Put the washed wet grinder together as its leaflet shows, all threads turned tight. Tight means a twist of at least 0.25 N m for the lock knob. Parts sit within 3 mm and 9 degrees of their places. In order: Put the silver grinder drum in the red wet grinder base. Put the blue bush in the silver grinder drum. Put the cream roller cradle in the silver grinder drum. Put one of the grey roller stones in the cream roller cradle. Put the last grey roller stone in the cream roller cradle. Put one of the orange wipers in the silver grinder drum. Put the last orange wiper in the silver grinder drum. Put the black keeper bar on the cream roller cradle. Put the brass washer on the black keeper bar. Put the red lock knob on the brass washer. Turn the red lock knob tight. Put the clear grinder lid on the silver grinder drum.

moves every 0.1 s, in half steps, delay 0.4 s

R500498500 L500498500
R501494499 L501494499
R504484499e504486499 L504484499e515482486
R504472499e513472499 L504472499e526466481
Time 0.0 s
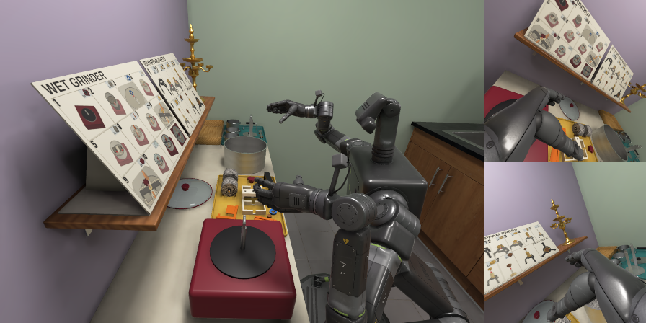C527 R542575518411538473460468586096t515488623i521606624m504606625r487607622l472604602e623613565 L528585390491525596599492512096t515512623i521394624m504394625r487393622l472396602e562646319

R507458499501500501500e519460496 L504460499500500503500e530456483
R506452500e511456495 L504452499e526448484
R503444500e503452494 L503444500e522436482
R500448500e503452494 L500446500e519438485
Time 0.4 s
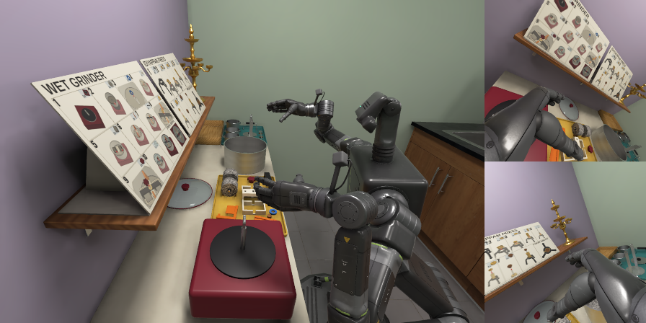C527 R542573518411538473460468586096t515488623i521606624m504606625r487607622l472604602e623612564 L528583390491525596599492512096t515512623i521394624m504394625r487393622l472396602e562644318

R499452499e507454496 L500454500e519448491
R497456500e507456496 L500456500e516450493
R499456501e507458496 L500456500e514452495
R500458500e507458496 L499458501e514452495
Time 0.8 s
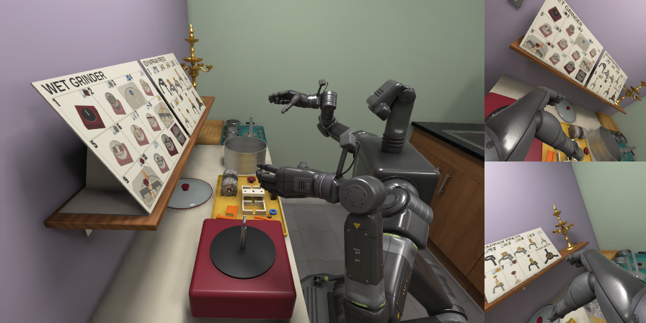C527 R543562518411537473460467586096t515488623i521606624m504606625r487607622l472604602e625603564 L529573389490525596599493512096t515512623i521394624m504394625r487393622l472396602e568633314

R500458500e507458496 L499458501e513452493
R499458501e506458497 L497458500e511454495
R499462501e509460497 L499462499e511458498
R499462501e506460497 L499460501e510456496
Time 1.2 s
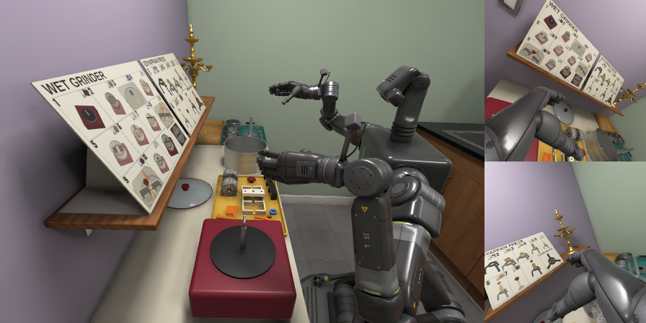C527 R543553518411537473460467586096t515488623i521606624m504606625r487607622l472604602e626594563 L529563389490525596599493512096t515512623i521394624m504394625r487393622l472396602e571621312

R499460501e503460497 L499458501e509452495
R497462500e503462497 L499462501e510458496
R497460500e504458499 L497462500e511456495
R499460501e503460497 L497462500500500497500e509454495
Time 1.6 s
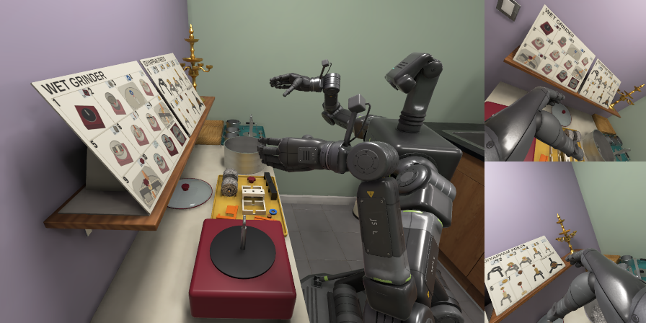C527 R543544518411537473460467586096t515488623i521606624m504606625r487607622l472604602e628585562 L529555389490525596599493512096t515512623i521394624m504394625r487393622l472396602e574612311

R499460501e503460497 L500460500e509452495
R497460500499500499500e504458499 L500458500e510452493
R497464500e507458499 L499464501e511458495
R500472500e511464500 L497474500e514468498
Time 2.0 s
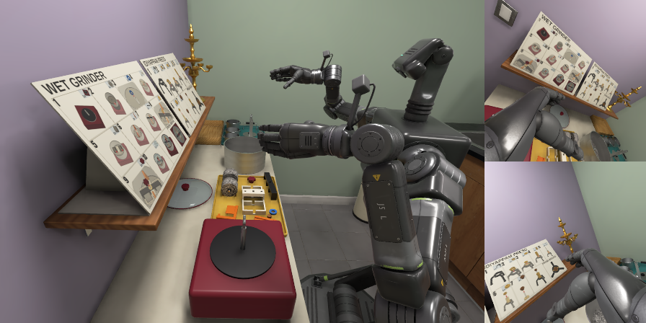C527 R542536518411537473460467586096t515488623i521606624m504606625r487607622l472604602e628577561 L528547390490525596599493512096t515512623i521394624m504394625r487393622l472396602e576603310

R500486500e508480500 L499484501e511480495
Le506490495
hold
hold
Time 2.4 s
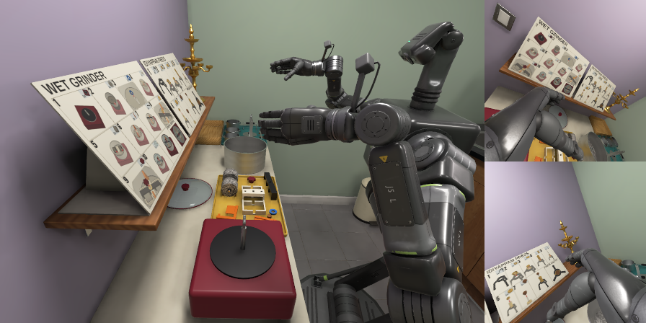C527 R542528518411538473460468586096t515488623i521606624m504606625r487607622l472604602e629568561 L528539390491525596599492512096t515512623i521394624m504394625r487393622l472396602e578593308

hold
hold
hold
R496502496497498500500
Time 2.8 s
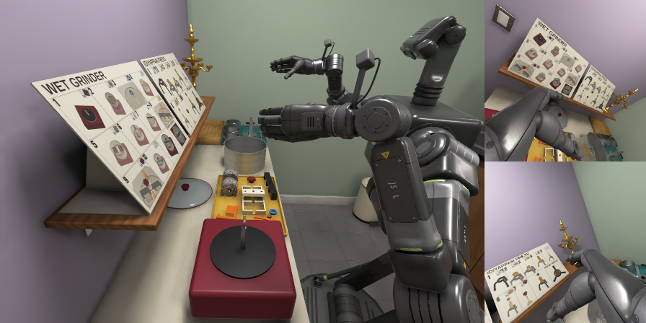C527 R542528518411538473460468586096t515488623i521606624m504606625r487607622l472604602e630565561 L528538390491525596599492512096t515512623i521394624m504394625r487393622l472396602e579590308

R486510485490492498500
R474520470480482494500
R462532451466472491500e480514494
R455542432454464486500e476518492
R452548414440460483500e464526488
R453550401426456477500e455534482 L500500500
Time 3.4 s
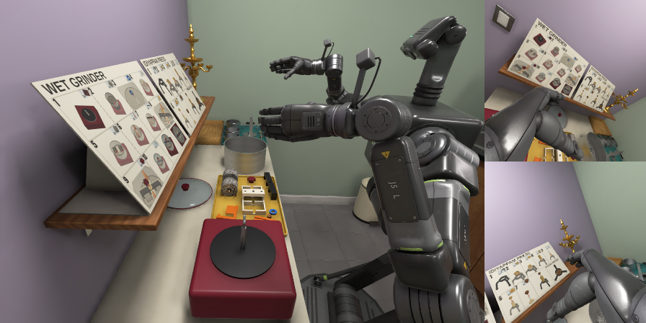C527 R541529516412537470458470586096t515488623i521606624m504606625r487607622l472604602e629566561 L528538390491525596599492512096t515512623i521394624m504394625r487393622l472396602e579590308

R455546391410452472500e453542476
R460536387396454466500e457546475
R464526391384456458500e451550466 L500498500
R462516404376460450500e453558462
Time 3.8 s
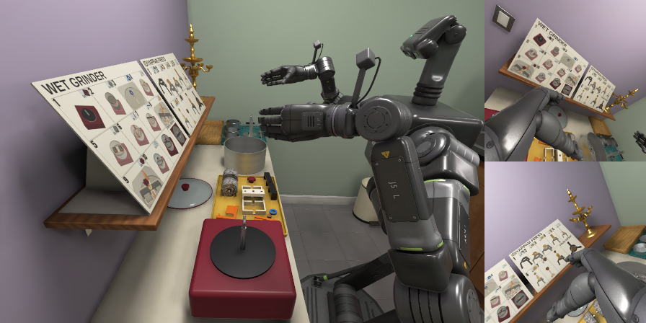C527 R533537502426531440437502578096t515488623i521606624m504606625r487607622l472604602e624570559 L528538390491525596599492512096t515512623i521394624m504394625r487393622l472396602e579590308

R456510421367466441500e455564455
R444508443362474432500e458564449
R430520467362480427500e463566447
R417540488364486422500e468566442
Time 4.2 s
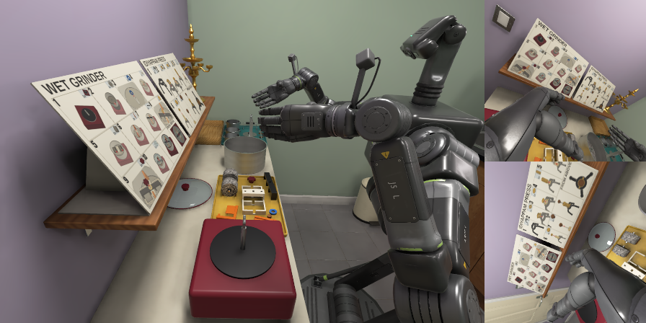C527 R525543477455488412426560530096t515488623i521606624m504606625r487607622l472604602e614580553 L528538390491525596599492512096t515512623i521394624m504394625r487393622l472396602e579590308

R408564502365492418500e474564437
R406590509372496417500e479560437
R411616510382502416500e485556437
R422638505393506419500e489552439
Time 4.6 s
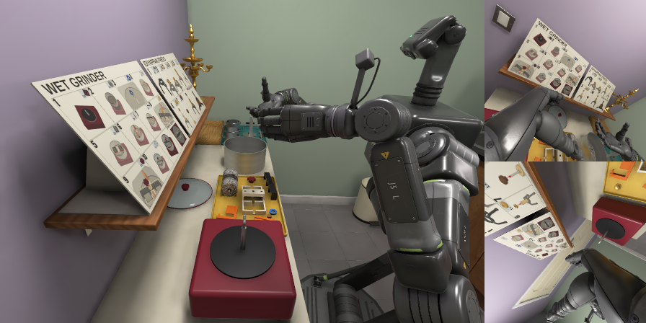C527 R513544466451434444463575444096t515488623i521606624m504606625r487607622l472604602e605593543 L528538389491525596599492512096t515512623i521394624m504394625r487393622l472396602e579590308

R438646498402510425500e492546442
R455650490414512430500e496538449
R472638485431512439500
R486622483442512447500
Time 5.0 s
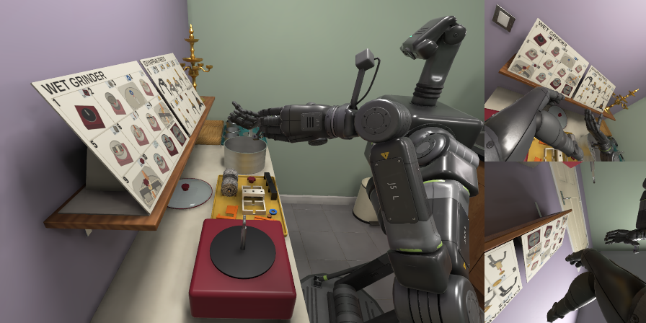C527 R492563469413451501493509401096t515488623i521606624m504606625r487607622l472604602e600606530 L528538389491525596599492512096t515512623i521394624m504394625r487393622l472396602e579590308

R496600484457512458500
R500570486470508471500
R503540492484504483500
R503514497493502493500
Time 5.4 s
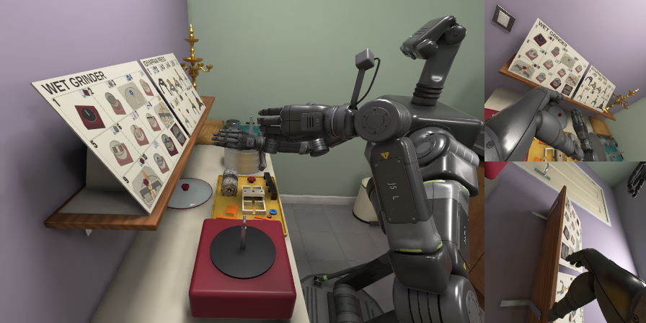C527 R481595467403508523476455414096t515488623i521606624m504606625r487607622l472604602e599614518 L528538389491525596599492512096t515512623i521394624m504394625r487393622l472396602e579590308

hold
hold
hold
hold
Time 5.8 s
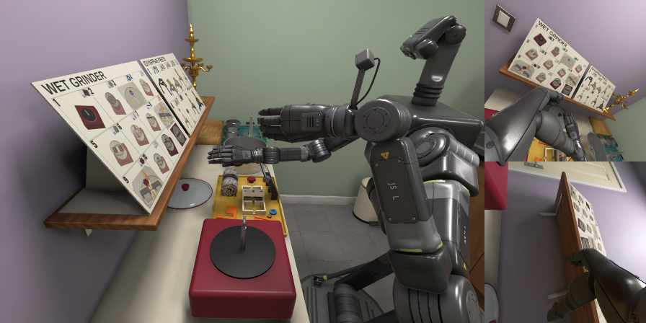C527 R480613464410536523459444428096t515488623i521606624m504606625r487607622l472604602e599618513 L528538389491525596599492512096t515512623i521394624m504394625r487393622l472396602e579590308

hold
R504494504
hold
hold
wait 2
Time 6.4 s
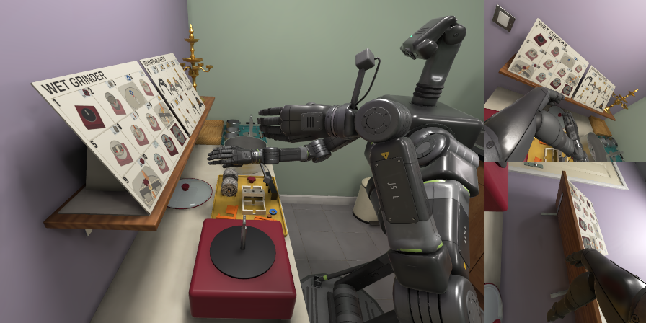C527 R480613464410537523458444429096t515488623i521606624m504606625r487607622l472604602e599618513 L528538389491525596599492512096t515512623i521394624m504394625r487393622l472396602e579590308

Li501500500r500507501l500501500
Li502500500m501500500r500533498l502518507
Lm502500500r502561474l505549500
Lr502553453l507561474
Li501500500r504527453l505542452
Ll503514463
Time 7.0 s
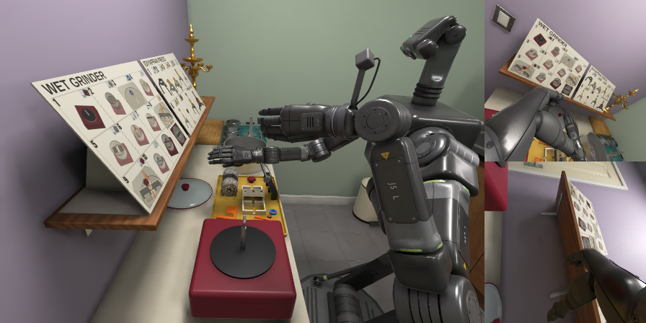C527 R481613464410537523458444429096t515488623i521606624m504606625r487607622l472604602e599618513 L528538389491525596599492512096t515512623i522395624m504394625r487399622l472398603e579590308

Lr500501492l500500482
Lr500500498l500499496
Lr500500498l500499497
Ri501500500r500494501l500499501 Lr500500498
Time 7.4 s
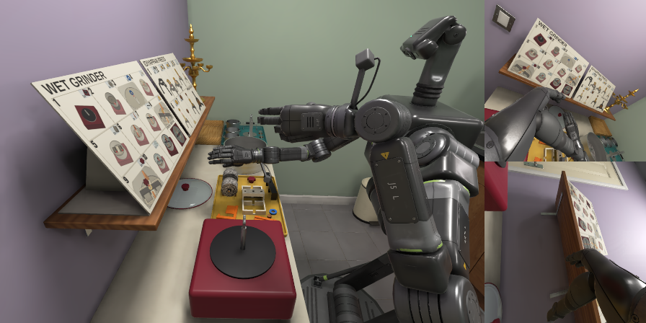C527 R481613464410537523458444429096t515488623i521606624m504606625r487607622l472604602e599618513 L528538389491525596599492512096t515512623i523395624m506394625r490460573l479463570e579590308

Ri502500500m501500500r500467498l502482507 Lr500500498
Rm502500500r502439474l505451500 Lr500500498
Ri502500500m502500500r502447453l507439474
Rr504472453l505459452
Rl503486463
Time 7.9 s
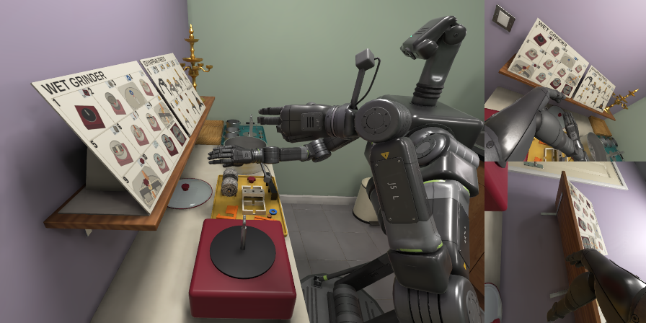C527 R481613464410537523458444429096t515488623i521606624m504606625r487605622l472604602e599618513 L528538389491525596599492512096t515512623i524395624m506394625r490460568l478461560e579590308

Rr500499492
Rr500500498
Rr500500498l501500498 B501499497
Rr500500498 B504496486
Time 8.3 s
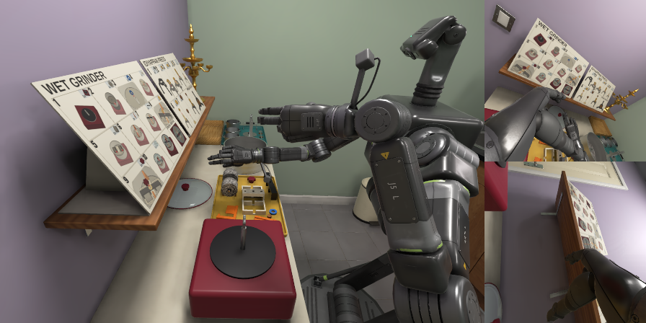C527 R481613464410537523458444429096t515488623i524605624m506606625r490541578l478538578e599618513 L528538389491525596599492512096t515512623i524395624m506394625r490460566l478461560e579590308

Rr500500498l501500498 B509491471
B514486456
Rr500501499 B517482443
Rr500501499l500501499 B519479436
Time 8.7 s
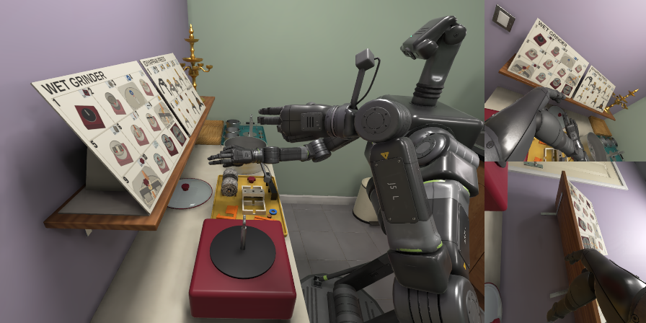C527 R481613465410537524458444429096t515488623i524605624m506606625r490539569l479538563e599618514 L528538390491525597599492511096t515512623i524395624m506394625r490460566l478461560e579590308

B520477431
B520478432
B519480436
B516482444
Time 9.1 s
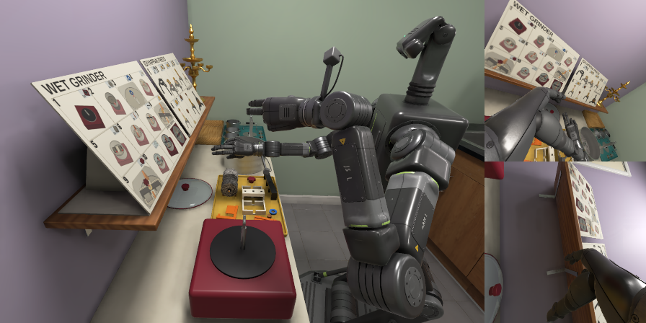C527 R483613490414537535450444434096t515488623i524605624m506606625r490539567l479538561e607618524 L520538409503525597600492499096t515512623i524395624m506394625r490460566l478461560e561590322

B513486455
B509491470
B504496486
hold
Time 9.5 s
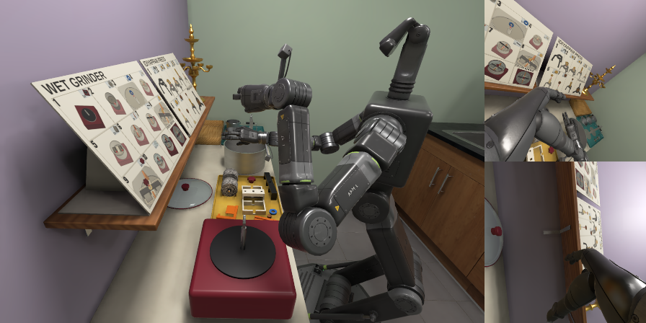C527 R493613532423537551437444446096t515488623i524605624m506606625r490540566l479539560e622618539 L513538446523525594597492479096t515512623i524395624m506394625r490460566l478461560e536590351

hold
hold
hold
hold
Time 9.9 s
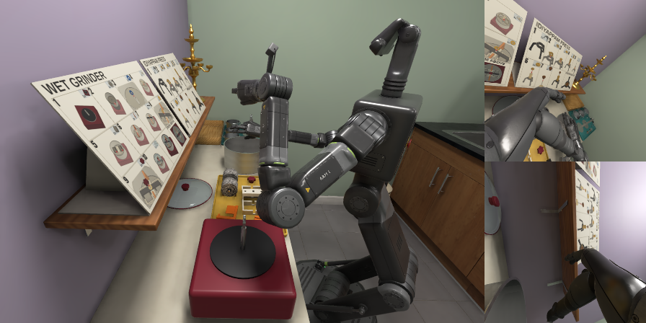C527 R502613551428537558432444452096t515488623i524605624m506606625r490540566l479539560e630618545 L513538463532525591595492469096t515512623i524395624m506394625r490460566l478461560e526590366

hold
hold
hold
R501496499499502496500t500502500i500496501m500498500 L497492506498502504500t500498500i500504501m500502500
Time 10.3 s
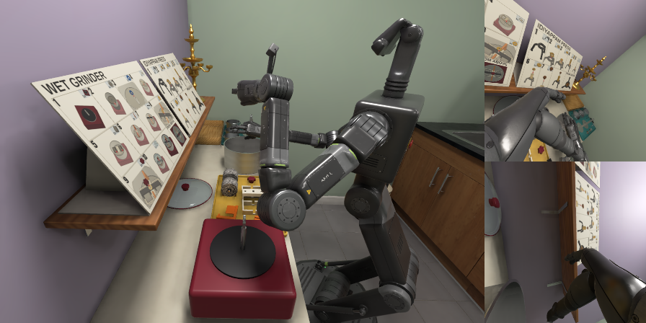C527 R502613549428537559433444452096t515488623i524605624m506606625r490540566l479539560e630618545 L513538461532524592595492469096t515512623i524395624m506394625r490460566l478461560e526590366

R500494500499506490500t500507501i500490501m500493500 L487486512498506510500t500493501i500510501m500507500
R497492503498510480500t500512501i500486501m500488500 L474478525497510520500t500488501i500514501m500512500
R496494504497512470500t500514501i500488500m500488500 L464474534495514527500t500486501i500512500m500512500
R497492508497512465500t500511500i500489500m500488500 L455478540495516530500t500488500i500511500m500512500
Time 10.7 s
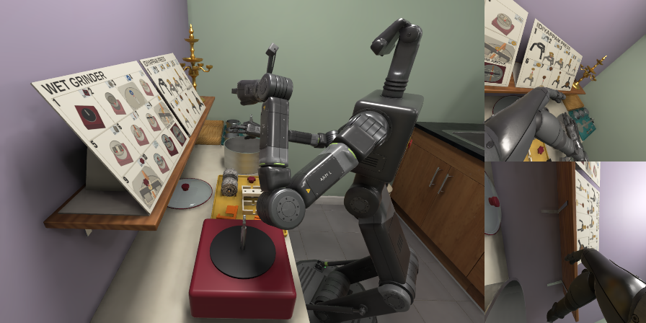C527 R502613550428537559432444452096t515488623i524605624m506606625r490540566l479539560e630618545 L513538462532525592595492469096t515512623i524395624m506394625r490460566l478461560e526590366

R500490511500510462500t500511500i500489500m500488500 L452486542495516532500t500488500i500511500m500512500
R501484516503504462500t500513500i500489500m500488500 L453496544495516535500t500487500i500511500m500512500
R502480523504498463500t500512500i500489500m500488500 L458506543495516535500t500488500i500511500m500512500
R509476533505490465500t500510500i500495500m500489500 L459516544495518535500t500490500i500505500m500510500
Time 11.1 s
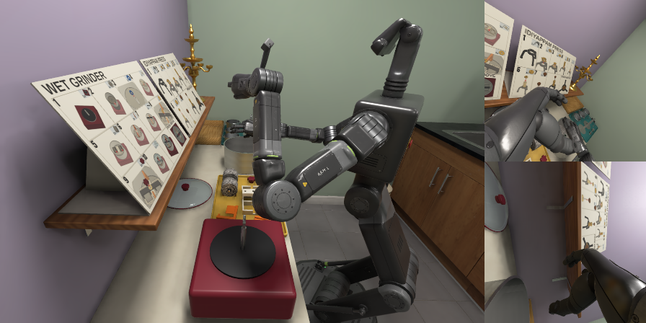C527 R501612550437547562423453458077t515500624i524591626m506595625r490540566l479539560e625611550 L508535466534531589593503463077t515500624i524409626m506406625r490460566l478461560e522585368

R513478540507482466500t500502500i500496500m500495500 L461526543496516534500t500498500i500504500m500505500
R521482552509476469500t500502500m500497500 L463534543496516534500t500498500m500503500
R529488560509472475500t500502499i500497499r500500499l500500499 L465540544495516535500t500498499i500504499
R545498571506470480500t500510499i499494499m500494499r500500497l500500498 L468548544495516535500t501490499i500506499m500505499r500499498l501500498
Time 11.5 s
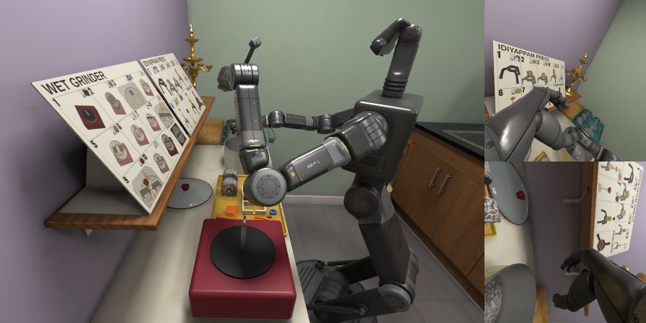C527 R501611553454560565412476460048t515515625i524577626m506579625r490540566l479539560e618596557 L497535475536543582584522451047t515484624i524423626m506421625r490460566l478461560e517583378

R556510579502472484500t500501500i500499500m500499500r500500499l500500499 L472556546496514537500t500499500i500501500m500501500r500499500l501500500
R565522584500476489500i500502500m500501500r500500501l500500501 L477562546498514535500i500497500
R570534583497480494500l500500501 L483564546499514537500r500500501l500500501
R571544579496482498500t500499500 L489568546499514537500i500498500
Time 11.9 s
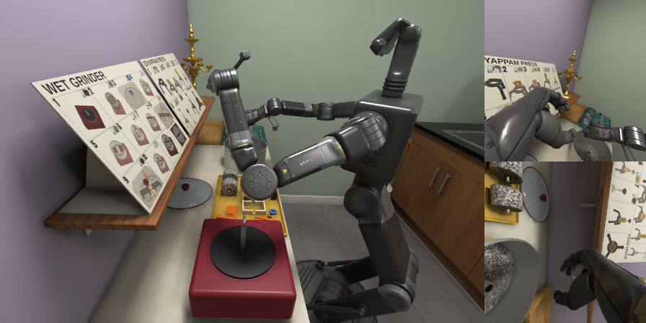C527 R505608563458565563416499446038t515520624i524572625m506573625r490540566l479539560e620582565 L488542483534555576570539440037t515480624i524428625m506427625r490460566l478461560e514586388

R569550573494486500500 L496568548500512538500
R565558566493488501500 L504570551502510537500
R556562557493490504500 L513568551505510537500
R540550539494494503500 L521566552505510537500
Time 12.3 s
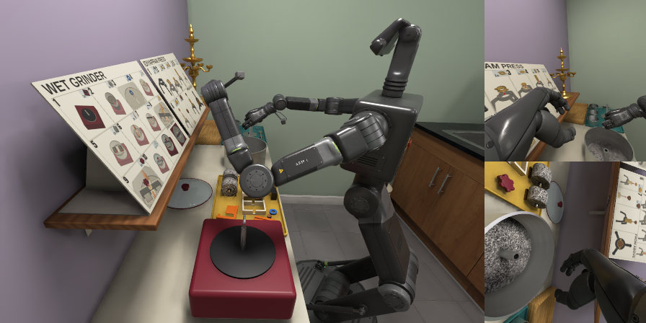C527 R517612580453568556427506432035t515521624i524572625m506572625r490540566l478539560e633577572 L482556493527565571551553433035t515478624i524428625m506428625r490459566l479461559e514591395

R525534521496496501500 L525566550503508538500
R510516505 L530564552502508537500
R503504500 L532564552500510535500
L532562552499510537500
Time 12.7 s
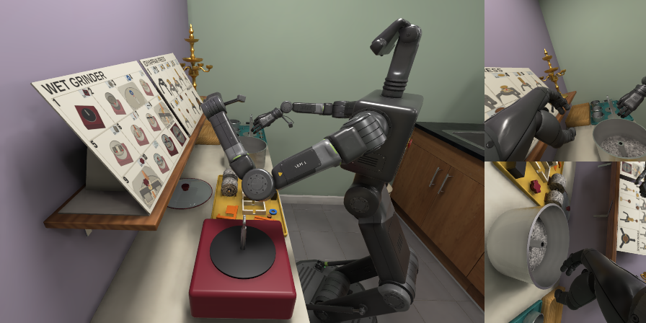C527 R530624594448570548433502425036t515521624i524572625m506572625r490540566l478539560e644583573 L482571504515569570530565430036t515479624i524427625m506428625r490459566l479461560e518599402

L530558552496510537500
L523556550492512535500
L518554549489512535500
L516550546489512535500
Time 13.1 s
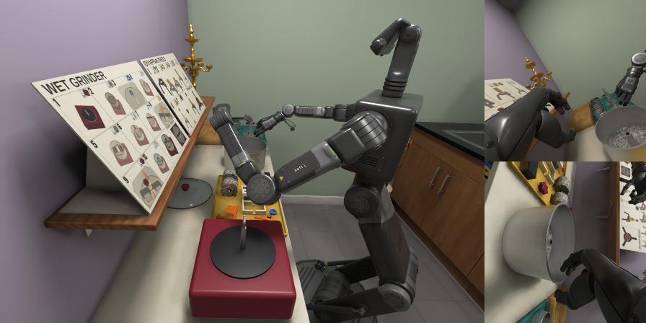C527 R533629597446571546435500424036t515521624i524572625m506572625r490540566l478539560e646586572 L487585515501571571507570429036t515479624i524427625m506428625r490459566l479461560e522606407

L513548546486512535500
L507546543485510534500
L506546541485510534500
L504544540485510534500
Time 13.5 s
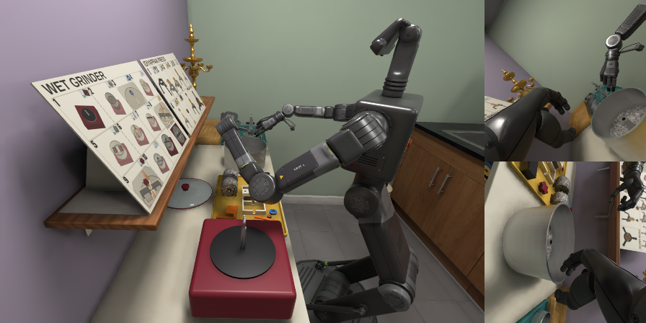C527 R533629597447571546435500424036t515521624i524572625m506572625r490540566l478539560e646586572 L491598526488573567483565426036t515479624i524427625m506428625r490459566l479461560e524609414

L503544538483512532500
L502542534482512531500
L500542533482510531500
L499542531483510532500
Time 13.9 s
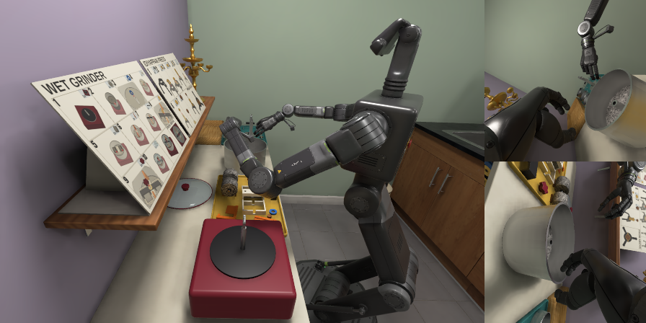C527 R533629597447571546435500424036t515521624i524572625m506572625r490540566l478539560e646586572 L493608535475575561462550422036t515479624i524427625m506428625r490459566l479461560e524608422

L499542528483510532500
L501540524482510531500
L501536518484510526500
L501526510487506521500
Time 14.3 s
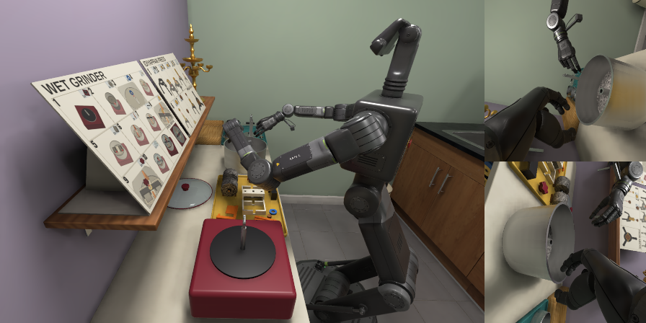C527 R533629598447571546435500424036t515521624i524572625m506572625r490540566l478539560e646586572 L492618543463575554446530421036t515479624i524427625m506428625r490459566l479461560e524605430

L500516503492504515500
L501506499
hold
hold
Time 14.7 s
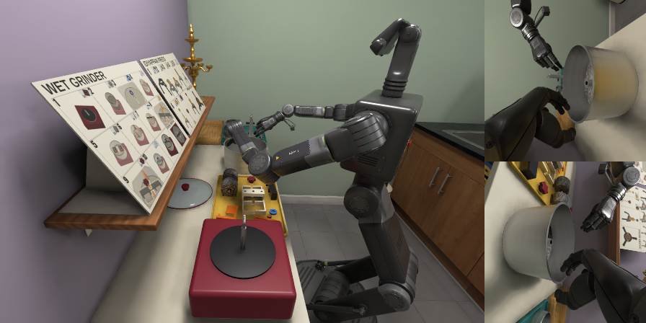C527 R533629598447571546435500424036t515521624i524572625m506572625r490540566l478539560e646586572 L492627549450572548436507423036t515479624i524427625m506428625r490459566l479461560e525602437

hold
L500498497
hold
R499498493
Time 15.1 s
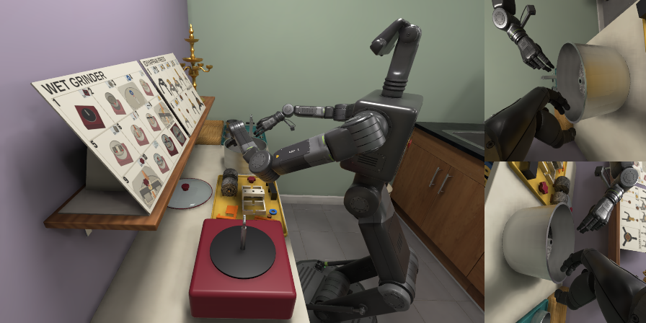C527 R533629597446571546435500424036t515521624i524572625m506572625r490540566l478539560e646586572 L491629550446570546435500424036t515479624i524427625m506428625r490459566l479461560e525602438

hold
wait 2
R500504497 L500504497
R500510497501500501500e497500500 L500512497
R500520497 L502524496
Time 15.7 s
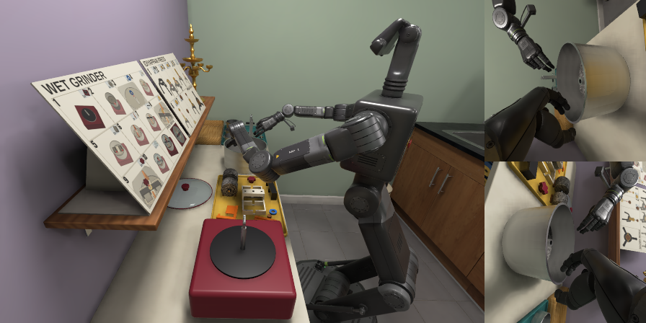C527 R532630597447571546435500424036t515521624i524572625m506572625r490540566l478539560e646586572 L491629550446571546435500424036t515479624i524427625m506428625r490459566l479461560e525602438

R501528499 L500532494499500499500
R500534497 L500534494
R500532497 L500532497
R500530497 L503532497
R500528497 L503530497
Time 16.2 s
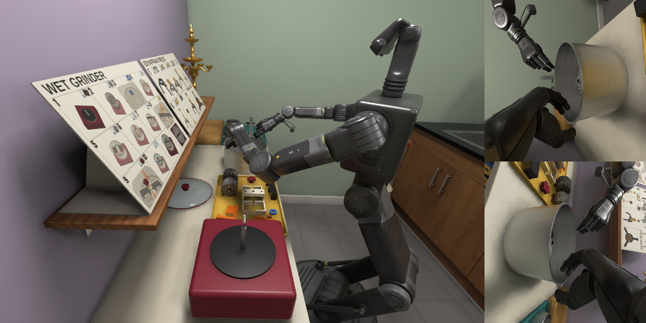C527 R532632597446570546435500424036t515521624i524572625m506572625r490540566l478539560e646587572 L491632550446571546435500424036t515479624i524427625m506428625r490459566l479461560e526603438

R500522497 L500522497
R502514496 L500514497
hold
R500498497
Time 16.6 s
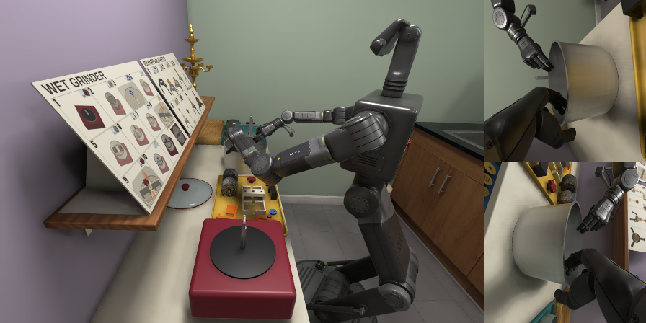C527 R532640597446571546435500424036t515521624i524572625m506572625r490540566l478539560e644591570 L491640549447571546435500424036t515479624i524427625m506428625r490459566l479461560e528605439

hold
hold
hold
hold
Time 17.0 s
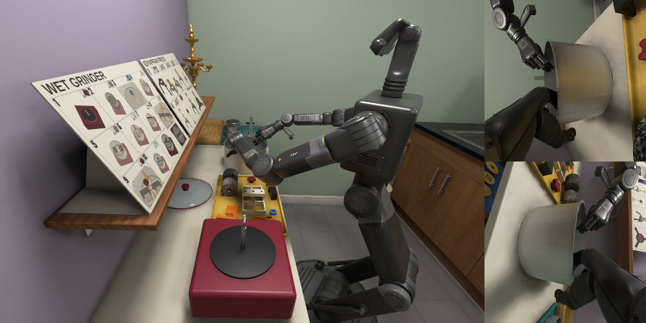C527 R532643597446570546435500424036t515521624i524572625m506572625r490540566l478539560e644593569 L491644549447571546435500424036t515479624i524427625m506428625r490459566l479461560e529606439

L500494494
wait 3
Rt500503500i500499500m500497500 Lt500497500i500502500m501503500
Rt500505500i500496500m500495500 Lt500495500i500504500m501505500
Rm500495500 Li500504500m500505500
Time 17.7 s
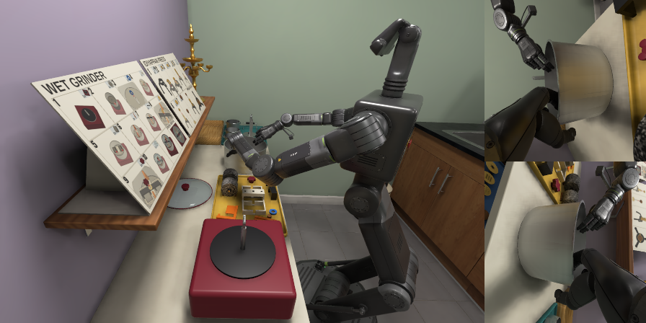C527 R532643597446570546435500424036t515521624i524572625m506572625r490540566l478539560e644593569 L491643549447571546435500424036t515479624i524427625m506428625r490459566l479461560e529606439

Rt500504500i500496500m500495500 Lt500496500i500504500m500505500
Rt500503500i500496500m500495500 Lt500496500i500504500m500505500
Rt500503500m500495500 Lt500496500i500504500m500505500
Rt500504500i500496500m500495500 Lt500496500i500504500m500505500
Rt500504500i500496500m500495500 Lt500496500i500504500m500505500
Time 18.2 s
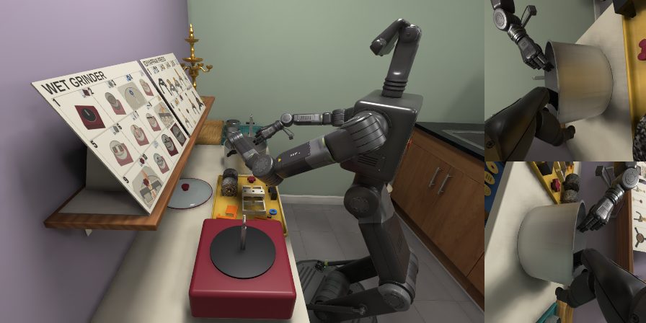C527 R532643597446570546435500424027t515526624i524569625m506567625r490540566l478539560e644593569 L491643549447571546435500424026t515474624i524431625m506433625r490459566l479461560e529606439

Rt500504500i500496500m500495500 Lt500496500i500504500m500505500
Rt500504500i500496500m500495500 Lt500496500i500504500m500505500
Rt500504500i500496500m500495500 Lt499496500i500504500m500505500
Rt500504500i500496500m500499500 Lt499496500i500505500m500501499
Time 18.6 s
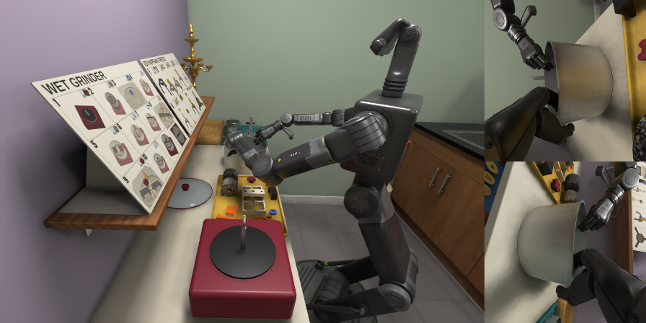C527 R532643597446570546435500424017t515530624i524564625m506561625r490540566l478539560e644593569 L491643549447571546435500424016t515469624i524436625m506440625r490459566l479461560e529606439

Rt499504500i500496500m500500499 Lt500496500i500505500m500500499
Rt499504500i500496500 Lt500496500i500505500
Rt500504500i500496500 Lt500496500i500502500
Rt500504500i499500500 Lt500496500i500500499
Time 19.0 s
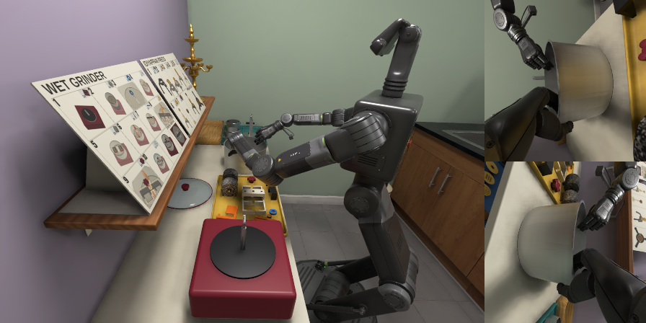C527 R532643597446570546435500424007t516535624i524559625m506556626r490540566l478539560e644593569 L492643549447571546435500424006t515464624i524441625m507444626r490459566l479461560e529606439

Rt500502500i500499500 Lt501493497i499506498m499505498r500500499l500500499
Rt501510496i499494498m500495498r500500499l501500499 Lt503480490i497513495m499511494r500500497l500500498
Rt503523489i497487495m499488494r500500497l501500497 Lt504469482i495519491m498517490l501500497
Rt505533480i496481491m499482490 Lt505467481i495519491m499517490r500500497
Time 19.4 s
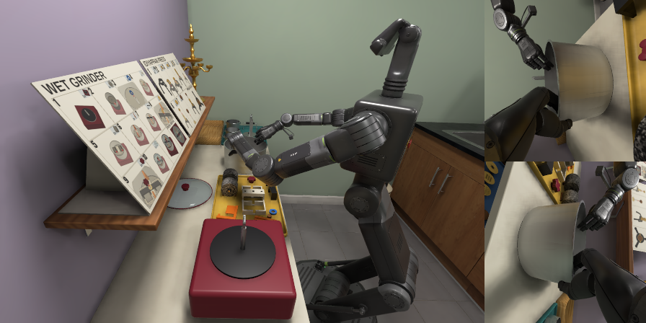C527 R532643597446570546435500424001t515540624i524556626m506557625r490540566l478539560e644593569 L492643549447571546435500424001t515460624i524444626m507443625r490459566l479461560e529606439

Rr500500497l501500497 Lr500500497l501499497
Ri499481491r500500497 Lm497515492r500500497
Rt507532482i503481491r500500497l500500498 Lr500500497l500500498
Rr500500497l500500498 Li493518491m502516491r500500497l500500498
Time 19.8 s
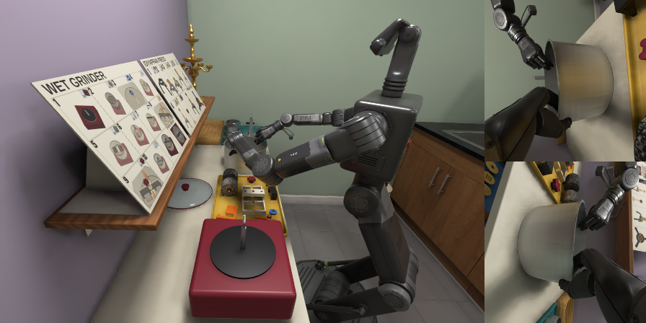C527 R532644597446571546435500424000t515543623i523555625m506556625r490540564l479539558e644593569 L491643549447571546435500424000t516457623i528447625m509446624r490460564l479461557e529606439

R502496496501500499500
Rt504532482i497482492r500501497l500501498 Lr500499497l500499498
hold
hold
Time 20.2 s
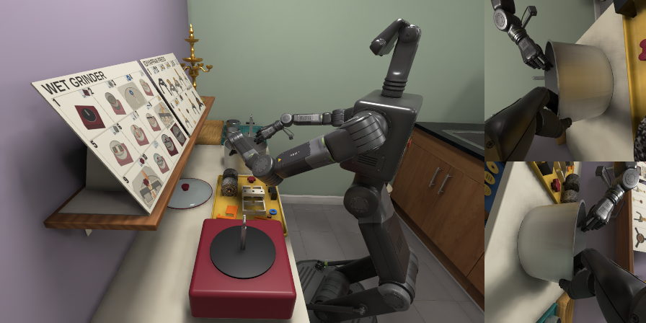C527 R532643597446570546435500424000t515543623i522554625m503555624r490540561l479539555e644593569 L492643549447571546435500424000t515458623i526447625m503446624r490460560l479460554e529606439

Rt503532481i495483491r500501499l500501499 Li495519490r499499499l500499499
hold
R501494499 L500494497
R501486499t504532482i500482491r499501499l500501499 L500488497
R500474497 L499476496
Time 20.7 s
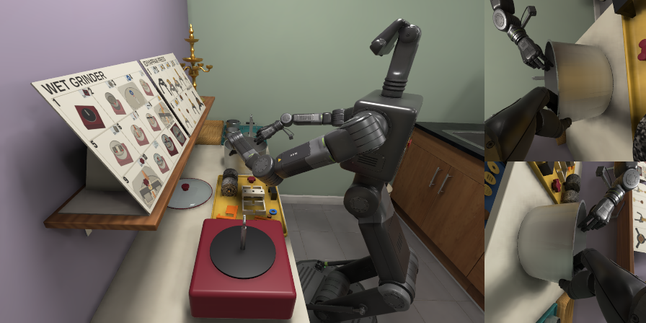C527 R532643597446570546435500424000t516543623i525553625m504555624r490540557l479540553e643592569 L492643549447571546435500424000t515457623i524446625m504446624r490459557l479459552e529606439

R500460494 L499460493
R498438489 L498440486t504468482i497519491r500499499
R496420479501500504500 L495420474
R493406463e505458517 L494404459
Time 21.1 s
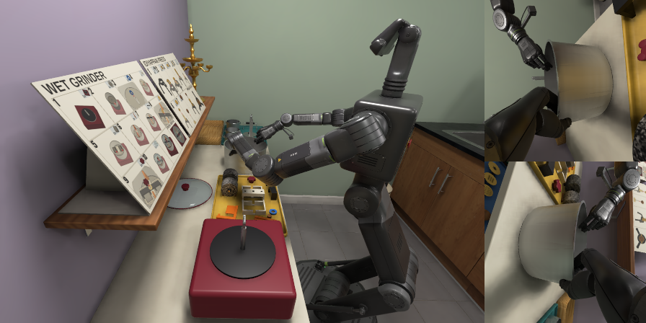C527 R532644597446571546435501424000t514543623i519554625m503555624r490541557l478541552e644592569 L492643549447571546435500424000t515457623i522446625m504446624r490458556l478458551e529606439

R489402453t502531482i500481491r500501500e499454517 L490400449504496502500t502468481
R485400449501500501500e491456514 L488402443
R483406444500498503500e488460511 L485406440
R482404446 L485404440501498501500
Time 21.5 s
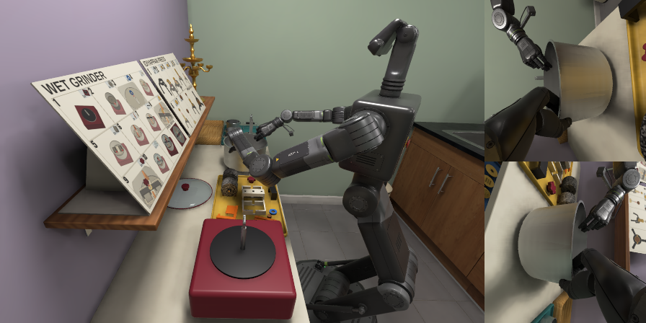C527 R532636595446571545436501423000t515543623i519554625m503555624r490542556l478542551e645589571 L491636547447572545434499424000t516457623i522446625m504446624r490458556l478458551e526604435

R483404447 L486404442501496501500
R485402446501498501500 L486402442
R485406443t501531482i498482491m501483490 L488404440
R485404443 L486402439503496500500t501468482m501517490
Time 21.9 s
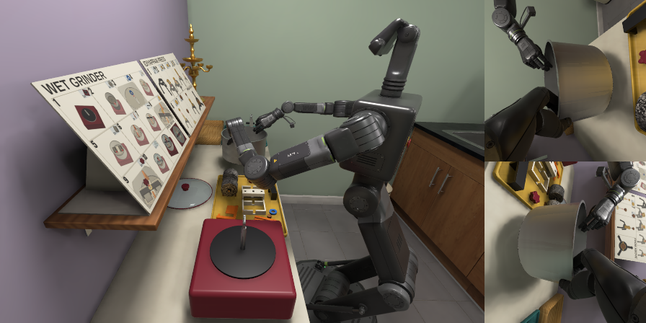C527 R528620585446571545437501423000t515543623i521554625m503555624r490543556l478542551e645580574 L489620536446571545436500424000t515457623i522446625m504445624r490457556l478458551e521601426

R485404443500498503500 L486404439
R485402443t499531482i495483492m497484491 L486402439
R485404443e463456496 L488402437503496503500m499516491
R486408447501498504500e465458495 L489408442
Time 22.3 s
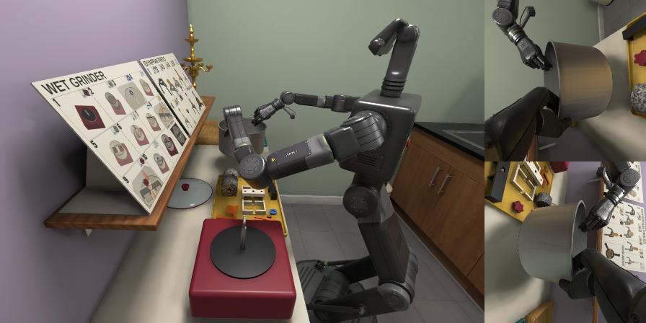C527 R525604574445571544438501422000t516543623i522554625m505555624r490543556l478542551e642573575 L486604525446572544437499423000t515457623i522446625m504445624r490457556l478458551e516595418

R489416453i500481490e466460493 L490416449
R493432463 L494430459
R498448474501500501500 L498448472
R500464486i498483492 L501464483500498500500t500469482m500517490
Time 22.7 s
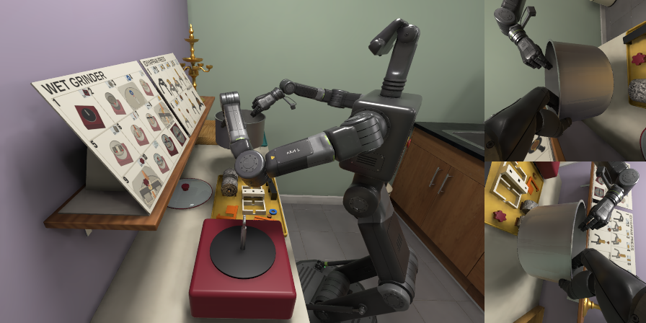C527 R521588563445571543439501421000t515543623i519553625m509555624r490543556l478542551e636566575 L482588513445571543438500421000t515457623i522446625m506445624r490457556l478458551e512588410

R504476496
L504484496501498501500
R506484500t499531483i494485493
hold
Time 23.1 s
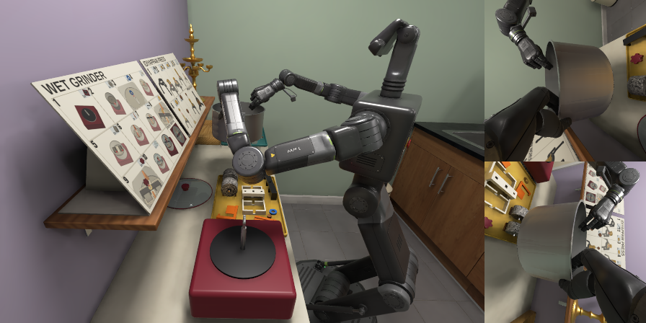C527 R518577555444571543440501420000t515543623i522553625m509554624r490543556l478542551e631560574 L480576505444571543439500421000t515457623i522446625m505445625r490457556l478458551e510583406

Ri495484492m495483490
Rt501530483i498481491 B495504502
Lt499469483m499516491 B488511507
B479518511
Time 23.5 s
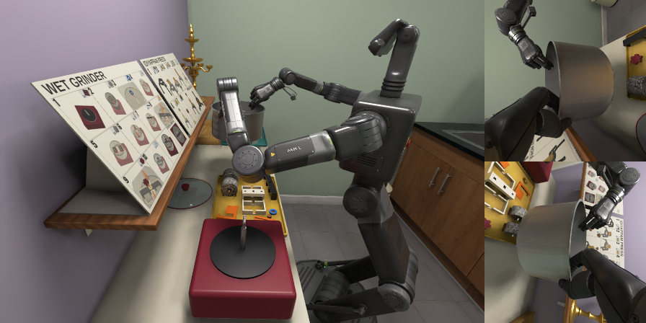C527 R518576555444571543440501420000t515543623i525554625m509555624r490543556l478542551e630560574 L480576504444572542439500421000t515457623i522446625m506445625r490457556l478458551e510583406

R506480483501500501500 B470525516
B463531519
L505482485 B457535522
B453538524
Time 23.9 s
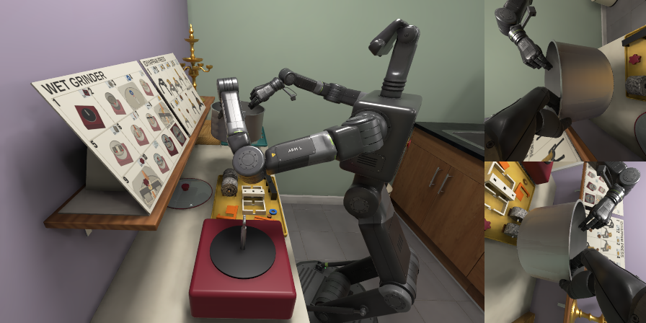C527 R517576552444571542440500420000t514543623i521554625m508555624r490543556l478542551e630560571 L480576502444572541440499420000t515457623i522446625m506445625r490457556l478458551e511583402

R506490503 B451540526
B449542527
B450541526
B452539525
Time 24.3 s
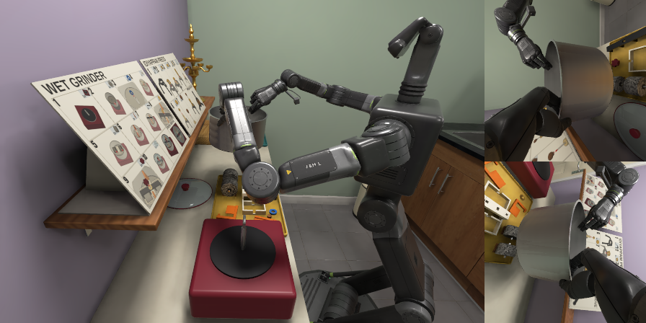C527 R517575525441571539445501416000t514543623i521553625m508555624r490543556l478542551e628559551 L482575472442571539444500417000t515457623i522446625m507445625r490457556l478458551e518582376

B456536523
Lt498470483 B461532521
B468526517
Ri498483491m497482489 B476520513
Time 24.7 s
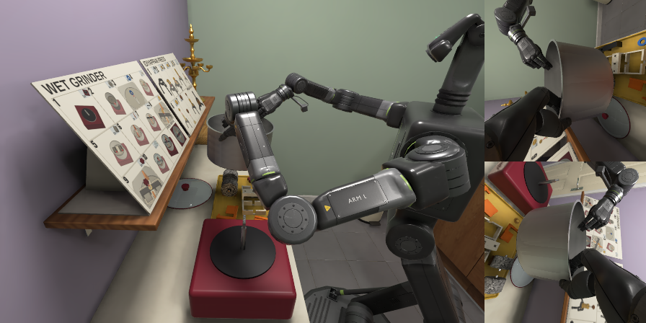C527 R517575489438571534452500412000t514543623i521554625m508555624r490543556l478542551e626559524 L487575434439571534451500413000t515457623i522446625m507445625r490457556l478458551e531582341

B485513508
B493506504
Ri496485493m499483490
hold
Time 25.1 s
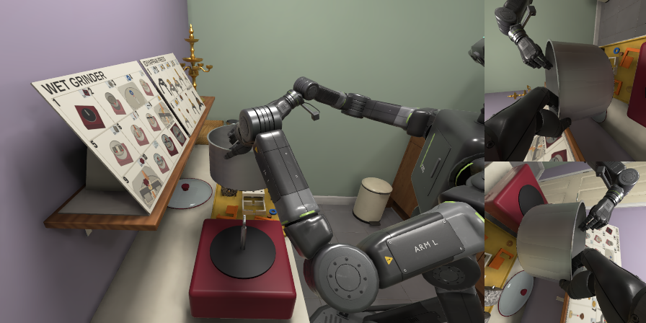C527 R520575459436571530458501409000t514543623i521554625m508555624r490543556l478542551e626559502 L494575402437571530457500410000t514457623i522446625m507445625r490457556l478458551e543582314

hold
Ri498483492m500484490
hold
Ri499482491
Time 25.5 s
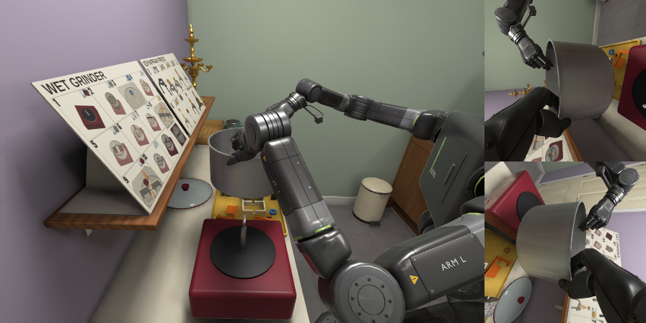C527 R521575453436571529459501409000t515543623i524553625m505554624r490543556l478542551e626560496 L495575395436571529458500409000t514457623i522446625m507445625r490457556l478458551e546582307

Ri500480490
hold
Ri497485493m498483490 Lm498517490
Ri496488494
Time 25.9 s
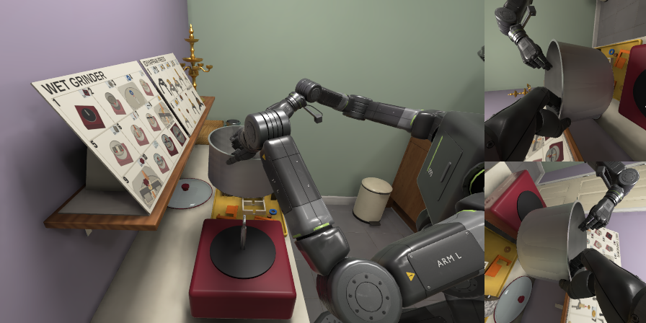C527 R521575453436571529459501409000t515543623i518553625m506554624r490543556l478542551e626559497 L495575396436571529458500409000t513457623i522446625m507445625r490457556l478458551e546582307

R507490496i497486493 L507490496
R506490486t499531483i498483492 L509490486
R505490473i497486493 L506490472
R503490453500498500500 L504488455
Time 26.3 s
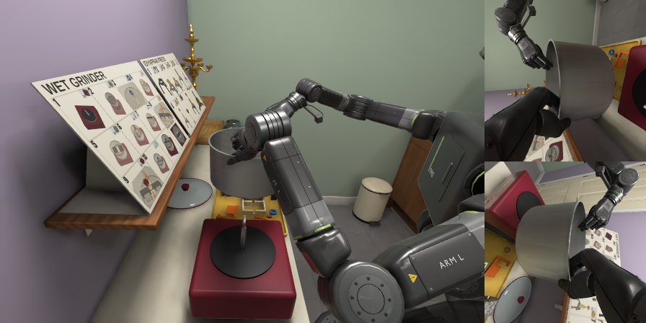C527 R521575453436571529459500409000t516543623i523553625m507554624r490543556l478542551e626559496 L495575396436571529458500409000t513457623i522446625m507445625r490457556l478458551e546582307

R499488438i497484493 L503490436500498500500
R498490422500498500500t499531482i496488495 L501488419
R496490414500498500500i497485493 L500490412500498500500
R497490412500498500500i499482491 L500488409500496500500
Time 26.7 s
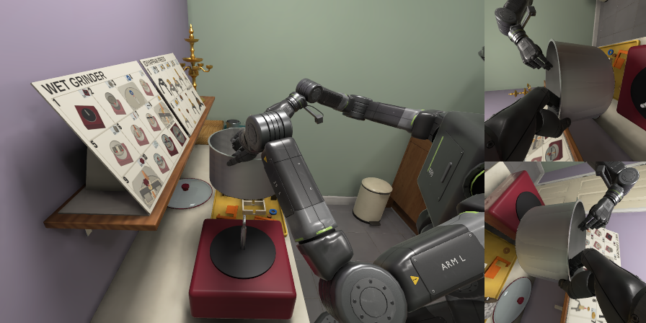C527 R521575451436571529459500409000t516543623i522553625m507554624r490543556l478542551e625559496 L495575393436571529458500409000t513457623i522446625m507445625r490457556l478458551e547583305

R496488414500498503500i498484492 L501490411
R498490416500498503500e457490458 L504488414
R500492421500498500500i497486493e457488455 L504490419500498500500
R501494431500498500500e463492458 L502494429499496501500t501471484m498518489
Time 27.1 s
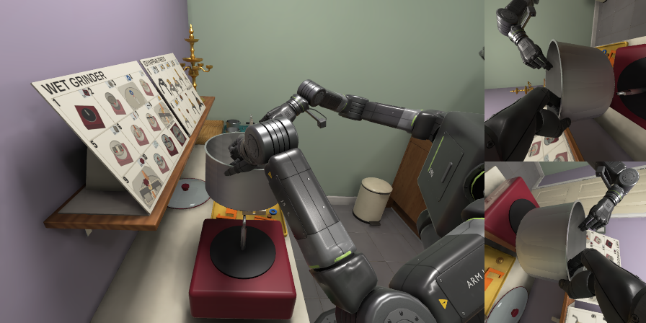C527 R519575436435571528461501408000t515543623i522553625m507554624r490543556l478542551e618558490 L494575378436571529460500409000t513457623i522446625m507445625r490457556l478458551e551582293

R500502445500498500500e473500468 L503502445
R501502466e482502478 L504500463
R506506483e488508484 L508506482
R506498495e495502494 L506498495
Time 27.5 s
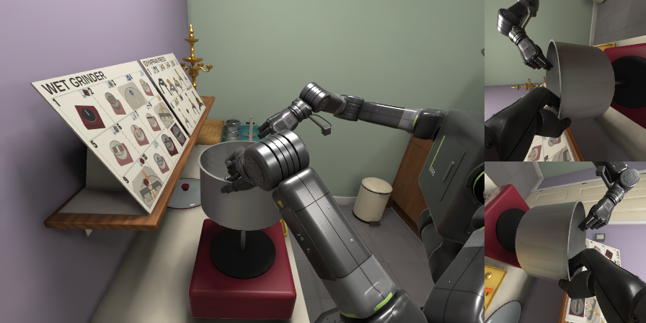C527 R517574418435571527462501407000t515543623i523553625m507554624r490543556l478542551e609556482 L493574360435571528461500408000t513457623i522446625m507445625r490457556l478458551e558580281

R507498502e497500497 L507496499e501504499
Re497502497 L508498500e500506500
L504486499501498501500e501494499
L507492499
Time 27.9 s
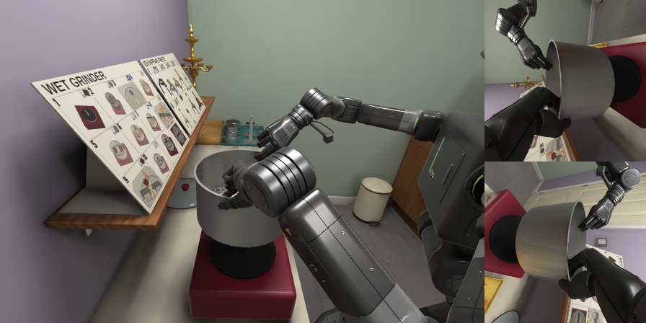C527 R516577409435571527463501407000t515543623i523553625m507554624r490543556l478542551e605558477 L493577351435571526462500407000t513457623i522447625m506446625r490457556l478458551e562580275

hold
hold
L508488500500500500500
R508488500500500500500
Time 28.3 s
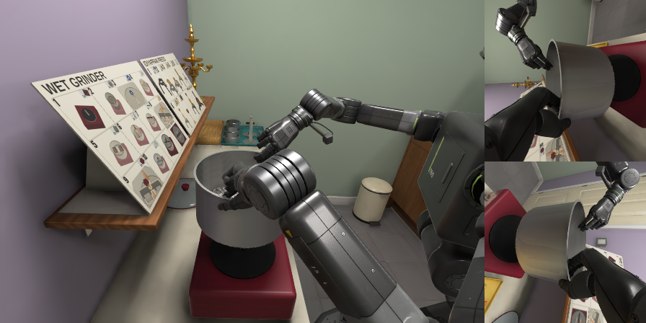C527 R516578409434571527463501407000t515543623i523553625m508554624r490543556l478542551e605558477 L493578351435571526462500407000t513457623i522447625m506446625r490457556l478458551e563581274

R508488500500500497500 L507492499500500497500
R509488497500500494500 L509494497500500494500
R509498497 L509502497
R507506499 L507510499
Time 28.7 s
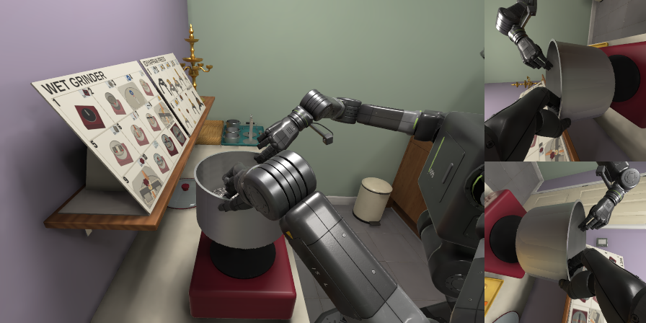C527 R516578409435571527463501407000t515543623i523553625m508554624r490543556l478542551e605558477 L493578351435571526462500407000t513457623i522447625m506446625r490457556l478458551e563581274

R508516500 L508516500500500500500
R507520502500500500500 L508518500
R507520502 L507518502
R508516500 L506516500
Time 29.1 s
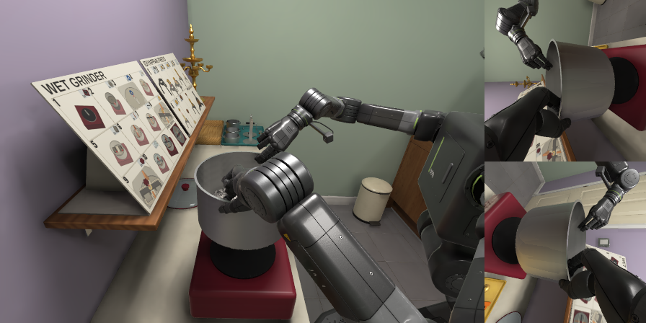C527 R516578409437573527463502407000t515543623i523553625m508554624r490543556l478542551e604557476 L493580350437573527462501407000t513457623i522447625m506446625r490457556l478458551e563581274

R507514499 L507514499
R507514499m497482489 L507514499
R507514499 L507512499
R507514502 L506512500
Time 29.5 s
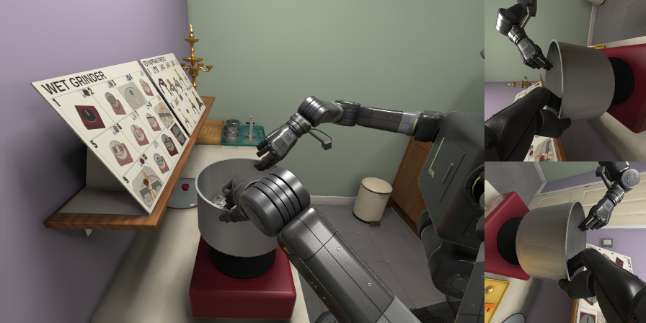C527 R516584409437573527463502407000t515543623i523553625m507554624r490543556l478542551e605560477 L493585350438573527462502407000t513457623i522447625m506446625r490457556l478458551e565583273

R507510502 L506508500
R506502500 L506502500
R506496500
L507492499
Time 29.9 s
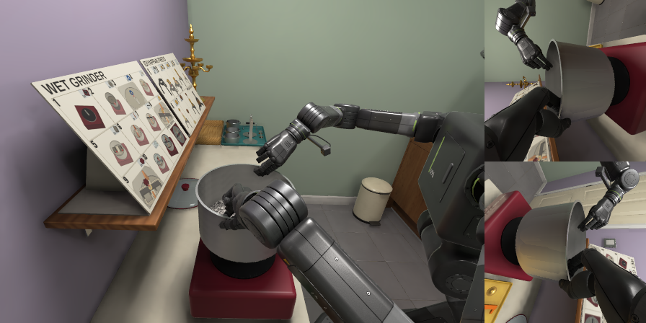C527 R517589409437573527463502407000t515543623i523553625m507554624r490543556l478542551e605563477 L494590350438573527462502407000t513457623i522447625m506446625r490457556l478458551e566584272

hold
hold
hold
hold
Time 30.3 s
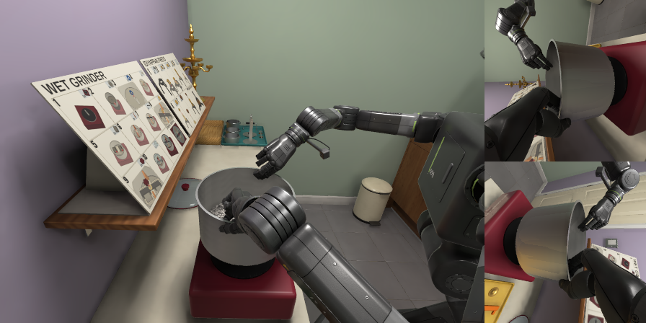C527 R516591409437573527463502407000t515543623i523553625m507554624r490543556l478542551e605565477 L493593350438573527462502407000t513457623i522447625m506446625r490457556l478458551e567585272

hold
R510490502
R511490503
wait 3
R506498503 L506498500
R506508503 L507506499
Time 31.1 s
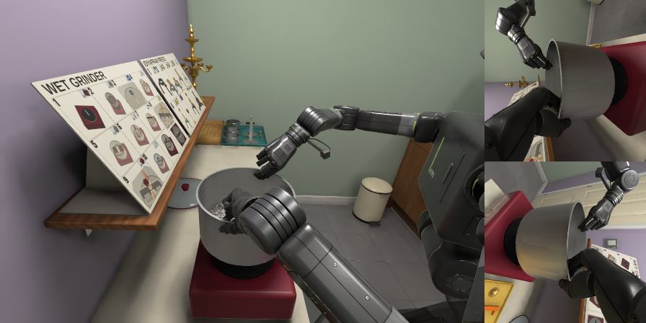C527 R517591409437573526464502407000t515543623i523553625m507554624r490543556l478542551e606565477 L493593350438573527462502407000t513457623i522447625m506445625r490457556l478458551e567585272

R507522504e501512499 L507522499
R507534502e501516499 L506532497
R507542502e503520500 L504542499
R507546502 L504544499
R506538503 L506538500i497518491m499519488
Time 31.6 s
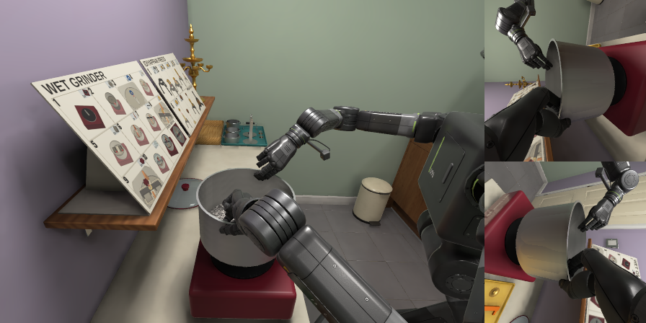C527 R517593409437573526464502407000t515543623i523553625m507554624r490543556l478542551e606566477 L494594350438573527462502407000t513457623i522447625m506445625r490457556l478458551e567586272

R506532503 L507532499
R507522504 L507522499i496515492
R508514503 L506514497i494511495m499518489
R507506502 L506506497i495514494
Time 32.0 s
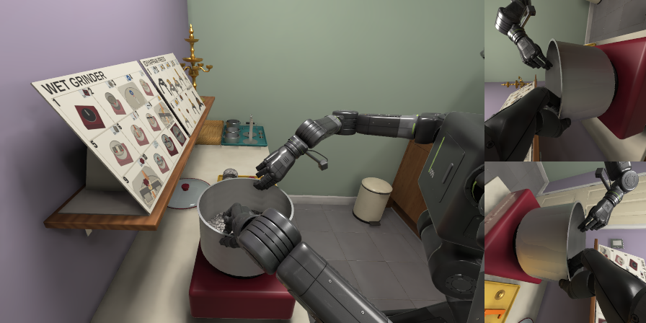C527 R517602409437573526463502407000t515543623i523553625m507554624r490543556l478542551e607570478 L493604351438573527462502407000t513457623i522447625m506445625r490457556l478458551e570589271

R507502502 L506500497i497517492
L506496497i496516493
hold
hold
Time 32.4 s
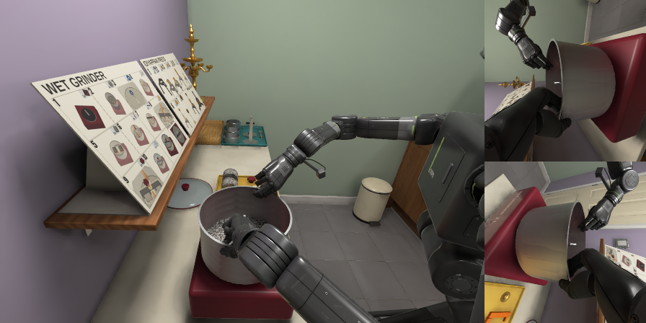C527 R517609409437573526464502407000t515543623i523553625m507554624r490543556l478542551e607575477 L494610351437573527462502407000t514457623i523447625m506446624r490457556l478458551e572591271

Li493512495
hold
R506498503t499516493i499492497m499491495 L504500499499500499500t500484494i497506498m500510495
R506496503t500501500i500500501m500499500 Lt501500500i503502499m500501500
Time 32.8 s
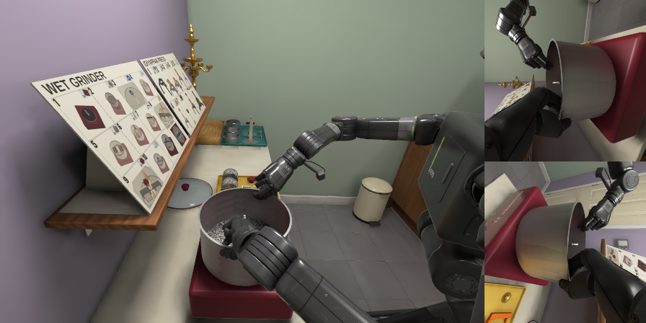C527 R517610409437573526464502407000t515543623i523553625m507554624r490543556l478542551e607575477 L493611351437573527462502407000t514458623i528447625m506446624r490457556l478458551e572592271

Rt500499500i500501500m500501500 L504498499t501501500i503500500m499500500
Rt500499499i499501499m500501499 Lt500502499i502499499m499499499
Rt500498500i499501499m500501499 Lt500502500i501499499m500499499
Rt500497500i500502499m500501499 Lt500503500i501499499m500499499
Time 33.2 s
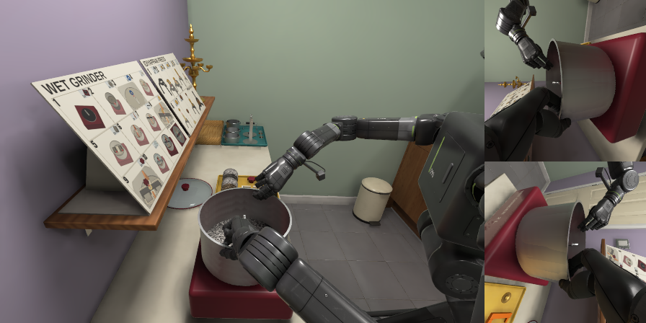C527 R517610409437573526464502407000t515543623i523553625m507554624r490543556l478542551e607575477 L493611351437573527462502407000t514457623i525446626m506445625r490457556l478458551e572592271

R504500502t500490501i500509500m500508500r500499502l501498502 Lt500509501i499491500m500492500r500500503l500501503
Rt500484501i501514500m499515500r500498506l500499503 Lt500514501i497484500m500484500r500501503
Rt500485501i500513501m499513501l500498506 Lt501515501i496484500r500502507l501502506
Rl500499504 Li498492500m500493500r500501504
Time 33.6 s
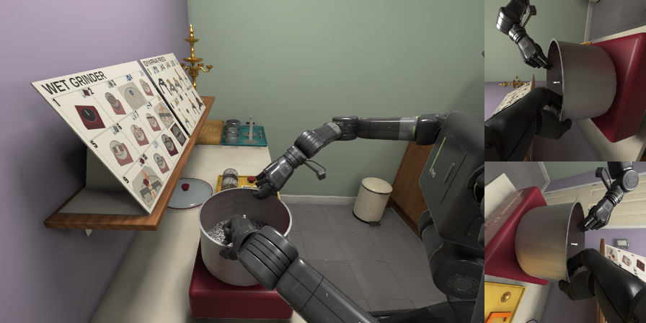C527 R517610409437573527463502407001t515541623i523557625m507557625r490543556l478542551e607575477 L493611350437573527463502407002t514460623i529444625m506443625r490457556l478458551e571592271

R503494500t500495500i500503500r500500502 L504494502i497498500r500500504l500500503
R503490500r500500502l501500502 L504488502r500500502l500500502
R503478500r500500502 L503476500r500500502
R503462500r500500502 L503462500r500500502
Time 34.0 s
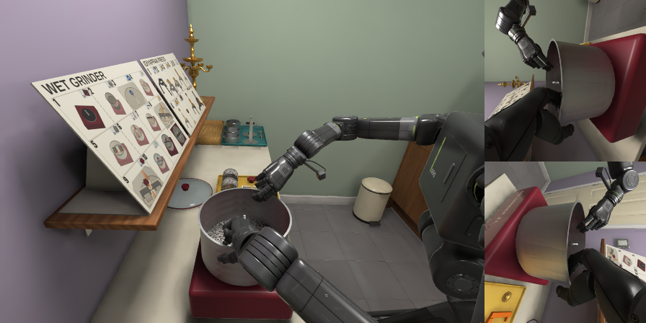C527 R517610409437573527463502407029t515526624i524570625m506571625r490541561l478540555e607575477 L494611350438574527462502407029t514473624i527429625m506429625r490459560l478460555e571592271

R503450500r500500502l500500501 L503450500l501500501
R503448500 L504448502r500501501
R504456502 L503454503r500501501
R504468502 L501468501
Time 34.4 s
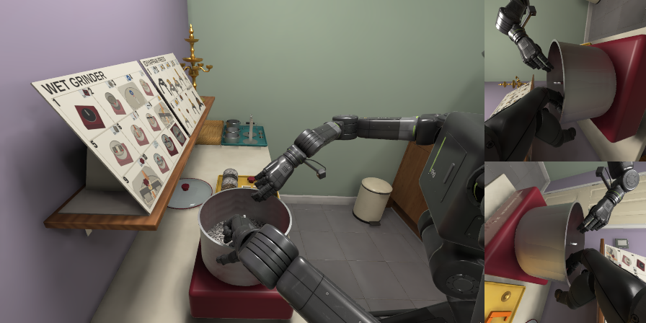C527 R517608409437573527463502407036t515522624i523573625m506573625r490541564l479539558e607574477 L494610350438574527462502407036t515478625i524427625m506427625r490459564l478461558e571591271

R503480503 L503482500
hold
hold
R503498500
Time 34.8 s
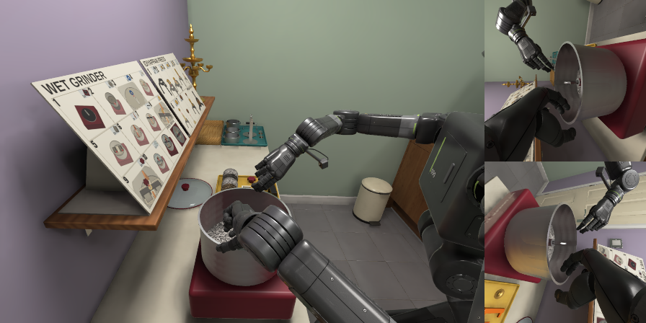C527 R517599409437573527463502407036t515521624i523573625m506573625r490541566l478539559e606569477 L494600350438574527462502407036t515478625i524427625m506427625r490460566l479461559e569588272

hold
hold
hold
L504496504
R501500501
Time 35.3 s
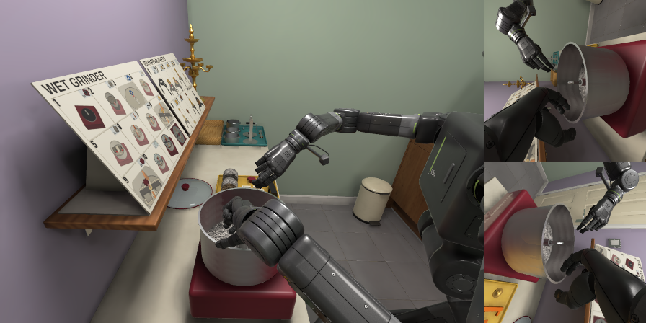C527 R517597409437573527463502407036t515521624i523573625m506573625r490541566l478539559e606568477 L494598350438574527462502407036t515478625i524427625m506427625r490460566l479461559e568587272

L504498504
hold
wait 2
Rt500499500i500502501m500499500
Rt500492501i499510502m499492496
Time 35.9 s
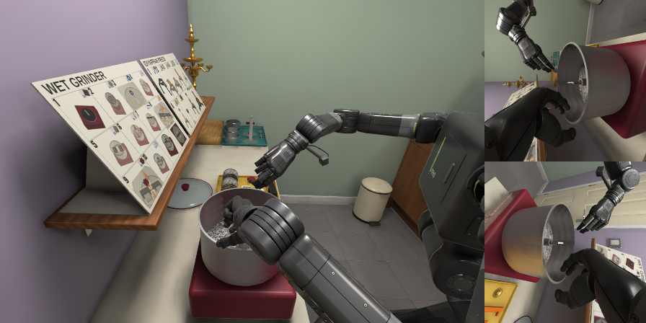C527 R517597409437573527463502407036t515521624i523573625m506573625r490541566l478539559e606568477 L494598351438574527462502407036t515478625i524427625m506427625r490460566l479461559e568588272

Rt500480502i496521502m499479479
Rt500473500i493524499m500473461
Rt500476497i494521496m501482458
Rt501486497i496512497m501494474
hold
Rm500500497
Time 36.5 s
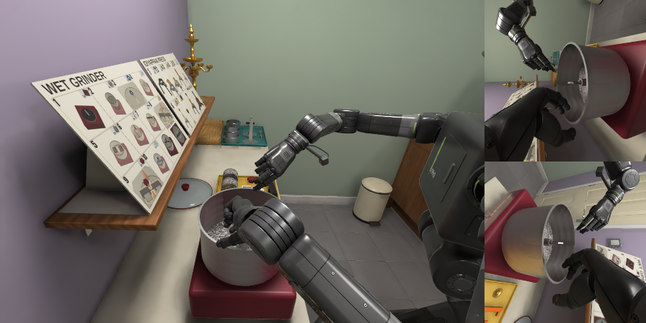C527 R517597409437573527463502407051t515507626i521590628m505555610r490541566l478539559e606568477 L494598351438574527462502407036t515478625i524427625m506427625r490460566l479461559e568588272

Rt500499500
R504496504499502501500t499505501i499495501 L507490499501502501500
R505496509496506504500t500511501i500489501 L511480495504504504500e510488485
R509496516491512508500t500514501i500488500 L523464487510508507500
R512498524487520512500t500511501i500492498 L536444480517514512500
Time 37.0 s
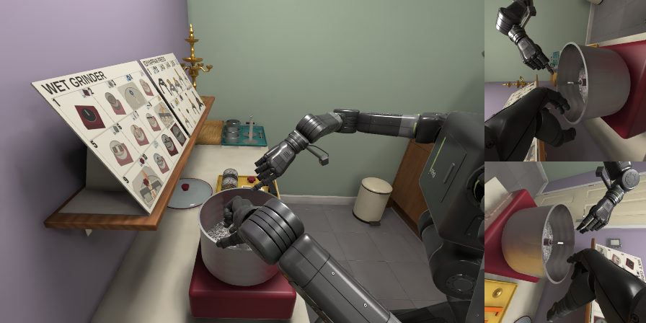C527 R517597409437573527463502407071t515488623i516604624m506544576r490541566l478539559e606568477 L494598351438574527462502407036t515478625i524427625m506427625r490460566l479461559e568588272

R516502532481526515500i500492490 L545436474519518515500
R517506533480528516500t500502497i500488483 L548436472521518516500
R517512533480528516500t501506492i501490485 L540448476518516513500
R515518530480528516500t501510484 L527464482513512507500
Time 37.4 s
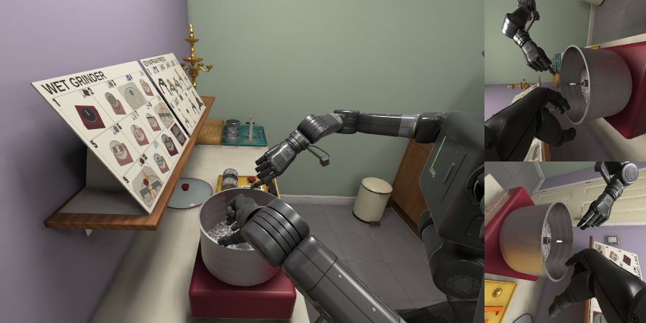C527 R517596411436572527459498409055t515498626i515592626m506543575r490541566l478539559e607570479 L496594349437571531460504409036t515478625i524427625m506427625r490460566l479461559e570585269

R515524530478528518500t500510484i500497498 L516480491507508504500
R515526527478530518500t500509491i500499500
R518526525478530515500t499503502i501493498m500500498r500500499
R519526520478528515500t500500499i500498500m500500499r500500501
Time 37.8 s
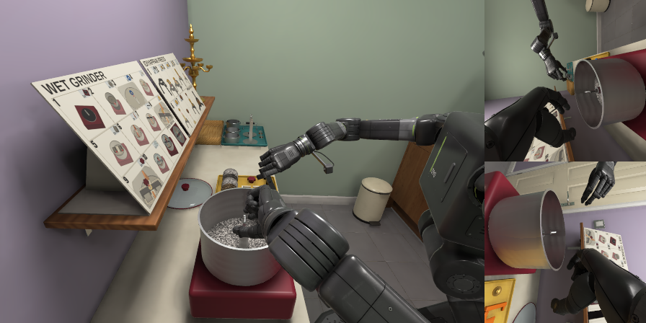C527 R520598417434569530444481420039t516506622i516578610m506543575r490541566l478539559e614580483 L505582345435559548448511415036t515478625i524427625m506427625r490460566l479461559e578584262

R519526518478528515500t500500499i500499500r500500501e532564478
R519524518477530516500t501508496i501494498m500500499r500500498l501500499e532562473
R518522516478530515500t500499498i500501500m500500501r500499500l501500501
R519524515477528513500t500501499i500501501m500500501
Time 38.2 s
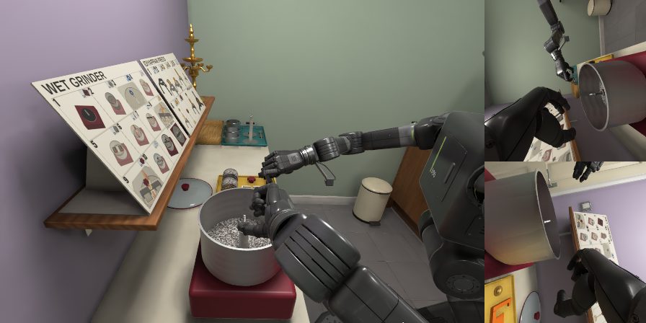C527 R523603423433566533432462438026t516518609i516574607m506543574r490541566l478539559e622596482 L506580343435556552445513418036t515478625i524427625m506427625r490460566l479461559e580586262

R521522513477528513500t500498500i499505502r500500501
R521520513477528513500
R518520513477528513500
R518522513476528512500
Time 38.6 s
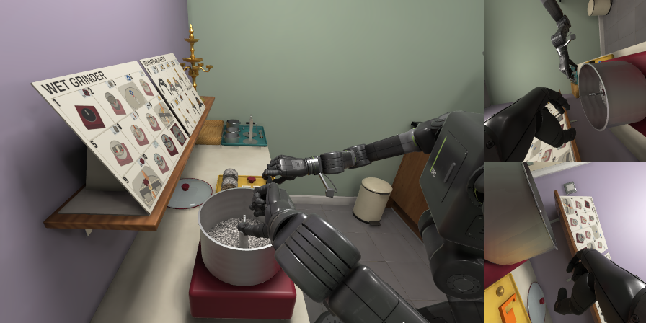C527 R527609426433565536426446460020t516521607i517569606m506543573r490540565l479539559e629609476 L506579343435556552445513418036t515478625i524427625m506427625r490460566l479461559e580586262

R518522513476530509500
R519522512476530509500e514532459
R519520515476528509500
R518522516476528509500
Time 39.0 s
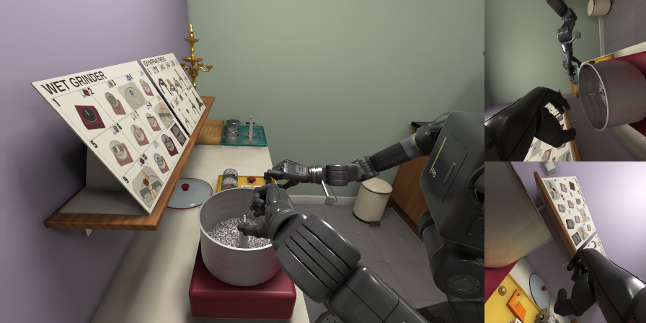C527 R530614429434565538426434486024t516520607i516574608m506543574r490540566l479539560e635620468 L506580343435556552445513418036t515478625i524427625m506427625r490460566l479461559e580586262

R516522517474528508500
R516522517473530506500
R515522519472528505500
R514524520473528503500
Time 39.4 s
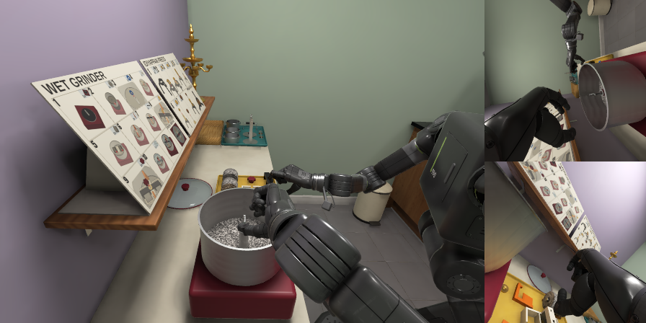C527 R534618432438568539431429513024t516519607i516574608m506543574r490540566l479539560e639627460 L506580343435556552445513418036t515478625i524427625m506427625r490460566l479461559e579586262

R512524524473528501500
R512526527472526499500
R510528531470526498500e498504477
R509528533470526495500
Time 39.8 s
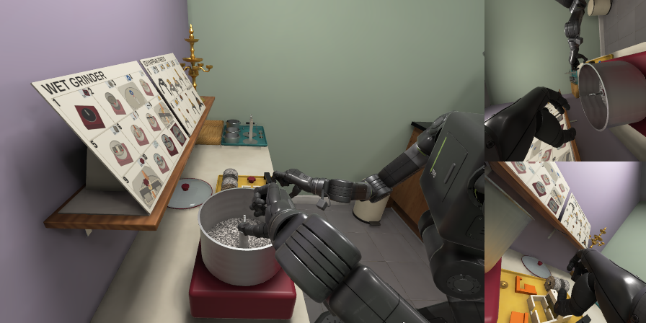C527 R538624435442573537440431541024t516519607i516574608m506543574r490540566l479539560e642631451 L506579343435556552445513418036t515478625i524427625m506427625r490460566l479461559e579586262

R506528536472524494500
R505532537471522492500e484494498
R502536540469522491500e481490512
R502538542469522488500e481492507
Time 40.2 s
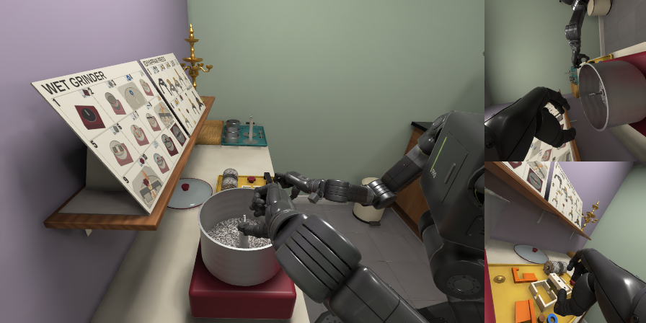C527 R540630440449580532450442565024t516519607i516574608m506543574r490540566l479539560e643633445 L506580343435556552445513418036t515478625i524427625m506427625r490460566l479461559e579586262

R502546542468520486500e483492505
R499552540468518486500e483488516
R497562538469518485500e483488516 L501496501
R499572534471516484500e484488518
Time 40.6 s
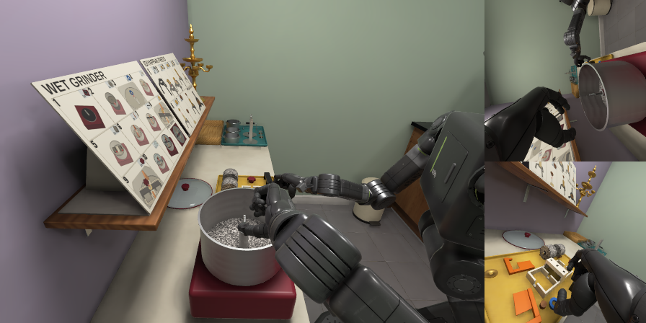C527 R541637447458588522460461583024t516519607i516574608m506543574r490540566l479539560e640632444 L506580343435556552445513418036t515478625i524427625m506427625r490460566l479461559e580586262

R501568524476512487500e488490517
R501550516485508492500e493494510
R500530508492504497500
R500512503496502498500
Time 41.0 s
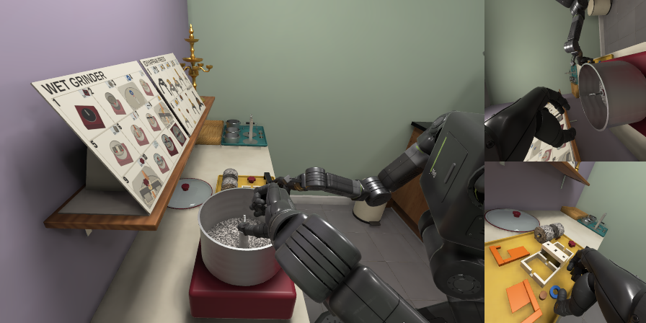C527 R541649455470595506469485594024t516519607i516574608m506543574r490540566l479539560e637630447 L506579343435556552445513418036t515478625i524427625m506427625r490460566l479461559e579586262

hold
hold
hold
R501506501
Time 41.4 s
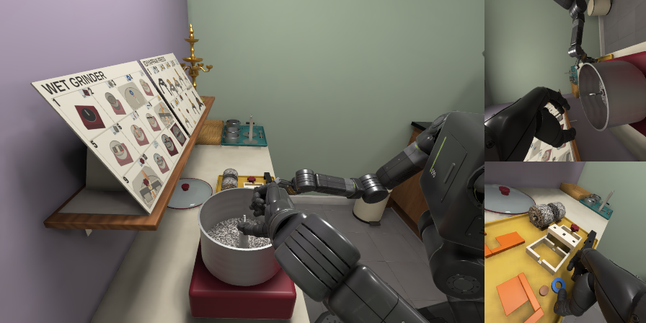C527 R541660458477597495475499597024t516519607i516574608m506543574r490540566l479539560e636629449 L506579343435556552445513418036t515478625i524427625m506427625r490460566l479461559e579586262

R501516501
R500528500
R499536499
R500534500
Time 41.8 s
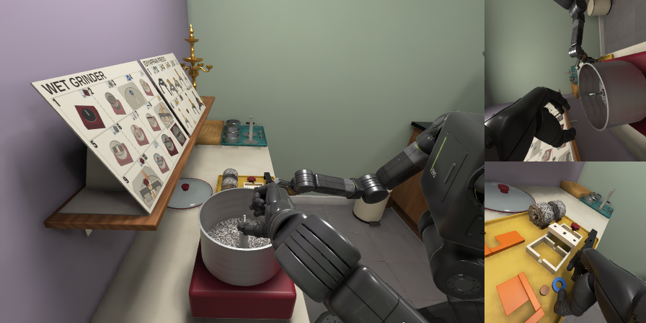C527 R541661458477597495475500597024t516519607i516574608m506543574r490540566l479539560e636629449 L506579343435556552445513418036t515478625i524427625m506427625r490460566l479461559e579586262

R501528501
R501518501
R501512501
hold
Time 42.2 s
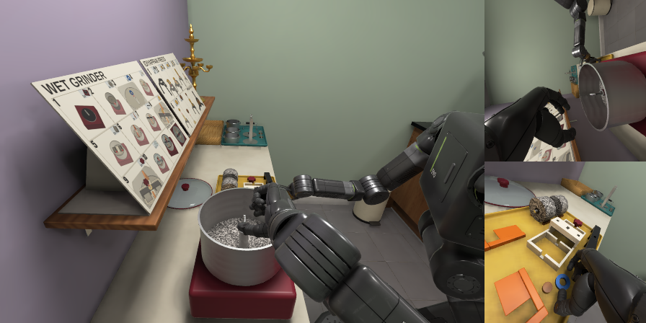C527 R541667458477597494475500597024t516519607i516574608m506543574r490540566l479539560e636630448 L506579343435556552445513418036t515478625i524427625m506427625r490460566l479461559e579586262

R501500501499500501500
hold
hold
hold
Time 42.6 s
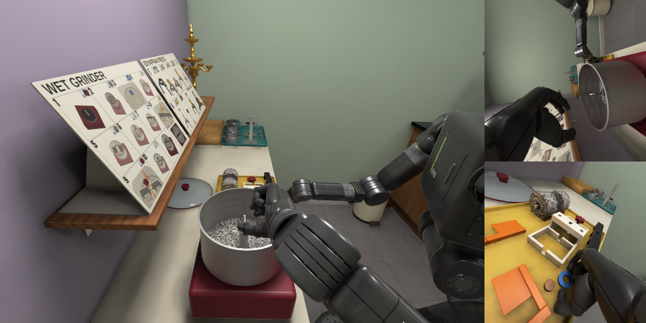C527 R540671458477597495475500597024t516519607i516574608m506543574r490540566l479539560e637630447 L506579343435556552445513418036t515478625i524427625m506427625r490460566l479461559e579586262

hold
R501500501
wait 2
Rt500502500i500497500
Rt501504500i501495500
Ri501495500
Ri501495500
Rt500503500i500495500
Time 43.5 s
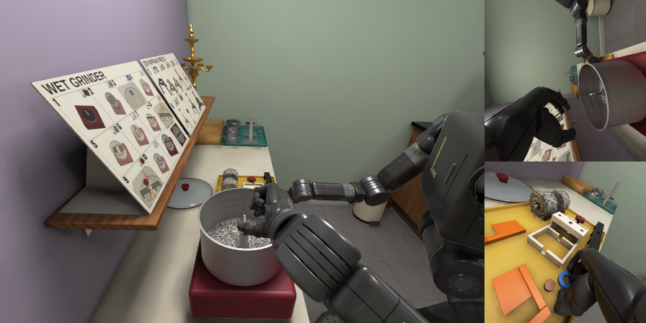C527 R540671458477597494475500597024t516519607i516574608m506543574r490540566l479539560e637630447 L506579343435556552445513418036t515478625i524427625m506427625r490460566l479461559e579586262

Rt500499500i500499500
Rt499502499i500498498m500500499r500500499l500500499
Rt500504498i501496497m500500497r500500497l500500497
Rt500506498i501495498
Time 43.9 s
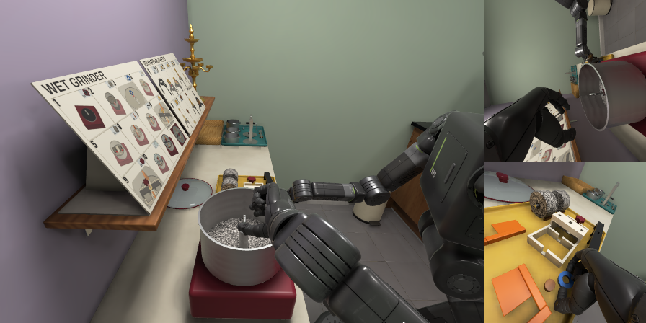C527 R540671458477597494475500597018t517523607i517569608m506543574r490540566l479539560e637630447 L506579343435556552445513418036t515478625i524427625m506427625r490460566l479461559e579586262

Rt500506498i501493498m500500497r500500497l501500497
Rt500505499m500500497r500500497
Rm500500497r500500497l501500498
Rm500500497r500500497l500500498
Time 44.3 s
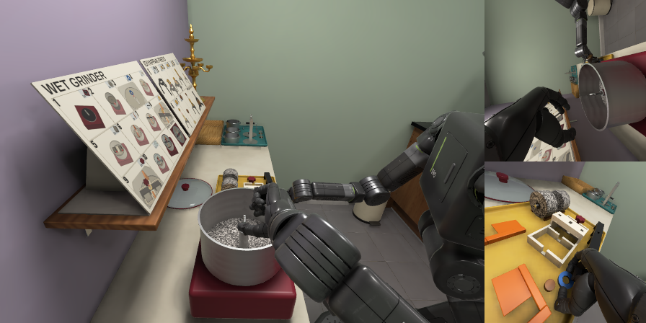C527 R540671458477597494475500597017t517524606i517568607m506543573r490540565l479540559e637630447 L506579343435556552445513418036t515478625i524427625m506427625r490460566l479461559e579586262

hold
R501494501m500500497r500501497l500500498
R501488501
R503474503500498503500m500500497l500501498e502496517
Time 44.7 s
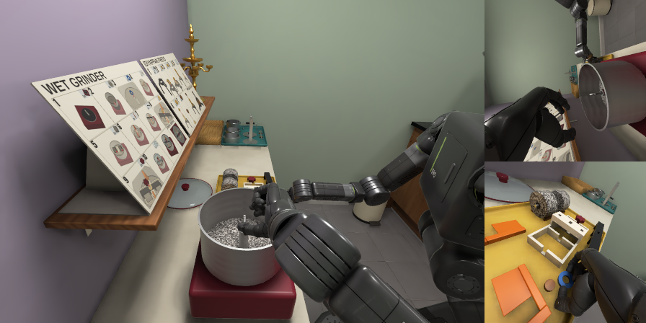C527 R540671458477597494475500597016t517524606i517568608m506544569r490540561l479540555e637630447 L506579343435556552445513418036t515478625i524427625m506427625r490460566l479461559e579586262

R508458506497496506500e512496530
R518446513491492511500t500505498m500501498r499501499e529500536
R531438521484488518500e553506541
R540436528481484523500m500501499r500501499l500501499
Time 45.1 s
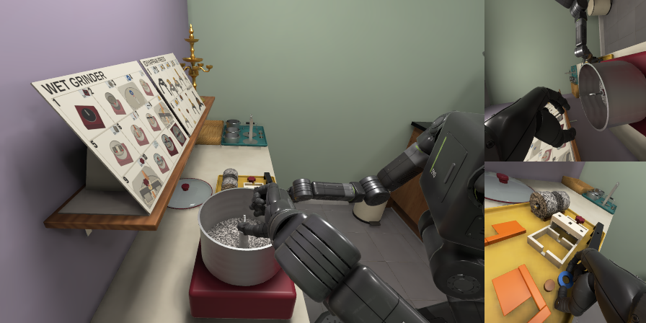C527 R540670458477597494475500597016t517524607i517568608m506544566r490540558l479540553e637630447 L506579343435556552445513418036t515478625i524427625m506427625r490460566l479461559e579586262

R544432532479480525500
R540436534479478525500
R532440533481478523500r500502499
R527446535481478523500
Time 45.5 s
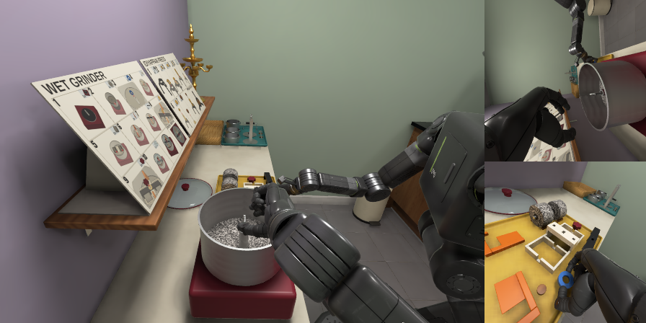C527 R543660460470594487470504595017t517524607i517568608m506544563r490541557l478541552e643630454 L506579343435556552445513418036t515478625i524427625m506427625r490460566l479461559e579586262

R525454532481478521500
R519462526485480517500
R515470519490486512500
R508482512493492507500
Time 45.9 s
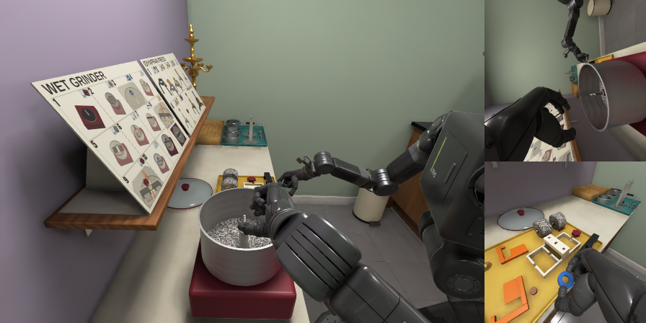C527 R551646466457585469455510589017t517524607i517568608m506545563r490542556l478542551e658630465 L506579343435556552445513418036t515478625i524427625m506427625r490460566l479461559e579586262

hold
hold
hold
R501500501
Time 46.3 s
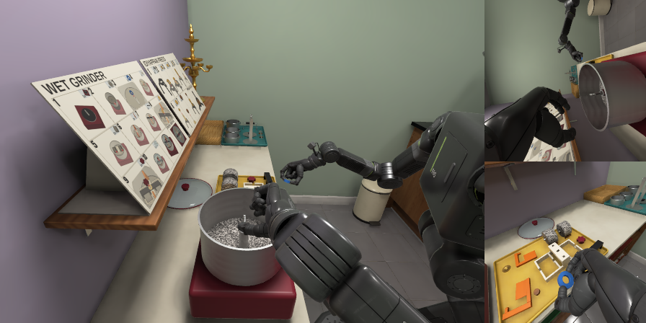C527 R555638470453575454442513580017t517524607i517568608m506545563r490543556l478542551e667626472 L506579343435556552445513418036t515478625i524427625m506427625r490460566l479461559e579586262

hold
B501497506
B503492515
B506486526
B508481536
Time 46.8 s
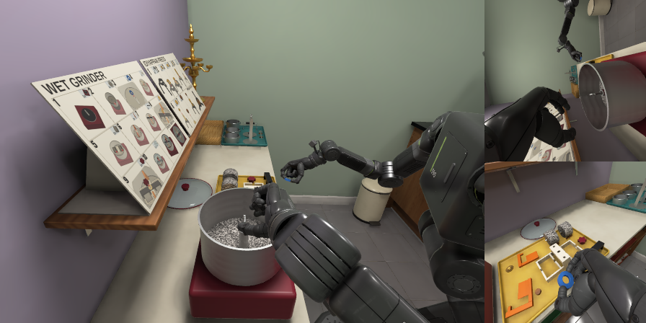C527 R555637471453574452441513579017t517524607i517568608m506545563r490543556l478542551e667626473 L506579343435556552445513418036t515478625i524427625m506427625r490460566l479461559e579586262

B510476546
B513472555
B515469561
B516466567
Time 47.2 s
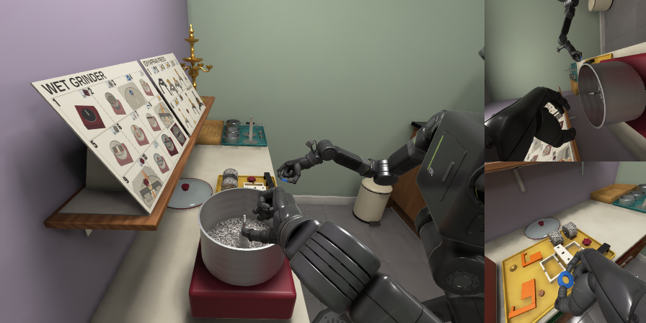C527 R550637469455574450436513576017t517524607i517568608m506545563r490543556l478542551e664626477 L509579339432556548450513415036t515478625i524427625m506427625r490460566l479461559e584586263

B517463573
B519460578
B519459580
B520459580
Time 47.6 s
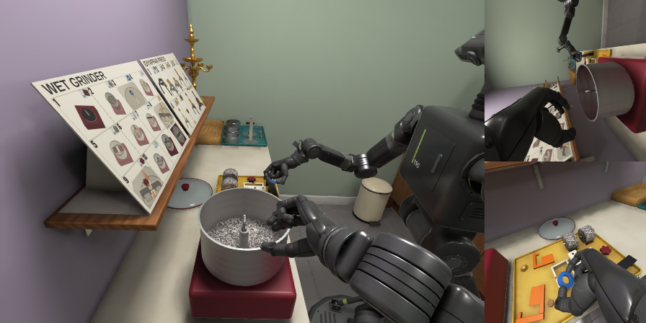C527 R536637466464574443424513564017t517524607i517568608m506545563r490543556l478542551e647626491 L517579330425556536465513407036t515478625i524427625m506427625r490460566l479461559e603586267

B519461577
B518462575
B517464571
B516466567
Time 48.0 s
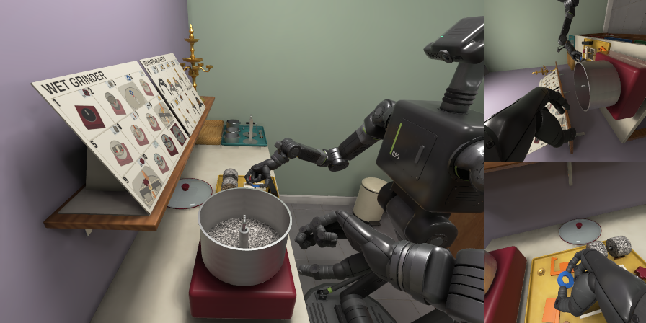C527 R517637456479574436411513544017t517524607i517568608m506545563r490543556l478542551e620626507 L531579320419556517488513402036t515478625i524427625m506427625r490460566l479461559e629586278

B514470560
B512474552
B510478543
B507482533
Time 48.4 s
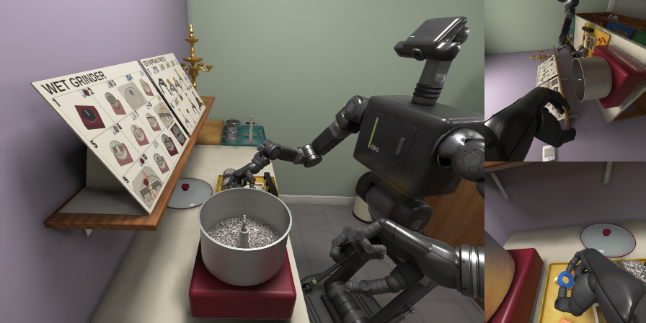C527 R501637442494574433404513523017t517524607i517568608m506545563r490543556l478542551e590626515 L545579313417556499510513401036t515478625i524427625m506427625r490460566l479461559e651586295

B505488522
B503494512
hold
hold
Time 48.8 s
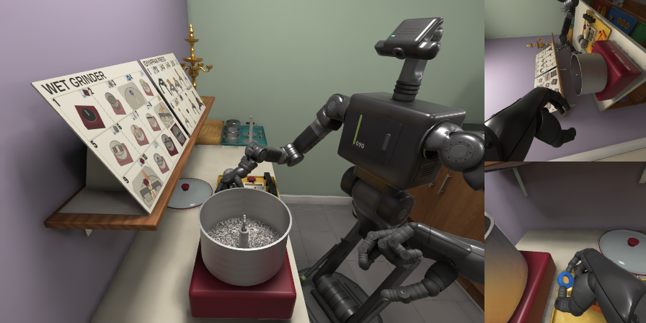C527 R493637432504574433401513509017t517524607i517568608m506545563r490543556l478542551e568626517 L555579311418556486525513404036t515478625i524427625m506427625r490460566l479461559e664586309

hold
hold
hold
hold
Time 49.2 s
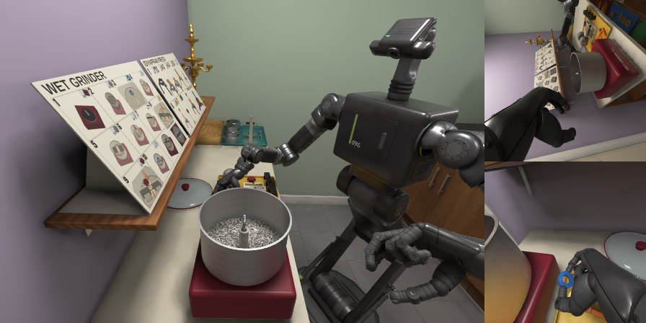C527 R491637429506574433401513506017t517524607i517568608m506545563r490543556l478542551e562626516 L557579310419556484528513405036t515478625i524427625m506427625r490460566l479461559e667586314

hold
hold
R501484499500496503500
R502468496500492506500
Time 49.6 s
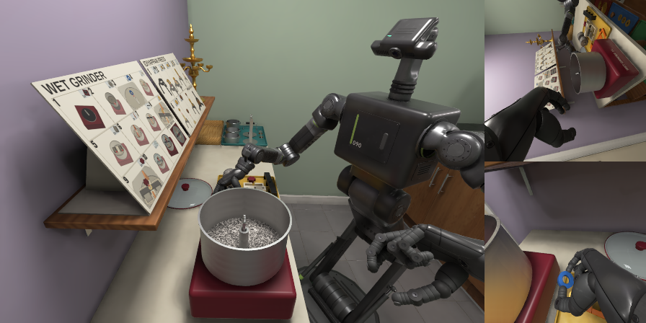C527 R492637429506574433401513506017t517524607i517568608m506545563r490543556l478542551e562626516 L558579310419556484528513405036t515478625i524427625m506427625r490460566l479461559e667586313

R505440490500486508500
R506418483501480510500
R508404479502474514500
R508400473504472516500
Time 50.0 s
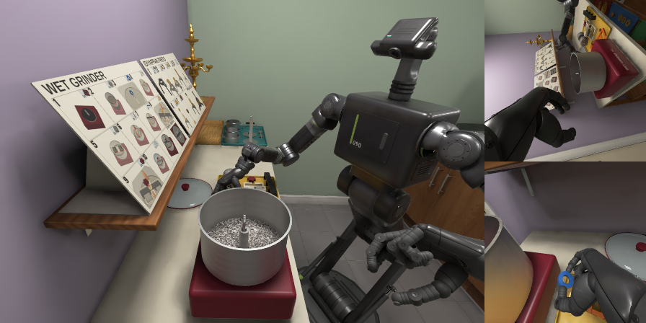C527 R492635429506574433401512504017t517524607i517568608m506545563r490543556l478542551e562626517 L558579310419556484528513405036t515478625i524427625m506427625r490460566l479461559e667586313

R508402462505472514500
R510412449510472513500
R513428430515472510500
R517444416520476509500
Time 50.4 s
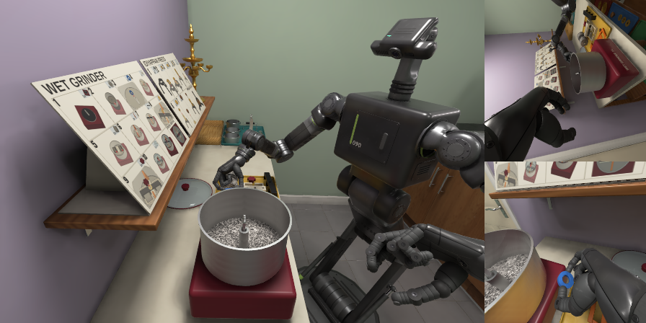C527 R493618425510576435401504489017t517524607i517568608m506545563r490543556l478542551e554621516 L558579310419556484528513405036t515478625i524427625m506427625r490460566l479461559e667586313

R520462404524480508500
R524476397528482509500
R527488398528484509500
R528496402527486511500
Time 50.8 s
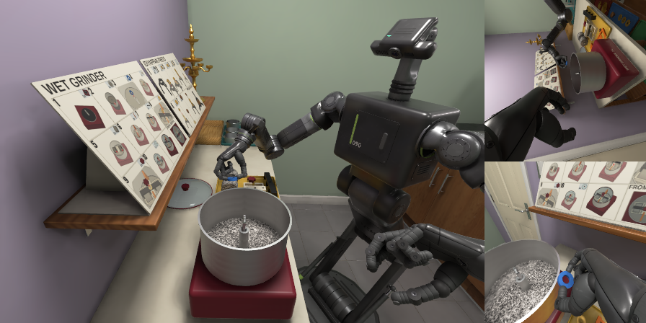C527 R496602413515582445405497470017t517524607i517568608m506545563r490543556l478542551e540612507 L557579310419556484528513405036t515478625i524427625m506427625r490460566l479461559e667586313

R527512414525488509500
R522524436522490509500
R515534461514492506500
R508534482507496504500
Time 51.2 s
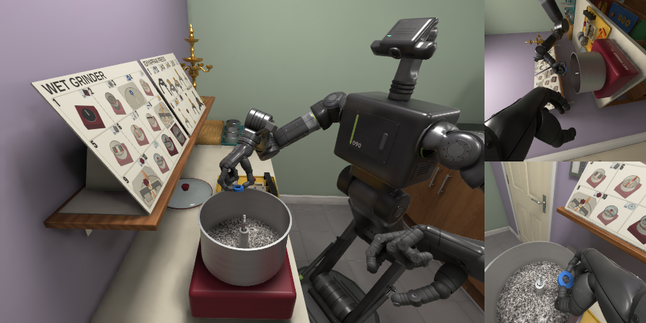C527 R501598392515592464410498457017t517524607i517568608m506545563r490543556l478542551e530603485 L557580309419556484528513405036t515478625i524427625m506427625r490460566l479461559e667586313

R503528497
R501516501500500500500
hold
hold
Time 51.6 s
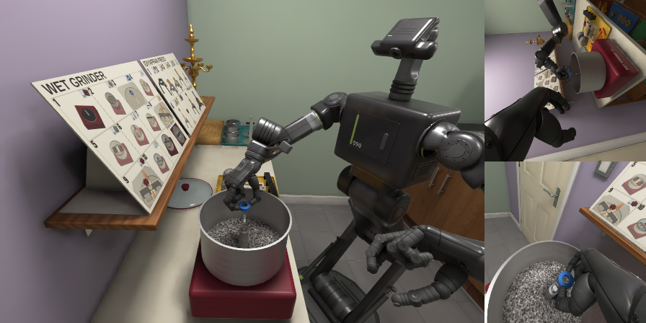C527 R505604380512597478413500451017t517524607i517568608m506545563r490543556l478542551e529598471 L557580309419556484528513405036t515478625i524427625m506427625r490460566l479461559e667586313

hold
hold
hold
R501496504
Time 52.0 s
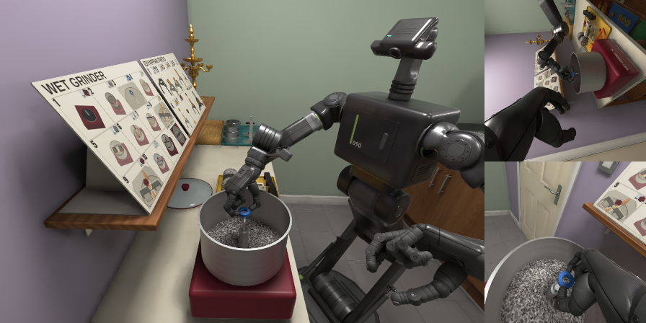C527 R505608379512597479413500451017t517524607i517568608m506545563r490543556l478542551e530599471 L557579310419556484528513405036t515478625i524427625m506427625r490460566l479461559e667586313

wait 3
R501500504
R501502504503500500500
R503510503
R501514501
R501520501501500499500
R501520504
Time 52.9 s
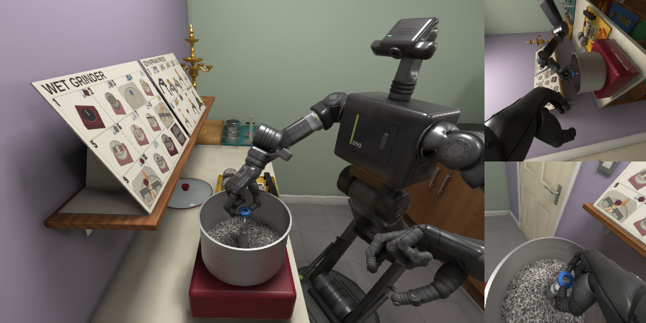C527 R505608380512597479413500451017t517524607i517568608m506545563r490543556l478542551e530599471 L557579310419556484528513405036t515478625i524427625m506427625r490460566l479461559e667586313

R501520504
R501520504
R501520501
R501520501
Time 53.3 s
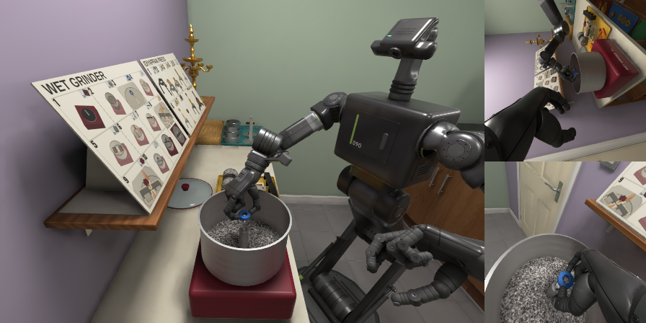C527 R505611380512597481413502451017t517524607i517568608m506545563r490543556l478542551e531600471 L557579310419556484528513405036t515478625i524427625m506427625r490460566l479461559e667586313

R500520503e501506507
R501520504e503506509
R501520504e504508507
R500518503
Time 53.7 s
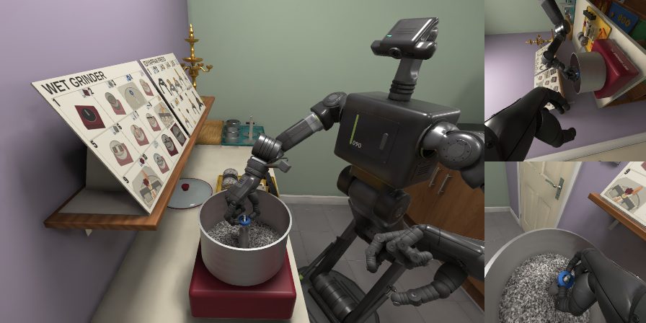C527 R505616380513597481413502451017t517524607i517568608m506545563r490543556l478542551e532603472 L557579310419556484528513405036t515478625i524427625m506427625r490460566l479461559e667586313

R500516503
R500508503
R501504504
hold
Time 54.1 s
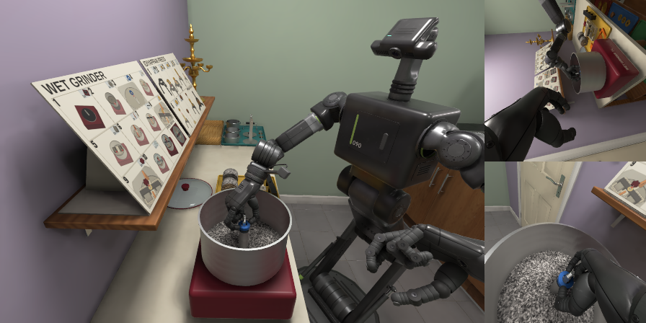C527 R505621380513597481413502451017t517524607i517568608m506545563r490543556l478542551e533604473 L557579310419556484528513405036t515478625i524427625m506427625r490460566l479461559e667586313

hold
R500498503
hold
Rt499504499i501495500m500500501
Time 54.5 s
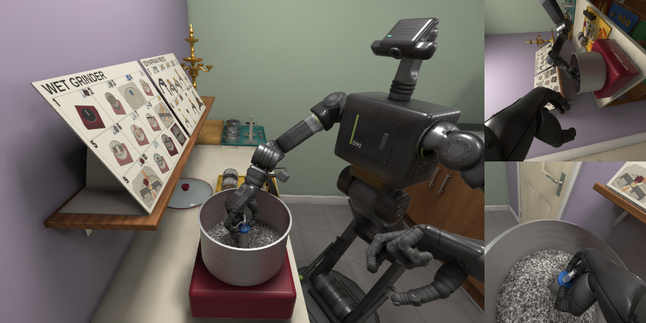C527 R505623380513597481413502451017t517524607i517568608m506545563r490543556l478542551e533605474 L557579310419556484528513405036t515478625i524427625m506427625r490460566l479461559e667586313

Rt500499507i499504510m500496511r499500501
Rt498487516i500519517m499506540r499499502l500500501
Rt499475516i502533513m499540557r500498506l501499503
Rt498471509i505527505m501557547r500498507l501498506
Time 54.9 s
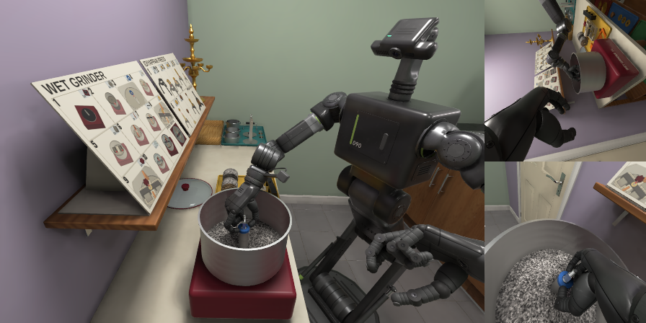C527 R505623380513597481413502451017t517524607i517568608m506545563r490543556l478542551e533605474 L557579310419556484528513405036t515478625i524427625m506427625r490460566l479461559e667586313

Rt500477501i503515499m501552524r500499504l501498507
Rt500488498i504503500m501544512r500500502
Ri503502500m501522500r500500502l500500502
Ri503502500l500500501
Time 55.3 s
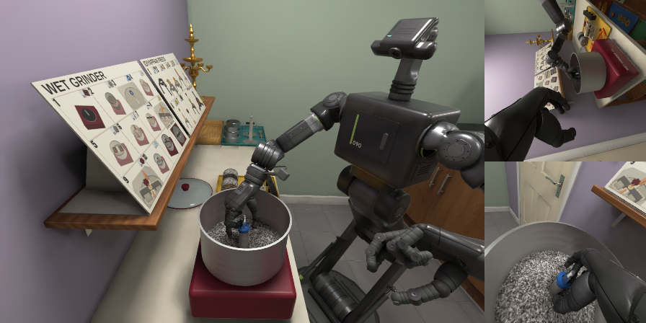C527 R505620380511597480413500451055t516505624i518596625m505555608r490542560l478541553e533605474 L558579310419556484528513405036t515478625i524427625m506427625r490460566l479461559e667586313

Rm500503500r500500502
hold
Rm500499500r500499501
Rm500499500r500499501
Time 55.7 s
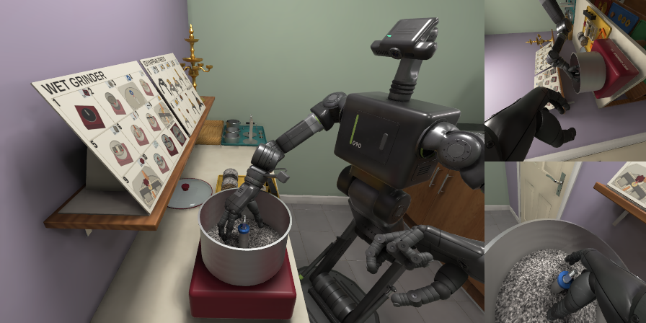C527 R505623379513597481413502451096t516489623i523605625m506606625r490541564l479539559e533605474 L557580309419556484528513405036t515478625i524427625m506427625r490460566l479461559e667586313

hold
hold
hold
hold
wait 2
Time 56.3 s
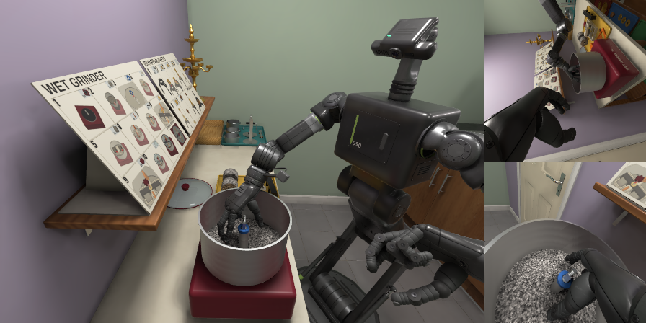C527 R505623380513597481413502451096t516488623i524605624m506606625r490540566l479539559e533605474 L557579310419556484528513405036t515478625i524427625m506427625r490460566l479461559e667586313

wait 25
R501490501t499510501i500495501m500495500
R501482501t499515501i500490501m500490500
R503468503t500516501i500489500m500488500
R501458504t500513500i500493499m500488500
R500448503t500507500i500492499m500488500
R500446506t500507500i500489500m500488500
R500446514493496498500t500505500i500499500m500499500
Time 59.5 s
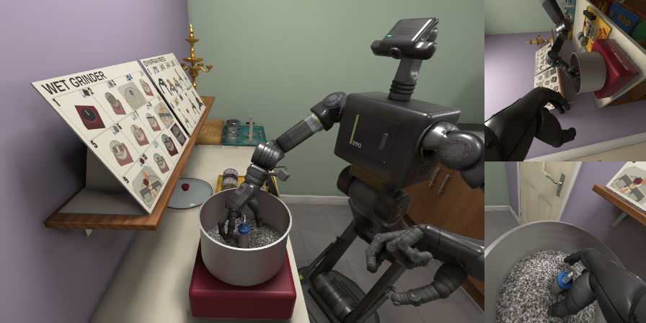C527 R505621380513597481413502451087t515497624i524599626m506601625r490540566l479539559e533605473 L557579310419556484528513405036t515478625i524427625m506427625r490460566l479461559e667586313

R499448528487494495500t500510500i500499500m500499500r500500498l500500499
R497452555480492491500t500501500i500496500m500497500r500501500l501500500
R496454581474488486500t500501500i500497500m500497500r500501500
R497460602471486486500t500497500r500500501l500500501
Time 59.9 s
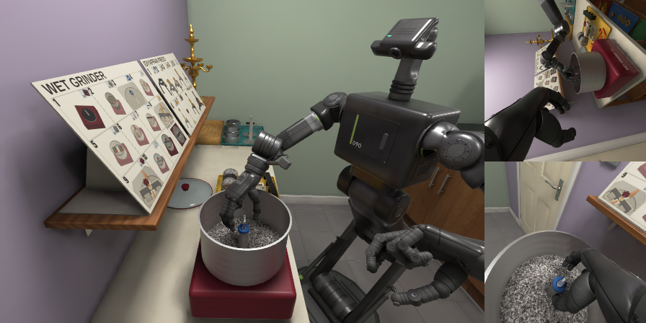C527 R505612380513597481413502451060t515510624i524586625m506585625r490540566l479539559e531601471 L557579310419556484528513405036t515478625i524427625m506427625r490460566l479461559e667586313

R497464610472484485500i500498500m500498500
R499476613474482484500
R501486615476478484500
R504504612479476484500
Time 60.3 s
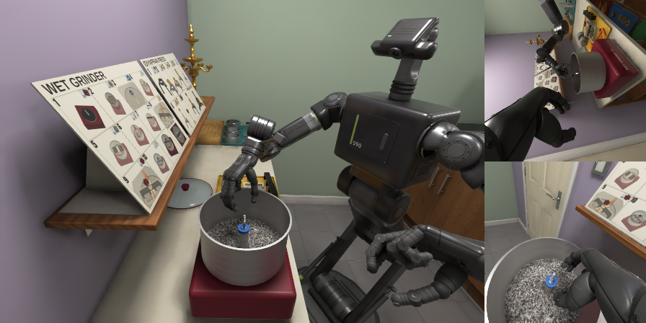C527 R505602389520593469416500446052t515515624i524583626m506582625r490541566l479539559e530602482 L557580310419556484528513405036t515478625i524427625m506427625r490460566l479461559e667586313

R505520608482472484500
R510540601488468487500
R513554592493466490500
R517566583499464493500
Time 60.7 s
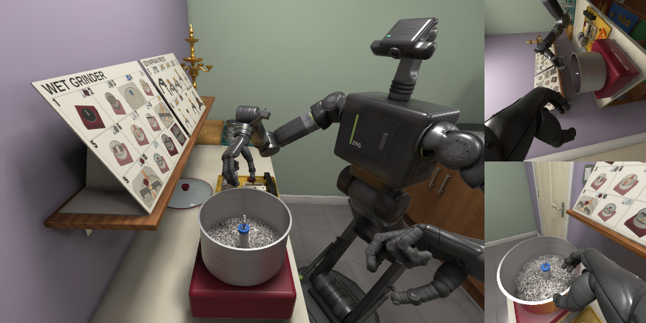C527 R505596412534583456423497436052t515514624i524581626m506581625r490540566l478539560e535607504 L557579310419556484528513405036t515478625i524427625m506427625r490460566l479461559e667586313

R519574578500462497500
R520576577503462503500
R522574581505464506500
R522568581505466509500
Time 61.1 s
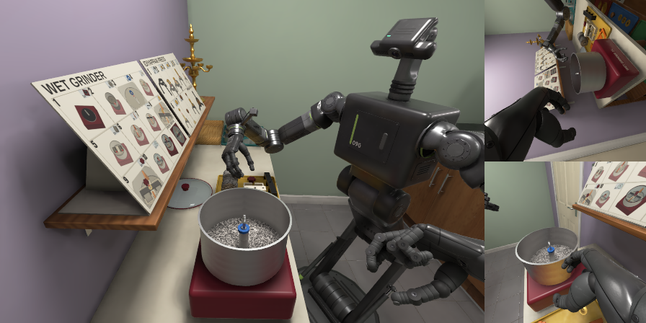C527 R507603433550575458439497421052t515514624i524581626m506581625r490540566l478539560e543610520 L557579310419556484528513405036t515478625i524427625m506427625r490460566l479461559e667586313

R522566584505466511500
R520564583505468514500
R522564581505468517500
R520568574504468519500
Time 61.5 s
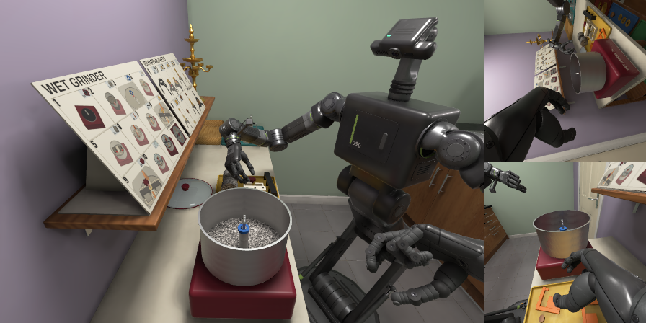C527 R512619450559576473461498408052t515514624i524581626m506581625r490540566l478539560e550611527 L557579310419556484528513405036t515478625i524427625m506427625r490460566l479461559e667586313

R516566564504470519500
R510554543504478516500
R506538524504486510500
R503518509
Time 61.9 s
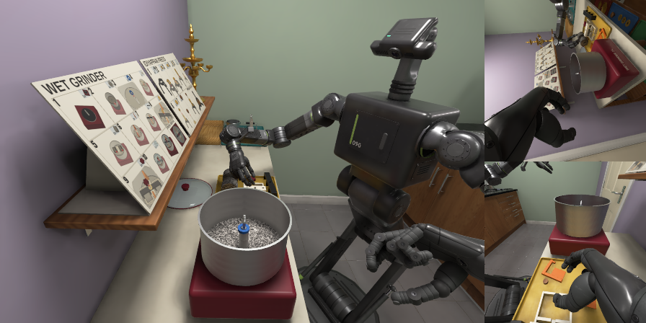C527 R516633468556582489484498401052t515514624i524581626m506581625r490540566l478539560e555610535 L557579310419556484528513405036t515478625i524427625m506427625r490460566l479461559e667586313

hold
hold
hold
hold
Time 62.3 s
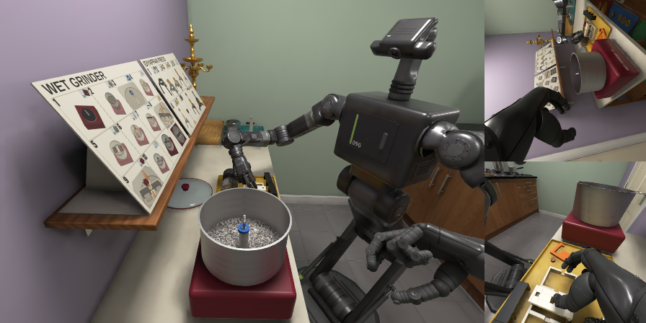C527 R519645478547588500500500400052t515514624i524581626m506581625r490540566l478539560e559610539 L558579310419556484528513405036t515478625i524427625m506427625r490460566l479461559e667586313

R499500499
hold
R499500499
hold
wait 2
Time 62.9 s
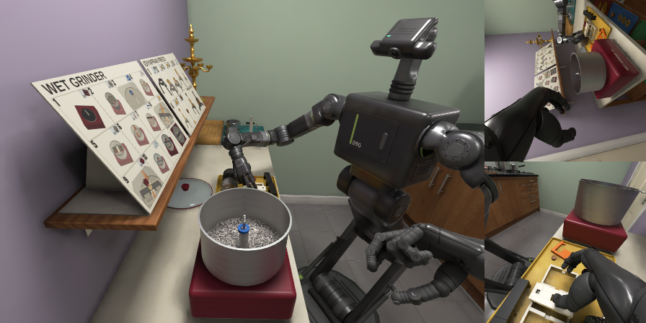C527 R519645478547588501501500400052t515514624i524581626m506581625r490540566l478539560e559610539 L558579310419556484528513405036t515478625i524427625m506427625r490460566l479461559e667586313

R503498509
R505496517
R506496527499498501500
R510498531
R509500527
R507502519
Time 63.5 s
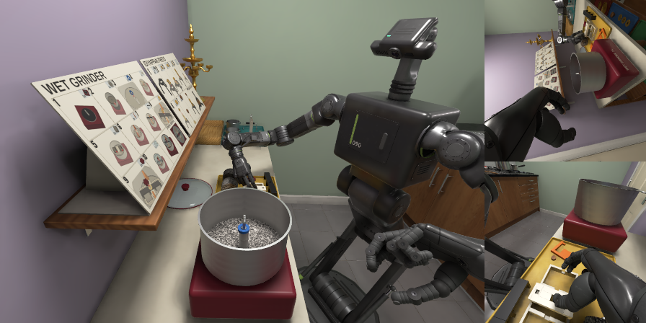C527 R519646478547588500501500400052t515514624i524581626m506581625r490540566l478539560e559610539 L558579310419556484528513405036t515478625i524427625m506427625r490460566l479461559e667586313

R501502510
hold
R500500500
hold
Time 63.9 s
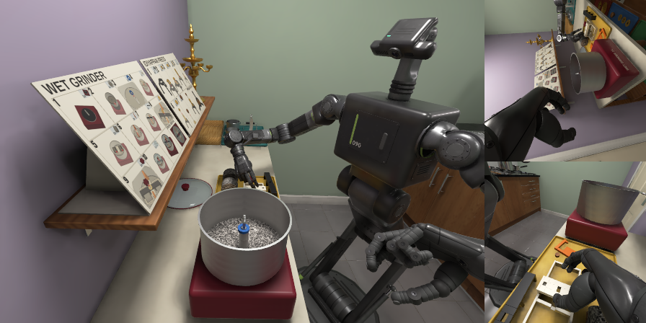C527 R520645484547589500502499400052t515514624i524581626m506581625r490540566l478539560e562608543 L558579310419556484528513405036t515478625i524427625m506427625r490460566l479461559e667586313

hold
R500506500
R500516500
R500530500501500499500
R500536500
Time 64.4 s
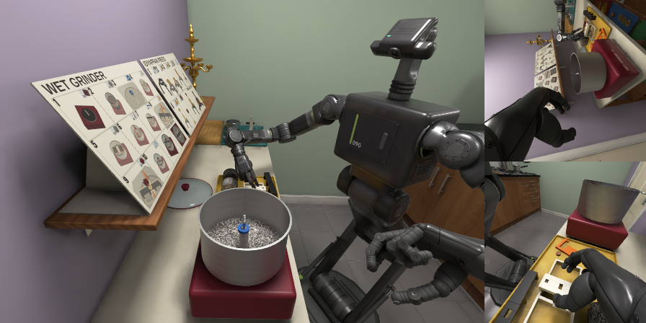C527 R521646485547588500502499400052t515514624i524581626m506581625r490540566l478539560e563608543 L558579310419556484528513405036t515478625i524427625m506427625r490460566l479461559e667586313

R500534500
R501530501500502500500
R501520501
R500512500
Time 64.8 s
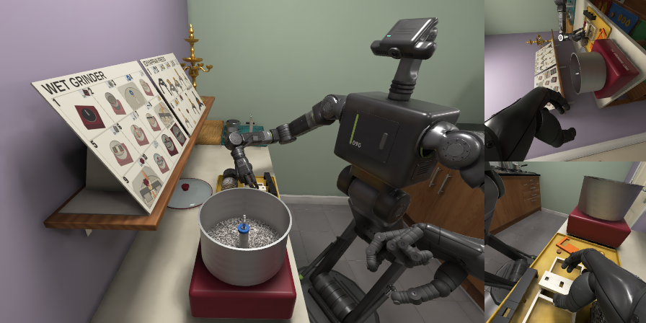C527 R521650485547588501502500400052t515514624i524581626m506581625r490540566l478539560e563609543 L558579310419556484528513405036t515478625i524427625m506427625r490460566l479461559e667586313

hold
hold
hold
Rt500505500i500495500m500495500
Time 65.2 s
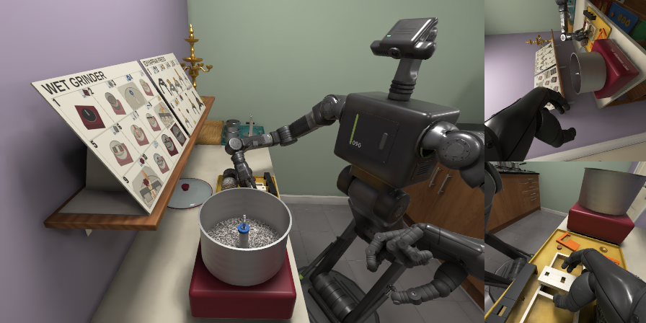C527 R521656485547588500501500400052t515514624i524581626m506581625r490540566l478539560e564611541 L558579310419556484528513405036t515478625i524427625m506427625r490460566l479461559e667586313

hold
Ri500495500m500495500
Rt500504500i500495500m500495500
Ri500494500m500495500
Rt500504500i500494500m500495500
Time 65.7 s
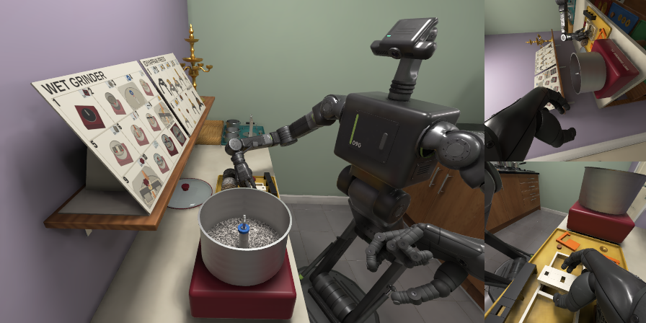C527 R521656485547588500501500400047t515516624i524578626m506578625r490540566l478539560e564611541 L558579310419556484528513405036t515478625i524427625m506427625r490460566l479461559e667586313

Rt500504500i500494500m500495500
Rt500504500i500497500m500495500
Rt500505499i500497499m500498499l500500499
Rt501515497i499493498m500494498r500500497l501500497
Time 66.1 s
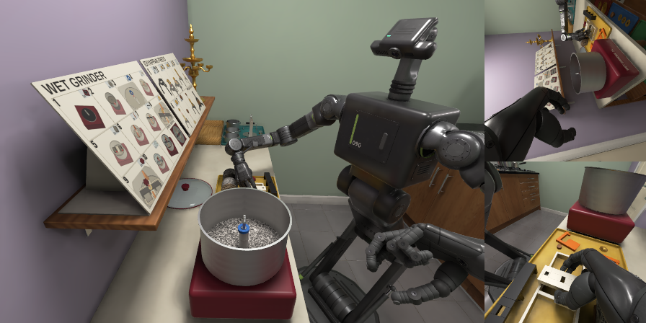C527 R521656485547588500501500400036t515520624i524571626m506572625r490540566l478539560e564611541 L558579310419556484528513405036t515478625i524427625m506427625r490460566l479461559e667586313

Rt502524493i498488497m499490496
Rt502525492i498487496m499489495r500500497l501501497
Rt502526492i498486496m499487495r500500497l501500497
Rr500500497l500500498
Rr500500497l500500498
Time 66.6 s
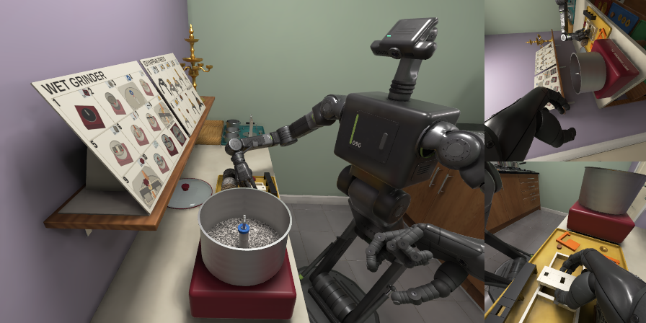C527 R521656485547588500501500400031t515522624i524569625m506569625r490540564l479539558e564611541 L558579310419556484528513405036t515478625i524427625m506427625r490460566l479461559e667586313

Rr500500497l500500498
hold
Rr500501498l500501498
R500490500
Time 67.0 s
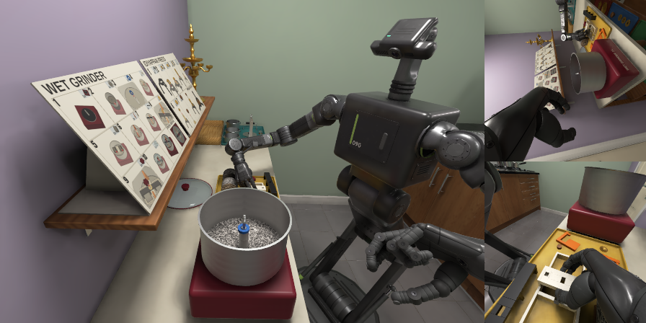C527 R521656485547588500501500400030t515523624i523568625m506569625r490540561l479540555e564611541 L558579310419556484528513405036t515478625i524427625m506427625r490460566l479461559e667586313

R500480500
R499464501r500501499l500501499
R499448499499500499500
R496426493493504498500
R492410488489506497500r499501499
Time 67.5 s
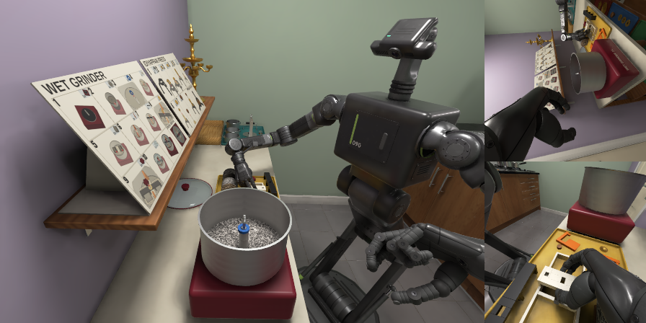C527 R521656485547588500501500400030t515523624i523568625m505569625r490541558l479540552e564611541 L558579310419556484528513405036t515478625i524427625m506427625r490460566l479461559e667586313

R489402477483510494500
R487400466479512492500
R483404450478514491500
R479412440476514489500
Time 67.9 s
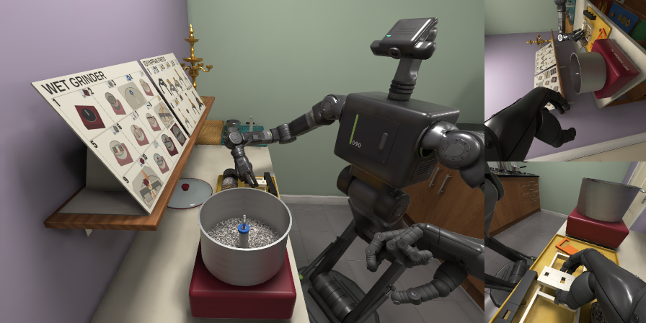C527 R521645484548588498500498400030t515523624i523568625m505569625r490542557l478541551e563608543 L557579310419556484528513405036t515478625i524427625m506427625r490460566l479461559e667586313

R479418429475514488500
R481424422478512488500
R485428418482508487500
R488428418485504487500
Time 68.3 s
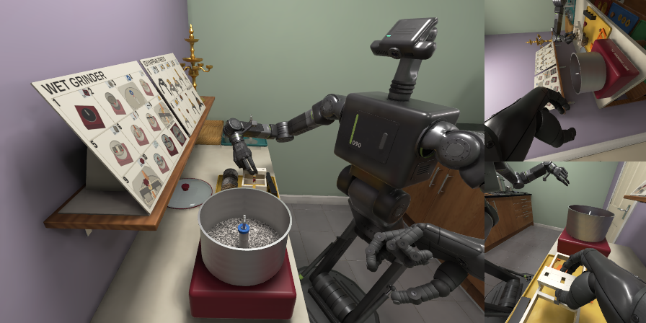C527 R518625477551584483491485402030t515523624i523568625m505568625r490542556l478541551e559606542 L558579310419556484528513405036t515478625i524427625m506427625r490460566l479461559e667586313

R493428416489500488500
R496428414493496490500
R496432411499494490500
R496434408503494492500
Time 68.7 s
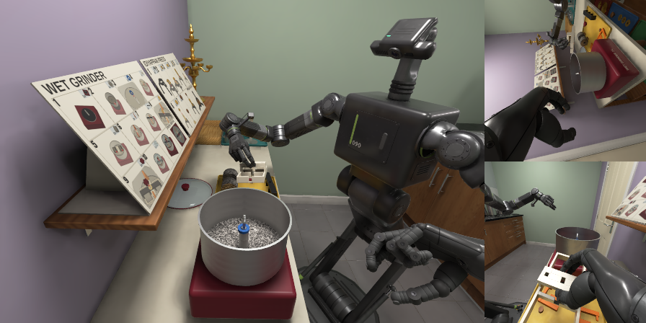C527 R514609460556576466482471406030t515523624i523568625m505568625r490542556l478541551e552609534 L557579310419556484528513405036t515478625i524427625m506427625r490460566l479461559e667586313

R496440405506492495500
R496446402506490497500
R493456397510490502500
R489466395513492505500
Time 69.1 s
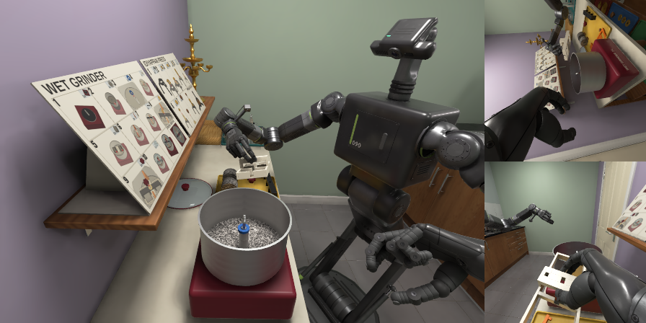C527 R513594442563569464482468407030t515523624i523568625m505568625r490542556l478541551e541607520 L557579310419556484528513405036t515478625i524427625m506427625r490460566l479461559e667586313

R488476391515492510500
R485488391517494515500
R482500391516494517500
R478510395518494519500
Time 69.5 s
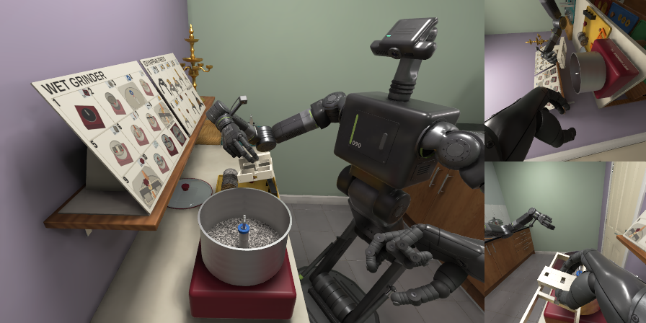C527 R512583421566570473487474404030t515523624i523568625m505568625r490542556l478541551e529600501 L557579310419556484528513405036t515478625i524427625m506427625r490460566l479461559e667586313

R480528406519496523500
R483544420519498523500
R487560449515498519500
R492570474510498513500
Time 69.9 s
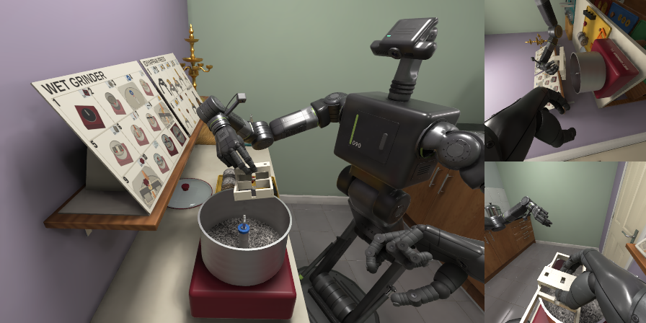C527 R509581398561578486495486401030t515523624i523568625m505568625r490542556l478541551e523587479 L557580309419556484528513405036t515478625i524427625m506427625r490460566l479461559e667586313

R496568493
R499556501
R501536504
R501520504
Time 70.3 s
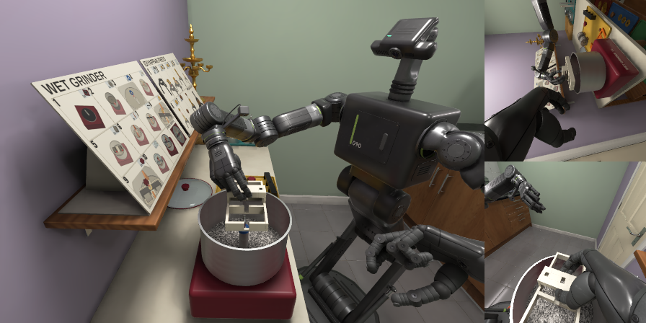C527 R505590381550587499499499400030t515523624i523568625m505568625r490542556l478541551e523577462 L557580309419556484528513405036t515478625i524427625m506427625r490460566l479461559e667586313

hold
hold
hold
hold
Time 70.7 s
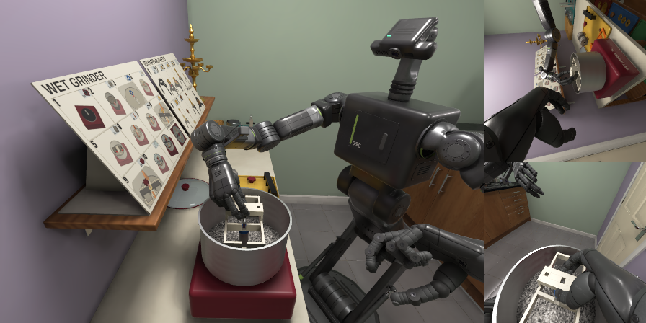C527 R504602380548588500500501400030t515523624i523568625m505568625r490542556l478541551e525582462 L557579310419556484528513405036t515478625i524427625m506427625r490460566l479461559e667586313

hold
hold
R503496506
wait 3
R501498501
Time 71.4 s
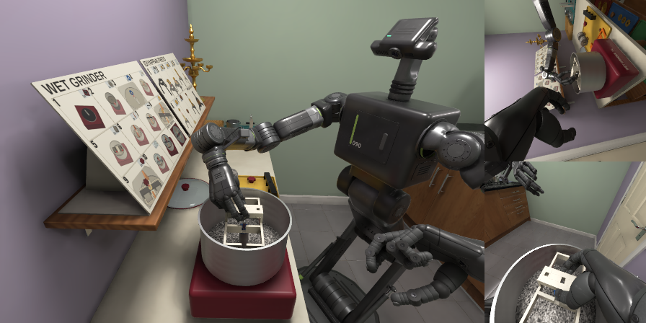C527 R504603380548588500499501400030t515523624i523568625m505568625r490542556l478541551e525582462 L557579310419556484528513405036t515478625i524427625m506427625r490460566l479461559e667586313

R503500500
R503506500499498499500
R501512501
R500512503
R500506503
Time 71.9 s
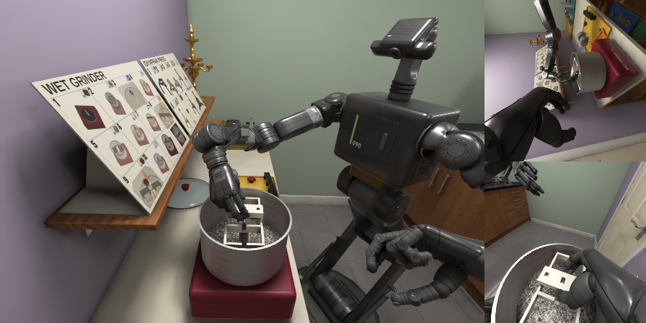C527 R504603380548588500499501400030t515523624i523568625m505568625r490542556l478541551e525583462 L557579310419556484528513405036t515478625i524427625m506427625r490460566l479461559e667586313

R503502503
hold
hold
R500496503
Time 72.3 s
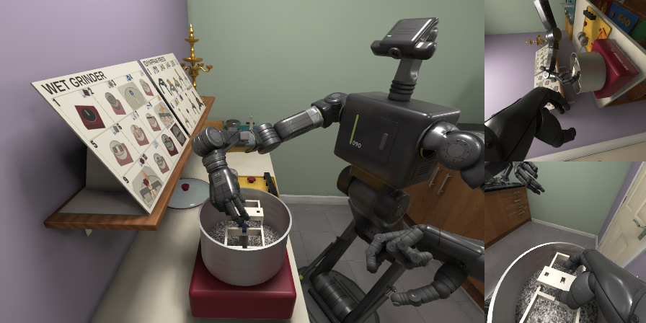C527 R505606380548588500500500400030t515523624i523568625m505568625r490542556l478541551e526584462 L557579310419556484528513405036t515478625i524427625m506427625r490460566l479461559e667586313

hold
hold
R500498503
R501502504
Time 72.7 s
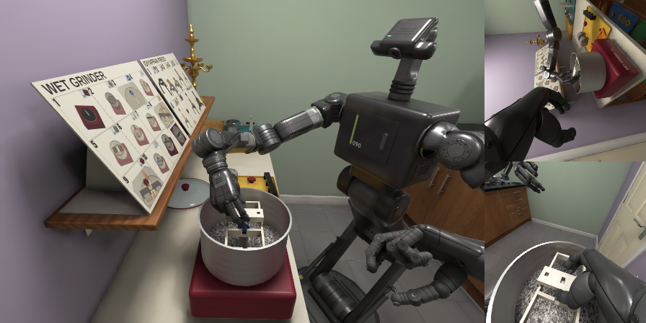C527 R505607379548588500500500400030t515523624i523568625m505568625r490542556l478541551e526584462 L557579310419556484528513405036t515478625i524427625m506427625r490460566l479461559e667586313

R503508503
R503512503
R500514503
R500514503
R500510503
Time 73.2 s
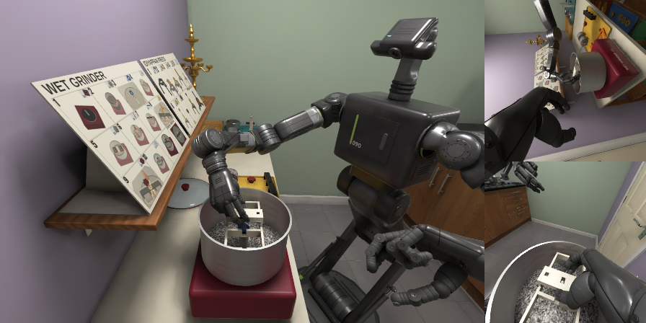C527 R505607379548588500500500400030t515523624i523568625m505568625r490542556l478541551e526584462 L557579310419556484528513405036t515478625i524427625m506427625r490460566l479461559e667586313

R503504503
R503500503t501526492m500488496r500501499
hold
hold
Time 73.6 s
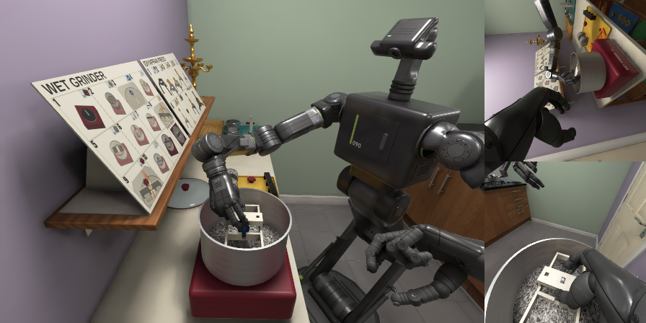C527 R505610379548588500500500400030t515523624i523568625m505568625r490542556l478541551e526586462 L557579310419556484528513405036t515478625i524427625m506427625r490460566l479461559e667586313

hold
R500498503
R500502503
R500506503
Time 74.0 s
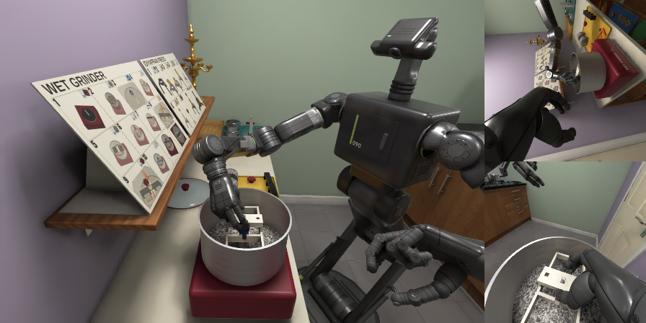C527 R505612379548588500500500400030t513523624i523568625m506569625r490543556l478542551e527586462 L557579310419556484528513405036t515478625i524427625m506427625r490460566l479461559e667586313

R500512503
R500514503
R501512504
R500508503t504526492
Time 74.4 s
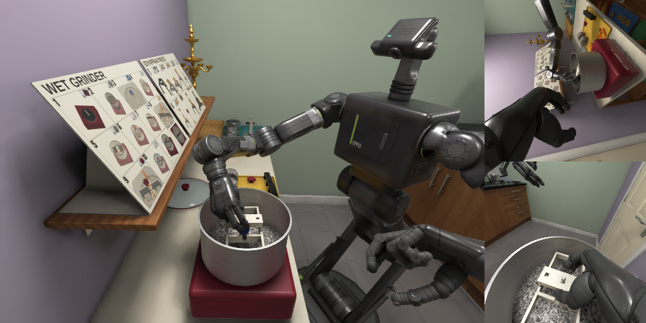C527 R505612379548588500500500400030t513523624i523568625m506569625r490543556l478542551e527586462 L557579310419556484528513405036t515478625i524427625m506427625r490460566l479461559e667586313

R500504503
hold
hold
hold
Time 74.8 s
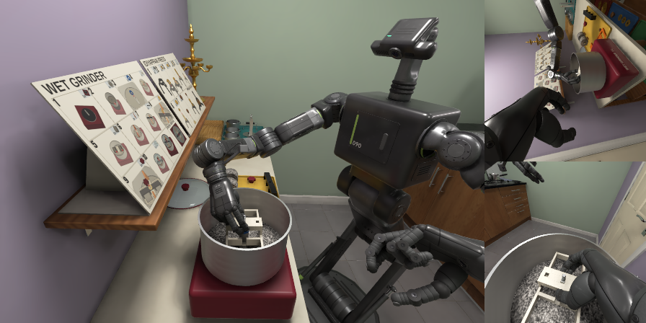C527 R505615379548588500500500400030t513523624i523568625m506569625r490543556l478542551e527588462 L557579310419556484528513405036t515478625i524427625m506427625r490460566l479461559e667586313

Rt501513497i500493498m500494498
Rt500501500i500499500m500499500
Rt500499500i500501500m500501500
Rt500499500i500502500m500502500
Rt500499500i500502500m500502500
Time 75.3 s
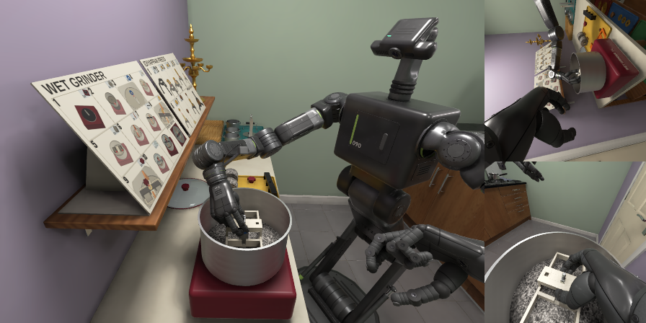C527 R505616379548588500500500400030t514523624i523568625m506569625r490543556l478542551e527588462 L557579310419556484528513405036t515478625i524427625m506427625r490460566l479461559e667586313

R503496503t500498500i500503500m500503500
R503492503t501493500i500508500m500508500r500499504l500500502
R501486504t501488500i500513500m500513500l500499503
R500472503i500511500m500511500r500498507l501497504
R501458504497500500500l501498505
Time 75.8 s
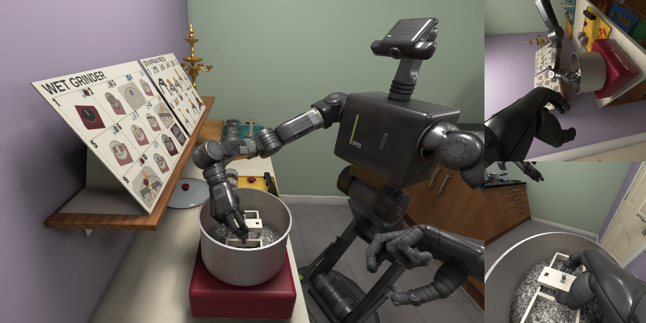C527 R505616379548588500500500400036t514520624i523571625m506571626r490543556l478542551e527588462 L557579310419556484528513405036t515478625i524427625m506427625r490460566l479461559e667586313

R501444513493502498500r500501503l500500503e488486517
R498438527489506497500r500500502l500501503
R493436551480508494500r500500502l500500502
R491442575475510491500
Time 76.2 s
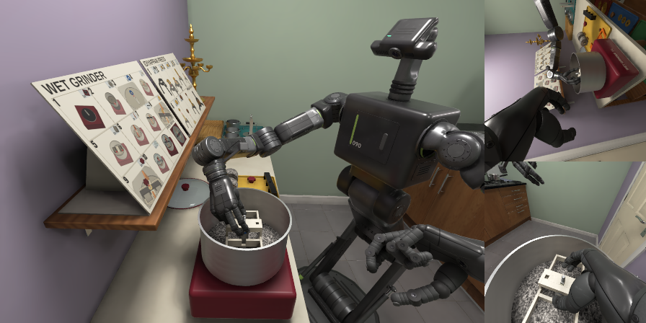C527 R505612379548588500500500400060t515509624i523584626m506584626r490541562l478539555e527587462 L557579310419556484528513405036t515478625i524427625m506427625r490460566l479461559e667586313

R489456596472512491500r500499501
R490470609472512494500r500499501l501500501
R488486613473510495500
R488494613475510499500
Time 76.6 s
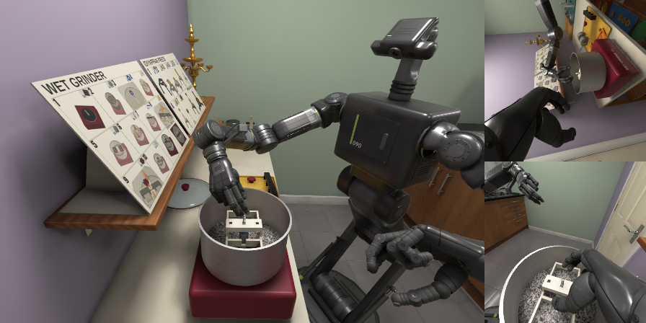C527 R504600386550586489496489401062t515508624i523585626m506585626r490541565l478539559e525587469 L557579309419556484528513405036t515478625i524427625m506427625r490460566l479461559e667586313

R490502611477510502500
R491508613479510504500
R491516613481508509500
R491522610485508514500e546522586
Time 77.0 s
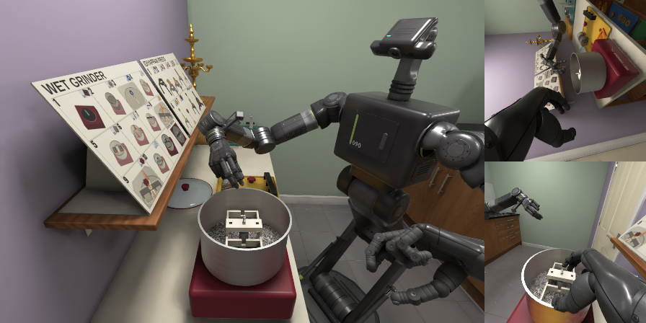C527 R501594407552579468487470405062t515508624i523585626m506585626r490540566l479539560e527597490 L557579310419556484528513405036t515478625i524427625m506427625r490460566l479461559e667586313

R494528607488508519500e548516584
R494534605492508524500
R496540600496508528500
R497544599499506531500
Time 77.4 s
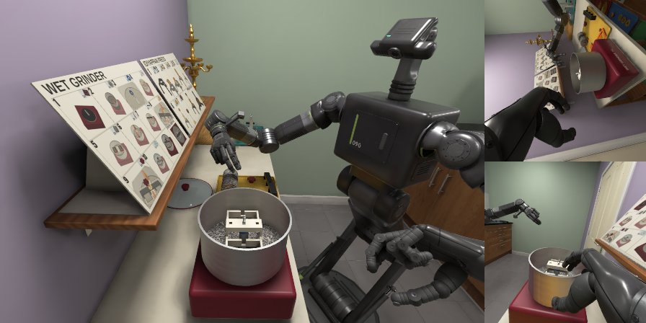C527 R499596430544576453482456412062t515508624i523585626m506585626r490540566l479539560e535605509 L557579310419556484528513405036t515478625i524427625m506427625r490460566l479461559e667586313

R497546596506506533500
R497550596510506534500
R499550595515504533500
R499550592516504529500
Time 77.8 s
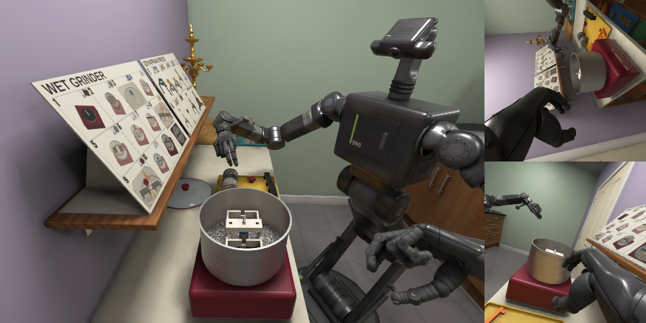C527 R497604451527580446485448416062t515508624i523585626m506585626r490540566l479539560e546609526 L557579310419556484528513405036t515478625i524427625m506427625r490460566l479461559e667586313

R497546593520502525500
R496546595525502523500
R494544596528502521500
R496544595529500516500
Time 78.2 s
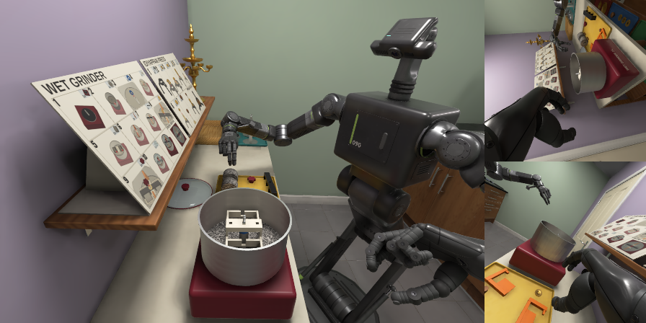C527 R495615471504588452494452412062t515508624i523585626m506585626r490540566l479539560e558609538 L558579310419556484528513405036t515478625i524427625m506427625r490460566l479461559e667586313

R494544593531500512500
R494546590532500511500
R495550579532502511500
R497552566532502508500
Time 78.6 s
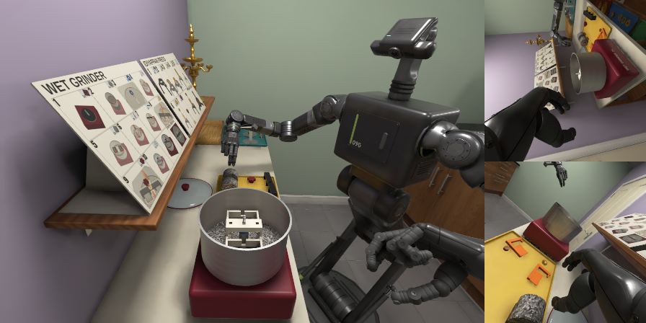C527 R494625491489594467499467406062t515508624i523585626m506585626r490540566l479539560e567607547 L558579310419556484528513405036t515478625i524427625m506427625r490460566l479461559e667586313

R497544544524500505500
R498530524517500503500
R498516507
hold
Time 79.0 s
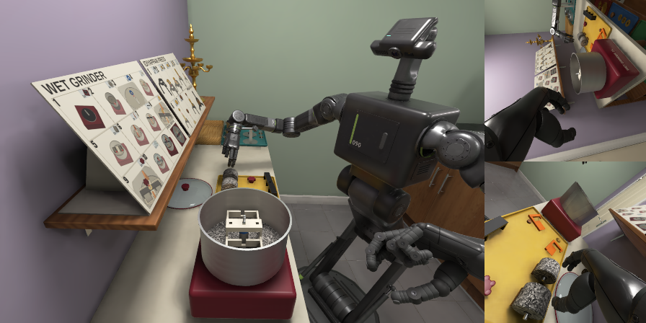C527 R492635510481598489501489401062t515508624i523585626m506585626r490540566l479539560e571603552 L558579310419556484528513405036t515478625i524427625m506427625r490460566l479461559e667586313

hold
R500498500
hold
R500504500
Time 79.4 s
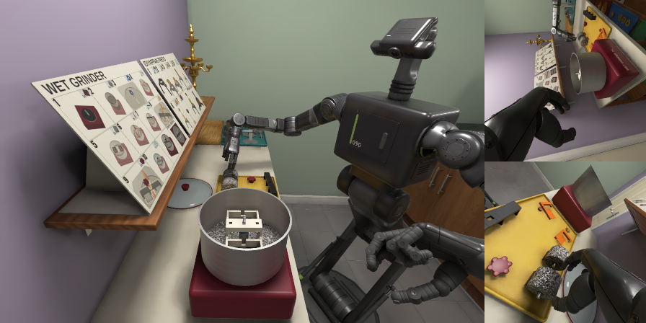C527 R492641515479598499500499400062t515508624i523585626m506585626r490540566l479539560e573602553 L558579310419556484528513405036t515478625i524427625m506427625r490460566l479461559e667586313

R499512499501500499500
R497522497
R497534497
R499538496
R500532497
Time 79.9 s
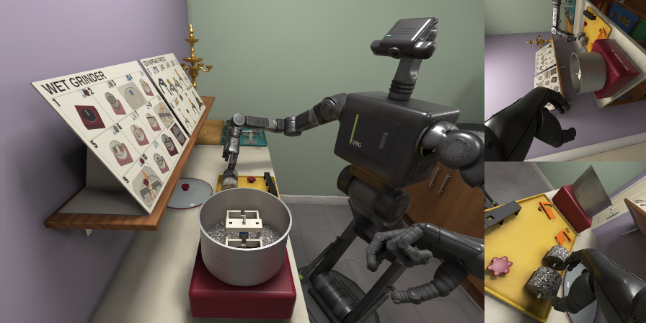C527 R492642515479598499500499400062t515508624i523585626m506585626r490540566l479539560e573602553 L558579310419556484528513405036t515478625i524427625m506427625r490460566l479461559e667586313

R500524500
R500516500
R499508499
hold
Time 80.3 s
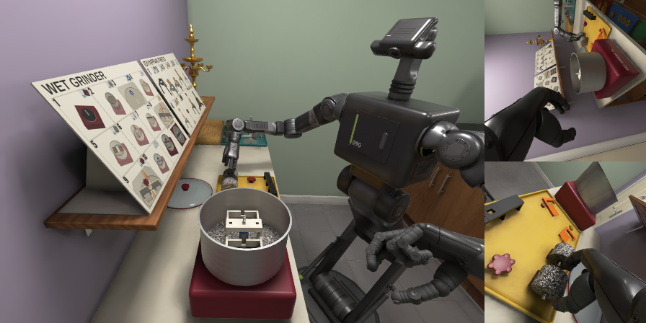C527 R492648515479598500500500400062t515508624i523585626m506585626r490540566l479539560e573604552 L558579310419556484528513405036t515478625i524427625m506427625r490460566l479461559e667586313

hold
hold
hold
hold
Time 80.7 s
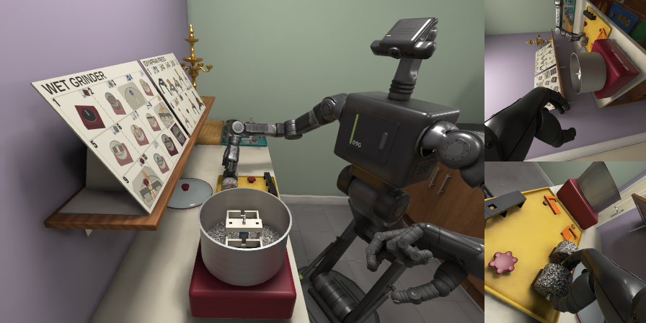C527 R492652515479598500500500400062t515508624i523585626m506585626r490540566l479539560e573605551 L558579310419556484528513405036t515478625i524427625m506427625r490460566l479461559e667586313

R497498497
hold
R499500499
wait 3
Rt500505500i500496500m500495500
hold
Rt500505500i500496500m500495500
Rt500504500i500495500m501495500
Rt500499500i500495500m501495500
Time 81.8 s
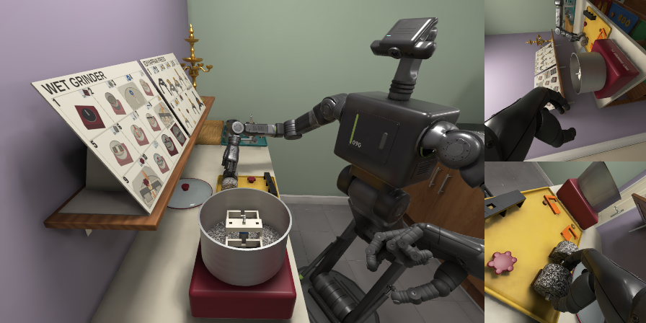C527 R492652514479598500500500400062t515508624i523585626m506585626r490540566l479539560e573606551 L558579310419556484528513405036t515478625i524427625m506427625r490460566l479461559e667586313

Rt500499500i500495500m500495500
Rt500501500i500499500m500499500
Rt501515499i500494499m500493498r500500499l500500499
Rt502530494i499487497m499487495r500500497l500500497
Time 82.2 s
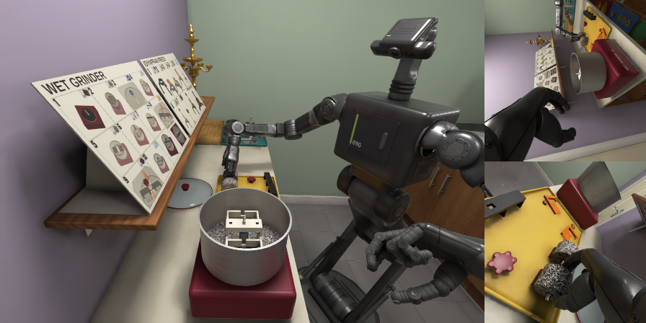C527 R492652515479598500500500400052t515513624i523580626m506579626r490540566l479539560e573606551 L558579310419556484528513405036t515478625i524427625m506427625r490460566l479461559e667586313

Rt503541488i498481495m499481493
Rr500500497l501500497
Rt503540488i498479495m500479493r500500497
Ri499478495r500500497l501501498
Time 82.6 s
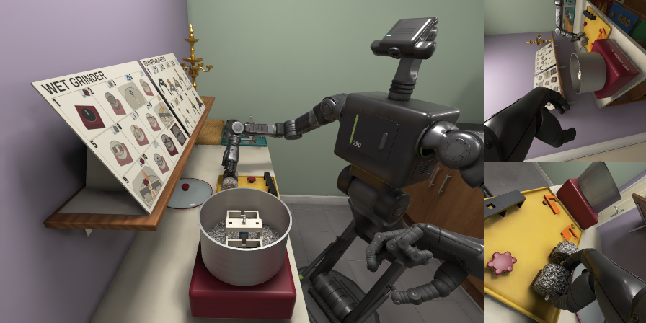C527 R492652514479598500500500400048t515513624i523577626m507576626r490540566l479539560e573606551 L558579310419556484528513405036t515478625i524427625m506427625r490460566l479461559e667586313

Rm499479493r500500497l500500498
hold
R500498500r500501497l500500498
R500492500
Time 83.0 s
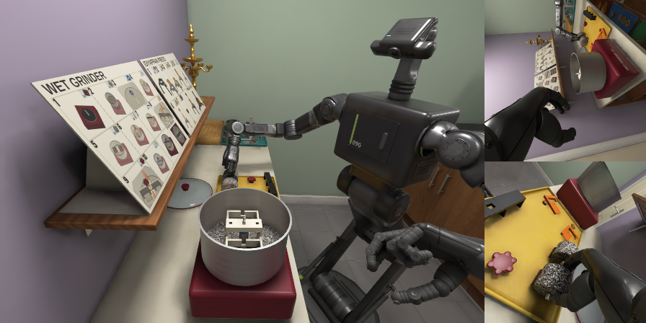C527 R492652514479598500500500400046t515515624i523576625m507576625r490540561l479539556e573606551 L558579310419556484528513405036t515478625i524427625m506427625r490460566l479461559e667586313

R500482500
R499458499t504540487r500501499l500501499
R499432493500500500500
R503406483
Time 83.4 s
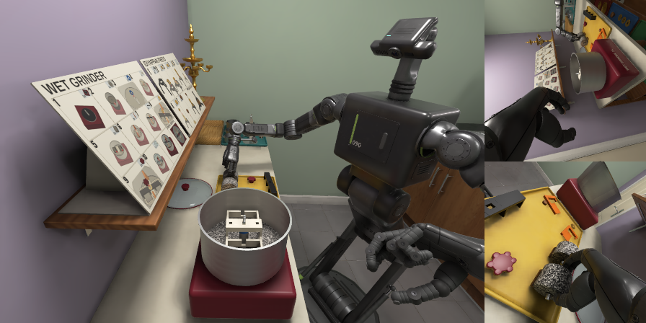C527 R492652514479598500500500400045t515515625i524576625m506576625r490540558l479540553e573606551 L558579310419556484528513405036t515478625i524427625m506427625r490460566l479461559e667586313

R505396470r499501499l500501499e484462518
R504398452e477464513
R505408435499502499500e470468506
R507418420
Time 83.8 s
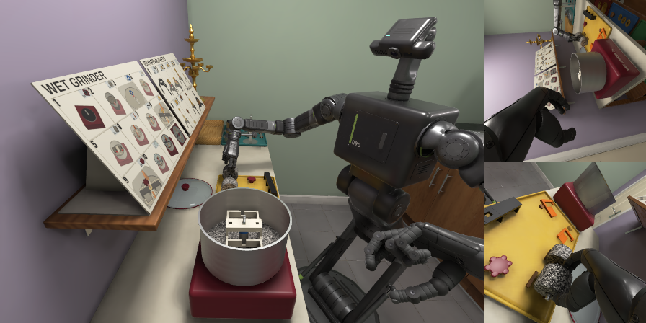C527 R491643514480598500500500400045t515515625i524576625m506576625r490541557l478541552e572603552 L557579310419556484528513405036t515478625i524427625m506427625r490460566l479461559e667586313

R507426411
R507434403499500499500
R509440398
R510444397
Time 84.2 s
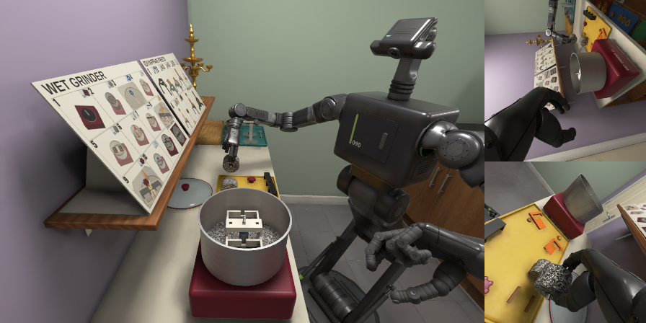C527 R493624503480598500500500400045t515515625i524576625m506576625r490542556l478542551e568596555 L557579310419556484528513405036t515478625i524427625m506427625r490460566l479461559e667586313

R510444394
R510444397
R510442397497500500500
R512440398
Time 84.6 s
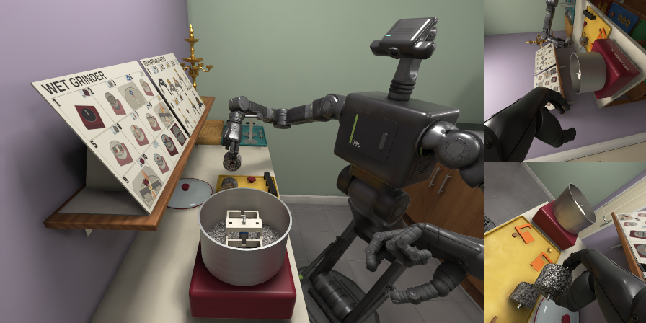C527 R494612483481598500500500400045t515515625i524576625m506576625r490542556l478542551e558591552 L557579310419556484528513405036t515478625i524427625m506427625r490460566l479461559e667586313

R513438400
R513440403e439500409
R513442400499498501500
R513446397
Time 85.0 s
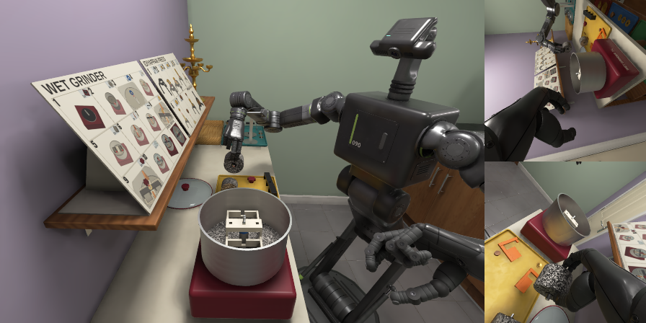C527 R496601461482598500499499400045t515515625i524576625m506576625r490542556l478542551e545592540 L557579310419556484528513405036t515478625i524427625m506427625r490460566l479461559e667586313

R513450397499498501500
R513456394
R513462394
R513470394499500501500
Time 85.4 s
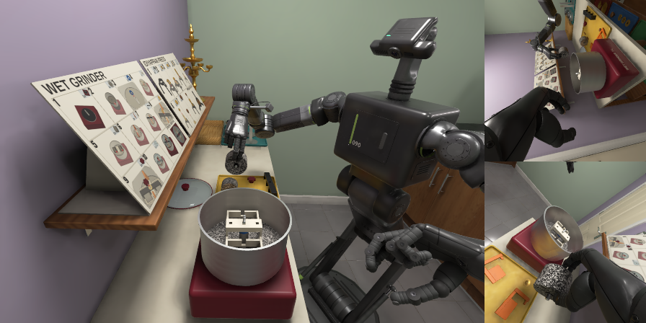C527 R499590440481598499500499400045t515515625i524576625m506576625r490542556l478542551e531592521 L557579310419556484528513405036t515478625i524427625m506427625r490460566l479461559e667586313

R512476393
R513484391
R512488390500498503500
R510494389
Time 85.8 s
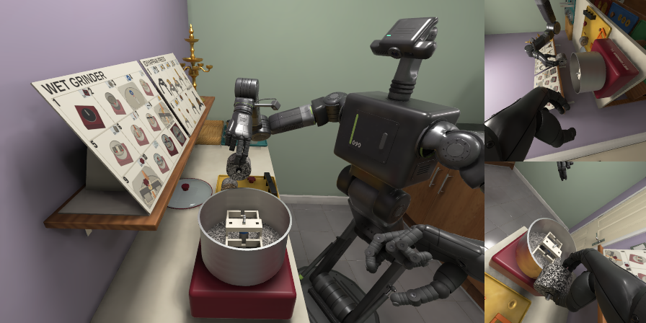C527 R501583418481598499501499400045t515515625i524576625m506576625r490542556l478542551e523587500 L557580310419556484528513405036t515478625i524427625m506427625r490460566l479461559e667586313

R509498390
R509506393
R509510396499500501500
R508524413
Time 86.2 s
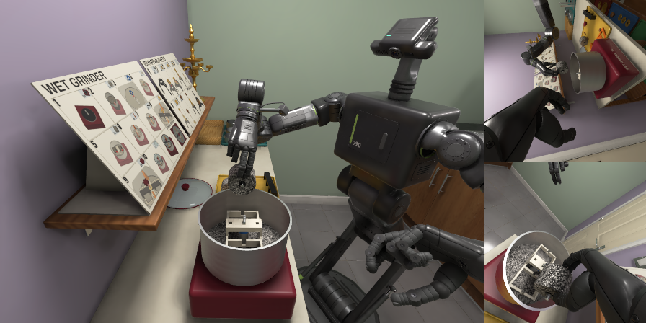C527 R503581394480598500502500400045t515515625i524576625m506576625r490542556l478542551e521582480 L557580310419556484528513405036t515478625i524427625m506427625r490460566l479461559e667586314

R506540431
R503558462499502501500
R502566487
R501564501
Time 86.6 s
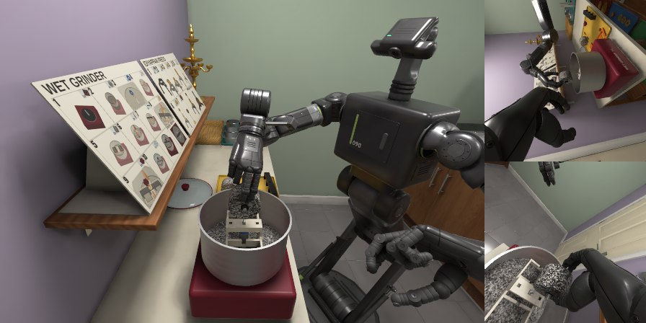C527 R505584371480598500502500400045t515515625i524576625m506576625r490542556l478542551e524577462 L557580309419556484528513405036t515478625i524427625m506427625r490460566l479461559e667586313

R501552504
R501532504
R503516503
hold
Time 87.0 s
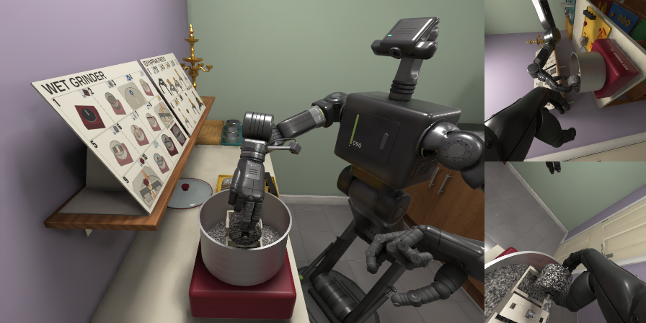C527 R505597363480598500501500400045t515515625i524576625m506576625r490542556l478542551e528581456 L557580309419556484528513405036t515478625i524427625m506427625r490460566l479461559e667586313

hold
hold
hold
R501494504i497479495m500480494r500501499
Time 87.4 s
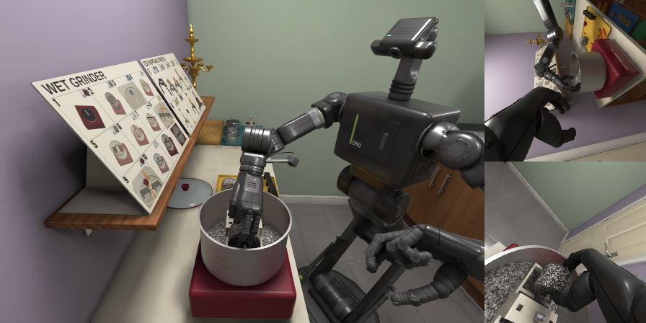C527 R505605363480598500501500400045t515515625i524576625m506576625r490542556l478542551e529586457 L557579310419556484528513405036t515478625i524427625m506427625r490460566l479461559e667586313

hold
R504492507
R504492507
hold
hold
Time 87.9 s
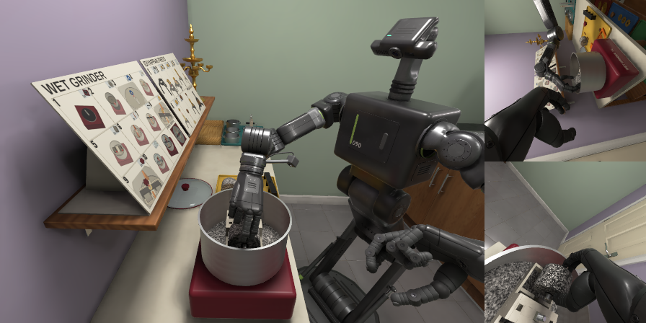C527 R505605363480598500501500400045t515515625i524576625m507576625r490542556l478542551e529587457 L557579310419556484528513405036t515478625i524427625m506427625r490460566l479461559e667586313

R501494504500498500500
R501496504
R501502504500498500500
R503508503
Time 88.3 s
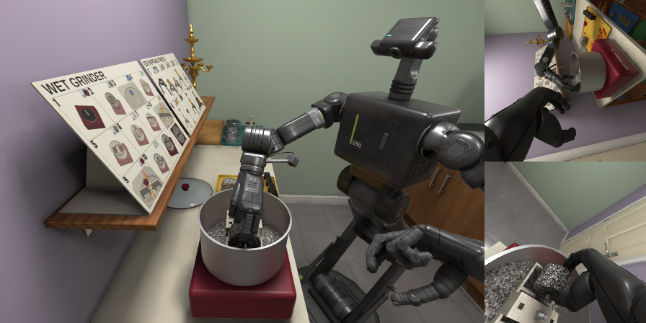C527 R505605364480598500501500400046t515515625i523576625m507576626r490543556l478542551e529587458 L557579310419556484528513405036t515478625i524427625m506427625r490460566l479461559e667586313

R503512503
R503514503
R501514504
R501514504
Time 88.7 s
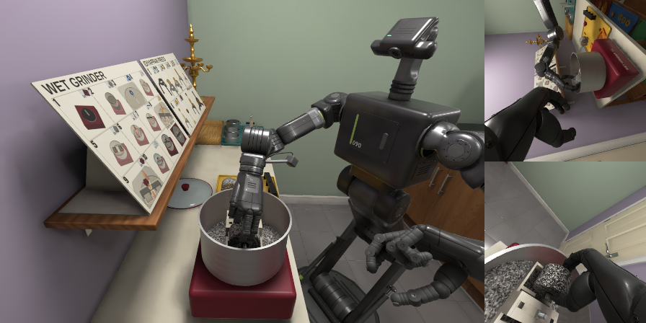C527 R505605364480598500502500400046t515515625i523576625m507576626r490543556l478542551e529587458 L557580310419556484528513405036t515478625i524427625m506427625r490460566l479461559e667586313

R503512503
R503514503
R503512503
R503512503
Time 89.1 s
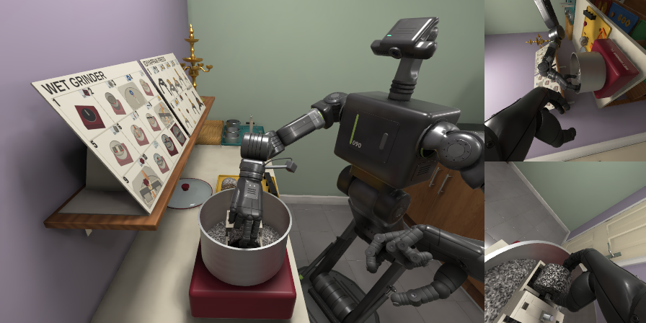C527 R505610364480598500502500400046t515515625i523576625m507576626r490543556l478542551e529589459 L557580310419556484528513405036t515478625i524427625m506427625r490460566l479461559e667586313

R501508501
R501504501
R503498503
R503494503
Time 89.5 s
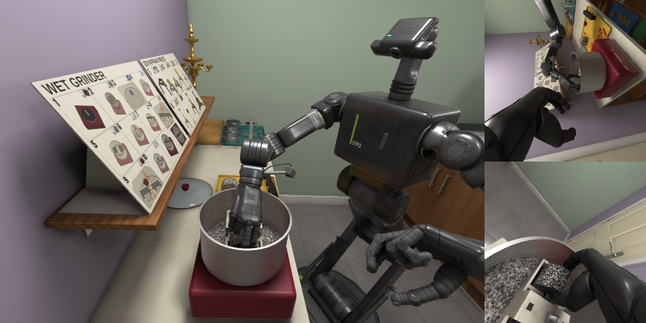C527 R505614364480598500502500400046t515515625i523576625m507576626r490543556l478542551e530592459 L557579310419556484528513405036t515478625i524427625m506427625r490460566l479461559e667586313

hold
hold
hold
hold
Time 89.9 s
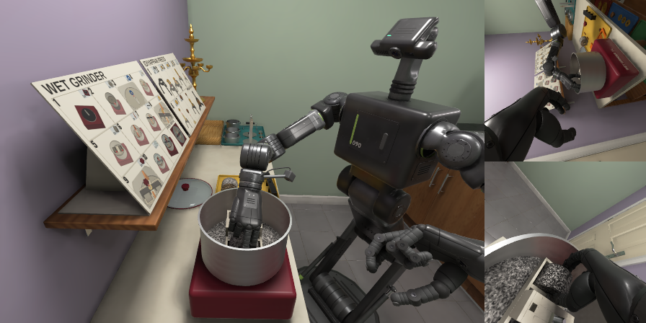C527 R505616364480598500502500400046t516515625i523576625m507576626r490543556l478542551e531593460 L557579310419556484528513405036t515478625i524427625m506427625r490460566l479461559e667586313

R501490501
hold
hold
R504492502
hold
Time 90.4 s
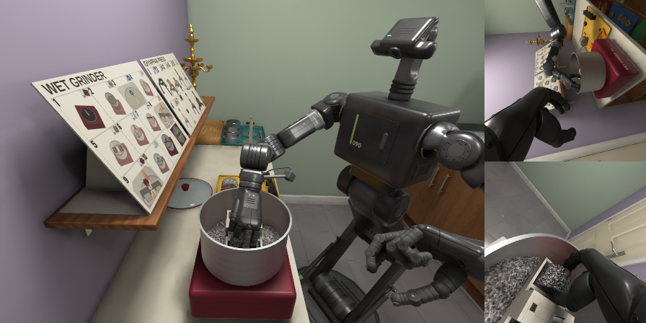C527 R505616364480598500502500400046t516515625i523576625m507576626r490543556l478542551e531593460 L557579310419556484528513405036t515478625i524427625m506427625r490460566l479461559e667586313

hold
R501496501
R501498501
R501502501500502500500
R500504503500504500500
R500502503500504500500
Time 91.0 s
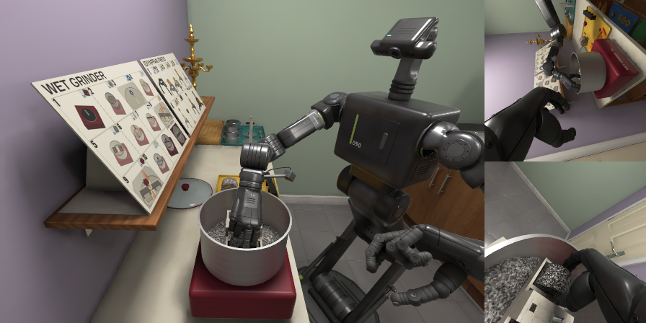C527 R505616364480598500502500400045t516515625i523576625m507576626r490543556l478542551e531593460 L557579310419556484528513405036t515478625i524427625m506427625r490460566l479461559e667586313

R500500503
hold
hold
hold
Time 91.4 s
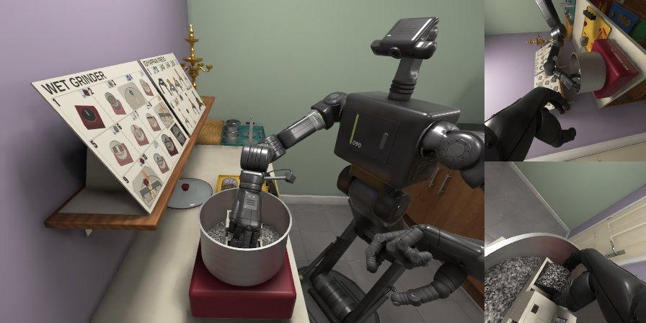C527 R505618364480598499500500400045t516515625i523576625m507576626r490543556l478542551e531594460 L557579310419556484528513405036t515478625i524427625m506427625r490460566l479461559e667586313

R500498503t500521496i499489498m499489497
Rt501500500i500499500m500499500
R500496503t500499500i500501500m500501500
Rt500498500i500501500m500501500
Ri500502500m500502499
Rt500496499i500502500m500503499
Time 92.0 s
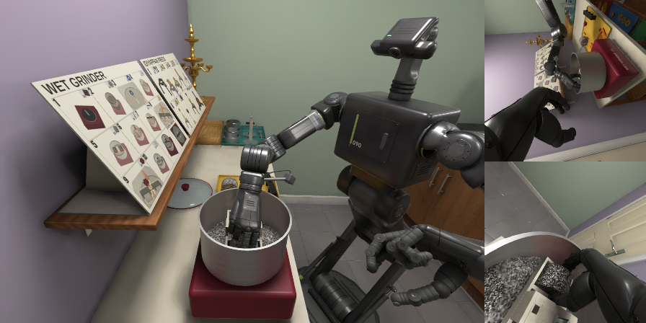C527 R505618364480598499500499400046t516515625i523576625m507576626r490543556l478542551e531594460 L557579310419556484528513405036t515478625i524427625m506427625r490460566l479461559e667586313

R501490504t499494499i500505500m499506498r500499504l500499503
R503482503t499494499i500503500r500499503
R501466501t499494499i500501500m498505497r500498506l501498506
R501452501i500498500m499505498r500499504l501499503
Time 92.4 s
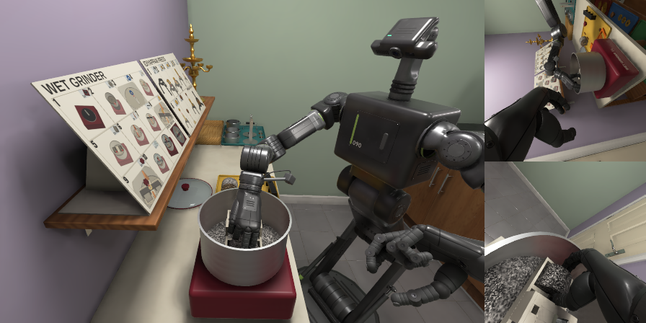C527 R505618364480598500500500400049t516515625i524579626m508577627r490543556l478542551e531594460 L557580310419556484528513405036t515478625i524427625m506427625r490460566l479461559e667586313

R503442500499500501500t499496500l500500503
R500444506497500503500t500501500m500501500r500500502l500500502
R492438524491498508500t500503501m500498501r500500502
R484436548485498514500r500500502
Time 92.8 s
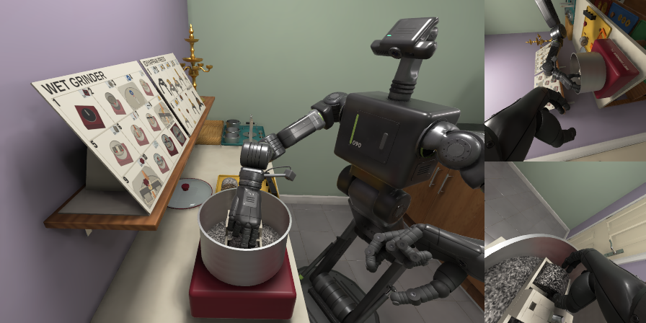C527 R505614364480598500500500400054t515512624i524582626m506580625r490541561l478540556e531593460 L557579310419556484528513405036t515478625i524427625m506427625r490460566l479461559e667586313

R475440573478494518500t500502500m500498501r500500502l501500501
R470452591473492520500m500499500
R469464607471488522500
R474474612471484522500
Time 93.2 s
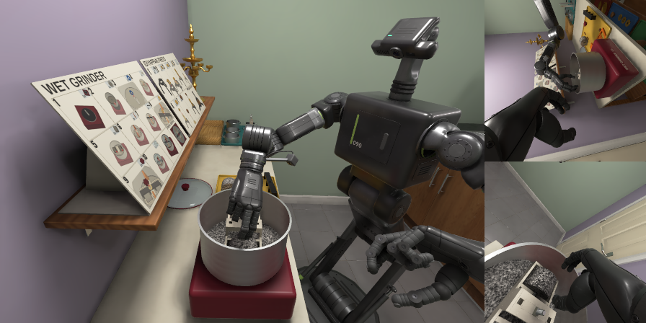C527 R504602366475597495501495400055t515512624i524581626m506582625r490541564l478540558e528588460 L557580309419556484528513405036t515478625i524427625m506427625r490460566l479461559e667586313

R480486615473482520500
R488496616474480519500
R494506616474482519500
R501512615474484519500
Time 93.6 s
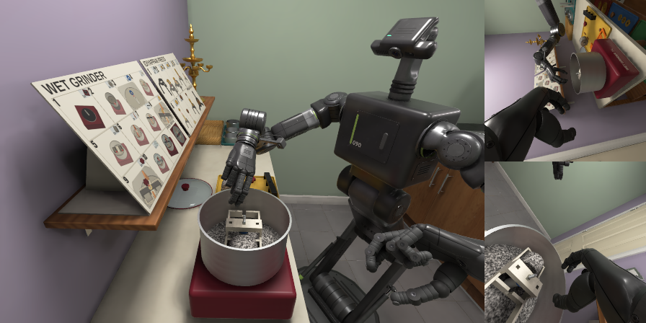C527 R497592385462589475510477403052t515513624i524581626m506581625r490541565l479540559e525594480 L557579310419556484528513405036t515478625i524427625m506427625r490460566l479461559e667586313

R507516612474488519500
R508516602474492516500
R508514578478498512500
R506510550484500507500
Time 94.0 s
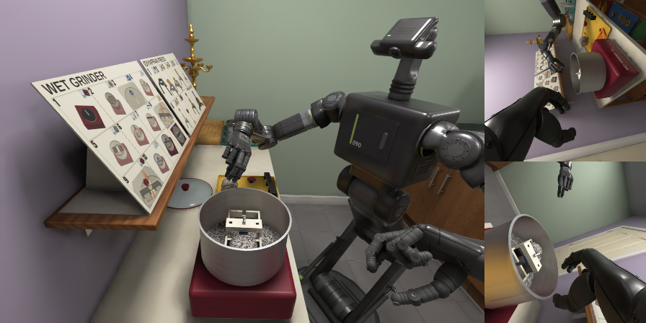C527 R494591407455576453526461412052t515513624i524581626m506581625r490541565l479540559e532601509 L557579310419556484528513405036t515478625i524427625m506427625r490460566l479461559e667586314

R501506521
R498502507
R497500500500500500500
hold
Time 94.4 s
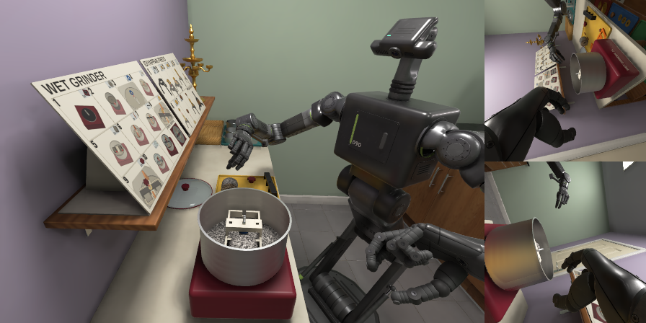C527 R496594426449562440535451420052t515513624i524581626m506581625r490541565l479540559e547605531 L558579310419556484528513405036t515478625i524427625m506427625r490460566l479461559e667586314

hold
B500499496
B499494485
B497488470
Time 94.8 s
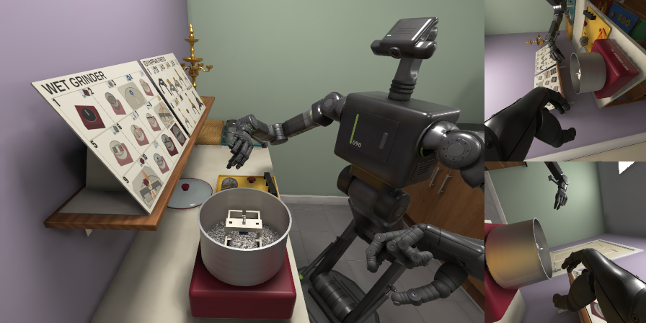C527 R496594427449560438536449422052t515513624i524581626m506581625r490541565l479540559e550606534 L557579310419556484528513405036t515478625i524427625m506427625r490460566l479461559e667586314

B496482455
B494478442
B493475435
B493473432
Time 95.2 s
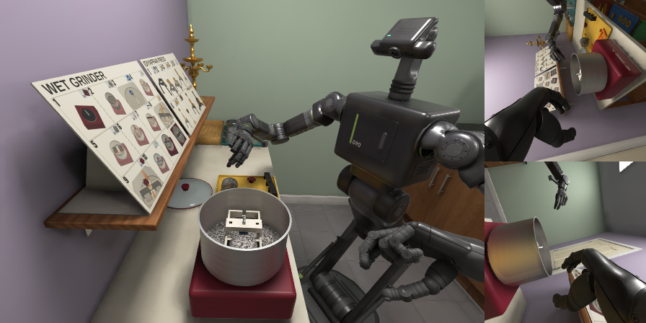C527 R496594432447560440533450420052t515513624i524581626m506581625r490541565l479540559e551606536 L554580312418556487525513404036t515478625i524427625m506427625r490460566l479461559e664586314

B493473431
B494475434
B495478443
R501498499 B496482454
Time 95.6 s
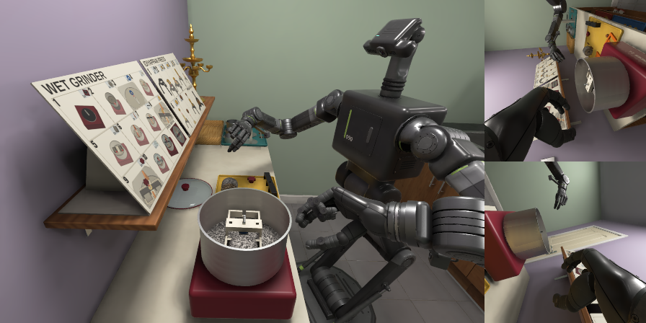C527 R494594466438560450518449416052t515513624i524581626m506581625r490541565l479540559e567606556 L530579338417556501507513401036t515478625i524427625m506427625r490460566l479461559e642586318

B497488469
B498495485
hold
hold
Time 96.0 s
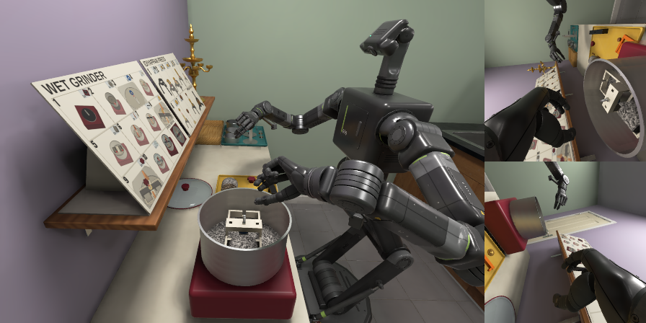C527 R500594501429560462503449414052t515513624i524581626m506581625r490541565l479540559e589606576 L512579369419556517489513401036t515478625i524427625m506427625r490460566l479461559e616586328

hold
hold
hold
hold
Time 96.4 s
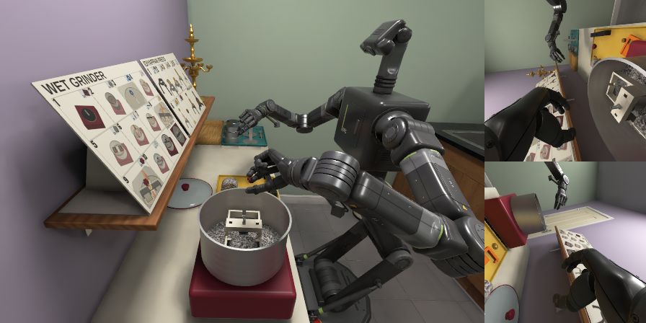C527 R503594508428560465499449414052t515513624i524581626m506581625r490541565l479540559e597606581 L509579375419556520485513402036t515478625i524427625m506427625r490460566l479461559e609586332

hold
hold
L497500514t500502499i500499500m500499500
L492504532499502501500t500507499i500494500m500494500
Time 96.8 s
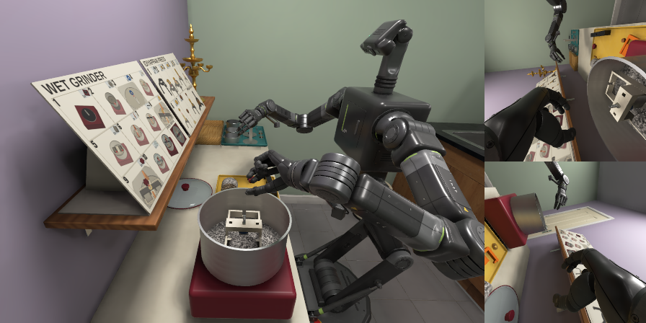C527 R503594507428560465499449414052t515513624i524581626m506581625r490541565l479540559e597606581 L509579375419556520485513402036t515478625i524427625m506427625r490460566l479461559e609586332

L485506560497504500500t500512500i500488500m500488500
L478508584496504498500t500511500m500489500
L474510598492502497500i500494500
L474514604490502495500t500503500
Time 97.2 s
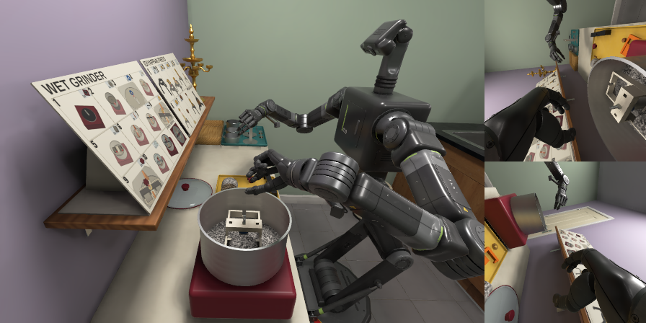C527 R503594507428560465499449414052t515513624i524581626m506581625r490541565l479540559e597606581 L508580377419556520485513402038t515479624i524426625m506427625r490460566l479461559e609586332

L473518605486502491500
L473522605483500488500
L470524605479496487500
L471526604478496485500
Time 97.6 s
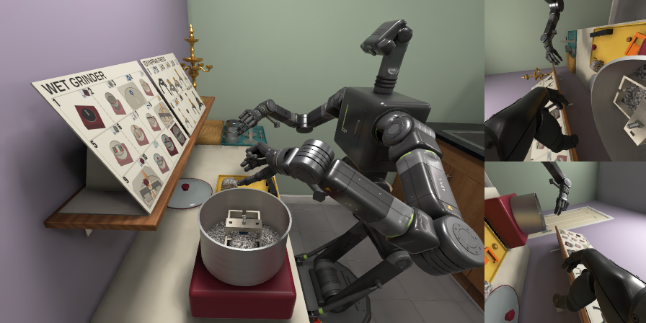C527 R503594507428560465499449414052t515513624i524581626m506581625r490541565l479540559e597606581 L504582394421558519483508402061t515491624i524415625m506415625r490460566l479461559e601586334

L474530604479496484500
L474534604478494482500
L476536603479494481500
L477538601478494480500
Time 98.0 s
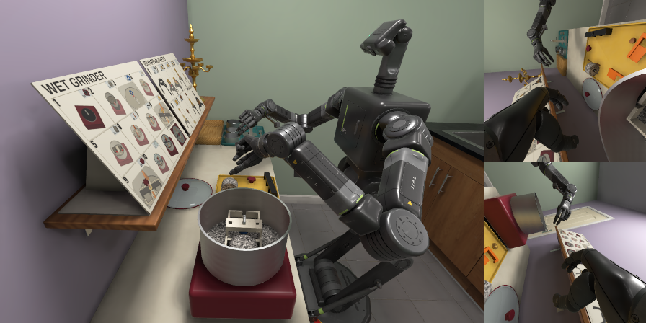C527 R502594507428560466499449414052t515513624i524581626m506581625r490541565l479540559e597606581 L497588415426567510484497401062t515492624i524415625m506414625r490460566l479461559e582589343

L480542598481494480500
L482542597484494480500
L484546594486494480500
L487550594489492480500
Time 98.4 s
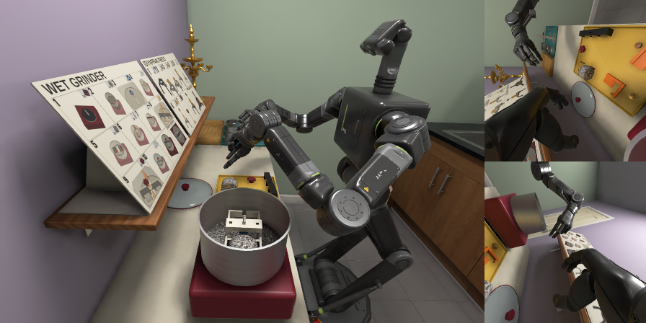C527 R502594507428560465499449414052t515513624i524581626m506581625r490541565l479540559e597606581 L492596436436577496486484402062t515492624i524415625m506414625r490460566l479461559e562589360

L492554590493492481500
L497554588499492482500
L502558584505492482500
L506562579512490483500
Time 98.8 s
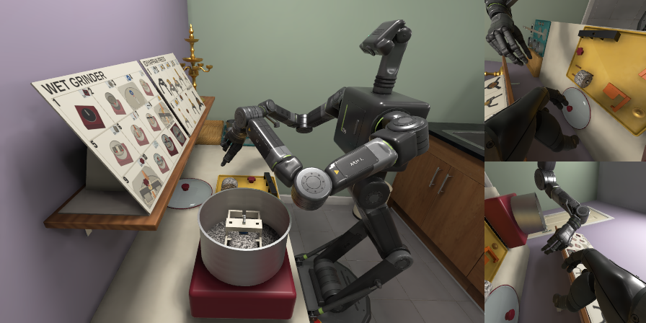C527 R502594508428560465499449414052t515513624i524581626m506581625r490541565l479540559e597606581 L488606456449585483488474404062t515492624i524415625m506414625r490460566l479461559e549587381

L512568574517490484500
L515572568522488482500
L515574557524488485500
L514570544524490488500
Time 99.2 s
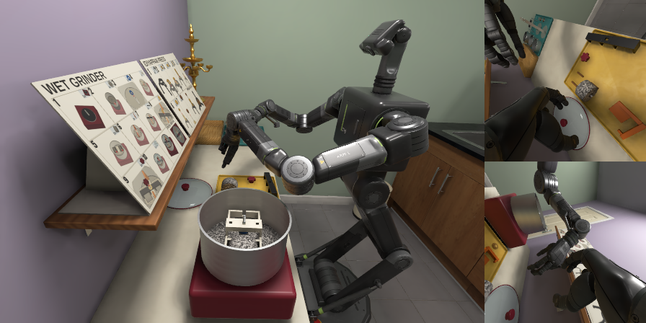C527 R502594508428560465499449414052t515513624i524581626m506581625r490541565l479540559e597606581 L488619475463591481490475404062t515492624i524415625m506414625r490460566l479461559e545588400

L510556529521492491500
L507536513514494495500
L504516504509498497500
L503504500
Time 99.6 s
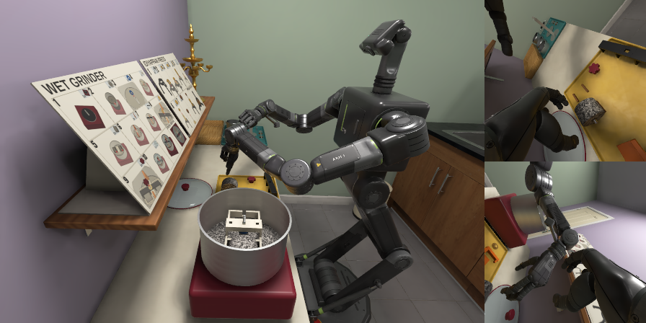C527 R502594508428560465499449414052t515513624i524581626m506581625r490541565l479540559e597606581 L490634489475597492496491400062t515492624i524415625m506414625r490460566l479461559e548595411

hold
hold
hold
hold
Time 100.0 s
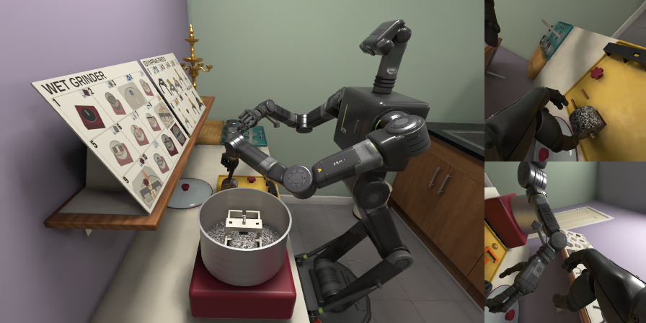C527 R502594508428560465499449414052t515513624i524581626m506581625r490541565l479540559e597606581 L492642493480598500499500400062t515492624i524415625m506414625r490460566l479461559e551601413

L502496496
L502496493
hold
L502498496
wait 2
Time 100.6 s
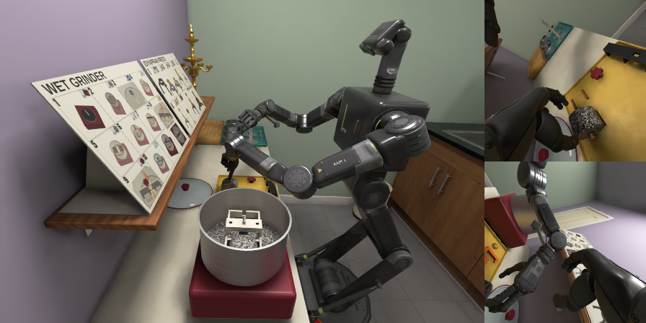C527 R502594508428560465499449414052t515513624i524581626m506581625r490541565l479540559e597606581 L492642492480598500499500400062t515492624i524415625m506414625r490460566l479461559e551601413

L501506499
L501516499
L503528500
L503532500
L503532500499498501500
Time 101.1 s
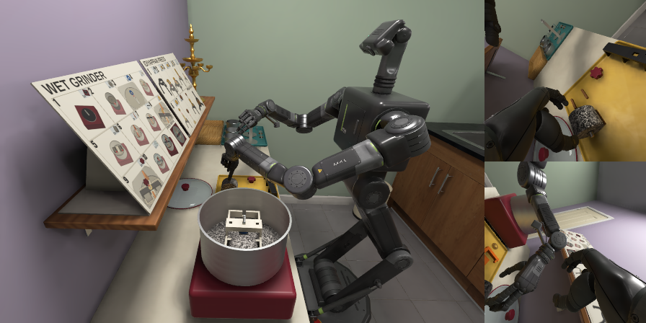C527 R502594508428560465499449414052t515513624i524581626m506581625r490541565l479540559e597606581 L492642492480598500499500400062t515492624i524415625m506414625r490460566l479461559e551601412

L501526499
L504518499501500501500
L503510497
hold
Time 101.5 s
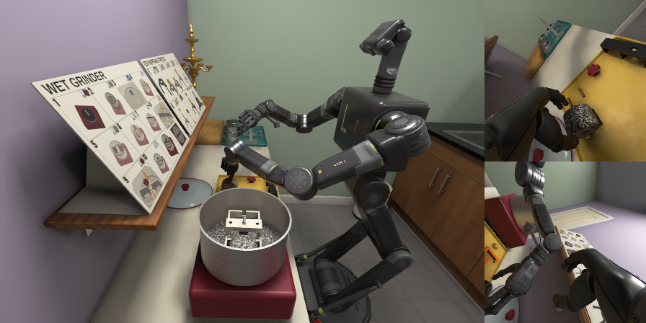C527 R502594508428560465499449414052t515513624i524581626m506581625r490541565l479540559e597606581 L492648492480598500499500400062t515492624i524415625m506414625r490460566l479461559e552603413

hold
L501498499
hold
hold
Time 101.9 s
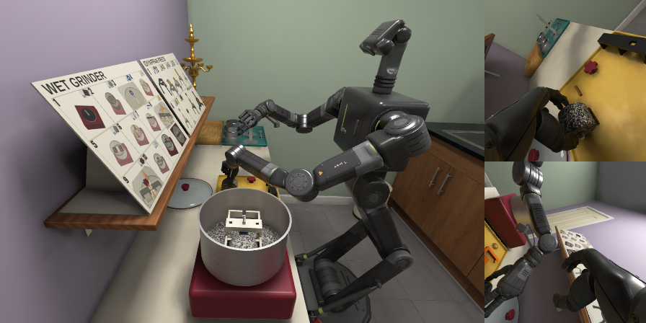C527 R502594508428560465499449414052t515513624i524581626m506581625r490541565l479540559e597606581 L492652492479598500500500400062t515492624i524415625m506414625r490460566l479461559e554605414

Lt500494500i500506500m500505500
hold
Lt500494500i500505500m500505500
Lt500496500i500505500m500505500
Lt500501500i500505500
Li499500500m500504500
Lt500492500i499503500
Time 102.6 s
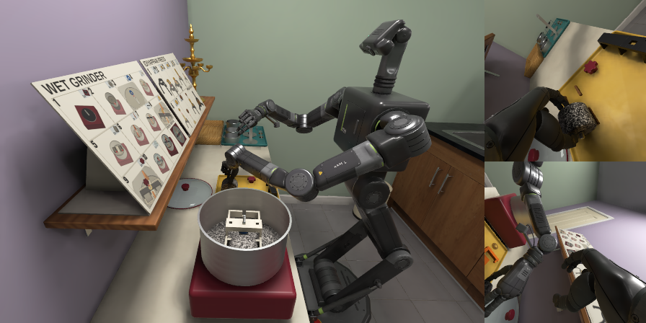C527 R502594508428560465499449414052t515513624i524581626m506581625r490541565l479540559e597606581 L492652492479598500500500400054t515488624i524420625m506418625r490460566l479461559e554605414

Lt502476496i499511498m500509497r500500497l500500498
Lt503463490i499518496m500516495
Lt503461488i498520495m500519494r500500497l501500497
Lt503461488i498522495m500521494r500500497
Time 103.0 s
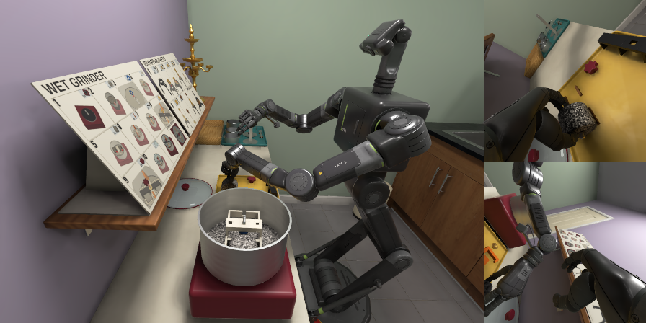C527 R502594508428560465499449414052t515513624i524581626m506581625r490541565l479540559e597606581 L492652492479598500500500400050t515488624i524422625m506422625r490460566l479461559e554605414

Lr500500497l501499498
Lr500500497l500500498
Lt504461487r500500497l500500498
hold
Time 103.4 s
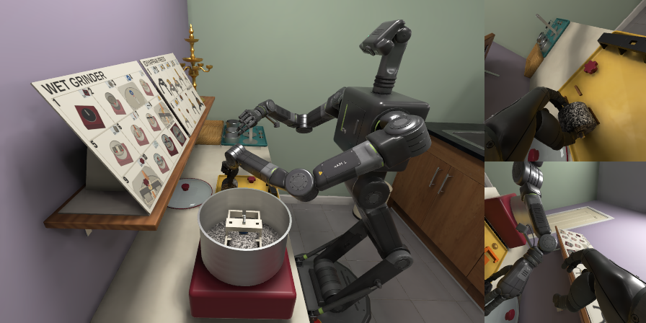C527 R502594508428560465499449414052t515513624i524581626m506581625r490541565l479540559e597606581 L492652492479598500500500400046t515484624i524423625m506423625r490460563l479461557e554605414

L502496496r500499497l500499498
L502490496
L502480496
L500458494496502498500r500499499l500499499
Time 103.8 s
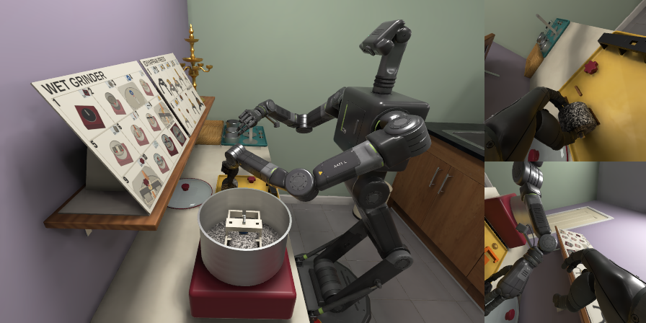C527 R502594508428560465499449414052t515513624i524581626m506581625r490541565l479540559e597606581 L492652493479598500500500400045t515484624i524423625m507423625r490460560l479460554e554605414

L499434490493504498500
L497414473487506495500
L493408452482508495500r499499499l500499499
L491406435480508497500
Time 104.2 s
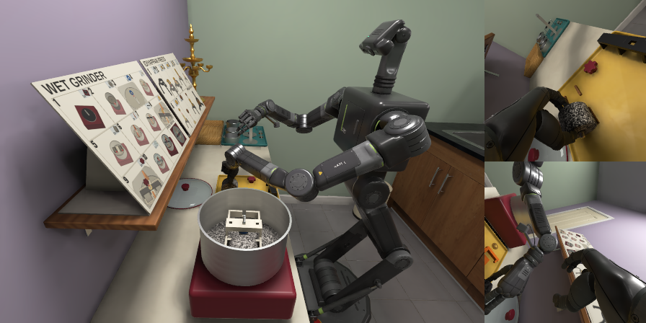C527 R502594508428560465499449414052t515513624i524581626m506581625r490541565l479540559e597606581 L492651492479598500500500400045t516484624i524423625m507423625r490459557l479459552e554605413

L494412426482508498500
L497412421486506500500
L501414422490502504500e486460447
L504414422493498507500e492466439
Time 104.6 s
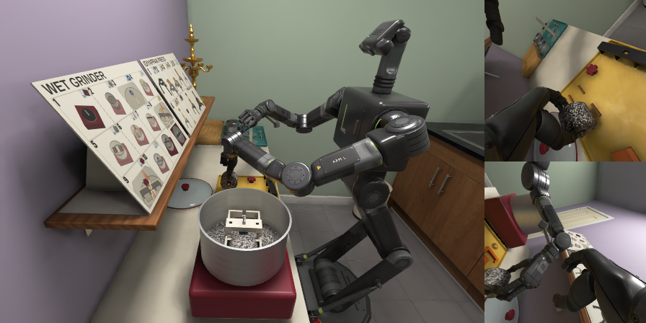C527 R502594508428560465499449414052t515513624i524581626m506581625r490541565l479540559e597606581 L490637486481598492495491401045t516484624i524423625m507423625r490458556l478458551e549597411

L508414421497498508500e499472435
L511416418501496510500e505480432
L514418418502494511500e511482430
L518420414504492513500e515482425
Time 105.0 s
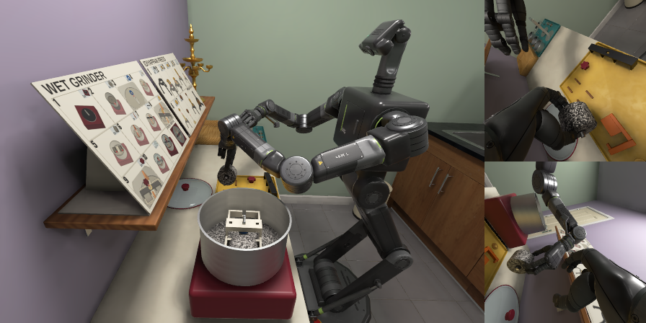C527 R502594508428560465499449414052t515513624i524581626m506581625r490541565l479540559e597606581 L489620470481597483492481402045t516484624i524423625m507423625r490458556l478458551e545588402

L520420413507494513500
L524426409508494512500
L525434407510494510500
L527444403511494506500
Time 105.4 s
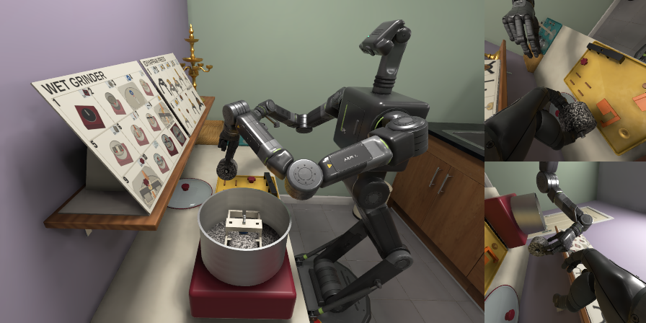C527 R502594508428560465499449414052t515513624i524581626m506581625r490541565l479540559e597606581 L491603454474595482496480402045t516484624i524423625m507423625r490458556l478458551e546584387

L528450399511494503500
L529462396510496499500
L530474395509500495500
L530490395509502489500
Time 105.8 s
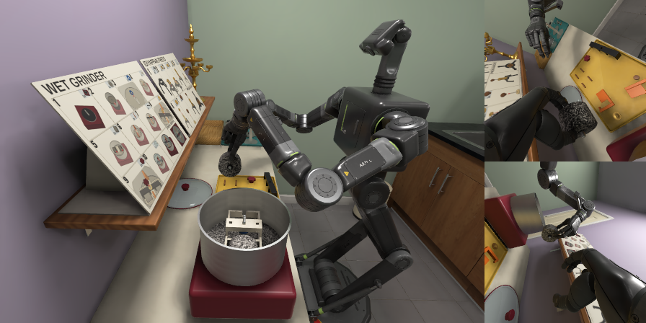C527 R502594508428560465499449414052t515513624i524581626m506581625r490541565l479540559e597606581 L495589435466593486502486401045t516484625i524423625m507423625r490458556l478458551e551582371

L527506400509502486500
L522526419508504485500
L516546441506504486500
L511562468502504490500
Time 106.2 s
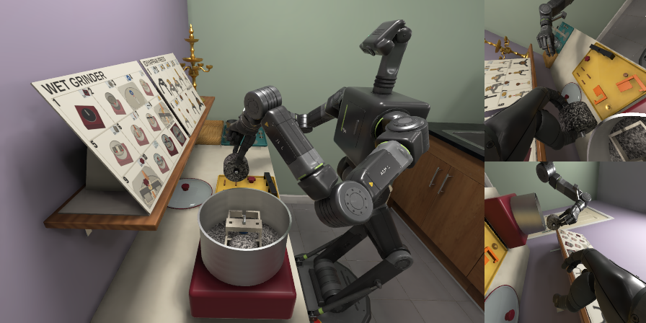C527 R502594507428560465499449414052t515513624i524581626m506581625r490541565l479540559e597606581 L500582414466594493504494400045t516484625i524423625m507423625r490458556l478458551e561581357

L506566489500502494500
L503560500
L503550503
L503530503
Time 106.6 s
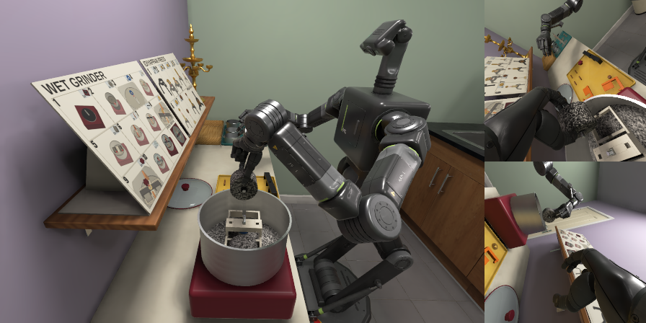C527 R502594507428560465499449414052t515513624i524581626m506581625r490541565l479540559e597606581 L505588397476597499502500400045t516484625i524423625m507423625r490458556l478458551e571583348

L504512502
hold
hold
hold
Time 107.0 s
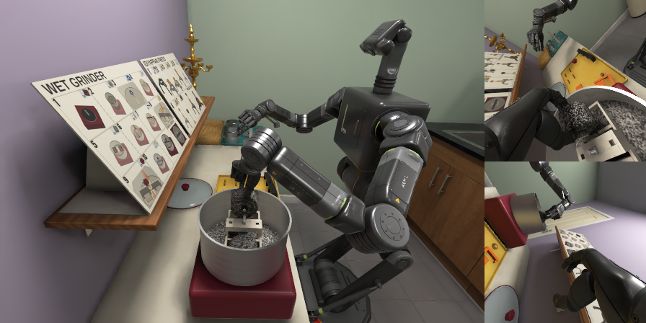C527 R502594507428560465499449414052t515513624i524581626m506581625r490541565l479540559e597606581 L505602395479598500501500400045t516484625i524423625m507423625r490458556l478458551e576589347

hold
L503494503
L504494504
L504494504
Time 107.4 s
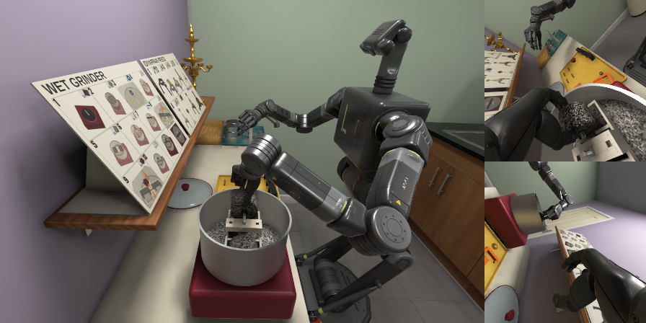C527 R502594507428560465499449414052t515513624i524581626m506581625r490541565l479540559e597606581 L505604395478598500501500400045t516484625i524423625m507423625r490458556l478458551e577590347

hold
hold
L504494502500502500500
L504494502501504501500
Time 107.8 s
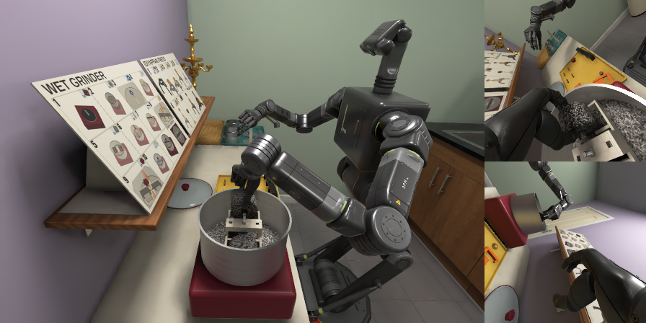C527 R502594507428560465499449414052t515513624i524581626m506581625r490541565l479540559e597606581 L505604395479598500501500400045t516484625i524423625m507423625r490458556l478458551e576590347

L503498500501506501500t501461487m498521493r500499500
L503504500500506500500
L504510502
L504514502
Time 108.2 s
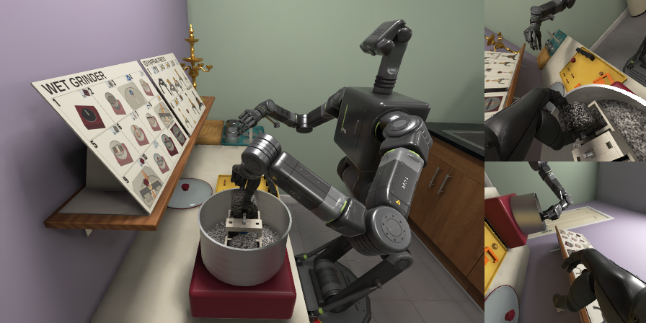C527 R502594507428560465499449414052t515513624i524581626m506581625r490541565l479540559e597606581 L505605396479598500500500400045t516484625i524423625m507423625r490458556l478458551e576590347

L503516500
L503516500
L503516500
L503516500
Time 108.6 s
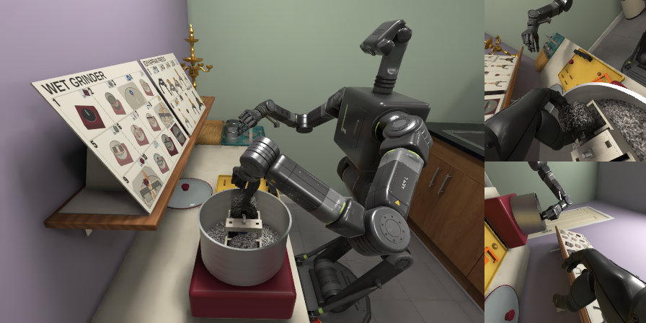C527 R502594507428560465499449414052t515513624i524581626m506581625r490541565l479540559e597606581 L506607396478598501497500400045t515484624i524423625m506423625r490457556l478458551e577591347

L501516501
L503516503
L503508503
L504508504
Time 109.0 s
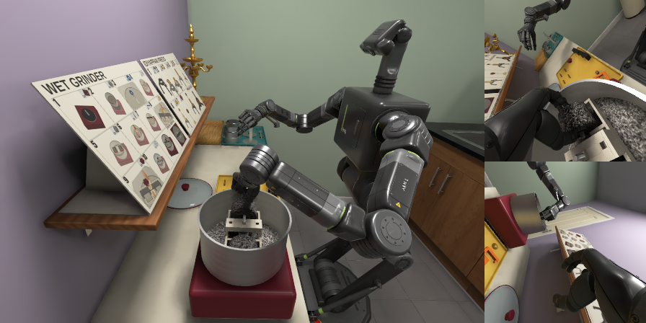C527 R502594507428560465499449414052t515513624i524581626m506581625r490541565l479540559e597606581 L506611396478598501497500400045t515484624i523423625m506423625r490457556l478458551e578592347

hold
L504496504
hold
hold
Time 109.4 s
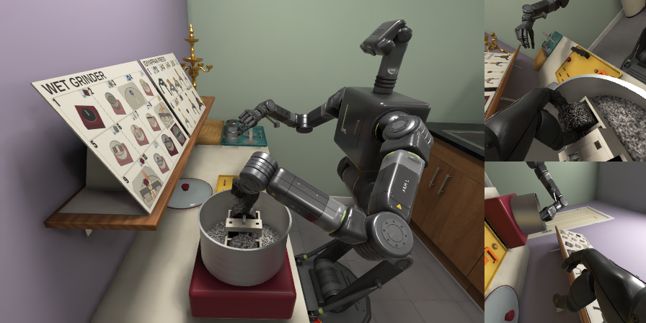C527 R502594507428560465499449414052t515513624i524581626m506581625r490541565l479540559e597606581 L506615395478598501497501400045t515484624i523423625m505424625r490457556l478458551e579594347

hold
L503494506500500500500
L501496504
L501500504499496501500
L501502504499494501500
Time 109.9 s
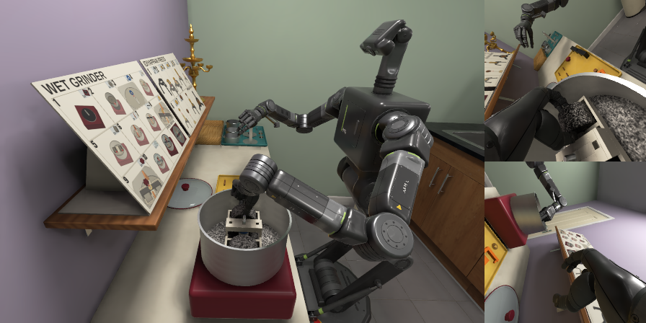C527 R502594507428560465499449414052t515513624i524581626m506581625r490541565l479540559e597606581 L506616395478598501497501400045t515484624i523424625m505424625r490457556l478458551e580594347

L501502504
L501500504
L501500504499498499500
hold
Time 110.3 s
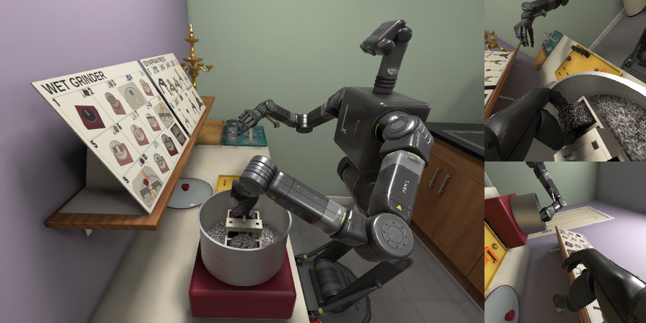C527 R502594507428560465499449414052t515513624i524581626m506581625r490541565l479540559e597606581 L505618395478598501499501400045t515484624i523424625m505424625r490457556l478458551e580595347

hold
hold
R500510492501500499500t500503500i500497500m500497500 L500500503t501469492i499516497m500515495
R498524477t500508500i500492500m500492500 Lt500489499i500505500m500505499
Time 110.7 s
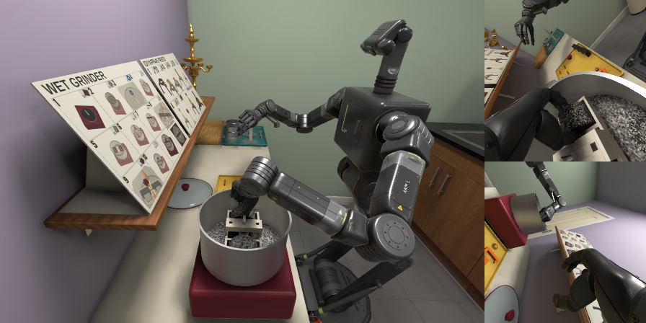C527 R503594507428560465499449414052t515513624i524581626m506581625r490541565l479540559e597606581 L505618395478598501500501400045t514484624i523424625m506424625r490457556l478458551e580595347

R496542455504498496500t500512500i500488500m500488500 Lt500501500i500499500m500499500
R493556435509498492500t500511500i500488500m500489500 Lt500501500
R491564421512496489500t500505500i500494500m500495500 Lt500502499i500499499m500498499
R491566415515496486500t500503500i500497500m500497500 L501498501t500503499i500498500m500498499
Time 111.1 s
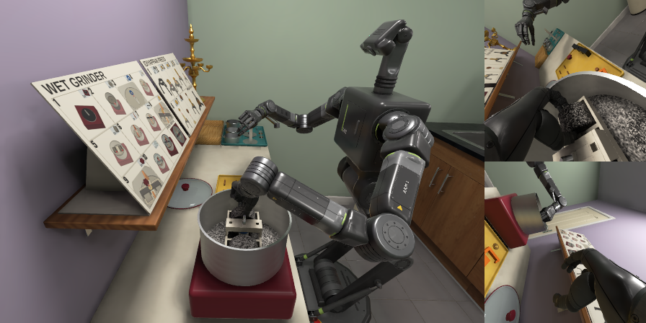C527 R502596506428561466499450413049t515515624i524579626m506579625r490541565l479540559e596606581 L505618395478598501500501400046t514484624i524423625m506423626r490457556l478458551e580595347

R490566413517498484500t500499500i500498500m500499500 L501494501t500506499i500495500m500495499r500501501l500501501
R490570416519498479500t500506499i500495499m500496499 L501486501m500494498r500503503l501502504
R490572419522498477500t500502500i500500499m500499500 L501470501t500505500i500499500r500502506l500501503
R491576421523498472500t500504499i500499499m500498499 L503454503t500505500i500502500m500494498r500501504l501502505
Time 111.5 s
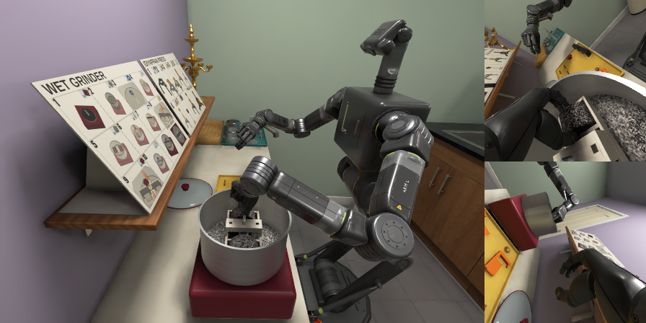C527 R501608492433567468498456410026t515526624i524567626m506567625r490541565l479540559e591611574 L505618396479598501500501400048t515485625i524421625m506422626r490457556l478458551e580595347

R492576425523500472500t500499500i500502500m500501500 L504444504500500503500m500494499r500500503l500500503
R491576426522500471500 L504442504498500504500t500499500m500499500r500500502l500500503
R490576422521498469500m500501501 L504430502500502511500t500497500m500504501r500500502l500500502
R487572419518500467500 L504420502502502520500r500500502
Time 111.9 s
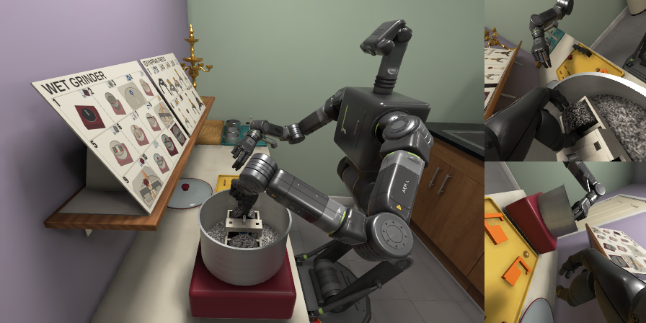C527 R498624474445581479493470405020t515529624i524564625m506565625r490541565l479540559e579615561 L505615395479598501501501400054t515488624i524417625m506419625r490460560l478459554e579594347

R487570422517500468500 L504408502505502528500r500500502
R489566430514500471500 L505400506505504534500r500500502l501500501
R493552452509500478500 L507398510503504538500r500500502
R497534473505502485500 L508400517503504538500e506478486
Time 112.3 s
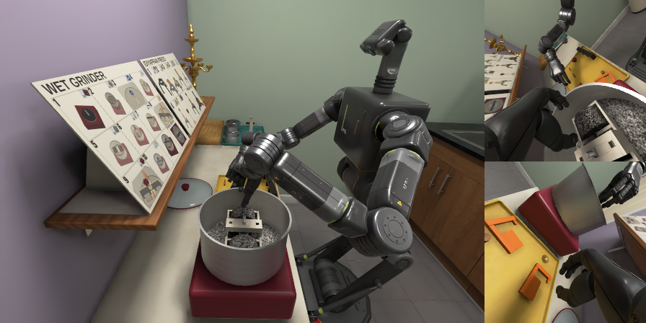C527 R497641458465593492489488401022t515528624i524565625m506566625r490541565l479540559e568615543 L505602396473596501500501400054t515488624i524419625m506418625r490460563l478460558e577590347

R499514493502502493500 L509404521505504537500l500501501
R500502500500500497500 L508406526506506538500
L504412524505506537500
R501498501 L499418523503506533500
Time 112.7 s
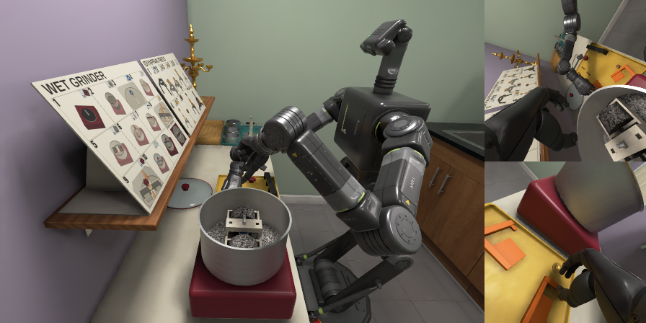C527 R495654445484599501488499401022t515528624i524565625m506565625r490541565l479540559e560611523 L505581397450586504497503400052t515487624i524419625m506419625r490460566l479460559e578586344

L499436517502504526500
L500458511502502517500
L500478506
L501490504500500503500
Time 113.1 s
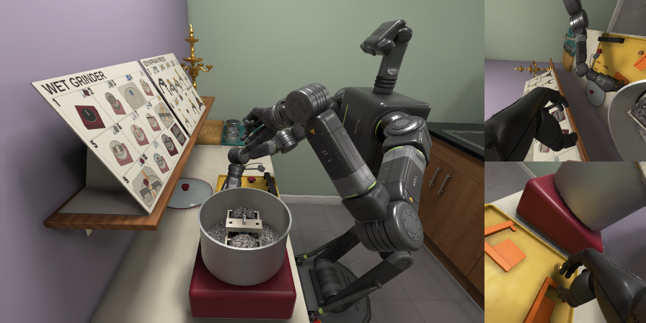C527 R495656445487599502488500401022t515528624i524565625m506565625r490541565l479540559e559610520 L505562401429570509492505400052t515487624i524419625m506419625r490460566l478461560e577582343

hold
hold
hold
hold
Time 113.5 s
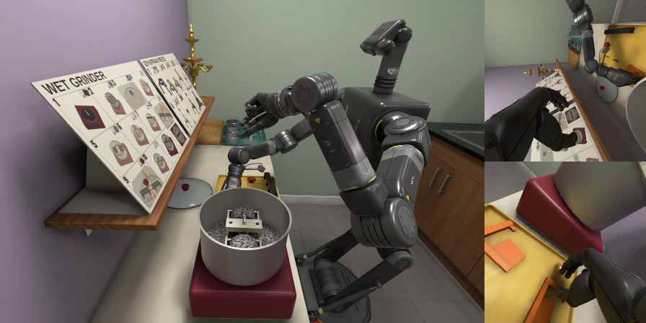C527 R495656445486599502488500401022t515528624i524565625m506565625r490541565l479540559e559610520 L504554403423562511490505401052t515487624i524419625m506419625r490460566l478461560e575581344

R501500501 L503500503
hold
R501498501
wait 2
R503506503
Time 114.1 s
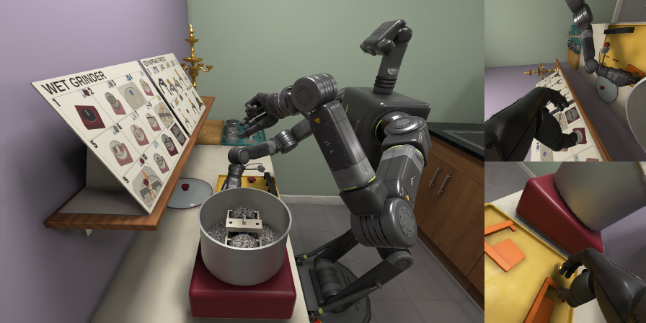C527 R495656445486599502487500401022t515528624i524565625m506565625r490541565l479540559e559610520 L504554403423562511490505401052t515487624i524419625m506419625r490460566l478461560e575581344

R503514503
R501526501
R500534503
R500534503499502501500
R501526501
R503516500
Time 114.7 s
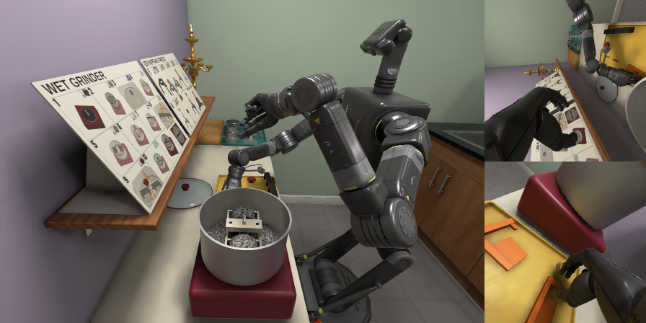C527 R495658445486599502488500401022t515528624i524565625m506565625r490541565l479540559e559611520 L504554403422562511490505401052t515487624i524419625m506419625r490460566l478461560e575581344

R503508503
R501502501
hold
hold
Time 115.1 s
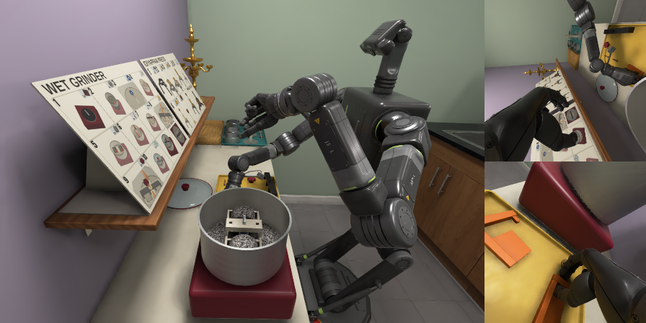C527 R495665445486599501487499401022t515528624i524565625m506565625r490541565l479540559e561612518 L504554403422562511490505401052t515487624i524419625m506419625r490460566l478461560e575581344

Ri500501501
hold
Rt500504501i500496501m500495500
Ri500495500
Rt500504500i500493500m500495500
Rt500506500i500493500m500495500
Ri500493500m500495500
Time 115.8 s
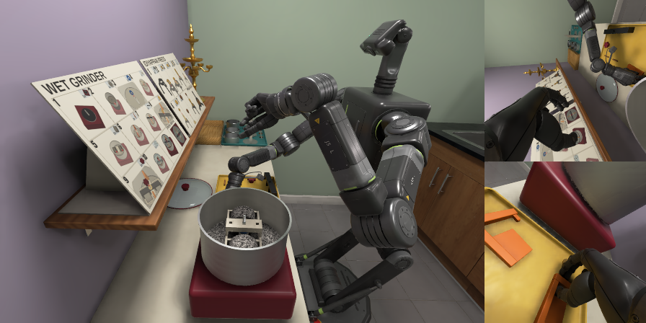C527 R495666445486599501487499401022t515528624i524565625m506565625r490541565l479540559e561612518 L504554403422562511490505401052t515487624i524419625m506419625r490460566l478461560e575581344

Rt500501499i500497499m500499499
Rt500507497i499495498m500497498
Rt501513495i498494497m500495497r500500497l500500498
Rt502517495i498492497m500494497
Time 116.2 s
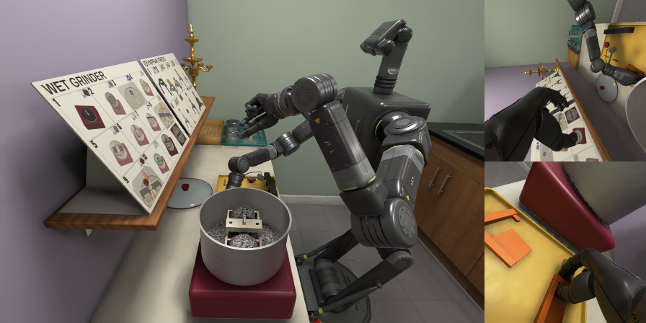C527 R495666445486599501487499401012t515532625i524559626m506559626r490541565l479540559e561612518 L504554403422562511490505401052t515487624i524419625m506419625r490460566l478461560e575581344

Rt502515495r500500497l501500497
Rr500500497
Rl501501498
Rr500500497l500500498
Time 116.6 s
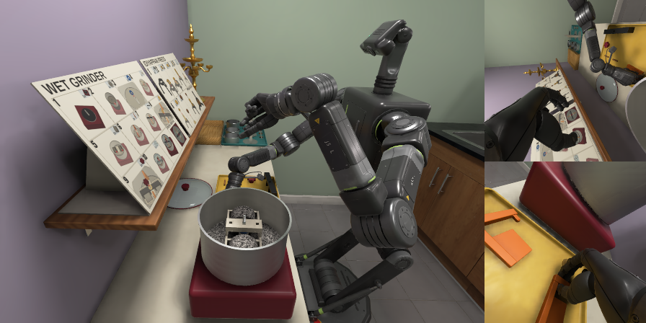C527 R495666445486599501487499401010t515533624i524557626m506558625r490541565l479540559e561612518 L504554403422562511490505401052t515487624i524419625m506419625r490460566l478461560e575581344

hold
Rr500501497l500500498
hold
R503494503
R503484503501500501500r500501498l500501498
R501466501501500504500
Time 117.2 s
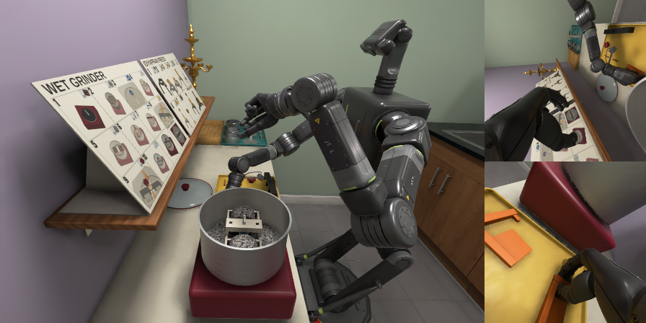C527 R495666445486599501487499401009t515534624i524557626m507558625r490540559l479540554e561612518 L504554403422562511490505401052t515487624i524419625m506419625r490460566l478461560e575581344

R503450503500502508500
R504432507498506516500
R507418513499508523500
R505406517499510528500
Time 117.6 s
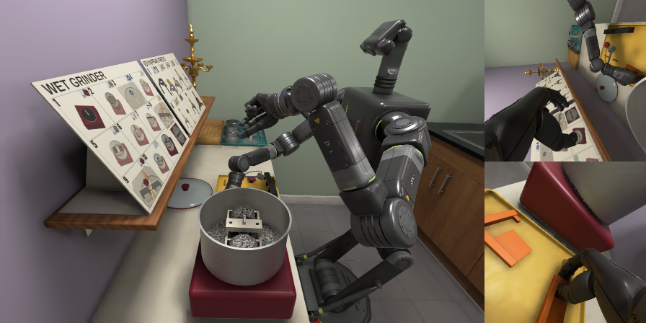C527 R495664445485599502487500401009t515534624i524557626m507558625r490542557l478541552e561612519 L504554403422562511490505401052t515487624i524419625m506419625r490460566l478461560e575581344

R505400520500510533500
R505400520499512534500
R505400520499512534500
R502400520500512533500
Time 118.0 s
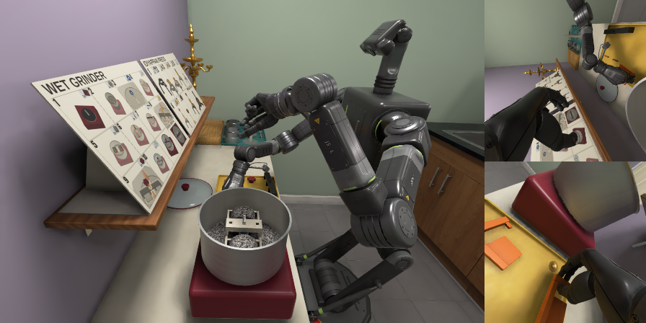C527 R495650447473596502483497402009t515534624i524557626m507558625r490542556l478541551e561613525 L504554403422562511490505401052t515487624i524419625m506419625r490460566l478461560e575581344

R501400521500514533500
R501400521500516533500
R499400520500516533500e492492497
R499400520500514533500e490490493
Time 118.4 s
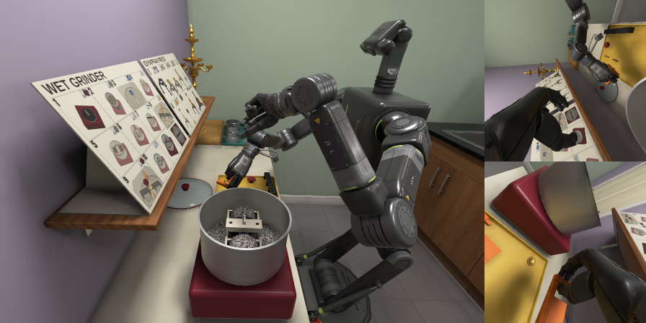C527 R494628451451587505476492403009t515534624i524557626m507558625r490542556l478541551e562613533 L504554403422562511490505401052t515487624i524419625m506419625r490460566l478461560e575581344

R498402521499514531500
R498408521499514528500
R499416520499514525500
R501436516499512520500
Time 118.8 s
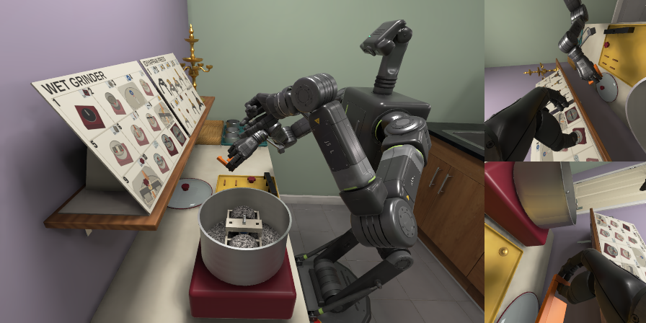C527 R493607455433573511468485407009t515534624i524557626m507558625r490542556l478541551e561611535 L504554403422562511490505401052t515487624i524419625m506419625r490460566l478461560e575581344

R501460510500508514500
R501480507
hold
hold
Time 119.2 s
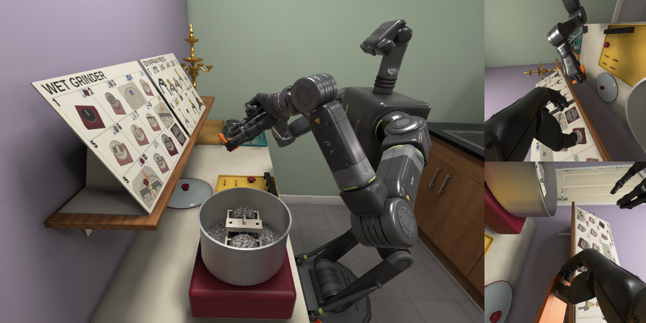C527 R492589459421559518462477410009t515534624i524557626m507558625r490542556l478541551e559608534 L504554403422562511490505401052t515487624i524419625m506419625r490460566l478461560e575581344

hold
hold
B499504498
Rt503514496r499501500l500501500 B498510494
B497517490
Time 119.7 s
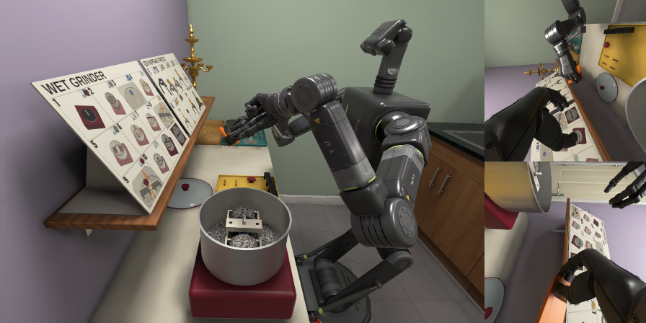C527 R492585460419555520461476411009t515534624i524557626m507558625r490542556l478541551e558607533 L504554403422562511490505401052t515487624i524419625m506419625r490460566l478461560e575581344

B495524487
B493531483
B492537480
B492543477
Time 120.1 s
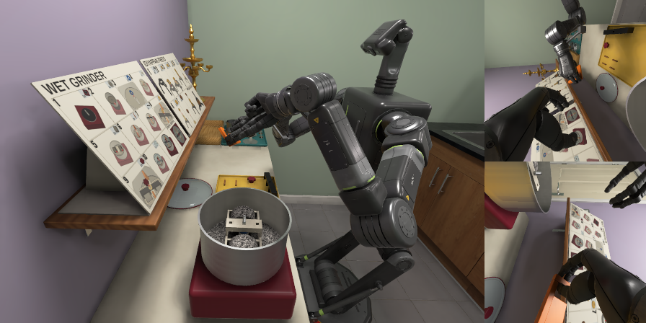C527 R492585460419555521460476412009t516533624i524557626m507558625r490542556l478542551e559607532 L504554403423562511489504401052t515487624i524419625m506419625r490460566l478461560e575581342

B491547474
B490550471
R500498500 B490554469
B490557468
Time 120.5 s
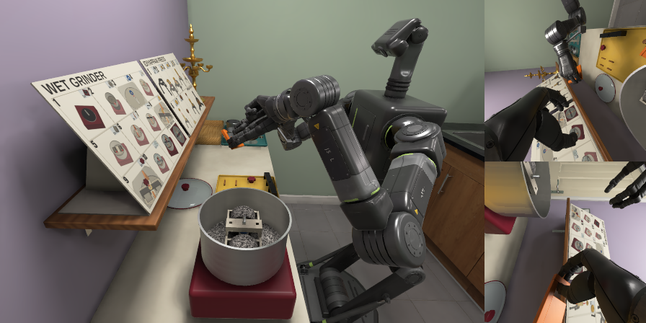C527 R495585452421555525455476414009t516534624i524557626m507558625r490543556l478542551e565607522 L503554395423562515484505401052t515487624i524419625m506419625r490460566l478461560e571581332

B489559468
B488560467
B489560467
B489559467
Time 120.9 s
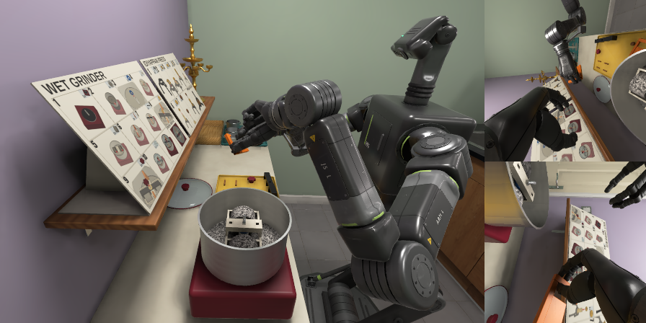C527 R498585441423555532448476418009t516534624i524557626m507558625r490543556l478542551e573607505 L501554383425562522475505403052t515487624i524419625m506419625r490460566l478461560e563581315

B489558467
B489557468
B490553470
B491549473
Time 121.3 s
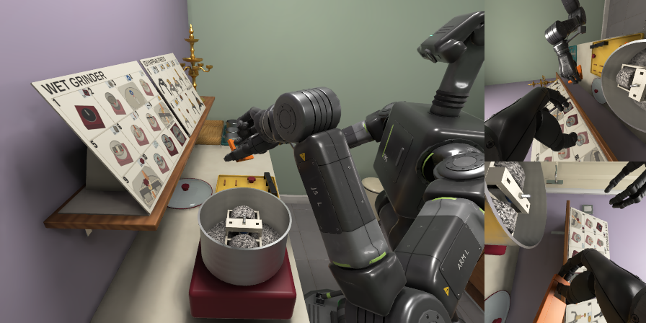C527 R500585426427555540440476424009t516534624i524557626m507558625r490543556l478542551e582607484 L498554368428562530465505406052t515487624i524419625m506419625r490460566l478461560e553581296

B492545475
B492539479
Rt501515495m499495498 B493533482
B495526485
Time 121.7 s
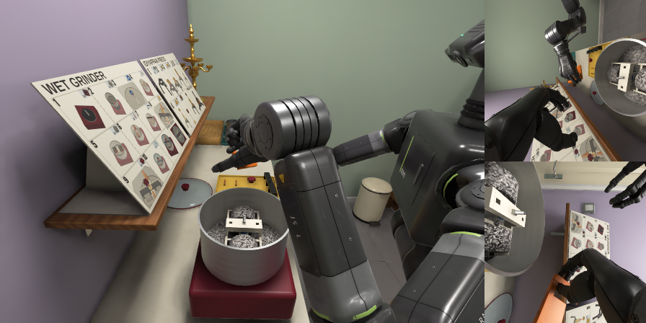C527 R501585414431555547433476430009t516534624i524557626m507558625r490543556l478542551e588607463 L493554357431562537457505410052t515487624i524419625m506419625r490460566l478461560e541581279

B496520488
B497513492
B498507496
hold
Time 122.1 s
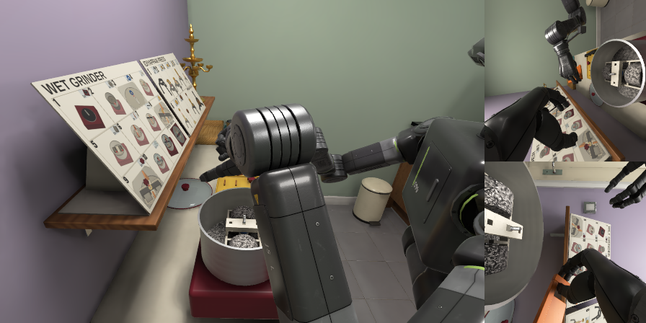C527 R501585405434555551429476434009t516534624i524557626m506558625r490543556l478542551e591607448 L489554349433562541451505413052t515487624i524419625m506419625r490460566l478461560e531581267

hold
hold
hold
hold
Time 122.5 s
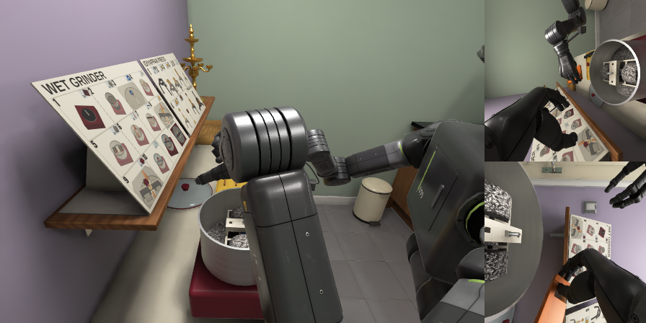C527 R501585403435555552427476436009t515534624i524557626m506558625r490543556l478542551e592607443 L488554347434562542449505414052t515487624i524419625m506419625r490460566l478461560e527581264

R501488501501502504500 L503496503503498497500t500496500i500504500m500504500
R498478507504504510500 L504494510506496492500t500490500i500510500m500509500
R495462513505508520500 L502492520510494482500t500488500i500512500m500512500
R491450517506512527500 L499490525515492475500t501500500i500501500m500501500
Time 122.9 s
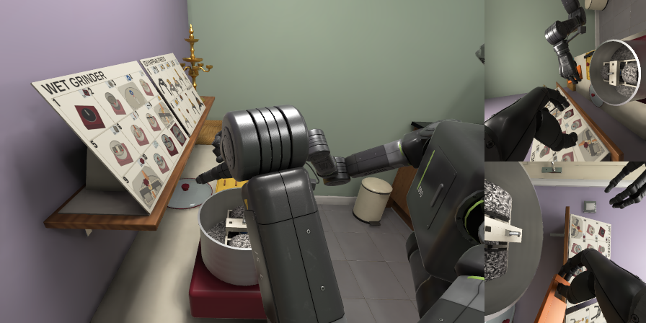C527 R501585403435555552427476436009t515534624i524557626m506558625r490543556l478542551e592607442 L488554347434562542449505414052t515487624i524419625m506419625r490460566l478461560e528581263

R488444517510514531500 L499490528519492471500t501491498i499504499m500504498r500500499l500500499
R488444514512514533500 L499490525521492469500t500500501i500503500m500503500r500499500
R488446511512512533500 L499490525519490468500t499498500r500499500
R490452512510512531500 L498492527517490468500i500500501m500500501r500500501l501500500
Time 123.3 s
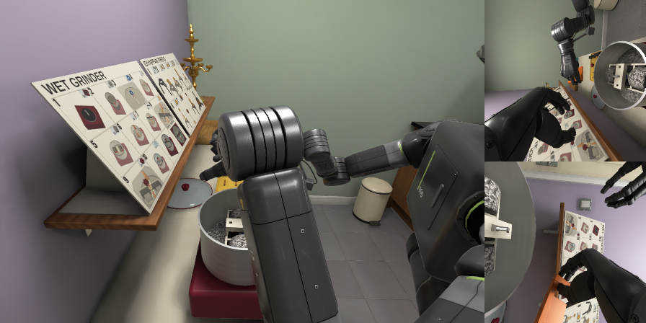C527 R500580405432547556427470438009t515534624i524557626m506558625r490543556l478542551e591607442 L488554349439566544453514413032t515477624i524430625m506430625r490460566l478461560e527581265

R494464511509510524500 L499492528517490468500t501485496i499507498m500506498r500500499l501500499
R497478508507506516500 L498492527517490468500t500499500i500502500m500501500r500501500l500500501
R501488504 L498492524514490468500t500496499i500504499m500503499r500500499l500499500
L498494524512490466500t499505502i501497501m500498501r500500501l500500501
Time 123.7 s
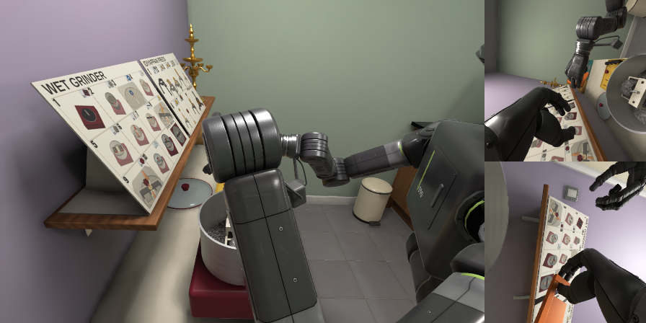C527 R496568408430527566430459442009t515534624i524557626m506558625r490543556l478542551e590607440 L487552355451572550465536413029t515476624i524432625m506432625r490459566l478461559e526583269

R503496500501500501500 L498494524512490466500t500503501
L498494524512490466500
L496494523508490465500
L495494524507492463500
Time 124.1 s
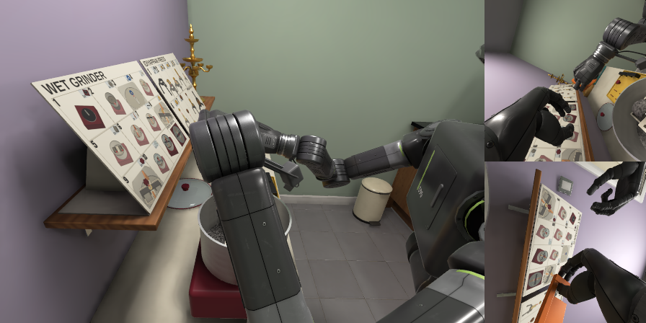C527 R495564410430518569432454443009t515534624i524557626m506558625r490543556l478542551e590607439 L487552360465576555481551416020t515470623i523436625m506435624r490460566l479461559e524585273

L495494524505492465500
L495494524505490465500
R504498502 L496492525504490463500
L499492525501492463500
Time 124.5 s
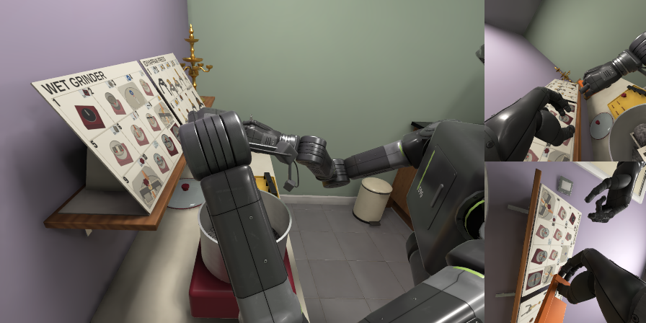C527 R495564409430517570432454443009t515534624i524557626m506558625r490543556l478542551e589607439 L486551365482579558502560420025t515473624i524433626m506433625r490460566l479461560e523585277

L499492528500492465500
L498492530497490465500
L499490534494490464500
L499488537494490464500
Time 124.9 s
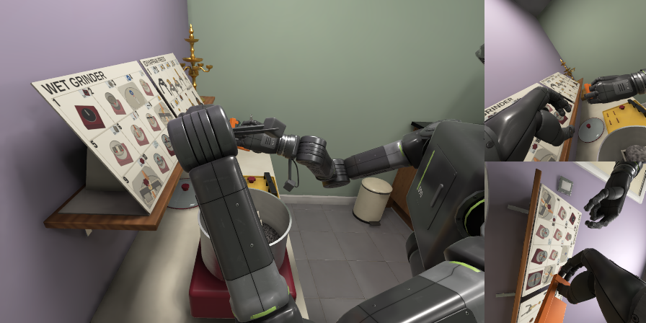C527 R495564409430517569432454443009t515534624i524557626m506558625r490543556l478542551e590607439 L485550370499580561523559423025t515473624i524433626m506433625r490460566l479461560e521584281

L502488540493490466500
L503486544490488466500
L503484547487488466500
L506486550487488466500
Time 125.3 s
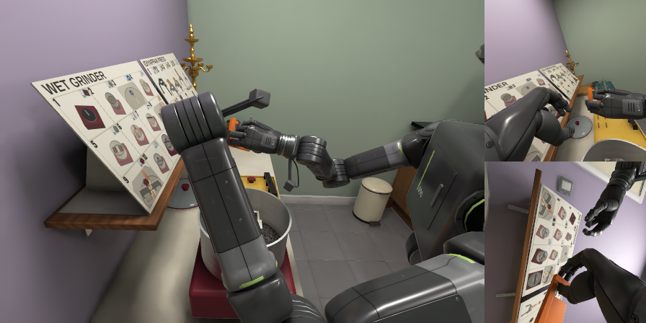C527 R495564410430517570432454443009t515534624i524557626m506558625r490543556l478542551e590607439 L485549377517579559542548423025t515473624i524433626m506433625r490460566l479461560e519580287

L506488553485490467500
L507488554484490468500
L508490555483488470500
L507494557481488471500
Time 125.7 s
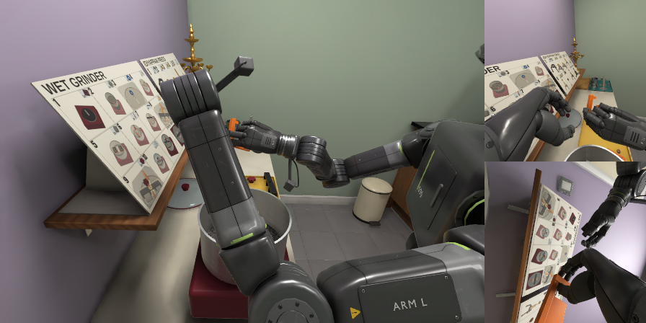C527 R495564410430517570432454443009t515534624i524557626m506558625r490543556l478542551e590607439 L485546386532577555559529424025t515473624i524433626m506433625r490460566l479461560e516574296

L507498560481490471500
L508502561481490471500
L510508560481490471500
L510510554482490473500
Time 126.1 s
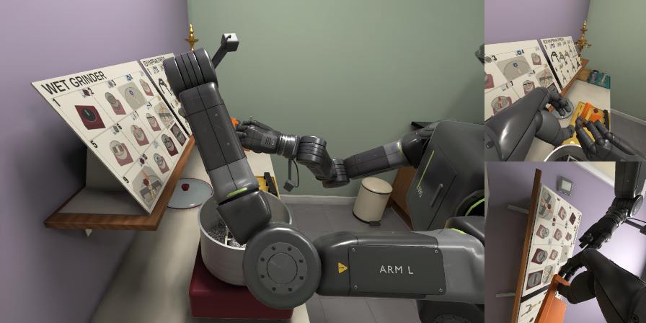C527 R495564410430517570432454443009t515534624i524557626m506558625r490543556l478542551e590607439 L486545397546574549569505428025t515473624i524433626m506433625r490460566l479461560e514565307

L507510540486492480500
L506508524490494487500
L504504510
hold
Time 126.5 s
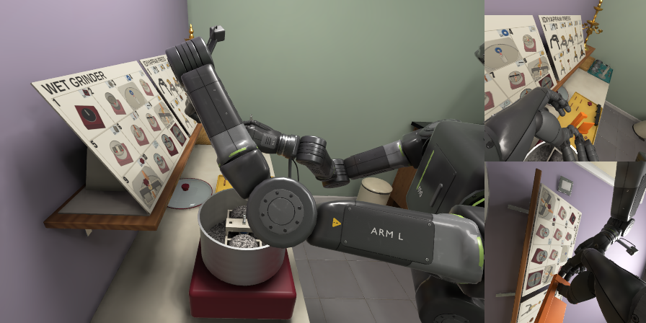C527 R495564410430517570432454443009t515534624i524557626m506558625r490543556l478542551e590607439 L488546409559569543572480433025t515473624i524433626m506433625r490460566l479461560e516556321

hold
hold
hold
L507500502
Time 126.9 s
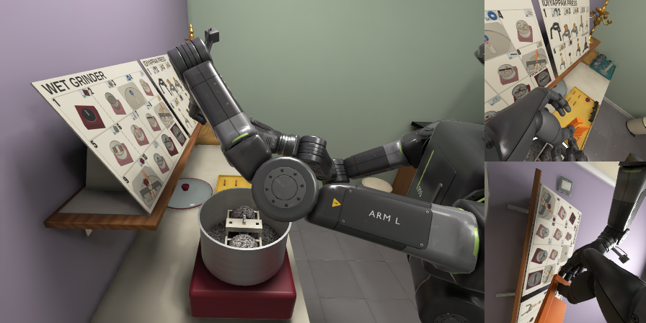C527 R495564410430517569432454443009t515534624i524557626m506558625r490543556l478542551e590607439 L488548414563566541572470437025t515473624i524433626m506433625r490460566l479461560e518552328

L510506505501500499500
L515512508
L520516509501500499500
L521516511501500499500
L518512510
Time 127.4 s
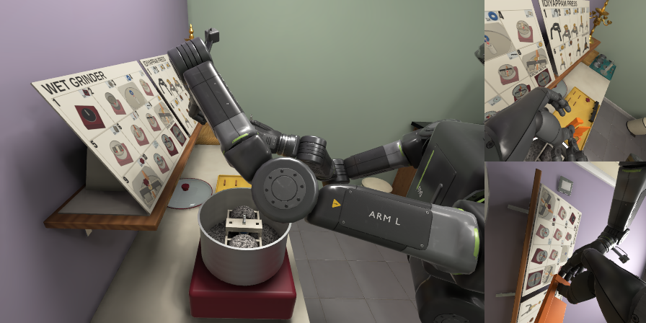C527 R495564410430517569432454443009t515534624i524557626m506558625r490543556l478542551e590607439 L489548414563566541572470437025t515473624i524433626m506433625r490460566l479461560e518552328

L514508506
Rt501514496i499491497m500495499 L510504505
L506502500
hold
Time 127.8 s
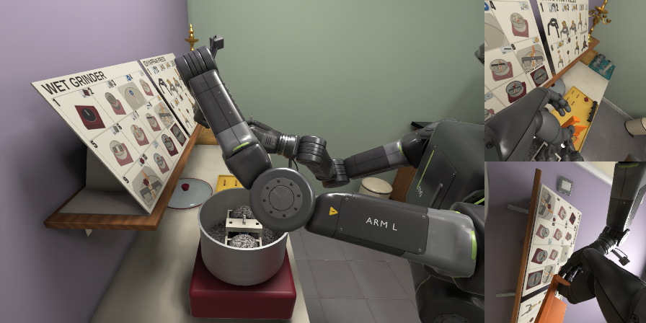C527 R495564410430517569432454443009t515534624i524557626m506558625r490543556l478542551e590607439 L492551416564565542572470437025t515473624i524433626m506433625r490460566l479461560e518556327

hold
L503498500
hold
Lt500495500i500506500m500505500
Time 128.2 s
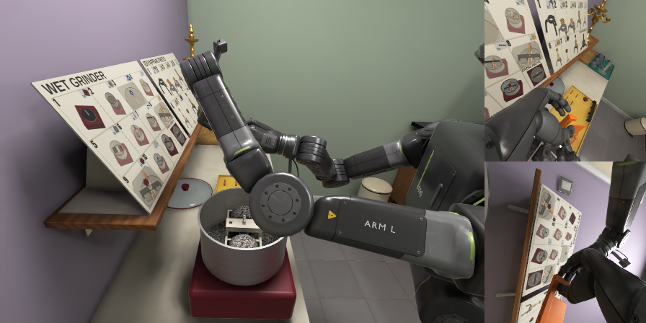C527 R495564410430517569432454443009t515534624i525557626m506558626r490543556l478542551e590607439 L493553417564565542572470437025t515473624i524433626m506433625r490460566l479461560e518558327

hold
Li500506500m500505500
Lt500497500i500506500m500505500
Lt500497500i499506500m500505500
Lt500497500i499507499m500505500
Lt500496500i500501499m500503500
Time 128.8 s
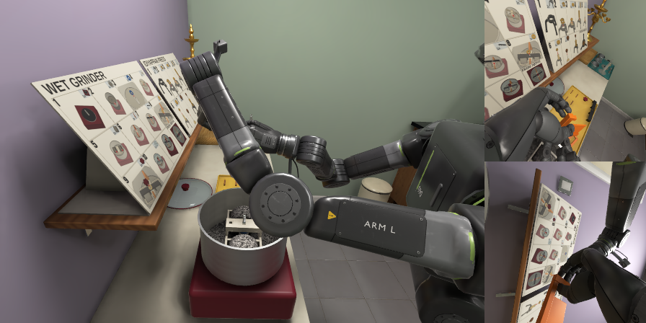C527 R495564410430517569432454443009t515534624i525557626m506558626r490543556l478542551e590607439 L493553417564565542572470437017t515470624i524437626m506437625r490460566l479461560e518558327

Lt500496499i500503499m500502499r500500499l500500499
Lt501490497i499506498m500504497r500500497l500499498
Lt501485495i498510497m499508496l501500497
Lt502484494r500500497l501499497
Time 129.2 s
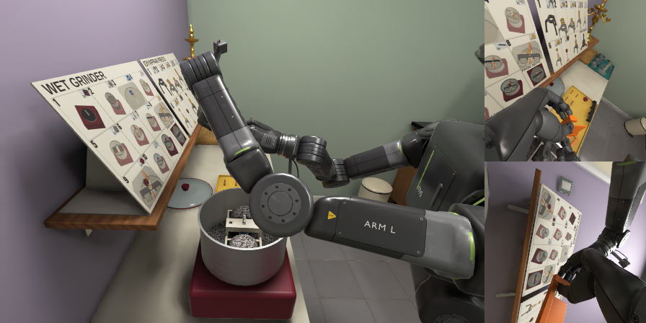C527 R495564410430517569432454443009t515534624i525557626m506558626r490543556l478542551e590607439 L493553417564565542572470437009t515467624i524443626m506442626r490460566l479461560e518558327

Lt502484494i498510496m500509496r500500497
Lr500500497l501500498
Lr500500497l500500498
Li497509497m499508497r500500497l500500498
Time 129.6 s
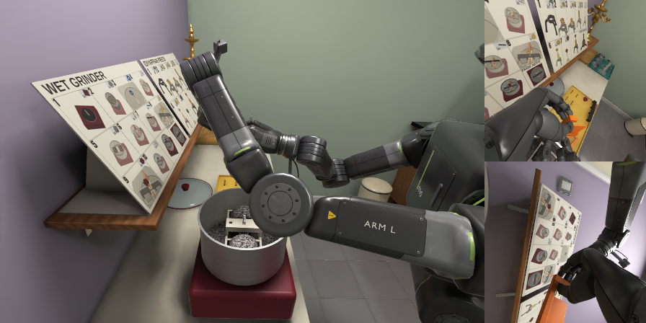C527 R495564410430517569432454443009t515534624i525557626m506558626r490543556l478542551e590607439 L493553417564565542572470437007t515466624i524443626m506443625r490460564l479461558e518558327

hold
Lr500499497l500499498
Rt502515495m500494497 L503496497
hold
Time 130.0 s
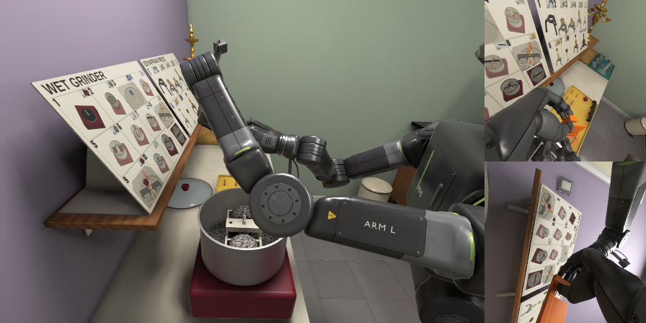C527 R495564410430517570432454443009t515534624i525557626m506558626r490543556l478542551e590607439 L493553417564565542572470437007t515466624i525444625m507443625r490460561l479460555e518558327

Lm499508496r499499499l500499499
hold
hold
Rt501507498i499496499m499497499 Lr500498499l500500499
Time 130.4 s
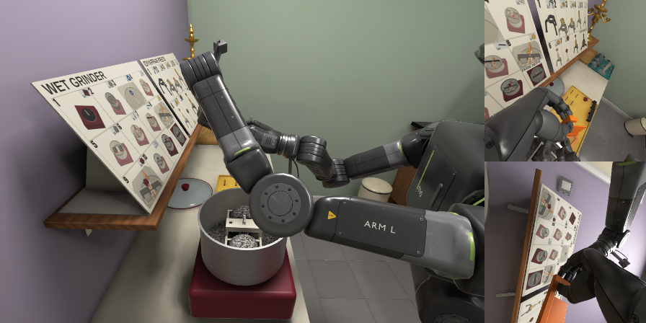C527 R495564410430517570432454443009t515534624i525557626m506558626r490543556l478542551e590607439 L493553417564565542572470437007t515465624i523444626m507443625r490459557l479459552e518558327

R501496501t499500500i500499500m500499500 L504496499
Rt500499500i500501500m500501500
Rt500499500i500502500m500502500
Rt500498500i500502500m500502500
R504498499t500497500i500503500m500503500 L501496499
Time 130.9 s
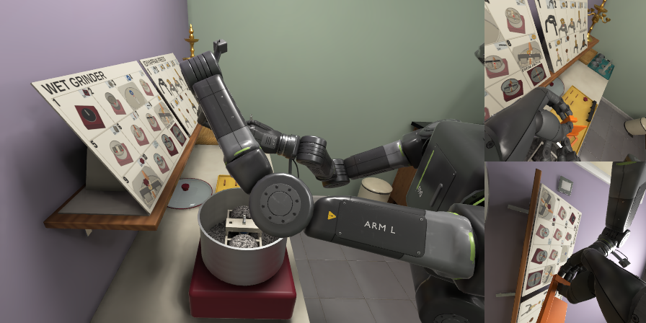C527 R495564410430517569432454443010t515533624i525558626m506559626r490543556l478542551e590607439 L493553417564565542572470437007t515465624i523444626m506443625r490457556l478458551e518558327

R507498493t500494500i499508500m500506500r500499502l501498502
R515496486t500497500i499507499r500498506l500499503
R525494477i499504499r500500505l501498505
R533492471497500500500r500499503
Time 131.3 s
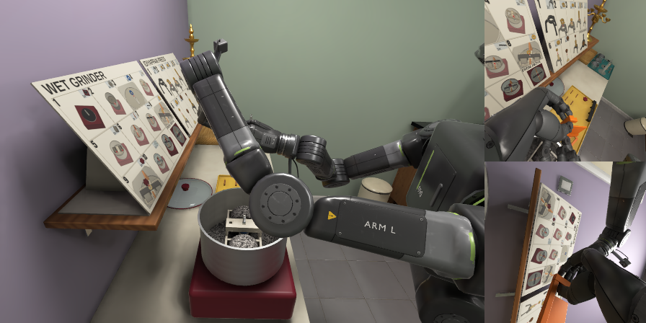C527 R495563410430517570432454443014t515531625i525560626m507561626r490543556l478542551e589607439 L493552417564565542572470437007t515465624i523444626m506443625r490457556l478458551e518558327

R535496473490500498500r500500502l500500502 L501500501501504504500
R530504483485500495500r500500502l500500502 L499500501503506509500
R520518501476498492500r500500502e509512495 L493498504505512517500
R511530520468498492500r500500502e515506516 L490496507508518523500
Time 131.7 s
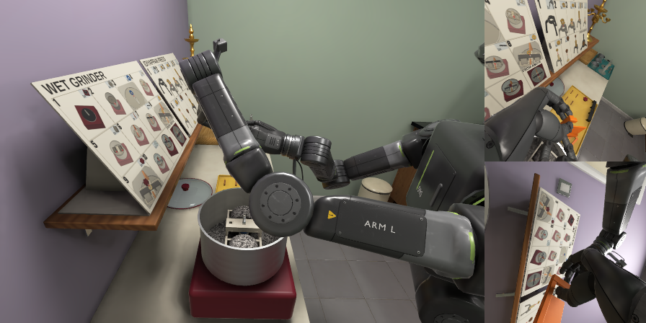C527 R498563407430517569432454443024t515527625i524567625m507567626r490542561l478540555e589608438 L493552417564565542572470437007t515465624i523444626m506443625r490457556l478458551e518558327

R505538537463500490500r500500502l501500502e520496539 L488494508508520526500
R502542542462498492500e526500539 L488492508508520529500
R502540540462498492500r500499501e530510526 L491488505509520530500
R503542535462498492500 L494490503509522530500
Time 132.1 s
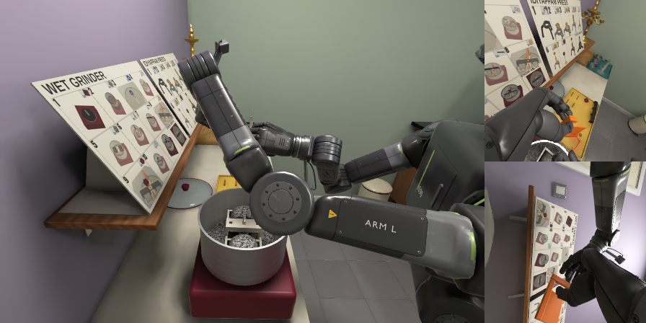C527 R503566404430529565431449449024t515527625i524567625m507567626r490541564l478540558e590610435 L492552417561569540569478432007t515465624i523444626m506443625r490457556l478458551e518558328

R505538531462498492500 L494486500508520531500
R506536530462498492500 L496488496506520533500
R508536531462498492500 L499490493506518533500
R506538533463498493500 L503494492505518531500
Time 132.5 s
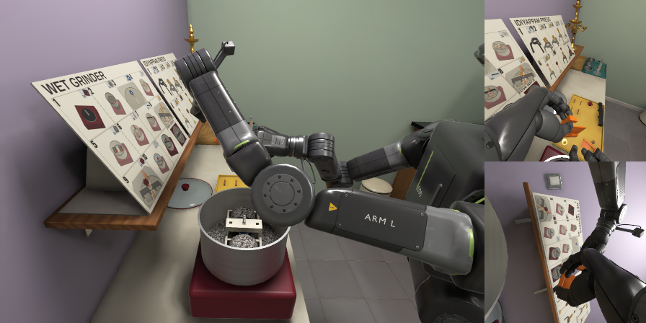C527 R503576412432550554428442463024t515527625i524567625m507567626r490541566l479539559e595611441 L489552418551578535561496421007t515465624i523444626m506443625r490457556l478458551e519556329

R506540536465500492500 L509498486503516533500
R505540537468500492500 L513502479502516534500
R503532527475500494500 L515510472499514534500e488520461
R502522517485500495500 L517514465495514532500
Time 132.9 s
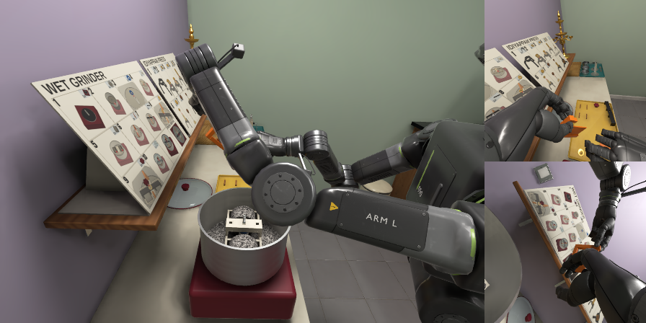C527 R504585418435567536424438479024t515527625i524567625m507567626r490540566l479540560e602616443 L487550418537587533548512413007t515465624i523444626m506443625r490457556l478458551e519555329

R501508507493500498500 L518522455493514531500
L520530448491516531500
L520542440488516531500
L520548434484516529500
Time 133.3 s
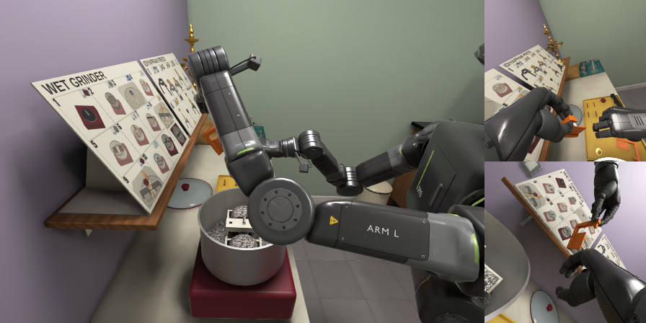C527 R505593424439576521421439492024t515527625i524567625m507567626r490540566l479540560e608619444 L488552413518594530534522409007t515465624i523444626m506443625r490457556l478458551e517558323

L519554430481514526500
L518558426478516526500
L516562430478516526500
L516566435478516523500
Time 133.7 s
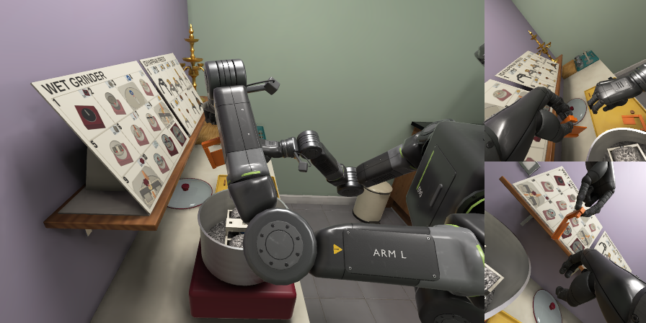C527 R505594425439577519421439493024t515527625i524567625m507567626r490540566l479540560e609619445 L491560402499598521519521404007t515465624i523444626m506443625r490457556l478458551e515564312

L513568449481512518500
L509570466484510515500
L506574483490506510500
L503572494
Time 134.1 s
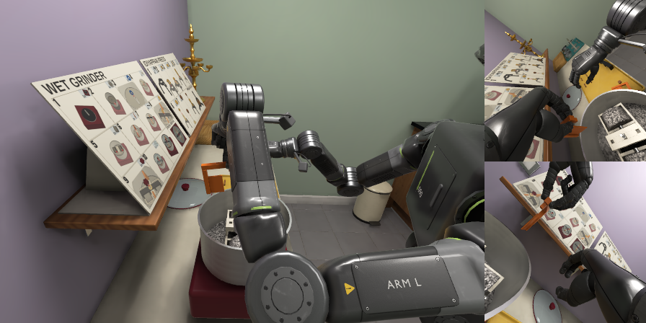C527 R505594425439577520421439493024t515527625i524567625m507567626r490540566l479540560e609619445 L494573386481598508505509400007t515465624i523444626m506443625r490457556l478458551e515571299

L501574499
L503568500
L503560500
L503546500
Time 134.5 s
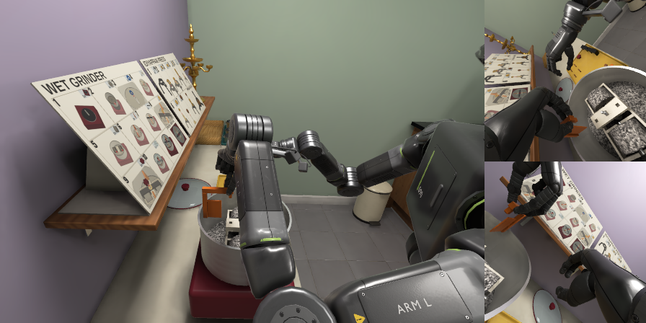C527 R505594425439577520421439493024t515527625i524567625m507567626r490540566l479540560e609619445 L495588380472596500498499400007t515465624i523444626m506443625r490457556l478458551e517577290

L503532500
L503518500
hold
hold
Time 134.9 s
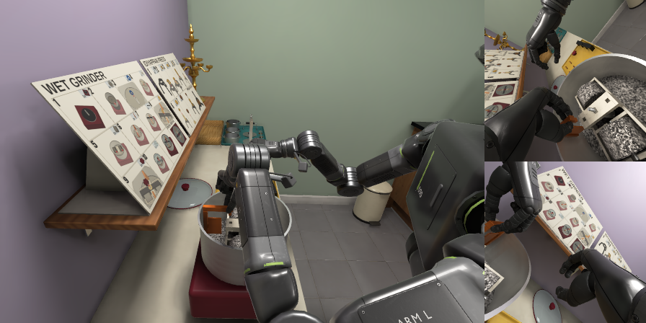C527 R505594425439577520421439493024t515527625i524567625m507567626r490540566l479540560e609619445 L495602380472596500498499400007t515465624i523444626m506443625r490457556l478458551e520585287

hold
hold
L503498500504498502500
L504502502507496502500
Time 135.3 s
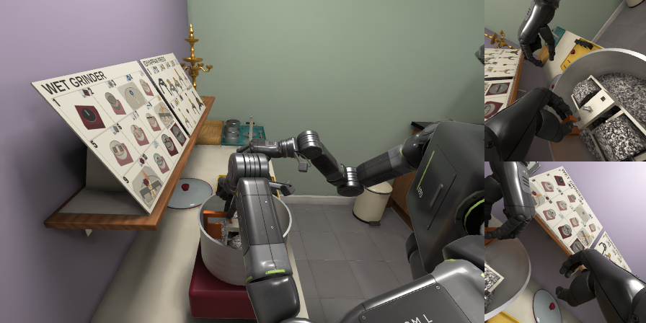C527 R505594425439577520421439493024t515527625i524567625m507567626r490540566l479540560e609619445 L495606380472596500498499400007t515465624i523444626m506443625r490457556l478458551e521587286

L506504500508496503500e506506483
L504508502507498502500
L501512499504498502500
L501512499
L503506500
hold
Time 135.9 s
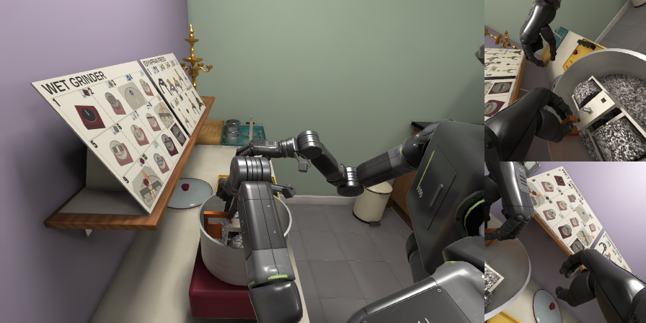C527 R505594425439577520421439493024t515527625i524567625m507567626r490540566l479540560e609619445 L495606380471596503500503400007t515465624i523444626m506443625r490457556l478458551e522588284

hold
hold
hold
hold
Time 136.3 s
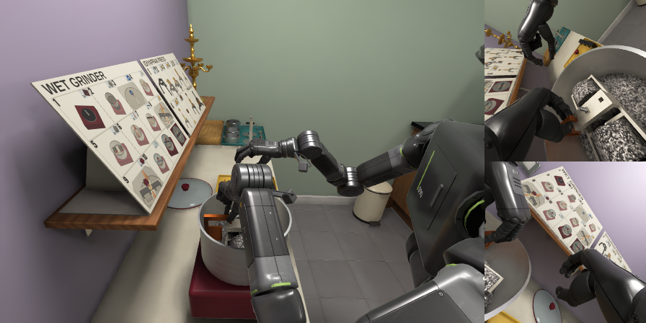C527 R505594425439577520421439493024t515527625i524567625m507567626r490540566l479540560e609619445 L495609380471596505501505400007t515465624i523444626m506443625r490457556l478458551e523589283

hold
L501498501
hold
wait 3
L501502501
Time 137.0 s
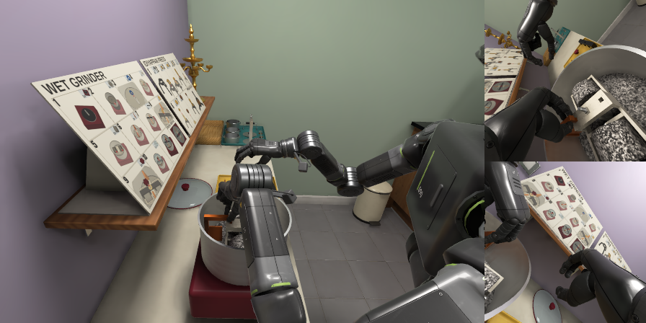C527 R505594425439577520421439493024t515527625i524567625m507567626r490540566l479540560e609619445 L495609380471596505501505400007t515465624i523444626m506443625r490457556l478458551e523589283

L503506500
L503508500i499508497
L501506499
L501504499
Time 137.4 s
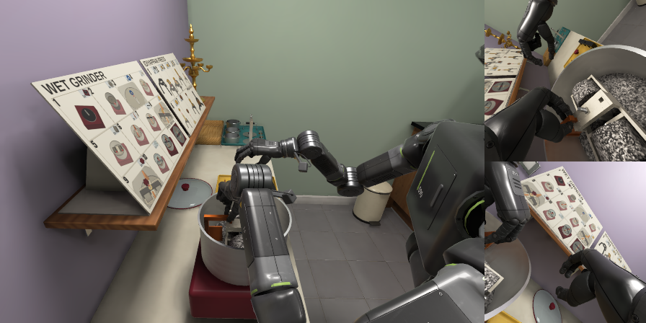C527 R505594425439577520421439493024t515527625i524567625m507567626r490540566l479540560e609619445 L495609380471596505501505400007t515466624i523444626m506443625r490457556l478458551e523589283

hold
L503500500
hold
hold
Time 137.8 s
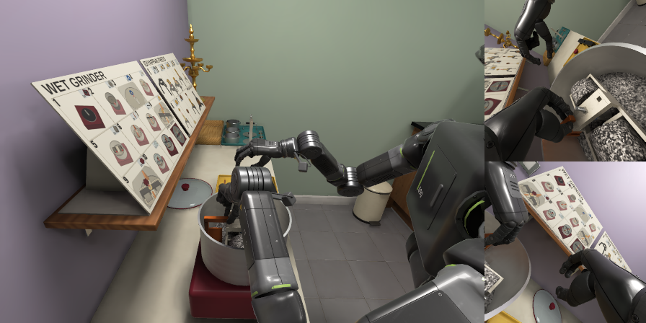C527 R505594425439577520421439493024t515527625i524567625m507567626r490540566l479540560e609619445 L495611380471596505501505400007t515466624i524444626m506443625r490457556l478458551e523590283

hold
R508510503496500498500t500501500i500499500m500499500 Lt501492498i499504499m500504498
R517524506490504495500 L501496501t501500500i500501500m500501500
R531548512485506492500 Lt500501500i500499500m500499500
R542566515478508491500 L503496500t500501500i500498500m500498500
R548582518474510486500 Lt500501500i500497500m500498500
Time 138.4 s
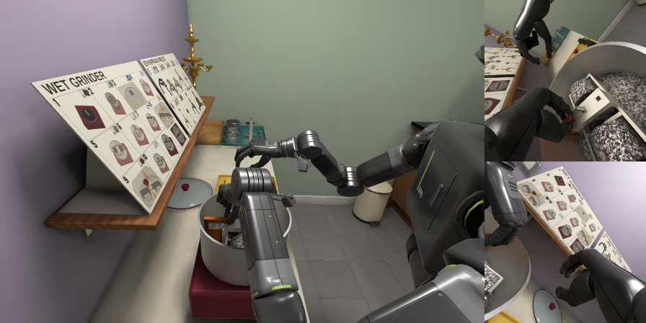C527 R505594425439577520421439493024t515527625i524567625m507567626r490540566l479540560e609619445 L495611380471596505501505400007t515465624i524444626m506443625r490457556l478458551e523590283

R550586518472510482500 L503496500t500502500i500497500m500497500
R550588516474508478500 L503492500t500506500i500492500m500494500r500502504l501501503
R549590517475508474500 L501484499t500505500r500501503l500501503
R549590517478506471500 L500468497503500500500t500502500i500496500m500496500r500502507l501502506
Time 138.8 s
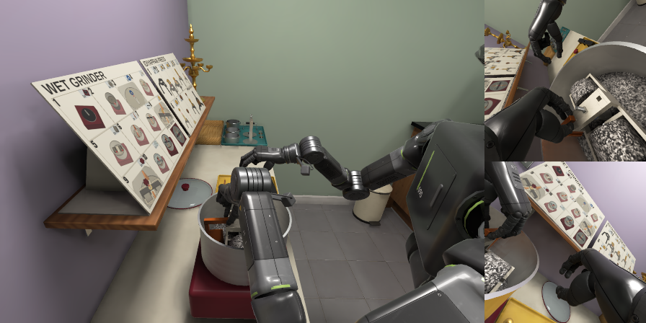C527 R510604427444582513418443502023t515528625i524566625m507566626r490540566l479540560e617624444 L495611380471596505501505400011t515468624i524442626m506442626r490457556l478458551e523590283

R550590516480506470500 L499454490506502500500t500499500i500499499r500501504l500501504
R552590514484506468500 L495446472516504499500t500499500r500500504l500500502
R549588511485506467500 L490446449523506498500r500500502l500500502
R545582510491504467500 L484454422531508498500r500500502
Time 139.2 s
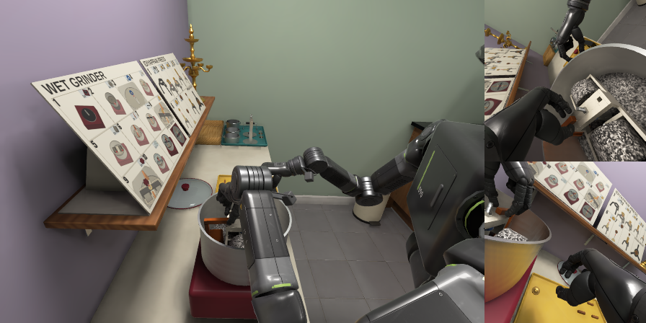C527 R521623430457590500411458517023t515528625i524566625m507566626r490540566l479540560e629629442 L495610380471596505501505400022t515473624i524435626m506436626r490458559l478459553e523590283

R541578508494504467500 L479460405535510500500r500500502
R528558504496504476500 L479468396538510500500r500500501l501500501
R516536502498504486500 L480474398538510503500r500501501l501500501
R507516502 L484478405538508508500
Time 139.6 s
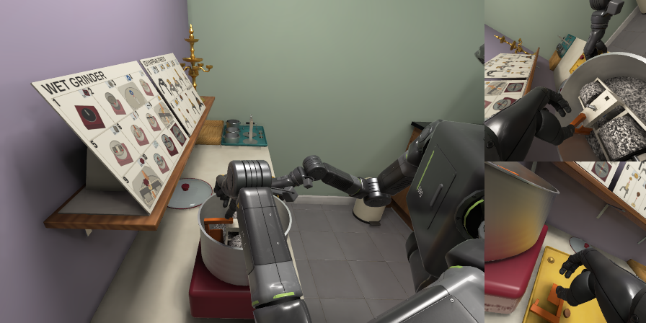C527 R532642433478597489405481525023t515528625i524566625m507566626r490540566l479540560e638629443 L494600375472595515499515401022t515472624i524434625m506434626r490459564l478460557e524587276

R503504503500500497500 L491480415536506512500
L498482422531502518500
R501498501 L502484429525498523500
L508488432516496526500
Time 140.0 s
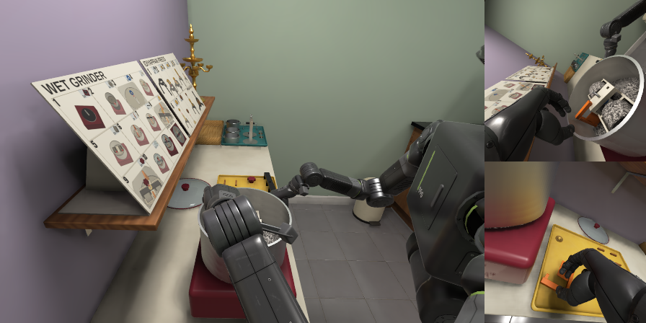C527 R538655433495599486404499528023t515528625i524566625m507566626r490540566l479540560e639630442 L489593356473587541492541409023t515472624i524434625m506434626r490459565l479461559e537586253

L511490432508492529500
L510494447504492524500
L508498465499494517500
L505500485e520508495
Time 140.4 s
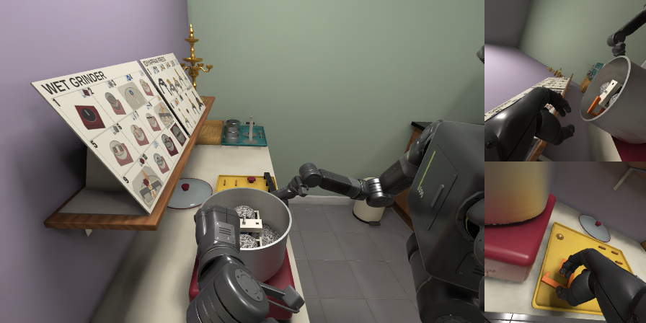C527 R539656434496599486404500528023t515528625i524566625m507566626r490540566l479540560e639630443 L488588339463571560484559421023t515472624i524434625m506434626r490460566l479461559e552586239

L502500496
hold
L500500503500500500500
hold
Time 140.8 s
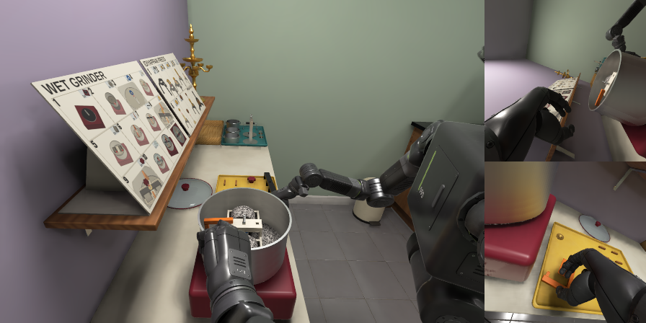C527 R539656433496599486404500528023t515528625i524566625m507566626r490540566l479540560e639630442 L489586327449561560478559422023t515472624i524434625m506434626r490460566l479461559e564591234

hold
hold
R500500503 L501500504
hold
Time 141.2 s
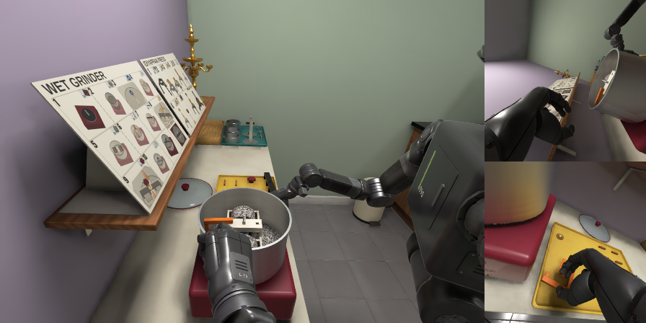C527 R539656434496599486404500528023t515528625i524566625m507566626r490540566l479540560e639629442 L489587326448561560478558422023t515472624i524434625m506434626r490460566l479461559e564591234

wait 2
R500508503
R500518503
R500530503501500501500
R500536503
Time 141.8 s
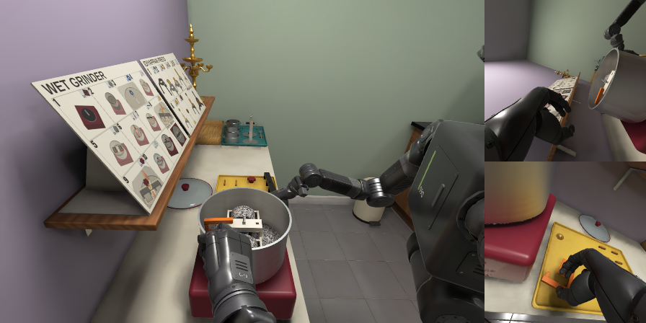C527 R539656434496599486404500528023t515528625i524566625m507566626r490540566l479540560e639629442 L489587327448561560478558422023t515472624i524434625m506434626r490460566l479461559e564591234

R500534503
R500528503
R501520501
R501512501
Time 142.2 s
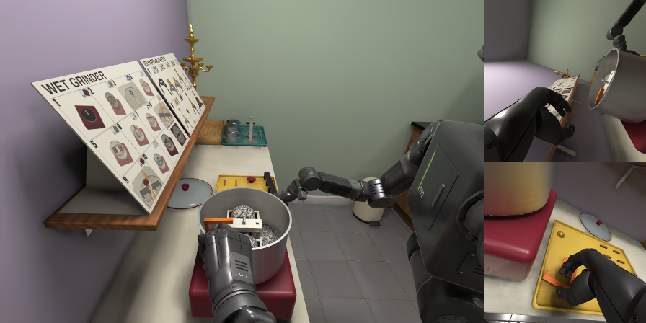C527 R538660434496599487404500528023t515528625i524566625m507566626r490540566l479540560e640630442 L489587327448561560478558422023t515472624i524434625m506434626r490460566l479461559e564591234

R501506501
hold
hold
Rt500505500i500495500m500494500
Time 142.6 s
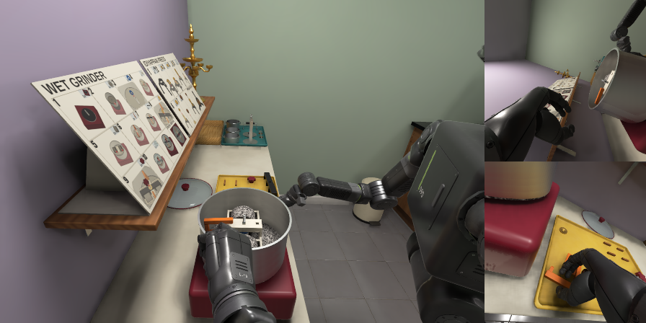C527 R538666434496599487404500528023t515528625i524566625m507566626r490540566l479540560e641631440 L489587327448561560478558422023t515472624i524434625m506434626r490460566l479461559e564591234

hold
Rt500505500i500495500m500494500
Rt500505500i500495500m500494500
Rt500501500i500495500m500499500
Rt500502499i500498499m499498499 L500498503
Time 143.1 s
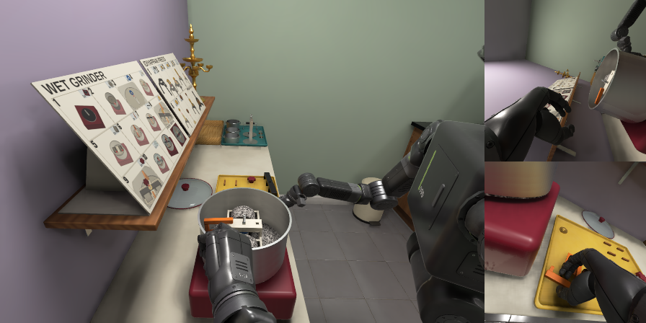C527 R538666434495599487404499528017t515531625i524563625m507563626r490540566l479540560e641631440 L489587327448561560478558422023t515472624i524434625m506434626r490460566l479461559e564591234

Rt501508497i499498499m499497498
Rt501514496i499496499m499494498r500500497l500500497
Rt501516495i499494498m500493497
Ri499493497r500500497
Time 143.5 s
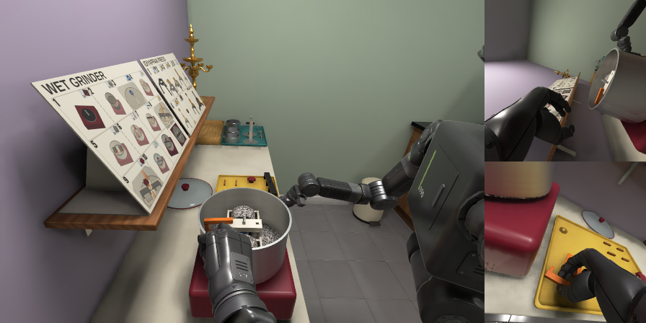C527 R538666434495599487404499528011t515532625i524559626m507559626r490540566l479540560e641631440 L489587327448561560478558422023t515472624i524434625m506434626r490460566l479461559e564591234

Rm500492497r500500497l501501498
Rl501501498
Rm499493497r500500497l501501498
Rr500501497l500500498
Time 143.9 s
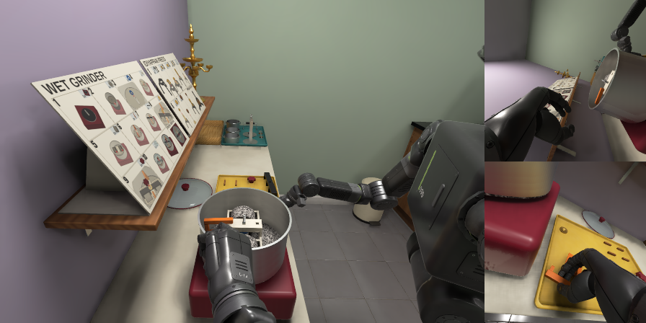C527 R538666434495599487404499528009t515534624i524559625m506559625r490540563l479540557e641631440 L489587327448561560478558422023t515472624i524434625m506434626r490460566l479461559e564591234

hold
Rr500501497l500500498 L503498506t500501500i500499500m500499500
R500494503 L505494517
R501484501 L510490531501502499500
R504468504496500501500r500501499l500501499 L517482556504504496500
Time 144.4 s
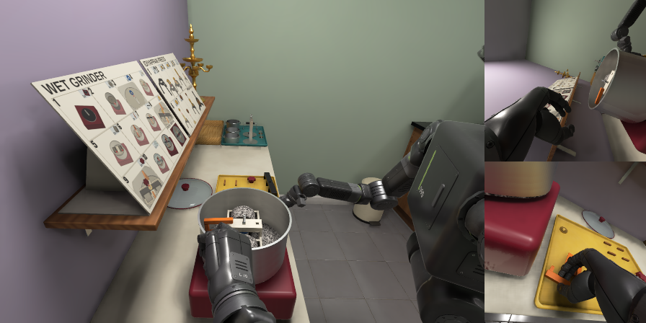C527 R538666434496599487404499528009t515534624i524559625m506558625r490541559l479541554e641631440 L489587327448561560478558422023t515472624i524434625m506434626r490460566l479461559e564591234

R513456507491500505500 L525478579506506495500e460470507
R526448516481498512500e537484531 L528472591506508495500
R543444523473498515500e563476537 L533468596506508495500
R560436529468498516500 L534464600506508495500
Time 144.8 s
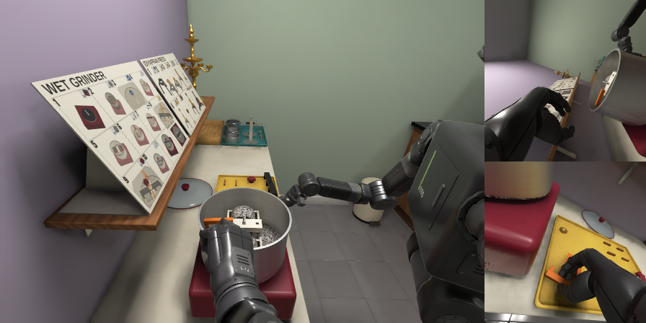C527 R538665434496599487404500528009t515534624i524559625m506558625r490541557l478541552e641631440 L490586330449561560477558422024t515473624i524433625m506433626r490460566l479461559e563590234

R568432529467498517500 L534466600504506496500
R571428532466498516500 L532468599503506494500
R570422530463500513500 L534468597503506494500
R563416526463500510500 L534468597502506493500
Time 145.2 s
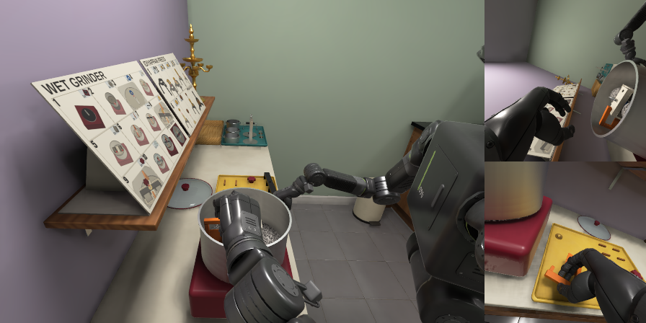C527 R543655436489596475404496528009t515534624i524559625m506558625r490542556l478542551e649628446 L495581347455561565476562426024t515473624i524433625m506433626r490460566l479461559e553583237

R553412521463500505500e546466517 L534470597500504494500
R538406514462502497500 L534472597499502493500
R521400505463502490500 L535472599497500491500
R500398494466504485500 L534470597495496489500
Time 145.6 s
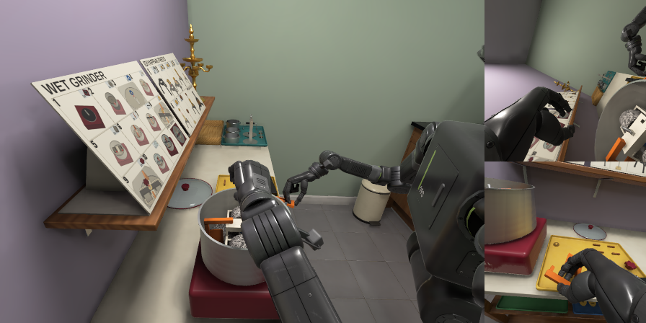C527 R558639442479585453404492529009t515534624i524559625m506558625r490542556l478542551e667619453 L502574368460561568476565428024t515473624i524433625m506433626r490460566l479461559e539584249

R481400488469506479500 L534470594495494486500
R462406480472506474500 L533472590493492484500
R450412473475508471500 L530474582493490484500
R437416468480512470500 L525478562493492487500
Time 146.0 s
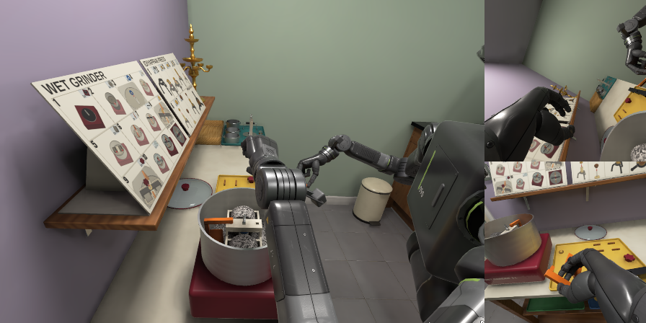C527 R566620444478571433405500531009t515534624i524559625m506558625r490542556l478542551e673612458 L510569388465564569477565428024t515473624i524433625m506433626r490460566l479461559e527587269

R430422464483514470500 L516486537496494493500
R422426461485518470500 L508492514
R418434459490520471500
R415440459495524472500 L502498496501500499500
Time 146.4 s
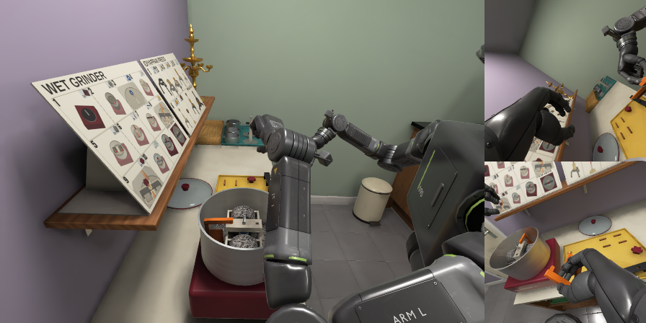C527 R560600440486559420409524533009t515534624i524559625m506558625r490542556l478542551e659603470 L517564408468571563488563424024t515473624i524433625m506433626r490460566l479461559e520587294

R413444461497526473500
R418446465499528476500
R425452467502526479500
R443462474502520484500
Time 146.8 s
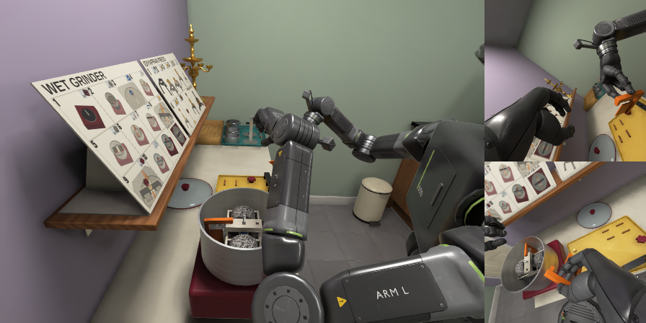C527 R544585433489553416421547539009t515534624i524559625m506558625r490542556l478542551e632596475 L519562413469573561493562422024t515473624i524433625m506433626r490460566l479461559e519586302

R464474482502514490500
R486486491 L503498497
R499494496
hold
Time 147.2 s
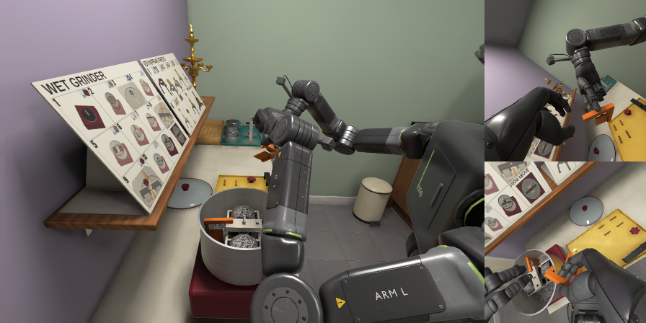C527 R526575425484554418440560552009t515534624i524559625m506558625r490542556l478542551e607585471 L519562413470573561493562422024t515473624i524433625m506433626r490460566l479461559e519586302

hold
hold
hold
L502498496
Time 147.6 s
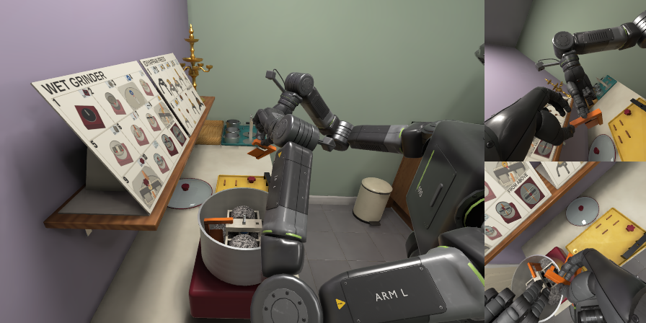C527 R521572423481556419446563556009t515534624i524559625m506558625r490542556l478542551e600581468 L519562413470573561493562422024t515473624i524433625m506433626r490460566l479461559e519586302

R502496496 L502498493
R503496494
hold
hold
hold
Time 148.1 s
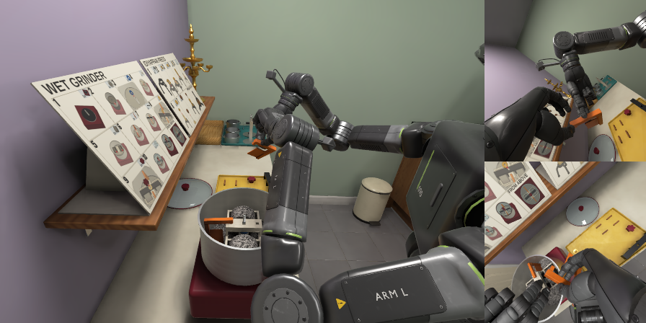C527 R521572423481556419446563556009t515534624i524559625m506558625r490542556l478542551e600581468 L519562413470573561493562422024t515473624i524433625m506433626r490460566l479461559e519586301

L501502501499502501500
R501498499 L498506507
L495512513497502500500
L494516514497502500500
L494516514
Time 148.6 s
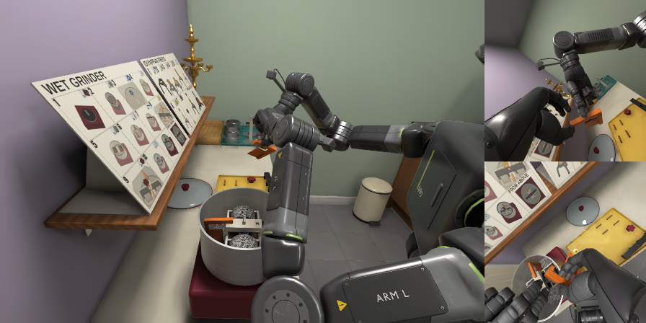C527 R521572423481556419446563556009t515534624i524559625m506558625r490542556l478542551e600581468 L518562412470573561493562422024t515473624i524433625m506433626r490460566l479461559e519586301

L495516513
L497510508
L498506504
hold
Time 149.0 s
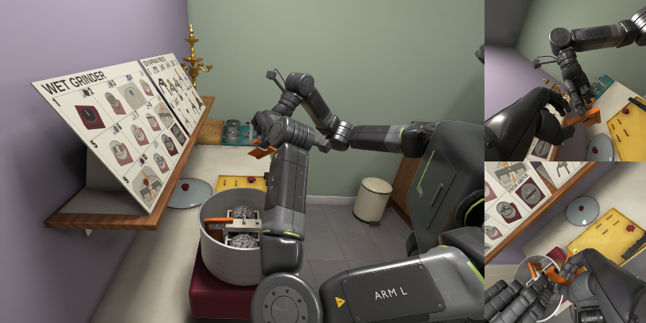C527 R521572423481556419446563556009t515534624i524559625m506558625r490542556l478542551e600581468 L517565415470574560492561421024t515473624i524433625m506433626r490460566l479461559e519587302

hold
hold
Lt500495500i500504500m500506500
hold
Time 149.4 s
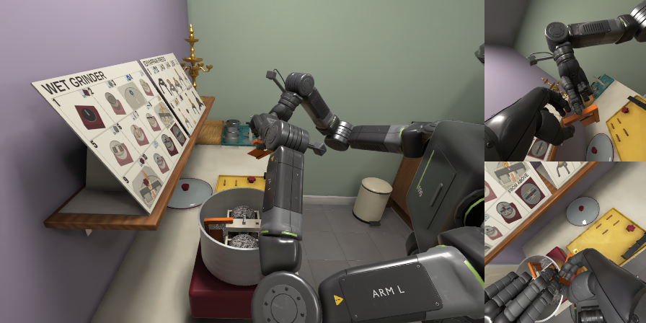C527 R521572423481556419446563556009t515534624i524559625m506558625r490542556l478542551e600581468 L516568417470574560492561421024t515473624i524433625m506433626r490460566l479461559e520588303

Lt500495500i499504500m500506499
Lt500496500i499504500m500506499
Lt500496500i500504500m500505500
Lt500496500i500504500m500505500
Lt500501500i500504500m500499500
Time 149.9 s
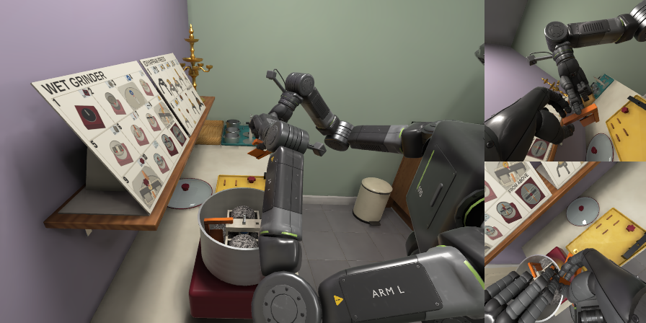C527 R521572423481556419446563556009t515534624i524559625m506558625r490542556l478542551e600581468 L516568417470574560491561421017t515470624i524436625m506438626r490460566l479461559e520588304

Rt500514496i498492498r500501500 Li500504500
L501498499t500497499i500500499m500503499
Lt500490497i499503498m500506498r500500499l500500499
Lt501484495i499505498m499508497r500500497l500500497
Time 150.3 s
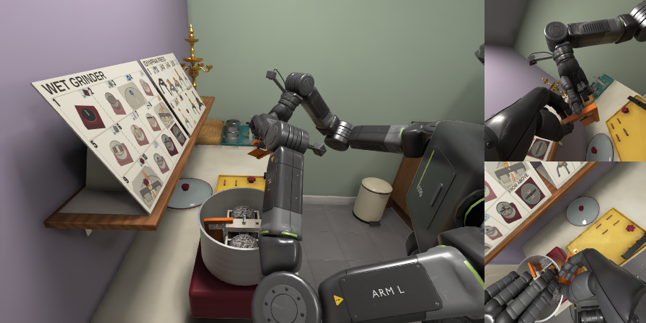C527 R521572423481556419446563556009t515535624i524559625m506558625r490542556l478542551e600581468 L516568417470574560491561421010t515466625i524441625m507442626r490460566l479461559e520588304

Lt502481494i499508498m499509496
Lr500500497l501499497
Lr500500497
Li498507497l501499498
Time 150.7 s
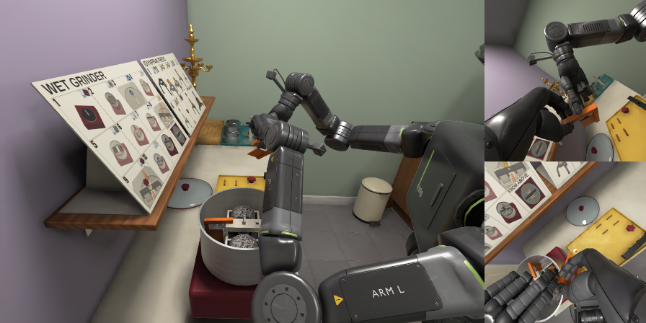C527 R521572423481556419446563556009t515534625i523559626m506558625r490543556l478542551e600581468 L516568417470574560492561421008t515466624i524442625m507443625r490460566l479461559e520588304

Lt501483494r500500497l500500498
hold
Rt500511497i499494498m500495498 Lm499510495r500499497l500500498
Rt500504499i500498499m500498499
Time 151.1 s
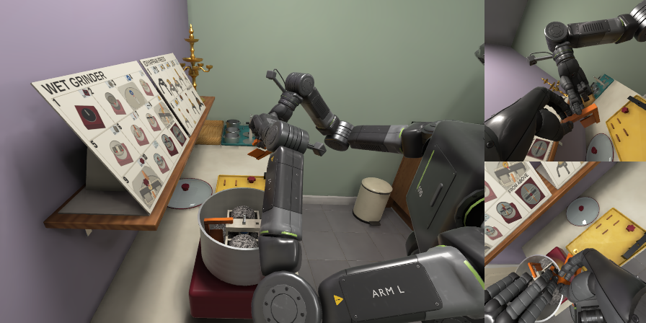C527 R521572423481556419446563556009t515535624i523559626m506559625r490543556l478542551e600581468 L516568417470574560491561421007t515465624i524443625m506443625r490460562l479460555e520588304

R503496497t500499500i500501500m500501500 L501496499
Rt500499500i500501500m500501500 Lr500499499l500499499
Rt500498500i500501500m500501500
Rt500498500i500502500m500502500
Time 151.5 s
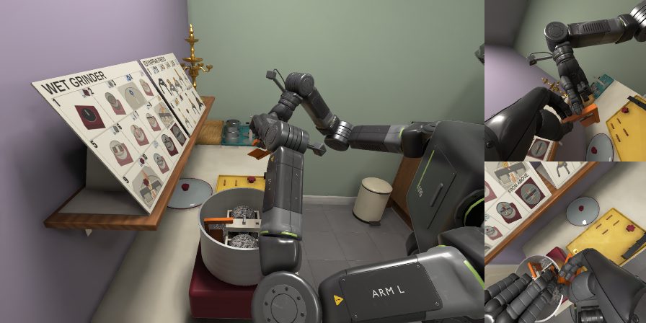C527 R521572423481556419446563556009t515534625i523559626m506559625r490543556l478542551e600581468 L516568417470574560491561421006t515465624i523443625m506443625r490459558l479460553e520588304

R501496499t500495500i500505500m500506500r500499501l500499501 Lr499499499
R501494504t500495500i500505500r500498504l500498504
R504490513r500499503l500499503 L503496497
R509482524m500501499r500499507l501498503
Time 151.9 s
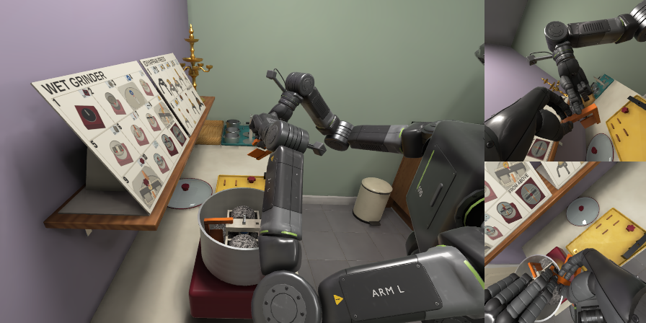C527 R521571423481556419446563556014t515533625i524561626m506561626r490543556l478542551e600581468 L516568417470574560491561421006t515465624i523443625m506443625r490458557l478459551e520588304

R512476533l501499504 Li499504499m500511495r500499499
R512486533503498509500 L502502490497502497500
R509504524505496517500r500500502l500501503 L501506480493504493500
R505538509508494526500l500500502 L497510465488504484500
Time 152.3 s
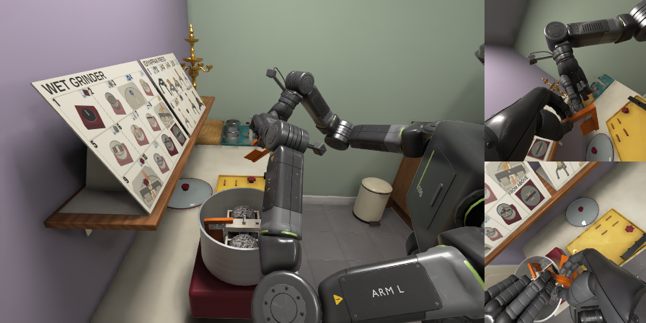C527 R522570425481556419446563556024t514528625i524567626m506567626r490541560l478540555e601580468 L516567417470574560491561421004t516463624i523445624m506443626r490458556l478459551e520588304

R504568493510490531500 L494510453482506478500t498486495m498511494
R502590482512490536500 L493510443478506474500
R502602476513490537500 L492508442477506472500
R502606473513490534500 L492508445477506472500
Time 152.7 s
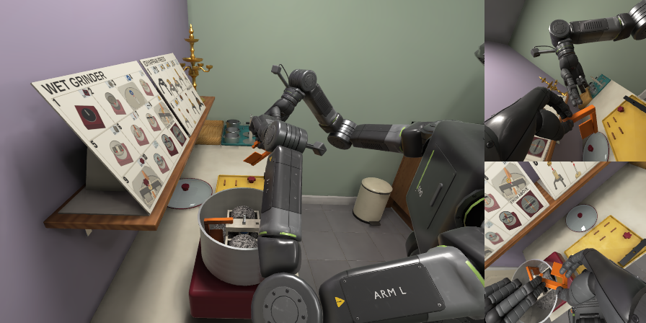C527 R523569431478556420440557556024t514527625i524567626m506567625r490540565l479539559e605580471 L516569415474577558492558419004t517463624i523445624m507443626r490457556l478459551e519587302

R502608476513488534500 L490506449474506472500
R505604482515488533500 L491506453472506474500
R509600489517488530500 L491504456472506477500
R512598492519490529500 L496508455472504479500
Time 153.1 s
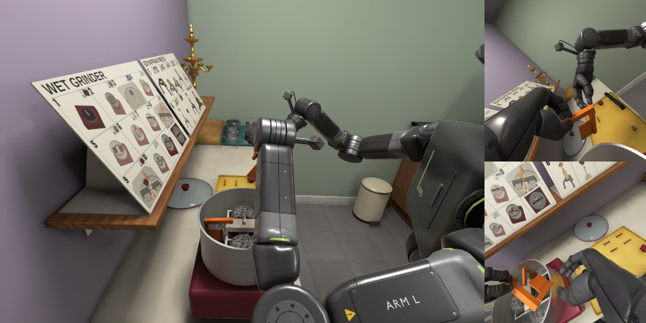C527 R523589428470556423424535555024t514527625i524567626m506567625r490540566l478539560e618596471 L515572403492588546499546411004t516463624i523445624m505443625r490457556l478459551e518583295

R511594495518490527500 L500512450469504482500t497486495i500503499m500511494
R510570496514494520500 L504520449468506483500
R507546499508496514500 L506526451469506485500
R504520499504498507500 L505540462475504488500
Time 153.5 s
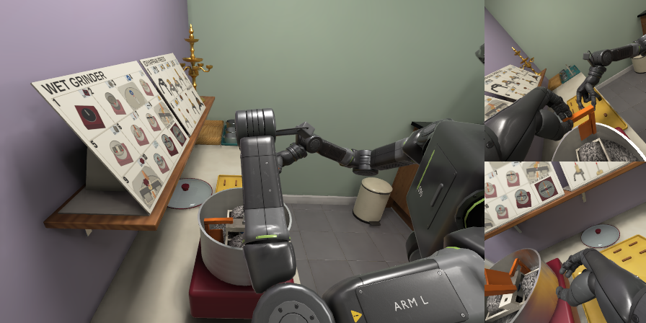C527 R524611425464557427414510550024t514527625i524567626m506567625r490540566l478539560e633609466 L514574393510595528502528404003t516463624i523445624m505443625r490457556l478459551e517578292

L505552473480504491500
L505564485487502495500
L503570494t496486495m500512494
L503572497
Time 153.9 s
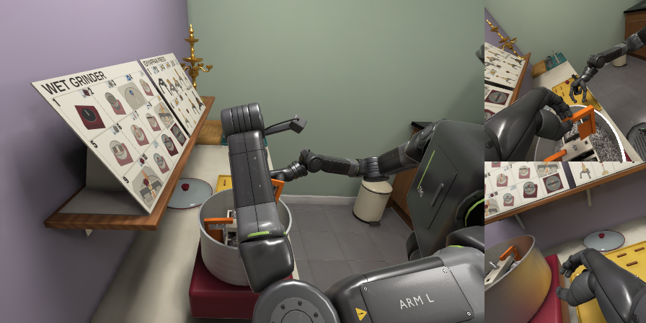C527 R525625425459558430412494546024t514527625i524567626m506567625r490540566l478539560e642614462 L515579382522597507500507400003t516463624i523445624m505443625r490457556l478459551e517574291

L503568497
L501558499
L501546499
L501532499
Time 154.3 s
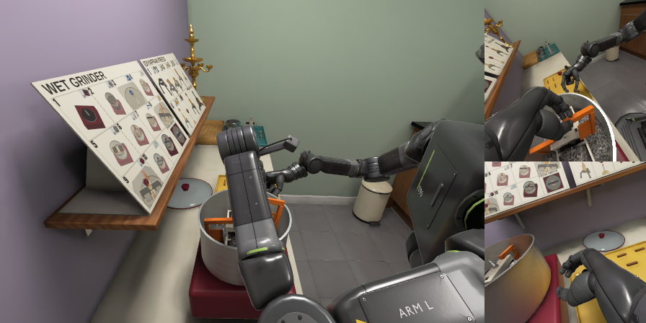C527 R525625425459558430412494546024t514527625i524567626m506567625r490540566l478539560e643615462 L516593379525597499499499400003t516463624i523445624m506443625r490457556l478459551e518579289

L501516499
L500504500t495487495m500513493
hold
L501498499
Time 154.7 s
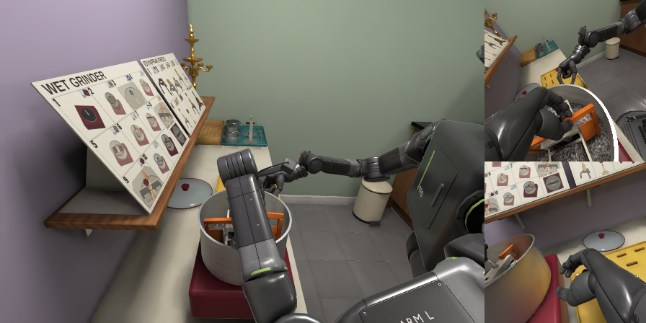C527 R525625425459558430412494546024t514527625i524567626m506567625r490540566l478539560e643615462 L516605379526597499499499400003t516462624i523444625m506443626r490457556l478459551e520585286

hold
hold
Li500502500
L501498499503502500500
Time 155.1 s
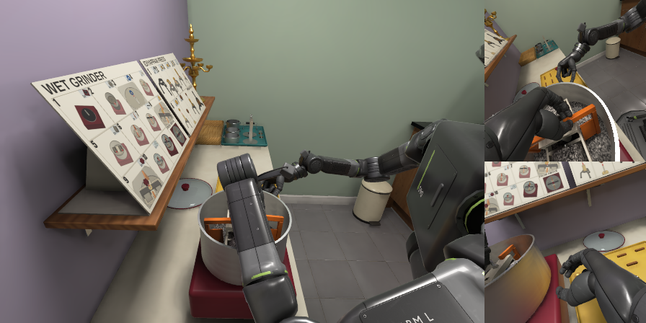C527 R525625425459558430412494546024t514527625i524567626m506567625r490540566l478539560e643615462 L516606379525597499499500400004t516463624i523445624m508443626r490457556l478459551e521587286

L500498497507504496500
L499498496513506493500
L499496496519508491500
L499496496523508489500t495486495i500500499m497514492
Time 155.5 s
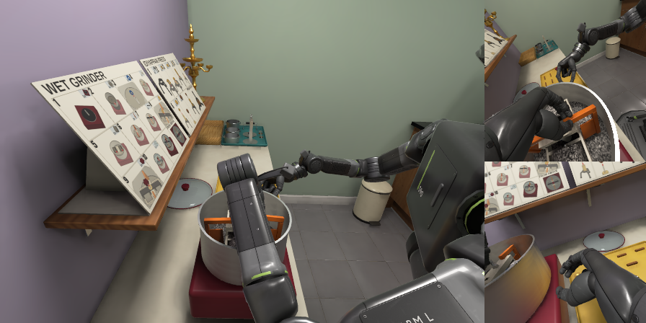C527 R525625425459558430412494546024t514527625i524567626m506567625r490540566l478539560e643615462 L516606379525597500499500400004t516463624i523445625m508443626r490457556l478459551e521587286

L499498496523508489500
L499500496523510489500
L499498496523510489500
L497498497520508489500
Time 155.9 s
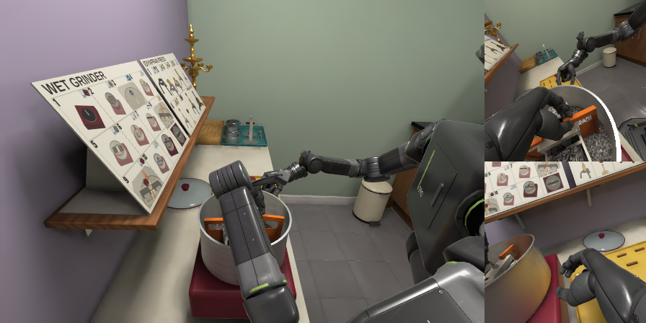C527 R525625425459558430412494546024t514527625i524567626m506567625r490540566l478539560e643615462 L515606379531595508495510401004t515463624i524446625m508443626r490457556l478459551e522589284

L499498499517506492500
L501498499511504495500
L501498499
R501498499
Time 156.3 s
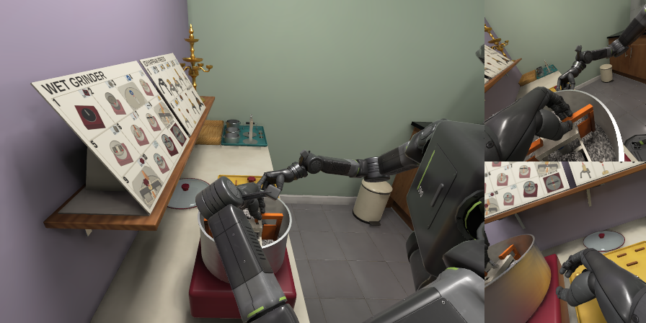C527 R525625425459558430412494546024t514527625i524567626m506567625r490540566l478539560e643615462 L515606379539590521490527404004t514463624i524444624m504444625r490457556l478459551e525594282

hold
hold
hold
hold
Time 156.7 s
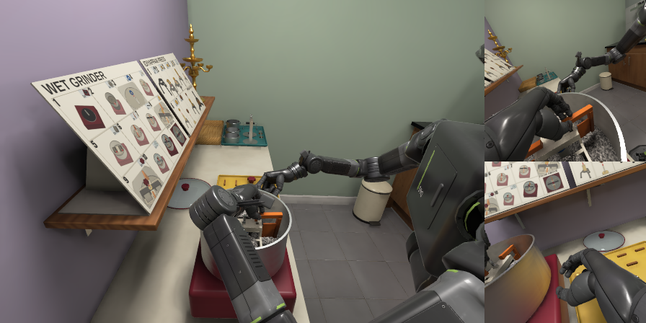C527 R525625425459558430412494546024t514527625i524567626m506567625r490540566l478539560e643615462 L515606379542587526489534407004t514463624i524444624m504444625r490457556l478459551e527597282

L504496499
hold
L503498500
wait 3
L501498499499502499500
L501498499499506496500
L501498499499508496500
L501498499497510494500
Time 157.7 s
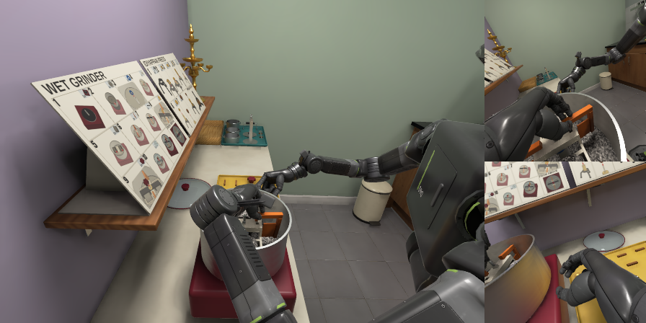C527 R525625424459558430412494546024t514527625i524567626m506567625r490540566l478539560e643615462 L515606379542587526489534406004t514463624i524444624m504444625r490457556l478459551e527597282

L501498499496510493500
L501498499495512491500
L501500499495510494500
L501502499495510494500
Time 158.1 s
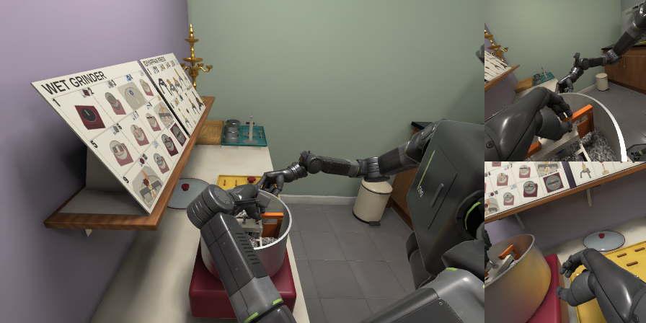C527 R525625424459558430412494546024t514527625i524567626m506567625r490540566l478539560e643615462 L515606379546586523486533407004t514463624i524445624m504444625r490457556l478459551e526597284

L501506499
L501510499499504499500
L501510499
L501508499
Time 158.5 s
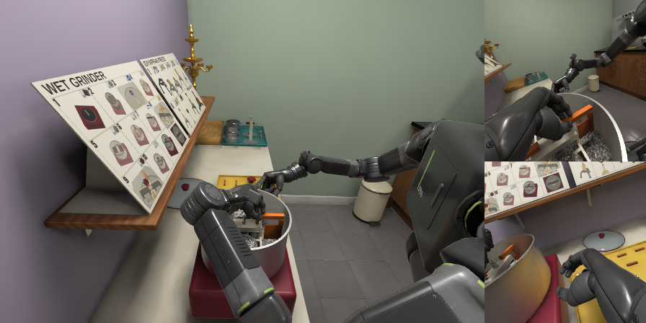C527 R525625425459558430412494546024t514527625i524567626m506567625r490540566l478539560e643615462 L515606379552584517480531407004t514463624i524445624m504444625r490457556l478459551e525596288

hold
hold
Lt495486495i499502500
hold
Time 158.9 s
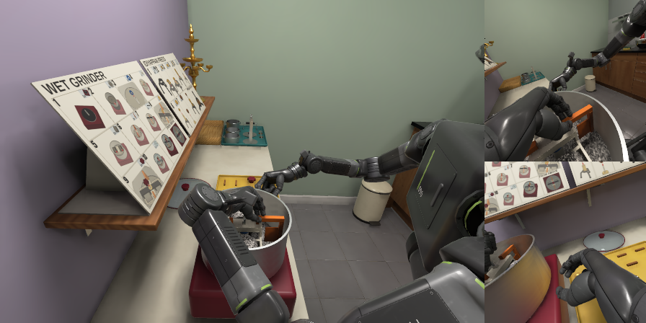C527 R525625424459558430412494546024t514527625i524567626m506567625r490540566l478539560e643615462 L515608379553583514478530407004t514463624i524445624m504444625r490457556l478459551e524596290

hold
L501500499
L501502499
L501506499
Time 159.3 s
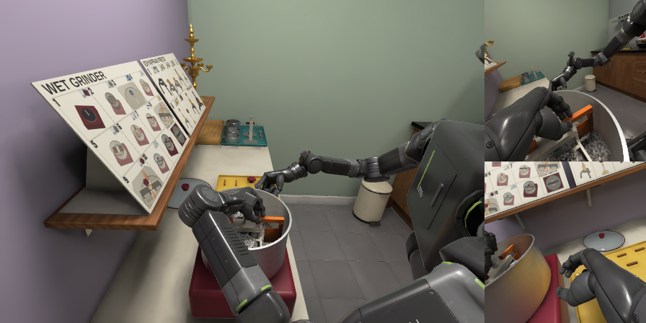C527 R525625425459558430412494546024t514527625i524567626m506567625r490540566l478539560e643615462 L515609379553583514478530407004t514463624i523445624m504444625r490457556l478459551e525596290

L501508499
L501506499
L501504499
hold
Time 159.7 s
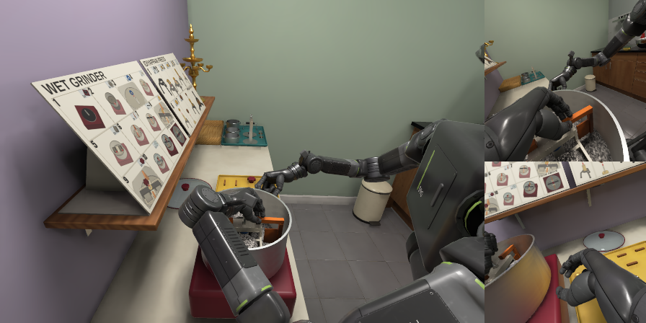C527 R525625425459558430412494546024t514527625i524567626m506567625r490540566l478539560e643615462 L515609379553583514478530407003t514463624i523445625m504444625r490457556l478459551e525596290

hold
hold
R504500513504498502500t501495500i500505500m500504501 Lt498493497i500501499m501506497
R505502531508494500500t501492500i500508500m500507501 L501496499t501500500i500499500m500501500
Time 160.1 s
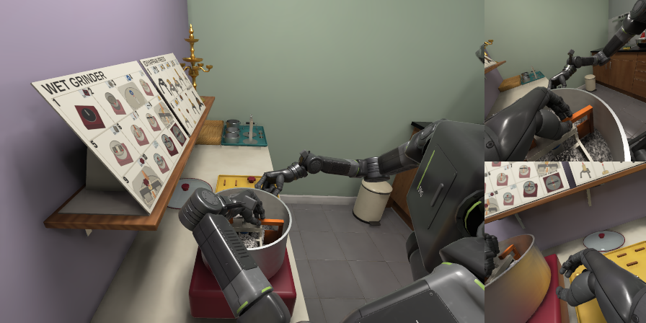C527 R525625425459558430412494546024t514527625i524567626m506567625r490540566l478539560e643615462 L515611379553583514478530407003t514463624i523445625m504444625r490457556l478459551e525597290

R508506558514490498500m500506500 Lt500501500m500499500
R512510580520486495500 Lt499501500i500498500m499499500
R516514595526484495500 Lt499502499i500497500m500498499
R517514600527482497500m500501500 Lt499503500i500497501m500498500
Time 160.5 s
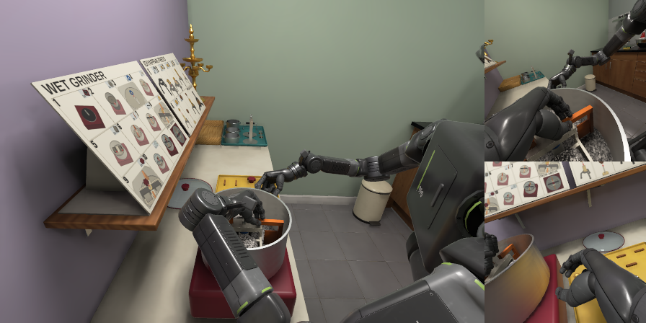C527 R525625426459559431411492545030t515525625i524570626m506569626r490540566l478539560e643614462 L515611379553583514478530407004t514464624i523445624m504443625r490457556l478459551e525597290

R520516602528482495500 L503492497t500507500i500493501m501493500r500501504l500501502
R520518602530482494500 L503486497i500493500m501494500l501502505
R521518598531482495500 L500472497501500499500m502496500r500502507l500501504e493486496
R523520597531480495500 L499458493503498497500t501501500i501498500
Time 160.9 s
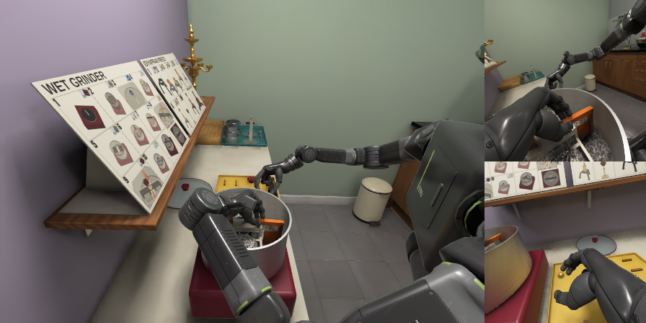C527 R528629444468571437407489535040t515520625i524575626m506574625r490540566l478539560e644605470 L515611379553584514478530407009t514466624i523442624m504441625r490457556l478459551e525597290

R524522598533480494500 L492442480507492496500r500500503l500500502
R523522597533482494500 L485432467513486496500r500500502
R523522594533482494500 L477430450520482495500r500500502
R521522595534484493500 L471428434524480494500i500499500l500500502
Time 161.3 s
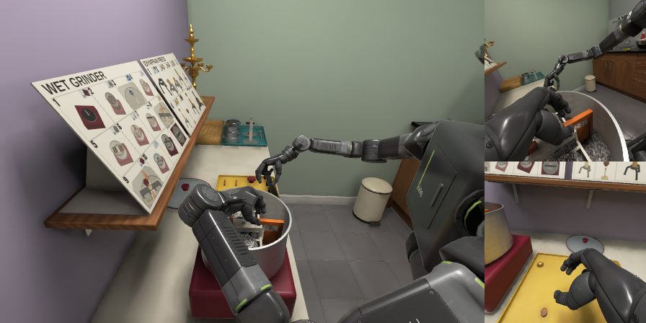C527 R532634466479584449403487520040t515519625i524575626m506575625r490540566l478539560e643599474 L515607379554583515478530407022t514472624i523435625m505435625r490459562l478460556e524596290

R520520594536486491500 L468430428526478492500r500500501
R518520595534488490500 L467428430526476492500l501500501
R517524588533490491500 L465428431526476495500l501500501e523490437
R515528577533492491500 L467426433526476498500
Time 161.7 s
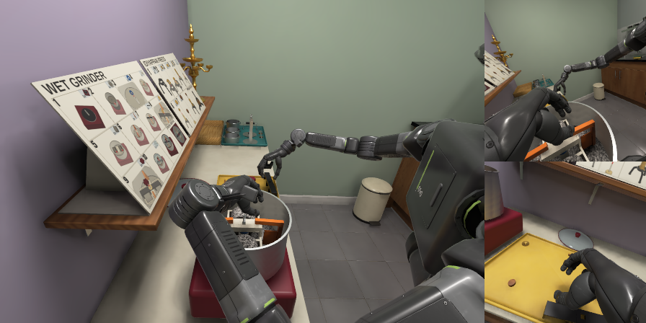C527 R537639487488594467401489504040t515519625i524575626m506575625r490540566l478539560e639596475 L511593372554579529489541409022t515472624i524435625m506435625r490459565l478460557e525593282

R510526554526494492500 L467428435524476499500l500501501
R505516531517496495500 L471436440521476499500
R502508511 L477452455516482499500
R501502501 L487468471510488499500
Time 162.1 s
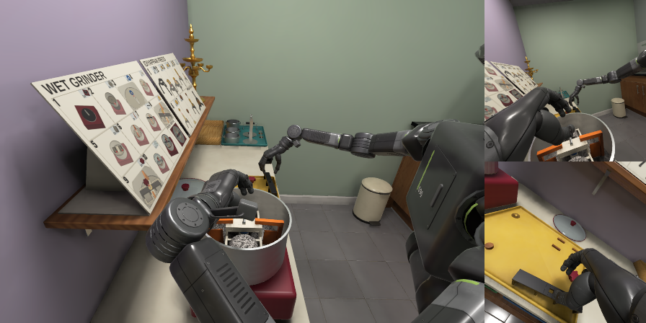C527 R541645507496599490400496493040t515519625i524575626m506575625r490540566l478539560e632594476 L504578358550570552506557418022t515472624i524434625m506435625r490459566l479460559e529592269

L495484486
hold
hold
L503498500
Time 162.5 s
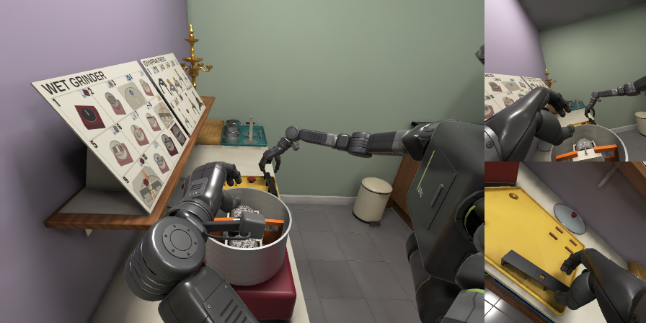C527 R542648514500600500400500491040t515519625i524575626m506575625r490540566l478539560e629593475 L498566348541561568518567428022t515472624i524434625m506435625r490459566l478461560e534590259

hold
R501502499
R501510499
R501522499
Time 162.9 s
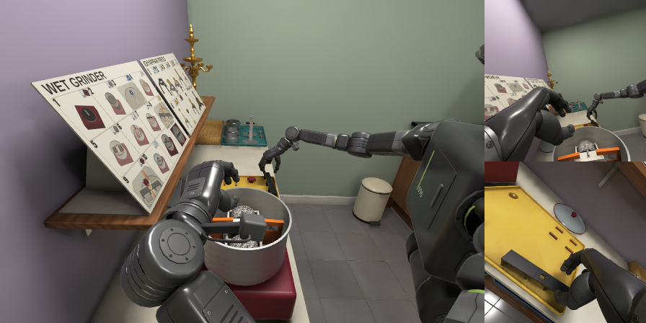C527 R542648514500600500400500491040t515519625i524575626m506575625r490540566l478539560e629593475 L497565347540561569519568429022t515472624i524434625m506435625r490459566l478461560e535590258

R501532499500502500500
R501534499
R501530499
R501522499
R501514499
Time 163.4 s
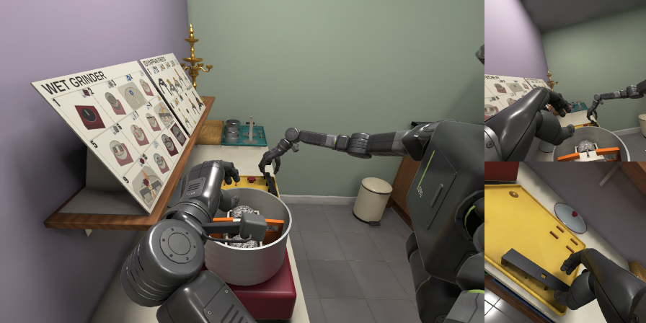C527 R542651514500600500400500491040t515519625i524575626m506575625r490540566l478539560e628594475 L497565347540561569519568429022t515472624i524434625m506435625r490459566l478461560e535590258

R501506499
hold
hold
hold
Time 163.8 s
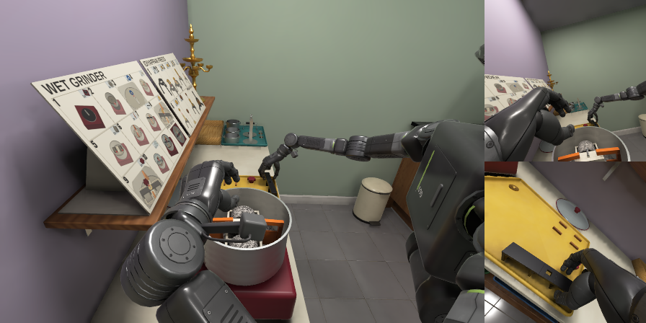C527 R542658514500600500400500492040t515519625i524575626m506575625r490540566l478539560e626596473 L497565347540561569519568429022t515472624i524434625m506435625r490459566l478461560e535590258

hold
hold
R501496501
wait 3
Rt500506500i500493500m500495500
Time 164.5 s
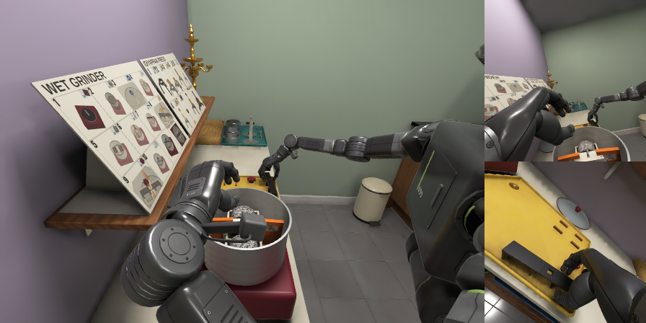C527 R542659514500600500400500492040t515519625i524575626m506575625r490540566l478539560e626597473 L497565347540561569519568429022t515472624i524434625m506435625r490459566l478461560e535590258

hold
Rt500506500i500493500m500495500
Rt500505500i500493500m500495500
Rt499505500i500493500m500495500
Rt499500500i500498499m500495500
Rt500502499i500497499m500499500
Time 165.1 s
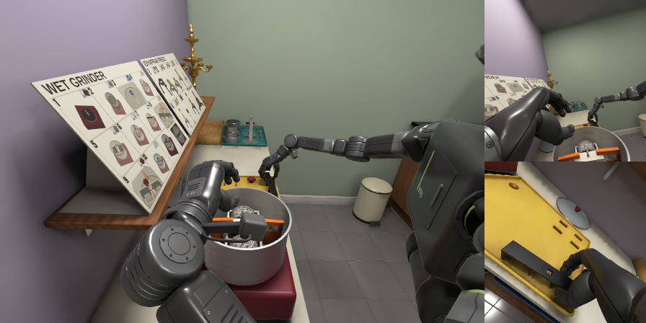C527 R542659514500600500400500492031t515524625i524569626m506571625r490540566l478539560e626597473 L497565347540561569519568429022t515472624i524434625m506435625r490459566l478461560e535590258

Rt501513497i499492498m500496498r500500499l500500499
Rt502523493i498487496m500492496r500500497l501500497
Rt503529490i498484495m499489495
Rr500500497l501501497
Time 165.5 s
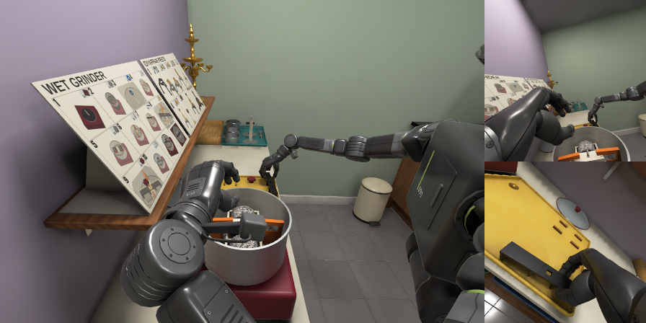C527 R542659514500600500400500492025t515525625i524565626m506566626r490540566l478539560e626597473 L497565347540561569519568429022t515472624i524434625m506435625r490459566l478461560e535590258

Rr500500497l501501497
hold
Ri497484495r500500497l500500498
hold
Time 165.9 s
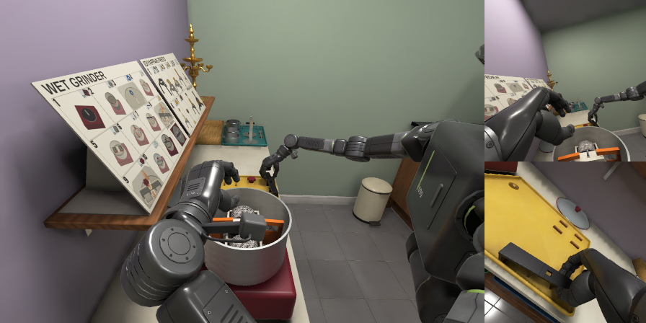C527 R542659514500600500400500492022t515527624i524564626m507565625r490540563l479539557e626597473 L497565347540561569519568429022t515472624i524434625m506435625r490459566l478461560e535590258

R501496499r499501497l500500498
R501490499
R501480499
R501462499r500501499l500501499
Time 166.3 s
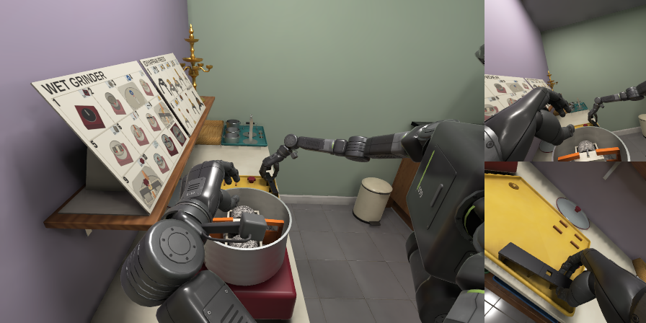C527 R542659514500600500400500492022t515527624i525564626m506565625r491540559l479540554e626597473 L497565347540561569519568429022t515472624i524434625m506435625r490459566l478461560e535590258

R500446494497500503500
R498432483489500505500
R494426467479502509500t504527491r500501499l500501499e518480513
R489426447471502510500
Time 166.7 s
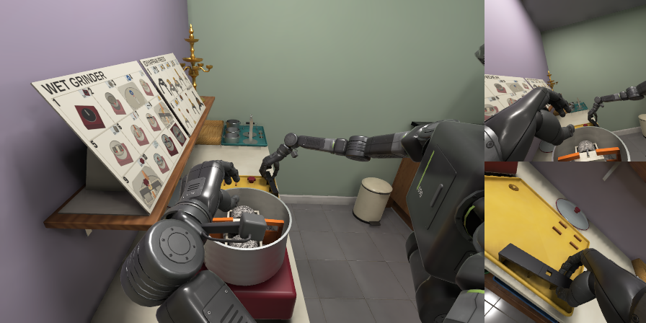C527 R542656514500600500400500492022t515527624i525564626m506565625r490541557l479540552e626596473 L497565347540561569519568429022t515472624i524434625m506435625r490459566l478461560e535590258

R485432429466500513500
R480440415466500513500
R479442407466500513500
R477446406467500512500
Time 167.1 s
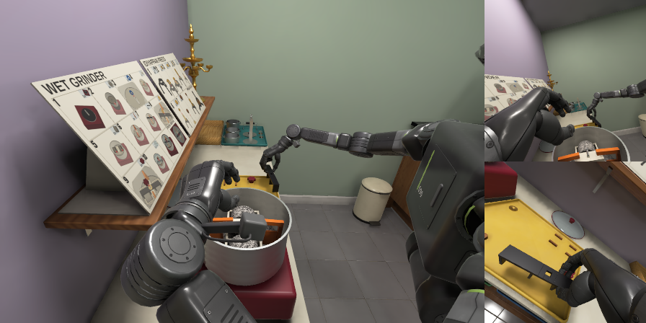C527 R540643509495599490400494493022t515527625i525564626m506565625r490542556l478541551e630593476 L497565347540561569519568429022t515472624i524434625m506435625r490459566l478461560e535590258

R477448406469502510500
R475450403469502510500
R476450404471500510500e506512495
R475448406473500509500e499508496
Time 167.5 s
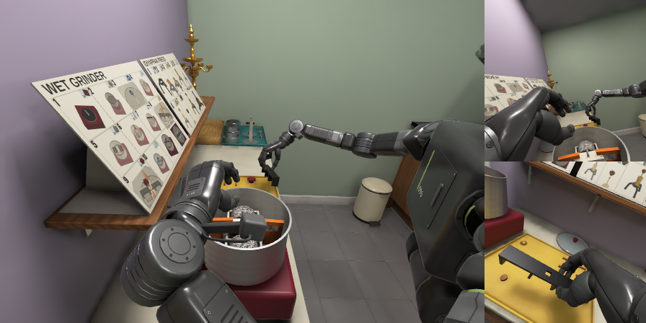C527 R536630490486593466401484495022t515527625i525564626m506565625r490542556l478542551e635594476 L497565347540561569519568429022t515472624i524434625m506435625r490459566l478461560e535590258

R476446407476502506500
R473442410480502502500
R473436413484500498500
R471428417492500494500
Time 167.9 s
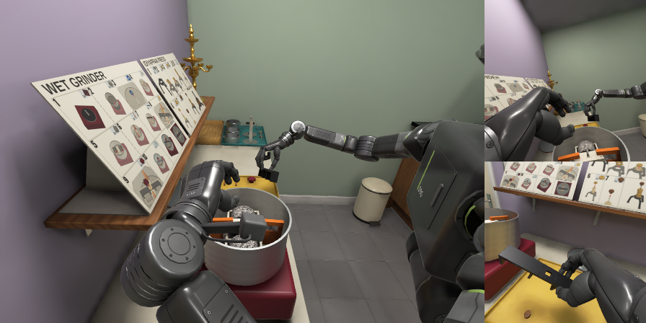C527 R530620470480583448403476500022t515527625i525564626m506565625r490542556l478542551e637597475 L497565347540561569519568429022t515472624i524434625m506435625r490459566l478461560e535590258

R470424416500500492500
R470428416512500489500
R470430410520502486500
R469438403527502485500
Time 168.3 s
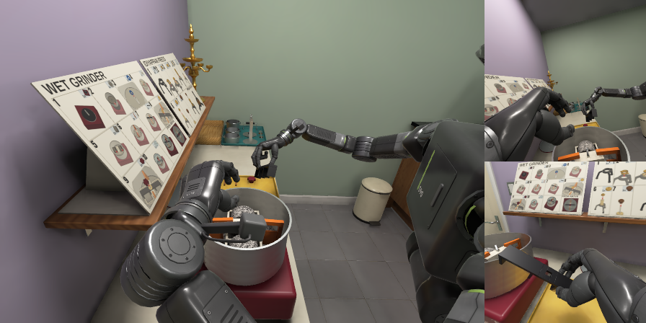C527 R524607451479575438403476504022t515527625i525564626m506565625r490542556l478542551e634597474 L497565347540561569519568429022t515472624i524434625m506435625r490459566l478461560e535590258

R469448397532502487500
R471460393533502488500
R471466390534500490500t505527490i497483494
R471476387536500491500
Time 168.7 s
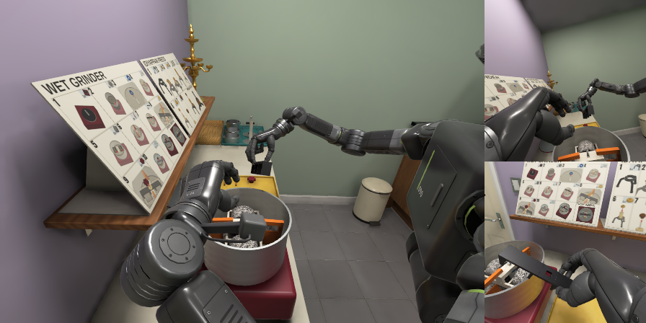C527 R518593433486583446401485503022t515527625i525564626m506565625r490542556l478542551e621590474 L497565347540561569519568429022t515472624i524434625m506435625r490459566l478461560e535590258

R472486389537500493500
R476506396537502493500e409450427
R481524410536502491500
R488546437528500495500
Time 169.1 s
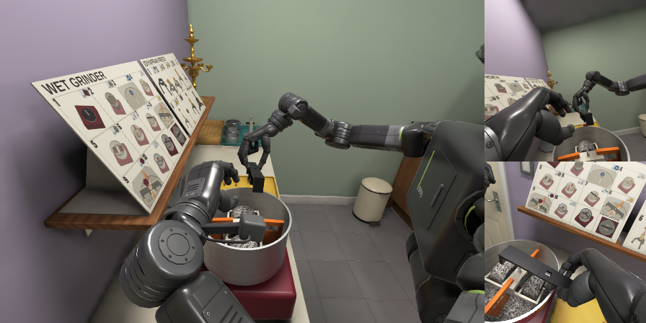C527 R511586411493594468400493501022t515527625i525564626m506565625r490542556l478542551e600580468 L497565347540561569519568429022t515472624i524434625m506435625r490459566l478461560e535590258

R494562464520500498500
R500566486
R503556497
R504536502500500500500
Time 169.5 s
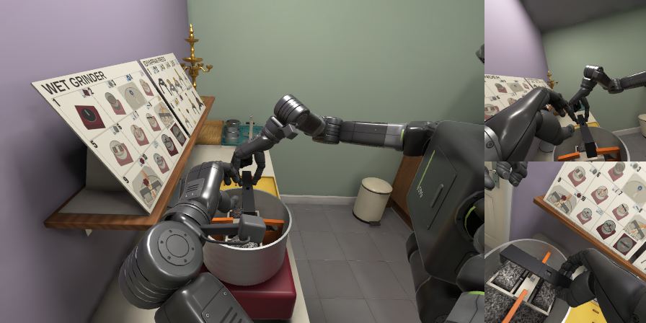C527 R506589392499600494400499500022t516527624i525564626m506565625r490542556l478542551e581570453 L497565347540561569519568429022t515472624i524434625m506435625r490459566l478461560e535590258

R503518500
R501504499
R503500500
hold
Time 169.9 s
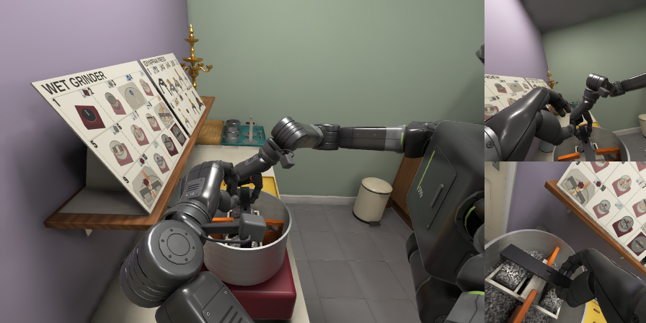C527 R505602389500600500400500501022t516527624i525564626m506565625r490542556l478542551e578575449 L497565347540561569519568429022t515472624i524434625m506435625r490459566l478461560e535590258

hold
hold
hold
hold
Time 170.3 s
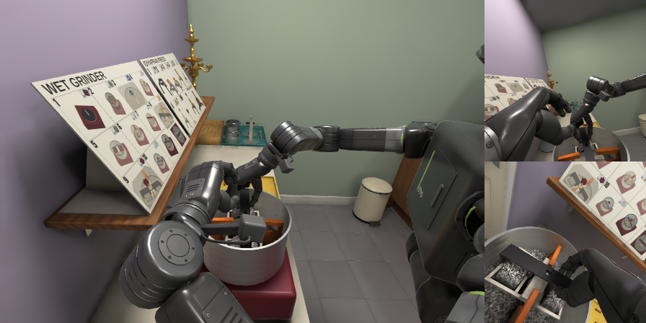C527 R505604388500600500400500501022t516527624i525564626m506565625r490542556l478542551e579576448 L497565347540561569519568429022t515472624i524434625m506435625r490459566l478461560e535590258

R504498502
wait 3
R503498503497500500500
R503498503494500500500t503527491i496482494m500491497
R501500504490500501500
R501500504489502502500
R501506504490502501500
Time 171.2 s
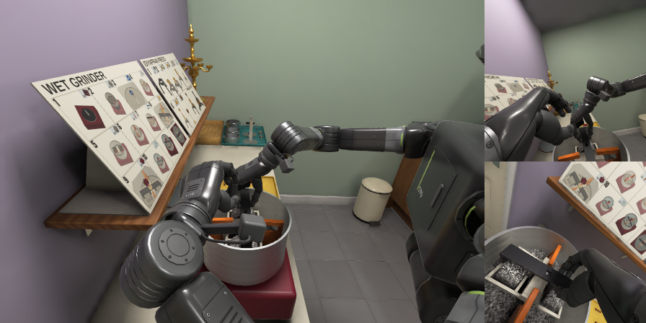C527 R505604389500600500400500501022t516527624i525564626m506565625r490542556l478542551e579577449 L497565347540561569519568429022t515472624i524434625m506435625r490459566l478461560e535590258

R501510501
R501510501497500500500
R503506500
hold
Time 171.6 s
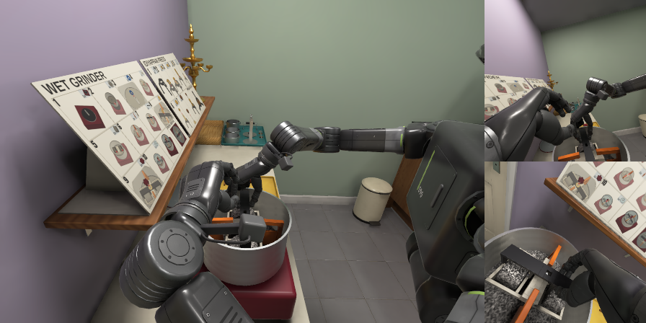C527 R505604389499600494400499501022t516527624i523564626m506565625r490542556l478542551e580578450 L497565347540561569519568429022t515472624i524434625m506435625r490459566l478461560e535590258

hold
hold
R501500501
R501504501
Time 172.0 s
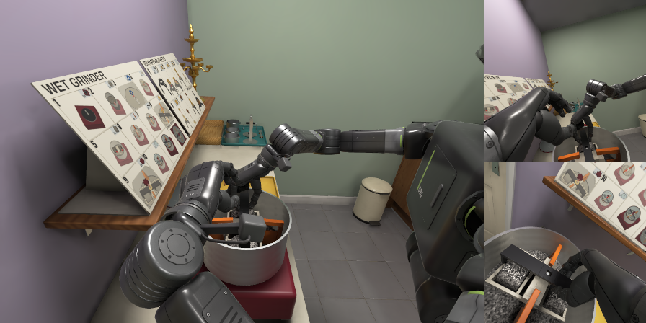C527 R505607389499600492400499502022t516527624i523564626m506565625r490542556l478542551e581580450 L497565347540561569519568429022t515472624i524434625m506435625r490459566l478461560e535590258

R503510500
R503514500
R504516502
R504516502
R503512500
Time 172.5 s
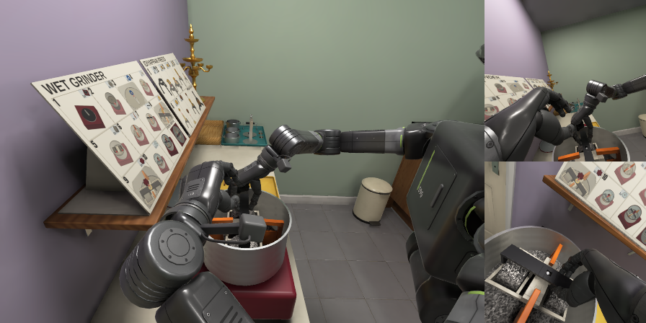C527 R505608389499600492400499502022t516527624i523564626m506565625r490542556l478542551e581581450 L497565347540561569519568429022t515472624i524434625m506435625r490459566l478461560e535590258

R503508500
Re499496501
hold
Rt502527491i498483494
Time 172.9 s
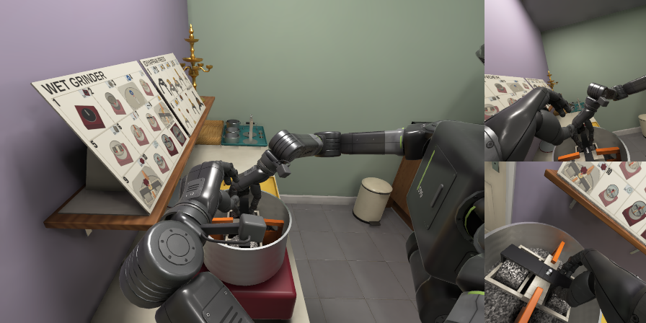C527 R505611389499600492400499502022t516527624i523564626m506565625r490542556l478542551e582583450 L497565347540561569519568429022t515472624i524434625m506435625r490459566l478461560e535590258

hold
hold
Rt501514496i499491497m500495498
R503496503t501500500i499500500m500499500
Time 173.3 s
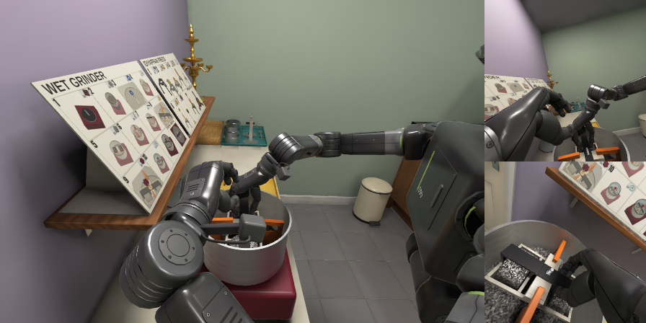C527 R505613389499600492400499502022t516527624i523564626m506565625r490542556l478542551e582583450 L497565347540561569519568429022t515472624i524434625m506435625r490459566l478461560e535590258

Rt500499500i500501500m500501500
Rt500499500i500502500m500502500
Rt500499500i500502500m500503500
R501496501t500498500i500503500m500503500
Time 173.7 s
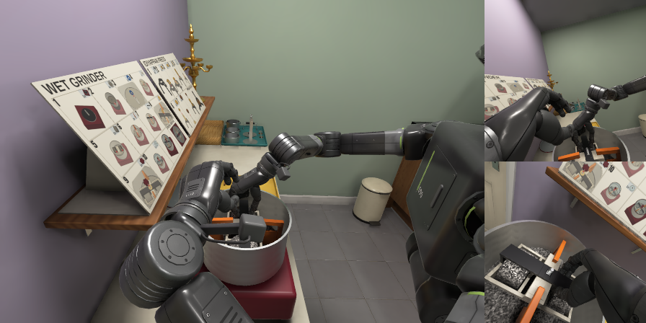C527 R505613389499600492400499502023t515527624i523565626m507565625r490542556l478542551e582583450 L497565347540561569519568429022t515472624i524434625m506435625r490459566l478461560e535590258

R503490500t500494499i500509499m500507500r500500503l500499503
R503484500t500495500i500507499m500505500r500499504
R503472500t500497500i500504499r500497504l501498506
R503464500r500499505
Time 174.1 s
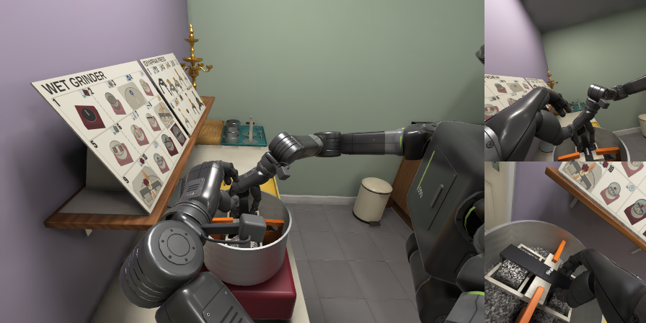C527 R505612389499600492400499502028t515524625i523567626m507568625r490542556l478542551e582583451 L497565347540561569519568429022t515472624i524434625m506435625r490459566l478461560e535590258

R503466500t500501500l500500503
R504476502i500499500r500500504l500500502
R504488502r500500502l500500502
Rr500500502
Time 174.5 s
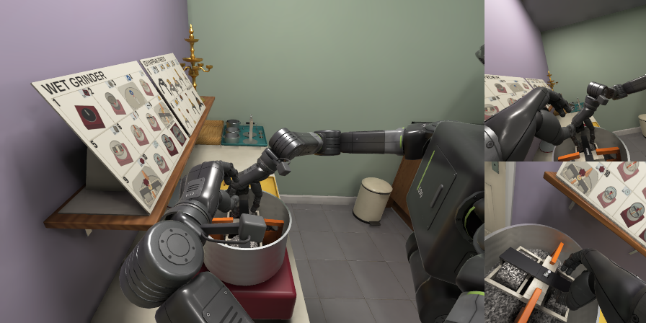C527 R505608389499600492400499502039t515519624i523574625m507573625r490540560l479540556e582581450 L497565347540561569519568429022t515472624i524434625m506435625r490459566l478461560e535590258

R503498500
hold
hold
Rt499499500i500502500
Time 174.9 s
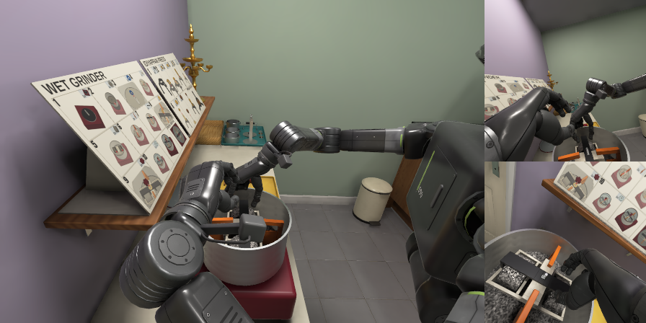C527 R505605389499600492400499502038t515520624i523573625m507573625r490541565l478539559e581579450 L497565347540561569519568429022t515472624i524434625m506435625r490459566l478461560e535590258

Rt499492501i499510502m499492497
Rt500481501i496521501m498478480
Rt500474499i494523499m499472461
Rt500477498i494521497m501482457
Rt500486497i496512497
Rm501498491
Rm500500497
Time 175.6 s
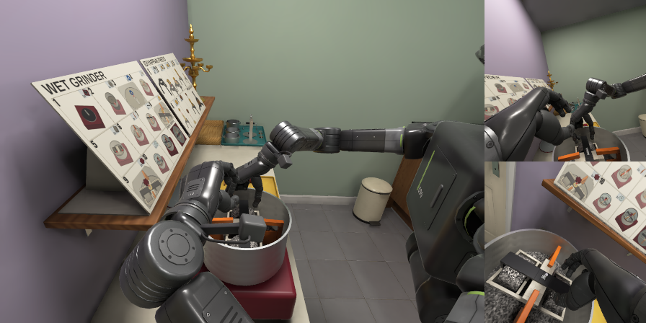C527 R505605389499600492400499502047t515511626i522585627m505562618r490541566l478539559e581579450 L497565347540561569519568429022t515472624i524434625m506435625r490459566l478461560e535590258

Rt500499500
hold
hold
hold
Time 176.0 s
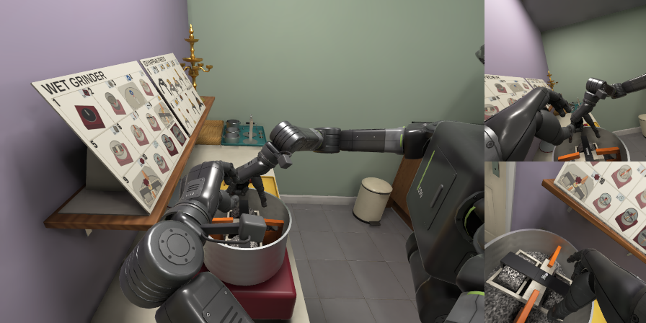C527 R505605389499600492400499502070t515489623i516605624m506543576r490541566l478539559e581579450 L497565347540561569519568429022t515472624i524434625m506435625r490459566l478461560e535590258

hold
hold
hold
hold
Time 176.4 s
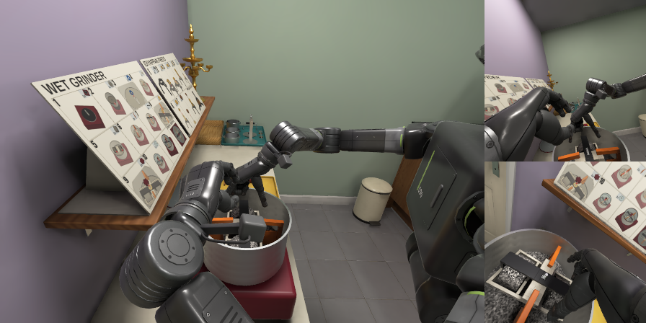C527 R505605389499600492400499502072t515488623i515606624m506544575r490541566l478539559e581579450 L497565347540561569519568429022t515472624i524434625m506435625r490459566l478461560e535590258

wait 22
R501490516496498501500t500505501i499488502
R498482532489498502500t500511502i499483499
R492470562479496501500t500512501i500484495
R488466586472492502500t500511499i500488488
R484470603467490506500t500510493i501489485
R486488604467488506500t500511486i500496492
R484518597473486509500t501511484i501497495
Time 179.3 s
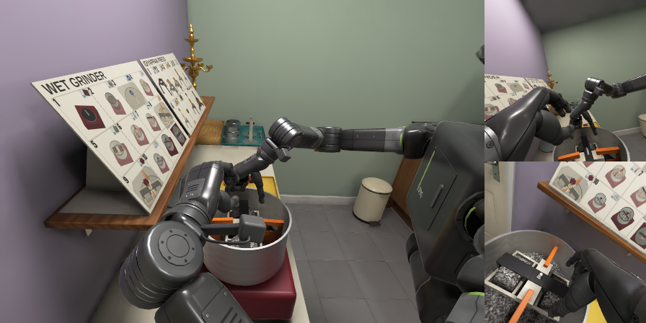C527 R504603393499599487400499500056t515496625i515590624m506544575r490541566l478539559e583579453 L497565347540560569519568429022t515472624i524434625m506435625r490459566l478461560e535590258

R485546589481484512500t500504491
R488572569493484513500t500503496i500501500
R490588553502486511500t500504499i501496499m500500499e519534496
R492600538510488510500t500502498i500499499m501500500
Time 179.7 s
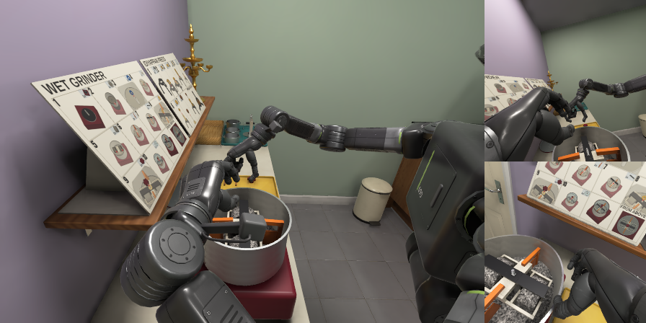C527 R500598413498594465400495493035t516511615i515579610m506544575r490541566l478539559e592582462 L497565347540561569519568429022t515472624i524434625m506435625r490459566l478461560e535590258

R492602529515490508500t500502499i500498499m500500499
R491606522521492505500t500500499i499501500m500500501
R488602517524494502500i500501500m500500501
R490604512527496499500m500500501
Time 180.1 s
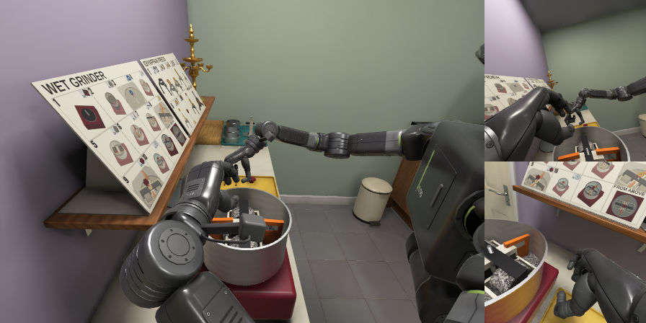C527 R497614426495592460402487483028t516517608i516576608m506544574r490541566l478539559e598589463 L497565347540561569519568429022t515472624i524434625m506435625r490459566l478461560e535590258

R488602508528500498500
R489596505530502494500m500500499
R489586502531502492500
R493562501524502494500
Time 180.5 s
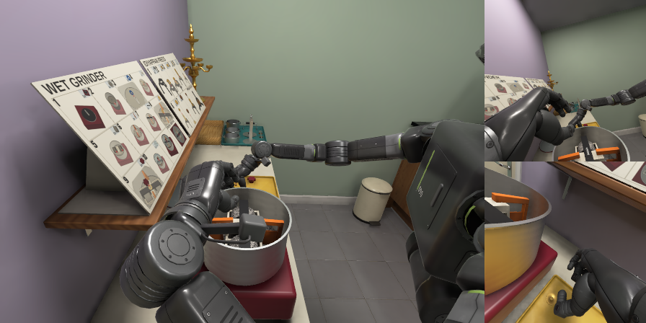C527 R494637431494596474404487475027t516518607i516576607m506544575r490541566l478539559e598596459 L497565347540561569519568429022t515472624i524434625m506435625r490459566l478461560e535590258

R499538501516502496500
R500516503509502497500e492494494
R501504501
hold
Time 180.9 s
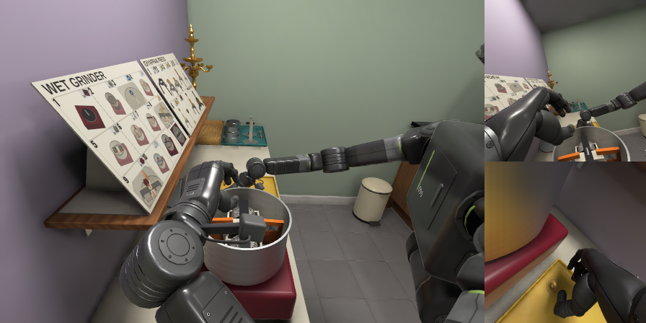C527 R492657433499600495403497474028t516517607i516577607m506544574r490541566l478539559e593599451 L497565347540561569519568429022t515472624i524434625m506435625r490459566l478461560e535590258

hold
hold
R503506500
R504516499
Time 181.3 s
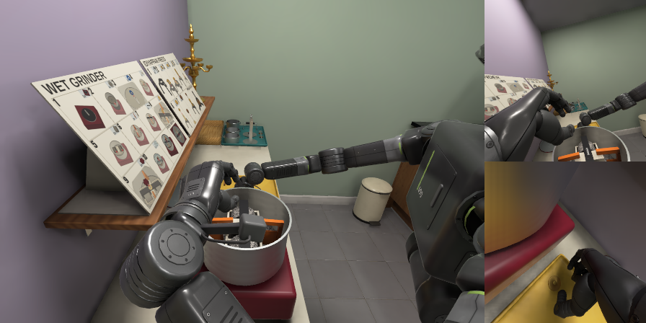C527 R491660433500600500403500475028t516517607i516577607m506544574r490541566l478539559e591599449 L497565347540561569519568429022t515472624i524434625m506435625r490459566l478461560e535590258

R504528499
R501534499500500503500
R501534499
R503530500
R503518500
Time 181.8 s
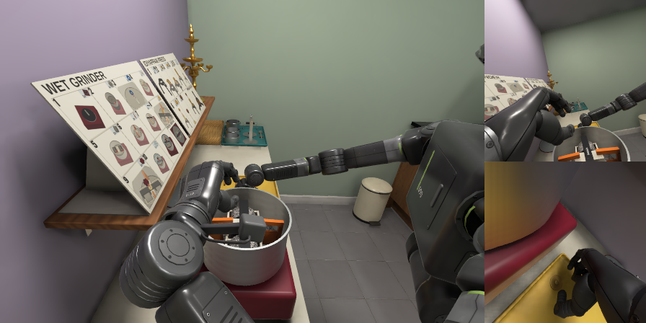C527 R492663433501600500403501475028t516517607i516577607m506544574r490541566l478539559e591600449 L497565347540561569519568429022t515472624i524434625m506435625r490459566l478461560e535590258

R501508501
R503502503
hold
R503498500
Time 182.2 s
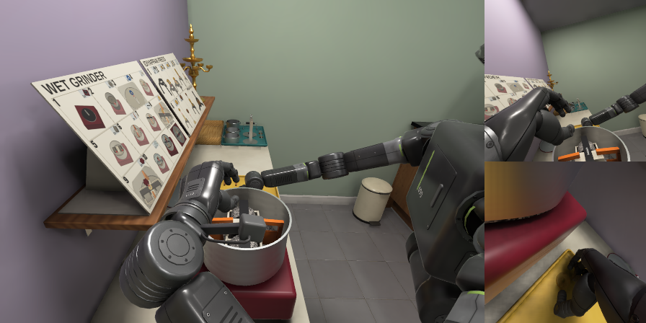C527 R491670433500600500403500475028t516517607i516577607m506544574r490541566l478539559e590602445 L497565347540561569519568429022t515472624i524434625m506435625r490459566l478461560e535590258

hold
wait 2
Rt500503500i500497500
Rt501505500i501495500
hold
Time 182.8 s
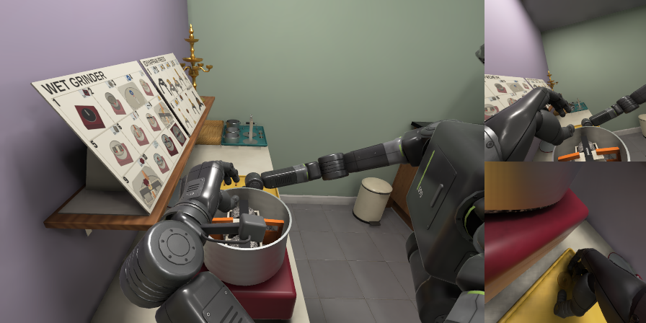C527 R491671433499600500403499475028t516517607i516577607m506544574r490541566l478539559e590603445 L497565347540561569519568429022t515472624i524434625m506435625r490459566l478461560e535590258

Rt501503500i501495500
Ri500495500
Rt500501500i500495500
Rt499496500i500495500
Ri500495500
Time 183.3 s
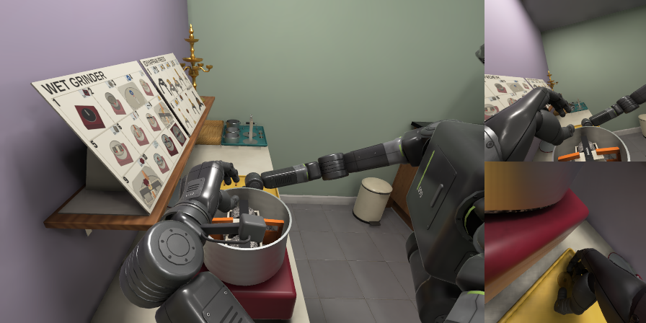C527 R491671433499600500403499475021t517522607i517572607m506544574r490541566l478539559e590603445 L497565347540561569519568429022t515472624i524434625m506435625r490459566l478461560e535590258

Ri501495500
Rt500499500i501495500
Ri500495500
Rt500503499i500499499
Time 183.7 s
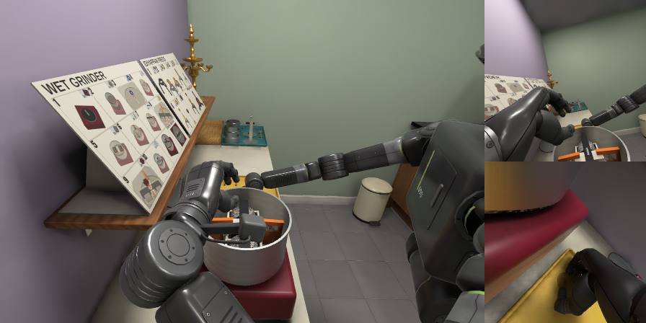C527 R491671433499600500403499475019t516521607i517566608m506544574r490541566l478539559e590603445 L497565347540561569519568429022t515472624i524434625m506435625r490459566l478461560e535590258

Rt501506498i501497497m500500498r500500498l501500498
Rt500509498i501494497m500500497r500500497
Rt500507498i501492496m500500497l501500497
Rm500500497r500500497
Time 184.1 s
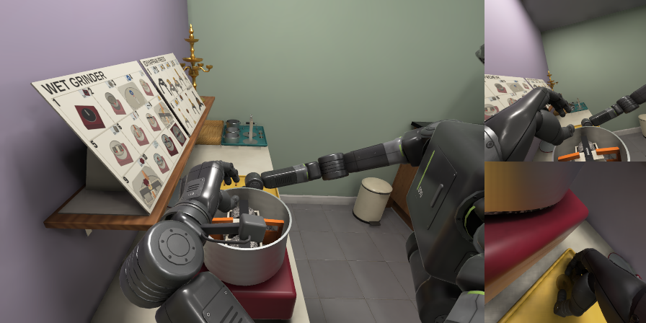C527 R491671433499600500403499475019t516518607i518562608m506544574r490541566l478539559e590603445 L497565347540561569519568429022t515472624i524434625m506435625r490459566l478461560e535590258

Rt500504497m500500497r500500497l500500498
Rm500500497r500500497l500500498
hold
Rt499504497m500500497r500500497l500501498
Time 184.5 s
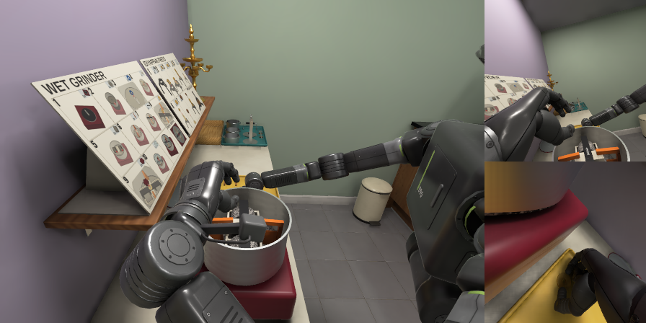C527 R491671433499600500403499475017t517522608i517565609m506544571r490540563l479540557e590603445 L497565347540561569519568429022t515472624i524434625m506435625r490459566l478461560e535590258

R503498500
R503496500m500500497r500501498l500501498
R503490500
R501484501
R506472503497502500500m500501499r499501499l500501499
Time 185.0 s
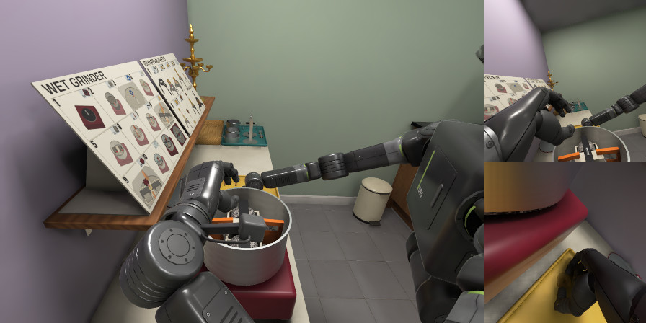C527 R491671433500600500403499475017t517522608i517565609m506544567r490540559l479540554e590603445 L497565347540561569519568429022t515472624i524434625m506435625r490459566l478461560e535590258

R513460505492502500500
R525444509482500501500
R539430515474500502500t498504497r500501499
R552418520466502502500
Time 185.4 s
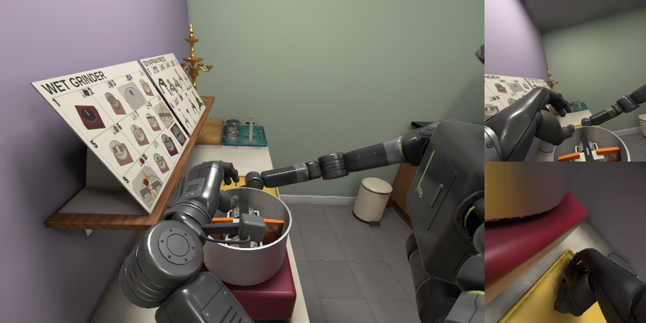C527 R491669433500600500403500475017t517522608i517565609m506544564r491541557l479541552e590602445 L497565347540561569519568429022t515472624i524434625m506435625r490459566l478461560e535590258

R557414520463502502500e562490557
R560412520463502502500
R560410520462502500500
R560412520462502500500
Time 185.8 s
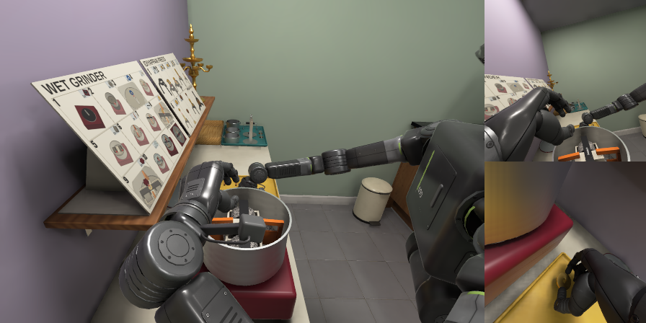C527 R496659434499599489403496476018t517522608i517565609m506545563r490542556l478542551e596601453 L497565347540560569519568429022t515472624i524434625m506435625r490459566l478461560e535590258

R560412520460502502500
R557414517462502500500
R555418517465502500500
R546430514470500501500
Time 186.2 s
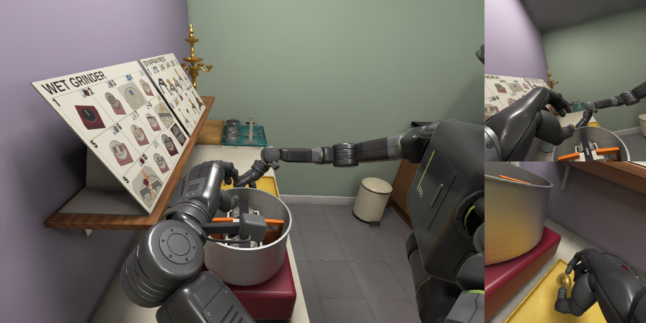C527 R508641437497593464403489480018t516522608i517565609m506545563r490543556l478542551e610600464 L497565347540561569519568429022t515472624i524434625m506435625r490459566l478461560e535590258

R532452511479500501500
R518472505486500500500
hold
R503496500
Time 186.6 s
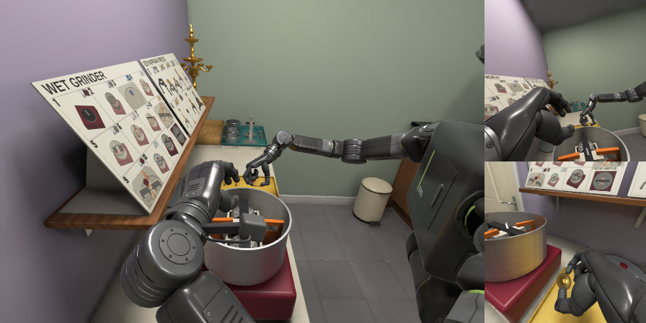C527 R519622440496581441402484485018t516522608i517565609m506545563r490543556l478542551e621598470 L497565347540561569519568429022t515472624i524434625m506435625r490459566l478461560e535590258

hold
hold
hold
B500495507
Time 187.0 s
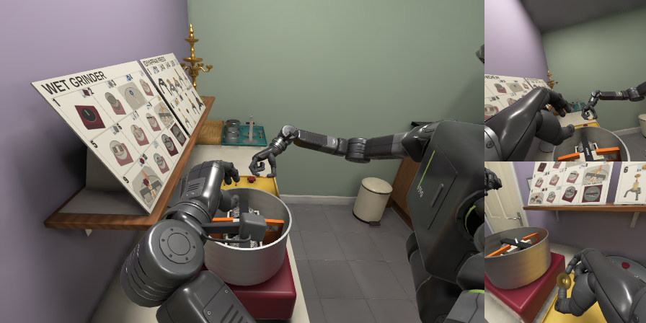C527 R523615441495574433402482487018t516522608i517565609m506545563r490543556l478542551e625598472 L497565347540561569519568429022t515472624i524434625m506435625r490459566l478461560e535590258

B501487518
B503479532
B504471543
B505463553
B506457562
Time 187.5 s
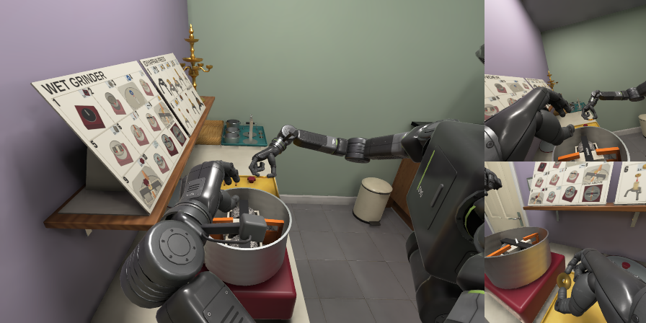C527 R523615441496574433403482486018t516522608i517565609m506545563r490543556l478542551e625598472 L497565347540560569520568429022t515472624i524434625m506435625r490459566l478461560e536590258

B507453569
B508450574
B508449576
B508450574
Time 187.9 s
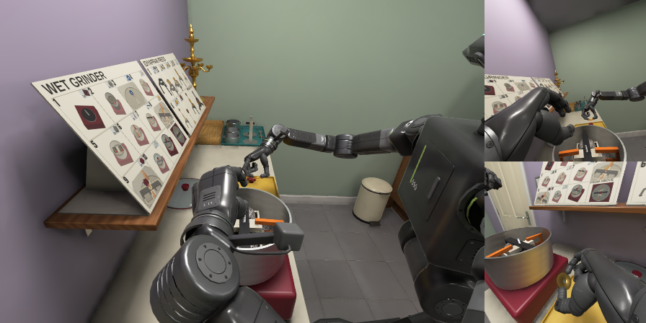C527 R516615440504574433405482474018t516522608i517565609m506545563r490543556l478542551e613598483 L502565343531561573528568432022t515472624i524434625m506435625r490459566l478461560e551590260

B508451573
B507454568
B506460560
L502500496501500501500 B505465552
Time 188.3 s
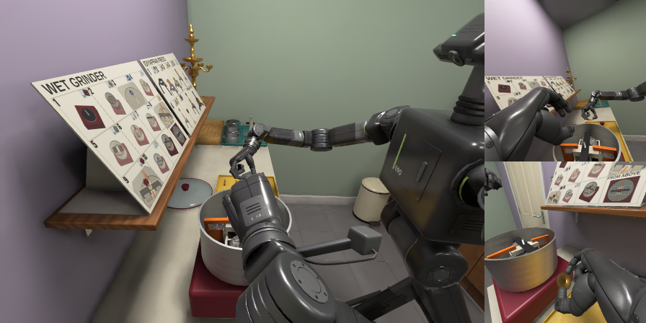C527 R505615436519574435413482454018t516522608i517565609m506545563r490543556l478542551e590598499 L513565338514561578542568440022t515472624i524434625m506435625r490459566l478461560e578590268

B504473540
B502481528
B501489516
hold
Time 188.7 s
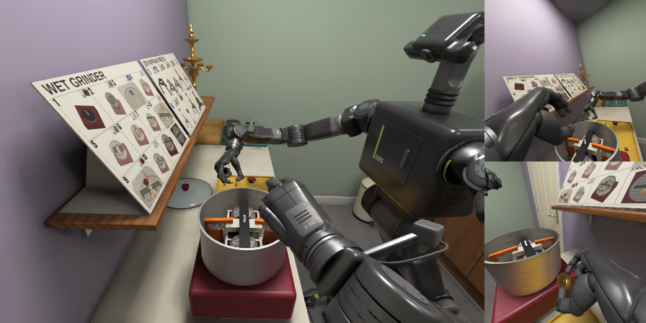C527 R495616430532574440424482437018t516522608i517565609m506545563r490543556l478542551e565598509 L523565336498561579554568450022t515472624i524434625m506435625r490459566l478461560e602590280

hold
hold
hold
L501496504
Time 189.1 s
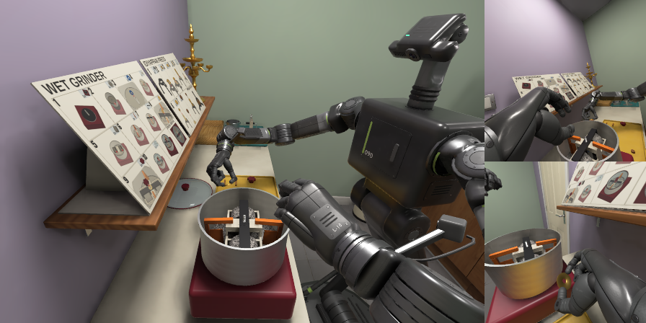C527 R491616426537574443430482431018t516522608i517565609m506545563r490543556l478542551e554598511 L527565335490560579558568455022t515472624i524434625m506435625r490459566l478461560e611590287

hold
hold
Rt498503497
hold
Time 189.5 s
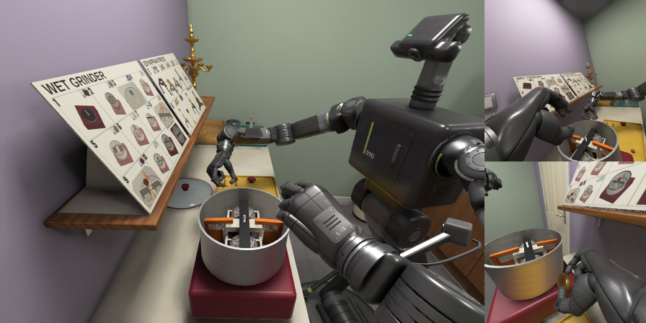C527 R491615425537574444430482431018t516522608i517565609m506545563r490543556l478542551e554598511 L527565334490560579558568455022t515472624i524434625m506435625r490459566l478461560e611590287

R503498500
R503496500
R503486494503500503500
R503470486510500507500
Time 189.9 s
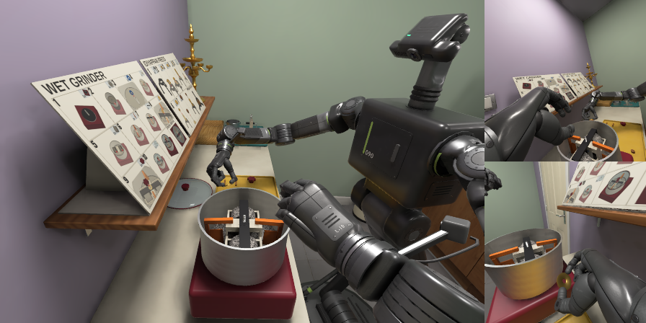C527 R491616426537574444430482431018t516522608i517565609m506545563r490543556l478542551e554598511 L527565335490560579558568455022t515472624i524434625m506435625r490459566l478461560e611590287

R508448468519500512500
R514430451526500516500
R520428431529500519500
R524440417531500521500
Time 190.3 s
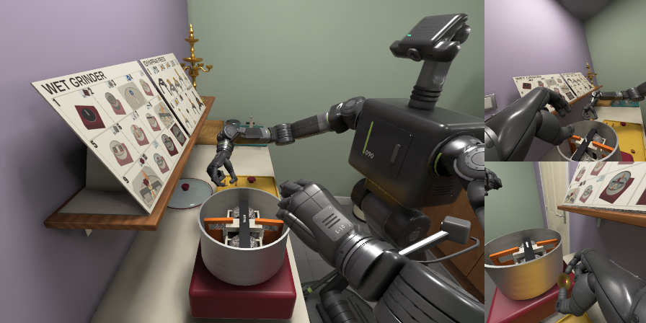C527 R491615425537574444430482431018t515522607i517565609m506545563r490543556l478542551e554598512 L527565335490560579558568455022t515472624i524434625m506435625r490459566l478461560e611590287

R528460405533500521500
R531476399533498521500
R536486395533498524500
R537494396533498524500
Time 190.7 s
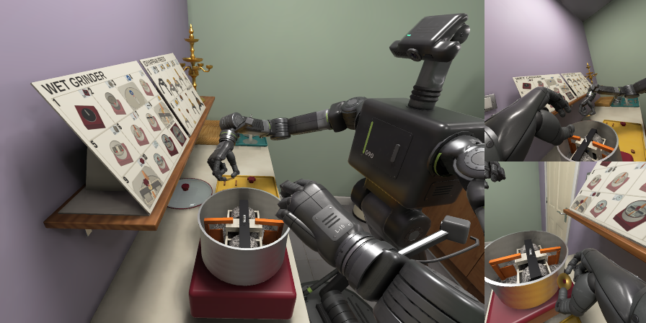C527 R493603416528586458432487428018t515522607i517565609m506545563r490543556l478542551e547589508 L527565335490560579558568455022t515472624i524434625m506435625r490459566l478461560e611590287

R535508409529498522500
R530522427525500518500
R521534455518500513500
R512540481510500507500e498502474
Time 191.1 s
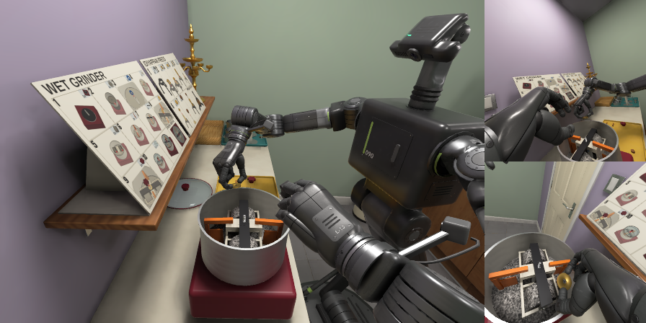C527 R499598396514597480434494425018t515522607i517565609m506545563r490543556l478542551e536581492 L527565335490560579558568455022t515472624i524434625m506435625r490459566l478461560e611590287

R504534499e502508496
R501520504
hold
R501500501
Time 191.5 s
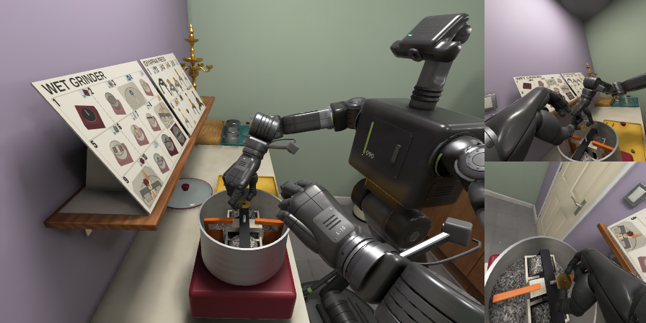C527 R504602381501600499435500424018t515522607i517565609m506545563r490543556l478542551e531578475 L527565334490560579558568455022t515472624i524434625m506435625r490459566l478461560e611590287

hold
hold
hold
R501498501
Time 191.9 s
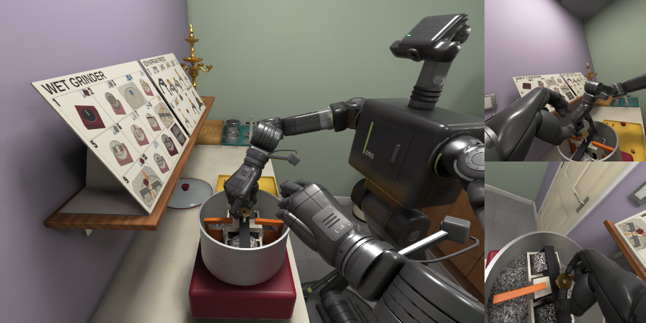C527 R504607380500600500435500424018t515522607i517565609m506545563r490543556l478542551e532579475 L527565335490560579558568455022t515472624i524434625m506435625r490459566l478461560e611590287

R501498501503500497500
R501500499503500494500
R501502499504500493500
R501508499503500494500
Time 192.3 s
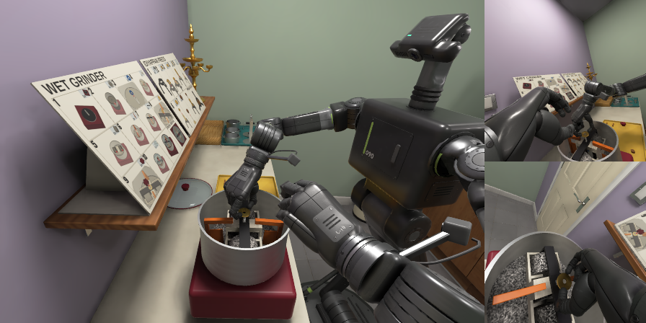C527 R504608380500600500435500424018t515522607i517565609m506545563r490543556l478542551e532579475 L527565335490560579558568455022t515472624i524434625m506435625r490459566l478461560e611590287

R503510500
R503510503501500499500
R501504504
hold
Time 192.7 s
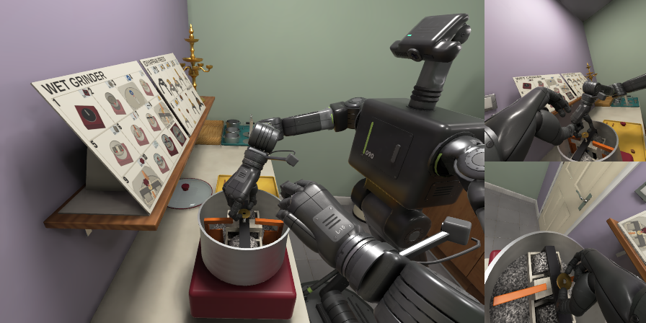C527 R504608379504600503435505424018t515522607i517565609m506545563r490543556l478542551e532579473 L527565335490560579558568455022t515472624i524434625m506435625r490459566l478461560e611590287

hold
R501502501
R501506501
R503510503
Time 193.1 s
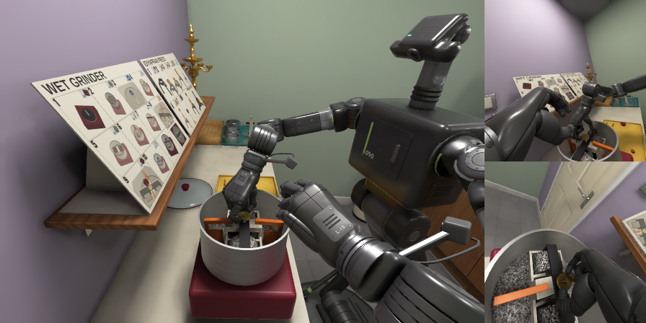C527 R505610379505600504435506424018t515522607i517565609m506545563r490543556l478542551e532579472 L527565335490560579558568455022t515472624i524434625m506435625r490459566l478461560e611590287

R503512503
R503512503
R501508501
R500504503
hold
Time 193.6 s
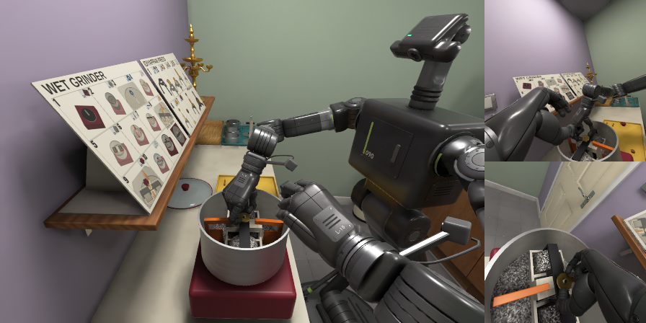C527 R505612379505600504435506424018t515522607i517565609m506545563r490543556l478542551e532580472 L527565335490560579558568455022t515472624i524434625m506435625r490459566l478461560e611590287

hold
R503496503t500503499i501493497
Rt500501499i500497499
Rt500499500i500501500
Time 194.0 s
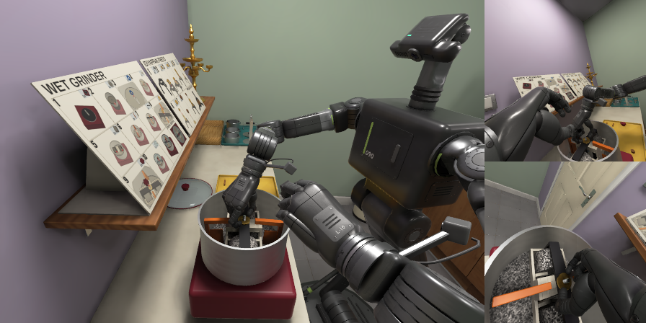C527 R504614379505600504435506424018t515522607i517565608m506545563r490543556l478542551e532581472 L527565335490560579558568455022t515472624i524434625m506435625r490459566l478461560e611590287

Rt500498500i500502500
Rt500497500i500503500
R501496501t499494500i499509500m500499504r500500503l501498502
R501492501t500497499i499508499m500499507r500499504l501498503
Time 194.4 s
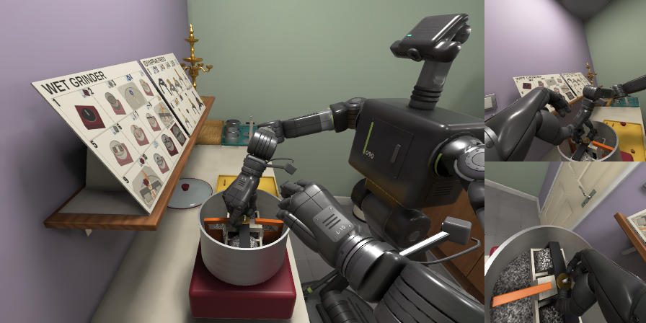C527 R505614379505600504435506424018t515522608i517565608m506545563r490543556l478542551e532581472 L527565335490560579558568455022t515472624i524434625m506435625r490459566l478461560e611590287

R503484503t501500499m500499507r500497504l500498506
R503474503t502502499m500500506r500499505
R501466504t501502500m500500504
R500468503r500500504l501500502
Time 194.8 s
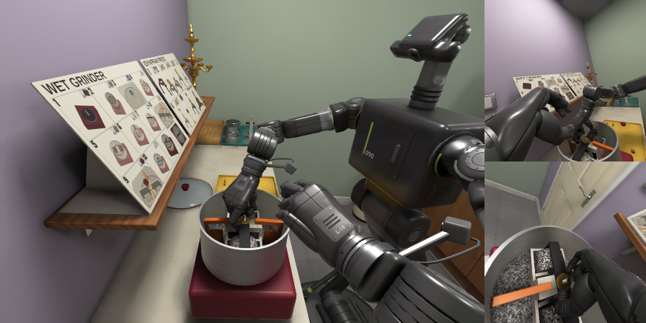C527 R505614379505600504435506424024t515518607i517570609m506544564r490542557l478541552e532581472 L527565335490560579558568455022t515472624i524434625m506435625r490459566l478461560e611590287

R501476501r500500502
Rm500500501r500500502l501500502
Rl500500501
hold
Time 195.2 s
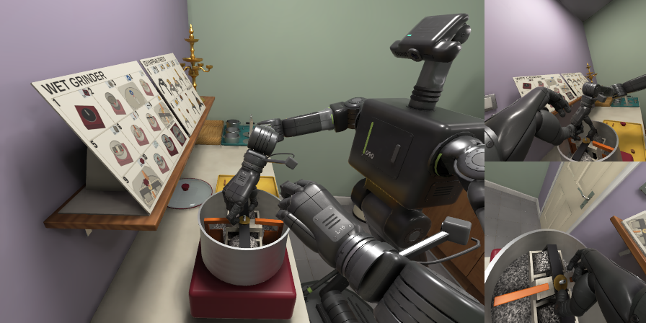C527 R505609379505600504435506424026t516518606i516575608m506543573r490541563l478539557e532579472 L527565335490560579558568455022t515472624i524434625m506435625r490459566l478461560e611590287

hold
Rt500500501i500501502m500500501
Rt501495508i500507510m499501511
Rt503485515i501519516m498514534
Rt499476515i505525513m499537546
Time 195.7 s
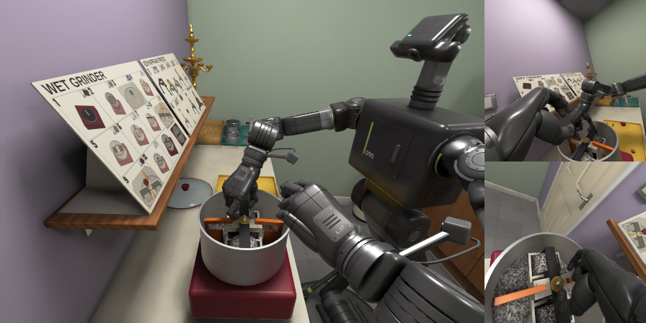C527 R505607379505600504435506424025t516519607i516575607m506543574r490541566l479539559e531578471 L527565335490560579558568455022t515472624i524434625m506435625r490459566l478461560e611590287

Rt499476507m501557535
Ri506507501m502541516
Rt499493499i504504500m502526502
Rm500511499
hold
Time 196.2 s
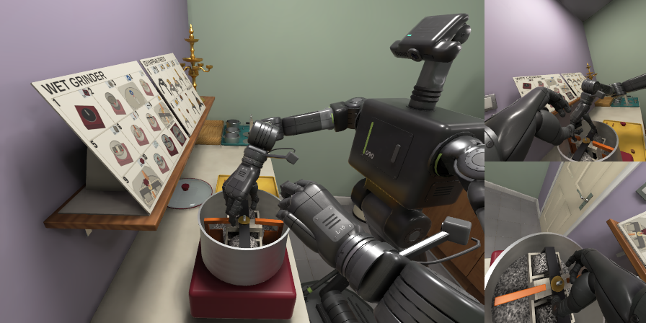C527 R505607379505600504435506424058t518504622i518596624m504558611r490541566l479539559e531578471 L527565335490560579558568455022t515472624i524434625m506435625r490459566l478461560e611590287

hold
R501486516499500496500t500510502i500494501m500495500
R501474530497502491500t500511501i500489501m500489500
R498458554498506483500t499512501i500490500m500488500
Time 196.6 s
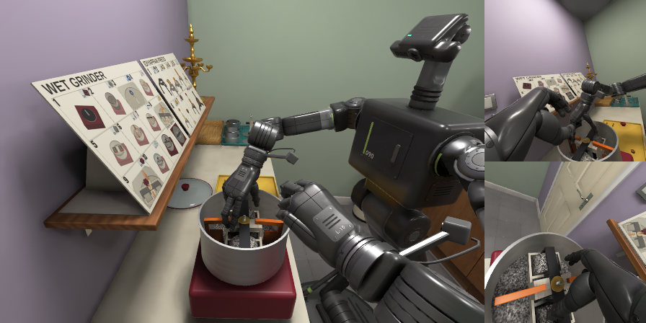C527 R505607379505600504435506424096t516488623i524605625m506604626r490541566l479539559e531578471 L527565335490560579558568455022t515472624i524434625m506435625r490459566l478461560e611590287

R499448572496508476500t499510500m500488500
R497444590495508472500t500511500i500493499m500488500
R500450602495508466500t500501500i500501500m500499500
R501462609495510463500t500505500i500497500m500498500r500500499l500500499e515488571
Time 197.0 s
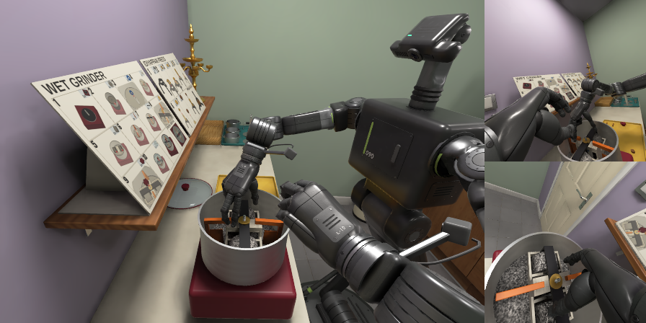C527 R505604382508600503435507424087t516496625i524597627m506600625r490541566l479539559e531577474 L527565334490560579558568455022t515472624i524434625m506435625r490459566l478461560e611590287

R500478610495512463500t500502500i500496500m500496500r500500501l501500500
R499494613497512465500i500497500m500495500
R502510613497512465500t500501500i500496500l500500501
R505524611500514467500t500502500i500499500r500500499
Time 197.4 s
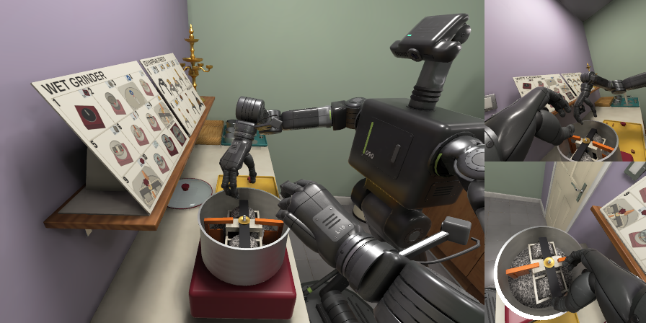C527 R505594399528596499433518428066t515507625i524589626m506587625r490541566l479539559e532574485 L527565335490560579558568455022t515472624i524434625m506435625r490459566l478461560e611590287

R507536606501514472500t500507499i500497499m500497499r500500497l500500498
R511546599504514477500t500499500i500500499m500499500r500499500l501500500
R513556595506516480500t500498500i500499500m500501500r500500501
R517564588510518488500t500497500l500500501
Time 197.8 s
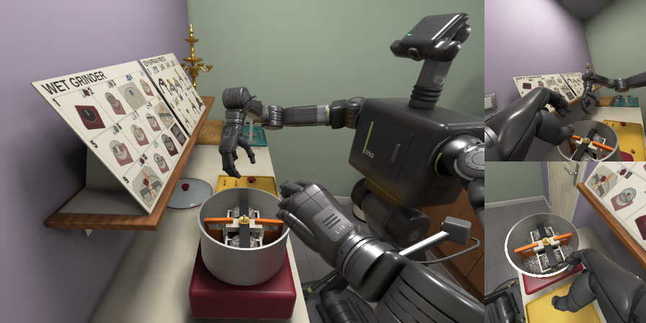C527 R505592421551586493434533433061t515509625i524586626m506584625r490541566l479539560e537575501 L527565335490560579558568455022t515472624i524434625m506435625r490459566l478461560e611590287

R519568584513518493500
R522574581516516502500
R523574577517514509500e559498560
R523572577517514515500e562488560
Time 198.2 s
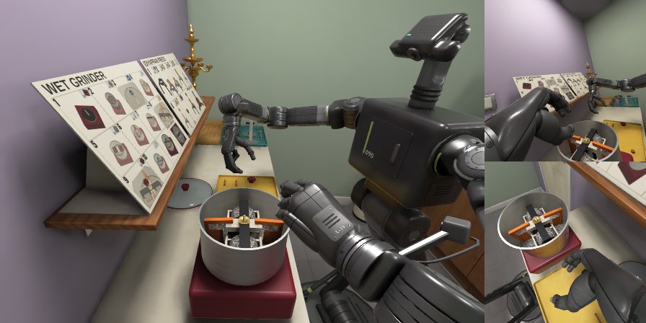C527 R508601442564576488434546441058t515511625i524584625m506583625r490540566l479539559e546579514 L527565335490560579558568455022t515472624i524434625m506435625r490459566l478461560e611590287

R523568580515512519500
R523562583513510523500
R521558587513506526500
R519552590512504527500
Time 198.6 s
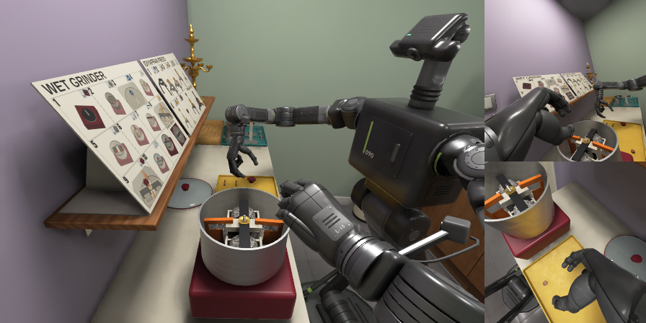C527 R511617459562577488427552455058t515510624i524583625m506584625r490540566l479539560e558580527 L527565335490560579558568455022t515472624i524434625m506435625r490459566l478461560e611590287

R517550594509502527500
R517546597508500529500
R514544599506500530500
R513542601505498531500
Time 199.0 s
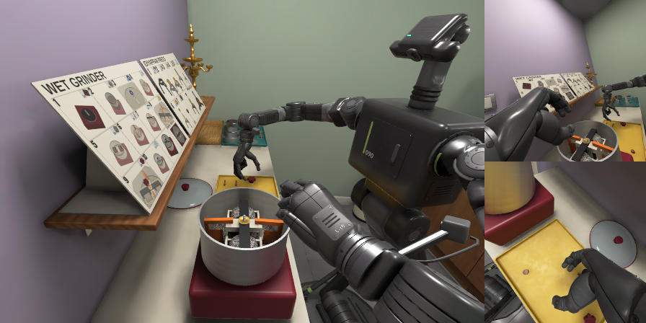C527 R515631477549587492417544465058t515510624i524583625m506584625r490540566l479539560e573575539 L527565335490560579558568455022t515472624i524434625m506435625r490459566l478461560e611590287

R513542598503498533500
R512540588502496534500
R509538577503496533500
R505528555502498526500
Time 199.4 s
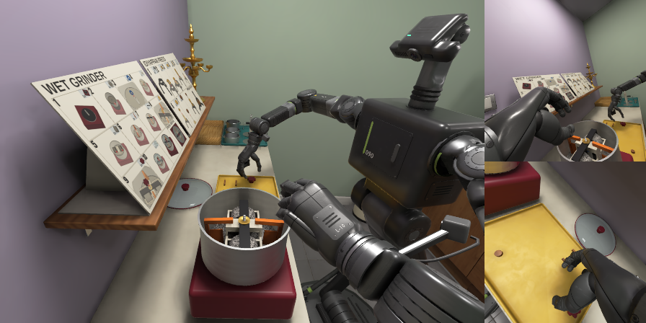C527 R518641497530595497409528468059t515510624i524583625m506584625r490540566l479539560e587563547 L527565335490560579558568455022t515472624i524434625m506435625r490459566l478461560e611590287

R503518530501498518500
R500508511
hold
hold
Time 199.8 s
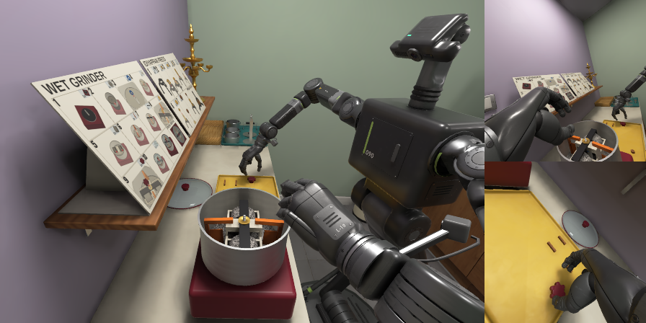C527 R519651516508600499406507466059t515510624i524583625m506584625r490540566l479539560e594553548 L527565335490560579558568455022t515472624i524434625m506435625r490459566l478461560e611590287

hold
hold
hold
R499498496
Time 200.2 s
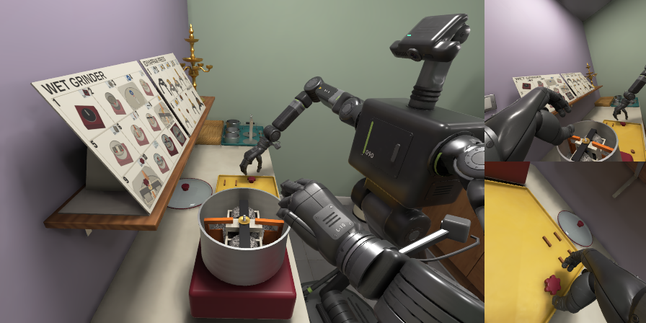C527 R519653520499600500406499465059t515510624i524583625m506584625r490540566l479539560e595552548 L527565335490560579558568455022t515472624i524434625m506435625r490459566l478461560e611590287

hold
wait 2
R501506499
R501516499
R501530499
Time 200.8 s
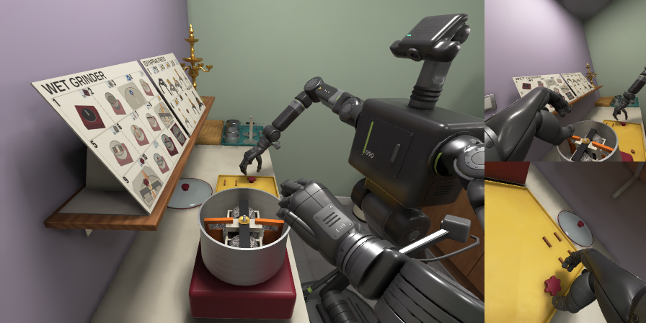C527 R519653520500600500406500465059t515510624i524583625m506584625r490540566l479539560e595552548 L527565335490560579558568455022t515472624i524434625m506435625r490459566l478461560e611590287

R500536500
R500536497
R500528500
R500518500
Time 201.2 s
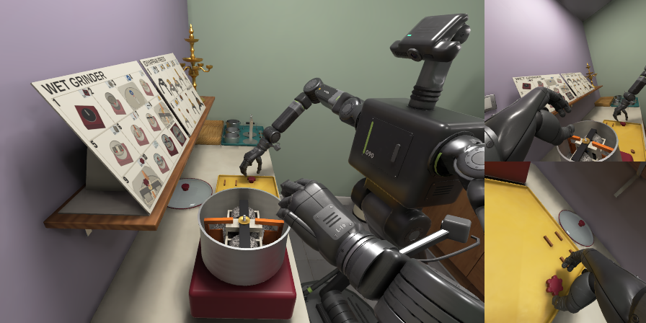C527 R519656520500600500406500465059t515510624i524583625m506584625r490540566l479539560e594553548 L527565335490560579558568455022t515472624i524434625m506435625r490459566l478461560e611590287

R499510501
hold
R501500499
hold
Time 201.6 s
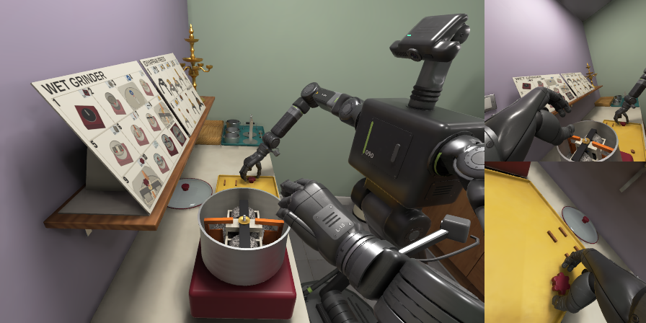C527 R519663520500600500406500465059t515510624i524583625m506584625r490540566l479539560e592558548 L527565335490560579558568455022t515472624i524434625m506435625r490459566l478461560e611590287

hold
hold
Rt500505500i500495500m500495500
hold
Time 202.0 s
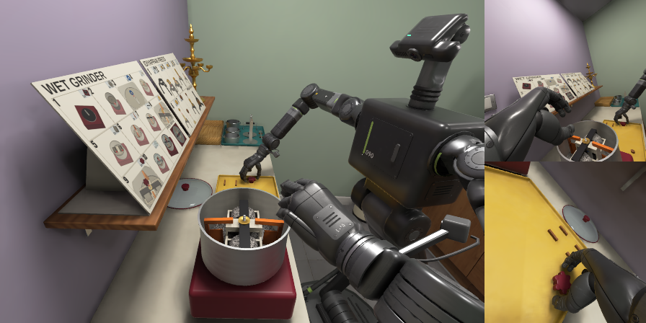C527 R519664520500600500406500465059t515510624i524583625m506584625r490540566l479539560e592560548 L527565335490560579558568455022t515472624i524434625m506435625r490459566l478461560e611590287

Rt500505500i500495500m500495500
Rt500504500i500495500m500495500
Rt500504500i500495500m500495500
Rt500504500i500495500m500495500
Rt500504500i500495500m500495500
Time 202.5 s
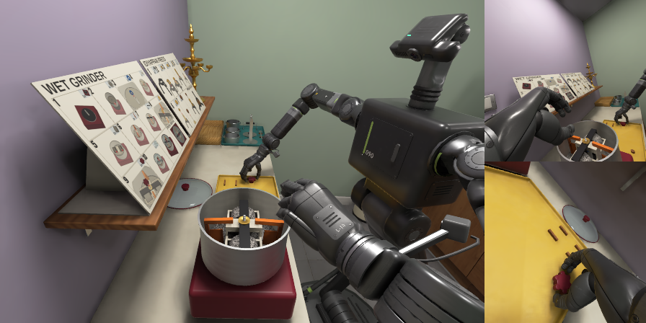C527 R519664520500600500406500465050t515514624i524579625m506580625r490540566l479539560e592560548 L527565335490560579558568455022t515472624i524434625m506435625r490459566l478461560e611590287

Rt500504500i500495500m501495500
Rt500504500i500495500m501495500
Rt500501500i500499500m500499500
Rt501513497i499494498m499496498r500500499l500500499
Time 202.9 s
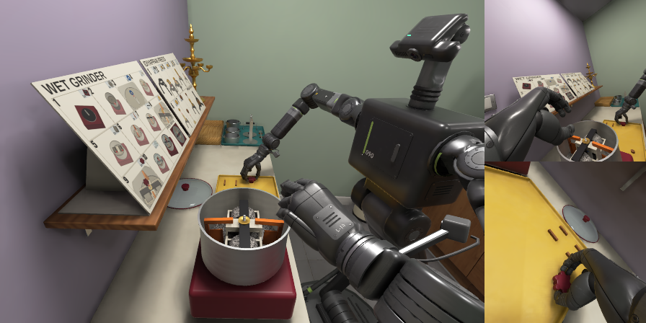C527 R519664520500600500406500465039t515519624i524573625m506573625r490540566l479539560e592560548 L527565335490560579558568455022t515472624i524434625m506435625r490459566l478461560e611590287

Rt502525493i499489497m499490496r500500497l501500497
Rt503532490i498485496m500486495
Ri498484496m500486495r500500497l501501497
Ri498483495m499485494r500500497l501500497
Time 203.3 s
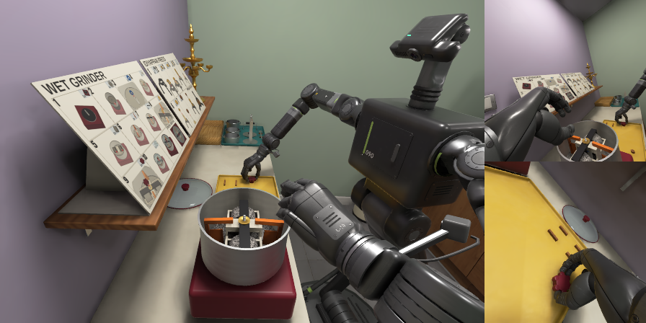C527 R519664520500600500406500465036t515519625i524570626m506570626r490540566l479539560e592560548 L527565335490560579558568455022t515472624i524434625m506435625r490459566l478461560e611590287

Rt501523494i499487497m499489497r500500497l500500498
Rt501521495i499488497r500500497l500500498
Rm500490497r500500497l500500498
Rt502522494l500501498
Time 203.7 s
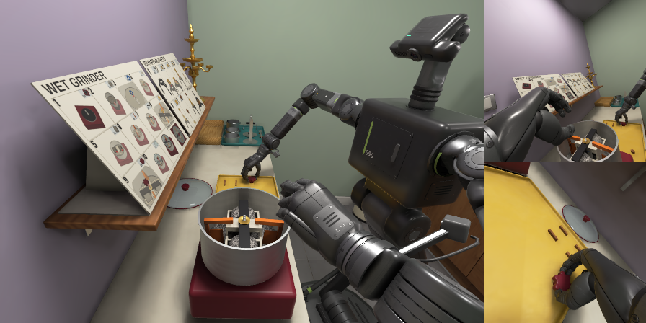C527 R519664520500600500406500465032t515523624i524570625m506569625r490540562l479540556e592560548 L527565335490560579558568455022t515472624i524434625m506435625r490459566l478461560e611590287

L500500497
R499490499r499501498l500501499 L497504491501496501500
R500480497501498499500 L492508483501492504500
R499462493506496500500 L484516468503488509500
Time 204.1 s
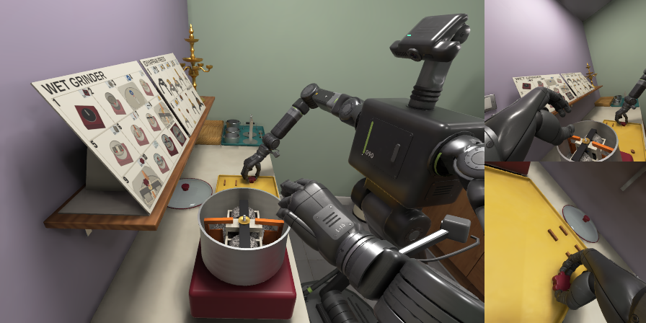C527 R519664520500600500406500465032t515522624i524569625m506569625r491540559l479539553e592560548 L527565335490560579558568455022t515472624i524434625m506435625r490459566l478461560e611590287

R498448483510492499500r500502499l500501499 L481520460504486510500
R494440464518486499500 L483518464505486509500
R489440444524480499500 L488514476503490506500
R484446427528478501500 L493508487501494504500
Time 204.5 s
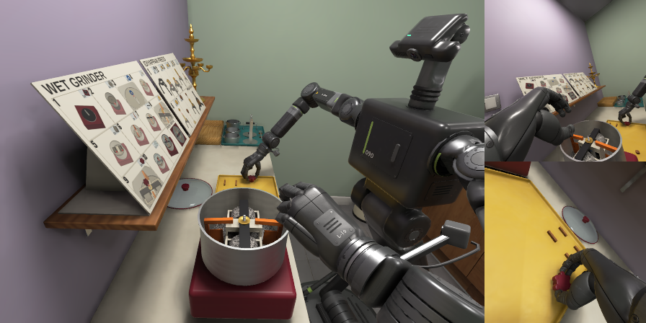C527 R519661519500600501407500464032t515522624i524569625m506569625r490541557l479541552e592558548 L526566333486560579558570458022t515472624i524434625m506435625r490459566l478461560e612591287

R481454416528476501500
R480462406528474501500
R479466402528472501500
R479468399528472501500e434572471
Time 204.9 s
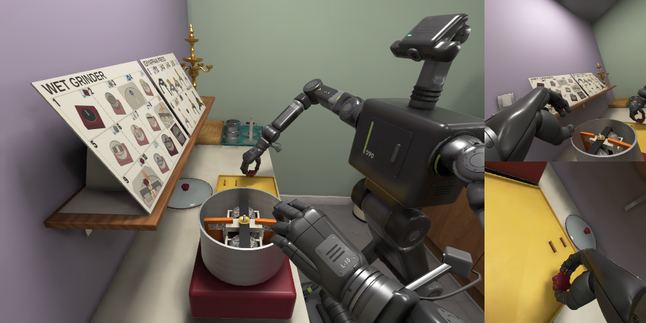C527 R517650512499599515411506455032t515522624i524569625m506569625r490543556l478542551e594554548 L522569327476556579557574465022t515472624i524434625m506435625r490459566l478461560e614594288

R479468399527472499500e429576463
R480468398525470501500e421570451
R483468400523468501500
R484464405521466502500
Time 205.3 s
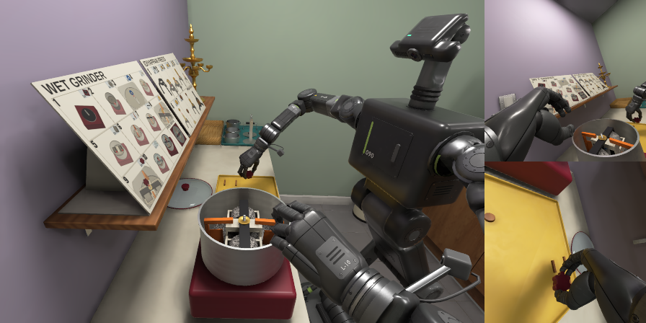C527 R513642493494594534421516441032t515522624i524569625m506569625r490543556l478542551e587565546 L522569326475556579557575465022t515472624i524434625m506435625r490459566l478461560e614595288

R486460409518466502500
R488456418514464500500
R491452426511464500500
R493450438507462499500
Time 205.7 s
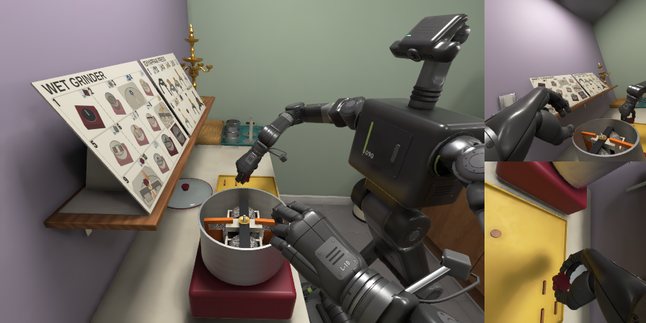C527 R508635473484587547435527429032t515522624i524569625m506569625r490543556l478542551e571579537 L522570326475556579557574465022t515472624i524434625m506435625r490459566l478461560e614595288

R496446440504462499500
R497444448502462496500t502524494i498487497m500489496
R500442450499462496500t502522494i498488497m500490496
R500442453497462494500t503523494i498487497m500489496
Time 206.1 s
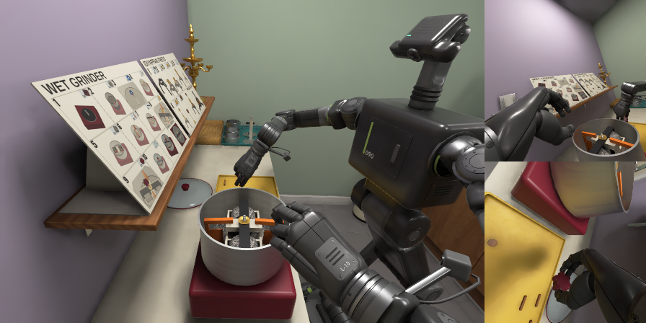C527 R505626456470581550455534417032t515522624i524569625m506569625r490543556l478542551e558584525 L522570326475556579557574465022t515472624i524434625m506435625r490459566l478461560e614595288

R501444455496462493500t502522494i499488497m499490496
R501444455495462491500t502524494i499487497
R503446453493464490500t502527492i499486496m499488496
R503448448492466488500t502530490i498484495m500487495
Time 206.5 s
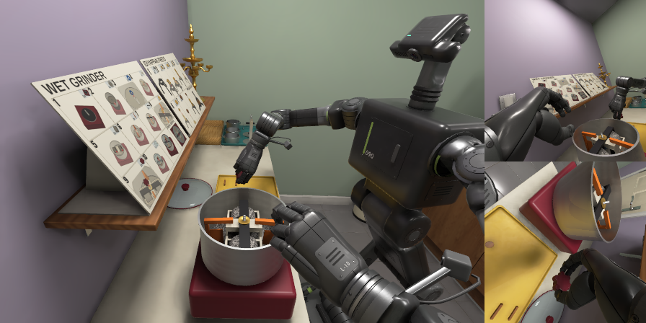C527 R504614444460582541481536409032t515522624i523569625m506569625r490543556l478542551e550582518 L522570326475556579557574465022t515472624i524434625m506435625r490459566l478461560e614595288

R503450445492466486500t503531490m500486495
R503454436492466483500t502524494i498488497m500489497
R502458426492466480500t502523494
R503466415494468479500t502527492i498486496m499488495
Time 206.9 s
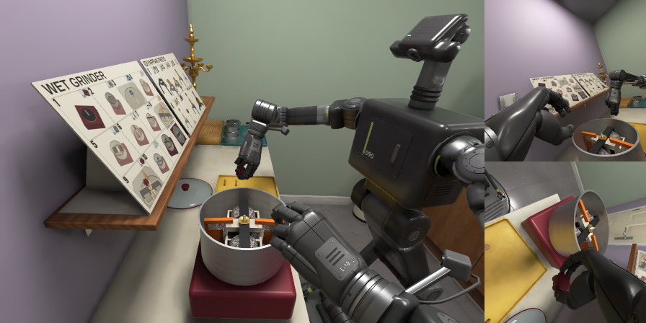C527 R504603433456586526508533406032t516522624i524569625m506569625r490543556l478542551e545578512 L522570326475556579557574465022t515472624i524434625m506435625r490459566l478461560e614595288

R503472407494470479500t502525493i499487497m499489496
R503478401494472476500t502522494i499488497m500490496
R500484398495474474500
R500492398497474473500
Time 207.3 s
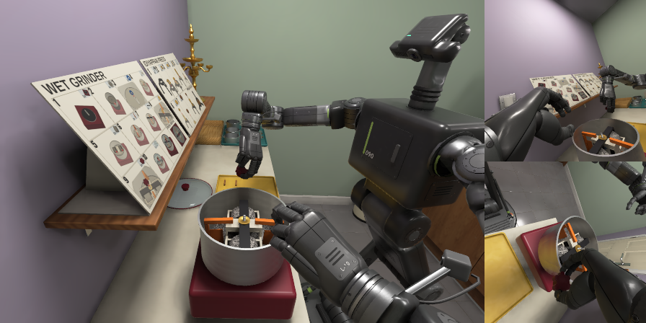C527 R505595418463592511535525410032t515522624i523569625m506569625r490543556l478542551e537575500 L522570326475556579557574465022t515472624i524434625m506435625r490459566l478461560e614595288

R500500401498476472500
R501512417499478473500t502525493i498487496m499489496
R500524439499482479500t502528491i498485495m499487495
R500532467499490487500t503531490i498484495m499486494
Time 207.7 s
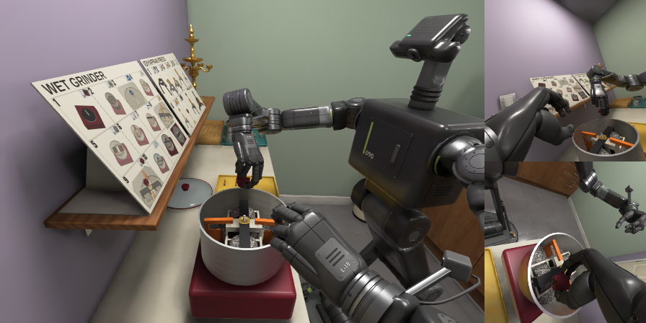C527 R505591396480598502556513419032t516522624i524569625m507569625r490543556l478542551e531572478 L522570326475556579557574465022t515472624i524434625m506435625r490459566l478461560e614595288

R499536490499496493500e505506476
R501530501t502524494i499488497m500490497
R501516504t501522494m500491497
R501506501i499489497 L501498501
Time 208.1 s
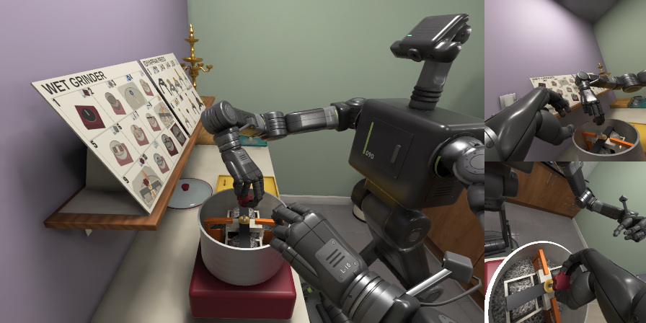C527 R506595379498600500569502428032t515522624i523569625m506569625r490543556l478542551e531569455 L522570326475556579557575465022t515472624i524434625m506435625r490459566l478461560e614595288

R501500501500500500500
hold
hold
hold
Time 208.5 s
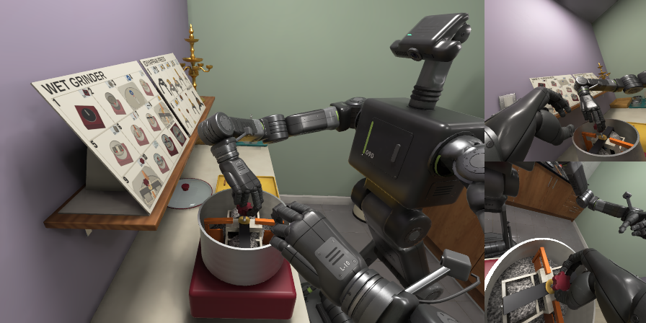C527 R506600379500600500570500429032t515522624i524569625m506569625r490543556l478542551e531571453 L522570326475556579557574465022t515472624i524434625m506435625r490459566l478461560e614594288

hold
hold
R503498506 L501496504
R504496507
hold
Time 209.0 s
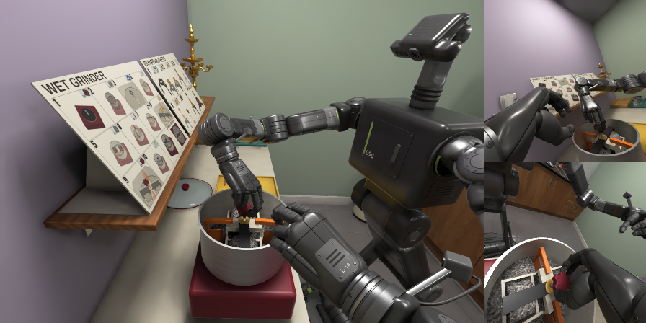C527 R506600379500600500570500429032t515522624i524569625m506569625r490543556l478542551e531571452 L522570326475556579557575465022t515472624i524434625m506435625r490459566l478461560e614594288

L503498506
hold
hold
R501502501
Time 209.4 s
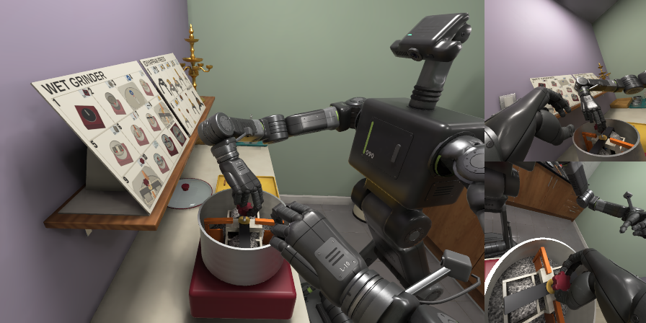C527 R506600379500600500570500429032t515522624i524569625m506569625r490543556l478542551e531571453 L522569326475556579557575465022t515472624i524434625m506435625r490459566l478461560e614594288

R501506501
R503512503
R503514503
R501512504
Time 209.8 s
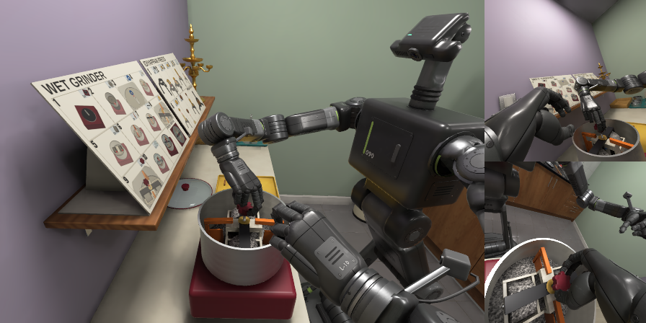C527 R506600379500600500570500429032t515522624i524569625m506569625r490543556l478542551e531571453 L522570326475556579557575465022t515472624i524434625m506435625r490459566l478461560e614594288

R501508504
hold
hold
R501498501
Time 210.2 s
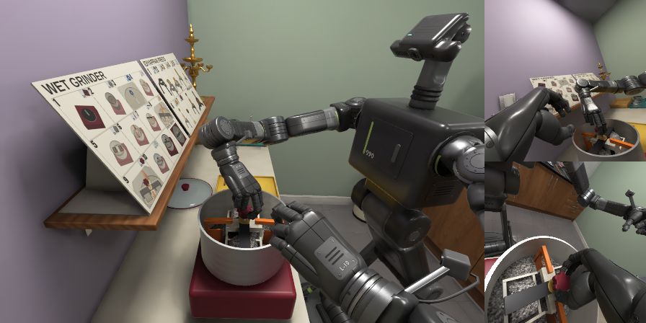C527 R506603379500600500570500429032t515522624i524569625m506569625r490543556l478542551e531572453 L522570326475556579557575465022t515472624i524434625m506435625r490459566l478461560e614594288

hold
hold
hold
R503500503
R503504503
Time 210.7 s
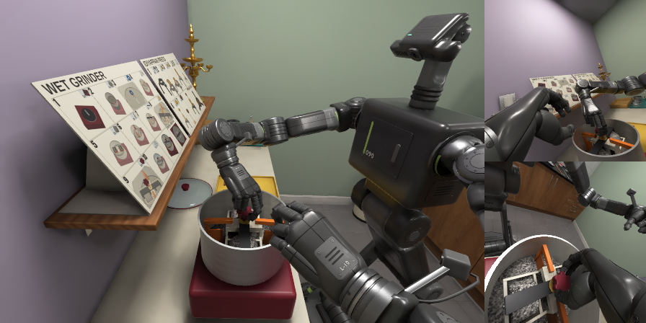C527 R506604379500600500570500429032t515522624i524569625m506569625r490543556l478542551e532573453 L522570326475556579557575465022t515472624i524434625m506435625r490459566l478461560e614594288

R503506503
R503506503
hold
Rt502525493i498487497m500489496
Rt502528491i498485496m500487495
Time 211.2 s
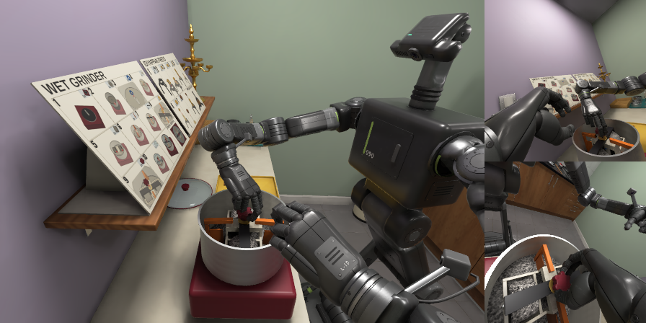C527 R506605379500600500570500429032t515522624i524569625m506569625r490543556l478542551e532573453 L522570326475556579557575465022t515472624i524434625m506435625r490459566l478461560e614594288

Rt503531490i498484496m499486495
Rm499486495
R500500503500512500500t502526493i499486497m499488496
R500500503500534500500t502523494i499488497m500490497
R499500501500564500500t501521495i499489497m500491497
R497500503500592500500t501519495i499490497m500492497e499528581
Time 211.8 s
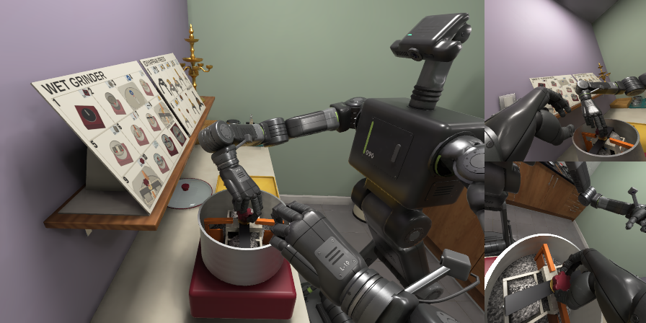C527 R506606379500600500570500429032t515522624i523569625m506569625r490543556l478542551e532574453 L522570326475556579557575465022t515472624i524434625m506435625r490459566l478461560e614594288

R497500503500608500500t501518496i499491498
R498500504500610500500t501517496m500492498e507524562
R498500504499606501500t502516497i498491498
R498500504499604501500t502515497m499492498
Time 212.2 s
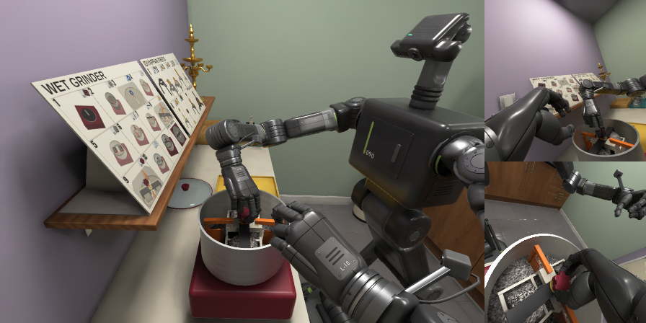C527 R506605379500600500544500410032t515522624i524569625m506569625r490543556l478542551e532577459 L522570326475556579557575465022t515472624i524434625m506435625r490459566l478461560e614594288

R498500504500606500500i499492498
R498500504500608500500t502515497
R500500506500612500500m500493498
R500500506500616500500
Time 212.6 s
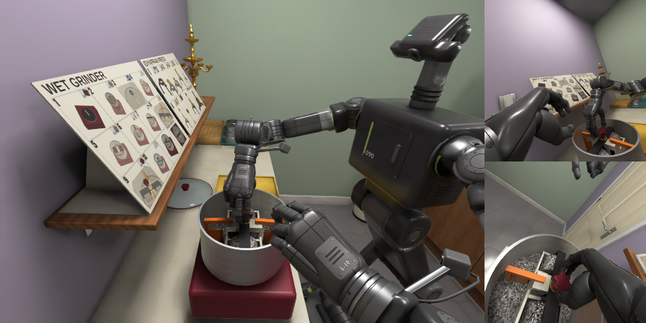C527 R505605379500600500470500405033t515522624i524570625m507570625r490543556l478542551e532582473 L522569326475556579557575465022t515472624i524434625m506435625r490459566l478461560e614594288

R500500506501604501500e495468431
R501500504501566501500
Re496478481
Rt502513498i499493499m500494499
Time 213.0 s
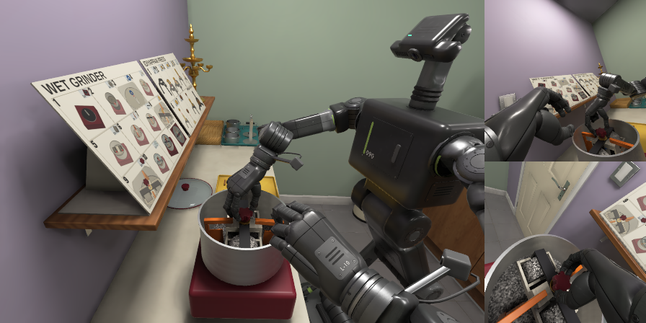C527 R505606379500600500411500454033t515522624i524570625m506570625r490543556l478542551e532582468 L522570326475556579557575465022t515472624i524434625m506435625r490459566l478461560e614594288

Rt503514497m500493498
hold
R503500503t501507499i499497499m500497499
Rt499500500i500500499m500501500e497490500
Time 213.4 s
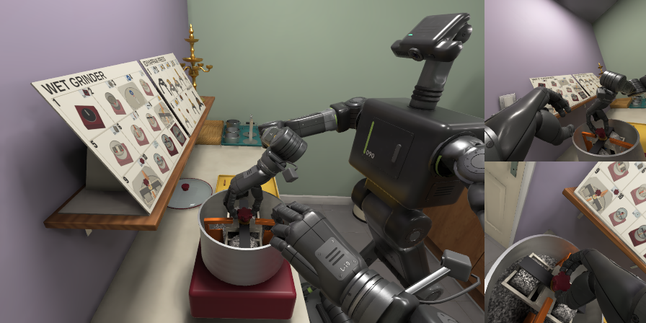C527 R504606380499600500400499492033t515521624i524569625m506570625r490543556l478542551e532578459 L522570326475556579557575465022t515472624i524434625m506435625r490459566l478461560e614594288

Rt499499500i500501500m500501500
R504500504500502500500t499498500i500502500m500502500e496482501
Rt500498500i500502500m500502500e497486500
R506498503t500497500i500503500m500503500
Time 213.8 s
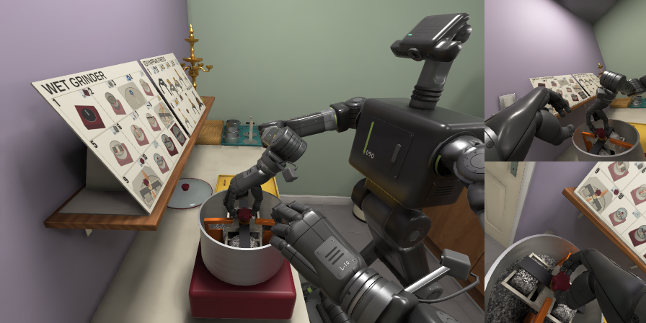C527 R504606380499600500400499492034t516521624i524570625m507570625r490543556l478542551e532577459 L522570326475556579557575465022t515472624i524434625m506435625r490459566l478461560e614594288

R504498502499482499500t500494500i500507500m500507500r500498503l500500502
R503498500499456499500t500496500r500498506l500499503
R500496503500430500500r500498506l501497504
R503498503500412500500r500500502l501498505
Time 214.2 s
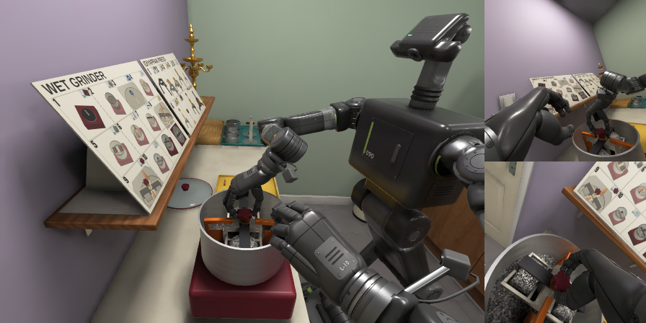C527 R505606380499600500400499493039t515518625i524572625m507573625r490543556l478542551e531574460 L522570326475556579557575465022t515472624i524434625m506435625r490459566l478461560e614594288

R503498503500402500500i499500500m499500500r500500502l500500503
R503496503499396499500r500500502l500500503
R501496501499398499500t500501500r500499503
R501496501497400500500r500500502
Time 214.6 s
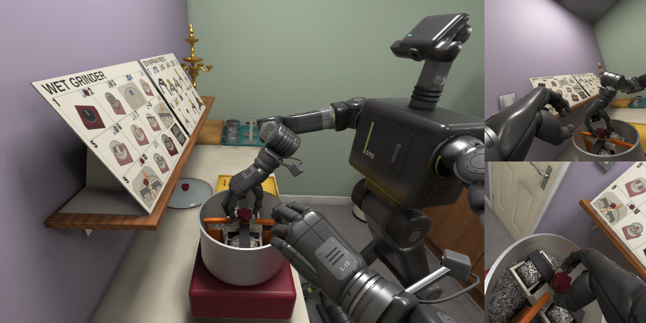C527 R505606380500600501409500458050t515514625i524579625m507579625r490540562l479539555e531575466 L522570326475556579557575465022t515472624i524434625m506435625r490459566l478461560e614594288

R501498501497400500500r500500502l500500501
R501498501497398500500
R504498502500398500500
R504498502500398500500
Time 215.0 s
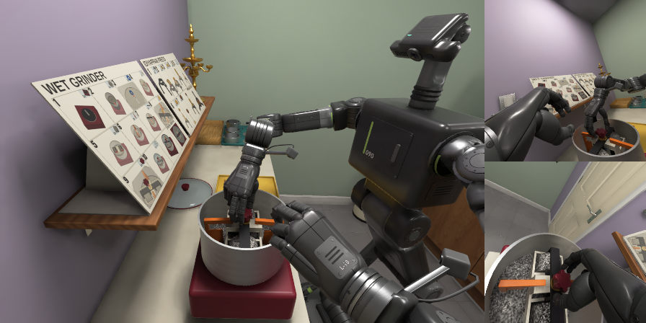C527 R505606380500600501460501408050t515514625i523579625m506579625r490540564l478539559e531575476 L522569326475556579557575465022t515472624i524434625m506435625r490459566l478461560e614594288

R504496502497418500500e496474432
R503496503497458500500
hold
hold
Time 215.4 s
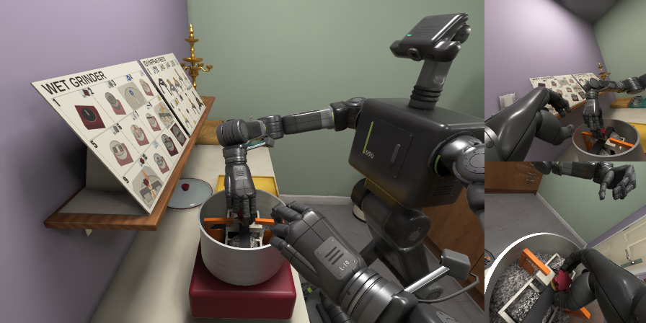C527 R505606380500600501531501405049t515515625i523579625m506579625r490540566l478539559e531575469 L522570326475556579557574465022t515472624i524434625m506435625r490459566l478461560e614594288

L501496504
Rt500503500i500497500m500497500
Rt500505500i500495500m500495500
R503498500t500505500i500495500m500495500
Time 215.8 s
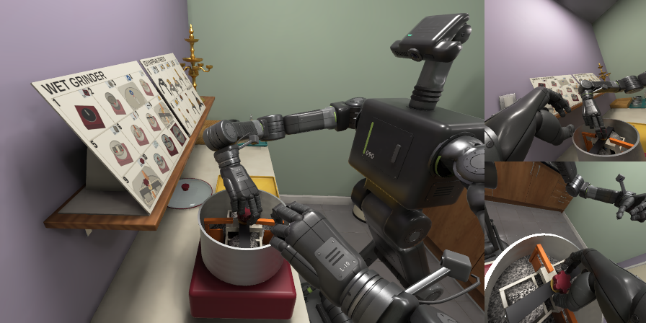C527 R506606380501600500556499417049t515515625i523579625m506579625r490540566l478539559e530572461 L522570326475556579557575465022t515472624i524434625m506435625r490459566l478461560e614594288

R503498500t500505500i500495500m500495500
Rt500504500i500495500m500495500
Rt500501500i500495500m500495500
R503498500500504500500t500502500i500499500m500499500
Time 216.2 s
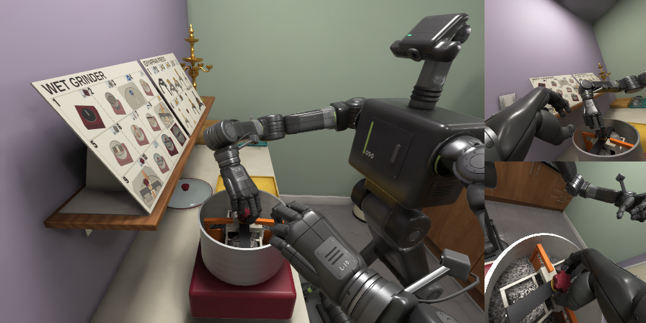C527 R505606380501600500556499417042t515518625i523575625m506575625r490540566l478539559e530572461 L522569326475556579557575465022t515472624i524434625m506435625r490459566l478461560e614594288

R501498501501524501500t500508498i500498499m500497498r500500499l501500499
R500498503501548501500t501515497i500496499m500495498r500500497l501500497
R500498503499574501500i500495499
R500498503499592501500t502510498i499496499m500496499r500500497l501500497
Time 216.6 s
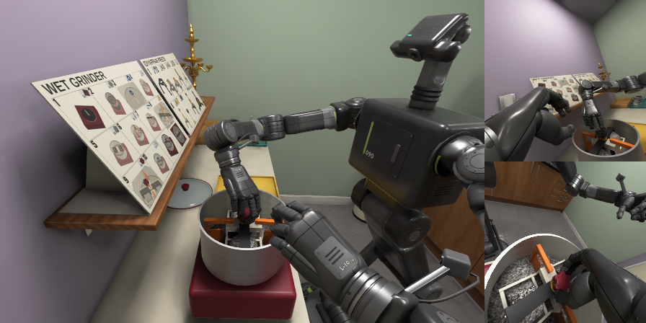C527 R506606379501600500555499417036t515520625i524571626m506571626r490540566l478539559e530572461 L522569326475556579557575465022t515472624i524434625m506435625r490459566l478461560e614594288

R501498501500600500500r500500497
R501498501499600499500t502510498m500494498r500500497l500501498e503502533
R500498503499602499500t502512498i500495499r500500497l500500498
R500498503500604500500t502513497i500494499m500493498r500500497l500500498
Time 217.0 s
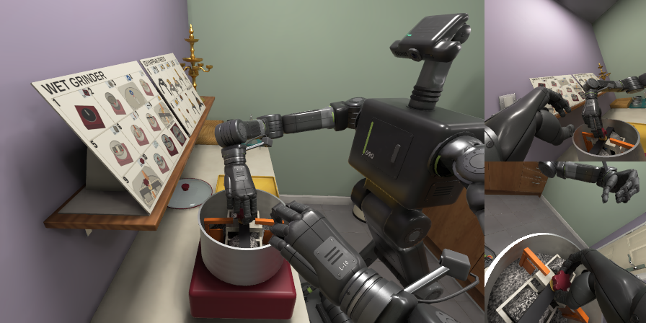C527 R505606379500600500519500402034t515522624i524570625m506571625r490540563l479539557e530574468 L522569326475556579557575465022t515472624i524434625m506435625r490459566l478461560e614594288

R500498503500606500500r500501497l500501498
R500498503500608500500l500501498
R500498503500610500500t503514497
R500498503501610501500r499501499l500501499e501494414
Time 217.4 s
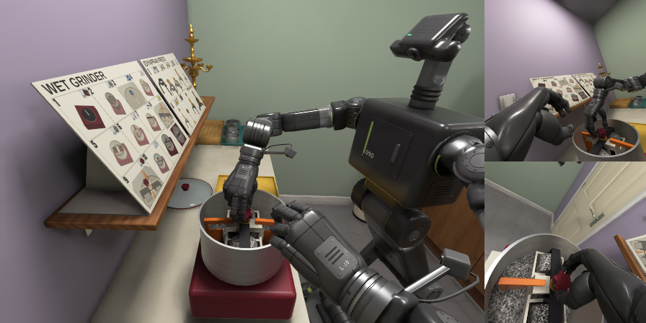C527 R505606379500600500449500414034t515522624i524570625m506571625r490540559l479540554e531574476 L522569326475556579557575465022t515472624i524434625m506435625r490459566l478461560e614594288

R501496504501582501500e501482431
R500496503503540500500
R500496503501512499500t504514497r500502499
hold
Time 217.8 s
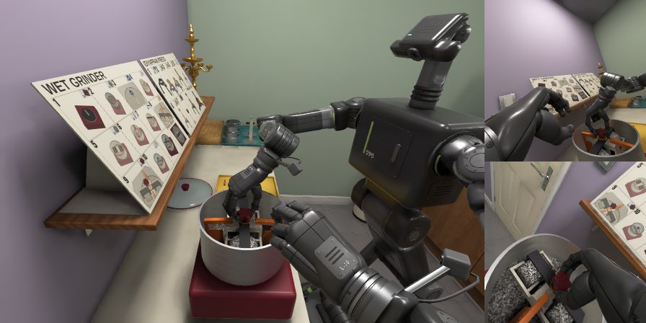C527 R505606380500600499404500473033t514522624i524569625m506571625r490541557l479541552e530574467 L522569326475556579557575465022t515472624i524434625m506435625r490459566l478461560e614594288

hold
R501496501501498499500t503510498i499497499m500496499
R501496501501494499500t500503500i500499500m500499500
R501496501501492499500t499500500i500501500m500501500r500499500
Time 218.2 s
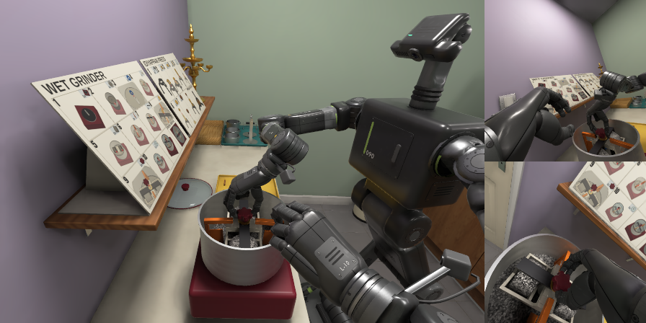C527 R505606380499600500400499500033t514522624i524569625m506571625r490542556l478541551e531572459 L522569326475556579557575465022t515472624i524434625m506435625r490459566l478461560e614594288

R504498502500492500500t499499500i500501500m500502500
R506498503500492500500t500499500i500502500m500502500
R504498504500488500500t500498500i500502500m500503500
R503498503501468499500t500494500i500506500m500506500r500500502l500499501
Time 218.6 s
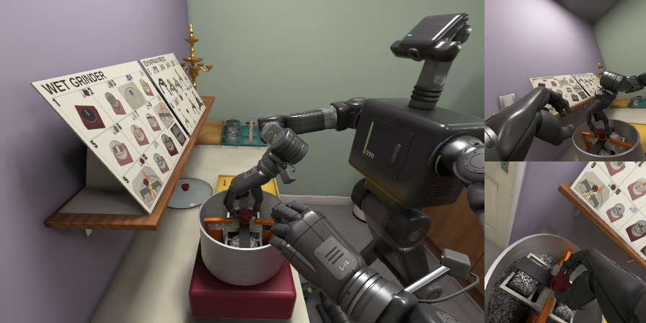C527 R504606380500600500400500498035t515520624i523570625m506571625r490543556l478541551e530572459 L522569326475556579557575465022t515472624i524434625m506435625r490459566l478461560e614594288

R503498503501444499500t500495500i500507500r500499504l500499503
R503498503499422499500t501497500r500497504l500499503
R501498504499406499500i500502500r500499506l501499506e501500565
R501498504500400500500
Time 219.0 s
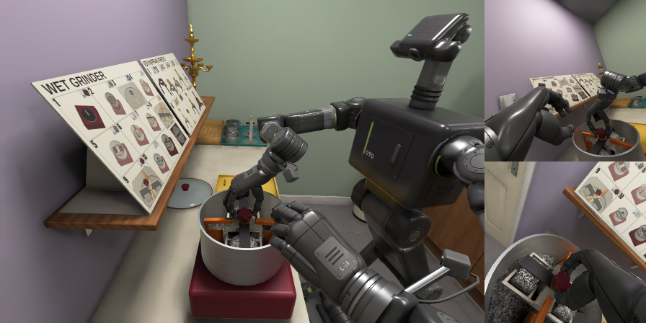C527 R505606380500600500401500489040t514519624i524573625m506574625r490542556l478541551e530572461 L522569326475556579557575465022t515472624i524434625m506435625r490459566l478461560e614594288

R501496501499398501500r500501503l501499504
R503498500497400500500r500500502
R501498501499402499500r500500502
R500498503499402499500
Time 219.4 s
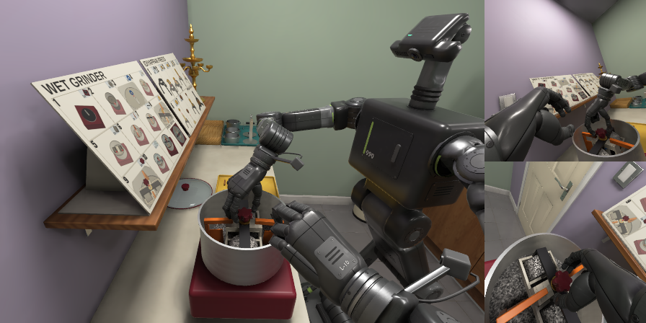C527 R505606380500600501423501436049t515515624i524579625m506579625r490540563l479540557e530572472 L522569326475556579557574465022t515472624i524434625m506435625r490459566l478461560e614594288

R501498501499402499500
R504498502499400499500
R504498502499400501500
R504496502499428501500
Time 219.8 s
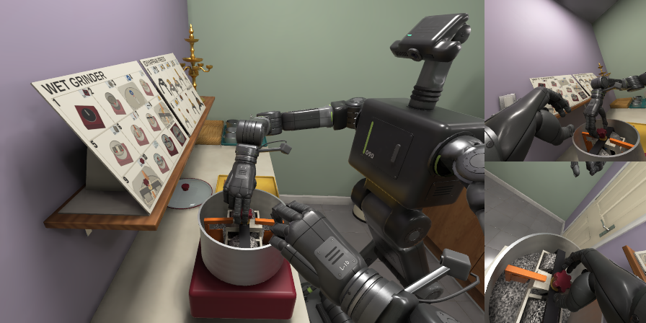C527 R505606380500600501484501401050t515514624i524579625m506579625r490540566l479539559e531573477 L522569326475556579557575465022t515472624i524434625m506435625r490459566l478461560e614594288

R503496503499468501500
hold
hold
R501498504500500500500
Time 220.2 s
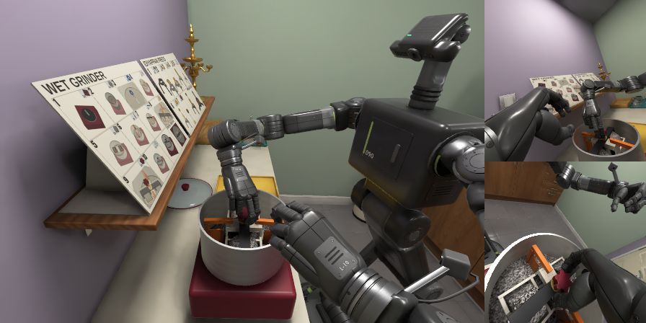C527 R505606379500600500551500414050t515514624i524579625m506579625r490540566l479539559e530573464 L522569326475556579557574465022t515472624i524434625m506435625r490459566l478461560e614594288

hold
hold
hold
Rt500502500i500499500m500498500
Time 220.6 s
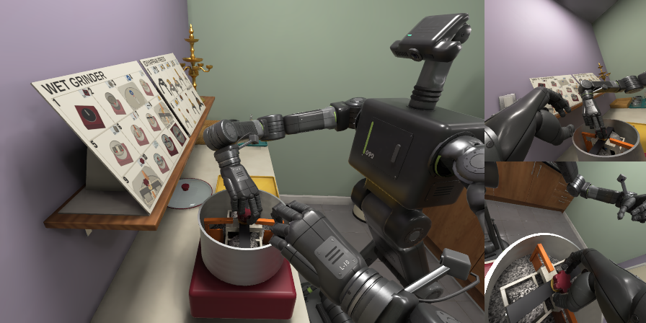C527 R505606380500600500557500418050t515514624i524579625m506579625r490540566l479539559e530572461 L522569327475556579557574465022t515472624i524434625m506435625r490459566l478461560e614594288

R504498502500502500500t500505500i500495500m500495500
Rt500505500m500495500
Rt500505500i500495500m500495500
R501498501t500504500i500496500m500495500
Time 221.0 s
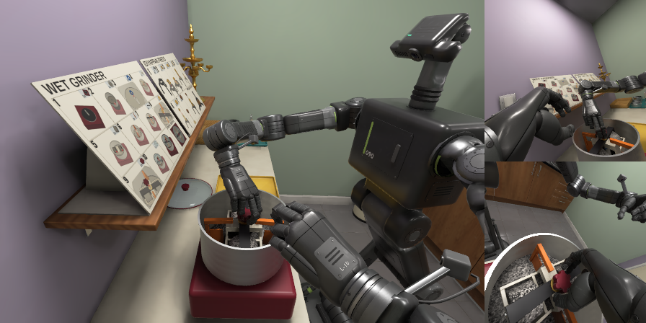C527 R505606380500600500557500418049t515514624i524579625m506579625r490540566l479539559e530572460 L522569326475556579557575465022t515472624i524434625m506435625r490459566l478461560e614594288

R503498500500504500500t500504500i500496500m500495500
R503498500500524500500t500499500i500496500m499500500
R500498503500548500500i500496500m500501500e499504545
R498498504500574500500i500496500
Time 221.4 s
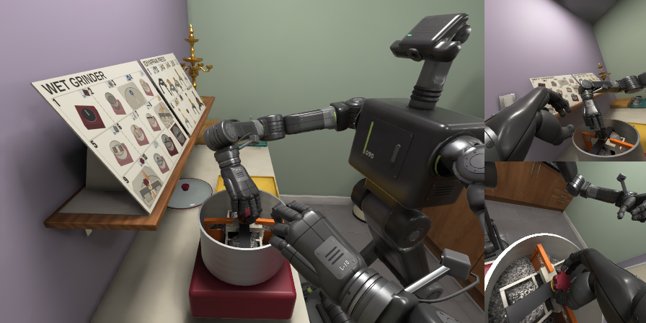C527 R506606379500600500556500417038t515520624i524574625m506573625r490540566l479539559e530572461 L522569326475556579557575465022t515472624i524434625m506435625r490459566l478461560e614594288

R500498503500592500500i500495500
R503498503499600501500i500495500
R503498503499600501500t502507499i500499499m500497499e502500534
R501498501500600500500t503513498i499497499m500494498r500500497l500501498
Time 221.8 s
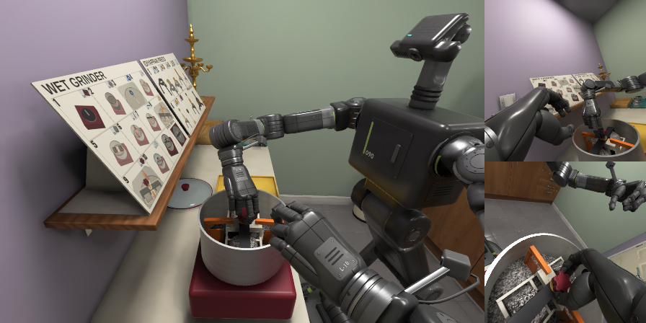C527 R505606379500600501535500406037t514518625i524569625m506572626r490540566l479539559e530573465 L522569326475556579557575465022t515472624i524434625m506435625r490459566l478461560e614594288

R500500503500600500500t503517497i499494498m500492498l500500497
R501498501499602501500r500500497l501500497
R500498503500606503500i499493498r500500497l501500498
R500498503501608501500t504516497r500500497l501501498
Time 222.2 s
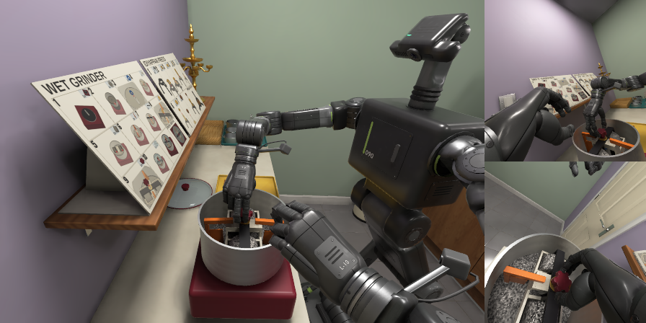C527 R505606379500600500467500406036t513519624i524567625m506572625r490540566l479539559e531573476 L522569326475556579557575465022t515472624i524434625m506435625r490459566l478461560e614594288

R500498503501608501500r500500497l500500498
R500496503501588501500
R500496503501546501500r500501497l500500498
hold
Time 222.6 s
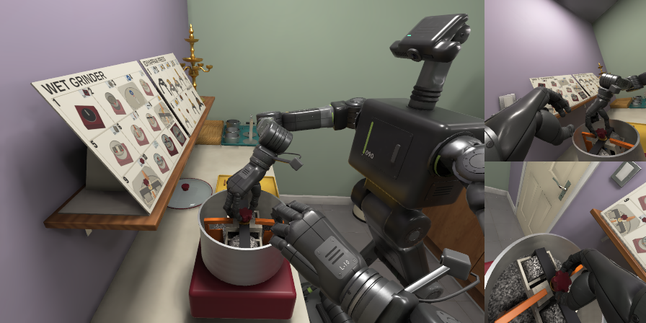C527 R505606380500600500412500453034t513520624i524567625m507571625r490540561l479539556e530572472 L522569326475556579557575465022t515472624i524434625m506435625r490459566l478461560e614594288

R499496501499502501500
Rr499501498l500501499
hold
Rt503512498i499496499m500495498r500501499
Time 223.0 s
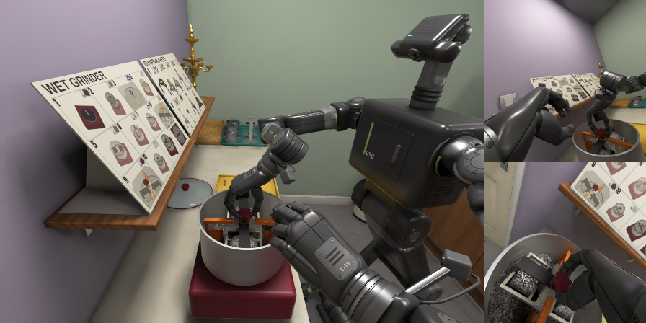C527 R505606380500600500400500499034t513520624i524566625m507571625r490541558l479540553e531572459 L522569326475556579557575465022t515472624i524434625m506435625r490459566l478461560e614594288

R500496500500492500500t501504500i500499500m500498500r500500501e498492504
R501496501500486500500t500499500i500501500m500501500l500499501e497488511
R503496500500482500500t500499500i500501500m500501500r500499501
R503498500501480501500t500499500i500502500m500502500
R504498502500480500500t500498500i500502500m500502500
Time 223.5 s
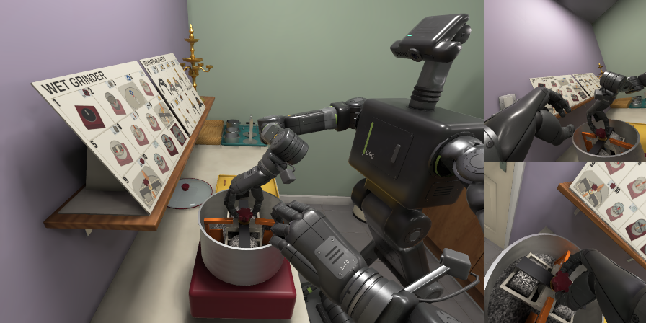C527 R505606380500600500400500500034t513519624i524566625m507571625r490542556l478541552e531572459 L522569326475556579557575465022t515472624i524434625m506435625r490459566l478461560e614594288

R506498503500476500500t500495500i500508500m500506500r500500501l501500501
R503498503500460500500t501496500i500511500m500506500r500500502l501499504
R501498504500440500500t502499500i500510500r500501504
R501498504500418500500i500503500r500500504
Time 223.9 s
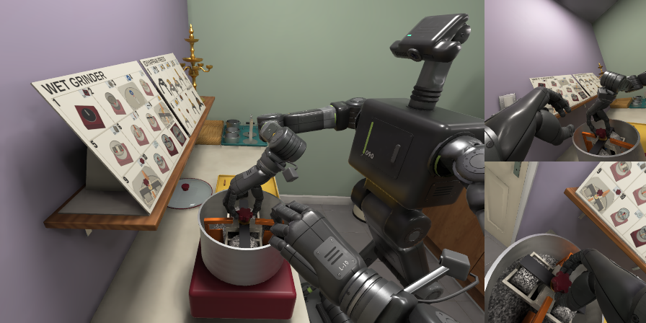C527 R505606380500600500401500488038t513517624i523569625m506573626r490541558l478540553e530571462 L522569326475556579557575465022t515472624i524434625m506435625r490459566l478461560e614594288

R503498503500402500500r500500504l500500502
R501498501499398499500r500500502l500500502e503498544
R501496501499400499500r500500502e501488527
R501496501497404500500r500500502l500500502
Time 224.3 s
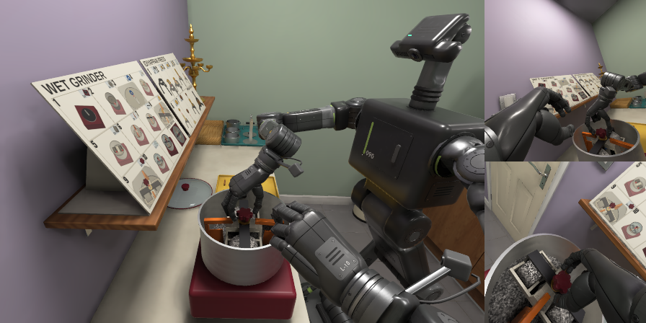C527 R505606380500600500408500460051t514513624i524579625m506579626r490541560l479539556e530572468 L522569326475556579557575465022t515472624i524434625m506435625r490459566l478461560e614594288

R501498501497404500500
R501498501499402499500r500499501
R503498503500400500500
R504498502499396501500e497484421
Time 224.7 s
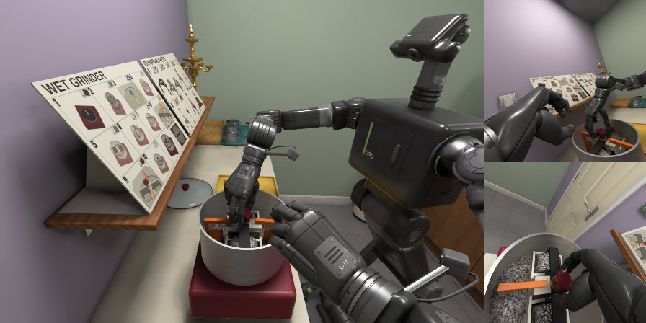C527 R505606380500600501456501410050t515514624i524579625m506579626r490541564l479539558e530571477 L522569326475556579557574465022t515472624i524434625m506435625r490459566l478461560e614595288

R503498503499392501500
R503494503499406501500
R504496502500444500500
hold
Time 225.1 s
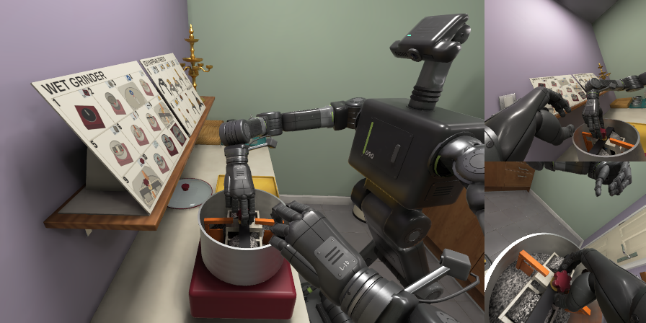C527 R505606380500600501523501403050t515514624i524579625m506579626r490540566l478539560e530572470 L522569326475556579557575465022t515472624i524434625m506435625r490459566l478461560e614594288

hold
R501498507
hold
Rt500505500i500496500m500495500
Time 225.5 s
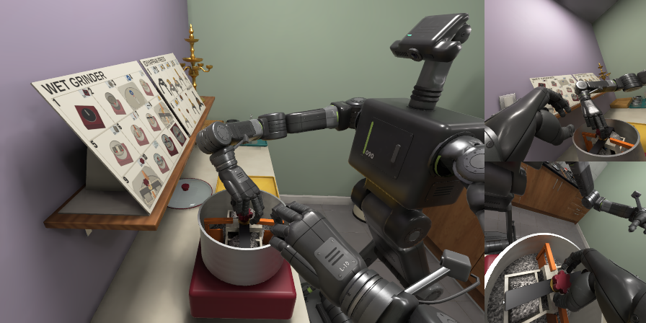C527 R506606379500600500576500435050t515514624i524579625m506579626r490540566l478539560e531568453 L522570326475556579557575465022t515472624i524434625m506435625r490459566l478461560e614594288

R503500500i500495500m500494500
R503498500500498500500t500505500i500495500m500494500
R504498502t500504500i500495500m500494500
R504498502500498500500t500504500i500495500m500494500
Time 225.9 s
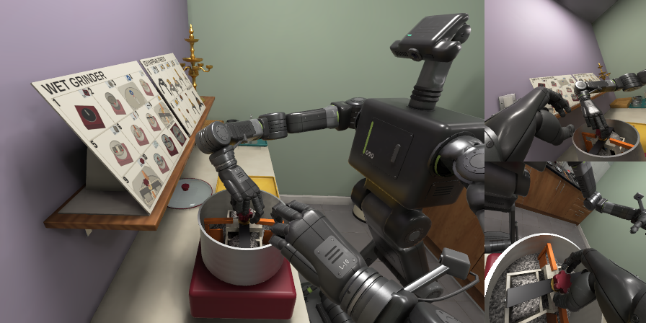C527 R505606380500600500576500435050t515514624i524579625m506579626r490540566l478539560e531568453 L522569327475556579557574465022t515472624i524434625m506435625r490459566l478461560e614594288

Rt500504500i500495500m500499499
R503498503500508500500t500499500i500498500m500500499
R501498501499530501500t501506499m500496499
R500498503499554501500t501512498i500496499m500493499r500500498l501501498e492514562
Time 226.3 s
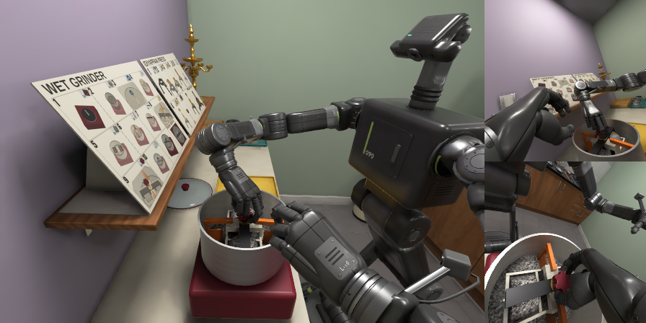C527 R506606379500600500577500436038t515520625i524573625m506572626r490540566l478539560e531568452 L522569326475556579557575465022t515472624i524434625m506435625r490459566l478461560e614594288

R500498503500576500500t502515497i499495499m500492498r500500497
R500498503500590500500t502512498r500500497l501501497
R500498503500594500500t502513498i499495499r500500497
R500498503497596500500t502514497m499491497r500500497l500500498e501488565
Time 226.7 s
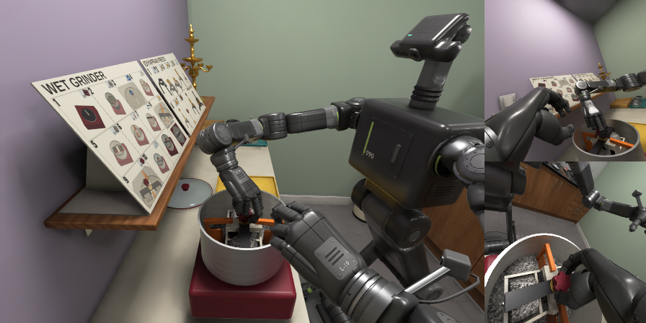C527 R506606379500600500571500429036t514519625i524570626m506571625r490540566l478539560e531569455 L522569326475556579557575465022t515472624i524434625m506435625r490459566l478461560e614594288

R500498503497594500500r500500497l500500498
R500498503499592501500t503514497i500495499r500500497l500500498
R500498503500592500500r500500497l500501498
R500498503500592500500
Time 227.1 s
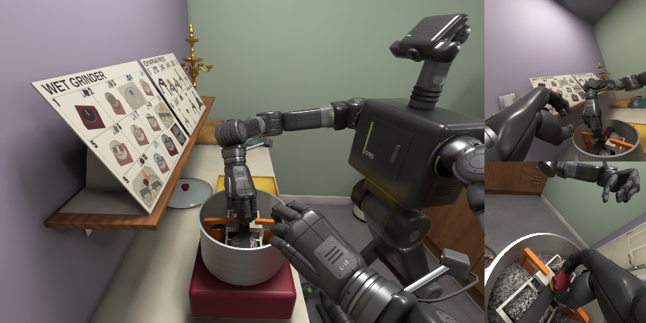C527 R505606379500600501519501402033t514522624i523569625m507571626r490540562l479540557e530571471 L522569326475556579557575465022t515472624i524434625m506435625r490459566l478461560e614594288

R500498503500594500500r500501498l500501498
R500498503501596501500
R501498504501598501500
R501498504501588501500t502514497r499501499l500501499e499494432
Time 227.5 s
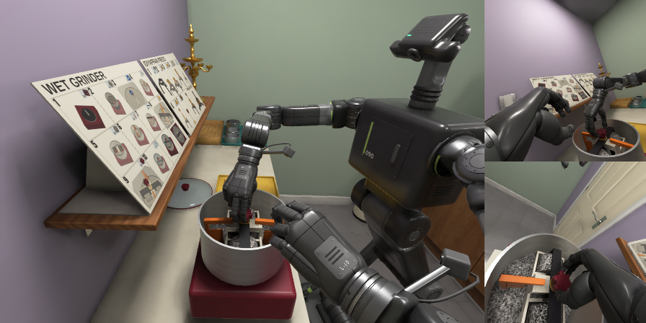C527 R505606379500600500454500411033t514522624i524569625m506570625r491540559l479540554e530566478 L522569326475556579557575465022t515472624i524434625m506435625r490459566l478461560e614594288

R501496501500556500500
hold
Rm500492498r500502499
hold
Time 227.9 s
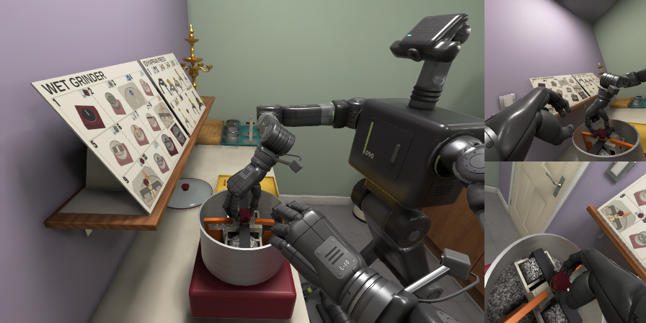C527 R504606380500600500409500459033t515522624i524569625m506570625r491541557l478541552e529565470 L522569326475556579557575465022t515472624i524434625m506435625r490459566l478461560e614594288

hold
R501498501501498501500t501507499i500498499m500496499r500499500
R501498501501494501500t500499500i500501500m499500500
R504498502500492500500m500501500
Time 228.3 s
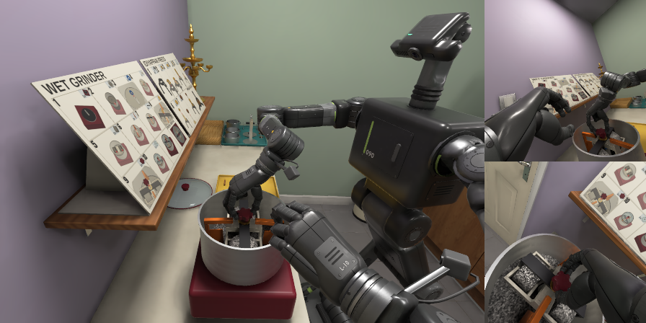C527 R504606380500600499402500482033t514522624i524569625m506570625r490542556l478542551e529565464 L522569326475556579557575465022t515472624i524434625m506435625r490459566l478461560e614594288

R504498502500490500500t500499500i500502500m500502500
R506498503500490500500t500498500i500502500m500502500
R504498504500490500500t500497500i500503500m500503500
R503498503499476499500t500494500i500508500m500507500r500500503l500500502
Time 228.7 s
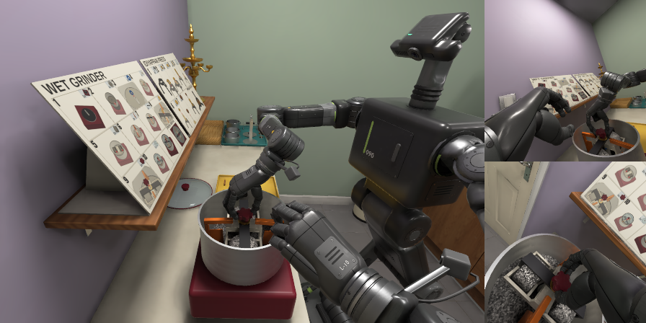C527 R504606380499600500402500480035t514520624i524570625m506571626r490542556l478542551e529564464 L522569326475556579557575465022t515472624i524434625m506435625r490459566l478461560e614594288

R503498503500454500500t501496500i500508500r500499503l501498505
R501498504500430500500i500504500m500503499r500499507l501497504e501500551
R501498504500412500500l501498504
R500496503499404499500r500500503l500500503
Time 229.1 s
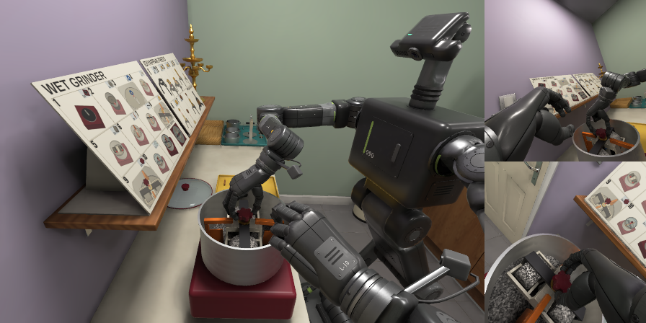C527 R505606380500600500404500474040t514518624i524573625m506574626r490542556l478542551e529565466 L522569326475556579557575465022t515472624i524434625m506435625r490459566l478461560e614594288

R501496501499406499500r500500502l500500503e503498530
R501498501497410500500r500500502
R501498501499412501500r500500502
R501498501500408500500r500500502
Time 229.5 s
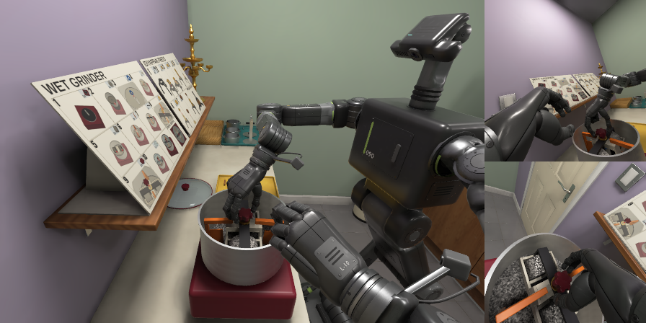C527 R505606380500600501426501433050t515514624i524580625m506579625r490541562l479539556e529565475 L522569326475556579557575465022t515472624i524434625m506435625r490459566l478461560e614594288

R501496501500404500500
R503498503499400499500
R503498503497398500500e498488411
R506498503499402501500
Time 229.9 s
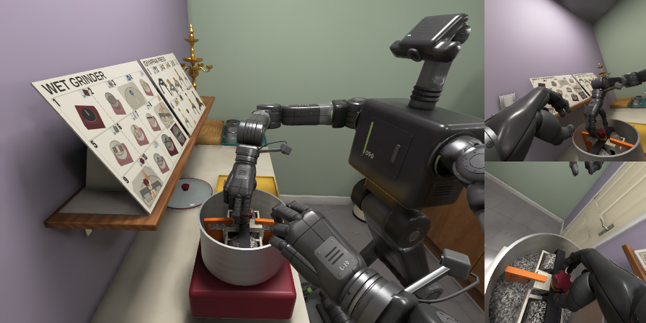C527 R505606380500600500482500402050t515514624i524579625m506579625r490541565l479539559e530566478 L522569326475556579557575465022t515472624i524434625m506435625r490459566l478461560e614594288

R504496502499436501500
hold
R500498506
hold
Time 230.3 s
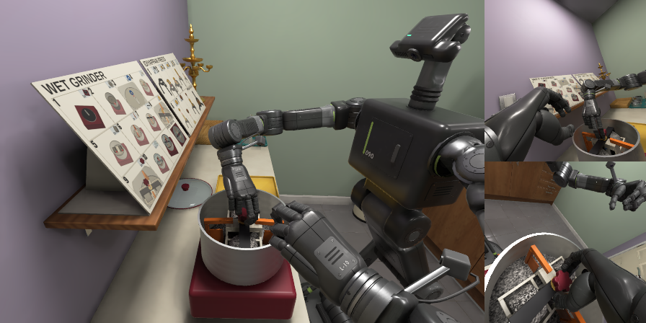C527 R505606380501600500550500413050t515514624i524579625m506579625r490541566l479539559e529568464 L522569326475556579557574465022t515472624i524434625m506435625r490459566l478461560e614594288

hold
hold
hold
R501498499
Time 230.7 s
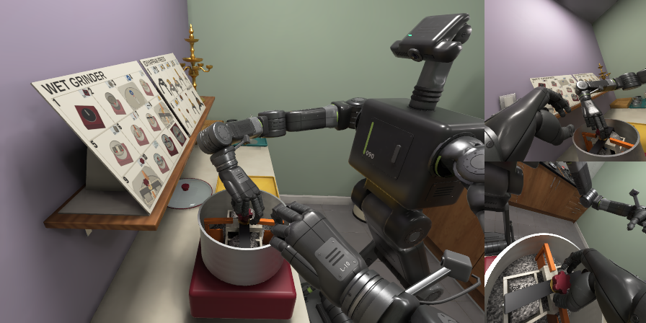C527 R506606379501600500572499431050t515514624i524579625m506579625r490541566l479539559e530566456 L522569326475556579557575465022t515472624i524434625m506435625r490459566l478461560e614594288

hold
hold
hold
R503498503t500505500i500495500m500495500
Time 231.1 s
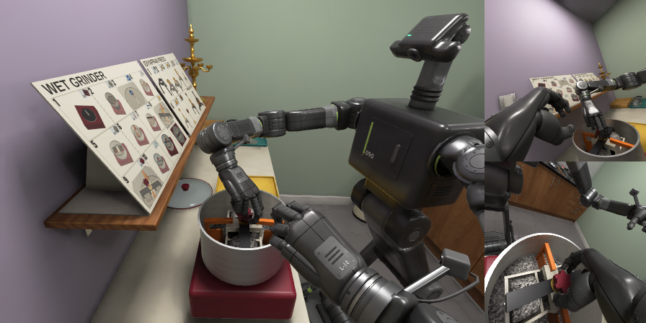C527 R505606380500600500572500430050t515514624i524579625m506579625r490541566l479539559e530566455 L522569326475556579557575465022t515472624i524434625m506435625r490459566l478461560e614594288

hold
R504498502t500505500i500495500m500496500
Rt500504500i500495500m500496500
Rt500504500i500495500m500496500
R503498500500504500500t500499500i500495500m500496500
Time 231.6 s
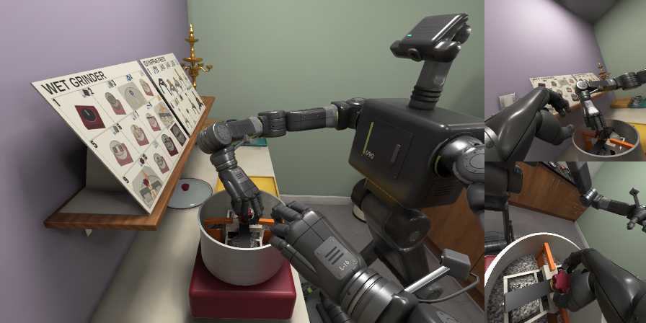C527 R505606379500600500572500430048t515515625i524578625m506578625r490541566l479539559e530566455 L522569326475556579557575465022t515472624i524434625m506435625r490459566l478461560e614594288

R503498500500522500500i500499500m500499500
R501498501500548500500t500507499i500498500m500499500r500500499
R498500504500576500500t501514498i499496499m500497499r500500497l500500498e495504579
R500498503500596500500t502516497i499495498m500495498l501500497
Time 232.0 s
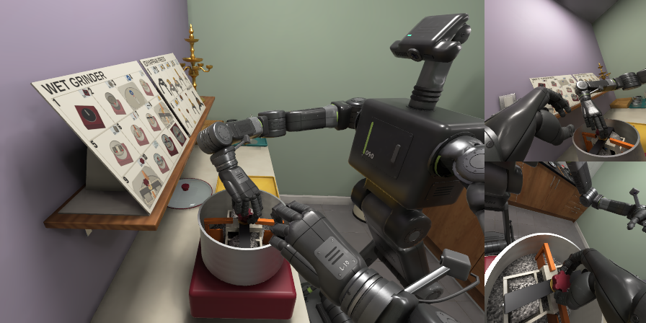C527 R506606379500600500572500430037t515520625i524571625m506572625r490541566l479539559e530566455 L522569326475556579557575465022t515472624i524434625m506435625r490459566l478461560e614594288

R503496503499598501500t503514497i499495499m500494498r500500497
R504496502499594501500r500500497l501501498
R504496499499592501500t503513497i500494499m500492498r500500497l500500498
R504498499497588500500r500500497l500500498e501492516
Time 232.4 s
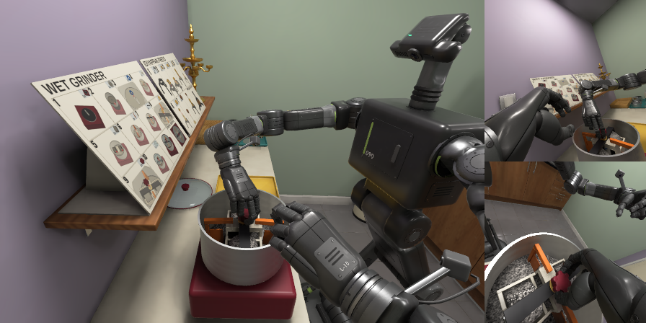C527 R505606379500600501546501411033t513521624i524568625m506570625r490541565l478539559e529567465 L522569326475556579557575465022t515472624i524434625m506435625r490459566l478461560e614594288

R504496499497588500500m500493498r500500497l500500498e500508497
R503496500500594500500
R503496500500598500500t505514497i499496499r500501498l500501498
R501496499501604501500
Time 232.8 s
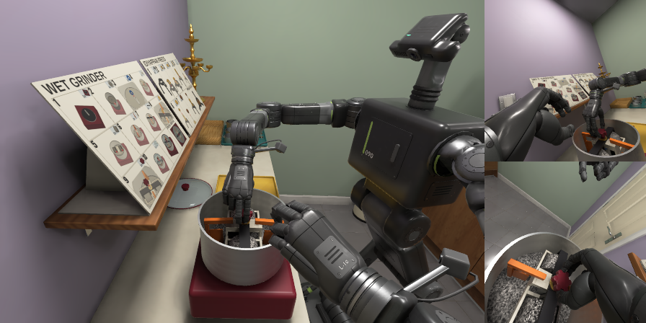C527 R504606379500600501480501402031t513523624i523567625m506570625r490540561l479540555e529563478 L522569326475556579557575465022t515472624i524434625m506435625r490459566l478461560e614594288

R501496499500602503500
R501496499500570503500t505515497i499495499m500493498r499501499l500501499
R500496497499530501500
hold
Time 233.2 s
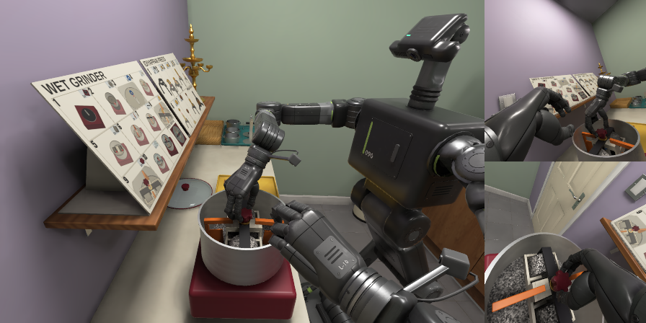C527 R504607380501600500424501435030t512522624i524566625m506569625r491541558l479540553e529563475 L522569327475556579557574465022t515472624i524434625m506435625r490459566l478461560e614594288

Rt507516497r500501499
hold
R503496497501496501500t504509499i500498499m500496499
R503496497501488501500t500501500i500499500m500499500r500499500
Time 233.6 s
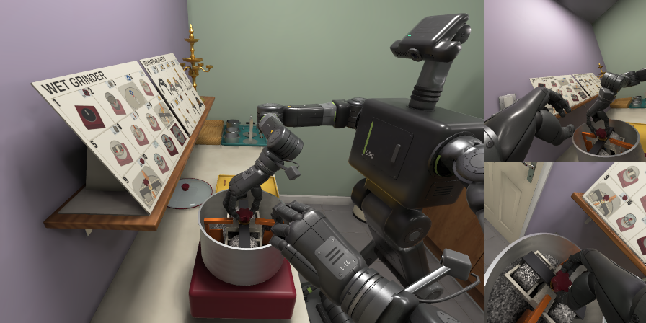C527 R504607380500600500402500479030t511522624i523566625m506569625r490542557l478541551e529563465 L522569326475556579557575465022t515472624i524434625m506435625r490459566l478461560e614594288

R503496497500482500500t499499500i500501500m500501500
R503496497500480500500t500499500i500502500m500502500
R504496499500480500500t501499500i500503500m500502500
R506496500500480500500t501498500i500503500m500502500
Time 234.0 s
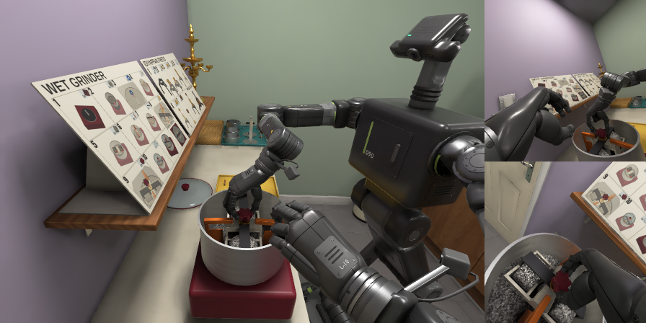C527 R504607380500600500402500479031t512522624i523566625m506569625r490543556l478542551e529563465 L522569327475556579557574465022t515472624i524434625m506435625r490459566l478461560e614594288

R506498503500472500500t502493500i500510500m500508500r500500503l500499501e499494520
R503498503500454500500t504493500i500511500m501508500r500499504l501497503
R501498504500432500500t503497500l501498505
R501498504500414500500t502501500i501502500m501501500r500499505l500499503
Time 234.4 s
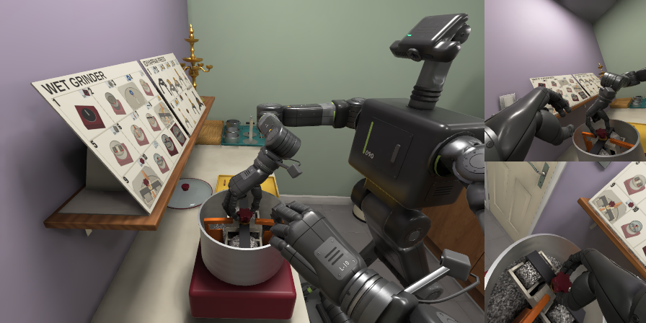C527 R504606379500600500406500466036t510519624i523569625m506572625r490542556l478542551e529564468 L522569326475556579557575465022t515472624i524434625m506435625r490459566l478461560e614594288

R501498504499408499500m500499500r500500504l500500502e505498537
R500496503497406500500r500500504l500500502
R500496500497410500500i500499500
R501500501500410500500r500500502l501500502
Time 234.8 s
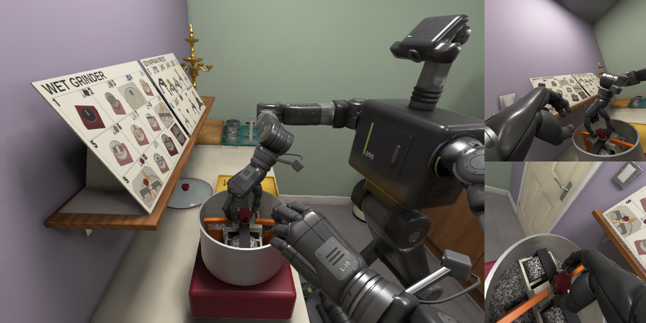C527 R505606379500600501422501438052t514513624i523580625m506580625r490541560l479539554e529563474 L522569326475556579557575465022t515472624i524434625m506435625r490459566l478461560e614595288

R503498503500408500500
R503498503499404501500l500500502
R504498502499398501500e498496419
R504498502500396500500l500500501
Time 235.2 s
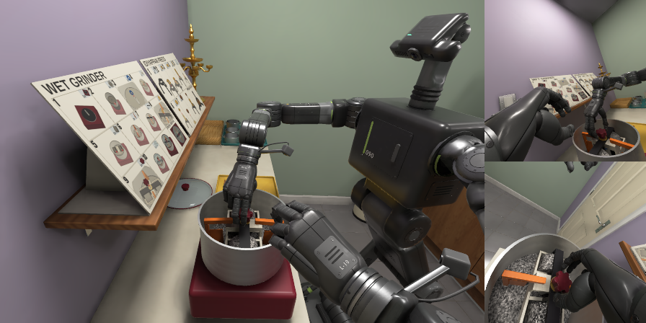C527 R505606379500600500475500403049t515515624i524579625m506579625r490540565l478539557e530565478 L522569326475556579557574465022t515472624i524434625m506435625r490459566l478461560e614594288

R503496503500396500500
R503498503499422499500
R503496503499460501500
hold
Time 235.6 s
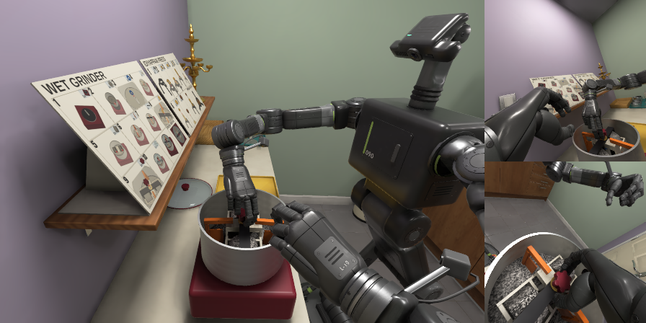C527 R505607379500600500543500410049t515515624i524579625m506579625r490540566l478539559e529567466 L522569326475556579557574465022t515472624i524434625m506435625r490459566l478461560e614594288

R501498507501498501500
hold
hold
R503498500500498500500t500503500i500497500m500496500
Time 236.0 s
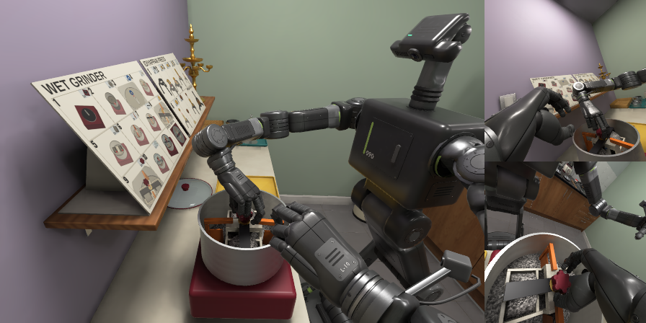C527 R505606379501600499583499444049t515515624i524579625m506579625r490540566l479539560e531564448 L522570326475556579557575465022t515472624i524434625m506435625r490459566l478461560e614594288

R504498502500496500500t500505500i500495500m500495500
R504498502500494500500i500495500m500495500
R503498503500492500500t500504500i500495500m500495500
Rt500504500i500495500m500495500
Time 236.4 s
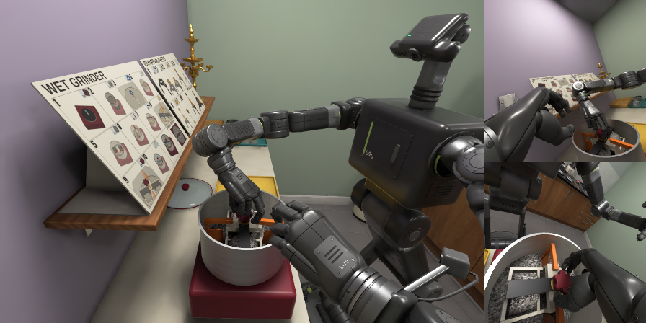C527 R505606379500600500584500445049t515515624i524579625m506579625r490540566l479539560e532564448 L522569327475556579557574465022t515472624i524434625m506435625r490459566l478461560e614594288

R504498502499502501500t500499500i500496500m500495500
R504498502499524501500i500498500m500499500
R501498501500548500500t500506499m500498499r500500499l500500499e488506563
R498498504500574500500t501513498i499497499m500497498r500500497l501500498
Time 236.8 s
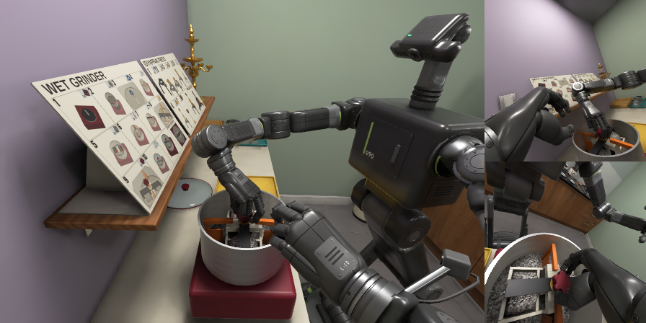C527 R506606379501600500586500449039t515519624i524573625m506573625r490540566l479539560e532564446 L522569326475556579557575465022t515472624i524434625m506435625r490459566l478461560e614594288

R500498503500592500500t502516498i499495499m500493498l501500497
R503498503500600500500t503513498m500493498r500500497
R504496502500600500500t503513497i500495499m500490497r500500497l501500497
R503498500497596500500i500494499r500500497e501478565
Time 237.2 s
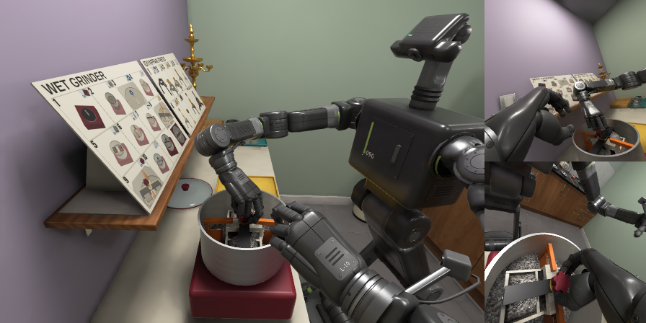C527 R506606379500600500577500436036t514519624i524570625m506570626r490540566l479539559e531565453 L522569326475556579557575465022t515472624i524434625m506435625r490459566l478461560e614594288

R503496500497592500500r500500497l500500498
R504496502497588500500t504514497i499496499r500500497l500500498e501474524
R504498502500586500500e501510504
R503498500500588500500m499491498r500501498l500501498e500526486
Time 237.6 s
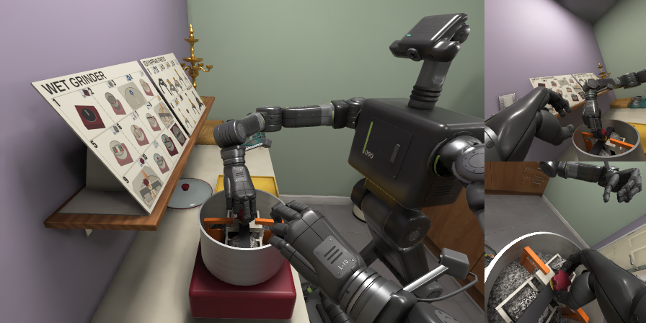C527 R505606379500600501520501402031t513522624i523568625m506570625r490540562l479539556e529566472 L522569327475556579557574465022t515472624i524434625m506435625r490459566l478461560e614594288

R503498500500596500500
R503496500499602501500
R503498500500602503500t505515497r499501499l500501499
R503496500501588501500
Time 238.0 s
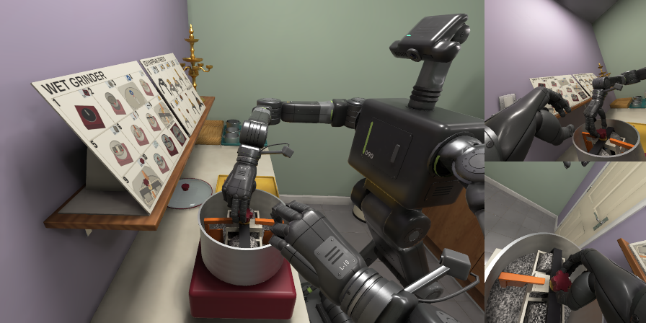C527 R504607379500600501457501410031t513522624i523566625m507569625r491540559l479539553e530562478 L522569326475556579557575465022t515472624i524434625m506435625r490459566l478461560e614594288

R503496497501552501500
Rr500501499l500501499
hold
hold
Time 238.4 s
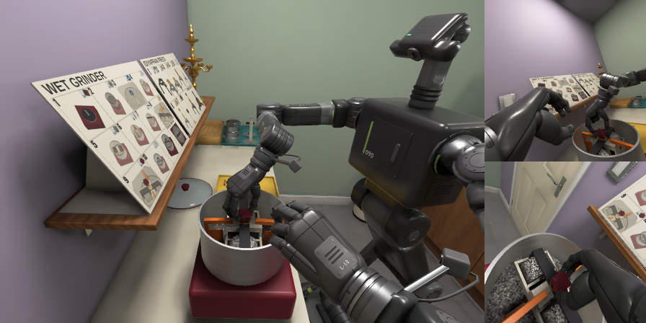C527 R504607380500600500409500458031t513522624i523566625m506569625r490541557l479540552e529564470 L522569327475556579557574465022t515472624i524434625m506435625r490459566l478461560e614594288

R503496497500492500500t505513498i500497499m500493497r500501500
R503496497500484500500t502505499i500499500m500497499
R504496496499480501500t499500500i500501500m500501500r500499500e500496514
R506496497499480501500t499499500i500501500m500501500r500499500
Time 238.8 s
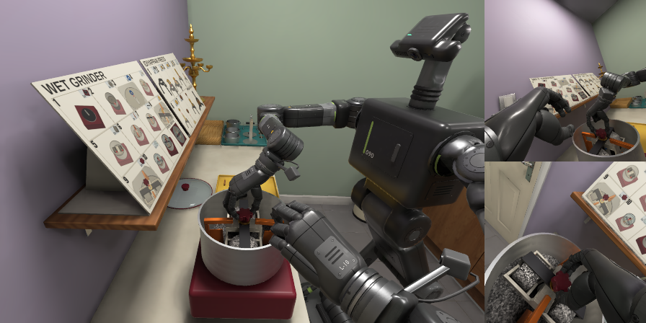C527 R504607380500600500402500480031t513522624i523566625m506569625r490542556l478542551e529564465 L522569327475556579557574465022t515472624i524434625m506435625r490459566l478461560e614594288

R504496499500480500500t500499500i500502500m500502500
R506498500499476499500t501498500i500502500m500502500
R504498502499460499500t501496500i500505500m500504500l500500501
R503498503500442500500t502493500i500509500m501509499r500499502l500499503
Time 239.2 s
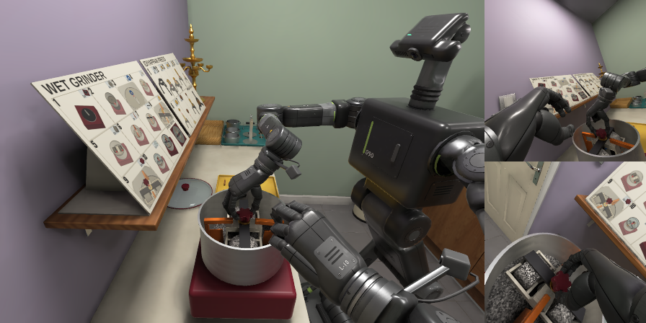C527 R504607380500600500404500471033t512520624i523567625m505570625r490542556l478542551e529564467 L522569326475556579557574465022t515472624i524434625m506435625r490459566l478461560e614594288

R503498503500422500500t502496500i501509500m501507499r500499506
R503498503500410500500t502499500i501505500m501503500r500499505l501498505e503500538
R500498503500406500500l501499503e502494526
R500496503500408500500r500500502
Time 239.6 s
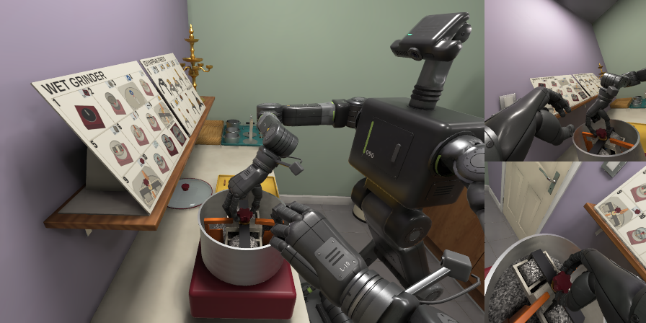C527 R505606379500600500412500453040t512518624i523572625m505573626r490542556l478542551e529564471 L522569326475556579557575465022t515472624i524434625m506435625r490459566l478461560e614594288

R501496501499410499500r500500502l500500502
R501498501497410500500r500500502
R503498503499406501500r500500502l500500502
R503500503500400500500r500500502l500500502e499506426
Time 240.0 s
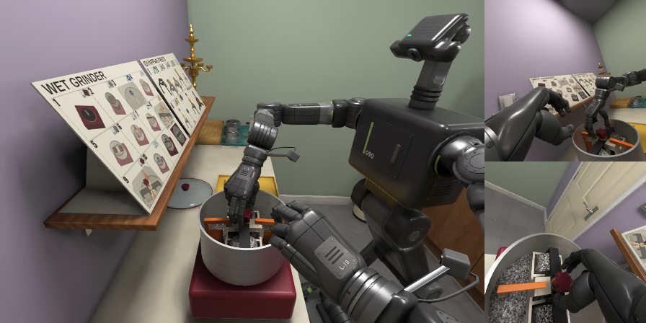C527 R505607379500600501454501411050t515514624i524580625m507580625r490540562l479540556e530564478 L522570326475556579557574465022t515472624i524434625m506435625r490459566l478461560e614595288

R504498502500396500500r500500502
R503496503499396501500e505478388
R503496503499412501500
R503496503500452500500
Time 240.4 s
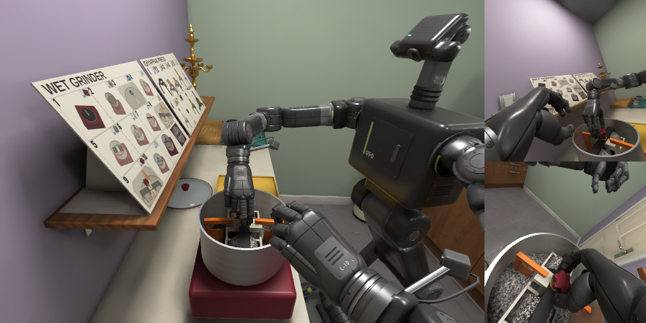C527 R505606379500600500517500401050t515514624i524579625m507579625r490540564l478540558e530568472 L522569326475556579557575465022t515472624i524434625m506435625r490459566l478461560e614594288

R504498504500484500500
R501498507
hold
Rt500502500i500499500m500498500
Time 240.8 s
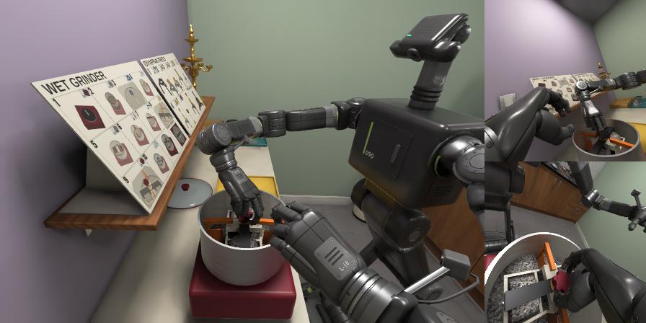C527 R505606379500600500577500437050t515514624i524579625m507579625r490540566l478540559e531565452 L522570326475556579557574465022t515472624i524434625m506435625r490459566l478461560e614594288

R503498500500496500500t500505500i500495500m500495500
R503498500500490500500m500495500
R504498502500484500500t500504500i500495500m500495500
R504498502501484501500t500504500i500496500m500495500
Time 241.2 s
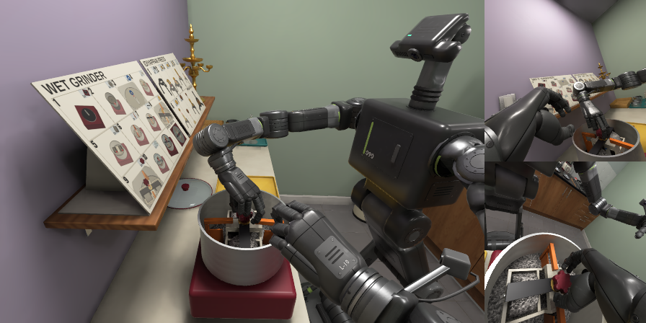C527 R505606380500600500582499442050t515514624i524579625m507579625r490540566l478540559e531565450 L522569327475556579557574465022t515472624i524434625m506435625r490459566l478461560e614594288

R503498503501490501500i500496500m500495500
R503498503t500498500i500496500m500495500
R503498503500518500500i500496500m500499500
R501498501500542500500t500505499i500499500m500498499
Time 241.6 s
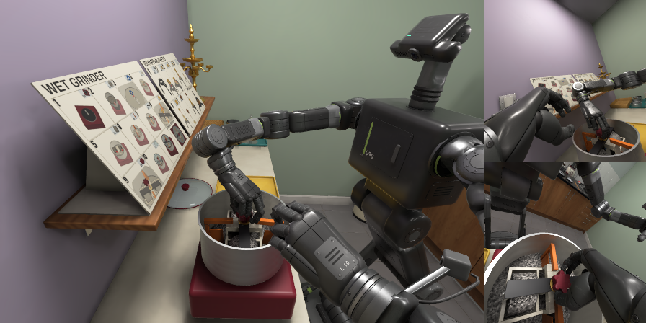C527 R506606379501600500585499448040t515519624i524574625m507574625r490540566l478540559e532564447 L522569326475556579557575465022t515472624i524434625m506435625r490459566l478461560e614594288

R498498504499570501500t500512498i499498499m500496498r500500497l501500498e485516592
R500498503499590501500t501516498i499496499m499493498
R501498504499600499500m499492497r500500497l501500497
R501498501499602499500t503513498i500496499m500490497r500500497e499494589
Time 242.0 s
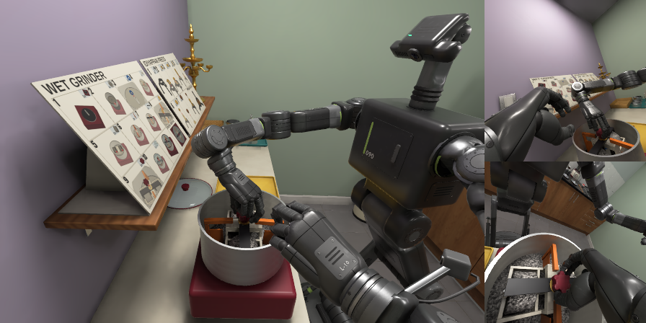C527 R506606379500600501585500448037t515517624i524570625m507570626r490540566l478540559e532564447 L522569326475556579557575465022t515472624i524434625m506435625r490459566l478461560e614594288

R503498500499598501500i500495499m500489497l500500498
R503498500499590501500r500500497l500500498
R503498500497588500500t503513497l500501498
R504498502499586499500t504514497m500491497r500500497l500501498e501502510
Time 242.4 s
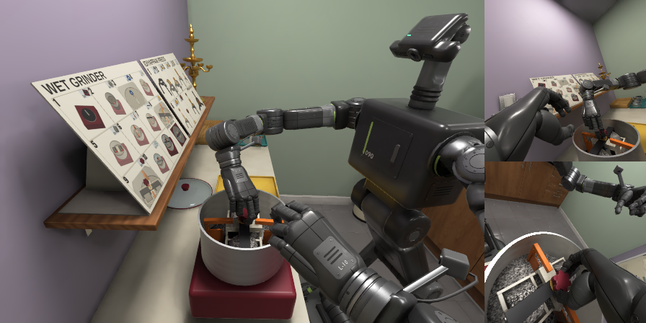C527 R505606379500600501542501409032t514522624i523568625m506570625r490540563l479540557e529567466 L522569327475556579557574465022t515472624i524434625m506435625r490459566l478461560e614594288

R504498502500586500500e500522492
R503498500500594500500r500501498l500501498
R503498500499600501500
R503498500500602503500
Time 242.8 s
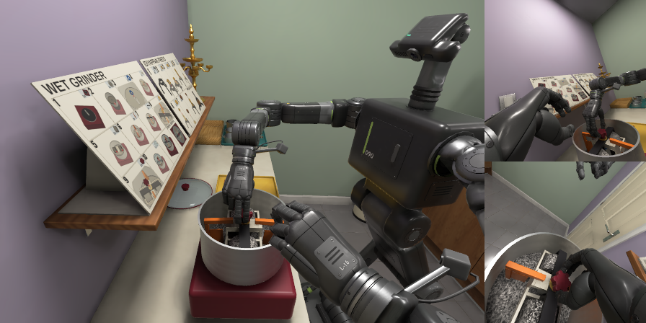C527 R504607379500600501476501403031t514521624i523567624m506569625r490540560l479540554e529562478 L522569326475556579557575465022t515472624i524434625m506435625r490459566l478461560e614594288

R503498500501598501500r499501499l500501499
R503498497501564501500
hold
Rt506515497r500501499
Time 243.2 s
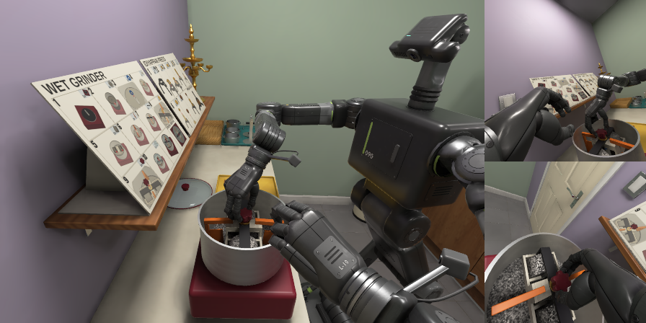C527 R504607380501600500422501438031t514522624i524567624m507569625r491541557l478541552e529564474 L522569327475556579557574465022t515472624i524434625m506435625r490459566l478461560e614595288

hold
hold
R503498497500492500500t503507499i500499500m500495499
R504498496499484501500t499500500i500499500m500500501
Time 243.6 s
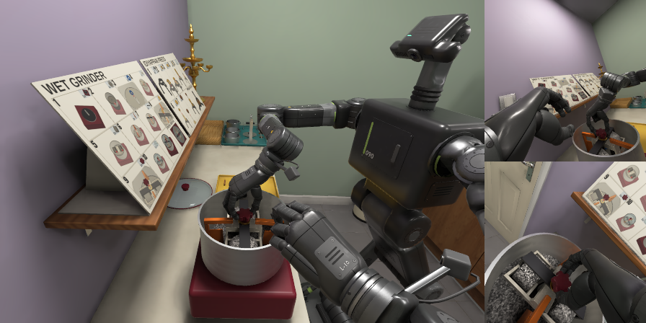C527 R504607380500600500402500480031t512521624i523566624m507569625r490542556l478542551e529564465 L522569326475556579557575465022t515472624i524434625m506435625r490459566l478461560e614595288

R504498496499480501500t499499500i500501500m500501500
R506498497500480500500t500499500i500502500m500502500
R506498500500480500500t501499500i500503500m500502499
R506498500500476500500t501498500i500502500m500502499
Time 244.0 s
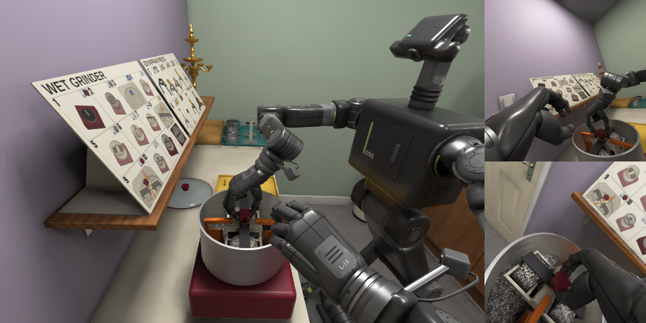C527 R504607380500600500402500478032t513521624i523567625m507569625r490543556l478542551e529564465 L522569326475556579557575465022t515472624i524434625m506435625r490459566l478461560e614595288

R503498503500460500500t503493500i500509500m500508499r500499502l501498502
R503498503500442500500i500510500r500498506l500499502e502500537
R501498504500422500500t502498500m500505500r500499505l500499504
R501498504500410500500i500502500m500501500r500499503l500499503
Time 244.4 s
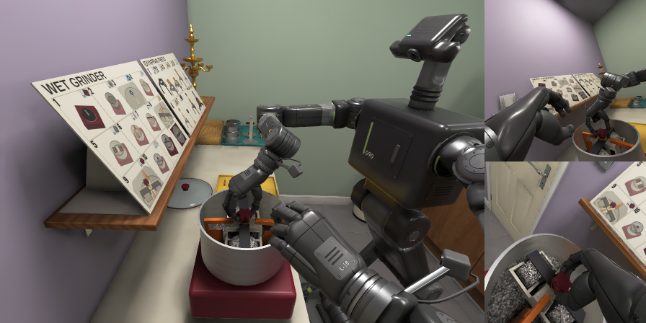C527 R505607379500600500407500464037t511519624i523570625m506572626r490543556l478542551e529564468 L522569326475556579557575465022t515472624i524434625m506435625r490459566l478461560e614595288

R501498504499406499500r500500502l501498504e502498523
R501498501499408499500r500500502
R501496501499408501500m500499500r500500502l501499504
R501498501499408501500r500500502l500500502
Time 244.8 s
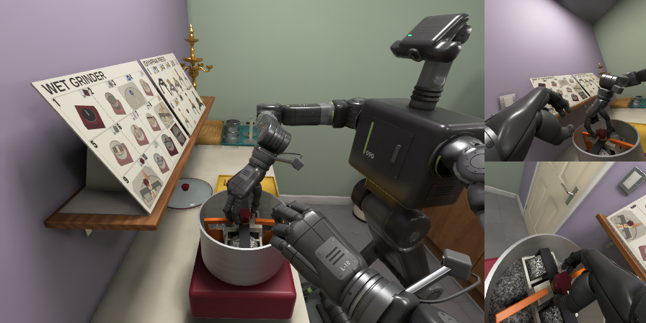C527 R505607379500600501428500431051t514513624i524580625m506580625r490541561l478541553e529565475 L522569326475556579557575465022t515472624i524434625m506435625r490459566l478461560e614594288

R501496501500406500500r500500502
R503498503500402500500r500500502l500500501
R504498502500396500500e501488405
R503498503500396500500
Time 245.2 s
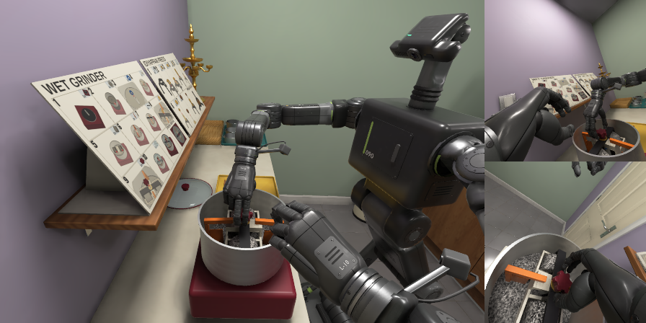C527 R505607379500600501485501401050t515514624i523579625m506580625r490541563l479539558e530566477 L522569326475556579557575465022t515472624i524434625m506435625r490459566l478461560e614594288

R503496503497410500500
R504498504499448499500
R503498506
hold
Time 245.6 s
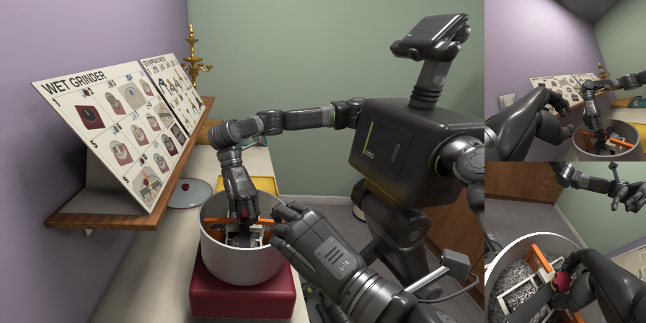C527 R505607379500600501552500415050t515514624i523579625m506579625r490540566l479539560e530568463 L522569326475556579557574465022t515472624i524434625m506435625r490459566l478461560e614594288

hold
hold
hold
R503498500500498503500t500504500i500496500m500496500
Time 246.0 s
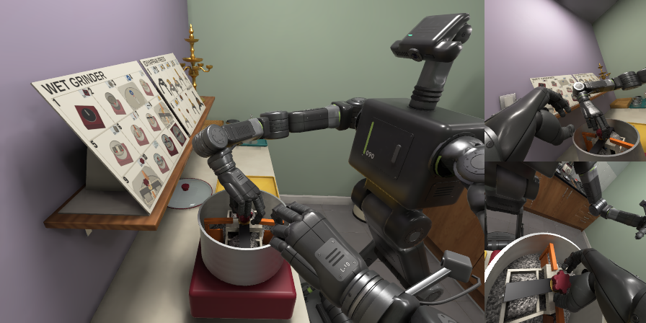C527 R506606379501600500582499443050t515514624i523579625m506579625r490540566l479539560e531565449 L522570326475556579557575465022t515472624i524434625m506435625r490459566l478461560e614594288

R503498500499496501500t500505500m500495500
R503498503500494500500t500505500i500496500m500495500
R503498503500494500500t500504500i500496500m500495500
Rt500503500i500496500m500495500
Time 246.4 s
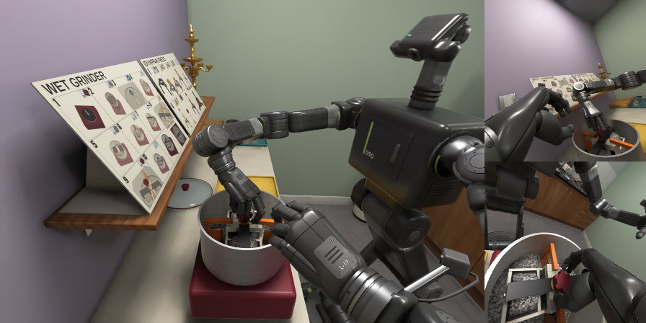C527 R505607379501600500582499443050t515514624i523579625m506579625r490540566l479539560e531565449 L522569326475556579557574465022t515472624i524434625m506435625r490459566l478461560e614594288

R504498502500504500500t500499500i500496500m500495500
R504498502500524500500i500496500m500501500
R501498501500546500500i500496500e488508555
R500498503500572500500i500497500
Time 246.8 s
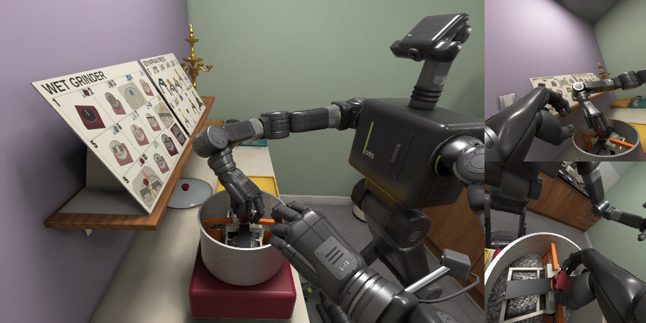C527 R506607379500600500584500446039t515520624i523574625m506573625r490540566l479539560e532564447 L522569326475556579557575465022t515472624i524434625m506435625r490459566l478461560e614594288

R500498503500590500500t501500500i500496500
R501498504499600501500e494500596
R503498503499600501500t502503500i500501500m500499500
R501496501497596500500t502509499i500498499m500496499r500500499l500500499
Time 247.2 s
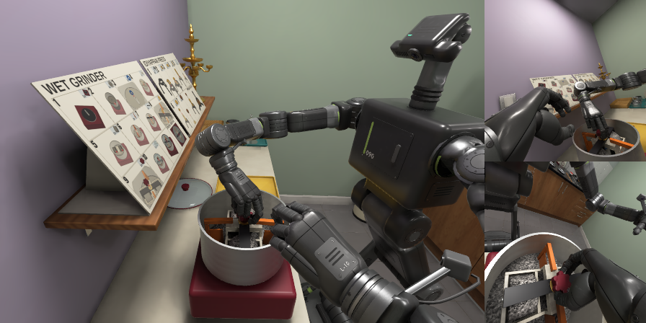C527 R506607379500600500575500434037t514518624i523569625m506572625r490540566l479539560e530566453 L522570326475556579557575465022t515472624i524434625m506435625r490459566l478461560e614594288

R500496500497592500500t503515498i499495499m500494498r500500497l501500497
R501498501497588500500t503516497i499494498m500494498e501480521
R503498500499588501500i499494499m500494499r500500497l501501497e501508504
R501498499500590500500r500500497l501501497
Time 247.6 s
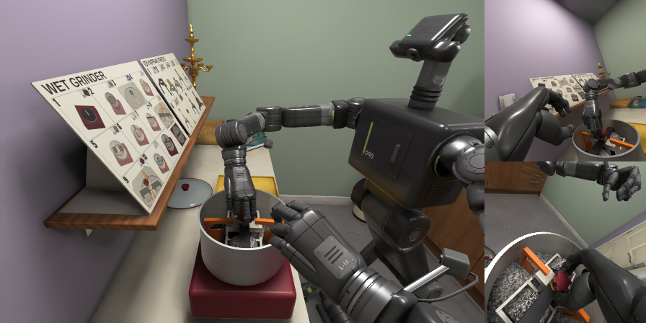C527 R505607379499600501517501402038t513517624i524568625m506572625r490540566l479539560e529565472 L522569327475556579557575465022t515472624i524434625m506435625r490459566l478461560e614594288

R500496500500596500500
R500498500499600501500t504515497m500494498r500500497l500500498
R500498500500602503500
R500496500501584501500r500501497l500500498
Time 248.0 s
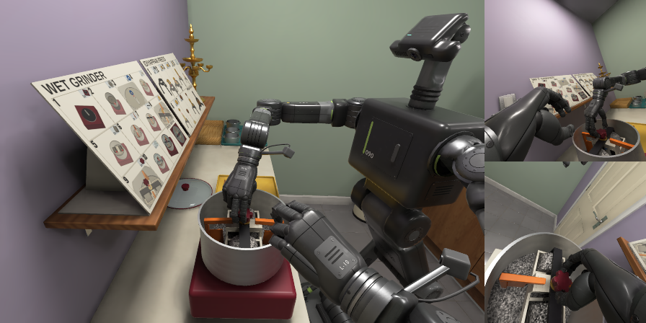C527 R505607379500600500455500411034t513520624i524567625m506571625r490540563l479539557e530563478 L522569326475556579557575465022t515472624i524434625m506435625r490459566l478461560e614594288

R500496500501546501500
hold
Rt506516498r499501499l500501499
hold
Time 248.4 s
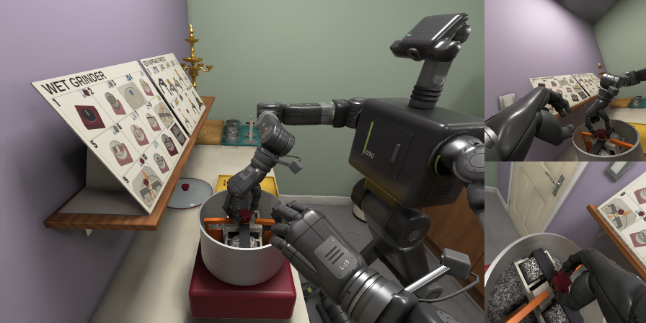C527 R504607380500600500408500460033t512519624i524566625m506570625r490540559l479540554e529563470 L522569326475556579557575465022t515472624i524434625m506435625r490459566l478461560e614594288

Rt504513498i499496499m500496499
R501496499500494500500t501505499i500499499m500498499
R503496497500486500500t499500500i500501500m500501500r501499500l500499501
R503496497499482501500t499499500i500501500m500501500
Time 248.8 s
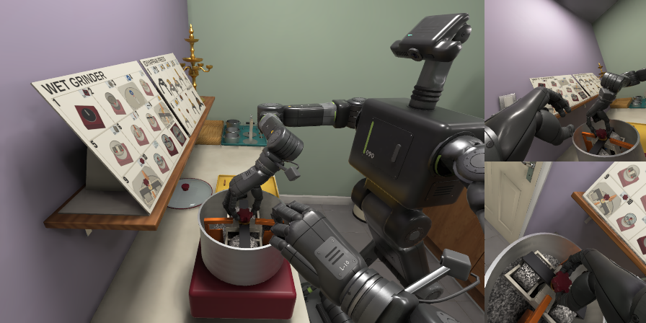C527 R504607380500600500402500479034t512519624i524566625m506570625r490541557l479540552e529563465 L522569326475556579557575465022t515472624i524434625m506435625r490459566l478461560e614594288

R504496499499480501500t500499500i500502500m500502500
R504498502500480500500t501498500i500502500m500502500e500494514
R506498503500478500500t501496500i500506500m500505500r500500501
R503498503500462500500t502495500i500512500m500507500r500499502l501500502
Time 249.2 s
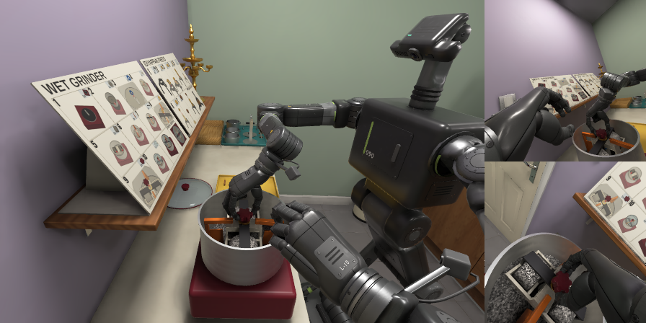C527 R504607380500600500403500475035t512518624i523566625m506571625r490542557l478540552e529563466 L522569326475556579557575465022t515472624i524434625m506435625r490459566l478461560e614594288

R501498504500444500500t502498500i500510500m500505500r499500505l500501504
R501498504500424500500t502501500i500505500r499500504l500499504
R501498504500412500500r500500503l500499504e503496538
R501498501499408499500i500499500r500500502l501499503
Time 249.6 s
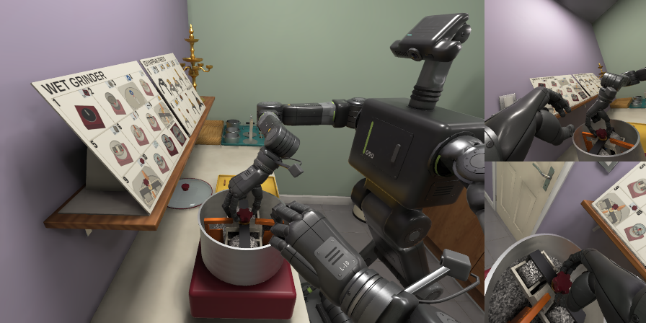C527 R505607379500600500408500461042t512515624i523571625m506574625r491541557l478540553e529562469 L522569326475556579557575465022t515472624i524434625m506435625r490459566l478461560e614594288

R501496501497410500500t501501500r500500502
R501498501499412501500r500500502
R500498503499410501500r500500502
R503498503500406500500r500500502
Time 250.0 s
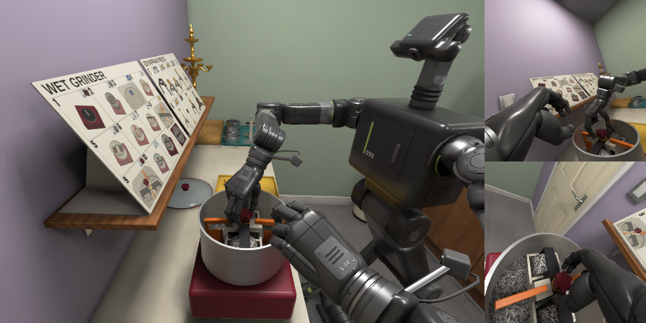C527 R505607379500600501438501421050t514514624i523580625m506579625r490540562l478539557e529563477 L522569326475556579557574465022t515472624i524434625m506435625r490459566l478461560e614594288

R503498503500402500500
R504498502500394500500e500488407
R504498502500394500500
R503496503499394501500
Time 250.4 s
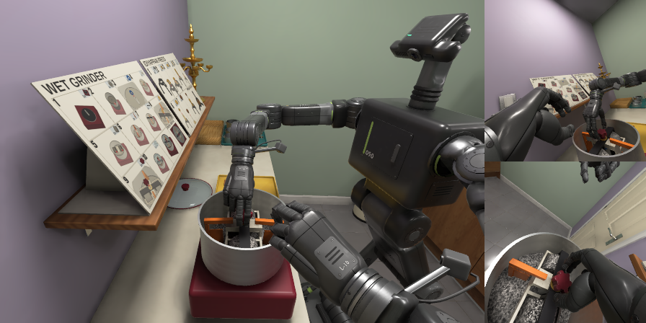C527 R505607379500600500498500400049t515515624i523579625m506579625r490540565l479539559e530566476 L522569326475556579557575465022t515472624i524434625m506435625r490459566l478461560e614594288

R504496504497420500500e517472396
R503496503500460500500
hold
R501498507
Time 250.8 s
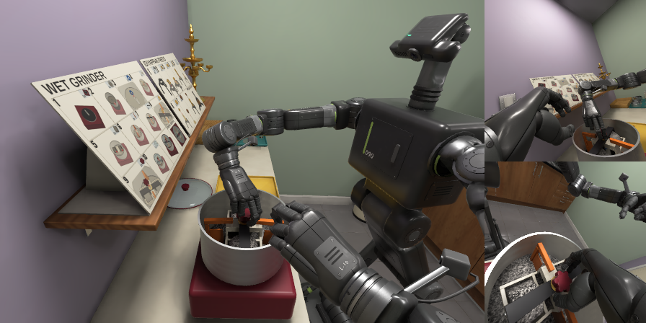C527 R505607379500600501565500424049t515515624i523579625m506579625r490540566l479539559e530566458 L522569326475556579557574465022t515472624i524434625m506435625r490459566l478461560e614594288

hold
hold
R503500500500498500500t500503500i500497500m500497500
R503498500500494500500t500505500i500495500m500495500
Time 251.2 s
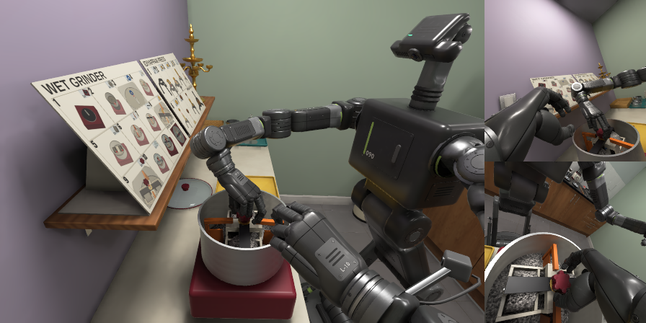C527 R506607379501600500588499452049t515515624i523579625m506579625r490540566l479539559e532562445 L522569326475556579557575465022t515472624i524434625m506435625r490459566l478461560e614594288

R504498502500492500500e506490489
R504498502499494501500t500504500i500496500m500495500e500488489
Rt500504500i500496500m500495500
R503496503500502500500t500499500i500496500m500495500
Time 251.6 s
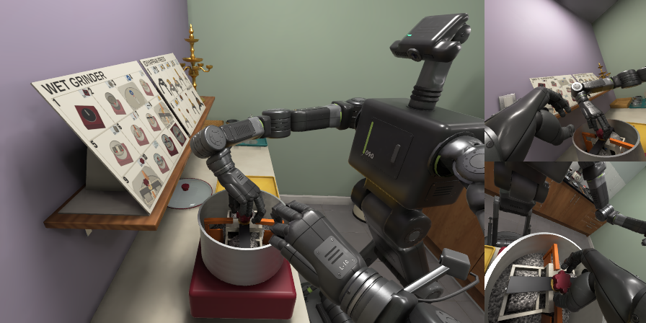C527 R505607379500600500588500453048t515515624i523578625m506579625r490540566l479539559e532562445 L522569326475556579557575465022t515472624i524434625m506435625r490459566l478461560e614594288

R503498503500522500500i500496500m500495500
R503498503500548500500t500502500i500501500m500499500
R500498503500574500500t500508499i500499500m500498499r500500499
R498498504500594500500t501514498i500497499m500496498r500500497l500500498
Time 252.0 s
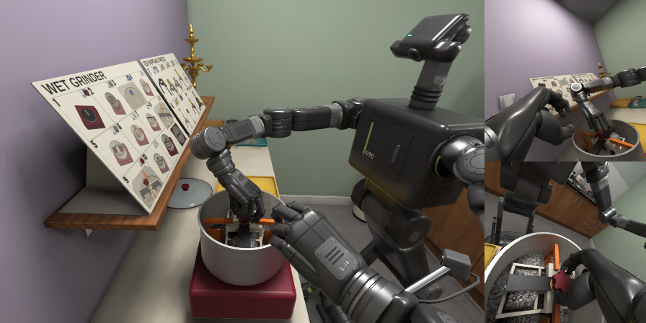C527 R506607379500600500590500456038t515519624i523572625m506572625r490540566l479539559e533560443 L522569326475556579557575465022t515472624i524434625m506435625r490459566l478461560e614594288

R500498503499604501500t503515498i499494499m500493498l501500497
R501498501499606501500r500500497e497484593
R503496500497600500500t503513497i499494499m500490497r500500497l501501497
R503498500497590500500t503514497i500494499m499489497r500500497
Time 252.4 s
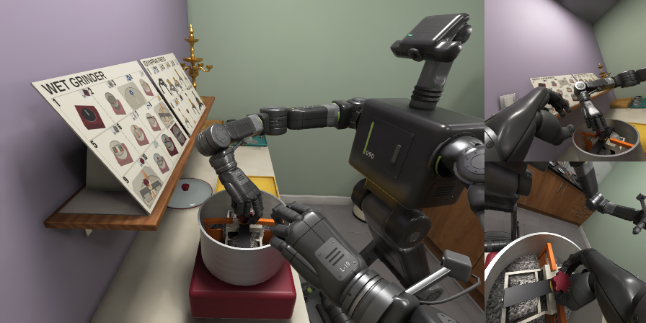C527 R505607379500600501572500431036t514519624i523571625m506570625r490540566l479539559e530562455 L522570326475556579557575465022t515472624i524434625m506435625r490459566l478461560e614594288

R503498500497586500500r500500497l500500498
R504498502499582499500t504515497i500496499m500491497r500500497l500500498
R506498500500582500500e500492497 Le500500500
R506498500500590500500e496526476
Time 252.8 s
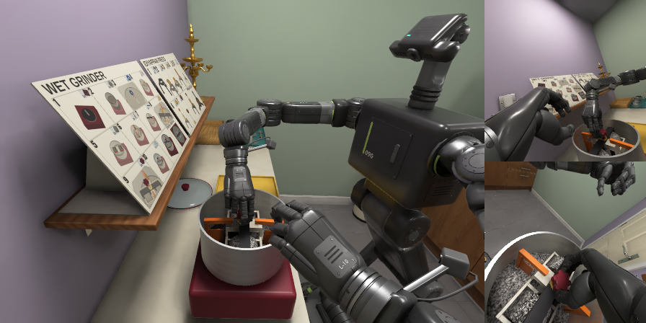C527 R505607379500600501508501400031t514522624i523567625m506570625r490540562l479539556e529560474 L522569327475556579557575465022t515472624i524434625m506435625r490459566l478461560e614594288

R504498499499600501500t505516497i499495499r499501498l500501499
R504498499499606501500
R504496499499602501500
R503496497500568503500r500502499l500501499
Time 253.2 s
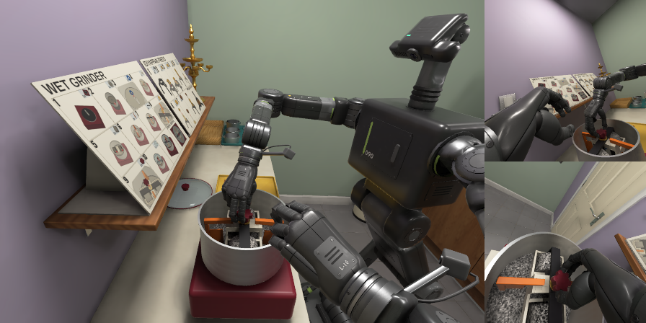C527 R504607379500600501451501413030t513522624i523566625m506569625r491540558l479540553e529554478 L522569326475556579557575465022t515472624i524434625m506435625r490459566l478461560e614594288

R502496496500530503500
hold
hold
Rt507516497i500496499m500492498
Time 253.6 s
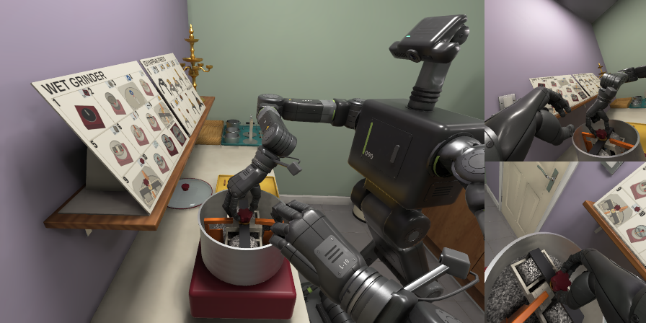C527 R504607380501600500406501467030t513522624i523566625m506569625r490541557l478541552e529556468 L522569327475556579557574465022t515472624i524434625m506435625r490459566l478461560e614595288

R502496496500496500500t504509499i500498500m500495499
R504496496500490500500t500501500i499500500m500499500
R504498496499484501500t500499500i500501500m500501500
R506498497499480501500t500499500i500502500m500502500
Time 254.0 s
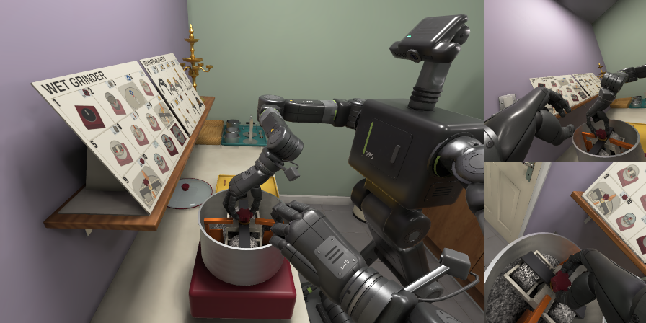C527 R504607380500600500402500479030t513522624i523566625m506568625r490542556l478541551e529556465 L522569327475556579557574465022t515472624i524434625m506435625r490459566l478461560e614595288

R507498499499480501500t501499500i500502500m500502500
R506498500499480499500t501498500i500502500m500502500
R504498502499472499500t502493500i500509500m500508499r500498502l500499502
R503496503500452500500t502494500i501511500m501509499r500498506l500499503
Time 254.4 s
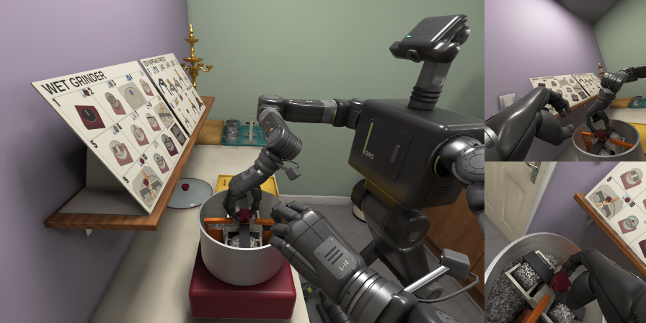C527 R504607380500600501404500474033t512520625i523567625m506570626r490542556l478541551e529556466 L522569326475556579557574465022t515472624i524434625m506435625r490459566l478461560e614595288

R503498503500434500500t502497500m500506500l501497504e503502544
R501498504500422500500t501500500i500502500m500501500l501499505
R501498504500414500500t501501500i500499500r500500502e503500533
R500500503499412499500r500500502l500501503
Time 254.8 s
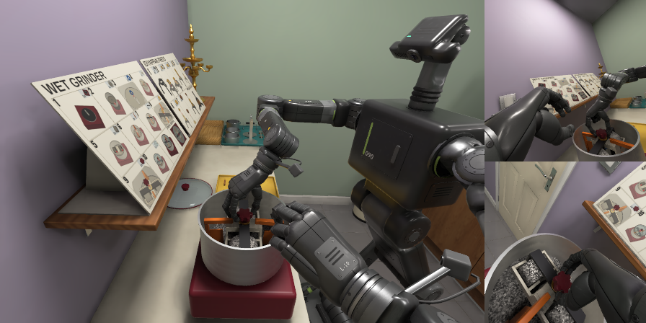C527 R505607379500600500409500458041t513517625i523572625m506574626r490542557l478541552e529557470 L522569326475556579557575465022t515472624i524434625m506435625r490459566l478461560e614595288

R501496501497416500500r500500502l500500502
R501496501499416501500r500500502
R503498503499414501500r500500502
R503500503500410500500
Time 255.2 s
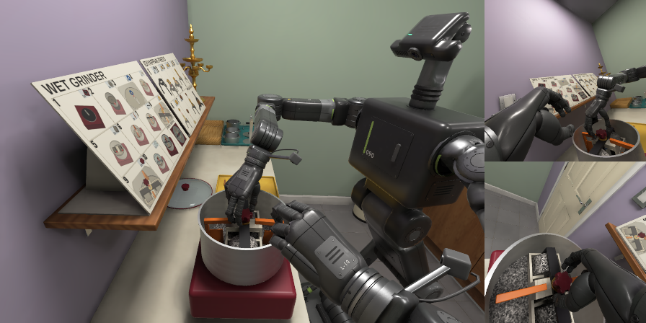C527 R505607379500600501444501417051t514514624i523579625m506580625r490540562l479539557e529558478 L522569326475556579557575465022t515472624i524434625m506435625r490459566l478461560e614594288

R503500503500404500500e498514428
R504498502500398500500e500494407
R503496503499394501500
R503496503499408501500
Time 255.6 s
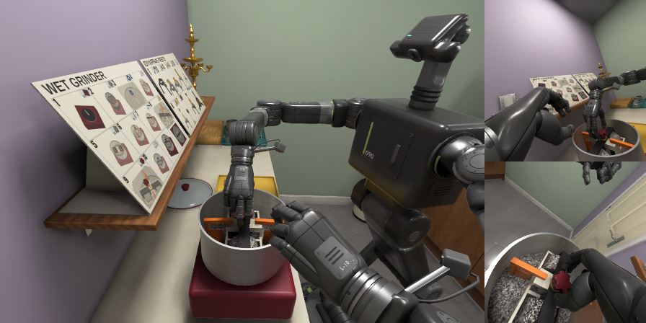C527 R505607379500600500500500400050t515514624i524579625m506580625r490540565l478539559e529563476 L522569326475556579557575465022t515472624i524434625m506435625r490459566l478461560e614594288

R503496503500446500500
R503498503500480500500
hold
hold
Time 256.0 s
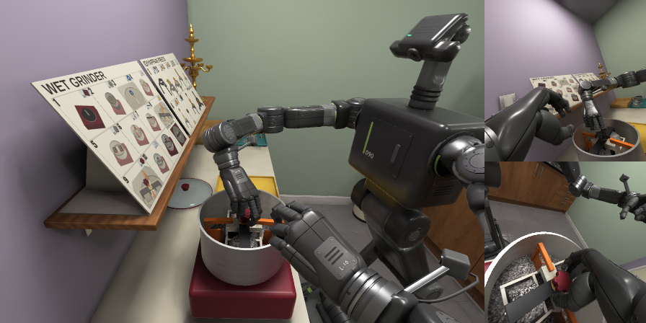C527 R505607379500600500566500425050t515514624i524579625m506580625r490540566l478539559e530564458 L522570326475556579557574465022t515472624i524434625m506435625r490459566l478461560e614594288

R501498504
hold
Rt500504500i500496500m500496500
R504498502501496501500t500505500i500495500m500495500
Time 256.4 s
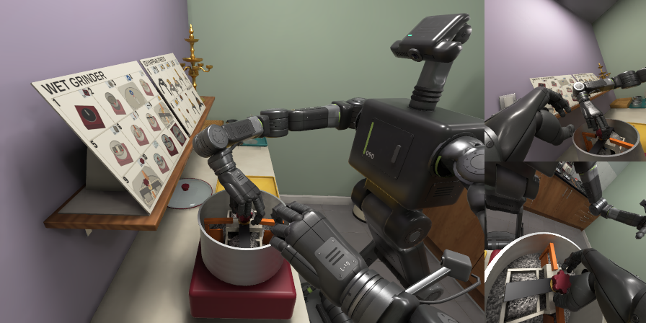C527 R506607379501600499582499443050t515514624i524579625m506580625r490540566l478539559e531563450 L522569326475556579557575465022t515472624i524434625m506435625r490459566l478461560e614594288

R503498503501494501500t500505500i500495500m500495500
R503498503500492500500t500504500i500495500m500495500
Rt500504500i500495500m500495500
R504498502500496500500t500504500i500495500m500495500
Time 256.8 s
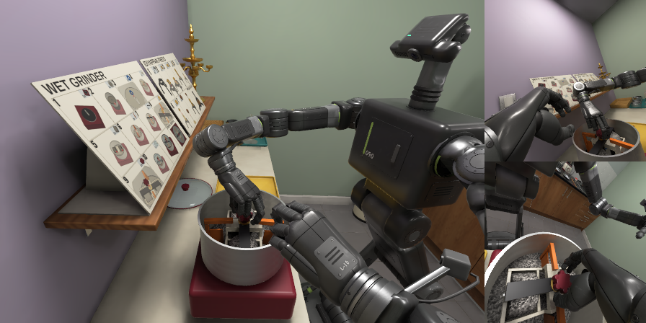C527 R505607379501600500582499443048t515515625i524578625m506579625r490540566l478539559e531563450 L522569326475556579557575465022t515472624i524434625m506435625r490459566l478461560e614594288

R504498502500506500500t500499500i501500500m500498500
R501498501500528500500t500506499i500498500
R500498503499552501500t501512498i499496499m500497499r500500497l501500498e487504568
R500498503499576501500t501514498i499495499
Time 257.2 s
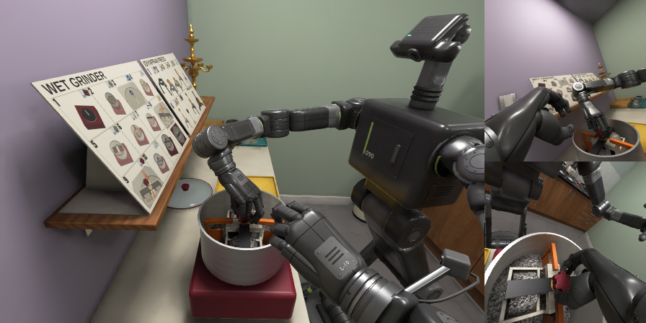C527 R506607379500600500584500447037t515520625i524571625m506572625r490540566l478539559e531563448 L522569326475556579557575465022t515472624i524434625m506435625r490459566l478461560e614594288

R503498503500594500500t502511498m500496498r500500497l501500497
R503496500499600499500t503512498i500496499m500494498r500500497
R503496500497598500500t504513497m500493498l500500498e501474576
R503496500499594501500r500500497l500500498
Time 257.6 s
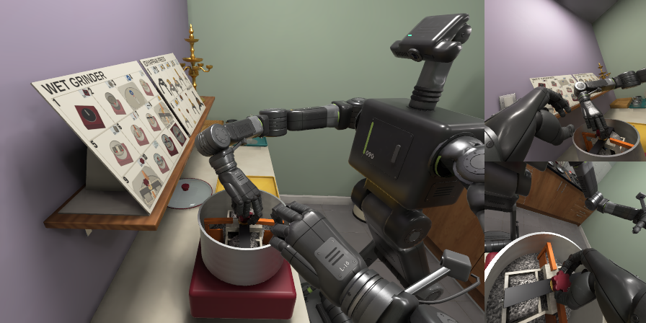C527 R505607379500600500573500432034t514521624i524569625m506571625r490540565l479539559e530564455 L522569326475556579557575465022t515472624i524434625m506435625r490459566l478461560e614594288

R503496500499588501500i499496499l500501498
R504496499497584500500r500501497l500501498
R504498499497582500500l500501498e500492503 Le497500500
R503496500500582500500e498520483
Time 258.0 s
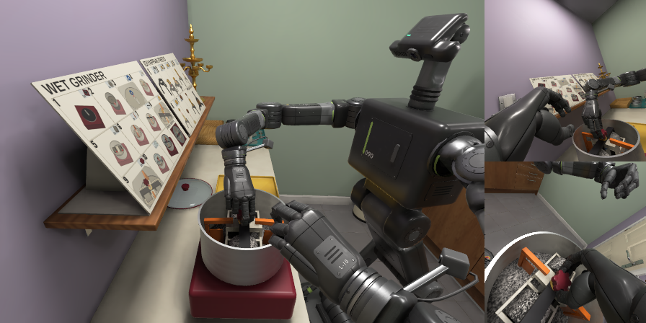C527 R505607379500600501514501401032t513522624i524568625m506571625r490540561l479539556e529562473 L522569327475556579557575465022t515472624i524434625m506435625r490459566l478461560e614594288

R503496500500592500500t505513497r500501498l500501498
R501496499499598501500
R501496499499602501500
R501496499500586503500r499502499
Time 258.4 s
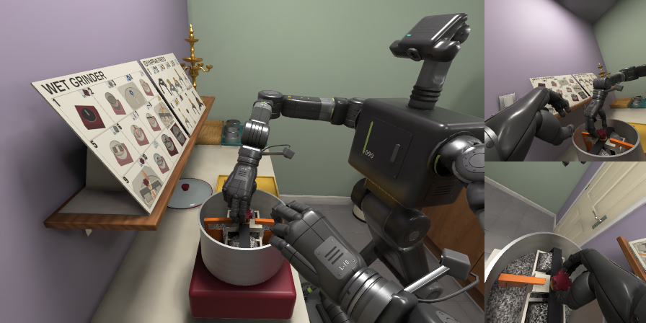C527 R504607379500600500455500411032t513522624i523568625m506570625r490541558l479540553e529555479 L522569326475556579557575465022t515472624i524434625m506435625r490459566l478461560e614594288

R501496499501550501500
hold
hold
R503496497499492501500t505512498i500498499m500495498
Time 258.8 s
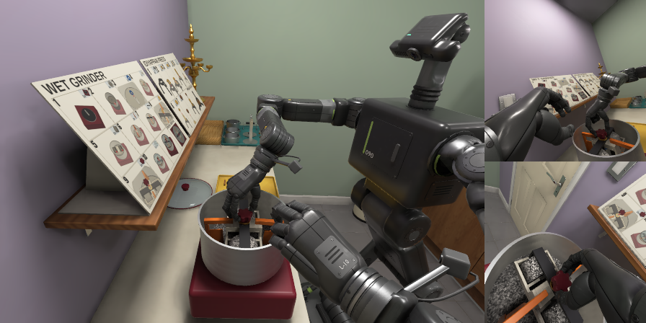C527 R504607380501600500409500459032t513522624i523567625m506570625r490542556l478541551e529557470 L522569327475556579557575465022t515472624i524434625m506435625r490459566l478461560e614594288

R503496497499486501500t502505500i500499500m500498500
R503496497500482500500t499500500i500501500m500501500e500492508
R504496496500482500500t499499500m500501500
R506496497500482500500t500499500i500502500m500502500
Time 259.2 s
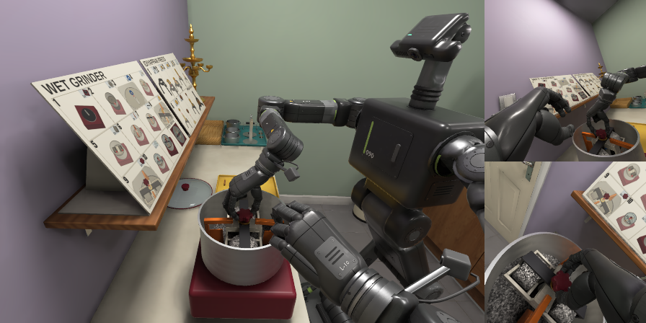C527 R504607380500600500402500480032t513522624i523567625m506570625r490543556l478542551e529557465 L522569326475556579557574465022t515472624i524434625m506435625r490459566l478461560e614594288

R504496502500480500500t501498500i500502500m500502500
R503498503500462500500t501496500i500504500m500504500
R503498503500442500500t502494500i500508500m500506500r500499502l500499501
R503498503500422500500t502496500r500498506l501498505
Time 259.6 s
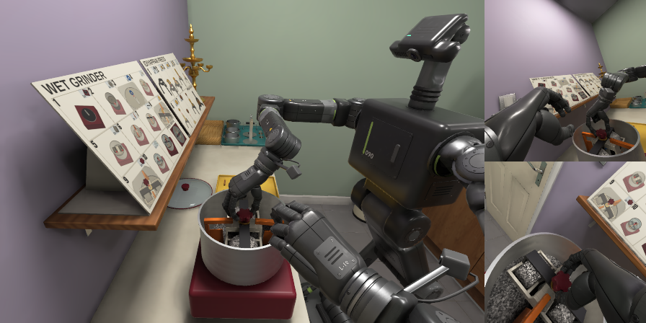C527 R505607380500600500405500469035t512520624i523569625m506572625r490543556l478542551e529556467 L522570326475556579557574465022t515472624i524434625m506435625r490459566l478461560e614594288

R501498504500410500500r500498504l500499504e503500538
R501498504499408499500t501500500i501501500r500499506l500499503
R500498503497412500500r500499505l501498503
R501498501497414500500r500499505l501499503
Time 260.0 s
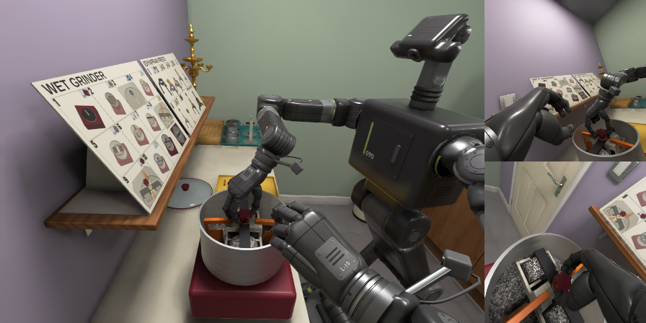C527 R505607379500600501416500445044t513516624i523575625m506576625r490543556l478541551e529557473 L522569326475556579557575465022t515472624i524434625m506435625r490459566l478461560e614594288

R501498501500414500500r500500502
R503498503500412500500r500500501l500500501e498524458
R503498503499406501500l500500501
R503498503499400501500e498502414
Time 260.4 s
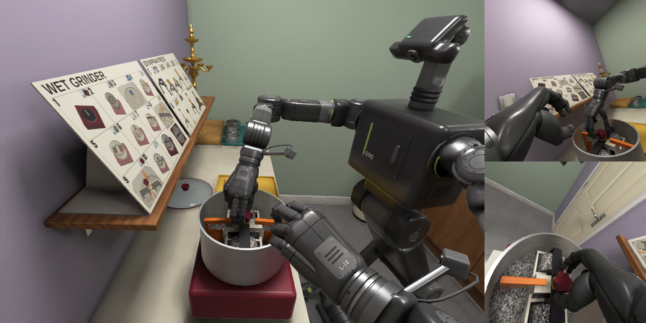C527 R505607379500600500466500406049t515514624i524579625m506579625r490541564l478539556e529559479 L522569326475556579557574465022t515472624i524434625m506435625r490459566l478461560e614595288

R504500502500396500500
R504496502499406501500l501501501
R504496502500440500500
hold
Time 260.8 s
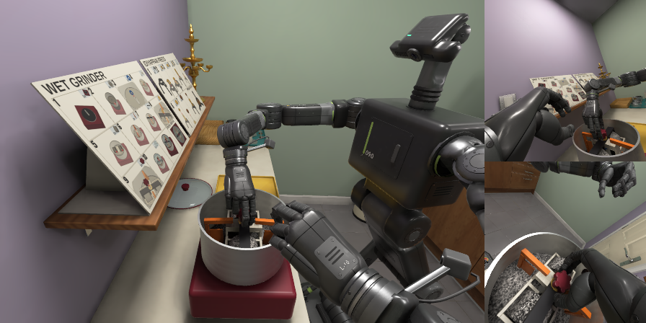C527 R505607379500600500528500404049t515514624i524579625m506579625r490540566l478538559e529565471 L522569326475556579557575465022t515472624i524434625m506435625r490459566l478461560e614594288

hold
hold
hold
hold
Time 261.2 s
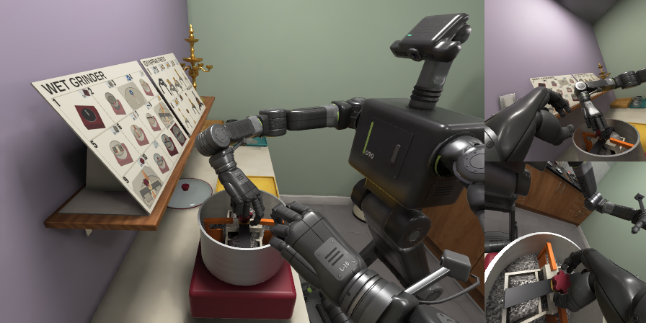C527 R506607379501600500578499438049t515514624i524579625m506579625r490540566l479539560e531564452 L522570326475556579557575465022t515472624i524434625m506435625r490459566l478461560e614594288

R503498500499496501500t500504500i500497500m500496500
R504498502499492501500t500505500i500495500m500495500
R503498503500490500500t500505500m500495500
R503498503500490500500t500504500i500496500m500495500
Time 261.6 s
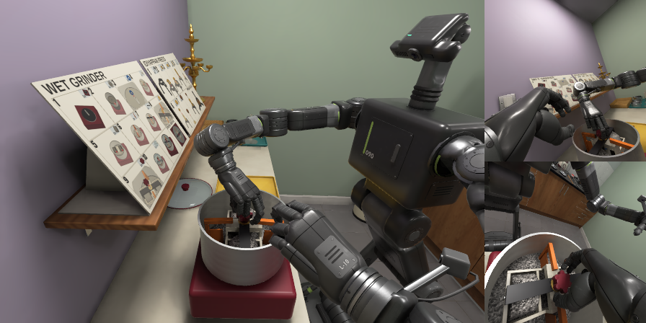C527 R505607379500600500579500439049t515514624i524579625m506579625r490540566l479539560e531563451 L522569327475556579557574465022t515472624i524434625m506435625r490459566l478461560e614594288

Rt500504500i500496500m500495500
R504498502500502500500t500499500i500496500m500495500
R504498502500522500500i500496500m501500500
R501498501500548500500i500496501e490506559
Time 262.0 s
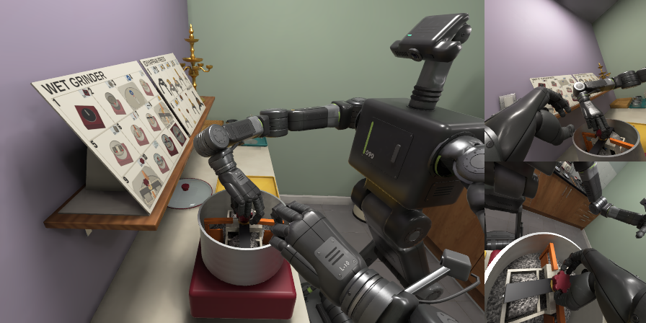C527 R506607379500600500582500443040t515519624i524574625m506574625r490540566l479539560e531563450 L522569326475556579557575465022t515472624i524434625m506435625r490459566l478461560e614594288

R498498504500578500500i500496501
R498498504500596500500i500495500e491498602
R503498503499600501500t502502500i500498499m499499500
R501498501499600501500t502508499i499496499m499496499r500500499l500500499
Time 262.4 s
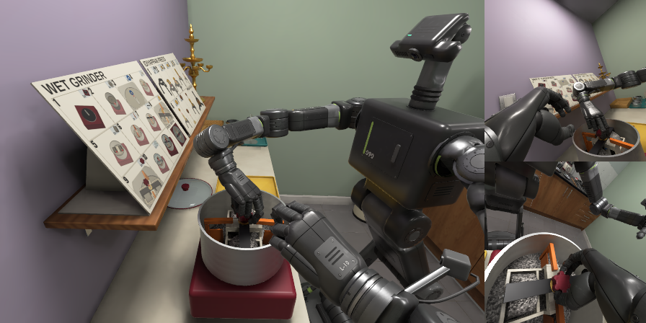C527 R506607379500600500580500440037t515518625i524570625m506570626r490540566l479539560e531564451 L522569326475556579557575465022t515472624i524434625m506435625r490459566l478461560e614594288

R501498501497592500500t502513498i499493498m499494498r500500497l500500497e503466555
R501498501497586500500t503517497i498491498m500493498
R501498501499582499500r500500497l501500497
R503498500500584500500m500494498r500500497e500490500 Le497500500
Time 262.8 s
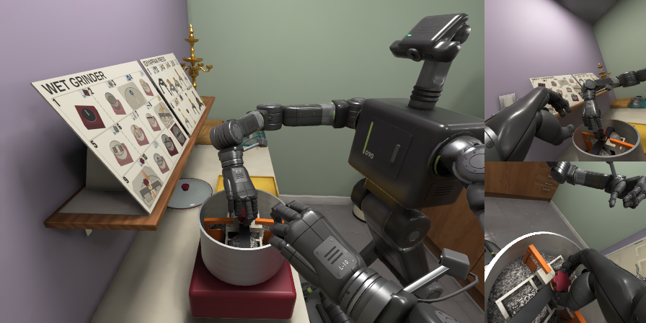C527 R505607379499600501530501405037t513517624i525567626m507571626r490540566l479539560e529563470 L522569327475556579557575465022t515472624i524434625m506435625r490459566l478461560e614594288

R503498500500586500500l501501498e498530483
R501498501499594501500r500500497l500500498e497542467
R501498501499604501500
R501498501499584501500r500501497l500500498
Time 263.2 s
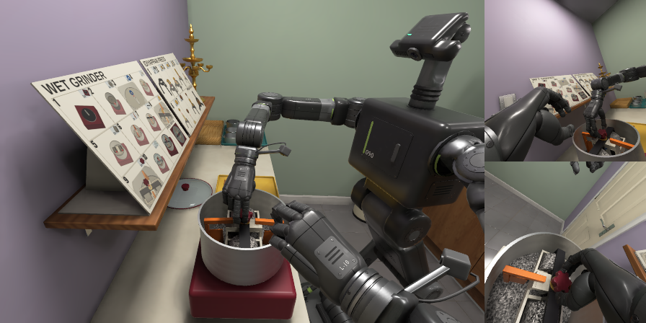C527 R505607379500600500468501405033t512519624i524565626m506569625r490540563l479539557e529555478 L522569326475556579557575465022t515472624i524434625m506435625r490459566l478461560e614594288

R501496499500544503500
R501496499501514501500
Rr500501498l500501499
hold
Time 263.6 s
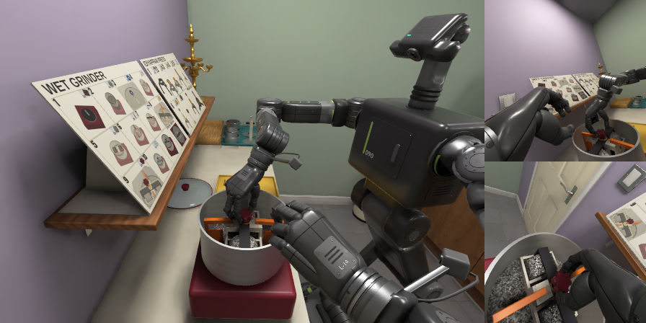C527 R504607380501600500416500445033t512519624i524565626m506569625r490540560l479540554e529560473 L522569327475556579557574465022t515472624i524434625m506435625r490459566l478461560e614594288

Rt504512498i499494498m500496499r500501499
R501496499500492500500t501504500i500498500m500499500r500500501
R503496500500484500500t500499500i500501500m500501500r500499501l500499501
R504498499499480501500t500499500i500501500m500501500
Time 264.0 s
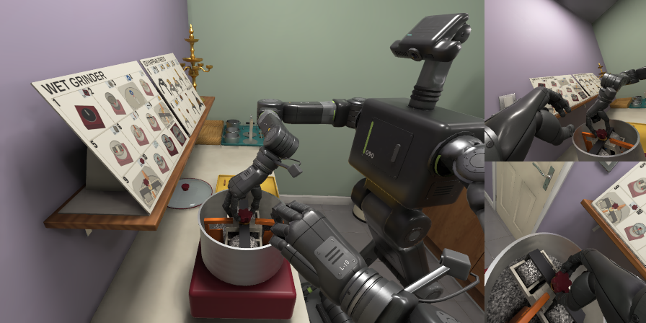C527 R504607380500600500407500463033t512519624i523565626m506569625r490541557l478541552e529560469 L522569326475556579557574465022t515472624i524434625m506435625r490459566l478461560e614594288

R506498500499480501500t500499500i500502500m500502500
R506498503500480500500t500498500i500502500m500502500
R506498503500478500500t501495500i500507500m500506500r500500501l501500501
R504498502500462500500t502496500i500514499m501508500r500500504l500500503
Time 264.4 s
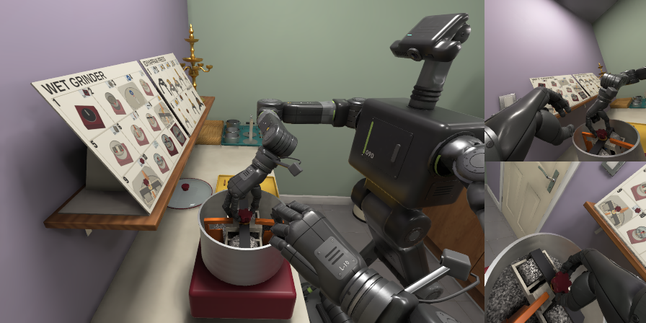C527 R504607380500600500410500456036t511517624i523566626m505570625r490541557l478540552e529560470 L522569326475556579557575465022t515472624i524434625m506435625r490459566l478461560e614594288

R503498503500442500500t503499500i500513499r500499504l500500503e502498528
R500498506500428500500t502501500i500505500m501503500r500500506
R498498504499420499500t502502500i500499500l500500502
R500498503499416499500m500499500
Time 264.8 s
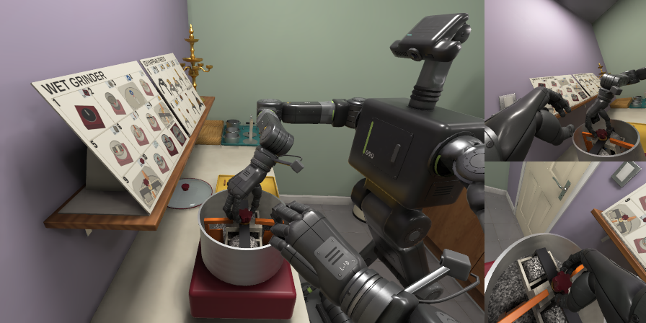C527 R505607379500600500418500442045t512514624i523572626m505575625r490540558l478540553e529561473 L522569326475556579557575465022t515472624i524434625m506435625r490459566l478461560e614594288

R501498501500414500500r500500502l500500502
R504498502499414501500
R504496502499420501500l501499502
R503498503499448501500
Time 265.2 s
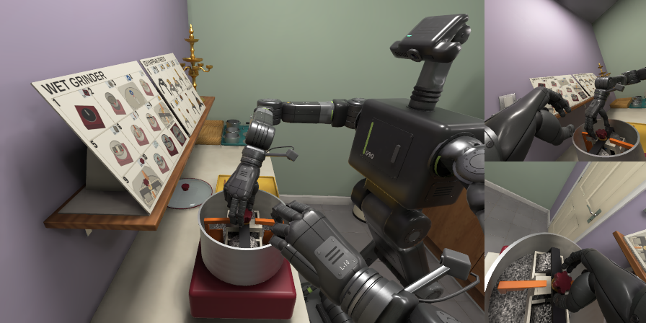C527 R505607379500600500459500409050t514514624i523580625m507580625r491540565l478540557e529562478 L522569326475556579557574465022t515472624i524434625m506435625r490459566l478461560e614594288

R503498503500478500500
R501498504500496500500
R503498503
hold
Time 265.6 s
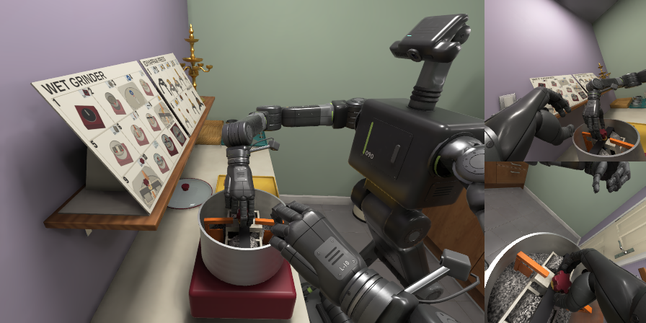C527 R505607379500600500514500401049t515515624i523579625m506579625r491540566l478539559e529567474 L522569326475556579557575465022t515472624i524434625m506435625r490459566l478461560e614594288

hold
R501498501500496500500t500503500i500497500m500497500
R501498501500492500500t500505500i500495500m500495500
R503498500500492500500i500495500m500495500
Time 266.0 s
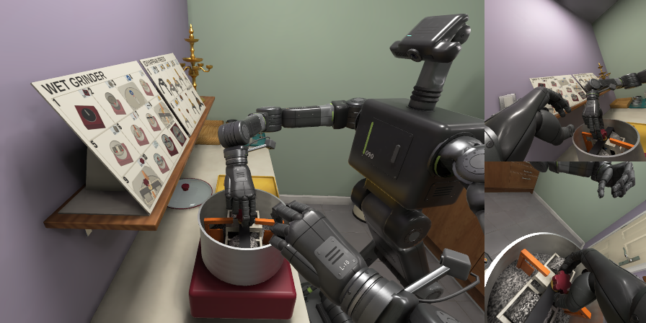C527 R505607379500600500519500402049t515515624i523579625m506579625r491540566l479539559e529567473 L522569326475556579557575465022t515472624i524434625m506435625r490459566l478461560e614594288

R503498500500492500500t500504500i500495500m500495500
Rt500499500i500495500m500495500
R501496501500502500500i500495500m500495500
R501496501500522500500i500495500m500495500
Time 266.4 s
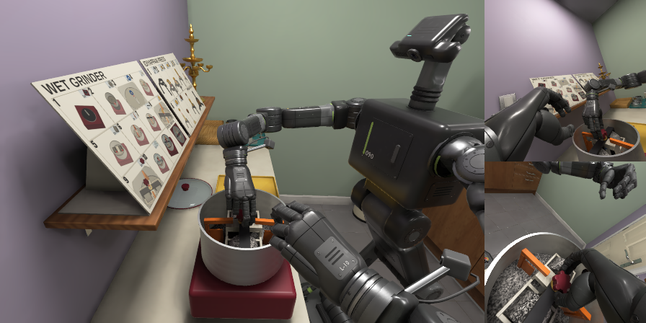C527 R505607379500600500522500402042t515518624i523576625m506575625r491540566l479539559e529568472 L522569326475556579557575465022t515472624i524434625m506435625r490459566l478461560e614594288

R500498503500546500500i500495500m500499500
R498498504499566501500i500495500e502478540
R500498506499580501500t501502500i500499500m500498499
R501498504500586500500t502508499i500499499m500494498r500500499l500500499e501480518
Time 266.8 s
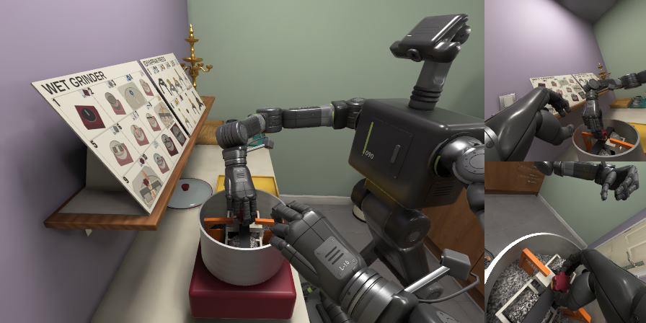C527 R505607379500600500522500402037t515517624i523570625m506570626r491540566l479539559e529568471 L522569326475556579557575465022t515472624i524434625m506435625r490459566l478461560e614594288

R503498503500588500500t503514498i499497498m499491497r500500497l500500498
R501498501500590500500t503516498i499494499m499490497l501500497
R503498500500598500500i499495499r500500497
R504498502500604500500i500494499m500490497r500500497l501501497
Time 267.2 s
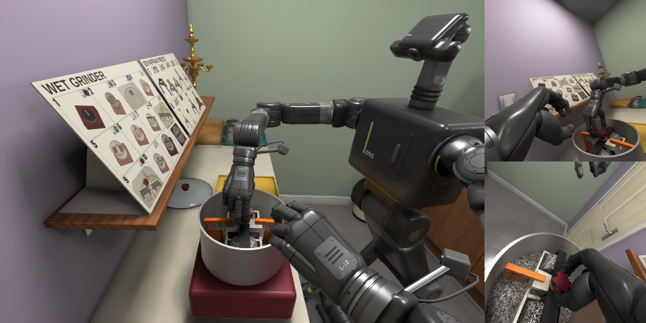C527 R505607379500600500474500404036t513517624i524567626m507570626r491540566l479539559e530564478 L522569326475556579557575465022t515472624i524434625m506435625r490459566l478461560e614594288

R504498502501608501500t504515497e497488421
R503498500501610501500r499500497l500500498
R503498500501608501500r499500497l500500498
R504496502501598501500e513504408
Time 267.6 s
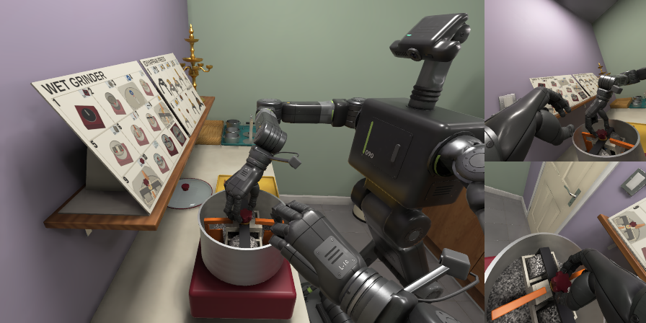C527 R504607380501600500419500441032t513519624i523565625m506568625r491540563l479539556e529561475 L522569326475556579557575465022t515472624i524434625m506435625r490459566l478461560e614594288

R503498500501562501500t506515497i499496499r500501498l500501498
R501498499500524500500
hold
Rr500501499l500501499
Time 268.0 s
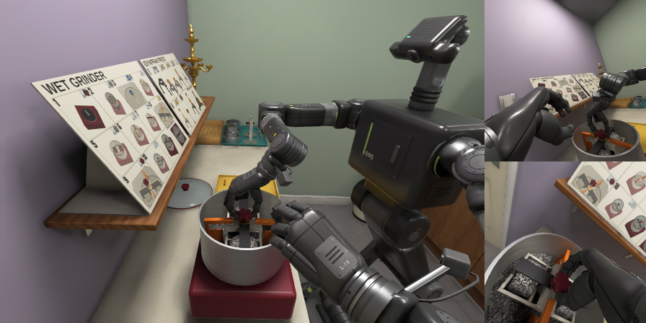C527 R504607380500600500401500513032t512519624i524565625m506568626r490540559l479540553e529560459 L522569326475556579557575465022t515472624i524434625m506435625r490459566l478461560e614595288

Rm500491497
R503496497500494500500t503507500i500498500m500496499
R503496497500488500500t499500500i500501500m500501500r500499501l500499501
R504498496500482500500t500499500
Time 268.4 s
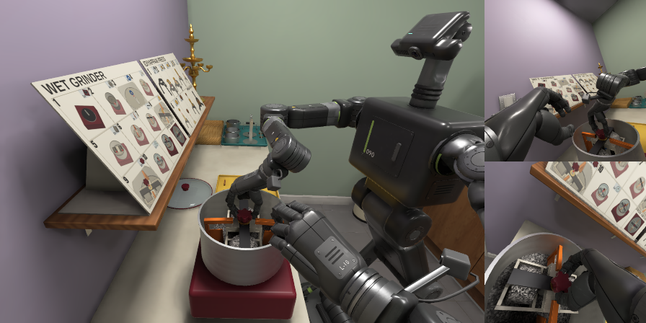C527 R504607381500600500405500531032t513519624i523565625m506568626r490541558l479541552e531561452 L522569327475556579557575465022t515472624i524434625m506435625r490459566l478461560e614594288

R504498496500480500500t500499500i500501500m500501500
R504498499500478500500t501498500i500502500m500501500
R507498499501478499500t501497500i500503500m500503500
R506498500501468499500t502493500i500512500m500510499r500500502l501499502e496494525
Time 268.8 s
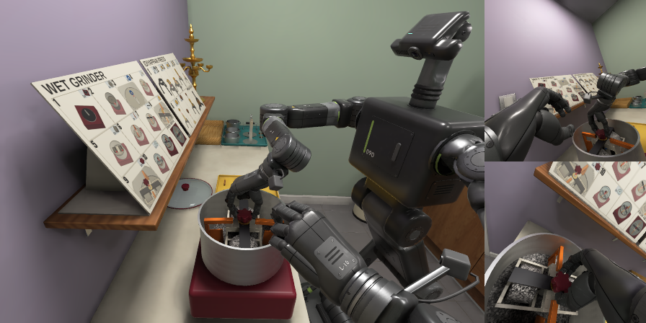C527 R504607380500600500404500526035t512518624i523566625m506570626r490541558l478541552e530561453 L522569326475556579557575465022t515472624i524434625m506435625r490459566l478461560e614594288

R504498502499450499500t502496500i500512499m501510498l501498503
R501498504499428499500t502500500m501506499r500501504l501499505
R501498504500408500500i501502500m501500500r500500504e496500572
R501498504500398500500t501502500i501499500r500500504
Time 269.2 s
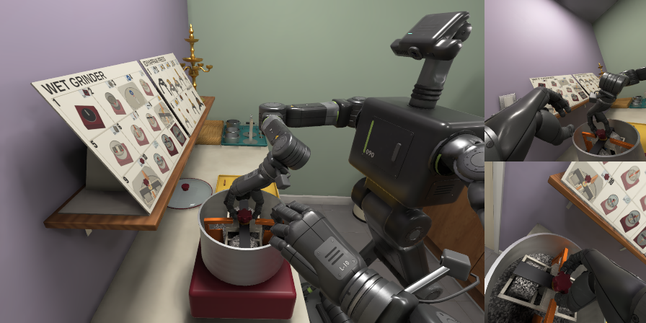C527 R505607379500600500401500511042t513515624i523571626m506573626r490540558l478540552e530561456 L522569326475556579557575465022t515472624i524434625m506435625r490459566l478461560e615594288

R503498503499394499500l500500502
R501494501497400500500i500499500r500500502e504498548
R500496500497408500500
R500496500499414501500l500500501
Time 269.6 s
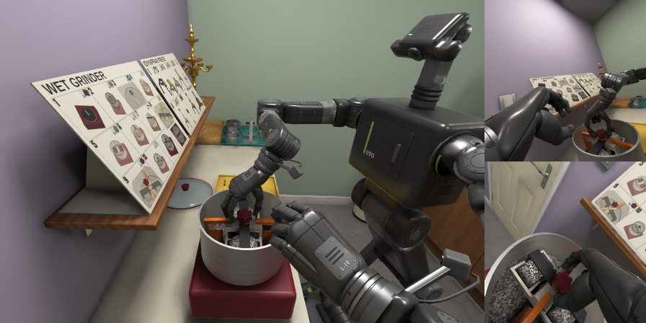C527 R505607379500600501410500457052t515514624i524581625m507580625r490540563l479539557e529560468 L522570326475556579557574465022t515472624i524434625m506435625r490459566l478461560e614594288

R501500501499414499500
R501498504500414500500
R503498503500410500500
R504498502500404500500
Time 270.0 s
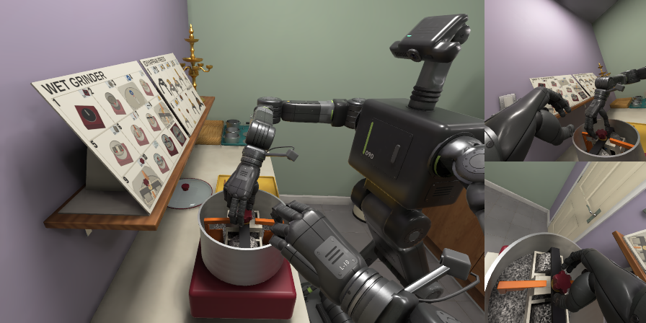C527 R505607379500600500458500409050t515514624i524580625m507580625r490540565l479539559e529560478 L522569326475556579557575465022t515472624i524434625m506435625r490459566l478461560e614594288

R504498502497422500500
R504496502497458500500e500498465
hold
hold
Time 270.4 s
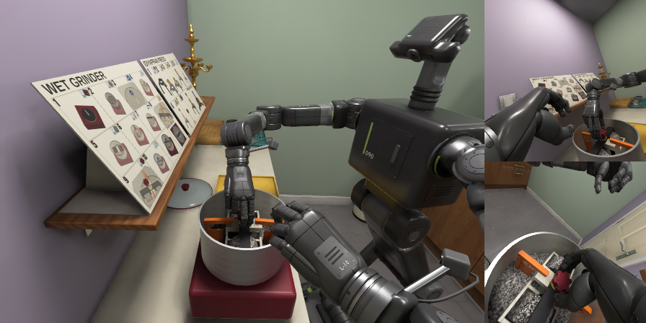C527 R505607379500600501520501402050t515514624i524579625m507580625r490540566l479539559e529566474 L522569326475556579557574465022t515472624i524434625m506435625r490459566l478461560e614594288

hold
R500500503
hold
R501498501500498500500t500505500i500495500m499495500
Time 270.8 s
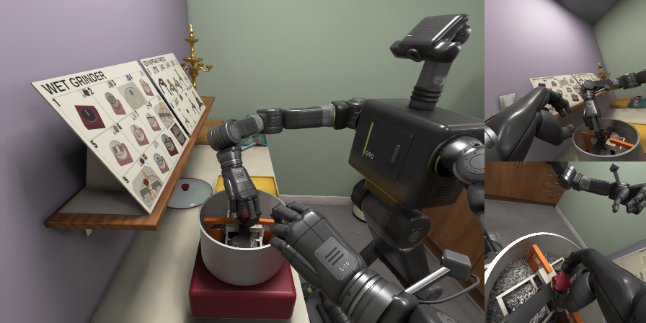C527 R505607379500600500546500411050t515514624i524579625m507580625r490540566l479539559e529567466 L522569326475556579557575465022t515472624i524434625m506435625r490459566l478461560e614594288

R503498500500494500500
R504498502500492500500i500495500m500495500
R504498502500490500500t500504500i500496500m500495500
Ri500496500m500495500
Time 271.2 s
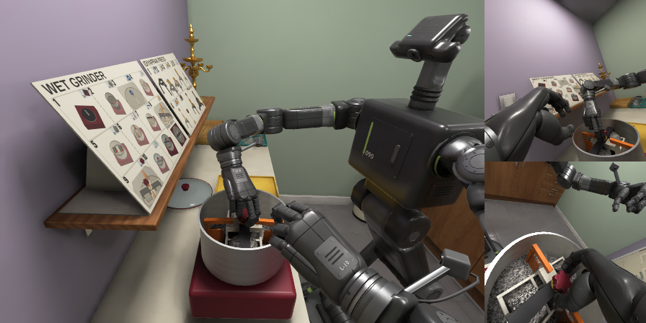C527 R505607379500600500546500411050t515514624i524579625m507579625r490540566l479539559e529567466 L522569326475556579557574465022t515472624i524434625m506435625r490459566l478461560e614594288

Rt500499500i500496500m500495500
R501498501499512501500i500496500m500495500
R501498501499534501500i500496500m500501500
R500498503500556500500i500496500
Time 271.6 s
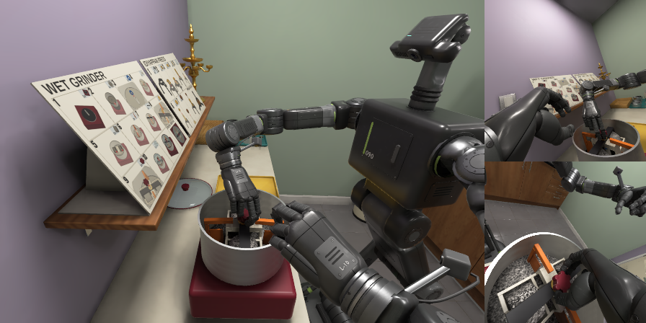C527 R506607379501600500551500414038t515519624i524573625m506572625r490540566l479539559e529567464 L522569326475556579557575465022t515472624i524434625m506435625r490459566l478461560e614594288

R498498504500570500500i500496500
R500498503500576500500i500496500e500472547
R501496501500578500500t502502500i499500500m500499500
R501496501500578500500t502508499i499498499m500497499l500501499
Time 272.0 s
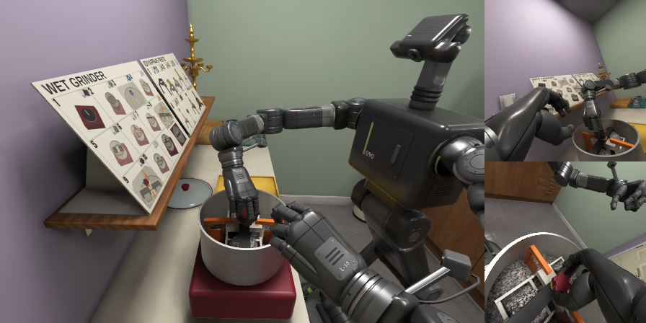C527 R505607379500600500537500407037t514517624i524568625m506570626r490540566l479539559e529567467 L522569326475556579557575465022t515472624i524434625m506435625r490459566l478461560e614594288

R501498501499578501500t502514498i499495498m500494498r500500497l501501498
R501496501499562501500t503517497i499493498m500493498l501501497
R503496500499532501500r500500497
Rr500500497l500500498
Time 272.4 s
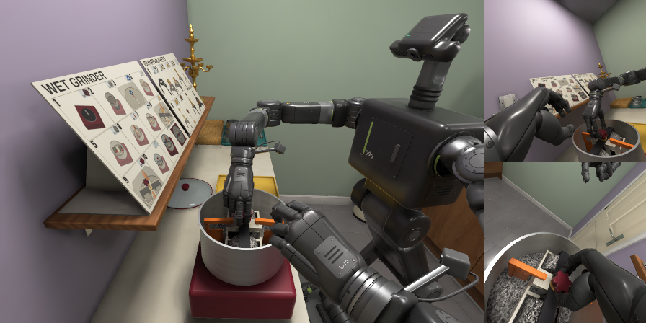C527 R505607379500600500484501401037t513517624i524566625m506571625r490540566l479539559e529562477 L522569326475556579557575465022t515472624i524434625m506435625r490459566l478461560e614594288

Rl500500498
Rr500500497l500500498
Rt503512499i500496499m500496499
R503496500500492500500t501504500i500498500m500499500r500500501l500500501
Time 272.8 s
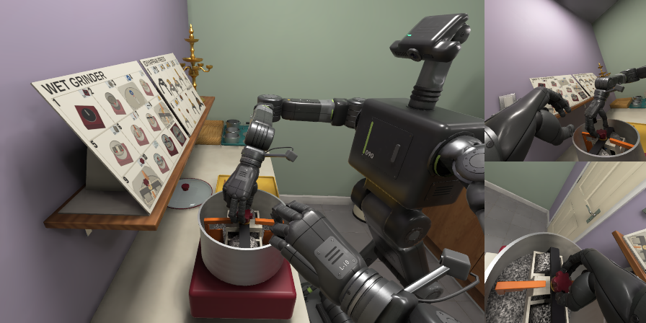C527 R504607379500600500451500413033t512519624i523565625m506569625r490540562l479540556e529558479 L522569326475556579557575465022t515472624i524434625m506435625r490459566l478461560e614594288

R504496502500484500500t500499500i500501500m500501500
R504496502500480500500i500501500m500501500
R506496503500480500500t500498500i500502500m500502500
R506496503500480500500t500498500i500502500m500502500
R504498504499478499500t501495500i500507500m500507500r500500501l500500501
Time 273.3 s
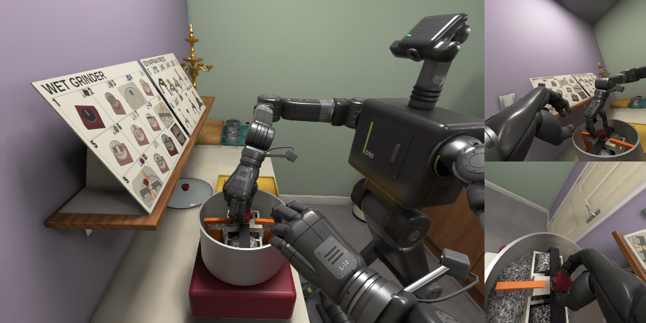C527 R504607379500600500453500412034t512518624i524565625m506569625r491540560l479540554e529558479 L522569326475556579557575465022t515472624i524434625m506435625r490459566l478461560e614594288

R501498504500462500500t502496500i500512500m500507500r500500502l500500502
R501498504500442500500t502499500
R501498501500428500500t502501500i500505500r500500502l500500502
R501500501500422500500i500501500r500500502
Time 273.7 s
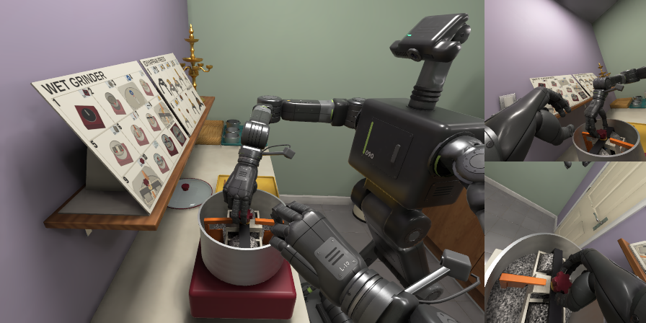C527 R505607379500600500465500406039t512516624i524569625m506572625r491540561l479540555e529559479 L522569326475556579557575465022t515472624i524434625m506435625r490459566l478461560e614594288

R501498501500418500500i500499500
R503498503500414500500r499500502l500500501
R503498503499416501500l501499501e503496415
R504498504499422501500
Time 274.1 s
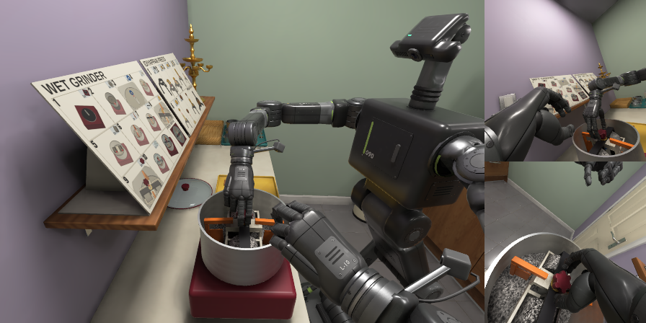C527 R505607379500600500502500400051t514514624i524580625m506579625r491540563l478540558e529564476 L522569326475556579557574465022t515472624i524434625m506435625r490459566l478461560e614594288

R503496503500450500500
hold
hold
hold
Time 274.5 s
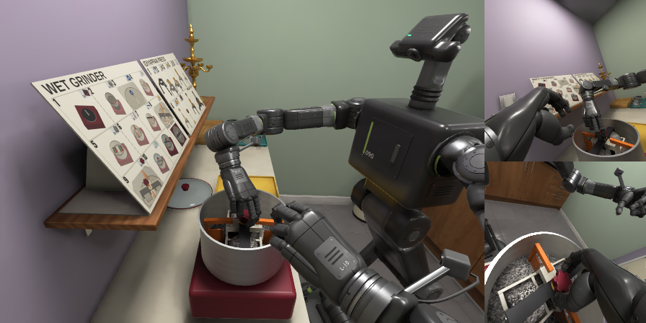C527 R505607379500600500558500418050t515514624i524579625m506579625r490540566l478539559e529566461 L522569326475556579557575465022t515472624i524434625m506435625r490459566l478461560e614594288

R501498504
Rt500503500i500497500m500497500
Rt500505500i500495500m500495500
R503498500t500505500i500495500m500495500
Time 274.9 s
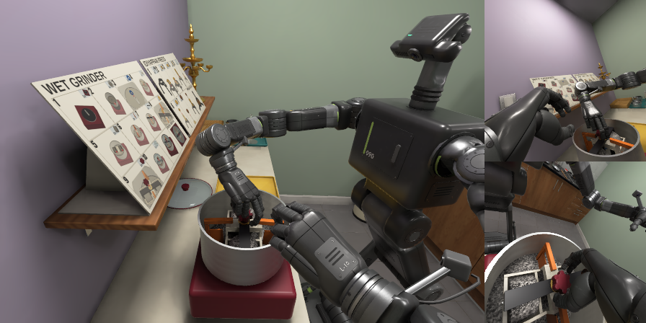C527 R505607379501600500574499433050t515514624i524579625m506579625r490540566l479539559e530565454 L522569326475556579557575465022t515472624i524434625m506435625r490459566l478461560e614594288

R504498502499498501500t500504500i500495500m500495500
R504498502t500504500i500495500m500495500
Rt500499500i500495500m500495500
Ri500495500m500499500
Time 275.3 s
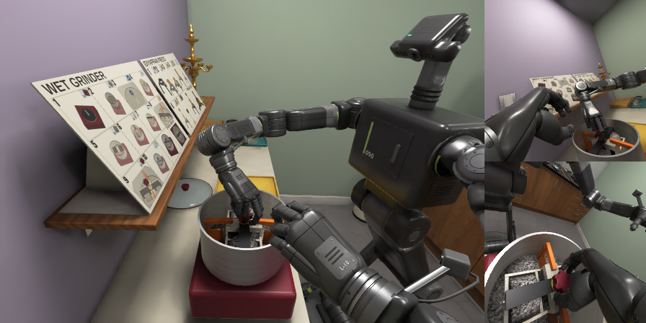C527 R505607379501600500574500433045t515517624i524576625m506576625r490540566l479539559e530565454 L522569326475556579557575465022t515472624i524434625m506435625r490459566l478461560e614594288

Rt501507499i500498499m500497499
Rt502522496i499493498m500492497r500501498l500501498
Rt503533490i498487496m500486495r500500497l500500497
R503498503500504500500t503534489i498485496m500485494r500500497l501500497
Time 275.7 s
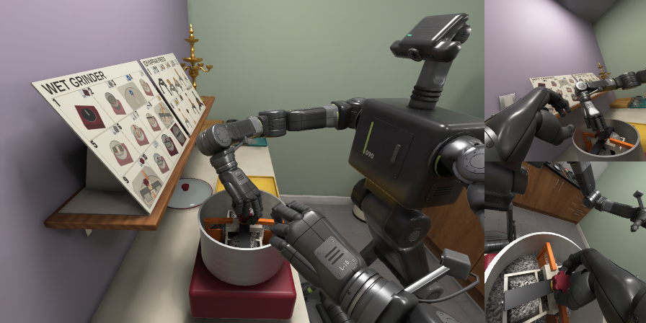C527 R506607379500600500575500434037t515518624i524570626m506570626r490540566l479539559e530565454 L522569326475556579557575465022t515472624i524434625m506435625r490459566l478461560e614594288

R503496500500522500500i498483495m499483493r500500497l501501498
R503496500500546500500t501525493i499487497m499486496r500500497l501501498e493502548
R501498501500566500500t502523493i499489497m499488496r500500497l500500498
R500498503500578500500t502524493r500500497l500500498
R499498501500582500500r500501497l500500498
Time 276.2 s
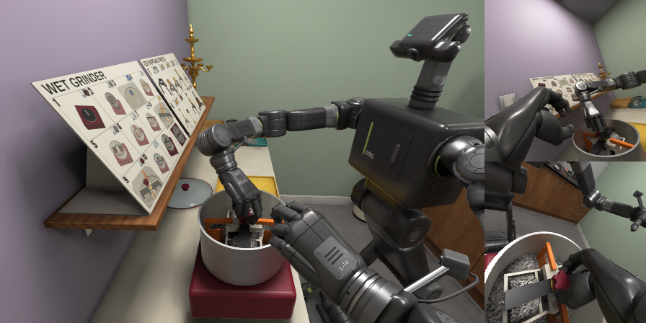C527 R505607379500600500574500433032t516523624i523569625m507570625r490540563l479539557e530565454 L522569326475556579557574465022t515472624i524434625m506435625r490459566l478461560e614594288

R499498501500584500500r500501497l500501498e500478558
R499498501499584501500l500501498
R499498501497582500500
R499496501499570499500t505525493r500501499l500501499
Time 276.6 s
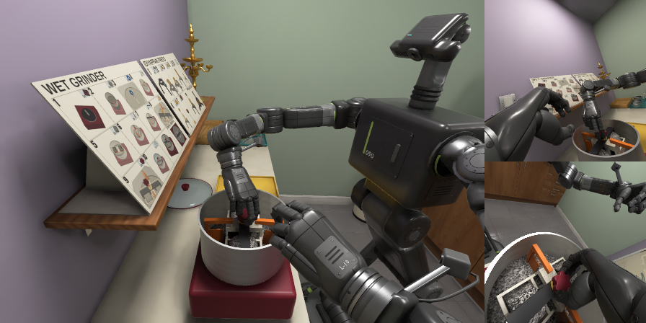C527 R505607379500600501540501408032t514522624i524568625m506569625r490540560l479540554e529566467 L522569326475556579557575465022t515472624i524434625m506435625r490459566l478461560e614594288

R499496501499560499500t507528492i498489497m500486495
R499496501500556500500t508531490i498488497m499485494r500502499
R500496503500554500500t509534488i498486496m499483493e499476487
R501496501500554500500t509534488i499488496
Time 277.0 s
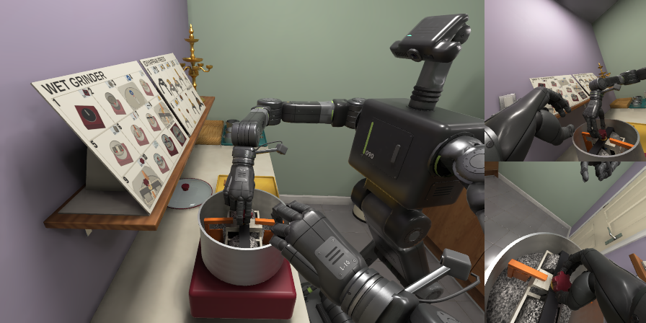C527 R505607379499600500481500402032t512522624i524568625m506569625r490541557l478541552e529560478 L522569326475556579557575465022t515472624i524434625m506435625r490459566l478461560e614594288

R504496499500554500500t510535487i498487496m500484494
R503496497500554500500t512535488i497486496m500486496
R501496499500554500500i496485496
R501496499500554500500t515536487i496483495m500488496
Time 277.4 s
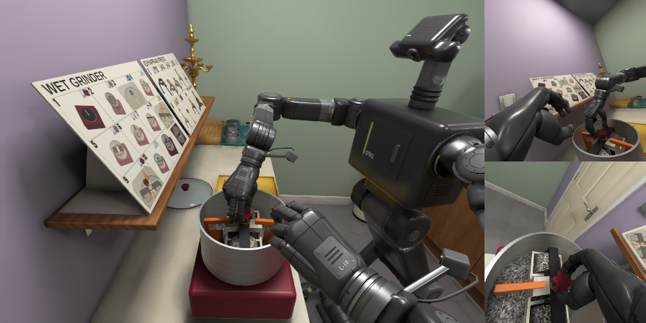C527 R504607379500600500444500417027t511523624i524565624m505567624r490543556l478542551e529556478 L522569327475556579557574465022t515472624i524434625m506435625r490459566l478461560e614594288

R500496497500552500500t516537486i496482494m500486495e500488459
R500496497501534499500
R501496499501516499500t519537486i496482494
hold
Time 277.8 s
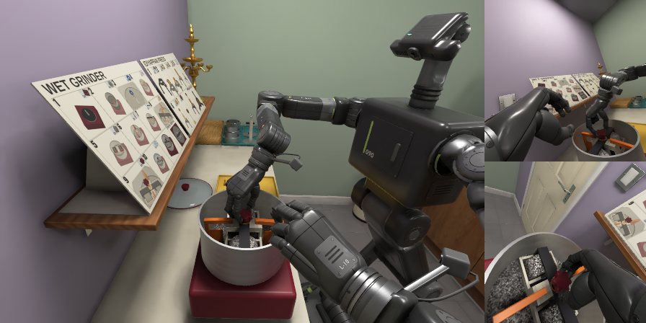C527 R504607380500600500418500443023t508525623i525565625m505563624r490543556l478542551e529554473 L522569327475556579557575465022t515472624i524434625m506435625r490459566l478461560e614594288

Rt521538485m500486494
hold
R501498499501500499500t512520495i497491497m500493497
R501498499501496499500t499500500i500499500m500499500
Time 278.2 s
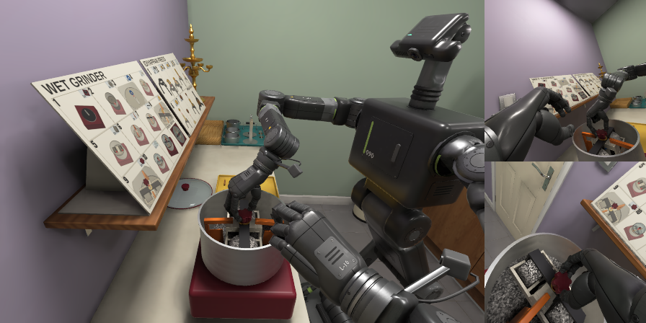C527 R504607380500600500407499463022t506526623i525563625m505562625r490543556l478542551e529553469 L522569326475556579557574465022t515472624i524434625m506435625r490459566l478461560e614594288

R501498499501490499500t500499500i500501500m500501500
R503498500501482499500t501499500i500502500m500502500
R504498502500474500500t501500499i500503500m500503500
R506498500499468499500t500499499i500503500m501504500
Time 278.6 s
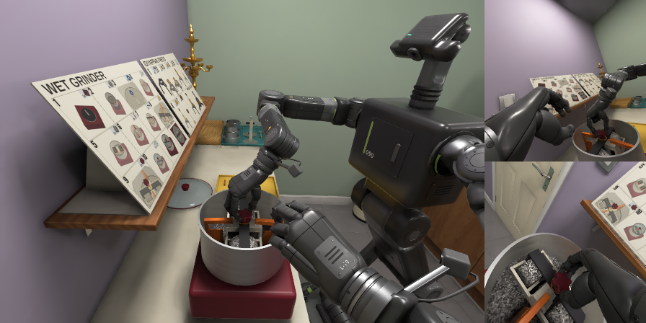C527 R504607380499600500407499462023t506525623i525563625m505562625r490543556l478542551e529553469 L522569326475556579557575465022t515472624i524434625m506435625r490459566l478461560e614594288

R506492500499468499500t503495500i500510500m501511501r500499504l501498502
R506484497500472500500t506490501i500516500m502519501l500499503
R506474497501480499500t508490501i498514500m502521500r500497504l500498506
R504466502501490499500t505496501i498506500m502511500r500499505l500500504
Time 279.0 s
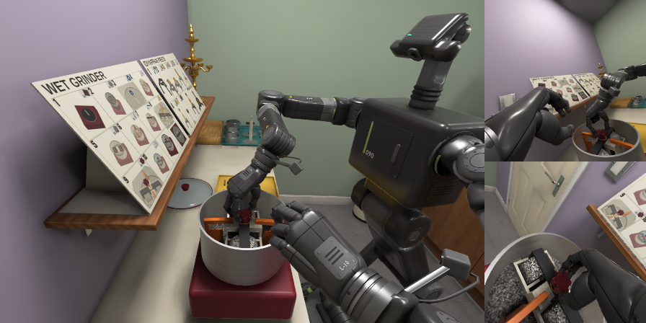C527 R504607380499600500414499450028t507521623i526566625m504563624r490543556l478542551e529553471 L522569326475556579557575465022t515472624i524434625m506435625r490459566l478461560e614594288

R503464503t502500500i499500500m501500500r500499505l500500502
R501474504500498500500t501502500m500496500r500500504l501500502
R500484506m499496500l500500502
R501492504
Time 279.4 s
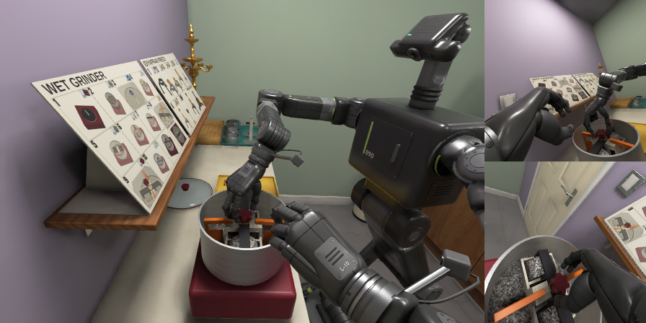C527 R505604379500600500423500436056t514511624i524581625m506584625r490540561l478540556e529553475 L522569326475556579557575465022t515472624i524434625m506435625r490459566l478461560e614594288

Rm500499500r500500501l500500501
Rl501499501
hold
hold
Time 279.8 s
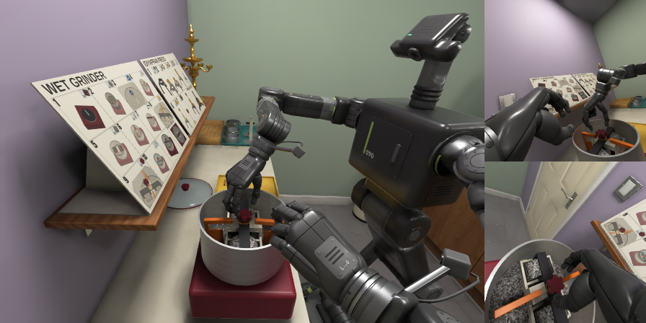C527 R505599379500600500424500435053t515513624i524581626m506581625r490540565l478540558e529551475 L522569326475556579557574465022t515472624i524434625m506435625r490459566l478461560e614594288

hold
hold
R501498504
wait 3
Rt500499500i499501500m500499500
Rt500494501i498507501m499490497
Rt500485501i495516501m499471480
Rt500480499i494520499m500466461
Rt500482498i494516497m500478457
Ri498508498m501493473
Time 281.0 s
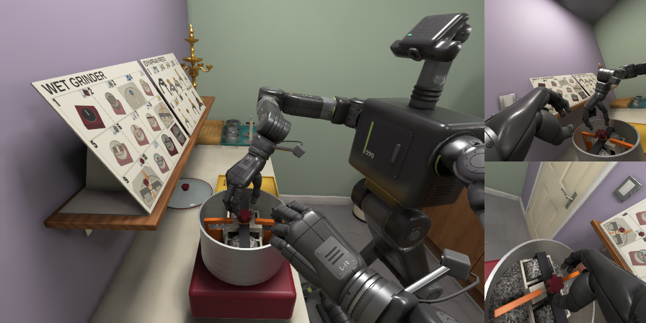C527 R505599379500600500424500435053t515513624i524581626m506580625r490540566l479539560e529551475 L522569326475556579557575465022t515472624i524434625m506435625r490459566l478461560e614594288

Ri498503499
Rm500500497
Rm500500498
R498494510497502500500t500508501i499495501e501496507
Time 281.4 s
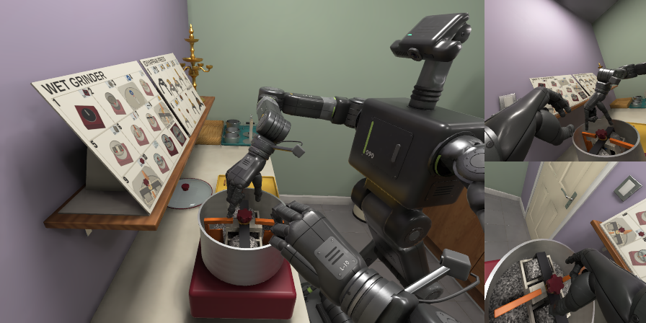C527 R505599380500600500424500435066t515492624i517603625m506544586r490540566l479539560e529551475 L522569326475556579557575465022t515472624i524434625m506435625r490459566l478461560e614594288

R494488522493504498500t500514501i500490501e503496527
R485482545484506498500t500515501i500488501e508502558
R474474571476510498500t500513500i500491499
R466476592470514498500t500506500i500490499
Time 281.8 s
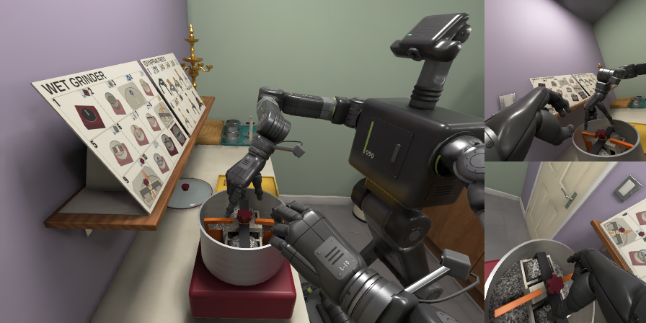C527 R505599379500600500424500435071t515488623i515605624m506544575r490540566l479539560e529551475 L522569326475556579557575465022t515472624i524434625m506435625r490459566l478461560e614594288

R460482601468518498500t500506500i500495500
R459494602466518496500i500494500
R459506599466518496500t500509500i500493500m500500499r500500499l500500499e552538602
R459520599465518498500t500501500i500498500m500499500r499500500l500500501e558536594
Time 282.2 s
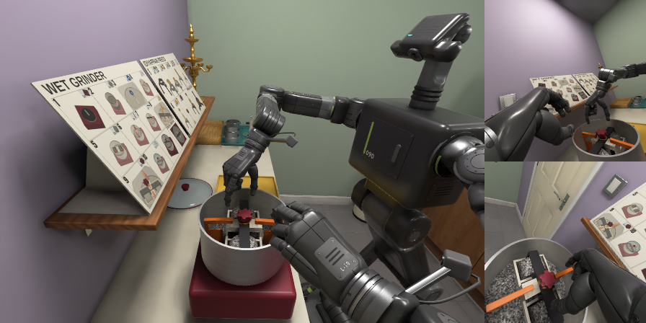C527 R501596387501600490421494439047t515505624i515591625m506544574r490540566l479539560e531551487 L522569326475556579557575465022t515472624i524434625m506435625r490459566l478461560e614594288

R457528598465518498500m500500501l500500501e561532585
R459540596468518498500m500500501
R456546593469520499500t500499500
R456554588472522499500
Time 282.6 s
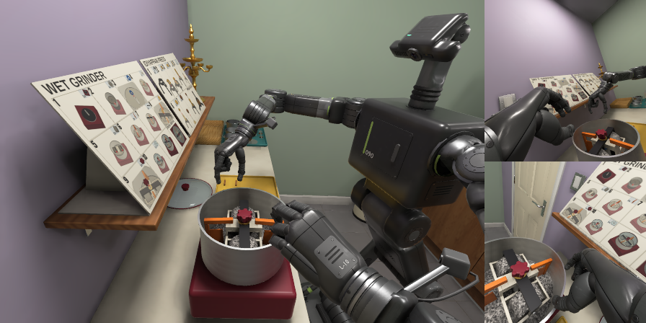C527 R493594407500594467414483452036t515512624i515582625m506544574r490540566l479539559e540559510 L522569326475556579557575465022t515472624i524434625m506435625r490459566l478461560e614594288

R457560582473524498500l500500499
R455564578476528498500
R455564572480530499500
R454566565483532499500
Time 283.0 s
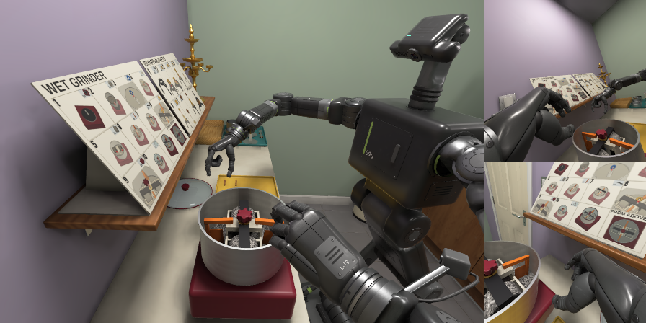C527 R483602426495584445408475469037t515511624i515583625m506544575r490540566l479539560e552566525 L522569327475556579557575465022t515472624i524434625m506435625r490459566l478461560e614594288

R453566564486534497500
R451562565490536495500
R448558568492538494500
R450554569492538494500
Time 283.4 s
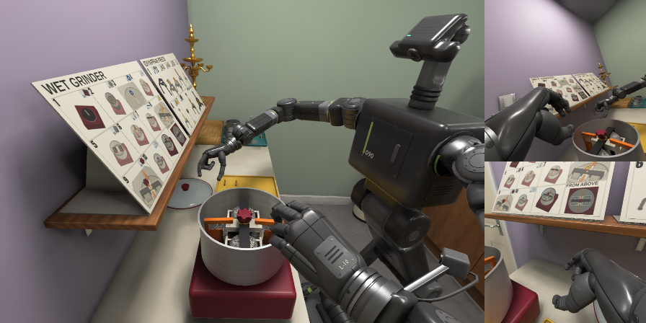C527 R473615442485573434404473492037t515511624i515583625m506544575r490540566l478539559e559574530 L522569327475556579557574465022t515472624i524434625m506435625r490459566l478461560e614594288

R451550574490538493500
R452546581490536493500
R452540583492534491500
R452538586490534490500e487514477
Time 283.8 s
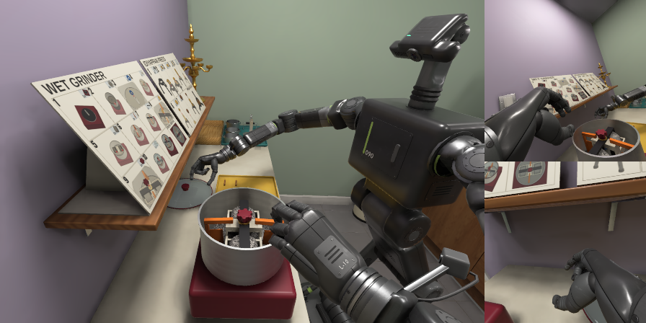C527 R462628455470568433405476518037t515511624i515583625m506544575r490540566l478539559e563588528 L522569327475556579557574465022t515472624i524434625m506435625r490459566l478461560e614594288

R454536585488536490500e480510475
R458536578488534490500e480512473
R464534570490532490500
R473526553492528491500
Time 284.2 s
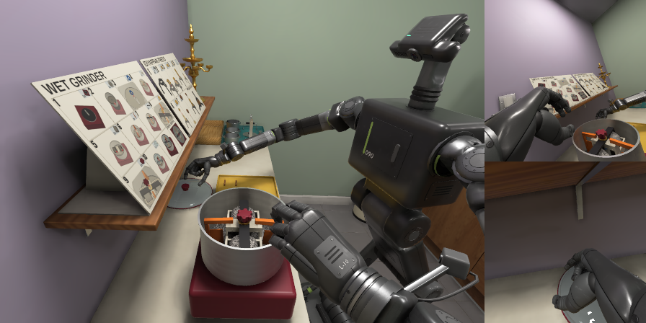C527 R451638472458566438411484543037t515511624i515583625m506544575r490540566l478539559e563596523 L522569327475556579557574465022t515472624i524434625m506435625r490459566l478461560e614594288

R485518534495520494500
R494510517496512496500
hold
hold
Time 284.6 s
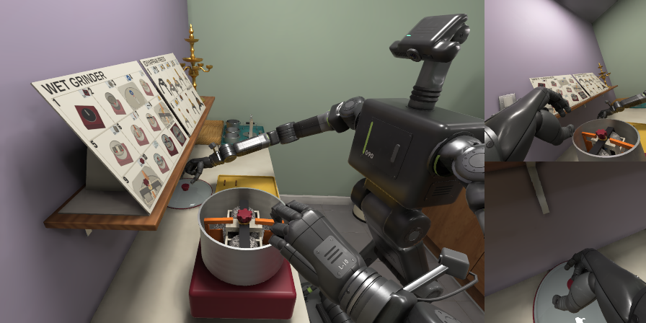C527 R441646489449565443423495564037t515511624i515583625m506544575r490540566l478539559e559598517 L522569327475556579557574465022t515472624i524434625m506435625r490459566l478461560e614594288

hold
hold
hold
R501496499
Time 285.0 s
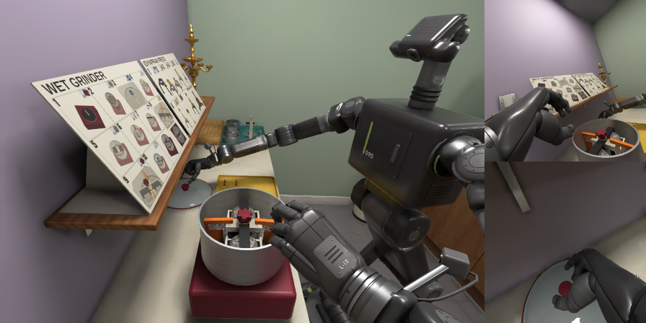C527 R439650493446565446430500571037t515511624i515583625m506544575r490540566l478539559e558600514 L522569327475556579557574465022t515472624i524434625m506435625r490459566l478461560e614594288

hold
R501496499
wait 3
R501506501
R501516501
R503528500500500503500
R503534500
R503536503
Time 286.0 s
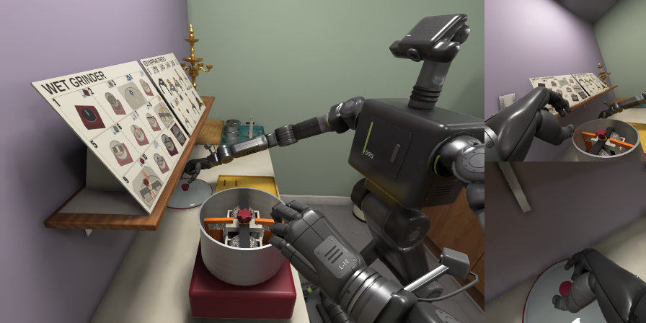C527 R439649493446565447430500571037t515511624i515583625m506544575r490540566l478539559e557600514 L522569327475556579557574465022t515472624i524434625m506435625r490459566l478461560e614594288

R501528501
R503518500
R503510500
hold
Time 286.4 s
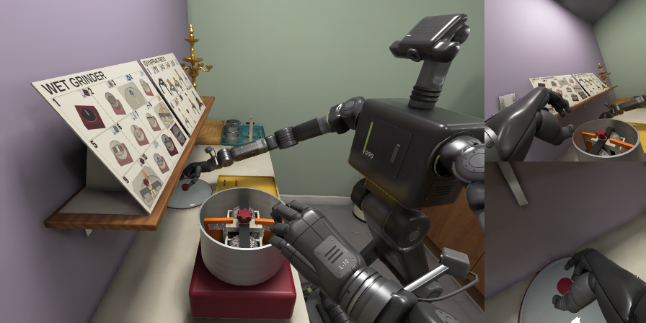C527 R439655493445564446430499571037t515511624i515583625m506544575r490540566l478539559e557602511 L522569327475556579557574465022t515472624i524434625m506435625r490459566l478461560e614594288

hold
hold
Rt500505500i500495500
hold
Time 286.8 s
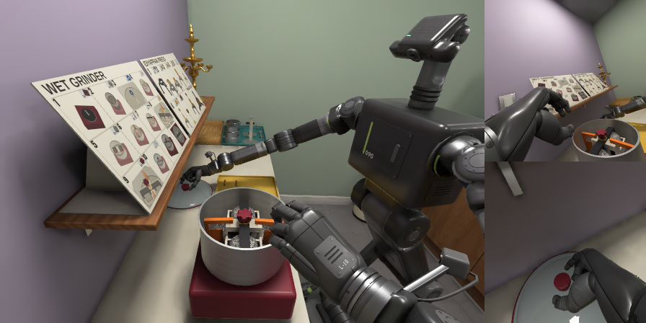C527 R439660493445564446430499571037t515511624i515583625m506544575r490540566l478539559e556604509 L522569327475556579557574465022t515472624i524434625m506435625r490459566l478461560e614594288

Ri500495500
Rt500504500i500495500
Ri500495500
Rt500504500i500495500
Rt500504500i500495500
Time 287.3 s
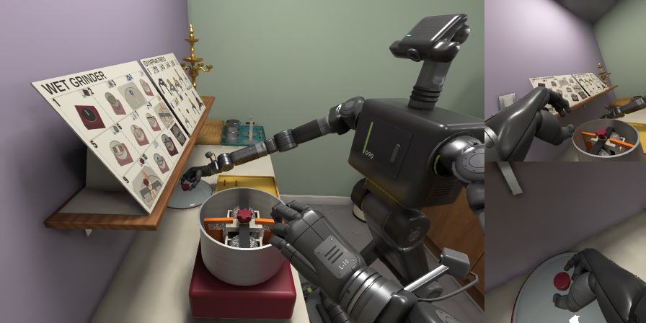C527 R439660493445564447430499571032t515514624i515579625m506544575r490540566l478539559e556604509 L522569327475556579557574465022t515472624i524434625m506435625r490459566l478461560e614594288

Rt500504500i500495500
Rt500504500i499500500
Rt500504500i500501500
Rt501507499i501491499m500500499
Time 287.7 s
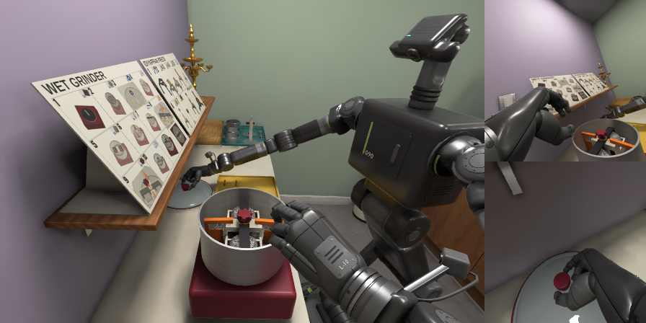C527 R439660493445564447430499571025t515518624i515573625m506544575r490540566l478539559e556604509 L522569327475556579557574465022t515472624i524434625m506435625r490459566l478461560e614594288

Rt502521494i503476493m500500497r501500497l501500498
Rt503534487i505464486
Rt504537485i506463484m500500497r500500497l501501497
Rt504538484i506462483m500500497r500500497
Rm500500497r500500497l501500498
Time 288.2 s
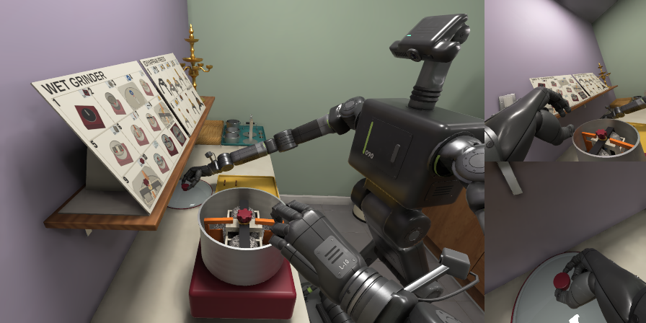C527 R439660493445564447430499571019t515523624i515570626m506543574r490540566l478539559e556604509 L522569327475556579557574465022t515472624i524434625m506435625r490459566l478461560e614594288

Rm500500497r500500497l500500498
Rm500500497r500500497l500500498
hold
Rt504537485m500500497r500501497l500501498
R503490500
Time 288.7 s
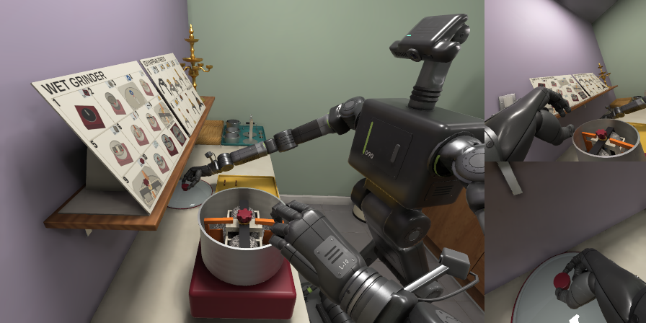C527 R439660493445564447430499571017t515525624i515569625m506544569r490540562l479540556e556604509 L522569327475556579557574465022t515472624i524434625m506435625r490459566l478461560e614594288

R504478499499498499500
R514456495497494500500m500501498r499501499l500501499
R529436487497488500500
R549426479497482500500e536456573
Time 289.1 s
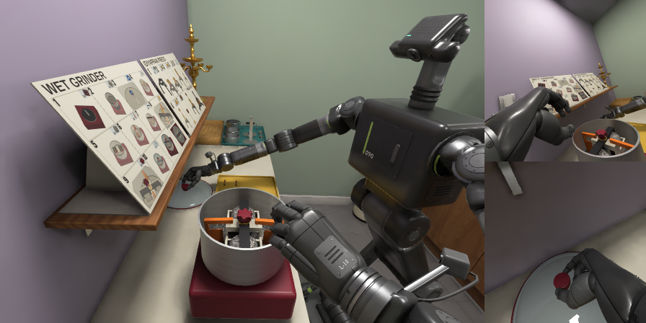C527 R439660493445564447430499571017t515525624i515569625m506544565r490540558l479541553e556604509 L522569327475556579557574465022t515472624i524434625m506435625r490459566l478461560e614594288

R563420471494478500500r500502499l500500499e540446578
R572422465494478500500e542444571
R572420460496478498500
R573418456496478498500
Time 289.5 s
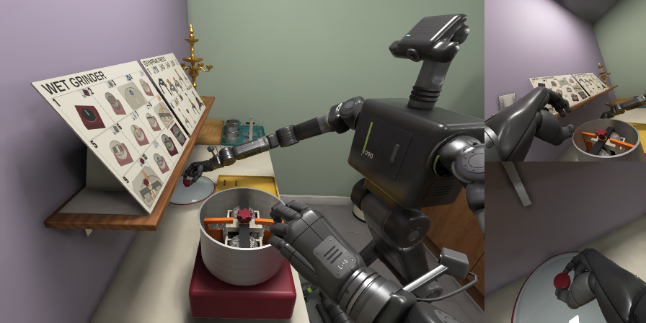C527 R443650491448564443426501567017t515525624i515569625m506545563r490541557l478542552e560601516 L522569327475556579557574465022t515472624i524434625m506435625r490459566l478461560e614594288

R573422456496478498500
R572420454494476500500
R568420453494474500500
R565420450494474500500
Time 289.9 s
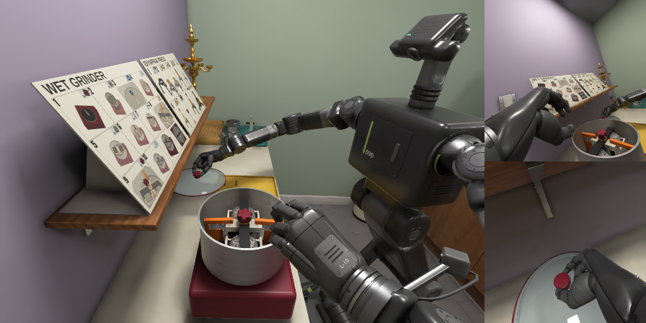C527 R457634484458562434417503556017t515525624i515569625m506545563r490543556l478542551e568590530 L522569327475556579557574465022t515472624i524434625m506435625r490459566l478461560e614594288

R562420447493472498500
R557422441492470500500
R551424435493468501500
R547426428493466501500
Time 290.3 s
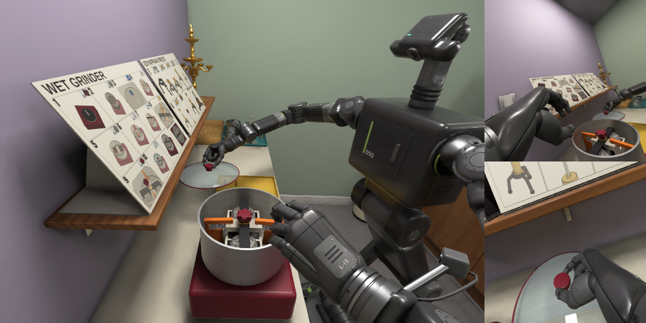C527 R472619474470560426409505541017t515525624i515569625m506545563r490543556l478542551e575579539 L522569327475556579557574465022t515472624i524434625m506435625r490459566l478461560e614594288

R539430422493464501500
R531436416493462501500
R524444412496460501500
R520452407496460501500
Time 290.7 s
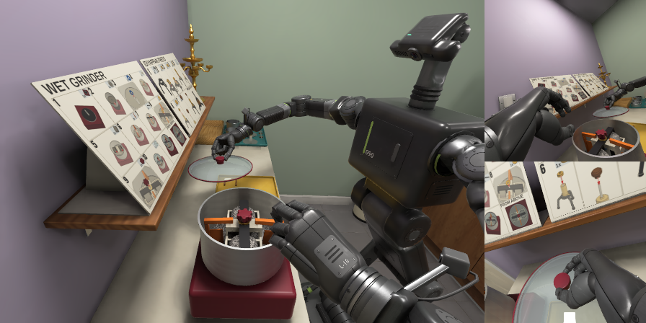C527 R484604461486557419402507521017t515525624i515569625m506545563r490543556l478542551e578571542 L522569327475556579557574465022t515472624i524434625m506435625r490459566l478461560e614594288

R516460403497462503500e432524451
R516466400498462504500
R516470397500462506500
R519476394500464506500
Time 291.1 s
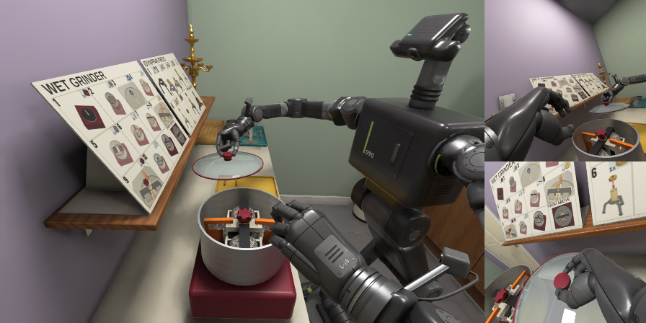C527 R491591444509554416400506494017t515525624i515569625m506545563r490543556l478542551e572573539 L522569327475556579557574465022t515472624i524434625m506435625r490459566l478461560e614594288

R519482392501466504500
R520486390503466506500
R523488390504466507500e438504408
R524494392505466509500e445498406
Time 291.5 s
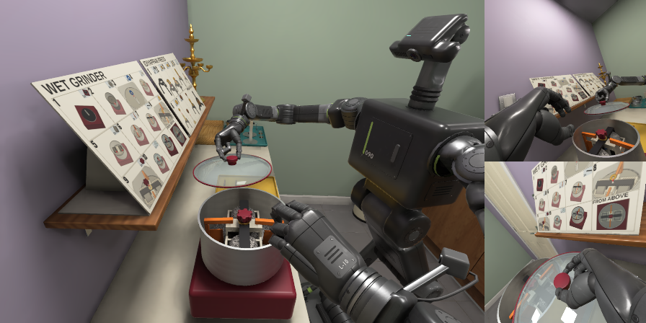C527 R495585422530554421406503466017t515525624i515569625m506545563r490543556l478542551e557578527 L522569327475556579557574465022t515472624i524434625m506435625r490459566l478461560e614594288

R524498395505466509500e451498401
R521510409505466509500e460500405
R518520428505470509500e473502419
R511530456503480506500e487508449
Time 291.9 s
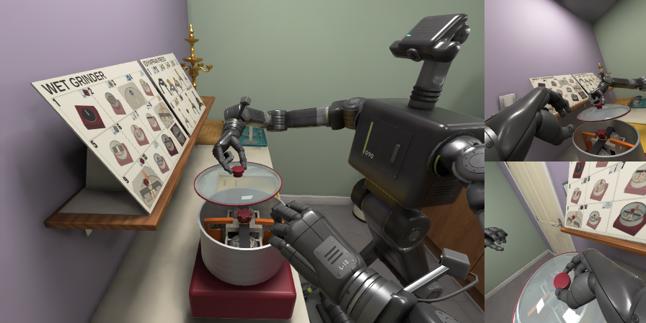C527 R500583400547557433417501444017t515525624i515569625m506545563r490543556l478542551e543581509 L522569326475556579557574465022t515472624i524434625m506435625r490459566l478461560e614594288

R506532480501488504500
R503526497
R503514503
R503506503
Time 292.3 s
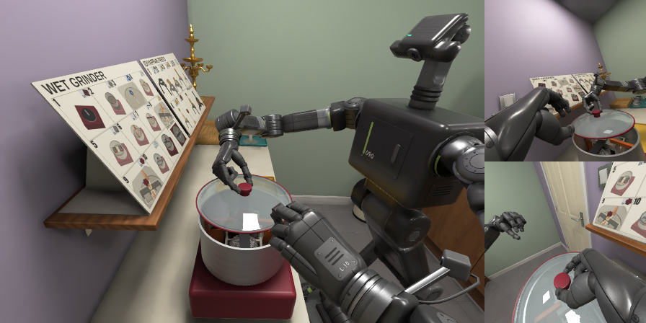C527 R504587382557563447433499426017t515525624i515569625m506545563r490543556l478542551e535581490 L522569326475556579557575465022t515472624i524434625m506435625r490459566l478461560e614594288

hold
hold
hold
hold
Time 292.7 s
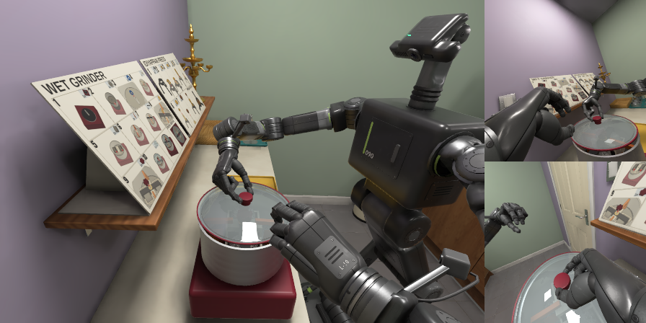C527 R504592381558564449435499424017t515525624i515569625m506545563r490543556l478542551e535583486 L522569327475556579557574465022t515472624i524434625m506435625r490459566l478461560e614594288

hold
R501496504
R503496506
hold
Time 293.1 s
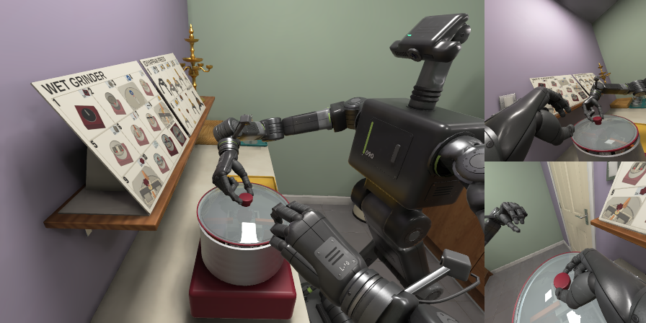C527 R504592380558564449435499424017t515525624i515569625m506545563r490543556l478542551e535583486 L522569326475556579557575465022t515472624i524434625m506435625r490459566l478461560e614594288

hold
R501498504
hold
hold
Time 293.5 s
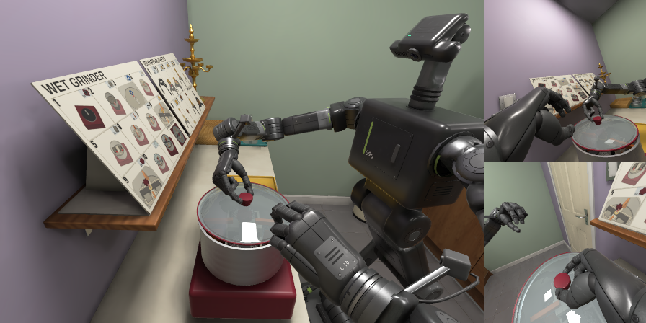C527 R504592381558564449435499424017t515525624i515569625m506545563r490543556l478542551e535583486 L522569326475556579557575465022t515472624i524434625m506435625r490459566l478461560e614594288

R500500503499500499500
R500506503497500497500
R500512503
R500514503
R500516503
R503518503
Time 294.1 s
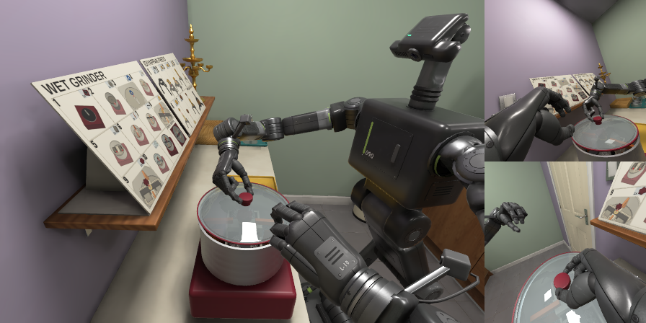C527 R504592381558564449435499424017t515525624i515569625m506545563r490543556l478542551e535583487 L522569326475556579557575465022t515472624i524434625m506435625r490459566l478461560e614594288

R503518503
R503526503
R503532503
R501534501
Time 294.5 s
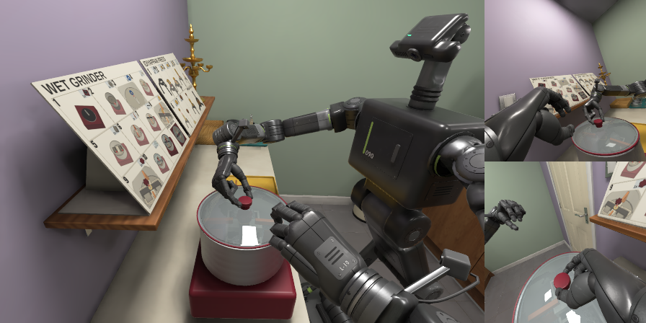C527 R504596381559562449435499424017t515525624i515569625m506545563r490543556l478542551e536586486 L522569326475556579557575465022t515472624i524434625m506435625r490459566l478461560e614594288

R503534500
R504538502
R504538502504500499500
hold
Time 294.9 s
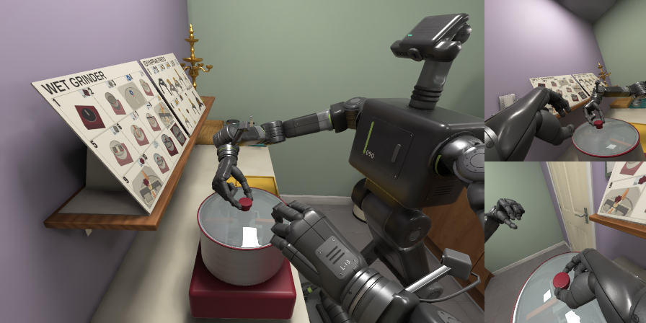C527 R504597381559562448435498424017t517525624i516569625m506545563r490543556l478542551e536587486 L522569326475556579557575465022t515472624i524434625m506435625r490459566l478461560e614594288

hold
hold
R504528499
R504522499
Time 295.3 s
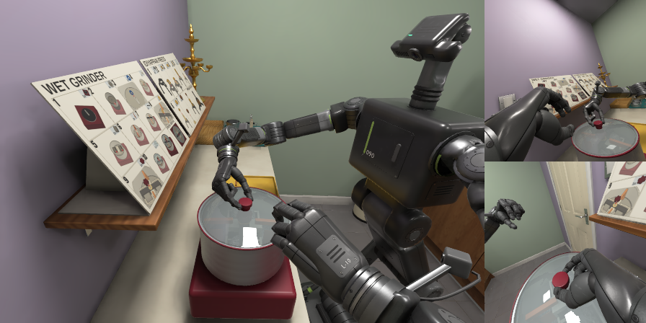C527 R504598381559561447435496424017t519525624i517569625m506545563r490543556l478542551e537588486 L522569327475556579557575465022t515472624i524434625m506435625r490459566l478461560e614594288

R504512499
R504504502
R503498500
R503496500
R504496502
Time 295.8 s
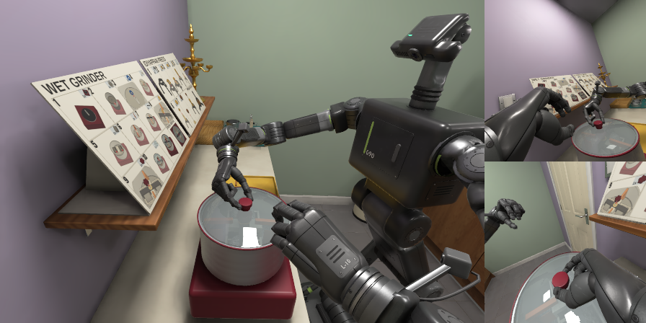C527 R504598381559561448435497424017t519525624i516569625m506545563r490543556l478542551e536588486 L522569327475556579557575465022t515472624i524434625m506435625r490459566l478461560e614594288

R503496503
Rt505537484
hold
hold
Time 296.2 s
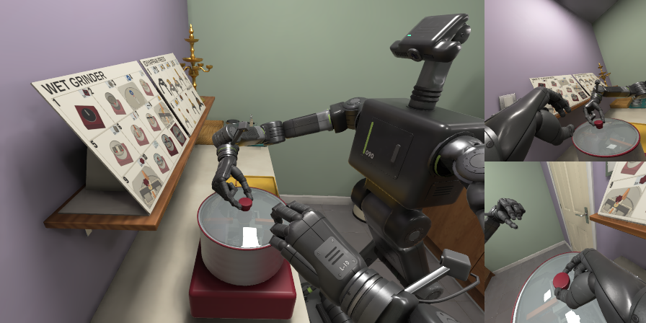C527 R504597381559562449435498424017t516524624i515569625m506545563r490543556l478542551e536587486 L522569326475556579557575465022t515472624i524434625m506435625r490459566l478461560e614594288

hold
hold
R501496501
R501494501
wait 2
R503496503t502520494i503480494
Rt500501500i500500501
R503498503t500499500i500501500
Rt500499500i500501500
Rt501499499i501501499
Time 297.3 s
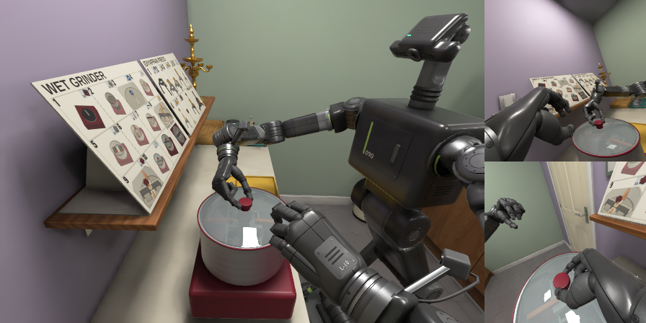C527 R504597381559562449435499424018t516524624i514570625m506545563r490543556l478542551e536587486 L522569326475556579557575465022t515472624i524434625m506435625r490459566l478461560e614594288

R501498501t501498500i501502500
R501492501t500492500i500508500m500499504r500498504l500499503
R501484504t499488500i500513500m500498507r500499504
R501470504t499489500i500510500m500499507r500498507l501498506
R501460504i500504500m500500506l501499503
R503450506499502501500t500498500m500501504r500501503l500500503
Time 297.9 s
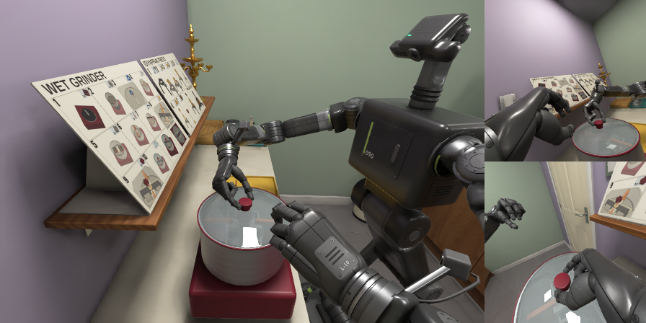C527 R504597381559562449435499424022t516521624i515573625m506545563r490543556l478542551e536587486 L522569326475556579557575465022t515472624i524434625m506435625r490459566l478461560e614594288

R505444511497506500500m500501503r500500502l500500502e495472515
R508436529494510503500m500500502r500500502e502472537
R513430546491516503500l501500501
R517426561490520504500r500499501l501500501
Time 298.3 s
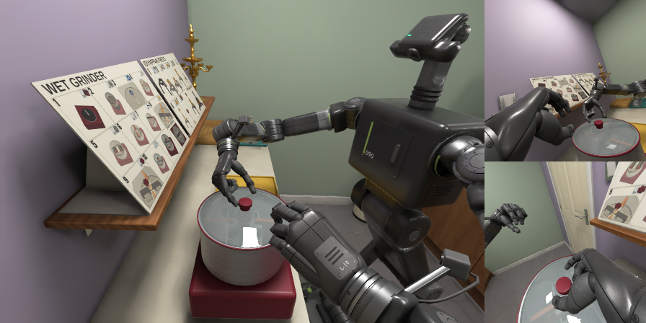C527 R504591381559562449435499424039t515509624i515584626m506543571r490541563l478540556e535584486 L522569326475556579557575465022t515472624i524434625m506435625r490459566l478461560e614594288

R518422568490522504500
R519422570491524505500
R518420568491522505500
R518420568491522505500
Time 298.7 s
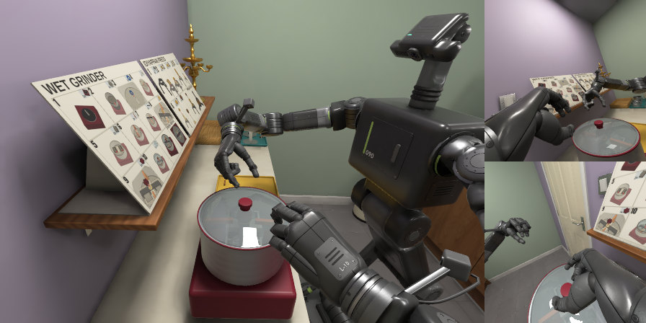C527 R505579385554561442430495429040t515509624i515584626m506543574r490541565l478540558e536579493 L522569326475556579557575465022t515472624i524434625m506435625r490459566l478461560e614594288

R518420566491522505500
R519424564493520504500e535462558
R518432560493518504500
R513448546496514504500
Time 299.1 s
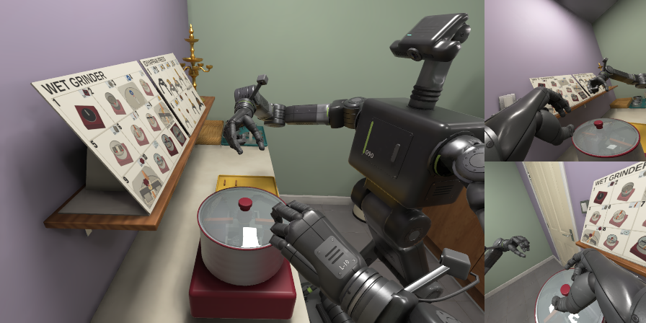C527 R508563399541559430419488442040t515509624i515584626m506543574r490540566l479540559e541574509 L522569326475556579557575465022t515472624i524434625m506435625r490459566l478461560e614594288

R509464530497510503500
R504482513
hold
hold
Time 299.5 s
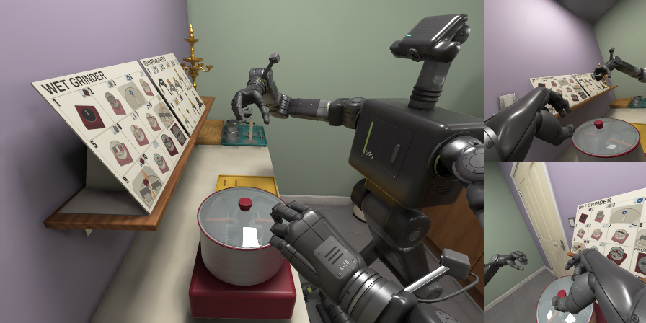C527 R511547412528556422412482456040t515509624i515584626m506543574r490540566l479540559e549566521 L522569326475556579557575465022t515472624i524434625m506435625r490459566l478461560e614594288

hold
hold
hold
hold
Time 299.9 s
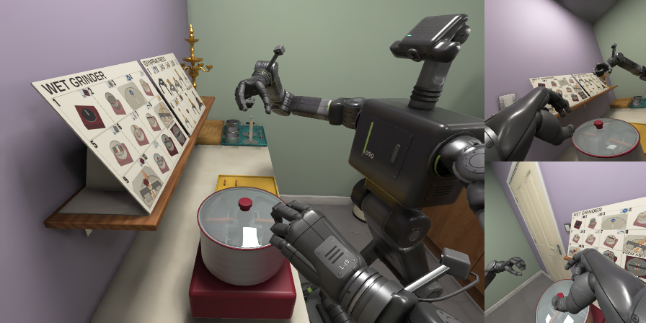C527 R512543416523555420410481461040t515509624i515584626m506543574r490540566l479540559e551564524 L522569327475556579557574465022t515472624i524434625m506435625r490459566l478461560e614594288

R504500502
hold
hold
R501498501
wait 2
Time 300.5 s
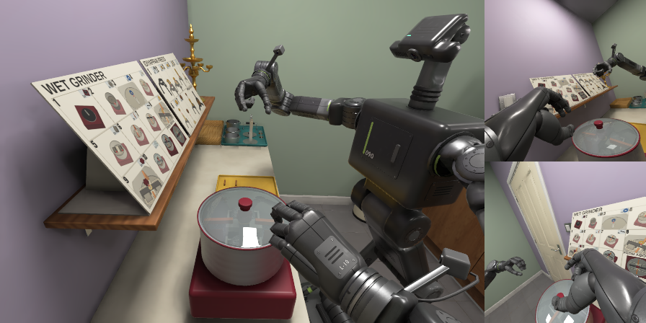C527 R512543415524555420410481460040t515509624i515584626m506543574r490540566l479540559e551564524 L522569326475556579557574465022t515472624i524434625m506435625r490459566l478461560e614594288

hold
hold
hold
hold
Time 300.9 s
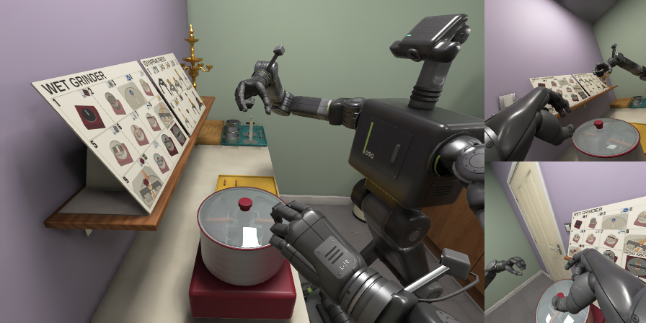C527 R512543415524555420410481460040t515509624i515584626m506543574r490540566l479540559e551565524 L522569326475556579557574465022t515472624i524434625m506435625r490459566l478461560e614594288

hold
hold
hold
hold
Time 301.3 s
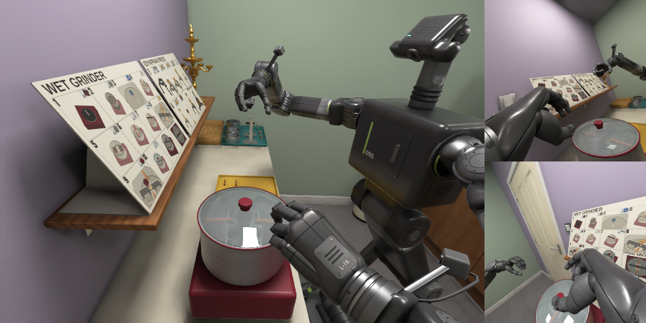C527 R512543415524555420410481460040t515509624i515584626m506543574r490540566l479540559e551565524 L522569326475556579557574465022t515472624i524434625m506435625r490459566l478461560e614594288

done
